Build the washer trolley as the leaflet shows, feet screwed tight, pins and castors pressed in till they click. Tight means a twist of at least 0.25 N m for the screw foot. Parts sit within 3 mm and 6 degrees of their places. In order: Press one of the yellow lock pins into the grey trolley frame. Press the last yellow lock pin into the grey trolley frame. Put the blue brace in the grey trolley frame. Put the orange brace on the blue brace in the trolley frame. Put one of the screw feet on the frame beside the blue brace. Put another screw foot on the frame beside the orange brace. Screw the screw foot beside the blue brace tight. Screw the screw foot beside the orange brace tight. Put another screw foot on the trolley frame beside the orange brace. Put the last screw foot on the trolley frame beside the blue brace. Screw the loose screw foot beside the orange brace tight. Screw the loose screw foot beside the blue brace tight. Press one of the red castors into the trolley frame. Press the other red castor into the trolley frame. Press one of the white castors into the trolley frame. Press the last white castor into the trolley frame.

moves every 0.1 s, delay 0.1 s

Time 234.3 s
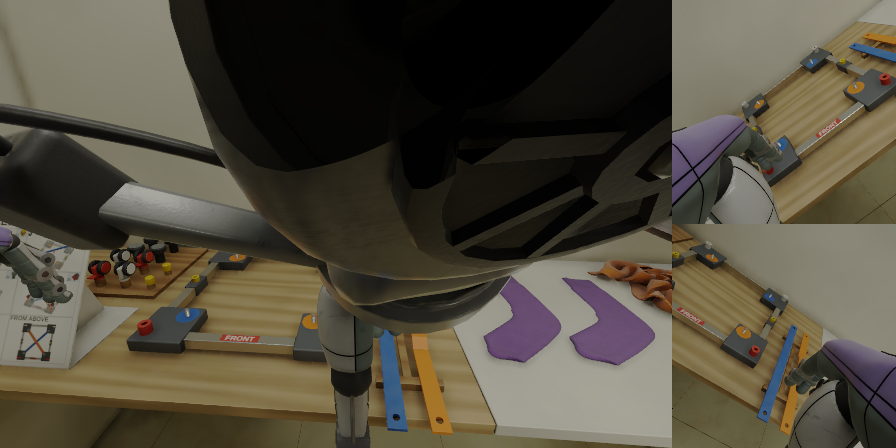C520 R507545289500600500515500599096t515488623i521606624m504606625r487607622e579498272 L422548306500600500485500401096t515512623i521394624m504394625r487393622e377549244 E508520

hold
R500498500 L500498500
R500493500e499501505 L500493500e500494500
R500486499e498498507 L500486499e500488500
R500480499501500500500e498492505 L500480500501500500500e500481499
R500475500e498488502 L500475500e499475498
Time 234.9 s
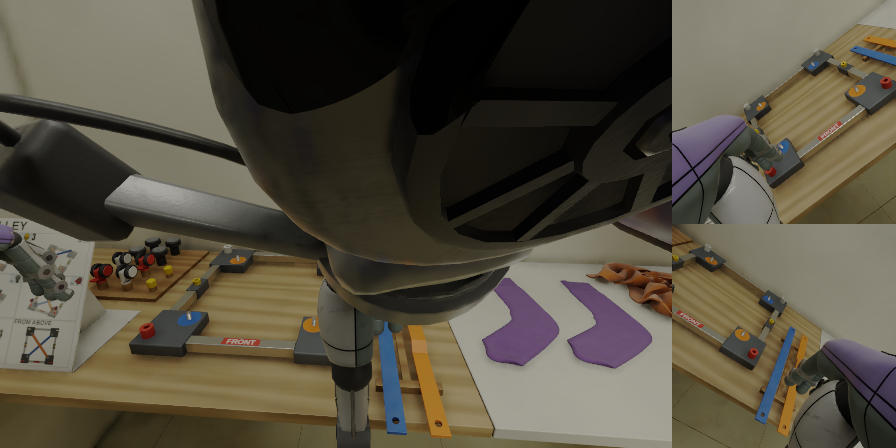C520 R507545290500600500515500599096t515488623i521606624m504606625r487607622e579502274 L422548307500600500485500401096t515512623i521394624m504394625r487393622e378550245 E508520

R500473500e498486501 L500473499e499472498
R500474499e498483499 L500473499e499472497
R500479499e499483498 L500478500e500477497
R500479500e499482498 L500479500e500477496
R500478500501500500500e499481497 L500478500501500500500e499477495
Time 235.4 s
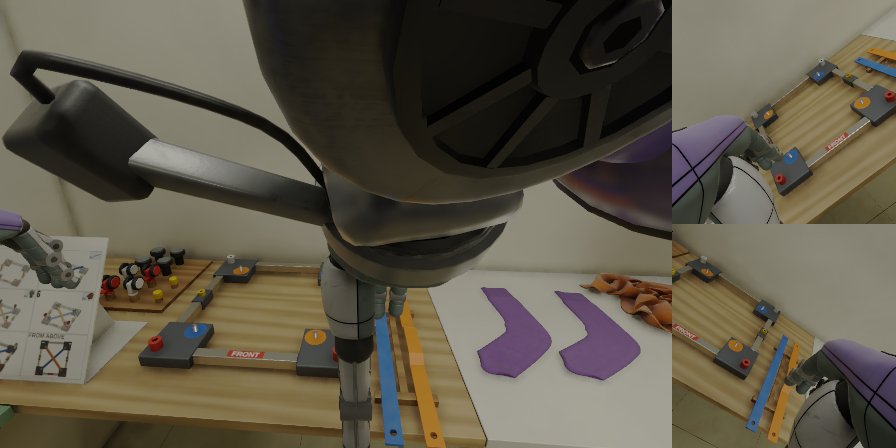C520 R508543293500600501515499599096t515488623i521606624m504606625r487607622e578505277 L423546310500600501485501401096t515512623i521394624m504394625r487393622e378548247 E508520

R500478499e500479496 L500478499e499475495
R500476499e500478494 L500476499e499472494
R500477500e500479494 L500476499e499472493
R500477500e500479493 L500477500e499470492
R500477500e500478491 L500477500e498469490
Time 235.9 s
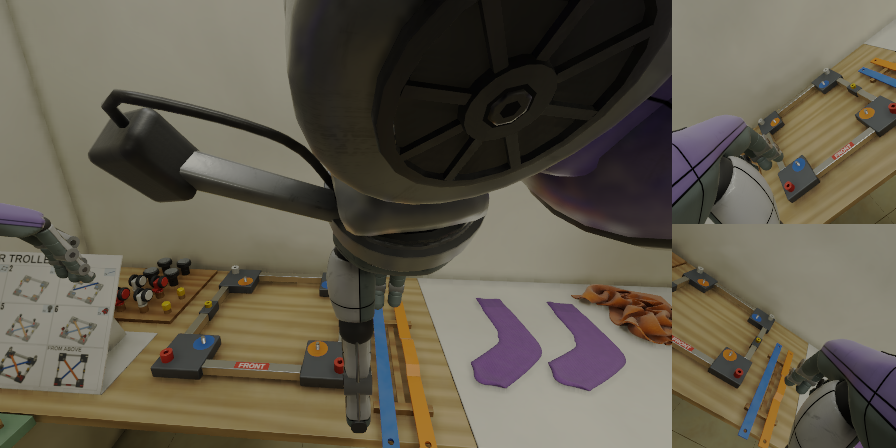C520 R508544298500600502515498599096t515488623i521606624m504606625r487607622e579508280 L423547315500600502485502401096t515512623i521394624m504394625r487393622e378547249 E508520

R500477500e501478490 L500477500e498465488
R500480500e501480489 L500479500e498462485
R500485501e501484489 L500485501e497461483
R500491502499500500500e501489490 L500492502499500500500e498461482
R501499503498500500500 L500499503e499473488
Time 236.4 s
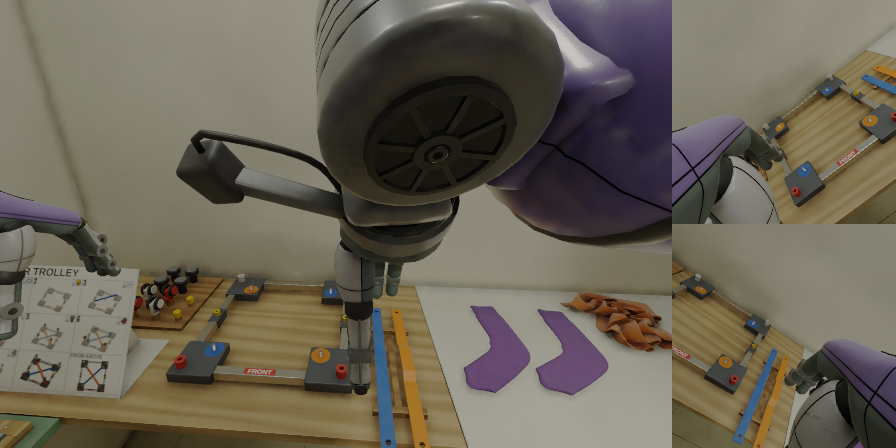C520 R510548308500600501515499599096t515488623i521606624m504606625r487607622e581511283 L425551325500600501485501401096t515512623i521394624m504394625r487393622e378538250 E508520

L500502502499500500500e500489496
R500502501 L501502501e500500501
Le500503502
L500496499
hold
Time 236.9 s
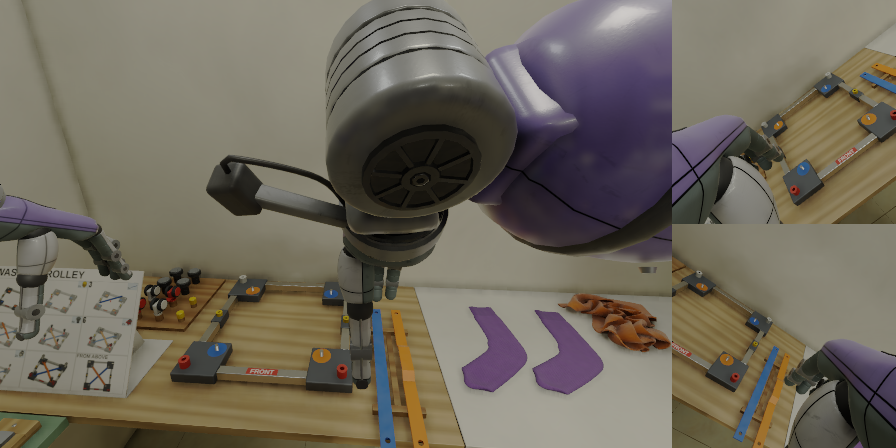C520 R510550309500600500515500599096t515488623i521606624m504606625r487607622e581512284 L425553327500600500485500401096t515512623i521394624m504394625r487393622e378536250 E508520

R500499499
R499501498498500502500
R497504495495500504500
R496507491492499506500e506504499
R495509488490499508500e508503497
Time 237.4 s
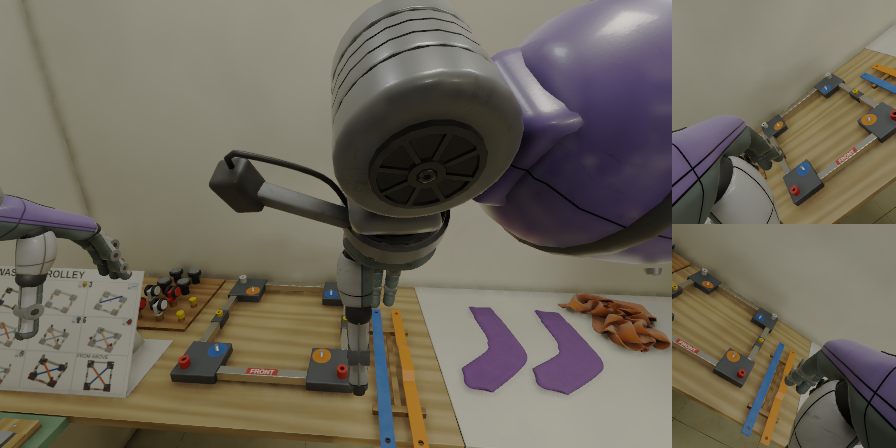C520 R509551308496600495514505599096t515488623i521606624m504606625r487607622e582513284 L425553327500600500485500401096t515512623i521394624m504394625r487393622e378537250 E508520

R493511484487500511500e511505497
R490511480484501514500e512507497 Le500498499
R489510477480502516500e514509496
R487505473477503519500e516510494
R485501470475505521500e517512494
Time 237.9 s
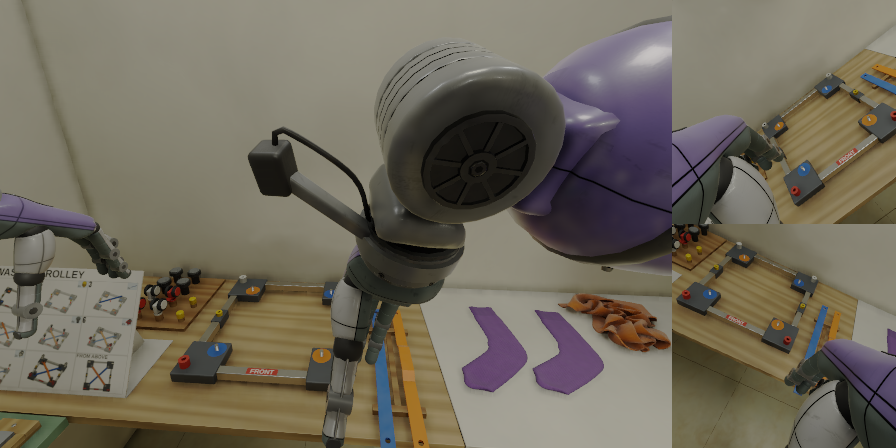C520 R503556297473591468511536593096t515488623i521606624m504606625r487607622e587516283 L425552326500600500485500401096t515512623i521394624m504394625r487393622e378536250 E508520

R483495469473507523500e518513493
R482487469469509526500e520514491
R482478473467512527500e520514490
R483469479464515529500e522516488
R486460487461518530500e523515485
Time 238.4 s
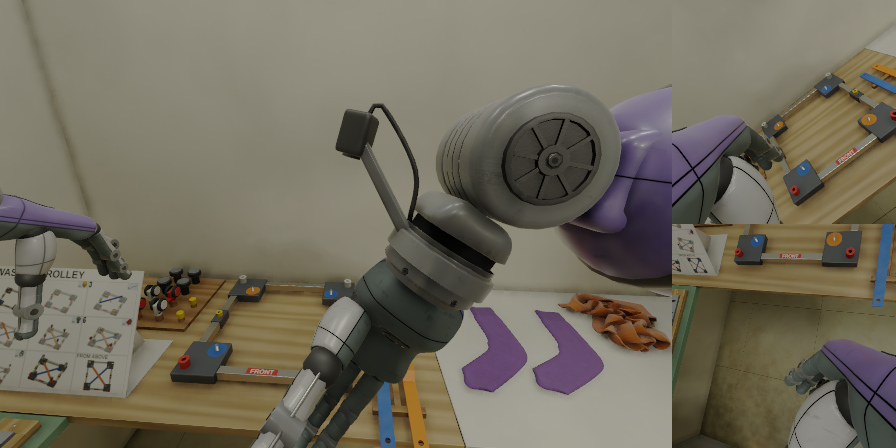C520 R492548280433543439497580560096t515488623i521606624m504606625r487607622e597523278 L425552326500600500485500401096t515512623i521394624m504394625r487393622e378536250 E508520

R491453499458521530500e523517484
R497449513456524530500e522518483
R505448528454526530500e522518481
R515452544452529530500e522517478
R527462557450531529500e521518477
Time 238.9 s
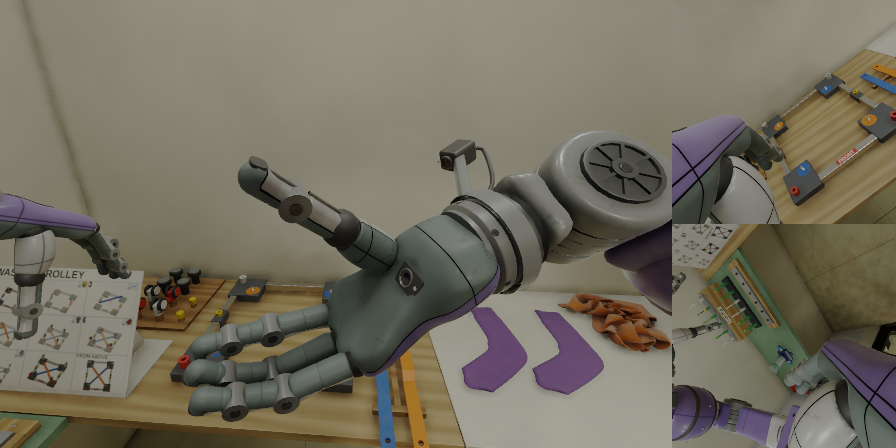C520 R490520287412460474459591499096t515488623i521606624m504606625r487607622e608531270 L425552326500600500485500401096t515512623i521394624m504394625r487393622e378536250 E508520

R539475568448533527500e521517475
R551492574446534526500e519516474
R560511572447533524500e518514472
R568531567446534523500
R576547558446535522500e516511469
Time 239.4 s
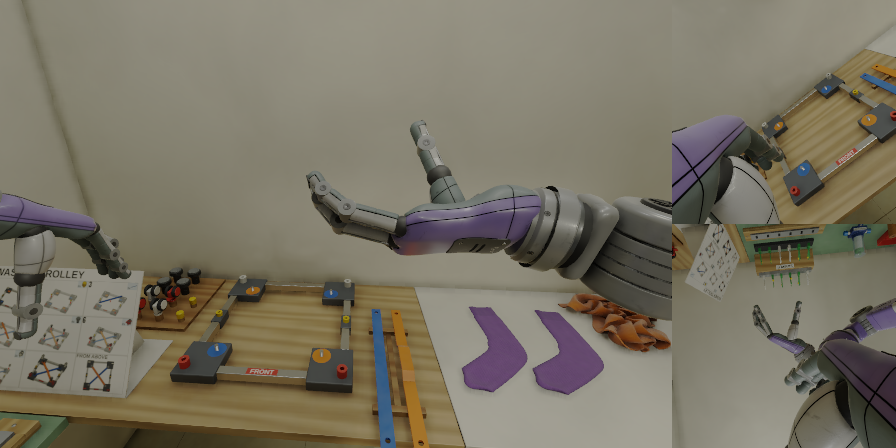C520 R520517330459453579410534474096t515488623i521606624m504606625r487607622e620540254 L425552326500600500485500401096t515512623i521394624m504394625r487393622e378536250 E508520

R581560543448534520500e514509468
R587569528449534518500e514506464
R589571510451534517500e512503462
R589569493454533517500
R583560478459531516500
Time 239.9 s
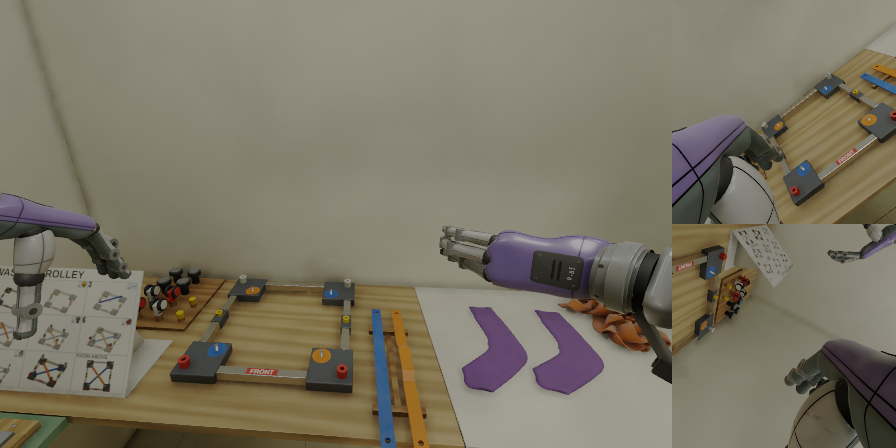C520 R562550343515526595401498516096t515488623i521606624m504606625r487607622e625543239 L425552326500600500485500401096t515512623i521394624m504394625r487393622e378536250 E508520

R580552466462530516500
R572542457466528517500
R563534451470525517500
R553526449474522517500
R545520448477521518500
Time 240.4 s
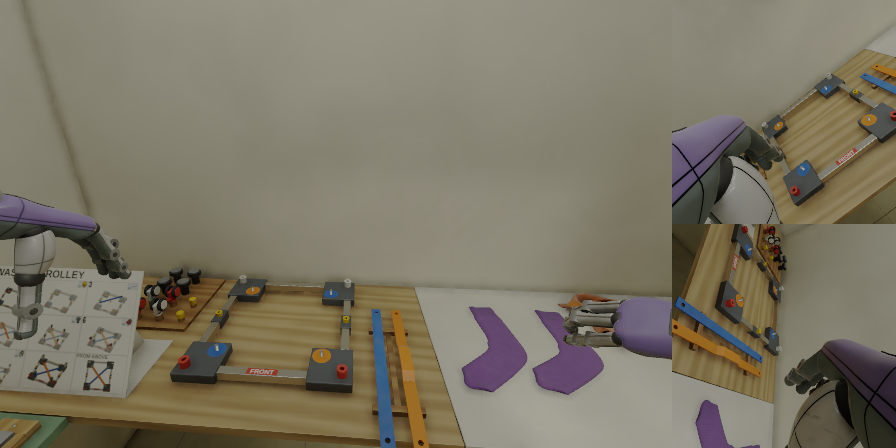C520 R601576320534582546424496565096t515488623i521606624m504606625r487607622e628542216 L425552326500600500485500401096t515512623i521394624m504394625r487393622e378536250 E508520

R533514451481518517500
R526510453483516516500
R518506458486513515500e494502473
R513503464489511514500e494503476 Le500500501
R509501470491509513500
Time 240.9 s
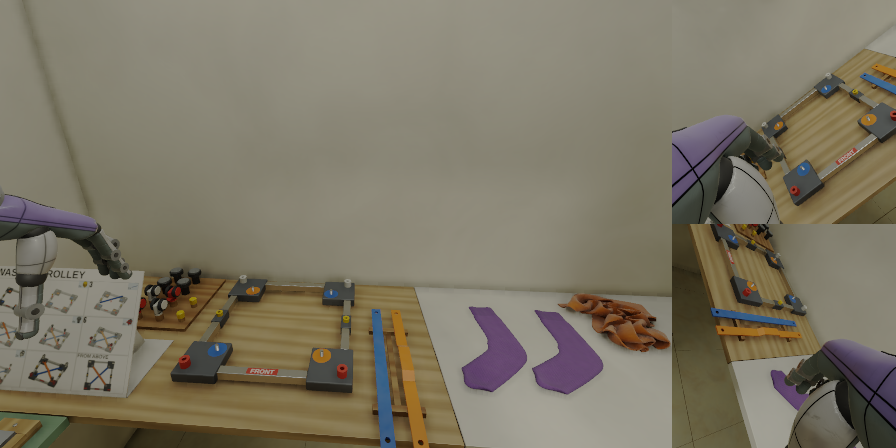C520 R615583294515598511447499584096t515488623i521606624m504606625r487607622e625541198 L425552327500600500485500401096t515512623i521394624m504394625r487393622e378536250 E508520

R506502475492506510500
R504498481495505508500
R502499487497503505500
R501500493498502503500
hold
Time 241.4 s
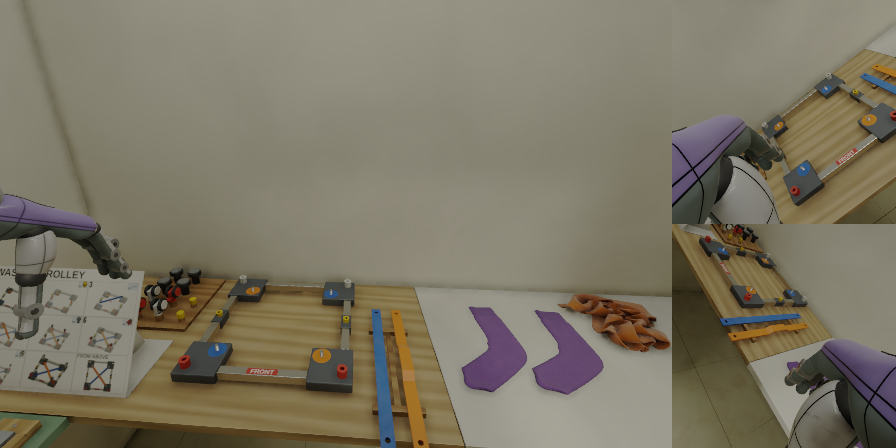C520 R617583283500600500455500589096t515488623i521606624m504606625r487607622e622541190 L425552327500600500485500401096t515512623i521394624m504394625r487393622e378536250 E508520

R500500500500500500500
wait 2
E501504
E506523
E515555
E524587
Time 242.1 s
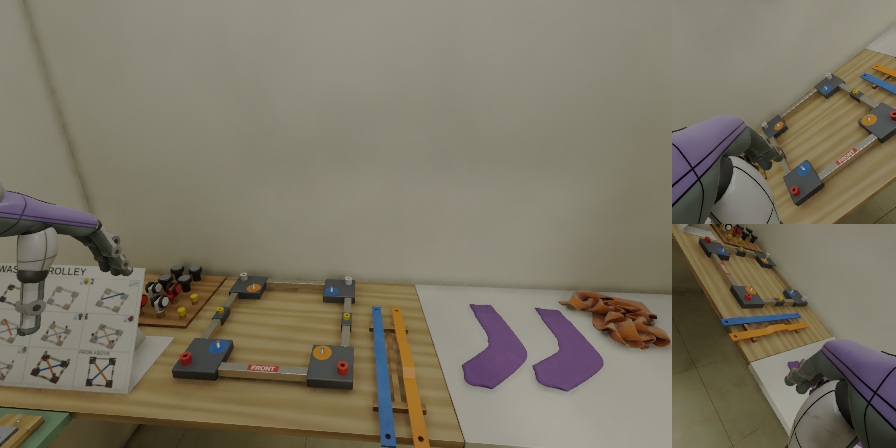C521 R617583282500600500456500590096t515488623i521606624m504606625r487607622e622540189 L426552327500600500485500401096t515512623i521394624m504394625r487393622e378536251 E508522

E530609
E531613
E527597
E518564
hold
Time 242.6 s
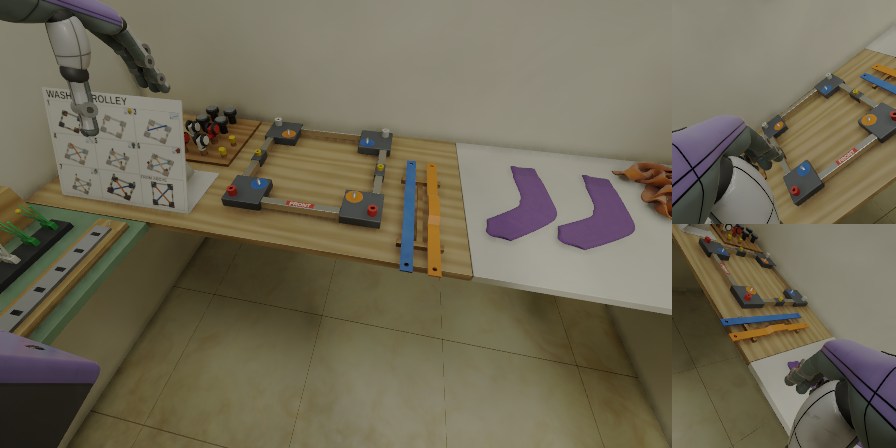C550 R623572268500600500469500595096t515488623i521606624m504606625r487607622e615529175 L440541340500600500471500404096t515512623i521394624m504394625r487393622e383525271 E516550

hold
hold
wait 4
Lr500501500
Li501500500m501500500r500518501
Li502500500r501547490
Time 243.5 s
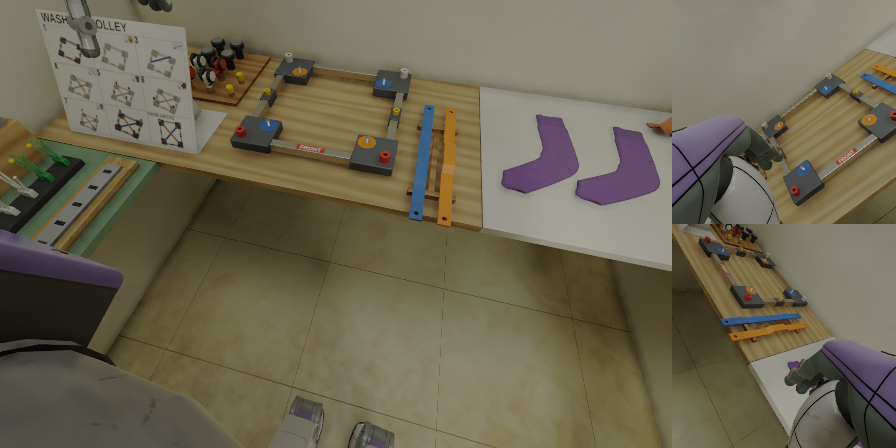C556 R625570266500600500472500596096t515488623i521606624m504606625r487607622e614527173 L444539344500600500468500405096t515512623i521394624m504394625r487393622e384523277 E518557

Li502500500m502500500r502563461
Lr502545450
Lr502518457
Lr501502479
hold
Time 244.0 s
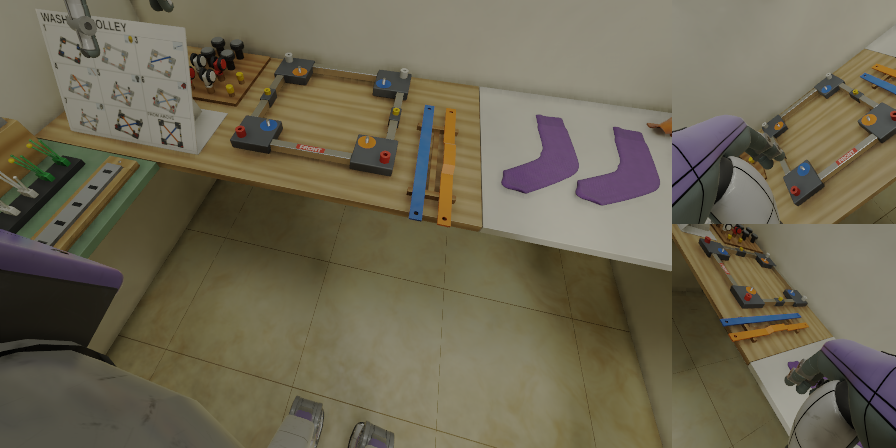C556 R625570266500600500472500596096t515488623i521606624m504606625r487607622e613527173 L444539344500600500468500405096t515512623i523394624m506394625r490460574e384523277 E518557

hold
Rr500499500 Lr500500499
Ri501500500m501500500r500482501
Ri502500500r501452490
Ri502500500m502500500r502437461
Rr502456449
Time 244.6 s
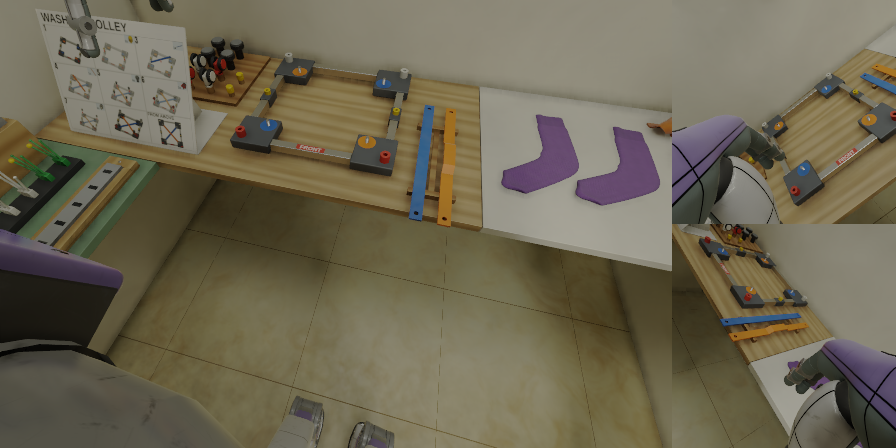C556 R625570266500600500472500596096t515488623i522605624m505606625r488585622e613527173 L444539344500600500468500405096t515512623i523394624m506394625r490460566e384523277 E518557

Rr502482461
Rr501498480
Rr500500492
hold
Rr500500498
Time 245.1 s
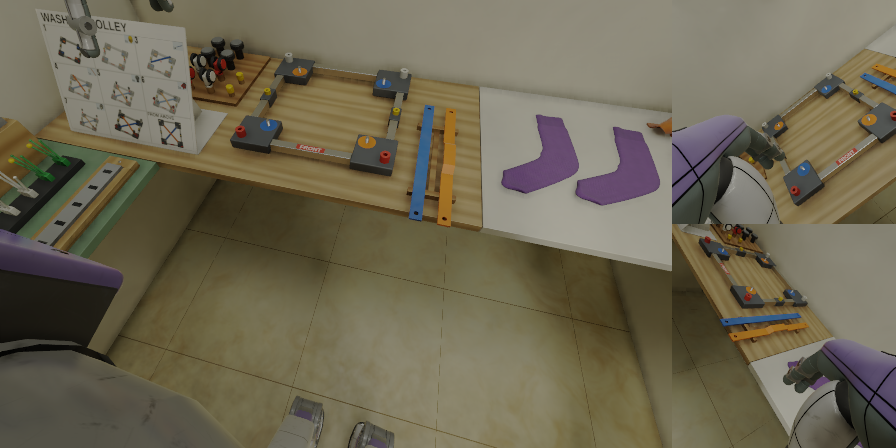C556 R625570266500600500472500596096t515488623i523606624m506606625r490540568e613527173 L444539344500600500468500405096t515512623i523394624m506394625r490460566e384523277 E518557

L500501501
L499502501
L499504502500499501500e500497499
Re499499500 L498505502501499502500e499494497
L497506503501498502500e499494496
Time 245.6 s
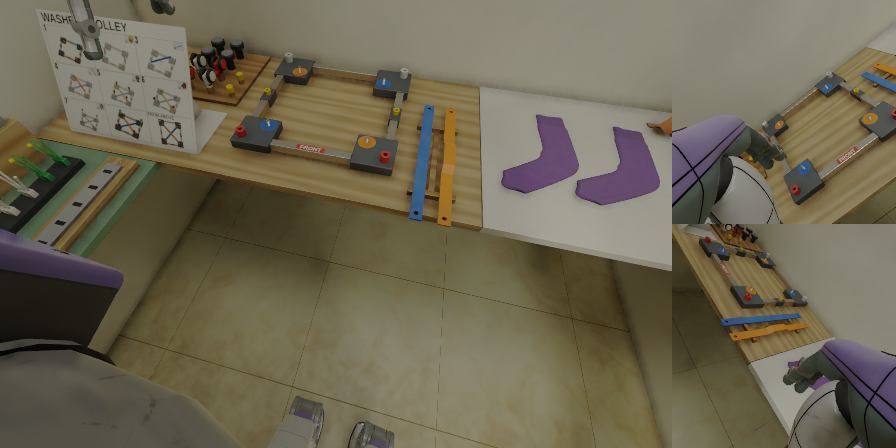C556 R625570266500600500472500596096t515488623i523606624m506606625r490540566e614527173 L444540344499600500469500405096t515512623i523394624m506394625r490460566e384523277 E518557

R500501500 L496507503501498501500e500499496
Re500502500 L495507503501498502500e498497496
L494510504501498502500e499496495
L493513504500498502500e498498494
L491509503501497502500e498499494
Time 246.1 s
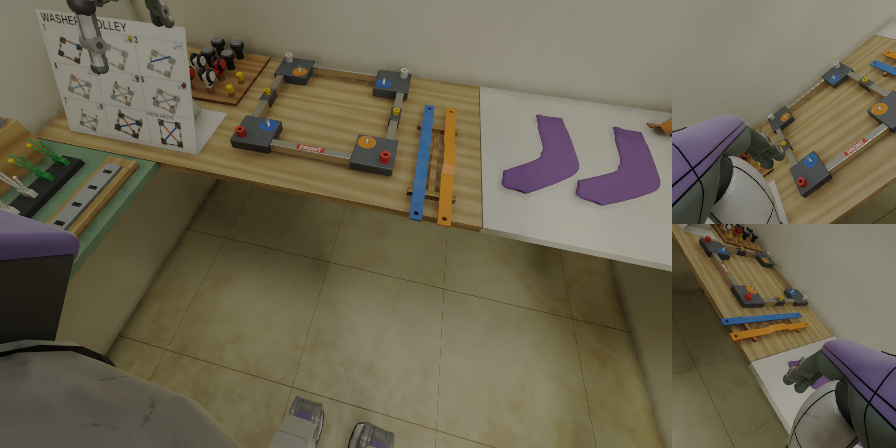C556 R625569266500600500472500596096t515488623i523606624m506606625r490540566e613527173 L441545346496600502472500404096t515512623i523394624m506394625r490460566e383520273 E518557

L490513502500497502500e497501493
L489514502501497501500e497500491
L489516501500497500500e496501489
L489516500500497500500e497504491
L489519500500497500500e497506491
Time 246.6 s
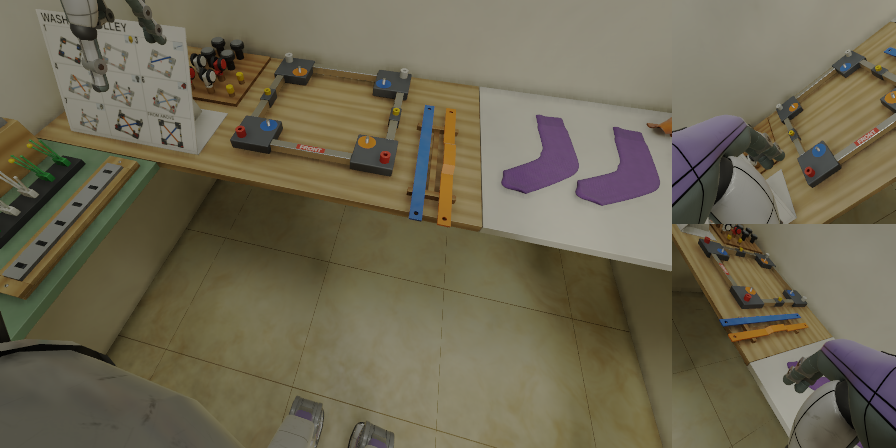C556 R625570266500600500472500596096t515488623i523606624m506606625r490540566e614527173 L435552347494600502478500403096t515512623i523394624m506394625r490460566e382521269 E518557

L490517499500497499500e497507491
L491518498499497499500e497505491
L492518498499497499500e497508492
L494518498500498499500e498508493
L496516498500498498500e498507493
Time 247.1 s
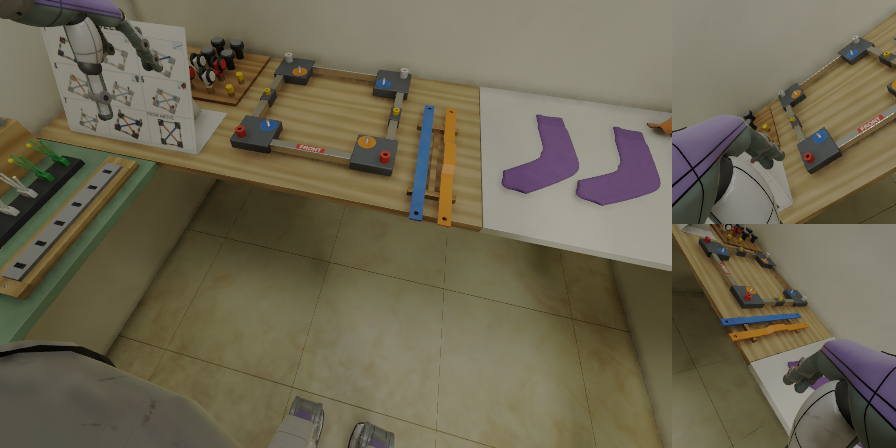C556 R625569266500600500472500596096t515488623i523606624m506606625r490540566e613527173 L431561346496600501482500402096t515512623i523394624m506394625r490460566e380524265 E518557

L497516497499498498500e498507494
L498514498499499498500e499507496
L499510499500499498500e499506496
L499510499e499507497
L500506499500500499500e499505497
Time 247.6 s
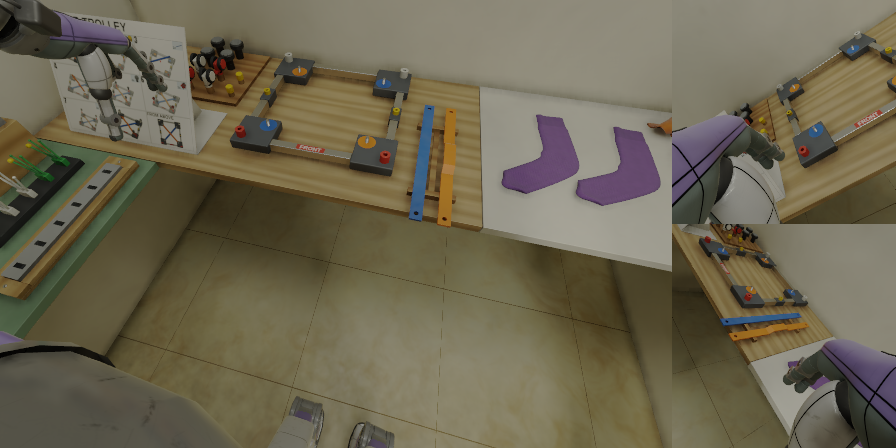C556 R625569266500600500472500596096t515488623i523606624m506606625r490540566e613527173 L430568345499600500485500401096t515512623i523394624m506394625r490460566e380527262 E518557

L500504499e499503498
L500503499
hold
hold
hold
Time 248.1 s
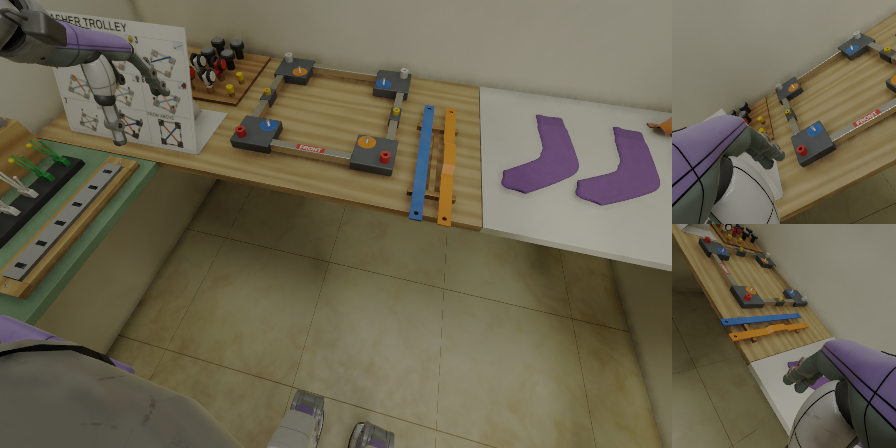C556 R625570266500600500472500596096t515488623i523606624m506606625r490540566e614527173 L430570345500600500485500401096t515512623i523394624m506394625r490460566e380529262 E518557

hold
B502501500
B507504500
B514507501
B521511501
B527515502
B533518502
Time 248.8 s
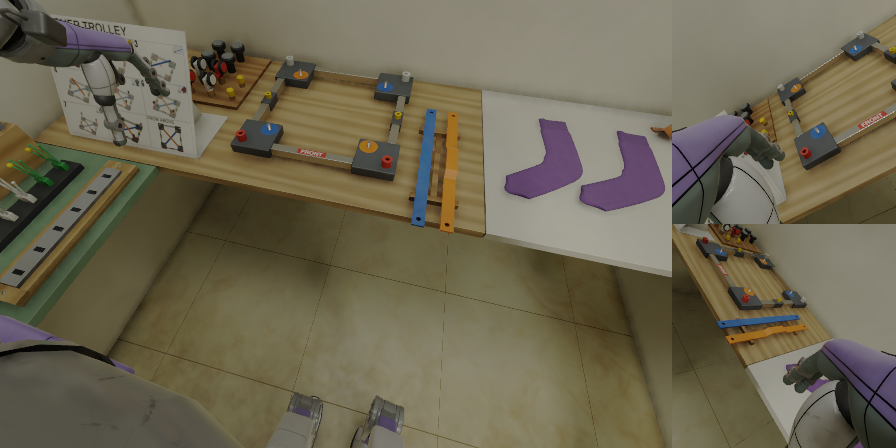C556 R625570266500600500472500596096t515488623i523606624m506606625r490540566e613527174 L430569345500600500485500401096t515512623i523394624m506394625r490460566e379529263 E518557

B539521503
B545524503
B549527503
B553529503
B556531503
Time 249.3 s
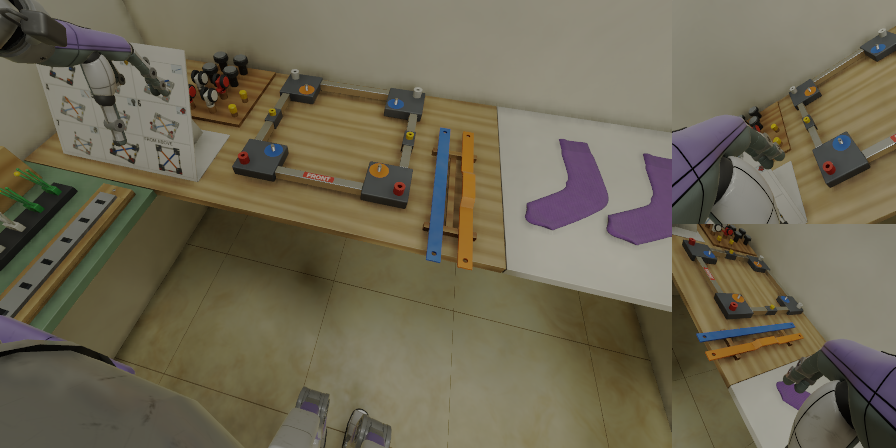C556 R625570266500600500472500596096t515488623i523606624m506606625r490540566e613527173 L430569345500600500485500401096t515512623i523394624m506394625r490460566e379529262 E518557

B559533503
B563534504
B564534504
B565535504
B565536504
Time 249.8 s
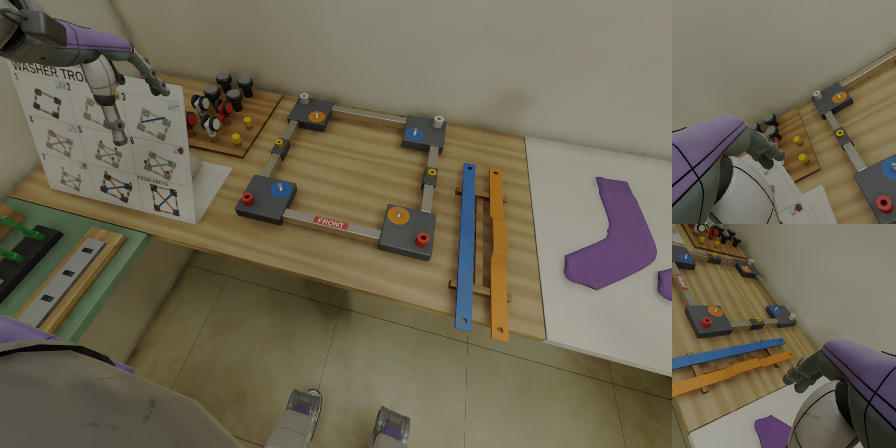C556 R625570266500600500472500596096t515488623i523606624m506606625r490540566e614527173 L430570345500600500485500401096t515512623i523394624m506394625r490460566e380529262 E518557

B564535504
B563535504
B563534503
B560532503
B556531503
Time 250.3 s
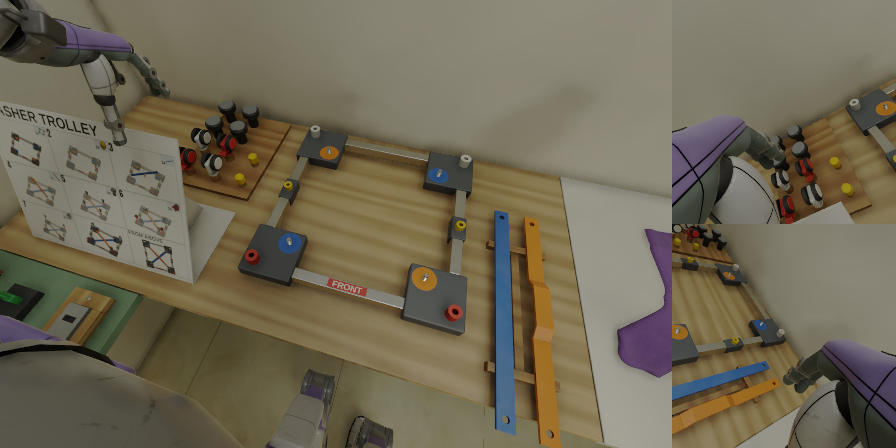C556 R625570266500600500472500596096t515488623i523606624m506606625r490540566e614527173 L430570345500600500485500401096t515512623i523394624m506394625r490460566e380529262 E518557

B553529504
B548526503
B544524503
B539521502
B534518502
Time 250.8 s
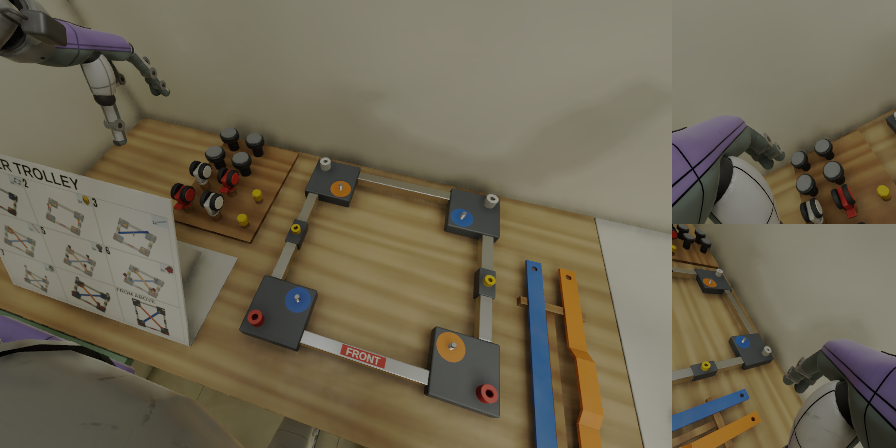C556 R625570266500600500472500596096t515488623i523606624m506606625r490540566e614527173 L430570345500600500485500401096t515512623i523394624m506394625r490460566e380529262 E518557

B527515501
B520511501
B513507501
B506504501
hold
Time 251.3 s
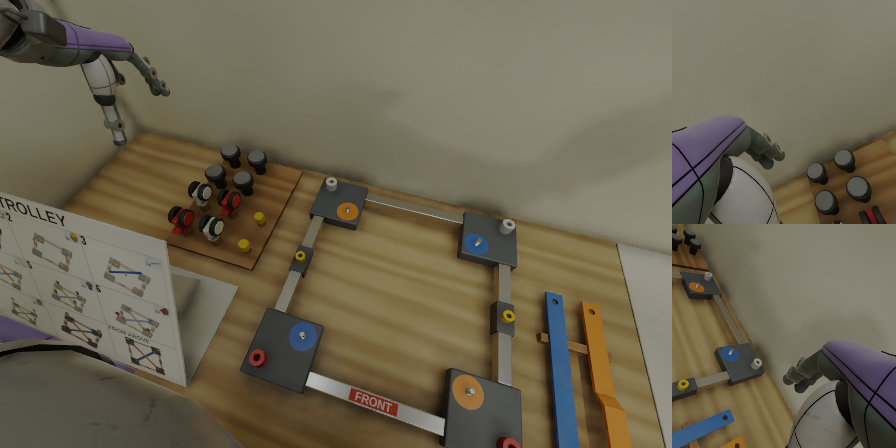C556 R625570266500600500472500596096t515488623i523606624m506606625r490540566e614527173 L430570345500600500485500401096t515512623i523394624m506394625r490460566e380529262 E518557

hold
hold
hold
hold
hold
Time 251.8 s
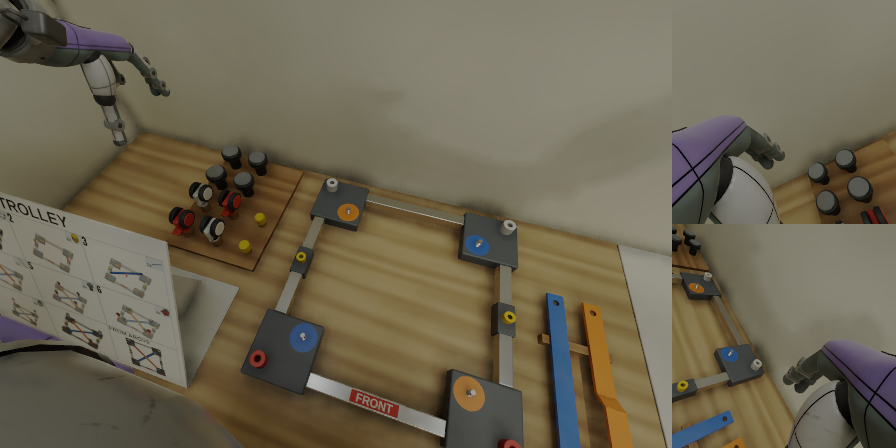C556 R625570266500600500472500596096t515488623i523606624m506606625r490540566e613527173 L430569345500600500485500401096t515512623i523394624m506394625r490460566e379529262 E518557

hold
E497500
E478502
E449506
E420509
E406511
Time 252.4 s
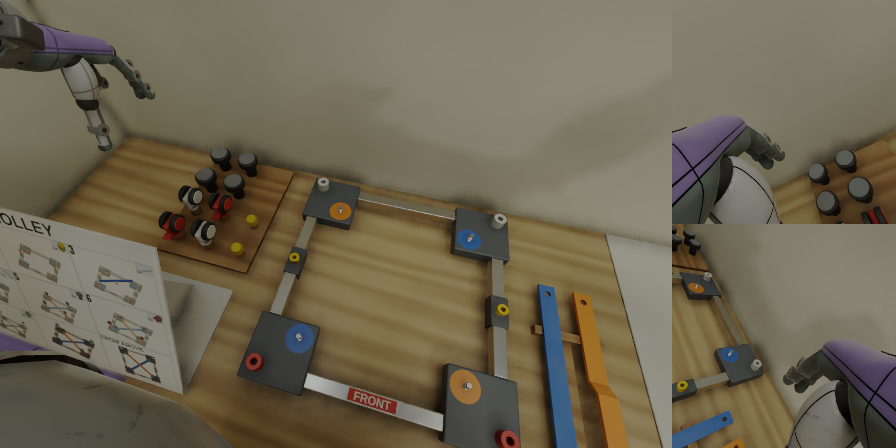C557 R622569275500600500465500594096t515488623i523606624m506606625r490540566e617527182 L422569340500600500492500400096t515512623i523394624m506394625r490460566e378529253 E514557

E414510
E442506
hold
hold
hold
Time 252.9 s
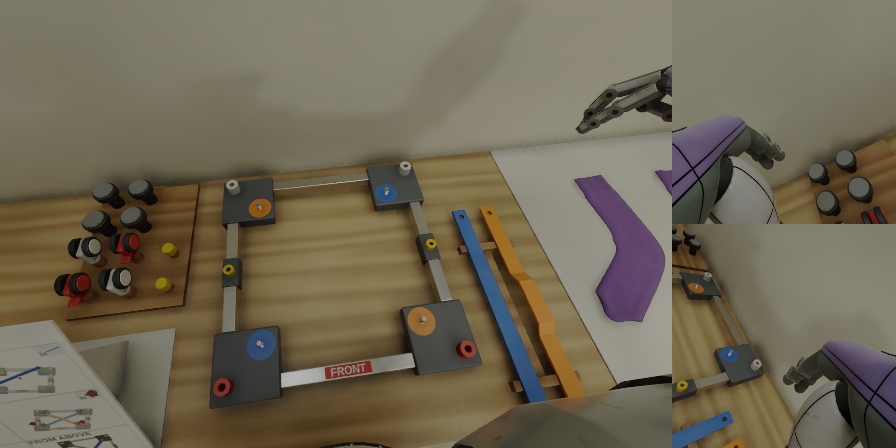C559 R597569317500600500433500574096t515488623i523606624m506606625r490540566e628526229 L387569303500600500530500404096t515512623i523394624m506394625r490460566e379528206 E492560

hold
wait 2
L501501500500501500500t500497501i501506501m500503500
L501503501500502500500t500492501i501511501m500508500
L504507501500505500500t500488501i500514501m500512500
L507512502500509500500t500488500i500512500m500512500
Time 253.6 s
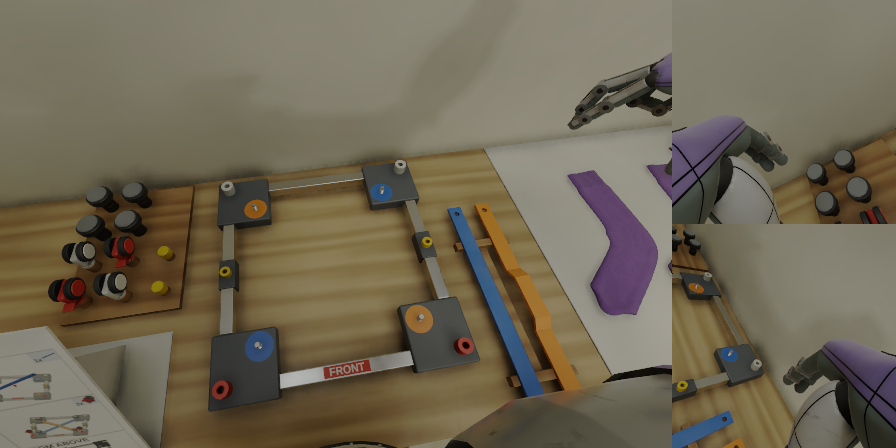C559 R596569318500600500432500573096t515488623i523606624m506606625r490540566e628526230 L387569301500600500529500404090t515507624i524403625m506399625r490460566e379528204 E491560

L510518504500514500500t500489500i500511500m500512500
L513522506500519500500t500488500i500511500m500512500
L516526506500523500500t500486500i500512500m500512500
L518528507500525500500t500488500i500512500m500512500
L519529507500526500500t500489500i500505500m500512500
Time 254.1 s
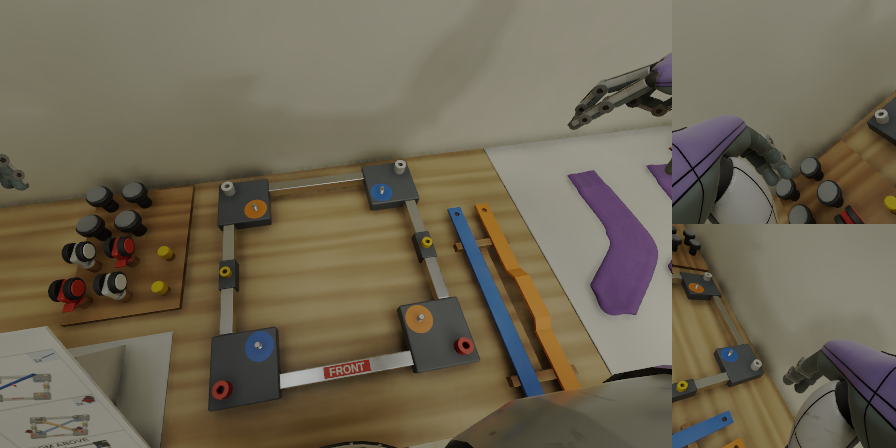C559 R596569318500600500432500573096t515488623i523606624m506606625r490540566e628526230 L394580304499600500497500400052t515487624i524422626m506418625r490460566e379528206 E491560

L519529507500526499500t500492500i500505500m500505500
L519528507500527499500t500498500m500504500
L518528507500526500500t500501500i500501500m500501500
L519529507501526500500t500492499i499505499m500507499r500500499
L519529507500527500500t500498500i500501500m500501500r499500500
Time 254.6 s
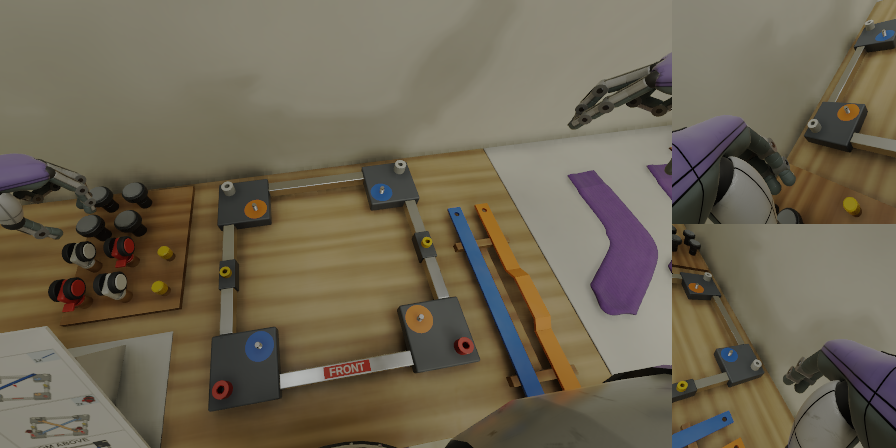C559 R596569318500600500432500573096t515488623i523606624m506606625r490540566e628526230 L404596308500600499451499413037t515480624i524428626m506428625r490460566e377529216 E491560

L518528507500526500500t500492499i500504499m500504499r500500499
L518528507500525500500t500502500i500498500m500498500r500500501
L516527506501523500500i500498500
L513525505501519500500e503506527
L510521503500514500500
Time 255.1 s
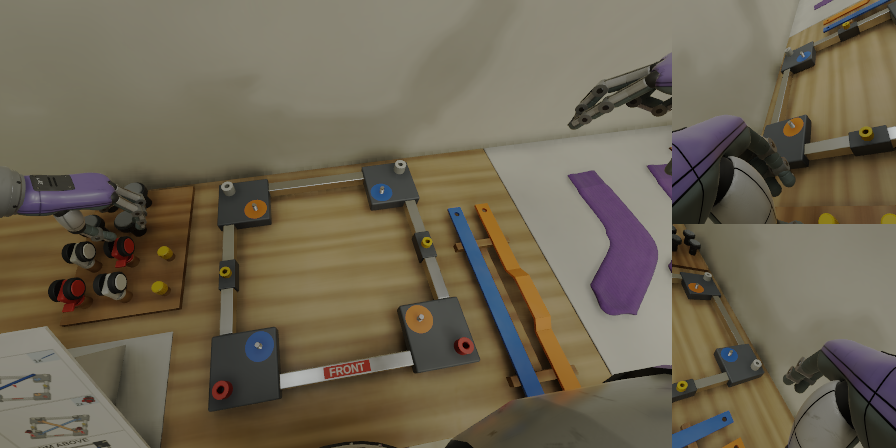C559 R596569318500600500432500573096t515488623i523606624m506606625r490540566e628526230 L413610311500600500418500442032t515476624i523429625m506429625r490460566e377533232 E491560

L505513503500508501500
L503509500500505501500
L501504500500502500500
hold
hold
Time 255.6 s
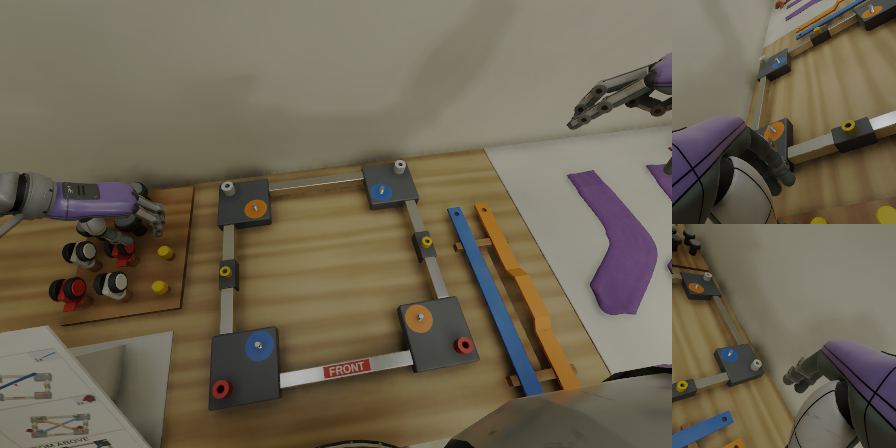C559 R596569318500600500432500573096t515488623i523606624m506606625r490540566e628526231 L415616312500600500412500452033t515477624i523429625m506429625r490460566e378535239 E491560

hold
L499502501
L499506501
L499513501
L499521500
L499527500
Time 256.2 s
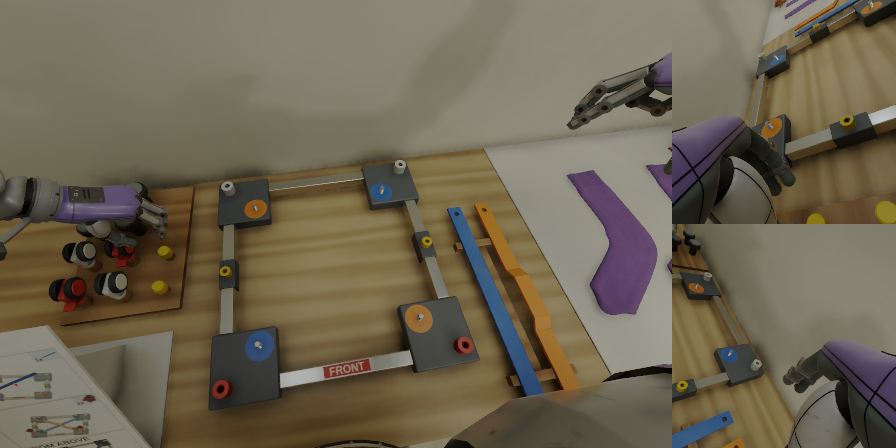C559 R596569318500600500432500573096t515488623i523606624m506606625r490540566e628526230 L415621312500600500412500452033t515477624i523429625m506429625r490460566e379537241 E491560

L500531500
L500529500
L500524500t500498500i500502500m500502500
L500516500t500493500i500508500m500508500
L500508500t500497500i500504500m500503500
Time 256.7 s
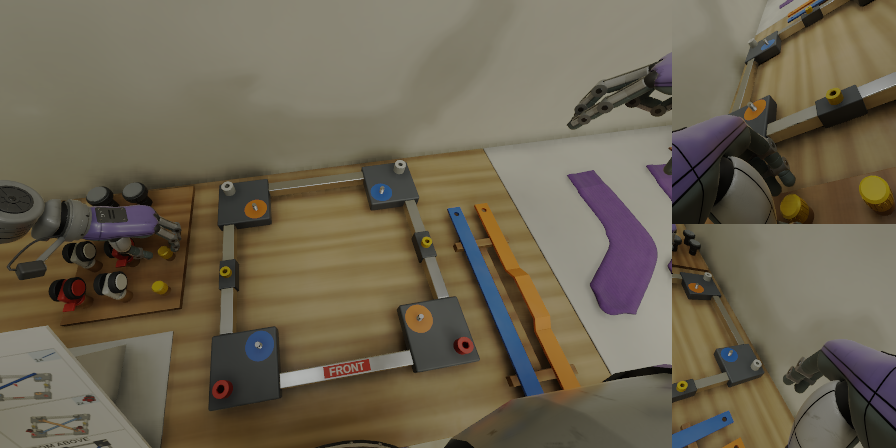C559 R596569318500600500432500573096t515488623i523606624m506606625r490540566e628526230 L415634312500600499412500452031t515476624i523430625m506430625r490460566e380542245 E491560

L500503500t501488498i499505499m500505499r500500498
L500501500t500500501i500501500m500501500r500500499
Lt500498501i500503501m500504501
Lt499505501i501503501r500500501
Li500504500m500504500
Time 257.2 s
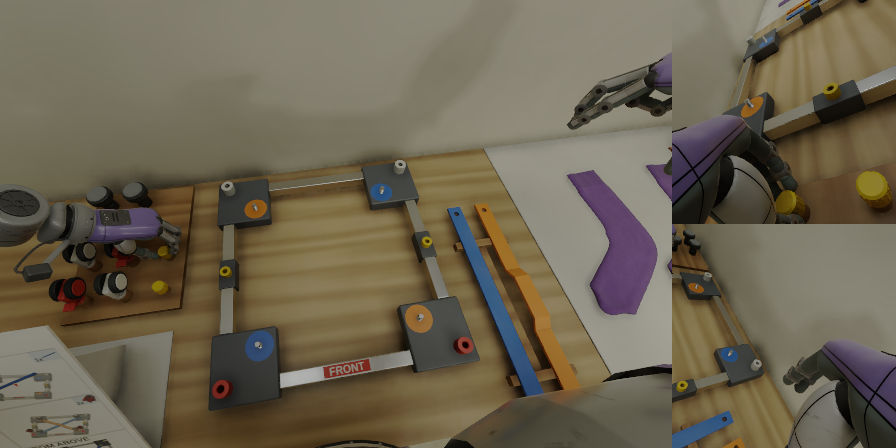C559 R596569318500600500432500573096t515488623i523606624m506606625r490540566e628526230 L415635312500600500412500452019t515470625i523436626m506436625r490460565e381544246 E491560

Lt502479494i499510497m500509496r500500499
Lt504462484i497517493m499516492r500500497
Lt506455476i497521490m499519489
L500498500t505461480i497520491m499518490r500500497
L500495500t504466484i496520492m500517491r500500497
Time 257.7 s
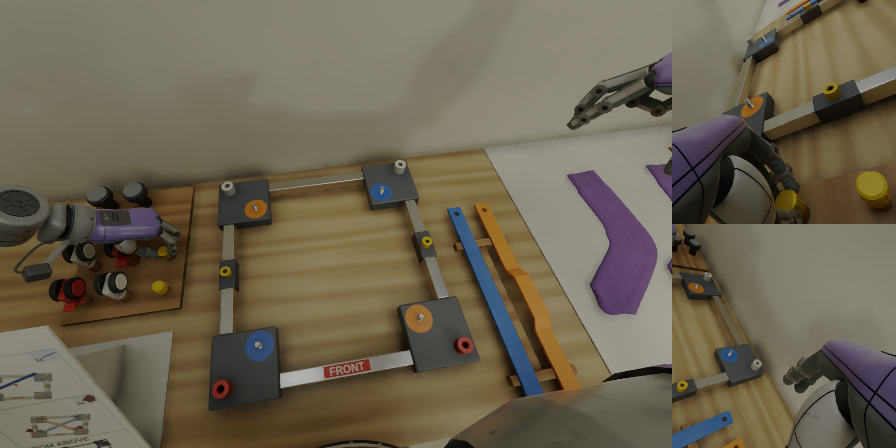C559 R596569318500600500432500573096t515488623i523606624m506606625r490540566e628526230 L415635312500600500412500452011t515465623i526439625m505440624r490460563e381544246 E491560

L503487499t504472488i494517494m501515493e497490498
L505478498t504477491i495515495m502510496r500500497
L517472496t503482493i497513495m502508496
L530470493t501488496i497511496m502506497r500499497
L545478488t500492498i497509497m502503499
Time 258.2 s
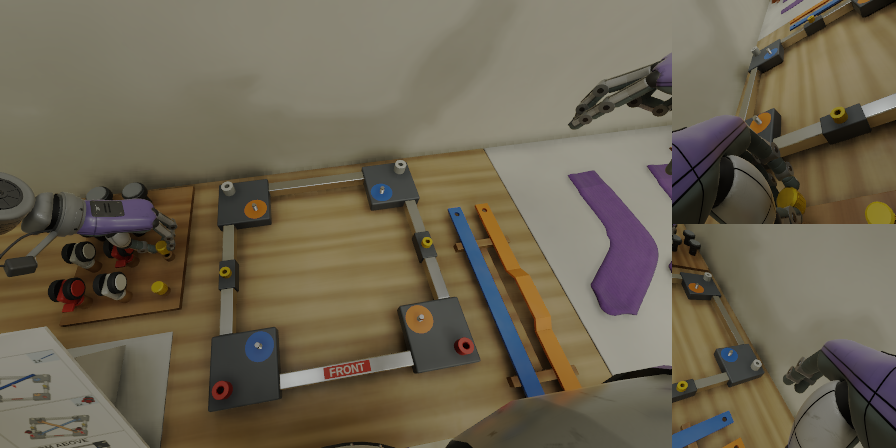C559 R596569318500600500432500573096t515488623i523606624m506606625r490540566e628526230 L420625311500600500412500452011t516465623i525436626m504440624r490460559e379539243 E491560

L555486485t499493498i497509497r500499498
L556493485r500499498
L550497487t499490497i497511497m501504498e504499516
L534500491t499487496i497514495m501506497r500499499
L519500495t500486495r500499500
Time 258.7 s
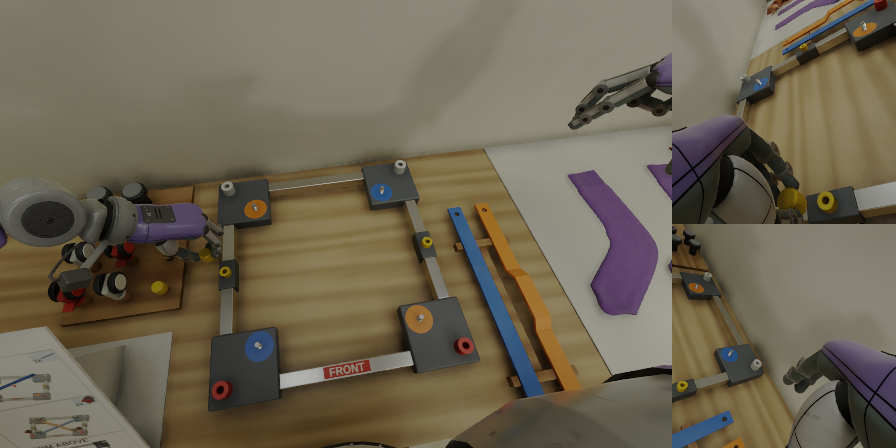C559 R596569318500600500432500573096t515488623i523606624m506606625r490540566e628526230 L445620304499600500412499452013t516466624i525436626m505440625r490458556e380536245 E491560

L507501498t500487496i497512496m501505498r500499500
Lt499491497i497509497m501503498
L500500500
Li497511496
Lt500488496i497513496m500505498
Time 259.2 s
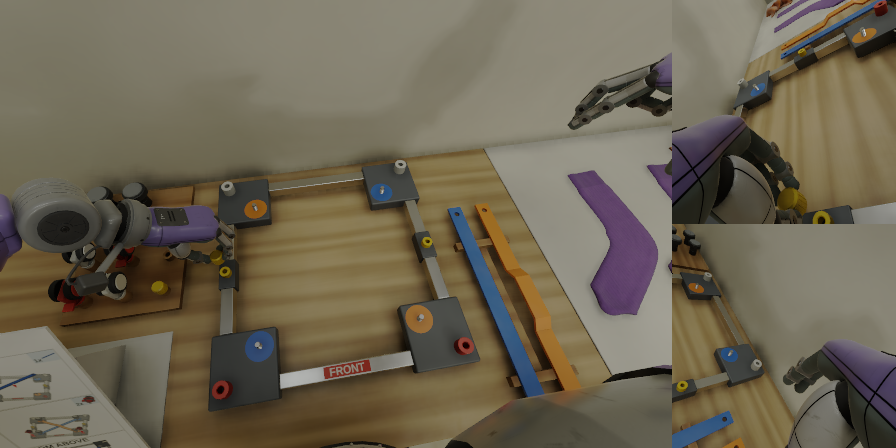C559 R596569318500600500432500573096t515488623i523606624m506606625r490540566e628526230 L448620303500600500412500452013t516466624i525437625m506440624r490457556e380536248 E491560

Lt500485495i497514495m500506497e500495503
Lt501484495m500507497e501489507
Li496514495e502485510
Lt501485495e503484511
Le504484512
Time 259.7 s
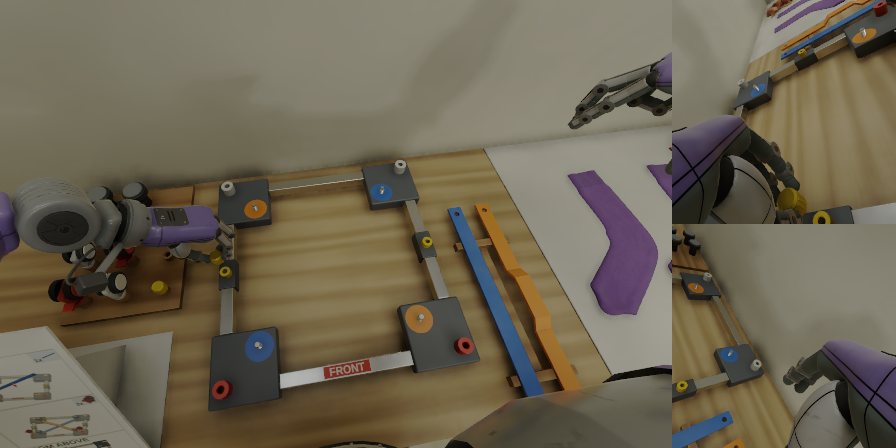C559 R596569318500600500432500573096t515488623i523606624m506606625r490540566e628526230 L448620303500600500412500452012t515466624i525437625m505440624r490457556e381533250 E491560

Le505483514
L500500500t501486496i497513496m501505498e506482515
Le505485512
hold
Lt501488496i497511496m501504498
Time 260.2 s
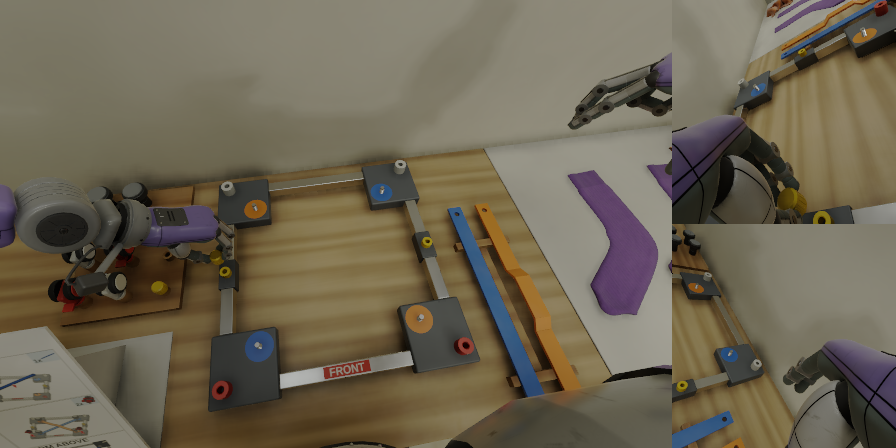C559 R596569318500600500432500573096t515488623i523606624m506606625r490540566e628526230 L448620303500600500412500452012t515466624i525437626m505440625r490457556e383524256 E491560

Lt500489497i497510497
Lt500491497m501503499
Li497509497
L500503499t500492498m501502499
L499507497501500500500
L499510496502500500500i497511497
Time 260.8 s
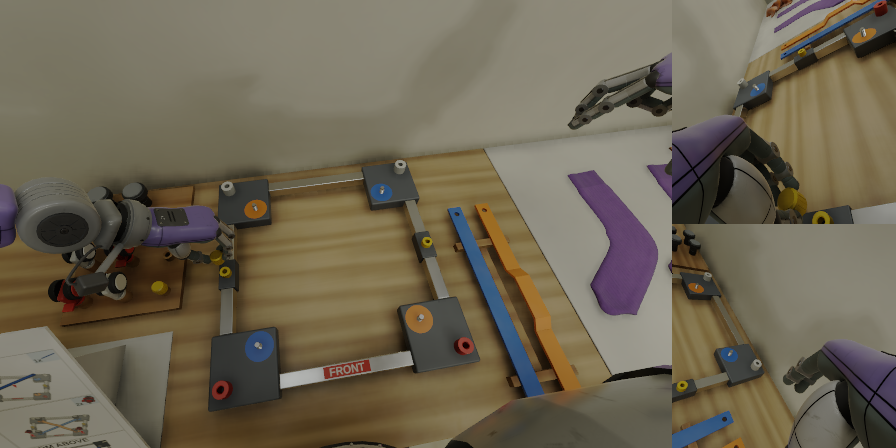C559 R596569318500600500432500573096t515488623i523606624m506606625r490540566e628526230 L448620303500600500412500452013t515466624i525437626m506440625r490457556e383524257 E491560

L499511496i497510497e498511496
L499510497501500500500i498509498e498512495
L499509498e498511495
L499507499t500493498i498508498e499509496
L500506499t500494498i497507497m501502499e499508497
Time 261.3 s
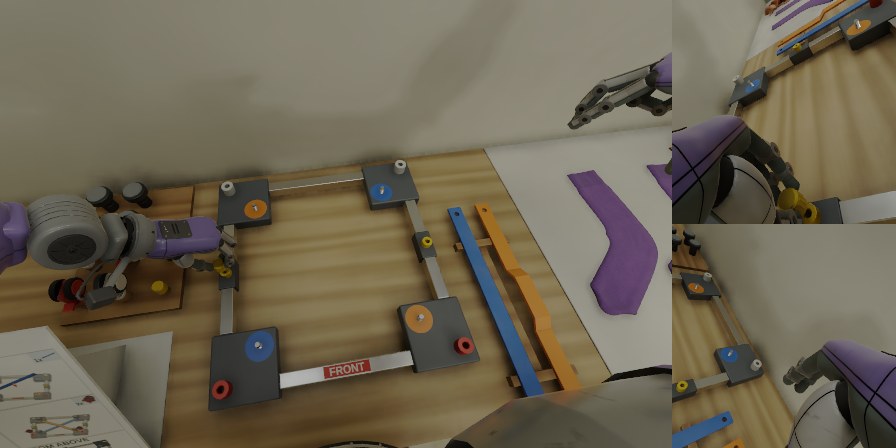C559 R596569318500600500432500573096t515488623i523606624m506606625r490540566e628526230 L448625301500600502412501452013t515467624i525437626m506440625r490457556e383529255 E491560

L500505500501500500500t500495498m501501499e499507498
L500506500t500495499i498506498e499507498
L500504500t500493498i498510497m500502499e500505499
L499502500t501486496i498512497m500505499r500500501e500502499
Lt503477492i497516495m499508497e500502500
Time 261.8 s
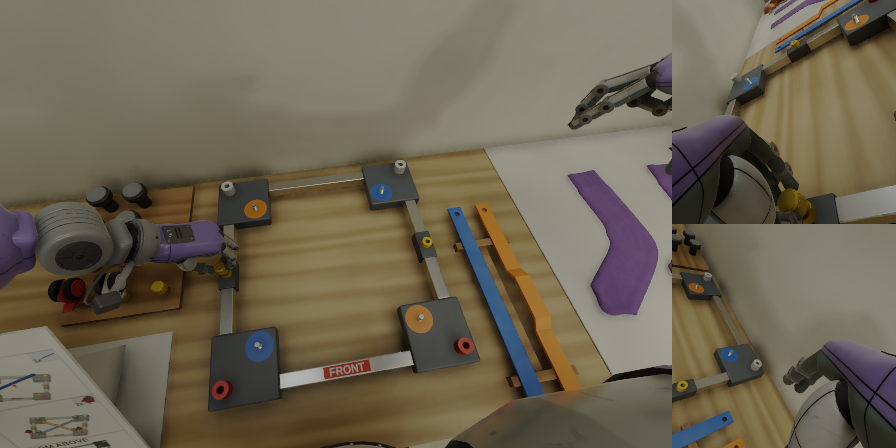C559 R596569318500600500432500573096t515488623i523606624m506606625r490540566e628526230 L448628301500600503412501452014t515468624i524437625m506440624r490457556e382532254 E491560

Lt503475490i497516494m500509496
Lt503477491m500508496r500500499
L499504500t503481494i498512496m500506498
L499507500t503483494i497511496m500505497
L499510499t503485495m500504498e501508501
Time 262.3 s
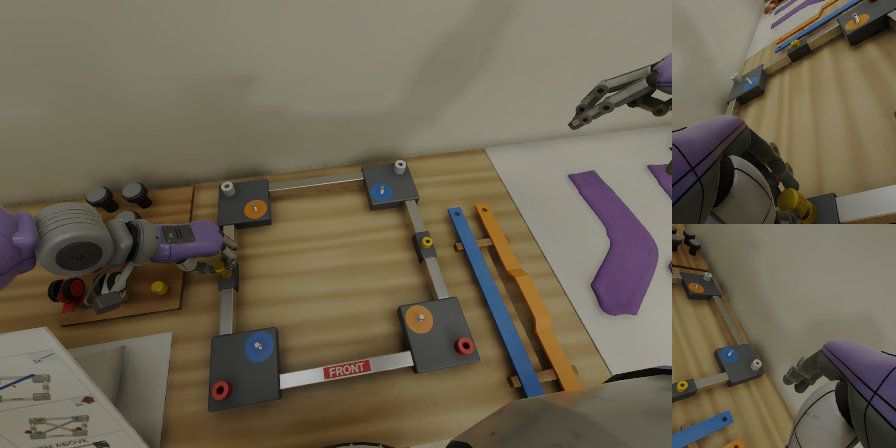C559 R596569318500600500432500573096t515488623i523606624m506606625r490540566e628526230 L448628301500600503412501452012t515467624i524438625m506441624r490457556e382533254 E491560

L499512499t502487496i498510497m500503499e501511500
L499513499t503484495i498513496m500504499e501511500
L499513500t503477491i498516494m500507497e502510501
L498512499499500501500t503474490i498513496m499508496e501509500
L498513499e501509500
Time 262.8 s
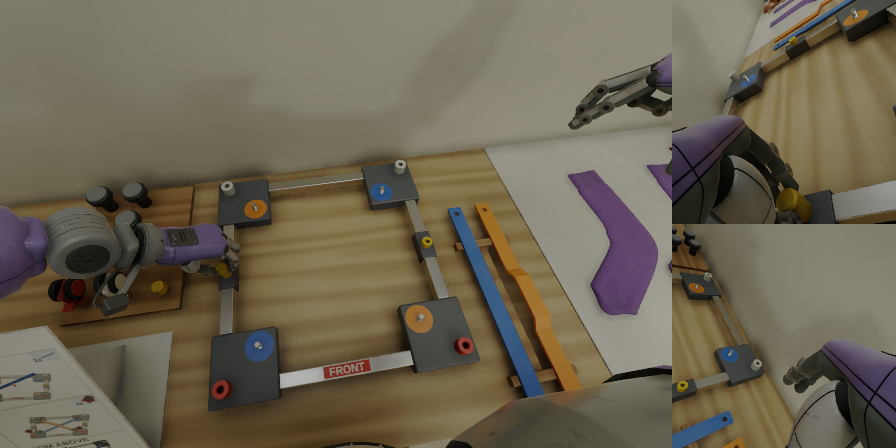C559 R596569318500600500432500573096t515488623i523606624m506606625r490540566e628526231 L448631302500600503412502452012t515468624i524439625m506442623r490457556e382536254 E491560

Lt504471488i497513495m499509496e501509500
Lt505470487i497515495m500509496
hold
Lt505469487m500510496
hold
L498509499t505471488i497515495m500509496
L499506499t504474490i497514496m501507497
L499504499t504476491i497513496e500504498
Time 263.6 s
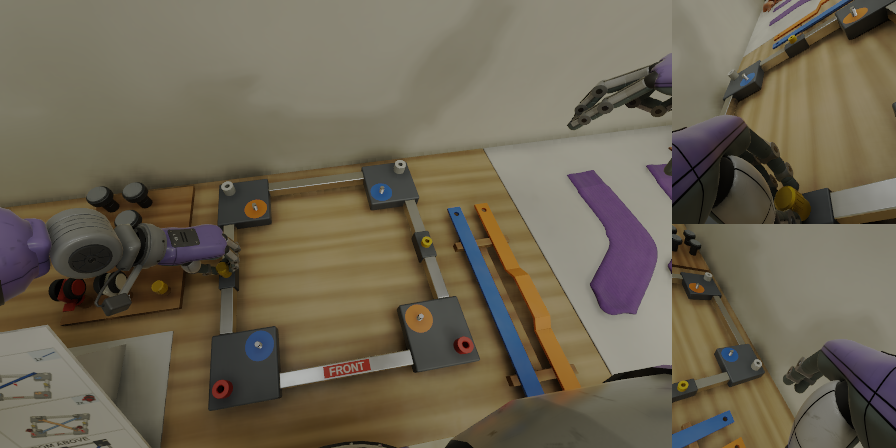C559 R596569318500600500432500573096t515488623i523606624m506606625r490540566e628526231 L448631302500600503412501452011t514466623i524438625m505443623r490457556e382538253 E491560

L499501499t504478492i498512496m501506497e499505495
L499500499t503480493i498511496m500505497e499503495
L500499499t502483494i498511497m500505498
L500499499t502484495i498510497
Lt502487496i498510497m500505498
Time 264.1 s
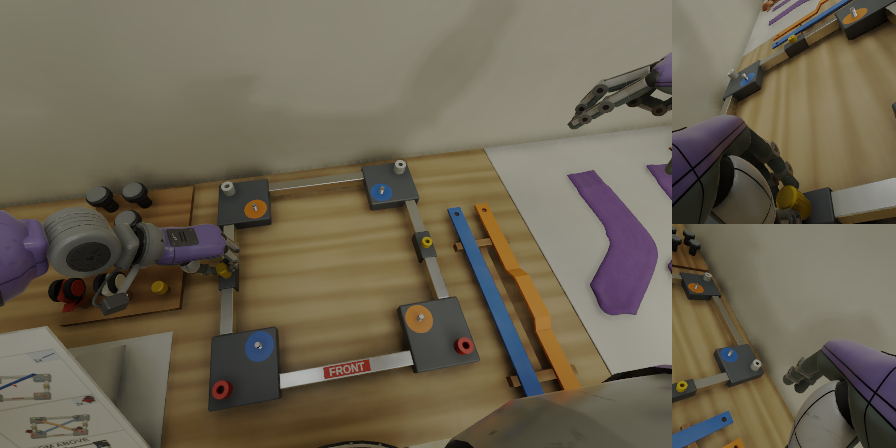C559 R596569318500600500432500573096t515488623i523606624m506606625r490540566e628526230 L448631301499600502412501452012t514466624i525436626m506441624r490457556e382539251 E491560

Lt502486496
hold
Lt502487496
Lt501493498i499505499m500502499
L500501499t500500499i500501500m500501500
Lt500501500i500499500m500499500
Lt500502500i500498500m500498500
Lt500502500i500498500m500497500
L500498500t500502500i500497500m500497500
L503491501500501500500t500505500i500496500m500494500r500501501
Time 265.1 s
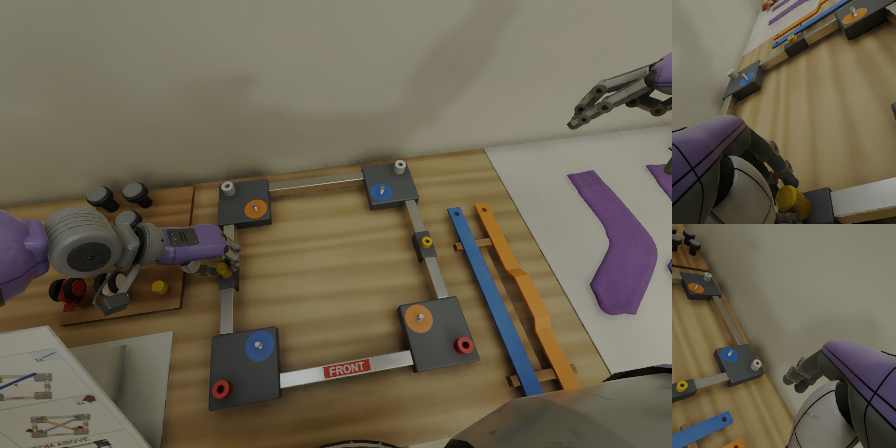C559 R596569318500600500432500573096t515488623i523606624m506606625r490540566e628526230 L448631301499600502412500452018t514469624i525433626m506439624r490457556e382539251 E491560

L508482505500502500500t501510500i499491499m500487500r500502505
L517474511500505500500t501511501m500488501r500501505
L529468519499508500500t501508500r500501505
L540464526499510500500r500501505
L545465529499511500500r500501505e522486546
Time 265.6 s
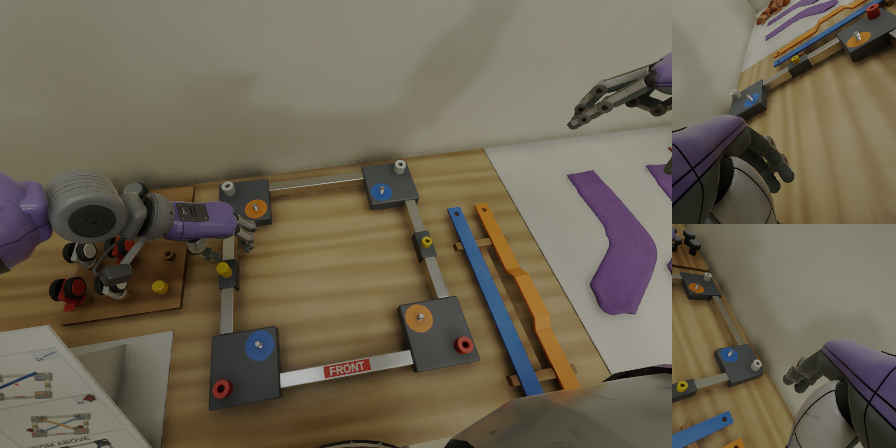C559 R596569318500600500432500573096t515488623i523606624m506606625r490540566e628526231 L457619307499600502408500460041t515481624i524424625m506425625r490459561e383536256 E491560

L544469528499512500500t500501500
L538476523499510500500
L527484516499507499500i500501500
L515492509
L506498504500502500500
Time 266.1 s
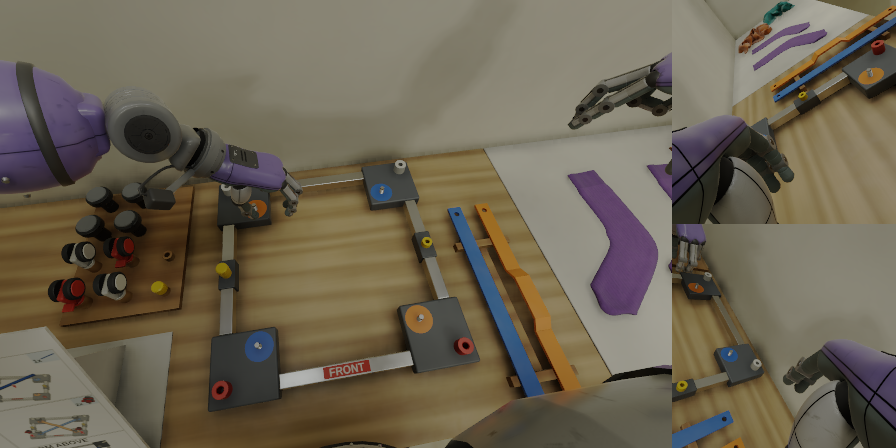C559 R596569318500600500432500573096t515488623i523606624m506606625r490540566e628526230 L476606318500600500403500476042t515482624i524425625m506425625r490460566e395531275 E491560

hold
hold
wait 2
L500500500
L500500502501499500500
L499500506503498499500
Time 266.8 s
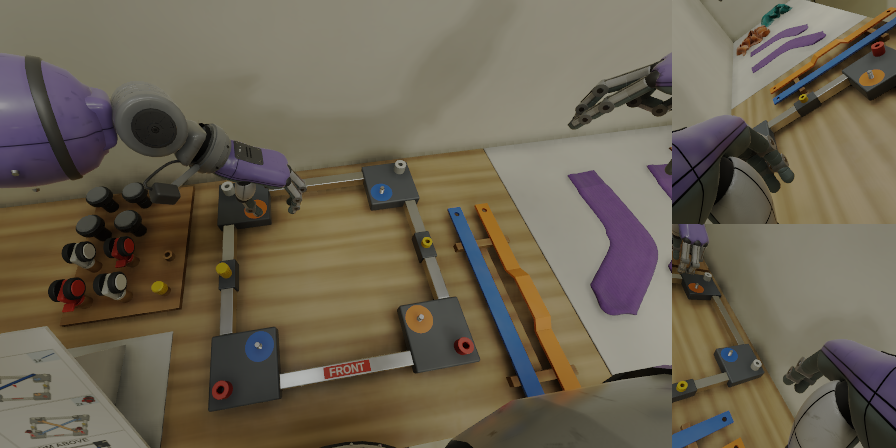C559 R596569318500600500432500573096t515488623i523606624m506606625r490540566e628526230 L477606319499600500403499477042t515482624i524425625m506425625r490460566e396531277 E491560

L498499512505497499500
L497498518508496499500
L496496523511495498500e499496499
L496493528514495497500e498495498
L496489531517495496500e498496498
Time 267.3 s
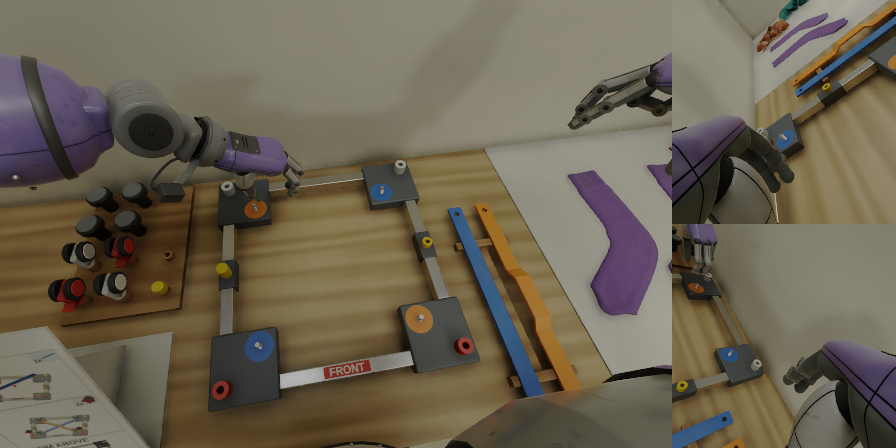C559 R596569318500600500432500573096t515488623i523606624m506606625r490540566e628526230 L476604328502599514405506471042t515482624i524425625m506425625r490460566e396530276 E491560

L496485532518496495500e497497497
L497481532520498493500e497497496
L499477529520500492500e497497495
L501474524521503491500e496497495
L503473516520507490500
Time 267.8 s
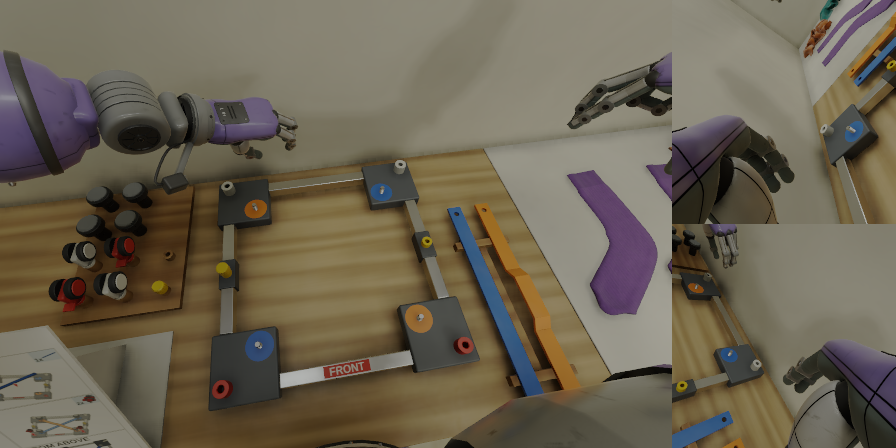C559 R596569318500600500432500573096t515488623i523606624m506606625r490540566e628526230 L475594345512588546408527472042t515482624i524425625m506425625r490460566e394529275 E491560

L505473507519512490500e495498495
L506475498516515492500e496497494
L507481488513519494500e497497495
L505487479510523497500e496497494
L501498470506525500500e496497495
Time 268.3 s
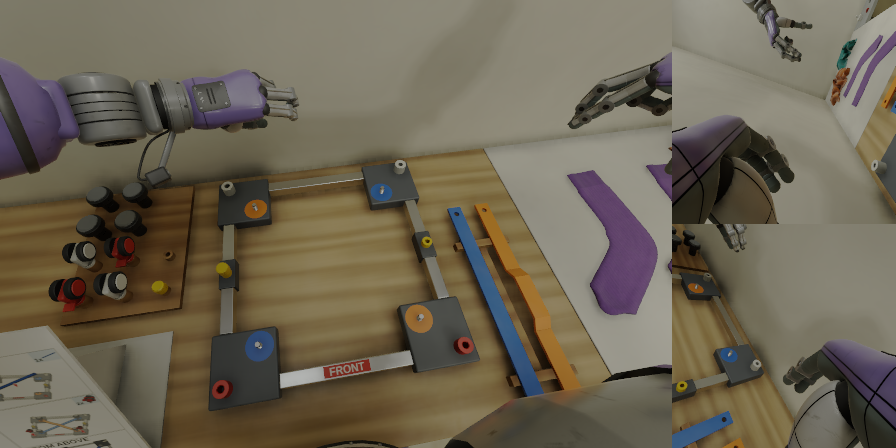C559 R596569318500600500432500573096t515488623i523606624m506606625r490540566e628526230 L479581346539568562411545507042t515482624i524425625m506425625r490460566e392527272 E491560

L497505463502526504500e496496495
L490513460499527508500e497496495
L482520459496526512500e497497495
L474524459493524516500e497496495
L467528460491522519500e497496496
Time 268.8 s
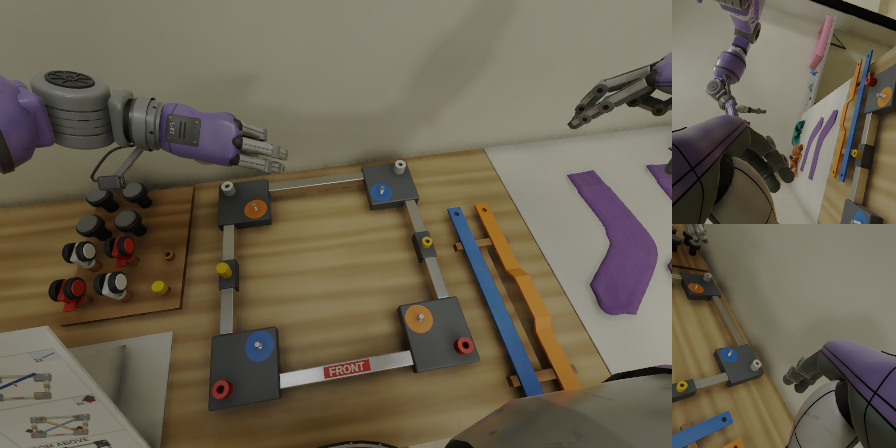C559 R596569318500600500432500573096t515488623i523606624m506606625r490540566e628526230 L474587325555574539419535547042t515482624i524425625m506425625r490460566e390525269 E491560

L461528464490519521500e498496497
L457526469490516522500e499497497
L455522474490513523500e499497497
L455518478491511523500e499497498
L459515482492508521500e499498499
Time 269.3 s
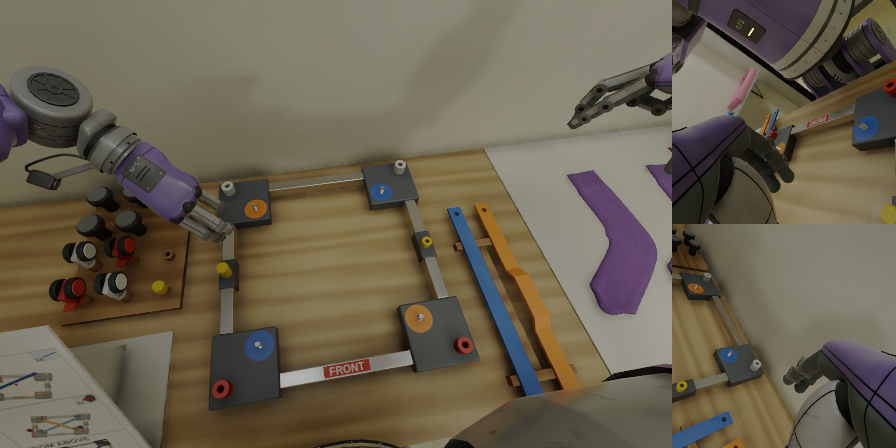C559 R596569318500600500432500573096t515488623i523606624m506606625r490540566e628526230 L451601307529595511427515566042t515482624i524425625m506425625r490460566e388524266 E491560

L464510487494506518500e499498499
L469507490495505516500e500498499
L476505493496503512500e500499500
L484502496497502508500e500499500
L492502497
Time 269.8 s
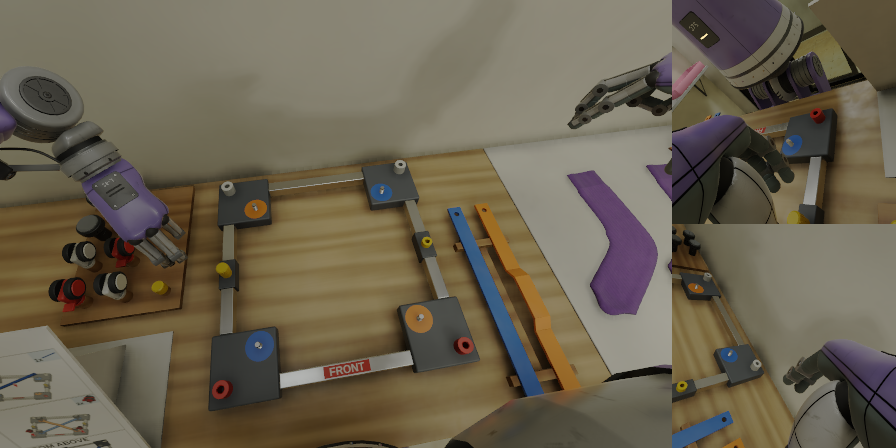C559 R596569318500600500432500573096t515488623i523606624m506606625r490540566e628526230 L434606300503600501431501572042t515482624i524425625m506425625r490460566e388523265 E491560

hold
hold
hold
hold
L497503499500502501500t500498500i500501500m500502500
L491507497500506501500t500495499e499507498
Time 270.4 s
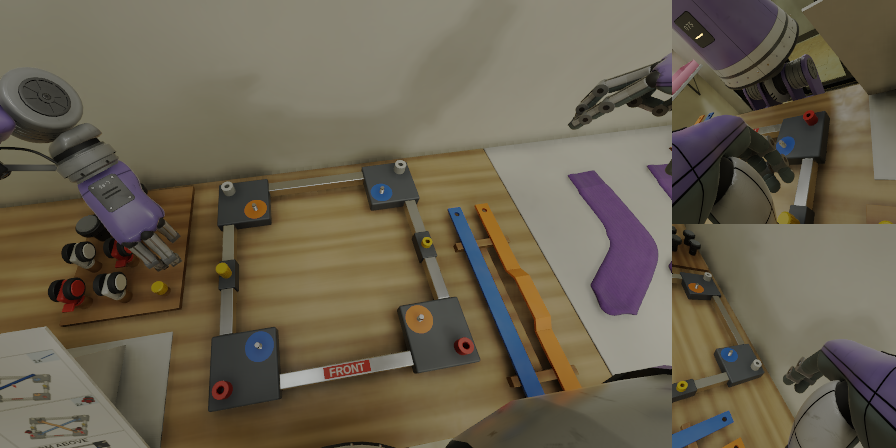C559 R596569318500600500432500573096t515488623i523606624m506606625r490540566e628526230 L432606300500600500431500573042t515482624i524425625m506425625r490460566e388523265 E491560

L480517492500514500500t501480496i499509499m500509498r500500498e498514497
L471526487500520499500t500498500i500503500m500502500r500500501
L471530487500520500500t501486497i499508499m500508498r500500499e498518497
L475529489500517500500t500508502i500498501m500498501r500500501e499517498
L485521493500510500500e500512500
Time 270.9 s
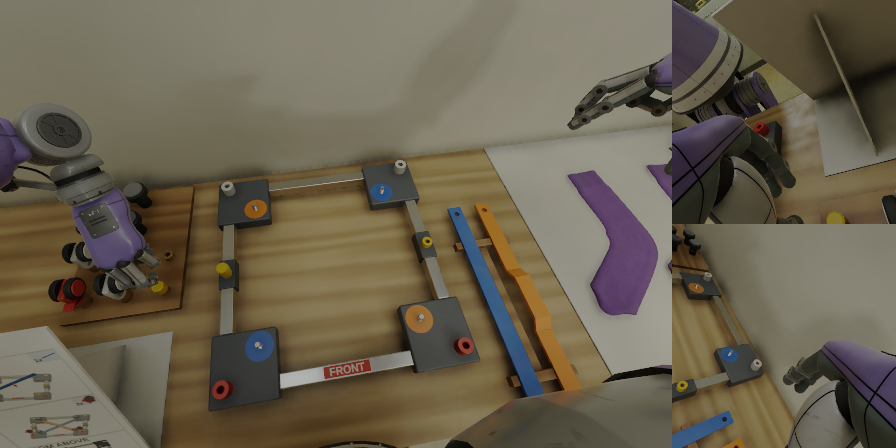C559 R596569318500600500432500573096t515488623i523606624m506606625r490540566e628526230 L420618294501600500456501590021t516468622i523433625m506433624r490460565e387531264 E491560

L493511497500505501500
L499504500
hold
hold
hold
L500502500
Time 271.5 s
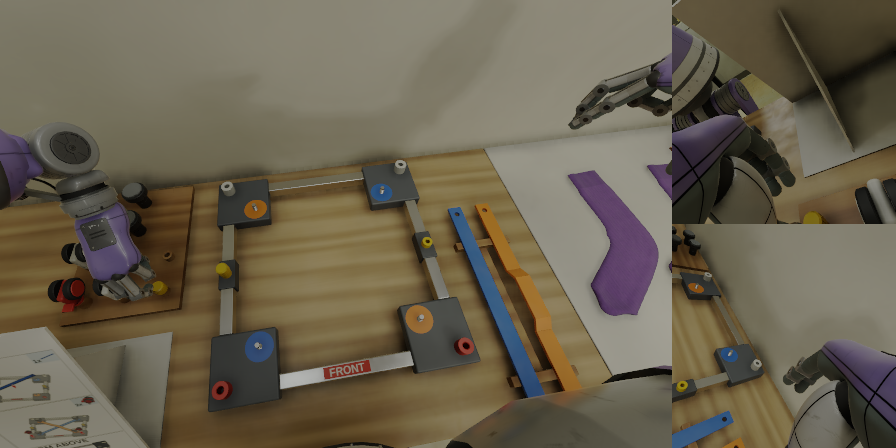C559 R596569318500600500432500573096t515488623i523606624m506606625r490540566e628526230 L418621294500600500460500592033t515477624i523429626m506429625r490460566e387533264 E491560

L499506501
L499515501
L500522500
L500526499
L500525500t500497500i500503500m500502500
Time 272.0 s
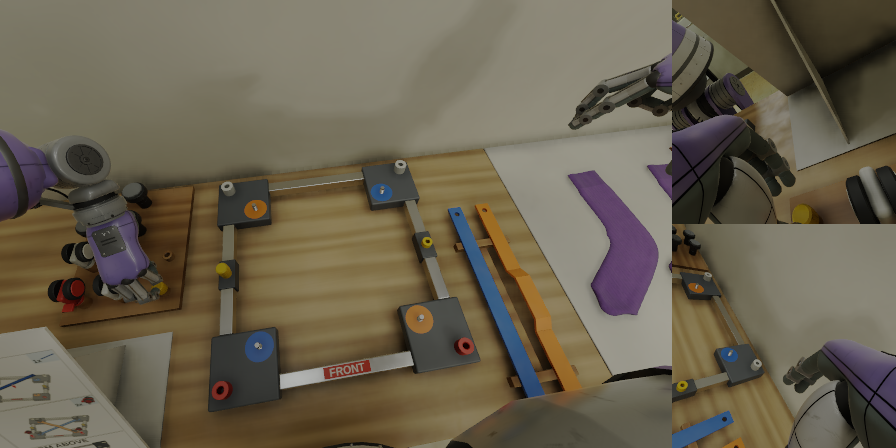C559 R596569318500600500432500573096t515488623i523606624m506606625r490540566e628526230 L418630294500600499460500592033t515477624i523429626m506429625r490460566e389537266 E491560

L500518500t500491500i500509500m500508500
L500510500t500495499i500503499m500502499
Lt501480494i499509497m500509497r500500498
Lt500498500i500504500m500503500r500500501
Lt499505501i501499501r500500501
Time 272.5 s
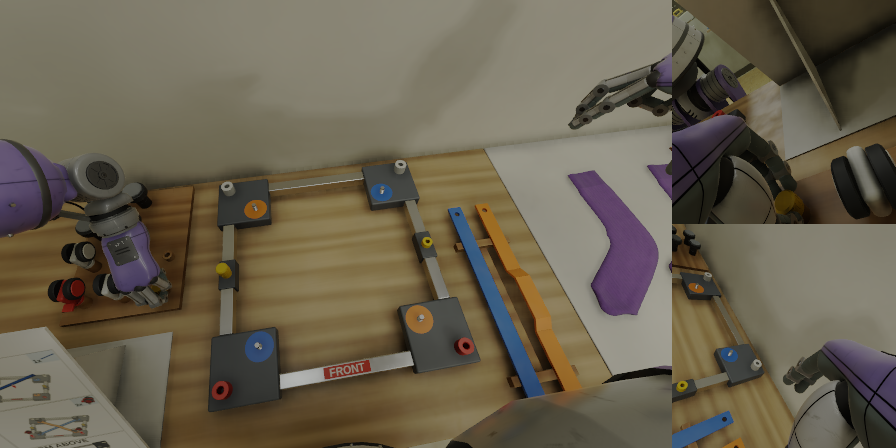C559 R596569318500600500432500573096t515488623i523606624m506606625r490540566e628526230 L418635294500600500460500592016t516467623i523436625m506436624r490460565e390540268 E491560

Lt501490497i499505498m500505498r500501500
Lt504469486i498513495m500512494r500500497
L500498501t504466484i498515494m500514493
L500495501t503473488i498513495m500512494r500500497
L503487500500499500500t502472488i497516494m499515493r500500497
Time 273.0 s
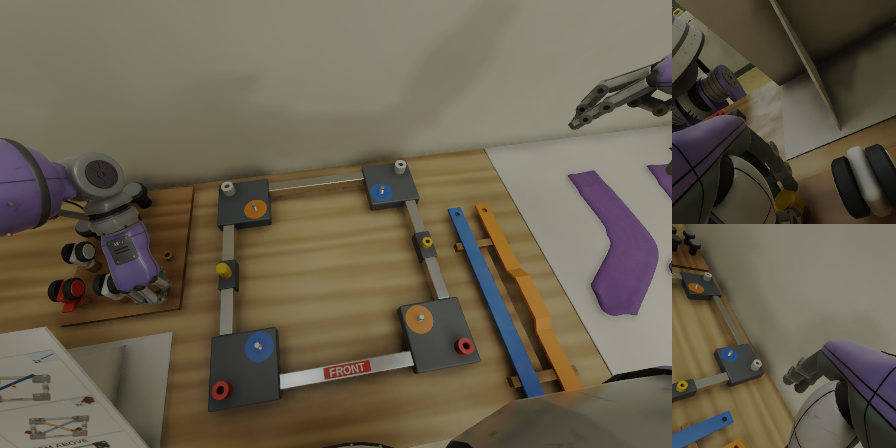C559 R596569318500600500432500573096t515488623i523606624m506606625r490540566e628526230 L418634294500600500460500592013t516465622i524437624m506437624r490460563e390540268 E491560

L507479501500498500500t503471487m499516493
L519473504500496500500t503470486i498517494r500500497
L532471506500493500500r500499497
L546474509500490500500t502469485m499516492e506488510
L555480511500487499500t503467483i497517493m499518491r500499498e511492517
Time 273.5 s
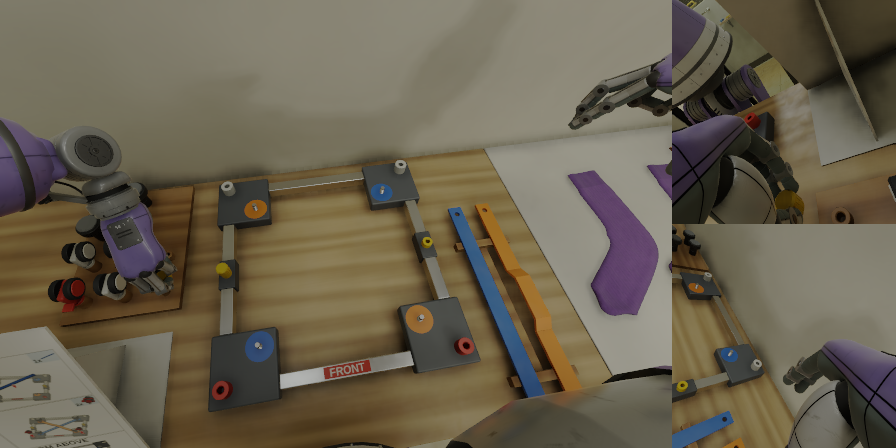C559 R596569318500600500432500573096t515488623i523606624m506606625r490540566e628526230 L428622296499600500453500588012t516465623i524438624m506438624r490459559e389535267 E491560

L559490512500486499500t503466482i496518493r500499498
L560497511500486500500t504463480i496519492m500520490
L560499512500487500500r500499499
L561499512500486499500t503465481r500499499
L561500512500486499500t503467483i496518493m499519491
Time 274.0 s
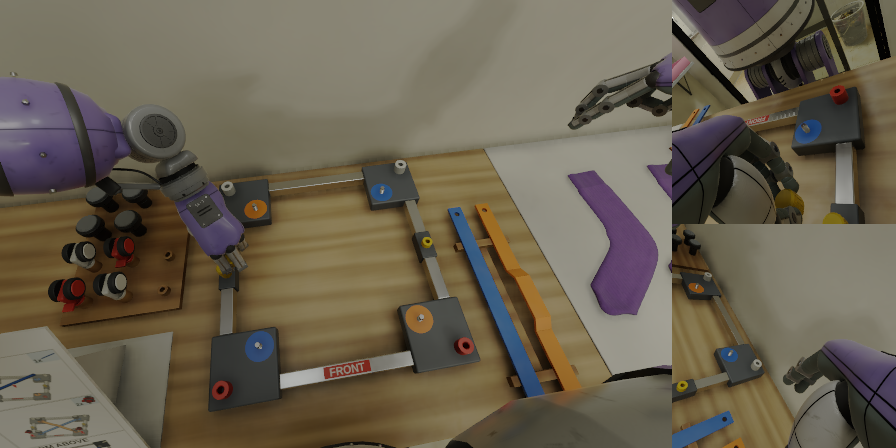C559 R596569318500600500432500573096t515488623i523606624m506606625r490540566e628526230 L459618302499600500433500574012t516465623i524438625m506437624r490458556e398534278 E491560

L561500512500486499500t503469485i496517493m499517492e530503526
L561501512501486499500t503471486i497516493m500516492
L561501512501486499500t503472487i498516494m501515493
L561500512501486500500t503473488
L562500513500486500500i497515494m499514493
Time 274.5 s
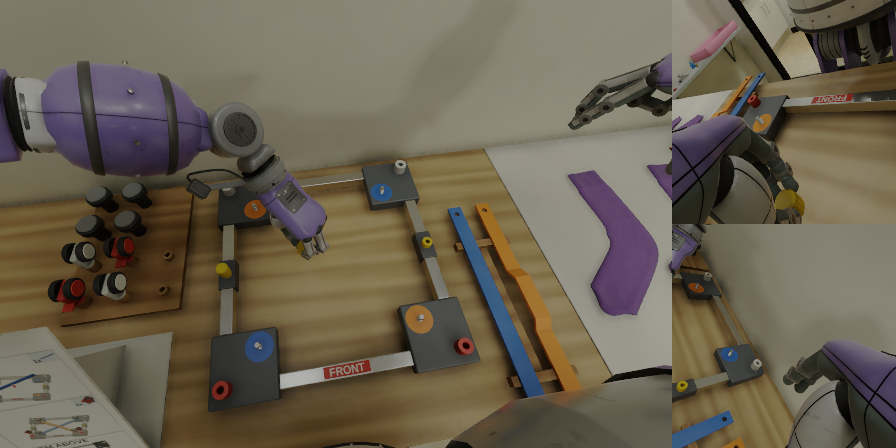C559 R596569318500600500432500573096t515488623i523606624m506606625r490540566e628526230 L491618307500600500417500555013t515465623i524438625m506438624r490457556e414536291 E491560

L562500513501486499500t503473488
L563501512501486499500t503474489i497514495m499514494
L560501512501486500500t503473488m500514494
L561500513501486500500t503471486i498516494m500515493
L560500513501486499500
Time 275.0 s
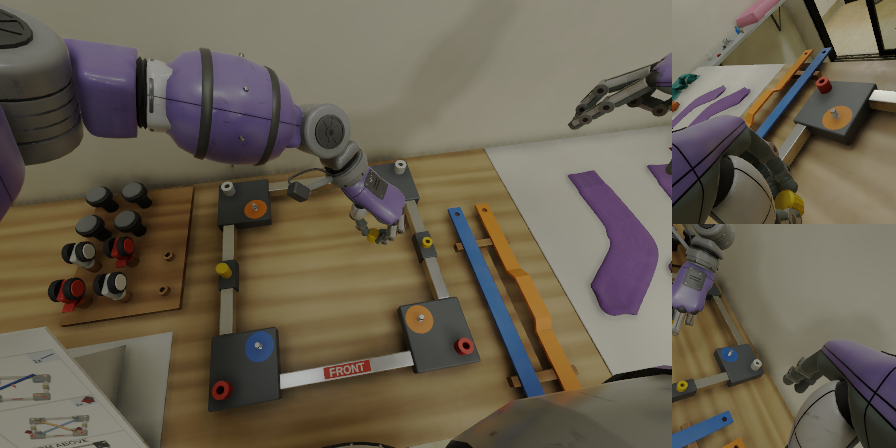C559 R596569318500600500432500573096t515488623i523606624m506606625r490540566e628526230 L523618313499600499405499532013t515466623i523438625m506438624r490457556e438536301 E491560

L559501512501487499500e549506503
L551501511501489500500t503470486e540513499
L541501509501490500500e531516497
L526503507501493499500e519514496
L513505504e510510497
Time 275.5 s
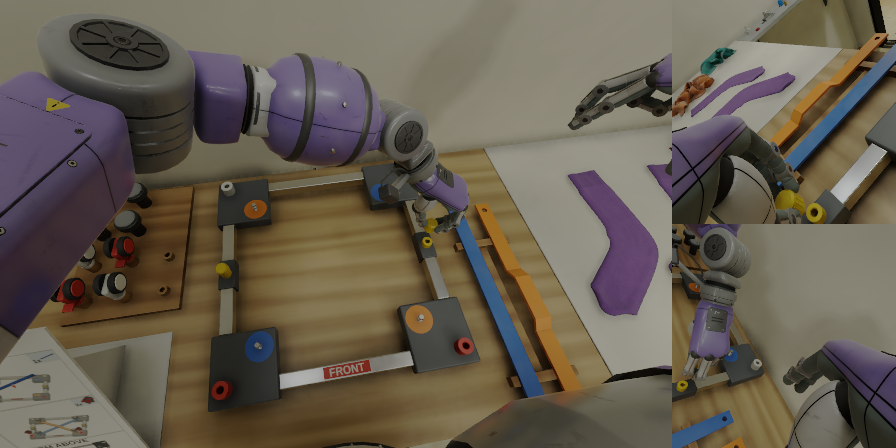C559 R596569318500600500432500573096t515488623i523606624m506606625r490540566e628526230 L549618318500600499401500512012t515466623i525439624m506438624r490457556e461540302 E491560

L504504502501499500500t503472487i497514494e504506498
hold
hold
hold
L498505498502500499500
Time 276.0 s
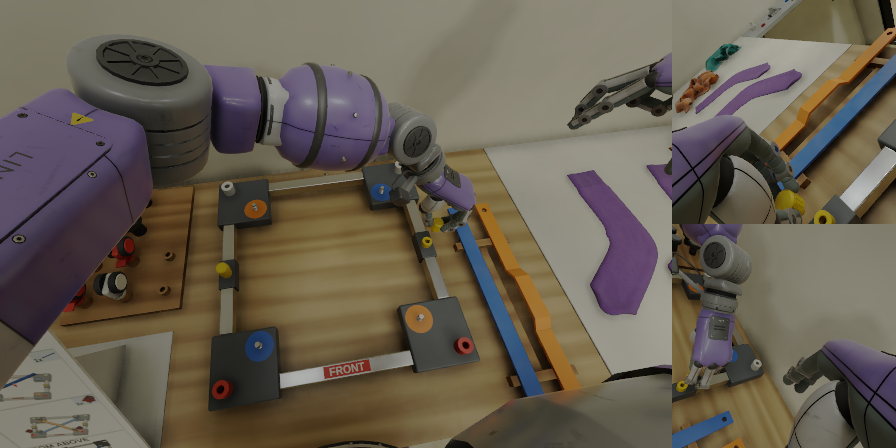C559 R596569318500600500432500573096t515488623i523606624m506606625r490540566e628526230 L551620319500600500401500511012t515466623i525439624m506438624r490457556e463543301 E491560

L497510495503500498500e492507500
L497512494503500497500t503471486e491511499
L497512494502500498500e492511498
L498509497502500499500e495508498
L499508497502500499500e496509498
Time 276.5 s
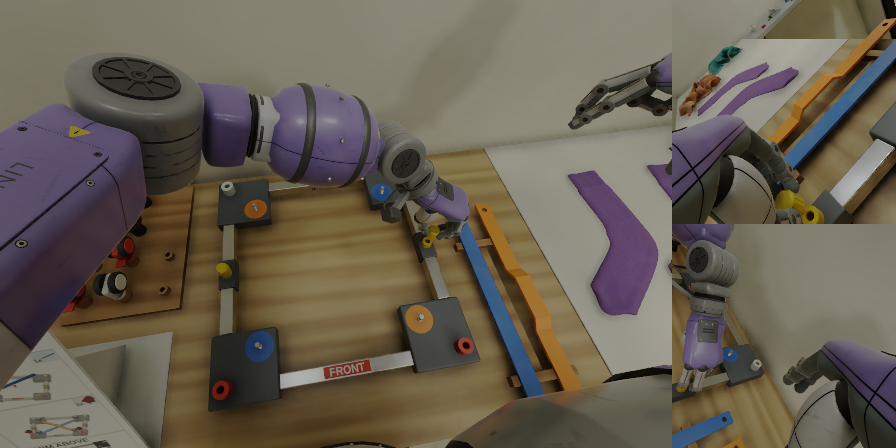C559 R596569318500600500432500573096t515488623i523606624m506606625r490540566e628526230 L550625316503600504401503511012t515466623i525439624m506438624r490457556e460546301 E491560

L499506499e497509497
L499505500e498509497
L500505500e499510497
L500506499e499510498
L500503500
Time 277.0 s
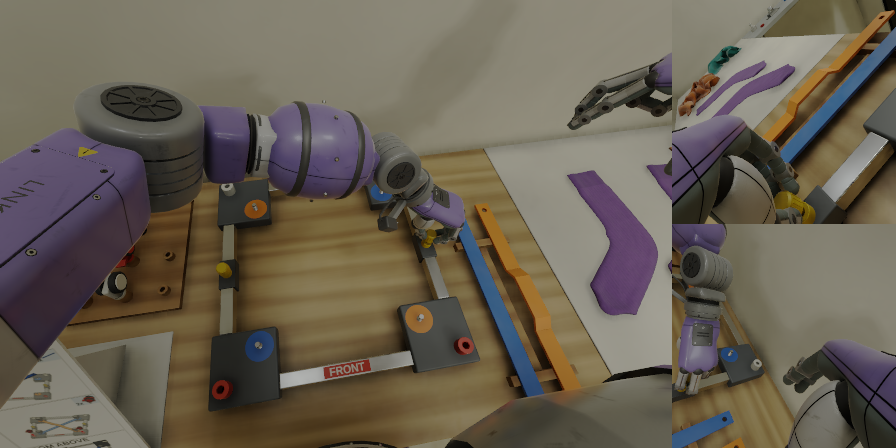C559 R596569318500600500432500573096t515488623i523606624m506606625r490540566e628526230 L550628316504600506401503511011t516465623i525440624m506437625r490457556e459552299 E491560

Lt503470486i496513495m499518491
Li496514495m499519491
Lt503470485m500519490
L500502500i497515494
L500505501
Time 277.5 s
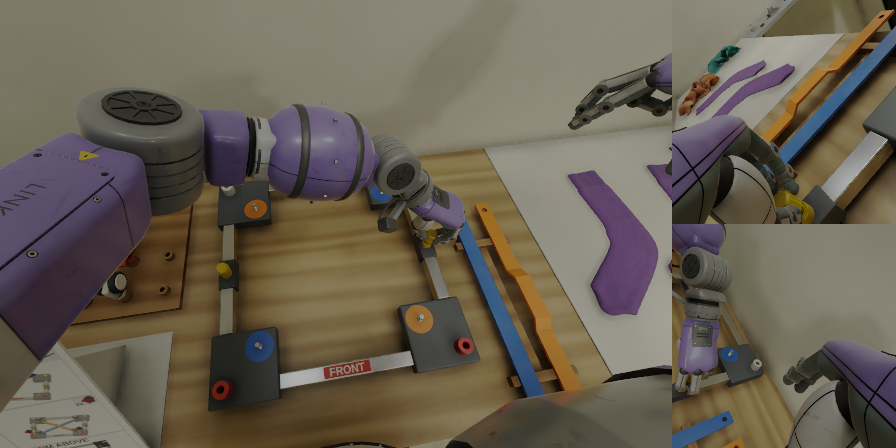C559 R596569318500600500432500573096t515488623i523606624m506606625r490540566e628526230 L550628316504600506401503511011t517464622i524440624m505436625r490457556e459553299 E491560

L500509500t501472486i497515494m500517492e501511496
L500511500t501472487i496514494m499518491e500515494
L499512500e500514494
L499513501e501513495
L500512501t503467483m502515493e501513495
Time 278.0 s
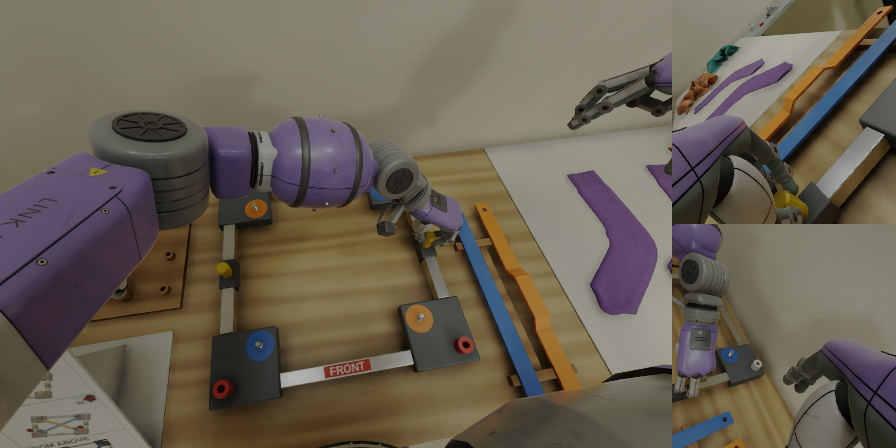C559 R596569318500600500432500573096t515488623i523606624m506606625r490540566e628526231 L550631316504600506401504511010t517465623i523441624m503438623r490457556e459557298 E491560

L500513502t504464480i498516493m502517493e502513495
L500513502t504462478i497517492m501518492e502512495
Lt503461477
hold
L500513503i498518492
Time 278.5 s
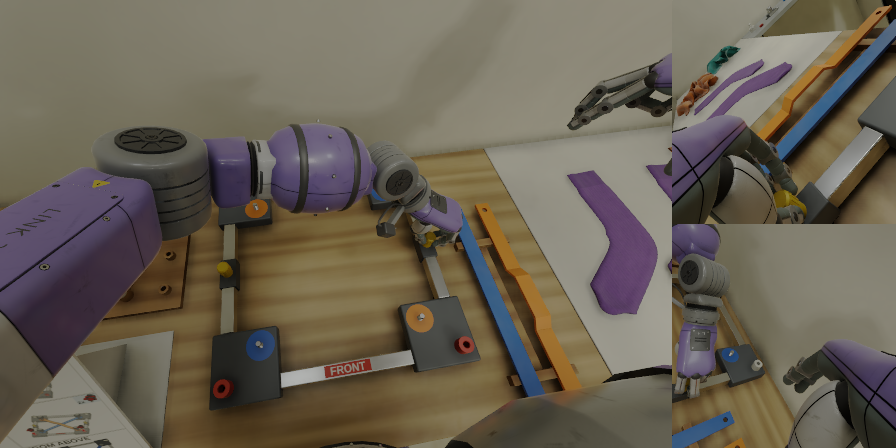C559 R596569318500600500432500573096t515488623i523606624m506606625r490540566e629526231 L550631316505600506401504511010t518465622i522441623m502439622r490457556e459560297 E491560

hold
L500512503
L500509502
L500506502e501507497
L501503502t503462479i497517493e500508496
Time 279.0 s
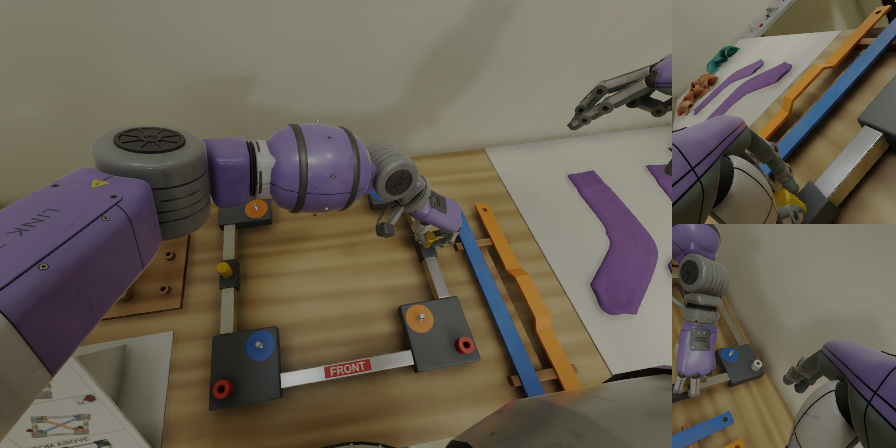C559 R596569318500600500432500573096t515488623i523606624m506606625r490540566e628526231 L550631316505600506401504511009t519464622i524441623m502439622r490457556e458560297 E491560

L501500502t502463479i497516493m503516493e500506497
L501499502t502464480e500505497
Lt501466482i496515494m503515493e500505497
L501499501t501467483i496514494m502515493
Lt500469484
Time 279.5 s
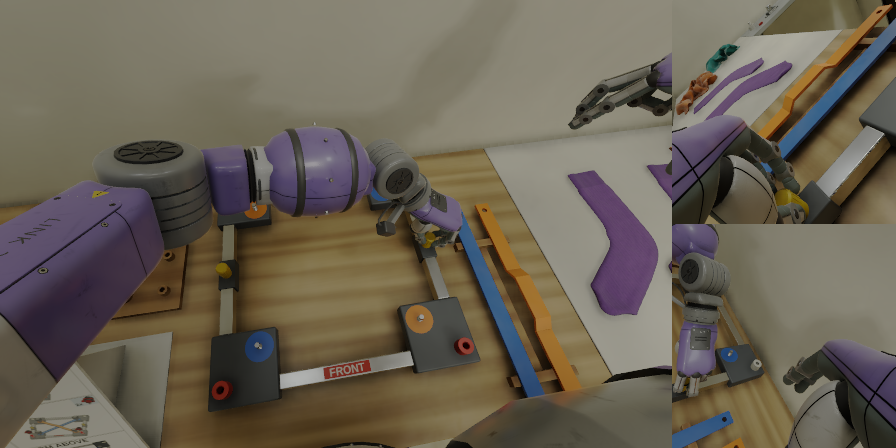C559 R596568318500600500432500573096t515488623i523606624m506606625r490540566e628526230 L550630316504600506401503511010t520464622i525440624m504438623r490457556e457563295 E491560

Lt499472487i496513495m501514494
Lt499473487
Lt499478490i497510496m501511495
L501501500t500492498i499504499m500504499
L500502500t500501500i501500500m499500500e501506496
Li501499500m500499500e500509495
hold
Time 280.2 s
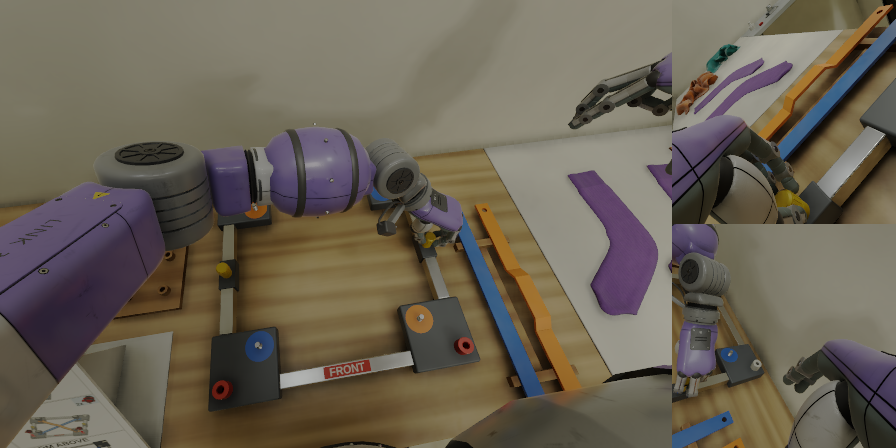C559 R596569318500600500432500573096t515488623i523606624m506606625r490540566e628526230 L550631316504600506401503511012t520466623i525439624m504438624r490457556e457564294 E491560

L500500500m500499500e499506497
L498495501t500503500i500496500m500496500e497506497
L491487501t497513501i499488501m501488501r500502504e489503498
L481478502499499500500t496520501i499480500m501480500r500503506
L467471505498498501500t496521501i500474499m502478500r500502508
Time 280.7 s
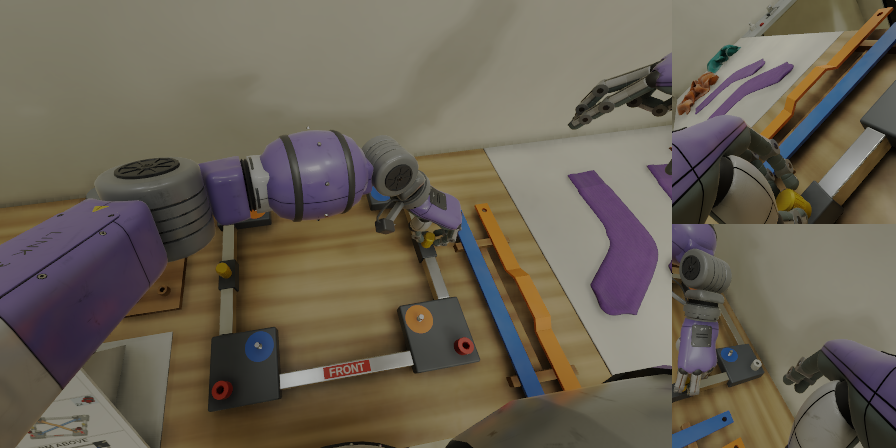C559 R596569318500600500432500573096t515488623i523606624m506606625r490540566e628526230 L548628316504600506401503511023t520470623i525433625m504431624r490458556e455567293 E491560

L455467506498498501500i499486500m501488501
L446464508498498501500t498507500i499497500m501498500r500500504
L442466507498497501500t499503500i499504501m501502500
L443473507497497502500
L443480507497497502500r500500501
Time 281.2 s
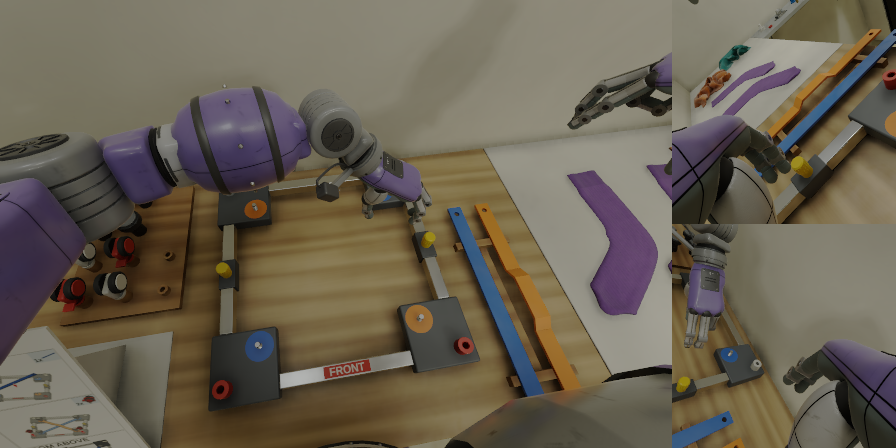C559 R596569318500600500432500573096t515488623i523606624m506606625r490540566e628526230 L525611320502600503400502507062t515491624i524414625m506414625r490460565e432559293 E491560

L452490506
L462497505498498501500
L477500503
L489500501
L496500500
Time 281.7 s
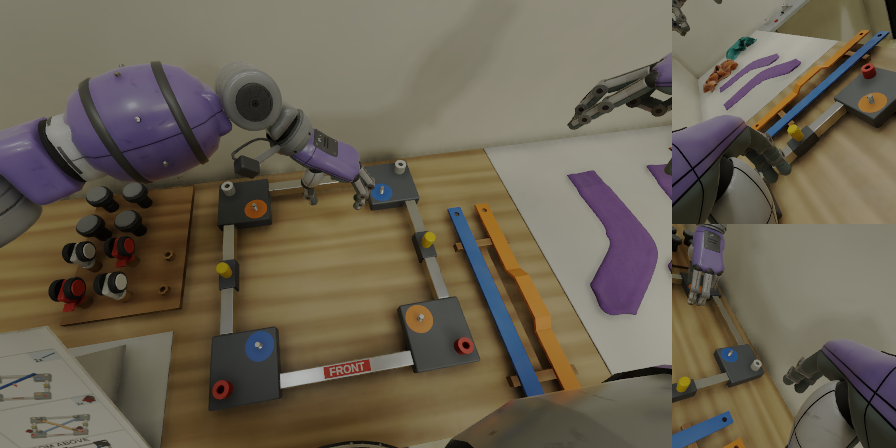C559 R596569318500600500432500573096t515488623i523606624m506606625r490540566e628526230 L502606323501600500400501502062t515492624i524415625m507414625r490460566e416555287 E491560

hold
hold
hold
hold
L501499499500501499500e499497501
L502498498500502497500e498496500
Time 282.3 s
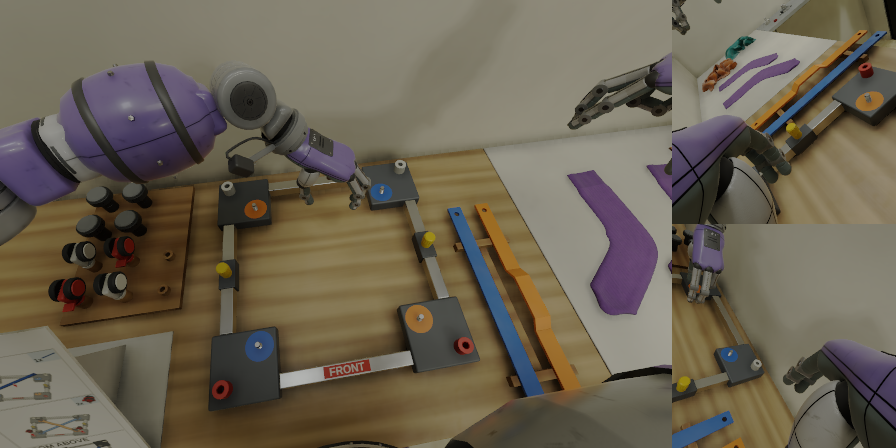C559 R596569318500600500432500573096t515488623i523606624m506606625r490540566e628526230 L501606323500600500400500503062t515492624i524415625m507414625r490460566e415554287 E491560

L503496496499503495500e496497499
L504493495499503492500e494498497
L505490493500504490500e492499496
L506486493501504487500e491497494
L506485494501504485500e490497493
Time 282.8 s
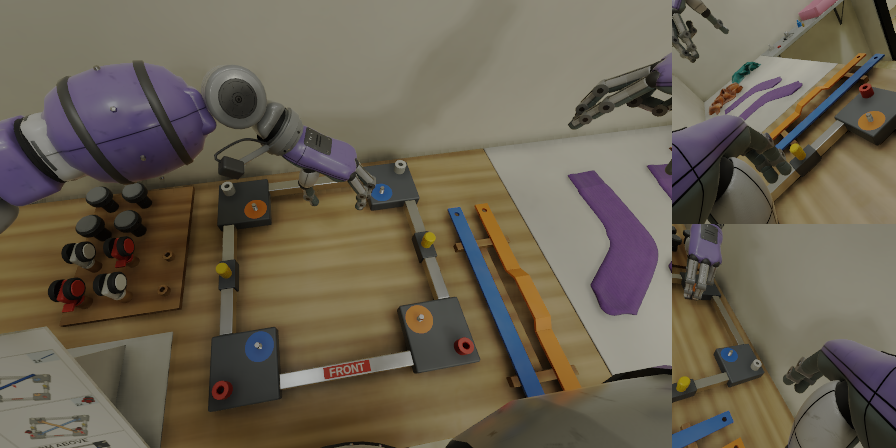C559 R596569318500600500432500573096t515488623i523606624m506606625r490540566e628526230 L504602320514599499401514509062t515492624i524415625m507414625r490460566e412553286 E491560

L506482495502503483500e489497492
L505479497502501482500e487497492
L504475501503499480500e486496491
L502473505505497480500e486495489
L498472509506493480500e485495487
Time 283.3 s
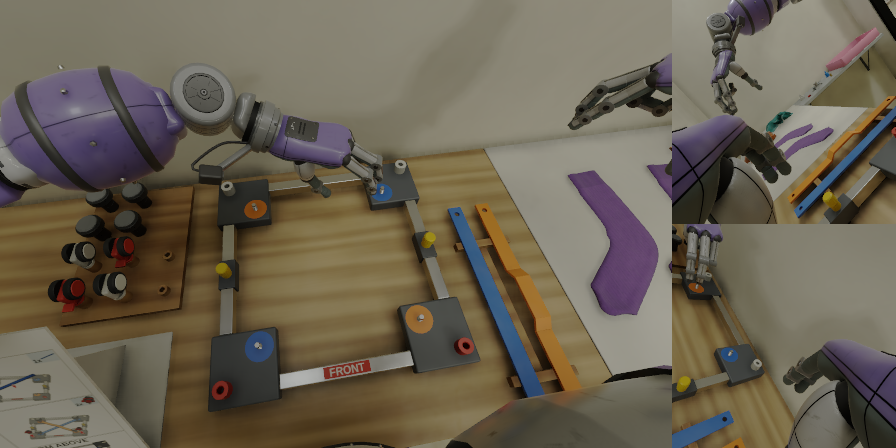C559 R596569318500600500432500573096t515488623i523606624m506606625r490540566e628526230 L508589319547588505412547512062t515492624i524415625m507414625r490460566e405550281 E491560

L494472514506489481500e484495486
L490475518506486483500e484495486
L484476524507483486500e484494485
L477481527506480489500e484494483
L471488529505478493500e484494482
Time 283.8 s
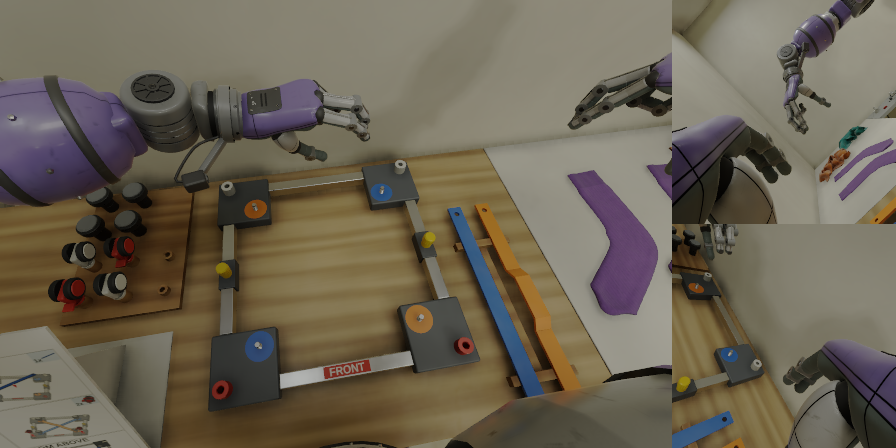C559 R596569318500600500432500573096t515488623i523606624m506606625r490540566e628526230 L503576329565571526426567499062t515492624i524415625m507414625r490460566e398547275 E491560

L465495528503476498500e484494481
L460503525501476502500e484494480
L457510520498477505500e485493480
L454517514496479509500
L454523506493482512500e488493480
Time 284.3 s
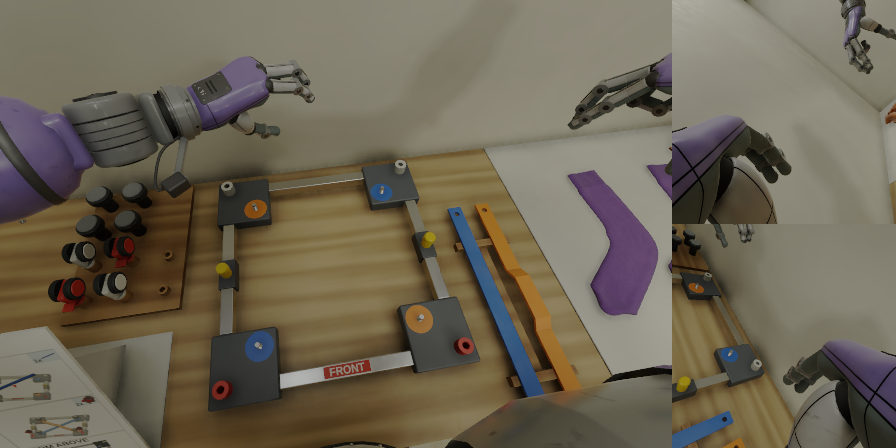C559 R596569318500600500432500573096t515488623i523606624m506606625r490540566e628526230 L480578344543573553431565467062t515492624i524415625m507414625r490460566e388543263 E491560

L455527498490485514500e488493480
L458529489487488515500e489493481
L461530481486491515500e490493481
L465529474485495514500e491493481
L470527469484499512500e493494482
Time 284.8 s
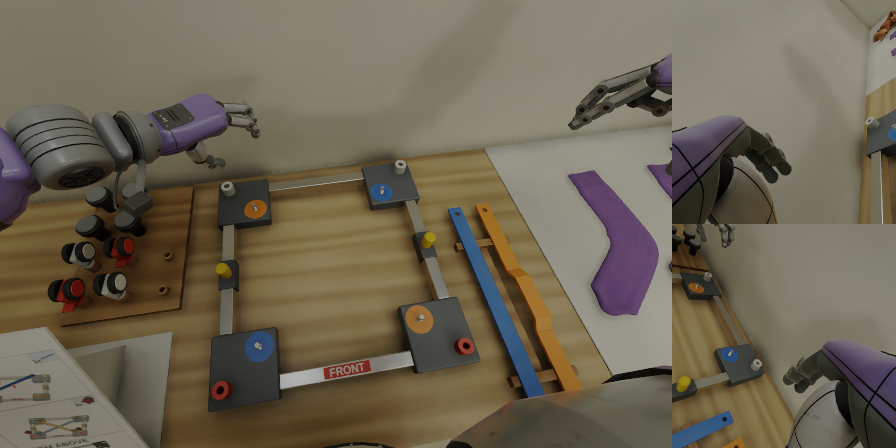C559 R596569318500600500432500573096t515488623i523606624m506606625r490540566e628526230 L459592338515589543427539444062t515492624i524415625m507414625r490460566e383540255 E491560

L476523466483502510500e494495483
L482518466484504508500
L486516465485505507500
L490512467487506504500
L493508469488506502500
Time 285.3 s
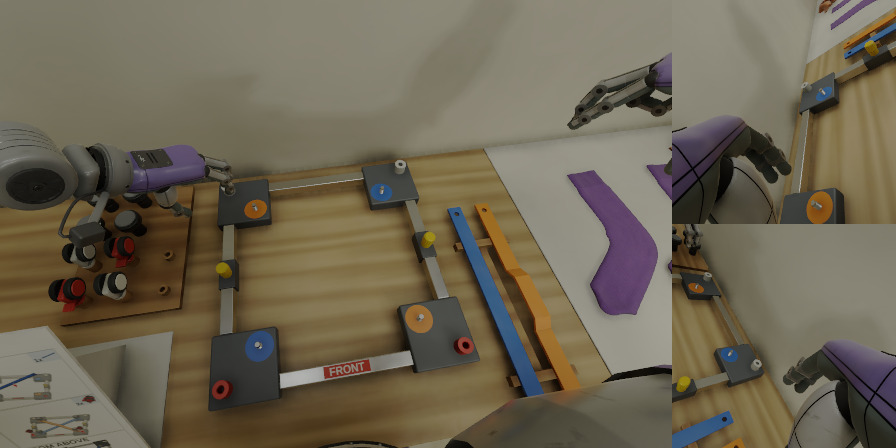C559 R596569318500600500432500573096t515488623i523606624m506606625r490540566e628526230 L447603320501599517420511441062t515492624i524415625m507414625r490460566e380537246 E491560

L494506473490506502500
L497504477492506501500
L498502483494504500500
L499501488495503500500
L499501494
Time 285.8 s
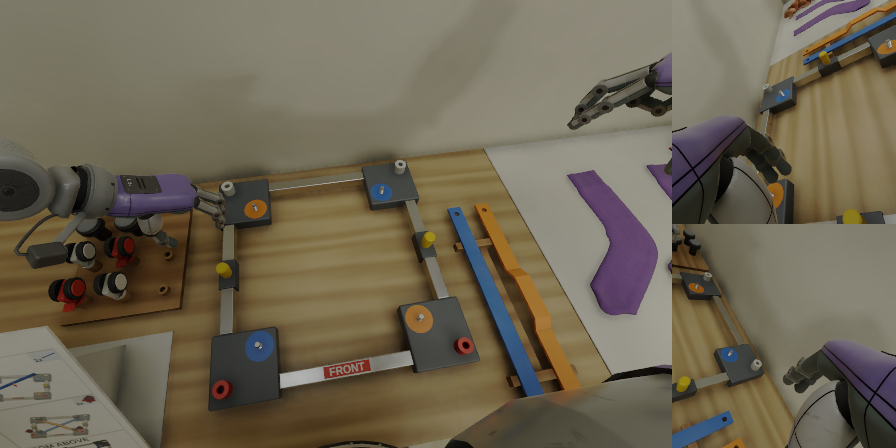C559 R596569318500600500432500573096t515488623i523606624m506606625r490540566e628526230 L445606306500600501414500448062t515492624i524415625m507414625r490460566e378536241 E491560

hold
hold
Ri501498501 L500500500
R498502498500498500500t500506501i501491501m500494500 L499499499
R496506496500495500500t500511501i500486501m500488500 L496497499500499500500
R490514489500489500500t500511501i500488500m500488500 L489491497500497500500
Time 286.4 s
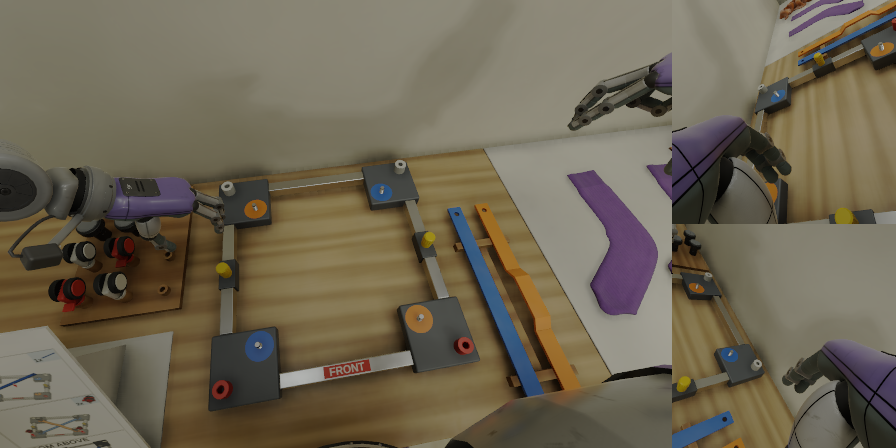C559 R596569318500600500430500572095t515491624i524599626m506603625r490540566e628526230 L444606306500600500414500448062t515492624i524415625m507414625r490460566e378535240 E491560

R483523483500482500500t500512500i500490500m500488500 L482486494500495500500
R475531475500474500500t500513500i500489500m500488500 L472479491500492500500
R469537470500467500500t500513500i500488500m500488500 L464474489500490500500
R467538468500465500500t500513500i500490500m500488500 L458471487500488500500
R467539467500464500500t500506500i500498500m500497500 L454470486500487500500
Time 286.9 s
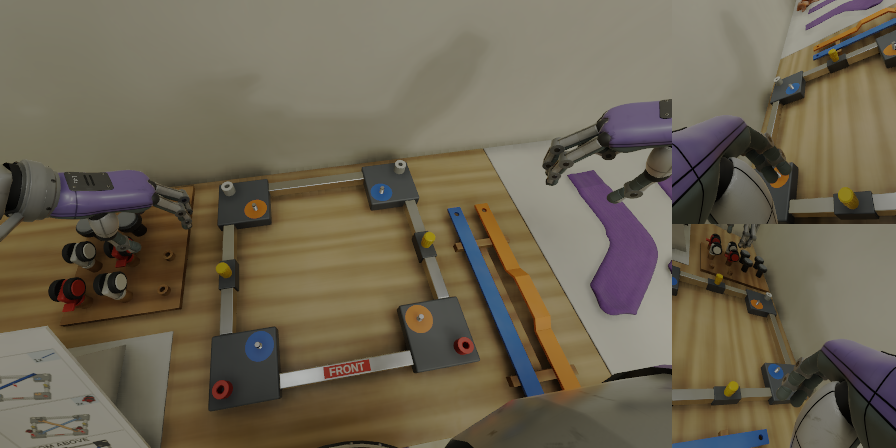C559 R586582308500600500409500543060t515509624i524582626m506585625r490540566e628527230 L433597302500600500420500439062t515492624i524415625m507414625r490460566e377531228 E491560

R470538470500468500500t501521497i499491499m500491498r500500498 L454470486499487500500
R474538474499472500500t500501500i500498500m500497500r500501500 L454470486499487500500
R482538482499480500500t500509499i500493499m500493499r500500499 L454470486500487500500
R490538490500488500500t499492501i501503500m500501501r500500501 L454471486500487500500e508499470
R495538496 L457473487499487500500
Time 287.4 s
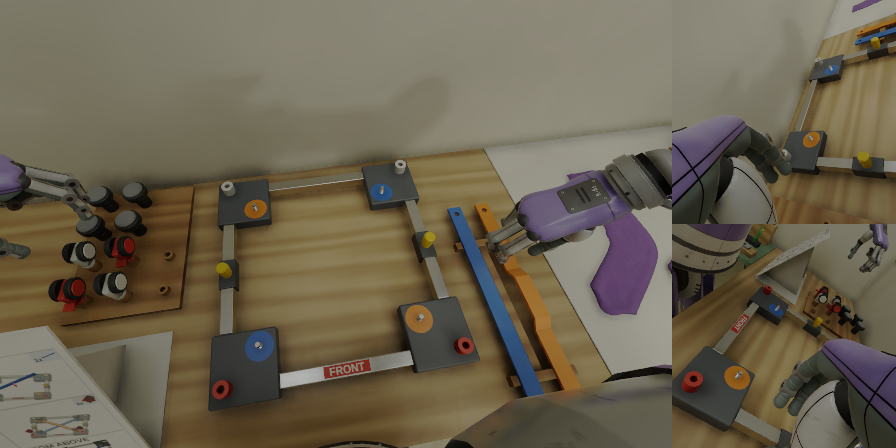C559 R571603294500600500401500490037t515522624i523574625m506575625r490541565e628528241 L409581295500600501437501422062t515492624i524415625m507414625r490460566e379526205 E491560

R498538498 L460475488499488500500
R500534499500500500500 L468483490499491500500
R501528500 L476488493500494501500
R500518501 L486495496500496501500
R500509501 L493498498
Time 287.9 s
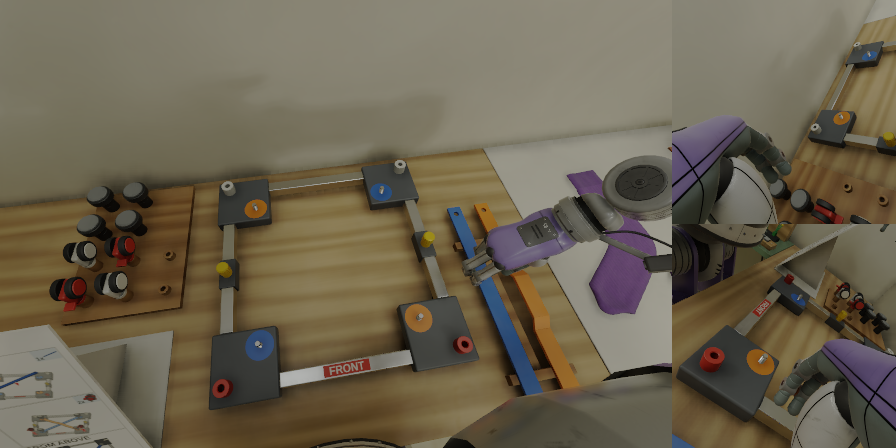C559 R570621293500600500401500485044t514517624i524576625m506576625r490540566e627531251 L390570290500600500453500412062t515492624i524415625m507414625r490460566e382526197 E491560

R500503501
hold
hold
B499499500
B495495500
B487487500
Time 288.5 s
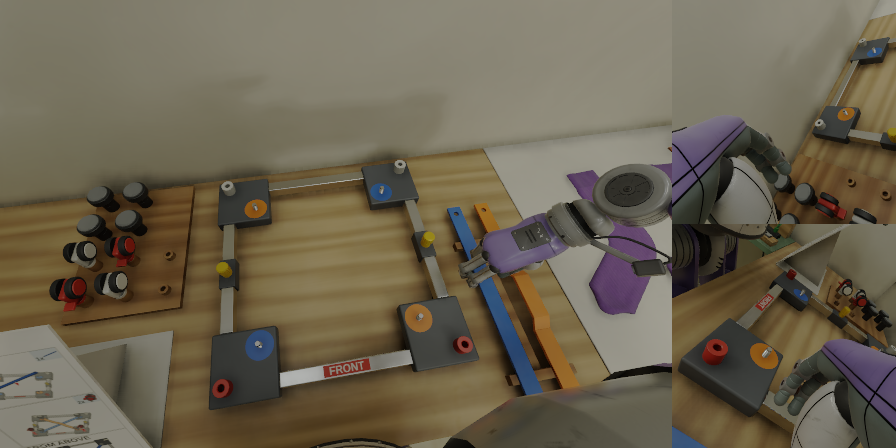C559 R570624293500600500401500485044t514517624i524576625m506576625r490540566e627532252 L388570289500600500454500411062t515492624i524415625m507414625r490460566e382526196 E491560

B481481500
B479479500
B484483499
hold
hold
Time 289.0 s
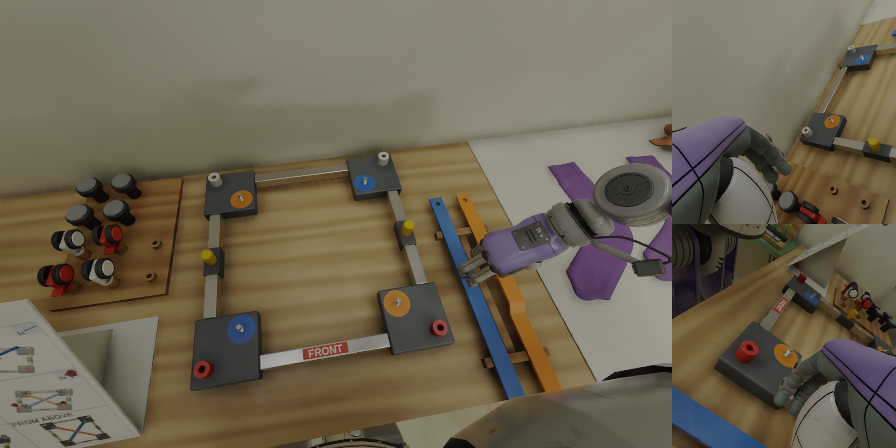C559 R570624293500600500401500485044t514517624i524576625m506576625r490540566e626532253 L388569289499600500454500411062t515492624i524415625m507414625r490460566e381526197 E491560

hold
hold
R502500498
hold
hold
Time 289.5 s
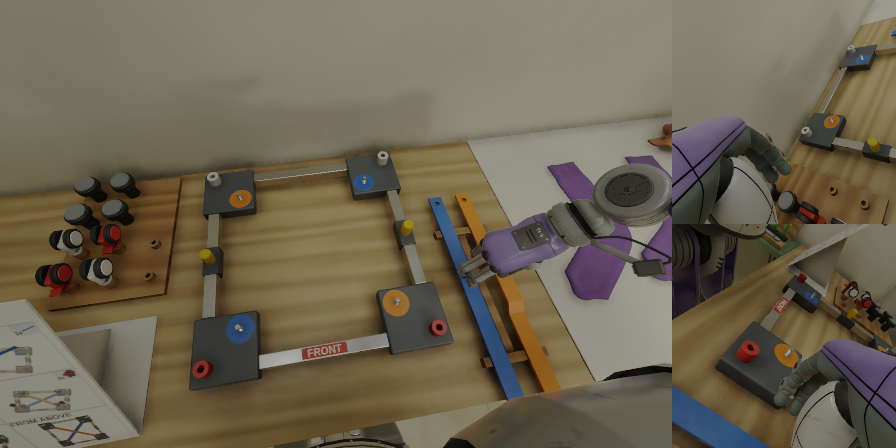C559 R570624293500600500401500485044t514517624i524576625m506576625r490540566e627532252 L388570289500600500454500411062t515492624i524415625m507414625r490460566e382526196 E491560

hold
hold
hold
R500502499
R500505499
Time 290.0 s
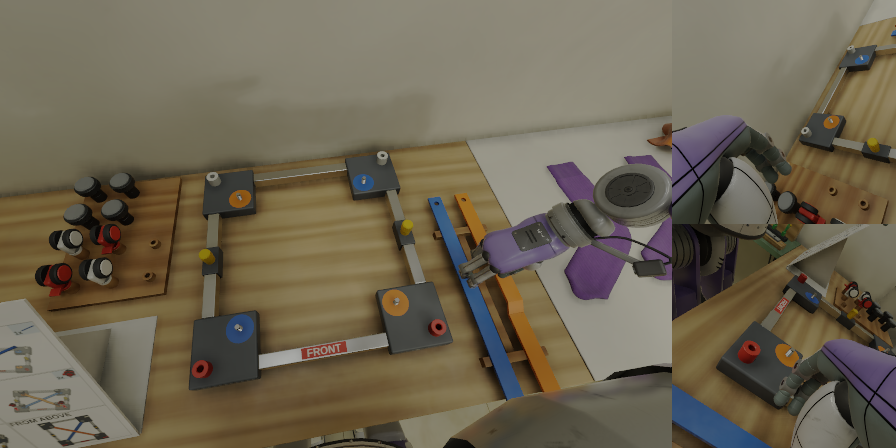C559 R570624293500600500401500485044t514517624i524576625m506576625r490540566e627532252 L388570289500600500454500411062t515492624i524415625m507414625r490460566e382526196 E491560

R500511499
R500518500
R500524500
R500528500
R500526500
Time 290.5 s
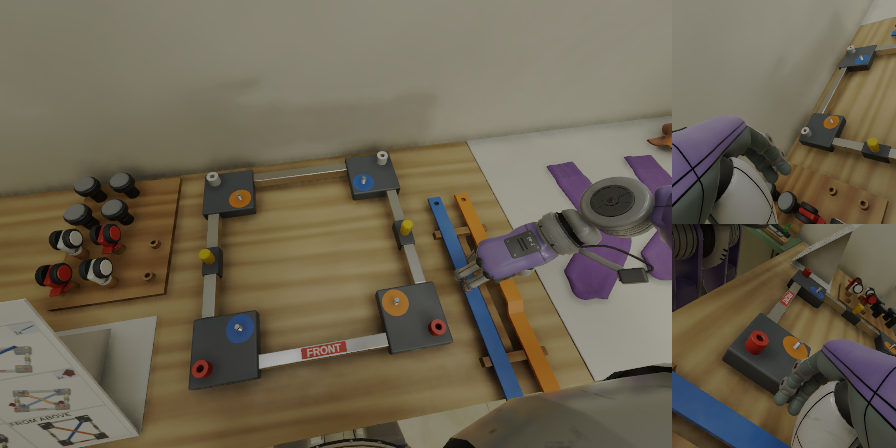C559 R570631293500600500401500485044t514517624i524576625m506576625r490540566e626534256 L388570289500600500454500411062t515492624i524415625m507414625r490460566e382526196 E491560

R500522500t501504500i500498500m500497500
R500514500t501509500i500492500m500492500
R500508500t500513500i500488500m500488500
Rt500511500i500488500m500488500
Rt500502500i499500500m500499500
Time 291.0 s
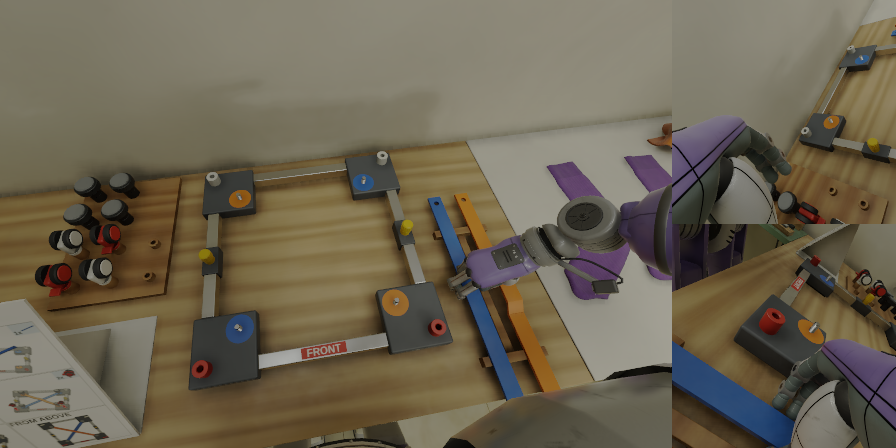C559 R570641292500600500401500485029t515525624i524569625m506569625r490540566e624538262 L388570289500600500454500411062t515492624i524415625m507414625r490460566e382526196 E491560

Rt501510497i499498499m500496498r500500498
Rt502521493i498493497m500492495r500500497
Rt502523492i499490497m500489495
Rt502524492i498487497m499486495r500500497
Rm499486495r500500497
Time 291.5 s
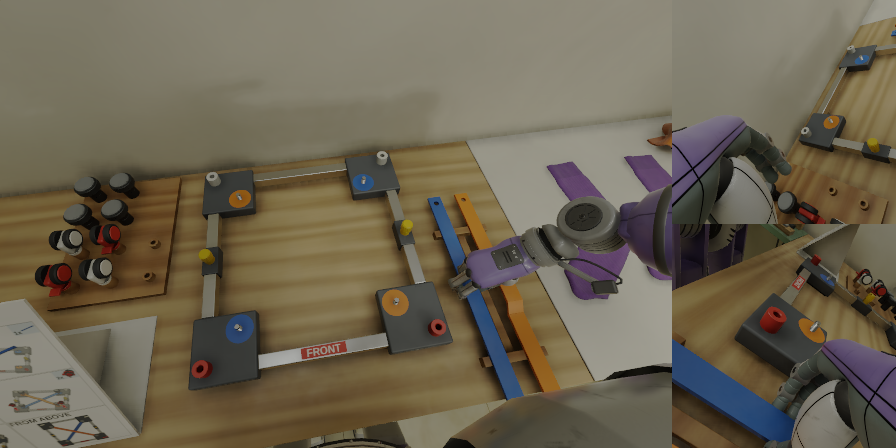C559 R570641293500600500401500485025t515528624i524568625m506568625r490540563e624538262 L388570289500600500454500411062t515492624i524415625m507414625r490460566e382526196 E491560

hold
Rr500500497
R500498500
R499495500
R496487501500501500500i499488496r500501498
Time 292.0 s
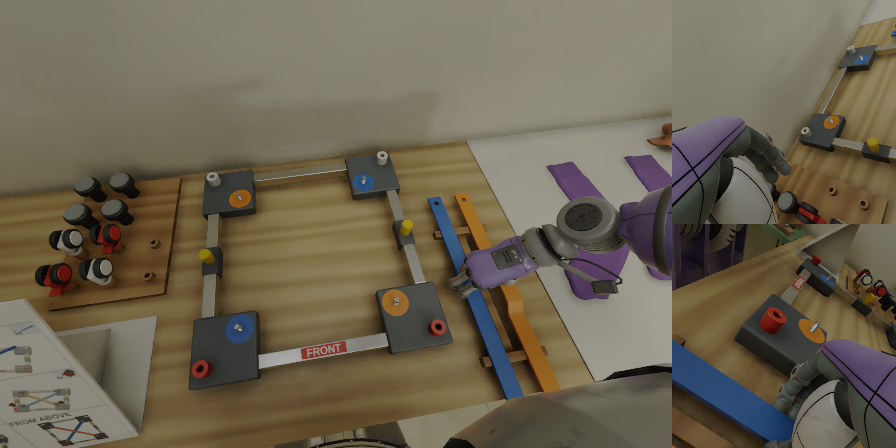C559 R570640292500600500401500485025t515528624i523567625m506567625r490540559e624537261 L388570289500600500454500411062t515492624i524415625m507414625r490460566e382526196 E491560

R490479503500503500500
R478472506500506500500
R465470509500510500500m500488496r500501499
R453474513500513500500
R445481516500515500500
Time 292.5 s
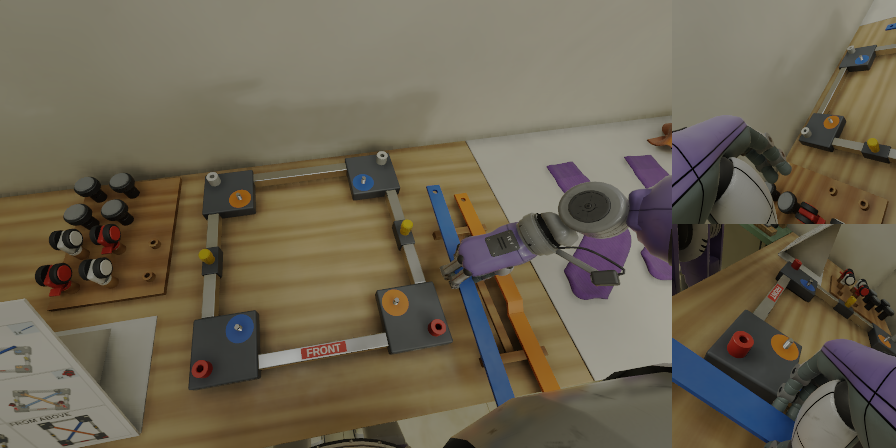C559 R561630295500600500400500494025t515527624i523567625m506567625r490542557e625535259 L388570289500600500454500411062t515492624i524415625m507414625r490460566e382526196 E491560

R441490516500516500500m499487495r500501499
R441495516500517501500
R440498516500517501500e476527537
R440499516500517501500
R442500516500518501500
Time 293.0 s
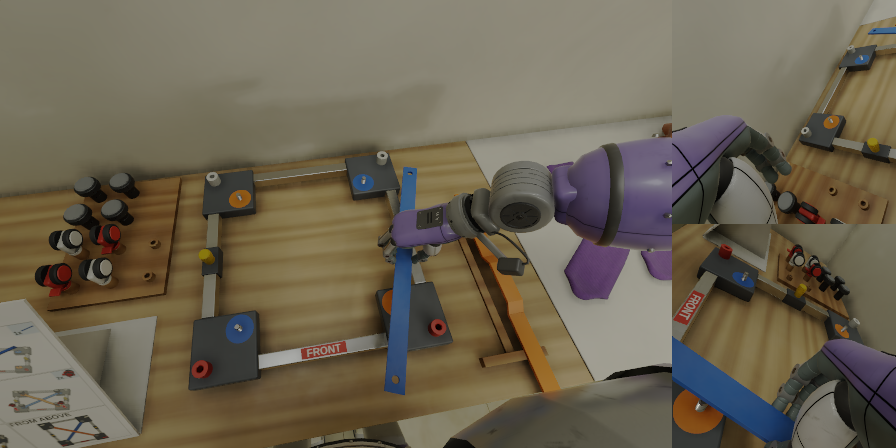C559 R531624304501600500402501521024t515527624i523567625m506567625r490543556e617543277 L388570289500600500454500411062t515492624i524415625m507414625r490460566e382526196 E491560

R441500517500518501500
R441501517500517500500
R443501516500516500500
R451505514501515500500
R462510510501512500500e461523512
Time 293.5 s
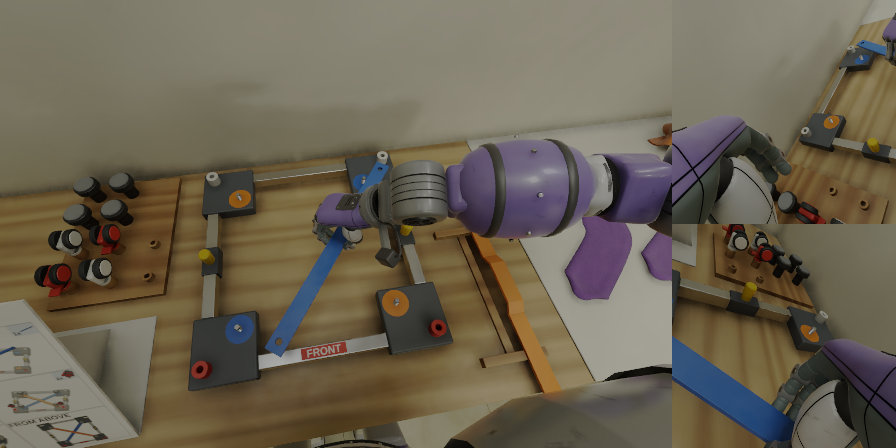C559 R501624312500600500413500549024t515527624i523567625m506567625r490543556e596561292 L388570289500600500454500411062t515492624i524415625m507414625r490460566e382526196 E491560

R477511506500507500500
R489510503500504500500
R497507502
hold
hold
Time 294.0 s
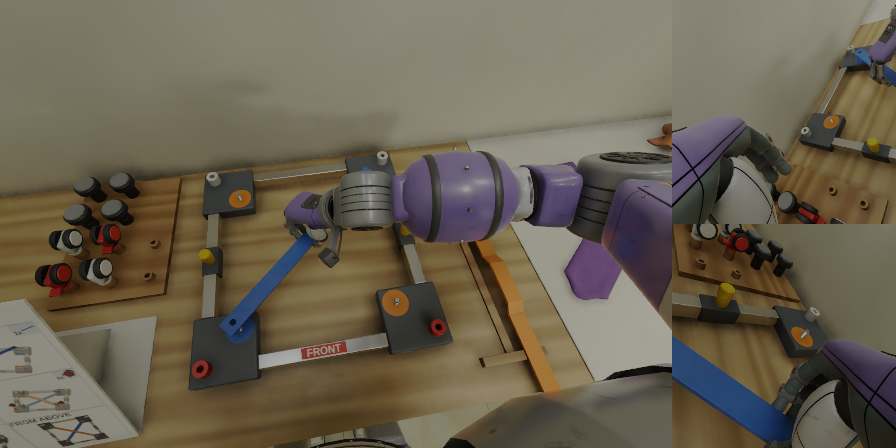C559 R489629316500600500420500559024t515527624i523567625m506567625r490543556e584569296 L388570289500600500454500411062t515492624i524415625m507414625r490460566e382526196 E491560

hold
R500501498501500499500
R500503498502499498500
R500503498
R500502499501500499500
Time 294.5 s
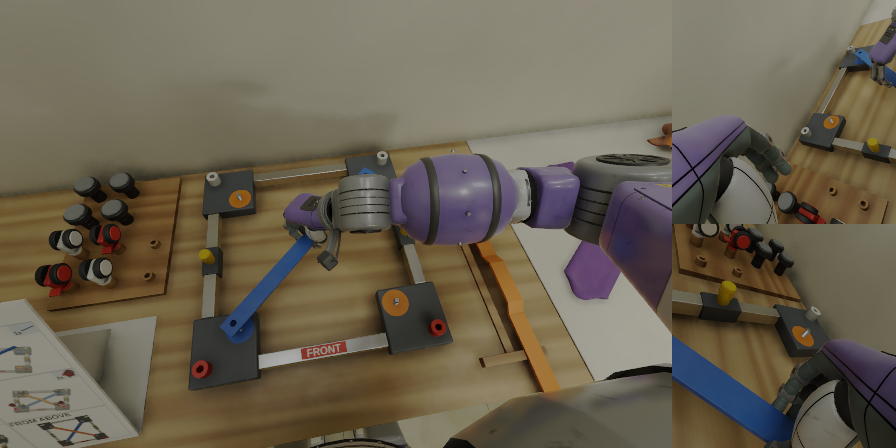C559 R489630315501600502419500559024t515527624i523567625m506567625r490543556e583570296 L388570289500600500454500411062t515492624i524415625m507414625r490460566e382526196 E491560

R500502499
R500502499
R500503500
R500503500
R500503500t501525492i499489497
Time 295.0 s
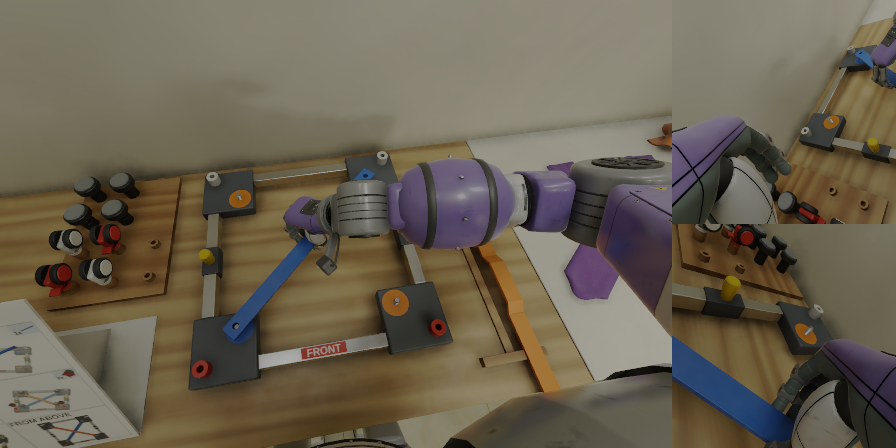C559 R489631315502600502419500559024t515527624i523567625m506567625r490543556e583570295 L388570289500600500454500411062t515492624i524415625m507414625r490460566e382526196 E491560

R500503500
R500503500
R500502500
hold
hold
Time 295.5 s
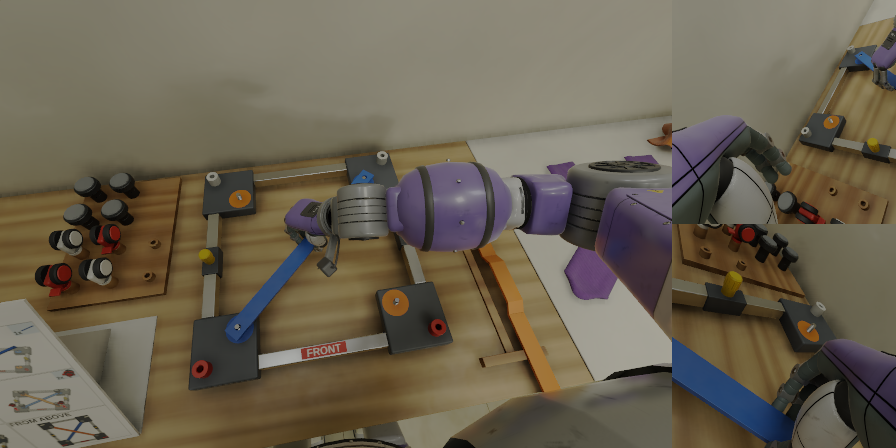C559 R490633315502600502419500559024t515528624i524567625m506567625r490543556e583571295 L388570289500600500454500411062t515492624i524415625m507414625r490460566e382526196 E491560

hold
R500502500
R500505500
R500506500
R500505500t501519494i499492498m500490496
R499503500t500506499i500497500m500497499
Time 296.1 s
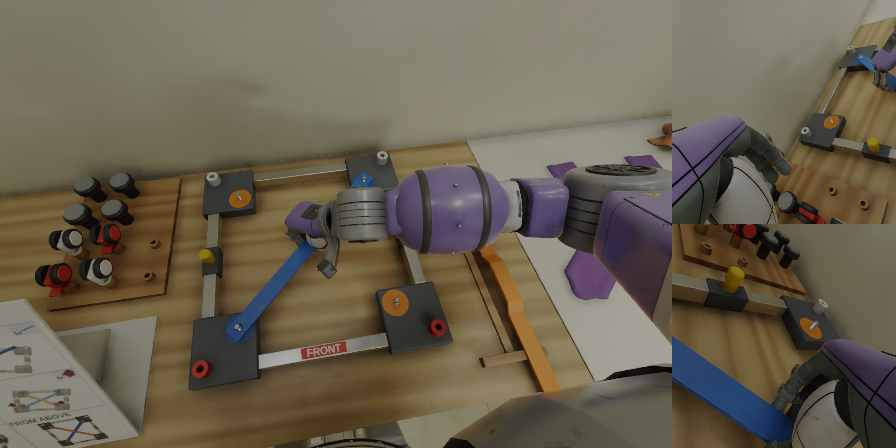C559 R490635315502600502419500559025t515527624i524567625m506567625r490543556e582572294 L388570289500600500454500411062t515492624i524415625m507414625r490460566e382526196 E491560

R499502500t500499500i500501500m500501500
Rt500499500i500501500m500501500
Rt500499500i500502500m500502500
Rt500498500i500502500m500502500
Rt500494500i500506500m500505500r500499502
Rt500493500i500507500m500506500r500499505
Ri500504500r500497506
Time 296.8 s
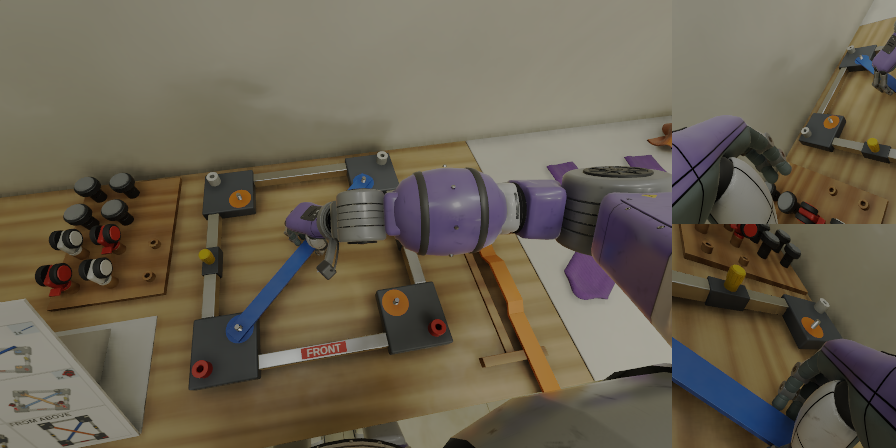C559 R489636315502600502419500559036t515522625i524572625m506572626r490542557e582572294 L388570289500600500454500411062t515492624i524415625m507414625r490460566e382526196 E491560

Rr500498506
R501499500i500501500r500499505
R501497499m500501500r500500504
R504492499500499500500
R513482497500496500500
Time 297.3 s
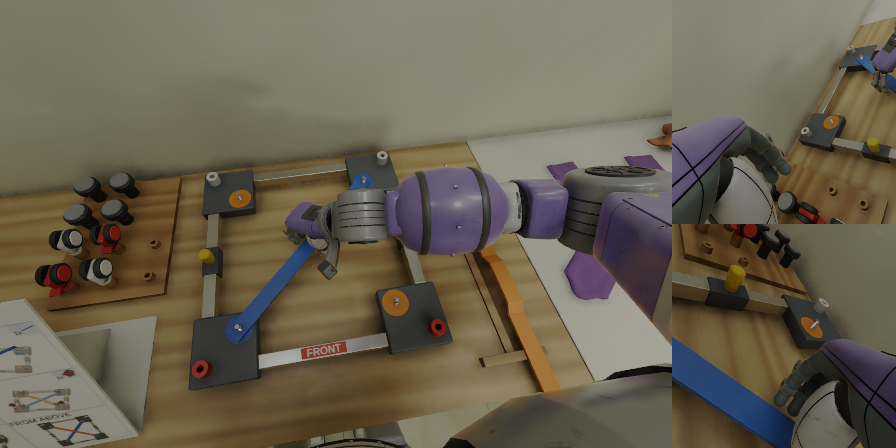C559 R490635315502600502419500559043t515518625i524576626m506576626r490540565e582572294 L388570289500600500454500411062t515492624i524415625m507414625r490460566e382526196 E491560

R526473495500494500500
R542470492499490500500
R555472490499487500500e554455484
R562481488499486500500
R566489487499485500500
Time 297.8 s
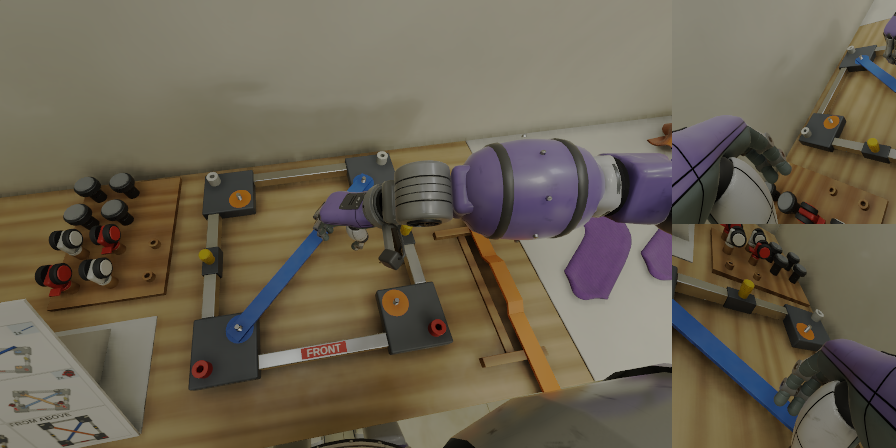C559 R509622311501600503411500545044t515518625i524576626m506576626r490540566e600559291 L388570289500600500454500411062t515492624i524415625m507414625r490460566e382526196 E491560

R564496487499485500500
R565499488499485500500
R564501488498486499500
R564501489498486499500
R564501488499485500500
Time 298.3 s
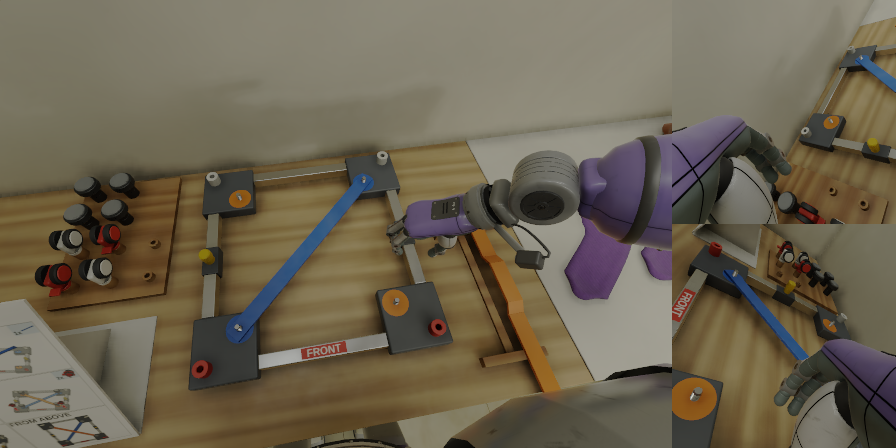C559 R542620304501600501402501520044t515518625i524576626m506576626r490540566e621539269 L388570289500600500454500411062t515492624i524415625m507414625r490460566e382526196 E491560

R565501488499485501500
R565500488499485500500
R562500488499485500500
R557500489499486500500
R546501491499489500500
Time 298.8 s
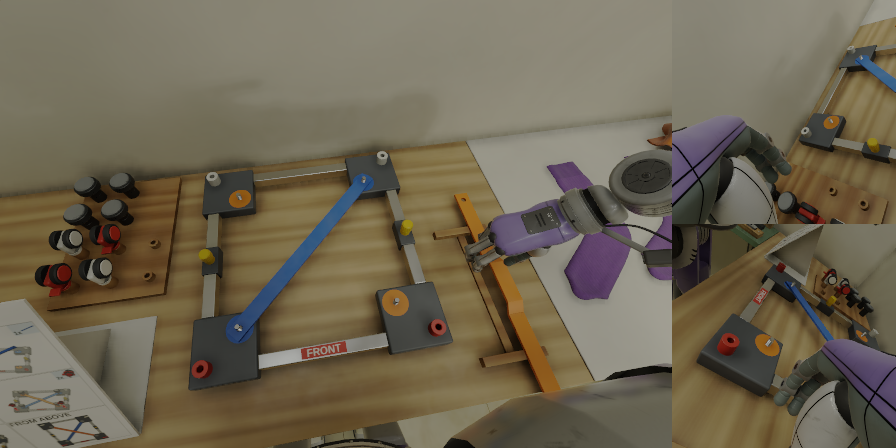C559 R575620297500600501400500494044t515518625i524576626m506576626r490540566e627530250 L388570289500600500454500411062t515492624i524415625m507414625r490460566e382526196 E491560

R531501494499493499500
R516501497500496499500
hold
R502500500
hold
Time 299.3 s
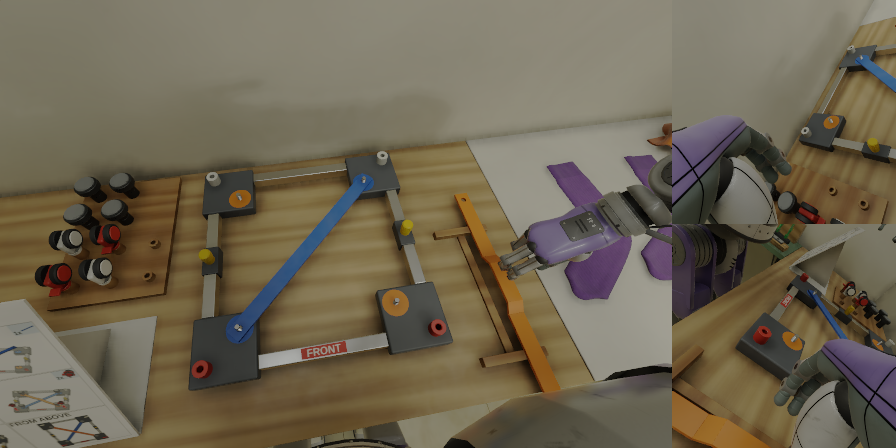C559 R586620295500600501401500485044t515518625i524576626m506576626r490540566e628528247 L388570289500600500454500411062t515492624i524415625m507414625r490460566e382526196 E491560

hold
R500502500
R500505500
R500512500
R500518500
R500524500
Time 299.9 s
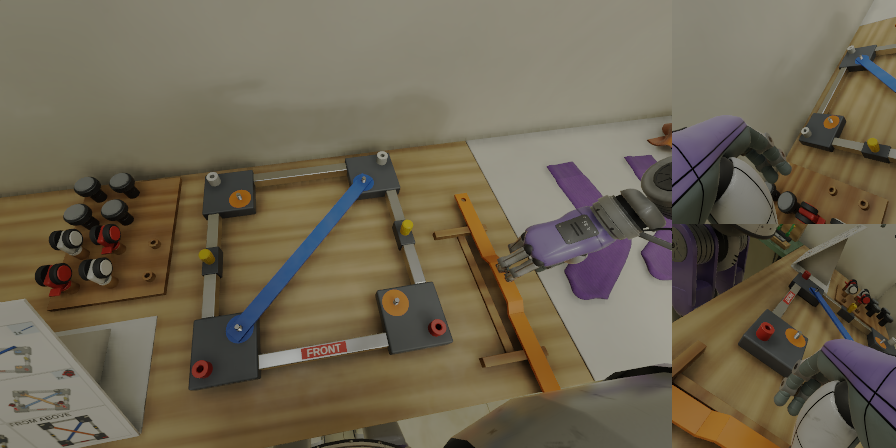C559 R586623295500600500401500485044t515518625i524576626m506576626r490540566e628529248 L388570289500600500454500411062t515492624i524415625m507414625r490460566e382526196 E491560

R500528500
R500527500
R500522500t500504500i500497500m500496500
R500515500500501500500t500509500i500491500m500491500
R500508500t500513500i500488500m500487500
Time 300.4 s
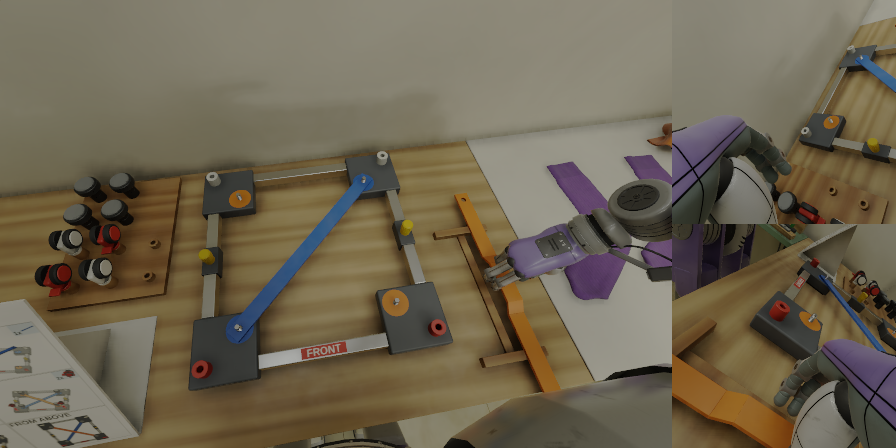C559 R586636295500600500401500485040t515520625i524575626m506574626r490540566e626534255 L388570289500600500454500411062t515492624i524415625m507414625r490460566e382526196 E491560

R500502500t500508500m500491500
Rt501506498i499498499m500497498r500500499
Rt502515495i499495498m500494496r500500497
Rt503525491i498490496m500490494
Rm500489495r500500497
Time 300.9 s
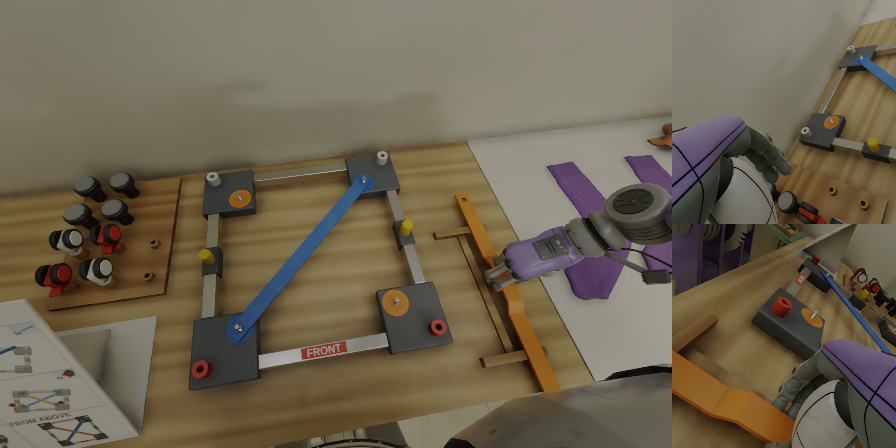C559 R586637295500600500401500485026t515527624i524568625m506568625r490540564e626535256 L388570289500600500454500411062t515492624i524415625m507414625r490460566e382526196 E491560

Rt502524492i499488496m500487495r500500497
hold
Ri499488497m499487496r500500497
Rr500501497
R500498500
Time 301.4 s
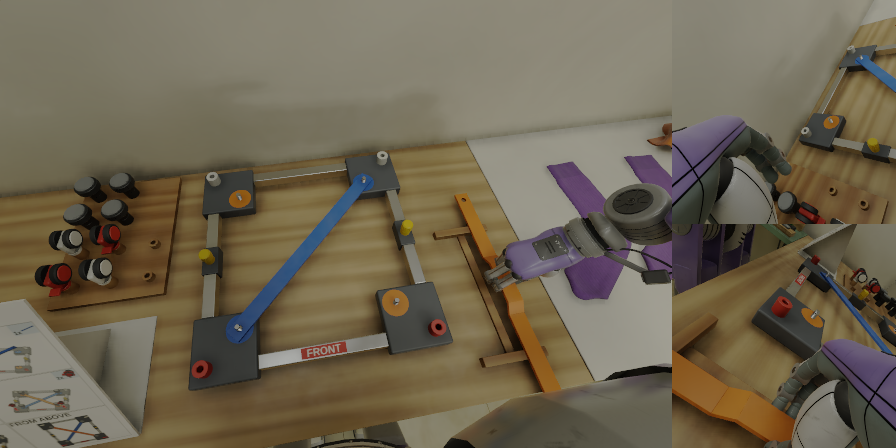C559 R586637295500600500401500485025t515528624i524567625m506567625r490540560e626535256 L388570289500600500454500411062t515492624i524415625m507414625r490460566e382526196 E491560

R499495500500499500500
R493487502500498500500r500501498
R485479503500497500500
R472472506500494500500
R459470508500490500500r500501499
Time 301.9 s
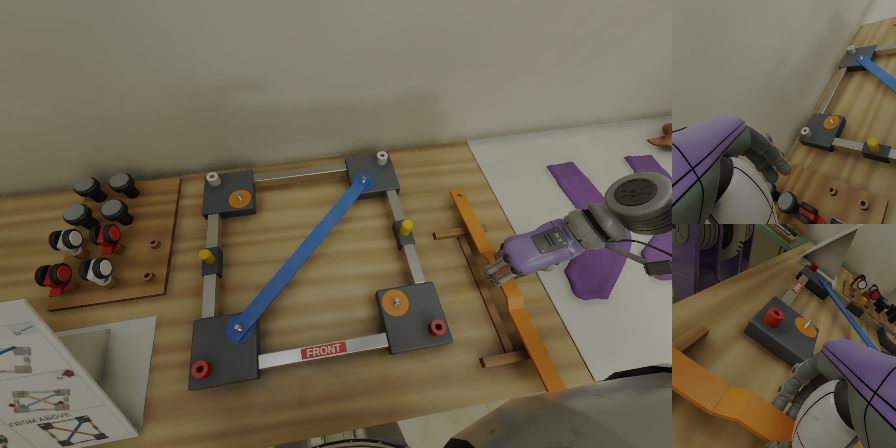C559 R582631296500600500402500482025t515528624i524567625m506567625r490542556e626533255 L388570289500600500454500411062t515492624i524415625m507414625r490460566e382526196 E491560

R447474511500488500500
R442481512499487500500e489509534
R441489512500486500500e482511545
R440495512500486500500e476512550
R439499511500486501500e470514551
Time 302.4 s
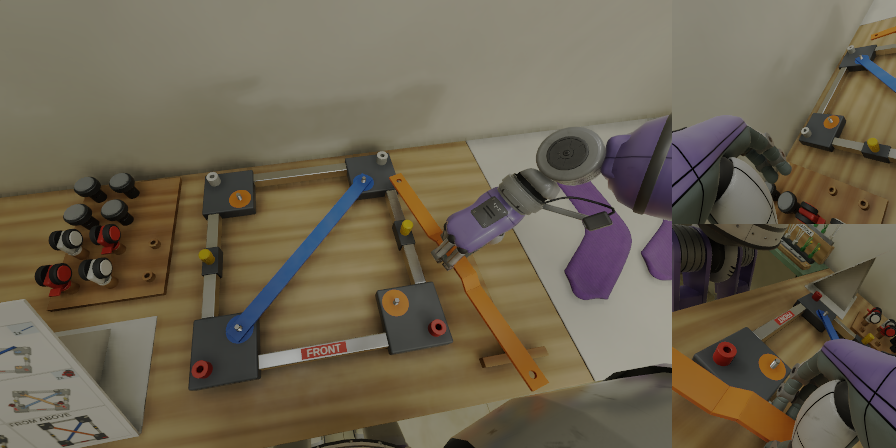C559 R554621302501600500408501460025t515528624i524567625m506567625r490543556e622536268 L388570289500600500454500411062t515492624i524415625m507414625r490460566e382526196 E491560

R441499512500487501500e464513550
R440499512500486500500
R440499512500486500500
R441499512500486501500
R441499512500487501500e445509537
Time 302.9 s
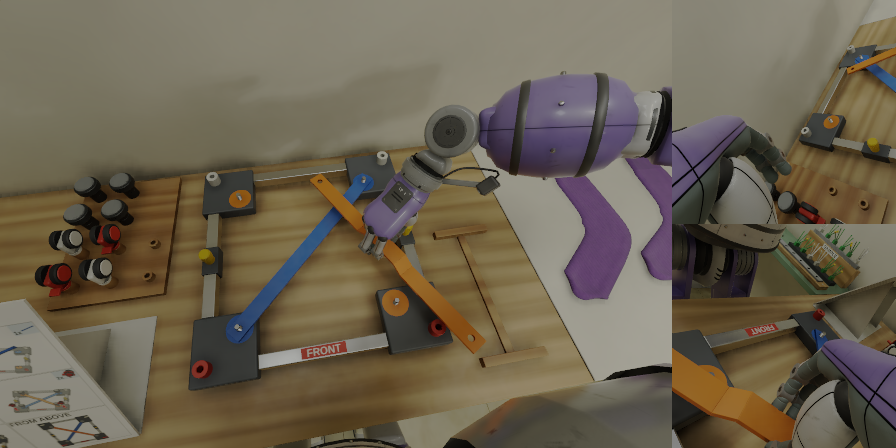C559 R520621309500600500423500436025t515528624i524567625m506567625r490543556e597545299 L388570289500600500454500411062t515492624i524415625m507414625r490460566e382526196 E491560

R442500511501487500500e442507533
R444500511501487500500e441507526
R451505509500489501500e446510518
R461508508500491501500
R476511505501494500500
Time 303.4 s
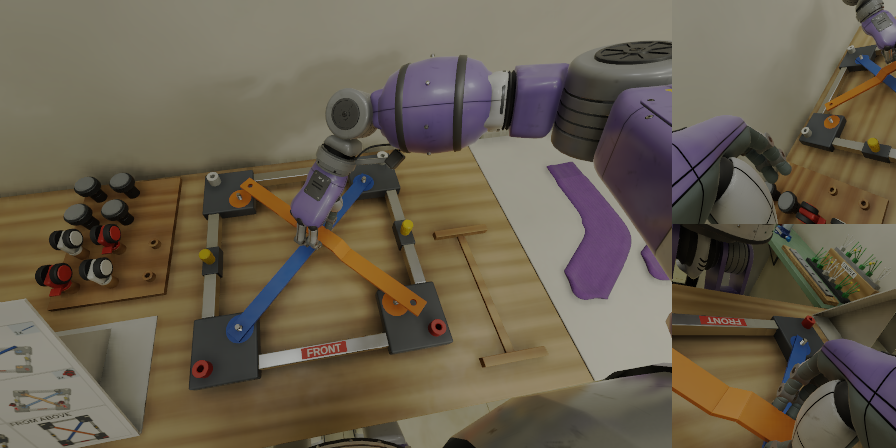C559 R494623315500600499437500422025t515528624i524567625m506567625r490543556e573549310 L388570289500600500454500411062t515492624i524415625m507414625r490460566e382526196 E491560

R488508502
R496504501
R499501500500500501500
hold
R501500500500500500500
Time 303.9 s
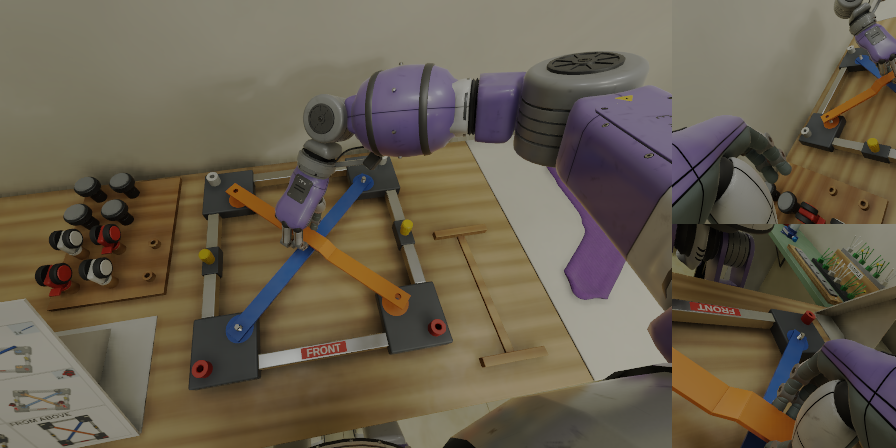C559 R489626316500600500441500420025t515528624i524567625m506567625r490543556e564552312 L388570289500600500454500411062t515492624i524415625m507414625r490460566e382526196 E491560

hold
R501500500
R501501500501500501500
R501502500
R501502500
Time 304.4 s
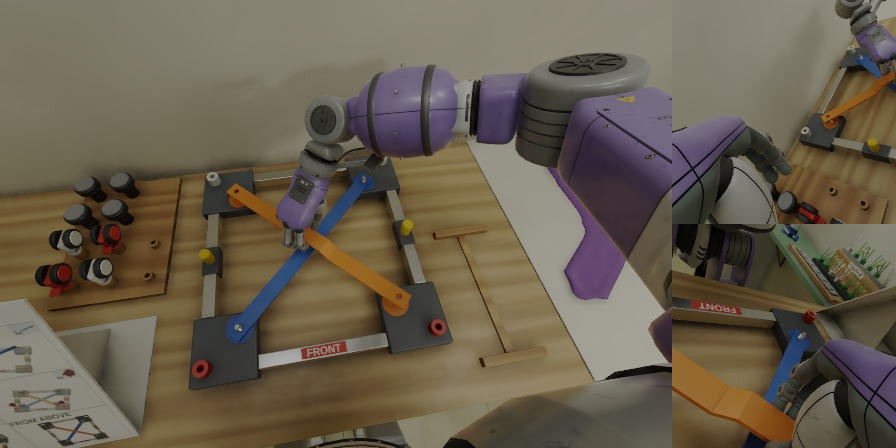C559 R490626316499600501440500420025t515528624i524567625m506567625r490543556e564552312 L388570289500600500454500411062t515492624i524415625m507414625r490460566e382526196 E491560

R500502500
R500502500
R500502499
R500503499
R500504500
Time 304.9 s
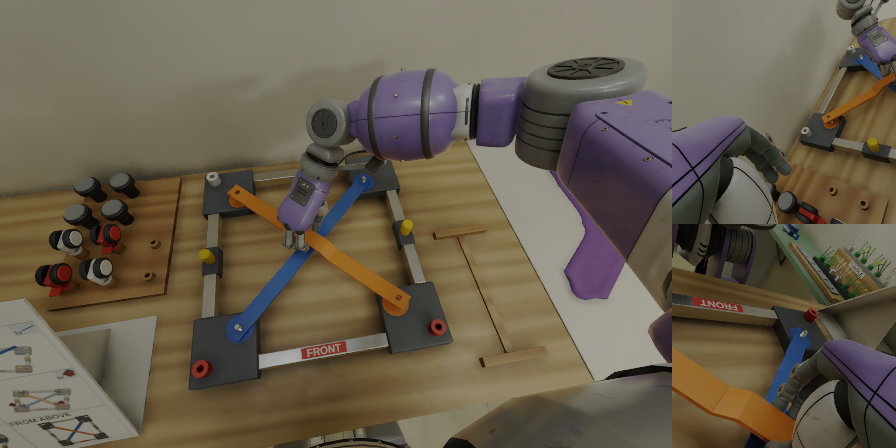C559 R490628316499600501440500420025t515528624i524567625m506567625r490543556e565553311 L388570289500600500454500411062t515492624i524415625m507414625r490460566e382526196 E491560

R500504500
R500503500
hold
R500500500
hold
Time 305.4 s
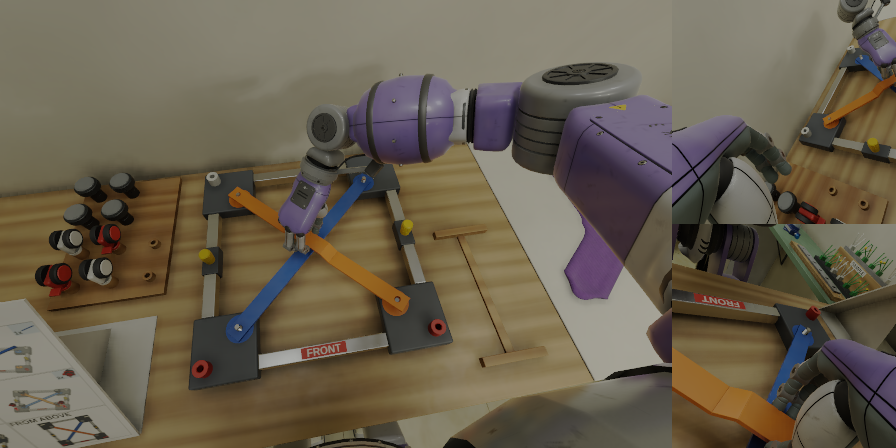C559 R490629316499600501441500420025t515528624i524567625m506567625r490543556e564554311 L388570289500600500454500411062t515492624i524415625m507414625r490460566e382526196 E491560

hold
R500502500
R500505500
R500506500
R500505500t501518495i499491498m500490497
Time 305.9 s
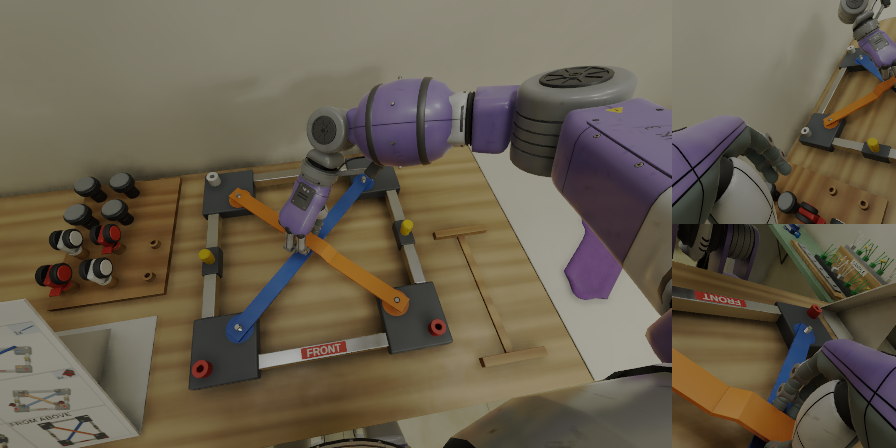C559 R490631316499600501440500420025t515528624i524567625m506567625r490543556e564555311 L388570289500600500454500411062t515492624i524415625m507414625r490460566e382526196 E491560

R500503500t500506499i500497500m500497499
Rt500499500i500501500m500501500
R500500500t500499500i500501500
Rt500499500i500502500m500502500
Rt500498500i500502500m500502500
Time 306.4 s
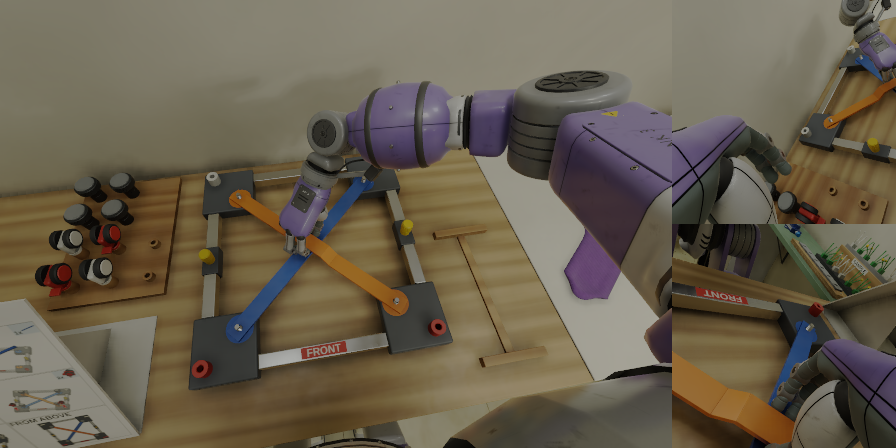C559 R490632316499600501440500420030t515525624i524570626m506570626r490543556e563556310 L388570289500600500454500411062t515492624i524415625m507414625r490460566e382526196 E491560

Rt500494500i500506500m500505500r500499502
Rt500493500i500506500m500506500r500499505
Ri500504500r500499505
Rr500499505
R501500500i500501500m500501499r500499505 L500500501
R502498500500501500500t501493500i500507500m500506499r500499505 L499500503500498500500
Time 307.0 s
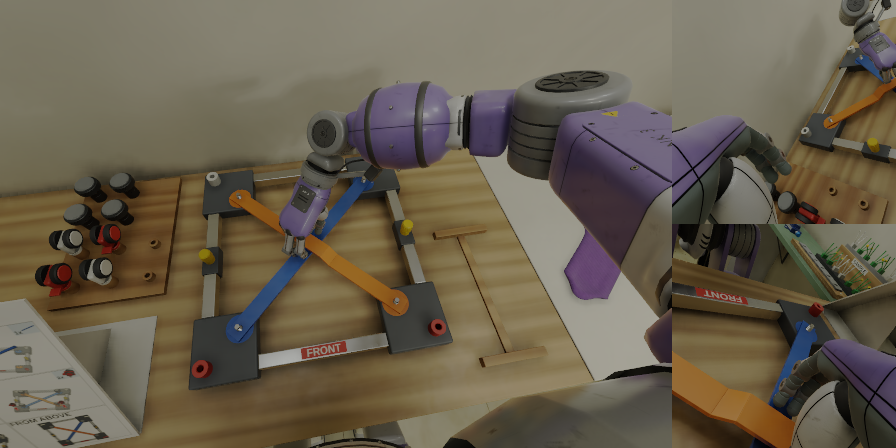C559 R490632316499600501440500420043t514518624i524575626m506576626r490541563e563556310 L388570289500600500454500411062t515492624i524415625m507414625r490460566e382526196 E491560

R505494500500502500500t501490500i500510500m500510500 L497502508500494500500
R515485501500506500500 L492508519500487500500
R528476502500510500500e538481497 L487516530500479500500
R543468503500516500500e555474490 L482526542500471500500
R552464503499520500500e564472480 L480533549500466501500
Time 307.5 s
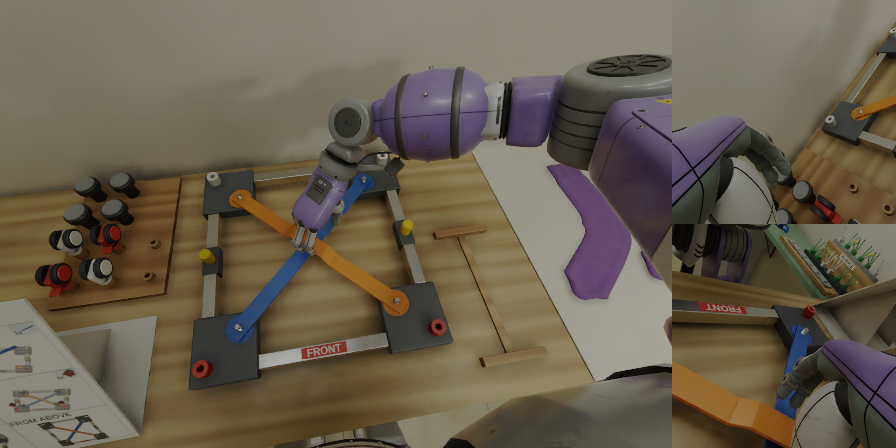C559 R499624316499600502432501427062t515509624i524585626m506585626r490541566e573551310 L384575299500600500476500403062t515492624i524415625m507414625r490460566e380526201 E491560

R558462503499522500500e567473470 L479537552501463501500
R560462503499523500500e564474462 L478540553501462501500
R561462503499523500500e560475454 L477541555501462501500
R562462503499524500500e553477448 L477541555501462501500
R562463503499524500500 L477541555501462501500
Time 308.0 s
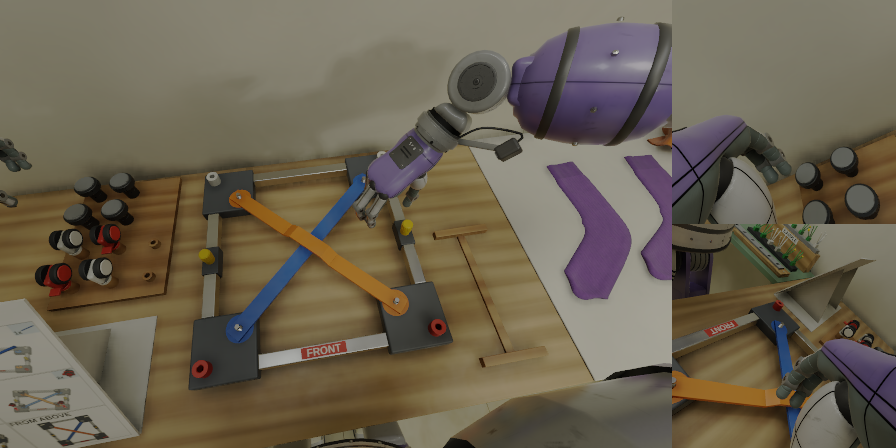C559 R529605317499600501408500460062t515508624i524585626m506586626r490541566e606537293 L373594326501600499540499409062t515492624i524415625m507414625r490460566e376531227 E491560

R563467503499524500500 L478541552501463502500
R561477503499523500500 L482535544501468502500
R560485503499523500500 L485529535501475502500
R562492504499523499500 L490520523500483501500
R561498503499522499500 L495510511500491501500
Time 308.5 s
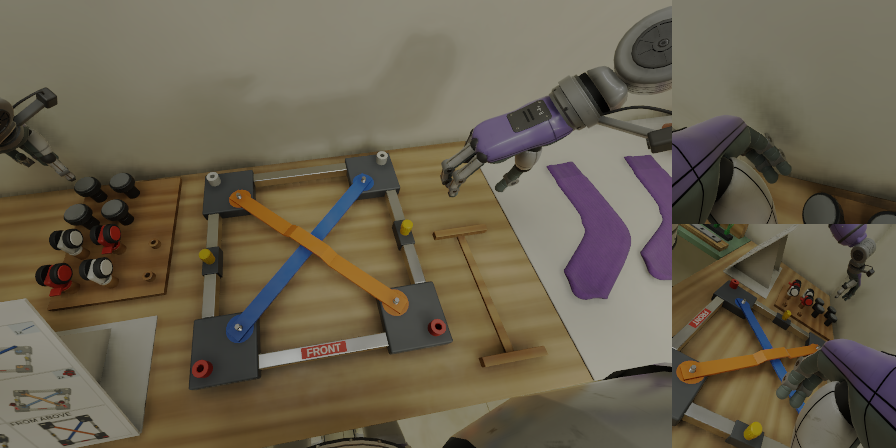C559 R562591319499600501400499503062t515508624i524585626m506586626r490541566e624530263 L364613349500600500583499444062t515492624i524415625m507414625r490460566e387542261 E491560

R561500503500523499500 L498503504
R560500503500523500500e506499465
R561500503500523500500e503500470
R557500503500522499500e502500474
R549500502500519499500
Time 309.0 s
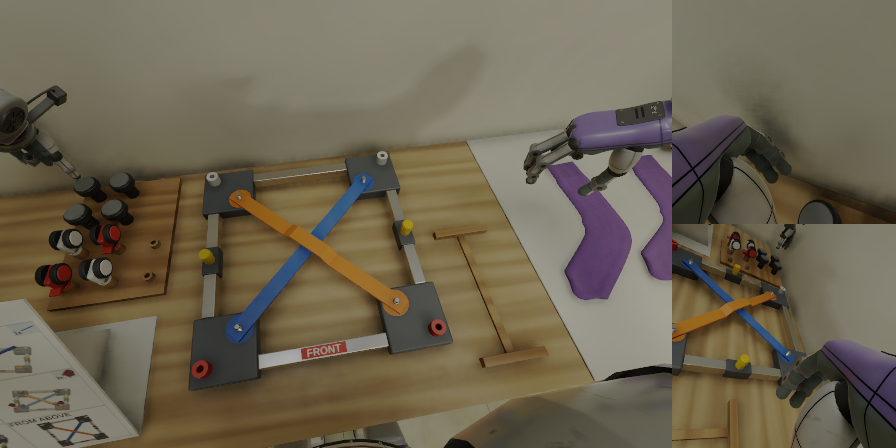C559 R594591320499600500410499543062t515508624i524585626m506586626r490541566e628528243 L363614351500600500585500448062t515492624i524415625m507414625r490460566e390544265 E491560

R538500502500515499500
R524502501499509499500
R511500501500504500500
R504500501
hold
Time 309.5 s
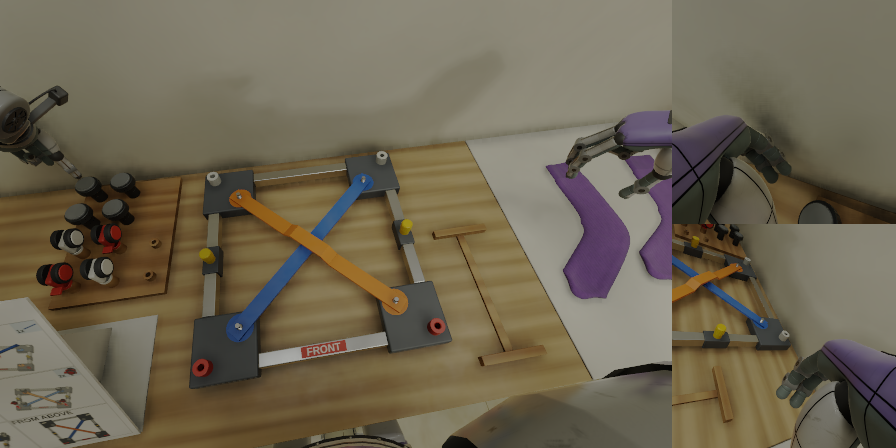C559 R608592321500600500420500560062t515508624i524585626m506586626r490541566e628528237 L363615352500600500585500448062t515492624i524415625m507414625r490460566e390544266 E491560

hold
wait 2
L499502501
L499505501
L500512501
L500518501
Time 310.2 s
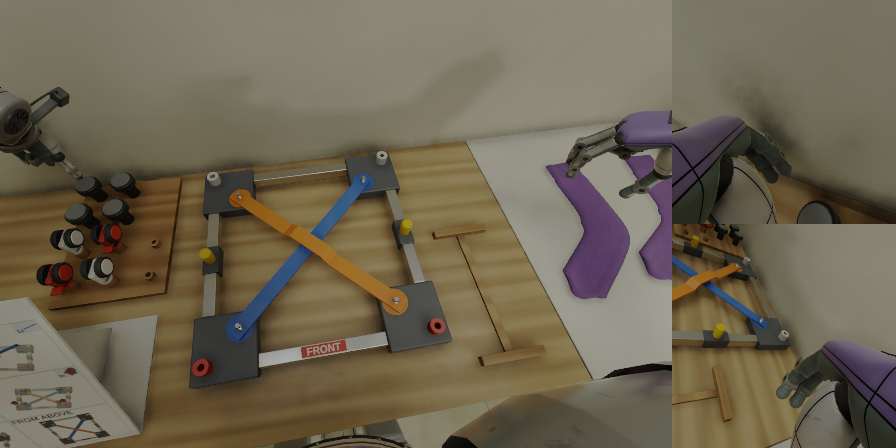C559 R608592321500600500420500560062t515508624i524585626m506586626r490541566e628528237 L363616352500600500585500448062t515492624i524415625m507414625r490460566e391545267 E491560

L500525501
L500528501e507512508
L500528500e507511508
L500523500t500496500i500503500m500503500
L500512500t500491500i500508500m500508500
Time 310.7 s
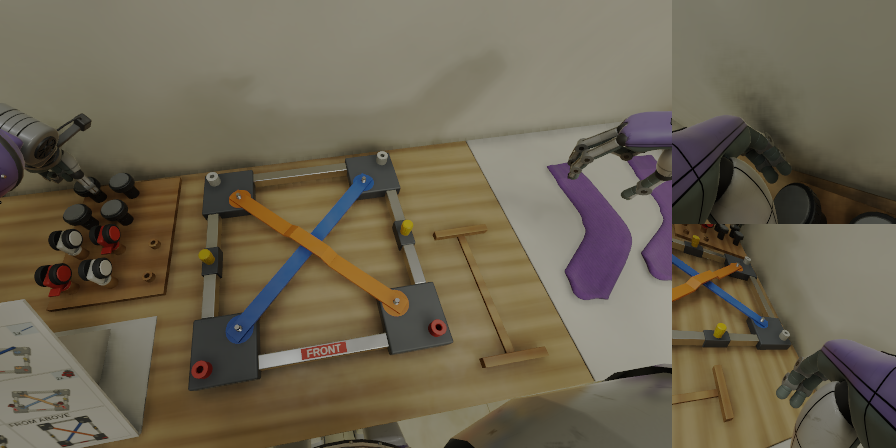C559 R608591320500600500420500560062t515508624i524585626m506586626r490541566e628528237 L363629351500600500585500448062t515492624i524415626m507414625r490460566e394550269 E491560

L500508499t500489500i500511500m500512500
L500503500t500493500i500503500m500503500r500500499
Lt500501500i500501500m500501500r501500500
Lt500499500i500502500m500501500
Lt501488498i499509499m499508499r500500499
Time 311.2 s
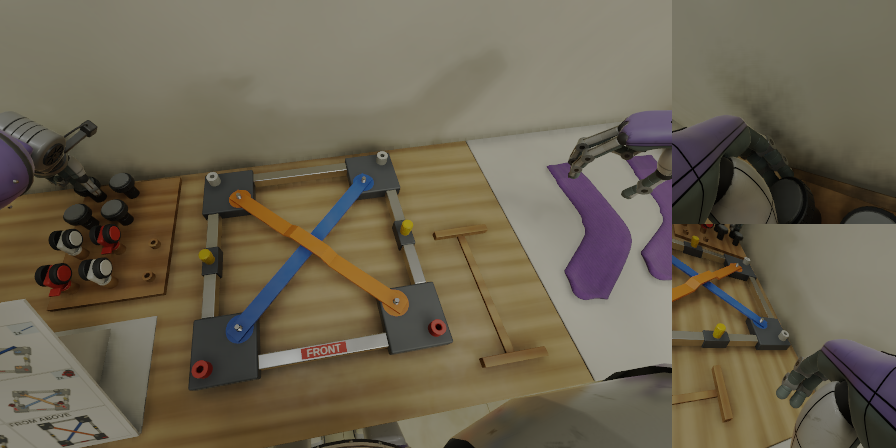C559 R608591320500600500420500560062t515508624i524585626m506586626r490541566e628528237 L363631352500600500585500448046t515484624i524423626m507422625r490460566e396552270 E491560

Lt502476495i499513497m499512497r499500497
Lt502472493i499514497m499513496
L500498500r500500497
L500493500t502472492i498515497m500514496r500500497
L500484500t502472493
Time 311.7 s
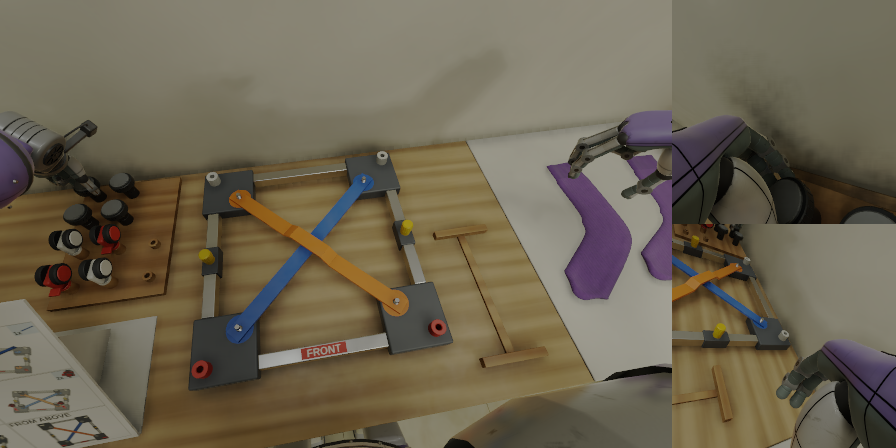C559 R608591320500600500420500560062t515508624i524585626m506586626r490541566e628528237 L363631351500600500585500448040t515481624i524426625m506425625r490460562e396552270 E491560

L500476500t502474493r500500497
L502470500t502475494i499513497m500512497r500499497
L507469500500501500500t501479495i499511498m500510498
L519474501500504500500t501483496i499509498m500508498r500499498
L532483501500506500500t501486498i499508499m500507499r500499498
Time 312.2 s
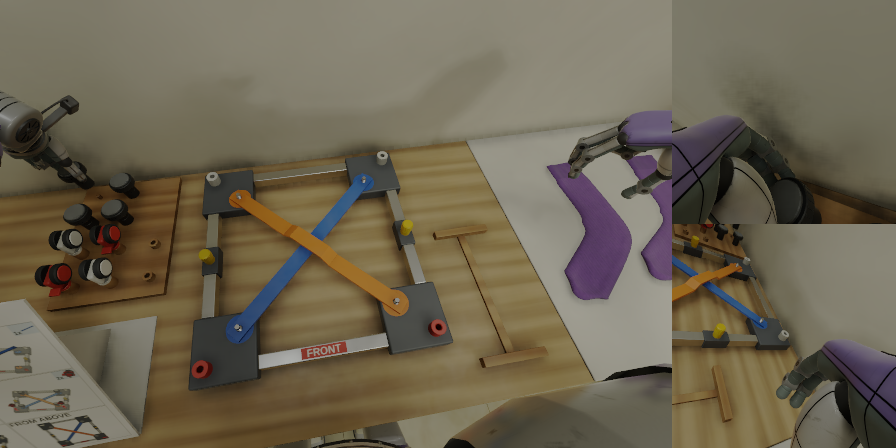C559 R608591320500600500420500560062t515508624i524585626m506586626r490541566e628528237 L366617352500600500584501446041t515481624i524426625m506425625r490459558e390545266 E491560

L548491503500509500500t501488498i499507499m500506499e497493497
L558497503500511500500t501487498m500507499r500499499e500496501
L564500504499513500500t501485498m500507498r500499499e503499505
L565501503499513499500e506502509
L565500504500512499500e508503511
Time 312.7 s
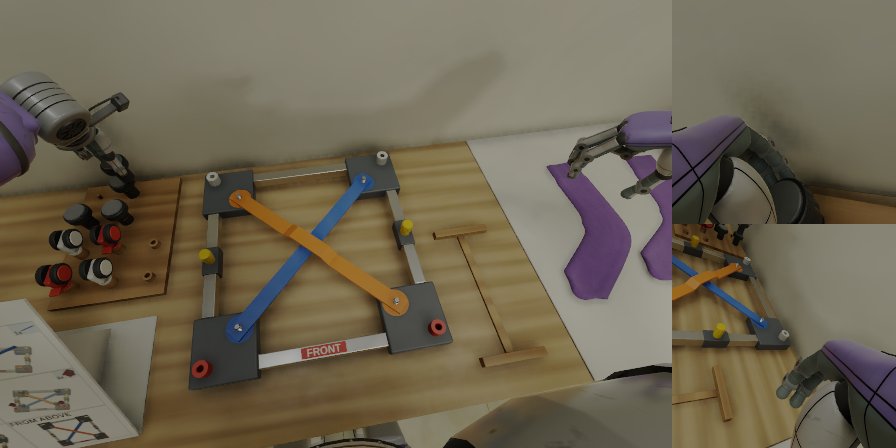C559 R608591320500600500420500560062t515508624i524585626m506586626r490541566e628528237 L393614353499600500573501432041t515482624i524426625m506425625r490457556e390543266 E491560

L564499503500512500500e510504514
L566501503499513500500t502486498e513505517
L566499504500513499500e516505519
L563500504500512499500e519505520
L564502503499512500500e522506522
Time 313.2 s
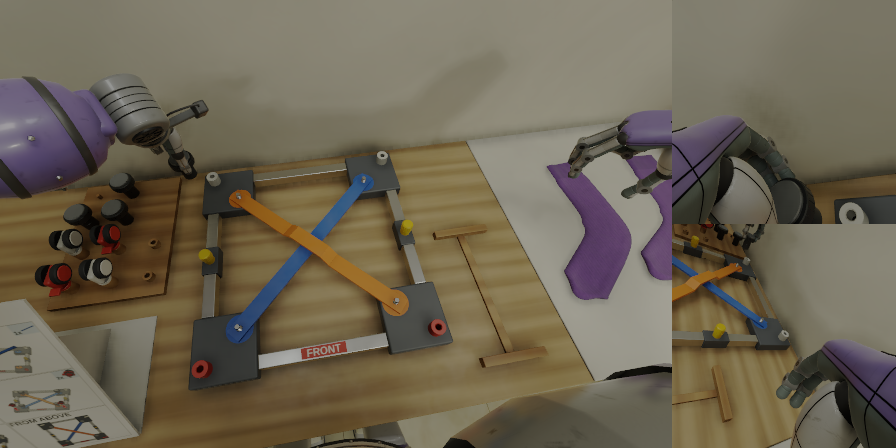C559 R608591320500600500420500560062t515508624i524585626m506586626r490541566e628528237 L426614354500600501556501417041t515482625i524426625m506425625r490457556e396546273 E491560

L566501503500512500500e525506524
L565500503500512500500e527506523
L565499503500513499500e530505523
L566499504500513499500e534505523
L566500504500513500500e537505523
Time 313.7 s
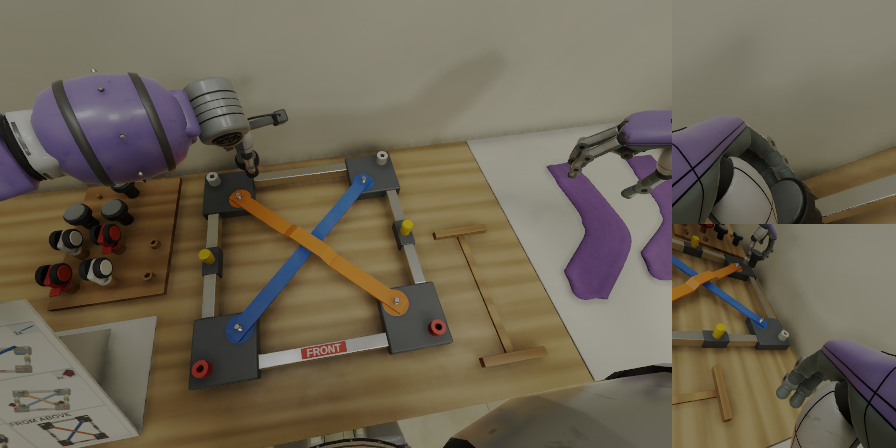C559 R608591320500600500420500560062t515508624i524585626m506586626r490541566e628528237 L461614356500600500536500407041t515482625i524426625m506425625r490457556e410549285 E491560

L563501503500512500500e538505520
L564500503500512499500e541504519
L565500503500512499500e544503517
L565500503500513500500e546503515
L562500503500512500500e546502511
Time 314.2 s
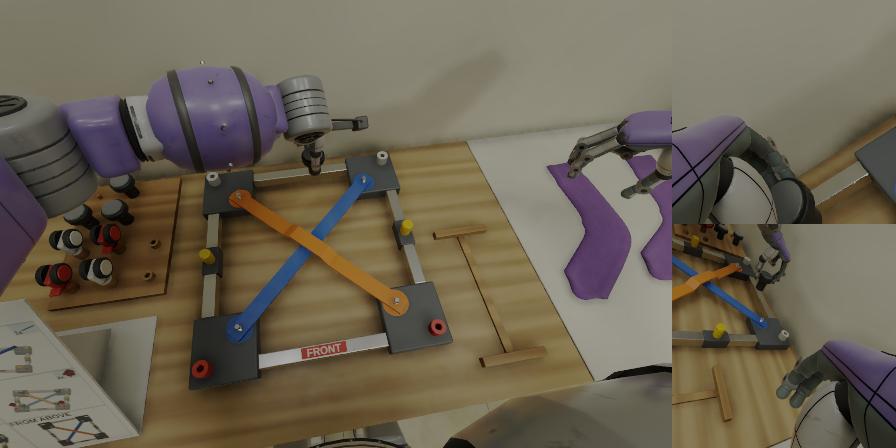C559 R608591320500600500420500560062t515508624i524585626m506586626r490541566e628528237 L495615357500600500515500401041t515482625i524426625m506425625r490457556e431551296 E491560

L555500503500511500500e542502508
L543500502501508500500e534501505
L527501501501505499500
L514501501501503499500
Lt500486497m500506498
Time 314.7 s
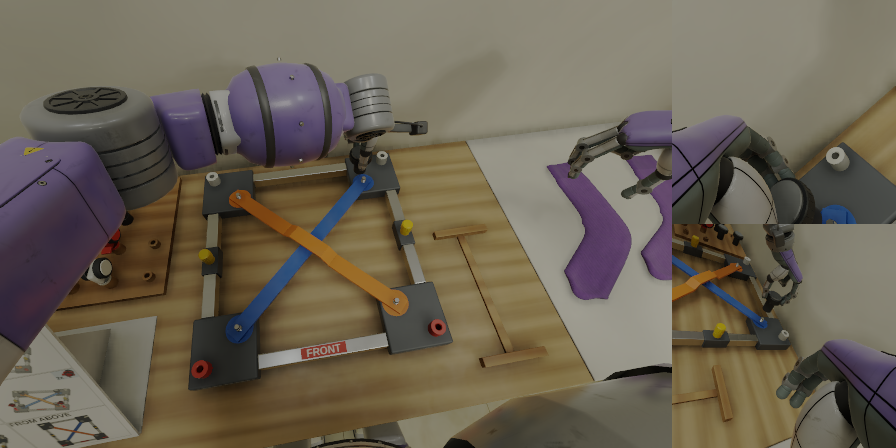C559 R608591320500600500420500560062t515508624i524585626m506586626r490541566e628528237 L517615358500600500500500400041t515482625i524426625m506425625r490457556e450552299 E491560

hold
hold
Lt501483497i498508499m500508498
L501500500t501479496i498510498m500510498
L502503499t501478495i498511498m500510497
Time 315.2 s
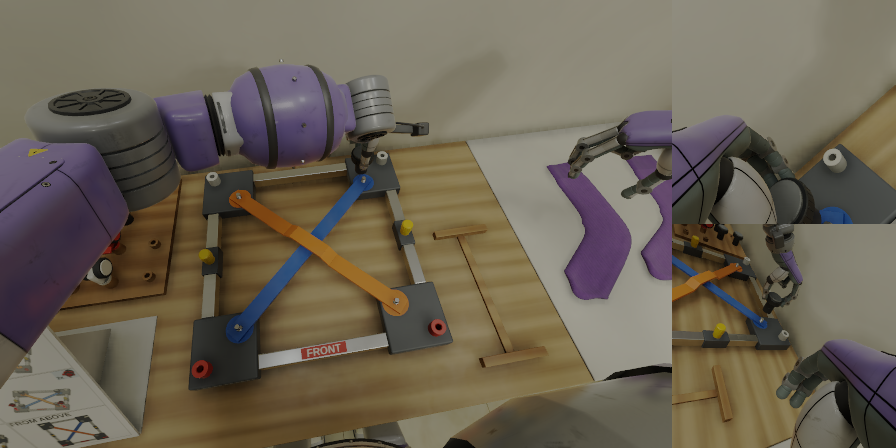C559 R608591320500600500420500560062t515508624i524585626m506586626r490541566e628528237 L518615358500600500499500400041t515482624i524426626m506425625r490457556e451552299 E491560

L504506499i499512498m500511497
L504509499t502480496i499511498
L504510499t502481496i499510498m500510497
L502509499t502482497i499509498m500509498
L502507499t501484497m500508498
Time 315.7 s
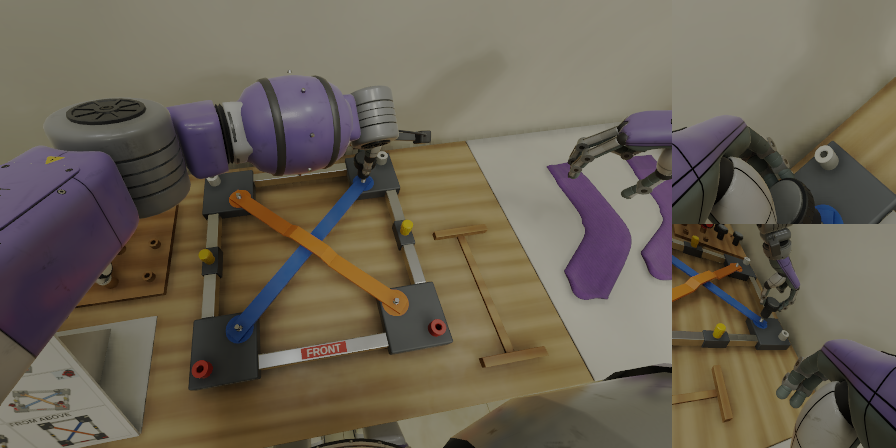C559 R608591320500600500420500560062t515508624i524585626m506586626r490541566e628528237 L520619357500600500499500400041t515482624i524427626m507425625r490457556e453554299 E491560

L501506500t501485497i499508498
L500506500
L500506500t501485498i499507499m500507499e502509496
L500505500t501483497i499508499m500508498e502511496
L500503500t502480496i499509498m500509497
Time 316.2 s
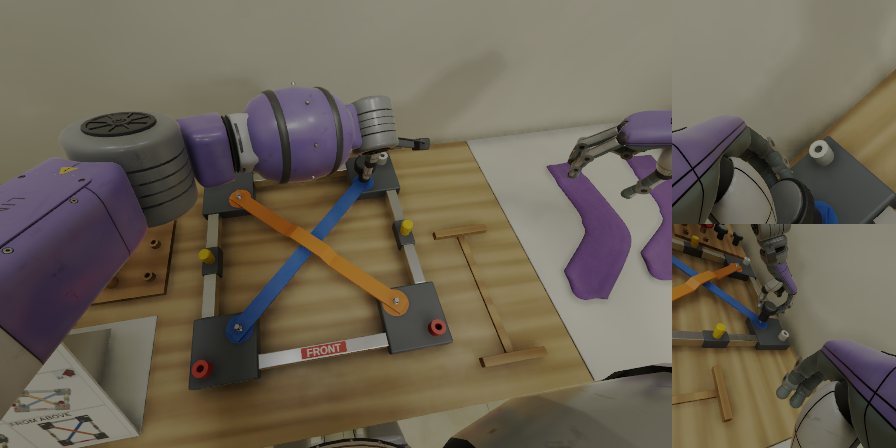C559 R608591320500600500420500560062t515508624i524585626m506586626r490541566e628528237 L520622357500600500499500400041t515482624i524427625m507425625r490457556e454557298 E491560

L500503500500501500500t502482496
L500501500500507500500t501483497m499509498
L500501500500516500500t501484497i499508499m499508498
L500501500500527500500t501481496i498510498m500509498
L500501500500534500500t501479496
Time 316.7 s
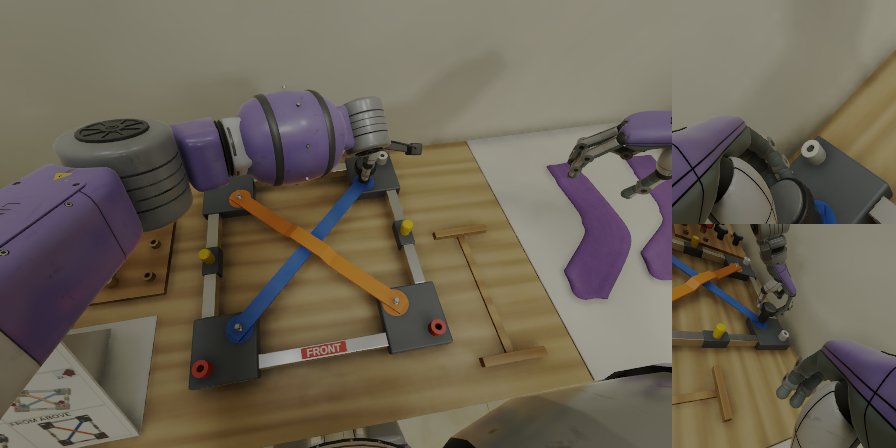C559 R608591320500600500420500560062t515508624i524585626m506586626r490541566e628528237 L520623358500600500484500401041t515482624i524427625m506426625r490457556e452558297 E491560

L500501500500535500500
L499500500500529500500t501480496
L499500500500517500500e495492502
hold
hold
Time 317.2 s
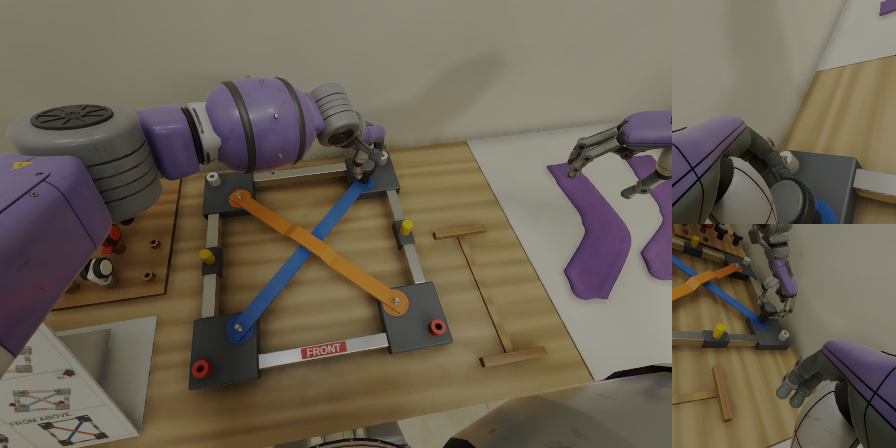C559 R608591320500600500420500560062t515508624i524585626m506586626r490541566e628528237 L520623357500600500441500419041t516482624i523427625m507426625r490457556e445555298 E491560

Lt500481496
hold
Lt500487498i500507499m500506498
L500500500t500496500i500502500m500502500
L500499500t500501500i500499500m500499500
Lt500501500i499499500m500499500
L500499500t500502500i499498500m500498500
L500496500t500502500i500498500m500498500
L499492500t500503500i500497500m500497500
L495485500500498500500t500507500i500492500m500492500r500502504
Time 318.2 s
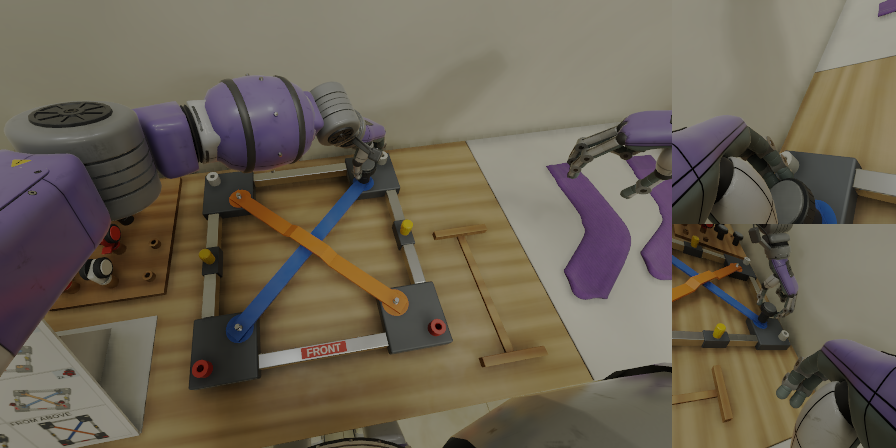C559 R608591321500600500420500560062t515508624i524585626m506586626r490541566e628528237 L520622357500600500441500419046t516485625i523424626m507423625r490457556e445554298 E491560

L488481499500495500500i500492500r500503506
L474483499500490500500r500503507
L460489499499485500500r500501506
L448495498499481500500r500500504e461496490
L442499497500478500500r500499503e460498487
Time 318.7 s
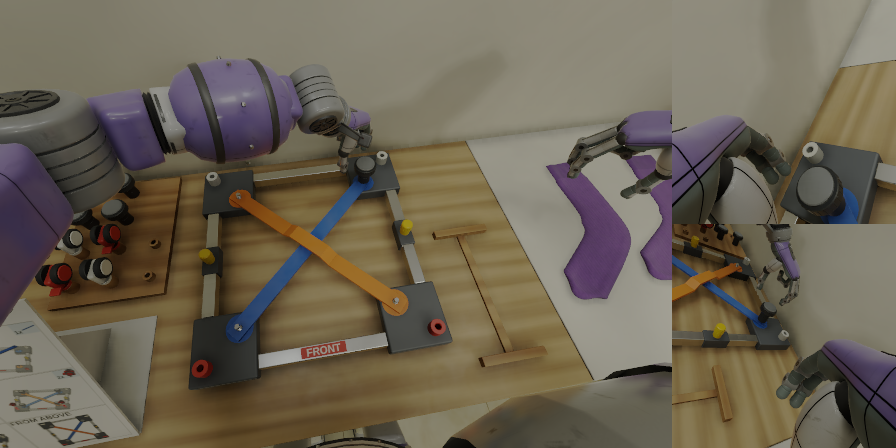C559 R608591321500600500420500560062t515508624i524585626m506586626r490541566e628528237 L510615357500600500453500412061t516491625i523415626m507415625r490461563e435551297 E491560

L439500498500477500500t499500500e462499484
L437500498500476500500e464500482
L438500498500476500500e467499481
L438501497500476501500
L438499498500477501500
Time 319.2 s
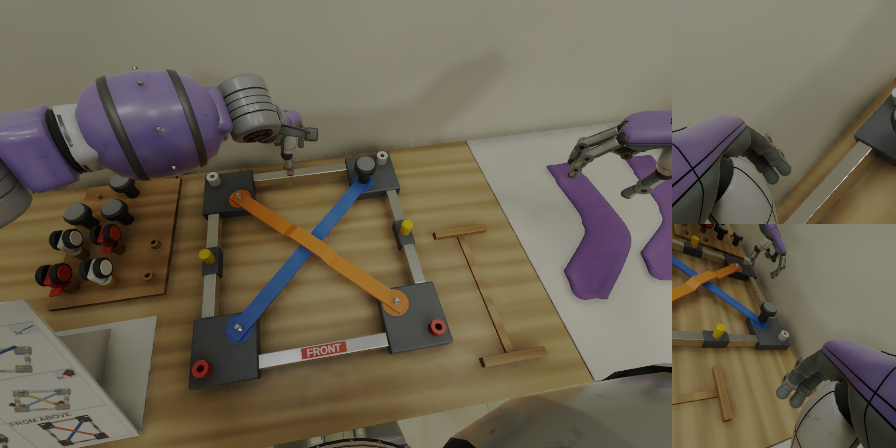C559 R608591320500600500420500560062t515508624i524585626m506586626r490541566e628528237 L478614356500600500492501400062t515492625i523415626m507415625r490460566e415550289 E491560

L439500498499477500500
L438500498499476500500e477496482
L437501497500476500500e479494483
L438500498500477501500
L438499498500477501500
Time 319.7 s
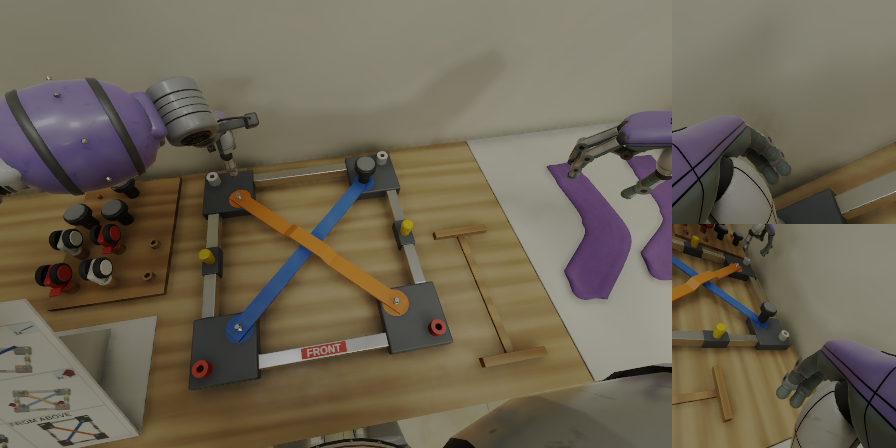C559 R608591320500600500420500560062t515508624i524585626m506586626r490541566e628528237 L445614355500600500535500406062t515492625i523415626m507415625r490460566e402549279 E491560

L438500498500476500500
L438501497500476500500e489496488
L437500498500476500500e491495491
L438499498500476501500e494496494
L439500497500476501500e496498496
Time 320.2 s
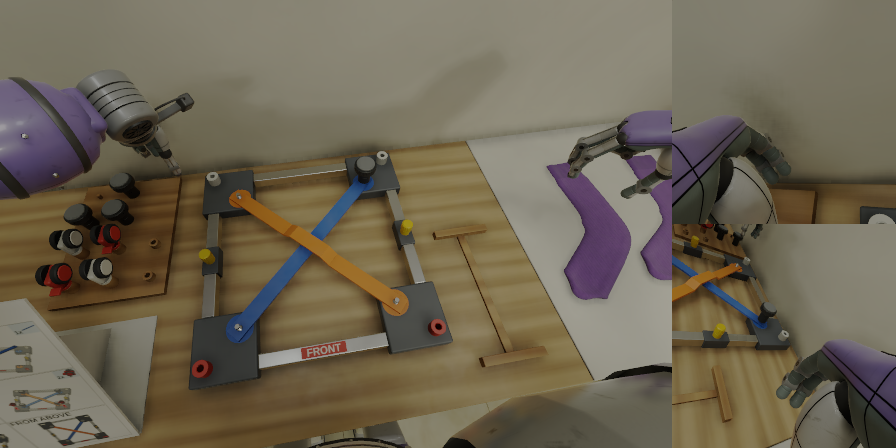C559 R608591321500600500420500560062t515508624i524585626m506586626r490541566e628528237 L413614355500600500571500429062t515492625i523415626m507415625r490460566e395547272 E491560

L441499498500478501500
L451500499500482500500
L461500498500485500500
L476500499500491500500
L488500500500495501500
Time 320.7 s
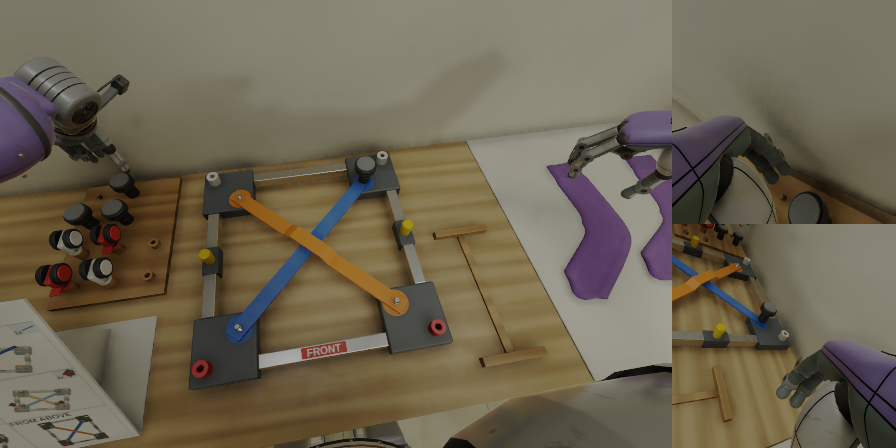C559 R608591320500600500420500560062t515508624i524585626m506586626r490541566e628528237 L385614354500600500592500460062t515492625i523415626m507415625r490460566e394547271 E491560

hold
hold
hold
L499502501
L499505501
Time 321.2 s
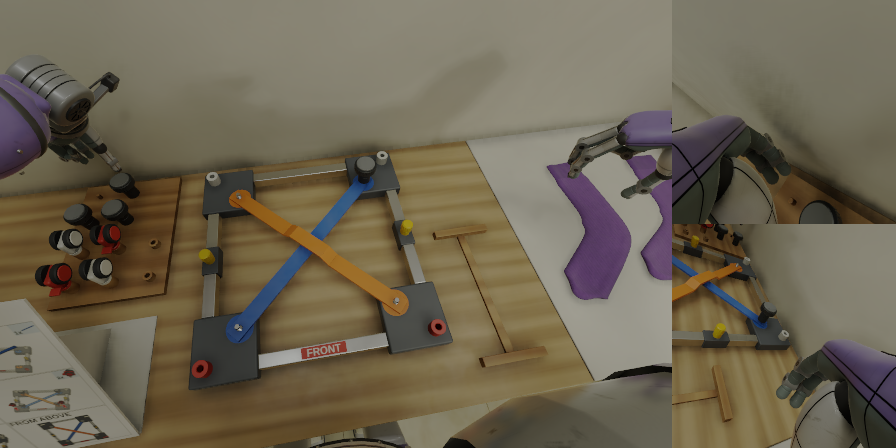C559 R608591320500600500420500560062t515508624i524585626m506586626r490541566e628528237 L382614354500600500593500464062t515492625i523415626m507415625r490460566e395547271 E491560

L500512501500501500500
L500518502
L500525501
L500529500
L500527500
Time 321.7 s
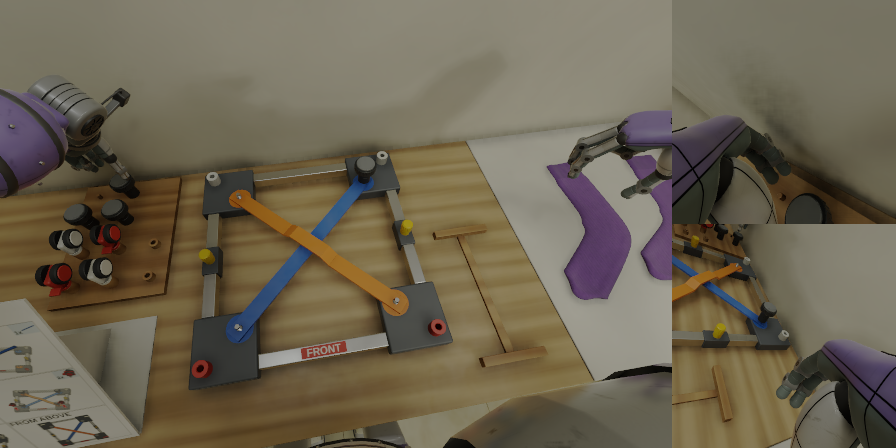C559 R608591320500600500420500560062t515508624i524585626m506586626r490541566e628528237 L381623354500600500593500463062t515492625i523415626m507415625r490460566e397551273 E491560

L500522501t500498500i500502500m500503500e508507505
L500515500t500492500i500508500m500508500
L500507500t500488500i500511500m500511500
Lt500496500i500501500m500502500
Lt501487498i500505499m499506498r500500498
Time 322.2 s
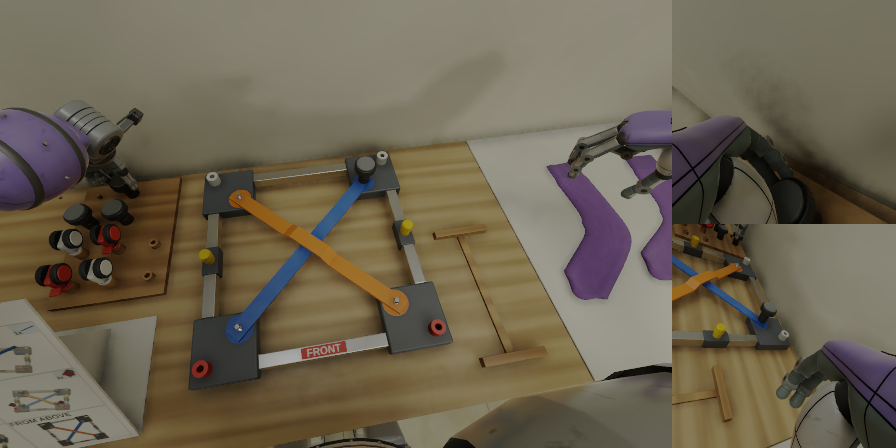C559 R608591320500600500420500560062t515508624i524585626m506586626r490541566e628528237 L381631354500600500593500463045t515484625i523423626m507424625r490460566e400555274 E491560

L500500500t500500499i500502500m500502500r500501500
Lt501490498i500509499m500507499r500500499
Lt501480496i499513498m500512497r500500497
R497500501 L500498500t502472493i499514497m499513496
R493500503500498500500 L500495500r500500497
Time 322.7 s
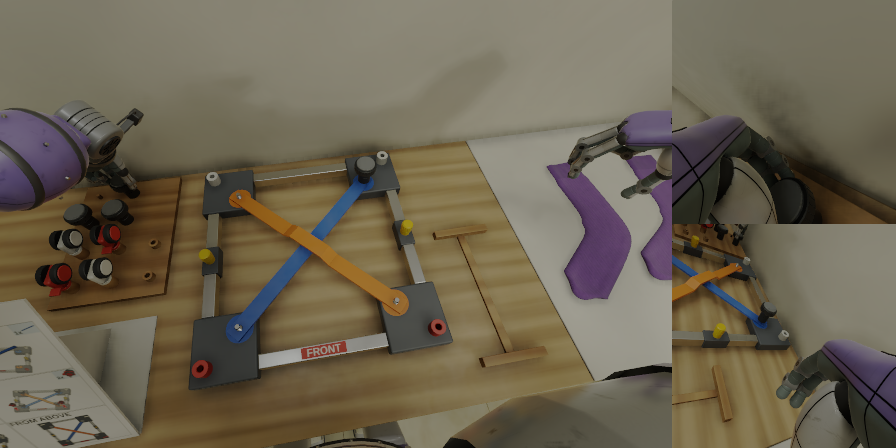C559 R608591320500600500420500560062t515508624i524585626m506586626r490541566e628528237 L381631354500600500593500463041t515482624i524426625m506426625r490460563e400555274 E491560

R482500507500493499500 L502487500500499500500t502471492i498515497m500514496r500500497
R470500512500489499500 L506480499500498500500t502472493
R457500518500485500500 L518473498500495500500t502475494i499514497m500513496r500499497
R449500521500482500500 L530471496500491500500t502478495i499512498m500511497r500499497
R444500523500480500500 L544474494500486500500t501483497i499509499m500509498
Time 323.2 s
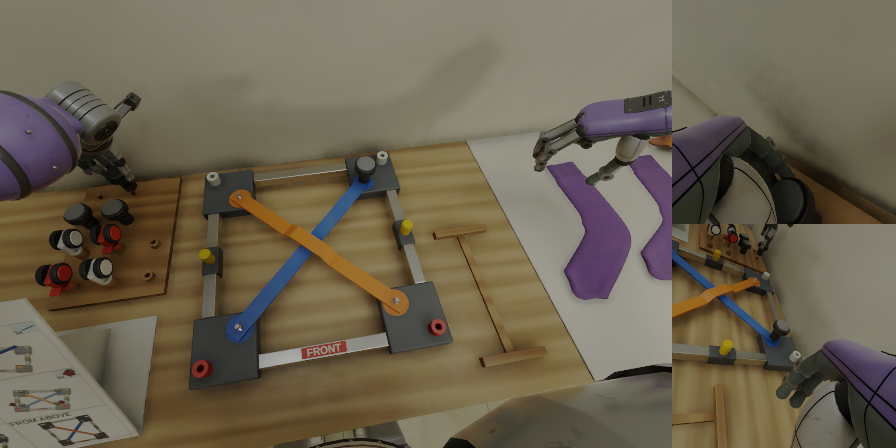C559 R593591327500600500410500544062t515508624i524585626m506586626r490541566e628529246 L386622354499600501595501468040t515481624i524426625m506426625r490459559e398552274 E491560

R444500523500480500500 L554480493499483499500t501487498i499507499m500507499r500499498e513496516
R443500523500479500500 L560488492499482499500t501490499i499506499m500506499e521501521
R444500523500480501500 L560495491499481500500t501492499i499504499m500504499r500499499e526506523
R443500523500480501500 L562499491499481500500t501492499i499503499r500499499e532510523
R444501523500480500500 L561501491499481500500t501490499e535512523
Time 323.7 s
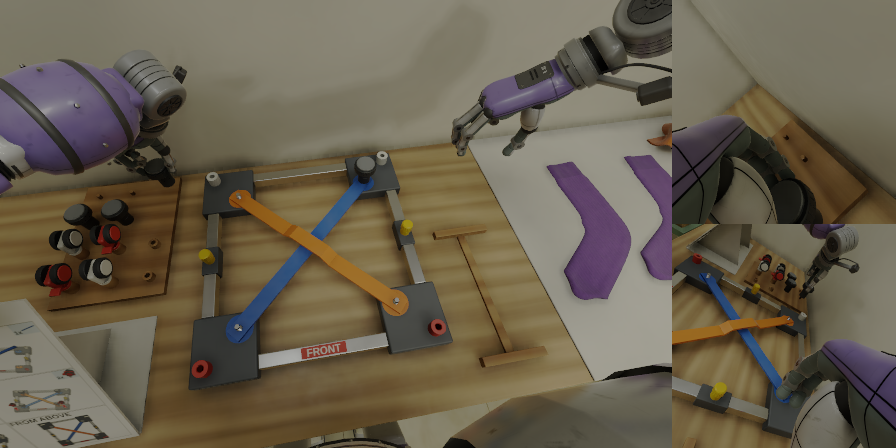C559 R564591339500600500400500508062t515508624i524585626m506586626r490541566e620530273 L415615349500600500600500499042t515483624i524426625m507426625r490458556e405551281 E491560

R443503523501480500500 L561500491500481500500t501485497i499506499m500506498e538510522
R443510523500480500500 L559503491499481500500t501479496i499510499m500509498e539504522
R445518523500480500500e448509546 L550500493500485500500t501478495i499511498m500510497e534495519
R444526522501480500500e440514543 L541500494500488500500t501478495i499512498m500511497e528492516
R453529518501484500500e445516532 L523500497500492500500t501481496i499511498e517493510
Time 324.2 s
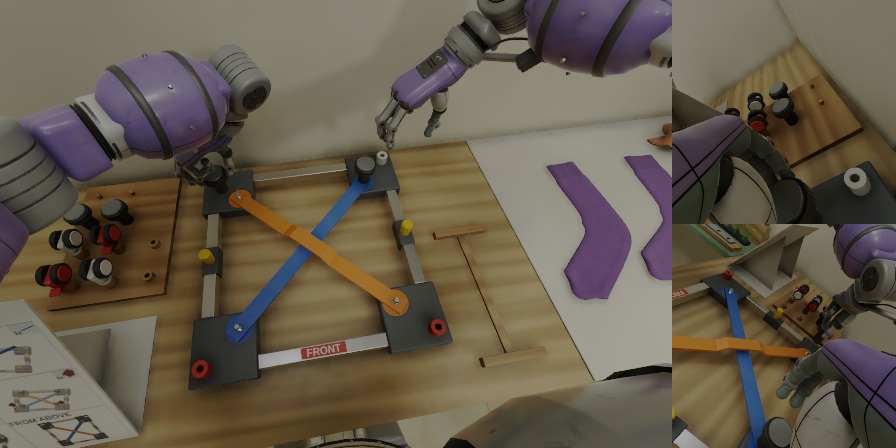C559 R534597352500600499404500471062t515508624i524585626m506586626r490541566e598534300 L444615344499600501596501529041t515481624i524426626m507426625r490457556e424554292 E491560

R461527514500487500500 L512500498499496499500t501483496i498509498m499510497e509495506
R476519509501492500500 L505499499t501484497m499509498
R489509505501496500500 Lt501485498i498508499m500508498
R497504501 Lt501484497i499508499
Lt501482497
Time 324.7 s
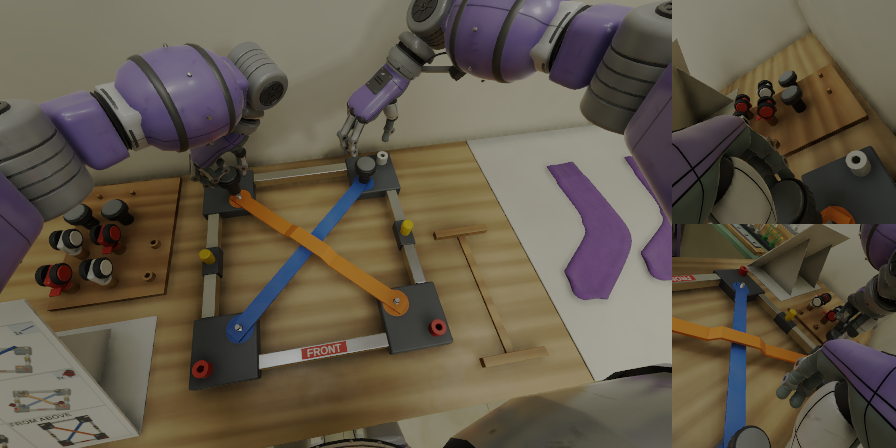C559 R520607357500600500410500455062t515508624i524585626m506586626r490541566e577540311 L449615343500600500594500535041t515482624i523426626m506426625r490457556e429552295 E491560

Lt501484497
L499501500500499500500t501485497i499507498m500507498
Lt501487498i499506499m500506498
L500500500
Lt501483497i499508499m500508498
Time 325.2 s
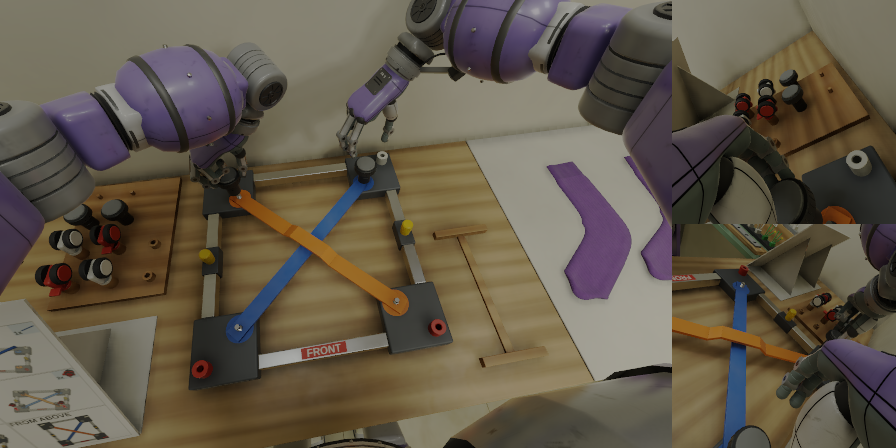C559 R520607357500600500410500456062t515508624i524585626m506586626r490541566e576541311 L449615343500600500594500535041t515482624i524426625m507426625r490457556e429552295 E491560

Lt501482497e500491503
Le500484505
Lt501484497e501480506
Le502480506
Lt501487498i499507499m500507498e502482505
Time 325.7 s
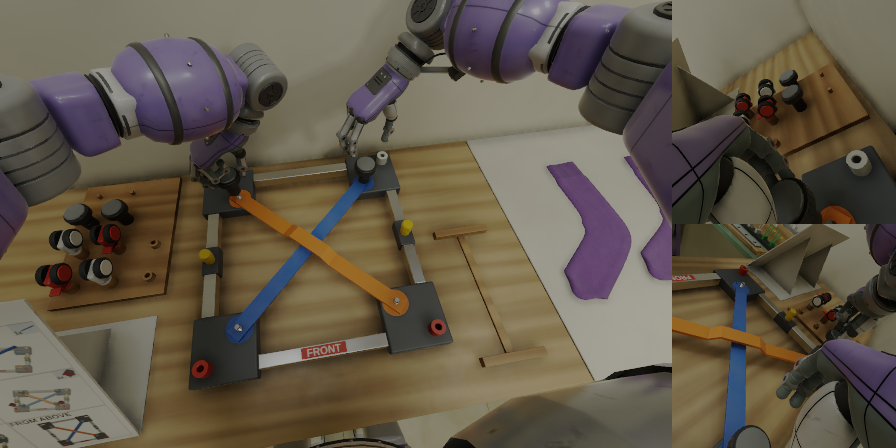C559 R520607357500600500410500456062t515508624i524585626m506586626r490541566e576541311 L449615344500600500594500535041t515482624i524426626m507426625r490457556e429547296 E491560

Lt501488498
hold
Lm500506498
hold
hold
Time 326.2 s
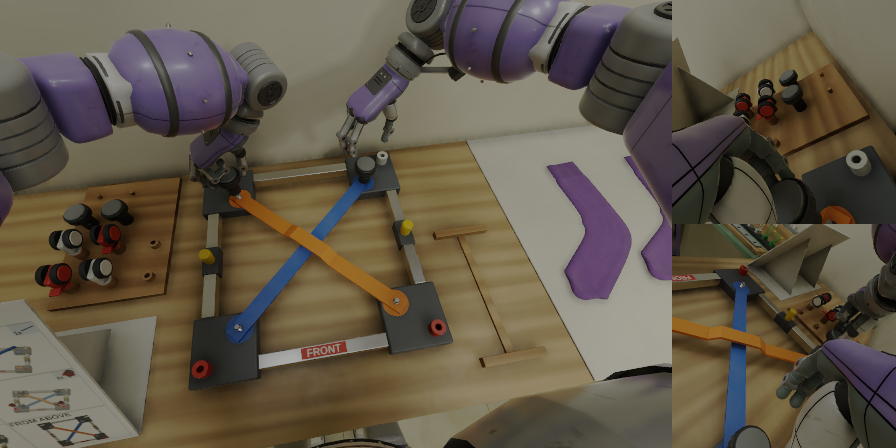C559 R520607357500600500410500456062t515508624i524585626m506586626r490541566e576541311 L449615343500600500594500535041t515482624i524426626m507426625r490457556e430542298 E491560

R500502501 L499504502t501485498m500507499
R500505501 L499508504m500507498
R500511500 L499511505
R501517500 L499510505t500487498m500507498
R500524500 L499509504t500488498m500506499
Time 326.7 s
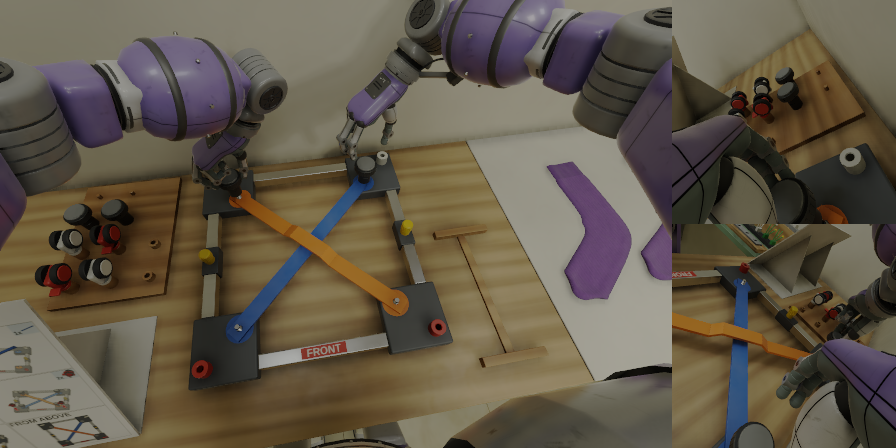C559 R520610357500600500410500456062t515508624i524585626m506586626r490541566e576542311 L448618345500600500594500535041t515482625i524426626m507426625r490457556e431544298 E491560

R500527500 L499507503t500489498i499506499
R500525500 L499506501t500490499m500505499
R500521500t500503500i500497500m500497500 L500506500i499505499
R500514500t500509500i500492500m500491500 L500505500
R500507500t500502500i499500500m500499500 L500505500t501489498
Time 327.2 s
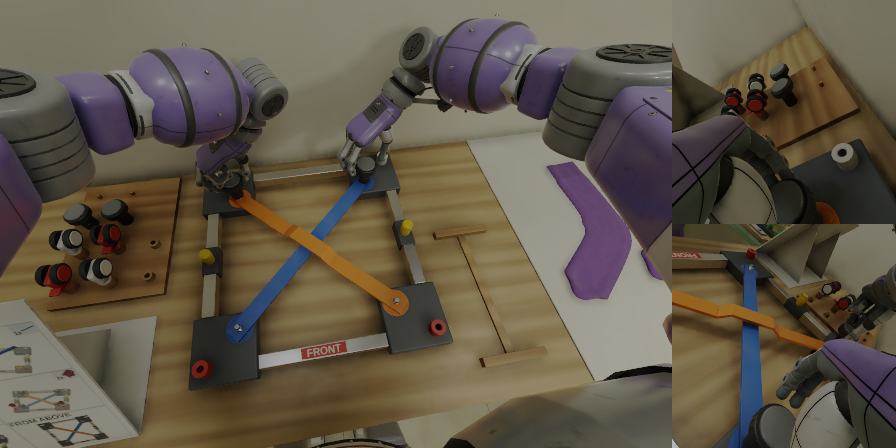C559 R520622357500600500410500456059t515510624i524584626m506584626r490541566e571549311 L448622346500600500594500535042t515483625i524426626m507426626r490457556e433546298 E491560

R500502500t500507500i499498500m500497499r500500499 L500504500
Rt500501500i500497500m500497500r500499500 L500503500
Rt500504500m500495500 Lt501485497i499506499m500506498
Rt499504500i500495500m500495500r500500501 Lt501481497i499508499m500508498
Rt499500500i500499500m500499500 Le499506498
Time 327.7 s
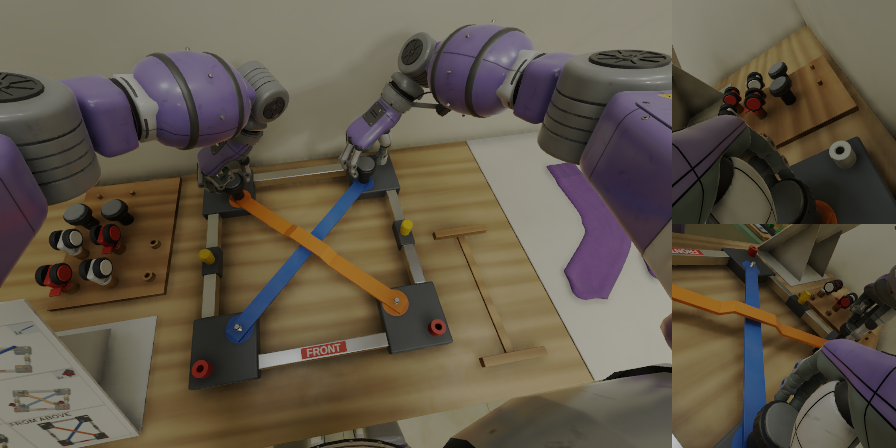C559 R520623357500600500410500456046t516516625i524578626m506577626r490540566e571550311 L448623346500600500594500535041t515483624i524426625m506427625r490457556e434547298 E491560

Rt500506499i500496499m500497499r500501499 Lt501480496e498514495
Rt501512498i499494499m500494498r500500497 Lt501482497e497519493
Rt501517497i499491499m500491498 Lt501485497m500507498e498521492
Ri499492499r500500497 Lt501487498i499507499e500521492
Rt501517497i499491499m500491498r500500497 Lt501488498i499506499m500506499e501520492
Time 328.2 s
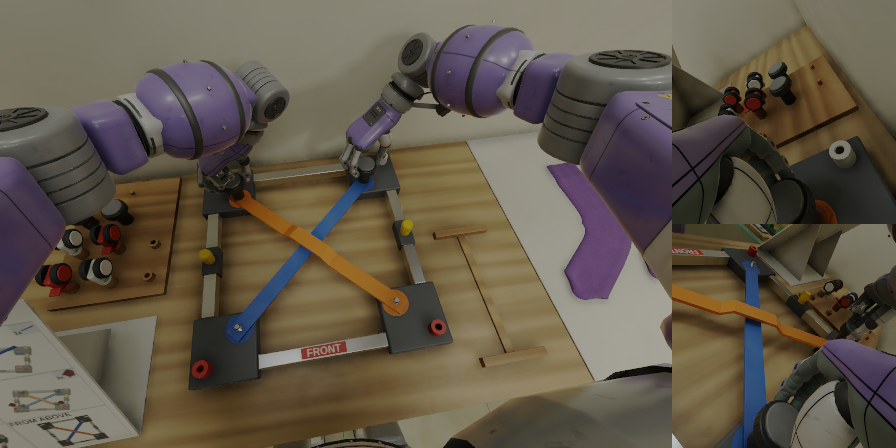C559 R520623357500600500410500456042t515519624i524575625m506576625r490540564e571550311 L448623346500600500594500535041t515482624i524426626m506426625r490457556e433554296 E491560

R500500500500502500500r500500497 L500502500500503500500t501492499i499504499m500504499e500516493
R500500500500510500500m500491498r500500497 L500502500500511500500t500498500i500501500m500501500e492507494
R500500501500522500500r500500497e526493493 L499502500500522500500t500499500i500501500m500501500
R500500501500536500500 L499502500500536500500t499499500i500501500m500501500
R500500501501544500500t501516497r500501497 L500501500500544500500i500501500
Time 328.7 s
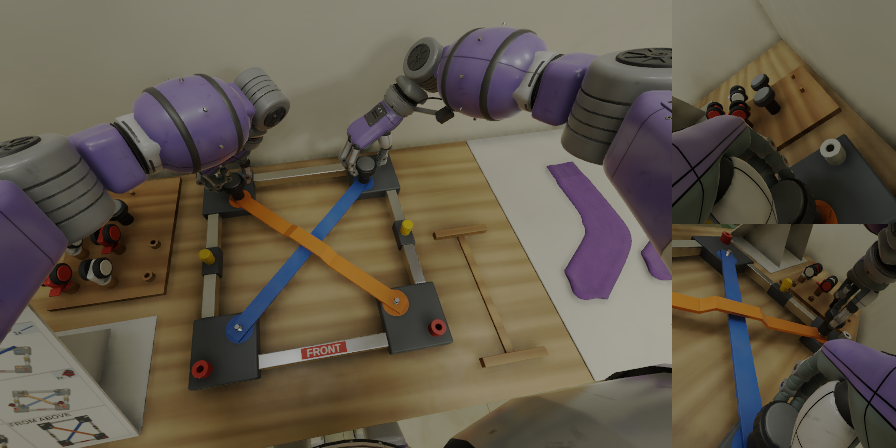C559 R520623357501600500403500477042t515519624i524575626m507575625r490540559e576549309 L448623346500600500599500514043t516484625i524426626m506426625r490457556e430559292 E491560

R501500501501541500500t501515497i499492499m499492498e531484489 L500501500500541500500t500495500i500502500r500503510e469490488
R501500501501535501500t501514497 L500501500500535500500t500488499i500506499m500505499r500503508
R500500501500532501500i499493498r500501499e508472501 L500501501500532500500t500482497i499509498m500508498r500501504
R500500501500528500500t500513498i499493499m500493499 L500501501500528500500t500482496i499509498r500500497
R500500501500524500500t500514498r500502499 L500500500500524499500t500485497i499507498m500506498
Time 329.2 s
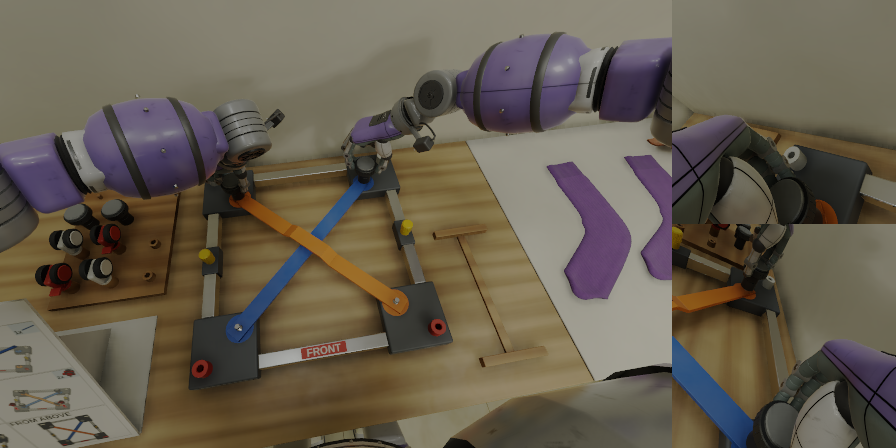C559 R520623357501600500411500546042t515518624i524575625m506575625r490542556e589536306 L448623346499600500583501445041t516483625i524427625m506427625r490459562e413555286 E491560

R501500500500521500500t500517497i499492499m500492498e495481504 L500500500500520499500t500489498i499506499m500505499r500500497
R500500500499520500500 L500500501500519500500t500491499i499505499m500504499r500499497
R500500500499519500500t501515498i499493499 L500500501500519500500t500490499
R500500501500520500500t501513498i499494499m500493498 L500500500500519500500t500488498i499506499m500505498r500499498
R500500500500527500500t501512498 L500500500500526500500t500486498r500499498
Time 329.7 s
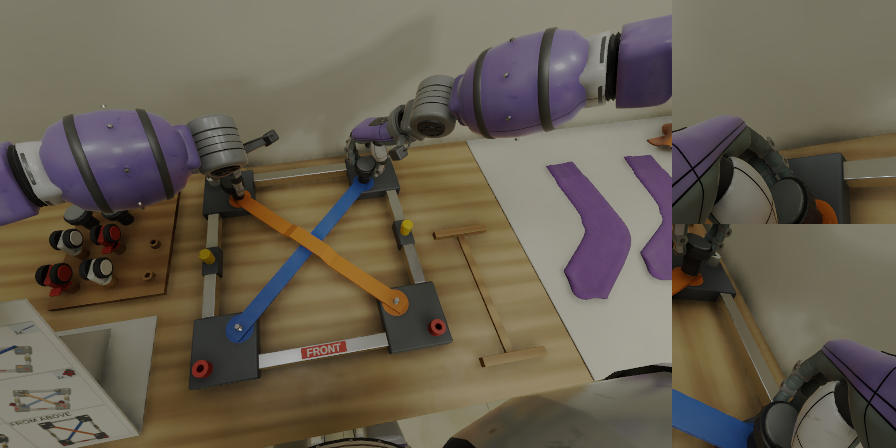C559 R520623357500600500430501571042t514519624i524575625m506575626r490544555e589533306 L448624347499600500561501421042t516483625i524427625m506427625r490459558e407552282 E491560

R501500500500539500500t502510498i500495499m500494498 L500500501499538499500i500507499m500506499r500499499
R501500501501549500500t502509499m499495499e491525501 L500500501499549499500t500484498i500508499m500507499r500499499
R500500501501554500500 L501500500500554500500t500484497e478479484
R500500501501552500500t500513498i499493499m499492498 L501501499500551499500t500485497i499507499m500506498
R500500501501539500500t501517497i499492499m500492498 L501500500500538499500t500490498i499505499m500505498r500499500
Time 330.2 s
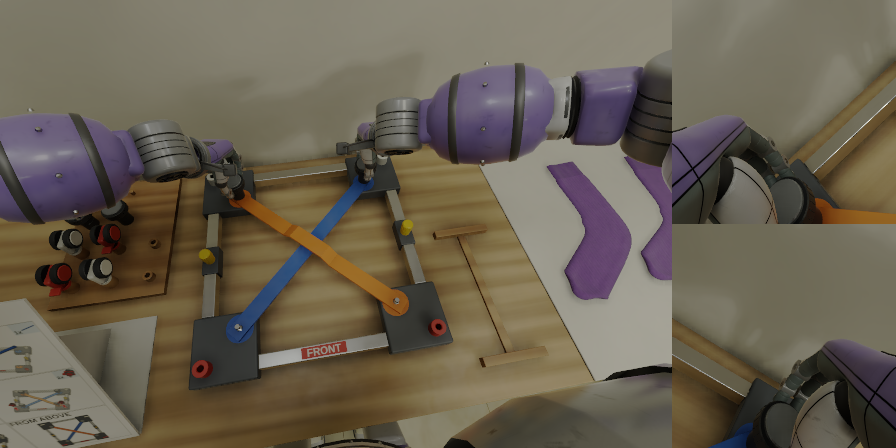C559 R520623357500600500501500600042t515518625i524575625m506575625r490544555e587545305 L448623347499600500487500401041t516482625i524426625m506427625r490457556e397546274 E491560

R501500500500528500500m500491498 L501500500500527499500t500493499i499504499m500503499
R501499500500524500500t502516497m500492498e481504506 L501500500500524500500
R501500500500523499500t502514497i499494499m500493498 L501500500499523500500t500489499i499506499m500505499r500500501
R500500500500522499500t501512498i499495499m500494498 L500500500499522500500t501484497i499508499m500508498
R500500500500522500500t501511498i499496499m500495498 L500500500500522500500t501482497i499509499
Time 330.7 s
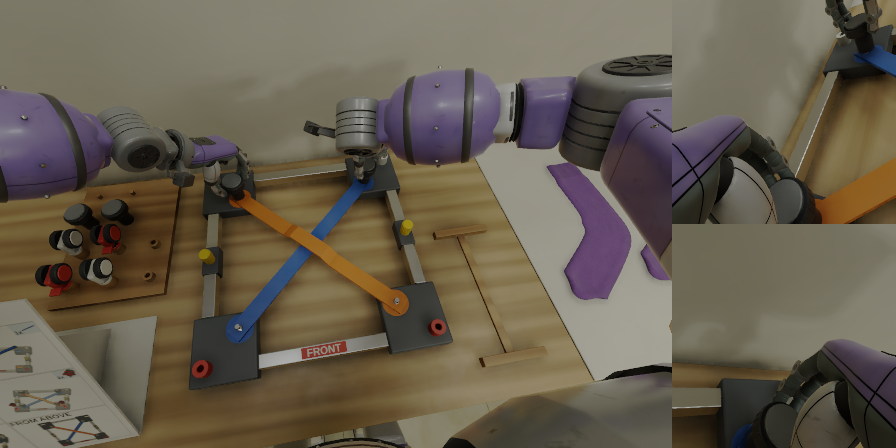C559 R520623357500600500549500587042t515518624i524574625m506574625r490544555e576551309 L448624347500600500442500419041t515483624i524426625m506427625r490457556e396536276 E491560

R500499500500522500500m500495499 L500500500500523500500t501483497r500500499e499520495
R500499500500522500500t501514498i499495499m500494499 L500500500500523500500t500485498i499507499m500506499
R500500500500523500500t502518497i499493499m499492498 L500500500500523500500t499487498i499506499m501505499e503527496
R500500500500526500500i499492499 L500500500500527500500t499490498i499505499m501504499
R500499501500536500500t502516497i499493499e469506503 L500500499500537500500t498492499i500504499m500503499
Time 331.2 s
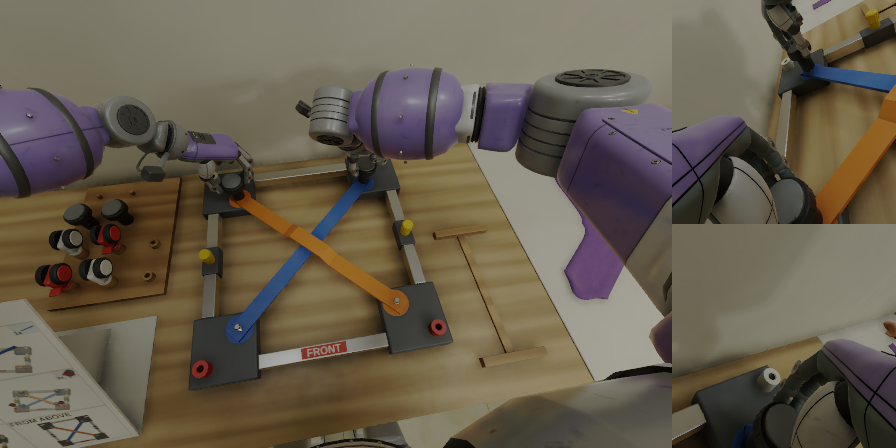C559 R520623357500600500580500560042t515518624i524574625m506575625r490544555e566555310 L448623347500600500414500449041t516483625i524427626m506427625r490457556e397544276 E491560

R500499501500542500500t501511499i499495500m500495499 L501500499500543500500t499495499i500503499m500502499
R500499500500536500500t500503500i500499500m500499500 L501500500500537500500t500499500i500501500m500501500
R500500499500526500500t501499500i500501500m500501500 L501500500500526501500t501501500i499500500m500500501
R500500499500512500500t501499500i500502500m500501500 L500500499500513501500t500501500i500499500m500499500
Rt501498500i500502500m500502500 L500500499t500502500i500498500m500498500
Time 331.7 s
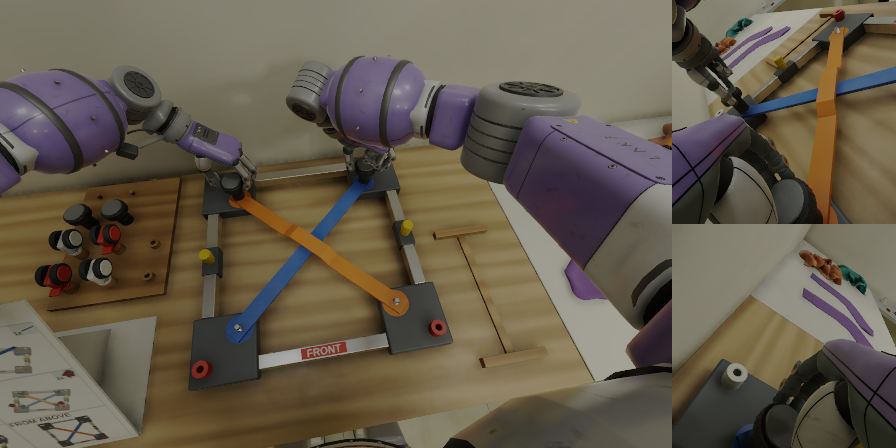C559 R520623357500600500600500505044t514516625i524575626m506576626r490544555e552558311 L449623346500600500400500504044t517485625i524425625m506426626r490457556e409551284 E491560

R500500500t500498500i500503500m500502500 Lt499502500i500497500m500497499
Rt500495500i500506500m500506500r500499502 Lt499505500i500493500m500493500r500501502
Rt500496500r500499505 Lt499503500r500501505
Rr500499506 Li500496500r500501506
Rr500499505 Lt499500500r500501505
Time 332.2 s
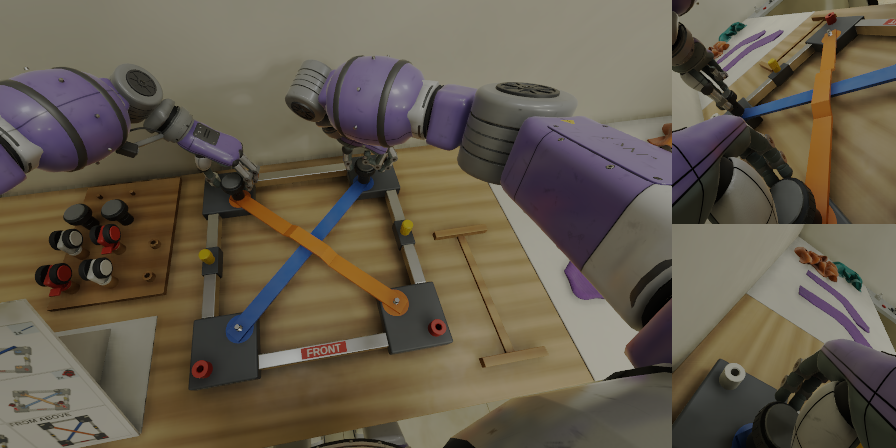C559 R520623357500600500600500505055t515512625i524581626m506582626r490542559e551558311 L449623346500600500400500506055t516489625i524419625m506419625r490458559e410551285 E491560

Rr500499505 Lt499499500r500501505
Rr500498504 Lr500502504e500491503
Rm500499500 Lr500501503e500485505
Rt500501500r500499502 Le501484506
Le502486506
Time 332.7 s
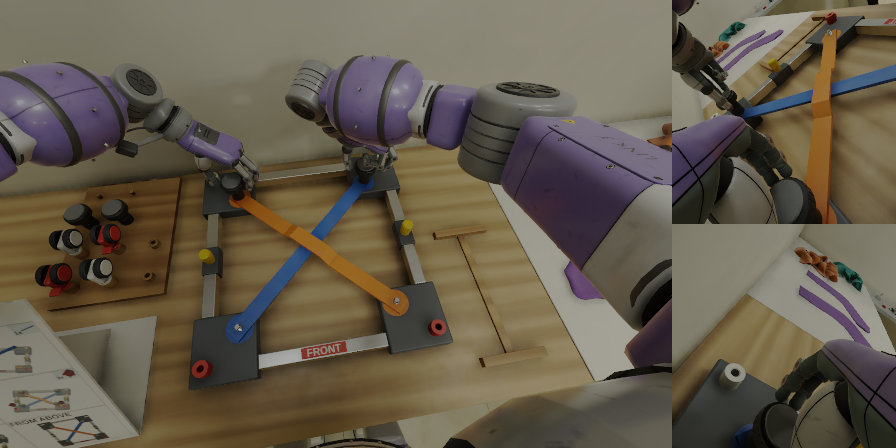C559 R520623357500600500600500505056t515511625i524582626m506582626r490540565e551558311 L449623346500600500400500506055t515488625i524418625m506418625r490460565e410548286 E491560

Le503486506
Le504487506
hold
hold
hold
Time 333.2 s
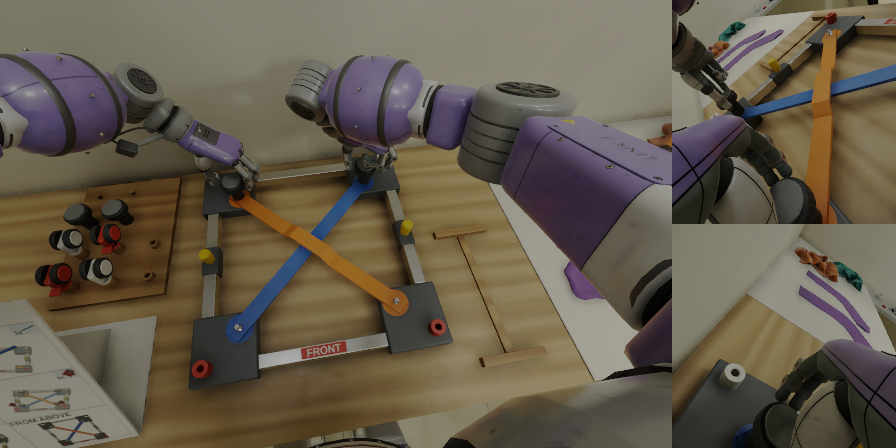C559 R520623357500600500600500505055t515512625i524582626m506582626r490540566e551558311 L448623347500600500400500506055t515488625i524418625m506418625r490460566e411542288 E491560

L500500500
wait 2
Le499504498
Le497509496
Le496512494
Le497514494
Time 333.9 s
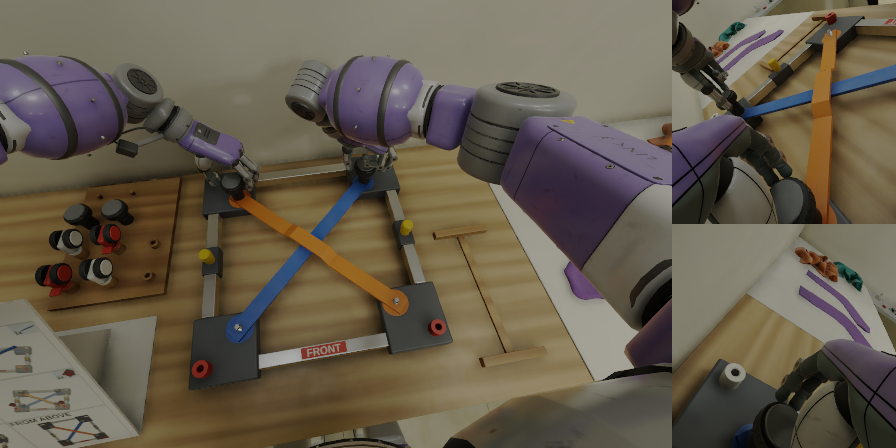C559 R520623357500600500600500505055t515512625i524582626m506582626r490540566e551558311 L449623346500600500400500506055t515488625i524418625m506418625r490460566e411544288 E491560

Le498513494
R500500500500498500500 L500500500500497500500e496512493
R500501500500490500500 L499500500500489500500
R500501501500479500500 L499500500501478500500
R500500500500465500500e527491501 L499499500501465500500
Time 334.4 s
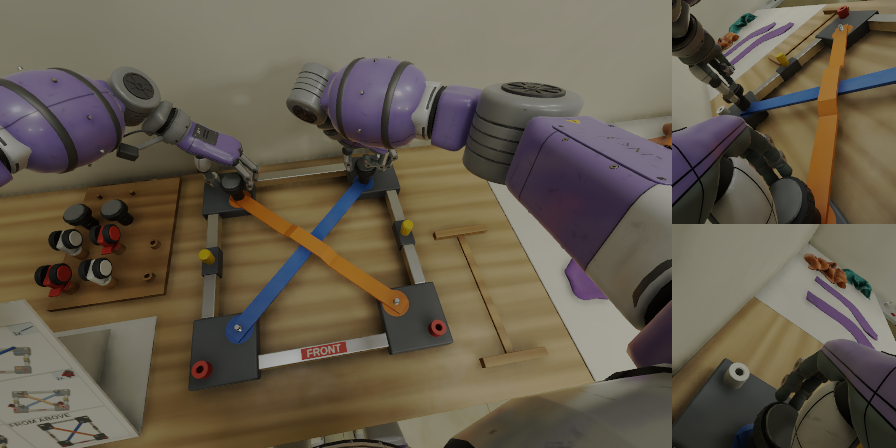C559 R520623357500600500599500515055t515512625i524582626m506582626r490540566e553558310 L448623346499600500400499495055t515488625i524418625m506418625r490460566e408549284 E491560

R500500499500458499500 L500500499500458500500
R501499499500464500500 L500499499500463500500
R501501499499472500500 L501500499500471499500e488482493
R500500501500477500500 L500500501501476499500
R500500501500477500500 L500500501500476500500
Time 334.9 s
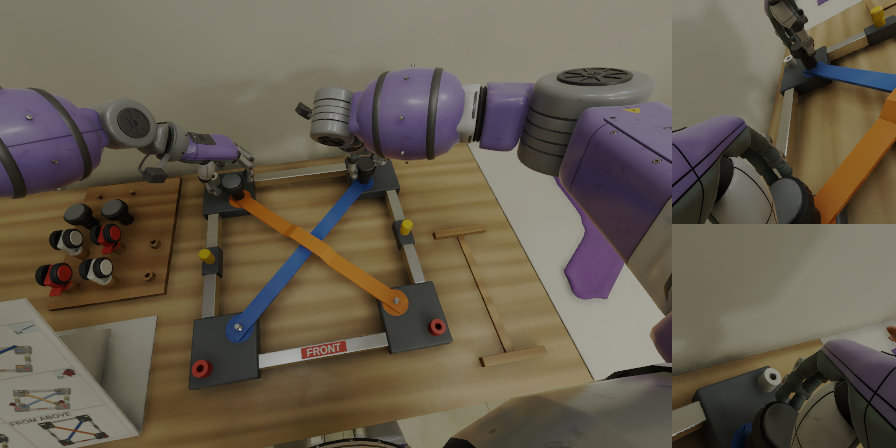C559 R520623357500600500573500569055t515512625i524582626m506582626r490540566e566554310 L448623346499600500421499439055t515488625i524418625m506418625r490460566e397543276 E491560

R500500500500478500500e519491498 L500500500500477500500e502475507
R500500500500479500500 L501499499500478499500
R500500500500480501500 L501500499500479499500
R500500500500480501500 L500500500500479500500
R500499500500480500500 L499500500500478500500
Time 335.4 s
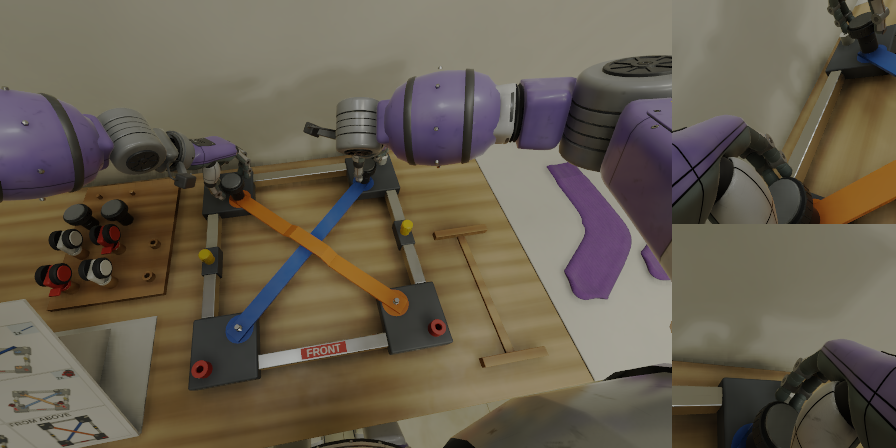C559 R520624357500600500541500591055t515512625i524582626m506582626r490540566e576551309 L448624346500600500451500413055t515488625i524418625m506418625r490460566e396535277 E491560

R500500500500479500500e516491496 L500500501500477500500e499515495
R500500500500468500500 L500501501500466500500
R501500501500454500500 L500500501500453500500e511521506
R501501500499446500500 L500500500501445500500
R501500499499446500500e518475496 L501498501501444501500e527519522
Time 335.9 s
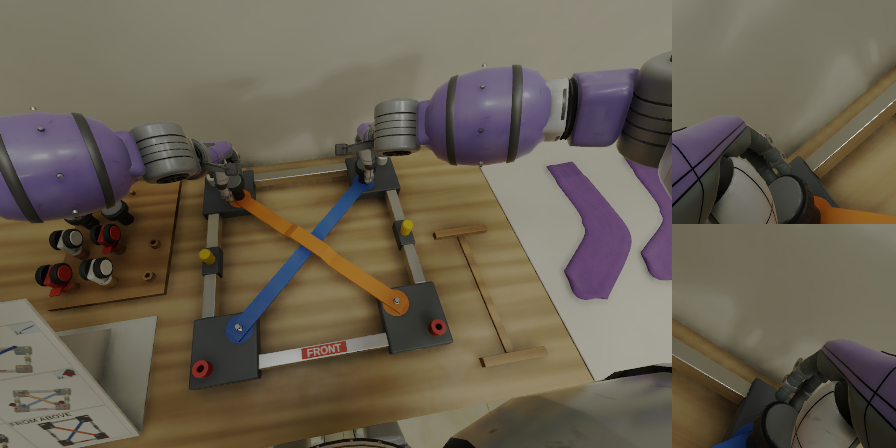C559 R520624357501600500480500598055t515512625i524582626m506582626r490540566e587546305 L448624346500600500512500401055t515488625i524418625m506418625r490460566e397545275 E491560

R500500500500459501500 L501500500500458501500
R500499502500472501500 L500500500500471501500
R500499501500480501500 L499501499500479500500
R500499500500482500500 L500501500500482500500
R500500500499483500500 L500501500499482500500e514503509
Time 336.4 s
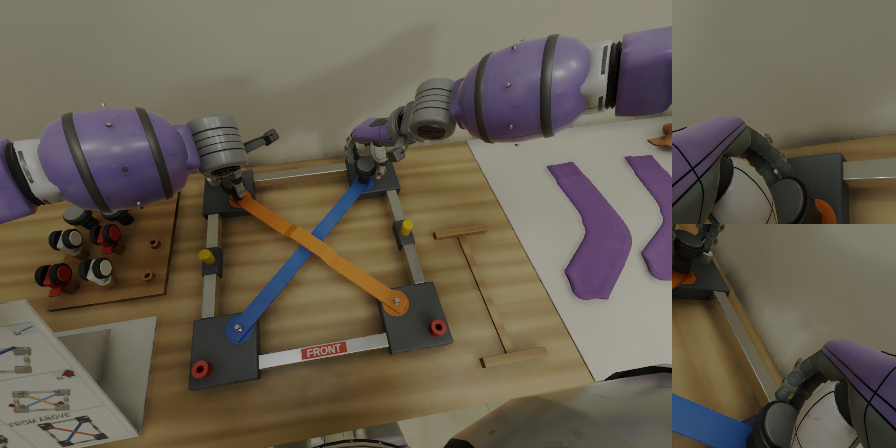C559 R520624357500600500428500570055t515512625i524582626m506582626r490540566e590535305 L448623346500600501568500426055t515488625i524418625m506418625r490460566e407552282 E491560

R500500501500483500500e492492504 L501500500499482500500
R500500502500481500500 L500500501500480501500
R500501499500477500500e511533491 L500501500500477501500
R500500499500475500500e507536491 L501500500500476500500
R501500500500475500500 L501500500500476500500
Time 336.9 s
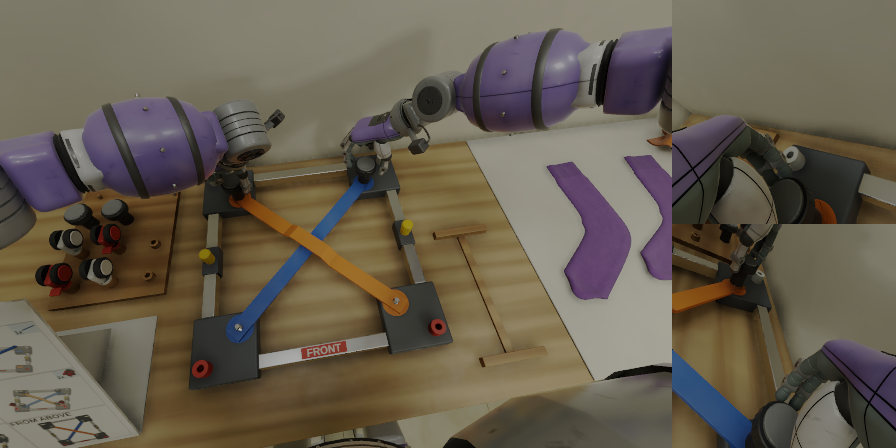C559 R520624357500600500408500540055t515512625i524582626m506582626r490540566e589537306 L448623346500600500590500456055t515488625i524418625m506418625r490460566e415555287 E491560

R500499500500472500500e491526499 L500500500500472500500
R500500500500463500500 L499500500500463500500
R500501500500458500500t500504500i500496500m500495500 L500500500500458500500t500496500i500504500m500504500
R499500500500464500500t500505500i500495500 L501500500500464500500t500495500i500505500m500505500
R499500499500478500500i500495500m500494500 L500500500500479501500i500505500m500505500e517500507
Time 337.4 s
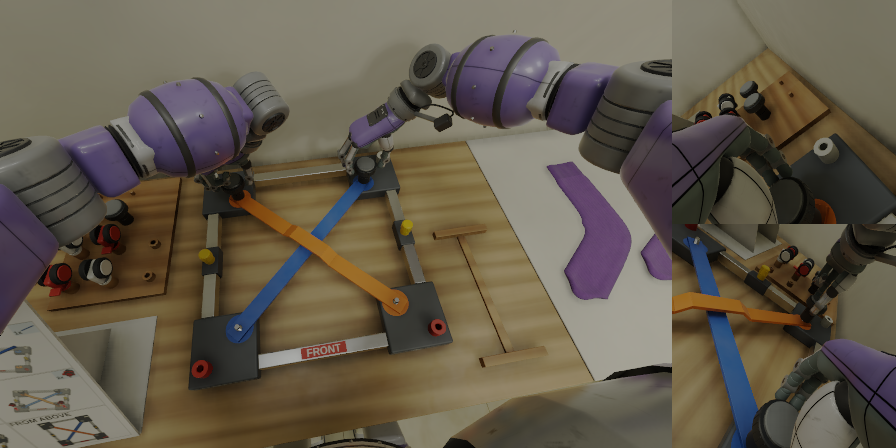C559 R520623357500600500402500480051t515514625i524580626m506579626r490540566e581550307 L448623346500600500598500517051t515486625i524420625m506420626r490460566e428559292 E491560

R500499500500499500500t500504500i500495500m500496500 L500500500500500501500t500496500i500505500m500505500
R501500500500518499500t500501500i500498500m500499500 L500500500500519500500t500499500i500501500m500501500
R501500500501535499500t501507499i499496499m500497499r500500499e532490489 L500499500500535500500t500495499i500502499m500502499r500500499
R500500500501542500500t502513498i499494499m500493498r500500497 L500500500500543500500t500488498i500505499m500505498r500500497
R500499500500538500500t502517497i499492498m500490497e525479493 L500500500500539500500t500483497i499508499m500508498
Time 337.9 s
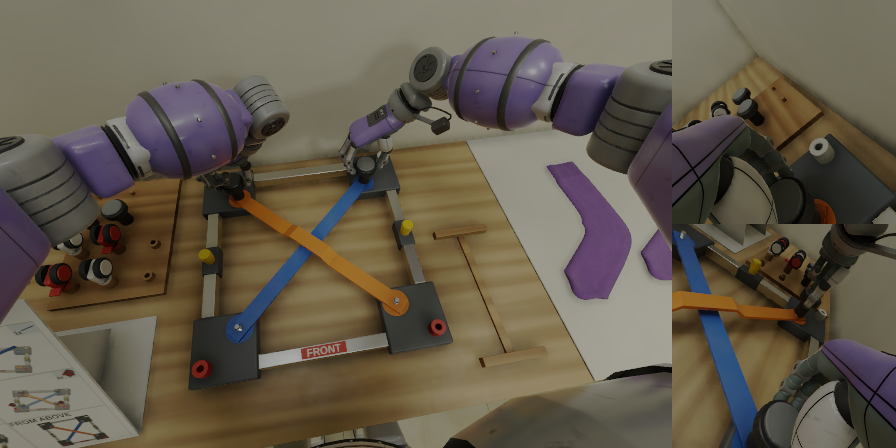C559 R520624357501600500400501502043t515518625i524576626m506576626r490540566e583550306 L448623347499600500600501494043t516482624i524424625m506424625r490460565e427558292 E491560

R500500500500530501500i499491498r500500497 L500500499500530500500t500485497r500500497
R500500500500527500500t502517497i499490498m500489497r500500497 L499500500500527500500t500484497i499509499m500510498r500500497e479490492
R500499500500526500500r500500497 L499500500500526500500
R500499500500524501500r500500497e497474506 L500500500499524500500t499483497r500500497
R500499499500523501500r500500497 L500500500499523499500t499483497m500508498r500499497
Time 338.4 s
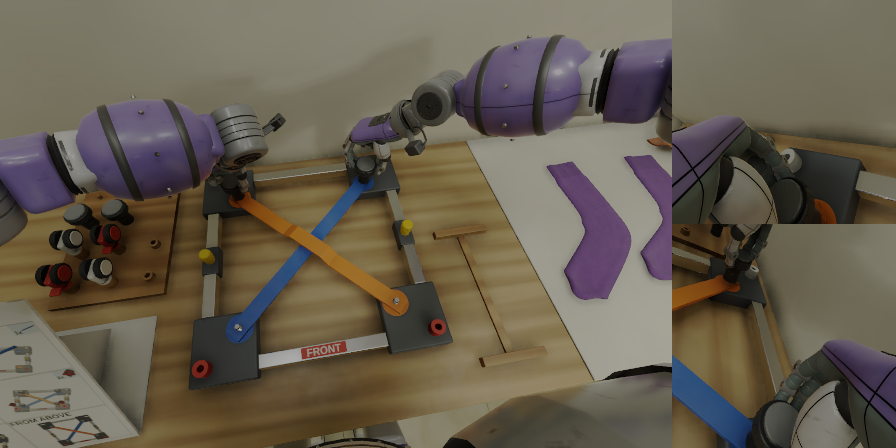C559 R520624357501600500415501552041t515518624i524575625m506574625r490540561e590539305 L448623346499600500582501443041t516481624i524426625m506426625r490460561e414554287 E491560

R500499499500522501500t501516497i499492499m500491498 L500500500500522499500t499485497i499507499
R500499500500522500500t502515497r500501498 L500500499500522500500t499486497i499506499m500507498r500499498
R500499500500523500500t503513498i499493499m500492498r500501498 L500500499500523500500t499488498i499505499m500506498r500499498
R500500500500534500500t503511498i499494499m499493498e501521495 L499500500500533499500t499489498e479487485
R500500500500547500500t503510498r500501499 L499500500500546499500r500499499
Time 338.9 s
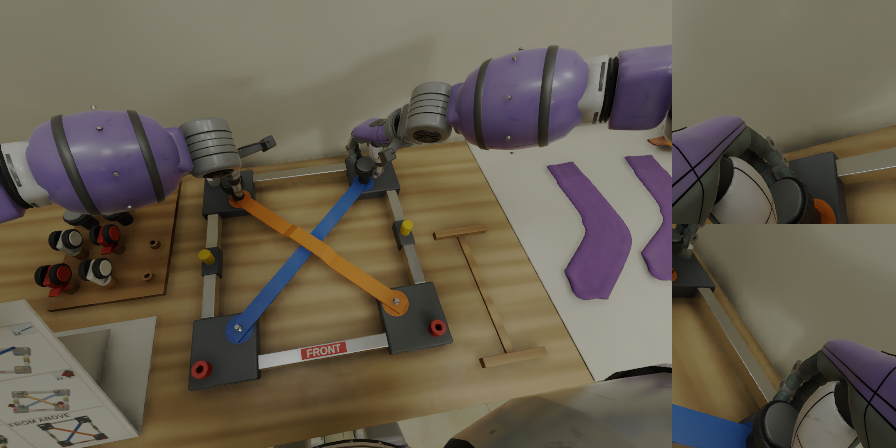C559 R520624357500600500443501582042t514518624i524575625m507575626r490541557e591539304 L448623346499600500551500414041t515481624i523426625m506425625r490458557e405551281 E491560

R500499500501555500500e481523505 L499500499500554500500t500486497i500507499m501507498e475480481
R500499500501556500500t502511498r500502499 L500501499499556500500t500483497i500508499m501508498
R500499500501546500500t502515498i499492499m500491498 L500500500499545499500i499508499m500509498
R500499500500532500500t502518497i499491499m500491497 L500500500500532499500
R500499500500524500500t503518497e481505506 L500500500500523499500t500484497m500509498e502481507
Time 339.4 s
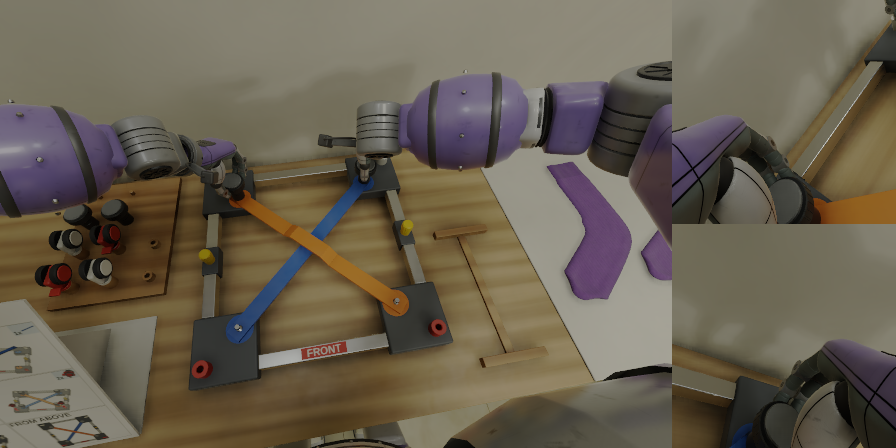C559 R520624357500600501524499597042t514517624i524574625m506574626r490543556e582550306 L448623346500600500468500405041t515481624i524426625m506425625r490457556e396541274 E491560

R500499500500522500500t503516498i499493499m500492498 L500500500500521500500t500485497i499507499m500508498
R500499500499520499500t503513498i499494499m500494498 L499500500500520500500e506485509
R500499500499521499500t503511499i499496499m500495499 L499500500500521501500t500487498i499506499m500507499e503498504
R500499500499522500500t503509499i500497499m500496499 L499500501500522501500
R500499500500523500500t503508499r500500501 L500500501500522500500e498525493
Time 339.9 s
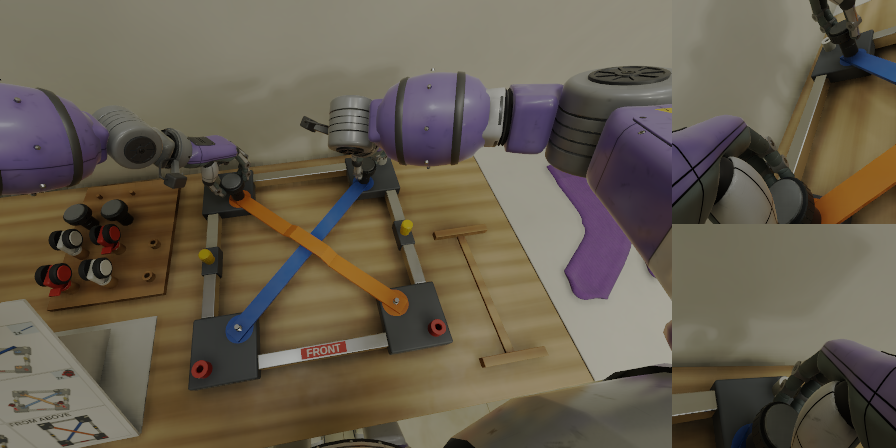C559 R520624357500600501558500581042t514517624i524574626m506574626r490543556e573553309 L448623346499600500434500425041t516482624i524426625m506425625r490457556e397534278 E491560

R500499500500523499500r500499501 L499500500499522500500t499487498
R500499500499523499500t502511498i499496499m500495498 L499500500499523500500t498488498i500505499m501505499e504528496
R500499500499527500500t503513498i499495499m500494498 L499500500500528500500t498489498
R500499501499538500500t503515498i499494499m500493498r500501500 L499500500500538500500i500504499
R500499500499543500500t502509499i500496500m500496499e463507502 L500500500499543500500t499494499i499503500m500503499
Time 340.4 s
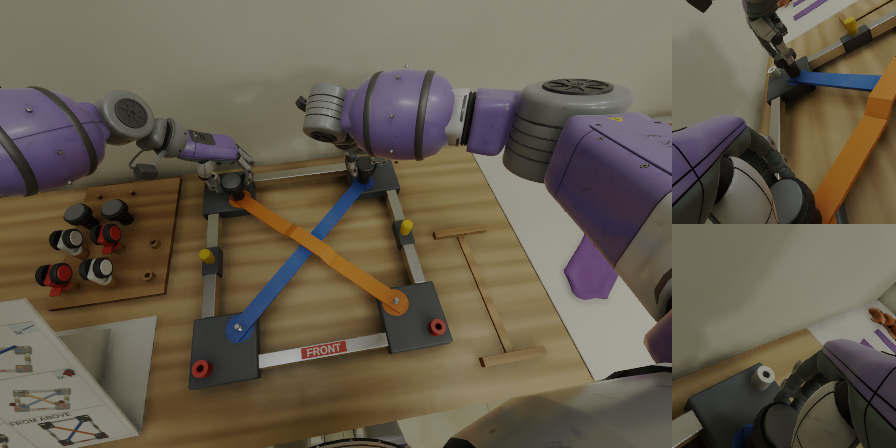C559 R520624357500600501587500549042t514517624i524574625m506574625r490542557e564557310 L448623347499600501408500460041t516482624i524425625m506425626r490457556e398546276 E491560

R500499500499537500500t501501500i500499500m500499500r500500499 L500500500499537500500t500499500i499501500m500501500
R500499500499521500500t501499500i500501500m500501500r500499500 L500500500499522500500t500501500i499500500m499500500
R500500499499501500500t501498500i500502500m500501500 L500500500499501500500t499502500i500499500m500499500
R500500498499481500500t501498500i500503500m500502500 L500500499500481501500t499502500i500498500m500498500
R500500498500464499500t500497500i500503500m500502500 L499500499500463501500t499502500i500497500m500497500
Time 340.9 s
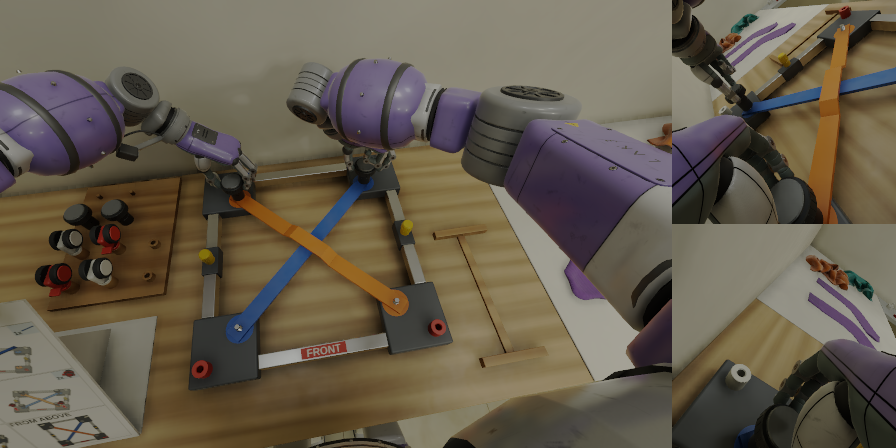C559 R520623358500600501599500516046t514515624i524575625m506576626r490542556e553559310 L448623347500600500400500495045t517484625i524424625m506424626r490457556e408551283 E491560

R500500499500459500500t500496500i500506500m500506499r500499503e534491500 L499500499500457500500t500505500i500494500m500494500r500501503e472485478
R500501499499465500500t501497500r500499505 L500500499500464499500t499504500r500501505e481478488
R501500500499474500500r500498506 L501499500501473499500i500497500r500501505e490475497
R501501500500478500500r500499506 L501500500500477500500r500501506e496473503
R500500500500479500500m501500500 L500500500500478500500r500501505
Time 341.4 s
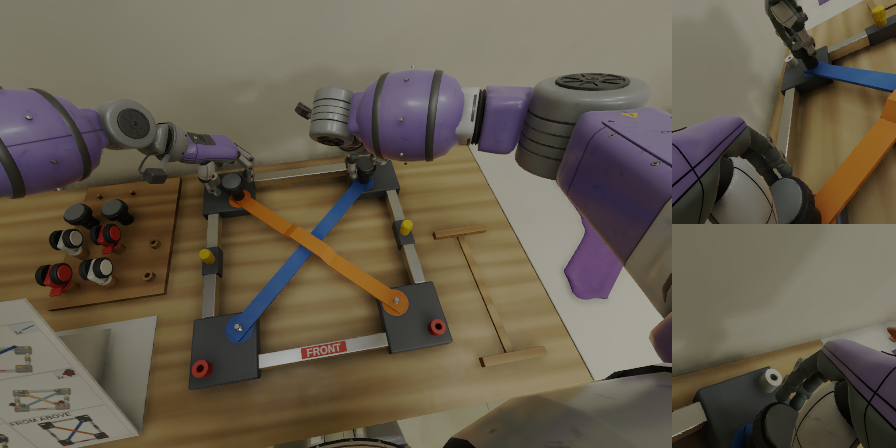C559 R520624357500600500573500569055t515512624i524581625m506582625r490540562e567555310 L448624346499600500421500438055t515489625i524418625m506418626r490458561e397543276 E491560

R500500500500479500500r500500503 L500500500500479500500r500501504e504472510
R500499500500481500500 L500499500500480499500
R500500500500482500500 L501499499500481499500t500499500
R500500500500483501500 L501500499499482500500
R500500500500483500500 L500500501500482500500
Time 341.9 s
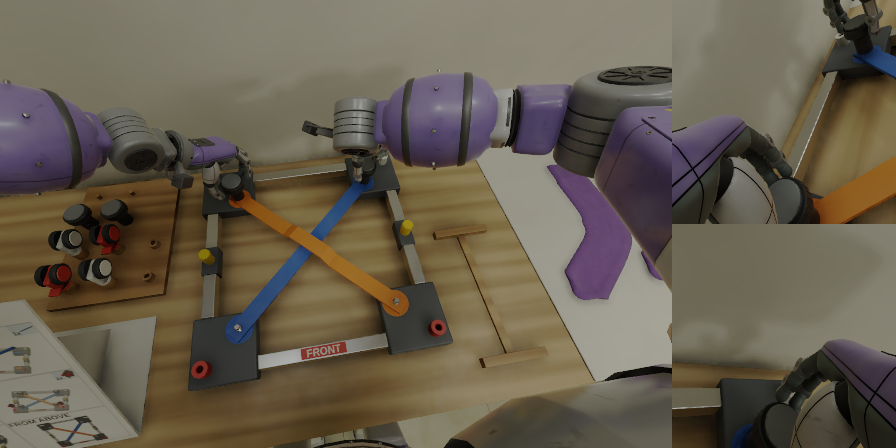C559 R520623357501600500544499590056t515511624i524582625m507582625r490540566e575553308 L448623346500600500448500415055t515489625i524418625m506418626r490460566e397532278 E491560

R500499500500483500500e513492497 L499500501500482500500e496515493
R500499500500481500500 L499500501500479500500
R501500500500469500500 L500500501500468500500
R501501500499455500500e529485490 L500501500500453501500e510523505
R501500500499446501500 L500499500501445501500
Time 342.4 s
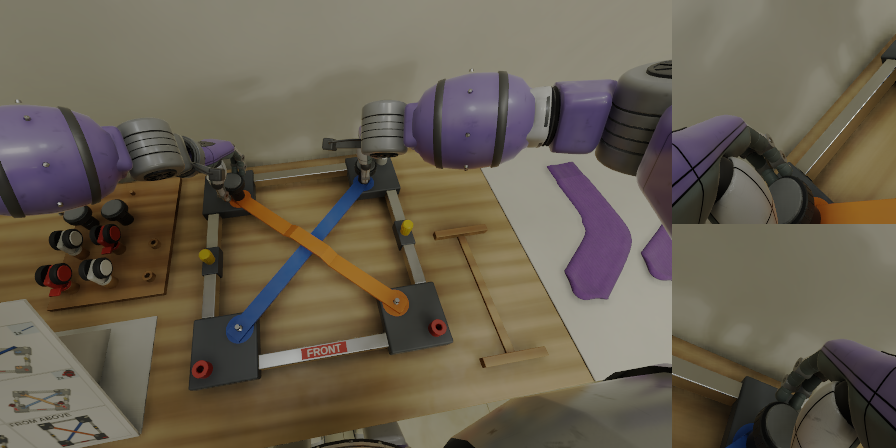C559 R520624357501600500500500600056t515511624i524582625m507582625r490540566e584549306 L448624346500600499492499400055t515488625i524418625m506418626r490460566e396541275 E491560

R500500500499446501500e518475496 L501498501502445501500e526517521
R501500501500457501500 L501501500501455500500
R500498502501472501500 L500500500500470500500
R499499500500478501500 L500501499499477500500
R499499500500479500500 L500500500500479501500
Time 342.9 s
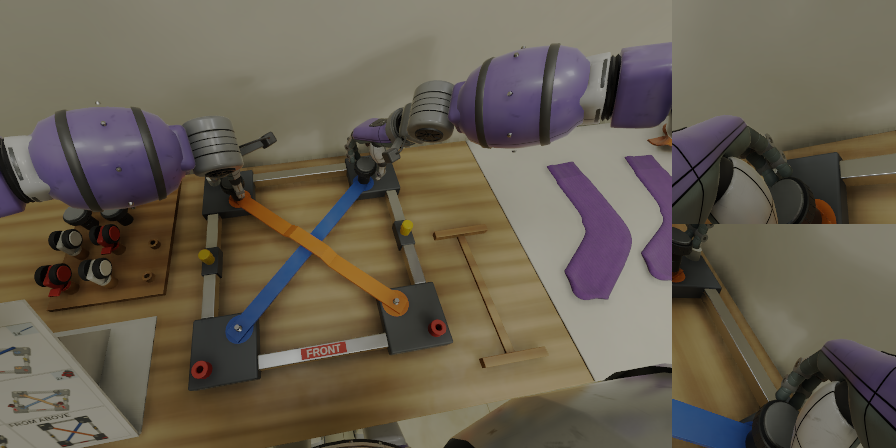C559 R520624357500600500432500573056t515511624i524582625m507582625r490540566e591539304 L448623346500600500564500423055t515488625i524418625m506418626r490460566e406550282 E491560

R501499502500480500500e492488506 L501500500500480501500
R501500502500479500500e499506500 L500500500500479500500
R500501500500477500500e504524494 L500500500500477500500e518504510
R500500499500475500500e503532492 L501500500500475500500
R500499499500474500500e498530494 L501500501500475500500
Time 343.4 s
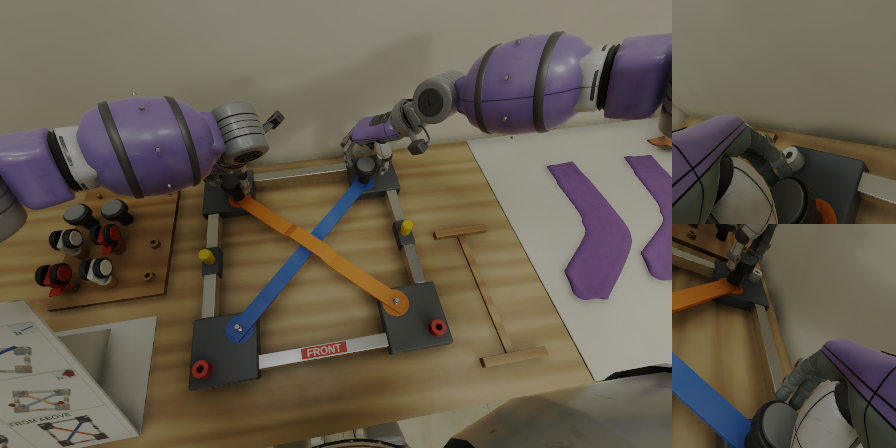C559 R520624358500600500409500542056t515511624i524582625m507582625r490540566e590538305 L448623346500600501589500454055t515488625i524418625m506418626r490460566e415553287 E491560

R500501499500472500500 L500501500499472500500
R500501500500463500500 L499500501500463500500
R500500501500457500500t500504500i500497500m500497500 L500499501500457500500t500497500i500503500m500504500
R499500500500462500500t500505500i500495500m500495500 L500501500500462500500t500495500i500505500m500506500
R499500500500474500500t500505500i500495500 L500501499500475501500i500505500e520501507
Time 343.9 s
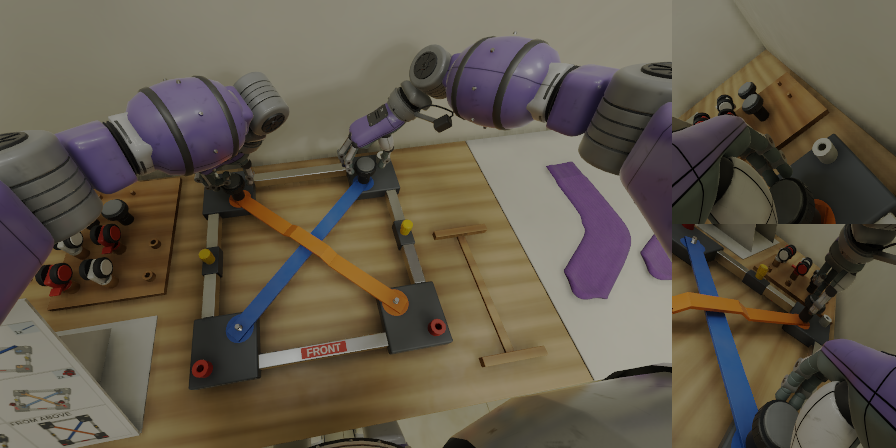C559 R520624357499600500402499481053t515513624i524580625m507581625r490540566e581551306 L448623347500600500599500516052t515487625i524420625m506420626r490460566e428558292 E491560

R500499499500486499500t500504500i500495500m500495500 L500500499500487501500t500496500i500505500m500505500
Rt500504500m500496500 L500499500t500496500i500504500
Ri500498500m500499500 Lt500495499i500502500m500503499
Rt501509499i499496499m500497499r500500498 Lt500489498i499504499m500506498r500500497
R500501500500502500500t501515497i499492499m499494498r500500497 L500500500500502500500t501483497i499507499m500509497
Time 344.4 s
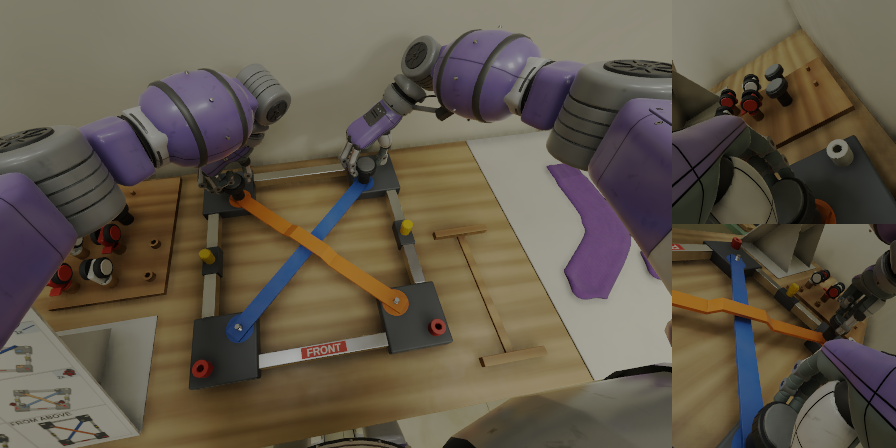C559 R520623357500600500407500464044t515517625i524576626m507576625r490540566e574552309 L448624346499600500595500532043t515483624i524425626m506425626r490460566e433558294 E491560

R500501500500510500500t501516497m499493498 L500500500500510500500r500500497
R500500500501521500500t501517496i499490498m500491498r500500497 L500499500500521500500t501483497i499509499m500510498r500500497
R500500500501534500500t501517497r500500497 L500499500500535500500
R500500501500541500500e535488488 L500500500500543500500r500500497
R500500501500538500500r500500497e526479493 L500500500499539500500t500484497r500499497e470489491
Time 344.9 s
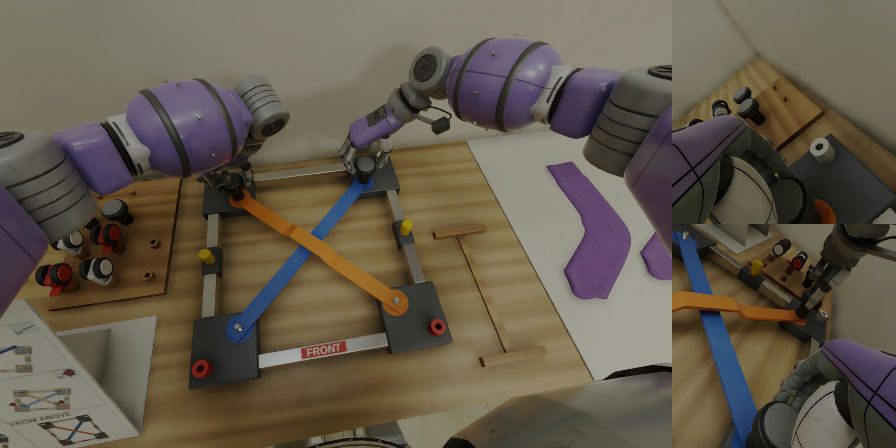C559 R520624357501600500400501501041t515519624i524575625m507574625r490540561e583551306 L448624346499600500600501495041t516482624i523426626m506426626r490460561e427557292 E491560

R500500500500530501500e513474500 L500500500499529500500t499486498i500507499m500508498
R500500501500526501500i499491499r500501497e505468504 L500500500500526500500t498488498i500505499m500507498r500499497
R500500501500525500500 L500500500500525499500t498490498m500506498r500499498
R501500500500524500500 L500500500500523499500t499492498i500504499m500505498
R501500500500522500500t502516497m499493499r500501499 L500499500500521500500t499493499m500505499r500499499
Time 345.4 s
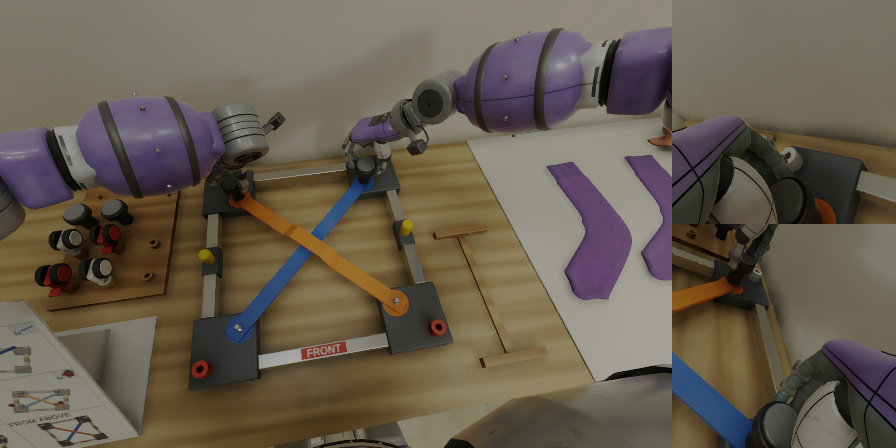C559 R520623357501600500414501550041t515518624i524574625m507574625r490541557e589537306 L448623346500600500583500445042t516482624i524425625m506425626r490458557e414553287 E491560

R500501500499519501500t502515498i498492499m499494499 L500499500500519500500t499489498i499505499m500506498
R500500500500519500500t502513498i499493499r500501499 L500499500500519500500t500483497i499507499m500509498
R500500500500519500500t502512498m500495499r499501499 L500499500500519500500t500482497i499508499e487492492
R500501500500520500500t502510498i499494499m500496499 L500499500500520500500
R500501500500530500500t501509499i499495499e501519496 L500500500500529499500
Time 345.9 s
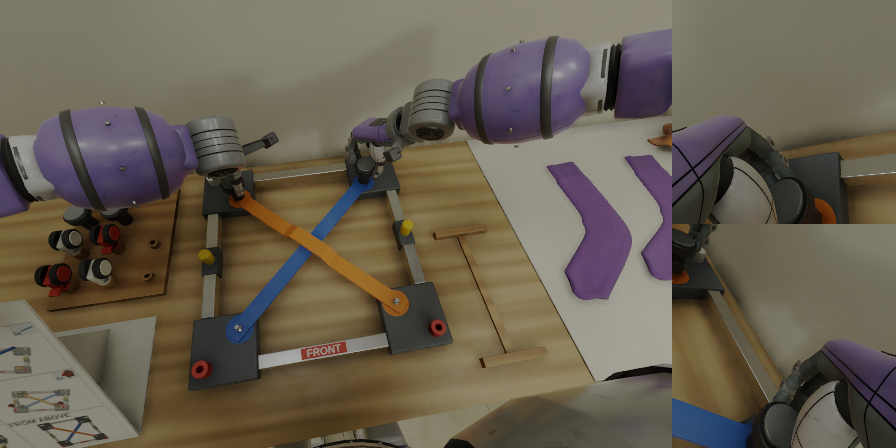C559 R520623357500600500436500577041t515518624i524575626m506574625r490543556e590536305 L448623346499600500559501419041t516482624i524426625m506425626r490457556e407550283 E491560

R501501500500544500500 L500500500499544499500t499485498i499507499
R500500501500553500500t502512498i499493499m500495499 L500500500499554500500t500487498i499506499m500507498e475480480
R500500501500556500500t502516497i499491498m500493498 L500500499500556500500t500489498i500505499
R500500500501545500500e472514510 L500500499500545499500t500491498i500504499m500506498
R500500500501530500500 L500500500500530499500t500492499m500506499
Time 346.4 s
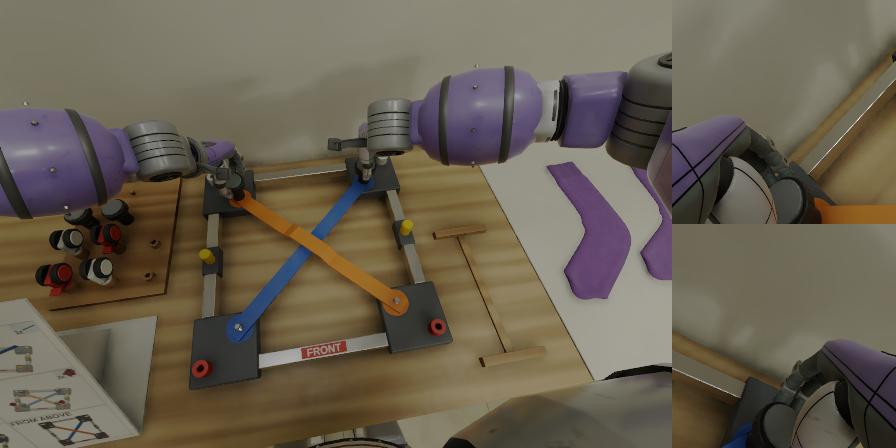C559 R520624357500600500512500599041t515518624i524574625m506574625r489543556e585547306 L448624346499600500480500402042t515482624i524425625m506425626r490457556e397542275 E491560

R500500500500521499500i499492499 L500500500500520499500t500491498m500507498e502482507
R500500500500518499500 L500499499499518500500t500485498i499507499m500509498
R500500500500517500500 L500500499499518500500t500482497i499508499m500510497e508480511
R500500500500517500500 L500500500500517500500i499509499e507487508
R500500500500518500500t502515498i499493499m500494499 L500500500500518500500t500484497i499508499e503499503
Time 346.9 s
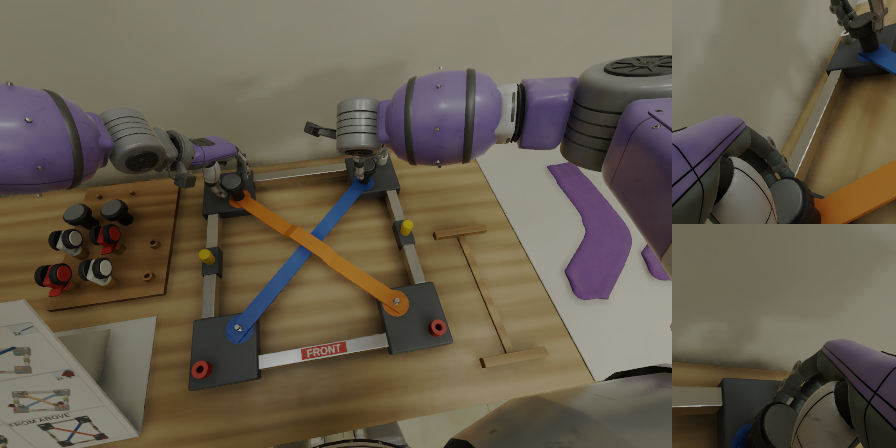C559 R520623357500600500548500588041t515518624i524574625m506574625r489543556e576551309 L448624346500600500445500417041t515481624i524425625m506425626r490457556e397532278 E491560

R500500500500519500500t502514498 L500500501500519501500t500486498i499507499m500508498
R500500500500520500500t502513498m500495499 L500499500500521500500t500488498i499506499m500507498e495527490
R500500500500520500500t502512498i499494499 L500499500500522500500t500489498i500505499
R500500500500520500500t502510498m500496499 L499500500500521500500t499490498i500504499m500506498e501528494
R500500500500522500500t502510499i499495499 L500500500500523500500
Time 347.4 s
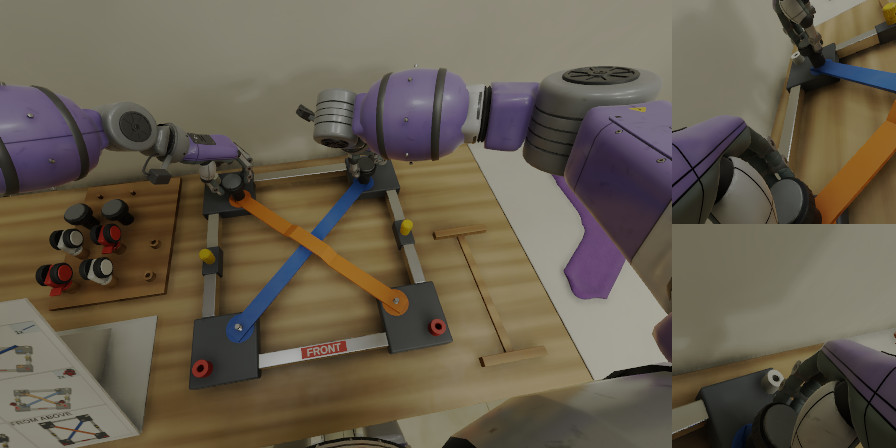C559 R520624357500600501575500566041t515518624i524574625m506574625r489543556e568554310 L448624347499600500419499441042t516482625i524426625m506425625r490457556e397540277 E491560

R500500501500531500500t502510499e473506503 L499500500500532500500t499488498i499505499
R500500501500541500500t502509499m500497499 L500499500500543500500t499489498
R500500500500538500500t501504500i500498500m500499500 L500499500500540500500t500496500i500502500m500503500
R500500500500527500500t501500500i500501500m500501500 L500499500500528500500t500501500i501500500m500499500
R500500500500507500500t501499500i500502500m500501500 L500499500500508500500t500502500i500499500
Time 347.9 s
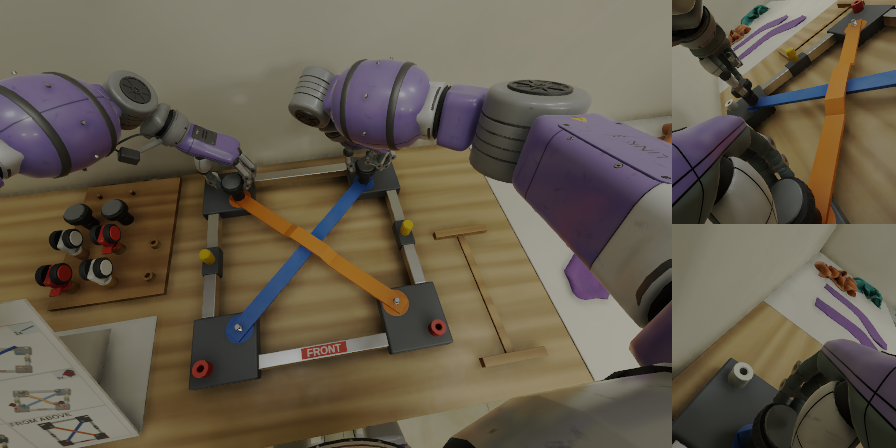C559 R520624357500600500599500513043t514517625i524574625m506575625r489543556e555558311 L448624346500600500400500497043t516483624i524425625m507425626r490457556e406550282 E491560

R500500500500488500500t501498500i500502500m500502500 L500500500500488501500t500502500i500498500m500498500
R500500500500469499500t501498500i500503500m500502500e524493502 L499500500500469501500t500502500i500497500m500498500
R500500500500458499500t500495500i500506500m500506500r500500501 L499500500500457501500t500505500i500495500m500495500r500500501
R500500499500462500500t500496500r500499505 L500500499501461500500t499504500r500501505e477481483
R500500499500470500500t500498500r501497506 L501499499501470499500i499497500
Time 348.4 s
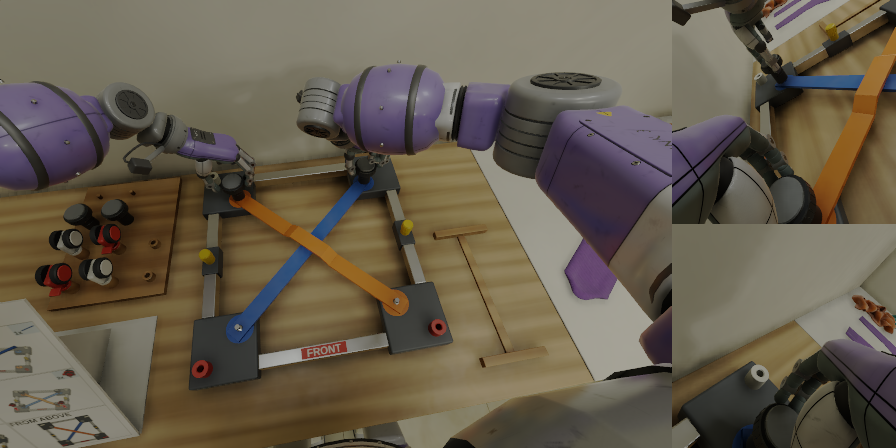C559 R520623357501600500586499551052t515513625i524580626m506579625r489543556e561556311 L448624347499600499410499457052t516487624i524420625m507420626r490457556e401548278 E491560

R500500500500476500500r501498507 L501500500500475499500r500501505
R500500500499477500500r500499505 L500501500500476500500r500501505e497478502
R500500500499477500500r500500504 L500500500500476500500r500501505e501472508
R500500501500478501500e518491498 L501499499500478500500
R501501500500480501500 L501500498500479499500
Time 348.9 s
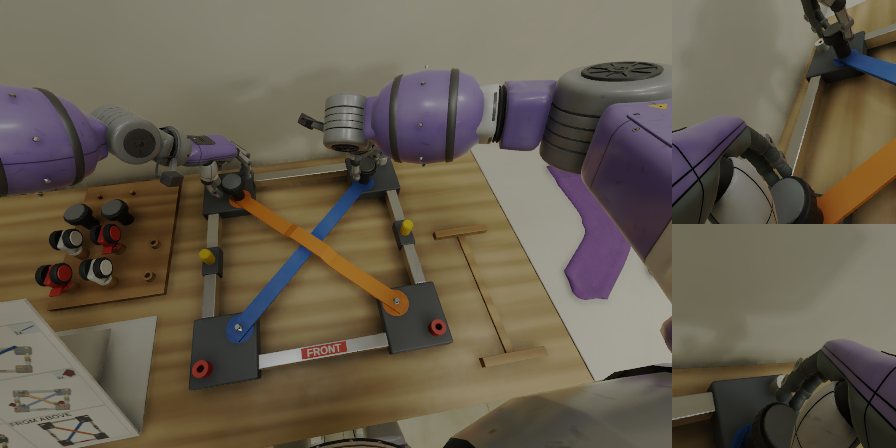C559 R520624357501600500555500583055t515512625i524582625m506582625r490540565e572552309 L448624346499600500437499422055t515489624i524419625m507418626r490459565e397536277 E491560

R500498501500481500500 L501499500500480499500
R500500499500481500500 L499501500500479500500
R500500500500481500500 L499500501500479500500
R501500501500473500500e520490494 L500500501500471500500e501517497
R500500501500459500500 L500500501500458500500
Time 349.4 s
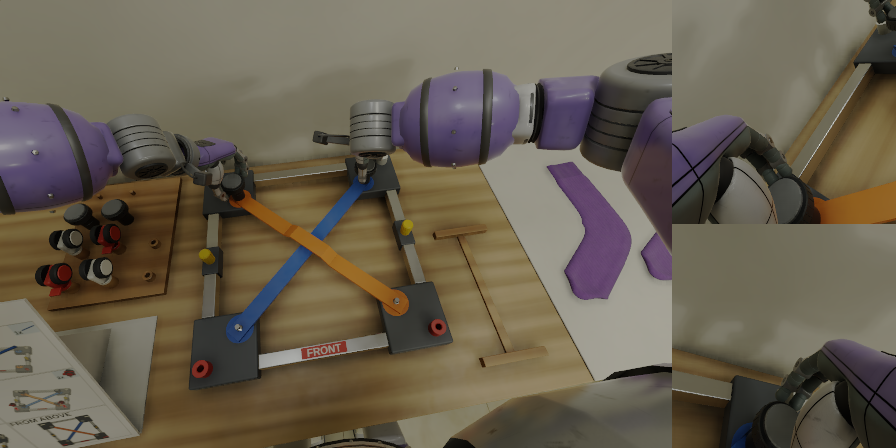C559 R520624357501600500522500598055t515512625i524582625m506582625r490540566e580549308 L448624346500600499470499405055t515489624i524418625m507418626r490459566e395539275 E491560

R500500500500448501500e530481490 L501499501501447501500e516522511
R501501499499445501500 L500500501501444501500
R501499500499454501500 L501499501501452501500e526515520
R500498501500468501500 L500501499500466500500
R500499501500478501500 L500501499500477500500
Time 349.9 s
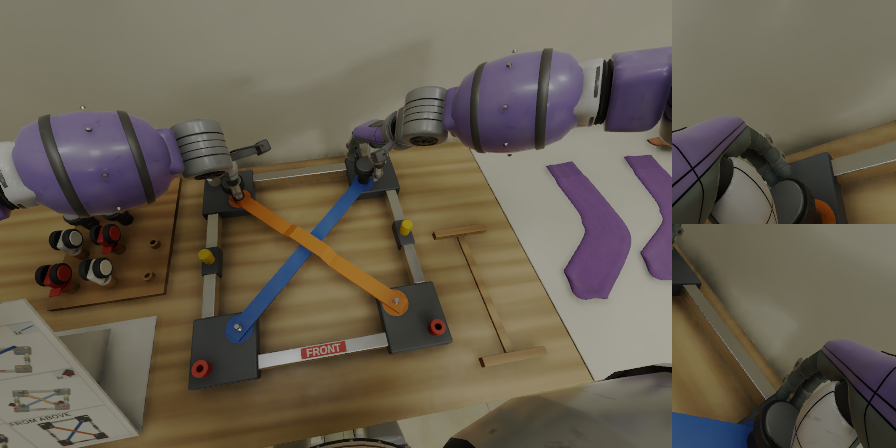C559 R520624357500600500441500581055t515512625i524582625m506582625r490540566e591540304 L448623347500600501553501415055t515489624i524418625m507418626r490459566e403550280 E491560

R500501499500481500500e491480508 L500501499499481501500
R500500500500483500500 L500499500500482501500
R500499501500483500500e490487506 L501500500500483500500
R500499502500482499500 L500501500500482500500
R500500500500479500500 L500500500500479500500e517504510
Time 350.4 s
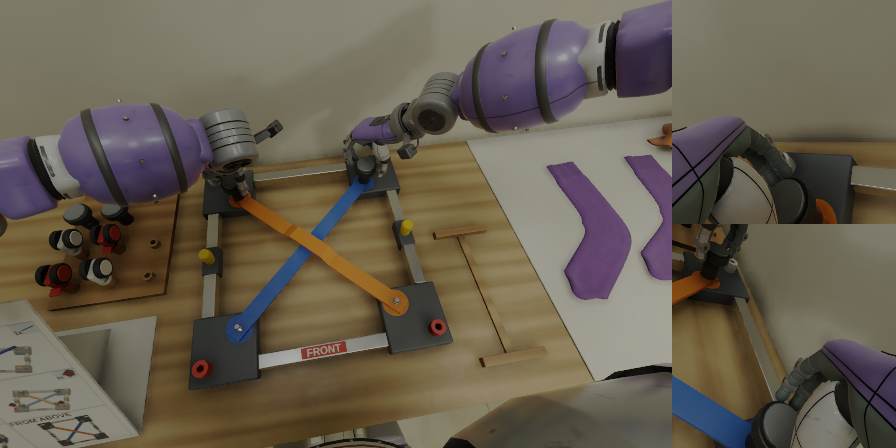C559 R520623358500600500418500558055t515512625i524582625m506582625r490540566e587531308 L448623346500600500579500438055t515489624i524418625m507418626r490459566e411553285 E491560

R500501499500476500500e510536491 L500501500500476500500
R501500500500475500500e505537492 L500499501500475500500
R501500500500475500500 L500500500499475500500
R500500500500467500500 L500500501500468500500
R499500500500459500500t500501500i500499500m500499500 L500501500500459501500t500499500i500501500m500502500
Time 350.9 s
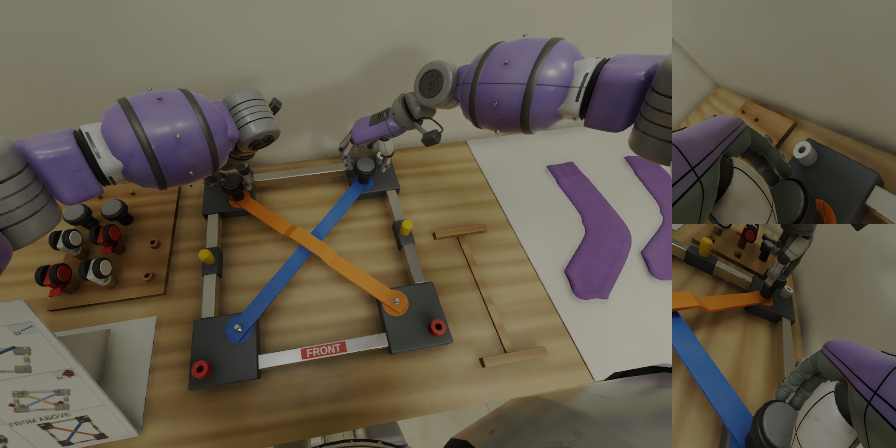C559 R520623357500600500402500517055t515512625i524582625m506582625r490540566e588545305 L448623346500600500598500479055t515489624i524418625m507418626r490459566e420556289 E491560

R499500500500460500500t500505500i500495500m500495500 L500500500500460501500t500495500i500505500m500505500e532505511
R499500500500469500500 L501500500500469500500m500505500
R500500499500488500500t500505500i500495500m500495500 L500499500500488500500t500495500i500505500m500506500
R500501499500508500500t500504500i500496500m500496500 L500501499500509500500t500496500i500504500
R501500500500527499500t500502500i500499500m500499500 L500499500500528500500t499500500i500501500m500501500
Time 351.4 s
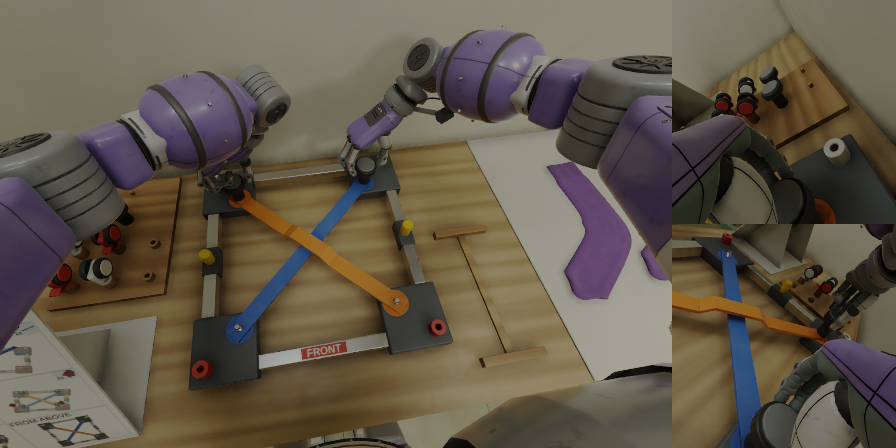C559 R520624357500600500404500471045t515516625i524576625m506576625r490540566e576551309 L448624346500600500596500527045t516484625i524424625m506424626r490459566e433559293 E491560

R501500500500541499500t501507499i499497499m500497499r500500499 L500499501500542500500t500493499i500503500m500503499r500500499
R501499500501540500500t502514498i499494499m500494498r500500497e531482490 L500500500500542500500t500487498i499506499m500506498r500500497e468490490
R500500500501534501500t502516497i499491499m500492498 L500501499500535500500t501483497i499508499m500509497
R500500500500529501500t502517497i499489499m500490498r500500497 L500500499500529500500r500500497
R500499500500526500500r500500497 L500500500500526500500t499483497i500509499m500510498r500500497
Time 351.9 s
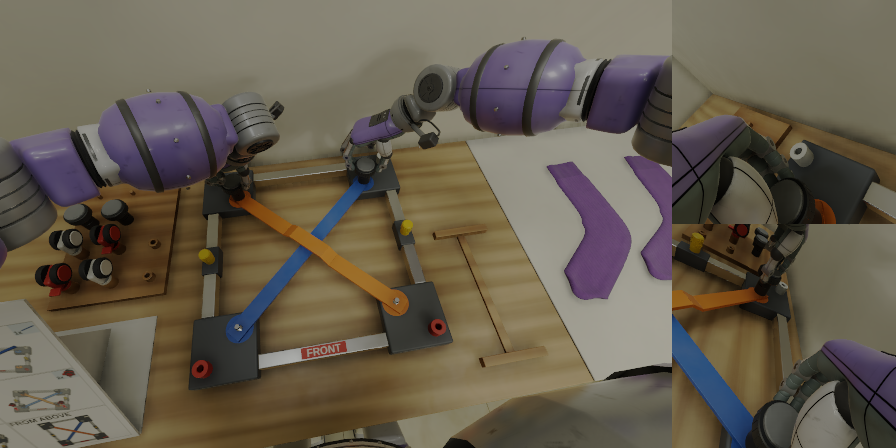C559 R520624357501600500405500532041t515519624i524575625m506575625r490540563e589545304 L448623346499600500593501464041t517482624i523425625m506425625r490459563e419556289 E491560

R500499500500525500500e498473506 L500500500500525500500
R500500500500523500500t501514497i498492498m500493498r500500497 L500500500500523500500r500500497
R500500499500522501500t501511498i499494499m500495499r500501497 L500500500500522500500t499485497i499508498m500509497e484491492
R500500499500523501500t501508499i499495499m500496499 L500500499499522500500t499488498i499506499m500507498r500499497
R500500500500523500500r500501498e505514495 L500500499499522499500t499491499i499504500m500505499r500499497
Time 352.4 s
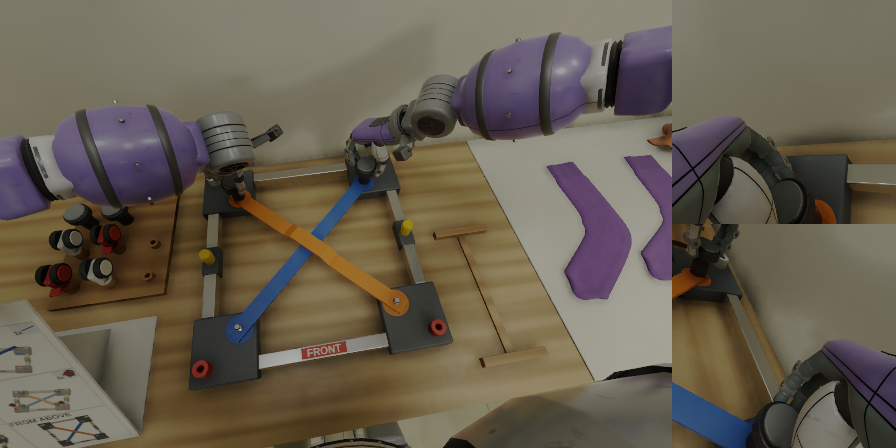C559 R520624357500600500426500568041t514519624i524575625m506575625r490541558e590535305 L448623346499600500569501427041t516482624i524426625m507426625r490459559e410552284 E491560

R500500500499528500500t503508499r500501498 L500500500500527499500t499493499i499503500r500499498
R500500500500539500500t503509499i499494499m500494499 L499500500500540499500i499504499r500499499
R500500501500550500500t503511498i499493499m500494498r500501499e487524502 L500501499500551500500t499492499e473482480
R500499501501556500500t503512498r500501499 L500501499500555500500t499491498i500504499
R500499500501551500500 L499501499499551499500t499488498i500506499m500507498
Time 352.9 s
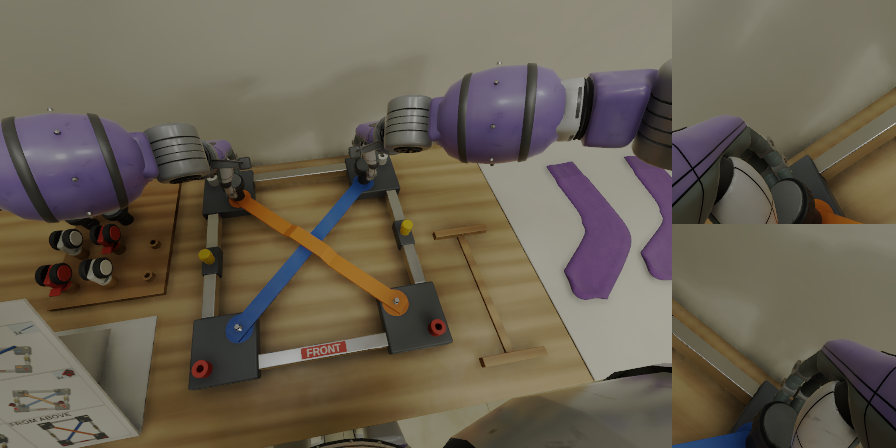C559 R520624357500600500485500599042t514518624i524575625m506574625r490542556e589545304 L448623346499600500507500400042t516482624i523425625m507425626r490458556e399546277 E491560

R500499500500538500500t502513498e474511509 L499500499499538499500t500484497i500508499m499510497
R500499500500526499500 L499500500500525499500t500483497i499509499r500499499
R500499500500521499500 L500500500500520500500e505480509
R500499500500521499500 L499500500500520500500e507480511
R500499500500521500500 L499500500499520500500t500486498i499507499m500509498e506488508
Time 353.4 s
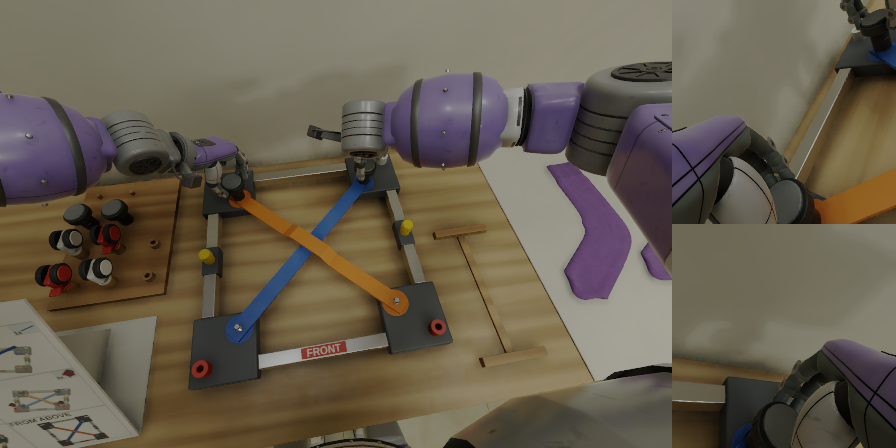C559 R520624357500600500542500591042t514518624i524575625m506574625r490543556e578552308 L448623346499600500450500413041t515482624i524426626m506425625r490457556e396536276 E491560

R500499500500520500500 L499500501499520500500t500487498m500508498
R500499500500521500500 L499500501500521501500t499488498i500506499m500507498e498519495
R500499501500522500500 L499500500500522500500t498489498i500505499
R500499501500522499500 L499500500500523500500t498490498m500505499e500529494
R500499501500521499500 L499500500500523500500
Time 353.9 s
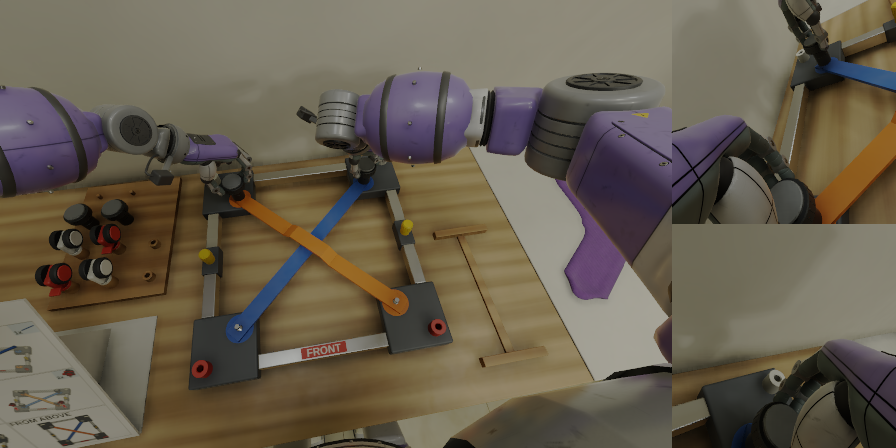C559 R520624357500600500573500568042t514518624i524574625m506574625r490543556e569555309 L448623346500600500422500438041t516482624i524426625m506426625r490457556e397539276 E491560

R500499501500528500500t503512498m500495499 L499500500500530500500t498489498m500506498
R500499501500540500500t503511498i499495499e467506501 L499500500499541500500t498487498i499506499m500508498
R500499501500540500500t501505500i499497500m500498500 L499500500499541500500t499494499i500503499m500504499
R500499500500532500500t500501500i500501500m500501500 L500500501499533500500t500501500i500501500m500500501
R500499500500519500500t500499500 L500499500500520500500i500499500m500499500
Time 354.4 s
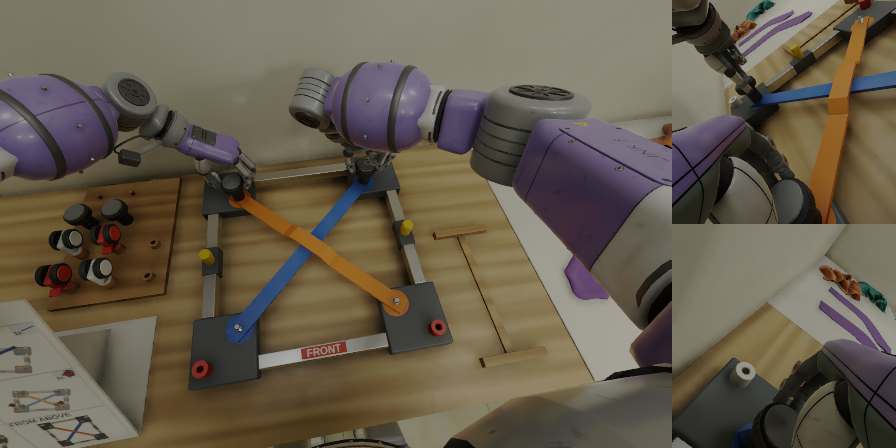C559 R520624357500600500599500516043t513517624i524575626m506574626r490543556e555559310 L448623346500600500400500494042t517482624i524425625m506425626r490457556e405549281 E491560

Rt501499500i500502500m500502500 L500499500500509500500t499502500i500499500m500498500
Rt501498500i500502500m500502500 Lt499502500i500498500m500497500
Rt501497500i500504500m500503500 Lt499503500i500497500m500496500
Rt501495500i500506500m500505500r500498504 Lt499505500i500495500m500495500r500502504
Rt501497500i500504500r500497506 Lt499503500r500501505
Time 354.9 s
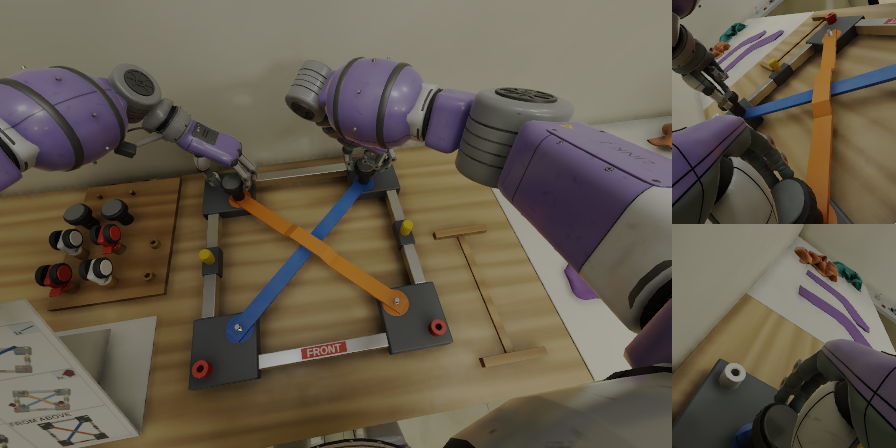C559 R520623357500600500600500505049t514514625i524578626m506578626r490543556e551559310 L448623346500600501400500506050t517486624i524422625m506421626r490457556e409551285 E491560

R500501500500495500500r500497507 L500501500500494500500r500501505
R500502500500486500500r500499506 L500502500500485500500t499500500r500501506
R500502500500473500500r500500504 L499502499500473500500
R500501500500460500500r500501503e533491501 L500501499500460501500r500501504
R500500500500459500500 L500500499500458500500e475483480
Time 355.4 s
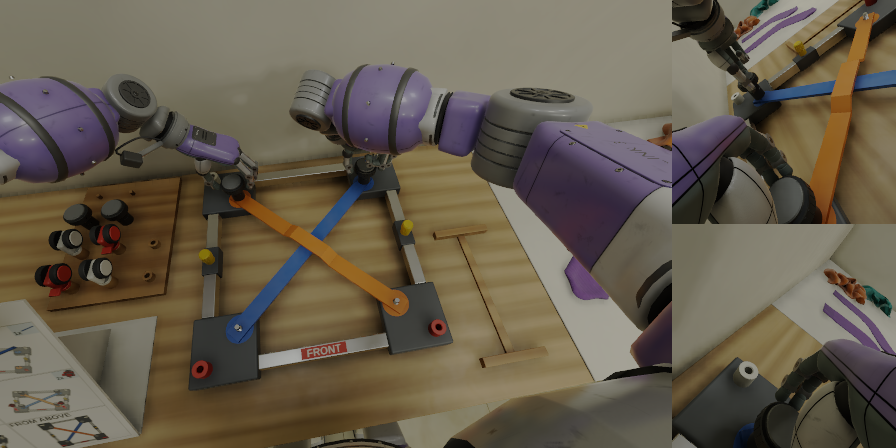C559 R520624357500600500595500532055t515512624i524581626m506581626r490540565e556559310 L448624346499600500402499478055t515488624i524418625m506418626r490459564e405550280 E491560

R501500499500469500500r500500501 L501499500501468499500e485478491
R500500500500476500500 L501500500500475499500e492475499
R500501500500478500500 L500501500500477500500e497473505
R500499500500479500500 L499499500500478500500
R500499500500480500500 L500498500500479500500e506471510
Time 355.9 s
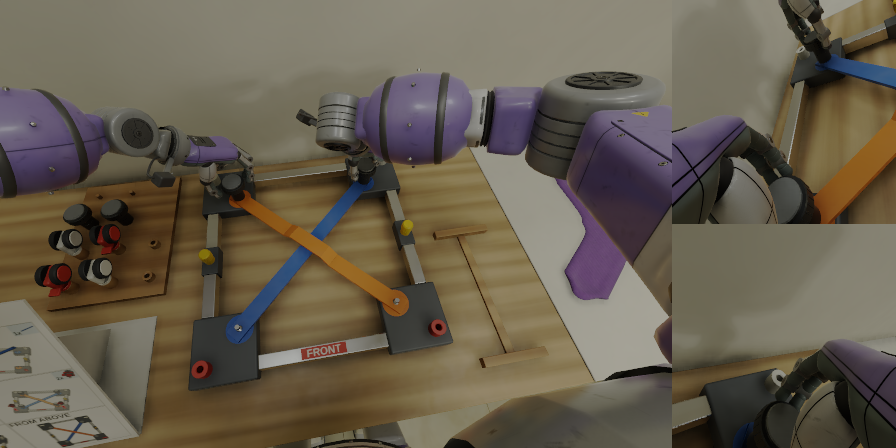C559 R520624357500600500563499578055t515511624i524581626m506581626r490540566e571554309 L448624346499600500430499428055t515488624i524418625m506418626r490459566e397536277 E491560

R500500500500482500500 L501500499500481499500
R500500500500483500500 L502500500500483499500e500495501
R500501500500484500500 L500501499499483499500
R500499500500484501500 L499499501500482500500
R500498500500484501500 L499499501501482500500
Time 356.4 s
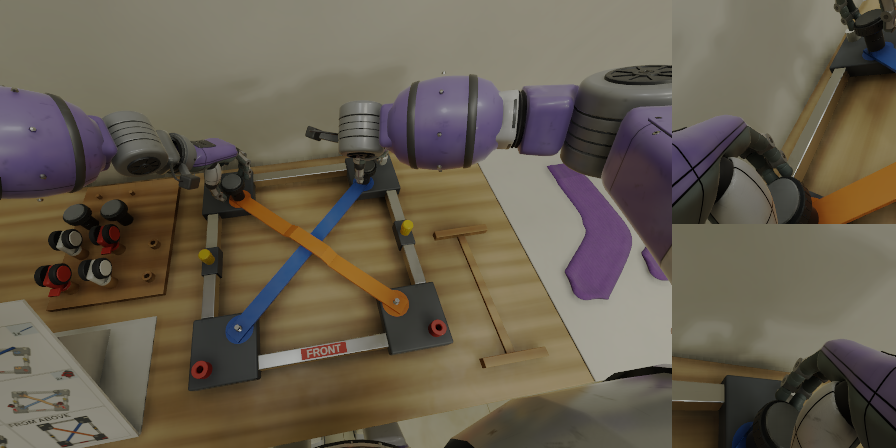C559 R520624357501600500538499592055t515511624i524581626m506581626r490540566e577552308 L448624346500600499454499411055t515488624i524418625m506418626r490459566e397533278 E491560

R501500500500482500500 L500500501500481500500
R500501501500471500500e519488494 L500501500500470501500e503517498
R500500501499456500500 L500500501500455501500
R501500500499447500500 L501499501501446500500
R501501499499444500500e520476495 L501500500501443500500e526520521
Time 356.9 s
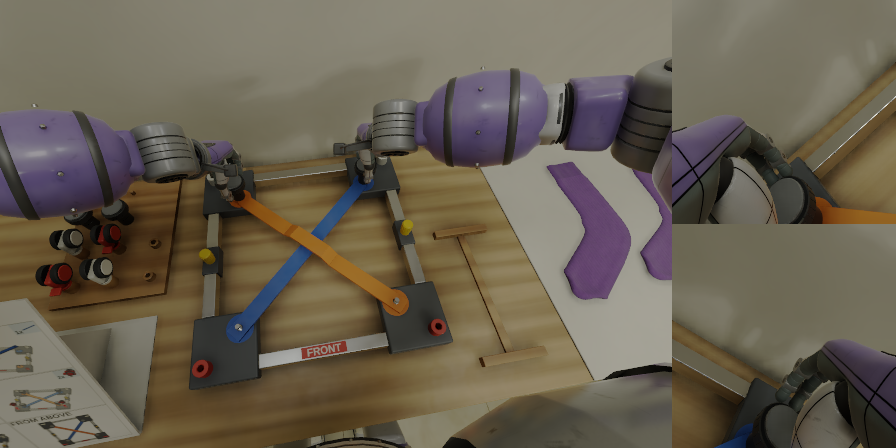C559 R520624358501600500483501599055t515511624i524581626m506582626r490540566e586548305 L448624347500600500509500400055t515488624i524418625m506418626r490459566e397543276 E491560

R500499500500456501500 L501500500501455501500
R500498502501470501500 L500500500500468501500
R500500500500478501500 L500501499499477500500
R500500500499480500500 L500500500500480500500
R501499501500480500500 L501501500500480500500
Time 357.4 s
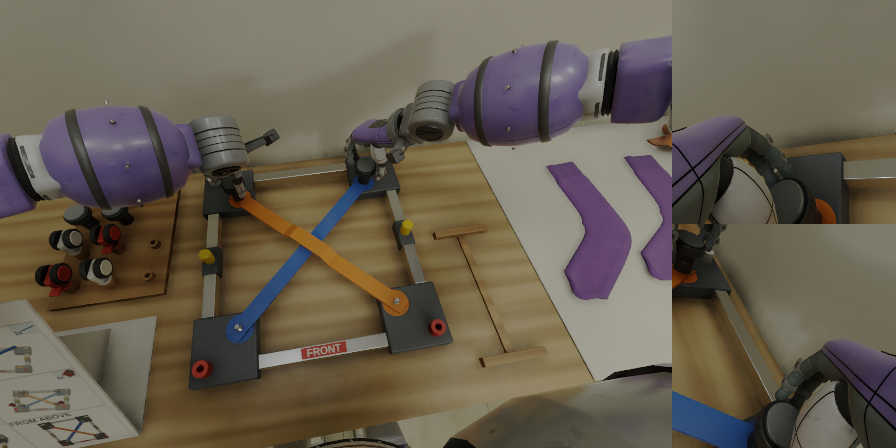C559 R520624357500600500427500569055t515511624i524581626m506582626r490540566e591537305 L448624346500600500568500427055t515488624i524418625m506418626r490459566e408550284 E491560

R500499502500480500500e497500502 L500501500500479500500e516504510
R500500501500478500500 L500500500499477500500
R500501499500476500500e506532492 L500499500500476501500
R500500499500475500500 L501500500500476501500
R500500499500474500500e495529496 L500501500500475500500
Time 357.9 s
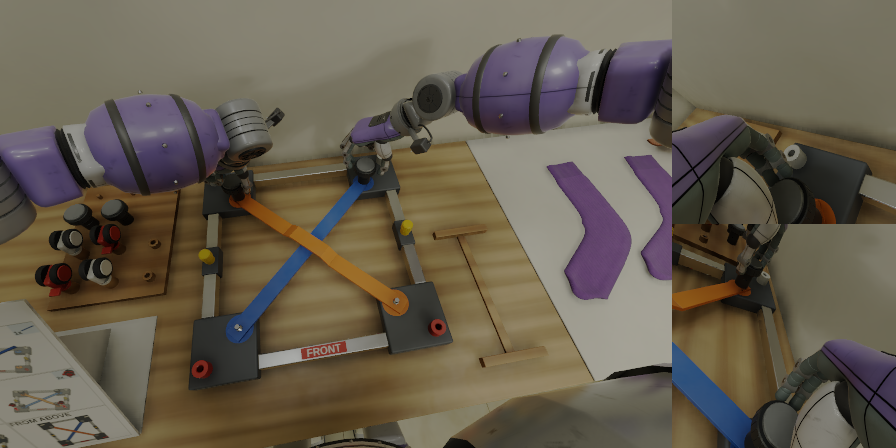C559 R520624357501600500407500537055t515511624i524581626m506582626r490540566e589540305 L448624346500600500592501460055t515488624i524418625m506418626r490459566e416553288 E491560

R499499500500467500500 L500500501500467500500
R501501500500459500500t500501500i500499500m500499500 L499500501500458500500t500499500i500501500m500502499
R499500500500460500500t500505500i500495500m500495500 L500501500500461500500t500495500i500505500m500506499
R499500500500469500500 L500500500500470500500e523502508
R500500499500488500500t500505500i500495500m500495500 L500500499500489500500t500495500i500505500m500505500
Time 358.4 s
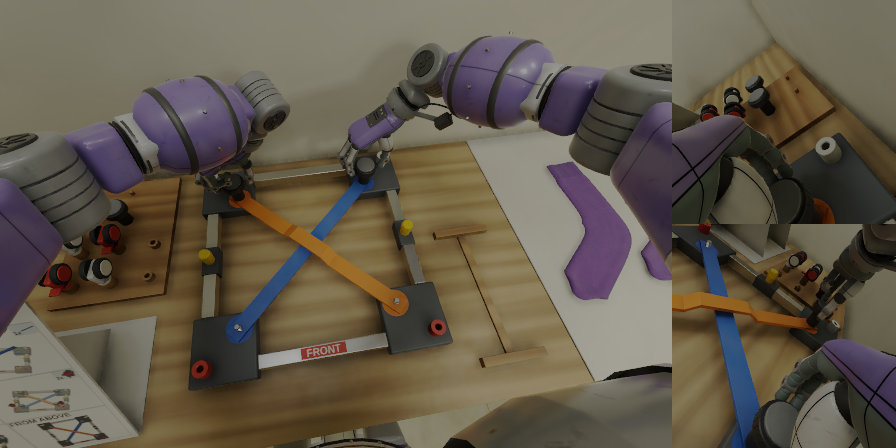C559 R520624357500600500403500475050t515514625i524579626m506579626r490540566e579551307 L448624346500600500598500522049t515486624i524421625m506422625r490459566e430558292 E491560

R500500500500508500500t500504500i500496500m500496500 L500499500500509501500t500496500i500504500m500503500
R501501500500527499500t500501500i500498500m500499500 L500500500500528501500t500499500i500501500m500501500
R501500500500540499500t501507499i499496499m500496499r500500499e536488487 L500500500500541500500t500492499i499503499m500503499r500500499
R501500500501542500500t502514498i499493499m500494498r500500497 L500500500500543500500t500486498i499506499m500506499r500500497
R501500500501535501500t502516497i498491498m500492497e521480494 L500500499500535500500t500484497i499507499m500507498
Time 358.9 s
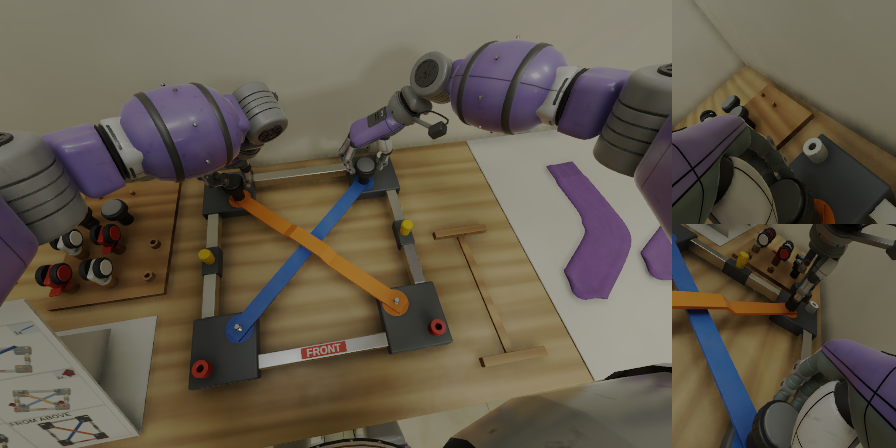C559 R520624357501600500400501509043t514518624i524576626m506575626r490540566e584550305 L448624347500600500599501486043t516483624i524425625m506425625r490459565e425557291 E491560

R500500500500530501500t502517497i499489498m500490497r500500497 L500500499500530500500t499483497i499509499m500509498r500500497
R500500500500527500500r500500497 L500500500499527500500r500500497e479489492
R500499500500526500500m500491498 L499500500499527500500
R500499499500525501500r500500497e500482504 L499500500500525499500m500509498r500500497
R500500499500524501500t501515497m500492498r500501497 L500500500500524499500
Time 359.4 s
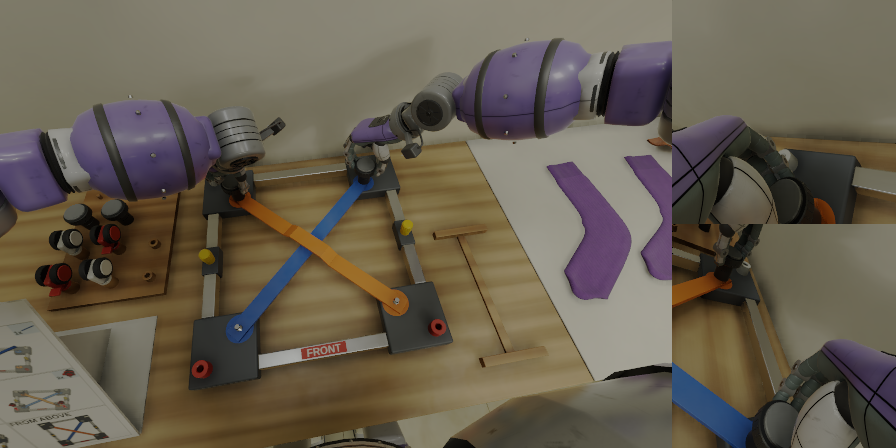C559 R520624357501600500418501557041t515519624i525575625m506574625r490540561e590540304 L448624346499600500578501438041t517482624i524426625m506425625r490459560e413552287 E491560

R500500500500523500500t502514498i498491499m500493498 L500500499500523500500t498484497m500508498r500499497
R500499500500525500500t503511498i498493499r500501497 L500500499500524500500t498485497i500507499m500507498
R500500500500535500500m500494498r500501498 L500500500500534500500t498487497r500499498e478487485
R500500500500547500500t502509499i499494499m500495499e491523499 L499500500499547499500t498488498i500506499r500499499
R500499500500554500500r500501499 L499500499499555499500r500499499
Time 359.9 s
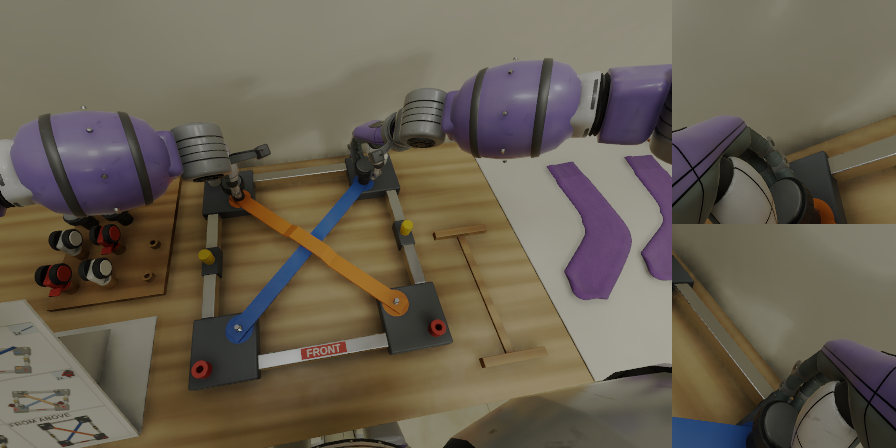C559 R520624357500600500457501590041t515518624i524575625m506574625r490542557e592544303 L448624346499600500536500407041t515482624i524426625m506425625r490458557e403548281 E491560

R500499500501555500500t502512498i499492499m500494499r500501499 L499500499499556499500t499486498i499506499r500499499e482477486
R500499500501543500500i499493499 L499500499500543499500
R500499500501530500500t502511498 L499500500501529499500
R500499500500520499500t502510499i499495499m500496499e483505507 L499500500500519500500
R500499500499517499500t502508499i499496499m500497499 L500500500499517500500e505481510
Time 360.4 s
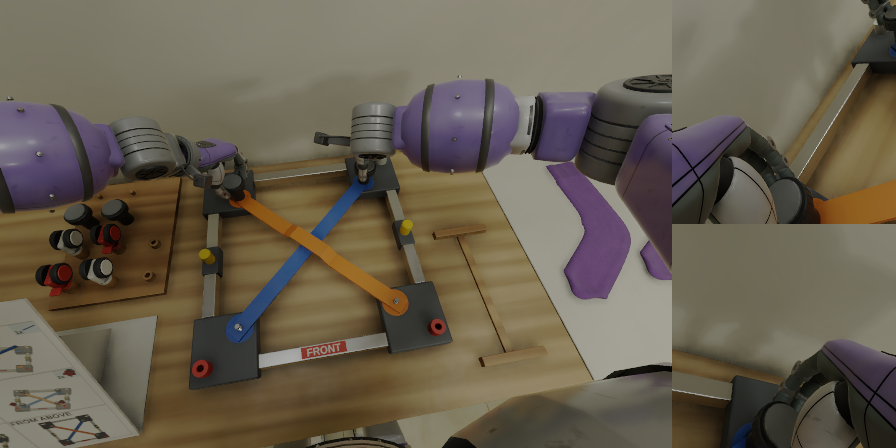C559 R520624357499600501530499595042t515518624i524574626m506574626r490543556e581553306 L448624346500600500461500408041t515481624i524426625m506425625r490457556e396539275 E491560

R500499500500517500500t502506499m500498499r500500501 L500500500499517500500t499488498
R500499500500517500500t502507499m500497499r500499502 L499500500500516500500e508482510
R500499500500517500500t502510499i499495499m500496499 L499500501500516500500e505494505
R499499500500518499500t502516498i499492499m500493499 L499500501500518500500
R499499500500519499500t502519497i499491499m500492498r500501499 L499500501500520500500
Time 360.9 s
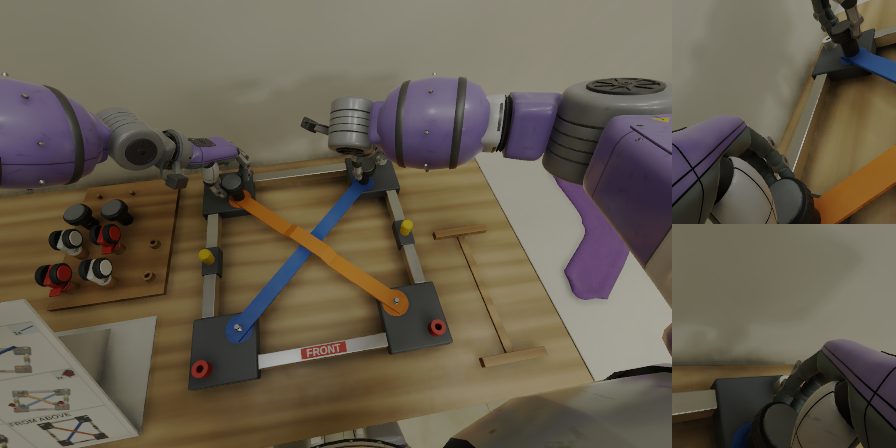C559 R520624357500600500557500582042t515517624i524574625m506574625r490542557e574555308 L448624346500600500436500423041t516482625i524426625m506425625r490457556e399531280 E491560

R499499500500520500500 L499500500500521500500e495531490
R500500500500520500500t502512498i499493499m500494498r500501498 L499499500500521500500e499529493
R500500500500520500500t502508499i499495499m500496499r500500499 L499499501500521500500e503526497
R500500501500527500500t502507499r500500501 L499500501500528500500
R500500501500539500500t502505499i499497499m500498499r500499502e466505502 L499500501500540500500m500506499
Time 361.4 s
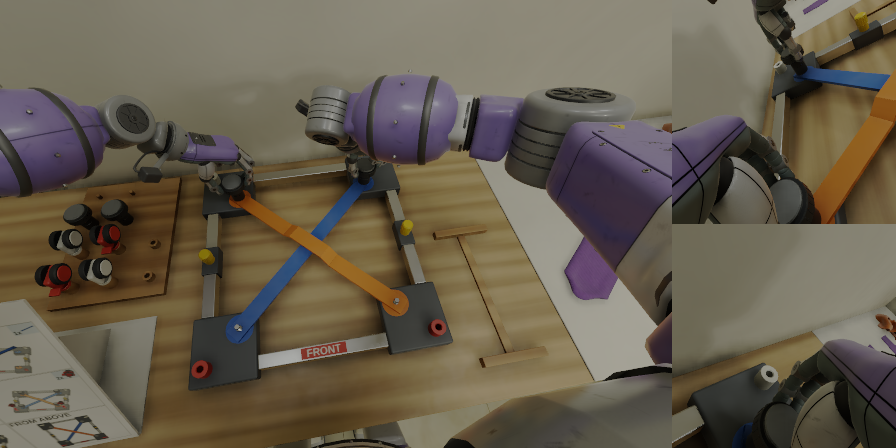C559 R520624357500600500583500555042t514517624i524574626m506574626r490543556e565558309 L448624346500600500412500453041t516482625i524426625m506425625r490457556e398544276 E491560

R500500501500541500500t501503500i500499500m500499500r500500501 L499500501500542500500t499494499i500503499m500503499
R499500500500531500500t500501500i500501500m500501500r500500499 L499499501500532500500t500501500i500499500m500501500
R500500500500513500500t501500500i500501500 L500499500500514500500m500499500
R500500500500493500500t501499500i500502500m500501500 L500500500499494501500t499502500i500499500m500498500
R500500500500474499500t501498500i500502500m500502500 L500500500499475501500t499502500i500498500
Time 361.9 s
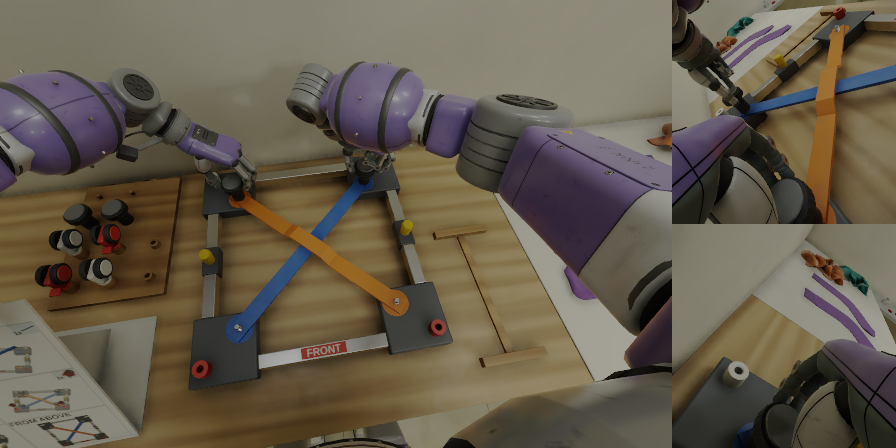C559 R520624357500600500599500514045t514516624i524576626m506576626r490543556e553561309 L448624346500600500400500496045t517484625i524424625m506424625r490457556e407550283 E491560

R500500500500460500500t500497500i500503500m500503500 L499500500500460500500t499503500i500497500m500497500e472488478
R500500500500460500500t500495500i500506500m500507500r500499504 L500500499501459500500t499505500i500495500m500496500r500502504
R501500499500468500500t501497500m500505500r500499505e528491500 L501499499501467500500t499503500m500496500r500501505e484480490
R500500500500475500500r500499505 L501500499500474499500r500500506
R500500500500478500500i499501500r500499505 L499500500500477499500r500501506
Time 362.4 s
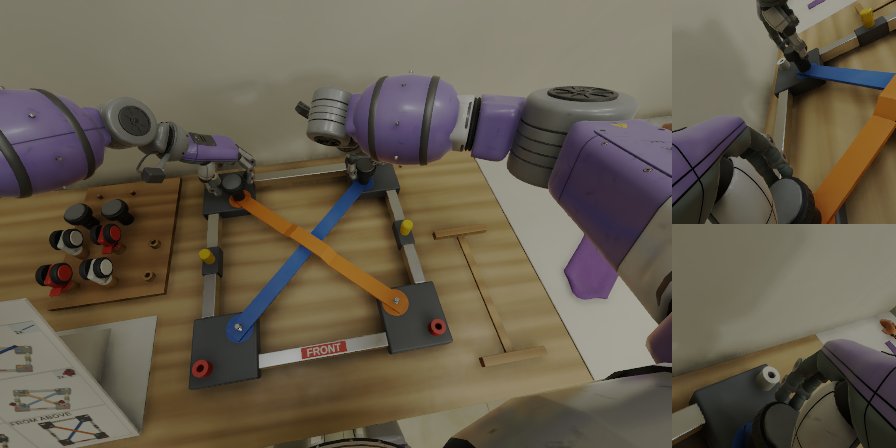C559 R520624357500600500576500565055t515512624i524582626m506582626r490542560e565558309 L448624346499600500418499443054t515488625i524419625m506419625r490459560e398544276 E491560

R500500500500478500500r500499505 L500500500500477500500i499499500e501474506
R500500500500479500500r500499504 L501499500500478500500r500501503
R500499501500480501500 L501499500500480499500r500500502e502484505
R500501500499481500500 L500501499499480499500
R500499500500481500500 L500500500500480500500
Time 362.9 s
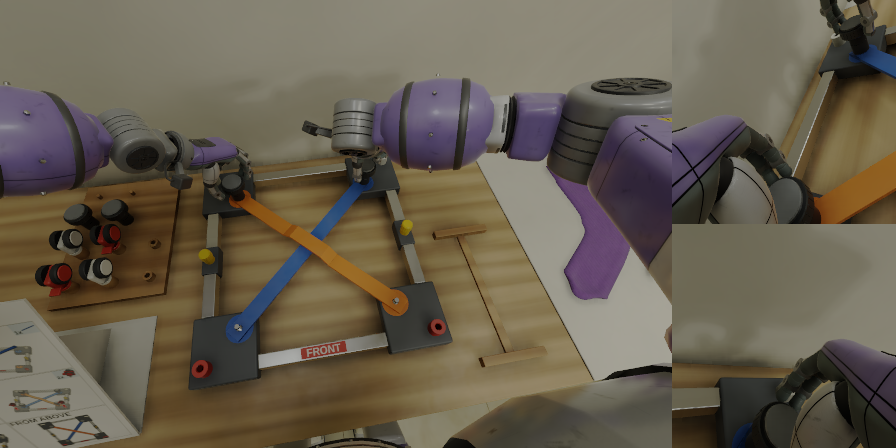C559 R520624357500600500546500589056t515511624i523582626m506582626r490540566e575555307 L448624346500600500446500416055t515488625i523418625m506418625r490459566e397534278 E491560

R500499500500481500500e515491497 L499499501501480500500
R501500500500480500500 L500500501500478500500
R500500500500468501500 L500500501500467500500e503518499
R500501500500454501500 L500500501500453501500
R501500500500448500500e527480491 L501499501501446501500
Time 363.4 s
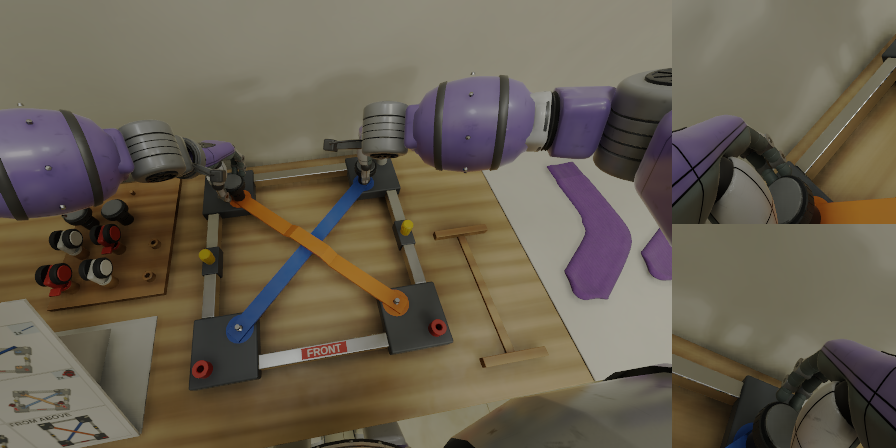C559 R520624357500600500500500600056t515511624i523582626m506582626r490540566e584551305 L448624346500600499492499400055t515488625i523418625m506418625r490459566e396542275 E491560

R501499500499448500500 L501499500501446500500
R500499501499458501500 L500500500501456500500e525513519
R500499501500469501500 L500501500500468501500
R500499500500477501500 L500501500499476501500
R500500500500479500500 L500501499499478500500
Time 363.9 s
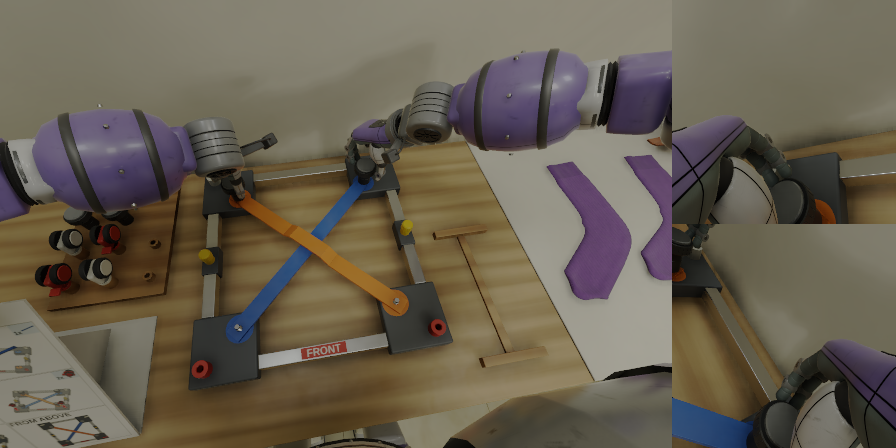C559 R520624357500600500432500573056t515511624i523582626m506582626r490540566e592541303 L448624346500600500564500423055t515488625i523418625m506418625r490459566e407551282 E491560

R500500501500479500500 L500500500500479500500
R500500502500478500500 L500500500500478500500
R500499501500477500500e502521496 L501500500500477500500e518505510
R500500499500475500500 L501500500500475501500
R501500499500474500500e497530495 L501500500500475501500
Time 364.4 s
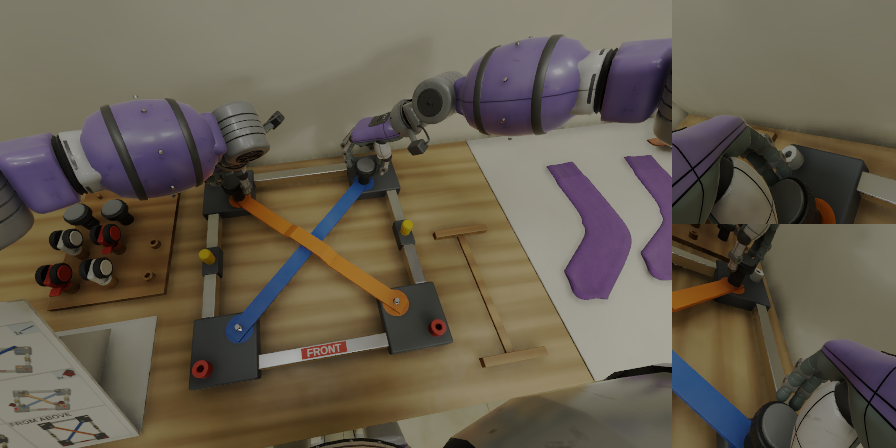C559 R520624357500600500409500541056t515511624i523582626m506582626r490540566e590540305 L448624346500600500589500455055t515488625i523418625m506418625r490459566e415555287 E491560

R499500500500471500500e489529498 L500500500500472500500
R500501500500463500500 L499500501500462500500
R500500500500457500500t500504500i500497500m500495500 L500500501500457500500t500496500i500504500m500504500
R500500500500463500500t500505500i500496500m500494500 L501501500500464500500t500495500i500505500m500505500
R499500500500474500500t500505500i500495500m500494500 L500500499500475500500m500505500
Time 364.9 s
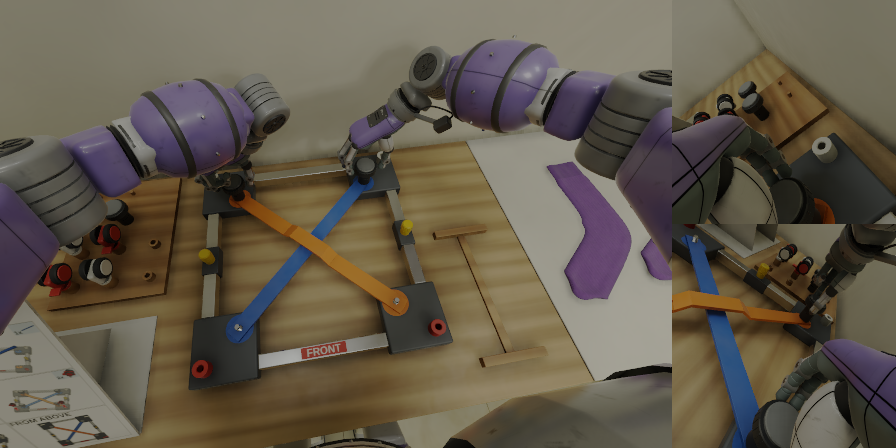C559 R520624357500600500402500480052t515513624i523581626m506580626r490540566e581552306 L448624346500600500599500516051t515487625i523420625m506420625r490459566e428559292 E491560

Rt500504500i500495500m500496500 L500500499500487500500t500496500i500505500m500505500e509498504
R500499499500496499500t500504500i500495500 Lt500500499i501500500m500501500
Ri500498500m500497499 Lt500493499i500503500m500503499r500500499
R500500500t501511498i500496499m500494498r500500497 Lt501486497i500505499m500505498r500500497
Rt501517497i499493499m500491497 Lt501483497i499508499m500508498
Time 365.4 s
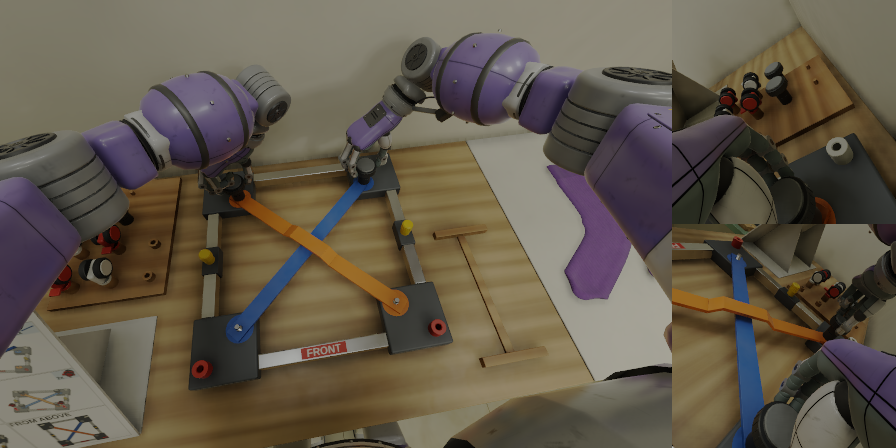C559 R520624357500600500407500464044t515517625i523576626m506575626r490540566e574553309 L448624346500600500595500533043t515483624i524424625m506424625r490459566e434559293 E491560

Ri499493498r500500497 Lr500500497
Rt501517496i499491498m500489497r500500497 Lt501484497i499509499m500509498r500500497
L499499501
Rt501517497r500500497 Lr500500497
Rr500501497 L499499501t502483497
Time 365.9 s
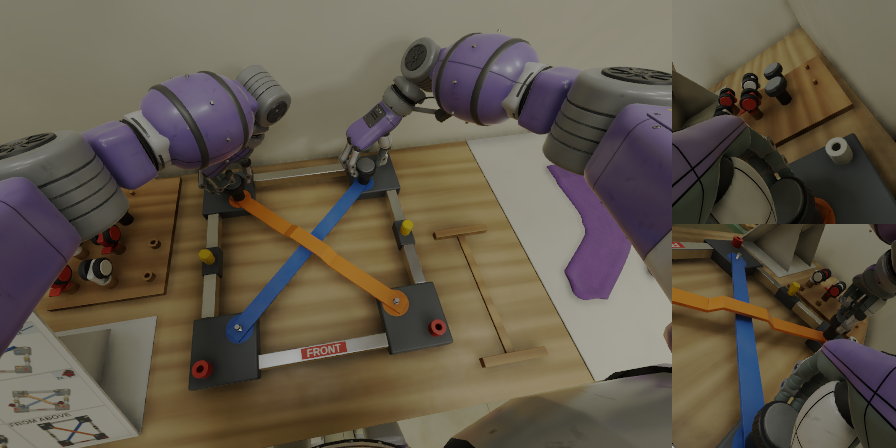C559 R520624357500600500407500464041t515518624i523575625m506575625r490540561e574553309 L448624346500600500595500532041t515482624i524425625m506426625r490459561e434559293 E491560

Lr500499497
Rr500501497
R500500500500501500500
R501500500500507500500 L499499501500507500500r500499498
R501500500500515500500t501516497i500493499m500490498r500501499 L499499501500516500500
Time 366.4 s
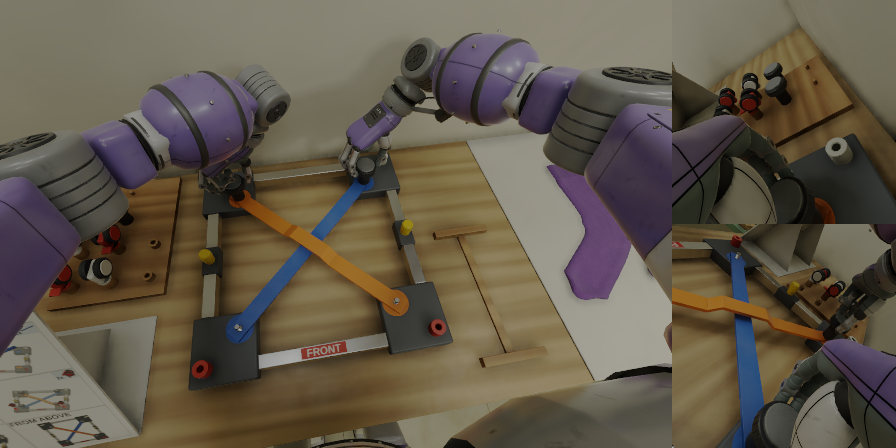C559 R520624357500600500406500466041t515518624i523574625m506574625r490542557e574553309 L448624346500600500595500532041t515482624i523425625m506426625r490458558e434559293 E491560

R501500500500528500500t501515497 L499499501500529500500
R501500501501541500500r500502499e537490486 L499499501500541500500
R501500500501541500500t501514498m500491498e532482490 L500499500501542500500
R500500500500534501500t501513498i499494499e520476496 L500499500500535500500
R500500500500529501500t501512498e510472502 L500499501500529500500
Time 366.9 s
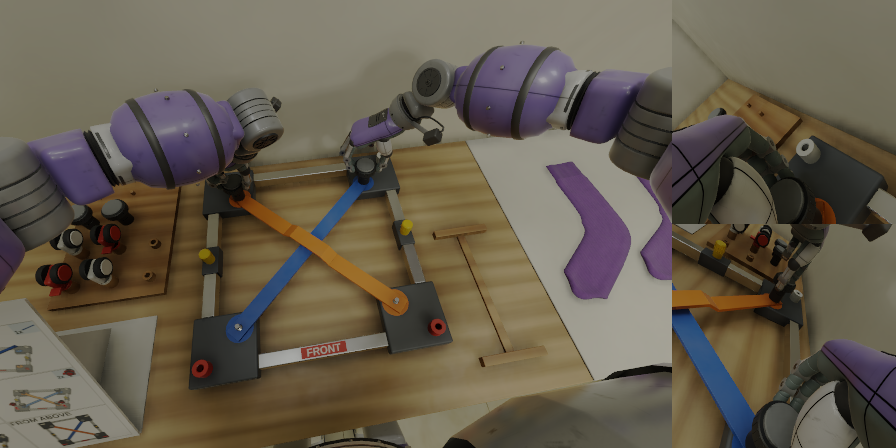C559 R520624357501600500402501522042t515518624i524574625m507575626r490544555e588549304 L448624346500600500596500474041t516482624i523425625m506426625r490458556e422557290 E491560

R501500500500526500500t502512498i499495499m499492498 L500499501500527500500
R501500500500525500500t502511498m499493498 L500499501500526500500t501484497i500507498m500507498r500499500
R501500500500524500500i499496500 L500499501500525500500e481490492
R500500499499523501500t501512498i499494500m500492498 L500499501500524500500i500507499
R500500500499523501500t501515497i499493499m500491497e504507497 L500499501500523500500t501483497i499507499
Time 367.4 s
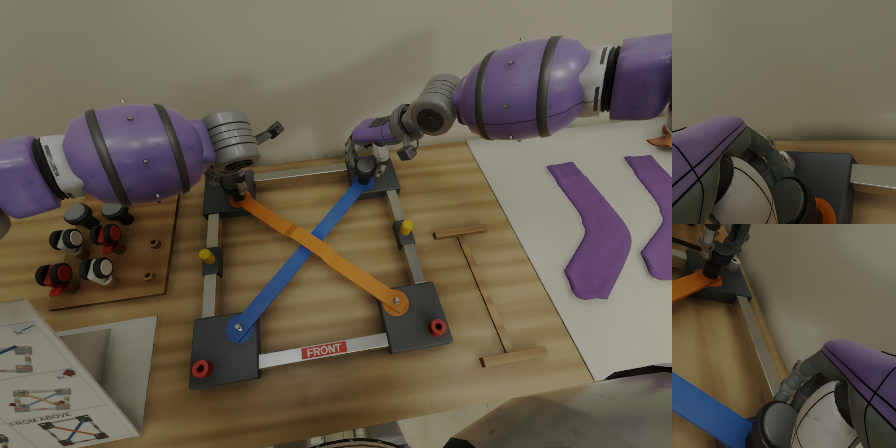C559 R520624357501600500422500562042t516518624i524575625m506575626r490544555e590537305 L448624346499600500574500432041t516482624i524426625m506426625r490457556e412553285 E491560

R500500500500523500500 L500499501500522500500
R500500500500531499500t502513498i499494499m500492498 L500499501500530499500
R500500500500543500500t502512498e495523497 L500499501500543499500e474484481
R500500500500553500500 L500499500500554499500t501482497
R500500501501557500500 L500499500500557499500e479476484
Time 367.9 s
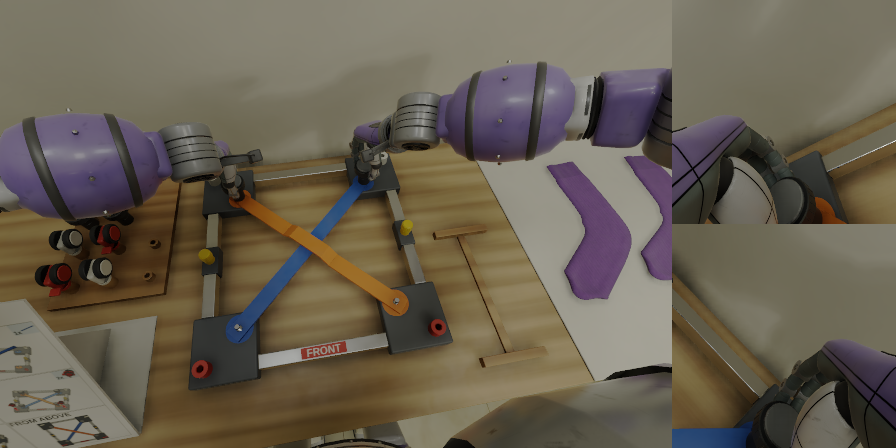C559 R520624357500600500469500595042t515518624i524575625m506575626r490544555e591545303 L448624346499600499523500403041t516482624i523425625m506426625r490457556e401548279 E491560

R500499500501549500500t502513498 L500499500500549499500
R500499500500535500500 L500499500500534499500
R500500500499524500500e481506507 L501499500500524499500
R500499500500520499500 L501499500500520500500t499484497i500508499
R500499500500519499500 L500499500500520500500
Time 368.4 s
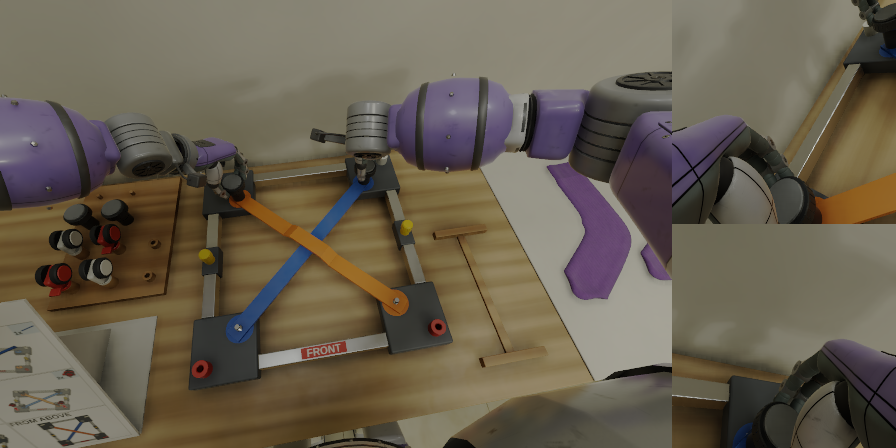C559 R520624357499600500536500593042t515517624i524574625m506574626r490544555e579553306 L448624346500600500456500410041t516481624i523425625m506426625r490457556e396538275 E491560

R500499500500520500500t502512498i499495499m500493498 L500499500500520500500e506487508
R500499500500520500500i499496499 L499499500500520500500
R500500500500521500500 L500499500500520500500t500486498e497520493
R500500500499522500500t502513498i499495499 L500499500500522500500i499507499
R500499500499522500500t502515498i499494499m500492498 L500499500500523500500t500486498m500506499e500529493
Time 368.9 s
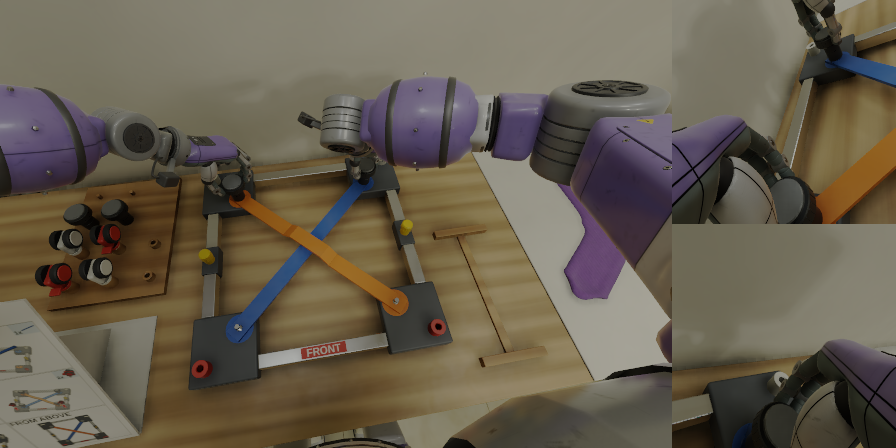C559 R520624357500600500570500571042t515517624i523574625m506574626r490544555e569557309 L448624347499600500424499435041t516482625i524425625m506426625r490457556e397540277 E491560

R500499500500521500500t503517497 L500499500500523500500t500488498i499506499
R500499500500528500500e475504503 L499499500500530500500m500505499
R500499501500539500500t502515498 L500499500500541500500t499490498i499505499
R500499501500541499500t501507499i500497500m500496499 L500499500500542500500t499496499i500503499m500503499
R500499500500532499500t501500500i500501500m500501500 L500499500500533500500t500501500i500501500m500501500
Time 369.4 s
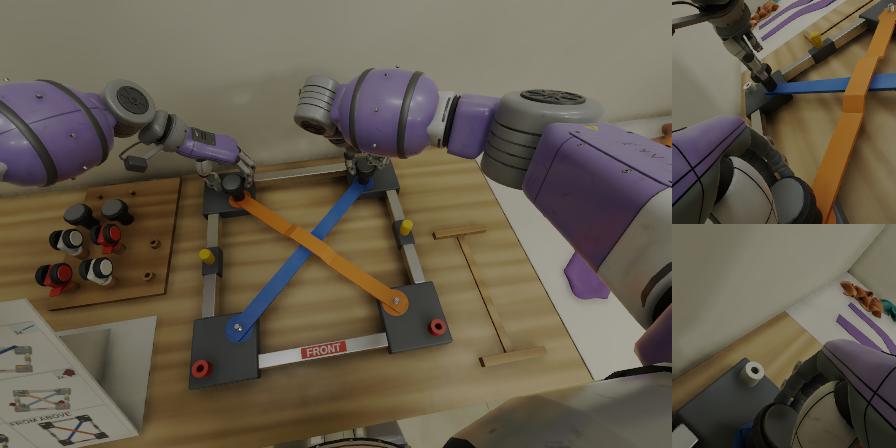C559 R520624357500600500596500528042t515517624i523574625m506574626r490544555e558560309 L448624347500600500402500481042t516482625i524424625m506425625r490457556e402549279 E491560

R500500500500514500500t501499500 L500499500500515500500t500501500i500499500m500499500
R500500500500493500500t501498500i500502500m500501500 L500499499500494500500t500502500i500499500m500498500
R500500500500474500500t500498500i500502500m500502500e522495502 L499501499500474501500t500502500i500498500m500497500
R500500500500460500500t500497500i500504500m500503500 L499501499500459501500t500503500i500497500m500497500
R500500499500460500500t500496500i500505500m500506500r500498504 L500500499500459500500t500505500i500495500m500495500r500502504e474484480
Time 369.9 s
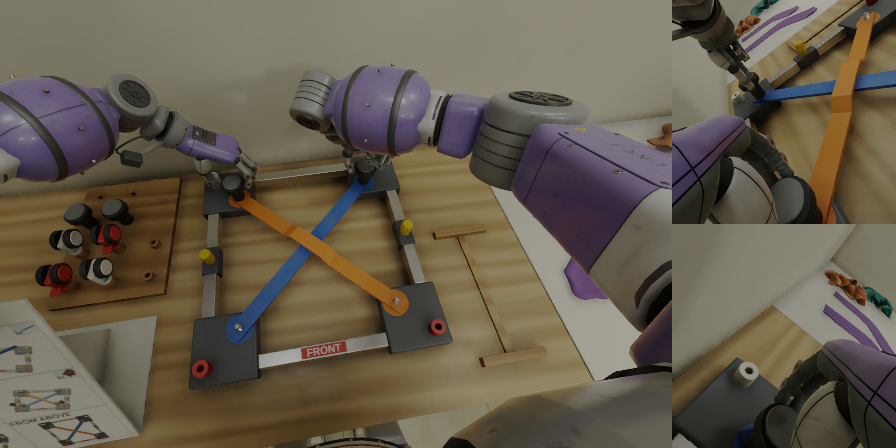C559 R520624358500600500595500532047t515515624i523577625m506577626r490544555e555560310 L448624347499600500402499478047t516485625i524422625m506422626r490457556e405550281 E491560

R500499499500468500500t500497500r500497506 L501499500501467499500t499504500r500503506e483478490
R500500500500476500500m500503499r500498507 L501499500501475500500t499502500i500498500r500503507e492476499
R500501501500479500500i500501500r500499506 L500500500500478500500r500501505e497475503
R500499501500479500500r500499505 L500499500500478500500r500500504e502470508
R501500500500480500500 L500500499500479500500
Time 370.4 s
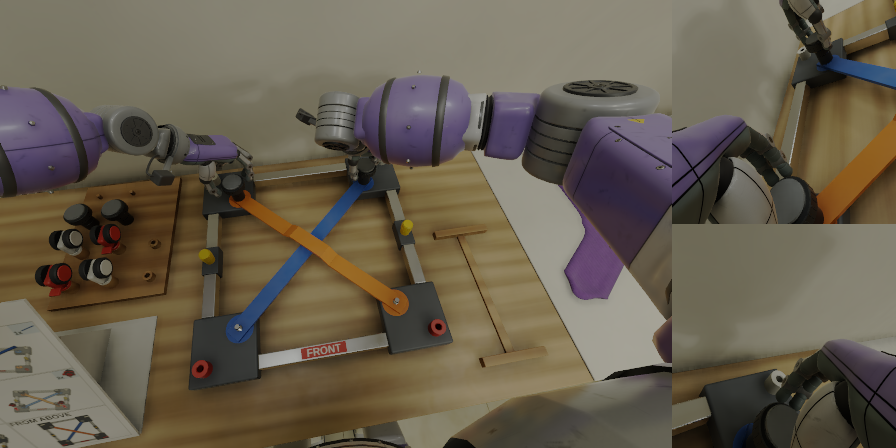C559 R520624357501600500566499575055t515511624i523581625m506582625r490541564e569557309 L448624347499600500428499431056t515489625i524418625m506418626r490460564e397539277 E491560

R501500500500481501500 L500500499500481499500e505478508
R500500500500483501500 L501500499500483499500r500500501
R500499500500484500500 L501500500500483500500
R500499500500484500500 L499500501500482500500
R500500500500483500500e513492498 L499499501500482500500
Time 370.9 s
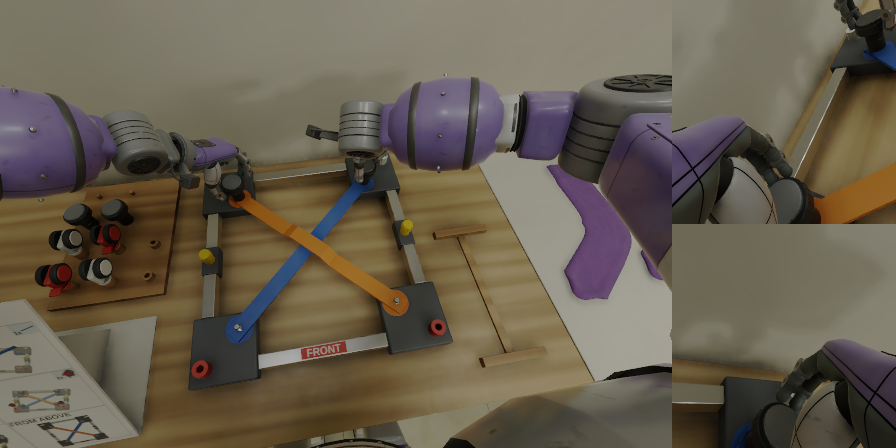C559 R520624357500600500538500593055t515511624i523581625m506582625r490540566e577554307 L448624346499600500454500411056t515489625i524418625m506418626r490460566e397533278 E491560

R500500500500483500500 L500499501500482500500
R500500500500471500500 L501500500500470500500e502517498
R500500500499456500500 L500500500500455500500
R501499500499447500500 L500499501501446500500e518521513
R501500499499446501500e519476495 L501500501501445501500
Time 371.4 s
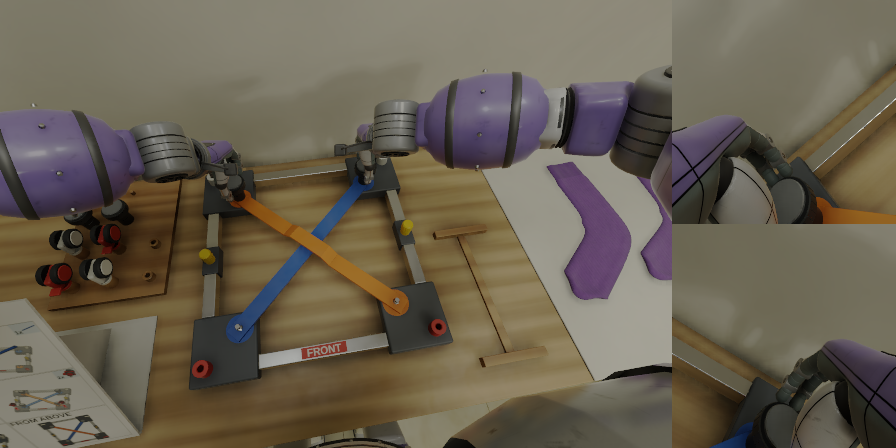C559 R520624357501600499473501596055t515511624i523581625m506582625r490540566e589547303 L448624347500600499520499402056t515489625i524418625m506418626r490460566e399545278 E491560

R500499501500456501500 L501500501501455501500
R500499502501470501500 L500501500500468501500
R499500500500477501500 L500501499499476500500
R500499500499479501500 L500500499500478500500
R501499502500480500500 L501500500500480500500e515505510
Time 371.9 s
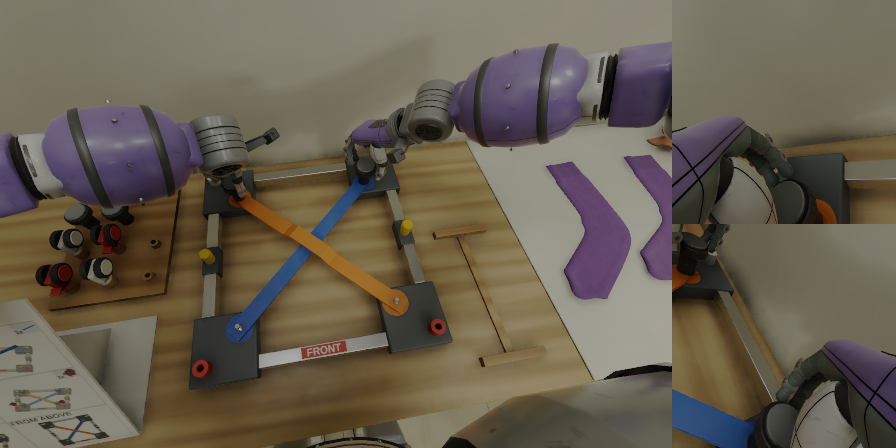C559 R520624357500600500426500568055t515511624i523581625m506582625r490540566e591539304 L448624347500600500570500428056t515488625i524418625m506418626r490460566e408550284 E491560

R501500502501479499500 L501500500500479501500
R500500500500477500500e502521496 L500500501500476501500
R500500499499475500500e504532493 L500500500500475500500
R501500499500474500500 L501500500500475500500
R499500500500472500500e491528498 L500501500500473500500
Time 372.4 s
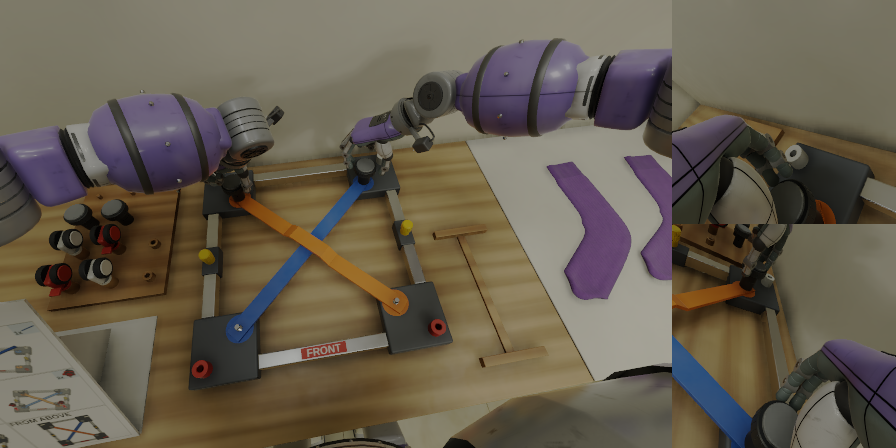C559 R520624357501600500406501533055t515511624i523581625m506582625r490540566e590542304 L448624346500600500593500463056t515488625i524418625m506418626r490460566e417554288 E491560

R499499501500464500500 L499499501500464500500e528505511
R500501499500457500500t500504500i500497500m500497500 L500500500500457500500t500497500i500503500m500504500
R499499500500463501500t500505500i500495500m500495500 L501500500500463500500t500495500i500505500m500505500
R500501499500476500500t500505500 L500501499500476500500i500505500m500505500
R500500500500496499500t500504500i500495500m500495500 L499500500500497500500t500496500i500505500m500505500
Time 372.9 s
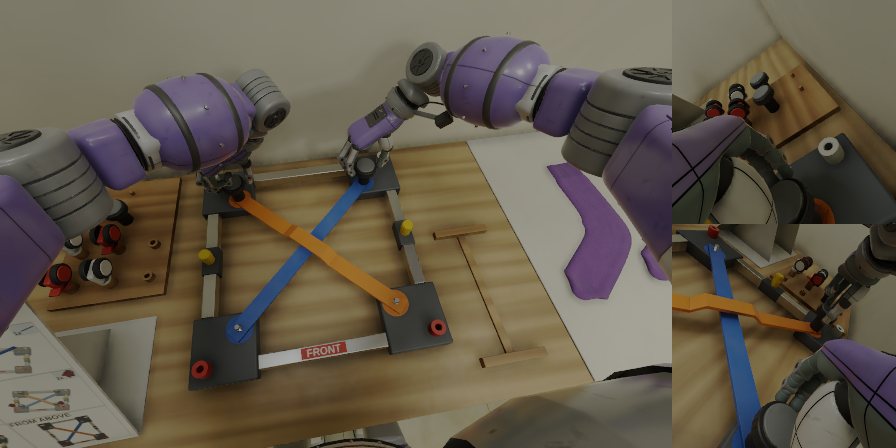C559 R520624357499600500404499472049t515515624i523578625m506578625r490540566e578552307 L448624346500600500597500525049t515485625i524421625m506422626r490460566e430558293 E491560

R500500500501515499500t500504500m500496500 L500500500500516500500t500496500i500504500
R501500500501533499500i500498500m500499500 L500500500500534501500t500498500i500501500m500501500e475492493
R501500500500542500500t501510498i500496499m500497499r500501498 L500500500500544501500t500492499i499503500m500504499r500500498
R501500500500539501500t502516497i499492498m500494498r500500497e527481492 L500500499500540500500t500486497i499506499m500507498r500500497
R500500500500532501500m500493498e516472499 L500500499499532500500t499483497i499507499m500508498
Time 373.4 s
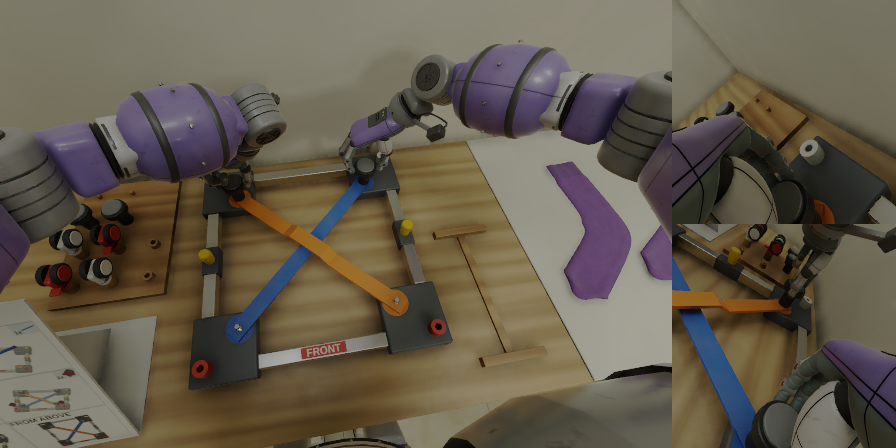C559 R520624357501600500401501515042t514518624i524576625m506576625r490540565e586551304 L448624347499600500598501480043t517483625i524425626m506425626r490460565e424556291 E491560

R500499500500527500500t503516497i499490498m500491498r500500497e507469504 L499500499499527500500t498482496i499510498m500510497r500500497
R500499500500526500500i499490499r500500497 L499500500500526500500r500500497
R500499500500525500500 L499499499500525499500t498484497
R500499499500523501500r500500497 L499499499500524499500t498484497i499508499m500509498r500500497
R499500499500522501500 L499499500500523500500e483491491
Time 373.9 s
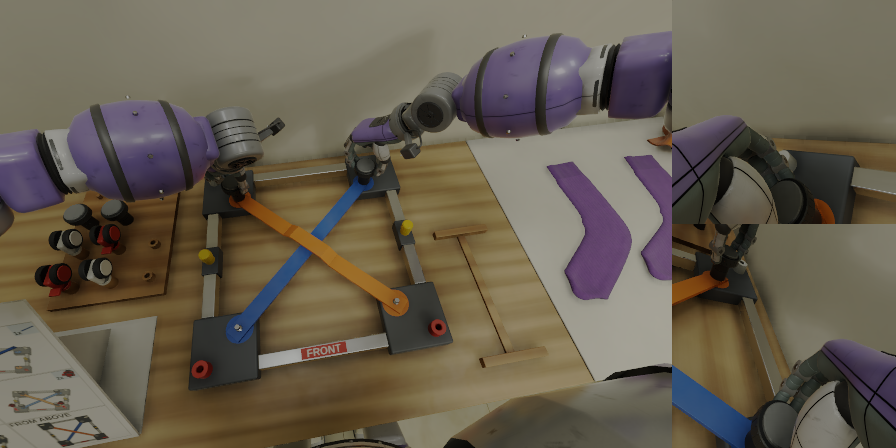C559 R520624357501600500419501559041t515519624i524575625m506574625r490540561e590537305 L448624346500600500577500437041t517482624i524426625m507426625r490460561e413552286 E491560

R499500499500522500500 L499499499500522500500t497485497i499507499m500508498r500499497
R500499500500524500500r500501498e504515495 L499500499500523500500t497487498i500506499m500507498
R500500500500534500500 L499500500500534500500t497489498i500505499m500506498r500499498
R500500500500547500500 L498500500499547500500t497490498r500499498e474484480
R499499500500555500500r500501499e481524505 L498500499499555500500t498491499m500505499
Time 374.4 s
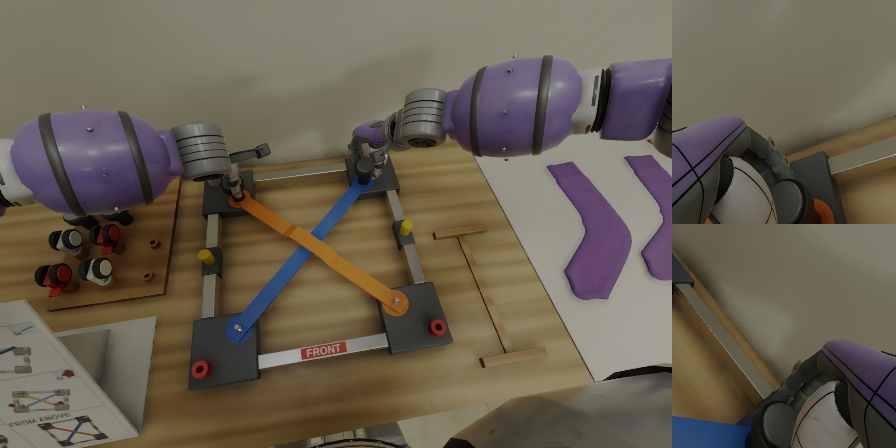C559 R520624357500600500457500590041t515519624i524575625m506574625r490541557e591542303 L448624346499600500536500407041t516482624i524426625m507425625r490458557e403548281 E491560

R499499500501555500500 L498500499499555499500t498490498m499506498r500499499
R499499500501543500500 L498500500500543499500t498487498i499506499m499508498e490478495
R500499500500530500500t503516497i499492498m500493498r500501499 L498499500501529499500t498486498i499507499
R500499501500520499500t504515498m500494499e483503506 L498499500500519500500t499485497i499508499m500509498
R499499501500517499500 L498500501500517500500
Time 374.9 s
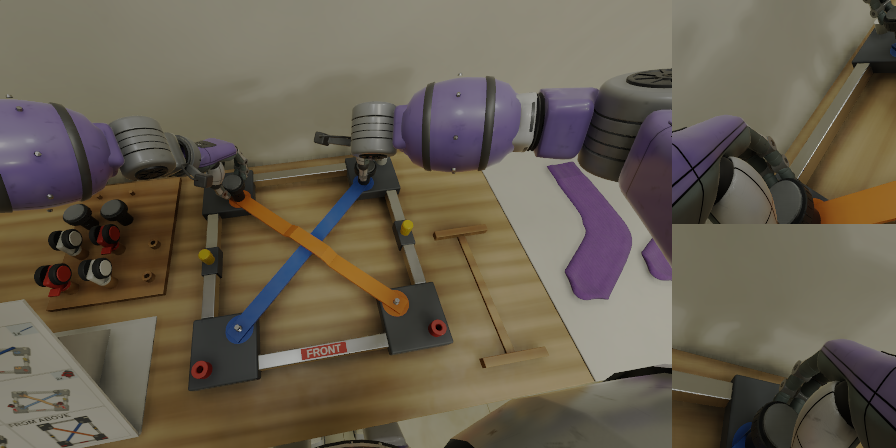C559 R520624357499600500530500595041t515518624i524574625m506574625r490543556e581552306 L448624346499600500462500407041t515481624i524426625m506425625r490457556e396538276 E491560

R499499500500517499500t504517497m500494498 L498500501500517500500t499488498i499507499m500508498
R499499500500516500500t504516497i499493499 L498500501499516500500t499489498i499506499e509482511
R499499500500516500500 L498500501499516500500t498490498m500507498
R500499501500518500500 L498499502500518500500t498491498i499505499
R499499501500520500500 L498499502501520500500e493528489
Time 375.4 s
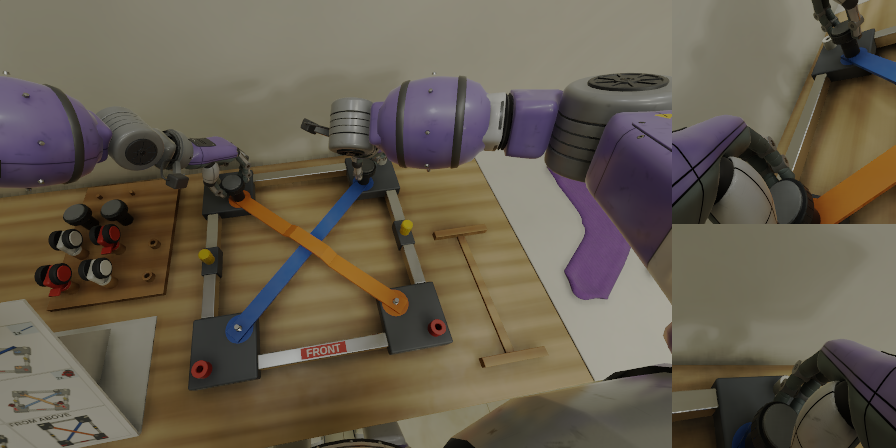C559 R520624357500600501557500582041t515518624i524575625m506574625r490543556e574554308 L448624346499600500436499423041t515482624i524426625m506425625r490457556e399530280 E491560

R499499501499521500500 L498499502500521500500t499488498i499505499
R499499501499521500500 L498499502500521500500t499484497i499508499m500509498e499530493
R500499501500521500500 L498499502500521500500t499483497
R500499501500528499500e475504503 L498499502500528500500t499482497m499509498
R500499501500540500500 L498499502500540500500t499484497
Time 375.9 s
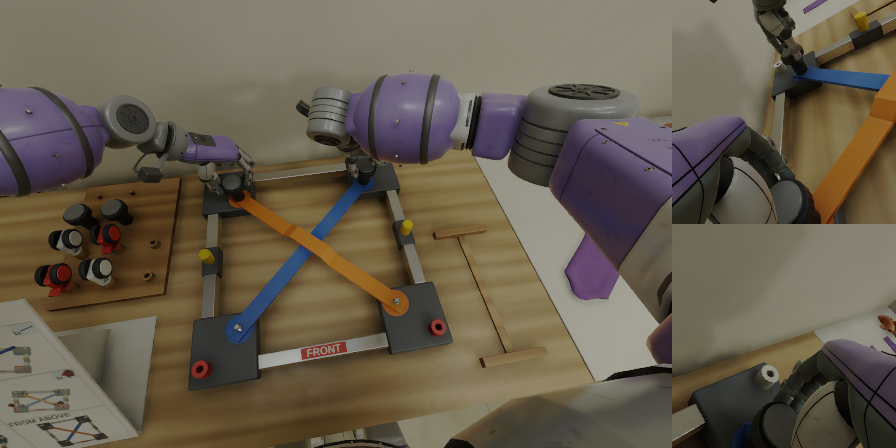C559 R520624357499600501583500556042t515518624i524574625m506574625r490543556e565558309 L448624346499600500412499453041t516481624i524426625m507425625r490457556e398544276 E491560

R499499501500542500500t502508499i500496499m500497499 L498499502500542499500t499493499i500504499m500505499
R500499501499533500500t501500500i500501500m500501500 L499499502500533499500t500501500i500501500m501500500
R500499501499520500500t501499500i500501500 L500499502500520500500t499502500i500499500m501499500
Rt501498500i500502500m500501500 Lt499502500i500499500m500499500
Rt501498500i500503500m500502500 Lt499502500i500498500m500498500
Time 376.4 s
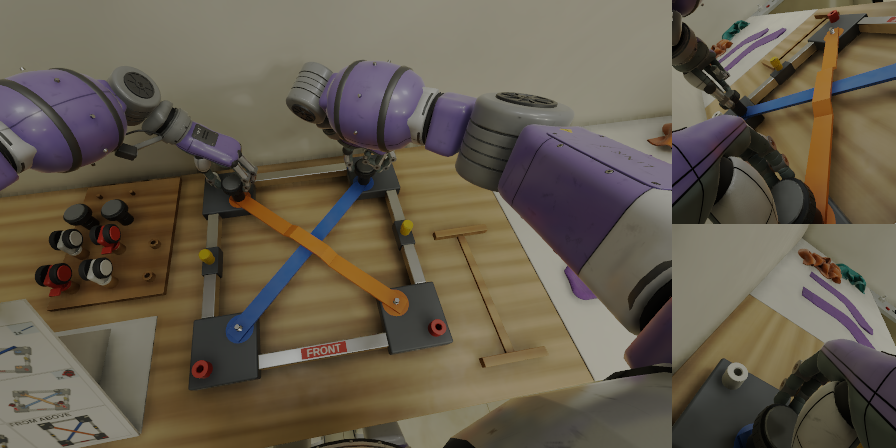C559 R520624358500600501600500505045t514516624i524576625m506576625r490543556e551560310 L448624346500600501400500506045t517484625i524424626m507424626r490457556e409550284 E491560

Rt500497500i500504500m500503500 Lt499503500i500497500m500497500
Rt501496500i500505500m500505500r500498504 Lt499505500i499494500m500495500r500501504
Rr500499505 Lt499503500i499496500r500501505
R500501500500494500500r500499506 L500501500500494500500r500501505
R500502500500485500500r500499506 L500502500500485500500r500501506
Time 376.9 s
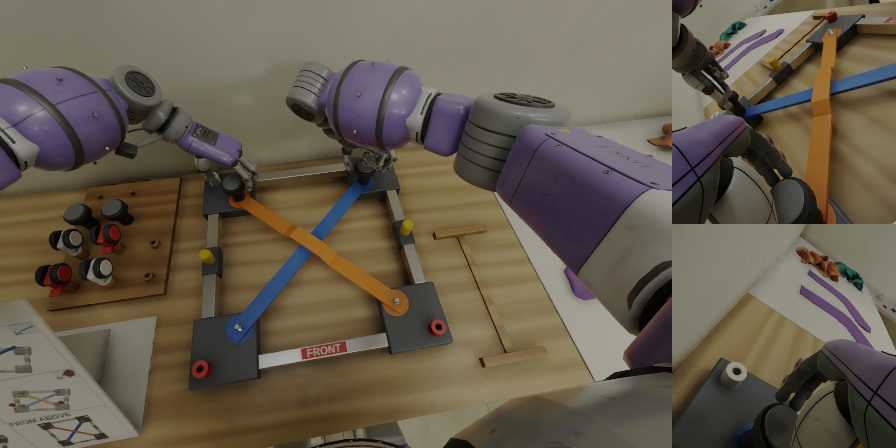C559 R520624357500600500600500506054t515512624i524581625m506581625r490542560e551560310 L448624346500600500400500505054t515488625i523418626m507418626r490458560e409550285 E491560

R500501500500472500500r500499505e523495501 L499502500500471500500r500501505
R500500500500460500500 L499500500500458500500r500501504
R501499499500460500500 L500499500500458500500e475481481
R501500499500468500500r500500501 L501499499501468499500
R500500500500475500500 L501499500501475500500
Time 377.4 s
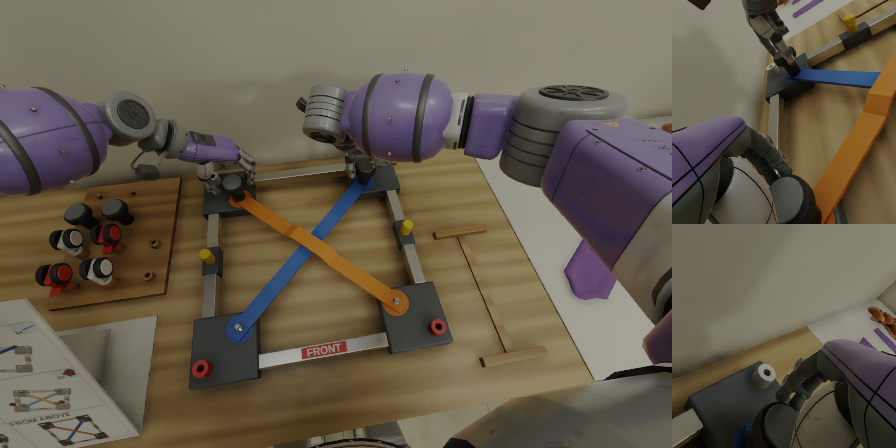C559 R520624357500600500581500558055t515511624i524582625m506581625r490541565e563558310 L448624347499600500414499450055t515488625i523418626m507418626r490460566e399546277 E491560

R499500501500477500500e518491499 L500500500500476500500e496478501
R499500500500479500500 L500499500500477499500e501472508
R500499500500479500500 L500499500500478499500
R501501499500481500500 L501500499499480500500
R501499501500481500500 L501499500500481500500
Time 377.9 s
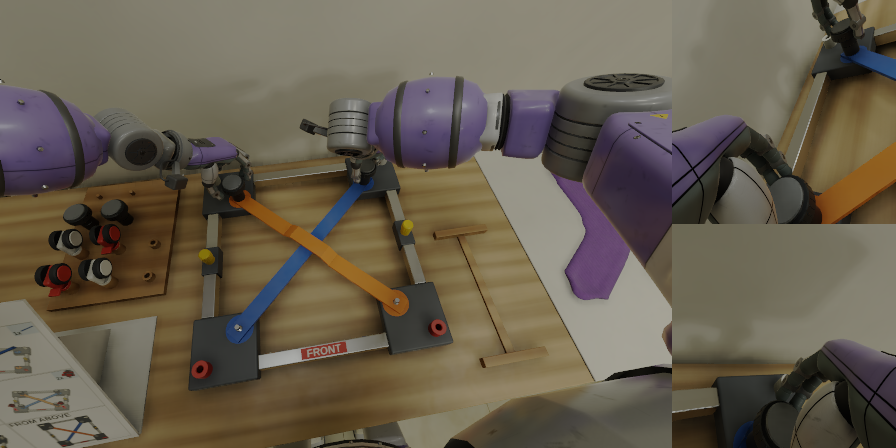C559 R520624357501600500551500586055t515511624i524582625m506581625r490540566e573555308 L448624346499600500441500419055t515488625i523418626m507418626r490460566e397534278 E491560

R500500500500482501500 L500500500500481500500
R500499500500481501500 L499500500500480500500
R500500500500480500500e515491496 L500500501501478500500
R500500501500468500500 L500500501501467500500e503519498
R500500501500455500500 L499500501500453500500
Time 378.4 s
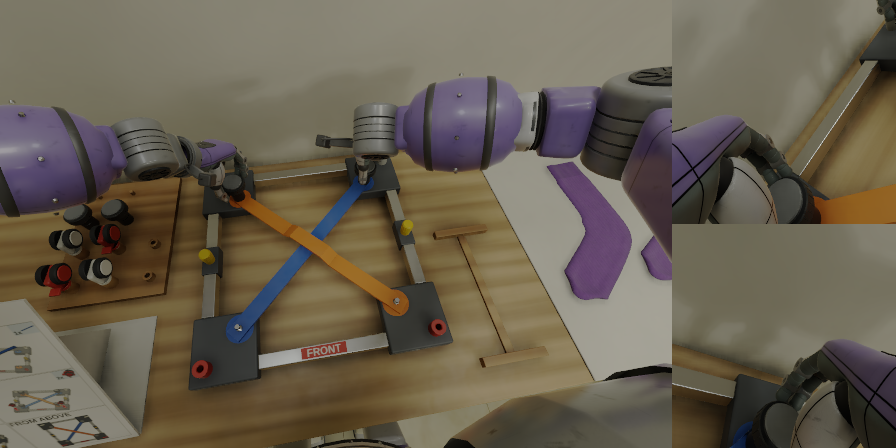C559 R520625357500600500517500599055t515511624i524582625m506581625r490540566e581552306 L448624346499600500475500403055t515488625i523418626m507418626r490460566e396540275 E491560

R501500500499447500500e527480491 L500500501500445500500e519522514
R501500499499446500500 L501500501501444500500
R500499500500458501500 L501499501501457501500
R500499501500471501500e499479505 L500501499500470501500e520508515
R500499501500477501500 L500500499500477501500
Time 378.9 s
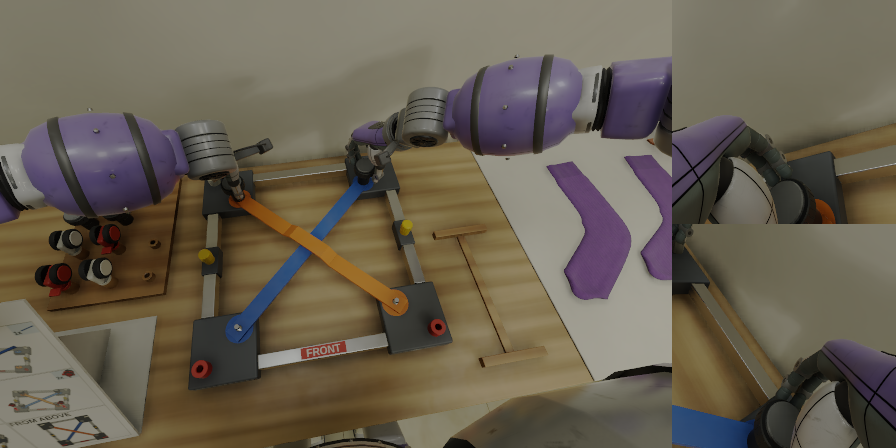C559 R520625357501600500438500578055t515511624i524582625m506581625r490540566e591542303 L448624347500600500557500418055t515488625i523418626m507418626r490460566e404551281 E491560

R500499501500479500500 L500500500500479500500
R501500501500480500500e493491505 L501501500499480500500
R500500501500479500500 L500501500499478500500
R500501500500477500500e504524494 L500500500500477500500
R500500500500476500500e504532493 L501500500500476500500
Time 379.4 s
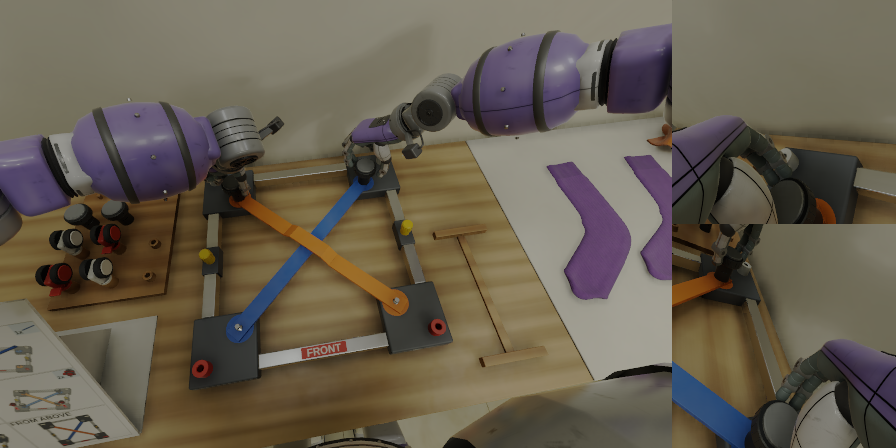C559 R520625358501600500413500549055t515511624i524582625m506581625r490540566e589536306 L448624347500600500585500447055t515488625i523418626m507418626r490460566e413554286 E491560

R501500499500475500500e499530494 L501500500500475501500
R500500499500473500500e492526498 L500500500500474501500
R499499500500465500500 L499499501500465500500
R500501500500457500500t500503500i500497500m500498500 L500501500500457500500t500497500i500503500m500503500e533507512
R499499501500462500500t500505500i500495500m500495500 L501500500500462500500t500495500i500505500m500506500
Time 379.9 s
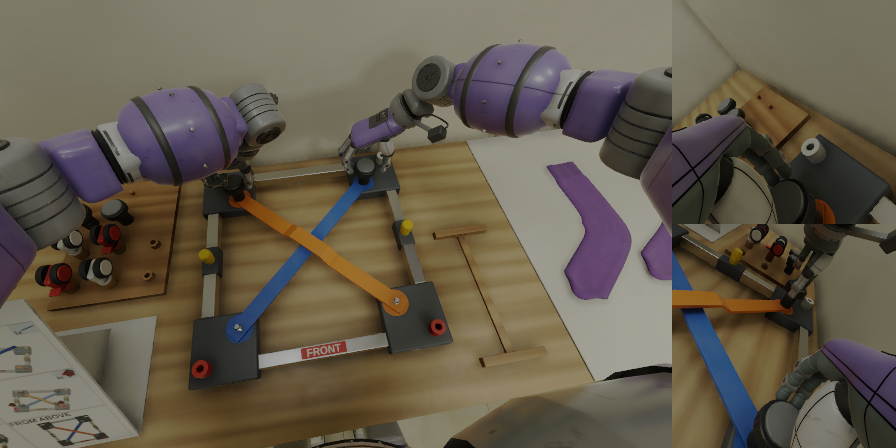C559 R520625357500600500400500498055t515511624i524582625m506581625r490540566e586550305 L448624346500600500600500499055t515488625i523418626m507418626r490460566e424558290 E491560

R499500500500474500500t500505500i500495500 L500500501500474500500
R500500499500494499500t500505500i500495500m500495500 L499501499500495500500t500496500i500505500m500505500
R500500500500514499500t500504500 L500499500500515501500t500500499i500501500m500501500
R501500500500532499500t500501500i500499500m501500500 L500499500500533501500t500494499i500503499m499503499r500500499
R501500500501542500500t501507499i499497499m500498499r500500499e537487487 L500500500500543500500t500487498i500505499m499506498r500500497e467491490
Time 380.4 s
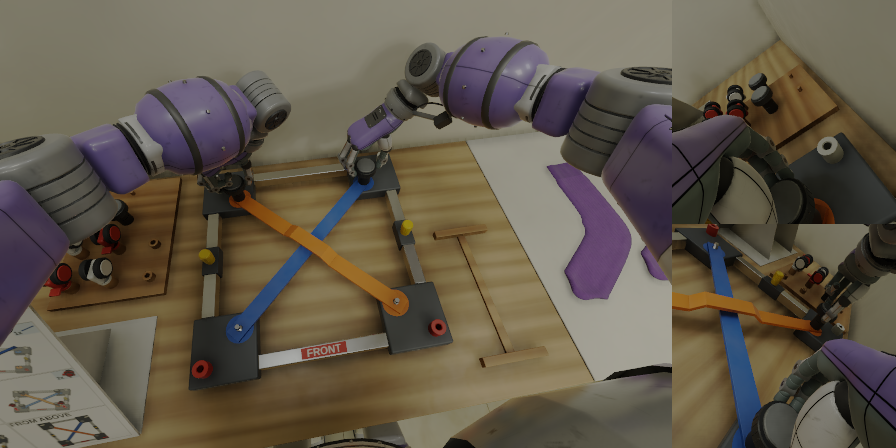C559 R520625357501600500401501483044t515517624i524576625m506575625r490540566e578552307 L448624347499600500599501513045t515484624i523424626m507424626r490460566e431559293 E491560

R501500500501538501500t502513498i499493499m500495499r500500497e528479492 L500500499500539500500t500483497i500508498m500508497
R500499500500531501500t502516497i499492499m499492498e516475498 L499500499500531500500m500508498r500500497
R499500500500526500500t502516497i499490499m499491498r500500497e506471504 L499500500500526500500t499483497i499509499m500510498r500500497
R500500500500524500500t502517497m500491498r500500497e498466508 L499500500499525500500i499508499
R500499500500523500500 L499500499499524500500m500509498r500500497
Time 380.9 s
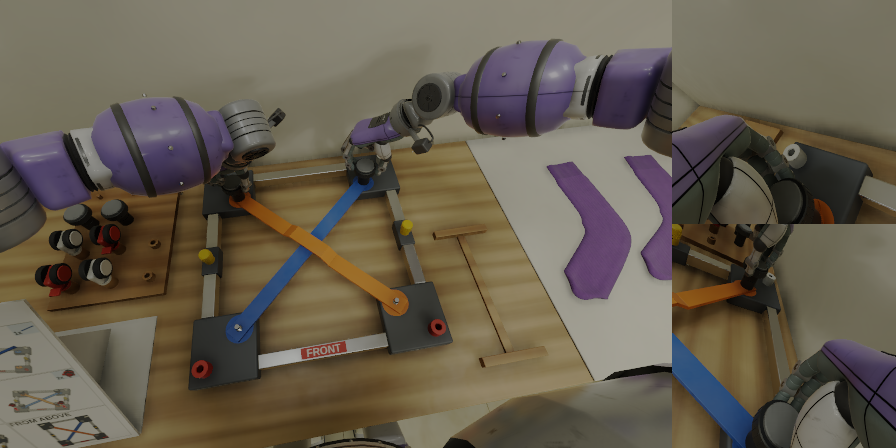C559 R520625357501600500409501542041t515518624i524575625m506574625r490541563e589542305 L448624346499600500589501454041t516482624i524426625m506426625r490460561e417555288 E491560

R500500500500521500500r500500497e494478505 L499500499500521499500r500499497
R500500499500520501500 L499500499500519499500t498484497m500508498
R500500499500519501500r500501497 L499500500500519500500t498485498i499507499r500499498
R500500499500519500500t502516497m499493498r500501497 L499500500500519500500t498486498i499506499m500507498r500499498
R500500500500520500500t503515497i499492498 L499500499500519500500t498487498
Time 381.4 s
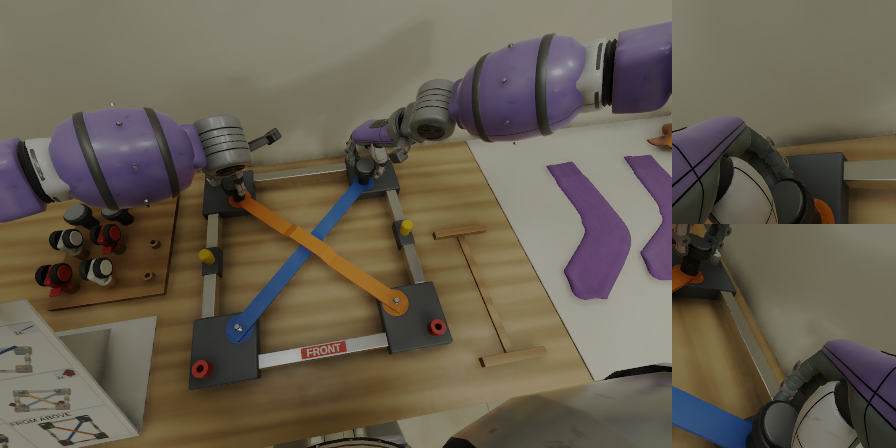C559 R520625357500600500430500571041t514518624i524575626m507575625r490541558e589535306 L448624347499600500565500424041t516482624i524426625m506426625r490459557e409552284 E491560

R500500500500527500500t503514498r500501498e503518496 L499500499500527500500t498488498i499505499m500506498r500499499e482490489
R500500500500541500500 L499500500500542500500t498489498
R500499500500552500500t502516497i499491499r500501499 L499500499499552500500t498490498i500504499e474481480
R500499501500557500500t502517497m500492498 L498501499499557500500t498489498i500505499
R499499501501548500500e470516510 L498501500500548499500t498486497i499507499m500508498e488476493
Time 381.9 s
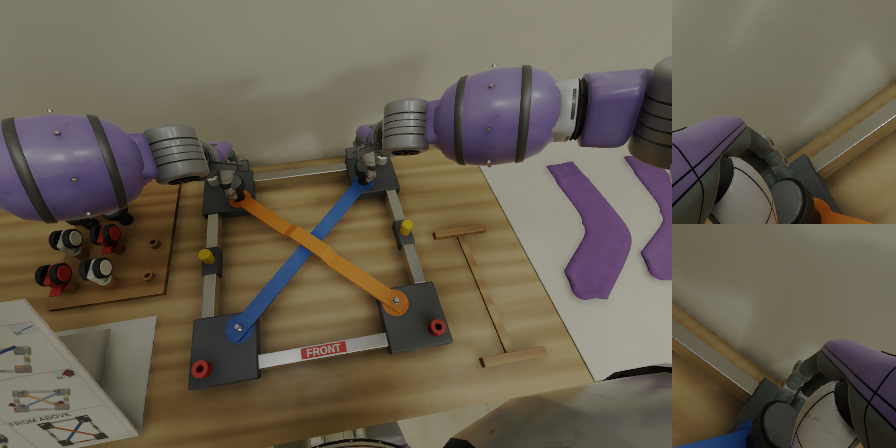C559 R520625357500600499490501599041t515518624i524575625m506574625r490543556e588545304 L448624346499600499502499400041t516482624i524425625m507425625r490457556e399546277 E491560

R500499500501534499500 L498500500500533499500t498484497i499508499m500509498
R500499500500524499500t503516497i499492498m500493498 L498500500500523499500t499484497m500510498
R500499500500520500500t504514498i499493499m500494499 L499500500500519499500i499509499
R500499500500519500500t504512498i499494499m500495499 L498500500500519500500
R500499501500519500500 L498500501500519500500e507486510
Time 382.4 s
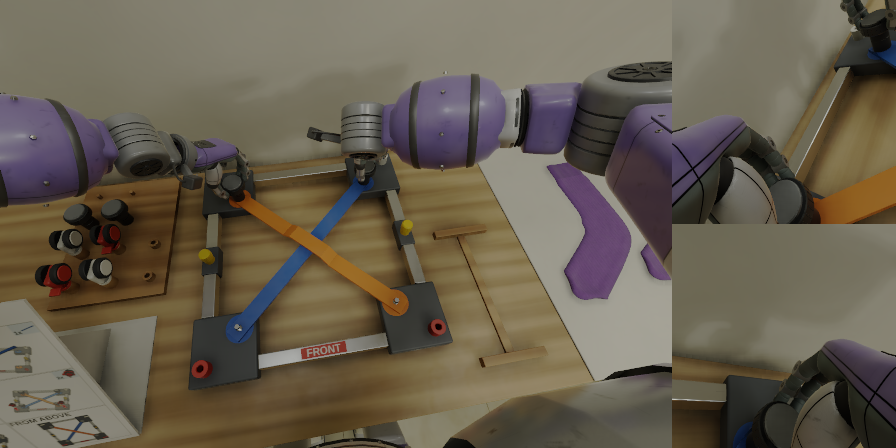C559 R520625357500600501542500591042t514518624i524574626m506574625r490543556e577552308 L448624346500600500450500413041t515481624i524426625m507425625r490457556e396536276 E491560

R500500501500519499500 L498500502500519501500t499486498i499508499m500509498e502501502
R500499500500520499500 L498500502500520501500t499488498i499507499m500507498
R500499500500521500500e482503504 L498500501499521500500t498489498i499505499e497528491
R499500501500522500500 L499500501499522500500t497491499i499505499m500505499
R499499500500522500500 L498500501500522500500t496492499i499504499e503528496
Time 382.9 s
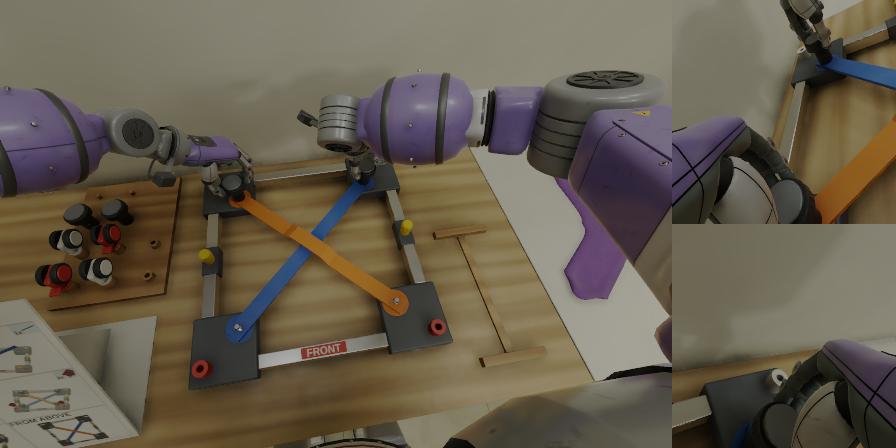C559 R520625357500600501571500570042t514517624i523574626m506574625r490543556e569555309 L448624346499600500423499437041t517482624i524426626m507425625r490457556e397539277 E491560

R500499500499526500500t506514498 L499500501500526500500t495491498i500506499
R500500501499536500500 L498500501500538500500t494489498m500506499
R500500501500541500500t504508499i499497499m500496499 L499500501500543499500t497493499i500504500m500504499
R500500500500535499500t501501500i499500500m500499500e471504500 L499500501499535499500t500499500i499501500m500501500
R500500499500524499500t501499500i500501500m500501500 L499500501499524500500t500501500i499499500m500499500
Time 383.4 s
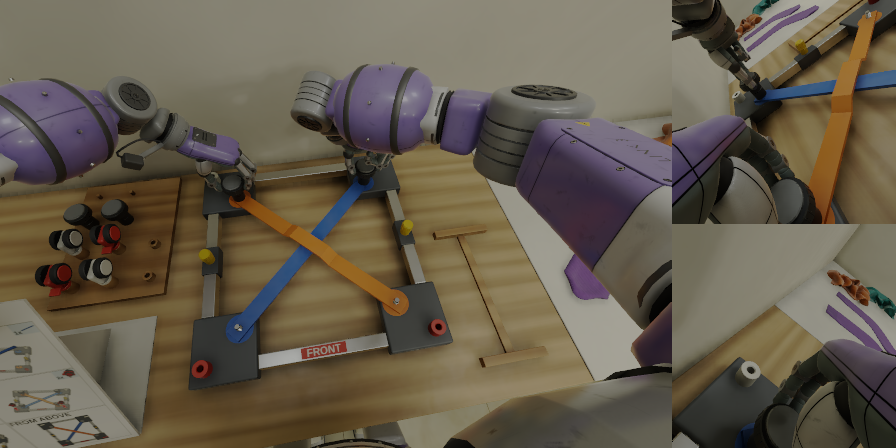C559 R520624357500600500598500520042t511518624i524574625m506575625r490543556e556559310 L448624346500600501400500490042t518482624i524425626m507425626r490457556e404550280 E491560

R500500499500512500500t502498500i500502500m500502500 L500500499499513500500t500502500i500499500
Rt501498500i500502500m500502500 L500500499t500503500i500499500m500498500
Rt500497500i500503500m500502500 Lt500503500i500498500m500497500
Rt501495500i500506500m500505500r500499503 Lt499505500i500495500m500494500r500501503
Rt502497500r500498506 Lt498504500i500496500r500501505
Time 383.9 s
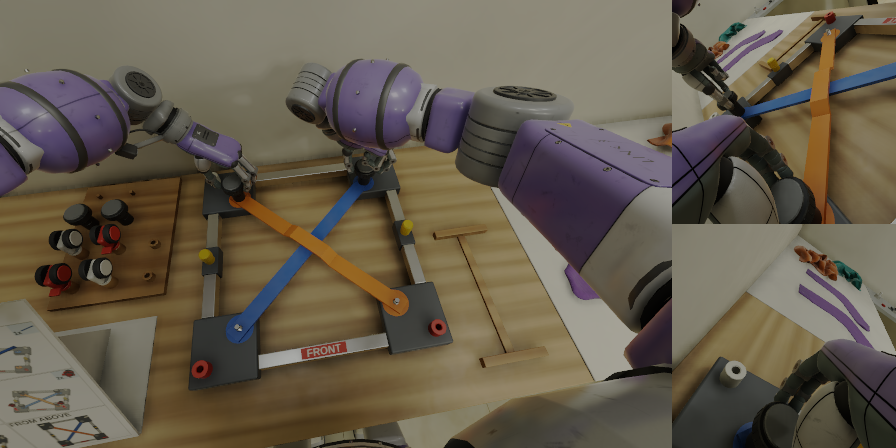C559 R520624357500600500600500504049t512514624i524577625m507578626r490543556e551559310 L448624346500600500400500506049t518485625i523422626m507422626r490458556e410552285 E491560

Rr500498508 Lr500501505
L501500500t498501500m500500499r500501506
Rt501500500r500500504 Lr500501505
Lr500501504
Rr500500502
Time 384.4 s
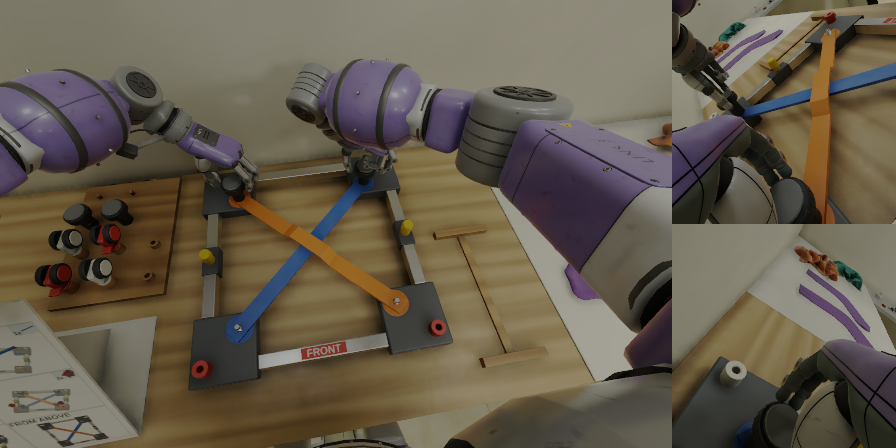C559 R520624357500600500600500505055t514512624i524582625m507582626r490541564e551559310 L448624346500600500400500506055t516489625i523418626m507418625r490460565e410552285 E491560

hold
hold
R500500501500493500500 L500500500500493500500
R500500501500484500500 L500500500500484500500
R500500500500470500500 L499500500501470501500e476493481
R500500500500458500500 L500500500501458501500
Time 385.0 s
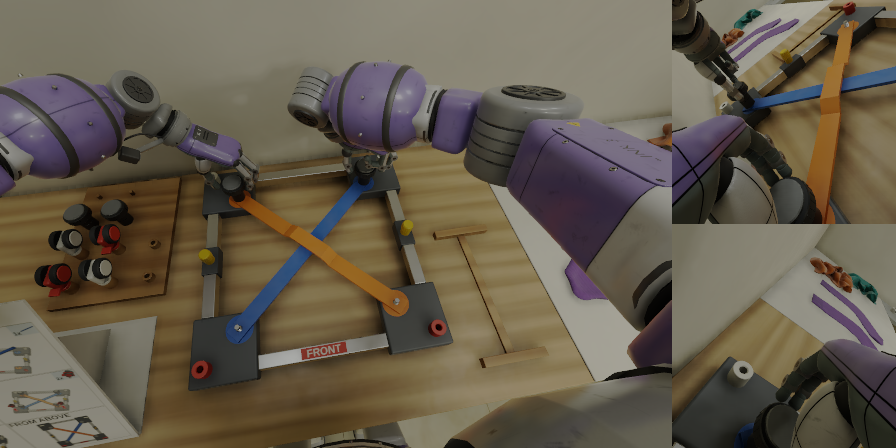C559 R520624357500600500598500520055t515512624i524582625m507582626r490540566e553559310 L448624346500600500400500491055t515489625i523418626m507418625r490460566e407551282 E491560

R500499499500458500500e535489500 L500499500501458500500e474483480
R500501499500466500500 L501500499500466499500e484480490
R500500500500471500500 L500500500500470499500
R500499501500474500500 L500499501501473499500
R501500500500476500500 L500501499500476499500
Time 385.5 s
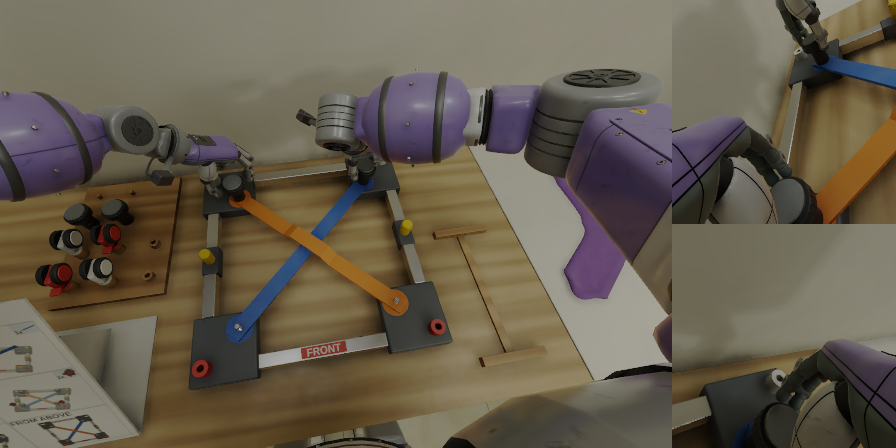C559 R520625357501600500565499576055t515512624i524582625m507582626r490540566e568554310 L448625347499600500427499432055t515489625i523418626m507418625r490460566e397543275 E491560

R500499500500480500500 L501499499500479499500e499487503
R500500500500489501500 L501499500500488500500
hold
R500499501500500500500 L499499501500499500500
R500500500t500504500i500497500m500496500 Lt500497500i500503500m500503501
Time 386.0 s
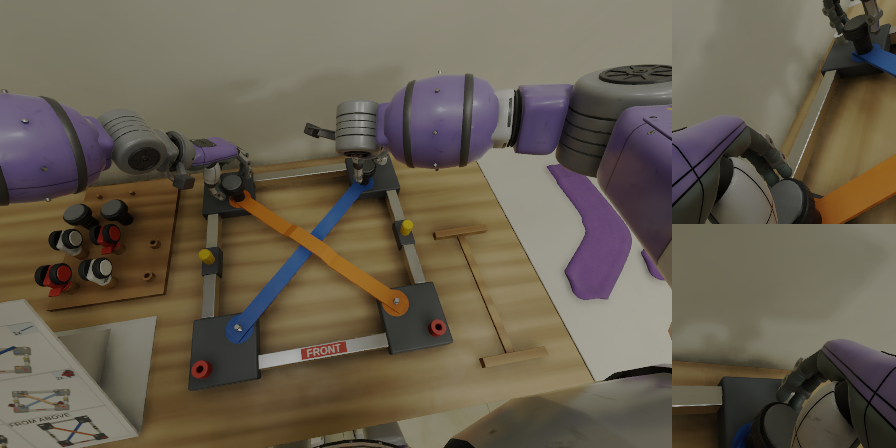C559 R520624357500600500546500589055t515512624i524582625m507582626r490540566e576552308 L448624346500600500444500417055t515489625i523418626m507418625r490460566e396537276 E491560

Rt500506500i500495500m500495500 L500501500t500491500i500505500m500505501
Ri500495500m500495500 Lt500495500m500505500
Rt500504500i500495500m500494500 Lt499496500i500505500m500506500
Rt500499500i500495500m500495500 Lt499500500i500501500m500501500
Rt500504500i500498500m500498499 Lt500489498i500505499m500505498r500500499
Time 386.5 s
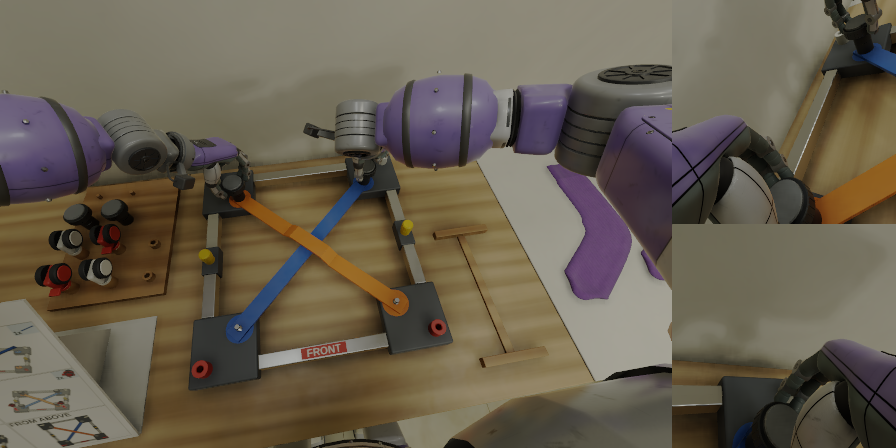C559 R520624357500600500546500589045t515516624i524576625m506575626r490540566e575552308 L448624346500600500445500417045t515484625i523424626m507424626r490460566e396537276 E491560

Rt501518497i499493499m500493497r500500498 Lt502475494i499511497m499511496r500500497
Rt503532492i499487497m499487495r500500497 Lt503464489i499517496m499516494
R500500500500501500500t503535490i498484496m499485495 L500499500500502500500r500500497
R500500500500507500500t503536489i498482496m499483495r500500497 L500499500500507500500t503465489i499518496m500518495r500500497
R500500501500513500500t504535489i498482496m500482495r500500497e489501503 L500499501500513500500i498518496
R501500500500519500500 L500500501500518500500t501466489r500500497e501509499
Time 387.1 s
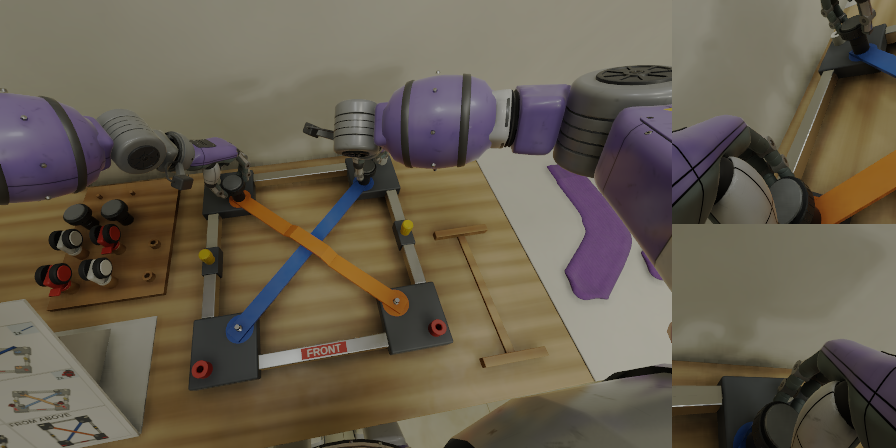C559 R520624357500600500549500587040t513519624i524574625m506574625r490541563e575553308 L448624346499600500441500419040t517481624i524426625m506426625r490460562e396537276 E491560

R501500500500522500500t507530492i498486497m499486496r500500497 L500500500500522500500t498471492i499515497m500514496r500499497
R501500500500524500500t509524495i498490498m499488497 L501500499500524500500t495475494i499512498m500510497
R501500499500524500500t511518497i498494499m499491498r500501497 L501500499500525500500t493479495i500510498m500508497r500499498
R501500499500520500500t513513498i498496499m499493498 L501499499500521500500t491482496i500509498m500507498r500499498
R501500499500516500500t512510499i498498499m498494498r500501498 L501500499500516500500t490483496m501506498
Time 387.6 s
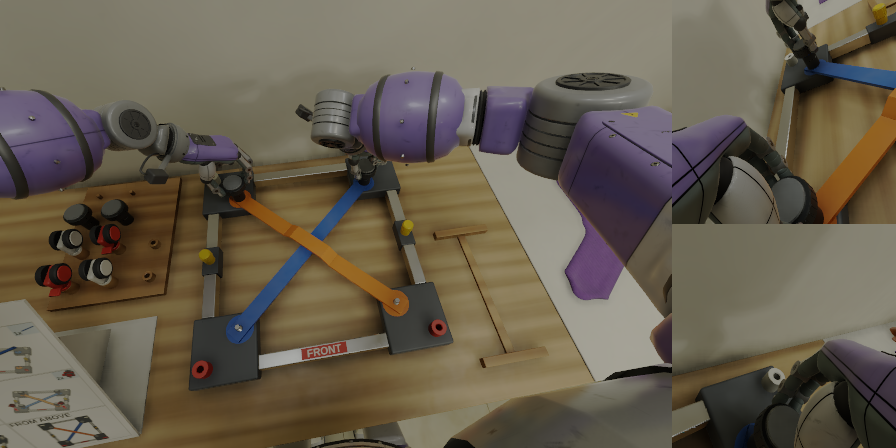C559 R520624357500600500577500563040t508518624i525572625m507575626r490541558e566556310 L448624347499600500416499445040t521481624i523425625m506427625r490459558e398544276 E491560

R500500500500510500500t511507500m499496499r500501499 L501500499500510500500t490482496i500511498m501507498r499499499
Rt512511499i498494499m499495499 Lt491475494i499513498m501510497r499499499
Rt510519497i498490499m500492498 Lt491470491i499515497m501513496
Rt510530492i498486497m500487496r500500501 Lt490469491r500499500
R499500501500501500500t510535489i498483496m500485495 L500499500500502500500t490472492m501512496
R499500501500505500500t510532490i498484496m499486495r500501500 L500499500500506500500t489473492i499514497
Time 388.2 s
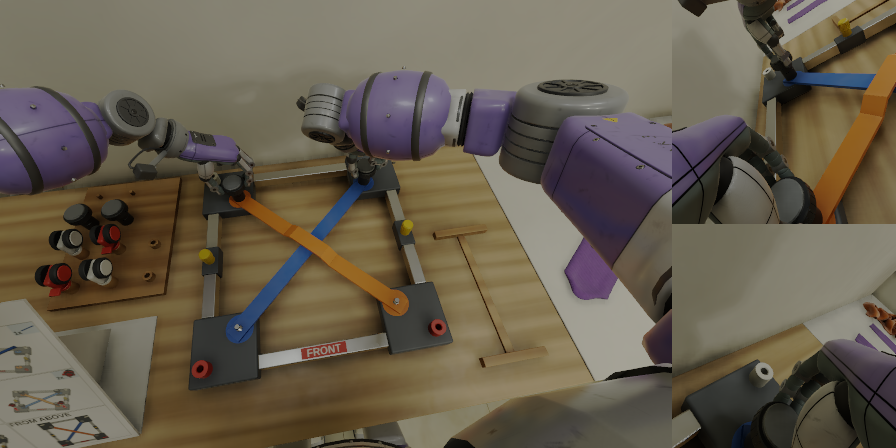C559 R520625357500600500586500551040t513518624i523574625m506573625r490542557e562557310 L448624347500600500410500457039t520481624i523426625m505427625r489457556e399547277 E491560

R499499501500510500500t510530492i498485497m499487496r500501499e490499502 L501500500500512500500t488475493i499513498m502511497
R499499501500512500500t510526493i498487497m499488496 L500500500500514500500t487477494i500512498m502510497
R500500501500512500500t512522495i498489498m499490497 L500500500500512500500t486479494i500511498m502509497
Rt513517497i498492499m499492498 L500500499500508500500t487480495i500510498m502508498
R500499500500504500500t512512498i498495499m499494498 Lt487482495m502507498
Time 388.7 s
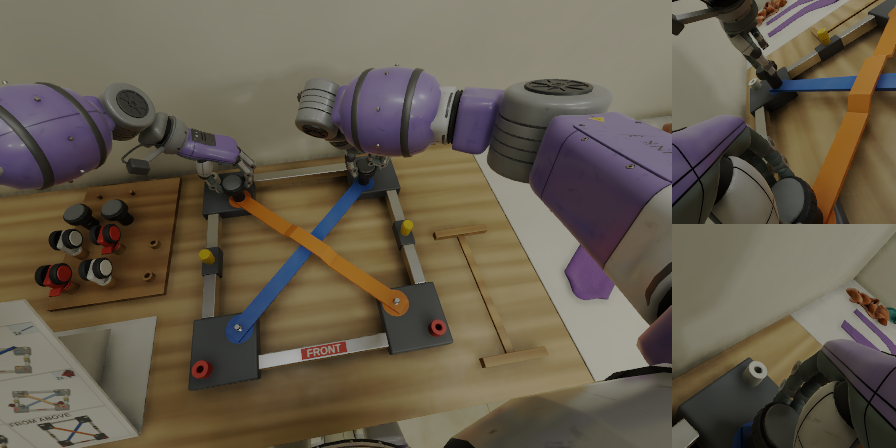C559 R520625357500600500592500538040t509519624i524573625m506574625r490543556e559557310 L448624347500600500404500471039t520481624i524426625m505427625r489457556e402548279 E491560

Rt510509499i498496499m500496499 L501500499i499510498
Rt509508499i499496499
Lt490484496i499509498m501507498
Rt503504500i500498500m500498500 Lt495493499i500504499m501503499
Rt499500500i500501500m499500500 Lt501500500i500499500m500499500
R499500501t500499500m500501500 Lt500501500
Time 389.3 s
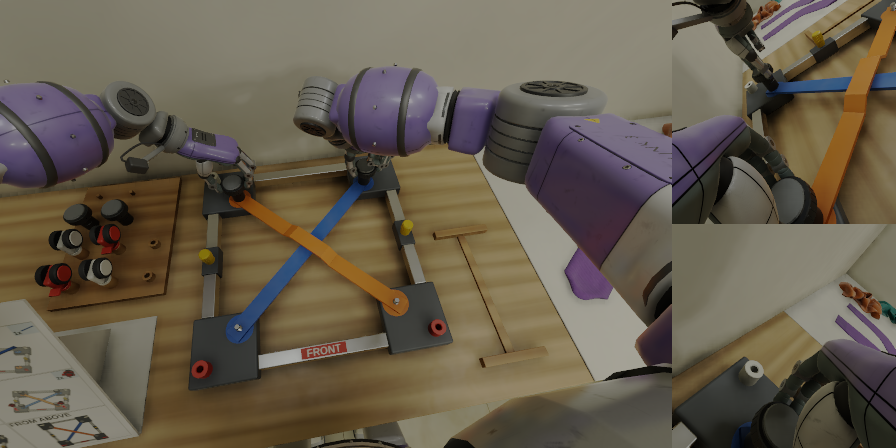C559 R520624357501600500593500536042t510517624i524574625m506574626r490543556e558558310 L448624347500600500404500473041t520482624i524425625m505427625r489457556e402549279 E491560

Rt501499500i500502500m500502500 Lt500501500i500498500m500498500
Rt501498500i500503500m500502500 Lt499502500i500497500m500498500
Rt501496500i500505500m500505500 Lt499504500i500495500m500495500
Rt503492500i500508500m500509500r500498504 Lt497508500i500492500m500491500r500502504
Rt504494500r500499505 Lt496506500i500494500m501492500r501503507
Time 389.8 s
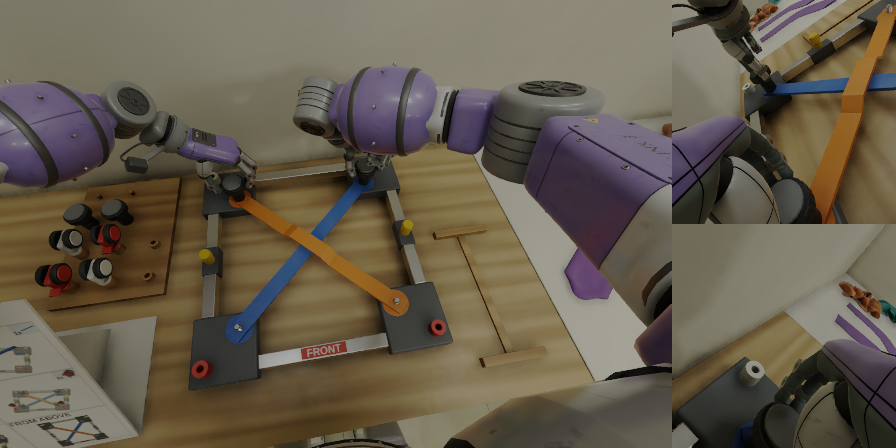C559 R520625357500600500594500535050t510514624i524579625m505578626r490543556e558558310 L448624346500600500403500475050t520486625i524420625m505422625r489457556e402549279 E491560

Rm501504499r500499505
Rt502499500m501501500r500499505 Lt497501500m501499500r500501505
Rr500499504 Lr500500504
Rt501500500r500499504
hold
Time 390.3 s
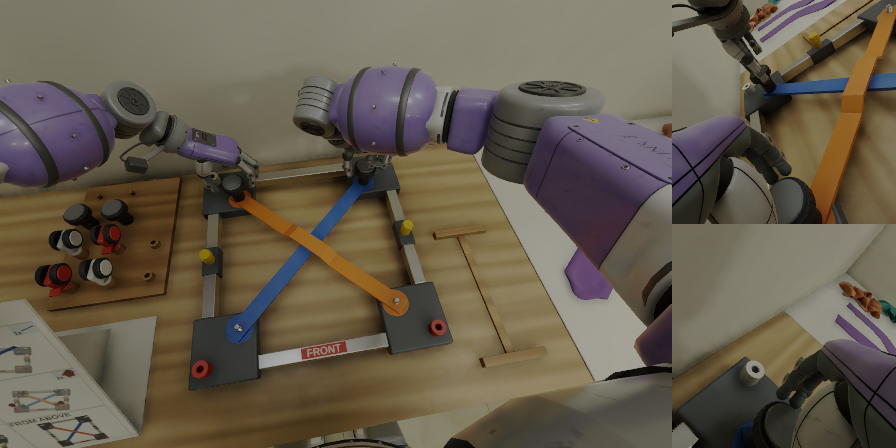C559 R520625357500600500594500535061t514509624i524584625m506585626r490541564e558558310 L448624346500600500403500475060t515491625i524416625m506416625r490460565e402549279 E491560

hold
R501498500 L500497500
R501495500i500501500m500501500 L499494500t500501500i500499500m500499500
R506486498500496500500 L495486499500496500500
R512477495500491500500 L489479498500491500500
R525467490500483500500 L479478497500483500500e478479482
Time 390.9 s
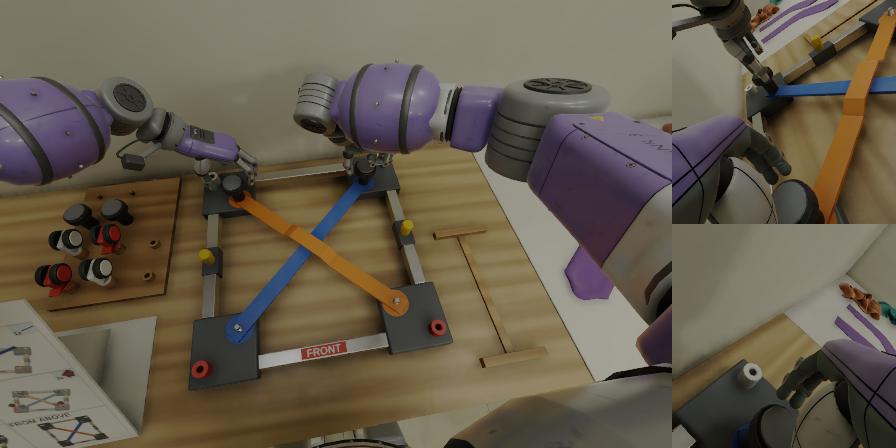C559 R521622357500600500593500537061t515509624i524585625m506585626r490540566e560557310 L448622346500600500404500473061t515492625i524415625m506415625r490460566e401547278 E491560

R537463485500475500500e564472490 L470483494500474500500
R547461482500468500500e576467479 L463490493500468500500
R552460480500465500500e581465466 L458495492500465500500
R553464477499463500500 L457501491500463500500
R553465477499463500500 L456500492500463500500
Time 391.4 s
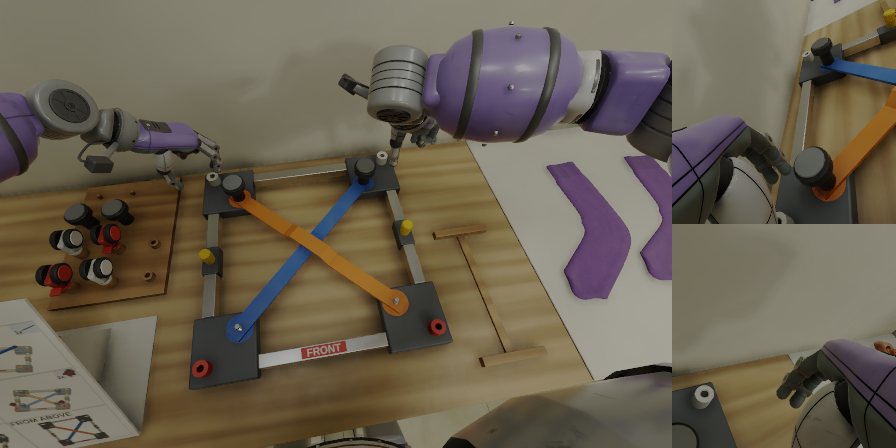C559 R541603349500600501566499575061t515509624i524585625m506585626r490540566e593543302 L431615344500600500427500432062t515492625i524415625m506415625r490460566e389537266 E491560

R553474478499463500500 L457499493500463500500
R554485478499463500500 L456500493500462500500
R554493478499463500500 L457500493500463500500
R553497479499464500500 L457500493500463500500
R549499481500467500500 L460500494501466500500
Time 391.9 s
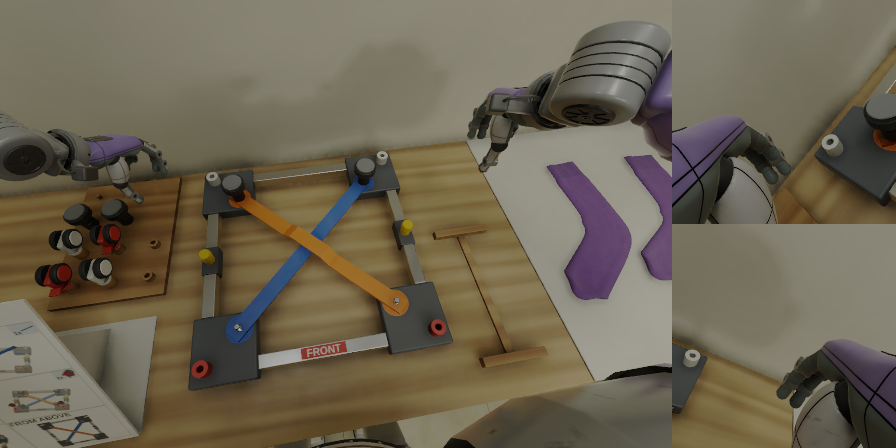C559 R571591336500600499497501600061t515509624i524585625m506585626r490540566e626529256 L406614339500600500491500400062t515492625i524415625m506415625r490460566e381533251 E491560

R543500484500471500500 L465499495501470500500
R540501486500473500500 L468500495500472501500
R540500486500473500500e502497473 L469500495500473501500
R539500485500473500500e501501480 L468500495500473500500
R538500485500473500500 L466500495500471500500
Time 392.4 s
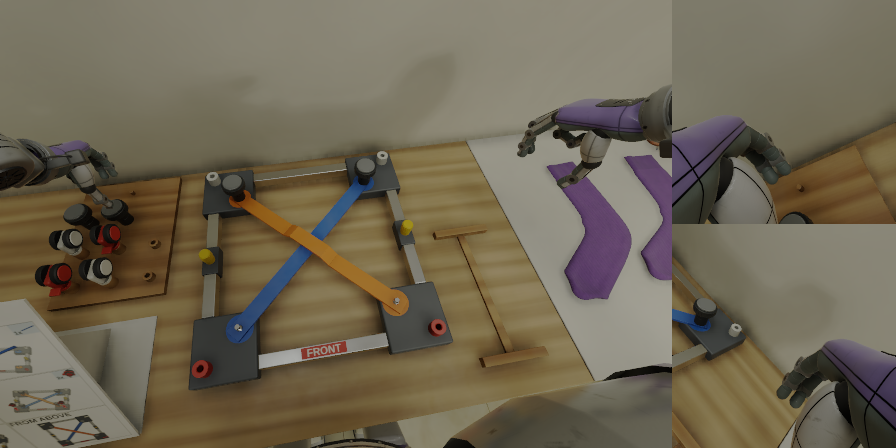C559 R591592328500600500452501588061t515509624i524585625m506585626r490540566e628526240 L390614337500600500539500408062t515492625i524415625m506415625r490460566e380535248 E491560

R535501486500474500500 L463501494500468500500
R531500488500477500500 L460500494500466500500
R519499492500485500500 L466500494500471500500e503499511
R510500495500492500500 L472500495500476501500e503499511
L483499497500485501500
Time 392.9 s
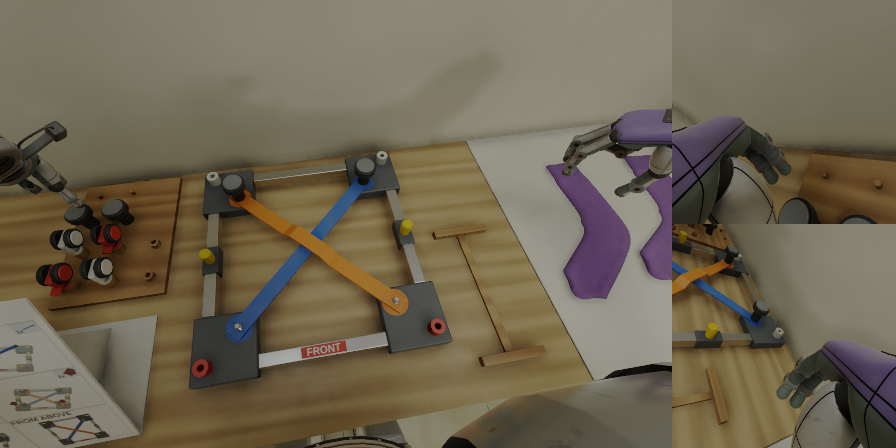C559 R607591321500600500422500562061t515509624i524585625m506585626r490540566e628528237 L371615334500600500582500443062t515492625i524415625m506415625r490460566e381536251 E491560

L492500499499493500500
L497499500
hold
L500500500
hold
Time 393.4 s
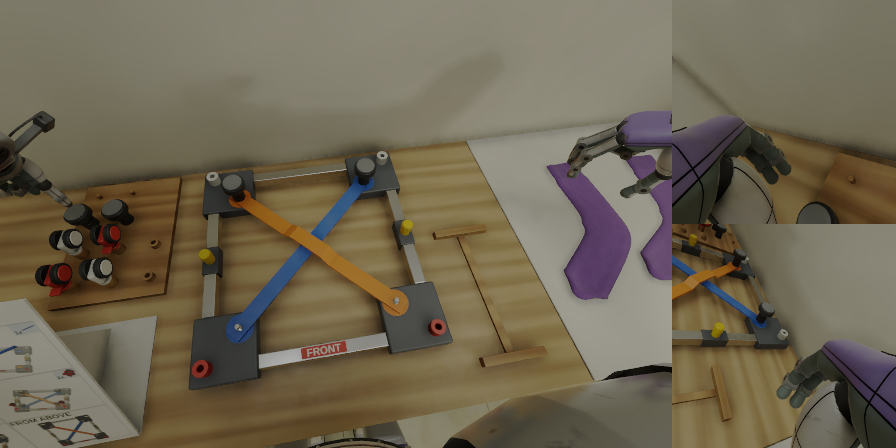C559 R608591321500600500420500560061t515509624i524585625m506585626r490540566e628528237 L366614333500600500589500455062t515492625i524415625m506415625r490460566e382535253 E491560

L500501500
L499502500
L499506500500499500500
L499513500
L499520500
L500526499
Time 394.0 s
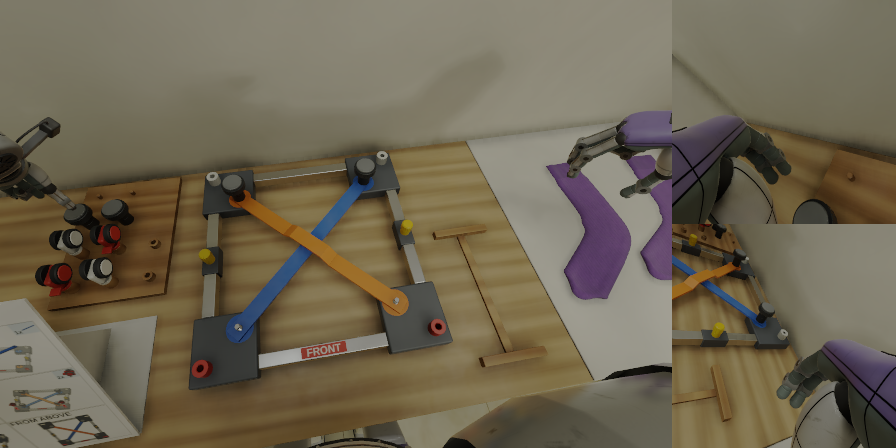C559 R608591321500600500420500560061t515509624i524585625m506585626r490540566e628528237 L365618333500600500590500456062t515492625i524415625m506415625r490460566e382537254 E491560

L500528499
L500526500
L500520501t500496500i500504500m500504500
L500513500t500491500i500510500m500510500
L500507500t500489500i500511500m500511500
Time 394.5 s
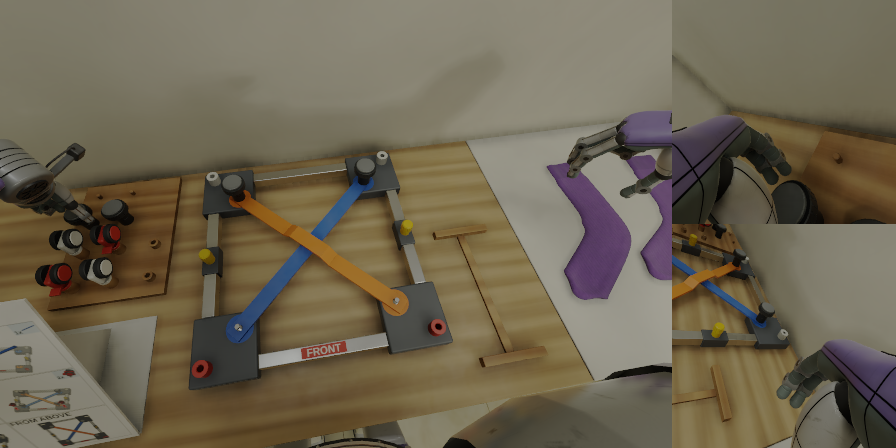C559 R608591321500600500420500560061t515509624i524585625m506585626r490540566e628528237 L365631333500600500590500456058t515490625i524417625m506417625r490460566e385543257 E491560

L500502500t500495500i500502500m500502500
Lt501486497i499506499m500506498r500500498
Lt502476495i499511498m500511497r500500497
Lt502473493i499514497m499514496
Lt501474493i499516497m499515496r500500497
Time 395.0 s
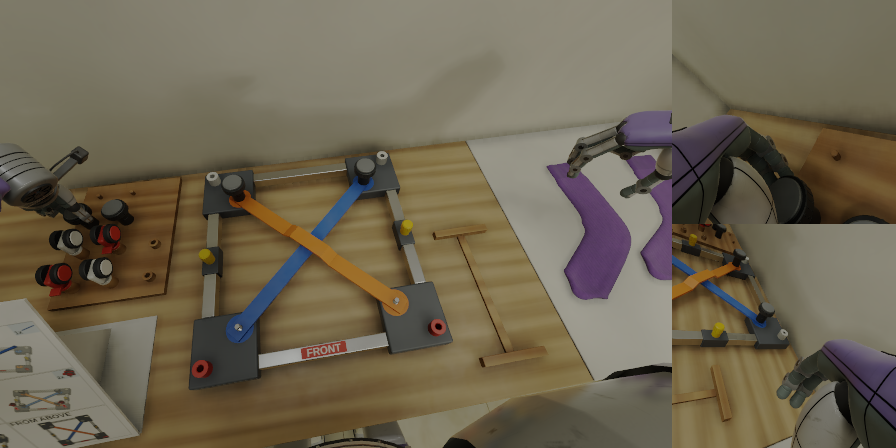C559 R608591321500600500420500560061t515509624i524585625m506585626r490540566e628528237 L365632333500600500590500456041t516480624i524425625m506424625r490460564e385543258 E491560

L500497500t502473493m500515496r500500497
L500493500m500515496
L500485500t502473493i498513498m500513497r500500497
L500478500t502477494i498511498m500511497e495487494
L501471500t501481496i499509499m500509498r500499497e494484492
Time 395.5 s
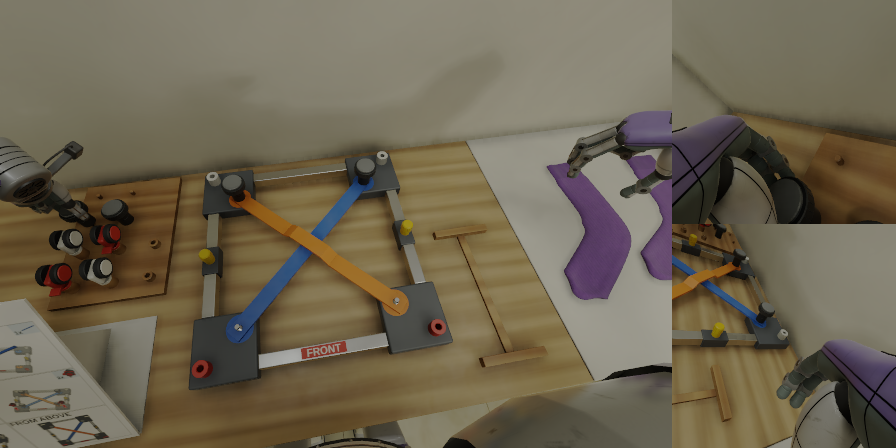C559 R608591321500600500420500560061t515509624i524585625m506585626r490540566e628528237 L365627333500600500590500456040t515481624i524426625m506425625r490459559e385542257 E491560

L506470500500501500500t501485497i499507499m500507498
L516474500500504500500t501488498i499506499m500506499r500499498
L529482500500507500500t500491499i499505499m500505499r500499499
L543490500500511500500
L554496499500513500500t501489498m500506498r499499499
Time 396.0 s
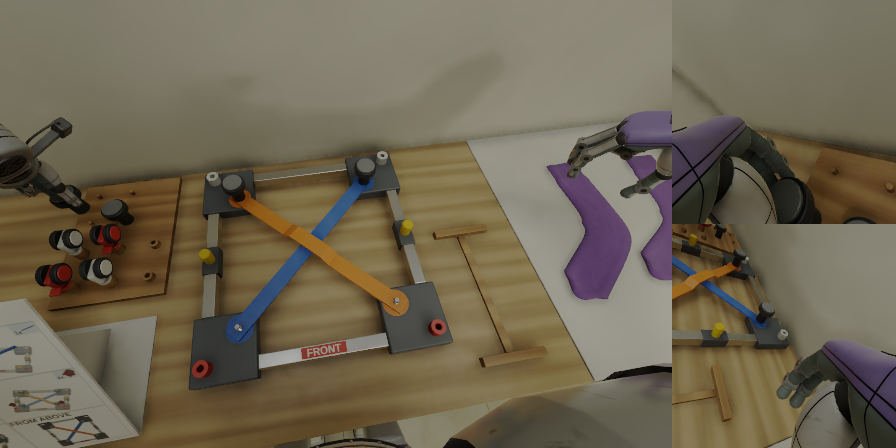C559 R608591321500600500420500560061t515509624i524585625m506585626r490540566e628528237 L377614333500600500585501447042t515482625i524426625m506425625r490458556e382536252 E491560

L559500497499515500500t501486497i499506499m500507498e502499505
L563500496499516500500t501485497i499507499e503499509
L561500495500515500500t501482497i499509499m500509498e504501510
L562501494500515499500t502479495i499510498m500510497e505503513
L562500493500515499500e507503515
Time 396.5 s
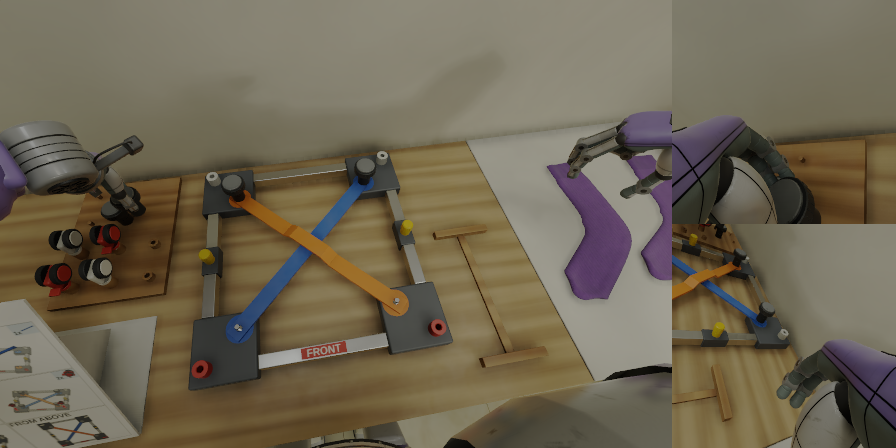C559 R608591320500600500420500560061t515509624i524585625m506585626r490540566e628528237 L406614331499600500569501428041t515481624i524426626m506425625r489457556e383536255 E491560

L562501491499516499500t501482496i499509498e509505518
L561499490500516500500m500509498e511505520
L562501487500516500500t501483497e514507523
L561500486500515499500e516508525
L561501485499515499500i499508499e519509527
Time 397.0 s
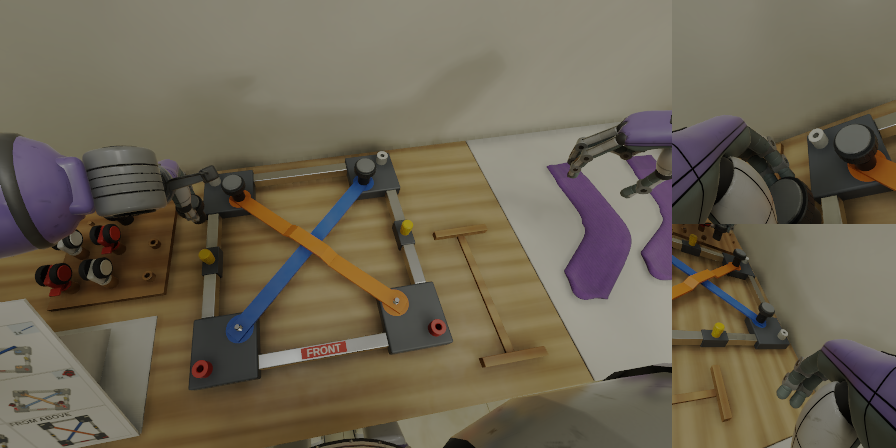C559 R608591321500600500420500560061t515509624i524585625m506585626r490540566e628528237 L438614325499600501546501411041t515481624i524426625m506425625r489457556e388539265 E491560

L559501485499515500500e522510528
L559499484500515500500e526509529
L559500482500515500500t501485497m500508498e529511529
L559500480500516500500i499507498m500507498e532512528
L560500479499516499500t501486498i499507499e537512528
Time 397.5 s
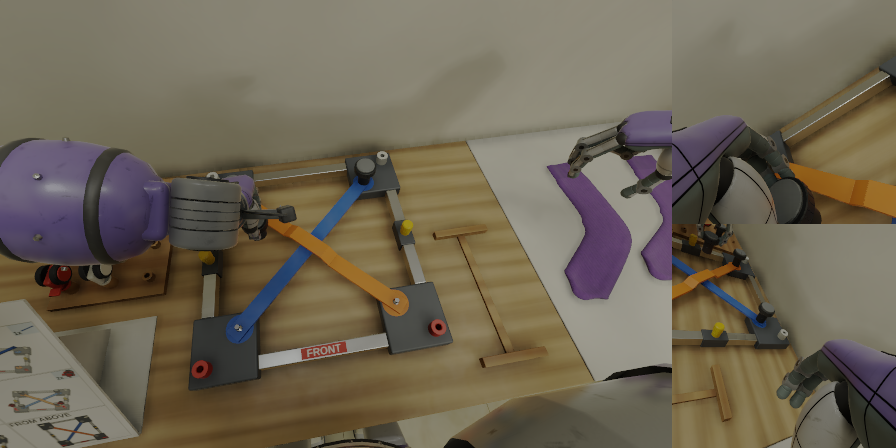C559 R608591320500600500420500560061t515509624i524585625m506585626r490540566e628528237 L469614316499600500521501402041t515481624i524426626m506425625r489457556e401544279 E491560

L558501478499515499500e539512526
L557501477500515500500t502484497m500508498e543513524
L556500475500516500500e545512521
L556500474500516500500t501485497m500507498e547512518
L555500474500515499500t501486497e548511515
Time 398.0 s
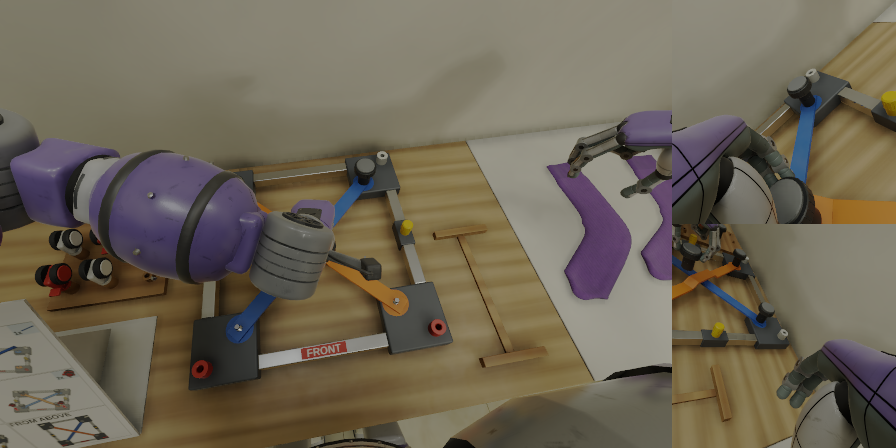C559 R608591320500600500420500560061t515509624i524585625m506585626r490540566e628528237 L500615303499600500492500400041t516481624i524426626m507425625r489457556e423550293 E491560

L555500472500515499500t501487498e551511511
L551500472499514500500t501486497e548509507
L543500476500512500500t501485497e542507504
L534500480500510499500
L520501488500506499500t501484497
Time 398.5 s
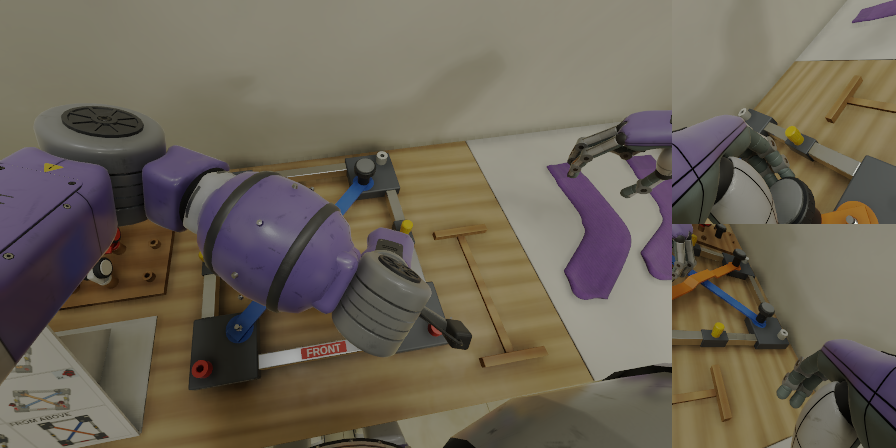C559 R608591321500600500420500560061t515509624i524585625m506585626r490540566e628528237 L525615289499600500468500405041t516481624i524426626m507425625r489457556e448555298 E491560

L510501495500503500500i498508498
hold
Lm500508498
Lt501482496i499509498
Lt501479495i499510498m500510497
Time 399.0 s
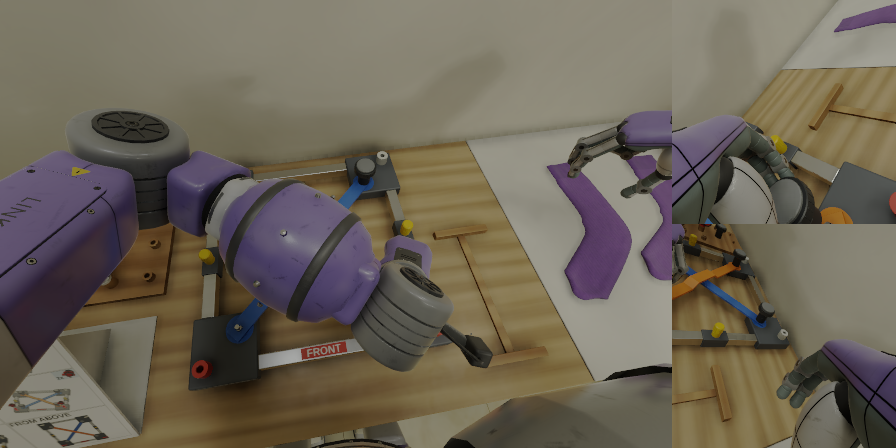C559 R608591320500600500420500560061t515509624i524585625m506585626r490540566e628528237 L529615287499600500464500407041t516481624i524426625m506425625r489457556e453557298 E491560

L500501499t501478495i499511498
L501504498
L503508497t501479495i499510498e500512495
L503510497t501480496e499516493
L502510498e499515493
L502509498
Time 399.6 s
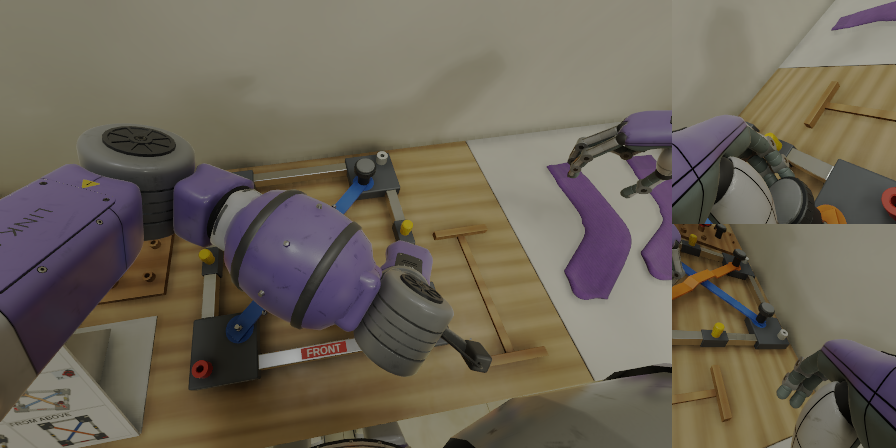C559 R608591321500600500420500560061t515509624i524585625m506585626r490540566e628528237 L530618286500600500464500407040t515481624i524426625m507425625r489457556e454561296 E491560

L502507499
L501506500t501481496i499509498m500509497
L500506500m500509498
L500505500t501482497
L500504500t501481496
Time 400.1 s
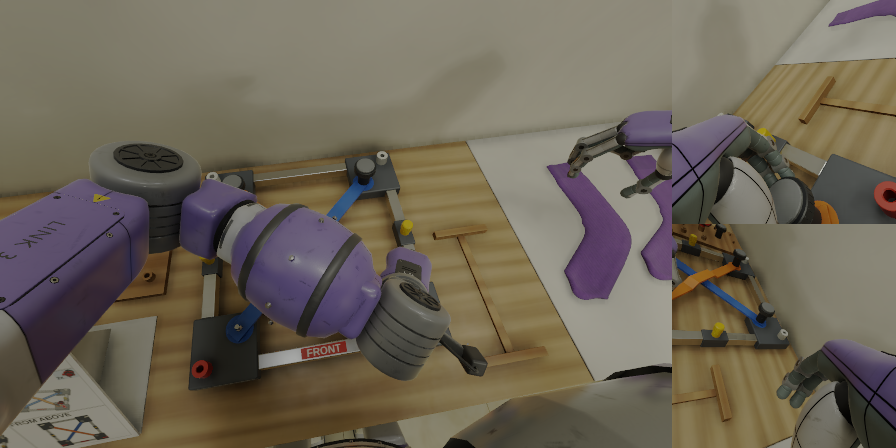C559 R608591320500600500420500560061t515509624i524585625m506585626r490540566e628528237 L531622286500600500464500407040t515481624i524426625m507425625r489457556e454564294 E491560

L500504500
L500503500500502500500
L499501500500509500500
L499501500500517500500
L500501500499528500500e478485506
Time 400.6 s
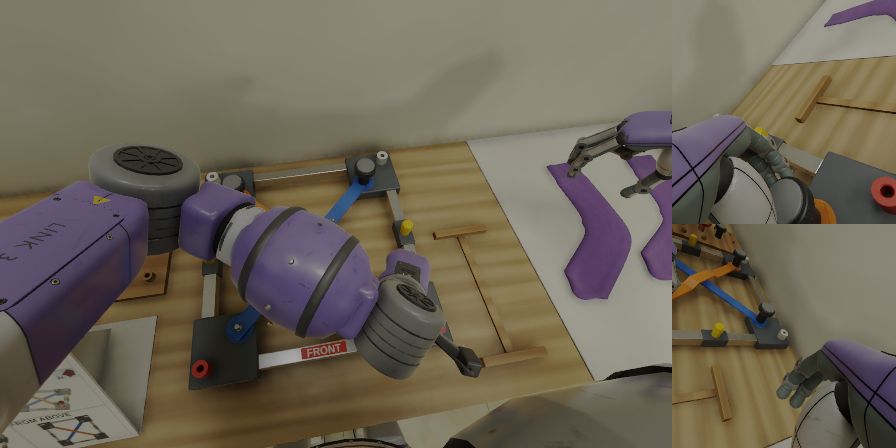C559 R608591321500600500420500560061t515509624i524585625m506585626r490540566e628528237 L531623286500600500459500409041t515481624i524426625m507425625r489457556e453564294 E491560

L500501500499534500500e474484505
L500501500500534500500t501480496
L500501500500528500500e482484503
L500501500500517500500
hold
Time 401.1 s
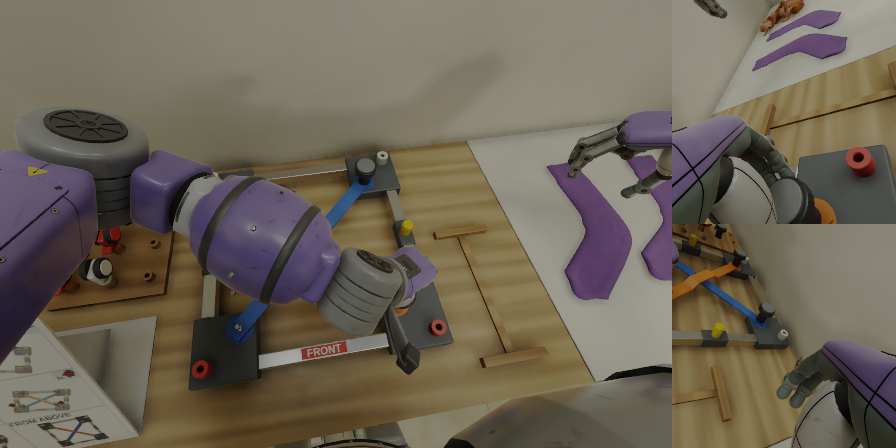C559 R608591320500600500420500560061t515509624i524585625m506585626r490540566e628528237 L531623286499600500419500441040t515481624i524426625m507425625r489457556e443555297 E491560

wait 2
L500500500t501487497i499506499m500506498
Lt500497500i500501500m500502500
L500499500t500501500i500499500m500499500
Lt500501500i500499500m500499500
L500497500t500501500i500498500m500498500
L499493501i499500500m500499500
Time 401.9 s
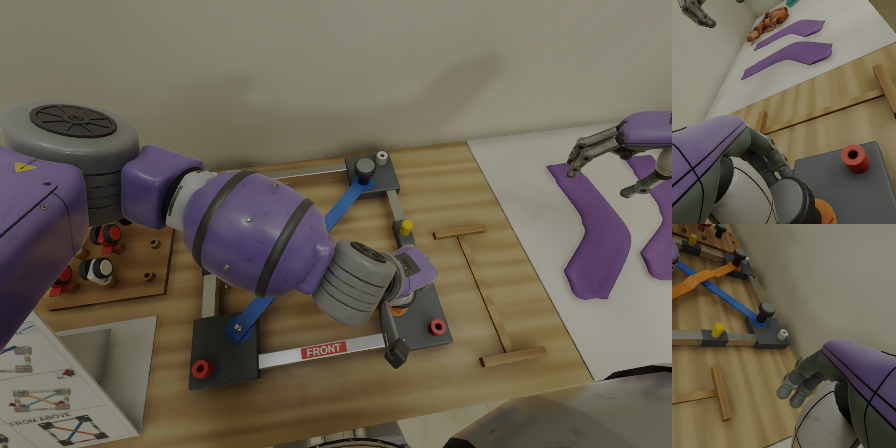C559 R608591321500600500420500560061t515509624i524585625m506585626r490540566e628528237 L531623286499600500416500445044t516483624i524424625m506424625r489457556e441555297 E491560

L493485504500497500500t500504500i500496500m500496500
L486480509500493500500t500508500i500491500m500492500r500502505
L473482516500487500500i500491500r500501505
L461488523500481500500i500495500r500500506
L451494528500476500500r501501506e458494487
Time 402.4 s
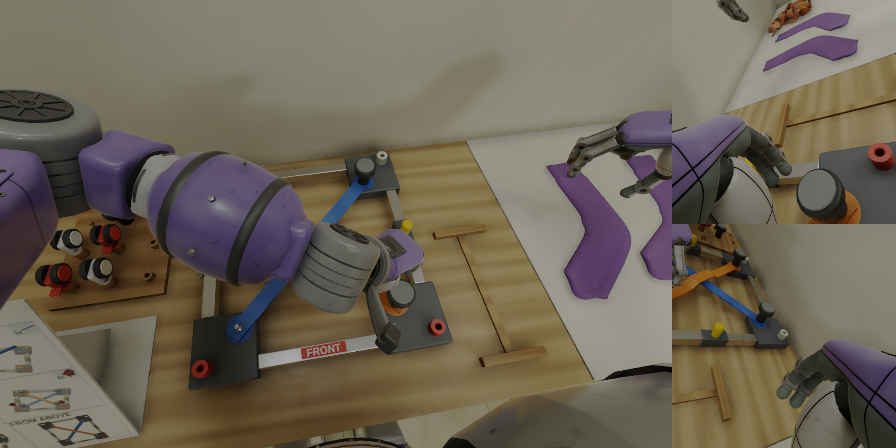C559 R608591321500600500420500560061t515509624i524585625m506585626r490540566e628528237 L523616291500600500424500435060t515491624i524415625m507416625r489459560e435551297 E491560

L447498529500474500500e458495484
L445500529500473500500e459496481
L445500527500473500500r500500501e462497479
L443500527500473501500r500500501e464495477
L444500525500474501500e468495476
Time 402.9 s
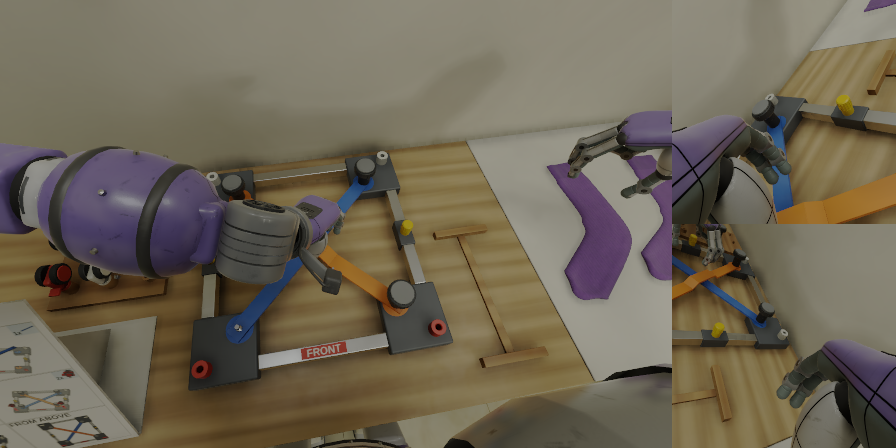C559 R608591320500600500420500560061t515509624i524585625m506585626r490540566e628528237 L495614306500600500463500407062t515492624i524415625m507415625r490460565e413548288 E491560

L441500525500473501500e469494475
L441501523500473500500e472494476
L442500522501473500500e476494477
L441500521501473501500e480494478
L440500520500473501500e482493479
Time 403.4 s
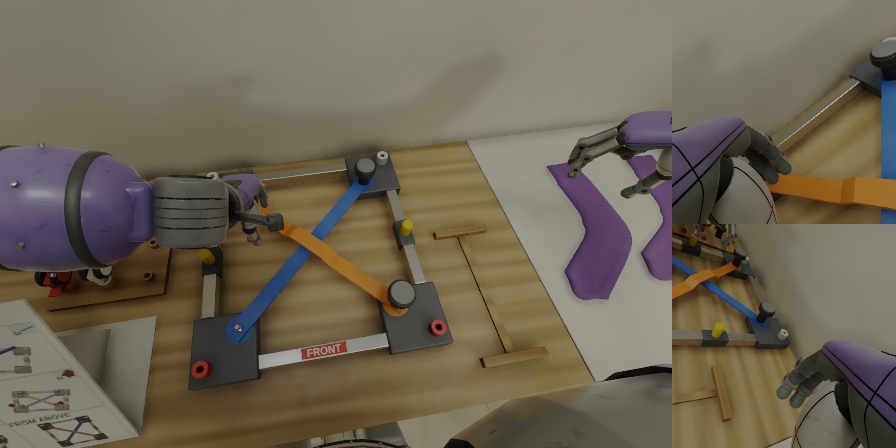C559 R608591320500600500420500560061t515509624i524585625m506585626r490540566e628528237 L464614318500600500511500401062t515492624i524415625m507415625r490460566e397545275 E491560

L439500519500472500500e484494480
L439500517500472500500e486494482
L440500515500473501500e489495485
L440500514500474501500e491495487
L438499514500473501500e492495488
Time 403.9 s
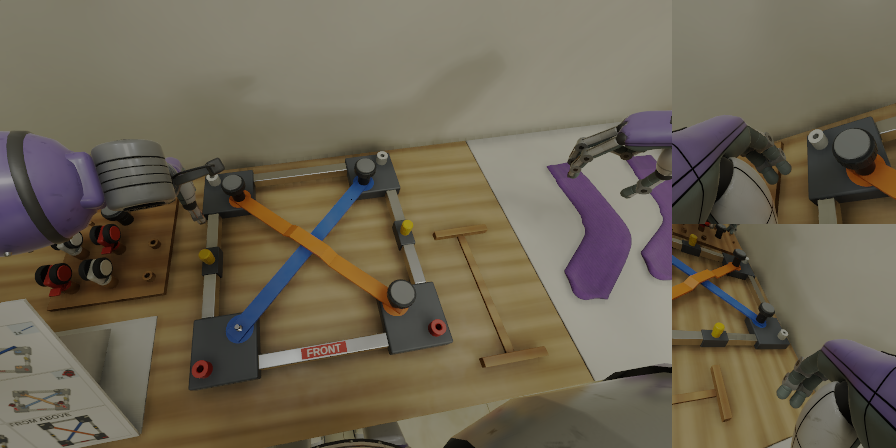C559 R608591320500600500420500560061t515509624i524585625m506585626r490540566e628528237 L432614328500600500557500418062t515492624i524415625m507415625r490460566e389542265 E491560

L438499512500473500500e494496491
L438500511500473500500e496497493
L440500509501474501500e498498496
L440499508501474501500
L449500505500478501500
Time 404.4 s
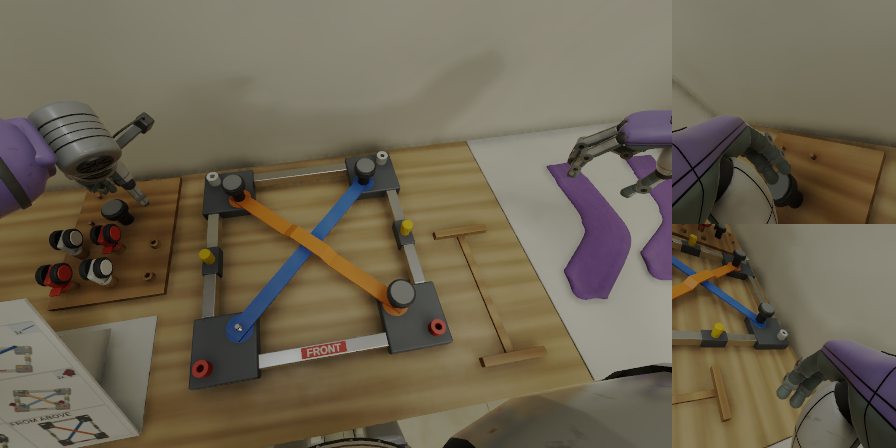C559 R608591321500600501420500560061t515509624i524585625m506585626r490540566e628528237 L400614334500600500589500455062t515492624i524415625m507415625r490460566e386540261 E491560

L458500504500482501500
L474500502500489501500
L487500501500494500500
L496500501500498500500
hold
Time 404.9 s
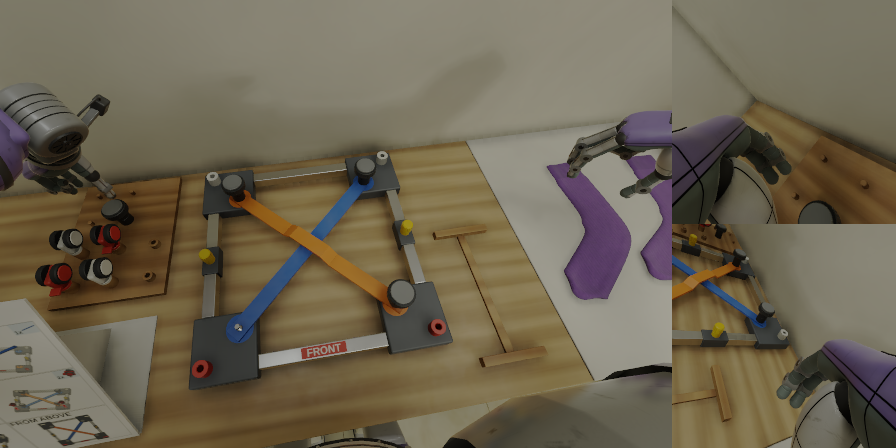C559 R608591321500600500420500560061t515509624i524585625m506585626r490540566e628528237 L384614336500600500597500477062t515492624i524415625m507415625r490460566e387541262 E491560

hold
hold
L500502500
L500505500
L500512500
L500518500
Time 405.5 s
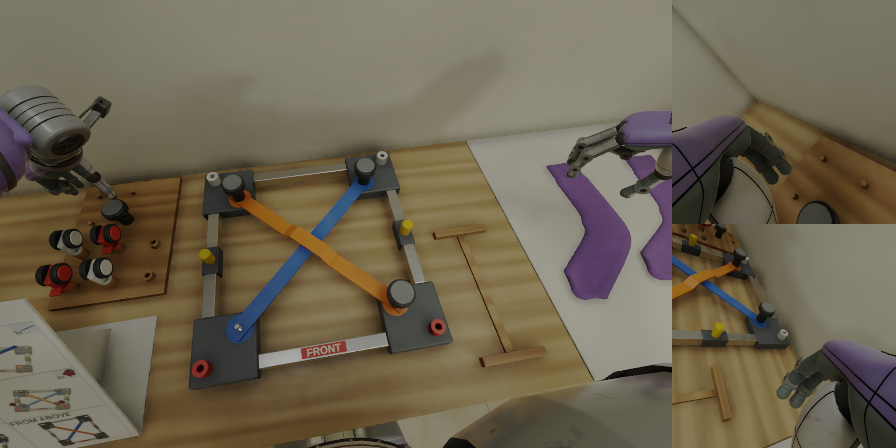C559 R608591321500600500420500560061t515509624i524585625m506585626r490540566e628528237 L384616336500600500597500477062t515492624i524415625m507415625r490460566e387541262 E491560

L499524500
L499528500e506510507
L500527500e506509507
L500522500t500497500i500504500m500503500
L500515500t500491500i500509500m500508500
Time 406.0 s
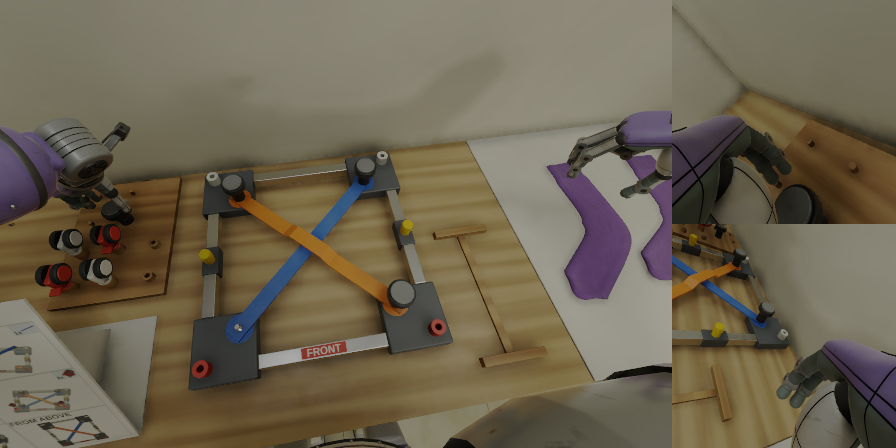C559 R608591320500600500420500560061t515509624i524585625m506585626r490540566e628528237 L384628336500600500597500477062t515492624i524415625m507415625r490460566e390546264 E491560

L500507500t500498500i500504500m500505500
Lt500492499i499504500m500504499r500500499
L500500500t499499500m500502500r499500500
Lt499496500i500505500m500505500r499500500
Lt500496500i500505500r500500501
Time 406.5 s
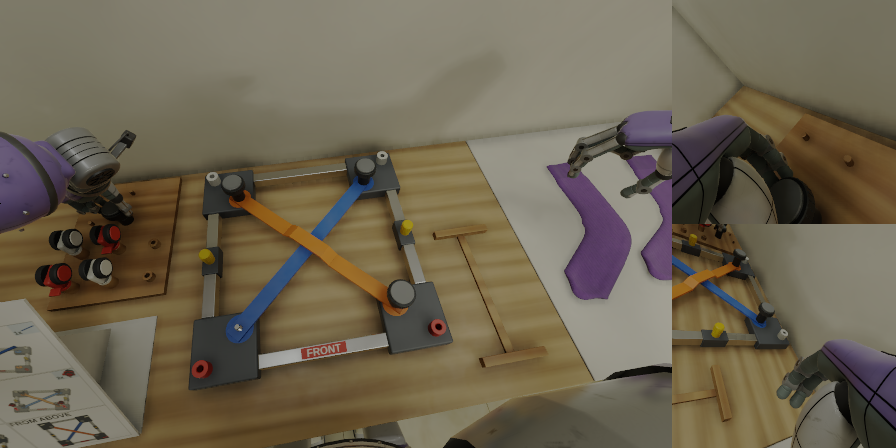C559 R608591321500600500420500560061t515509624i524585625m506585626r490540566e628528237 L384631336500600500597500477047t515484624i523422625m506422625r490460566e391548265 E491560

hold
R499500500500499500500 Lt501491499m500504499r501500499
R497500501500498500500 L500498500t501480496i499508498m499509497r500500497
R491500502500497500500 L500495500t502471493i499513498m499513496
R477500503500494500500 L502488500500499500500t502473493i499513497r500500497
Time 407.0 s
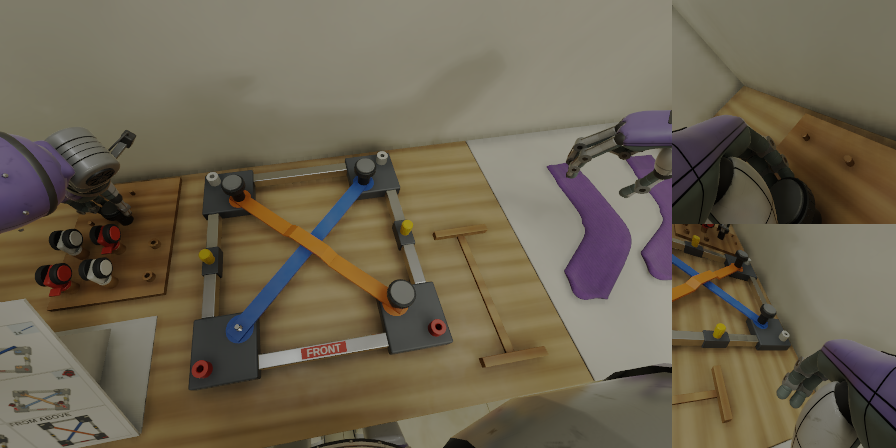C559 R607591321500600500419500559061t515509624i524585625m506585626r490540566e628528237 L384631336500600500597500477041t515482624i524425625m506425625r490460564e390548265 E491560

R462500505500489500500 L506481499500498500500t502472492i499515497m500515495r500500497
R449500507500485500500 L515475496500494500500t502472493
R440500508500483500500 L526472492500489500500t502474493i498514497m500515496r500500497
R436500509500482500500 L540473489500484500500t502475494i498513498m500513497e505492511
R436500509500482500500 L549478486499481500500t502479495i499510498m500511497r500499497
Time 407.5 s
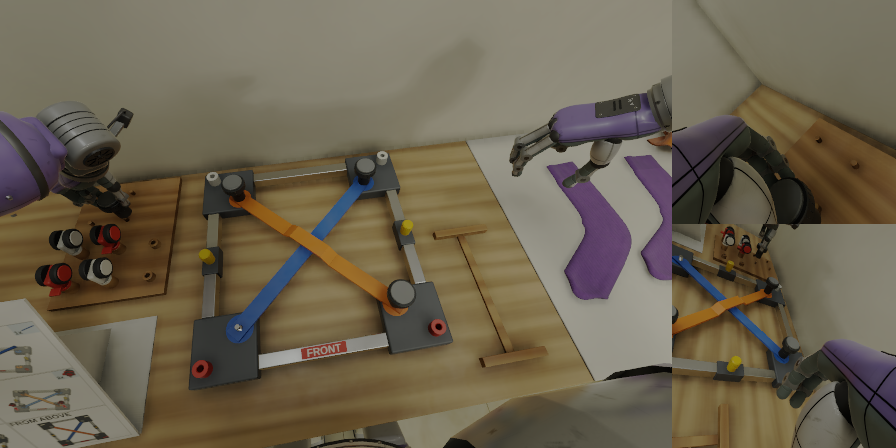C559 R583591324500600500408500538061t515509624i524585625m506585626r490540566e628528247 L392619333500600501599501488040t515481624i524426625m506425625r490460560e389544265 E491560

R434500509500481500500 L555485485499479500500t501483497i499508499m500509498r500499497
R436501509500481500500 L552493485499479500500t501487498i499507499m500507498
R435500509500481500500e478503552 L545498486499481500500t501489498i499505499m500506498r500499498
R436500509500482501500e473502552 L534500490499486500500t501490498
R435499509500482501500e467502553 L522501493500491499500t501489498r500499499
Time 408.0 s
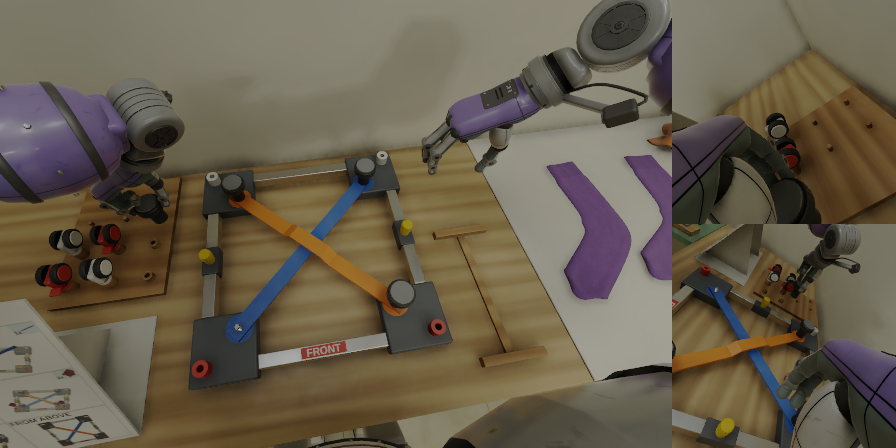C559 R549591329501600500400501505061t515509624i524585625m506585626r490540566e620531273 L417614326499600500597501523042t515482624i524426625m507425625r490458556e397547274 E491560

R436501508500482500500e461504551 L511501496500496499500t501483497i499508499m499509498r500499500
R435502509500481500500e455505549 Lt502474494i499512498m499512497
R436507509500481501500e449507546 Lt503471492i499513497m499514496
R436518509500482500500e443513542 L500502500i498514497
R438525508501483500500e440517535 Lt502474493i498513497
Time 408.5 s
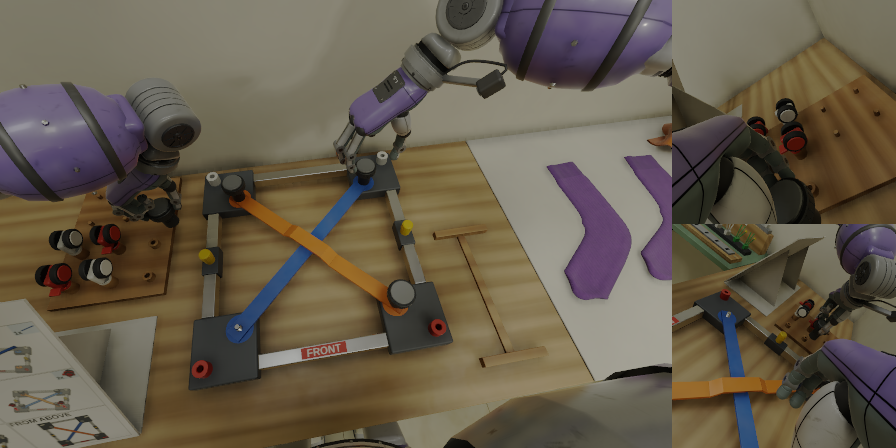C559 R516594334500600499404500471061t515509624i524585625m506585626r490540566e599533300 L421614324500600500596500528040t515481624i524426625m506426625r490457556e399548276 E491560

R446529507501485501500e443519525 Lt502476495i498512498m500513497
R456529505501487501500e450519517 Lt501479495i499510498m500511497
R473520504501492500500 Lt501482497i499509499m500509498
R487512501500496500500 Lt501486498i500507499m500507498
R496503501 Lt501489498i500505499m500506498
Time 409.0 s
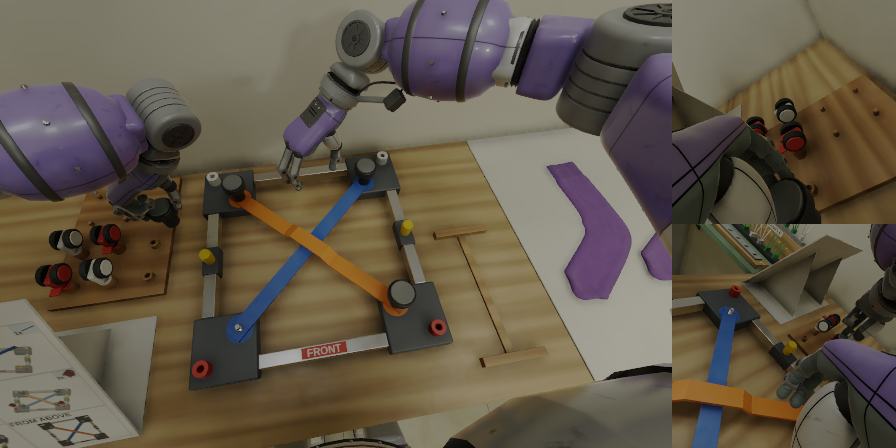C559 R493607338501600500413500451061t515509624i524585625m506585626r490540566e572542312 L421614324500600500596500528041t515482624i523426626m506426625r490457556e400549276 E491560

Lt500490499m501505499
Lt500491499i499504499
Lt501487498i499506499m500507498
Lt502480496i499509498m499510497
Lt502478495
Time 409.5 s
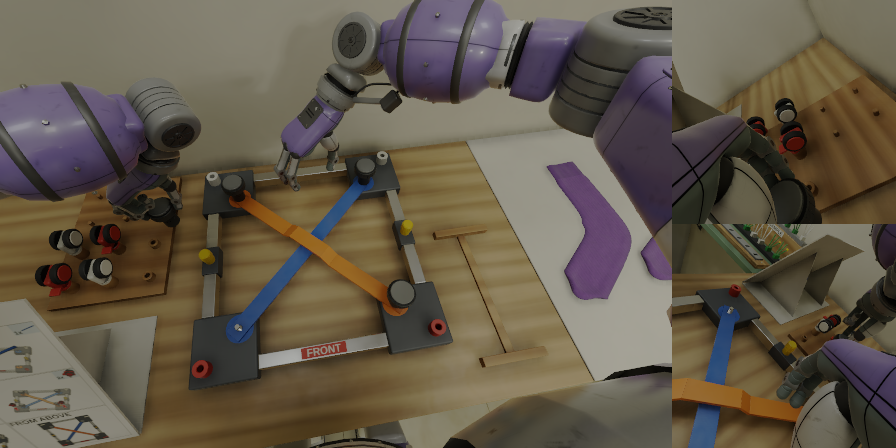C559 R492607338500600500413500450061t515509624i524585625m506585626r490540566e570543313 L421614324500600500596500528042t515483624i524426625m507426625r490457556e399549276 E491560

Li499510498m500511497 B497498500
B489494500
B477488500
Lt501480496i499509498m500510497 B465482500
B456476500
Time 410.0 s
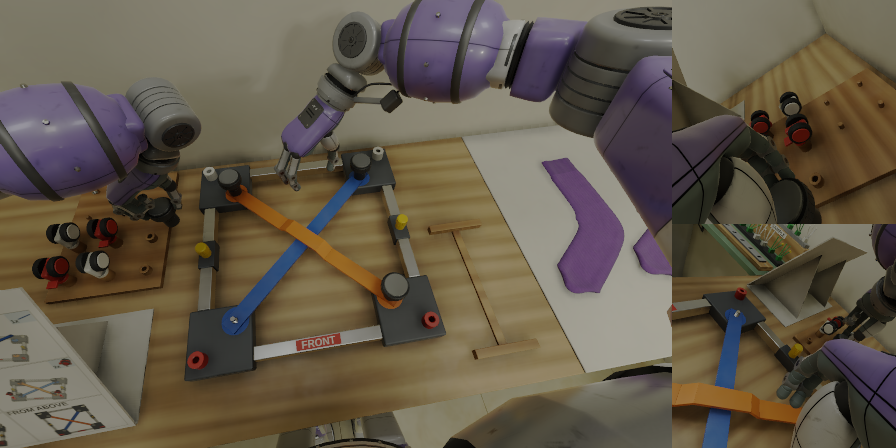C559 R493607337500600499413500450061t515509624i524585625m506585626r490540566e570542313 L421614324500600500596500528041t515482624i524426625m507426625r490457556e399548277 E491560

Lt501481497m500509498 B448472500
Li498508499 B444470500
B443469500
Lt502482497 B444470501
Lt502485497i499508499m499508498 B447472501
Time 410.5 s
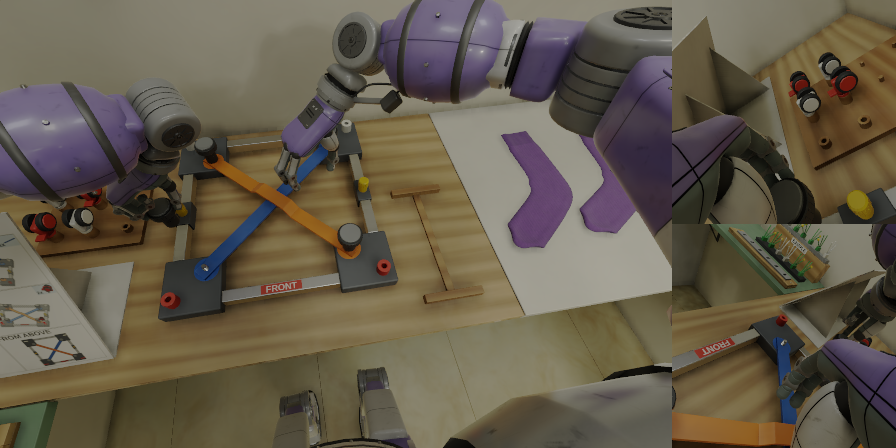C559 R492607338500600500413500450061t515509624i524585625m506585626r490540566e568543316 L421614324500600500596500528041t515482625i524426625m507425626r490457556e397549279 E491560

Lt501487498i499507499m500507498 B451474500
Lt501488498i499506499 B459478500
Lt501489498 B469483500
Li499505499m500506498 B481490500
L497502504499499500500t501488498i500506499
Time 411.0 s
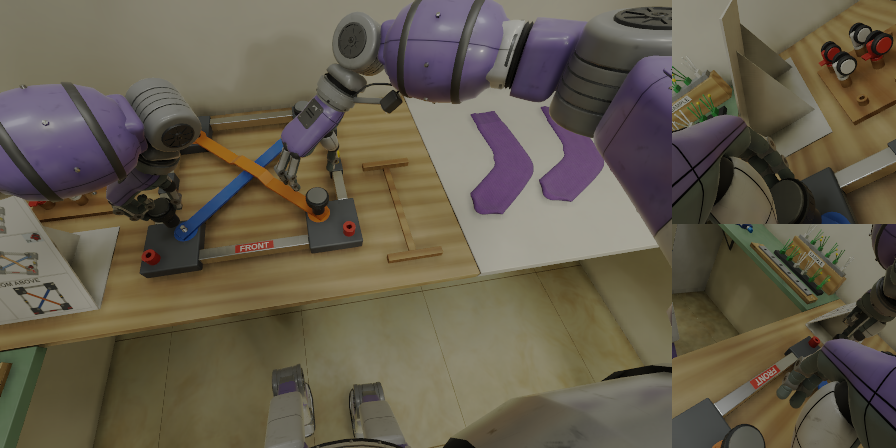C559 R492607338500600500413500450061t515509624i524585625m506585626r490540566e570543313 L421614325500600501596500528042t515483625i523426625m507426625r490457556e399549277 E491560

Lt501484497i499507499m500508498
Lt501479495i499510498m500510497
Lt501478495
hold
Lt501480496
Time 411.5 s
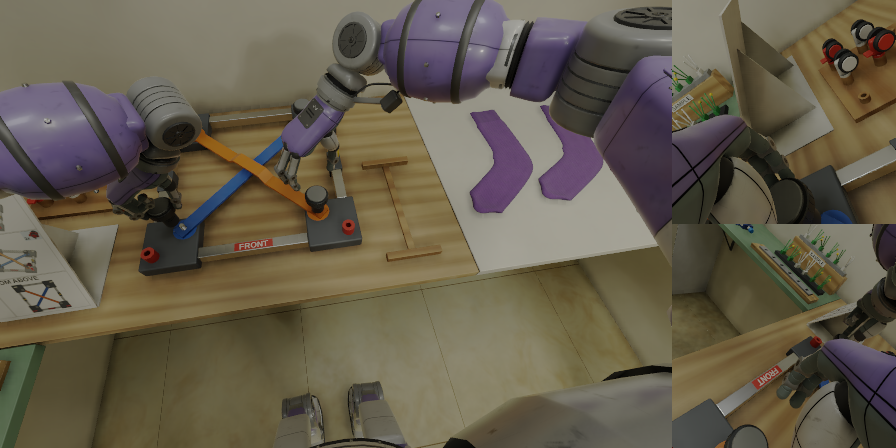C559 R492607338500600500413500450061t515509624i524585625m506585626r490540566e570543312 L421614324500600500596500529041t515482624i524426625m507425625r490457556e400549276 E491560

hold
L500500500t501481496i499509498
Lm499510498
Lt501482497m499509498
hold
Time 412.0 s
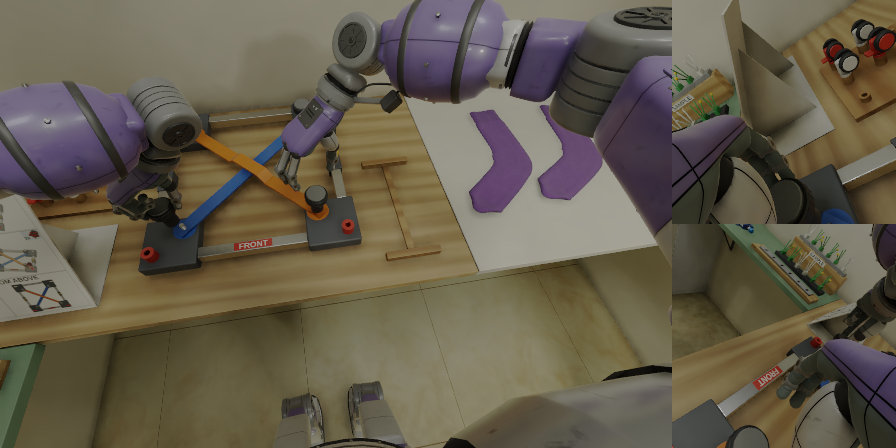C559 R492607338500600500413500450061t515509624i524585625m506585626r490540566e570543313 L421614324500600500596500529041t515482624i524426625m506425625r490457556e400549277 E491560

R500501500 L500503501
R501502500 L500509504
R502507499 L500512505t502483497i499507499
R502514499 L500512504m500508498
R501521499 L500510503t501484497
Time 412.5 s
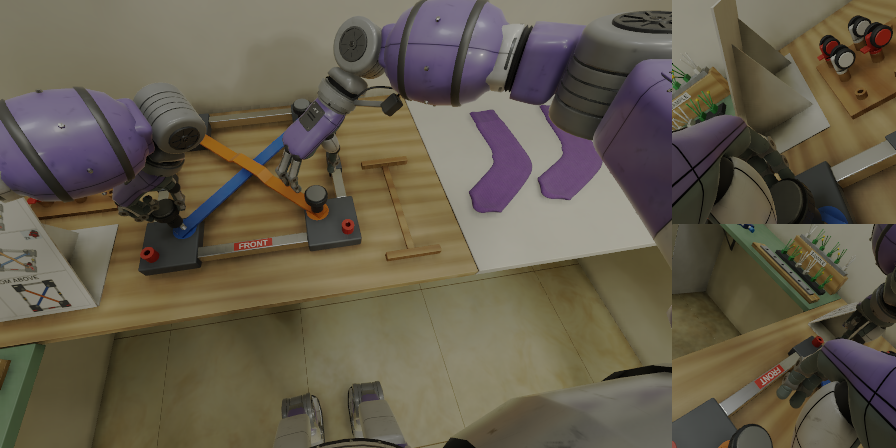C559 R493609337500600500413500450061t515509624i524585625m506585626r490540566e571543312 L421617326500600500596500529041t515482625i524426625m506426625r490457556e401550277 E491560

R500525499 L500508503
R500526500 L500507502
R500524500 L500506501
R500517500t500506501i500494500m500494500 L500506500
R500510500i500489500m500489500 L500505500
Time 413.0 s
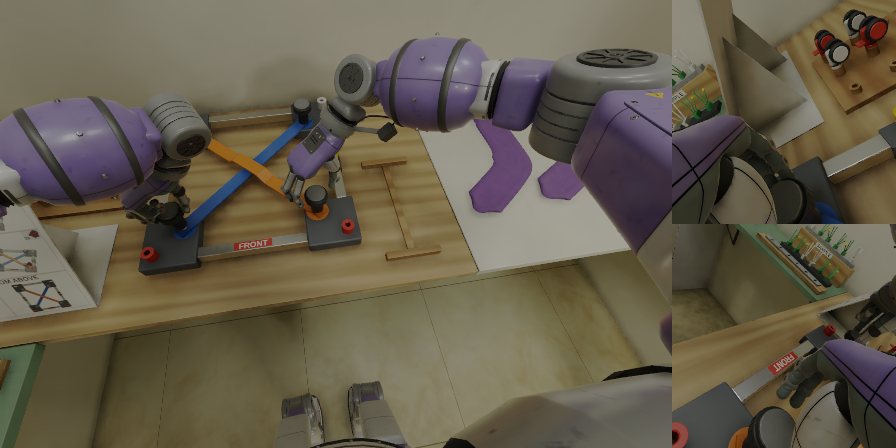C559 R493621337500600500413500450061t515509624i524585625m506585626r490540566e568550311 L421621327500600500596501529041t515482624i524426625m506426625r490457556e402552278 E491560

Rt500505500 L500504500
R500501500t500504500i500495500 L500503500
Rt500503500i500499500 L500502500
Rt500504500m500499500
R500501500500505500500t501500500e504496500 L500502500500505500500t500491499i499504500m500504499
R500501500500513500500t501506499i499496500m500495499r500500499 L500502499500513500500t500501500i500501500m500501500
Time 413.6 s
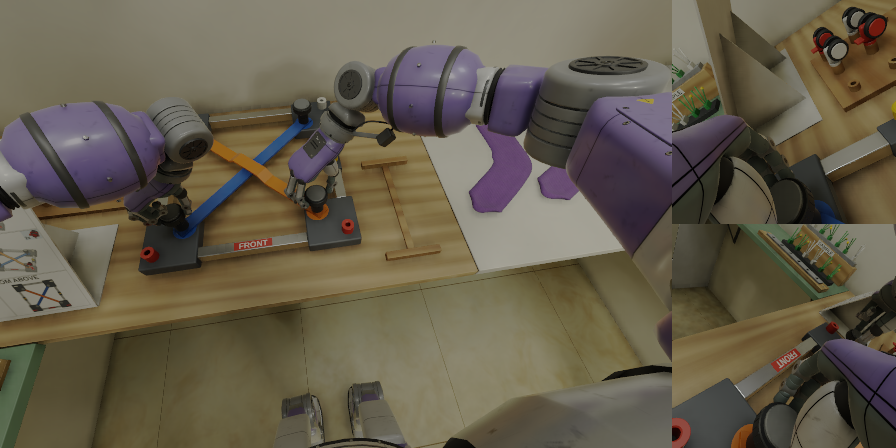C559 R493623337500600500413500450044t515516625i524576625m506575626r490540566e568552311 L421623327500600500596500529041t515482624i524426625m506426625r490457556e403553278 E491560

R501500500500523500500t501513498i499493499m500492498r500500497 L500502499500524500500t500499500i500501500
R501500500500535500500t502517497i499491498m500491497 L500502500500535500500t500499500m500501500e484490488
R501500501500540500500r500500497 L501501500499540500500t500493499i500503499m500503499r500503509
R501500500500536500500t502517497i499490498m500489497r500500497 L501500499499537500500t500486498i500506499m500506498r500502507
R501499500500531500500 L500500499500531500500t500480496i499509498m500509497r500501503
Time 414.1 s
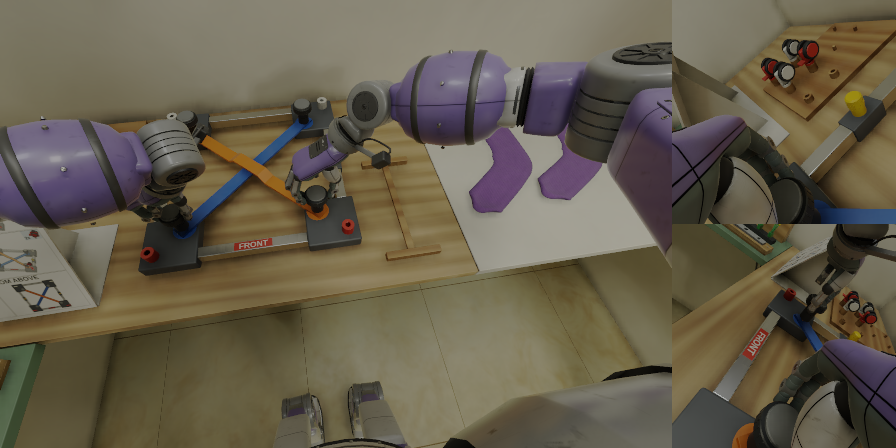C559 R493623337501600500400501495041t514518624i524574625m506575625r490540563e577547309 L421623327499600500598501482043t516484625i524425625m506425626r490458558e397549273 E491560

R501500499500530500500r500500497 L500500500500529499500i499510499r500500497
R501500499500531500500r500500497 L500499500500531499500r500500497e485488481
R501500499500533500500 L500499500500533500500m500508498r500499497
R501500499501535500500t504515498i499491499m499490498r500501497 L500500500500534500500r500499497
R501500500501542500500t504513498m499491498 L500500499500540499500t500484497i499508498m500507498
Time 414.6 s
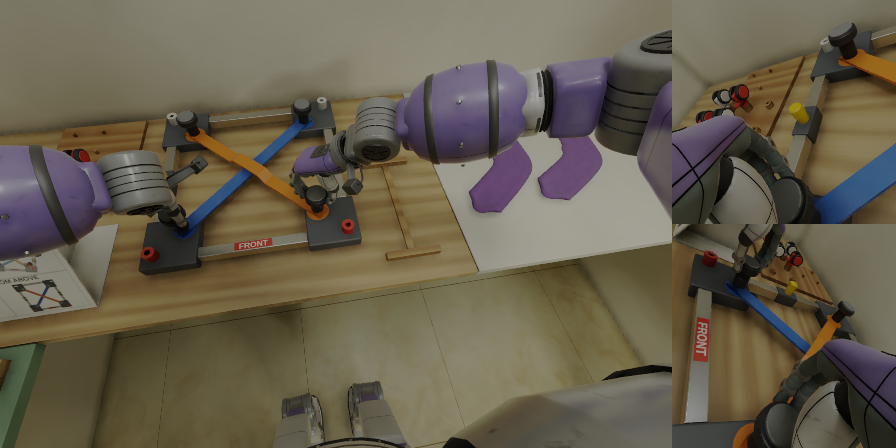C559 R493623337500600499412501548041t513518624i524574625m507575625r490541559e581546308 L421624327499600500573500432041t516482624i524426626m506426625r490459559e389544264 E491560

R500500500500549499500t504512498i499491499 L500500499500547499500t500485498r500499498e483485470
R500500500500552499500t502509499i499492499m500492498r500501499 L500500499500551499500t500486498i499507499m500506499
R500500500501552500500t501507499i499493499m500493498e468527500 L500500499499552499500t500485498i499508499m500507499r500499499
R500499499501541500500t501507499i499494499m500494499r499501499 L500500499500541500500
R500499499500529499500t501506499i499495499r499501500 L500500500500528499500t499488498i499507499m500506499
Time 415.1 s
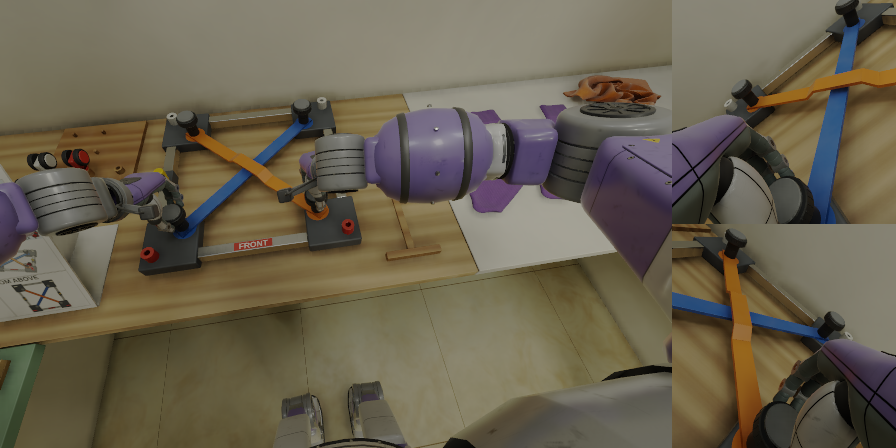C559 R493623337499600499478500597042t515518625i524574626m506574626r490542556e574561305 L421624327499600499499499400041t516481625i524425625m506425625r490457556e381537251 E491560

R500499499500521499500t501507499r500500501 L500500500500519499500t499490498i499506499m501505499e501486507
R500500499500519499500 L501500499500518500500t499492499i499505500m501504499
R500500499500518499500t501509499i499494499m500494498 L501500499499518500500t499493499i500504499
R500499499500518499500t501510499i499493499m500493498e483504499 L500500499499518500500t500492499i500505499e507479518
R500499499500516499500r500501499 L499500500500516500500r500500501
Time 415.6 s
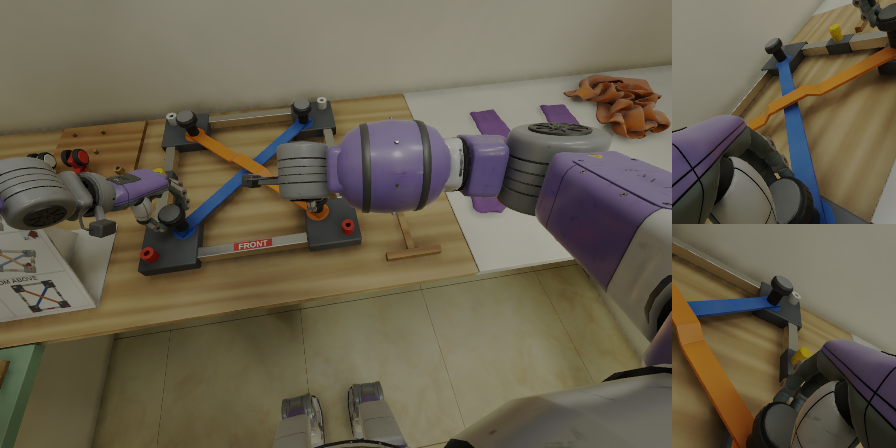C559 R493623337500600500519500598042t515517624i524575625m506574626r490542557e564567305 L422623326500600500458500409042t514482625i524425626m506425626r490457556e382529254 E491560

R500499499500514499500t501511498 L499500500500513501500t501490498i499506499m500506498
R500499498500513500500t501510498 L500500500500512501500t501486498i499508499m500507498
R500499499500513500500 L500500499500513500500t500485497r500500499
R500499499500512500500t500508499i499494499m500494498 L500499499500513500500t499483497i499509499m500508498
R500499499500512500500t500509499 L500499499500513500500
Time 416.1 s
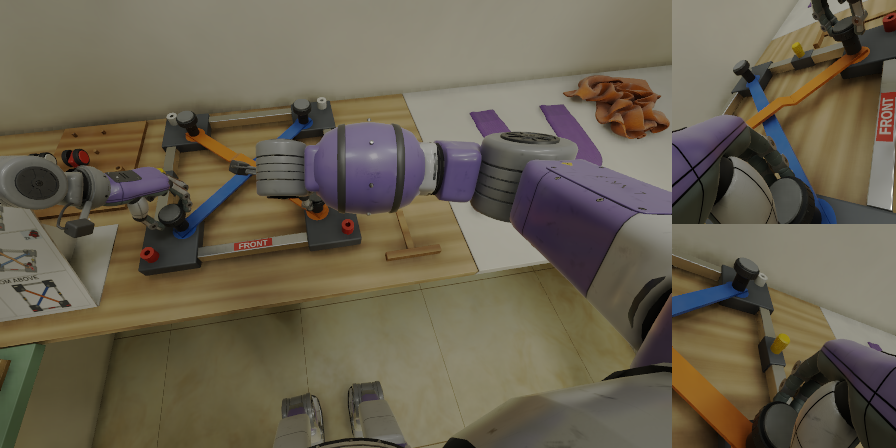C559 R493623337500600500544500590042t516518624i524574626m506574626r490543556e557569304 L421624327499600500437499422041t516482625i524425625m506426625r490457557e383530255 E491560

R500499499500512499500t500510499i499493499m500493498 L500500500500513500500t499485497m500507498e500515497
R500499499500515499500t500505499i500497499m500497499 L500499500500515500500t500492499i499504499m500504499
R500499499500518500500t501500500i500501500m500500501 L500499499500517500500t501500500i500499500m500499500
R500499499500515500500t500499500m500501500e487502499 L500500500500515500500t500501500i500499500
R500499499500508500500t500498500i500502500m500501500 L500500500500508500500t500502500i500499500m500498500
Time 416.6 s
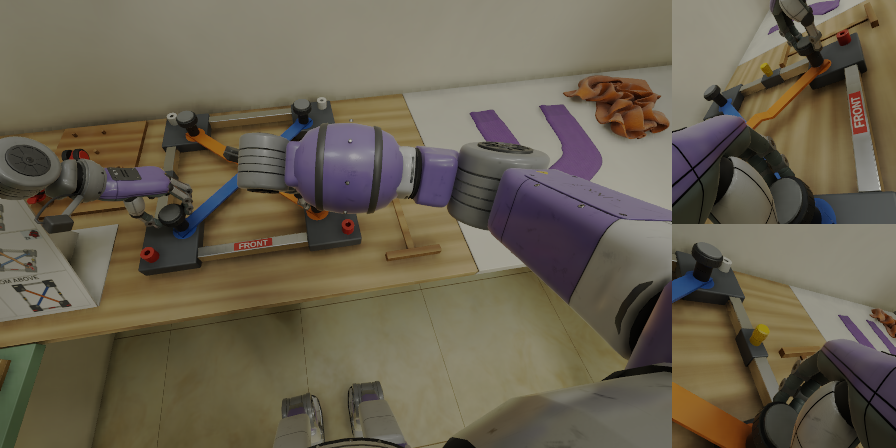C559 R493623337500600500566500575043t515517624i524575625m506575626r490543556e550572303 L421624327499600500419500441043t516482625i524425625m506425625r490457556e383537255 E491560

R500500499t500498500i500502500m500502499 L500500500500503500500t499502500i500498500m500498500
Rt500497500i500503500m500503500 Lt500503500i500497500m500497500
Rt500496500i500505500m500506500r500498504 Lt499505500i500495500m500495500r500501504
Rt500497500i499504500r500497506 L500500500t499504500r500502506
Rr500497507 Lt499502500r500503507
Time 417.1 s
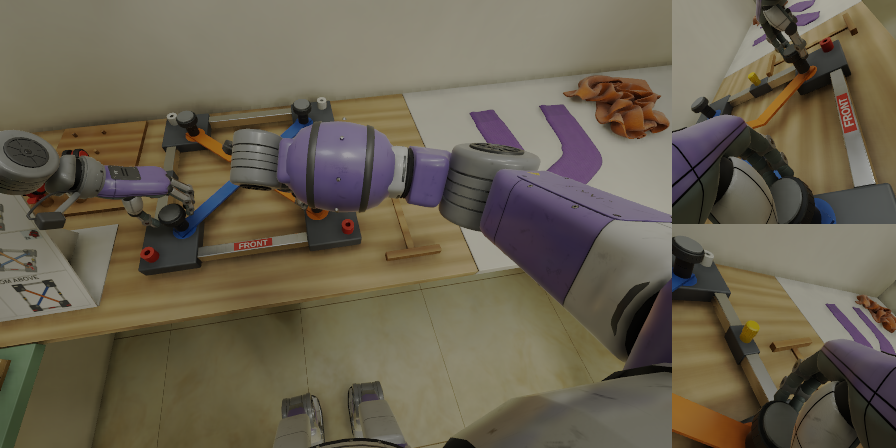C559 R493623337500600500571500570051t515513624i524579626m506579626r490543557e548572303 L421623327500600500415500448050t516486625i524421626m506421625r490458557e383538256 E491560

R500500500500495500500m500501499r500499506 L500500500500495500500r500501505
R500500501500487500500r500500504 L500500500500487500500r500500504
R501501501500481500500 L500500500500482500500
R501500500500479500500r500500501 L500499500500481500500r500500502
R500500499500479500500r500500501 L500499500500481500500
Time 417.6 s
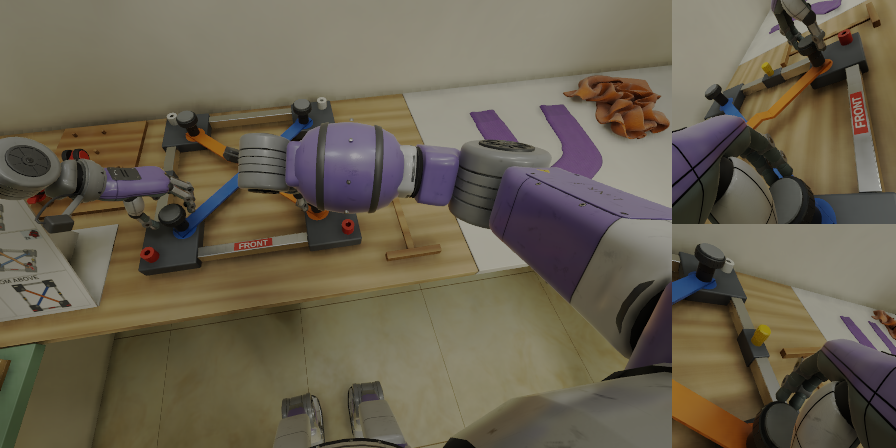C559 R493623337500600500559500581056t515512624i523582626m506582625r490540565e552571304 L421624327499600500424499435055t515488625i524418626m506418625r490460565e382536254 E491560

R500500500500480500500e518491504 L500500500500481500500
R500500500499480500500 L500500499500481500500
R500500501499479500500 L502500499500481500500e499495498
R500500500500479500500 L502500499500480500500
R500500500500477500500 L500500500500478500500
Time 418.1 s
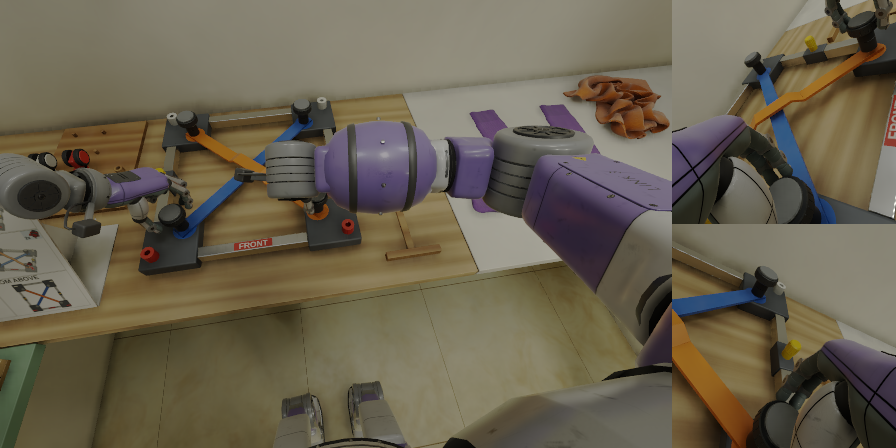C559 R493623337501600500521500598056t515512624i523582626m506582625r490540566e564566305 L422624326499600500453499412055t515488625i524418626m506418625r490460566e381532252 E491560

R500500499500477501500 L499499501500477500500
R501500500500476501500e521488501 L499500501500477500500
R501500501500468500500 L499500501501470500500
R500500501499455500500 L499500501501458500500
R500500500499448500500e529473501 L500500501501450500500e509516518
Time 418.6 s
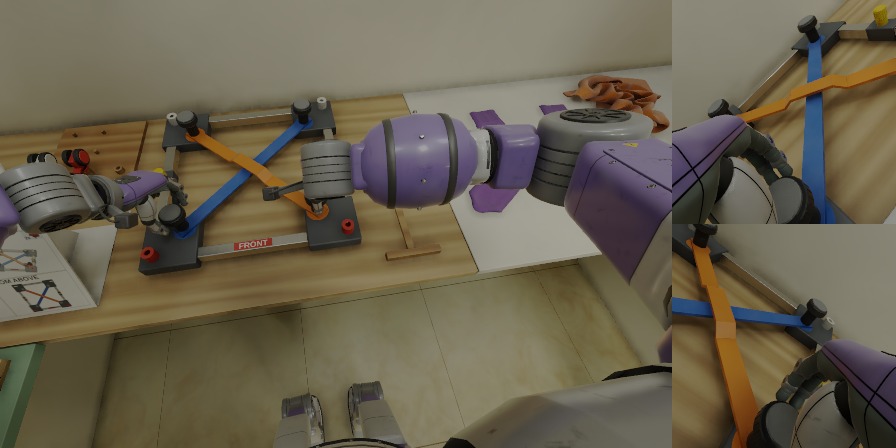C559 R493623337501600500478500598056t515511624i523582626m506582625r490540566e573561305 L421624326499600499492499400055t515488625i524418626m506418625r490460566e381538249 E491560

R501500499499444501500 L501500501501447500500
R500499500500452501500e508461510 L501499501501455501500
R500499502500465501500 L500500500500467501500
R500499501499473501500 L499501500499474500500
R500500500499474500500 L500501500499476500500
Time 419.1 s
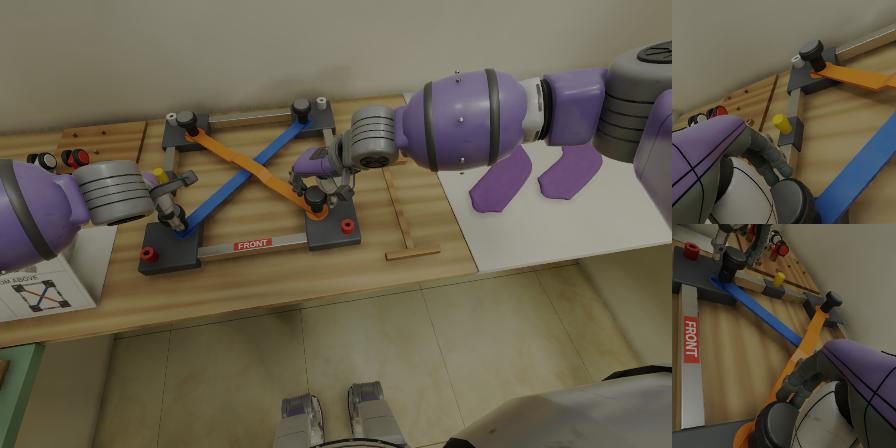C559 R493624337501600500412501548056t515511624i523582626m506582625r490540566e580545308 L421623327500600501566501425055t515488625i524418626m506418625r490460566e387546259 E491560

R500500502500474500500 L501500500499476500500e512506519
R500500502500474500500e494507501 L501500500500475500500
R500500500500473500500e499525496 L500501500500475501500
R500499499500472500500e496530494 L500500500500475501500
R500501499499469500500 L500501500499472500500
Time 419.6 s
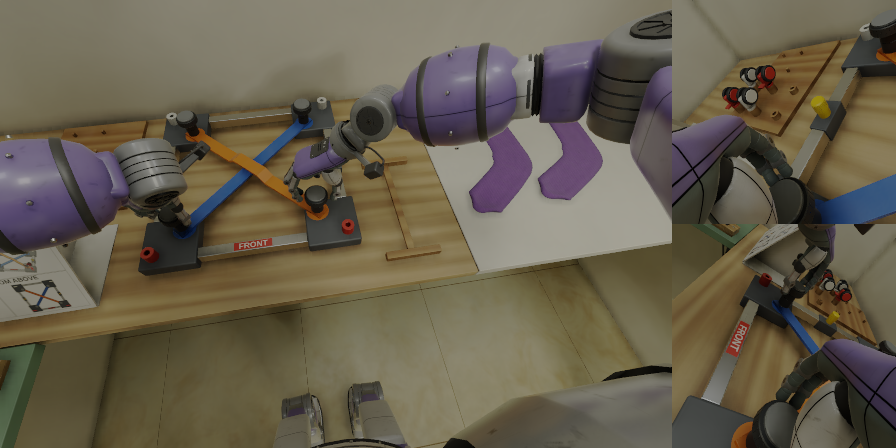C559 R493623338501600500400501502056t515511624i523582626m506582625r490540566e577544310 L421623327500600500592500461055t515488625i524418626m506418625r490460566e393549268 E491560

R499499500500460500500 L500499501500464500500
R499500499500457501500t500505500i500496500m500496500 L500501500500461500500t500496500i500505500m500505500
R500500500500465501500i500495500m500495500 L500501500500468500500t500495500
R500500500500480500500t500505500i500495500 L500500500500482500500i500505500m500505500e509502508
R500500500500499499500t500504500i500495500m500495500 L500500500500501501500t500496500i500504500m500504500
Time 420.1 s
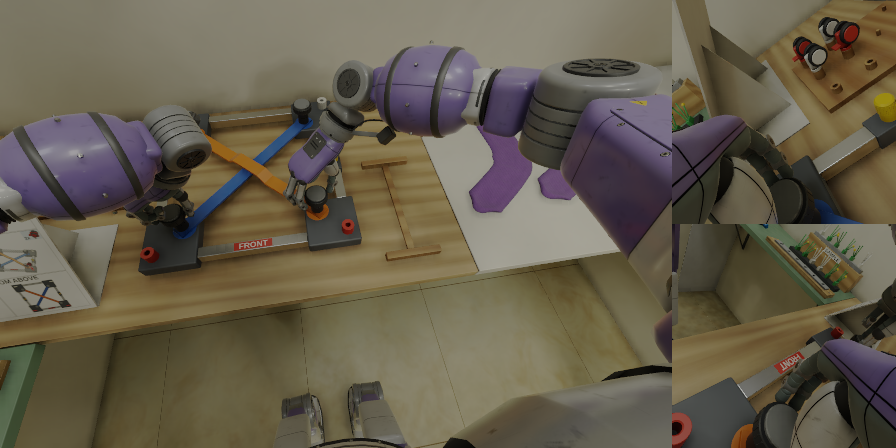C559 R493623337499600499419499442049t515515624i523579626m506579625r490540566e565553311 L421623327500600500598500520049t515486625i524422626m506422625r490460566e402556275 E491560

R500500500500518499500t499500500i500499500m500499500 L500499500500519500500t499500500i500501500m500501500
R501501500501533499500t500504500i500498500m500499500r500500499 L500500499500534500500t500495499i499502499m500502499r500500499
R501500500501541500500t501510498i500496499m500497499r500500497e536491494 L500499499500541500500t500489498i499505499m500505499r500500497
R500499500500540500500t502516497i499492498m500493498e529483497 L500500500500541500500t501482497i499508499m500508498
R500499500500537501500t502515497r500500497 L500500500500538500500t500484497r500500497
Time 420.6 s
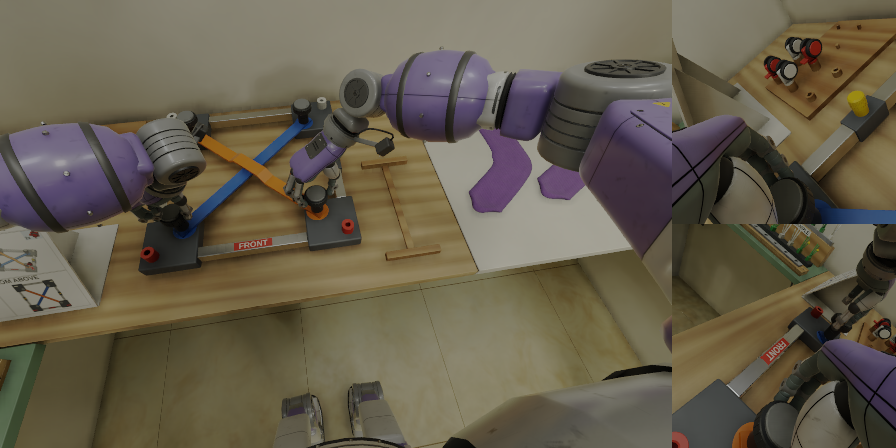C559 R493624338501600500404501472044t514518624i524576626m507577625r490540565e573551310 L421623327499600500599501484043t516483624i524425625m506425625r490460565e397552272 E491560

R500499500500534500500t502516497i499490498m499491498r500500497 L500499500500535500500t499483497i499510499m500509498r500500497e482486480
R500499499500532501500e510488499 L500499500500533500500
R500499499500531501500r500500497e509502495 L500500500500532499500r500500497
R500499499500531500500r500501497 L500500499500531499500t499484497i499508498m500508498r500499497
R500500500500536500500 L500500499500536500500t499487498i500507499m500506499
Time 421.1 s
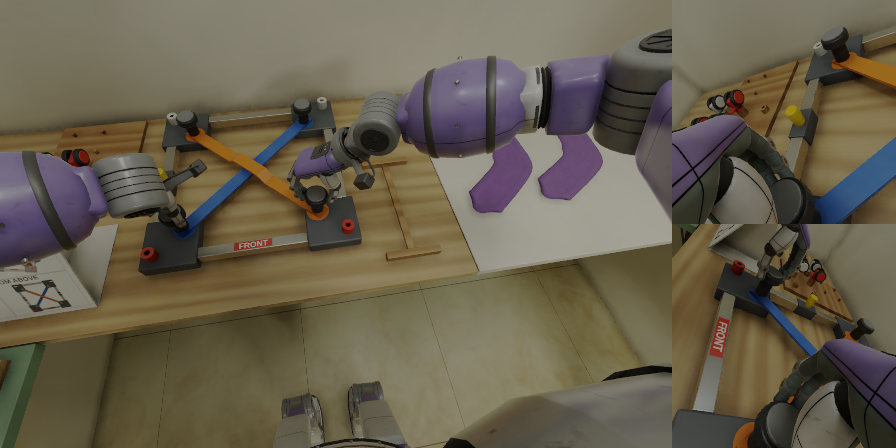C559 R493624337500600500405500532041t514519624i524575625m506576625r490540560e581545308 L421623327499600500570500429041t516482624i524426626m506426625r490460560e388546261 E491560

R500500500500543500500m500491498r500501497 L500500499499543500500t499489498i500505499m500505499r500499497
R500499501500548500500 L500500499499547499500t499490498r500499498
R500499501500551500500e480530496 L500500499499550499500t499491499e490482482
R500499500501544500500t503516497r500501499 L500500499500544499500r500499499
R501499500501532499500 L499500499500532499500t500489498i499507499m500507498
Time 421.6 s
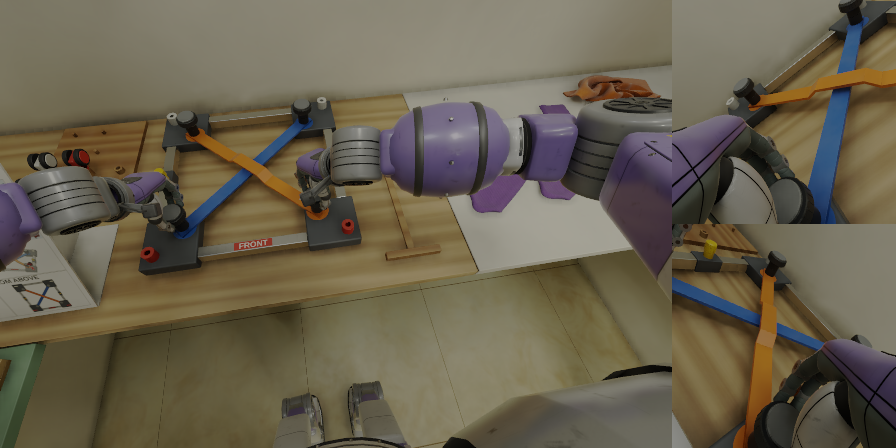C559 R493624337500600499454501589041t514519624i524575625m506575625r490542556e578560304 L421624327499600499500499400042t515482624i524425625m506425625r490458557e381539250 E491560

R501499500500523499500 L499500499500523499500t500488498
R501499500500521499500 L500500499500521500500r500499500e502484510
R500499500500521499500 L500500499499520500500e503484513
R500499500500521500500e482506501 L499500500499520500500t500488498e503491510
R501499500500520500500 L499500500500520500500
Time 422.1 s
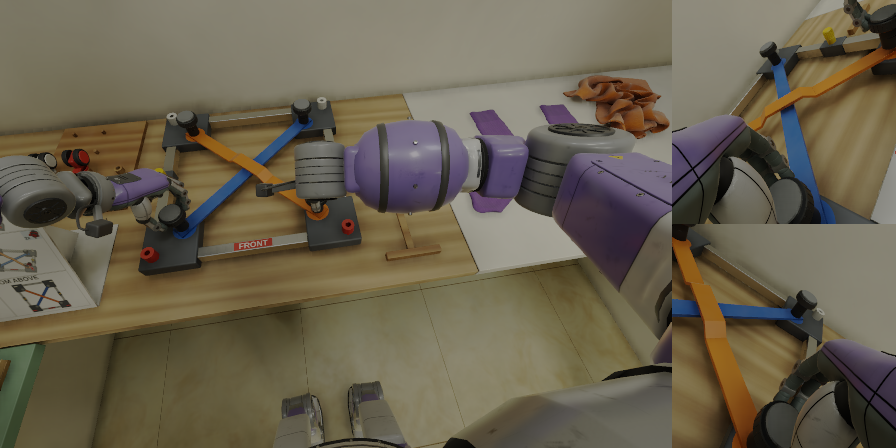C559 R493624337500600500499500600041t515519624i524575625m506575625r490543556e568566304 L421623326499600500454500411042t515482624i524426625m506425625r490457556e381532252 E491560

R500499500500519500500 L499500500500520500500
R500499499500519499500 L500500500500520500500e500517498
R500499499500519499500t501513498i499493499m500494498 L500499500500520500500t499491499i499506499m500506499
R500499500500520500500t500504500i500498500m500498500 L500499500500521500500t500497500i500502500m500502500
R500499500500517500500t500499500i500501500m500501500 L500499500500518500500t500501500i500499500m500499500
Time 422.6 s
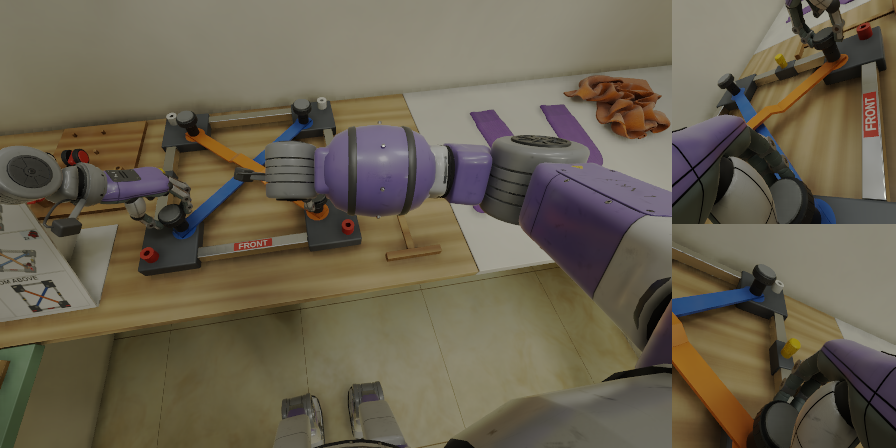C559 R493623337500600499534501594042t515518624i524575625m506575625r490543556e560570303 L421623326500600500426500432042t516482624i524426625m507425625r490457556e382536252 E491560

R500499499501504500500t500499500i500501500m500501500e496498500 L500500500500504500500t500501500i500498500m500498500
R500499499501489499500t501499500i500502500m500502500 L500500500500489500500t499501500i500498500m500498500
R501500499500480499500t501498500i500502500m500502500 L500500500500480501500t499502500i500498500m500497500
R501501499499478500500t500495500i500505500m500505500r500499502 L500501499499478501500t500505500i500494500m500495500r500501501
R500500500500478501500m500504500r500499505 L500500500500478500500t500504500i500495500r500502505
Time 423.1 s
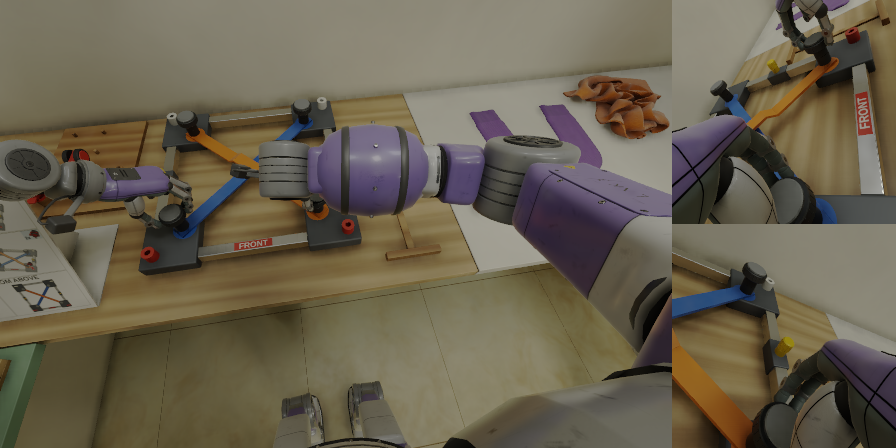C559 R493623337501600500533500594047t515516624i524577625m506578625r490543556e559570304 L421624327499600500427499432047t516484625i524423626m507423625r490457556e382537253 E491560

R500500501500478500500r500498506 L500499500500478500500t499503500r500501505
R500500500500478500500t500499500i499501500r500498506e519489502 L501500499500478500500r500501505e498499494
R500500500500478500500r500499505 L501500500500478499500r500501505
R500500500500478500500 L500500500500476500500
R500500500499478501500r500500502 L499499501501476500500r500501503
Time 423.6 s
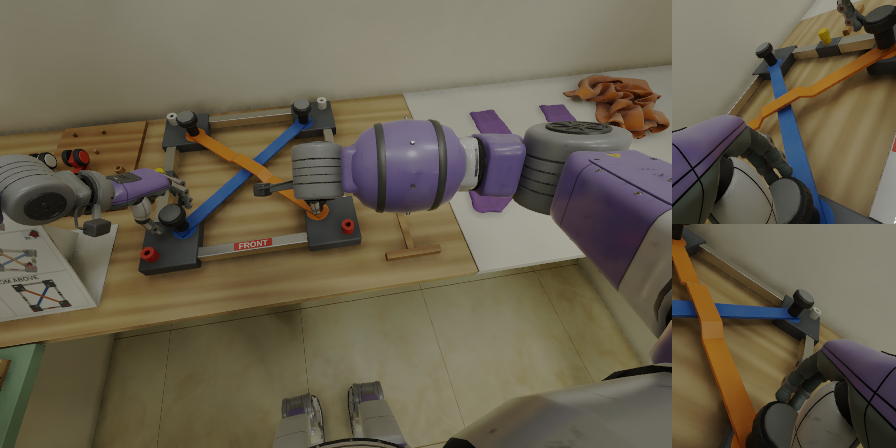C559 R493623337501600500493500600055t515512624i524581625m506581625r490540564e570565304 L421624326500600499459499409055t515489625i524418626m507418625r490459563e381535250 E491560

R501499500499474501500r500500501 L499500501501472500500
R500500500500464500500e523480501 L500500501500463500500
R500500500500454500500 L501500501500454501500r500500501
R501500500499450500500 L500499501501449501500e511515523
R501500500499452501500e504461512 L500500501501451501500
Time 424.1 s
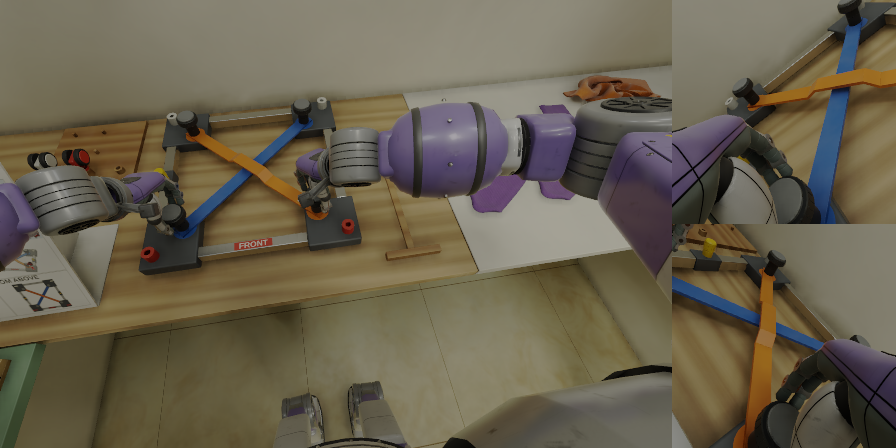C559 R493624337501600500439501579055t515512624i523581625m506582625r490540566e580557305 L421624327500600499518499402055t515489625i524418626m507418625r490460566e382542250 E491560

R500499501500460501500 L500499501501458500500
R500498503500469501500 L500500500500466500500
R500500501499472500500 L500501499499470500500
R500499502500470500500e492506502 L500500500499470501500
R499500500500468500500e494526496 L501501500500468501500
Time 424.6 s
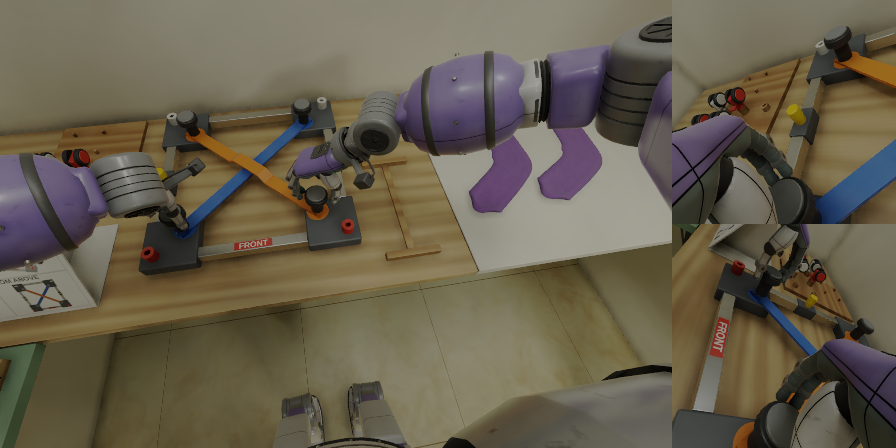C559 R493624338501600500403501522055t515512624i523581625m506582625r490540566e579542310 L421623327500600500579500438055t515489625i524418626m507418625r490460566e389549262 E491560

R499500499499466500500e490533495 L501500500500467501500
R500500499500463500500 L500500500500463500500
R500500499500457500500t500501500m500499500 L500500500500457500500i500501500m500501500e522511522
R499499500500460501500t500505500i500495500m500495500 L500500501500461500500t500496500i500505500m500505500
R499500500500470500500 L500500501500471500500
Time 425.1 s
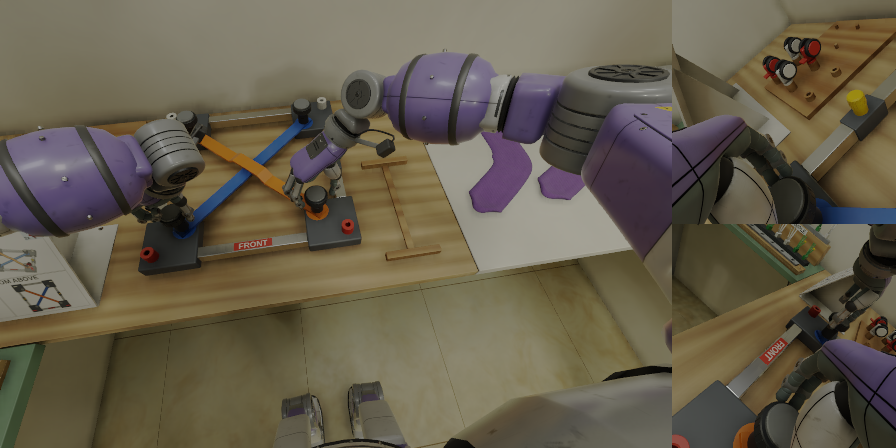C559 R493623337501600500409500459055t515512624i523581625m506581625r490540566e570553310 L421623326500600500600500499055t515489625i524418626m507418625r490460566e399555273 E491560

R500501500500483500500t500505500i500495500m500495500 L500501499500482500500t500495500i500505500m500505500
R500500500501492500500t500504500i500496500m500496500 Lt500496500i500504500m500504500
Rt500502500i500499500m500499500 Lt500496500
R500500500500500499500t500508499i500498500m500497499r500500499 Lt500498499
Rt501515497i500495499m500495498r500500497 Lt500491498i499505499m500505498r500500498
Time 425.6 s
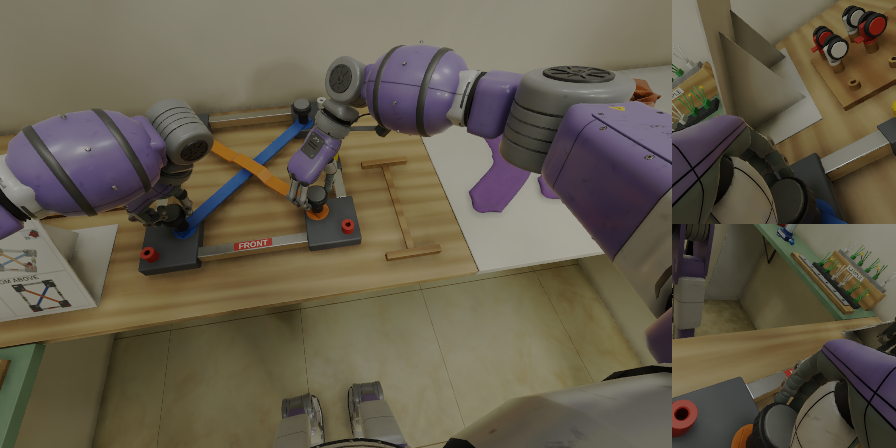C559 R493623337499600500425500433044t515516625i523575625m506575625r490540566e562554311 L421623327500600500596500529044t515484625i524424626m507424626r490460566e403558276 E491560

Rt501517497i500493499m500493498 Lt501485497i499508498m499508497r500500497
R500500500500505500500t500518497i499491499m500491498r500500497 L500500500500505500500t501484497i499509498m499508497
R500500500500513500500r500500497 L500499500500513500500t501483497i499510499m500509498r500500497
R500500500501525500500e526497496 L500499500500526500500i499509499r500500497
R500500500501537500500t501517497r500500497 L500499501500538500500
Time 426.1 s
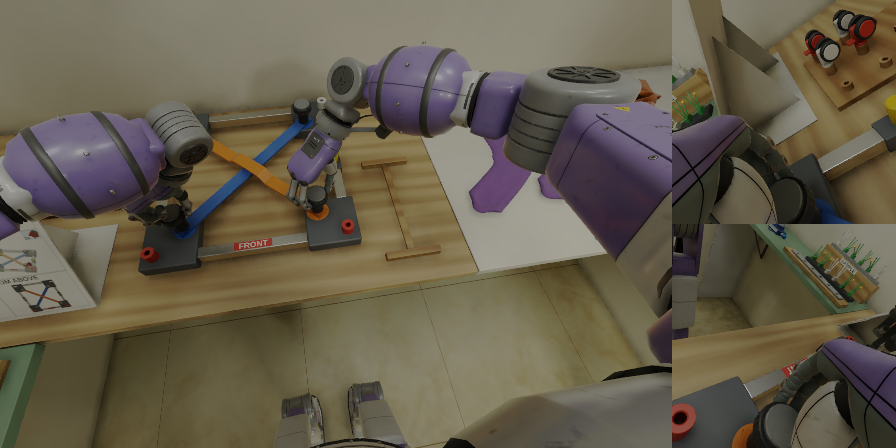C559 R493623337500600500417500444041t515518624i524574625m507575625r490540561e567554310 L421623327500600500599500516041t515482624i524426625m506425625r490460562e400556274 E491560

R500500500500542500500t502516497i499493498r500501497 L500499500500543500500r500500497e479485482
R501500500500540500500t501513498i499494499m499493499 L500499500500540500500
R501500501500538500500t502511498i500495499m499494499r500501498 L500500500500538500500t500486498i499508499m500508498r500499497
R501500500500536500500t502512498r500501498 L500499500500536500500t500487498i499507499m500507498
R501500500500535500500t501512498i499494499m500493498 L500499500500535500500t500488498r500499498
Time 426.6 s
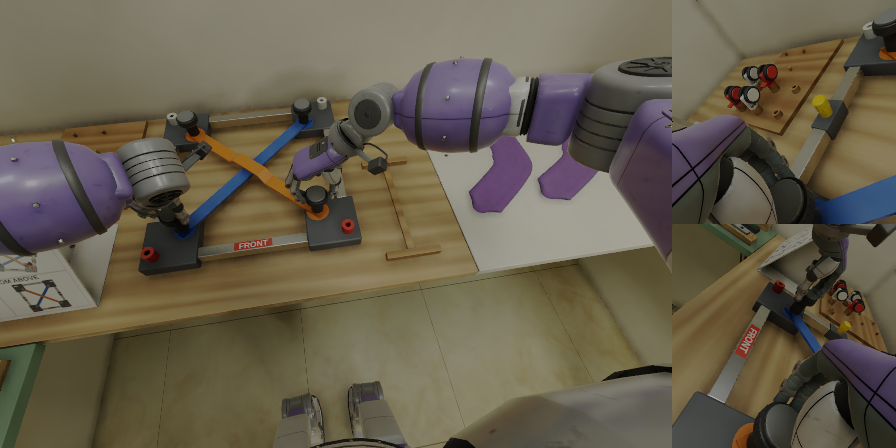C559 R493623337501600500400501504042t515518624i524574625m506575625r490541558e579550308 L421624327499600500588501452041t515482624i524426626m506426625r490459559e392551266 E491560

R500500500500535500500t501513498r500501499 L500500500499535500500t500489499i500506499m500506499r500499498e484486478
R500501499500538500500i499493499m500492498r500501499 L500500500499538500500m500505499
R501500500500544500500t502514498 L500499500500544499500t499490499i500505499r500499499
R501500501500548500500 L500500499500547499500
R500500501500549500500 L501500499500548499500t500492499i499504499m500504499e491482482
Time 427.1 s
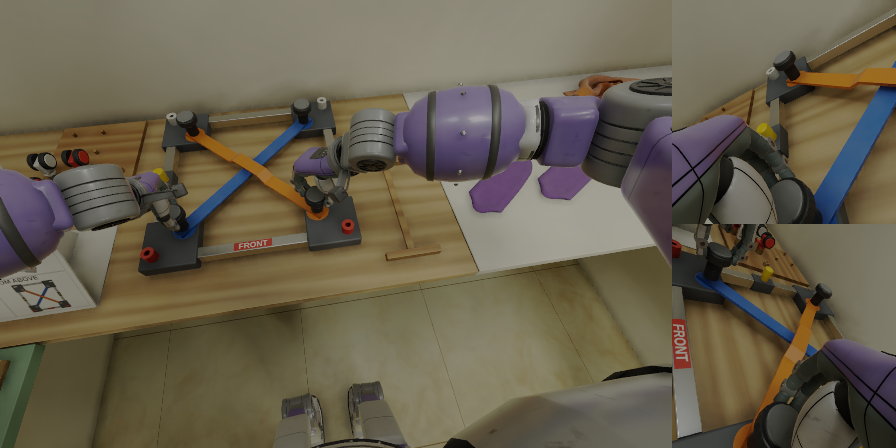C559 R493623337500600500425500566041t514519624i524575625m506575625r490543556e582555304 L421623327499600499537500407042t515483625i524426626m506426626r490458556e383544253 E491560

R501500500500544500500t502512498 L501500499500544499500t499494499i499504499m500504499
R501500500500534499500 L500500499500534499500t500494499r500500501e498482501
R501500500500527499500t502511498i499494499m500493498 L500500499500526500500t500492498i500505499
R501500500500524499500 L500500499500523500500t500488498i500507499m500507498
R501500499500522499500t501510498 L500500499499522500500t501484497i499509498m500510497
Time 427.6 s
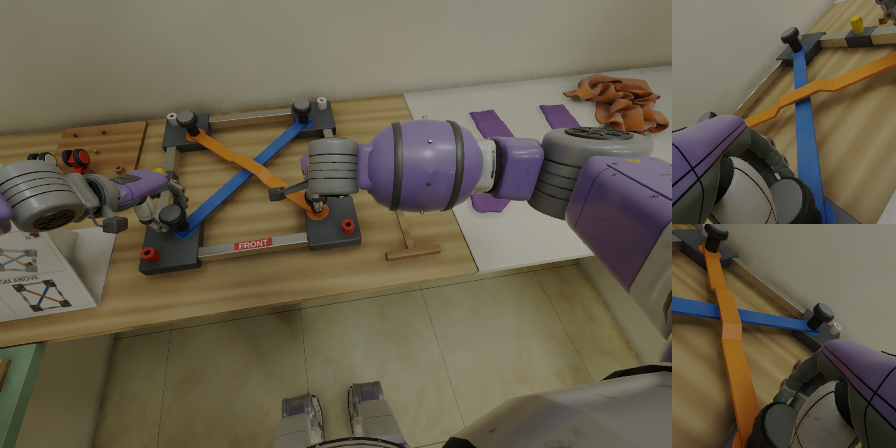C559 R493624337499600500484500599042t516518624i524574625m506575625r490543555e573567302 L421624327499600500469500405042t515482624i524425625m506425626r490457556e381536250 E491560

R500500499500521499500t501513498 L500499500499521500500t501484497i499510498r500500499e503491511
R500500499500520499500t500515498i499492499m499492498 L500499500500520500500
R500499499500520499500t500516497m499491498e482505501 L500499500500521500500
R500499499500519500500 L500499500500521500500e501517497
R501500500500519500500t500510498i499495499m500494498 L500499499500521500500t500489498i499506499m500506498
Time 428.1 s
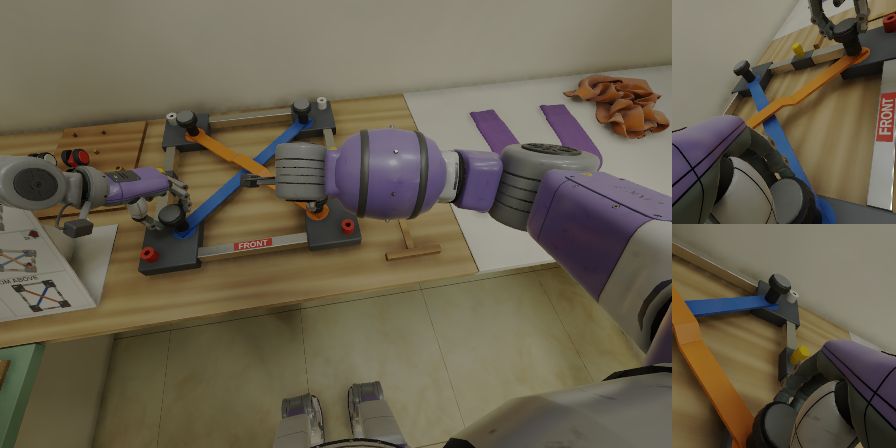C559 R493623337500600500522500598041t516519624i524575626m506575625r490543555e563571302 L421624327499600500436499423041t516482624i524426625m507425625r490457556e382533253 E491560

R501500500500520500500t500502500i500499500m500499500 L500499499500521500500t500497500i500501500m500501500
R500500499500515499500t500499500i500501500m500501500 L500499500500516500500t500501500i500499500m500499500
R500500499500501499500t500499500i500502500m500502500 L500499500500501500500t500502500i500499500m500499500
R500500499500487500500t500498500i500502500m500502500 L500500499500487500500t499502500i500498500m500498500
R501499499500480500500t500498500i500502500m500502500 L500500499500480500500t499502500i500498500m500498500
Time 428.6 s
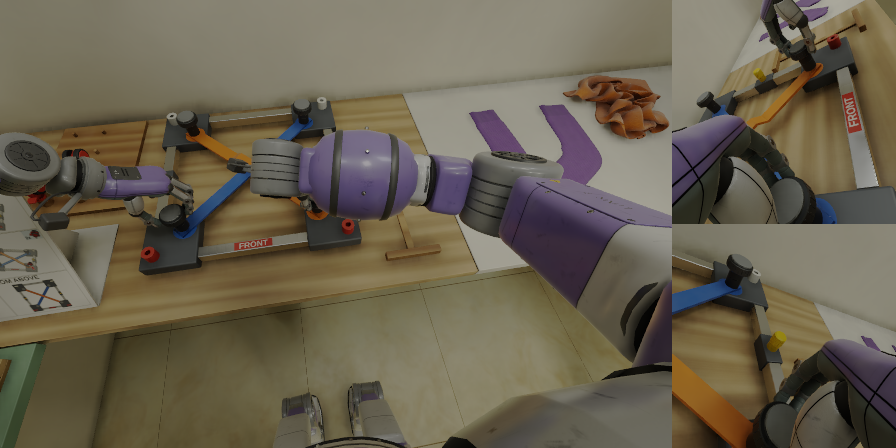C559 R493624337501600500545500589045t516517625i524576626m506577626r490543555e556574301 L421624327500600500419500442045t516484624i524424625m507424625r490457556e383539254 E491560

R501500500500478500500t500495500i500506500m500505500r500499503 L500500499500478500500t499504500i500494500m500495500r500501503e497486498
R500500501500477500500r500499505e521490504 L500500500500477500500i499495500r500501505e498486499
R500500500500478500500t499497500r500499506 L501500500500477500500r500501506e498493497
R500499500500478501500i500501500r500499506 L501499500500477500500r500501506
R500500499499477501500i500499500r500499505 L501500500500477500500r500501505
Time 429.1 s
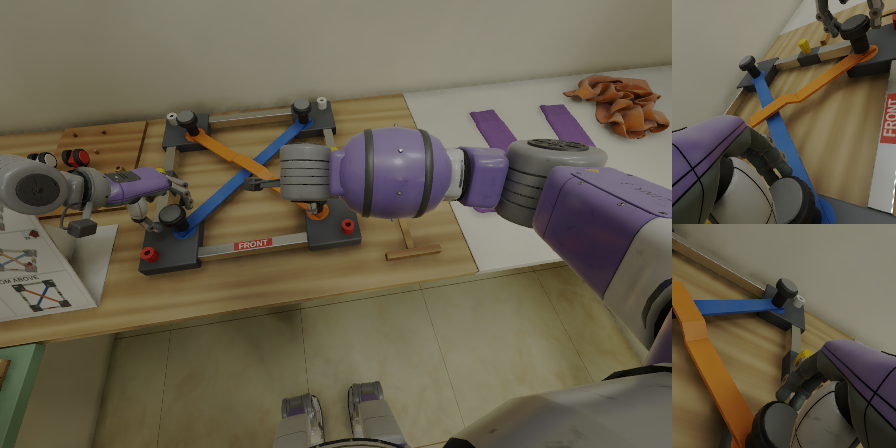C559 R493623337501600501508499600055t516512625i524582626m506582625r490542560e566570303 L421624327499600500446499416054t515488624i524418625m507419625r490459560e381534252 E491560

R500500500499477500500r500499504 L500500500500477500500
R500500501500478500500 L499500501501476500500
R500500501500472500500e520484502 L499500501500470500500r500500501
R500500500500462500500 L500500501500461500500
R500499500499453501500 L501499501501452501500
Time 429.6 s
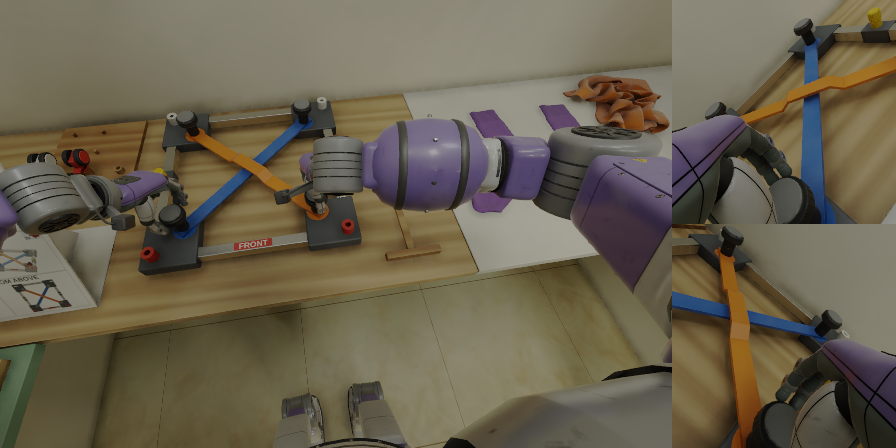C559 R493624337501600500465500594056t515511625i524582626m506582625r490540566e576564303 L421624326500600499488499401055t515488624i523418625m507418625r490460565e381539248 E491560

R501500499499450501500e515468508 L500499501501449501500e512516524
R500500500499454501500e504461514 L500500501501452500500
R500499502500461501500 L500500501500459500500
R500499503500467500500 L500501500499465501500
R501499502500469500500 L500500499499468501500
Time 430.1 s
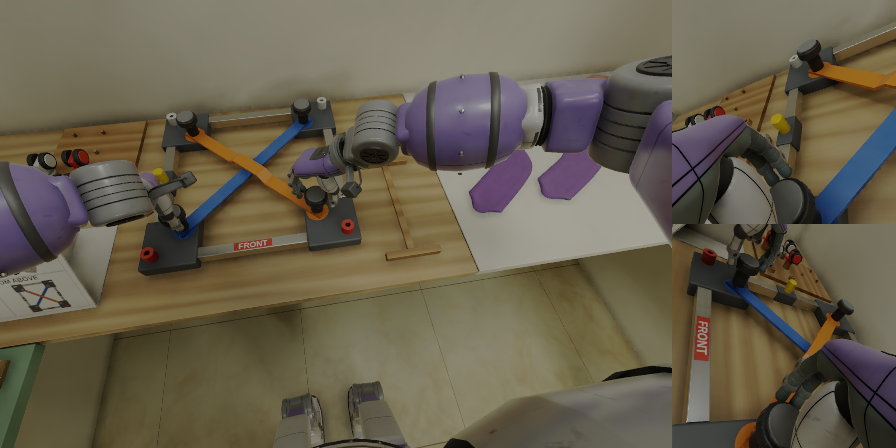C559 R493623337500600500408500538056t515511625i524582626m506582625r490540566e582548307 L421623327500600500566500425055t515488624i523418625m507418625r490459566e387547258 E491560

R500499501500468500500e490510501 L500501499500467500500e517510522
R499500500499466500500e488525497 L500501500500466500500
R499500498499463500500 L501500501500464501500
R500500499500459501500 L500500500499459500500
R499499500500458501500t500504500i500496500m500496500 L500500500500458500500t500496500i500504500m500504500
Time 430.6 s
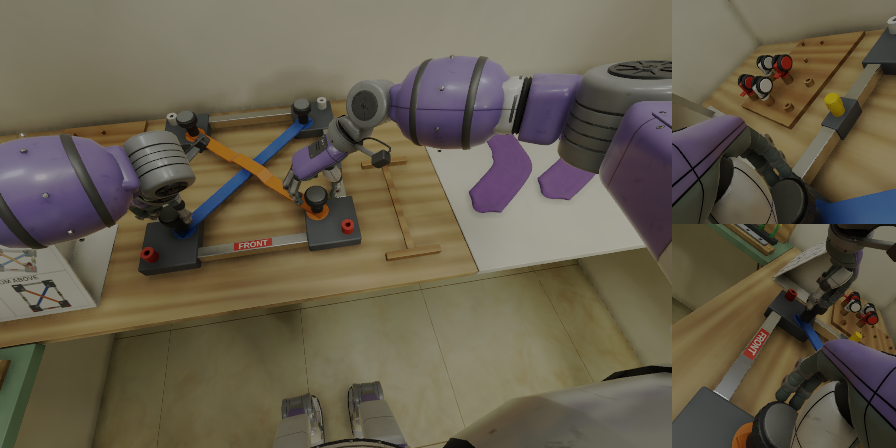C559 R493623337501600499402501480056t515511625i524582626m506582625r490540566e575552308 L421623327500600500597500477055t515488624i523418625m507418625r490459566e395553269 E491560

R499501500500466500500t500505500i500495500m500495500 L500501500500467500500t500495500i500505500m500505500e518508515
R500500500500480500500t500505500i500495500m500495500 L501500500500481501500t500495500i500505500m500505500
R501499500501498500500t500504500i500495500m500495500 L500499500500499500500t500496500i500505500m500505500
R501500499500516499500t500504500 L500500500500516500500t500499500i500501500m500501500
R500500500500532499500t500502500i500499500m500499500e530495495 L500500500500533500500t500494499i500502500m500503499r500500499
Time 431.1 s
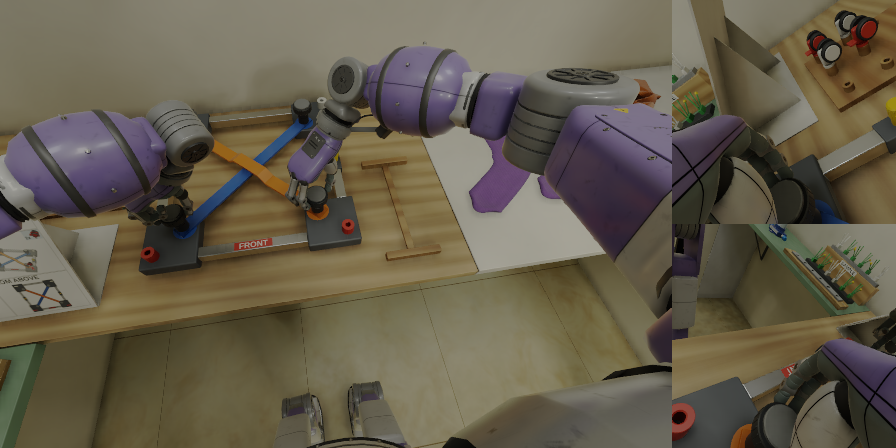C559 R493623337500600500421499438045t515516625i524576626m506576625r490540566e564555311 L421624327500600500597500523045t515483624i523424625m507424626r490459566e403557275 E491560

R500501500500541500500t501508498i499496499m500496498r500500498 L500500500500542500500t500487498i500505499m500505498r500500497
R501500500501541500500t502515497i499493498m500493497r500500497 L500500499500542500500t500483497i499507499m500507498e478485480
R501500500501539500500t502516497i499492499m500492498 L500500500500539500500r500500497
R500500500500537500500t502516497i499490498m500490498r500500497 L499500500500537500500t499483497i499509499m500509498r500500497
R500500500500536501500r500500497e513495496 L499499500500537500500
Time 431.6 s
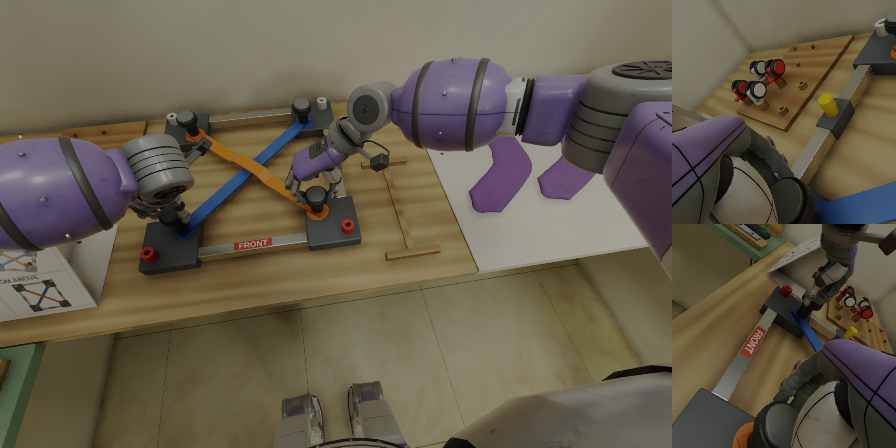C559 R493624337501600500400501498041t514519624i524575625m506575625r490540563e578551308 L421624327499600500591501458041t516481624i523425625m506425625r490459563e393551267 E491560

R500500499500534501500 L499499500500536500500r500500497
R500500499500536500500r500500497 L500500500500537500500
R500500499500542500500 L500500500500542499500t499484497i499507499m500508498r500499497
R500500500500546500500 L499500499500545499500t499486498i500506499m500507499e486482475
R500499500500548500500t504515498r500501498 L499500499500548499500t499487498m500506499r500499498
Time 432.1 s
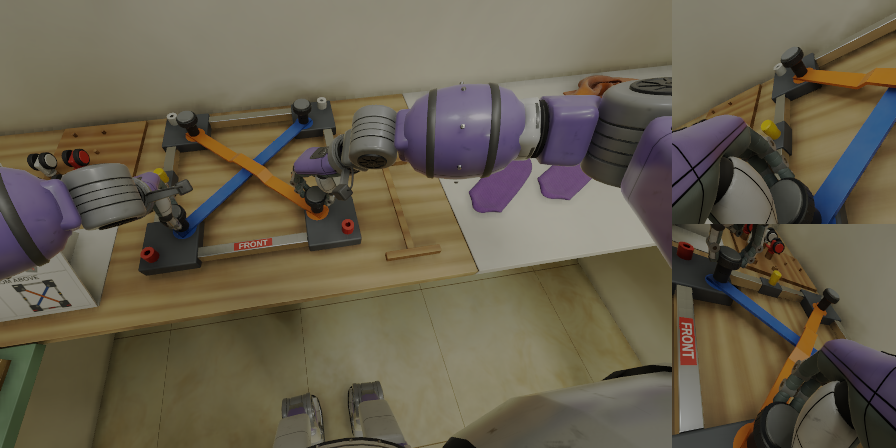C559 R493624337500600500421501561041t514519624i524574625m506575625r490540559e582555304 L421624327499600500543500410041t515482624i524426625m506425625r490459559e384545254 E491560

R501499500500546500500 L500500499499547500500i499505499r500499498
R501499500501538499500 L499500500500537500500t499489498i499505499e496484497
R500499500501530499500t503514498i499492499m500492498r500501499e478513501 L499500500500529499500t500490498m500506498r500499499
R500499499500524499500t502513498m500493498 L500500500500524499500
R500499499500522500500t502511498i499493499m500494498r500501499 L500500500500523499500t500489498
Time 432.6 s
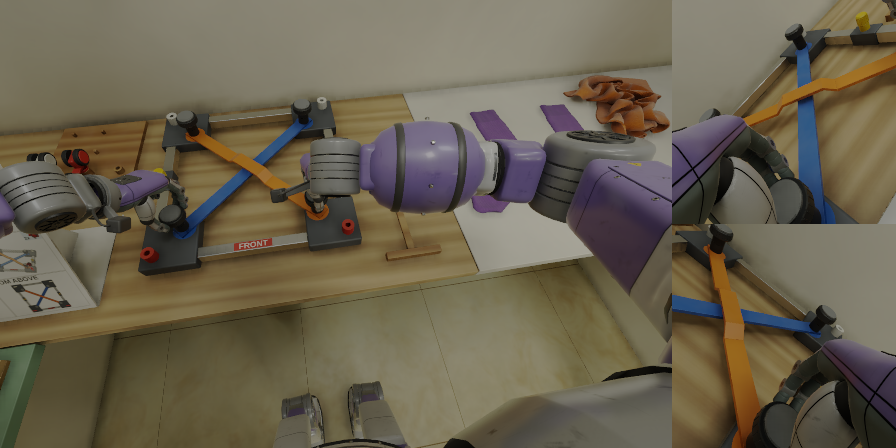C559 R493623337500600500481500598041t516518624i524574625m506575625r490542557e573567302 L421623326499600500471500404041t515481624i524425625m506425625r490458556e381536249 E491560

R500500500500522500500t501510498i499494499m500495498r500501499 L499500500500522500500t500485497i499507499m500508498
R500499499500521499500t501508499m500495499 L499500500500521501500t500483497i499508499m500509498e502499506
R500499499500520499500 L499500500500520501500t500482497i499509499
R500500499500519499500t501512498i498493498m499493498 L499499500499520500500e500516497
R500500500500520500500t501510498i499494499m500494498e481504500 L500499500499521500500t499486498i499507499m500507499
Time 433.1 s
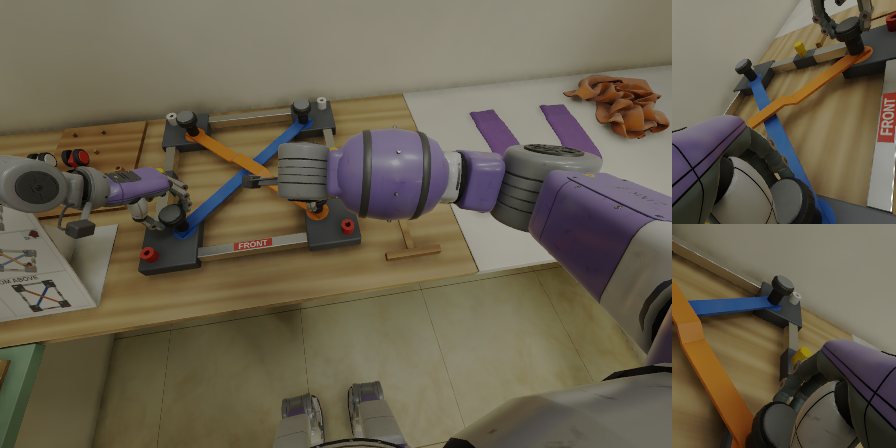C559 R493623337500600500519500598042t516518624i524575625m507575625r490543556e563572302 L421624327499600500438500422041t516481624i524425625m506425625r490457556e382533253 E491560

R500499500500520500500t500504500i500498500m500498500 L500500500500521499500t499495499i500503499m500503499
R500499500500519500500t500499500i501500500m501501500 L500499500500520499500t500501500i500499500m500500499
R500499499500513499500t500499500i500501500m500502500 L500499500500514500500t500501500m500499500
Rt501498500i500502500m500502500 Lt500502500i500498500m500498500
Rt501498500i500503500m500502500 Lt499502500i500498500m500498500
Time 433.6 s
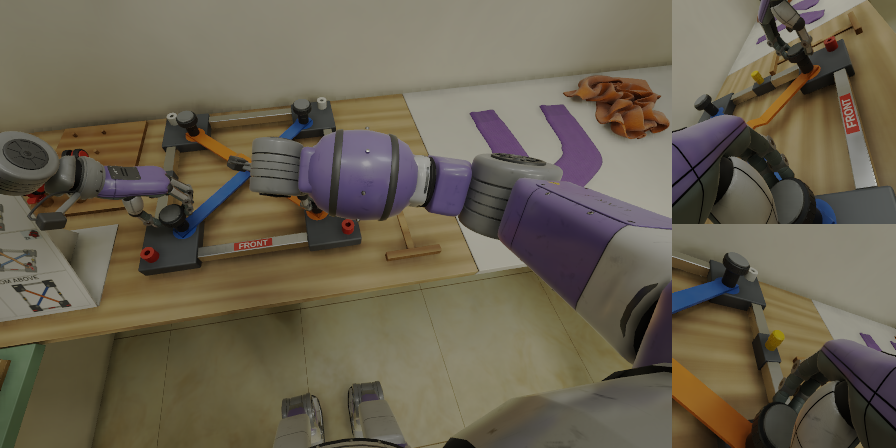C559 R493623337500600500550500586045t515517624i525576625m507577626r490543556e554575301 L421623327500600500415500447044t517483625i524424626m506424625r490457556e383539255 E491560

Rt500495500i500506500m500505500r500499501 Lt499505500i500495500m500495500r500500501
R500501500i499505500r500499505 Lr500501505
Rr500499505 Lt499503500r500503506
Rr500499505 L500501500r500503507
Rr500499505 L500501499m500499500r500501505
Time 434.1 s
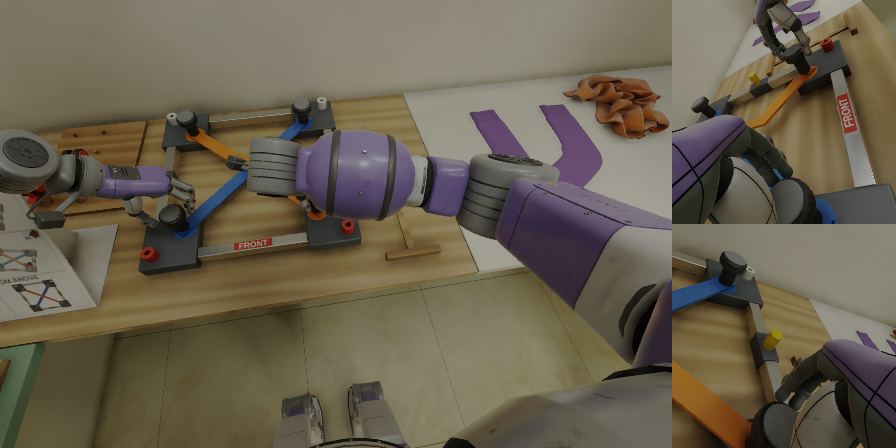C559 R493623337500600500550500586055t516512624i524582625m507582626r490542560e554575301 L421623327500600500415500448054t516488625i524419626m506419625r490459560e383539255 E491560

Rr500499505 Lr500500504
hold
hold
R500501500500492500500 L500501500500491500500
R500501500500484500500 L500501500500483500500
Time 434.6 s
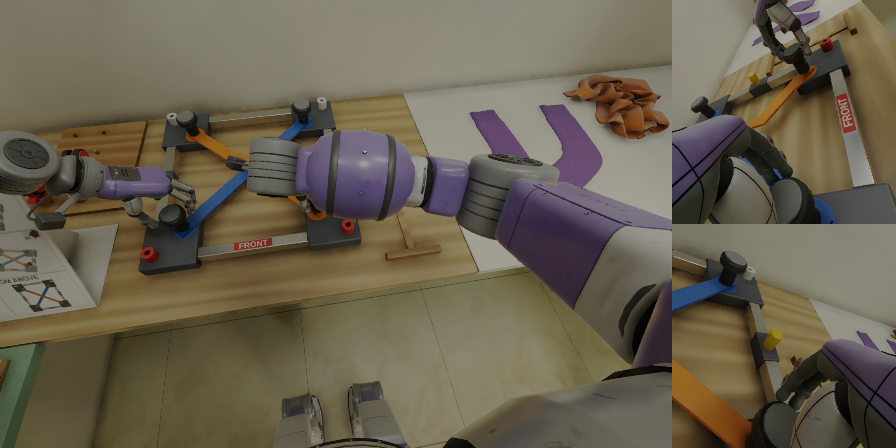C559 R493623337500600500550500587056t515511624i524582625m507582626r490541566e554575301 L421624327500600500415500448055t515488625i524419626m506418625r490460566e383539255 E491560

R501501500500481500500 L500501500500480500500
R500500500500480501500 L500500500500480500500
R500500500500481501500e519491503 L500500500500481500500e498486500
R500500500500482500500 L499500500500481500500
R500500500500482500500 L500500500500481500500
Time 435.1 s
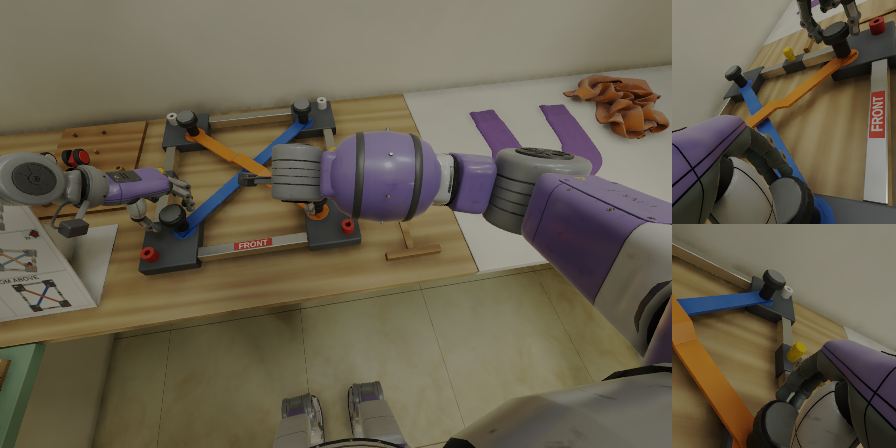C559 R493624337500600500517500599056t515511624i524582625m507582626r490541566e565571302 L421624327499600500439499421055t515488625i524419626m506418625r490460566e382533253 E491560

R500500500500480500500 L501500499500480500500
R500499500500479500500 L501500500500479500500
R500500500500480500500 L500500500500479500500
R500500500499480501500 L499500501501479500500
R501500501499477501500e518487501 L499500501501476500500e500510497
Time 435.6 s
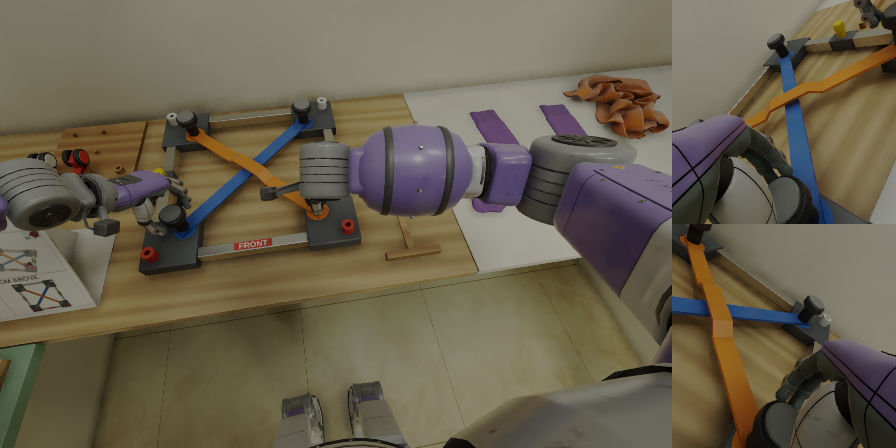C559 R493624337501600500481500598056t515511624i524582625m507582626r490541566e573567302 L421624326500600499471499404055t515488625i524419626m506418625r490460566e381537249 E491560

R500500500500466500500 L499500501500465500500
R500500500500456500500 L501499501500454500500
R501500500499450500500e518468507 L500500501501448500500
R500500500499451501500e507460514 L500500501501450501500
R500499501499457501500 L500500500500456501500
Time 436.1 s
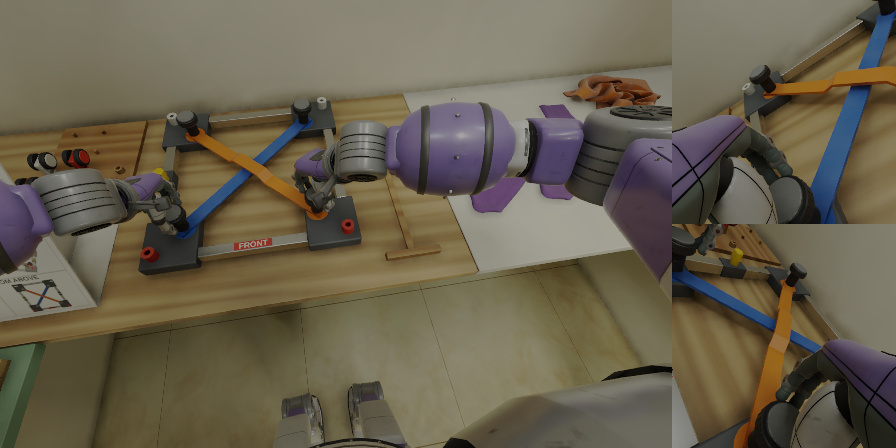C559 R493624337501600500427501568056t516511624i524582625m507582626r490541566e582557304 L421624327500600500534500406055t515488625i524419626m506418625r490460566e383543253 E491560

R501499502500465501500 L500501500500463501500e516510527
R500499502500468500500 L501500500500466500500
R500500501500468500500 L501500500499467500500
R499500500499466500500e489521499 L500501499499465500500
R499499499499464501500 L500500500500464500500
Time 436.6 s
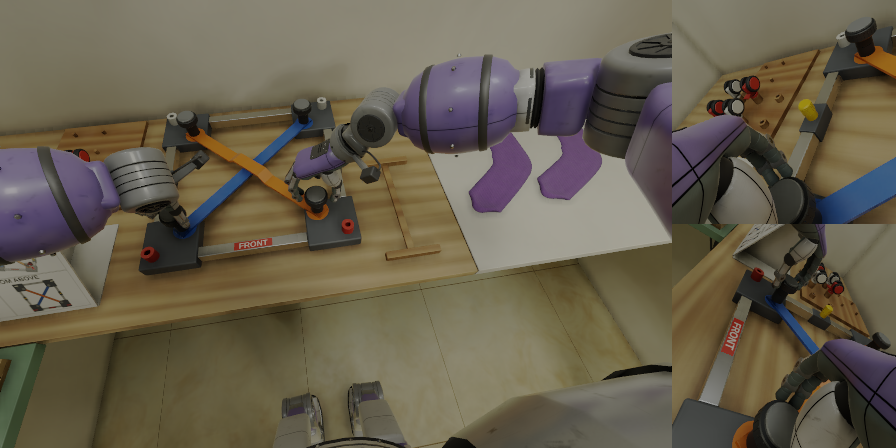C559 R493624338501600500400501508056t516511624i524582625m507582626r490541566e578547309 L421624327500600500587500450055t515488625i524419626m506418625r490460566e391549266 E491560

R500500499500459500500 L500501500500460500500e521511522
R499499500500458500500t499503500i500497500m500497500 L500500500500458501500t500497500i500503500m500503500
R499500499500464500500t499505500i500495500m500495500 L500500500499464501500t500495500i500505500m500505500
R500501499500476500500i500495500m500495500 L500501500499477500500i500505500m500505500
R500500500500495500500t500504500i500495500m500494500 L501500500500496500500t500495500i500505500m500505500
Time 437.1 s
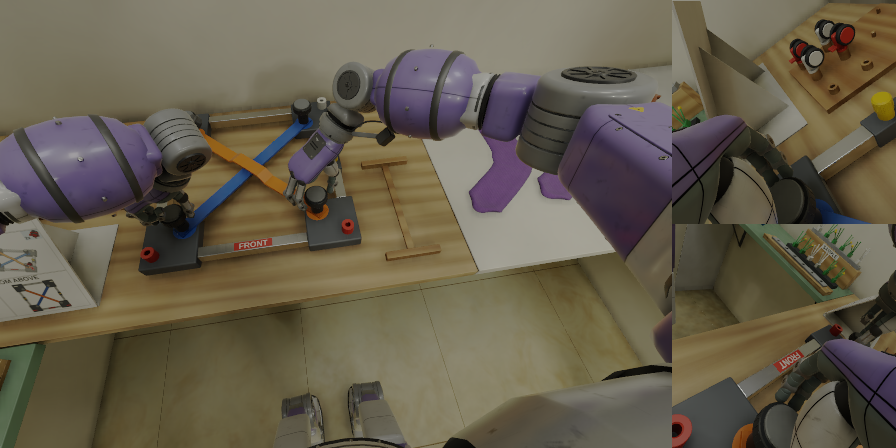C559 R493624337500600499418500443051t515514624i524580625m507580626r490541566e565554310 L421624326499600500598501517050t515486625i524421626m506421625r490460566e402555275 E491560

R500500500500513500500t500504500i500496500 L500500500500514500500t500500499i500501500m500501500
R501500500501530499500t500502500i500499500m500499500 L500499500500530500500t500496499i499502499m500501499e485489489
R501500500501539499500t501507499i499498499m500497498r500500499 L500499500500540500500t500490498i499505499m500504499r500499498
R501500500500542500500t503514498i499494499m499494498r500500497 L500500499500543500500t500483497i499508498m500507498r500500497
R500500500500541501500t503516497i499492498m499491497 L500500499500542500500i500508499
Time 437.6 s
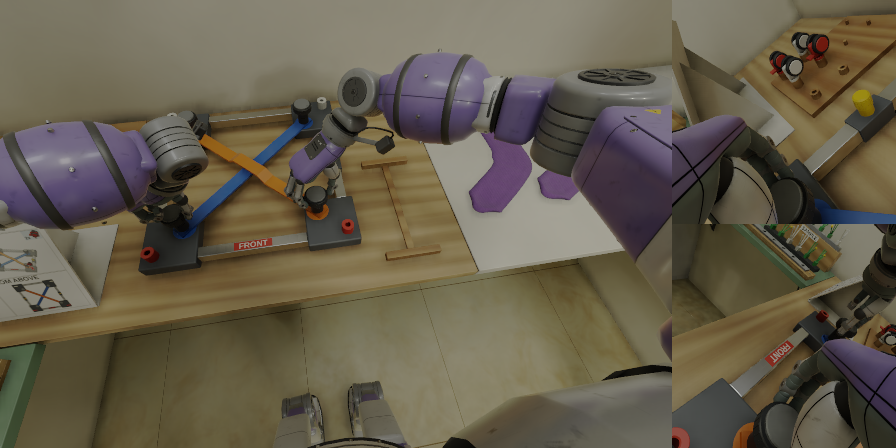C559 R493624337501600500405501467044t514517624i524576625m507576626r490541566e572554309 L421624327499600500599501489043t516483624i523425625m506424625r490460565e398553272 E491560

R500500500500538501500i499492499r500500497 L500500499500538500500t500483498i500509499m500508499r500500497e480486478
R500500500500536500500t502516497i499490499m500489498r500500497 L499500499500537499500i499509499r500500497
R500500499500535500500m500490498 L499500499500536499500t499484497
R500500499500536500500t501516497r500500497 L500500499500537500500m499508498r500500497
R500500499500541500500 L500501499500541500500t499485497i499508499m499507498
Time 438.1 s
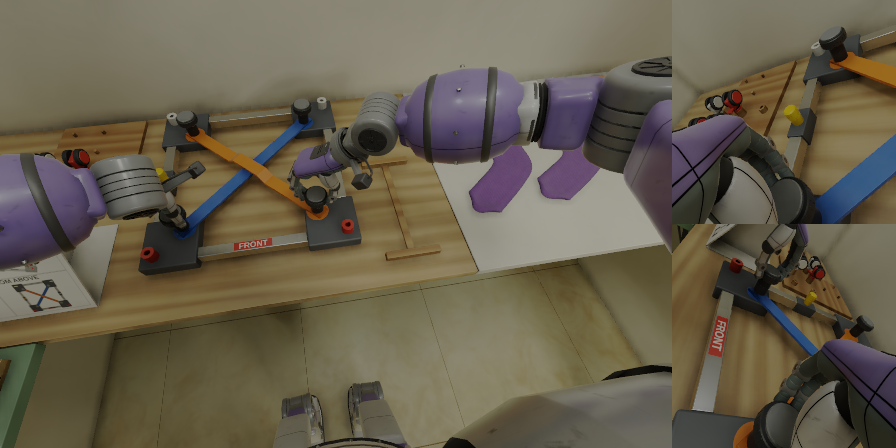C559 R493624337501600500408501540041t514519624i524575625m506575625r490541560e582552306 L421624327499600500564500423041t517482624i524425625m507425625r490460560e386546258 E491560

R500500500500546500500t502515497i499491498r500501497 L500501499499546500500t499487498m500506498r500499497e486484474
R500500500501550500500t502514498i499492499m500491498 L499501499499550499500
R501500500501548500500t502512498r500501498 L499501499499549499500
R501499500501539500500i499493499m500492498r500501498 L499500499500539499500t499486497m500507498r500499499
R501500500500527499500t502512498 L499500499500527499500e499486503
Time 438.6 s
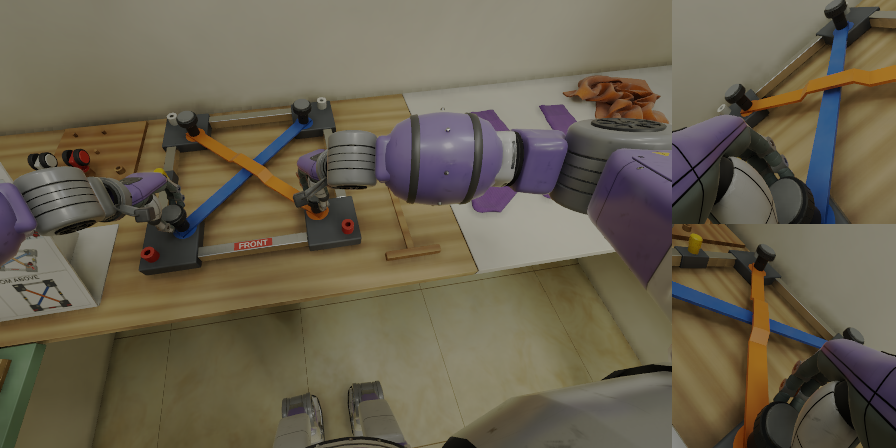C559 R493624338500600500460500592042t514518624i524575626m506575626r490542557e577564302 L421624327499600499493499400041t516481624i524425625m506425625r490459557e381539249 E491560

R501500500500522499500t501511499i499494499m500493498r500501499 L500501499500521499500
R500500500500521500500t501510499 L500501499500521500500t500486497i499509498m500508498r500499499
R500500499500520500500 L499500499500520500500t500485497m500509498
R500499499500520499500t501510498m499494498 L499500500499520500500i499510498e503493509
R501500499500519499500i500495499 L499500500499519500500t501484497
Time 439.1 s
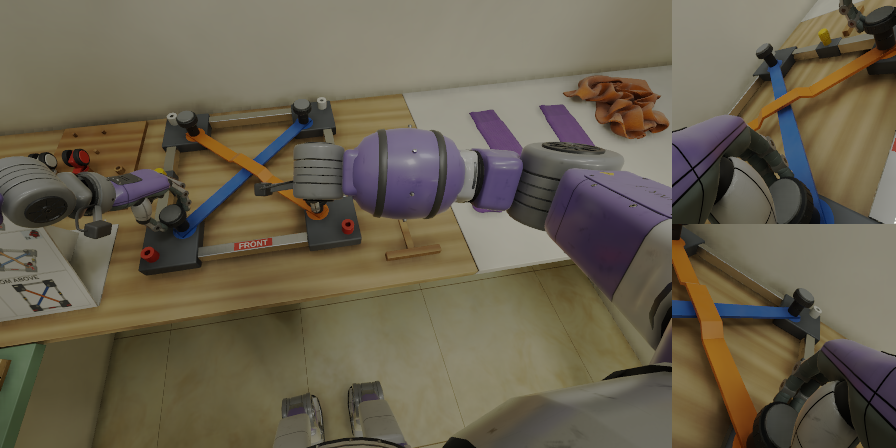C559 R493624338499600500502500600042t515518625i524575626m507575625r490543555e568571301 L421624327500600500452500412041t515481624i523425625m506425625r490457556e382532253 E491560

R500500499500519500500e483505501 L499500500500519500500
R500499499500519500500t500512498i499493498m500493498 L499500500500519500500e500517497
R500499499500518499500t500509499i499495499m500495499 L499500500500520500500t500490498i500506499m500506499
R500499500500519499500t500502500i500499500m500499500 L500500500500521500500t500497500i500501500m500501500
R500499500500515500500t500499500i500501500m500501500 L500500500500516500500t500501500i500499500m500499500
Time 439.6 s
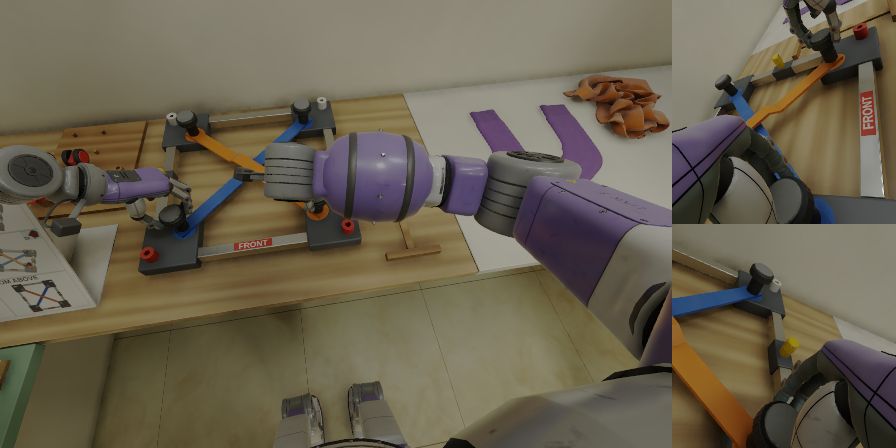C559 R493624337500600500536500593042t515518624i524575625m506575625r490543555e559574301 L421624326500600500425500434041t516481624i524425625m507425625r490457556e382537253 E491560

R500500499500501500500t500499500i500502500m500501500 L500500499500501500500t499501500i500499500m500498500
R500500499500487500500t500498500i500502500m500502500 L500500499500486500500t499502500i500498500m500498500
R501499500500480500500t500497500i500502500m500502500 L500500500500480501500t499502500i500498500m500498500
R500500500500479500500t500495500i500505500m500505500r500499503 L500500500500479501500t500505500i500495500m500495500r500501502e498486499
R500500500500479500500r500498506 L500500500500479500500r500502506
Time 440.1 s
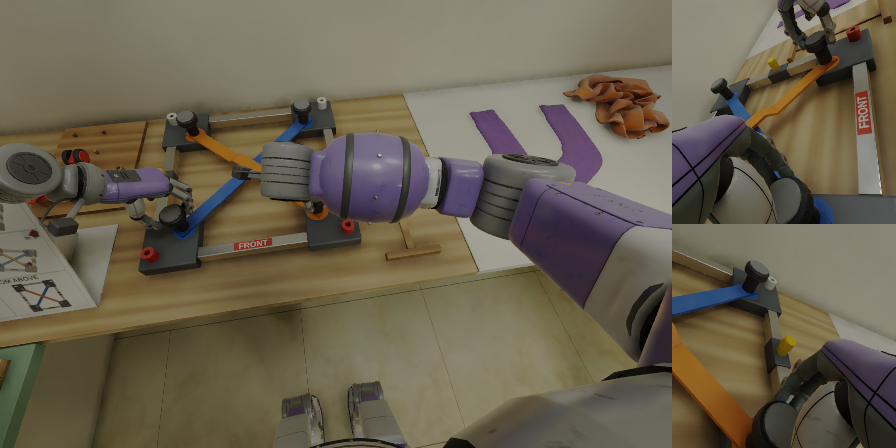C559 R493624337500600500532500595048t515515624i524578625m506578626r490543555e560574301 L421624327499600500428499431047t516484624i524422625m507422625r490457556e382537252 E491560

R500500500500479500500t500498500r500497507e520490503 L500500500500478499500t500503500m500497500r500503507e498492497
R500500500500478500500r500498506 L501500499500478499500r500502506
R500500500500478500500r500500505 L501500499500477500500r500500505
R500500500500478501500 L500499501500477500500r500500503
R500500500499478501500 L499500501500477500500
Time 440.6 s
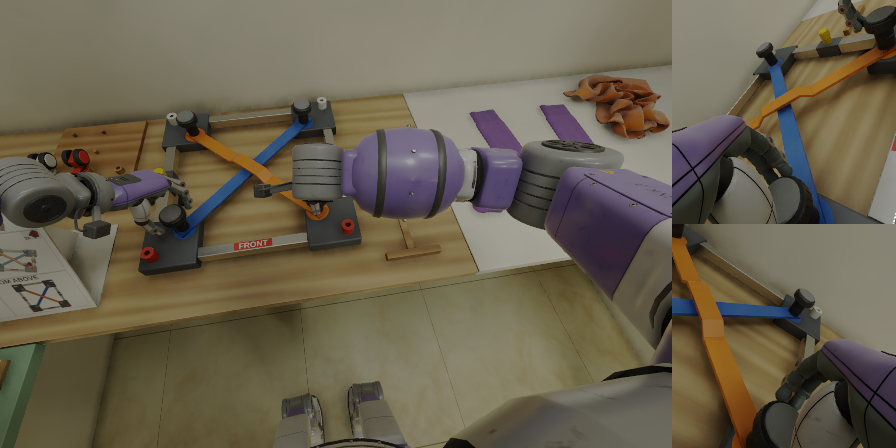C559 R493624337501600500493500600055t515512624i524582625m506582626r490540564e570569302 L421624326500600499459499409055t515488624i524418625m507418625r490460564e381535250 E491560

R501500500499475500500e519486501 L499500501500474500500r500500501
R500500500500465500500 L500500501500464501500
R500500500500457500500 L500500501501455501500
R501501500499451500500e518470508 L500500501501449500500e510517521
R500500500499450501500e508460514 L500500501501449500500
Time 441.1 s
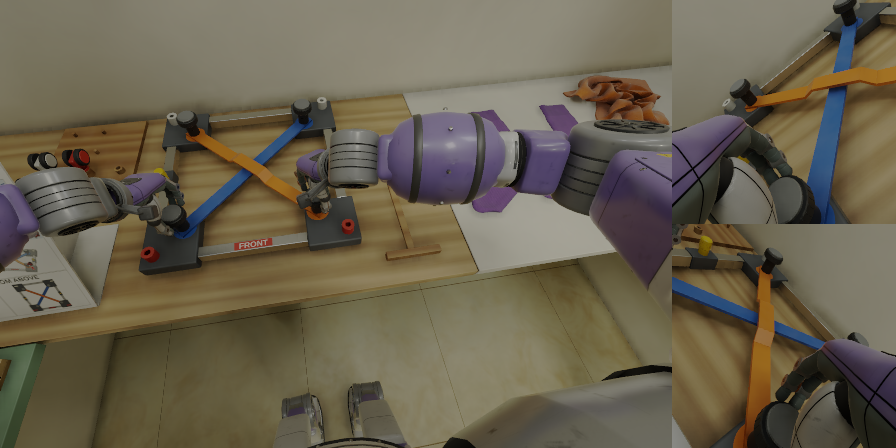C559 R493624337501600500441501581055t515512624i524582625m506582626r490541566e580562302 L421624327499600499516499401055t515488624i524418625m507418625r490460566e382542250 E491560

R500499501499458501500 L501500501501457501500
R501498503500465501500 L500500500500464501500
R500500501500468500500 L500501499499467500500
R500499501500467500500 L500500500499466500500
R499500500499465500500e487518500 L501500500500465500500e518510524
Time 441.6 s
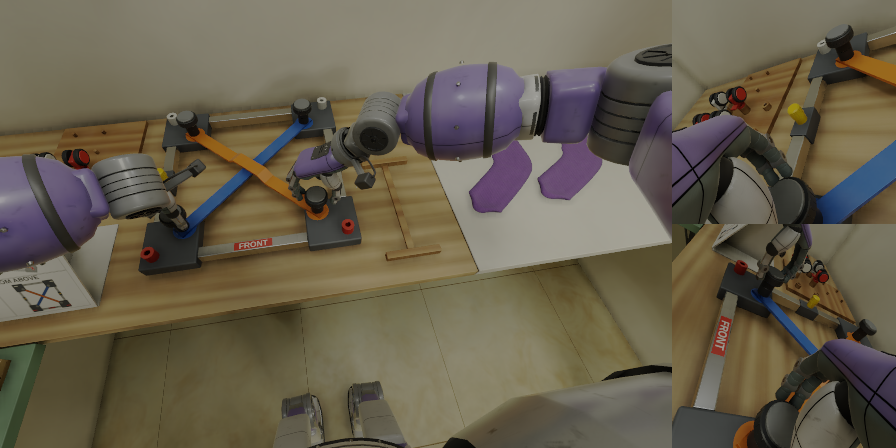C559 R493624337501600500402501520055t515512624i524582625m506582626r490541566e580547308 L421624327500600500580500439055t515488624i524418625m507418625r490460566e389550262 E491560

R499500499499463501500 L501501500500463501500
R500500499500460501500 L500500500500460501500
R500499500500457500500t500503500i500497500m500497500 L500500500500457500500t500497500i500503500m500503500
R499500499500465500500t500505500i500495500m500494500 L500500500500465500500t500495500i500505500m500505500e518508516
R499500500500475500500t500505500 L500501500499475500500i500505500
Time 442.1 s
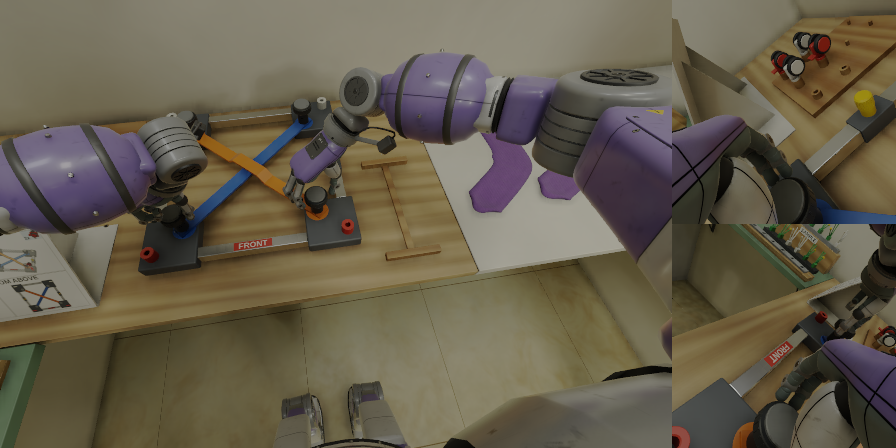C559 R493624337500600500412500453054t515512624i524582625m506581626r490541566e569554310 L421624326500600501600500505054t515488624i524419625m507418625r490460566e400556273 E491560

R500500500500487500500t500504500i500495500m500495500 L500500501500487500500t499496500i500505500m500505500
Rt500504500i500496500 Lt500501500i500501500m500501500
R500500500i499498500m500498499 Lt500496500i500501500m500501500
R500500500501500499500t500510498i499497499m500495498r500500498 Lt501489499i499504500m500504499r500500497
Rt501516497i499494499m500492497r500500497 Lt501481497i499509499m499508498
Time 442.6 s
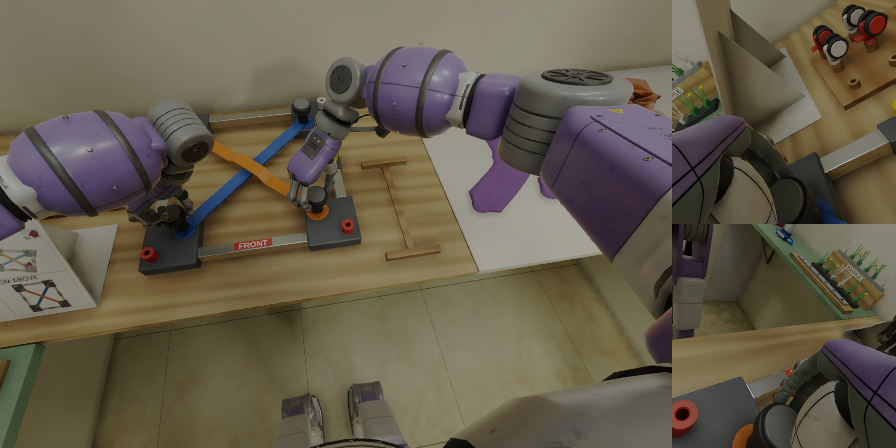C559 R493624337500600499425499434044t515516625i524575625m506575626r490541566e562555311 L421624327500600500596500529046t515484624i524424625m507423625r490460566e403558276 E491560

Rt501516497i499493499 Lr500500497
R500500500500501500500t501517497i499492499m500490498r500500497 L499500499500502500500t501482496i499510498m500509498r500500497
R500500500500508500500r500500497 L499499499500508500500r500500497
R500500500500518500500 L499499500500518500500r500500497
R500500500500530500500r500500497 L500500500500531500500r500500497
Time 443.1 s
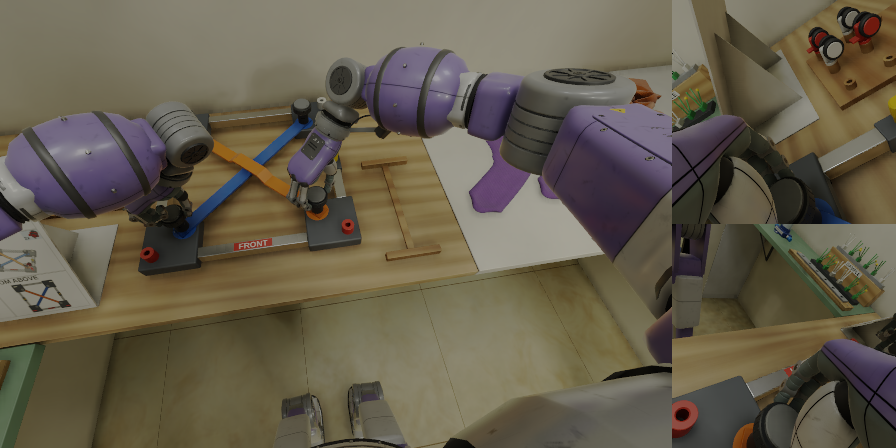C559 R493624337500600500422500437041t515518624i523574625m507574625r490541561e563555311 L421624326500600500597500524041t516482624i524426625m506426625r490460561e403557275 E491560

R500500501500539500500 L500500500500540500500
R500500501500542500500e533491493 L500499500500543500500r500499498e478484480
R501500501501540500500t500517497r500501498 L500499500500540500500
R501500500500538500500 L500500500500539500500
R501500499500538500500e516505491 L500499500500538500500t499482497r500499499
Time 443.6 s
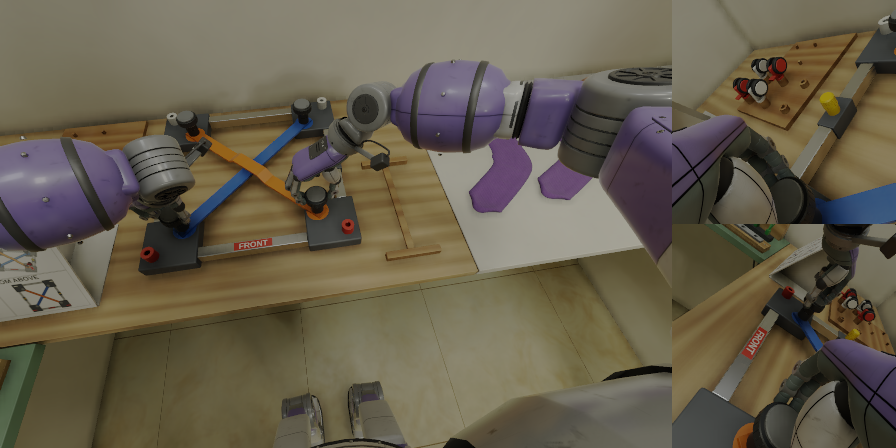C559 R493624337501600500400501496041t515518624i524574625m507574625r490541558e578552308 L421624327499600500592501460041t516482624i524426625m507426625r490459558e393552267 E491560

R501501500500537500500t501516498i500493499m499491498r500501499 L500499499500537500500
R501501500500539500500t502514498i500494499m499492498 L500499499500539500500
R501500500500543500500t502512498r500501499 L500500500499544499500t499484497i499508499m500507498r500499499e484483473
R501500500500547500500t501509498i499496499m500494498 L500500500499547499500t499487498i500507499m500506499
R501500501500549499500t501507499 L500500499500549499500t499488498i500506499
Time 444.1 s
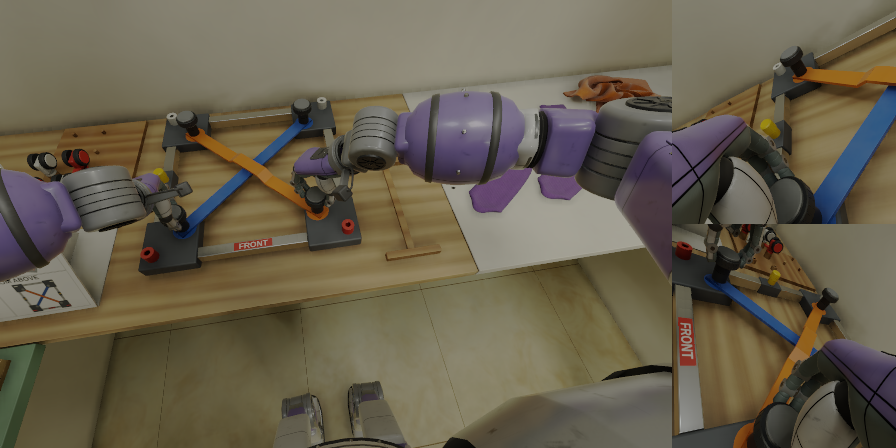C559 R493624337500600500421500561042t514518624i524575625m506575626r490543556e583559302 L421624327499600499542500409041t515482624i524426625m507425625r490458556e384545254 E491560

R501500501500547499500m500493498 L500500499500547499500t499489498m500505499e492482488
R501500500501537499500t501512498i499493499m499491498 L500500499500536499500t500491498i499506499
R501500500501527500500t501517497i499492499m499490498 L500500499500526499500
R501500500500522500500 L500500499499523499500t500490498m499507498e501484509
R501500499500522499500t501518497i499492499m500490498 L500500499499523500500t501485498i499509499m499509498
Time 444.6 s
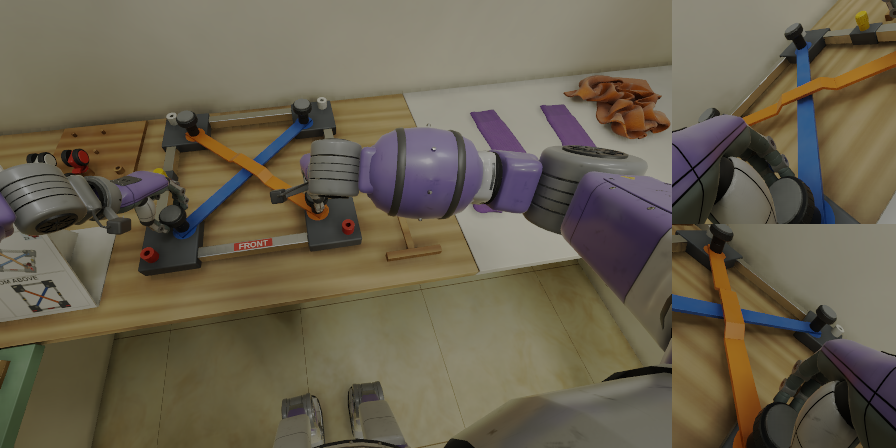C559 R493624337500600500481500598042t515518624i524574625m506575625r490543556e573571299 L421624326499600500472500404042t515482624i524425625m507424625r490457556e381537248 E491560

R501500499500522499500t501517497 L499500500500521500500t501483497i499510498m500510497
R501500499500520499500t500515497i499493499 L499499500500519500500
R501500499500519500500t500513498i499494499m500492498 L499499500499519500500t501484497e501507501
R501500499500519500500t499510498i500495499m499493498 L500500500499520500500t500485497m500509498
R501500499499519500500t499509498i500496499m499494498e482503499 L500499500500520500500t500486497i499508498m500508498e501518497
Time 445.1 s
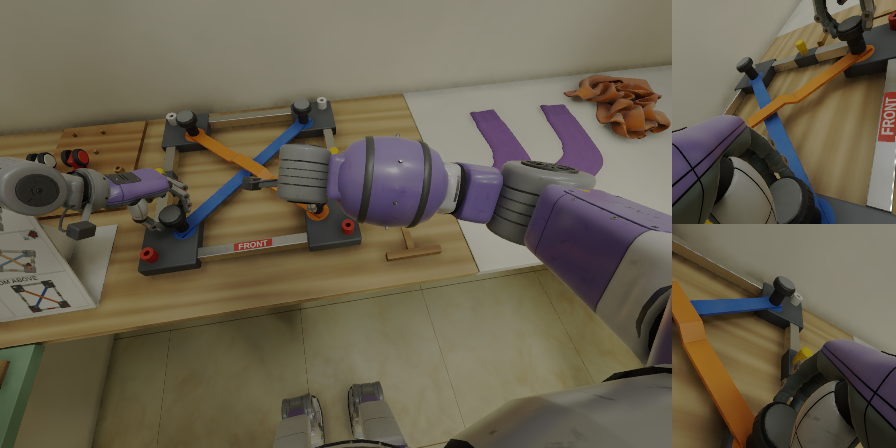C559 R493624337500600500522500598042t516518624i524575625m507575626r490543556e562577298 L421624326499600500436499423041t515481624i524425625m507425625r490457556e382534253 E491560

R500500499499519499500t499504500i500498500m500497500 L500499500500520500500t500493499i500504499m500504499
R500500500500519499500t500500501i499500500m501500500 L500499499500520500500t500499500i500499500m500499500
R501500499500509500500t500499500i499501500m500501500 L500499499500510500500t500501500
R501500499500494500500t501499500i500502500m500502500 L500499500500494500500t500502500i500499500m500499500
R500500499500483500500t501498500i500502500m500502500 L500499500500483500500t500502500i500498500m500498500
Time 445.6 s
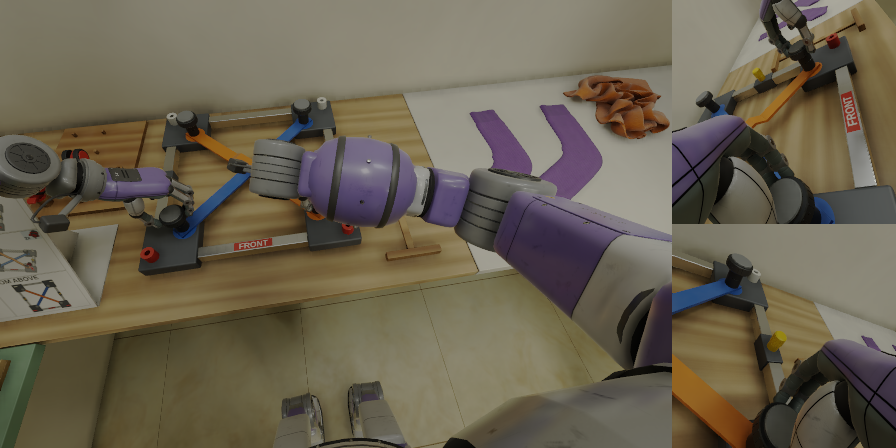C559 R493624337500600500547500588045t515516625i524576625m507576626r490543556e555578298 L421624326500600500417500444044t515482624i524424625m506423625r490457556e383539254 E491560

R500500500500479500500t500497500i500503500m500503500 L500500500500479500500t500503500i500497500m500497500e497487497
R500500500500478500500t499495500i500505500m500506500r500498504 L500500500500478500500t500505500i500495500m500495500r500502504
R500500500500479500500t499497499m500504499r500499505e520490504 L500500500500479500500m500497500r500501505e498488499
R500500500500479500500r500499506 L501500499500479500500r500501506
R500500500499479501500r500499506 L501500499500478500500r500501506
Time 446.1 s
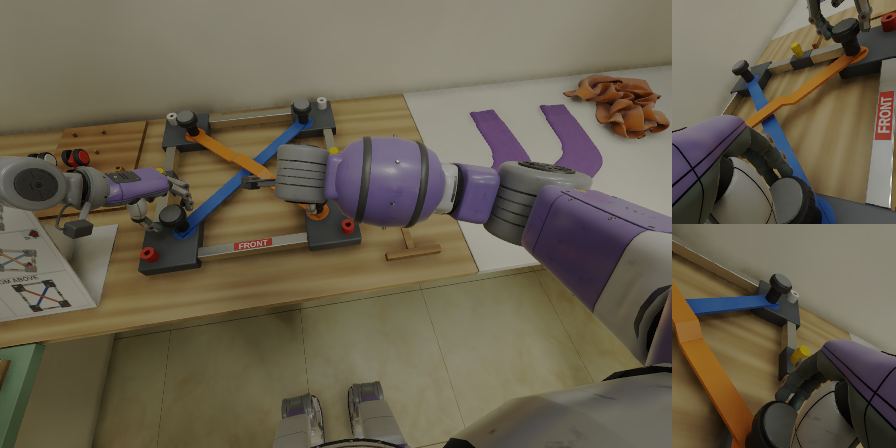C559 R493624337501600501510499599055t515512624i524581625m507582626r490541560e567574300 L421624326499600500445499417054t515488624i524418625m507418625r490458560e381533252 E491560

R500500500499478501500 L500500500500477500500
R500499500500478500500r500499503 L499500500500477500500r500501503
R500499500500478500500 L499500501501477500500
R500500500500471500500r500500501e521484502 L500500501500470500500r500500501
R500500500500461500500 L500500501500459500500
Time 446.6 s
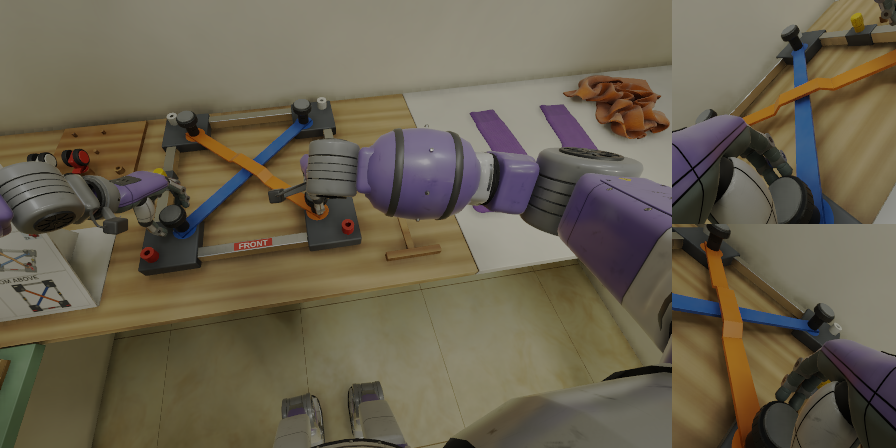C559 R493624337501600500475500597055t515512624i524582625m507582625r490540565e574570300 L421624326500600499478499403055t515488624i524418625m507418625r490460565e381537249 E491560

R500500500499454501500 L500499502501453501500
R501501500499452501500 L500500501501450501500
R500500501499454501500e506465514 L500500501501453500500e515515528
R500499501500460500500 L500500500500459500500
R500498502500464500500 L500500500500463501500
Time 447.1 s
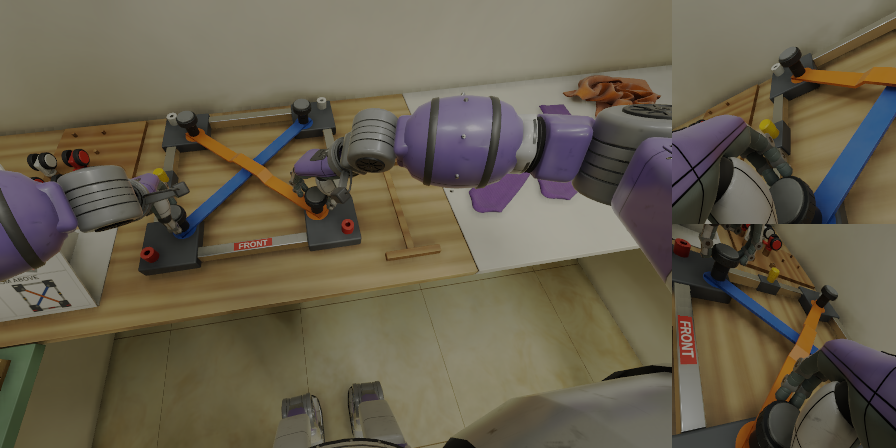C559 R493624337501600500413501549055t515512624i524582625m507582625r490540566e583556304 L421624327500600500556500417055t515488624i524418625m506418625r490460566e385546256 E491560

R500500501499464500500 L501501499499463501500
R500500502500463501500 L501501500499462500500e520512526
R499500500500462501500 L500500501500462500500
R499499499500459500500 L500500501500458500500
R499499499499457500500t500502500i500498500m500498500 L500501499499457500500t500498500i500502500m500502500e523513522
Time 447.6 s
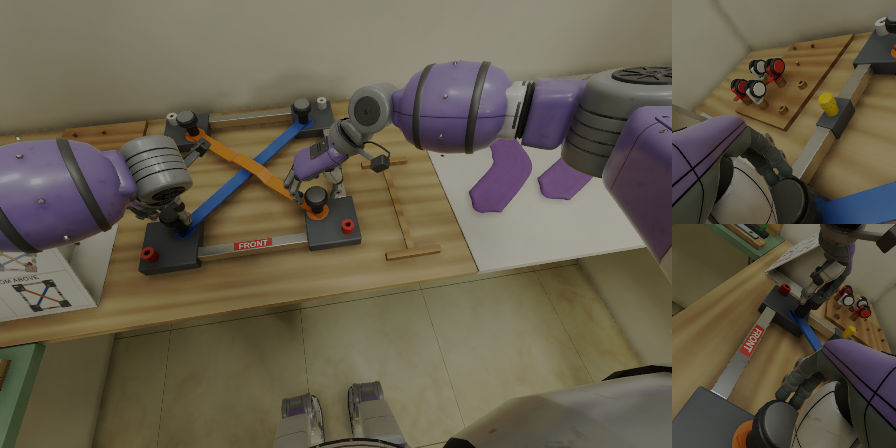C559 R493624338500600500401500485055t515512624i524582625m507582625r490540566e576553308 L421624327500600501596500471055t515488624i524418625m506418625r490460566e394553268 E491560

R499499500499462500500t500506500i500495500m500495500 L501500500499462500500t500495500i500505500m500505500
R500500500500472500500 L500500500500473501500m500505500
R500500500501491500500i500495500m500495500 L500500500500491501500t500495500i500505500m500505500
R500500500500510500500t500500501i500499500m499500500 L500500500500510500500t500496500i500504500m500504500
R501500499500527500500t500505500i499498500m499498500r500500499 L500500500500528500500i499501500m500501500
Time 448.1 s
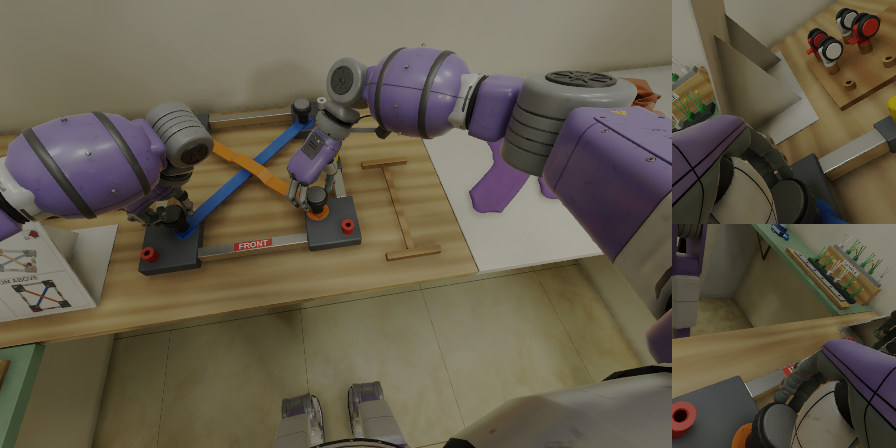C559 R493624337500600500421500439045t515516624i524576625m507576625r490540566e565555310 L421624326499600500597501522045t515484624i524424625m506424625r490460566e402557275 E491560

R501501499500538499500t500511499i499496499m500496499r500500497 L500500500500540500500t500491499i499503500m500503499r500500498e479486484
R500501500500542500500t501518497i499491499m500491498 L500500499500543500500t500485497i499506499m500506498r500500497
R500500500501540500500r500500497e527488495 L500500499500541500500t499484497i500507499m500507498
R500500500501538500500t502517497i499490499m500491498r500500497 L499500499500539500500t499483497i500509499m500510498r500500497
R500500499500538500500e517503491 L499500500500539500500r500500497
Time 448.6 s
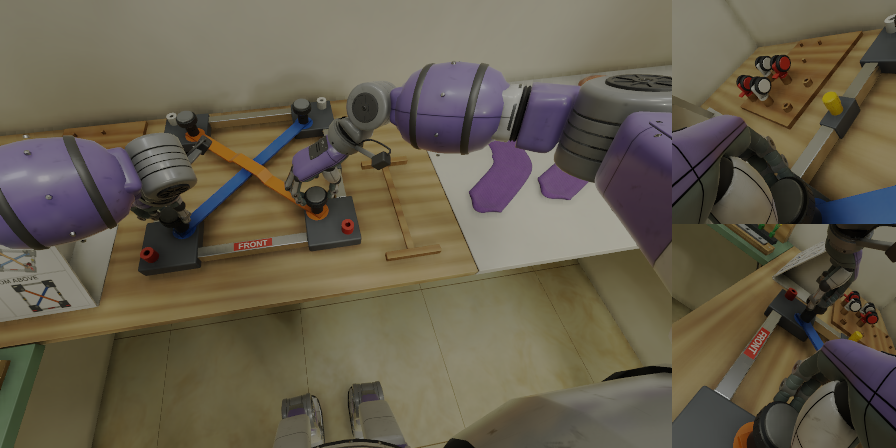C559 R493624337501600500400501494041t515519624i524575625m506575625r490540563e578553307 L421624327499600500593501462042t517482624i524425625m506425625r490460563e393552268 E491560

R499500499499538501500r500500497e514526483 L499500500499539500500
R500500499499540501500t503515497i499492498m500492498e508536480 L500500499499541499500m499508498r500500497
R500500500500545500500t504513498i499493499m500493499r500501497 L500500499500545499500t498486497i499506499m499507498
R500500501501549499500t504510499i499494499m500494499 L500500499500549499500t498489498i499505499m500505498r500499497
R500500500501551500500r500501498 L499500498500551499500t498491499i499504499m500505499e488481478
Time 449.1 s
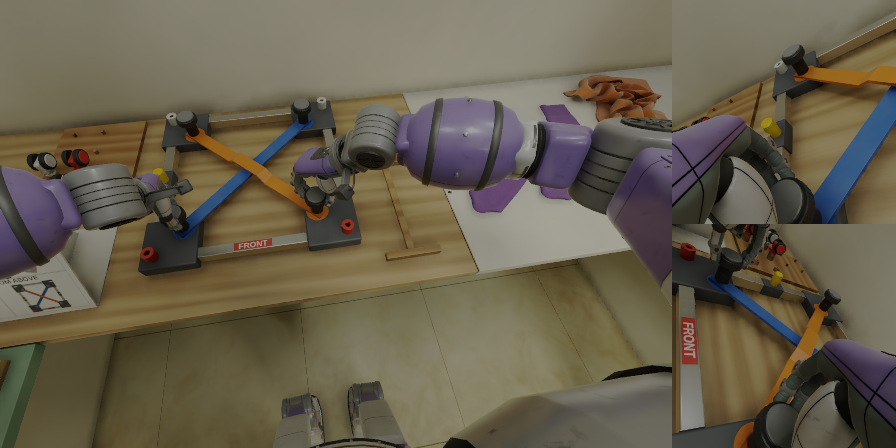C559 R493624337500600499420501560041t514519624i524575625m506576625r490541559e583563300 L421624327499600499544500410041t516482624i524426626m506426625r490460559e384545254 E491560

R500500500500547500500t502509499i499494499r500501498 L499500498500548499500r500499498
R500500500500537500500m500495498 L499500499500537499500t499488498i499507499m500508498r500499499
R500500500500528499500r500501499 L499500499500528500500t500485497i499509499m500510498e500484504
R500500500500523499500i499495499m500496499 L500500499500523500500r499499499
R500500500500522499500t502510498i499494499m500495499 L500500500499522499500
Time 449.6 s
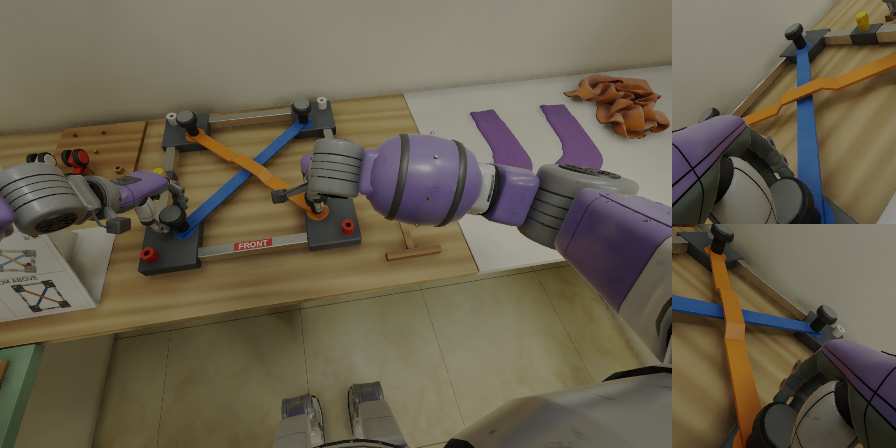C559 R493624337499600500481500598042t515518625i524575625m506575625r490542556e573575297 L421624326499600500472500404041t515481624i523425625m506424625r490458556e381537249 E491560

R501500499500521499500t502512498 L499500500499521500500t500487498i500508499m500509498
R500500499500521499500t502513498m500494499e481504503 L498500500500520500500t500489498i500507499m500507498e502497507
R500500500500520499500t502515497i499492499m500493498 L499500500500519501500t500490498i500506499
R500499500500519500500t501515497 L499500500500519500500t499491498i499505499m500506498
R500499500500518500500t501514498e483504500 L499500500500520500500t499492499e501518497
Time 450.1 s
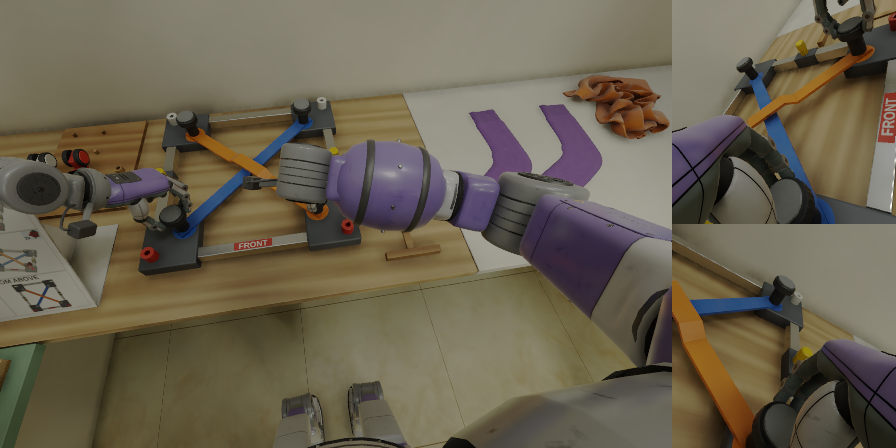C559 R493624337500600500518500598042t516518624i524575625m506575625r490543556e563578297 L421624327499600500439499421042t515482624i524425626m506425625r489457556e382533253 E491560

R500500500500519500500t500506499i499496499m500497499 L499500500500520500500t499496500i500502500m500503500
R500500500500520499500t500499500i500501500m500500501 L499499500500521500500t500499500i501500500m500500501
R500500499500515499500m500501500 L499499500500516500500t500501500i500499500m500499500
R500500499t500499500i500502500m500502500 Lt500501500i500498500m500498500
R501500499500502500500t501498500i500502500m500502500 L500500500500502500500t499502500i500498500m500498500
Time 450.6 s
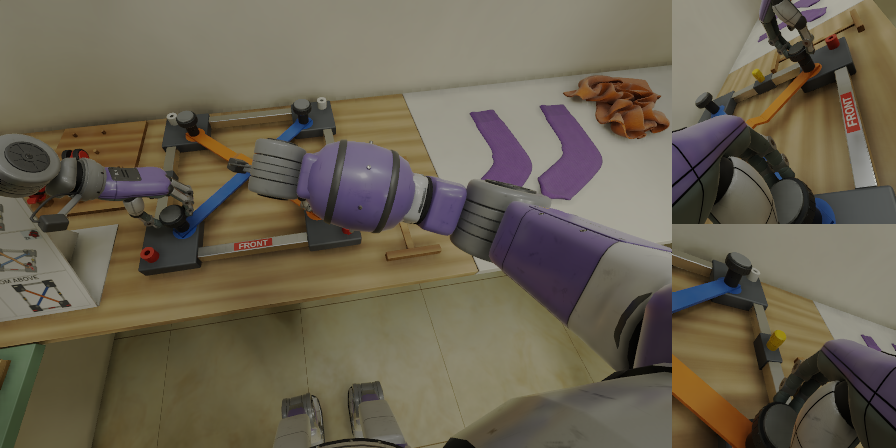C559 R493624337500600500549500587044t515517624i524576626m506576626r490543556e554581296 L421624327500600500416500446044t516483625i524424626m507424626r489457556e383539254 E491560

R501500500t501497500i500503500m500503500 Lt500503500i500497500m500497500
R500500500t500495500i500505500m500505500r500499504 Lt500505500i500495500m500495500r500501504
Rr500498506 Lt500504500r501501505
Ri499502500r500497507 Lr500500506
Rr500499506 Lr500501506
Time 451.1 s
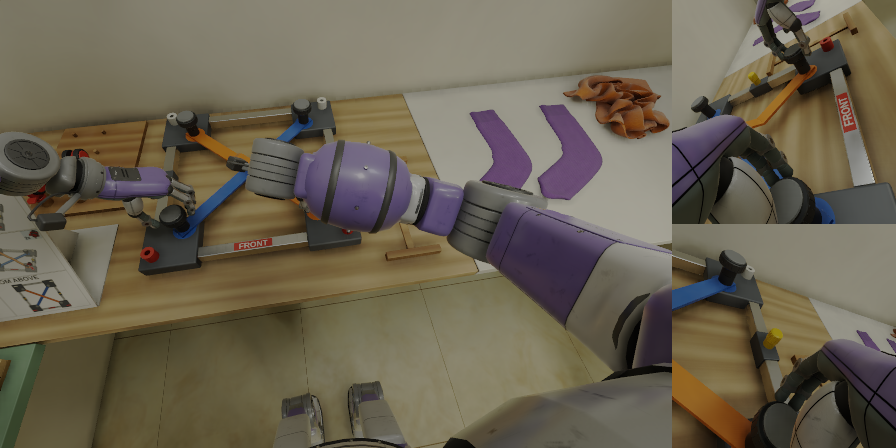C559 R493624337500600500551500586054t516512625i524581626m507581626r490541559e553581296 L421624327500600500415500447054t516488625i524418626m507418626r489458559e383540254 E491560

Rr500500504e503490509 Li499500500r500501505
Re505479517
Rr500500501e505472522
Rr500500501e503470521
R500500500e501469520
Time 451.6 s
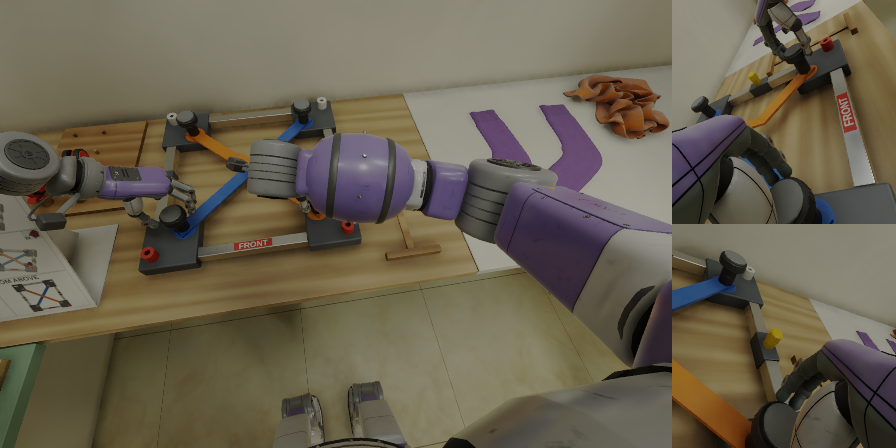C559 R493624337500600500550500586056t516511624i523582626m507582626r490540565e554574301 L421624327500600500415500447056t516489625i523418626m507418626r490459565e383540254 E491560

Re498467519
Re496467518 Lr500501501
Re496473513
hold
hold
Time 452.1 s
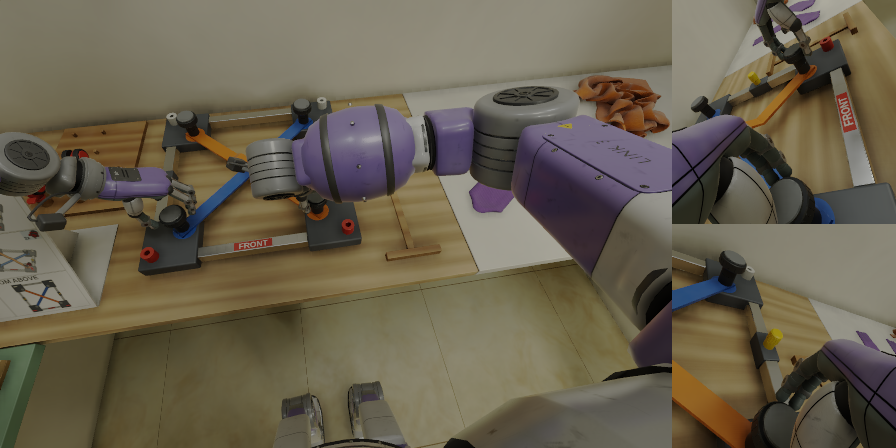C559 R493624337500600500551500586056t516511624i523582626m507582626r490540566e553558310 L421624327500600500415500447056t516489625i523418626m507418626r490460566e383540254 E491560

hold
hold
R500501500500491500500 L500501500500492500500
R500502500500483500500 L500502500500483500500
R501501500500480500500e516490503 L500501500500479501500e497488495
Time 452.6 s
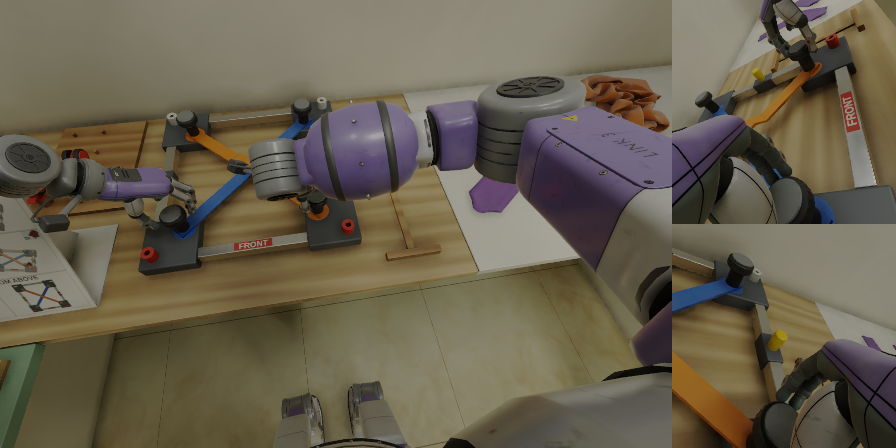C559 R493624337500600500540500592056t516511624i523582626m507582626r490540566e556557311 L421624327500600500422500438056t516489625i523418626m507418626r490460566e383539253 E491560

R500500500500479500500 L500500499500479501500
R500500500500479500500 L500500500500479500500
R500500500500479500500 L500500500500478499500
R500499500500480501500 L501500500500478499500e498498495
R500500500500479501500 L501500499500479500500
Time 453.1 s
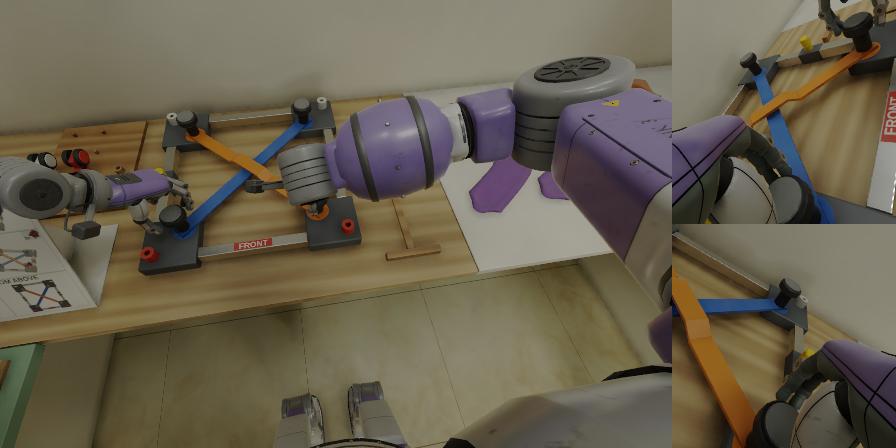C559 R493624337501600500507500600056t516511624i523582626m507582626r490540566e563553312 L421624327499600500447499415056t516489625i523418626m507418626r490460566e382533253 E491560

R500500500500478500500e516489500 L500500499500478500500
R500500500500478500500 L499499501501477500500
R500500500499477500500 L499500501500475500500
R501500500499468500500e519484499 L500501501500466500500
R500500500499458500500 L500500501500456500500
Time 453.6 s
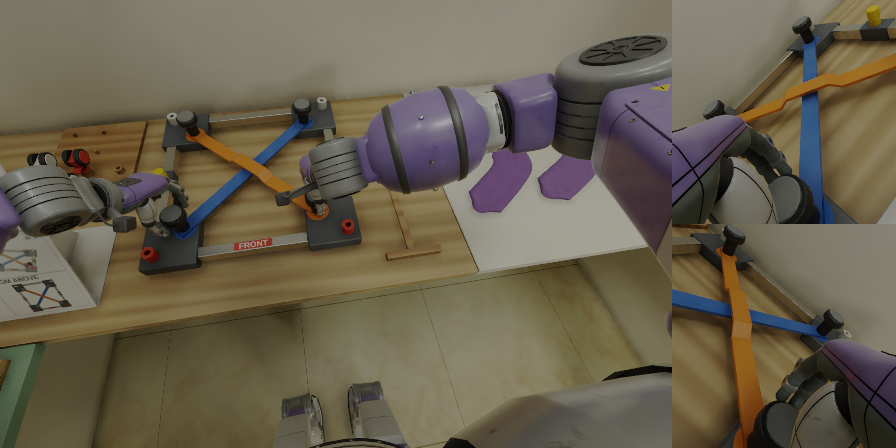C559 R493624337501600500466500594056t516511624i523582626m507582626r490540566e571548311 L421625326500600499487499401056t516489625i523418626m507418626r490460566e381539248 E491560

R501500500500450500500e513469502 L500499501501449501500e510516519
R500500500499450501500 L500499501501449501500
R500499501499465501500 L500499501501464501500
R499498502500482501500 L500501500500480500500
R500499500500490500500 L500501499500489500500
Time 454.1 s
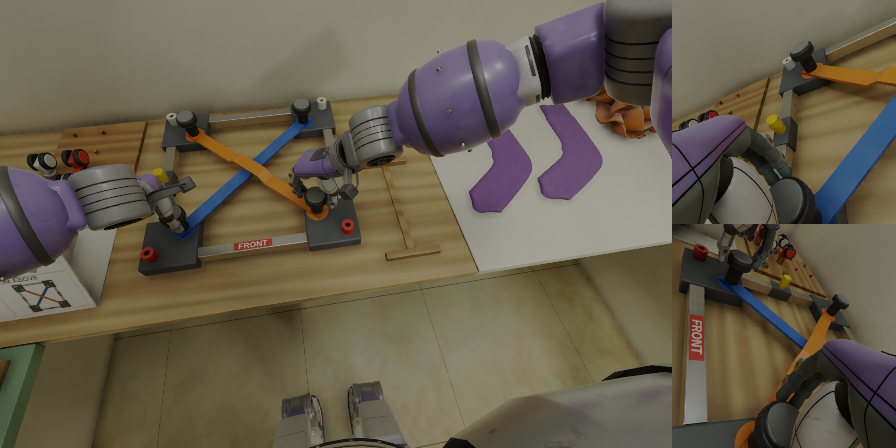C559 R493624337500600500411501546056t516511624i523582626m507582626r490540566e574532313 L421624327500600500559501419056t516489625i523418626m507418626r490460566e385547256 E491560

R500500500500492500500 L501501499499492500500
R500500501500492500500 L500500500499492500500
R500500500500493500500 L500500501500492500500
R499499503501494501500e481483503 L500500500500492501500
R499500501501493501500 L500500500500492501500
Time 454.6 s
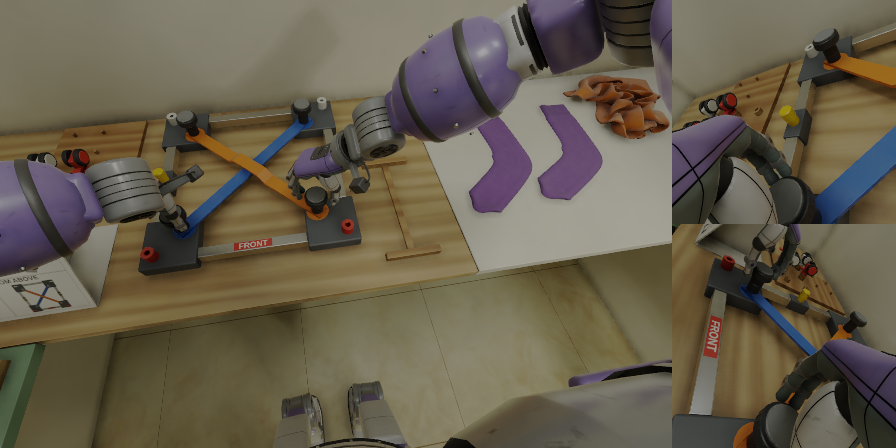C559 R493624337500600500405500532056t516511624i523582626m507582626r490540566e567524315 L421624327500600500571500430056t516489625i523418626m507418626r490460566e388549259 E491560

R499500499500491500500 L500500500500492500500
R500500499499491500500e488493501 L500500500500492500500
R501500500499492499500e496499500 L500500500500492500500e504499507
R502501499499491498500 L500500500500492500500
R502501500499484498500 L500500501500485500500
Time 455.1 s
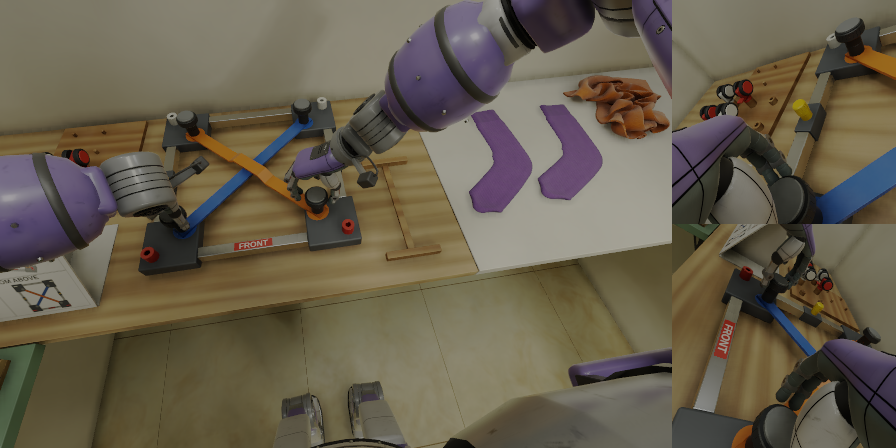C559 R493624337499600500402499519056t516511624i523582626m507582626r490540566e560519316 L421624327499600500581501441056t516489625i523418626m507418626r490460566e390550263 E491560

R500501499499469500500e498514502 L500501500500469500500
R499500500500457501500e499525502 L500500500500456500500
R501501501500452500500e496534502 L501500500500452500500
R502500501500458500500t499505500i500496500m500495500e491534500 L501500501500457500500t499496500i500504500m500505500
R501501499500467499500i500495500e490528499 L500501500499466500500t499495500m500506500
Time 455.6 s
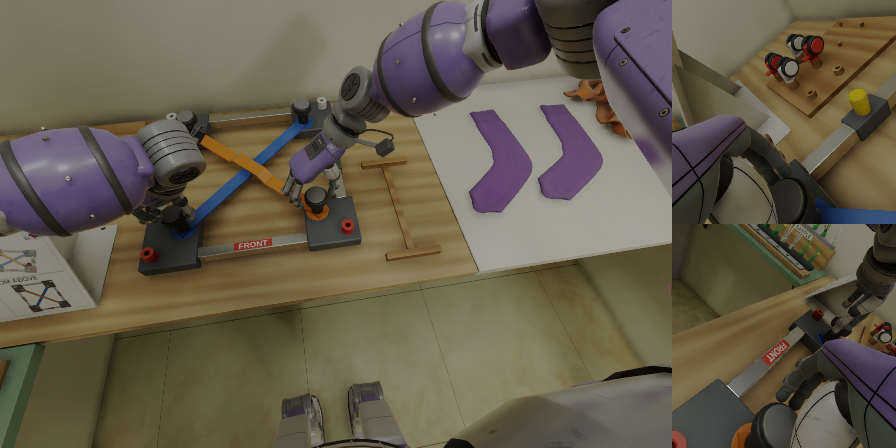C559 R493624337500600500411500455056t515511624i523582626m507582626r490540566e558528316 L421624326500600500600500502056t516489625i523418626m507418626r490460566e398555271 E491560

R500499499500482500500t500505500i500495500m500495500 L499499500500482501500i500505500
R500501498499501500500t500504500i500495500m500495500 L500501499500501501500t500496500i500505500m500505500
R500499500500518500500t500504500 L500499500500519500500t500500499i500501500m500501500
R501500500500533499500i500498499m500498499 L500500500500534500500t500495499i500502499m500503499r500500499
R500500499500544500500t502510498i500496499m500496498r500500497 L500500500500544500500t501488498i500504499m500506498r500500497e477484481
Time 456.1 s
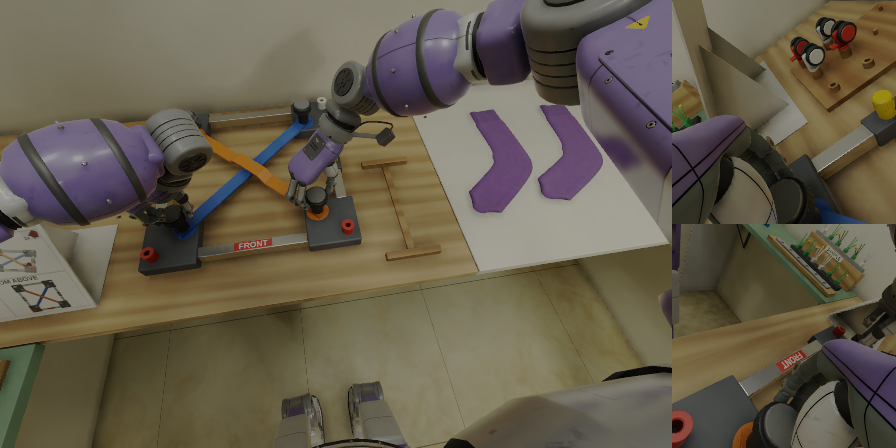C559 R493624337501600500410500457044t514517625i524575626m507576626r490540566e561532316 L421624327499600500600501500045t515484624i523424625m506425626r490460566e399556272 E491560

R500500499500549500500t503516497i499493499m499493498 L500500499500550500500t501483497i500507498m500508497
R500499499500545500500t503516497i499493499r500500497 L500499499500546500500i500506499r500500497
R500499499500530500500t503517497i499490499m500491498r500500497 L500499499500530500500t500483497i499508499m500510497r500500497
R500499500500516500500m500490498r500500497 L500499500500516500500
R500499500500510500500m500491498r500500497 L500499500500509500500t499484497r500500497
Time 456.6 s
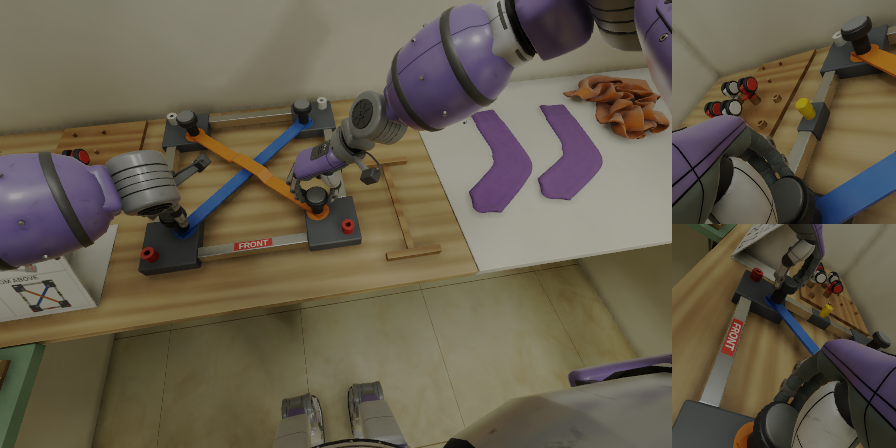C559 R493624337500600500401500517041t514518624i524574625m506575625r490540562e563521315 L421624326499600500581501441041t517481624i524425625m507425625r490460562e391551263 E491560

R499499499500509501500i499491498r500500497 L500499500500508499500r500499497
R499499499500509501500t502514497i499493498m500493498 L500499500500509499500
R500499499500508500500t503513498i499494499m500494499r500501497e498496500 L500499500500509500500t499484497r500499497
R501499499500508499500t503512498i499495499m500495498 L500499500500509500500
R501499499500509499500t503514498i499494499m500494498e501499499 L500499499500509500500
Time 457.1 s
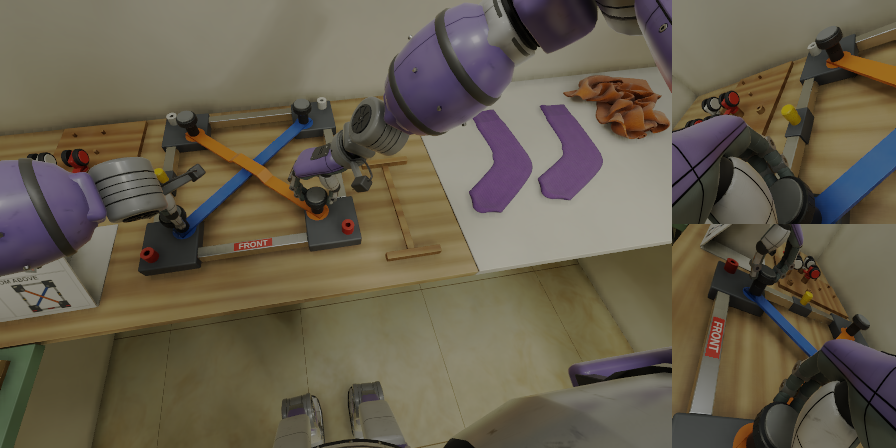C559 R493624337499600500405500532042t514517624i524574625m506574625r490541557e560519315 L421624326499600500571500429041t516482624i523425625m507426625r490459558e388549260 E491560

R501500499500509499500i499493499r500501499 L500499499500509500500r500499499
R500500499500509500500t503515498i499491499m500492498 L500500499500508500500
R500499499500509500500r499502499 L500500499500508500500
R500499499500518500500 L500499500500518500500e492491490
R499499500500534501500t503514497i499492498e511516501 L500499500500535500500
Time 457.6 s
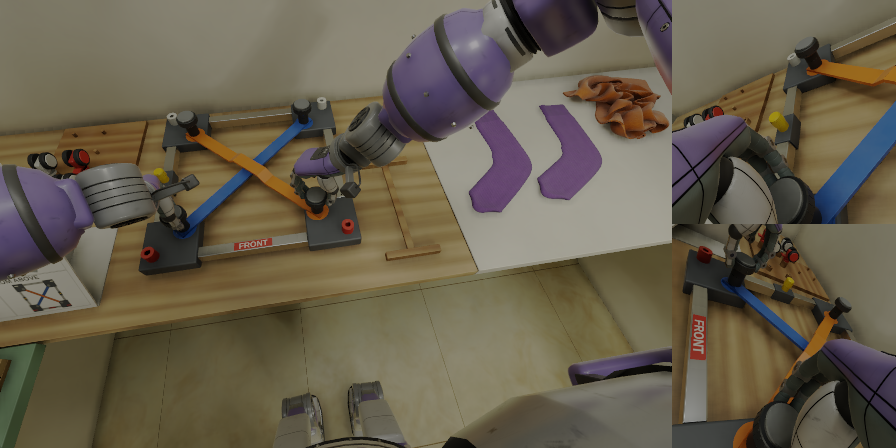C559 R493624338500600500412500548042t515518624i523575626m506575625r490543556e560519315 L421625327499600500558500418041t516481624i523425625m507426625r490458556e386548257 E491560

R499499499500546501500t502512498i499493499m500494499e520536499 L500500499500547499500
R500499499500550500500t502511498i500495499m500496499e517551497 L500500499499551499500
R500499499500544499500e503544497 L500500499499545500500
R501500499500533499500 L500500499500533500500
R500499499500525500500i499493499m500494499 L500500499500525499500e499485505
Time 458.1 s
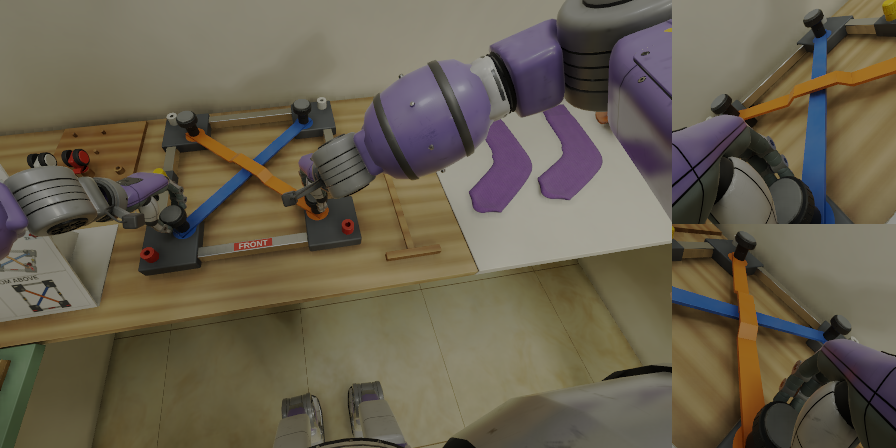C559 R493624337500600500469501595042t515518624i524575626m507575626r489544555e566535315 L421625327499600499483499401041t515481624i523426625m506426625r490458556e381540249 E491560

R500499499500522500500t502513498i499492499m499492498 L500500498500523499500
R500499500500521500500t502514498i499491499e485508501 L500500498500522500500
R499499500501521500500 L500499499500521500500e504486513
R499499499501519500500t501513498 L499499500499519501500
R500499499500519500500t501512498i499493498m500494498 L499500500499518501500
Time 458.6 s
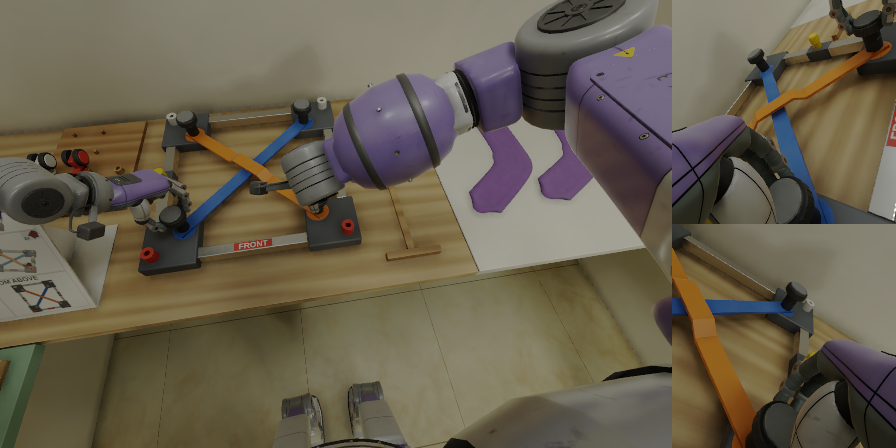C559 R493624337500600500508500600042t515518624i524575626m506574626r489544555e559541315 L421624326500600500447500415041t515481624i523425625m506425625r490458556e382532253 E491560

R500500499500519500500t501509499i499494499m500495499 L500500499500519500500e500517495
R499500500500518500500t501507499i499495499m500496499 L500499499500519500500
R499499500500518500500t500504500i499497500m500498500 L500499499500519500500t499492499i500504499m500505499
R500499500500519500500t500501500i501500500m500499500e486505500 L500499499500521500500t500501500i500501500m500501500
Rt501500500i500501500m500501500 L500499499500512500500t500501500i500499500m500499500
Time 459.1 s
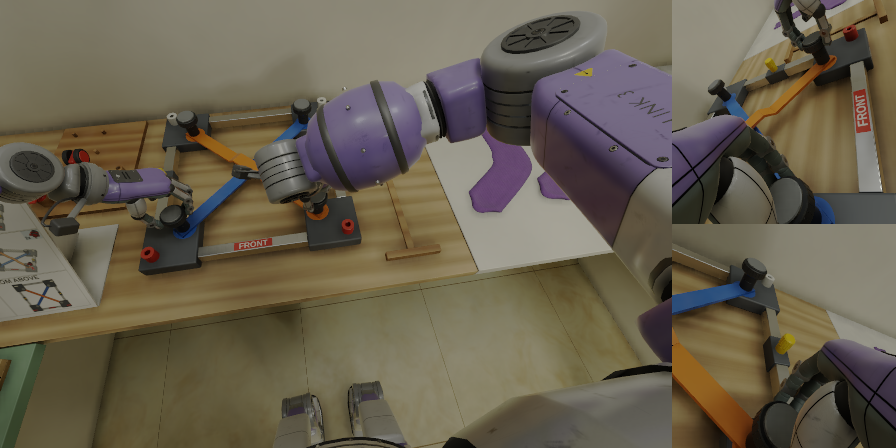C559 R493624337500600500541500591043t515517625i524575626m506575626r489544555e552546314 L421625327499600500422500438042t516482624i524425625m506425625r490458556e382538254 E491560

R500500500500496500500t501499500i500502500m500501500 L500500499500496500500t500502500i500498500m500499500
R500499499500484500500t501498500i500502500m500502500 L500500499500484500500t500502500i500498500m500498500
R500500499500479500500t500497500i500503500m500503500 L500500499500479500500t500503500i500498500m500498500
R500500500500479500500t500495500i500505500m500506500r500498504 L500500500499479500500t500505500i500495500m500495499r500501504
R500500501500480500500r500499505e514490501 L500500500500480500500r500501505
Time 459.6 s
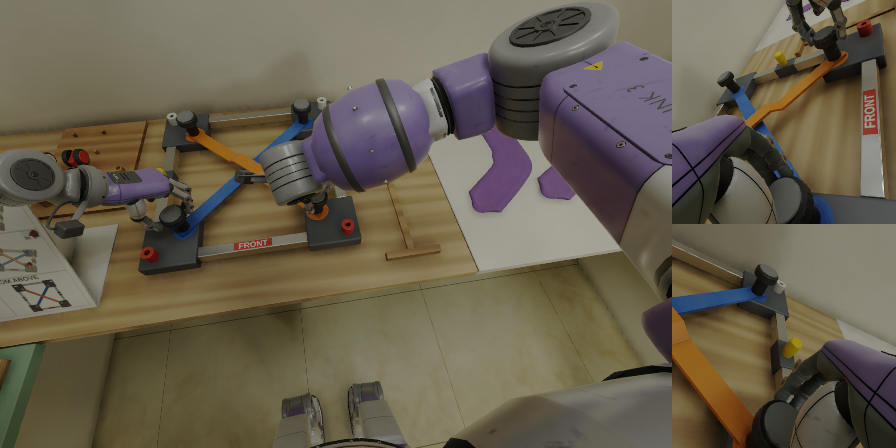C559 R493624337501600500526500597049t516515625i524579626m506578626r489543555e554544315 L421625326499600500432500426048t516485624i524422625m506422626r490458556e382537253 E491560

R500500500500480500500t500498500r500499505 L501500500500480500500t499502500i500497500m500497500r500501505e499493498
R500500500500480501500r501499506 L501500499500479500500r500501506
R500500500500479501500m500500499 L500500500500478500500
R501500500500478500500r500499504 L500500500500477500500
R501500500500478500500r500499502e514489500 L500499501500477500500
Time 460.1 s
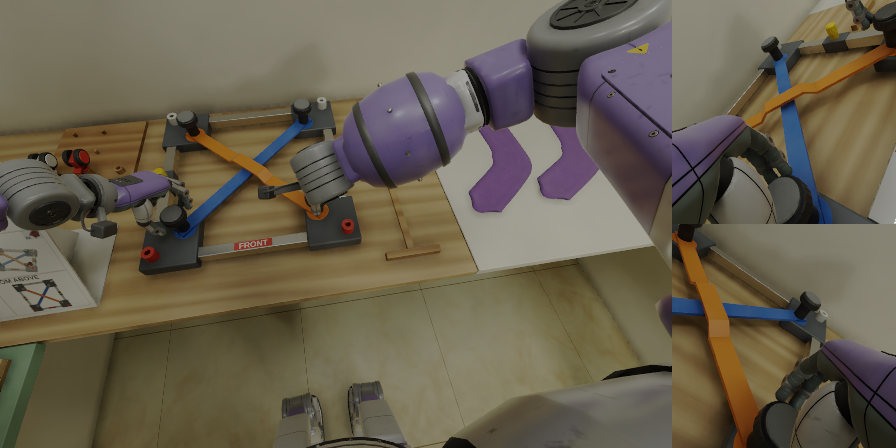C559 R493625337500600500488500599056t516512625i524582626m506582625r490541564e561540315 L421625326499600499464499407055t515488624i524418625m506418625r490460565e381535251 E491560

R500500500500474500500 L499500501500473500500r500500501
R500500500499463500500 L499500501501462500500
R500499500499455500500 L500499501501453501500e507515513
R500499501500450501500 L501499501501448501500
R500500501500454501500 L501499501501452500500
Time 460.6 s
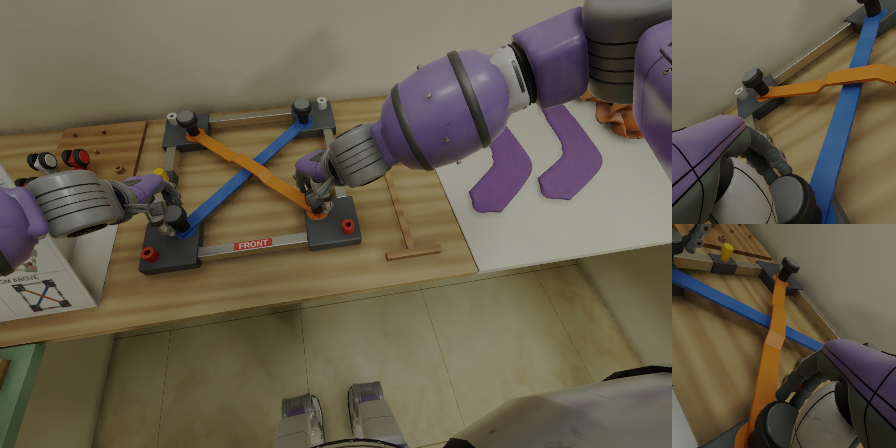C559 R493624337501600500431501573056t516512625i524582626m506582625r490540566e570533314 L421624327499600499528500404055t515488624i524418625m506418625r490460566e382543250 E491560

R500500501500469501500 L500500500500468500500
R499499501500482500500 L500501500500481501500
R500499499499488500500 L500501499500487501500
R500499501500488500500 L501500500500488500500e506501510
R500500501500488500500 L500500500500488500500
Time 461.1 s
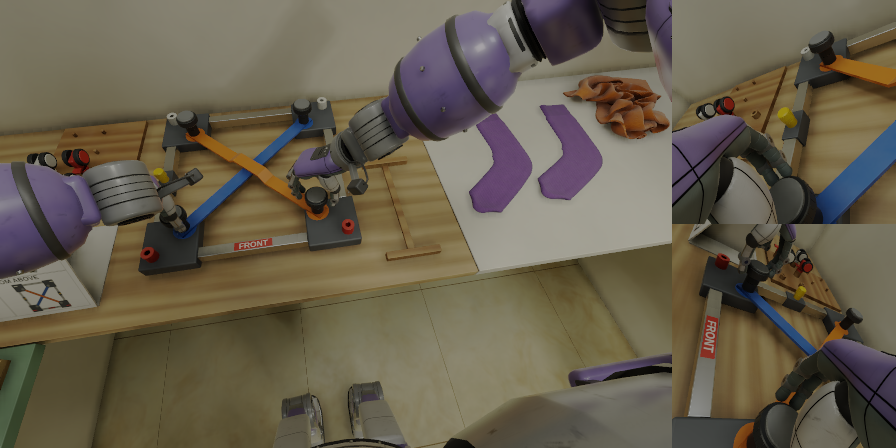C559 R493624337500600500406500535056t516512625i524582626m506582625r490540566e564521315 L421624326499600500569501428055t515488624i524418625m506418625r490460566e387549259 E491560

R498500501500488501500e489494501 L500500501500488500500
R500501499499489500500e495500501 L500502499499488500500
R501500499499487499500 L500500500499486500500
R500499500500474499500e495506501 L500499501500473500500
R499501500500459500500e496520502 L500501500500459500500
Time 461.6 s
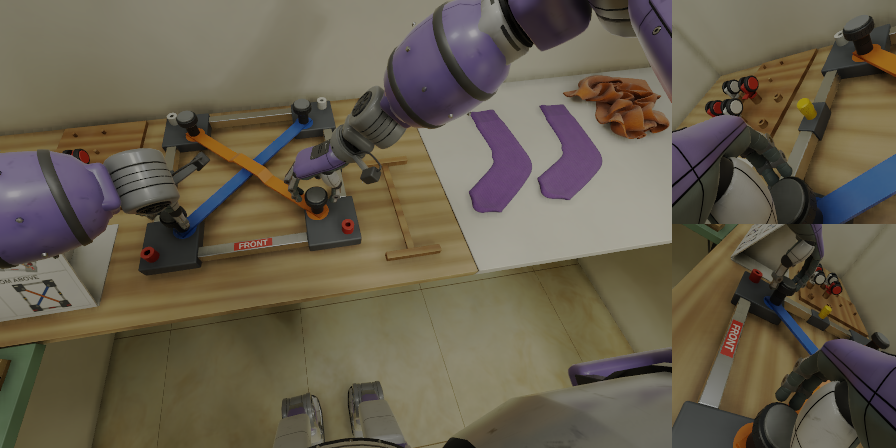C559 R493624337500600500401500510056t516512625i524582626m506582625r490540566e559519316 L421624327500600500585500448055t515488624i524418625m506418625r490460566e390550264 E491560

R500501501500453500500e496530502 L500501501500452500500
R501500501500454500500t499502500i500498500m500498501e493533501 L501499501500453501500t500498500i500502500m500502500
R502501499500463500500t499505500i500495500m500495501e491531500 L501500500500462501500t500495500i500505500m500505500
R502500499500474500500m500495500 L500500499500474500500t500495500m500505500
R500499500500486500500t500504500i500495500m500494500 L499499500500486500500t500495500i500505500m500505500
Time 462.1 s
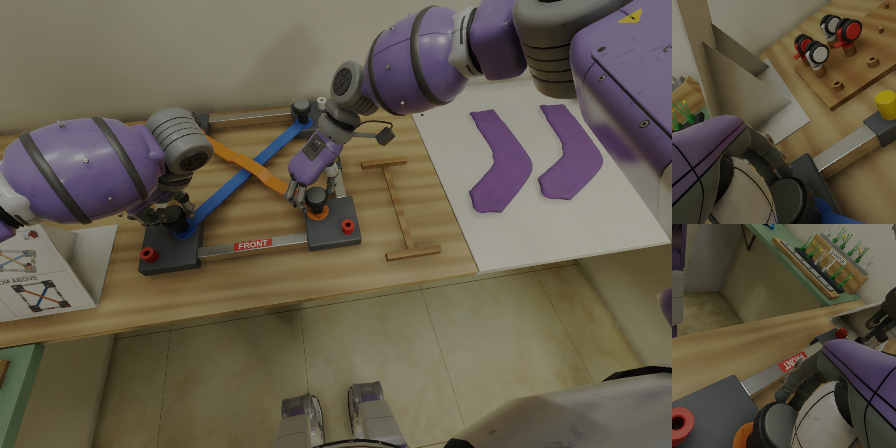C559 R493624337500600500420500440050t515514625i524579626m506579626r490540566e556533316 L421624326500600500598500521049t515485624i524421625m506421625r490460566e402557274 E491560

Rt500504500i500495500 Lt500496500i500504500m500504500
Rt500502500i500498500m500499500 Lt500497500i500501500m500501500
Rt501508499i499497499m500497499r500500499 L500500500t501492499i499503500m500503499r500500498
R500500499500501500500t501515498i499494499m500494498r500500497 L500500500500501500500t501485497i499506499m500506498r500500497
R500500499500508499500t501517497i499492499m500492498e512503499 L500500500500508500500t501484497i499507499m500507498
R500500500500517500500t502518496i499490498m500491497r500500497 L499500500500517500500t501483497i499509499m500509498r500500497
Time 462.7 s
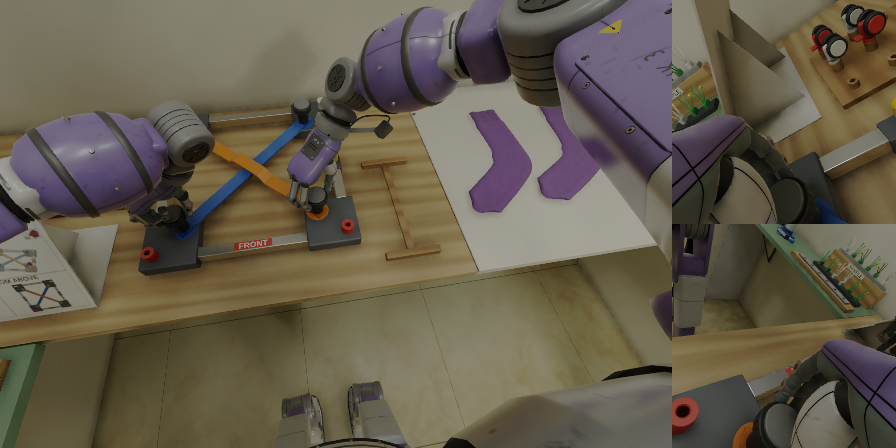C559 R493624337500600500425500434043t515518625i524575625m506575625r490540564e554535316 L421624327500600500596500528042t515482624i524425625m506425625r490460564e403558276 E491560

R500500500500529500500t502519496m500490497r500500497 L499500500500530500500t501483497r500500497
R500500500500540500500t502517497m500491498 L499500500500541500500e479486483
R500499500500547500500i499492499r500500497 L500500500500548500500r500499497
R500499499500548500500t503516497m500492498r500501497 L500500500500549500500
R500499500500535501500t503515497i499493499 L500500499500536500500t501485498i500507499m500506499r500499497
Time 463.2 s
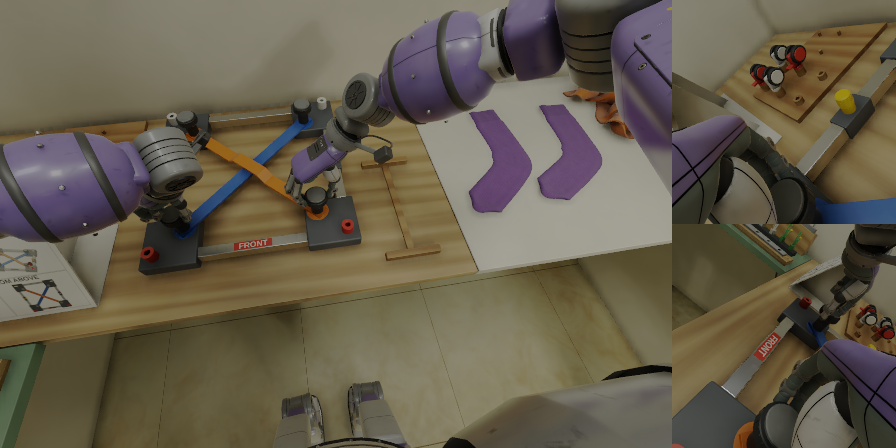C559 R493625337501600500401501484041t514518624i524574625m506574625r490540560e564529315 L421624327499600500596501472041t515482624i523426626m506426625r490460560e395553269 E491560

R500499500500519500500t503513498m499493499r500501498 L500500499500519500500t500486498i500506499r500499497
R500499500500510500500t503512498i500494499m499494499r500501498 L500500500500510500500t499488498m500505499
R500500500500507500500t503511498 L500500500500507499500t499490499i499505499m500505499r500499499e496494497
R499499500500507500500t502510498i500495499r500501499 L500500500500507499500t499492499i499504499m500504499r500499499
R499499500500507500500t502510499m500495499r500501499 L500500500500507500500t499493499m500503499
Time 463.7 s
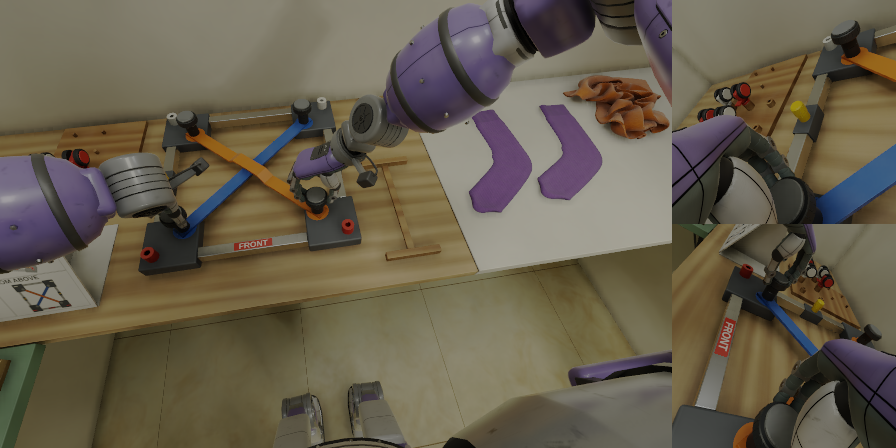C559 R493624337500600500403500522042t515518624i524574625m506575626r490542556e561520315 L421624327499600500578501437041t515482624i524425626m506426625r490458556e389549262 E491560

R500499500500507500500t502512498i499495499e499497500 L500500500500508500500t499492499m500504499
R501499499500508500500t502515498i499494499m500494498 L500500500500508500500t499489498i500505499m500505498
R501500499500508499500 L500500499500507500500t500486497i500507499m500506498
R501500499500508499500i499493499m500493498 L500500499500507500500t500485497m500507498
R500499500500508500500t502513498e502501499 L500500500500508500500t500484497i499508499m500508498
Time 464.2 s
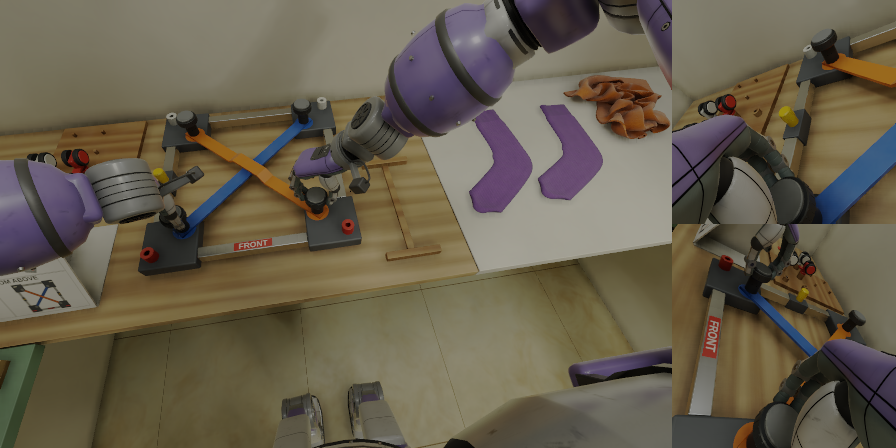C559 R493624337500600500406500535042t514518624i524575625m506575625r490543555e560518315 L421624326499600500568500427041t515482624i524425625m506425625r490457556e387548259 E491560

R500499500500508500500 L500500500500508500500
R500500500500507500500 L500500500500508500500
R500500500500514500500t502511498i499494499m500494498 L500500500500514500500t500485497m500507498
R499499500500531501500e511514500 L500500500500531500500t500486498
R499499500500544500500e519533500 L500500500499544499500
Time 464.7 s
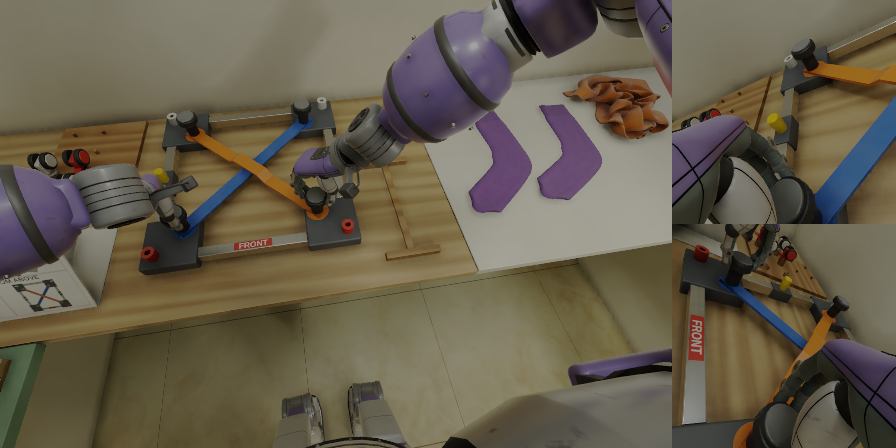C559 R493625338500600500414500551042t515518624i524575625m506575625r490543555e561519315 L421625327499600500555500416041t515481624i524425625m506426625r490457556e385547257 E491560

R500499499500548499500t502514498e515543499 L500500499499550499500t500487498i499507499
R501499499500546499500t503519497i499492499m500492498 L500500499500548499500t500488498i499506499m500506499
R501499499500536500500i499491499m500491498 L500500499501536499500t500489498e497482498
R500499499501527500500t502517497 L500500499500527499500
R500500500501521500500t501514497i499491498m500492498 L501500499499522500500
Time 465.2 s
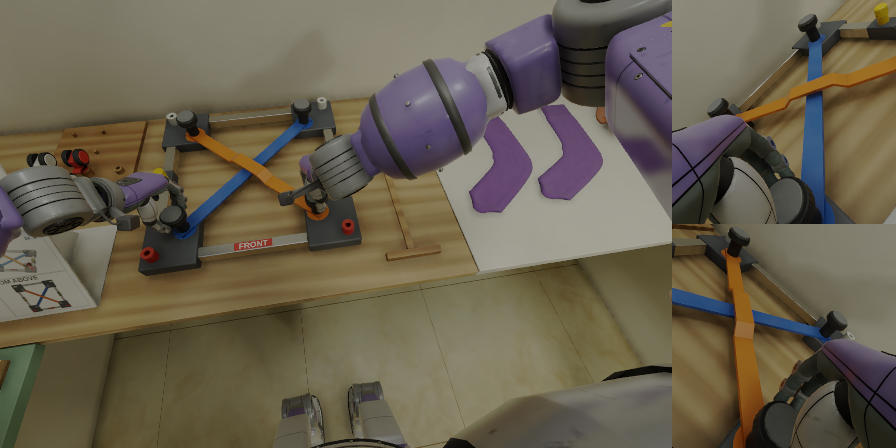C559 R493624337500600499473501596041t515519624i524575626m506575625r490543555e564535315 L421624327500600500480500402041t514481624i524425625m506425625r490457556e381538249 E491560

R500500500500520500500t501511498i499492498m500493498 L500500499500521500500
R500499500500520500500t501508499i499494499m500495499e485506501 L500500499500520500500e503489510
R500499499500520500500t501509499m500494499 L499500500500520501500
R500499499500519500500t501513498i499493499m500493498 L499500500500520501500e501508501
R500499499500519500500t501514498i499492499 L500500499499520500500
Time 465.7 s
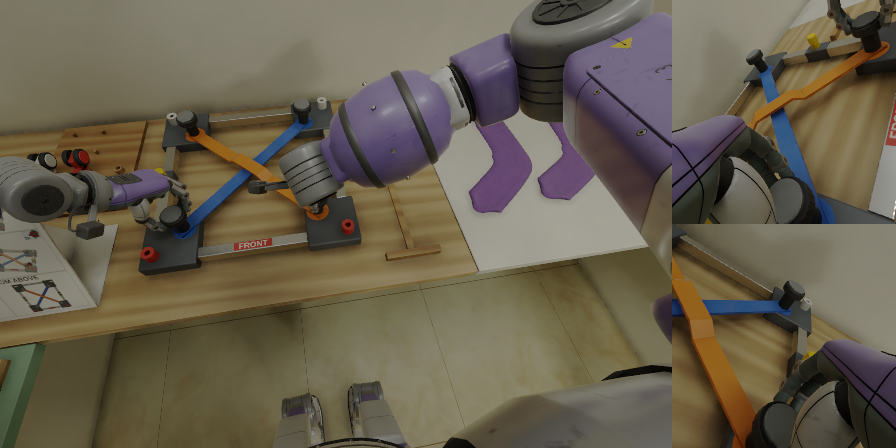C559 R493624337500600500511500599042t515518625i524575625m506575626r490543555e557539315 L421624327499600500445500416041t515481624i524425625m506425625r490457556e382532253 E491560

R500500500500519500500t500513498 L500500499499520500500e501518497
R500500500500519500500t500506499i500496499m500496499 L500500499500521500500t500494499i500504499m500503499
R500499500500520500500t501500500i500501500m500500501 L500500499500521500500t501500500i500501500m500501500
Rt500499500m500501500 Lt500501500i500499500m500499500
R500499500500496500500t500499500i500502500m500502500e500495502 L500500499500496500500t500502500i500498500m500499500
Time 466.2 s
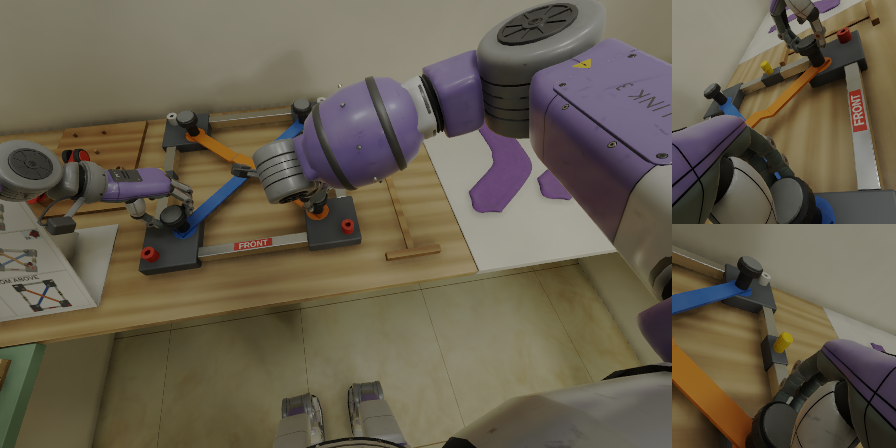C559 R493625337500600500544500590043t515517625i524576625m507575626r490543555e550544315 L421625327499600500419500441042t515482624i524424625m506425625r490457556e383540254 E491560

R500500499500484500500t500498500i500502500m500502500 L500500499500484500500t500502500i500498500m500498500
R500500499500480500500t500497500i500503500m500503500 L500500499500480500500t500503500i500497500m500497500e497488496
R500500500500481500500t500495500i500505500m500505500r500499504 L500499500500481500500t500505500i500495500m500494500r500501504
R500500501500481500500r500499505 L500499501500481500500r500501505
R500501500500481500500t500498500r500499505 L500501500500481500500i500498500m500497500r500501506e500486504
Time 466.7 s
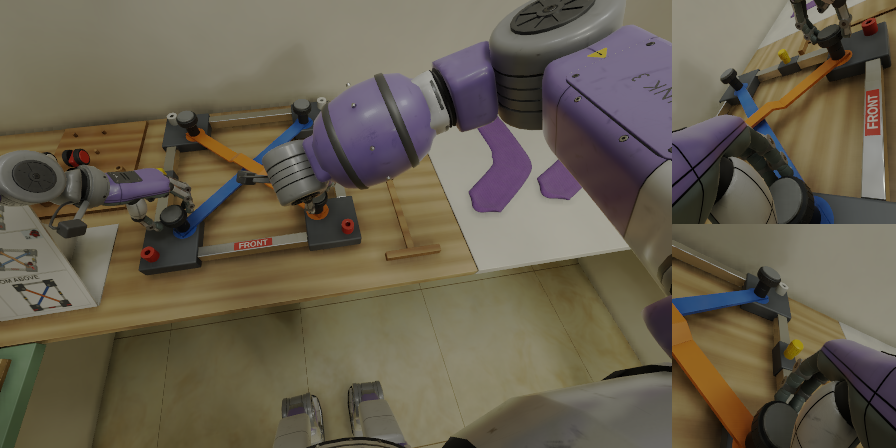C559 R493624338500600500524500597051t515514625i524580626m507579626r490543556e554541316 L421624327499600500434499425050t515486624i524420625m506420626r490457556e382536253 E491560

R500499500500480500500r500499506 L501500500500480500500r500501505
R500499500500481500500i499500500r500499505 L502499499500480499500m500501500r500501505
R500500500500480500500r500499504e513491500 L501500500500479500500r500501504
R500500500500480500500 L499500501500479500500
R500499500500480500500 L499500501501479500500
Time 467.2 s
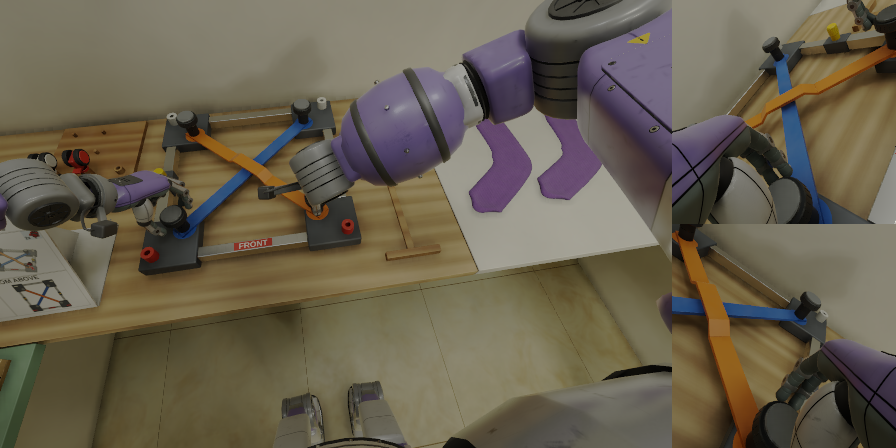C559 R493624337501600500488500599056t515512625i524582625m507582626r490541565e561537315 L421625326499600499464499407055t515488624i524418625m506418626r490459565e381535251 E491560

R500500500500472500500r500500501 L499500500500471500500
R500500500499460500500e524491496 L500500500500459500500e504514506
R501500500499452500500e525490495 L500499501501450501500
R501500501499450501500e506476500 L500499502501448501500
R500500501500458501500 L500500501501456500500
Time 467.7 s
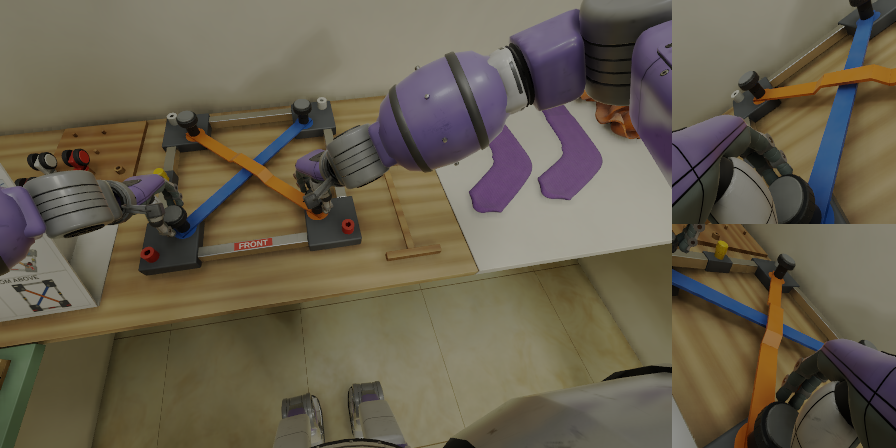C559 R493624337501600500434501575056t515512625i523582625m507582626r490540566e570533314 L421624326500600499524499403055t515488624i524418625m506418626r490460566e382542252 E491560

R499499501500473501500 L500501500500472500500
R499499500500483501500 L500500499500483501500
R500500500500486500500 L501500500500486501500
R500500501500487500500 L501501500499486500500
R499499501500487501500e485491501 L500500500499486500500
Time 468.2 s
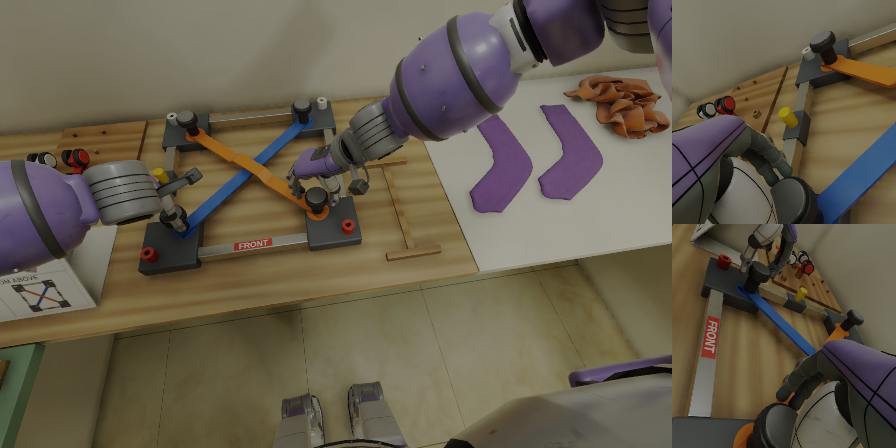C559 R493624337500600501406500533056t515512625i523582625m507582626r490540566e564521315 L421624326499600501570501429055t515488624i524418625m506418626r490460566e388547260 E491560

R500500500499487500500e492497500 L500500500500486500500
R501500500499482499500 L500500500500482500500
R501501499500468499500e496512501 L500500500500468500500e516508521
R500501500500455499500e497525502 L500501500500456500500
R501501501500452500500e496534502 L501500501500452501500
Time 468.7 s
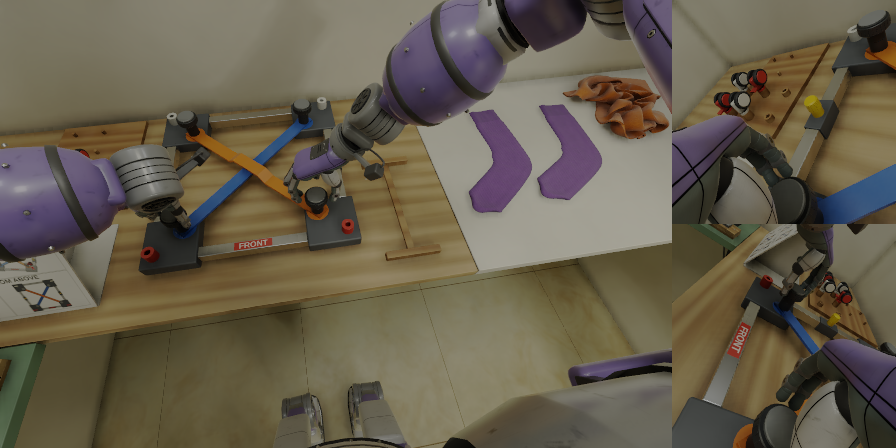C559 R493624337499600500400499499056t515512625i523582625m507582626r490540566e559521316 L421624327500600500591500458055t515488624i524418625m506418626r490460566e393551267 E491560

R502501501500456500500t500504500i500496500m500495500e492535501 L501500501499455501500t500496500i500504500m500504500
R501501499500466500500t500505500i500495500m500494500e490529500 L500500500500465500500t500495500i500505500m500505500
R501500499500480499500i500495500m500494500 L500500500500479500500i500505500m500505500
R500500499500499499500t500504500i500495500m500496500 L499500500500500500500t499496500i500505500m500505500
R500500499500516500500t500504500m500499500 L500500500500517500500t500496500
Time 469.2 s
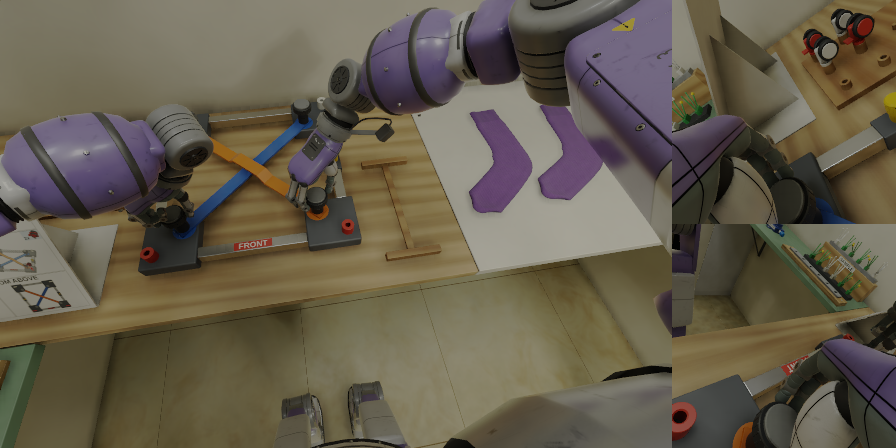C559 R493624337500600500422500437047t515516625i523578625m507577626r490540566e555535316 L421624326500600500597500525047t515485624i524423625m506423626r490460566e403556276 E491560

R500500500500532500500t500505499m500497499r500500499 L500500500500533500500t500499500i499501500m500501500
R500499500500542500500t501511498i500496499m499494498r500500497 L500500500500543500500t500492499i499503500m500504499r500500498e478486482
R500499500500549500500t502516497i499493499m499490497 L500500499500550500500t500486498i499506499m500507498r500500497
R500499500500546501500r500500497 L500500499500546500500t500483497i499508498m500508497
R500499500500532501500t502517497i499491499m500488497r500500497 L500499499500532500500t500482496i499510498m500510497r500500497
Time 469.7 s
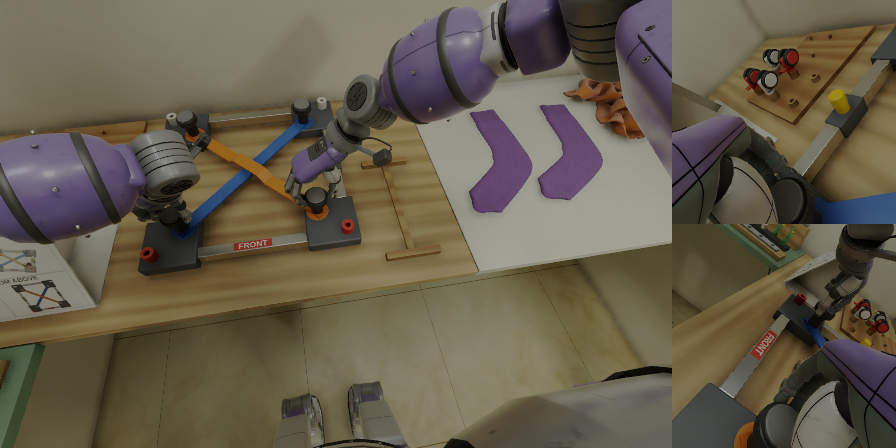C559 R493624337501600500401501489042t514518624i524575625m506575625r490540564e563526315 L421624327499600500594501467042t516482624i523425626m506425626r490460564e394551269 E491560

R500499500500517500500 L500499499500518500500r500500497
R500499500500510500500m500489497r500500497 L500499500500510500500t498483497
R499499500500509500500t502515498i499493499m500491498 L500499500500508500500r500499497e496494495
R499499500501509500500t502512498i499494499m500492498r500501497 L500499500500509500500
R501499500501509500500t502511498i499496499m500493498r500501497e499497499 L500499499500509499500t498485497i499509499m500509498r500499497
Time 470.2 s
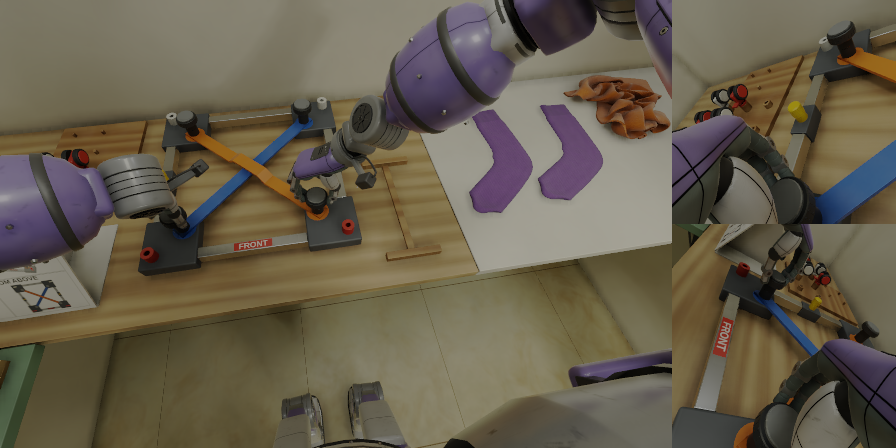C559 R493624337500600499404500527041t515518624i524574626m506575626r490541559e560518315 L421625327499600500575501434041t516481624i524426625m506426625r490459559e389548262 E491560

R501499500500509500500t502508499i500497499m500495499 L500499499500509499500t499487498i500507499m500508498r500499497
R501499500500509500500t501507499i500498499r500501499 L500499499500509500500t498489498i500506499m500507498
R501499499500509500500t501508499i500496499m500494498e502500500 L500500499500509500500t498491498m500506498r500499498
R500499499500509500500t501511498i499494499m500492498 L500500499500509500500t498492499i499505499m500505499
R500499500500511500500t501513498i499493499m500491497r500501499 L500499499500511500500t498493499r500499500
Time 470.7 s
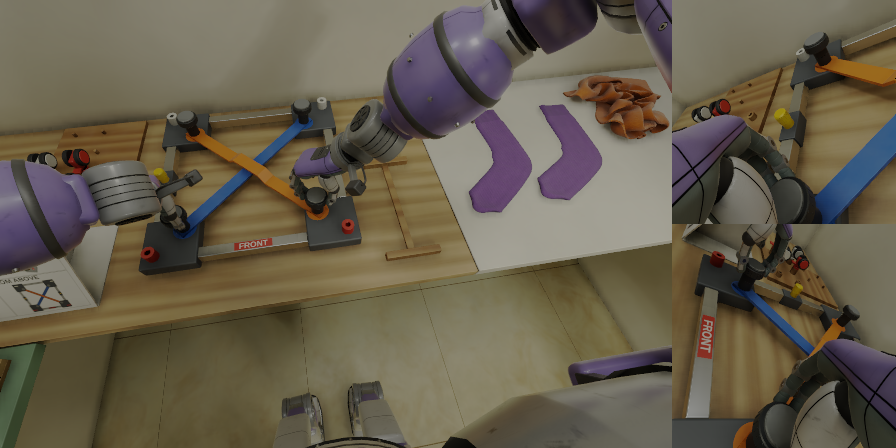C559 R493625337500600500409500542042t515518624i524575625m506575626r490542557e560519315 L421625327500600500563500422041t516482624i524426625m506425625r490457556e387546259 E491560

R499499500500524500500t501515497i499492499m500490497e506507500 L500499499500525500500t499489498i499506499m500507498
R499499500500540500500e515524500 L500500499500541500500t499487498i499507499m500508498
R500499499500550500500i499494499e520543499 L500500499499551500500t499486498
R501499499500550500500t503515498i499495499m499492498e512550498 L500500499499551499500
R501499500500540500500t504513498m499492498 L500500499500541499500t499488498
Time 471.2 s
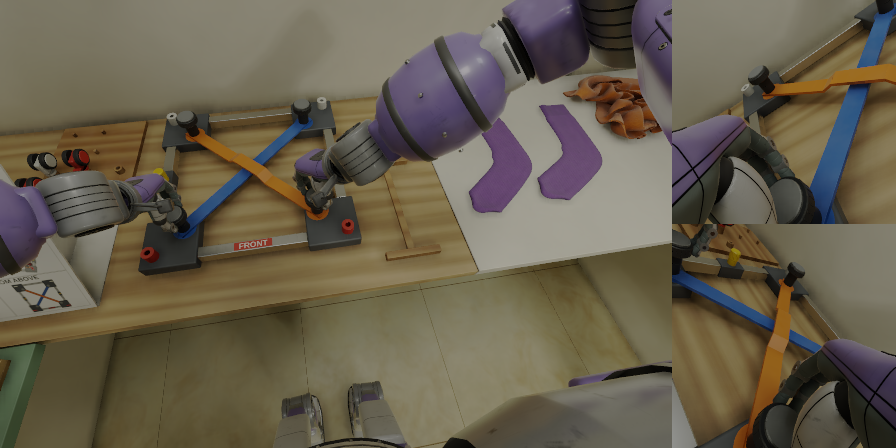C559 R493624337500600500450500586041t513518624i524574625m507575626r490543556e566533315 L421625327499600499506499400041t515481624i524426625m506425625r490457556e381540249 E491560

R501499500501529500500t505511499i499495499m499492498 L499499499500529499500t499490498m500507498e498485501
R501499500501523500500t506509499i498495499m500493498 L500499499500522499500t499491498i500506499
R501499500500521500500t508508499i498496499 L500500499500521499500t498492499m500506499
R501499500500521500500t508507500m500494499 L500500499500520500500t498491499m501507499
R499499499500520500500t508508499m499494499 L500500499499520501500t498488498i499508499m501508498e503490509
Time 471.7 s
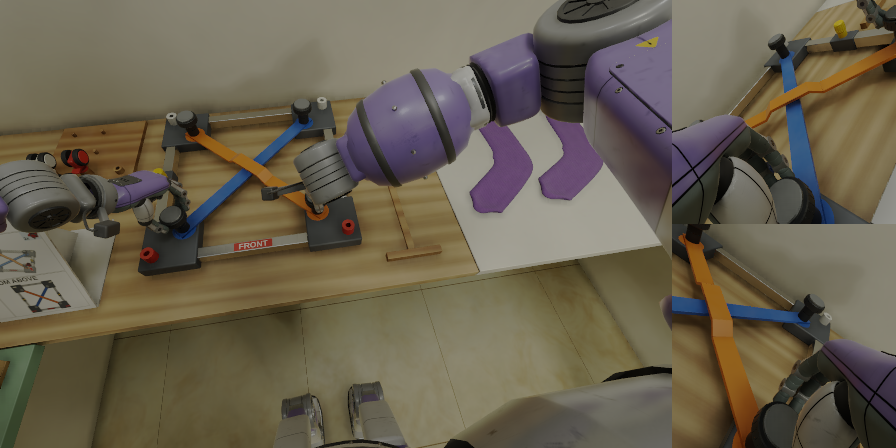C559 R493624337500600500492500600042t512518624i524575625m507575625r490543556e562539315 L421624326500600500460500408041t516482624i524425625m506425625r490457556e381534251 E491560

R498500499500519500500t509511499i498494500m499494499 L499500499499520500500t497488498
R498500499500519500500i498494499 L500500499500520500500t495489498i499507499m500507498
R500500499500519500500t505512498m500493498 L501500499500520500500t493491498i500506499m500506498e500516497
R500500499500520499500t504509499i499495499m500494498e484506499 L501500499499520500500t493493499i500505499m501504499
R499500499500520500500t502503500i500498500m500498500 L500499499500520500500t497497500i500502500m501501500
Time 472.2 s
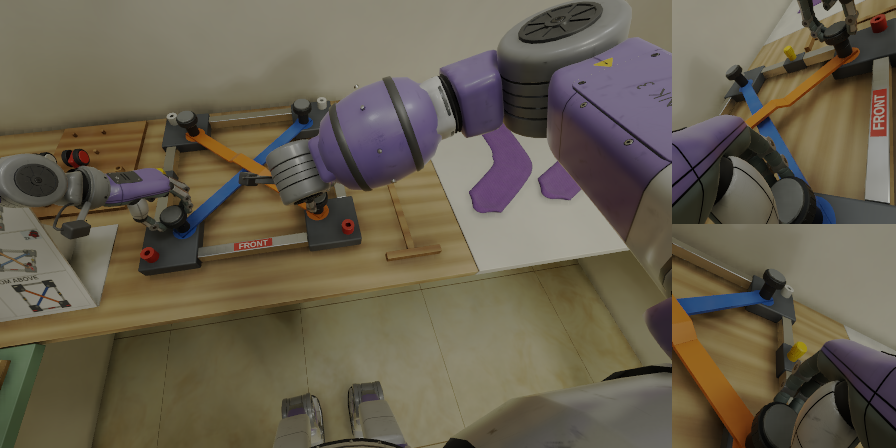C559 R493624337500600499526501596042t514518624i523575625m506575626r490543556e555544315 L421625327499600500432500427041t520482625i524425626m505426625r490457556e382535253 E491560

R499500500501520500500t501499500i500500501m499500500 L499499500500521500500t500501500i500499500m501500500
R499500500500513500500t502499500i500501500m500501500 L500500499500515499500t502501500i500499500m500499500
Rt501498500i500502500m500502500 Lt501502500i500498500m500498500
Rt501497500i500502500m500502500 Lt500502500i500498500m500498500
Rt501495500i500505500m500505500r500500501 Lt499505500i500495500m500495500r500501501
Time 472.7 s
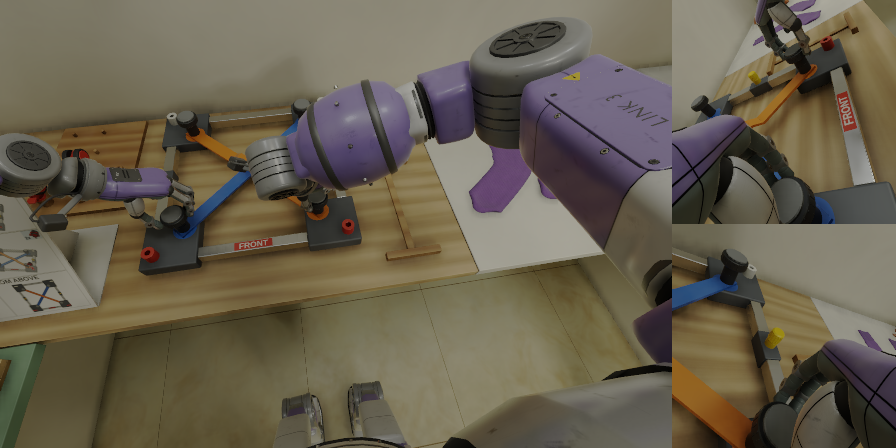C559 R493624337500600499550501587045t514516624i524577626m506577626r490543556e550547314 L421625327500600500415500447045t520483625i524423626m506423626r490457556e383540255 E491560

Ri500505500m500505500r500498505 Lt498505500m500495500r500502505
R500500500501499500500r500499505 L500500500500499500500t497503500r500501505
R500500500501492500500r500499505 L500500500500492500500t497501500r500501505
R500500500500485500500m500500499r500499505 L500500500500484501500r500501505
R500500500500481500500r500499505e512490503 L500500500500480501500t498500500r500501504
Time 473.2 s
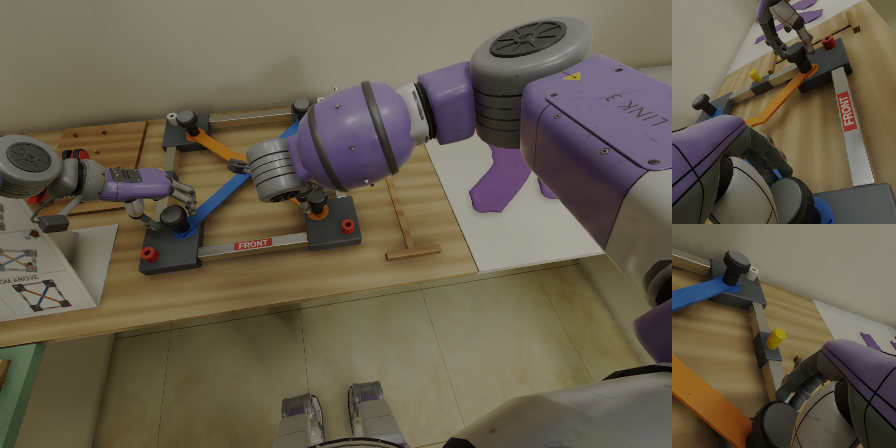C559 R493624337500600500546500589055t515512624i524582626m506582626r490542561e551546314 L421625327500600500417500444055t517488625i524418626m506418626r490458561e383539254 E491560

R500500500500479500500 L500500500500479500500r500501503
R500500500500479500500 L500500500500479500500
R501500500500479500500 L500499500500479500500
R501500500500479500500e515490500 L501500499500479499500
R500500500500477500500 L502501499500478499500e498509490
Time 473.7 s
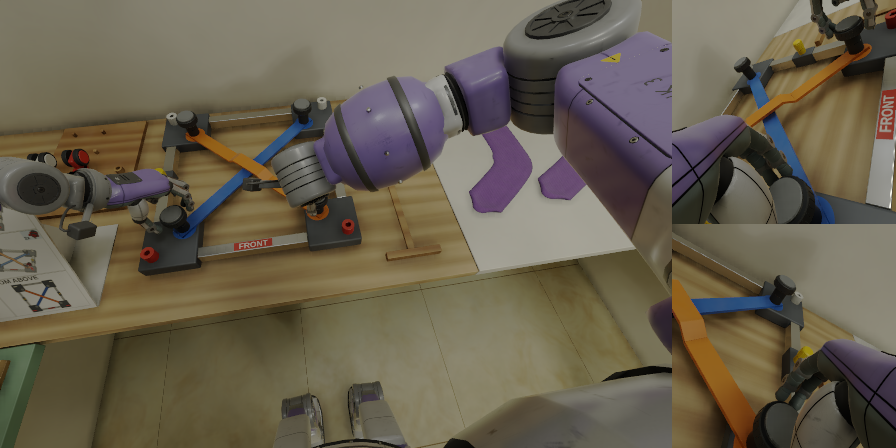C559 R493624337500600500511500599056t515511624i524582626m506582625r490541566e558542315 L421624326499600500443499418055t515488625i524418626m506418626r490460565e382534252 E491560

R500500500499476500500 L500500500500475500500e497520484
R500500500499475500500 L498500501500474501500e498523485
R500500500500475500500 L499499501501474500500
R500499501500477501500 L500499501501476500500e502517494
R500500500500480501500t500503500i500497500m500497500 L499499501501479500500t500497500i500503500m501504500
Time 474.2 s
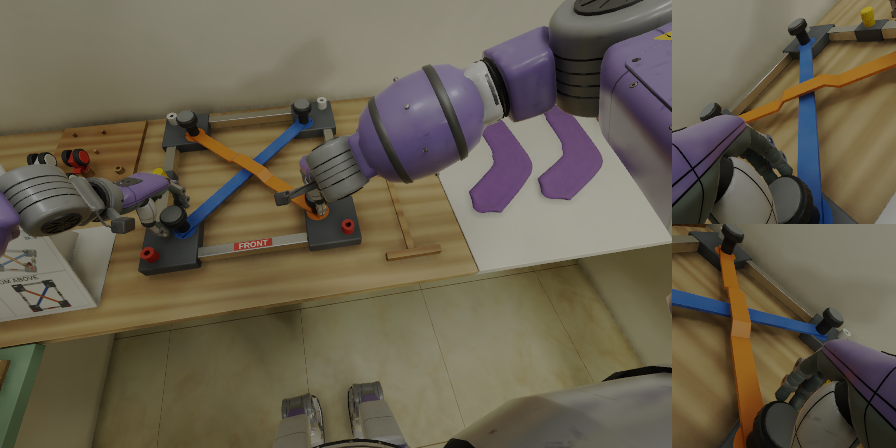C559 R493624337501600500467500595056t515511624i524582626m506582625r490541566e566536315 L421625326500600499484499401055t515488625i524418626m506418626r490460566e381541247 E491560

R500500501500488500500t500505500i500491500m500495500 L499500501500487500500t500495500i500505500m501506500
Rt500505500i500495500 Li500505500
R500500500t500504500i500494500m500495500 Lt500495500i500505500m500506500
Rt500504500i499499499m500495500 Lt500496500i500505500
Rt500504500m500499500 Lt500500499i500501500m500501500
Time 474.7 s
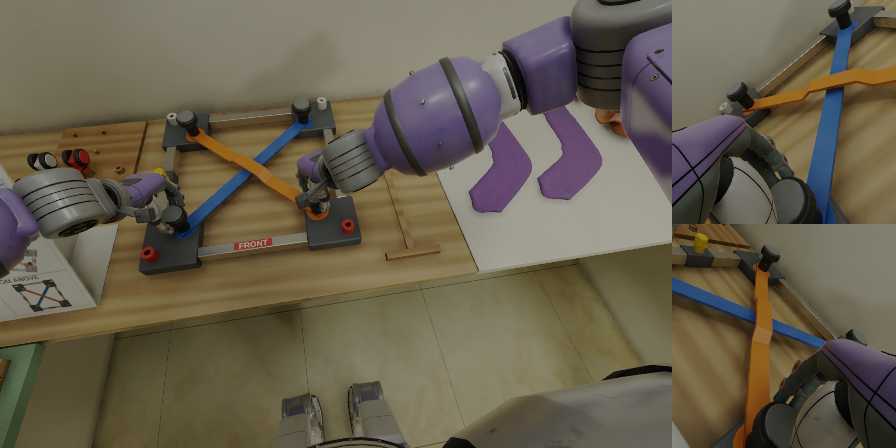C559 R493625337501600500450500587045t515516625i524576626m506576625r490541566e569535314 L421625327500600500503500400044t515483625i524424626m507425626r490460566e381545246 E491560

Rt500507499i499494499m500497499 Lt501486498i499507499m499507498r500500499
Rt501520496i499487498m500491497r500500498 Lt502473493i498513497m499513495r500500497
Rt503532491i499481496m499484495r500500497 Lt503464489i498518495m499518493
Rt503534489i498480495m499483494 Lt503466489r500500497
R500500500500501500500t503535489i498479495m499482494r500500497 L500500499500502500500t503465489i498519496m500518494r500500497
R500500500500507500500r500500497 L500500500500507500500t503466490
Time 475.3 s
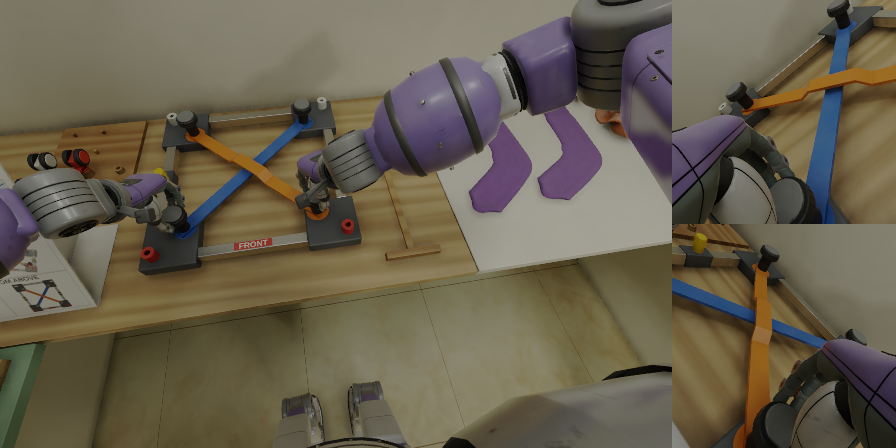C559 R493625337500600500451500587040t515519624i524574625m506575625r490541563e568535314 L421625327500600500502500400040t515480624i524425625m506426625r490460561e381545246 E491560

R500499500500513500500t503534489i498480495e494504501 L500500500500513500500t503470491i498517496m500516495r500499497
R501500500500520500500t504530491i498483496m500485496r500500497 L501500499500520500500t501475493i498514497m500513496r500499497
R501500500500525500500t505524494i498486497m500488497 L502501499500525500500t497481496i499511498m500509498
R502500500500526500500t508518496i498490498m499490497r500501497e484509502 L502501499500526500500t493485497i500510498m501507498r500499498
R502500500500524500500t511513498i497493499m498492498 L502500499500524500500t491486497r500499498
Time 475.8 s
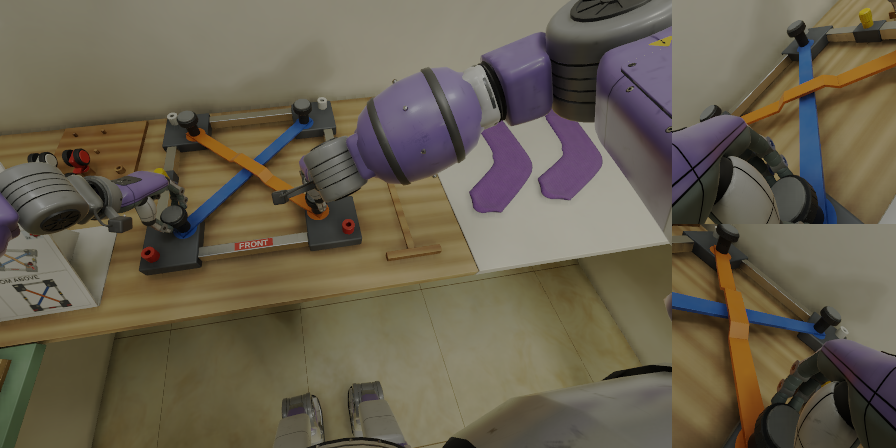C559 R493625337500600500479500598040t508519624i526572625m508576625r490541559e565538315 L421625327499600500472500404039t522480624i523425626m505427625r490459558e381542246 E491560

R502499500500519500500t513510499i497495499m498493498r500501498 L502500499500519500500t489487497
R501499500500514499500t512507499i497495499m499495499r500501499 L503500499500514499500t489482496i500513498m502508498r500499499
R502500500500508499500t511510499i497494499m499493498 L503500498500509499500t489475494i499516497m502511497
Rt511516497i497491498m500491497 Lt489472492i499518496m501512496
Rt511526494i497486497m500487496 L504500498t488472492i499517496
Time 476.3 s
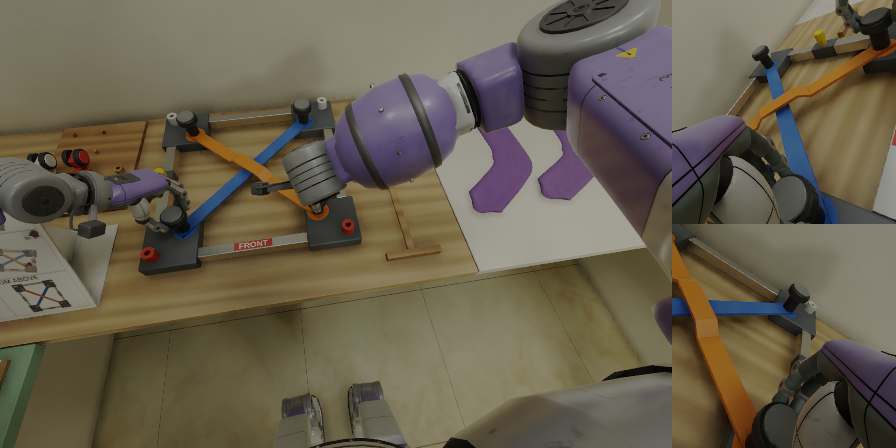C559 R493624337500600500503500600041t512518624i525574625m506574625r490542556e560541315 L420625327500600500451500413039t522480624i524424625m505428625r490457556e381540248 E491560

Rt511534490i497481495m499484495 L504500498500502500500t486474492m502511496
Rt511535489m499483495 Lt486476493i499516497
Ri497481495 Lt485476493i499515497m502510497
R500500499500502500500t512532491m500485496 L503500498500504500500t485478493i499514497
R500500499500507500500t512528492i497483496m500487496r500501499 L503500498499509500500t486478494m502509497
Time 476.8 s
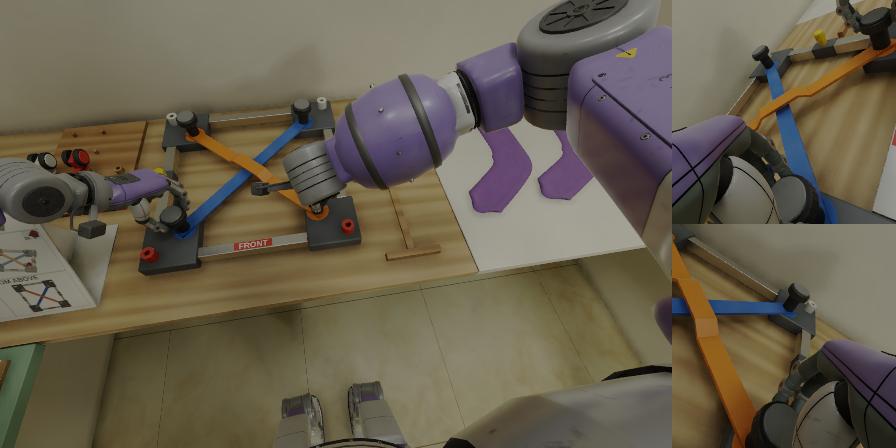C559 R493624337500600500503500600040t512519624i525573625m506574625r490543556e560541315 L420625327500600500452500413039t521481624i523425625m505428625r490457556e381540248 E491560

R499500499500512500500t512523495i497486497m500489497 L503500498499514500500t486479494
R499500499500514500500t512518497i497488498m500491498 L503500498500515500500
R500500499500511500500t511514498i497490498m500493498e491502500 L503500498500513500500t486478494i500514498e501499504
R500500499500507500500t509511499i497492499m500494499 L504500497t489478494i500515497
Rt505508499i498494499m500495499
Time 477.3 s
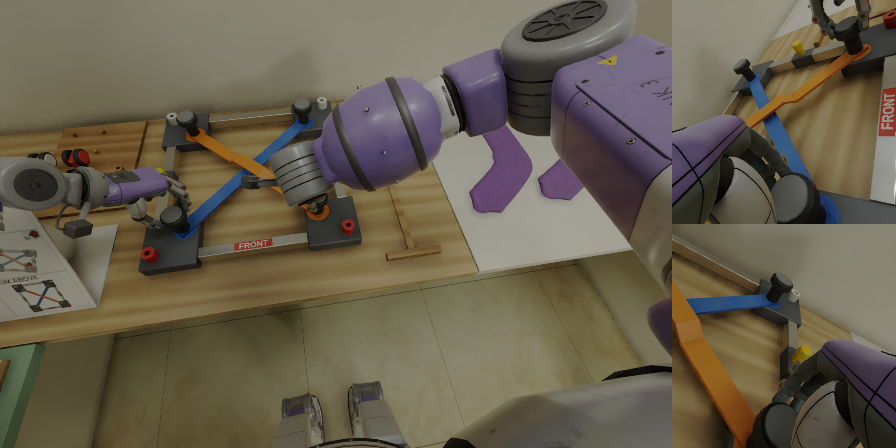C559 R493624337500600500519500598041t514518624i525573626m506575625r490543555e557543315 L420625327499600500438500422039t515480624i524424626m505429625r490457556e382540249 E491560

Rt506511498i498493499m500493498r500500501 Lt492481495i499514497m502508498
Rt506517497i498490498m499491497 Lt497484496m502507498
Rt504514498i498492499m500493498 Lt501491498i500508499m501504499
Rt501504500i499498500m500498500r500500499 Lt501497500i500502500m500501500
Rt500499500i500501500m500501500r500500499 Lt500501500i500499500m500499500
Rt500498500i500502500m500502500 Lt500501500i500499500m500498500
Rt501498500i500502500m500502500 Lt500502500i500498500m500498500
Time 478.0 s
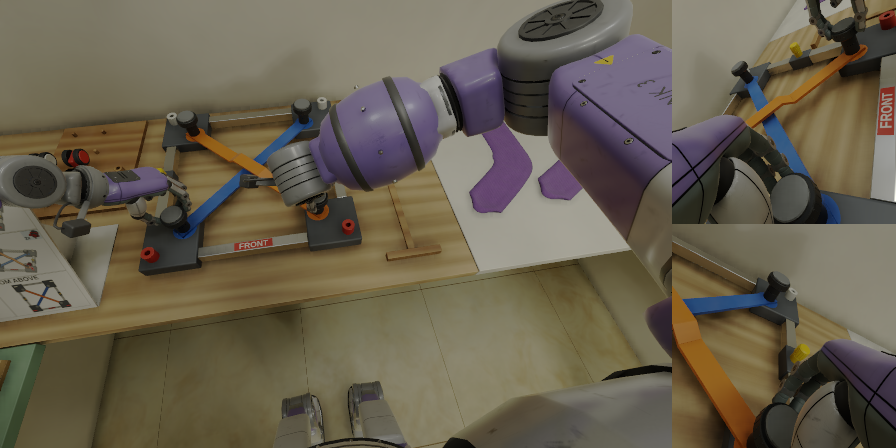C559 R493624337500600500520500598043t514517624i525574626m506576625r490543556e556543315 L420625327499600501437500423038t508479623i524423626m505428625r490457556e382539250 E491560

Rt501497500i500502500m500502500 Lt501502500i500498500m500499499
Rt501494500i499507499m500505500r500499502 Lt503506500i500494500m500494499r500501502
Rt500493500i499510499m500507500r500498506 Lt507511501i500492500m501489500r500501505
Rt500495500i499508500r500497507 Lt507510501i500495500m501488500r500503506
Ri499503500r500498507 Lt505505501m501495500r500502506
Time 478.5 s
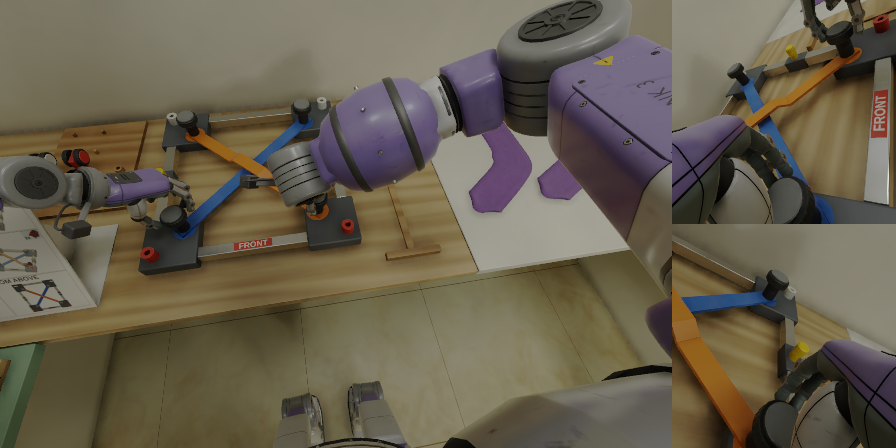C559 R493625337500600500521500598056t515511624i524582625m506582625r490542558e556543315 L421625327500600500436500423052t510486624i524417626m505420625r490458558e381539250 E491560

Ri500499500r500499505 Lr500501505
Lm500502500r500500504
Ri500499500
Rr500500501
R501499500t500499500i500501500m500501500 L501500500500501500500t501497500i500503500m500503500
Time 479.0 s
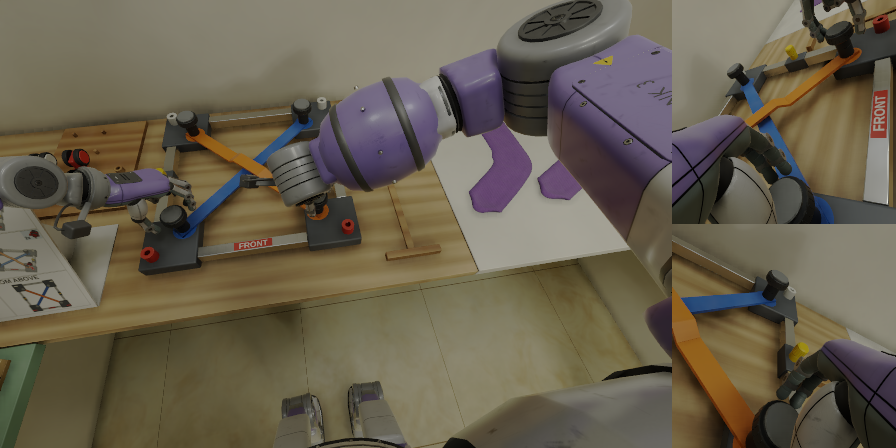C559 R493624337500600500521500598061t515509624i524584625m506585625r490540565e556543315 L421625327500600500436500424061t514491625i524415626m506415625r490460566e381539250 E491560

R503497500500499500500 L502497499500504500500t501496500i500504500m500505500
R509493500500497500500 L504493498500506500500i500504500
R524483499500494500500 L504484497500507500500t500499500i499500500m500501500
R538474498500490500500e548474496 L504475497500506500500t500490499i499505499m500504499r500500499
R551466497500486500500e564465487 L503471498500504500500t500498500i500502500m500501500r500499500
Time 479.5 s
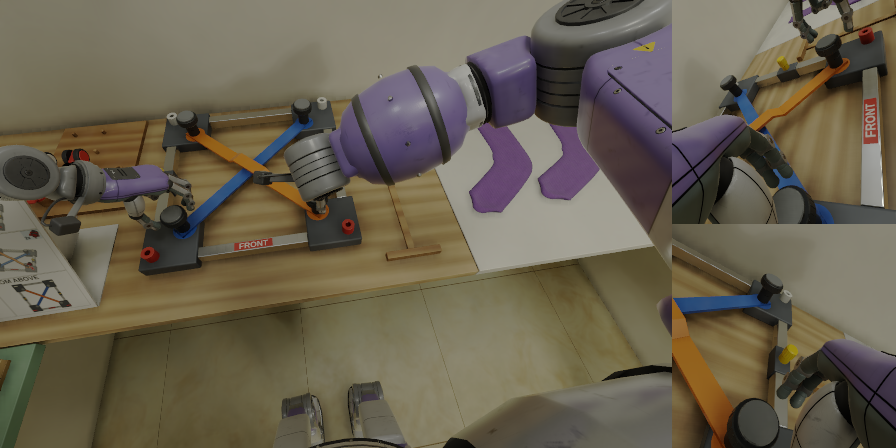C559 R500619337500600500515500599062t515508624i524585625m506585625r490540566e562540315 L423620326500600500429500429053t515487625i524419626m506420625r490460566e381539249 E491560

R560462496500483500500e577463475 L502474499t500491499i500506500m500505500r500500499
R564459495499482500500e583464460 L500481500t500503500i500499500m500499501r500500501
R564462493499482500500e581474446 L500491499
R565461493499481500500e580487429
R565469492499481500500e569503420
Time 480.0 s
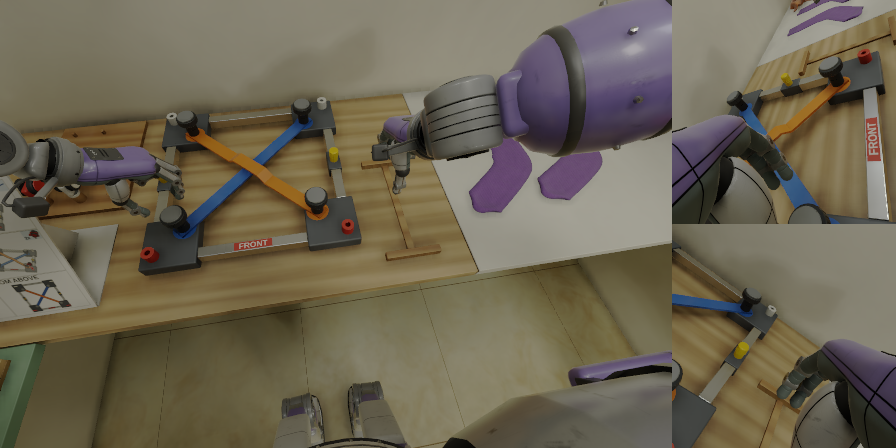C559 R531599334500600500484500599062t515508624i524585625m506585625r490540566e600523298 L423610325500600500428500431048t515484624i523421625m506421626r490460566e380535246 E491560

R566477493500481500500e556514416
R565489492500482500500
R566495492500482499500 L500499501
R566499491500481499500
R564501490500481499500
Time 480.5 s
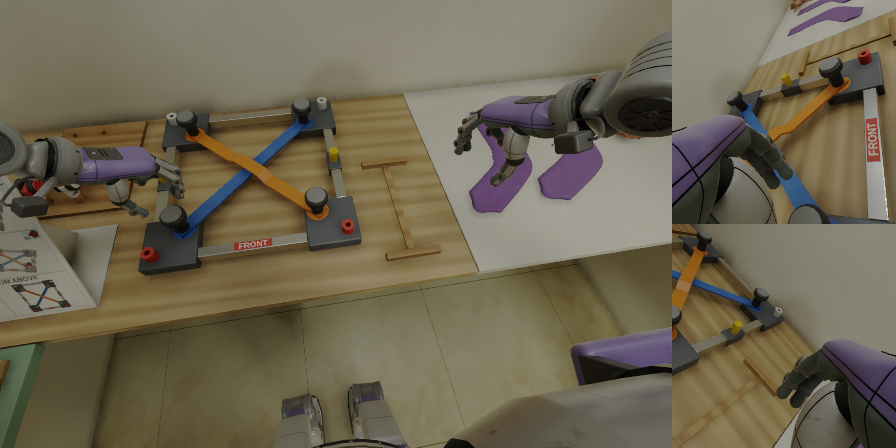C559 R565591329500600500452500588062t515508624i524585625m506585625r490540566e626529257 L423610325500600500428500431049t515485624i523421625m506421626r490460566e380535246 E491560

R565501489500481499500
R565500488500481499500e501512470
R560500488500482500500e499510483
R552500489499484500500e500508491
R541500491499487499500e500504498
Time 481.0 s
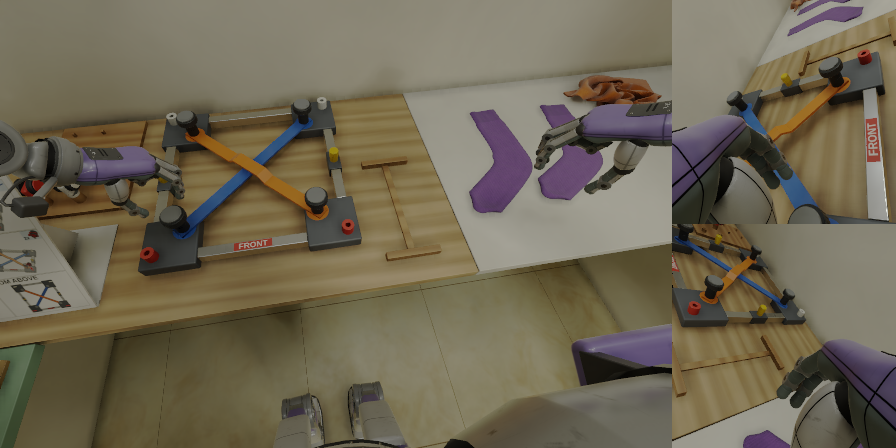C559 R598591323499600500427499568062t515508624i524585625m506585625r490540566e628536236 L423610325500600500428500431049t515485624i523421625m506421626r490460566e380535246 E491560

R525500495500491499500e499499501
R514501497
hold
hold
hold
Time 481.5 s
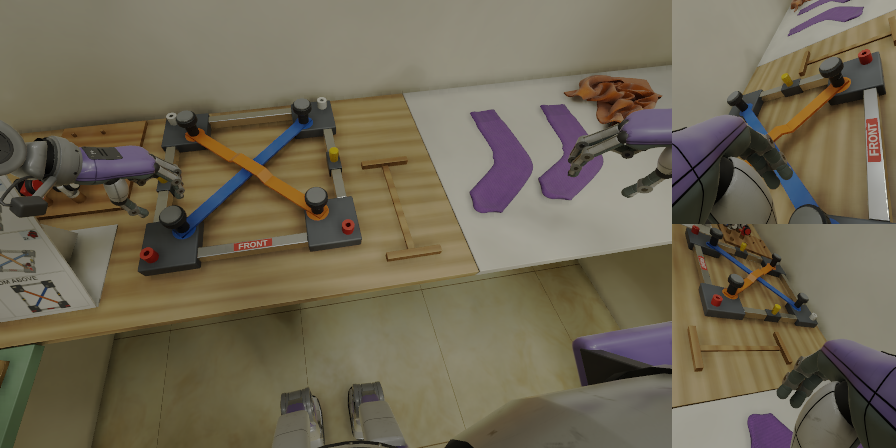C559 R608590320500600500420500560062t515508624i524585625m506585625r490540566e628537235 L423609325500600500428500431049t515485624i523421625m506421626r490460566e380535246 E491560

hold
B501500500
R500500500 B507502500
B518506500
B530510500
B542513500
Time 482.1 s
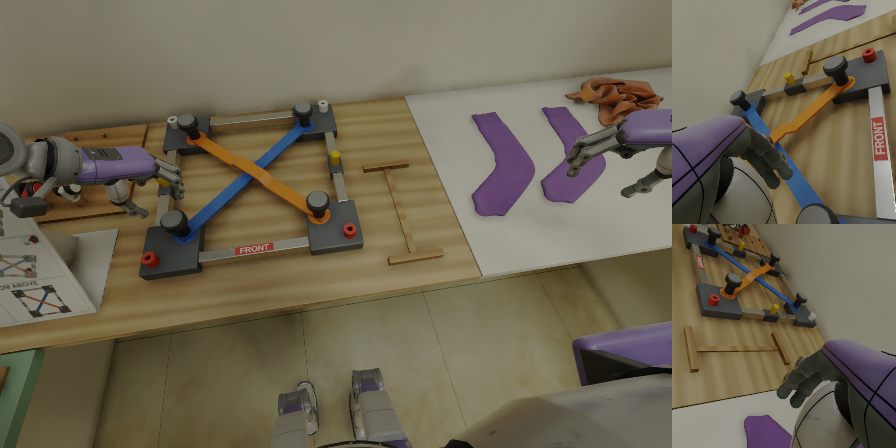C559 R608591321500600501420499560062t515508624i524585625m506585625r490540566e628537235 L423609325499600500428500431049t515485624i523421625m506421626r490460566e380535246 E491560

L498502503 B551515500
B558517500
B561519500
B563519500
B562519500
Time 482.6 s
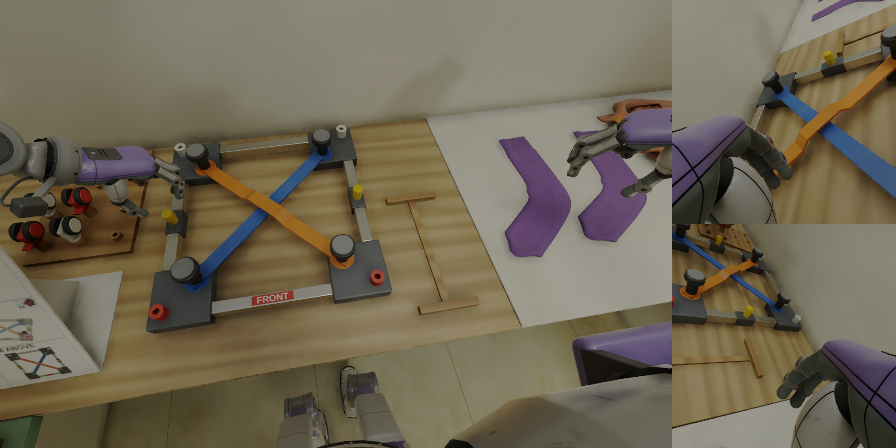C559 R608591320500600500420500560062t515508624i524585625m506585625r490540566e629537232 L423609325499600500428500431049t515485624i523421625m506421626r490460566e381535243 E491560

B559518500
R501500499500499500500 B554517500
B546514500
B537511500
B525508500
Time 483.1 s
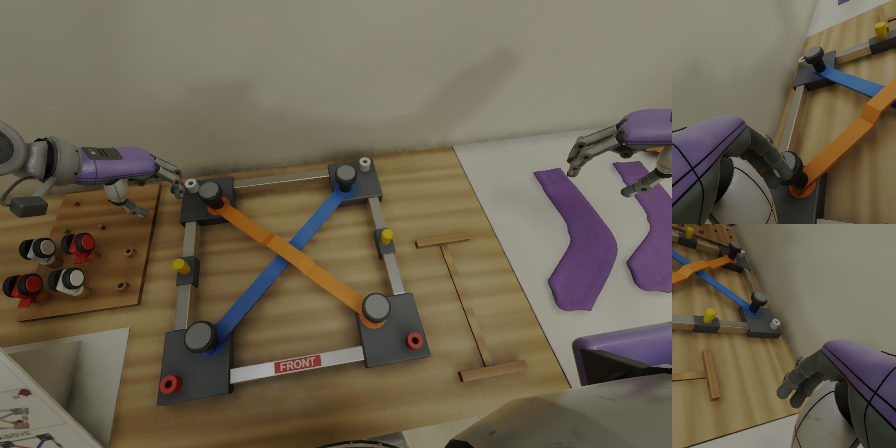C559 R608591320500600500420500559062t515508624i524585625m506585625r490540566e629537233 L423610325500600499428499431049t515485624i523421625m506421626r490460566e381535243 E491560

B513504500
hold
B500500500
hold
hold
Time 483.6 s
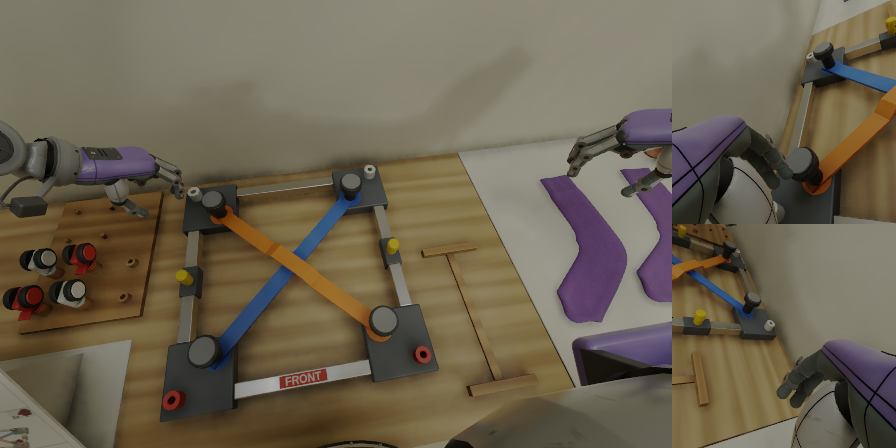C559 R608590321500600500420500559062t515508624i524585625m506585625r490540566e628537237 L423609325499600500428500431049t515485624i523421625m506421626r490460566e379535247 E491560

hold
hold
hold
hold
hold
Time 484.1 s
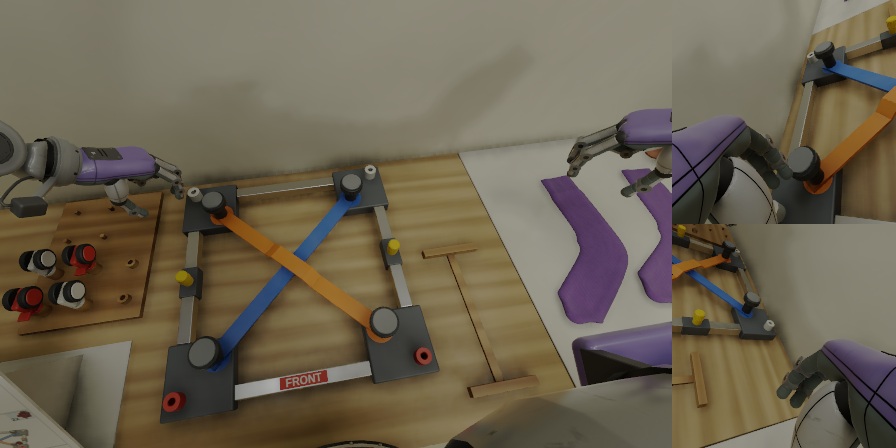C559 R608591321500600500420500559062t515508624i524585625m506585625r490540566e628537236 L423609325500600500428500431049t515485624i523421625m506421626r490460566e380535246 E491560

hold
hold
hold
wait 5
B499500500
B497499500
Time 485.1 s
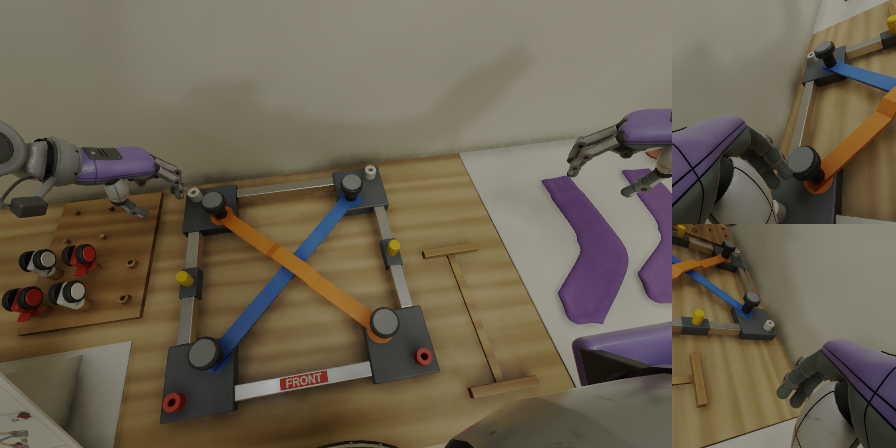C559 R608591321500600500420500559062t515508624i524585625m506585625r490540566e628537236 L423609325500600500428500431049t515485624i523421625m506421626r490460566e380535246 E491560

B495498500
B495498500
B500500500
L498500500500501500500
L494501501500502500500
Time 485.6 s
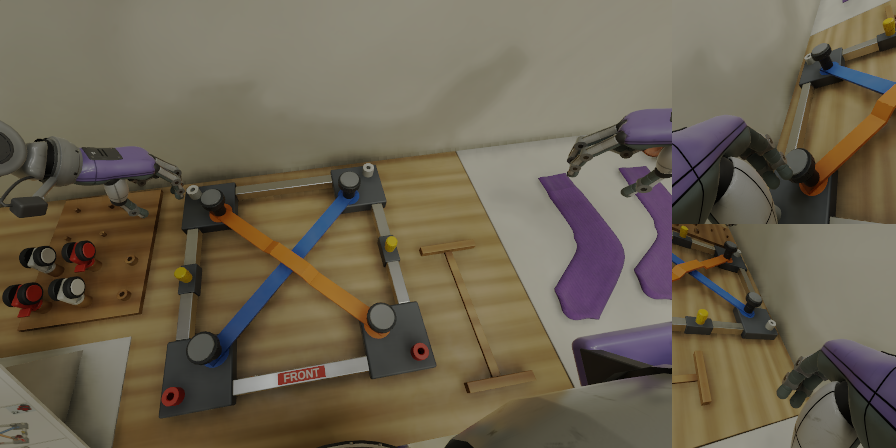C559 R608591321500600500420500559062t515508624i524585625m506585625r490540566e627537237 L423609325499600500428500431049t515485624i523421625m506421626r490460566e379535247 E491560

L484501495500506500500
L472499487500511500500
L458499483500517500500
L448500481499521500500
L442501479500523500500
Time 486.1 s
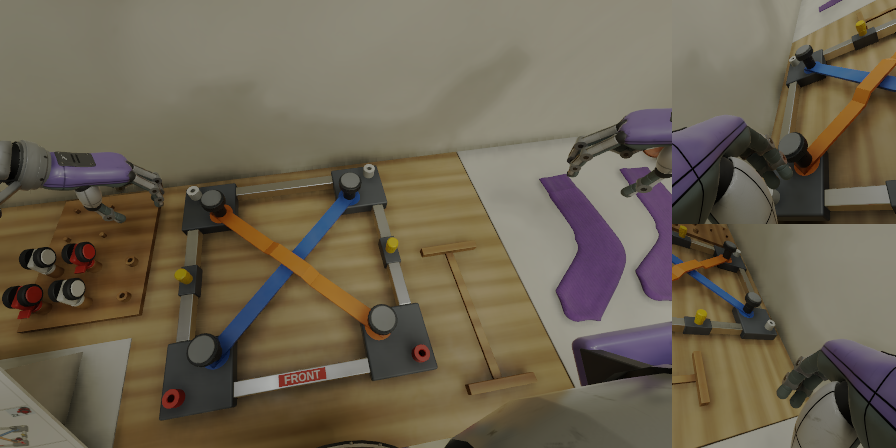C559 R608591321500600500420500559062t515508624i524585625m506585625r490540566e628537236 L412609321499600500418499443049t515485624i523421625m506421626r490460566e378535242 E491560

L441500478500524500500
L446500479500522500500
L454501483499519500500e504501515
L468503489499514501500
L481505494500508501500
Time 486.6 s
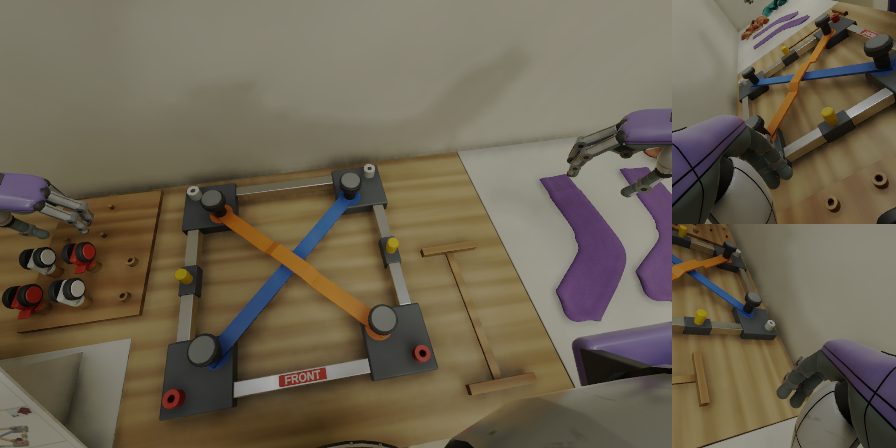C559 R608590321500600500420500559062t515508624i524585625m506585625r490540566e628537236 L384610310501600500402501479049t515485624i523421625m506421626r490460566e379537244 E491560

L492506496500504501500
hold
hold
L500501501
hold
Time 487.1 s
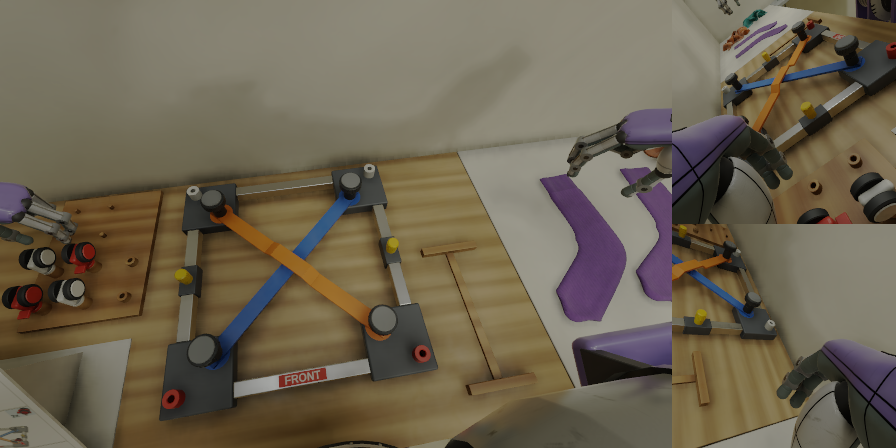C559 R608590320500600500420500559062t515508624i524585625m506585625r490540566e628537236 L379611308500600500401500486049t515485624i523421625m506421626r490460566e380538246 E491560

hold
L499501500
L498503501
L498508501
L499515501
L499523501
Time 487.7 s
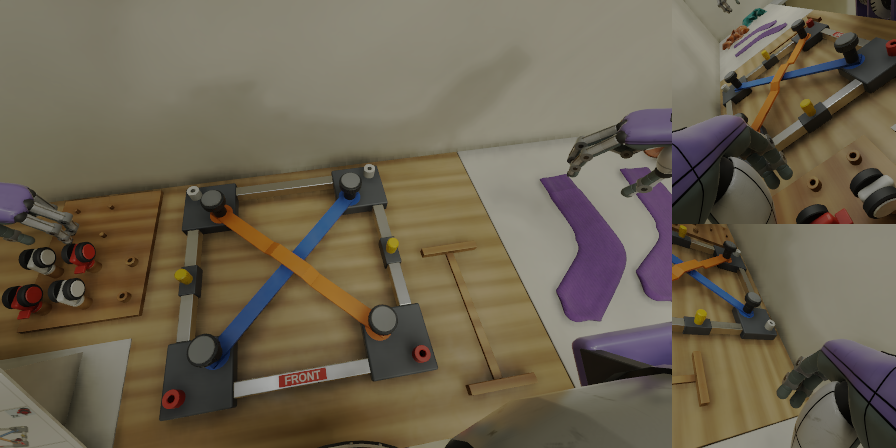C559 R608590320500600500420500559062t515508624i524585625m506585625r490540566e628537236 L378614309500600500401500486049t515485624i523421625m506421626r490460566e381540248 E491560

L500528501
L500528500
L500525500t500499500m500501500
L500518500t500494500i500506500m500507500
L500510500t500488500i500511500m500512500
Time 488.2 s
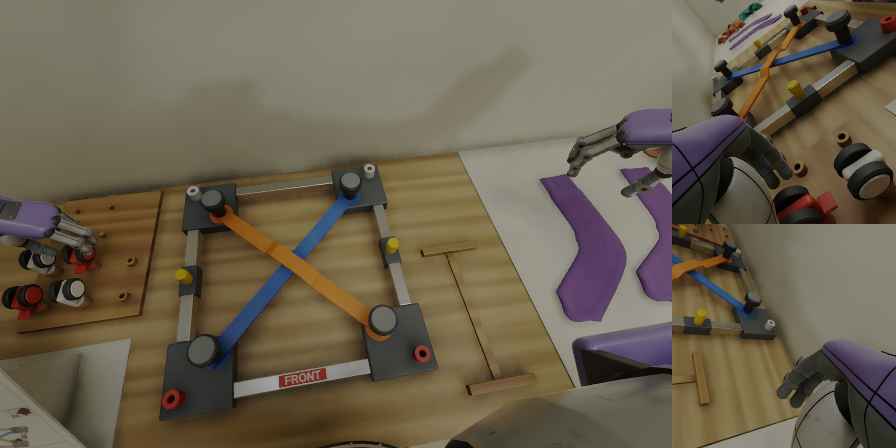C559 R608590320500600500420500559062t515508624i524585625m506585625r490540566e628537236 L378626309500600500401500486049t515485624i523421625m506421626r490460566e384546252 E491560

L500504500t500488500i500512500m500513500
Lt500490500i500511500m500506500
Lt500500499i500499500m500502499
Lt502479494i499507498m500510496r500500498
Lt504462484i498516494m499519491r500500497
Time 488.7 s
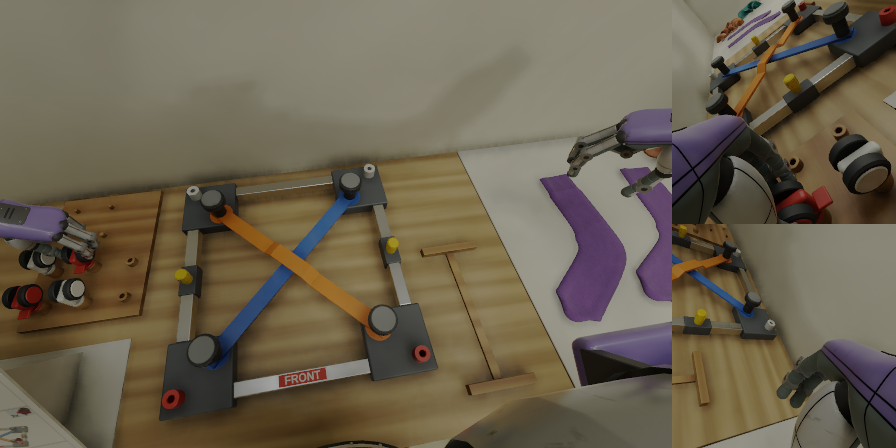C559 R608591320500600500420500559062t515508624i524585625m506585625r490540566e628537236 L378628309500600500401500486033t515478625i524431626m506430626r490460566e384547253 E491560

L500499500t506453477i497523491m499524488
L500497500t505455478r500500497
L501489500t505454477i497525491m498525488r500500497
L503480499
L512472497500503500500r500500497
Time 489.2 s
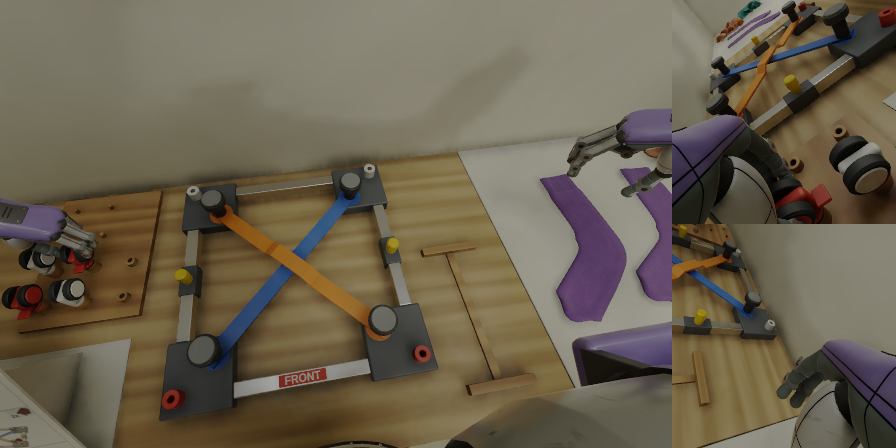C559 R608590320500600500420500559062t515508624i524585625m506585625r490540566e628537236 L378627309500600500401500486029t516475624i523431625m506431625r490460562e384546252 E491560

L524467494500507500500e489478482
L538466489499512500500m504523490r500499497
L551470485499515499500
L560477483500518499500
L562486482500519499500t503454477r500499498
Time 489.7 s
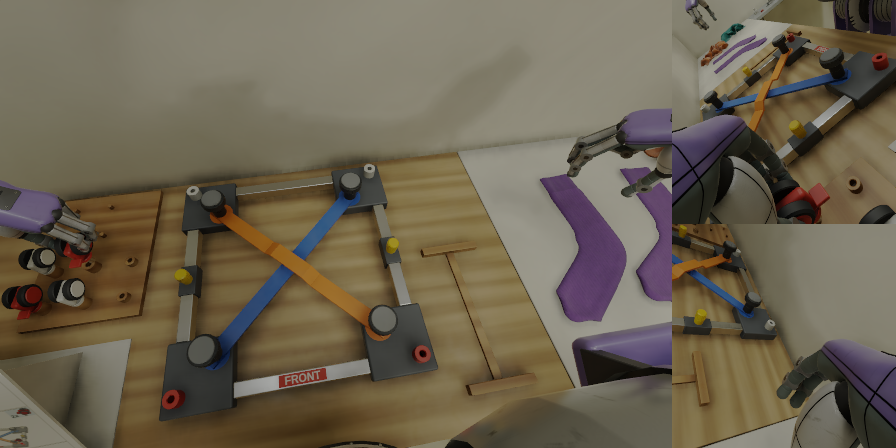C559 R608590320500600500420500559062t515508624i524585625m506585625r490540566e628537236 L393611304499600500400499502029t516475624i521430625m504432625r490459558e379536242 E491560

L563494482499519499500
L564498482499519499500e502500509
L563500483500519499500e504501516
L563500483500519499500e506504522
L562501482499519499500e508507527
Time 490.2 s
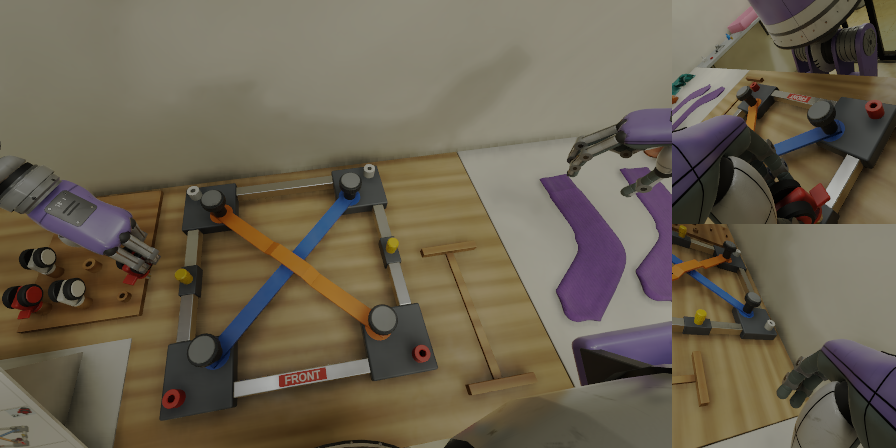C559 R608591321500600500420500559062t515508624i524585625m506585625r490540566e628537236 L425607295499600500407499535029t516475624i522431625m504432625r490458556e379536243 E491560

L561500482499519499500t502454477m501524489r500499500e511508532
L562500482500519499500e516509538
L563500482500519500500e522510544
L561500482500518500500e528511547
L561500482500518499500t507454477i498523492m497526488e535512549
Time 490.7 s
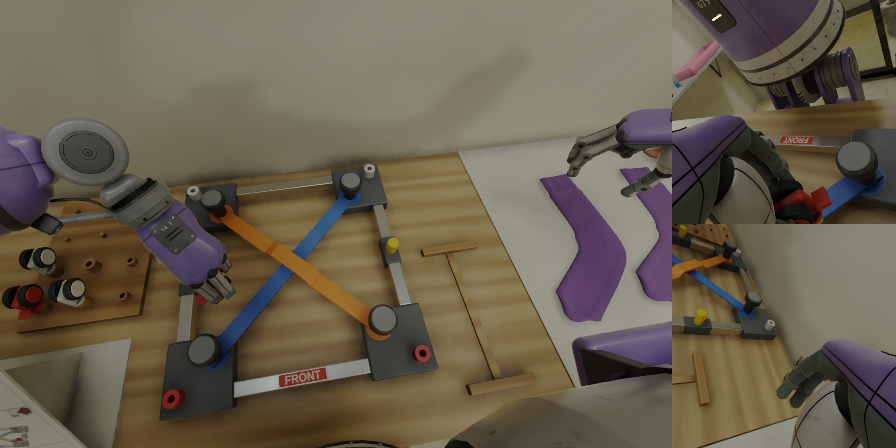C559 R608591321500600500420500559062t515508624i524585625m506585625r490540566e628537236 L458608285499600500424499565029t512475624i523432625m508431626r490457556e387540262 E491560

L561500483500518499500e543512550
L562499482499518499500e551512549
L562500482499519499500e559512546
L562500482500519499500t510454477m501527487e565512541
L563500482500519499500e572511535
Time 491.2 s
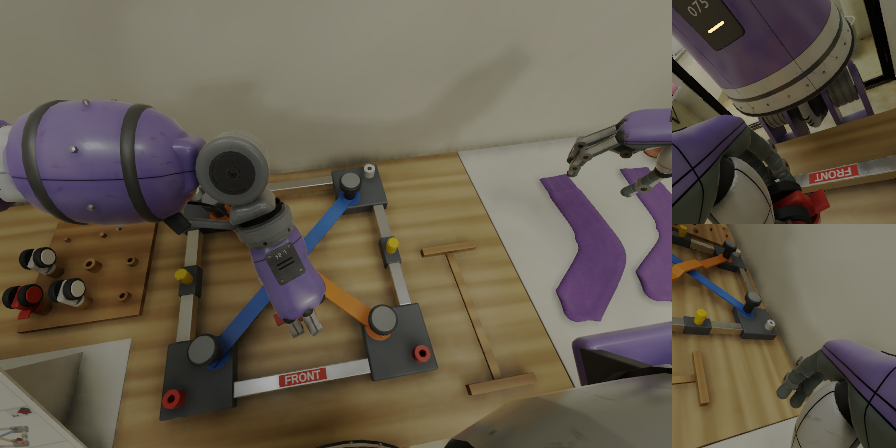C559 R608591321500600500420500559062t515508624i524585625m506585625r490540566e628537236 L490608275499600499450500587029t510475624i523432625m504430626r490457556e411546287 E491560

L562500482500518499500e574509527
L555500484500516499500
L547499486500514499500t510455478i497521492m494526488
L533499490500510499500t511456479i497521493
L519500494501506500500e524506499
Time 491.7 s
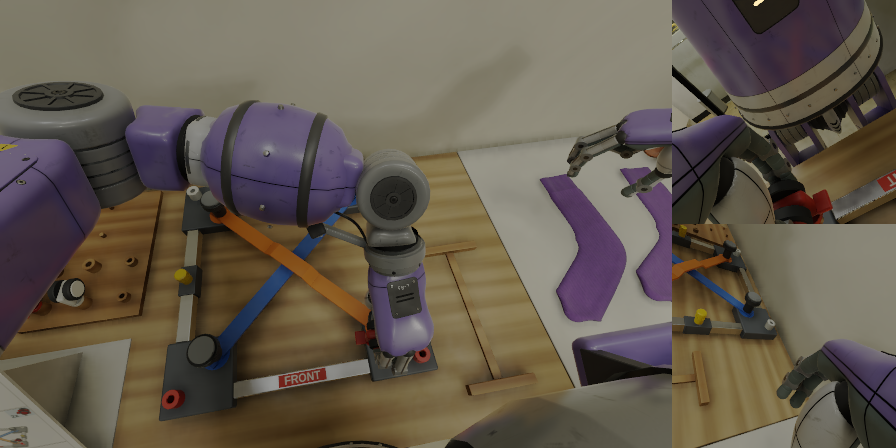C559 R608591320500600500420500559062t515508624i524585625m506585625r490540566e628537236 L520608266499600499480501598029t511475624i524432625m508430626r490457556e447551299 E491560

L508500498e510506498
L502500500500501499500t505454477i497524491m504522489e502504499
hold
Lt502455478m503521490
hold
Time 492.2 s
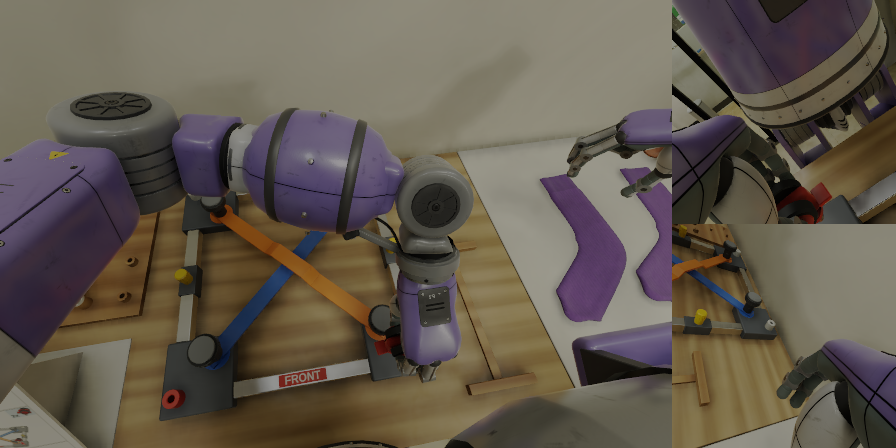C559 R608591320500600500420500559062t515508624i524585625m506585625r490540566e628537236 L526608265500600500485500599029t518476624i523431625m505433625r490457556e454553299 E491560

Lt501455479i498523492 B499497500
B497491500
B495483500
B494476500
Lt502456479i497522492m500522490 B493472500
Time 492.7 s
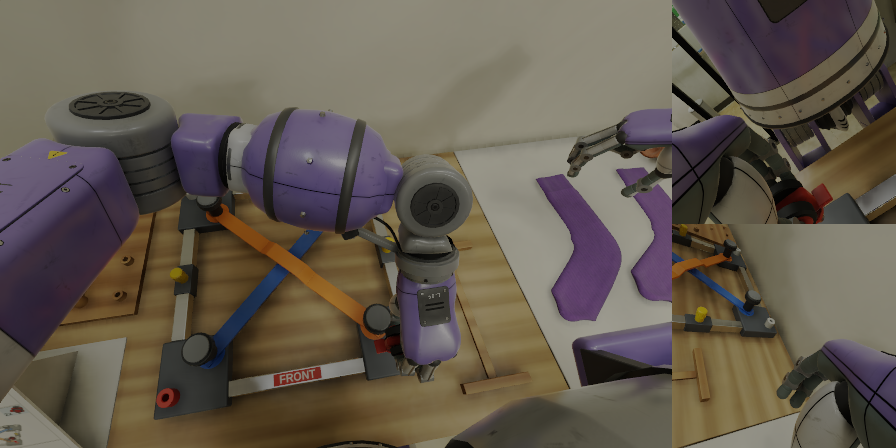C559 R608590320500600500420500560062t515508624i524585625m506585625r490540566e630537236 L526608265500600500485500599029t517476624i524431625m506432625r490457556e456553299 E491560

B493473500
B494477500
Lt504457481 B495484500
Li496521493
hold
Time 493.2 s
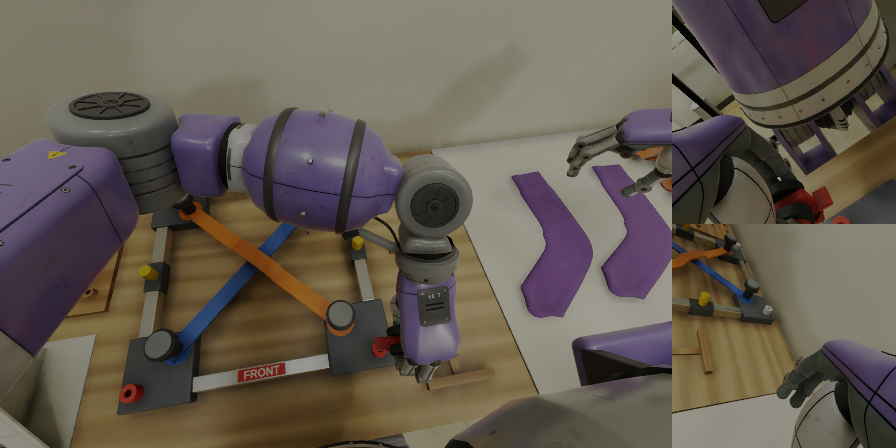C559 R607591321500600500420500559062t515508624i524585625m506585625r490540566e627537236 L525608265500600500485500599029t514476624i525432625m508431626r490457556e453553299 E491560

hold
Lt506457480
hold
Lt506456479i498522492
hold
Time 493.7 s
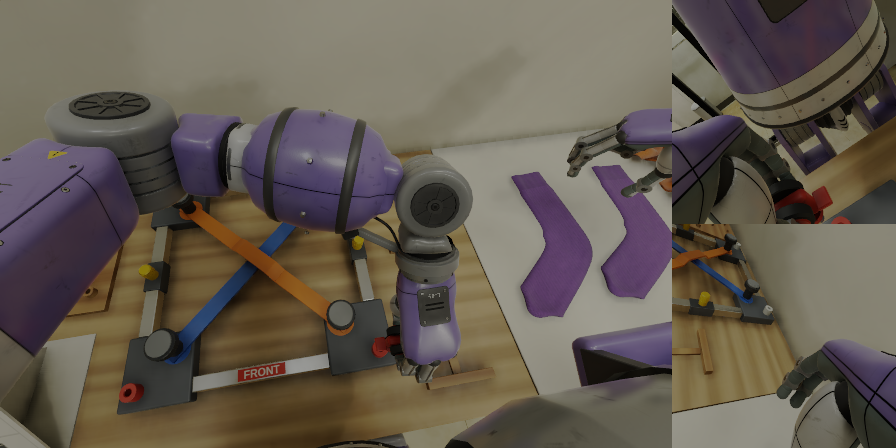C559 R608591320500600500420500559062t515508624i524585625m506585625r490540566e628537236 L526608265500600500485500599029t514476624i523432625m508431626r490457556e454553299 E491560

hold
L498505500
L497511501t507457480i496521493
L496513501
L496513501
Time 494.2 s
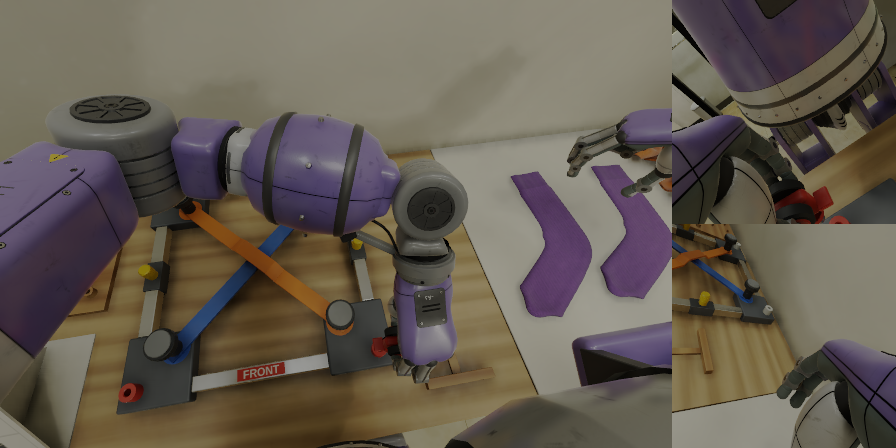C559 R608591320500600500420500559062t515508624i524585625m506585625r490540566e628537236 L525611265500600500485500599029t515476624i525432625m508431626r490457556e453555298 E491560

L497512501
L497511500
L498509500t506458481i496521493
L499508500
L499506500
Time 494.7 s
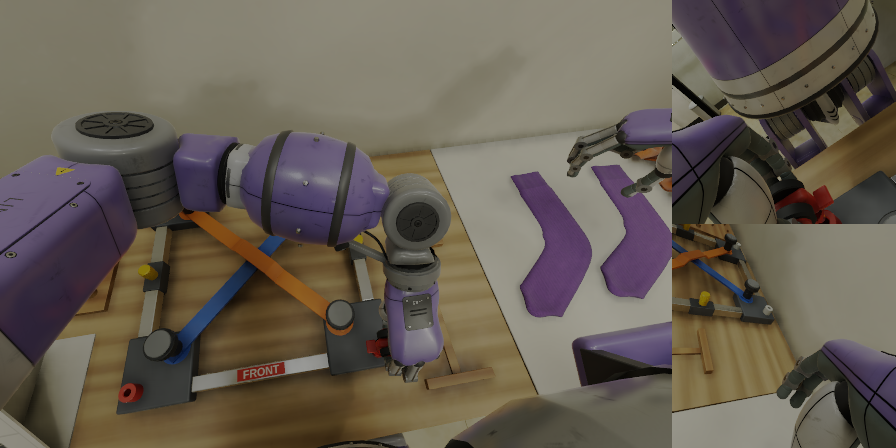C559 R608591320500600500420500559062t515508624i524585625m506585625r490540566e628537236 L523616265500600500485500599029t515476624i525432625m508431626r490457556e452557297 E491560

L500506500
L500507500
L500508500
L500506500t506457480
hold
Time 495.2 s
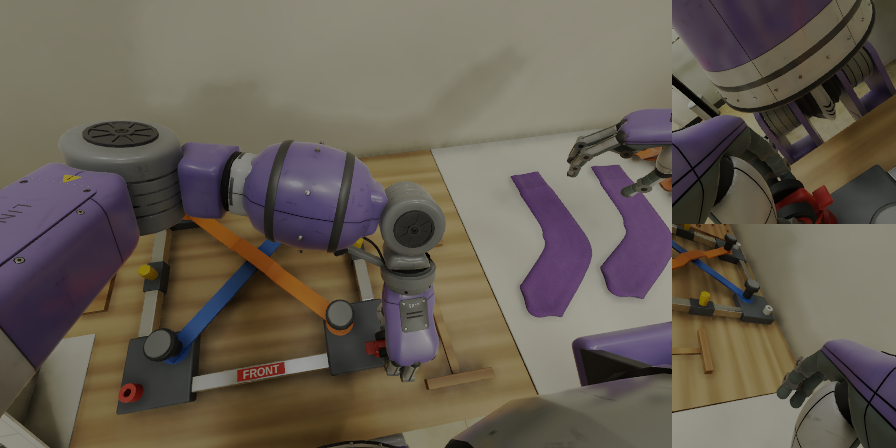C559 R608591320500600500420500559062t515508624i524585625m506585625r490540566e628537236 L523620265500600500485500599029t516476624i524431625m508431626r490457556e452559297 E491560

hold
hold
L500503500
L500506500
L499507499
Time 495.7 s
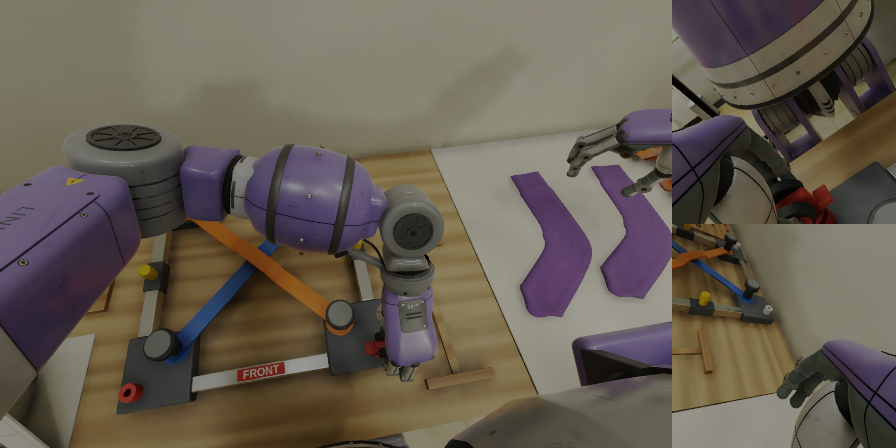C559 R608591320500600500420500559062t515508624i524585625m506585625r490540566e628537236 L523621265500600500485500599029t517476624i524431625m508432626r490457556e452560296 E491560

L499507499
L499509500
L499511500
L499514499
L499516499t504456480
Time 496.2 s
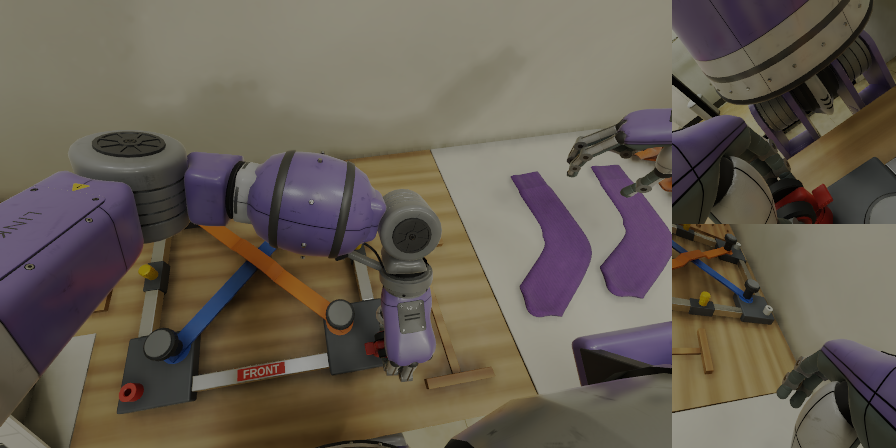C559 R608591321500600500420500559062t515508624i524585625m506585625r490540566e628537236 L524624266500600500485500599029t516476624i524432625m508432625r490457556e452561296 E491560

L498517500t504454478i497522492m498523490
L498517500t505453477i497523492m498523490e501505498
hold
hold
hold
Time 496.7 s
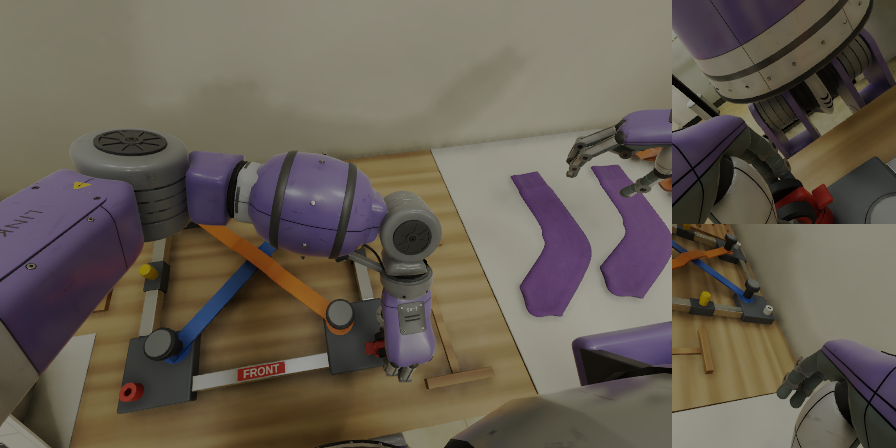C559 R608591321500600500420500559062t515508624i524585625m506585625r490540566e628537236 L524624265500600500485500599029t517477624i524433624m509433624r490457556e453561296 E491560

hold
L498512500
L498507500
L498503501
L498500500
L498499500
L498499500
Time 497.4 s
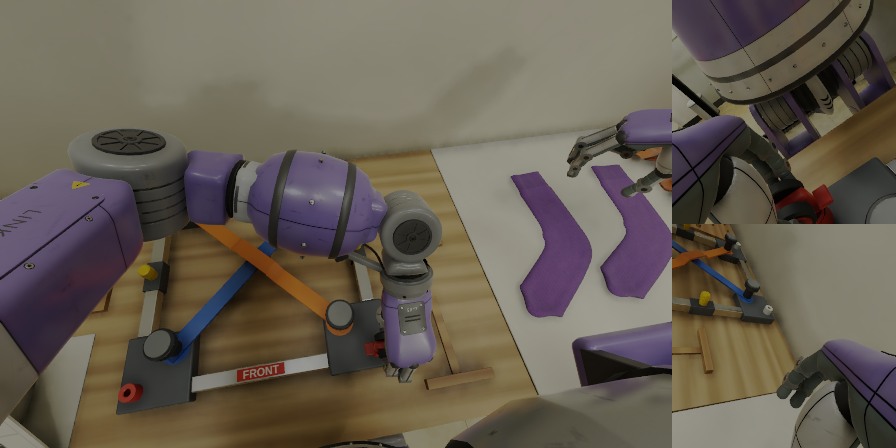C559 R608590320500600500420500559062t515508624i524585625m506585625r490540566e628537236 L523623265500600500485500599029t516477624i524433625m509433625r490457556e452560296 E491560

hold
L498499500
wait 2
L498500500t502474492i498512496m497513495
Lt500501500i500501500m500501500
Li500499500m501499500
Lt500501500i500498500m501499500
L499498501t501501500i500498500m501498500
L499494501i500498500m500498500
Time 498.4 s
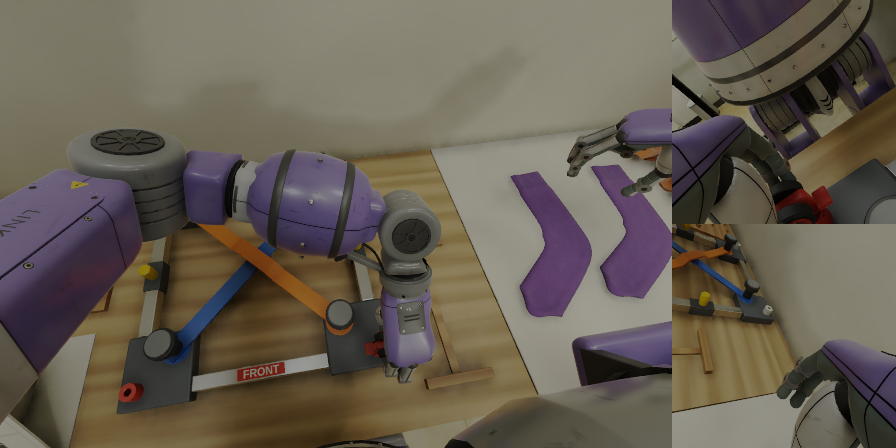C559 R608590321500600500420500559062t515508624i524585625m506585625r490540566e628537236 L523623265500600500485500599034t516480624i524430625m509430625r490457556e452560296 E491560

L497485502500497500500t500507500i500492500m500492500r500501503
L492477504500493500500t499508500i500489500m498490499r500501505
L482475509500485500500t499506500i500492500m498493500r500501505
L472479514499477500500t499502500i500498500r500501506e450485497
L463487519499470500500t499499500m499500500r500501505e437487489
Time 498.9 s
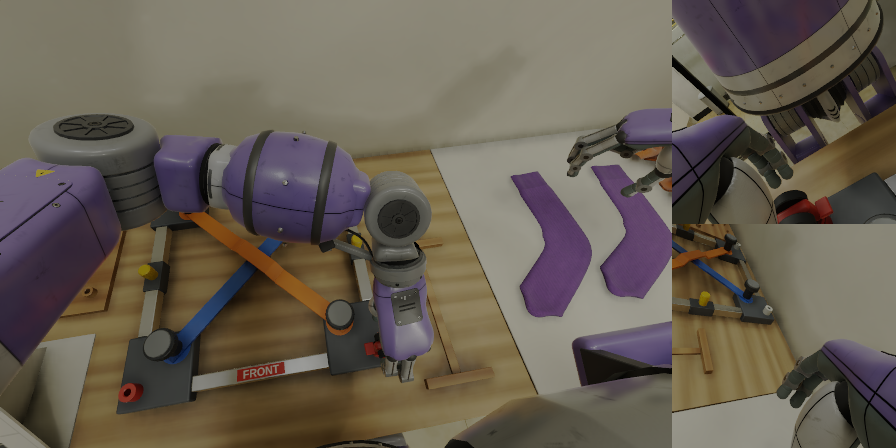C559 R608591321500600500420500559062t515508624i524585625m506585625r490540566e628537236 L519615267500600500475500597051t516487624i524420625m508420625r490458560e445556297 E491560

L458495521499467500500r500501504e432491478
L455498521499464500500t500499500e431492469
L453499521498463500500e434491462
L453499521499464501500
L453499522499464501500
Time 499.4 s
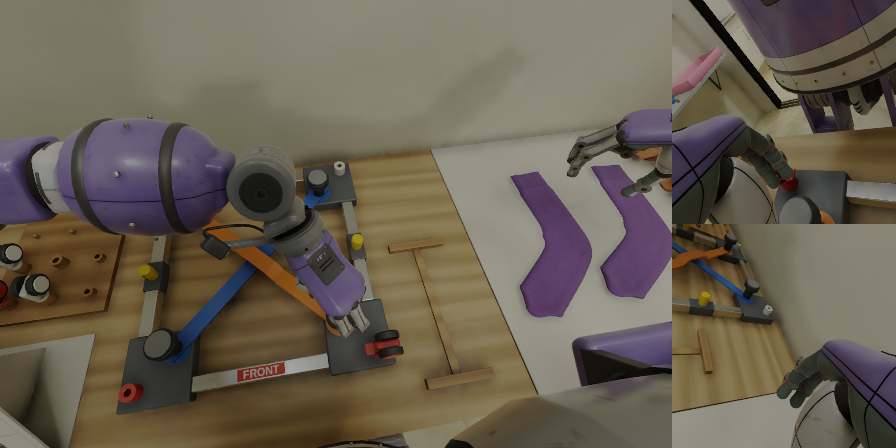C559 R608591320500600500420500559062t515508624i524585625m506585625r490540566e628537236 L498611278501600498423502564050t515486624i524420625m507421625r490460566e410550285 E491560

L453498521499464501500
L451498521499463501500
L452497520499464501500
L452498520499465502500
L450497520499463502500
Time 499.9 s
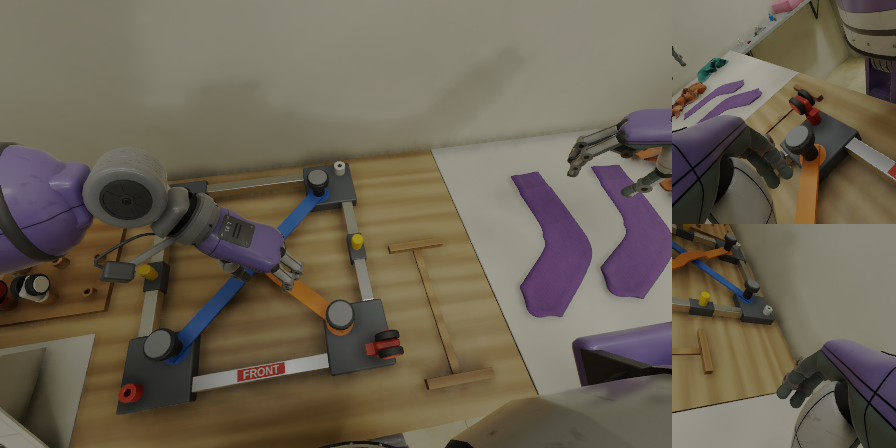C559 R608590320500600500420500559062t515508624i524585625m506585625r490540566e628537236 L473610289501600497400501504050t515486624i524420625m507421625r490460566e387544259 E491560

L450497519499464502500
L451497517499464502500
L450497517499463502500
L450496516499464502500
L450497514499464502500
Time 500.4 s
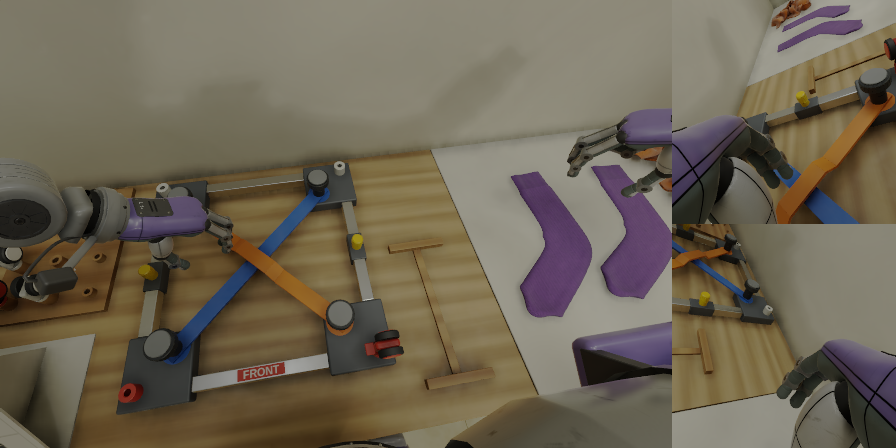C559 R608590320500600500420500559062t515508624i524585625m506585625r490540566e628537236 L447608299501600495419498441050t515486624i524420625m507421625r490460566e378537237 E491560

L451497512499464502500
L450498510499463502500
L449498508499463502500
L450499506499463503500
L450500503499463503500
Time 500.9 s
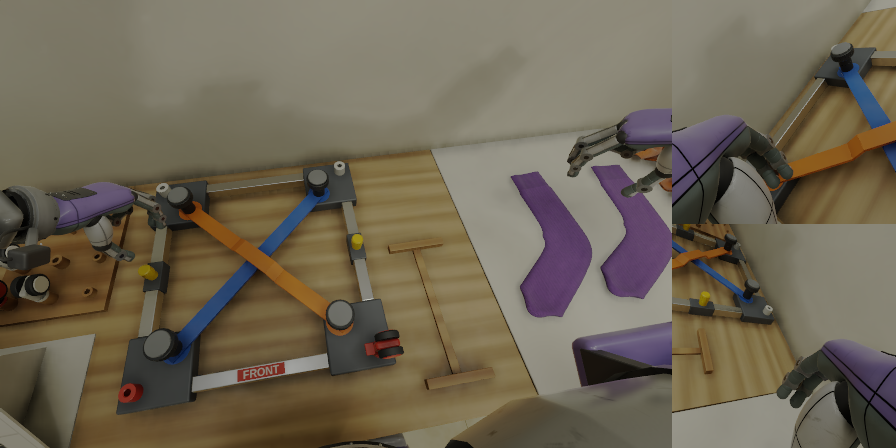C559 R608590320500600500420500559062t515508624i524585625m506585625r490540566e628537236 L418606306501600493479494402050t515486624i524420625m507421625r490460566e377532223 E491560

L451500500499463503500
L450501498499463503500
L452502495499464503500
L452503492499464503500
L452504490499463503500
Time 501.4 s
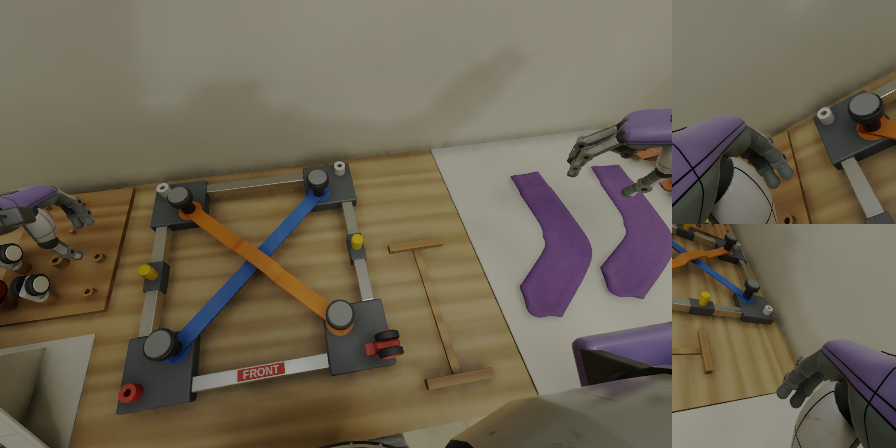C559 R608590320500600500420500559062t515508624i524585625m506585625r490540566e628537236 L394607305501600492538492408050t515486624i524420625m507421625r490460566e377531220 E491560

L452504489498464503500
L452505487498463503500
L454505485499464504500
L453505483499463504500
L453504483498463504500
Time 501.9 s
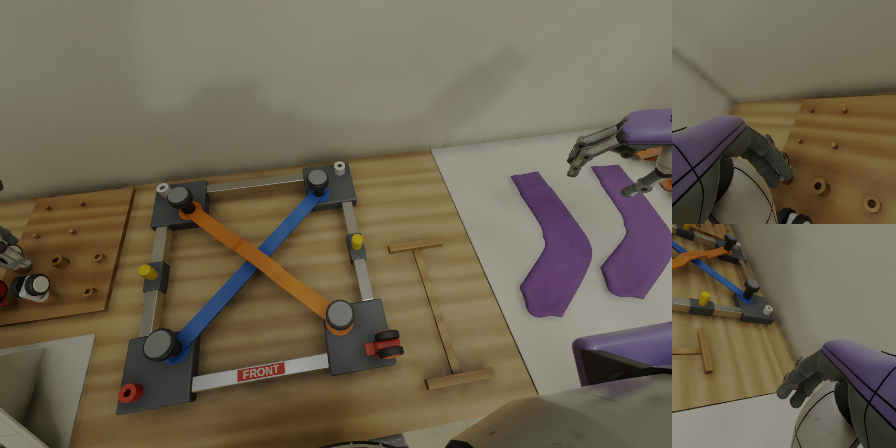C559 R608590320500600500420500559062t515508624i524585625m506585625r490540566e628537236 L369609299502600491587494451050t515486624i524420625m507421625r490460566e377531222 E491560

L455504484498466503500
L461504485499470503500e500502514
L468504487499475503500
L480502492499485502500
L491502495499493501500
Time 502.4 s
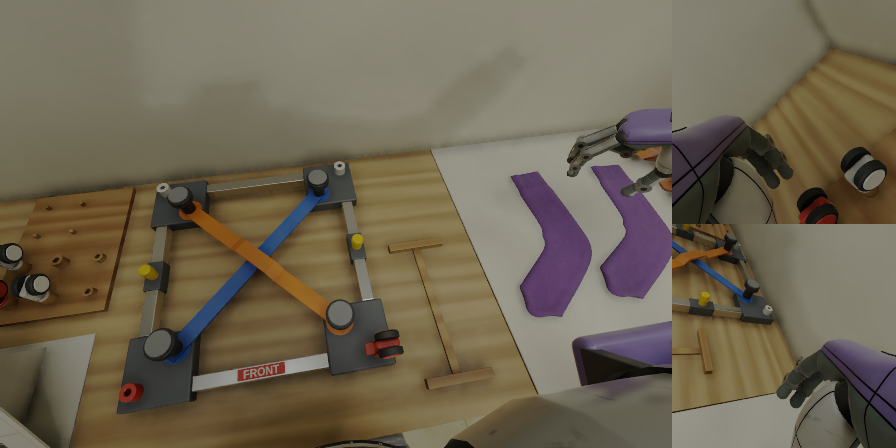C559 R608591321500600500420500559062t515508624i524585625m506585625r490540566e628537236 L346611291502599490599499510050t515486624i524420625m507421625r490460566e377534229 E491560

L497500498500497501500
hold
hold
hold
hold
Le500496501
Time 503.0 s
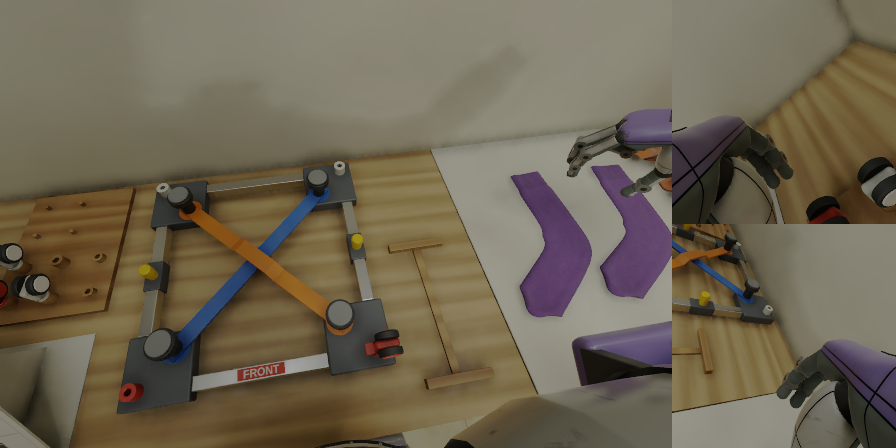C559 R608591321500600500420500559062t515508624i524585625m506585625r490540566e628537236 L345611290501599490599500514050t515486624i524420625m507421625r490460566e377534229 E491560

hold
Le499494504
hold
Le500493502
hold
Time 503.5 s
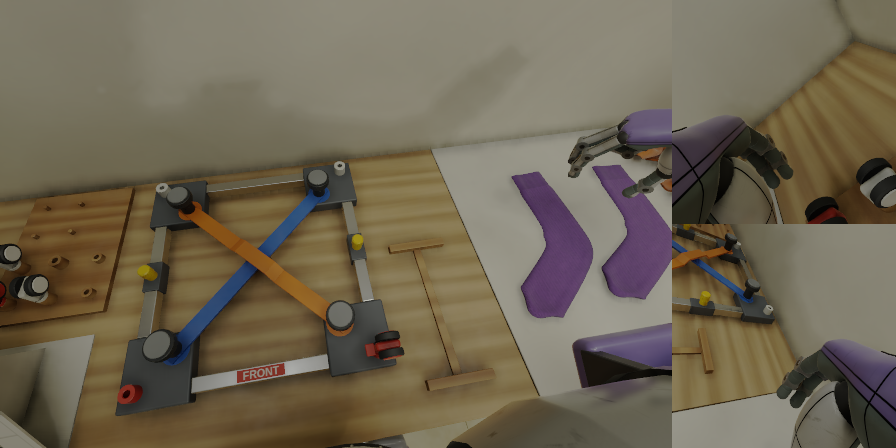C559 R608590320500600500420500559062t515508624i524585625m506585625r490540566e628537235 L345611290501599490599500514050t515486624i524420625m507421625r490460566e377531230 E491560

Le500492505
hold
Le500491504
Le500490506
hold
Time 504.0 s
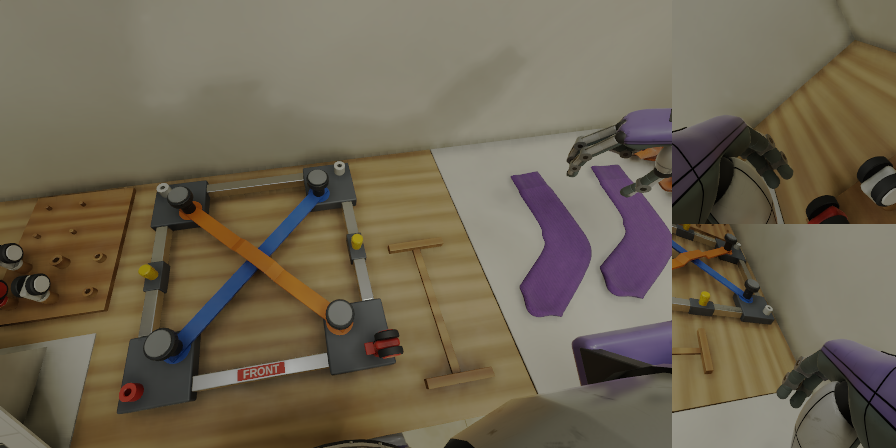C559 R608591321500600500420500559062t515508624i524585625m506585625r490540566e628537236 L345612290501599490599500514050t515486624i524420625m507421625r490460566e377528232 E491560

hold
hold
hold
hold
L499502500
L498505501
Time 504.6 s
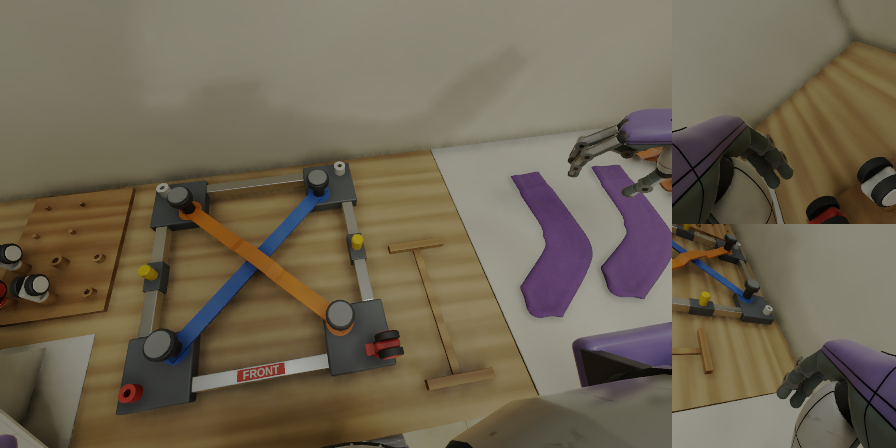C559 R608590320500600500420500559062t515508624i524585625m506585625r490540566e628537236 L345611290501599490599500514050t515486624i524420625m507421625r490460566e377526232 E491560

L498511501
L499518501e501506509
L500524501e501512510
L499528500e502513511
L500526500e502512511
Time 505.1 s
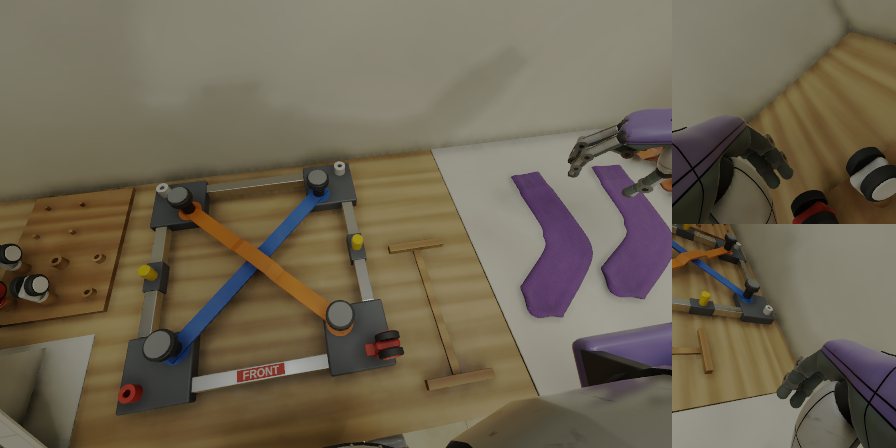C559 R608590320500600500420500559062t515508624i524585625m506585625r490540566e628537236 L344620290501599489599500514050t515486624i524420625m507421625r490460566e377528236 E491560

L500523499t500497500i500503500m500502500e502511509
L500514500t500492500i500508500m500508500e501508505
L500507500t500488500i500512500m500512500e501505502
Lt500489500i500512500m500512500
Li500504500m500503500
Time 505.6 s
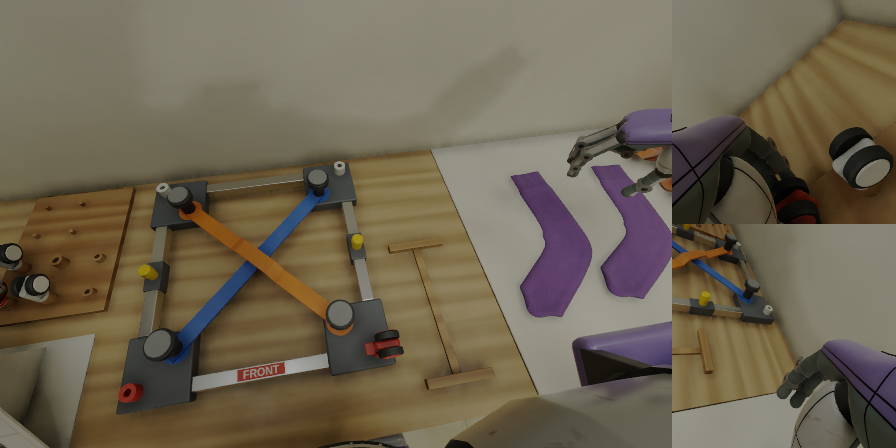C559 R608590321500600500420500559062t515508624i524585625m506585625r490540566e628537236 L344628290501599490599500514033t515478624i524429625m507429625r490460566e378534240 E491560

Lt502484496i499506498m499506497r500500499
Lt504466487i497514495m499514493r500500497
Lt506454478i497523492m499522490
L500498500t505457479i497523492r500500497
L500494500t505455478i497527491m498525490r500500497
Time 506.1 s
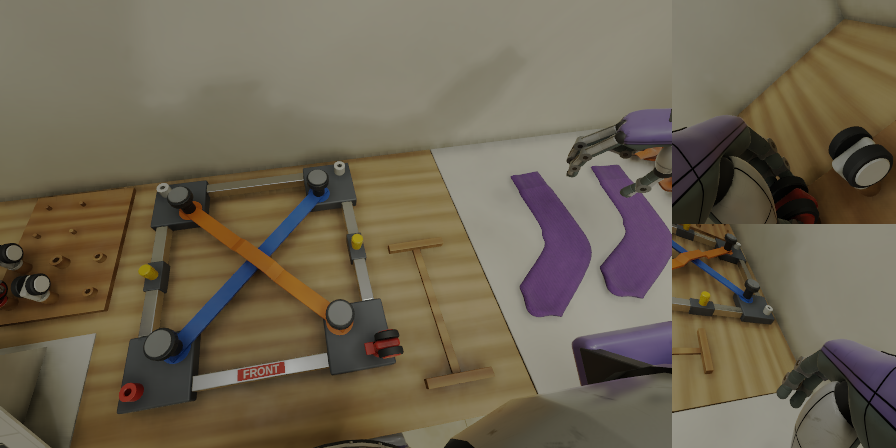C559 R608591321500600500420500559062t515508624i524585625m506585625r490540566e628537236 L344629290501599490599500514029t515474624i524430625m507430625r490459563e378534240 E491560

L500486500e498499489
L502477500500501500500r500500497
L508470502500504500500
L518466506500508500500t506454476r500499497
L533466509500514499500
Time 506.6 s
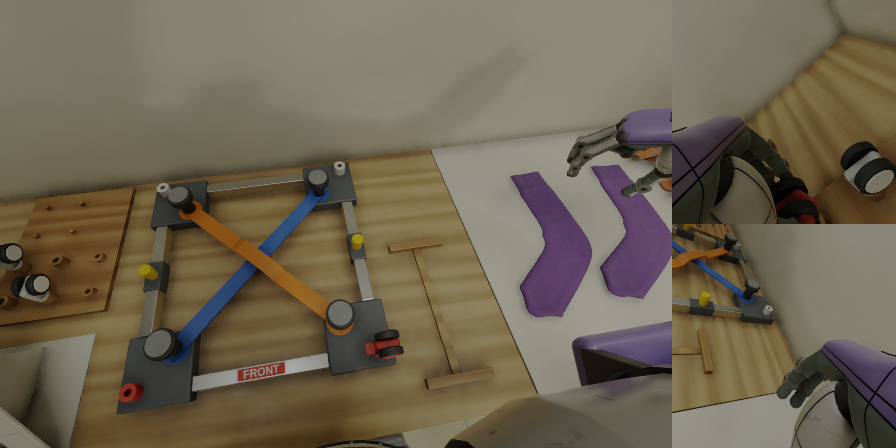C559 R608590321500600500420500559062t515508624i524585625m506585625r490540566e628537236 L346618291501599490599500511029t515475624i523431625m504431625r490459559e377532234 E491560

L547468512501520499500
L556476514501523499500t505454477r500499498
L561483516501526499500
L562492517501527500500
L564498517501527500500
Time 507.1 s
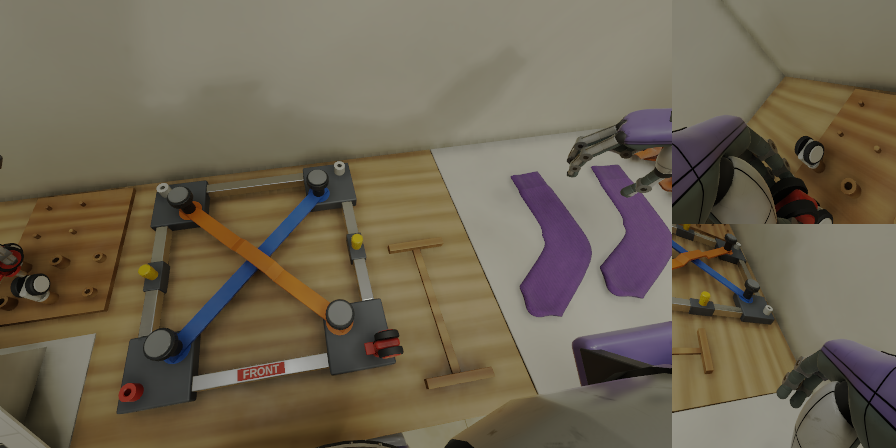C559 R608591321500600500420500559062t515508624i524585625m506585625r490540566e628537236 L373604298498600492596500471029t515475624i523431625m504431625r490458556e376530226 E491560

L564501517500527499500e501499521
L563500517500527499500e502497526
L563500517500527499500e504498531
L562501516500526500500e505499534
L564501516500527500500e508499539
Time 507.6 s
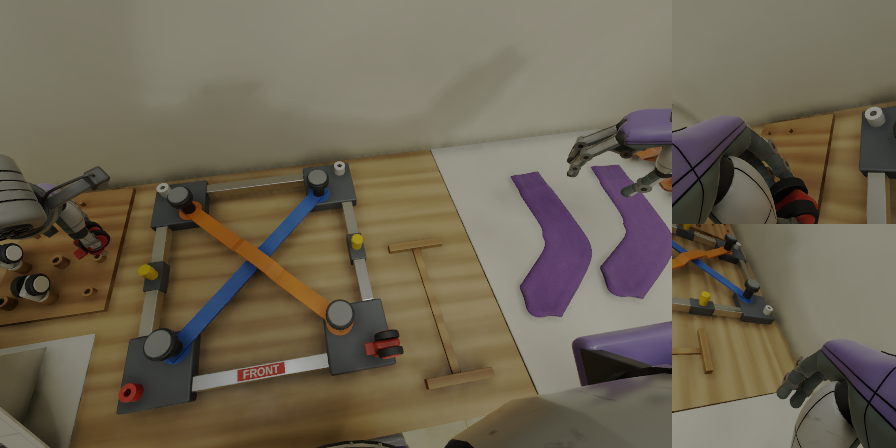C559 R608591321500600500420500559062t515508624i524585625m506585625r490540566e628537236 L406604306494600494571500430029t515475624i523431625m504431625r490458556e377530238 E491560

L563500516500527500500e512499542
L562500516499527500500e516499544
L561500516499527501500e519499544
L554500514499523500500t504454477r500499500e519499539
L544500512499519500500e518500532
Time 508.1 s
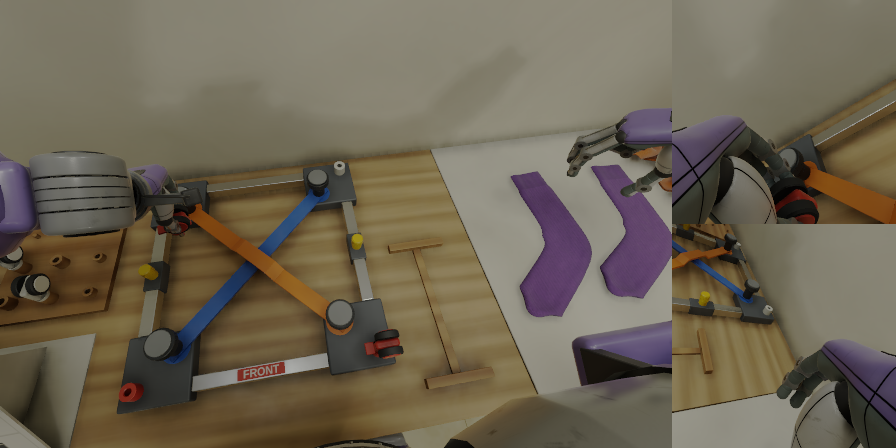C559 R608591321500600500420500559062t515508624i524585625m506585625r490540566e628537236 L438605314490599497530500405029t515475624i523431625m504431625r490458556e385529260 E491560

L528499508500512500500e512499519
L514499504500506500500
hold
hold
hold
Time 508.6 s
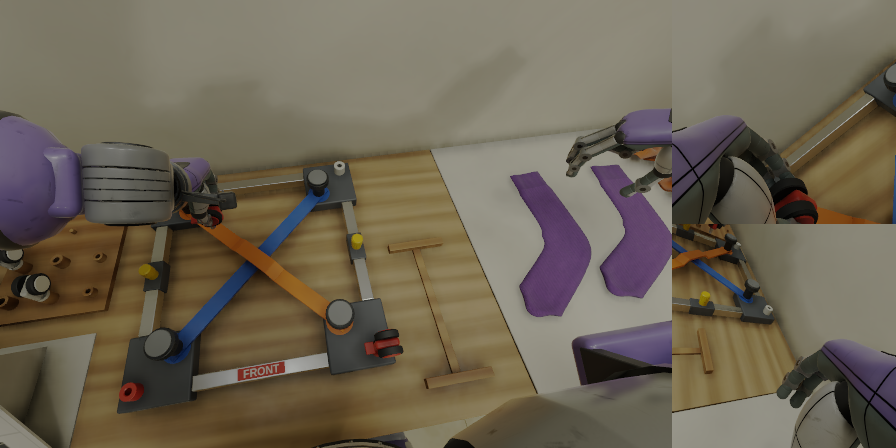C559 R608591321500600500420500559062t515508624i524585625m506585625r490540566e628537236 L449605317489599498515499401029t514475624i523431625m504431625r490457556e391529270 E491560

hold
L500500500
B495503500
B485509500
B475515500
B466520500
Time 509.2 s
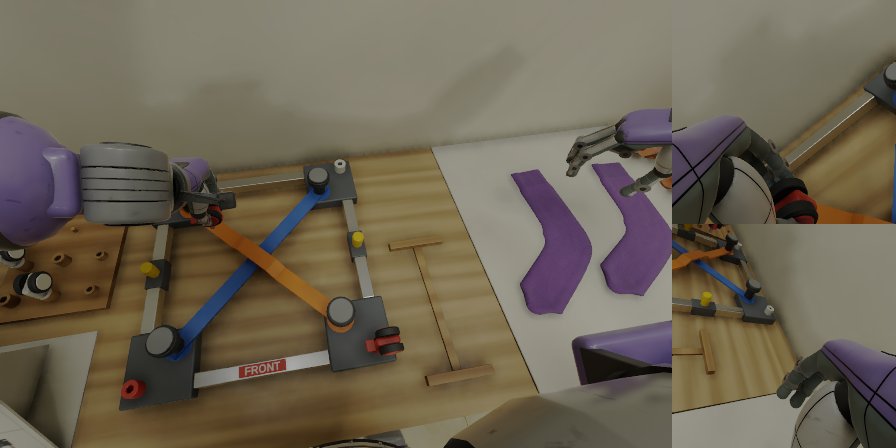C559 R607591320500600500420500559062t515508624i524585625m506585625r490540566e627537235 L448605317489599497515499401029t514475624i523431625m504431625r490457556e390529268 E491560

B458525500
B452528500
B449530500
B447531500
B446532500
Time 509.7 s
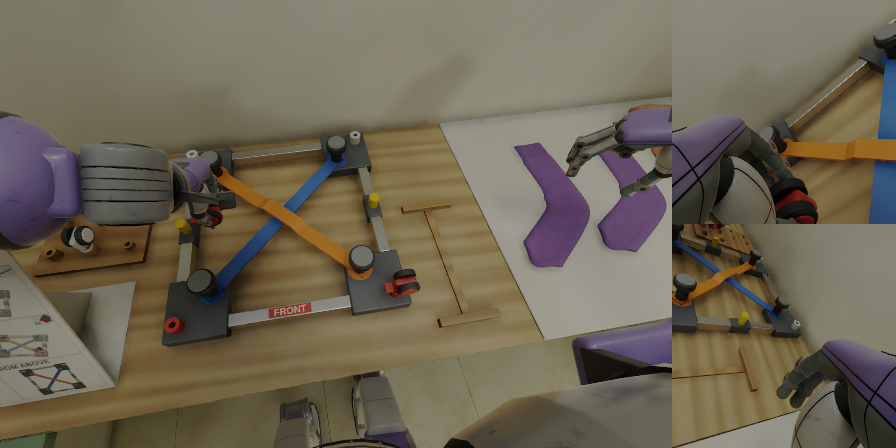C559 R608591321500600500420500559062t515508624i524585625m506585625r490540566e628537236 L449605317489599498515499401029t514475624i523431625m504431625r490457556e390529270 E491560

B448531500
B453528500
B458524499
B465520499
B474516500
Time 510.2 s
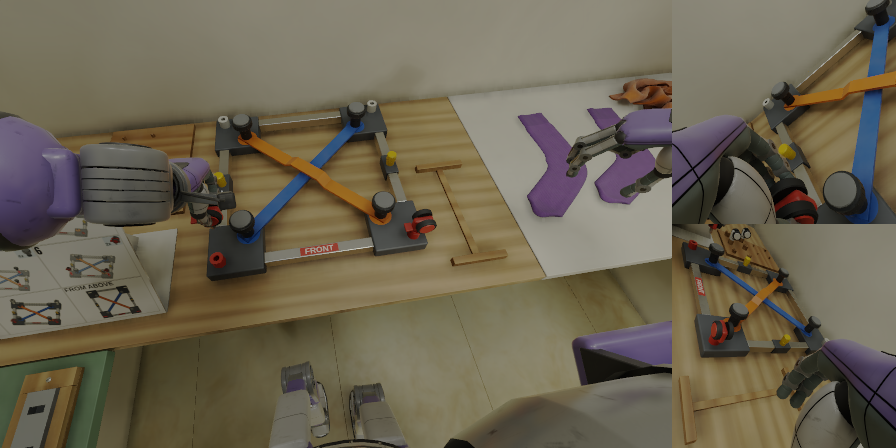C559 R608591321500600500420500559062t515508624i524585625m506585625r490540566e628537237 L449605317489599498515500401029t514475624i523431625m504431625r490457556e391529270 E491560

B484510501
B493504500
hold
hold
Lt504455477i497526490m501524488
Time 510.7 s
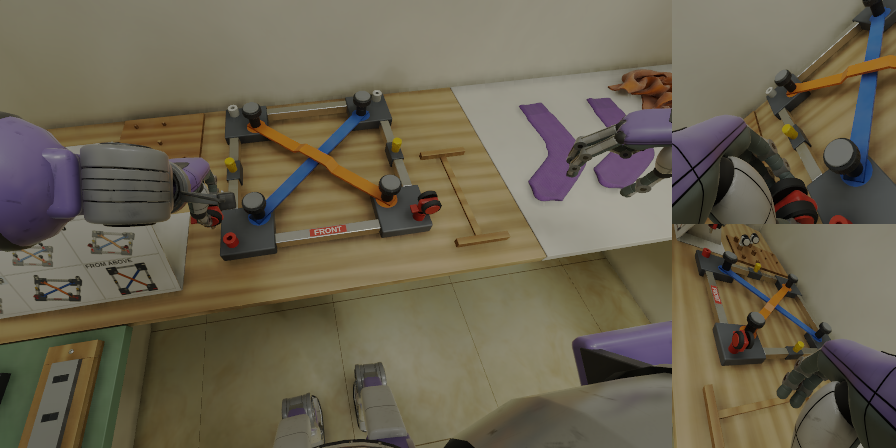C559 R608591321500600500420500560062t515508624i524585625m506585625r490540566e628537236 L449605317489599498515500401029t514475624i523431625m504431625r490457556e391529270 E491560

hold
hold
hold
hold
L502508501
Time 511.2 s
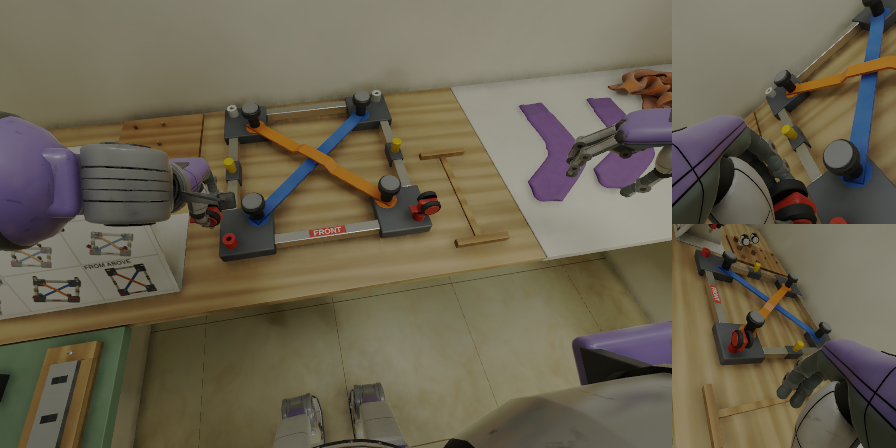C559 R608591321500600500420500559062t515508624i524585625m506585625r490540566e628537236 L449605317489599498515500401029t511476624i523432625m505431625r490457556e391529270 E491560

L504516501t508454477m500524489
L505521501
L505520502
L504516501t509454477
L503513500
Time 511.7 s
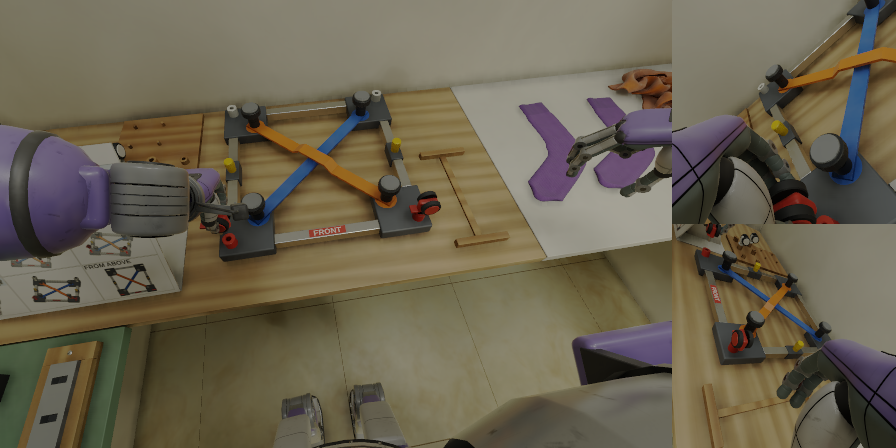C559 R608591321500600500420500559062t515508624i524585625m506585625r490540566e628537236 L450612318489599498515499401029t510476624i523432625m506431625r490457556e393534273 E491560

L502510501
L501508501
L501506500t510454477e503500503
L501505500
L500506500
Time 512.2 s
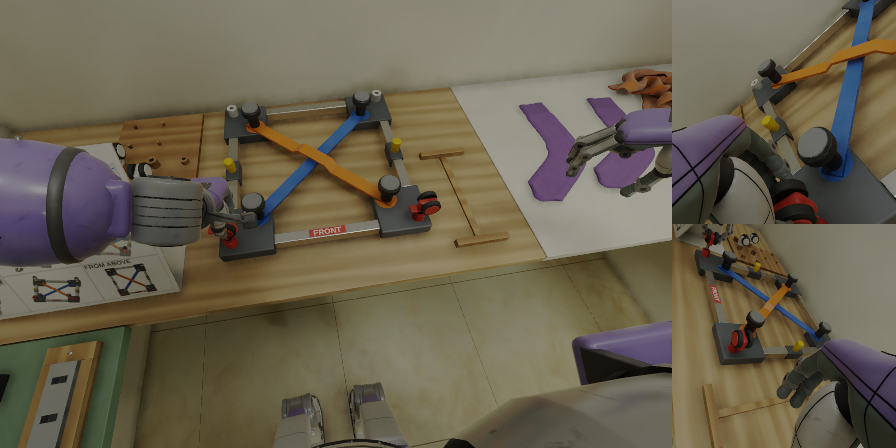C559 R608591321500600500420500559062t515508624i524585625m506585625r490540566e628537236 L451618318489599498515499401029t512476624i523432625m506431625r490457556e395537274 E491560

L500509499
L500506500
hold
hold
hold
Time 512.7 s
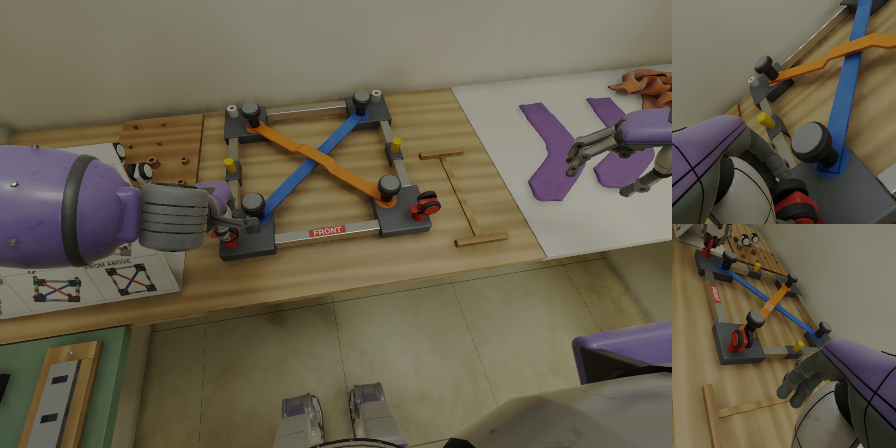C559 R608591321500600500420500559062t515508624i524585625m506585625r490540566e628537236 L452621318489599498515499401029t513476624i523432625m506431625r490457556e395538275 E491560

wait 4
L500502500
L500505500
L501507500
L501508500t509453476
L500509500
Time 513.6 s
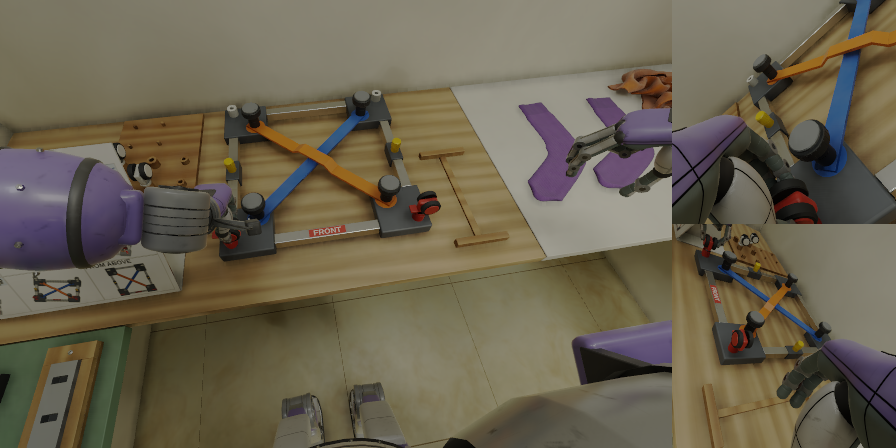C559 R608591321500600500420500559062t515508624i524585625m506585625r490540566e628537236 L452622319489599498515500401029t513476624i523432625m506431625r490457556e396539275 E491560

L501510500
L501513500
L500515500t508453476i498523491m499522490
L499516499
L500516499
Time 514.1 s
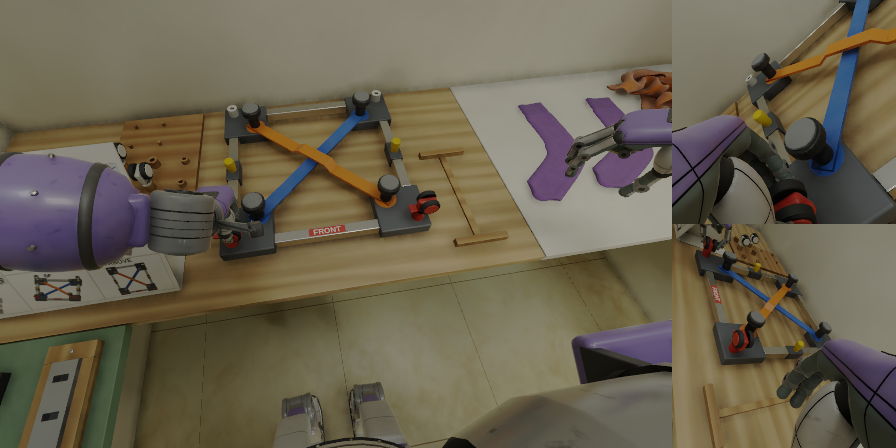C559 R608591321500600500420500559062t515508624i524585625m506585625r490540566e628537237 L452624320489599499515500401029t512477624i523434624m505433624r490457556e396541276 E491560

hold
hold
L500511499
L500507498
L500503499e500499501
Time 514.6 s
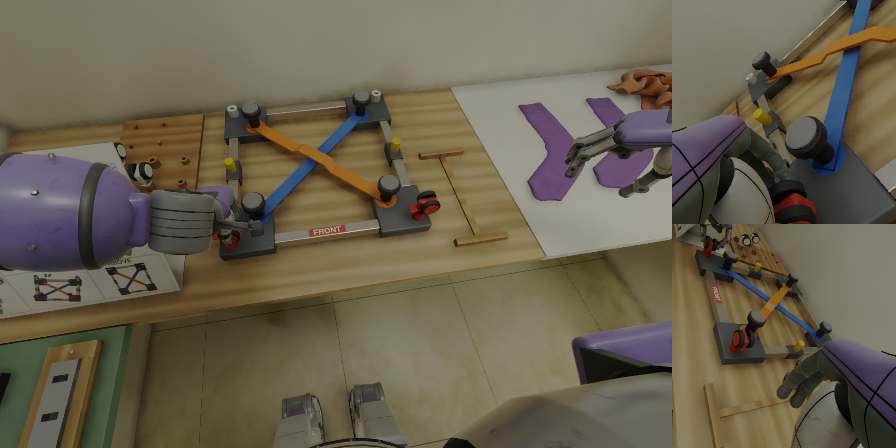C559 R608591321500600500420500559062t515508624i524585625m506585625r490540566e628537237 L451624319489599498516500401029t511478623i524434624m504433623r490457556e396541276 E491560

L501499499e500496501
L501498499
hold
L502498500
hold
hold
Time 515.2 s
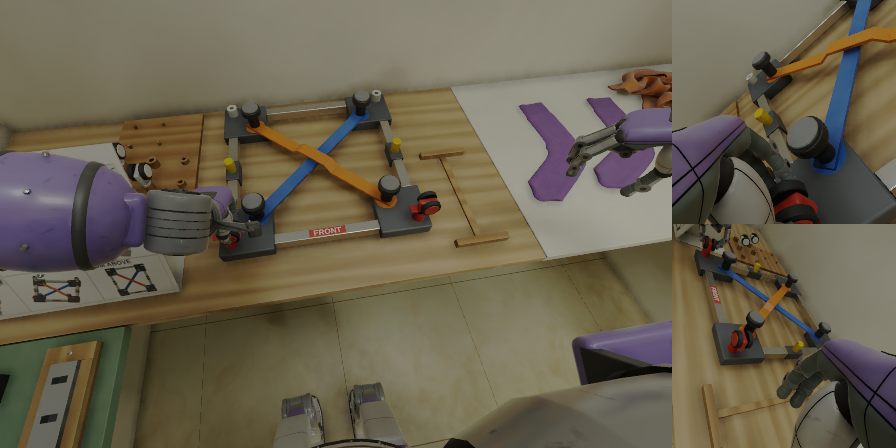C559 R608591321500600500420500559062t515508624i524585625m506585625r490540566e628537236 L451623319489599498516500401029t512477623i524434624m505432624r490457556e396540275 E491560

L502500500t504474493i498512497m501512496
Lt500499500i500501500m500501500
Lt500501500i500499500m500499500
Lt500501500i500498500m499498500
L501498499t500501500i500498500m499498500
L501494499t501501500i500498500m500498500
L499486501500498500500t502507500i500491500m500491500r500501503
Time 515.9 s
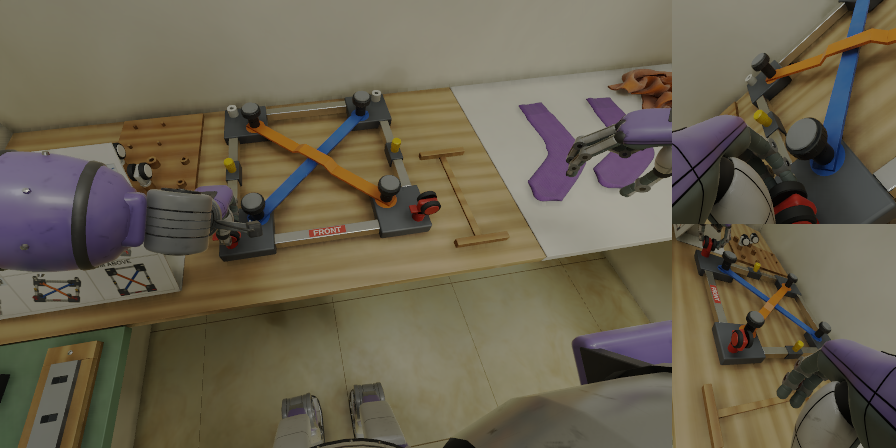C559 R608591321500600500420500559062t515508624i524585625m506585625r490540566e628537236 L452623318489599498515500401036t512480624i524430625m504429625r490457556e396540275 E491560

L498479502500494499500t502507500i500489500m501490500r500503506
L495476505501487498500t502505500i499492500m501493500r500503507
L493477508502481497500i499498500m501499500r500502506e501491503
L491483511503474496500t501500500r500500504e504495507
L490491511502472496500t501499501m501501501r500500503
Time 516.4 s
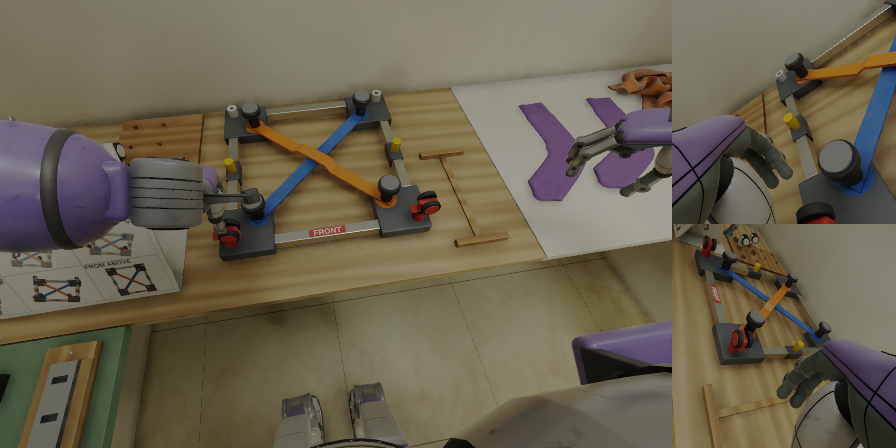C559 R608591321500600500420500559062t515508624i524585625m506585625r490540566e628537236 L450612321493600498536501407051t514487624i524421625m506421625r490460564e395536275 E491560

L490497510502473496500
L492499509501478497500
L495501506500486498500
L497500503500493500500
hold
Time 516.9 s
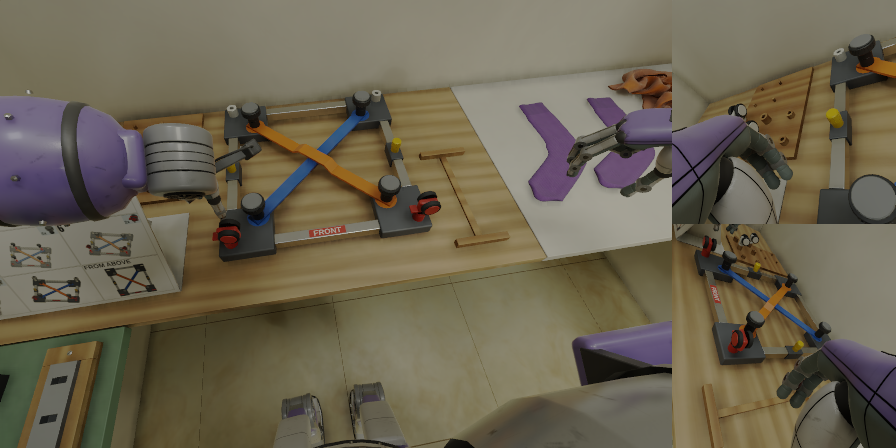C559 R608591321500600500420500559062t515508624i524585625m506585625r490540566e628537236 L446610325500600499568499427049t515486625i523421625m506421626r490460566e398537278 E491560

hold
L500501500500500500500
hold
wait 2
B503498500
B509494500
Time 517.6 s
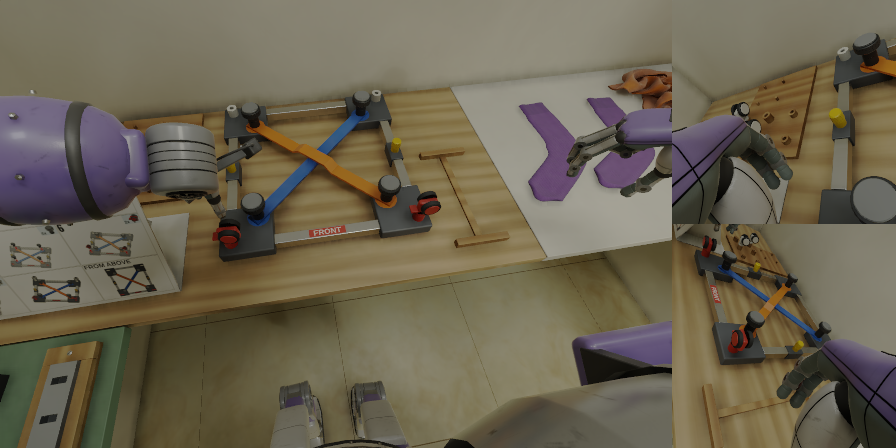C559 R608591321500600500420500559062t515508624i524585625m506585625r490540566e628537236 L446610325499600499569500428049t515486625i523421625m506421626r490460566e398538278 E491560

B518488500
B528482500
B536477500
B543473501
B548469501
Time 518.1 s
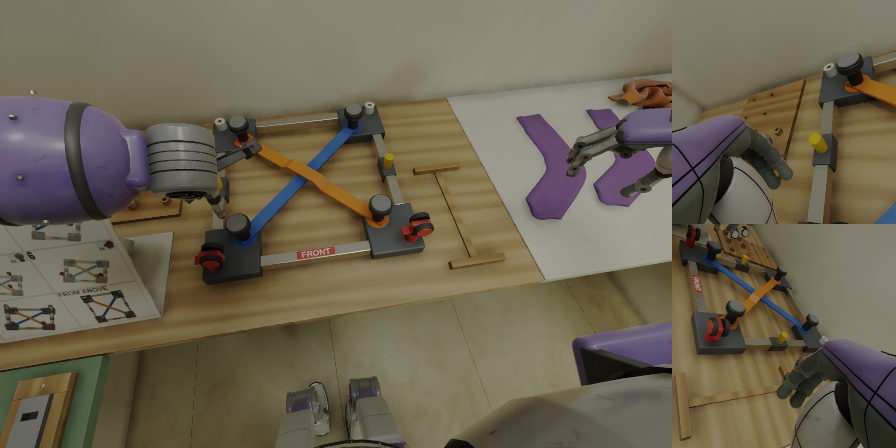C559 R608591321500600500420500559062t515508624i524585625m506585625r490540566e627537234 L446610325500600499569500428049t515486625i523421625m506421626r490460566e397538276 E491560

B551467500
L501500501 B552467500
B551467500
B549468500
B545471501
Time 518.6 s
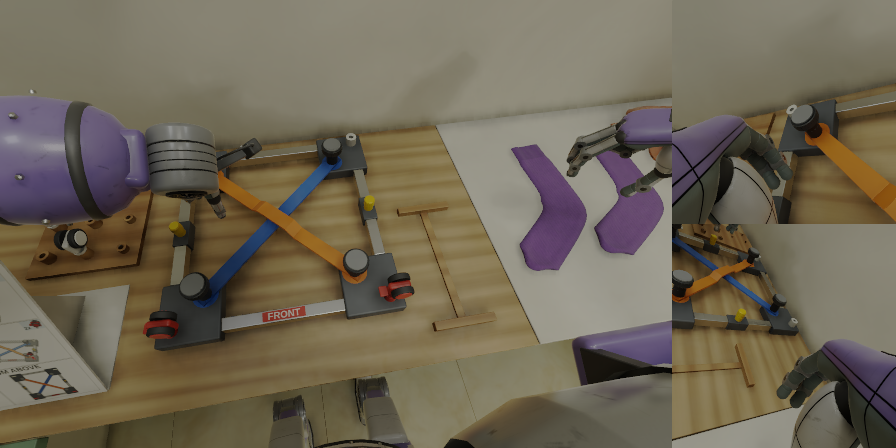C559 R608591321500600500420500559062t515508624i524585625m506585625r490540566e626537233 L446610325499600499569500428049t515486625i523421625m506421626r490460566e397538275 E491560

B539475501
B532479500
B524485500
B515491500
hold
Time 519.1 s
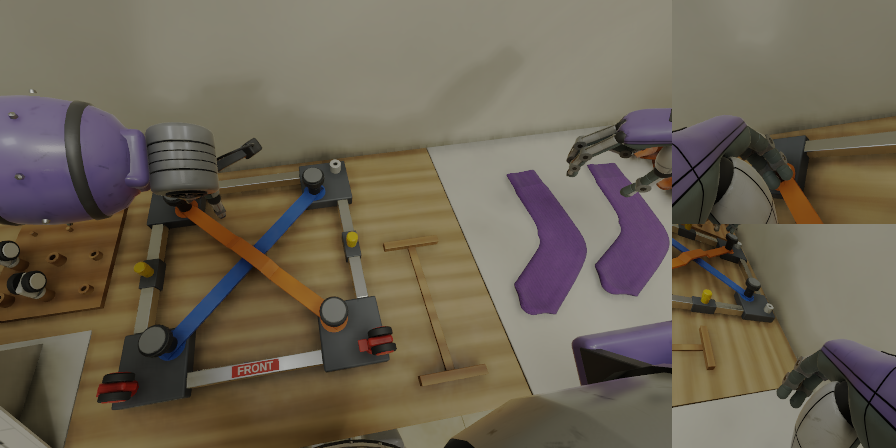C559 R607591321500600500420500559062t515508624i524585625m506585625r490540566e627537234 L446610325499600499569500428049t515486625i523421625m506421626r490460566e397538277 E491560

hold
hold
hold
hold
hold
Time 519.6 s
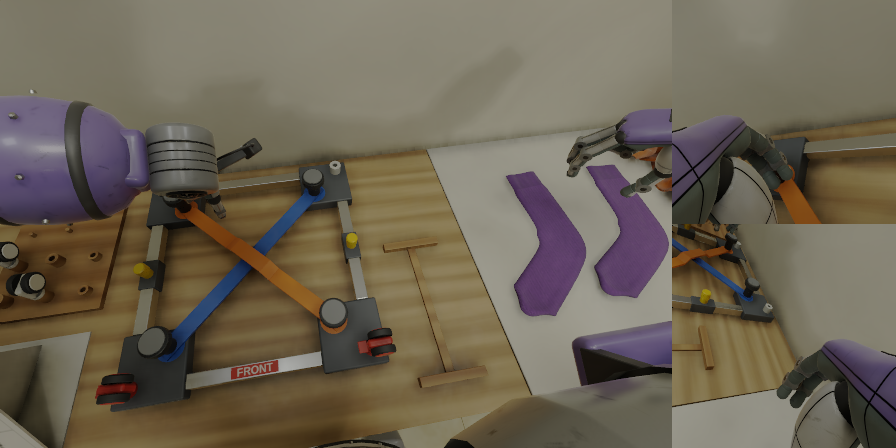C559 R608591321500600500420500559062t515508624i524585625m506585625r490540566e628537236 L446610325499600499569500428049t515486625i523421625m506421626r490460566e398538278 E491560

hold
hold
L497500499500499500500
L493500499500498500500
L481500497500495500500
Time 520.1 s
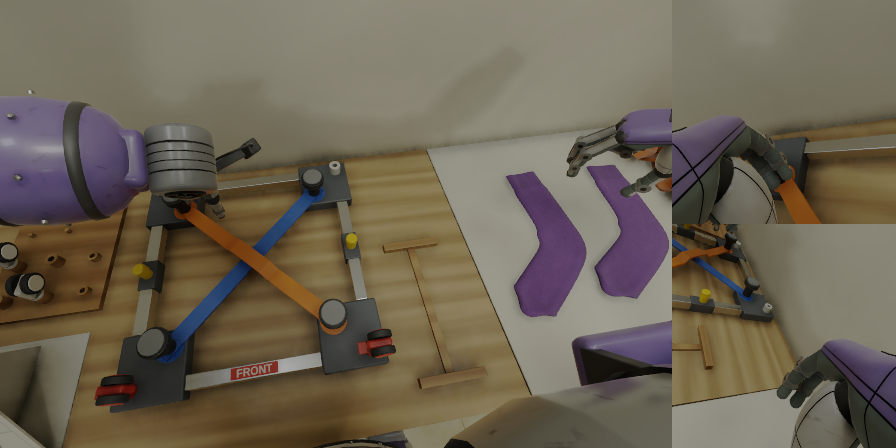C559 R608591321500600500420500559062t515508624i524585625m506585625r490540566e628537236 L445610325499600499570500428049t515486625i523421625m506421626r490460566e398538278 E491560

L468500495500492500500
L454500492500489500500
L445500491500486500500e477493468
L440500490500485500500e478492465
L439500490501484500500e480493465
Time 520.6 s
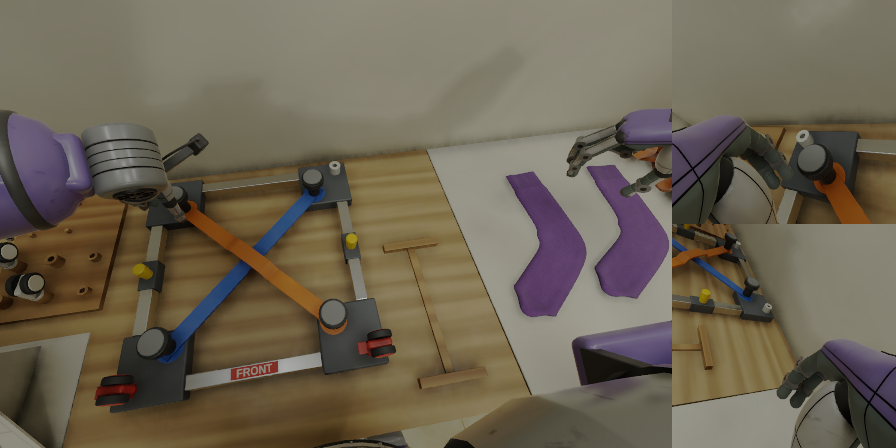C559 R608591321500600500420500559062t515508624i524585625m506585625r490540566e628537236 L424610322500600499582500442049t515486625i523421625m506421626r490460566e389536267 E491560

L439501490500484500500e483495466
L439500490500484501500e486496469
L440500490500485501500e489496472
L440500490500485501500e492497475
L440499491501485500500e494497478
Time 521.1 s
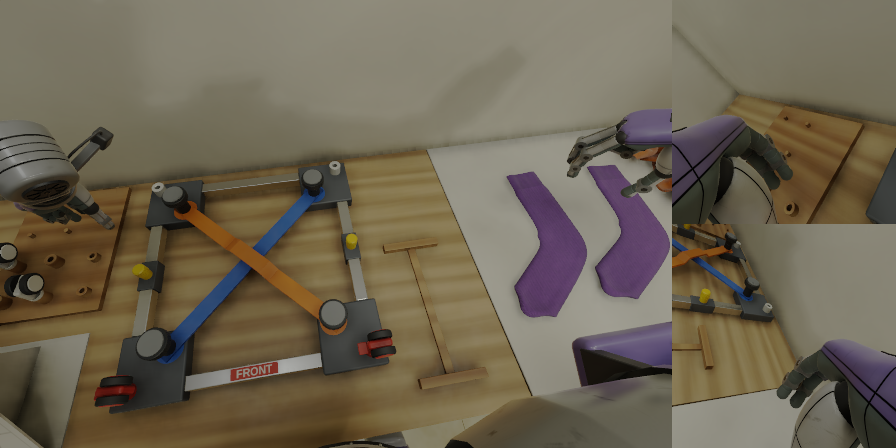C559 R608591320500600500420500559062t515508624i524585625m506585625r490540566e628537236 L392610317500600499595500467049t515486625i523421625m506421626r490460566e381533250 E491560

L440501490500485500500e495497482
L439500489500484500500
L441499490500485501500
L441500490500485501500
L443500491500485501500
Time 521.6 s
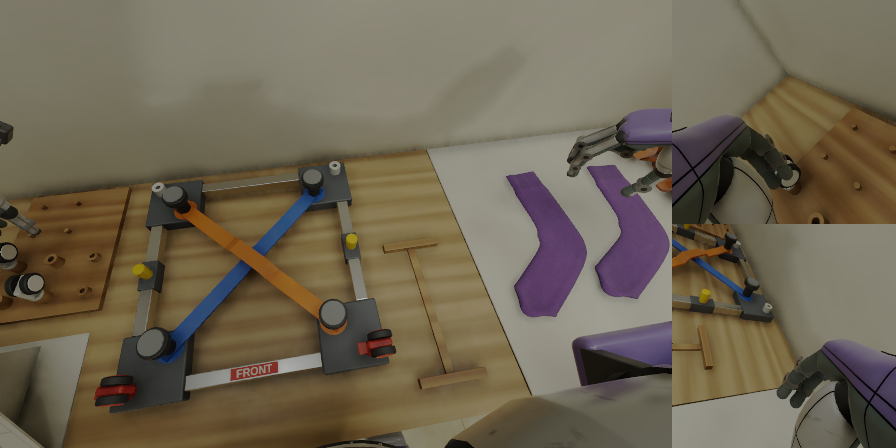C559 R608590321500600500420500559062t515508624i524585625m506585625r490540566e628537236 L360610312500600499600500495049t515486625i523421625m506421626r490460566e378533241 E491560

L451500492501487500500
L460500494501490500500
L475502496500494501500
L488504498500497501500
L496503500
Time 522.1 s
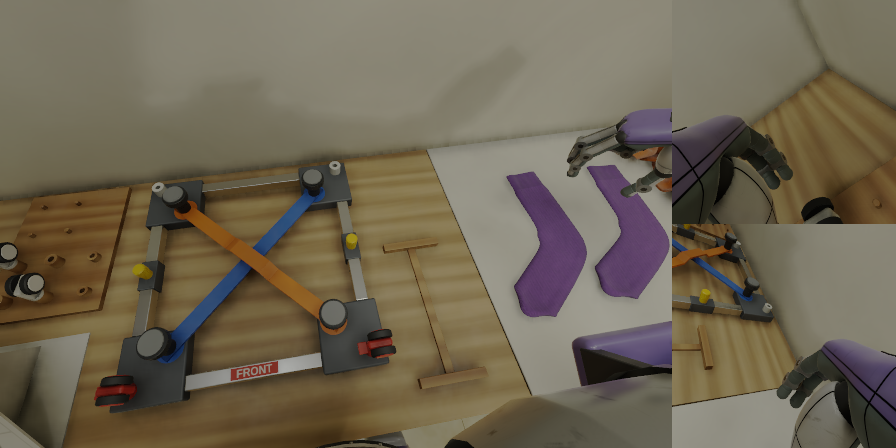C559 R608591321500600500420500559062t515508624i524585625m506585625r490540566e628537236 L340611309501600500599499513049t515486625i523421625m506421626r490460566e379534243 E491560

L499501500
hold
hold
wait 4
L500502500
L499505501e501498505
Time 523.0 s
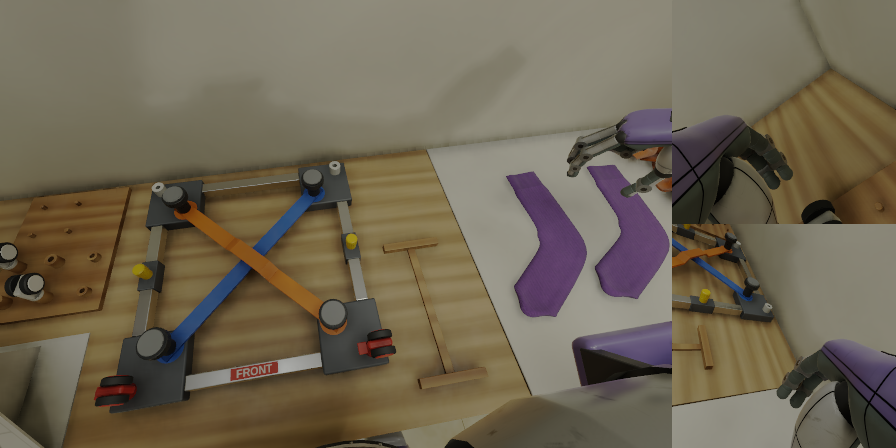C559 R608591321500600500420500559062t515508624i524585625m506585625r490540566e628537236 L339612309500600500599500514049t515486625i523421625m506421626r490460566e379534243 E491560

L499512501
L499517502
L500525501
L499528500
L500527500
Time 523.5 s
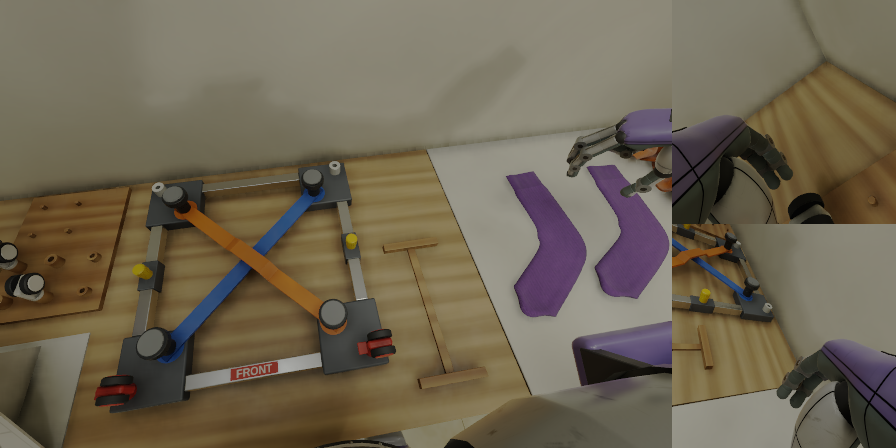C559 R608591321500600500420500559062t515508624i524585625m506585625r490540566e628537236 L338622309500600500599500514049t515486625i523421625m506421626r490460566e381537248 E491560

L500522500t500497500i500502501m500504500
L500514500t500492500i500508501m500509500
L500508499t500488500i500512500m500513500
Lt500488500i500513500m500512500
Lt500497500i500507500m500503500
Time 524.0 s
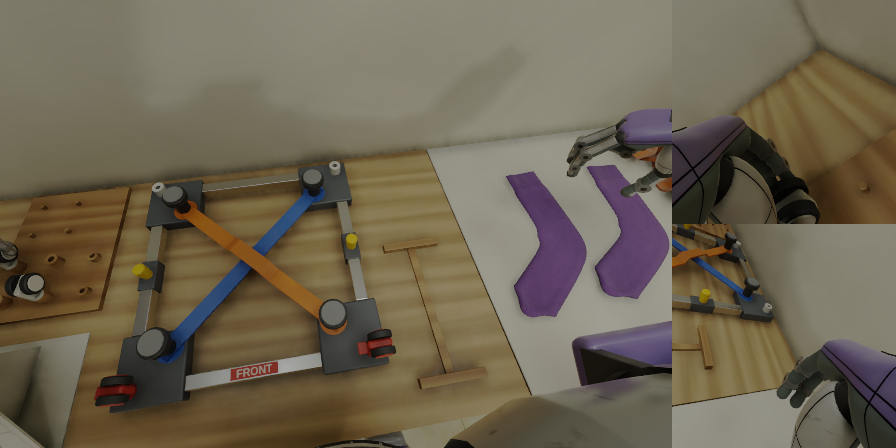C559 R608591321500600500420500559062t515508624i524585625m506585625r490540566e628537236 L338629309500600500599500514033t515478625i524430626m507430626r490460566e382541251 E491560

Lt501490497i499505498m500505497
Lt503470489i498513495m499513493r500499498
Lt505454479i497521492m499521490r500500497
L500498500t506452476i497524491m499523489
L501494501i497526491m498524489r500500497
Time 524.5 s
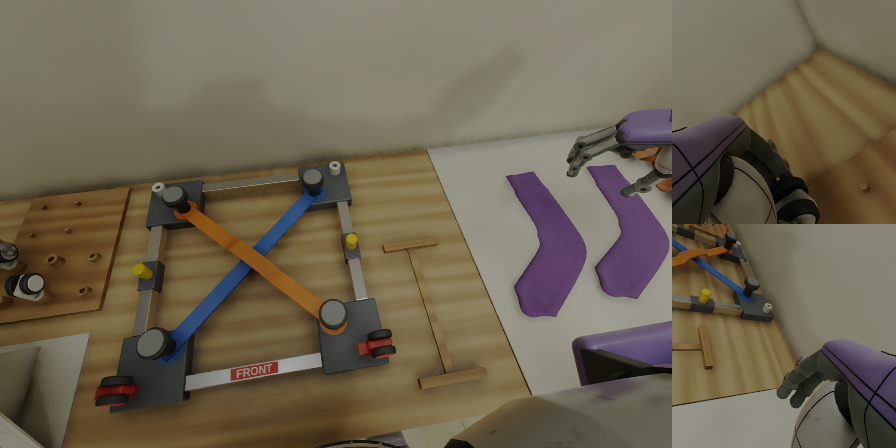C559 R608591321500600500420500559062t515508624i524585625m506585625r490540566e628537236 L338629309500600500599500514029t515476624i523431625m507432625r490460564e382541251 E491560

L502486501r500500497
L507479503500501500500m498525489
L518472507500505500500t505454477i498527490r500500497
L530467511500509500500
L543466515500512500500e496485491
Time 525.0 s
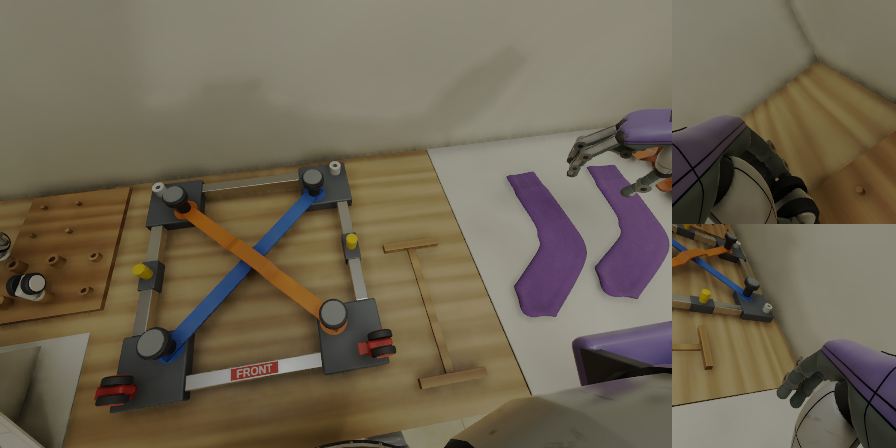C559 R608591321500600500420500559062t515508624i524585625m506585625r490540566e628537236 L344619311500600500600500509029t516475624i522431626m505432625r490460559e380537247 E491560

L552469518499514500500t504455478m500524489r500499498
L556475520499515499500
L558482521500516499500t504456479i498526491r500499498
L560489523500516499500i497524491r500499499
L558496521500516500500t504457481i497523492m496523490r500499499e506498521
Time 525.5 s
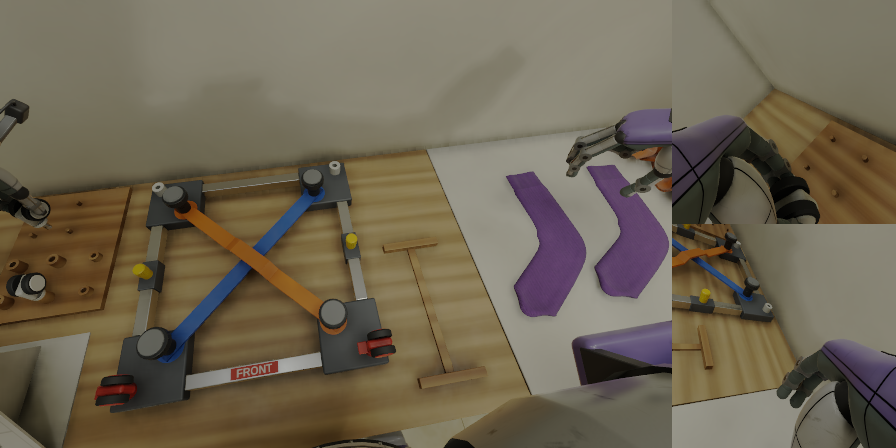C559 R608591321500600500420500559062t515508624i524585625m506585625r490540566e628537236 L372605321500600501598500482029t515476624i525432626m510431625r490458557e379532246 E491560

L558500521500516500500t505459481i496521492m495522490r500498499e508498525
L558500521500516499500t505460483i497521493e510500527
L557500520499515499500m497521491e513501529
L558500521500516499500e515502531
L558501521500516500500t506459482m499522490e517502532
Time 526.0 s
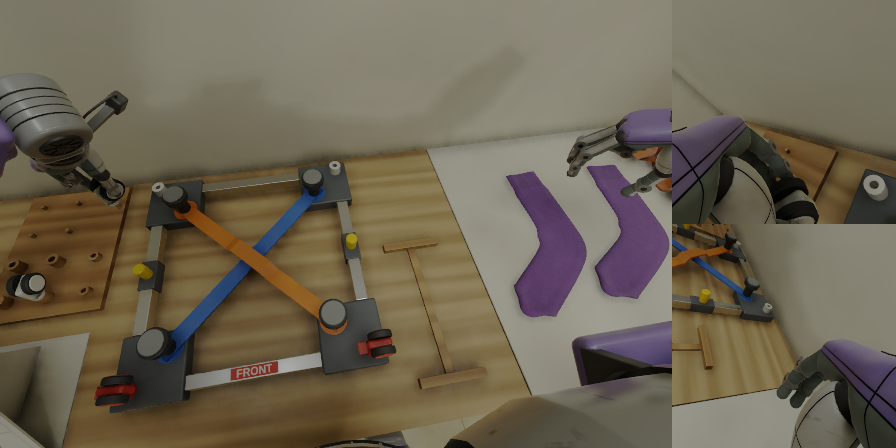C559 R608590321500600500420500559062t515508624i524585625m506585625r490540566e628537236 L402605332500600500589500455029t514476624i524432626m506431625r490456556e384532259 E491560

L559500521500516500500e520503533
L558499521500516500500e523502532
L559501521500516499500e526502532
L559501521500516499500e528502532
L558500521500516500500e529503530
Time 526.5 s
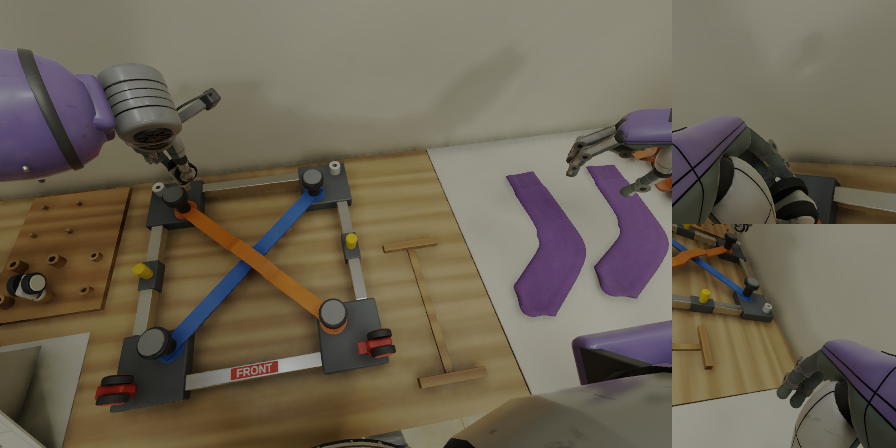C559 R608591321500600500420500559062t515508624i524585625m506585625r490540566e628537236 L436605343500600500571500429029t514476624i524432626m505432625r490456555e399533279 E491560

L559499521500516500500e532503529
L558499521501516499500e534502527
L557500521500516499500e535502525
L557500521500516500500e537503523
L559499521501516500500e540503522
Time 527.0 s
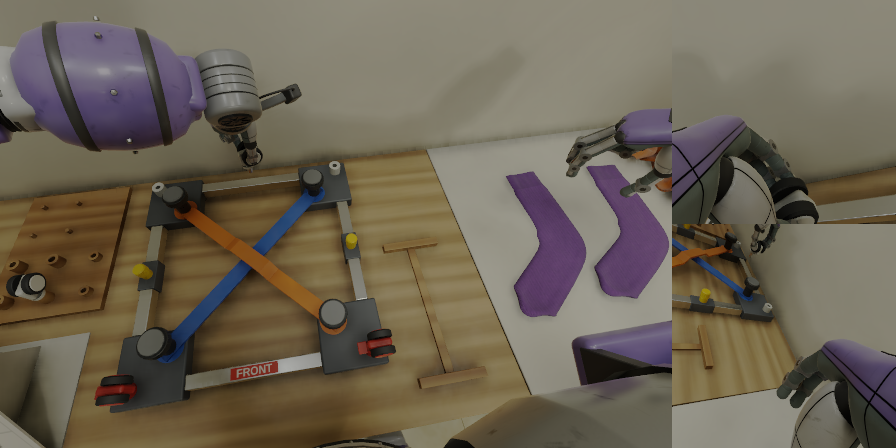C559 R608591321500600500420500559062t515508624i524585625m506585625r490540566e628537236 L464605353500600499550499413029t514476624i524432626m505432625r490456555e413534291 E491560

L557500520501516500500t507459482i497522492e540504518
L557501520500516499500e541504516
L555503520500515499500e542506513
L547509517501513500500e538509509
L539514514501511500500e534512506
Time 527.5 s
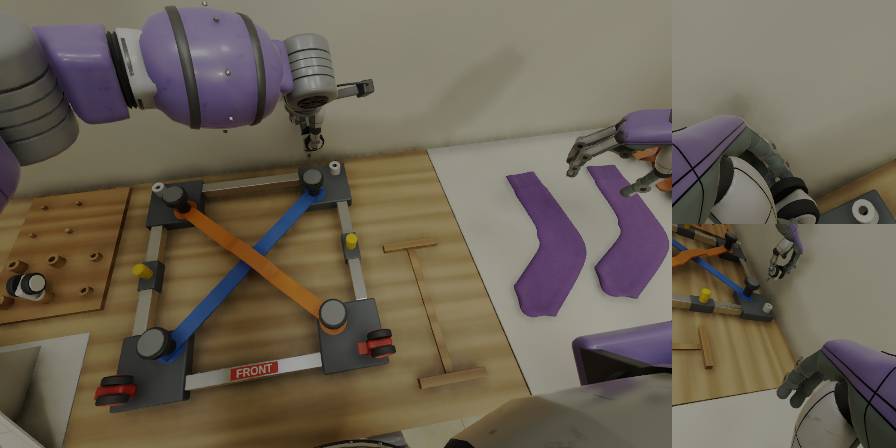C559 R608591321500600500420500559062t515508624i524585625m506585625r490540566e628537236 L494606363500600499523499403029t516476624i524432626m505432625r490456555e435536300 E491560

L523514508501506500500e522510502
L511509505501503499500
L503505502
hold
Lt504458482m501520491
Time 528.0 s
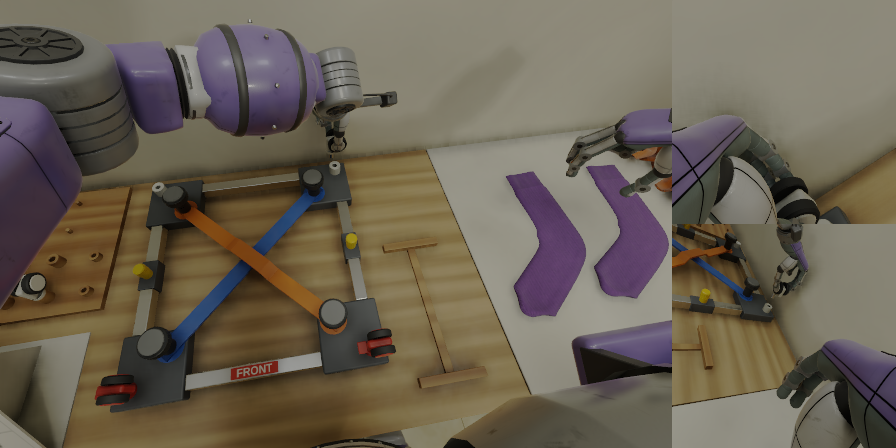C559 R608591321500600500420500559062t515508624i524585625m506585625r490540566e628537236 L503611367500600500515500401029t516476624i524432626m505432625r490456555e446541302 E491560

hold
L500500500
L502504500
L504509501t503459482
L504511501
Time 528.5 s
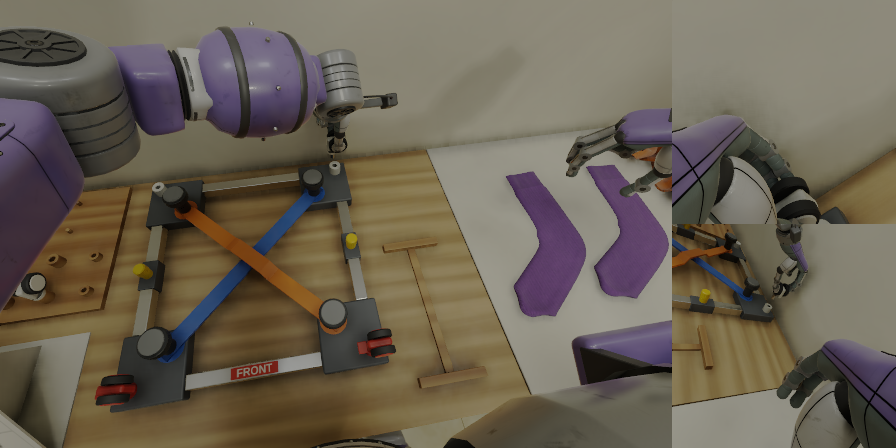C559 R608591321500600500420500559062t515508624i524585625m506585625r490540566e628537236 L504612367500600500515500401029t516476624i524432625m508432625r490456555e446541302 E491560

L503511501
L502509500t505460483i497521493m497520492
L502508500
L501506500
L500506500
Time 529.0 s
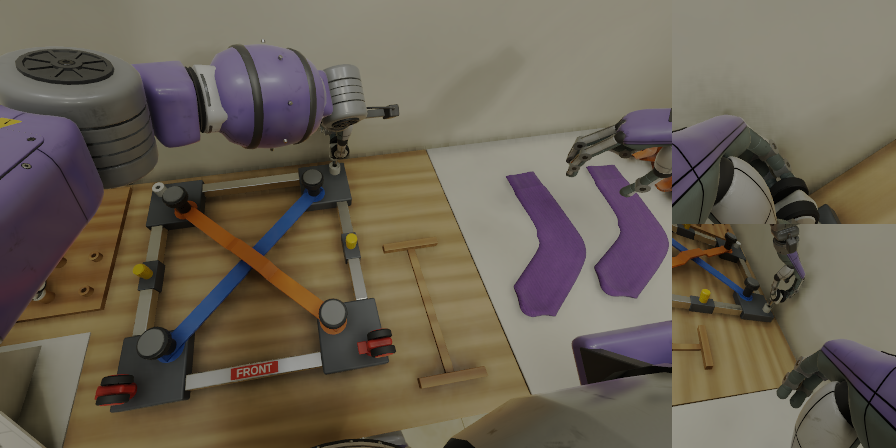C559 R608591321500600500420500559062t515508624i524585625m506585625r490540566e628537236 L505617367500600500515500401029t515476624i524432625m506432625r490456555e449545301 E491560

L499507500
L500508500
L500506500
hold
hold
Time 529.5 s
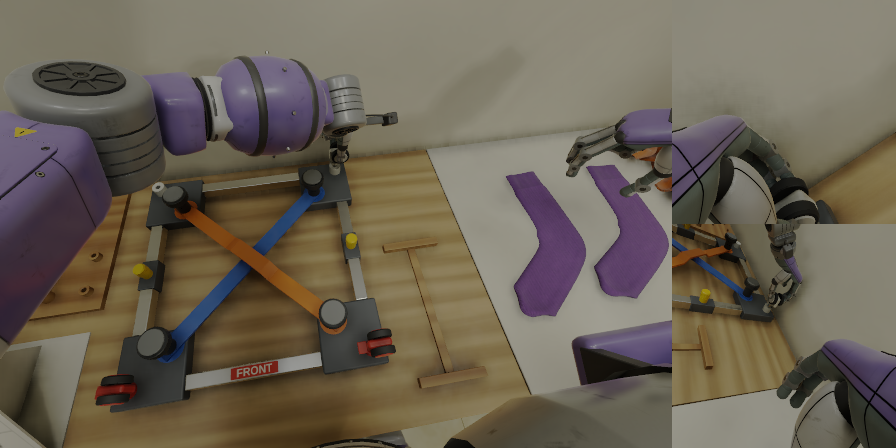C559 R608591321500600500420500559062t515508624i524585625m506585625r490540566e628537236 L505621367500600500515500401029t515476624i524432625m506432625r490456555e450547301 E491560

hold
L500503500
L500506500
L500508500
L500507500
L500508500
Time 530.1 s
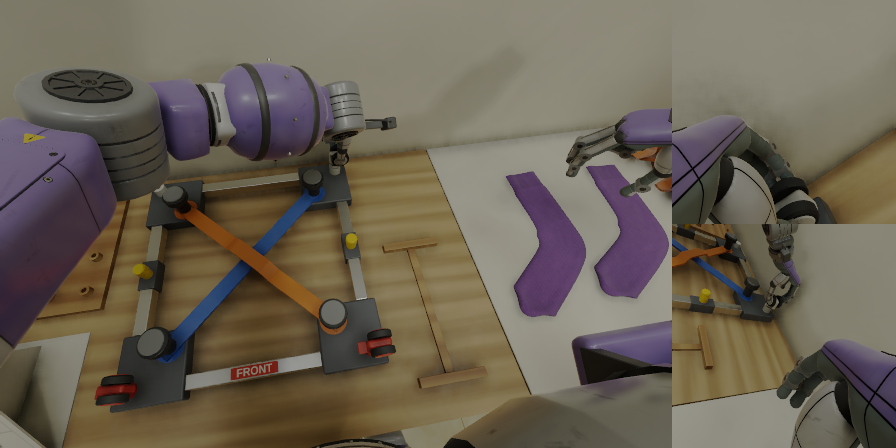C559 R608591321500600500420500559062t515508624i524585625m506585625r490540566e628537236 L505623367500600500515500401029t515476624i524432625m506432625r490456555e451548300 E491560

L500511500
L500514500
L500516500
L499516500t506455480i497522492m500521490
L499517499t507452477i497523491m500522489
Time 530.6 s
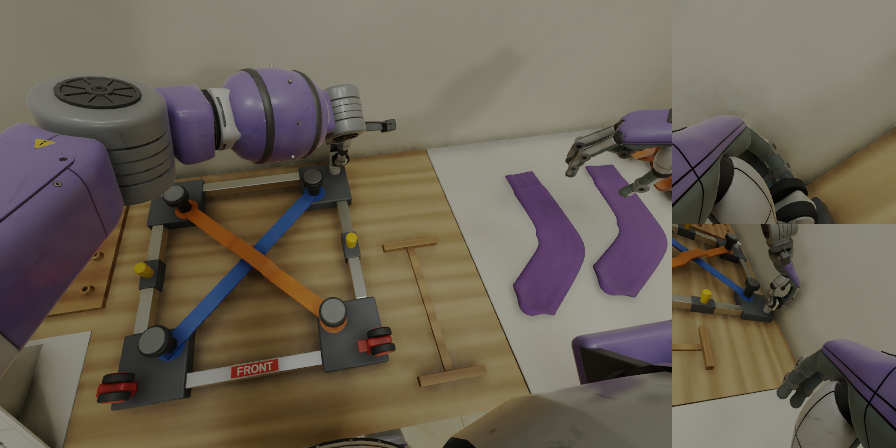C559 R608591321500600500420500559062t515508624i524585625m506585625r490540566e628537237 L505624368501600501515501401029t514478624i524433625m506433625r490456555e452550301 E491560

Lm499522490e503505500
hold
hold
hold
L500512499
L500507499
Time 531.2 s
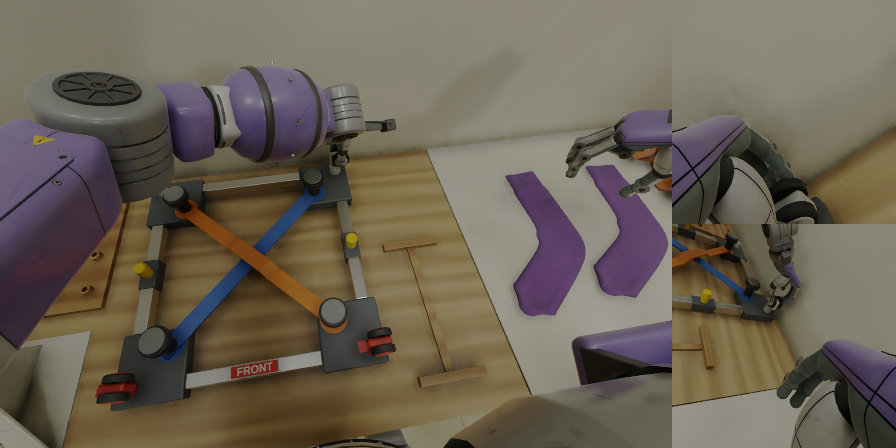C559 R608591321500600500420500559062t515508624i524585625m506585625r490540566e628537237 L505624368501600501515501401029t514478624i525434625m505434624r490456555e452549301 E491560

L500503499
L500500499
L500499499
L500498499
hold
hold
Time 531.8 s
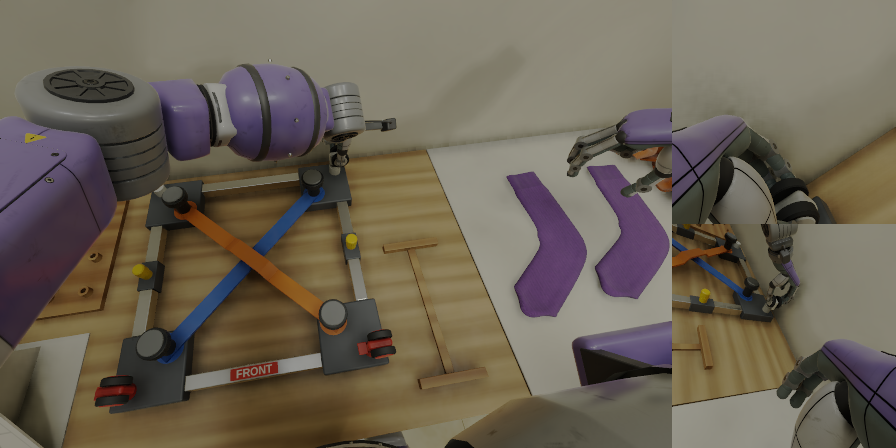C559 R608590321500600500420500559062t515508624i524585625m506585625r490540566e628537236 L505623367500600500515500401029t515477624i525433625m506433625r490456555e451548300 E491560

L500500500t502473492i498512496m500512495
Lt499500500i500501500m500501500
Lt500501500i500499500m500499500
Lt500501500i500499500m500499500
L500498499t500501500i500498500m500498500
L499493499i500498500
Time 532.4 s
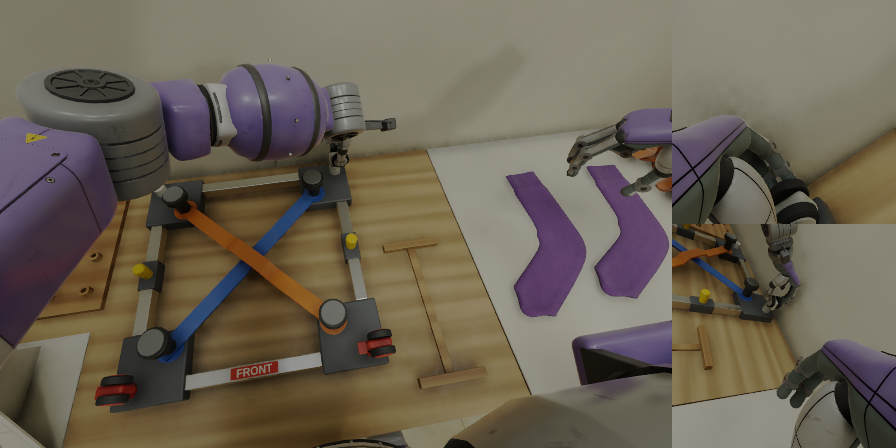C559 R608591321500600500420500559062t515508624i524585625m506585625r490540566e628537236 L505623367500600500515500401034t515480624i525431625m506431625r490456555e451548300 E491560

L495484497499499500500t500506500i500492500m500492500r500502503
L488478493499496500500t501507500i499490500m500490500r500503506
L474477486499492500500t501505500i499493500m500492500r500503507e471482500
L461481480499488500500m500497500r500501506e462482497
L449488474498484500500r500500505e455487492
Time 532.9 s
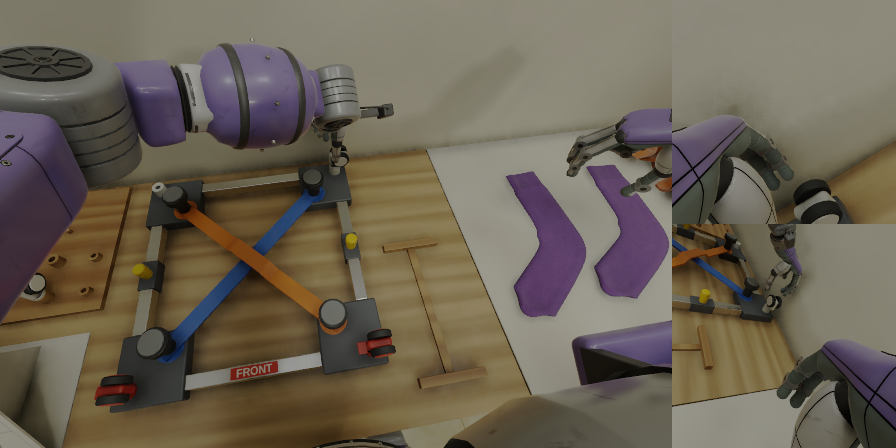C559 R608591321500600500420500559062t515508624i524585625m506585625r490540566e628537236 L500615364500600500520500402050t515486624i524421625m506421626r490459561e443543301 E491560

L444496471498483500500t500499500r500500503e454494487
L440500469498482501500e454496484
L440502469498481501500e456497481
L441501469498481501500e459497478
L441501470498481501500e460497475
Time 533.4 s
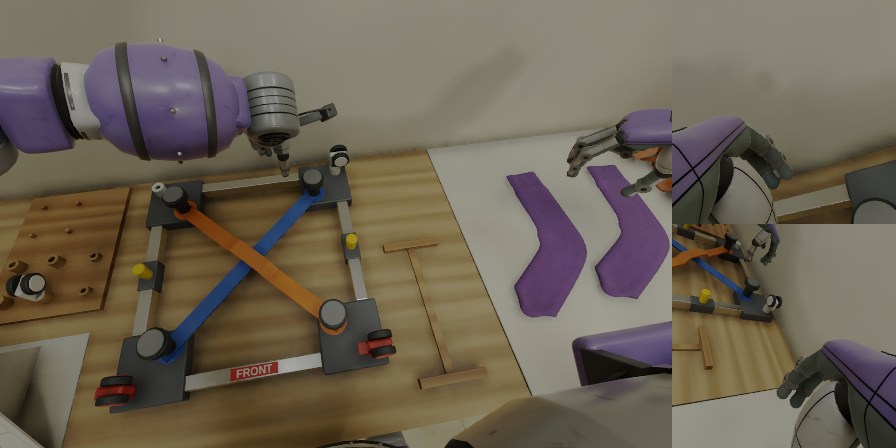C559 R608591320500600500420500559062t515508624i524585625m506585625r490540566e628537236 L471611349501600498549498413050t515486624i524421625m506421626r490460566e420539294 E491560

L440502469497481501500e461498473
L440502469497482500500e462497470
L442500470498482501500e465496468
L440501468498481501500e467496466
L443502469498482501500e470497465
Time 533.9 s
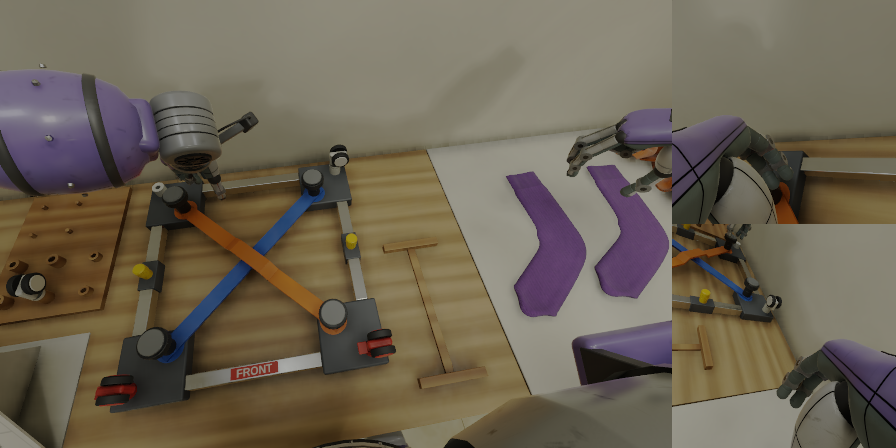C559 R608591321500600500420500559062t515508624i524585625m506585625r490540566e628537236 L440611334501600496575497434050t515486624i524421625m506421626r490460566e399537279 E491560

L443500470498482501500e473496463
L442500470498482501500e476496462
L440501470498482502500e478496461
L442501470498482502500e481496462
L442500470498482501500e484495462
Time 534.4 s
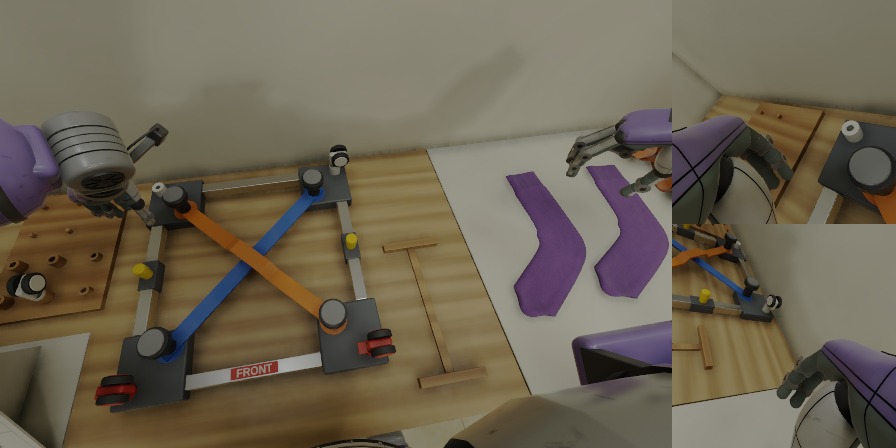C559 R608591321500600500420500559062t515508624i524585625m506585625r490540566e628537236 L409612318501600493592496462050t515486624i524421625m506421626r490460566e385535260 E491560

L442500470498482501500
L442500470498482502500
L443501470498482502500
L443501470498482502500
L450500474499484502500
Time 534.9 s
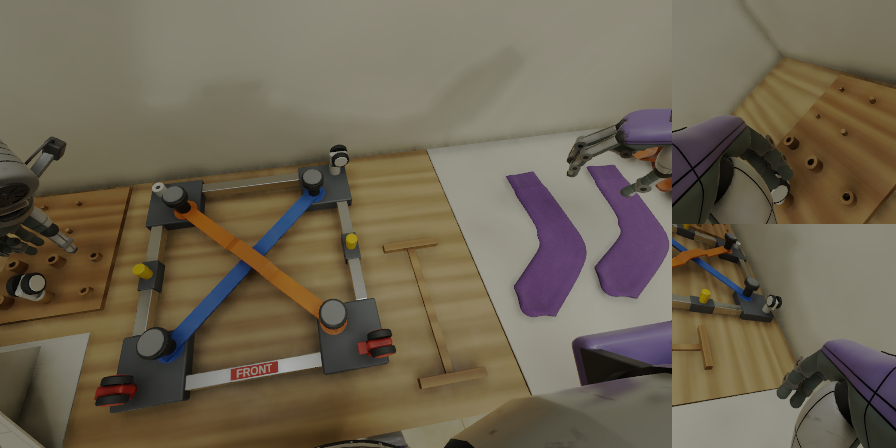C559 R608591321500600500420500559062t515508624i524585625m506585625r490540566e628537236 L379612302502600491600498494050t515486624i524421625m506421626r490460566e378533241 E491560

L460500479499488502500
L474500487499492501500
L486500494500496501500
L495499498
hold
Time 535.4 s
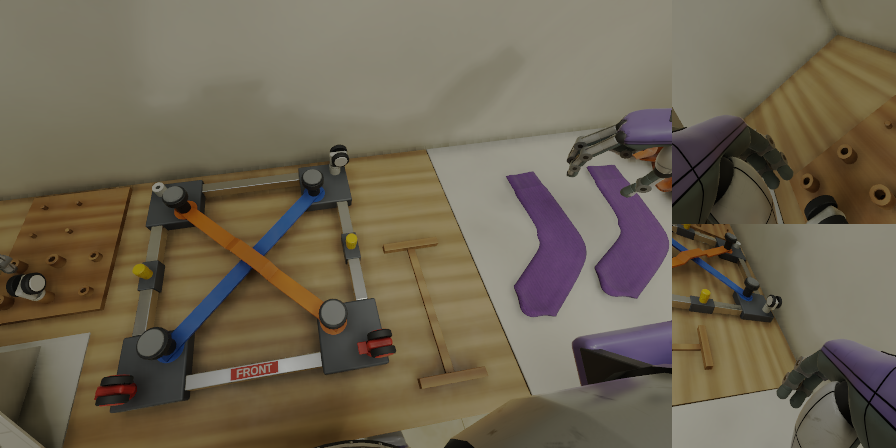C559 R608591321500600500420500559062t515508624i524585625m506585625r490540566e628537236 L361612293502599490599499514050t515486624i524421625m506421626r490460566e377533233 E491560

hold
hold
hold
Le500495504
hold
Le500492505
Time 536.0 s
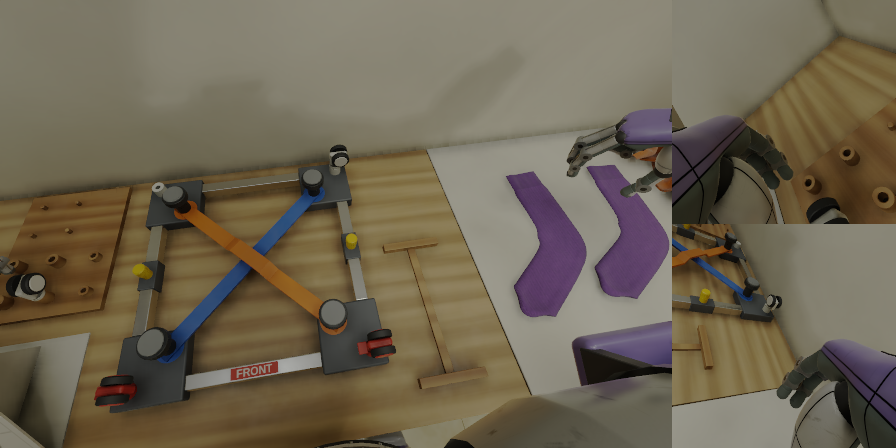C559 R608591321500600500420500559062t515508624i524585625m506585625r490540566e628537236 L360612293501599490599500514050t515486624i524421625m506421626r490460566e377532233 E491560

L500501499
Le501491506
Le501489507
Le501489508
Le501490507
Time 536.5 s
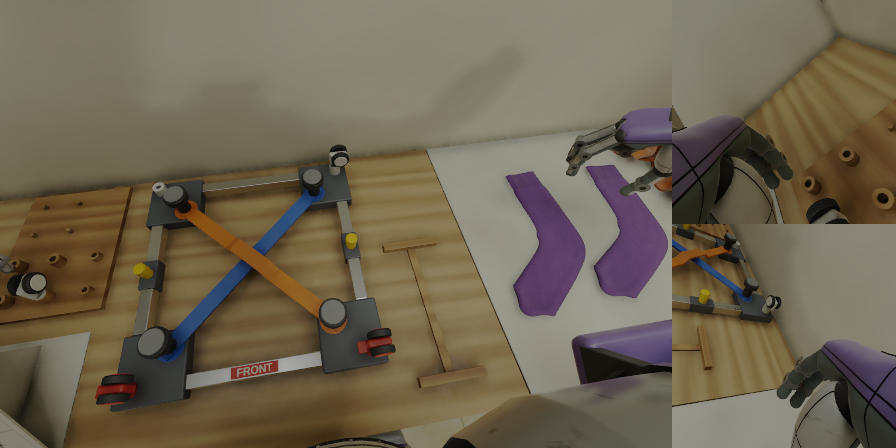C559 R608591321500600500420500559062t515508624i524585625m506585625r490540566e628537236 L360612294501599490599500514050t515486624i524421625m506421626r490460566e377528236 E491560

hold
hold
hold
hold
L500502501
L500505501500499500500
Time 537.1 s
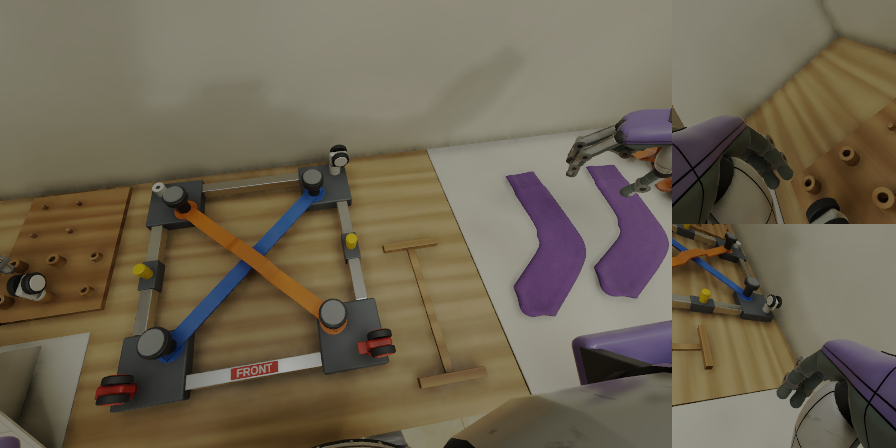C559 R608591321500600500420500559062t515508624i524585625m506585625r490540566e628537236 L360612293501599490599500514050t515486624i524421625m506421626r490460566e377525237 E491560

L500511501
L500518501e501508508
L500524501e501513508
L499528500e502516509
L500526500e502514509
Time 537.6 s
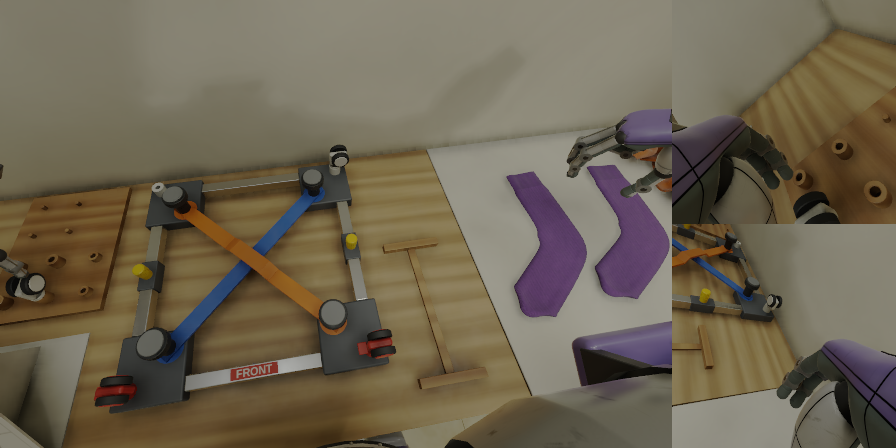C559 R608591320500600500420500559062t515508624i524585625m506585625r490540566e628537236 L360620293501599490599500514050t515486624i524421625m506421626r490460566e378529241 E491560

L500524499t500497500i500503500m500503500e502513508
L500514500t500492500i500508500m500509500e501509503
L500507500t500488500i500512500m500512500e501506501
Lt500489500i500512500m500513500
Lt500491500i500505500m500506500
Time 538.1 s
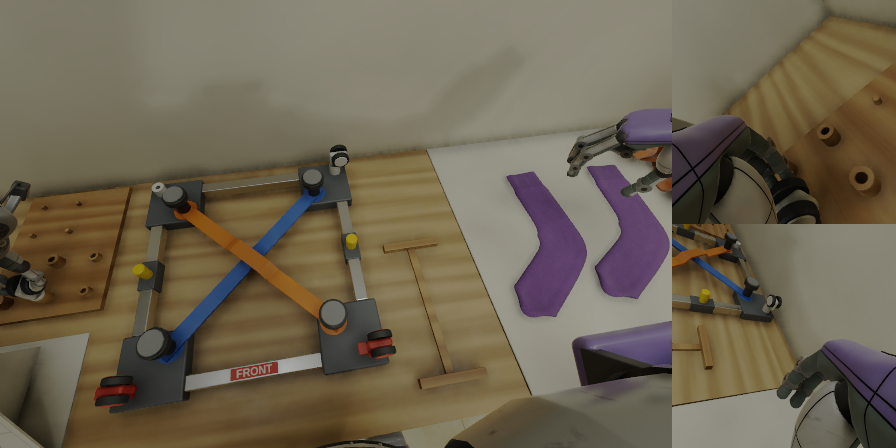C559 R608591321500600500420500559062t515508624i524585625m506585625r490540566e628537236 L360629294501599490599500515035t515479624i524428626m506428626r490460566e379533244 E491560

Lt501483496i499507498m500507497r500500499
Lt504465486i498516494m500516492r500500497
Lt506453476i497524491m499523488
L500498500r500500497
L500495500t506453476i496526490m498526488r500500497
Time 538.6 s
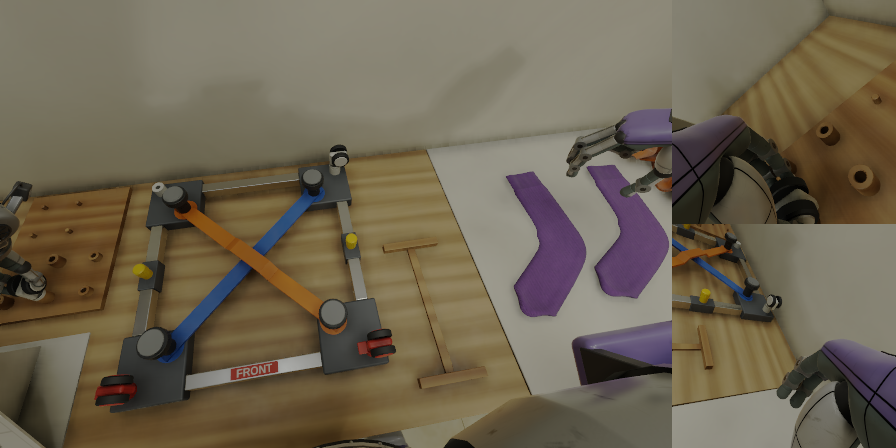C559 R608591321500600500420500559062t515508624i524585625m506585625r490540566e628537236 L360629294501599490599500514029t515475624i524431625m506431625r490460563e379533244 E491560

L500487501m499526488e498500490
L501479502500501500500r500500497
L506472507500506500500
L512468516501512499500t504453476m502523489r500499497
L519472526501520499500
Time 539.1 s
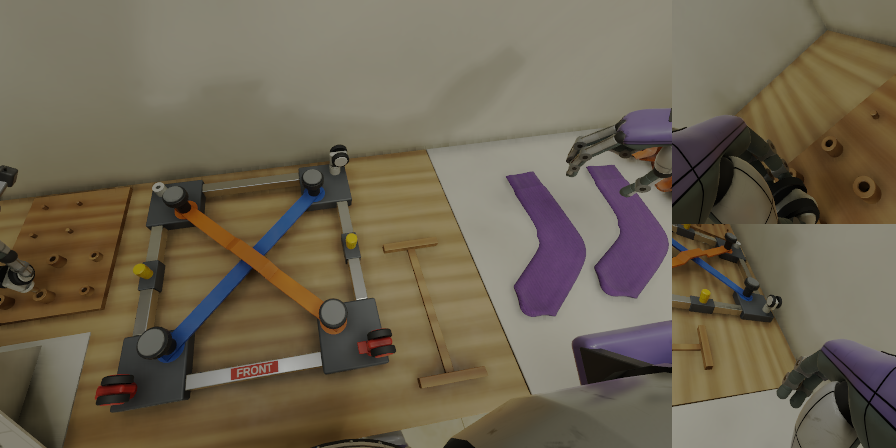C559 R608591321500600500420500559062t515508624i524585625m506585625r490540566e628537236 L362619296501600490600500508029t517476624i522431625m503433625r490460559e378532239 E491560

L526479535501527500500
L532488543501533500500t503453476i498527490r500499499
L533495546501535500500
L534499547501536499500e504496520
L534499546501536499500t502453476r500499499e505496521
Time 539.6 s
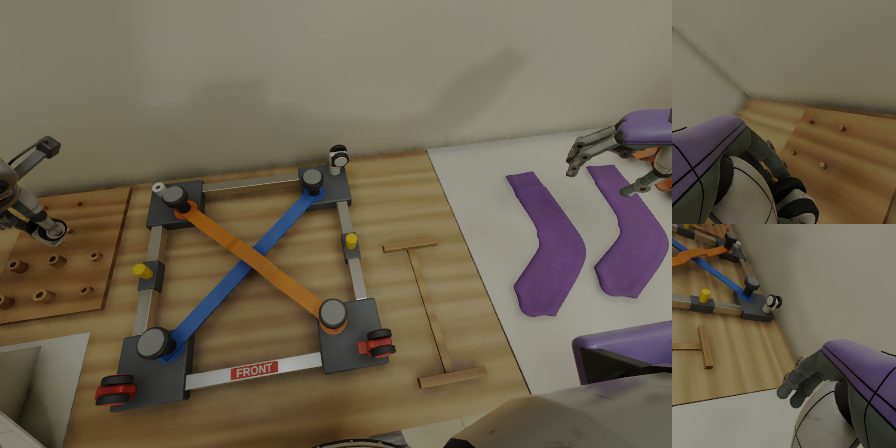C559 R608591321500600500420500559062t515508624i524585625m506585625r490540566e628537236 L377611316497600492590500456029t517476624i521431625m502433625r490458557e378530243 E491560

L534499546501536500500e507497523
L534500547501537501500e508498524
L533501546500536501500e510498527
L532500544500534501500e512498528
L528499538500529501500e512497526
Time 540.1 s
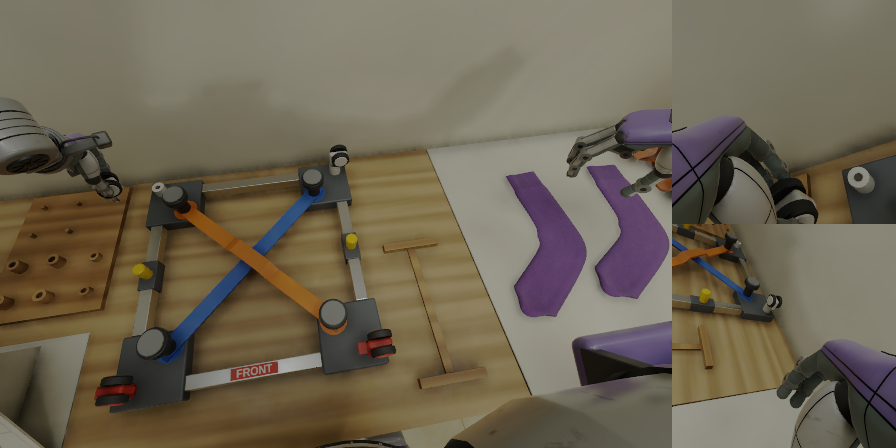C559 R608591321500600500420500559062t515508624i524585625m506585625r490540566e628537236 L394611340492600496544500410029t515476624i521431625m502433625r490457556e383529256 E491560

L522500530500523500500e511498522
L513500520500515500500e508499514
L506499511500508500500t502453476e505499508
L502501503500503500500e502500503
hold
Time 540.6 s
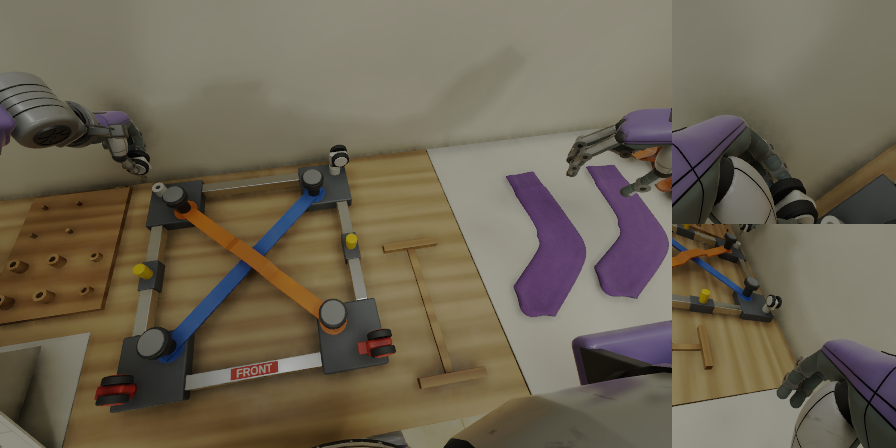C559 R608591321500600500420500559062t515508624i524585625m506585625r490540566e628537236 L403611352490599498515499401029t514476624i521431625m502432625r490457556e388528266 E491560

L500500500
Li499526491m503525489
L500501500
L503505500
L506510499t507455478i498523491m499525488
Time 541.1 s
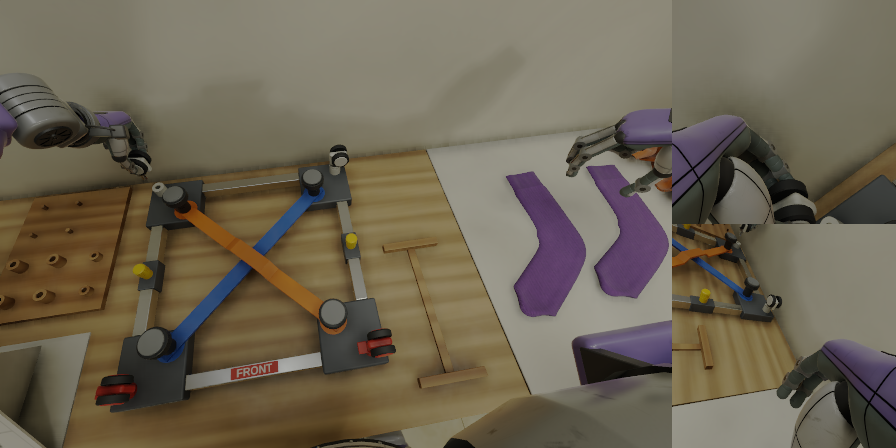C559 R608591321500600500420500559062t515508624i524585625m506585625r490540566e628537236 L403612352490599498515500401029t509476624i523433625m507431626r490457556e388528266 E491560

L507512500t509458482i498520493m498524489
L505511500t511460484i498518494m497523490
L504509500t513462485i497517494m497523490
L503508500t513464486i497516494m498522490
L502506500t511464487m499521491
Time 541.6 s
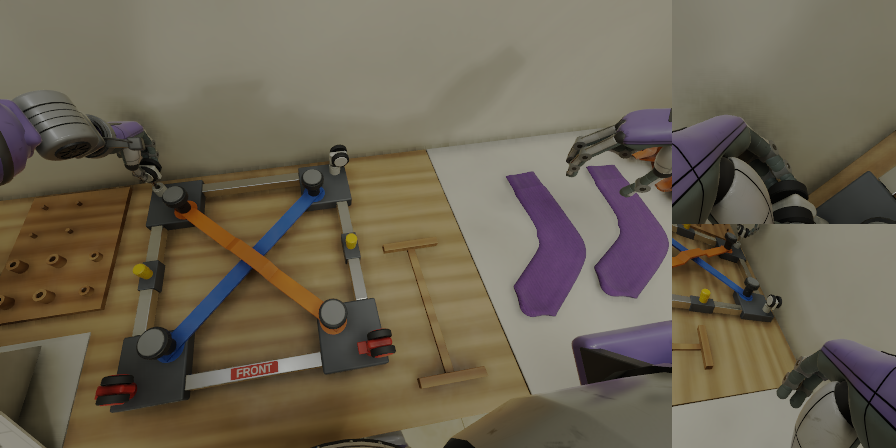C559 R608591321500600500420500559062t515508624i524585625m506585625r490540566e628537236 L406617352490599498515500401029t509476624i524433625m507430626r490457556e389531268 E491560

L501506500
L500507500t506462484i498520493
L500508500t506459483m499521491
L500506500t507457481i497522492m499522490
Lt507455479i496523491m499524489
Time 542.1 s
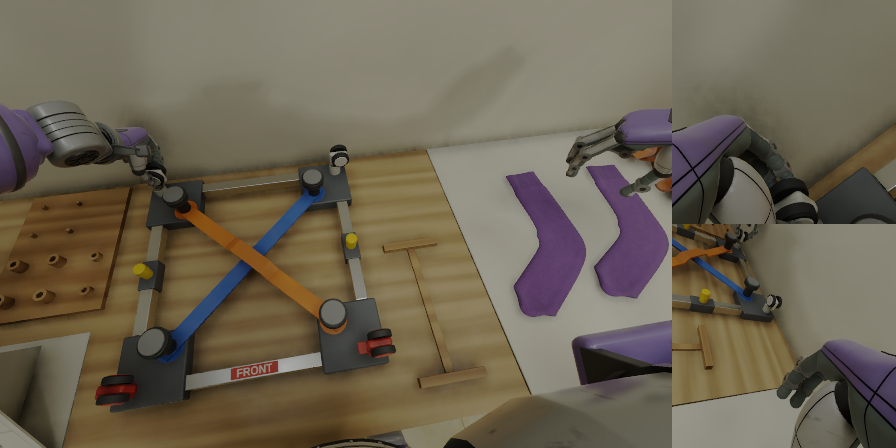C559 R608591321500600500420500559062t515508624i524585625m506585625r490540566e628537236 L406621352490599498515500401029t513476624i524432625m506431626r490457556e390533269 E491560

hold
Lt508454478i497524491
hold
L501503500
L501506500
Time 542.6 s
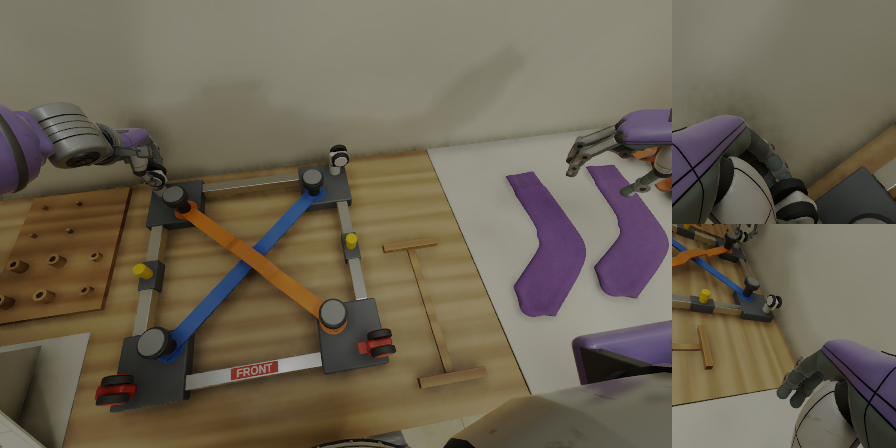C559 R608591321500600500420500559062t515508624i524585625m506585625r490540566e628537236 L406621352490599499515500401029t514476624i522432625m505432625r490457556e390534269 E491560

L500507500
L500507500t507455479m500523490
L500509499
L501512499
L501515499t507456480i498523492m499522490e503505505
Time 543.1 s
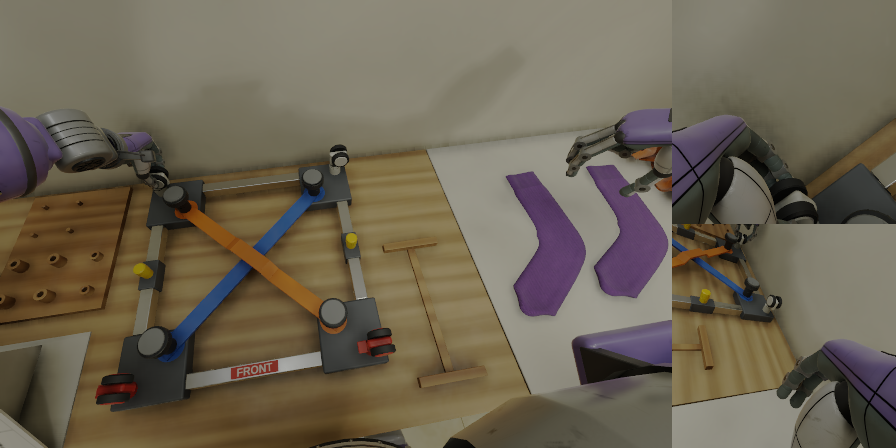C559 R608591321500600500420500559062t515508624i524585625m506585625r490540566e628537237 L406624353489599499515501401029t514477624i522432625m506432625r490457556e391535270 E491560

L501517499t506456480
L501518499t507454479i499523492m500522490
Lt508452477i499524491m501523490
L501518498m501523490
hold
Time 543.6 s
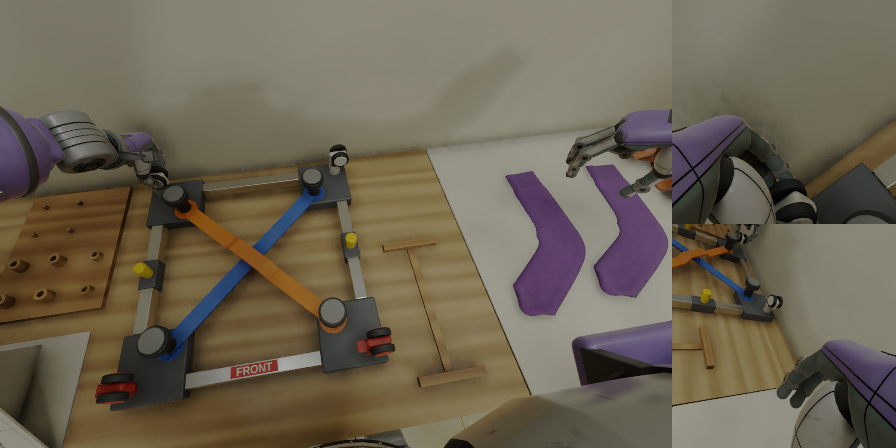C559 R608591321500600500420500559062t515508624i524585625m506585625r490540566e628537237 L405624353489599499516501401029t513477624i523434625m506433624r490457556e391535271 E491560

Lt507451476
hold
L503517498
L503513498
L503509498
L503504499
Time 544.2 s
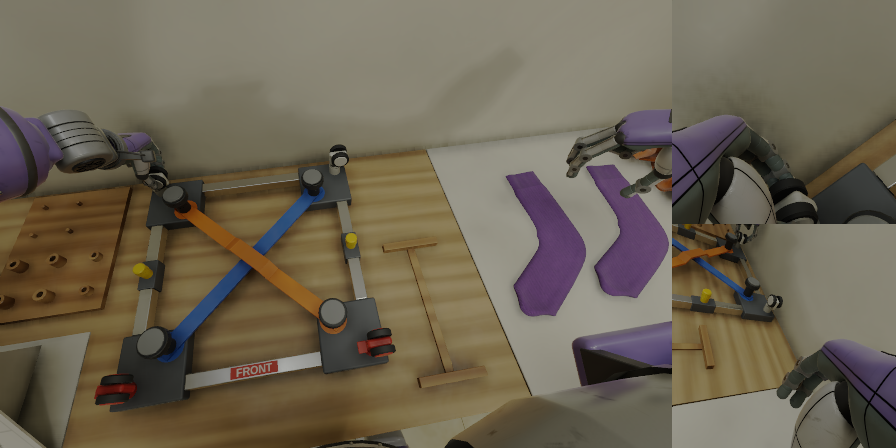C559 R608591321500600500420500559062t515508624i524585625m506585625r490540566e628537237 L405624352489599499516501401029t514477624i523434625m509433624r490457556e391535271 E491560

L503500499
L504499499
L504499499t506452477m496523489
Lt506454478i497523491
Lt505455480i497523492m496522490
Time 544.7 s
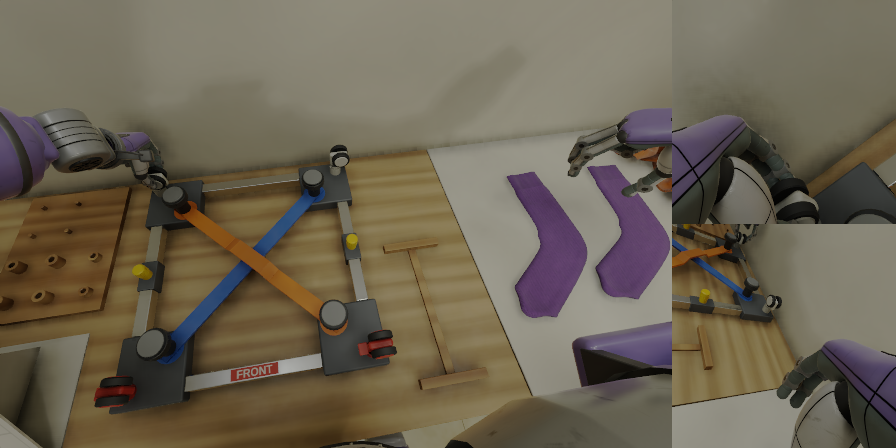C559 R608590320500600500420500559062t515508624i524585625m506585625r490540566e628537236 L405623351489599498516500401029t515477624i524433625m509433625r490457556e391534269 E491560

Lt505456481i497522492
Lt505457481
Lt504467488i498517494m499517493
L503500500t501488498i500506499m500506498
L503501500t500501500i501500500m501500500
Lt500501500i500499500m501499500
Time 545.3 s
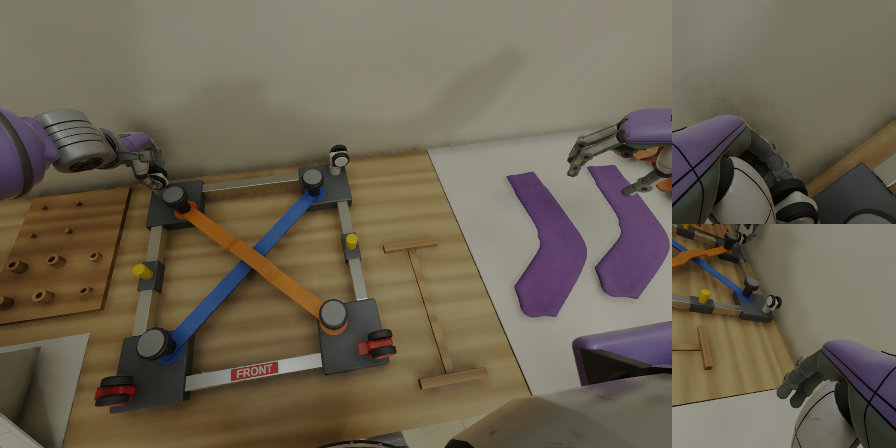C559 R608590321500600500420500559062t515508624i524585625m506585625r490540566e628537236 L405623352489599499515500401031t514478624i524432625m506432626r490457556e391534269 E491560

L503501499t501501500i500498500m500498500
L502499499t501501500i500498500m500498500
L499495498t501505499i500495499m500495499r500500501
L496486494t501508500i500489500m500489499r500502505
L492478488500500499500t501511500i500486500m500486500r500501505
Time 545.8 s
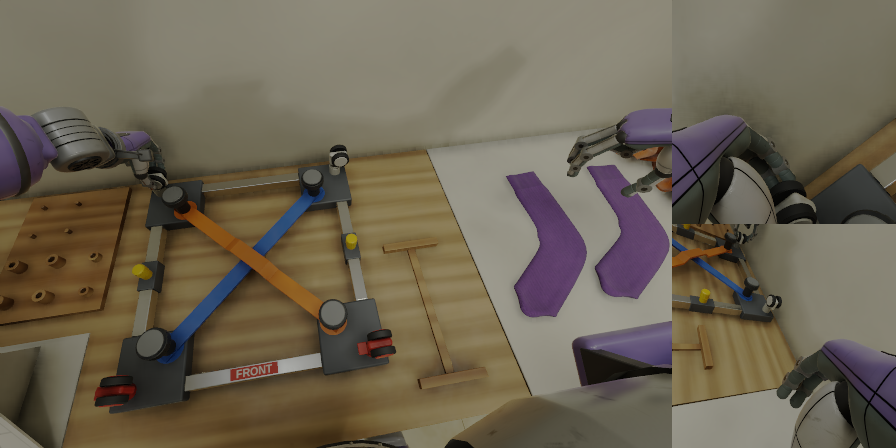C559 R608590321500600500420500559062t515508624i524585625m506585625r490540566e628537236 L406622351490599499515500401040t514482624i524427625m507427625r490457556e390534269 E491560

L485471476500500498500t500513500i500485500m500485500r500501505
L478466465500500497500i500491500m500491500r500501505
L473463455500500497500t500505500i500496500r500501505
L469463450500500497500
L468462447500500497500
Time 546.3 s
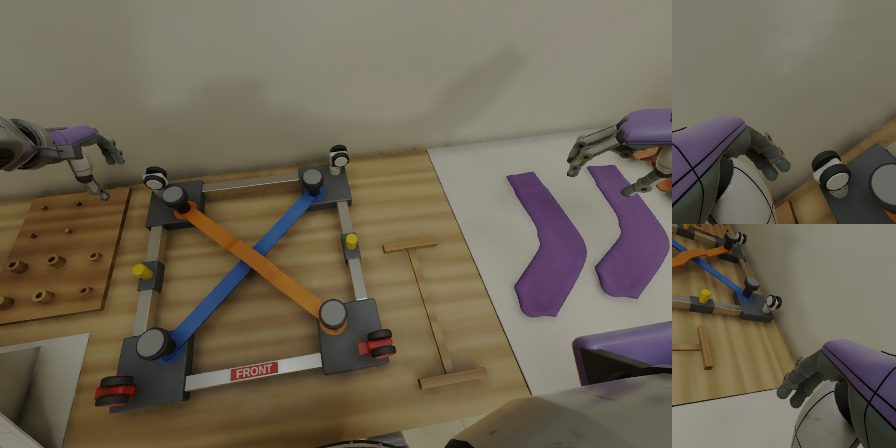C559 R608590321500600500420500559062t515508624i524585625m506585625r490540566e628537236 L396605335493600499515500401070t515496624i524410626m507411625r490459565e380527249 E491560

L469463449500500496500
L470463451
L472464455499500497500
L479468466
L485473477500500498500
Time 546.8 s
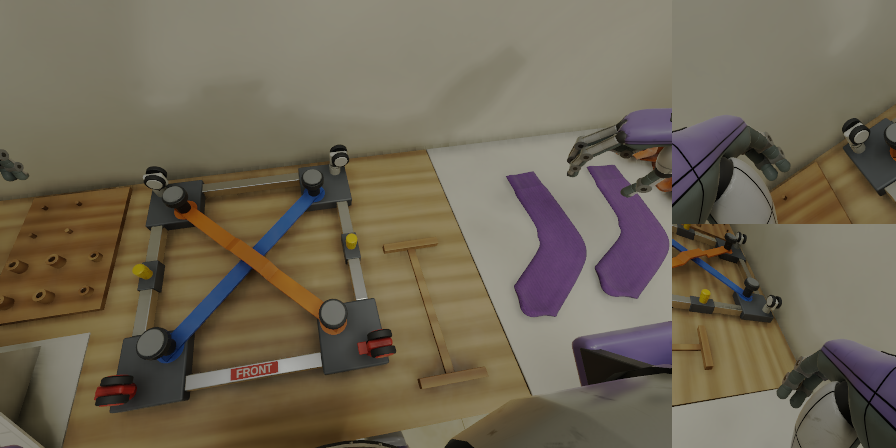C559 R608590321500600500420500559062t515508624i524585625m506585625r490540566e628537236 L380585310499600500515501401070t515496624i524411626m507410625r490459566e377531214 E491560

L492483489
L496491496
L499497500499500500500
L500499500
hold
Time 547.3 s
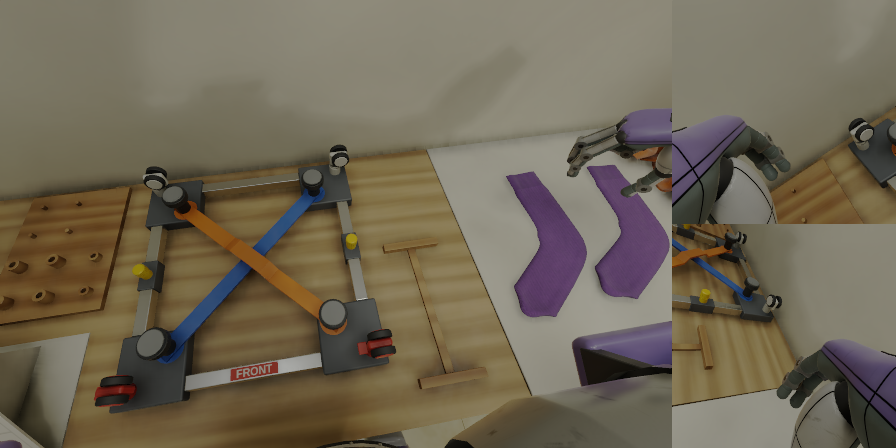C559 R608591321500600500420500559062t515508624i524585625m506585625r490540566e628537236 L377578306500600500515500401070t515496624i524411626m507410625r490459566e379533207 E491560

hold
hold
hold
hold
hold
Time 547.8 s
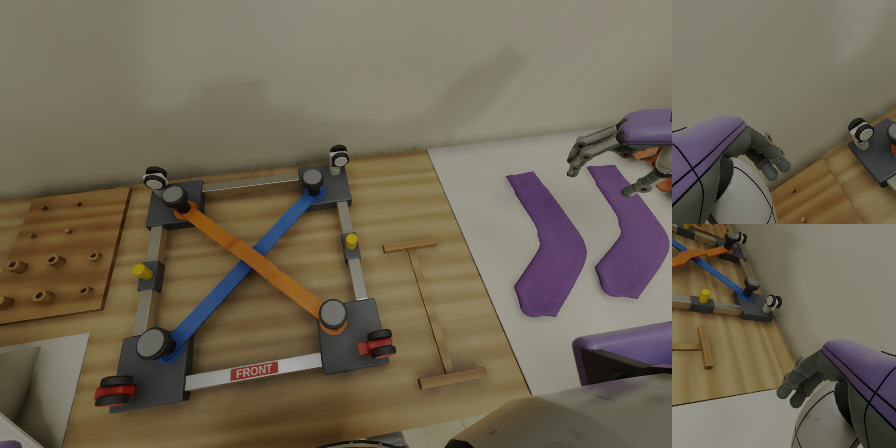C559 R608591321500600500420500559062t515508624i524585625m506585625r490540566e628537236 L378579306500600500515500401070t515496624i524411626m507410625r490459566e379533207 E491560

hold
hold
hold
hold
hold
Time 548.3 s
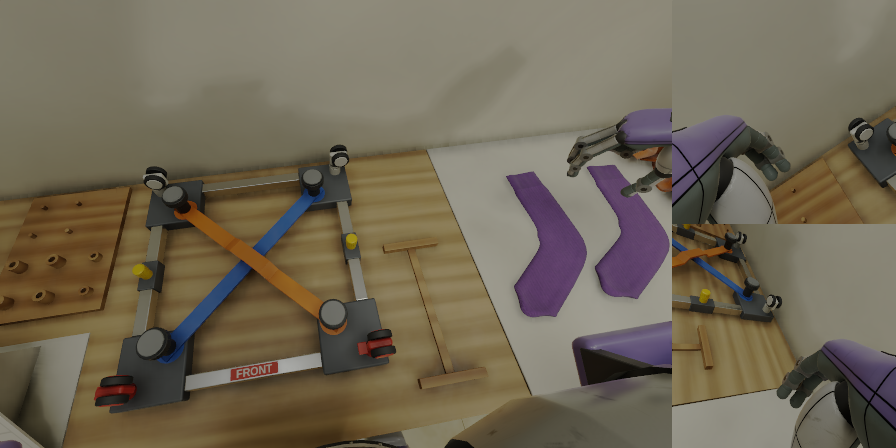C559 R608591321500600500420500559062t515508624i524585625m506585625r490540566e628537236 L378579306500600500515500401070t515496624i524411626m507410625r490459566e379533207 E491560

done
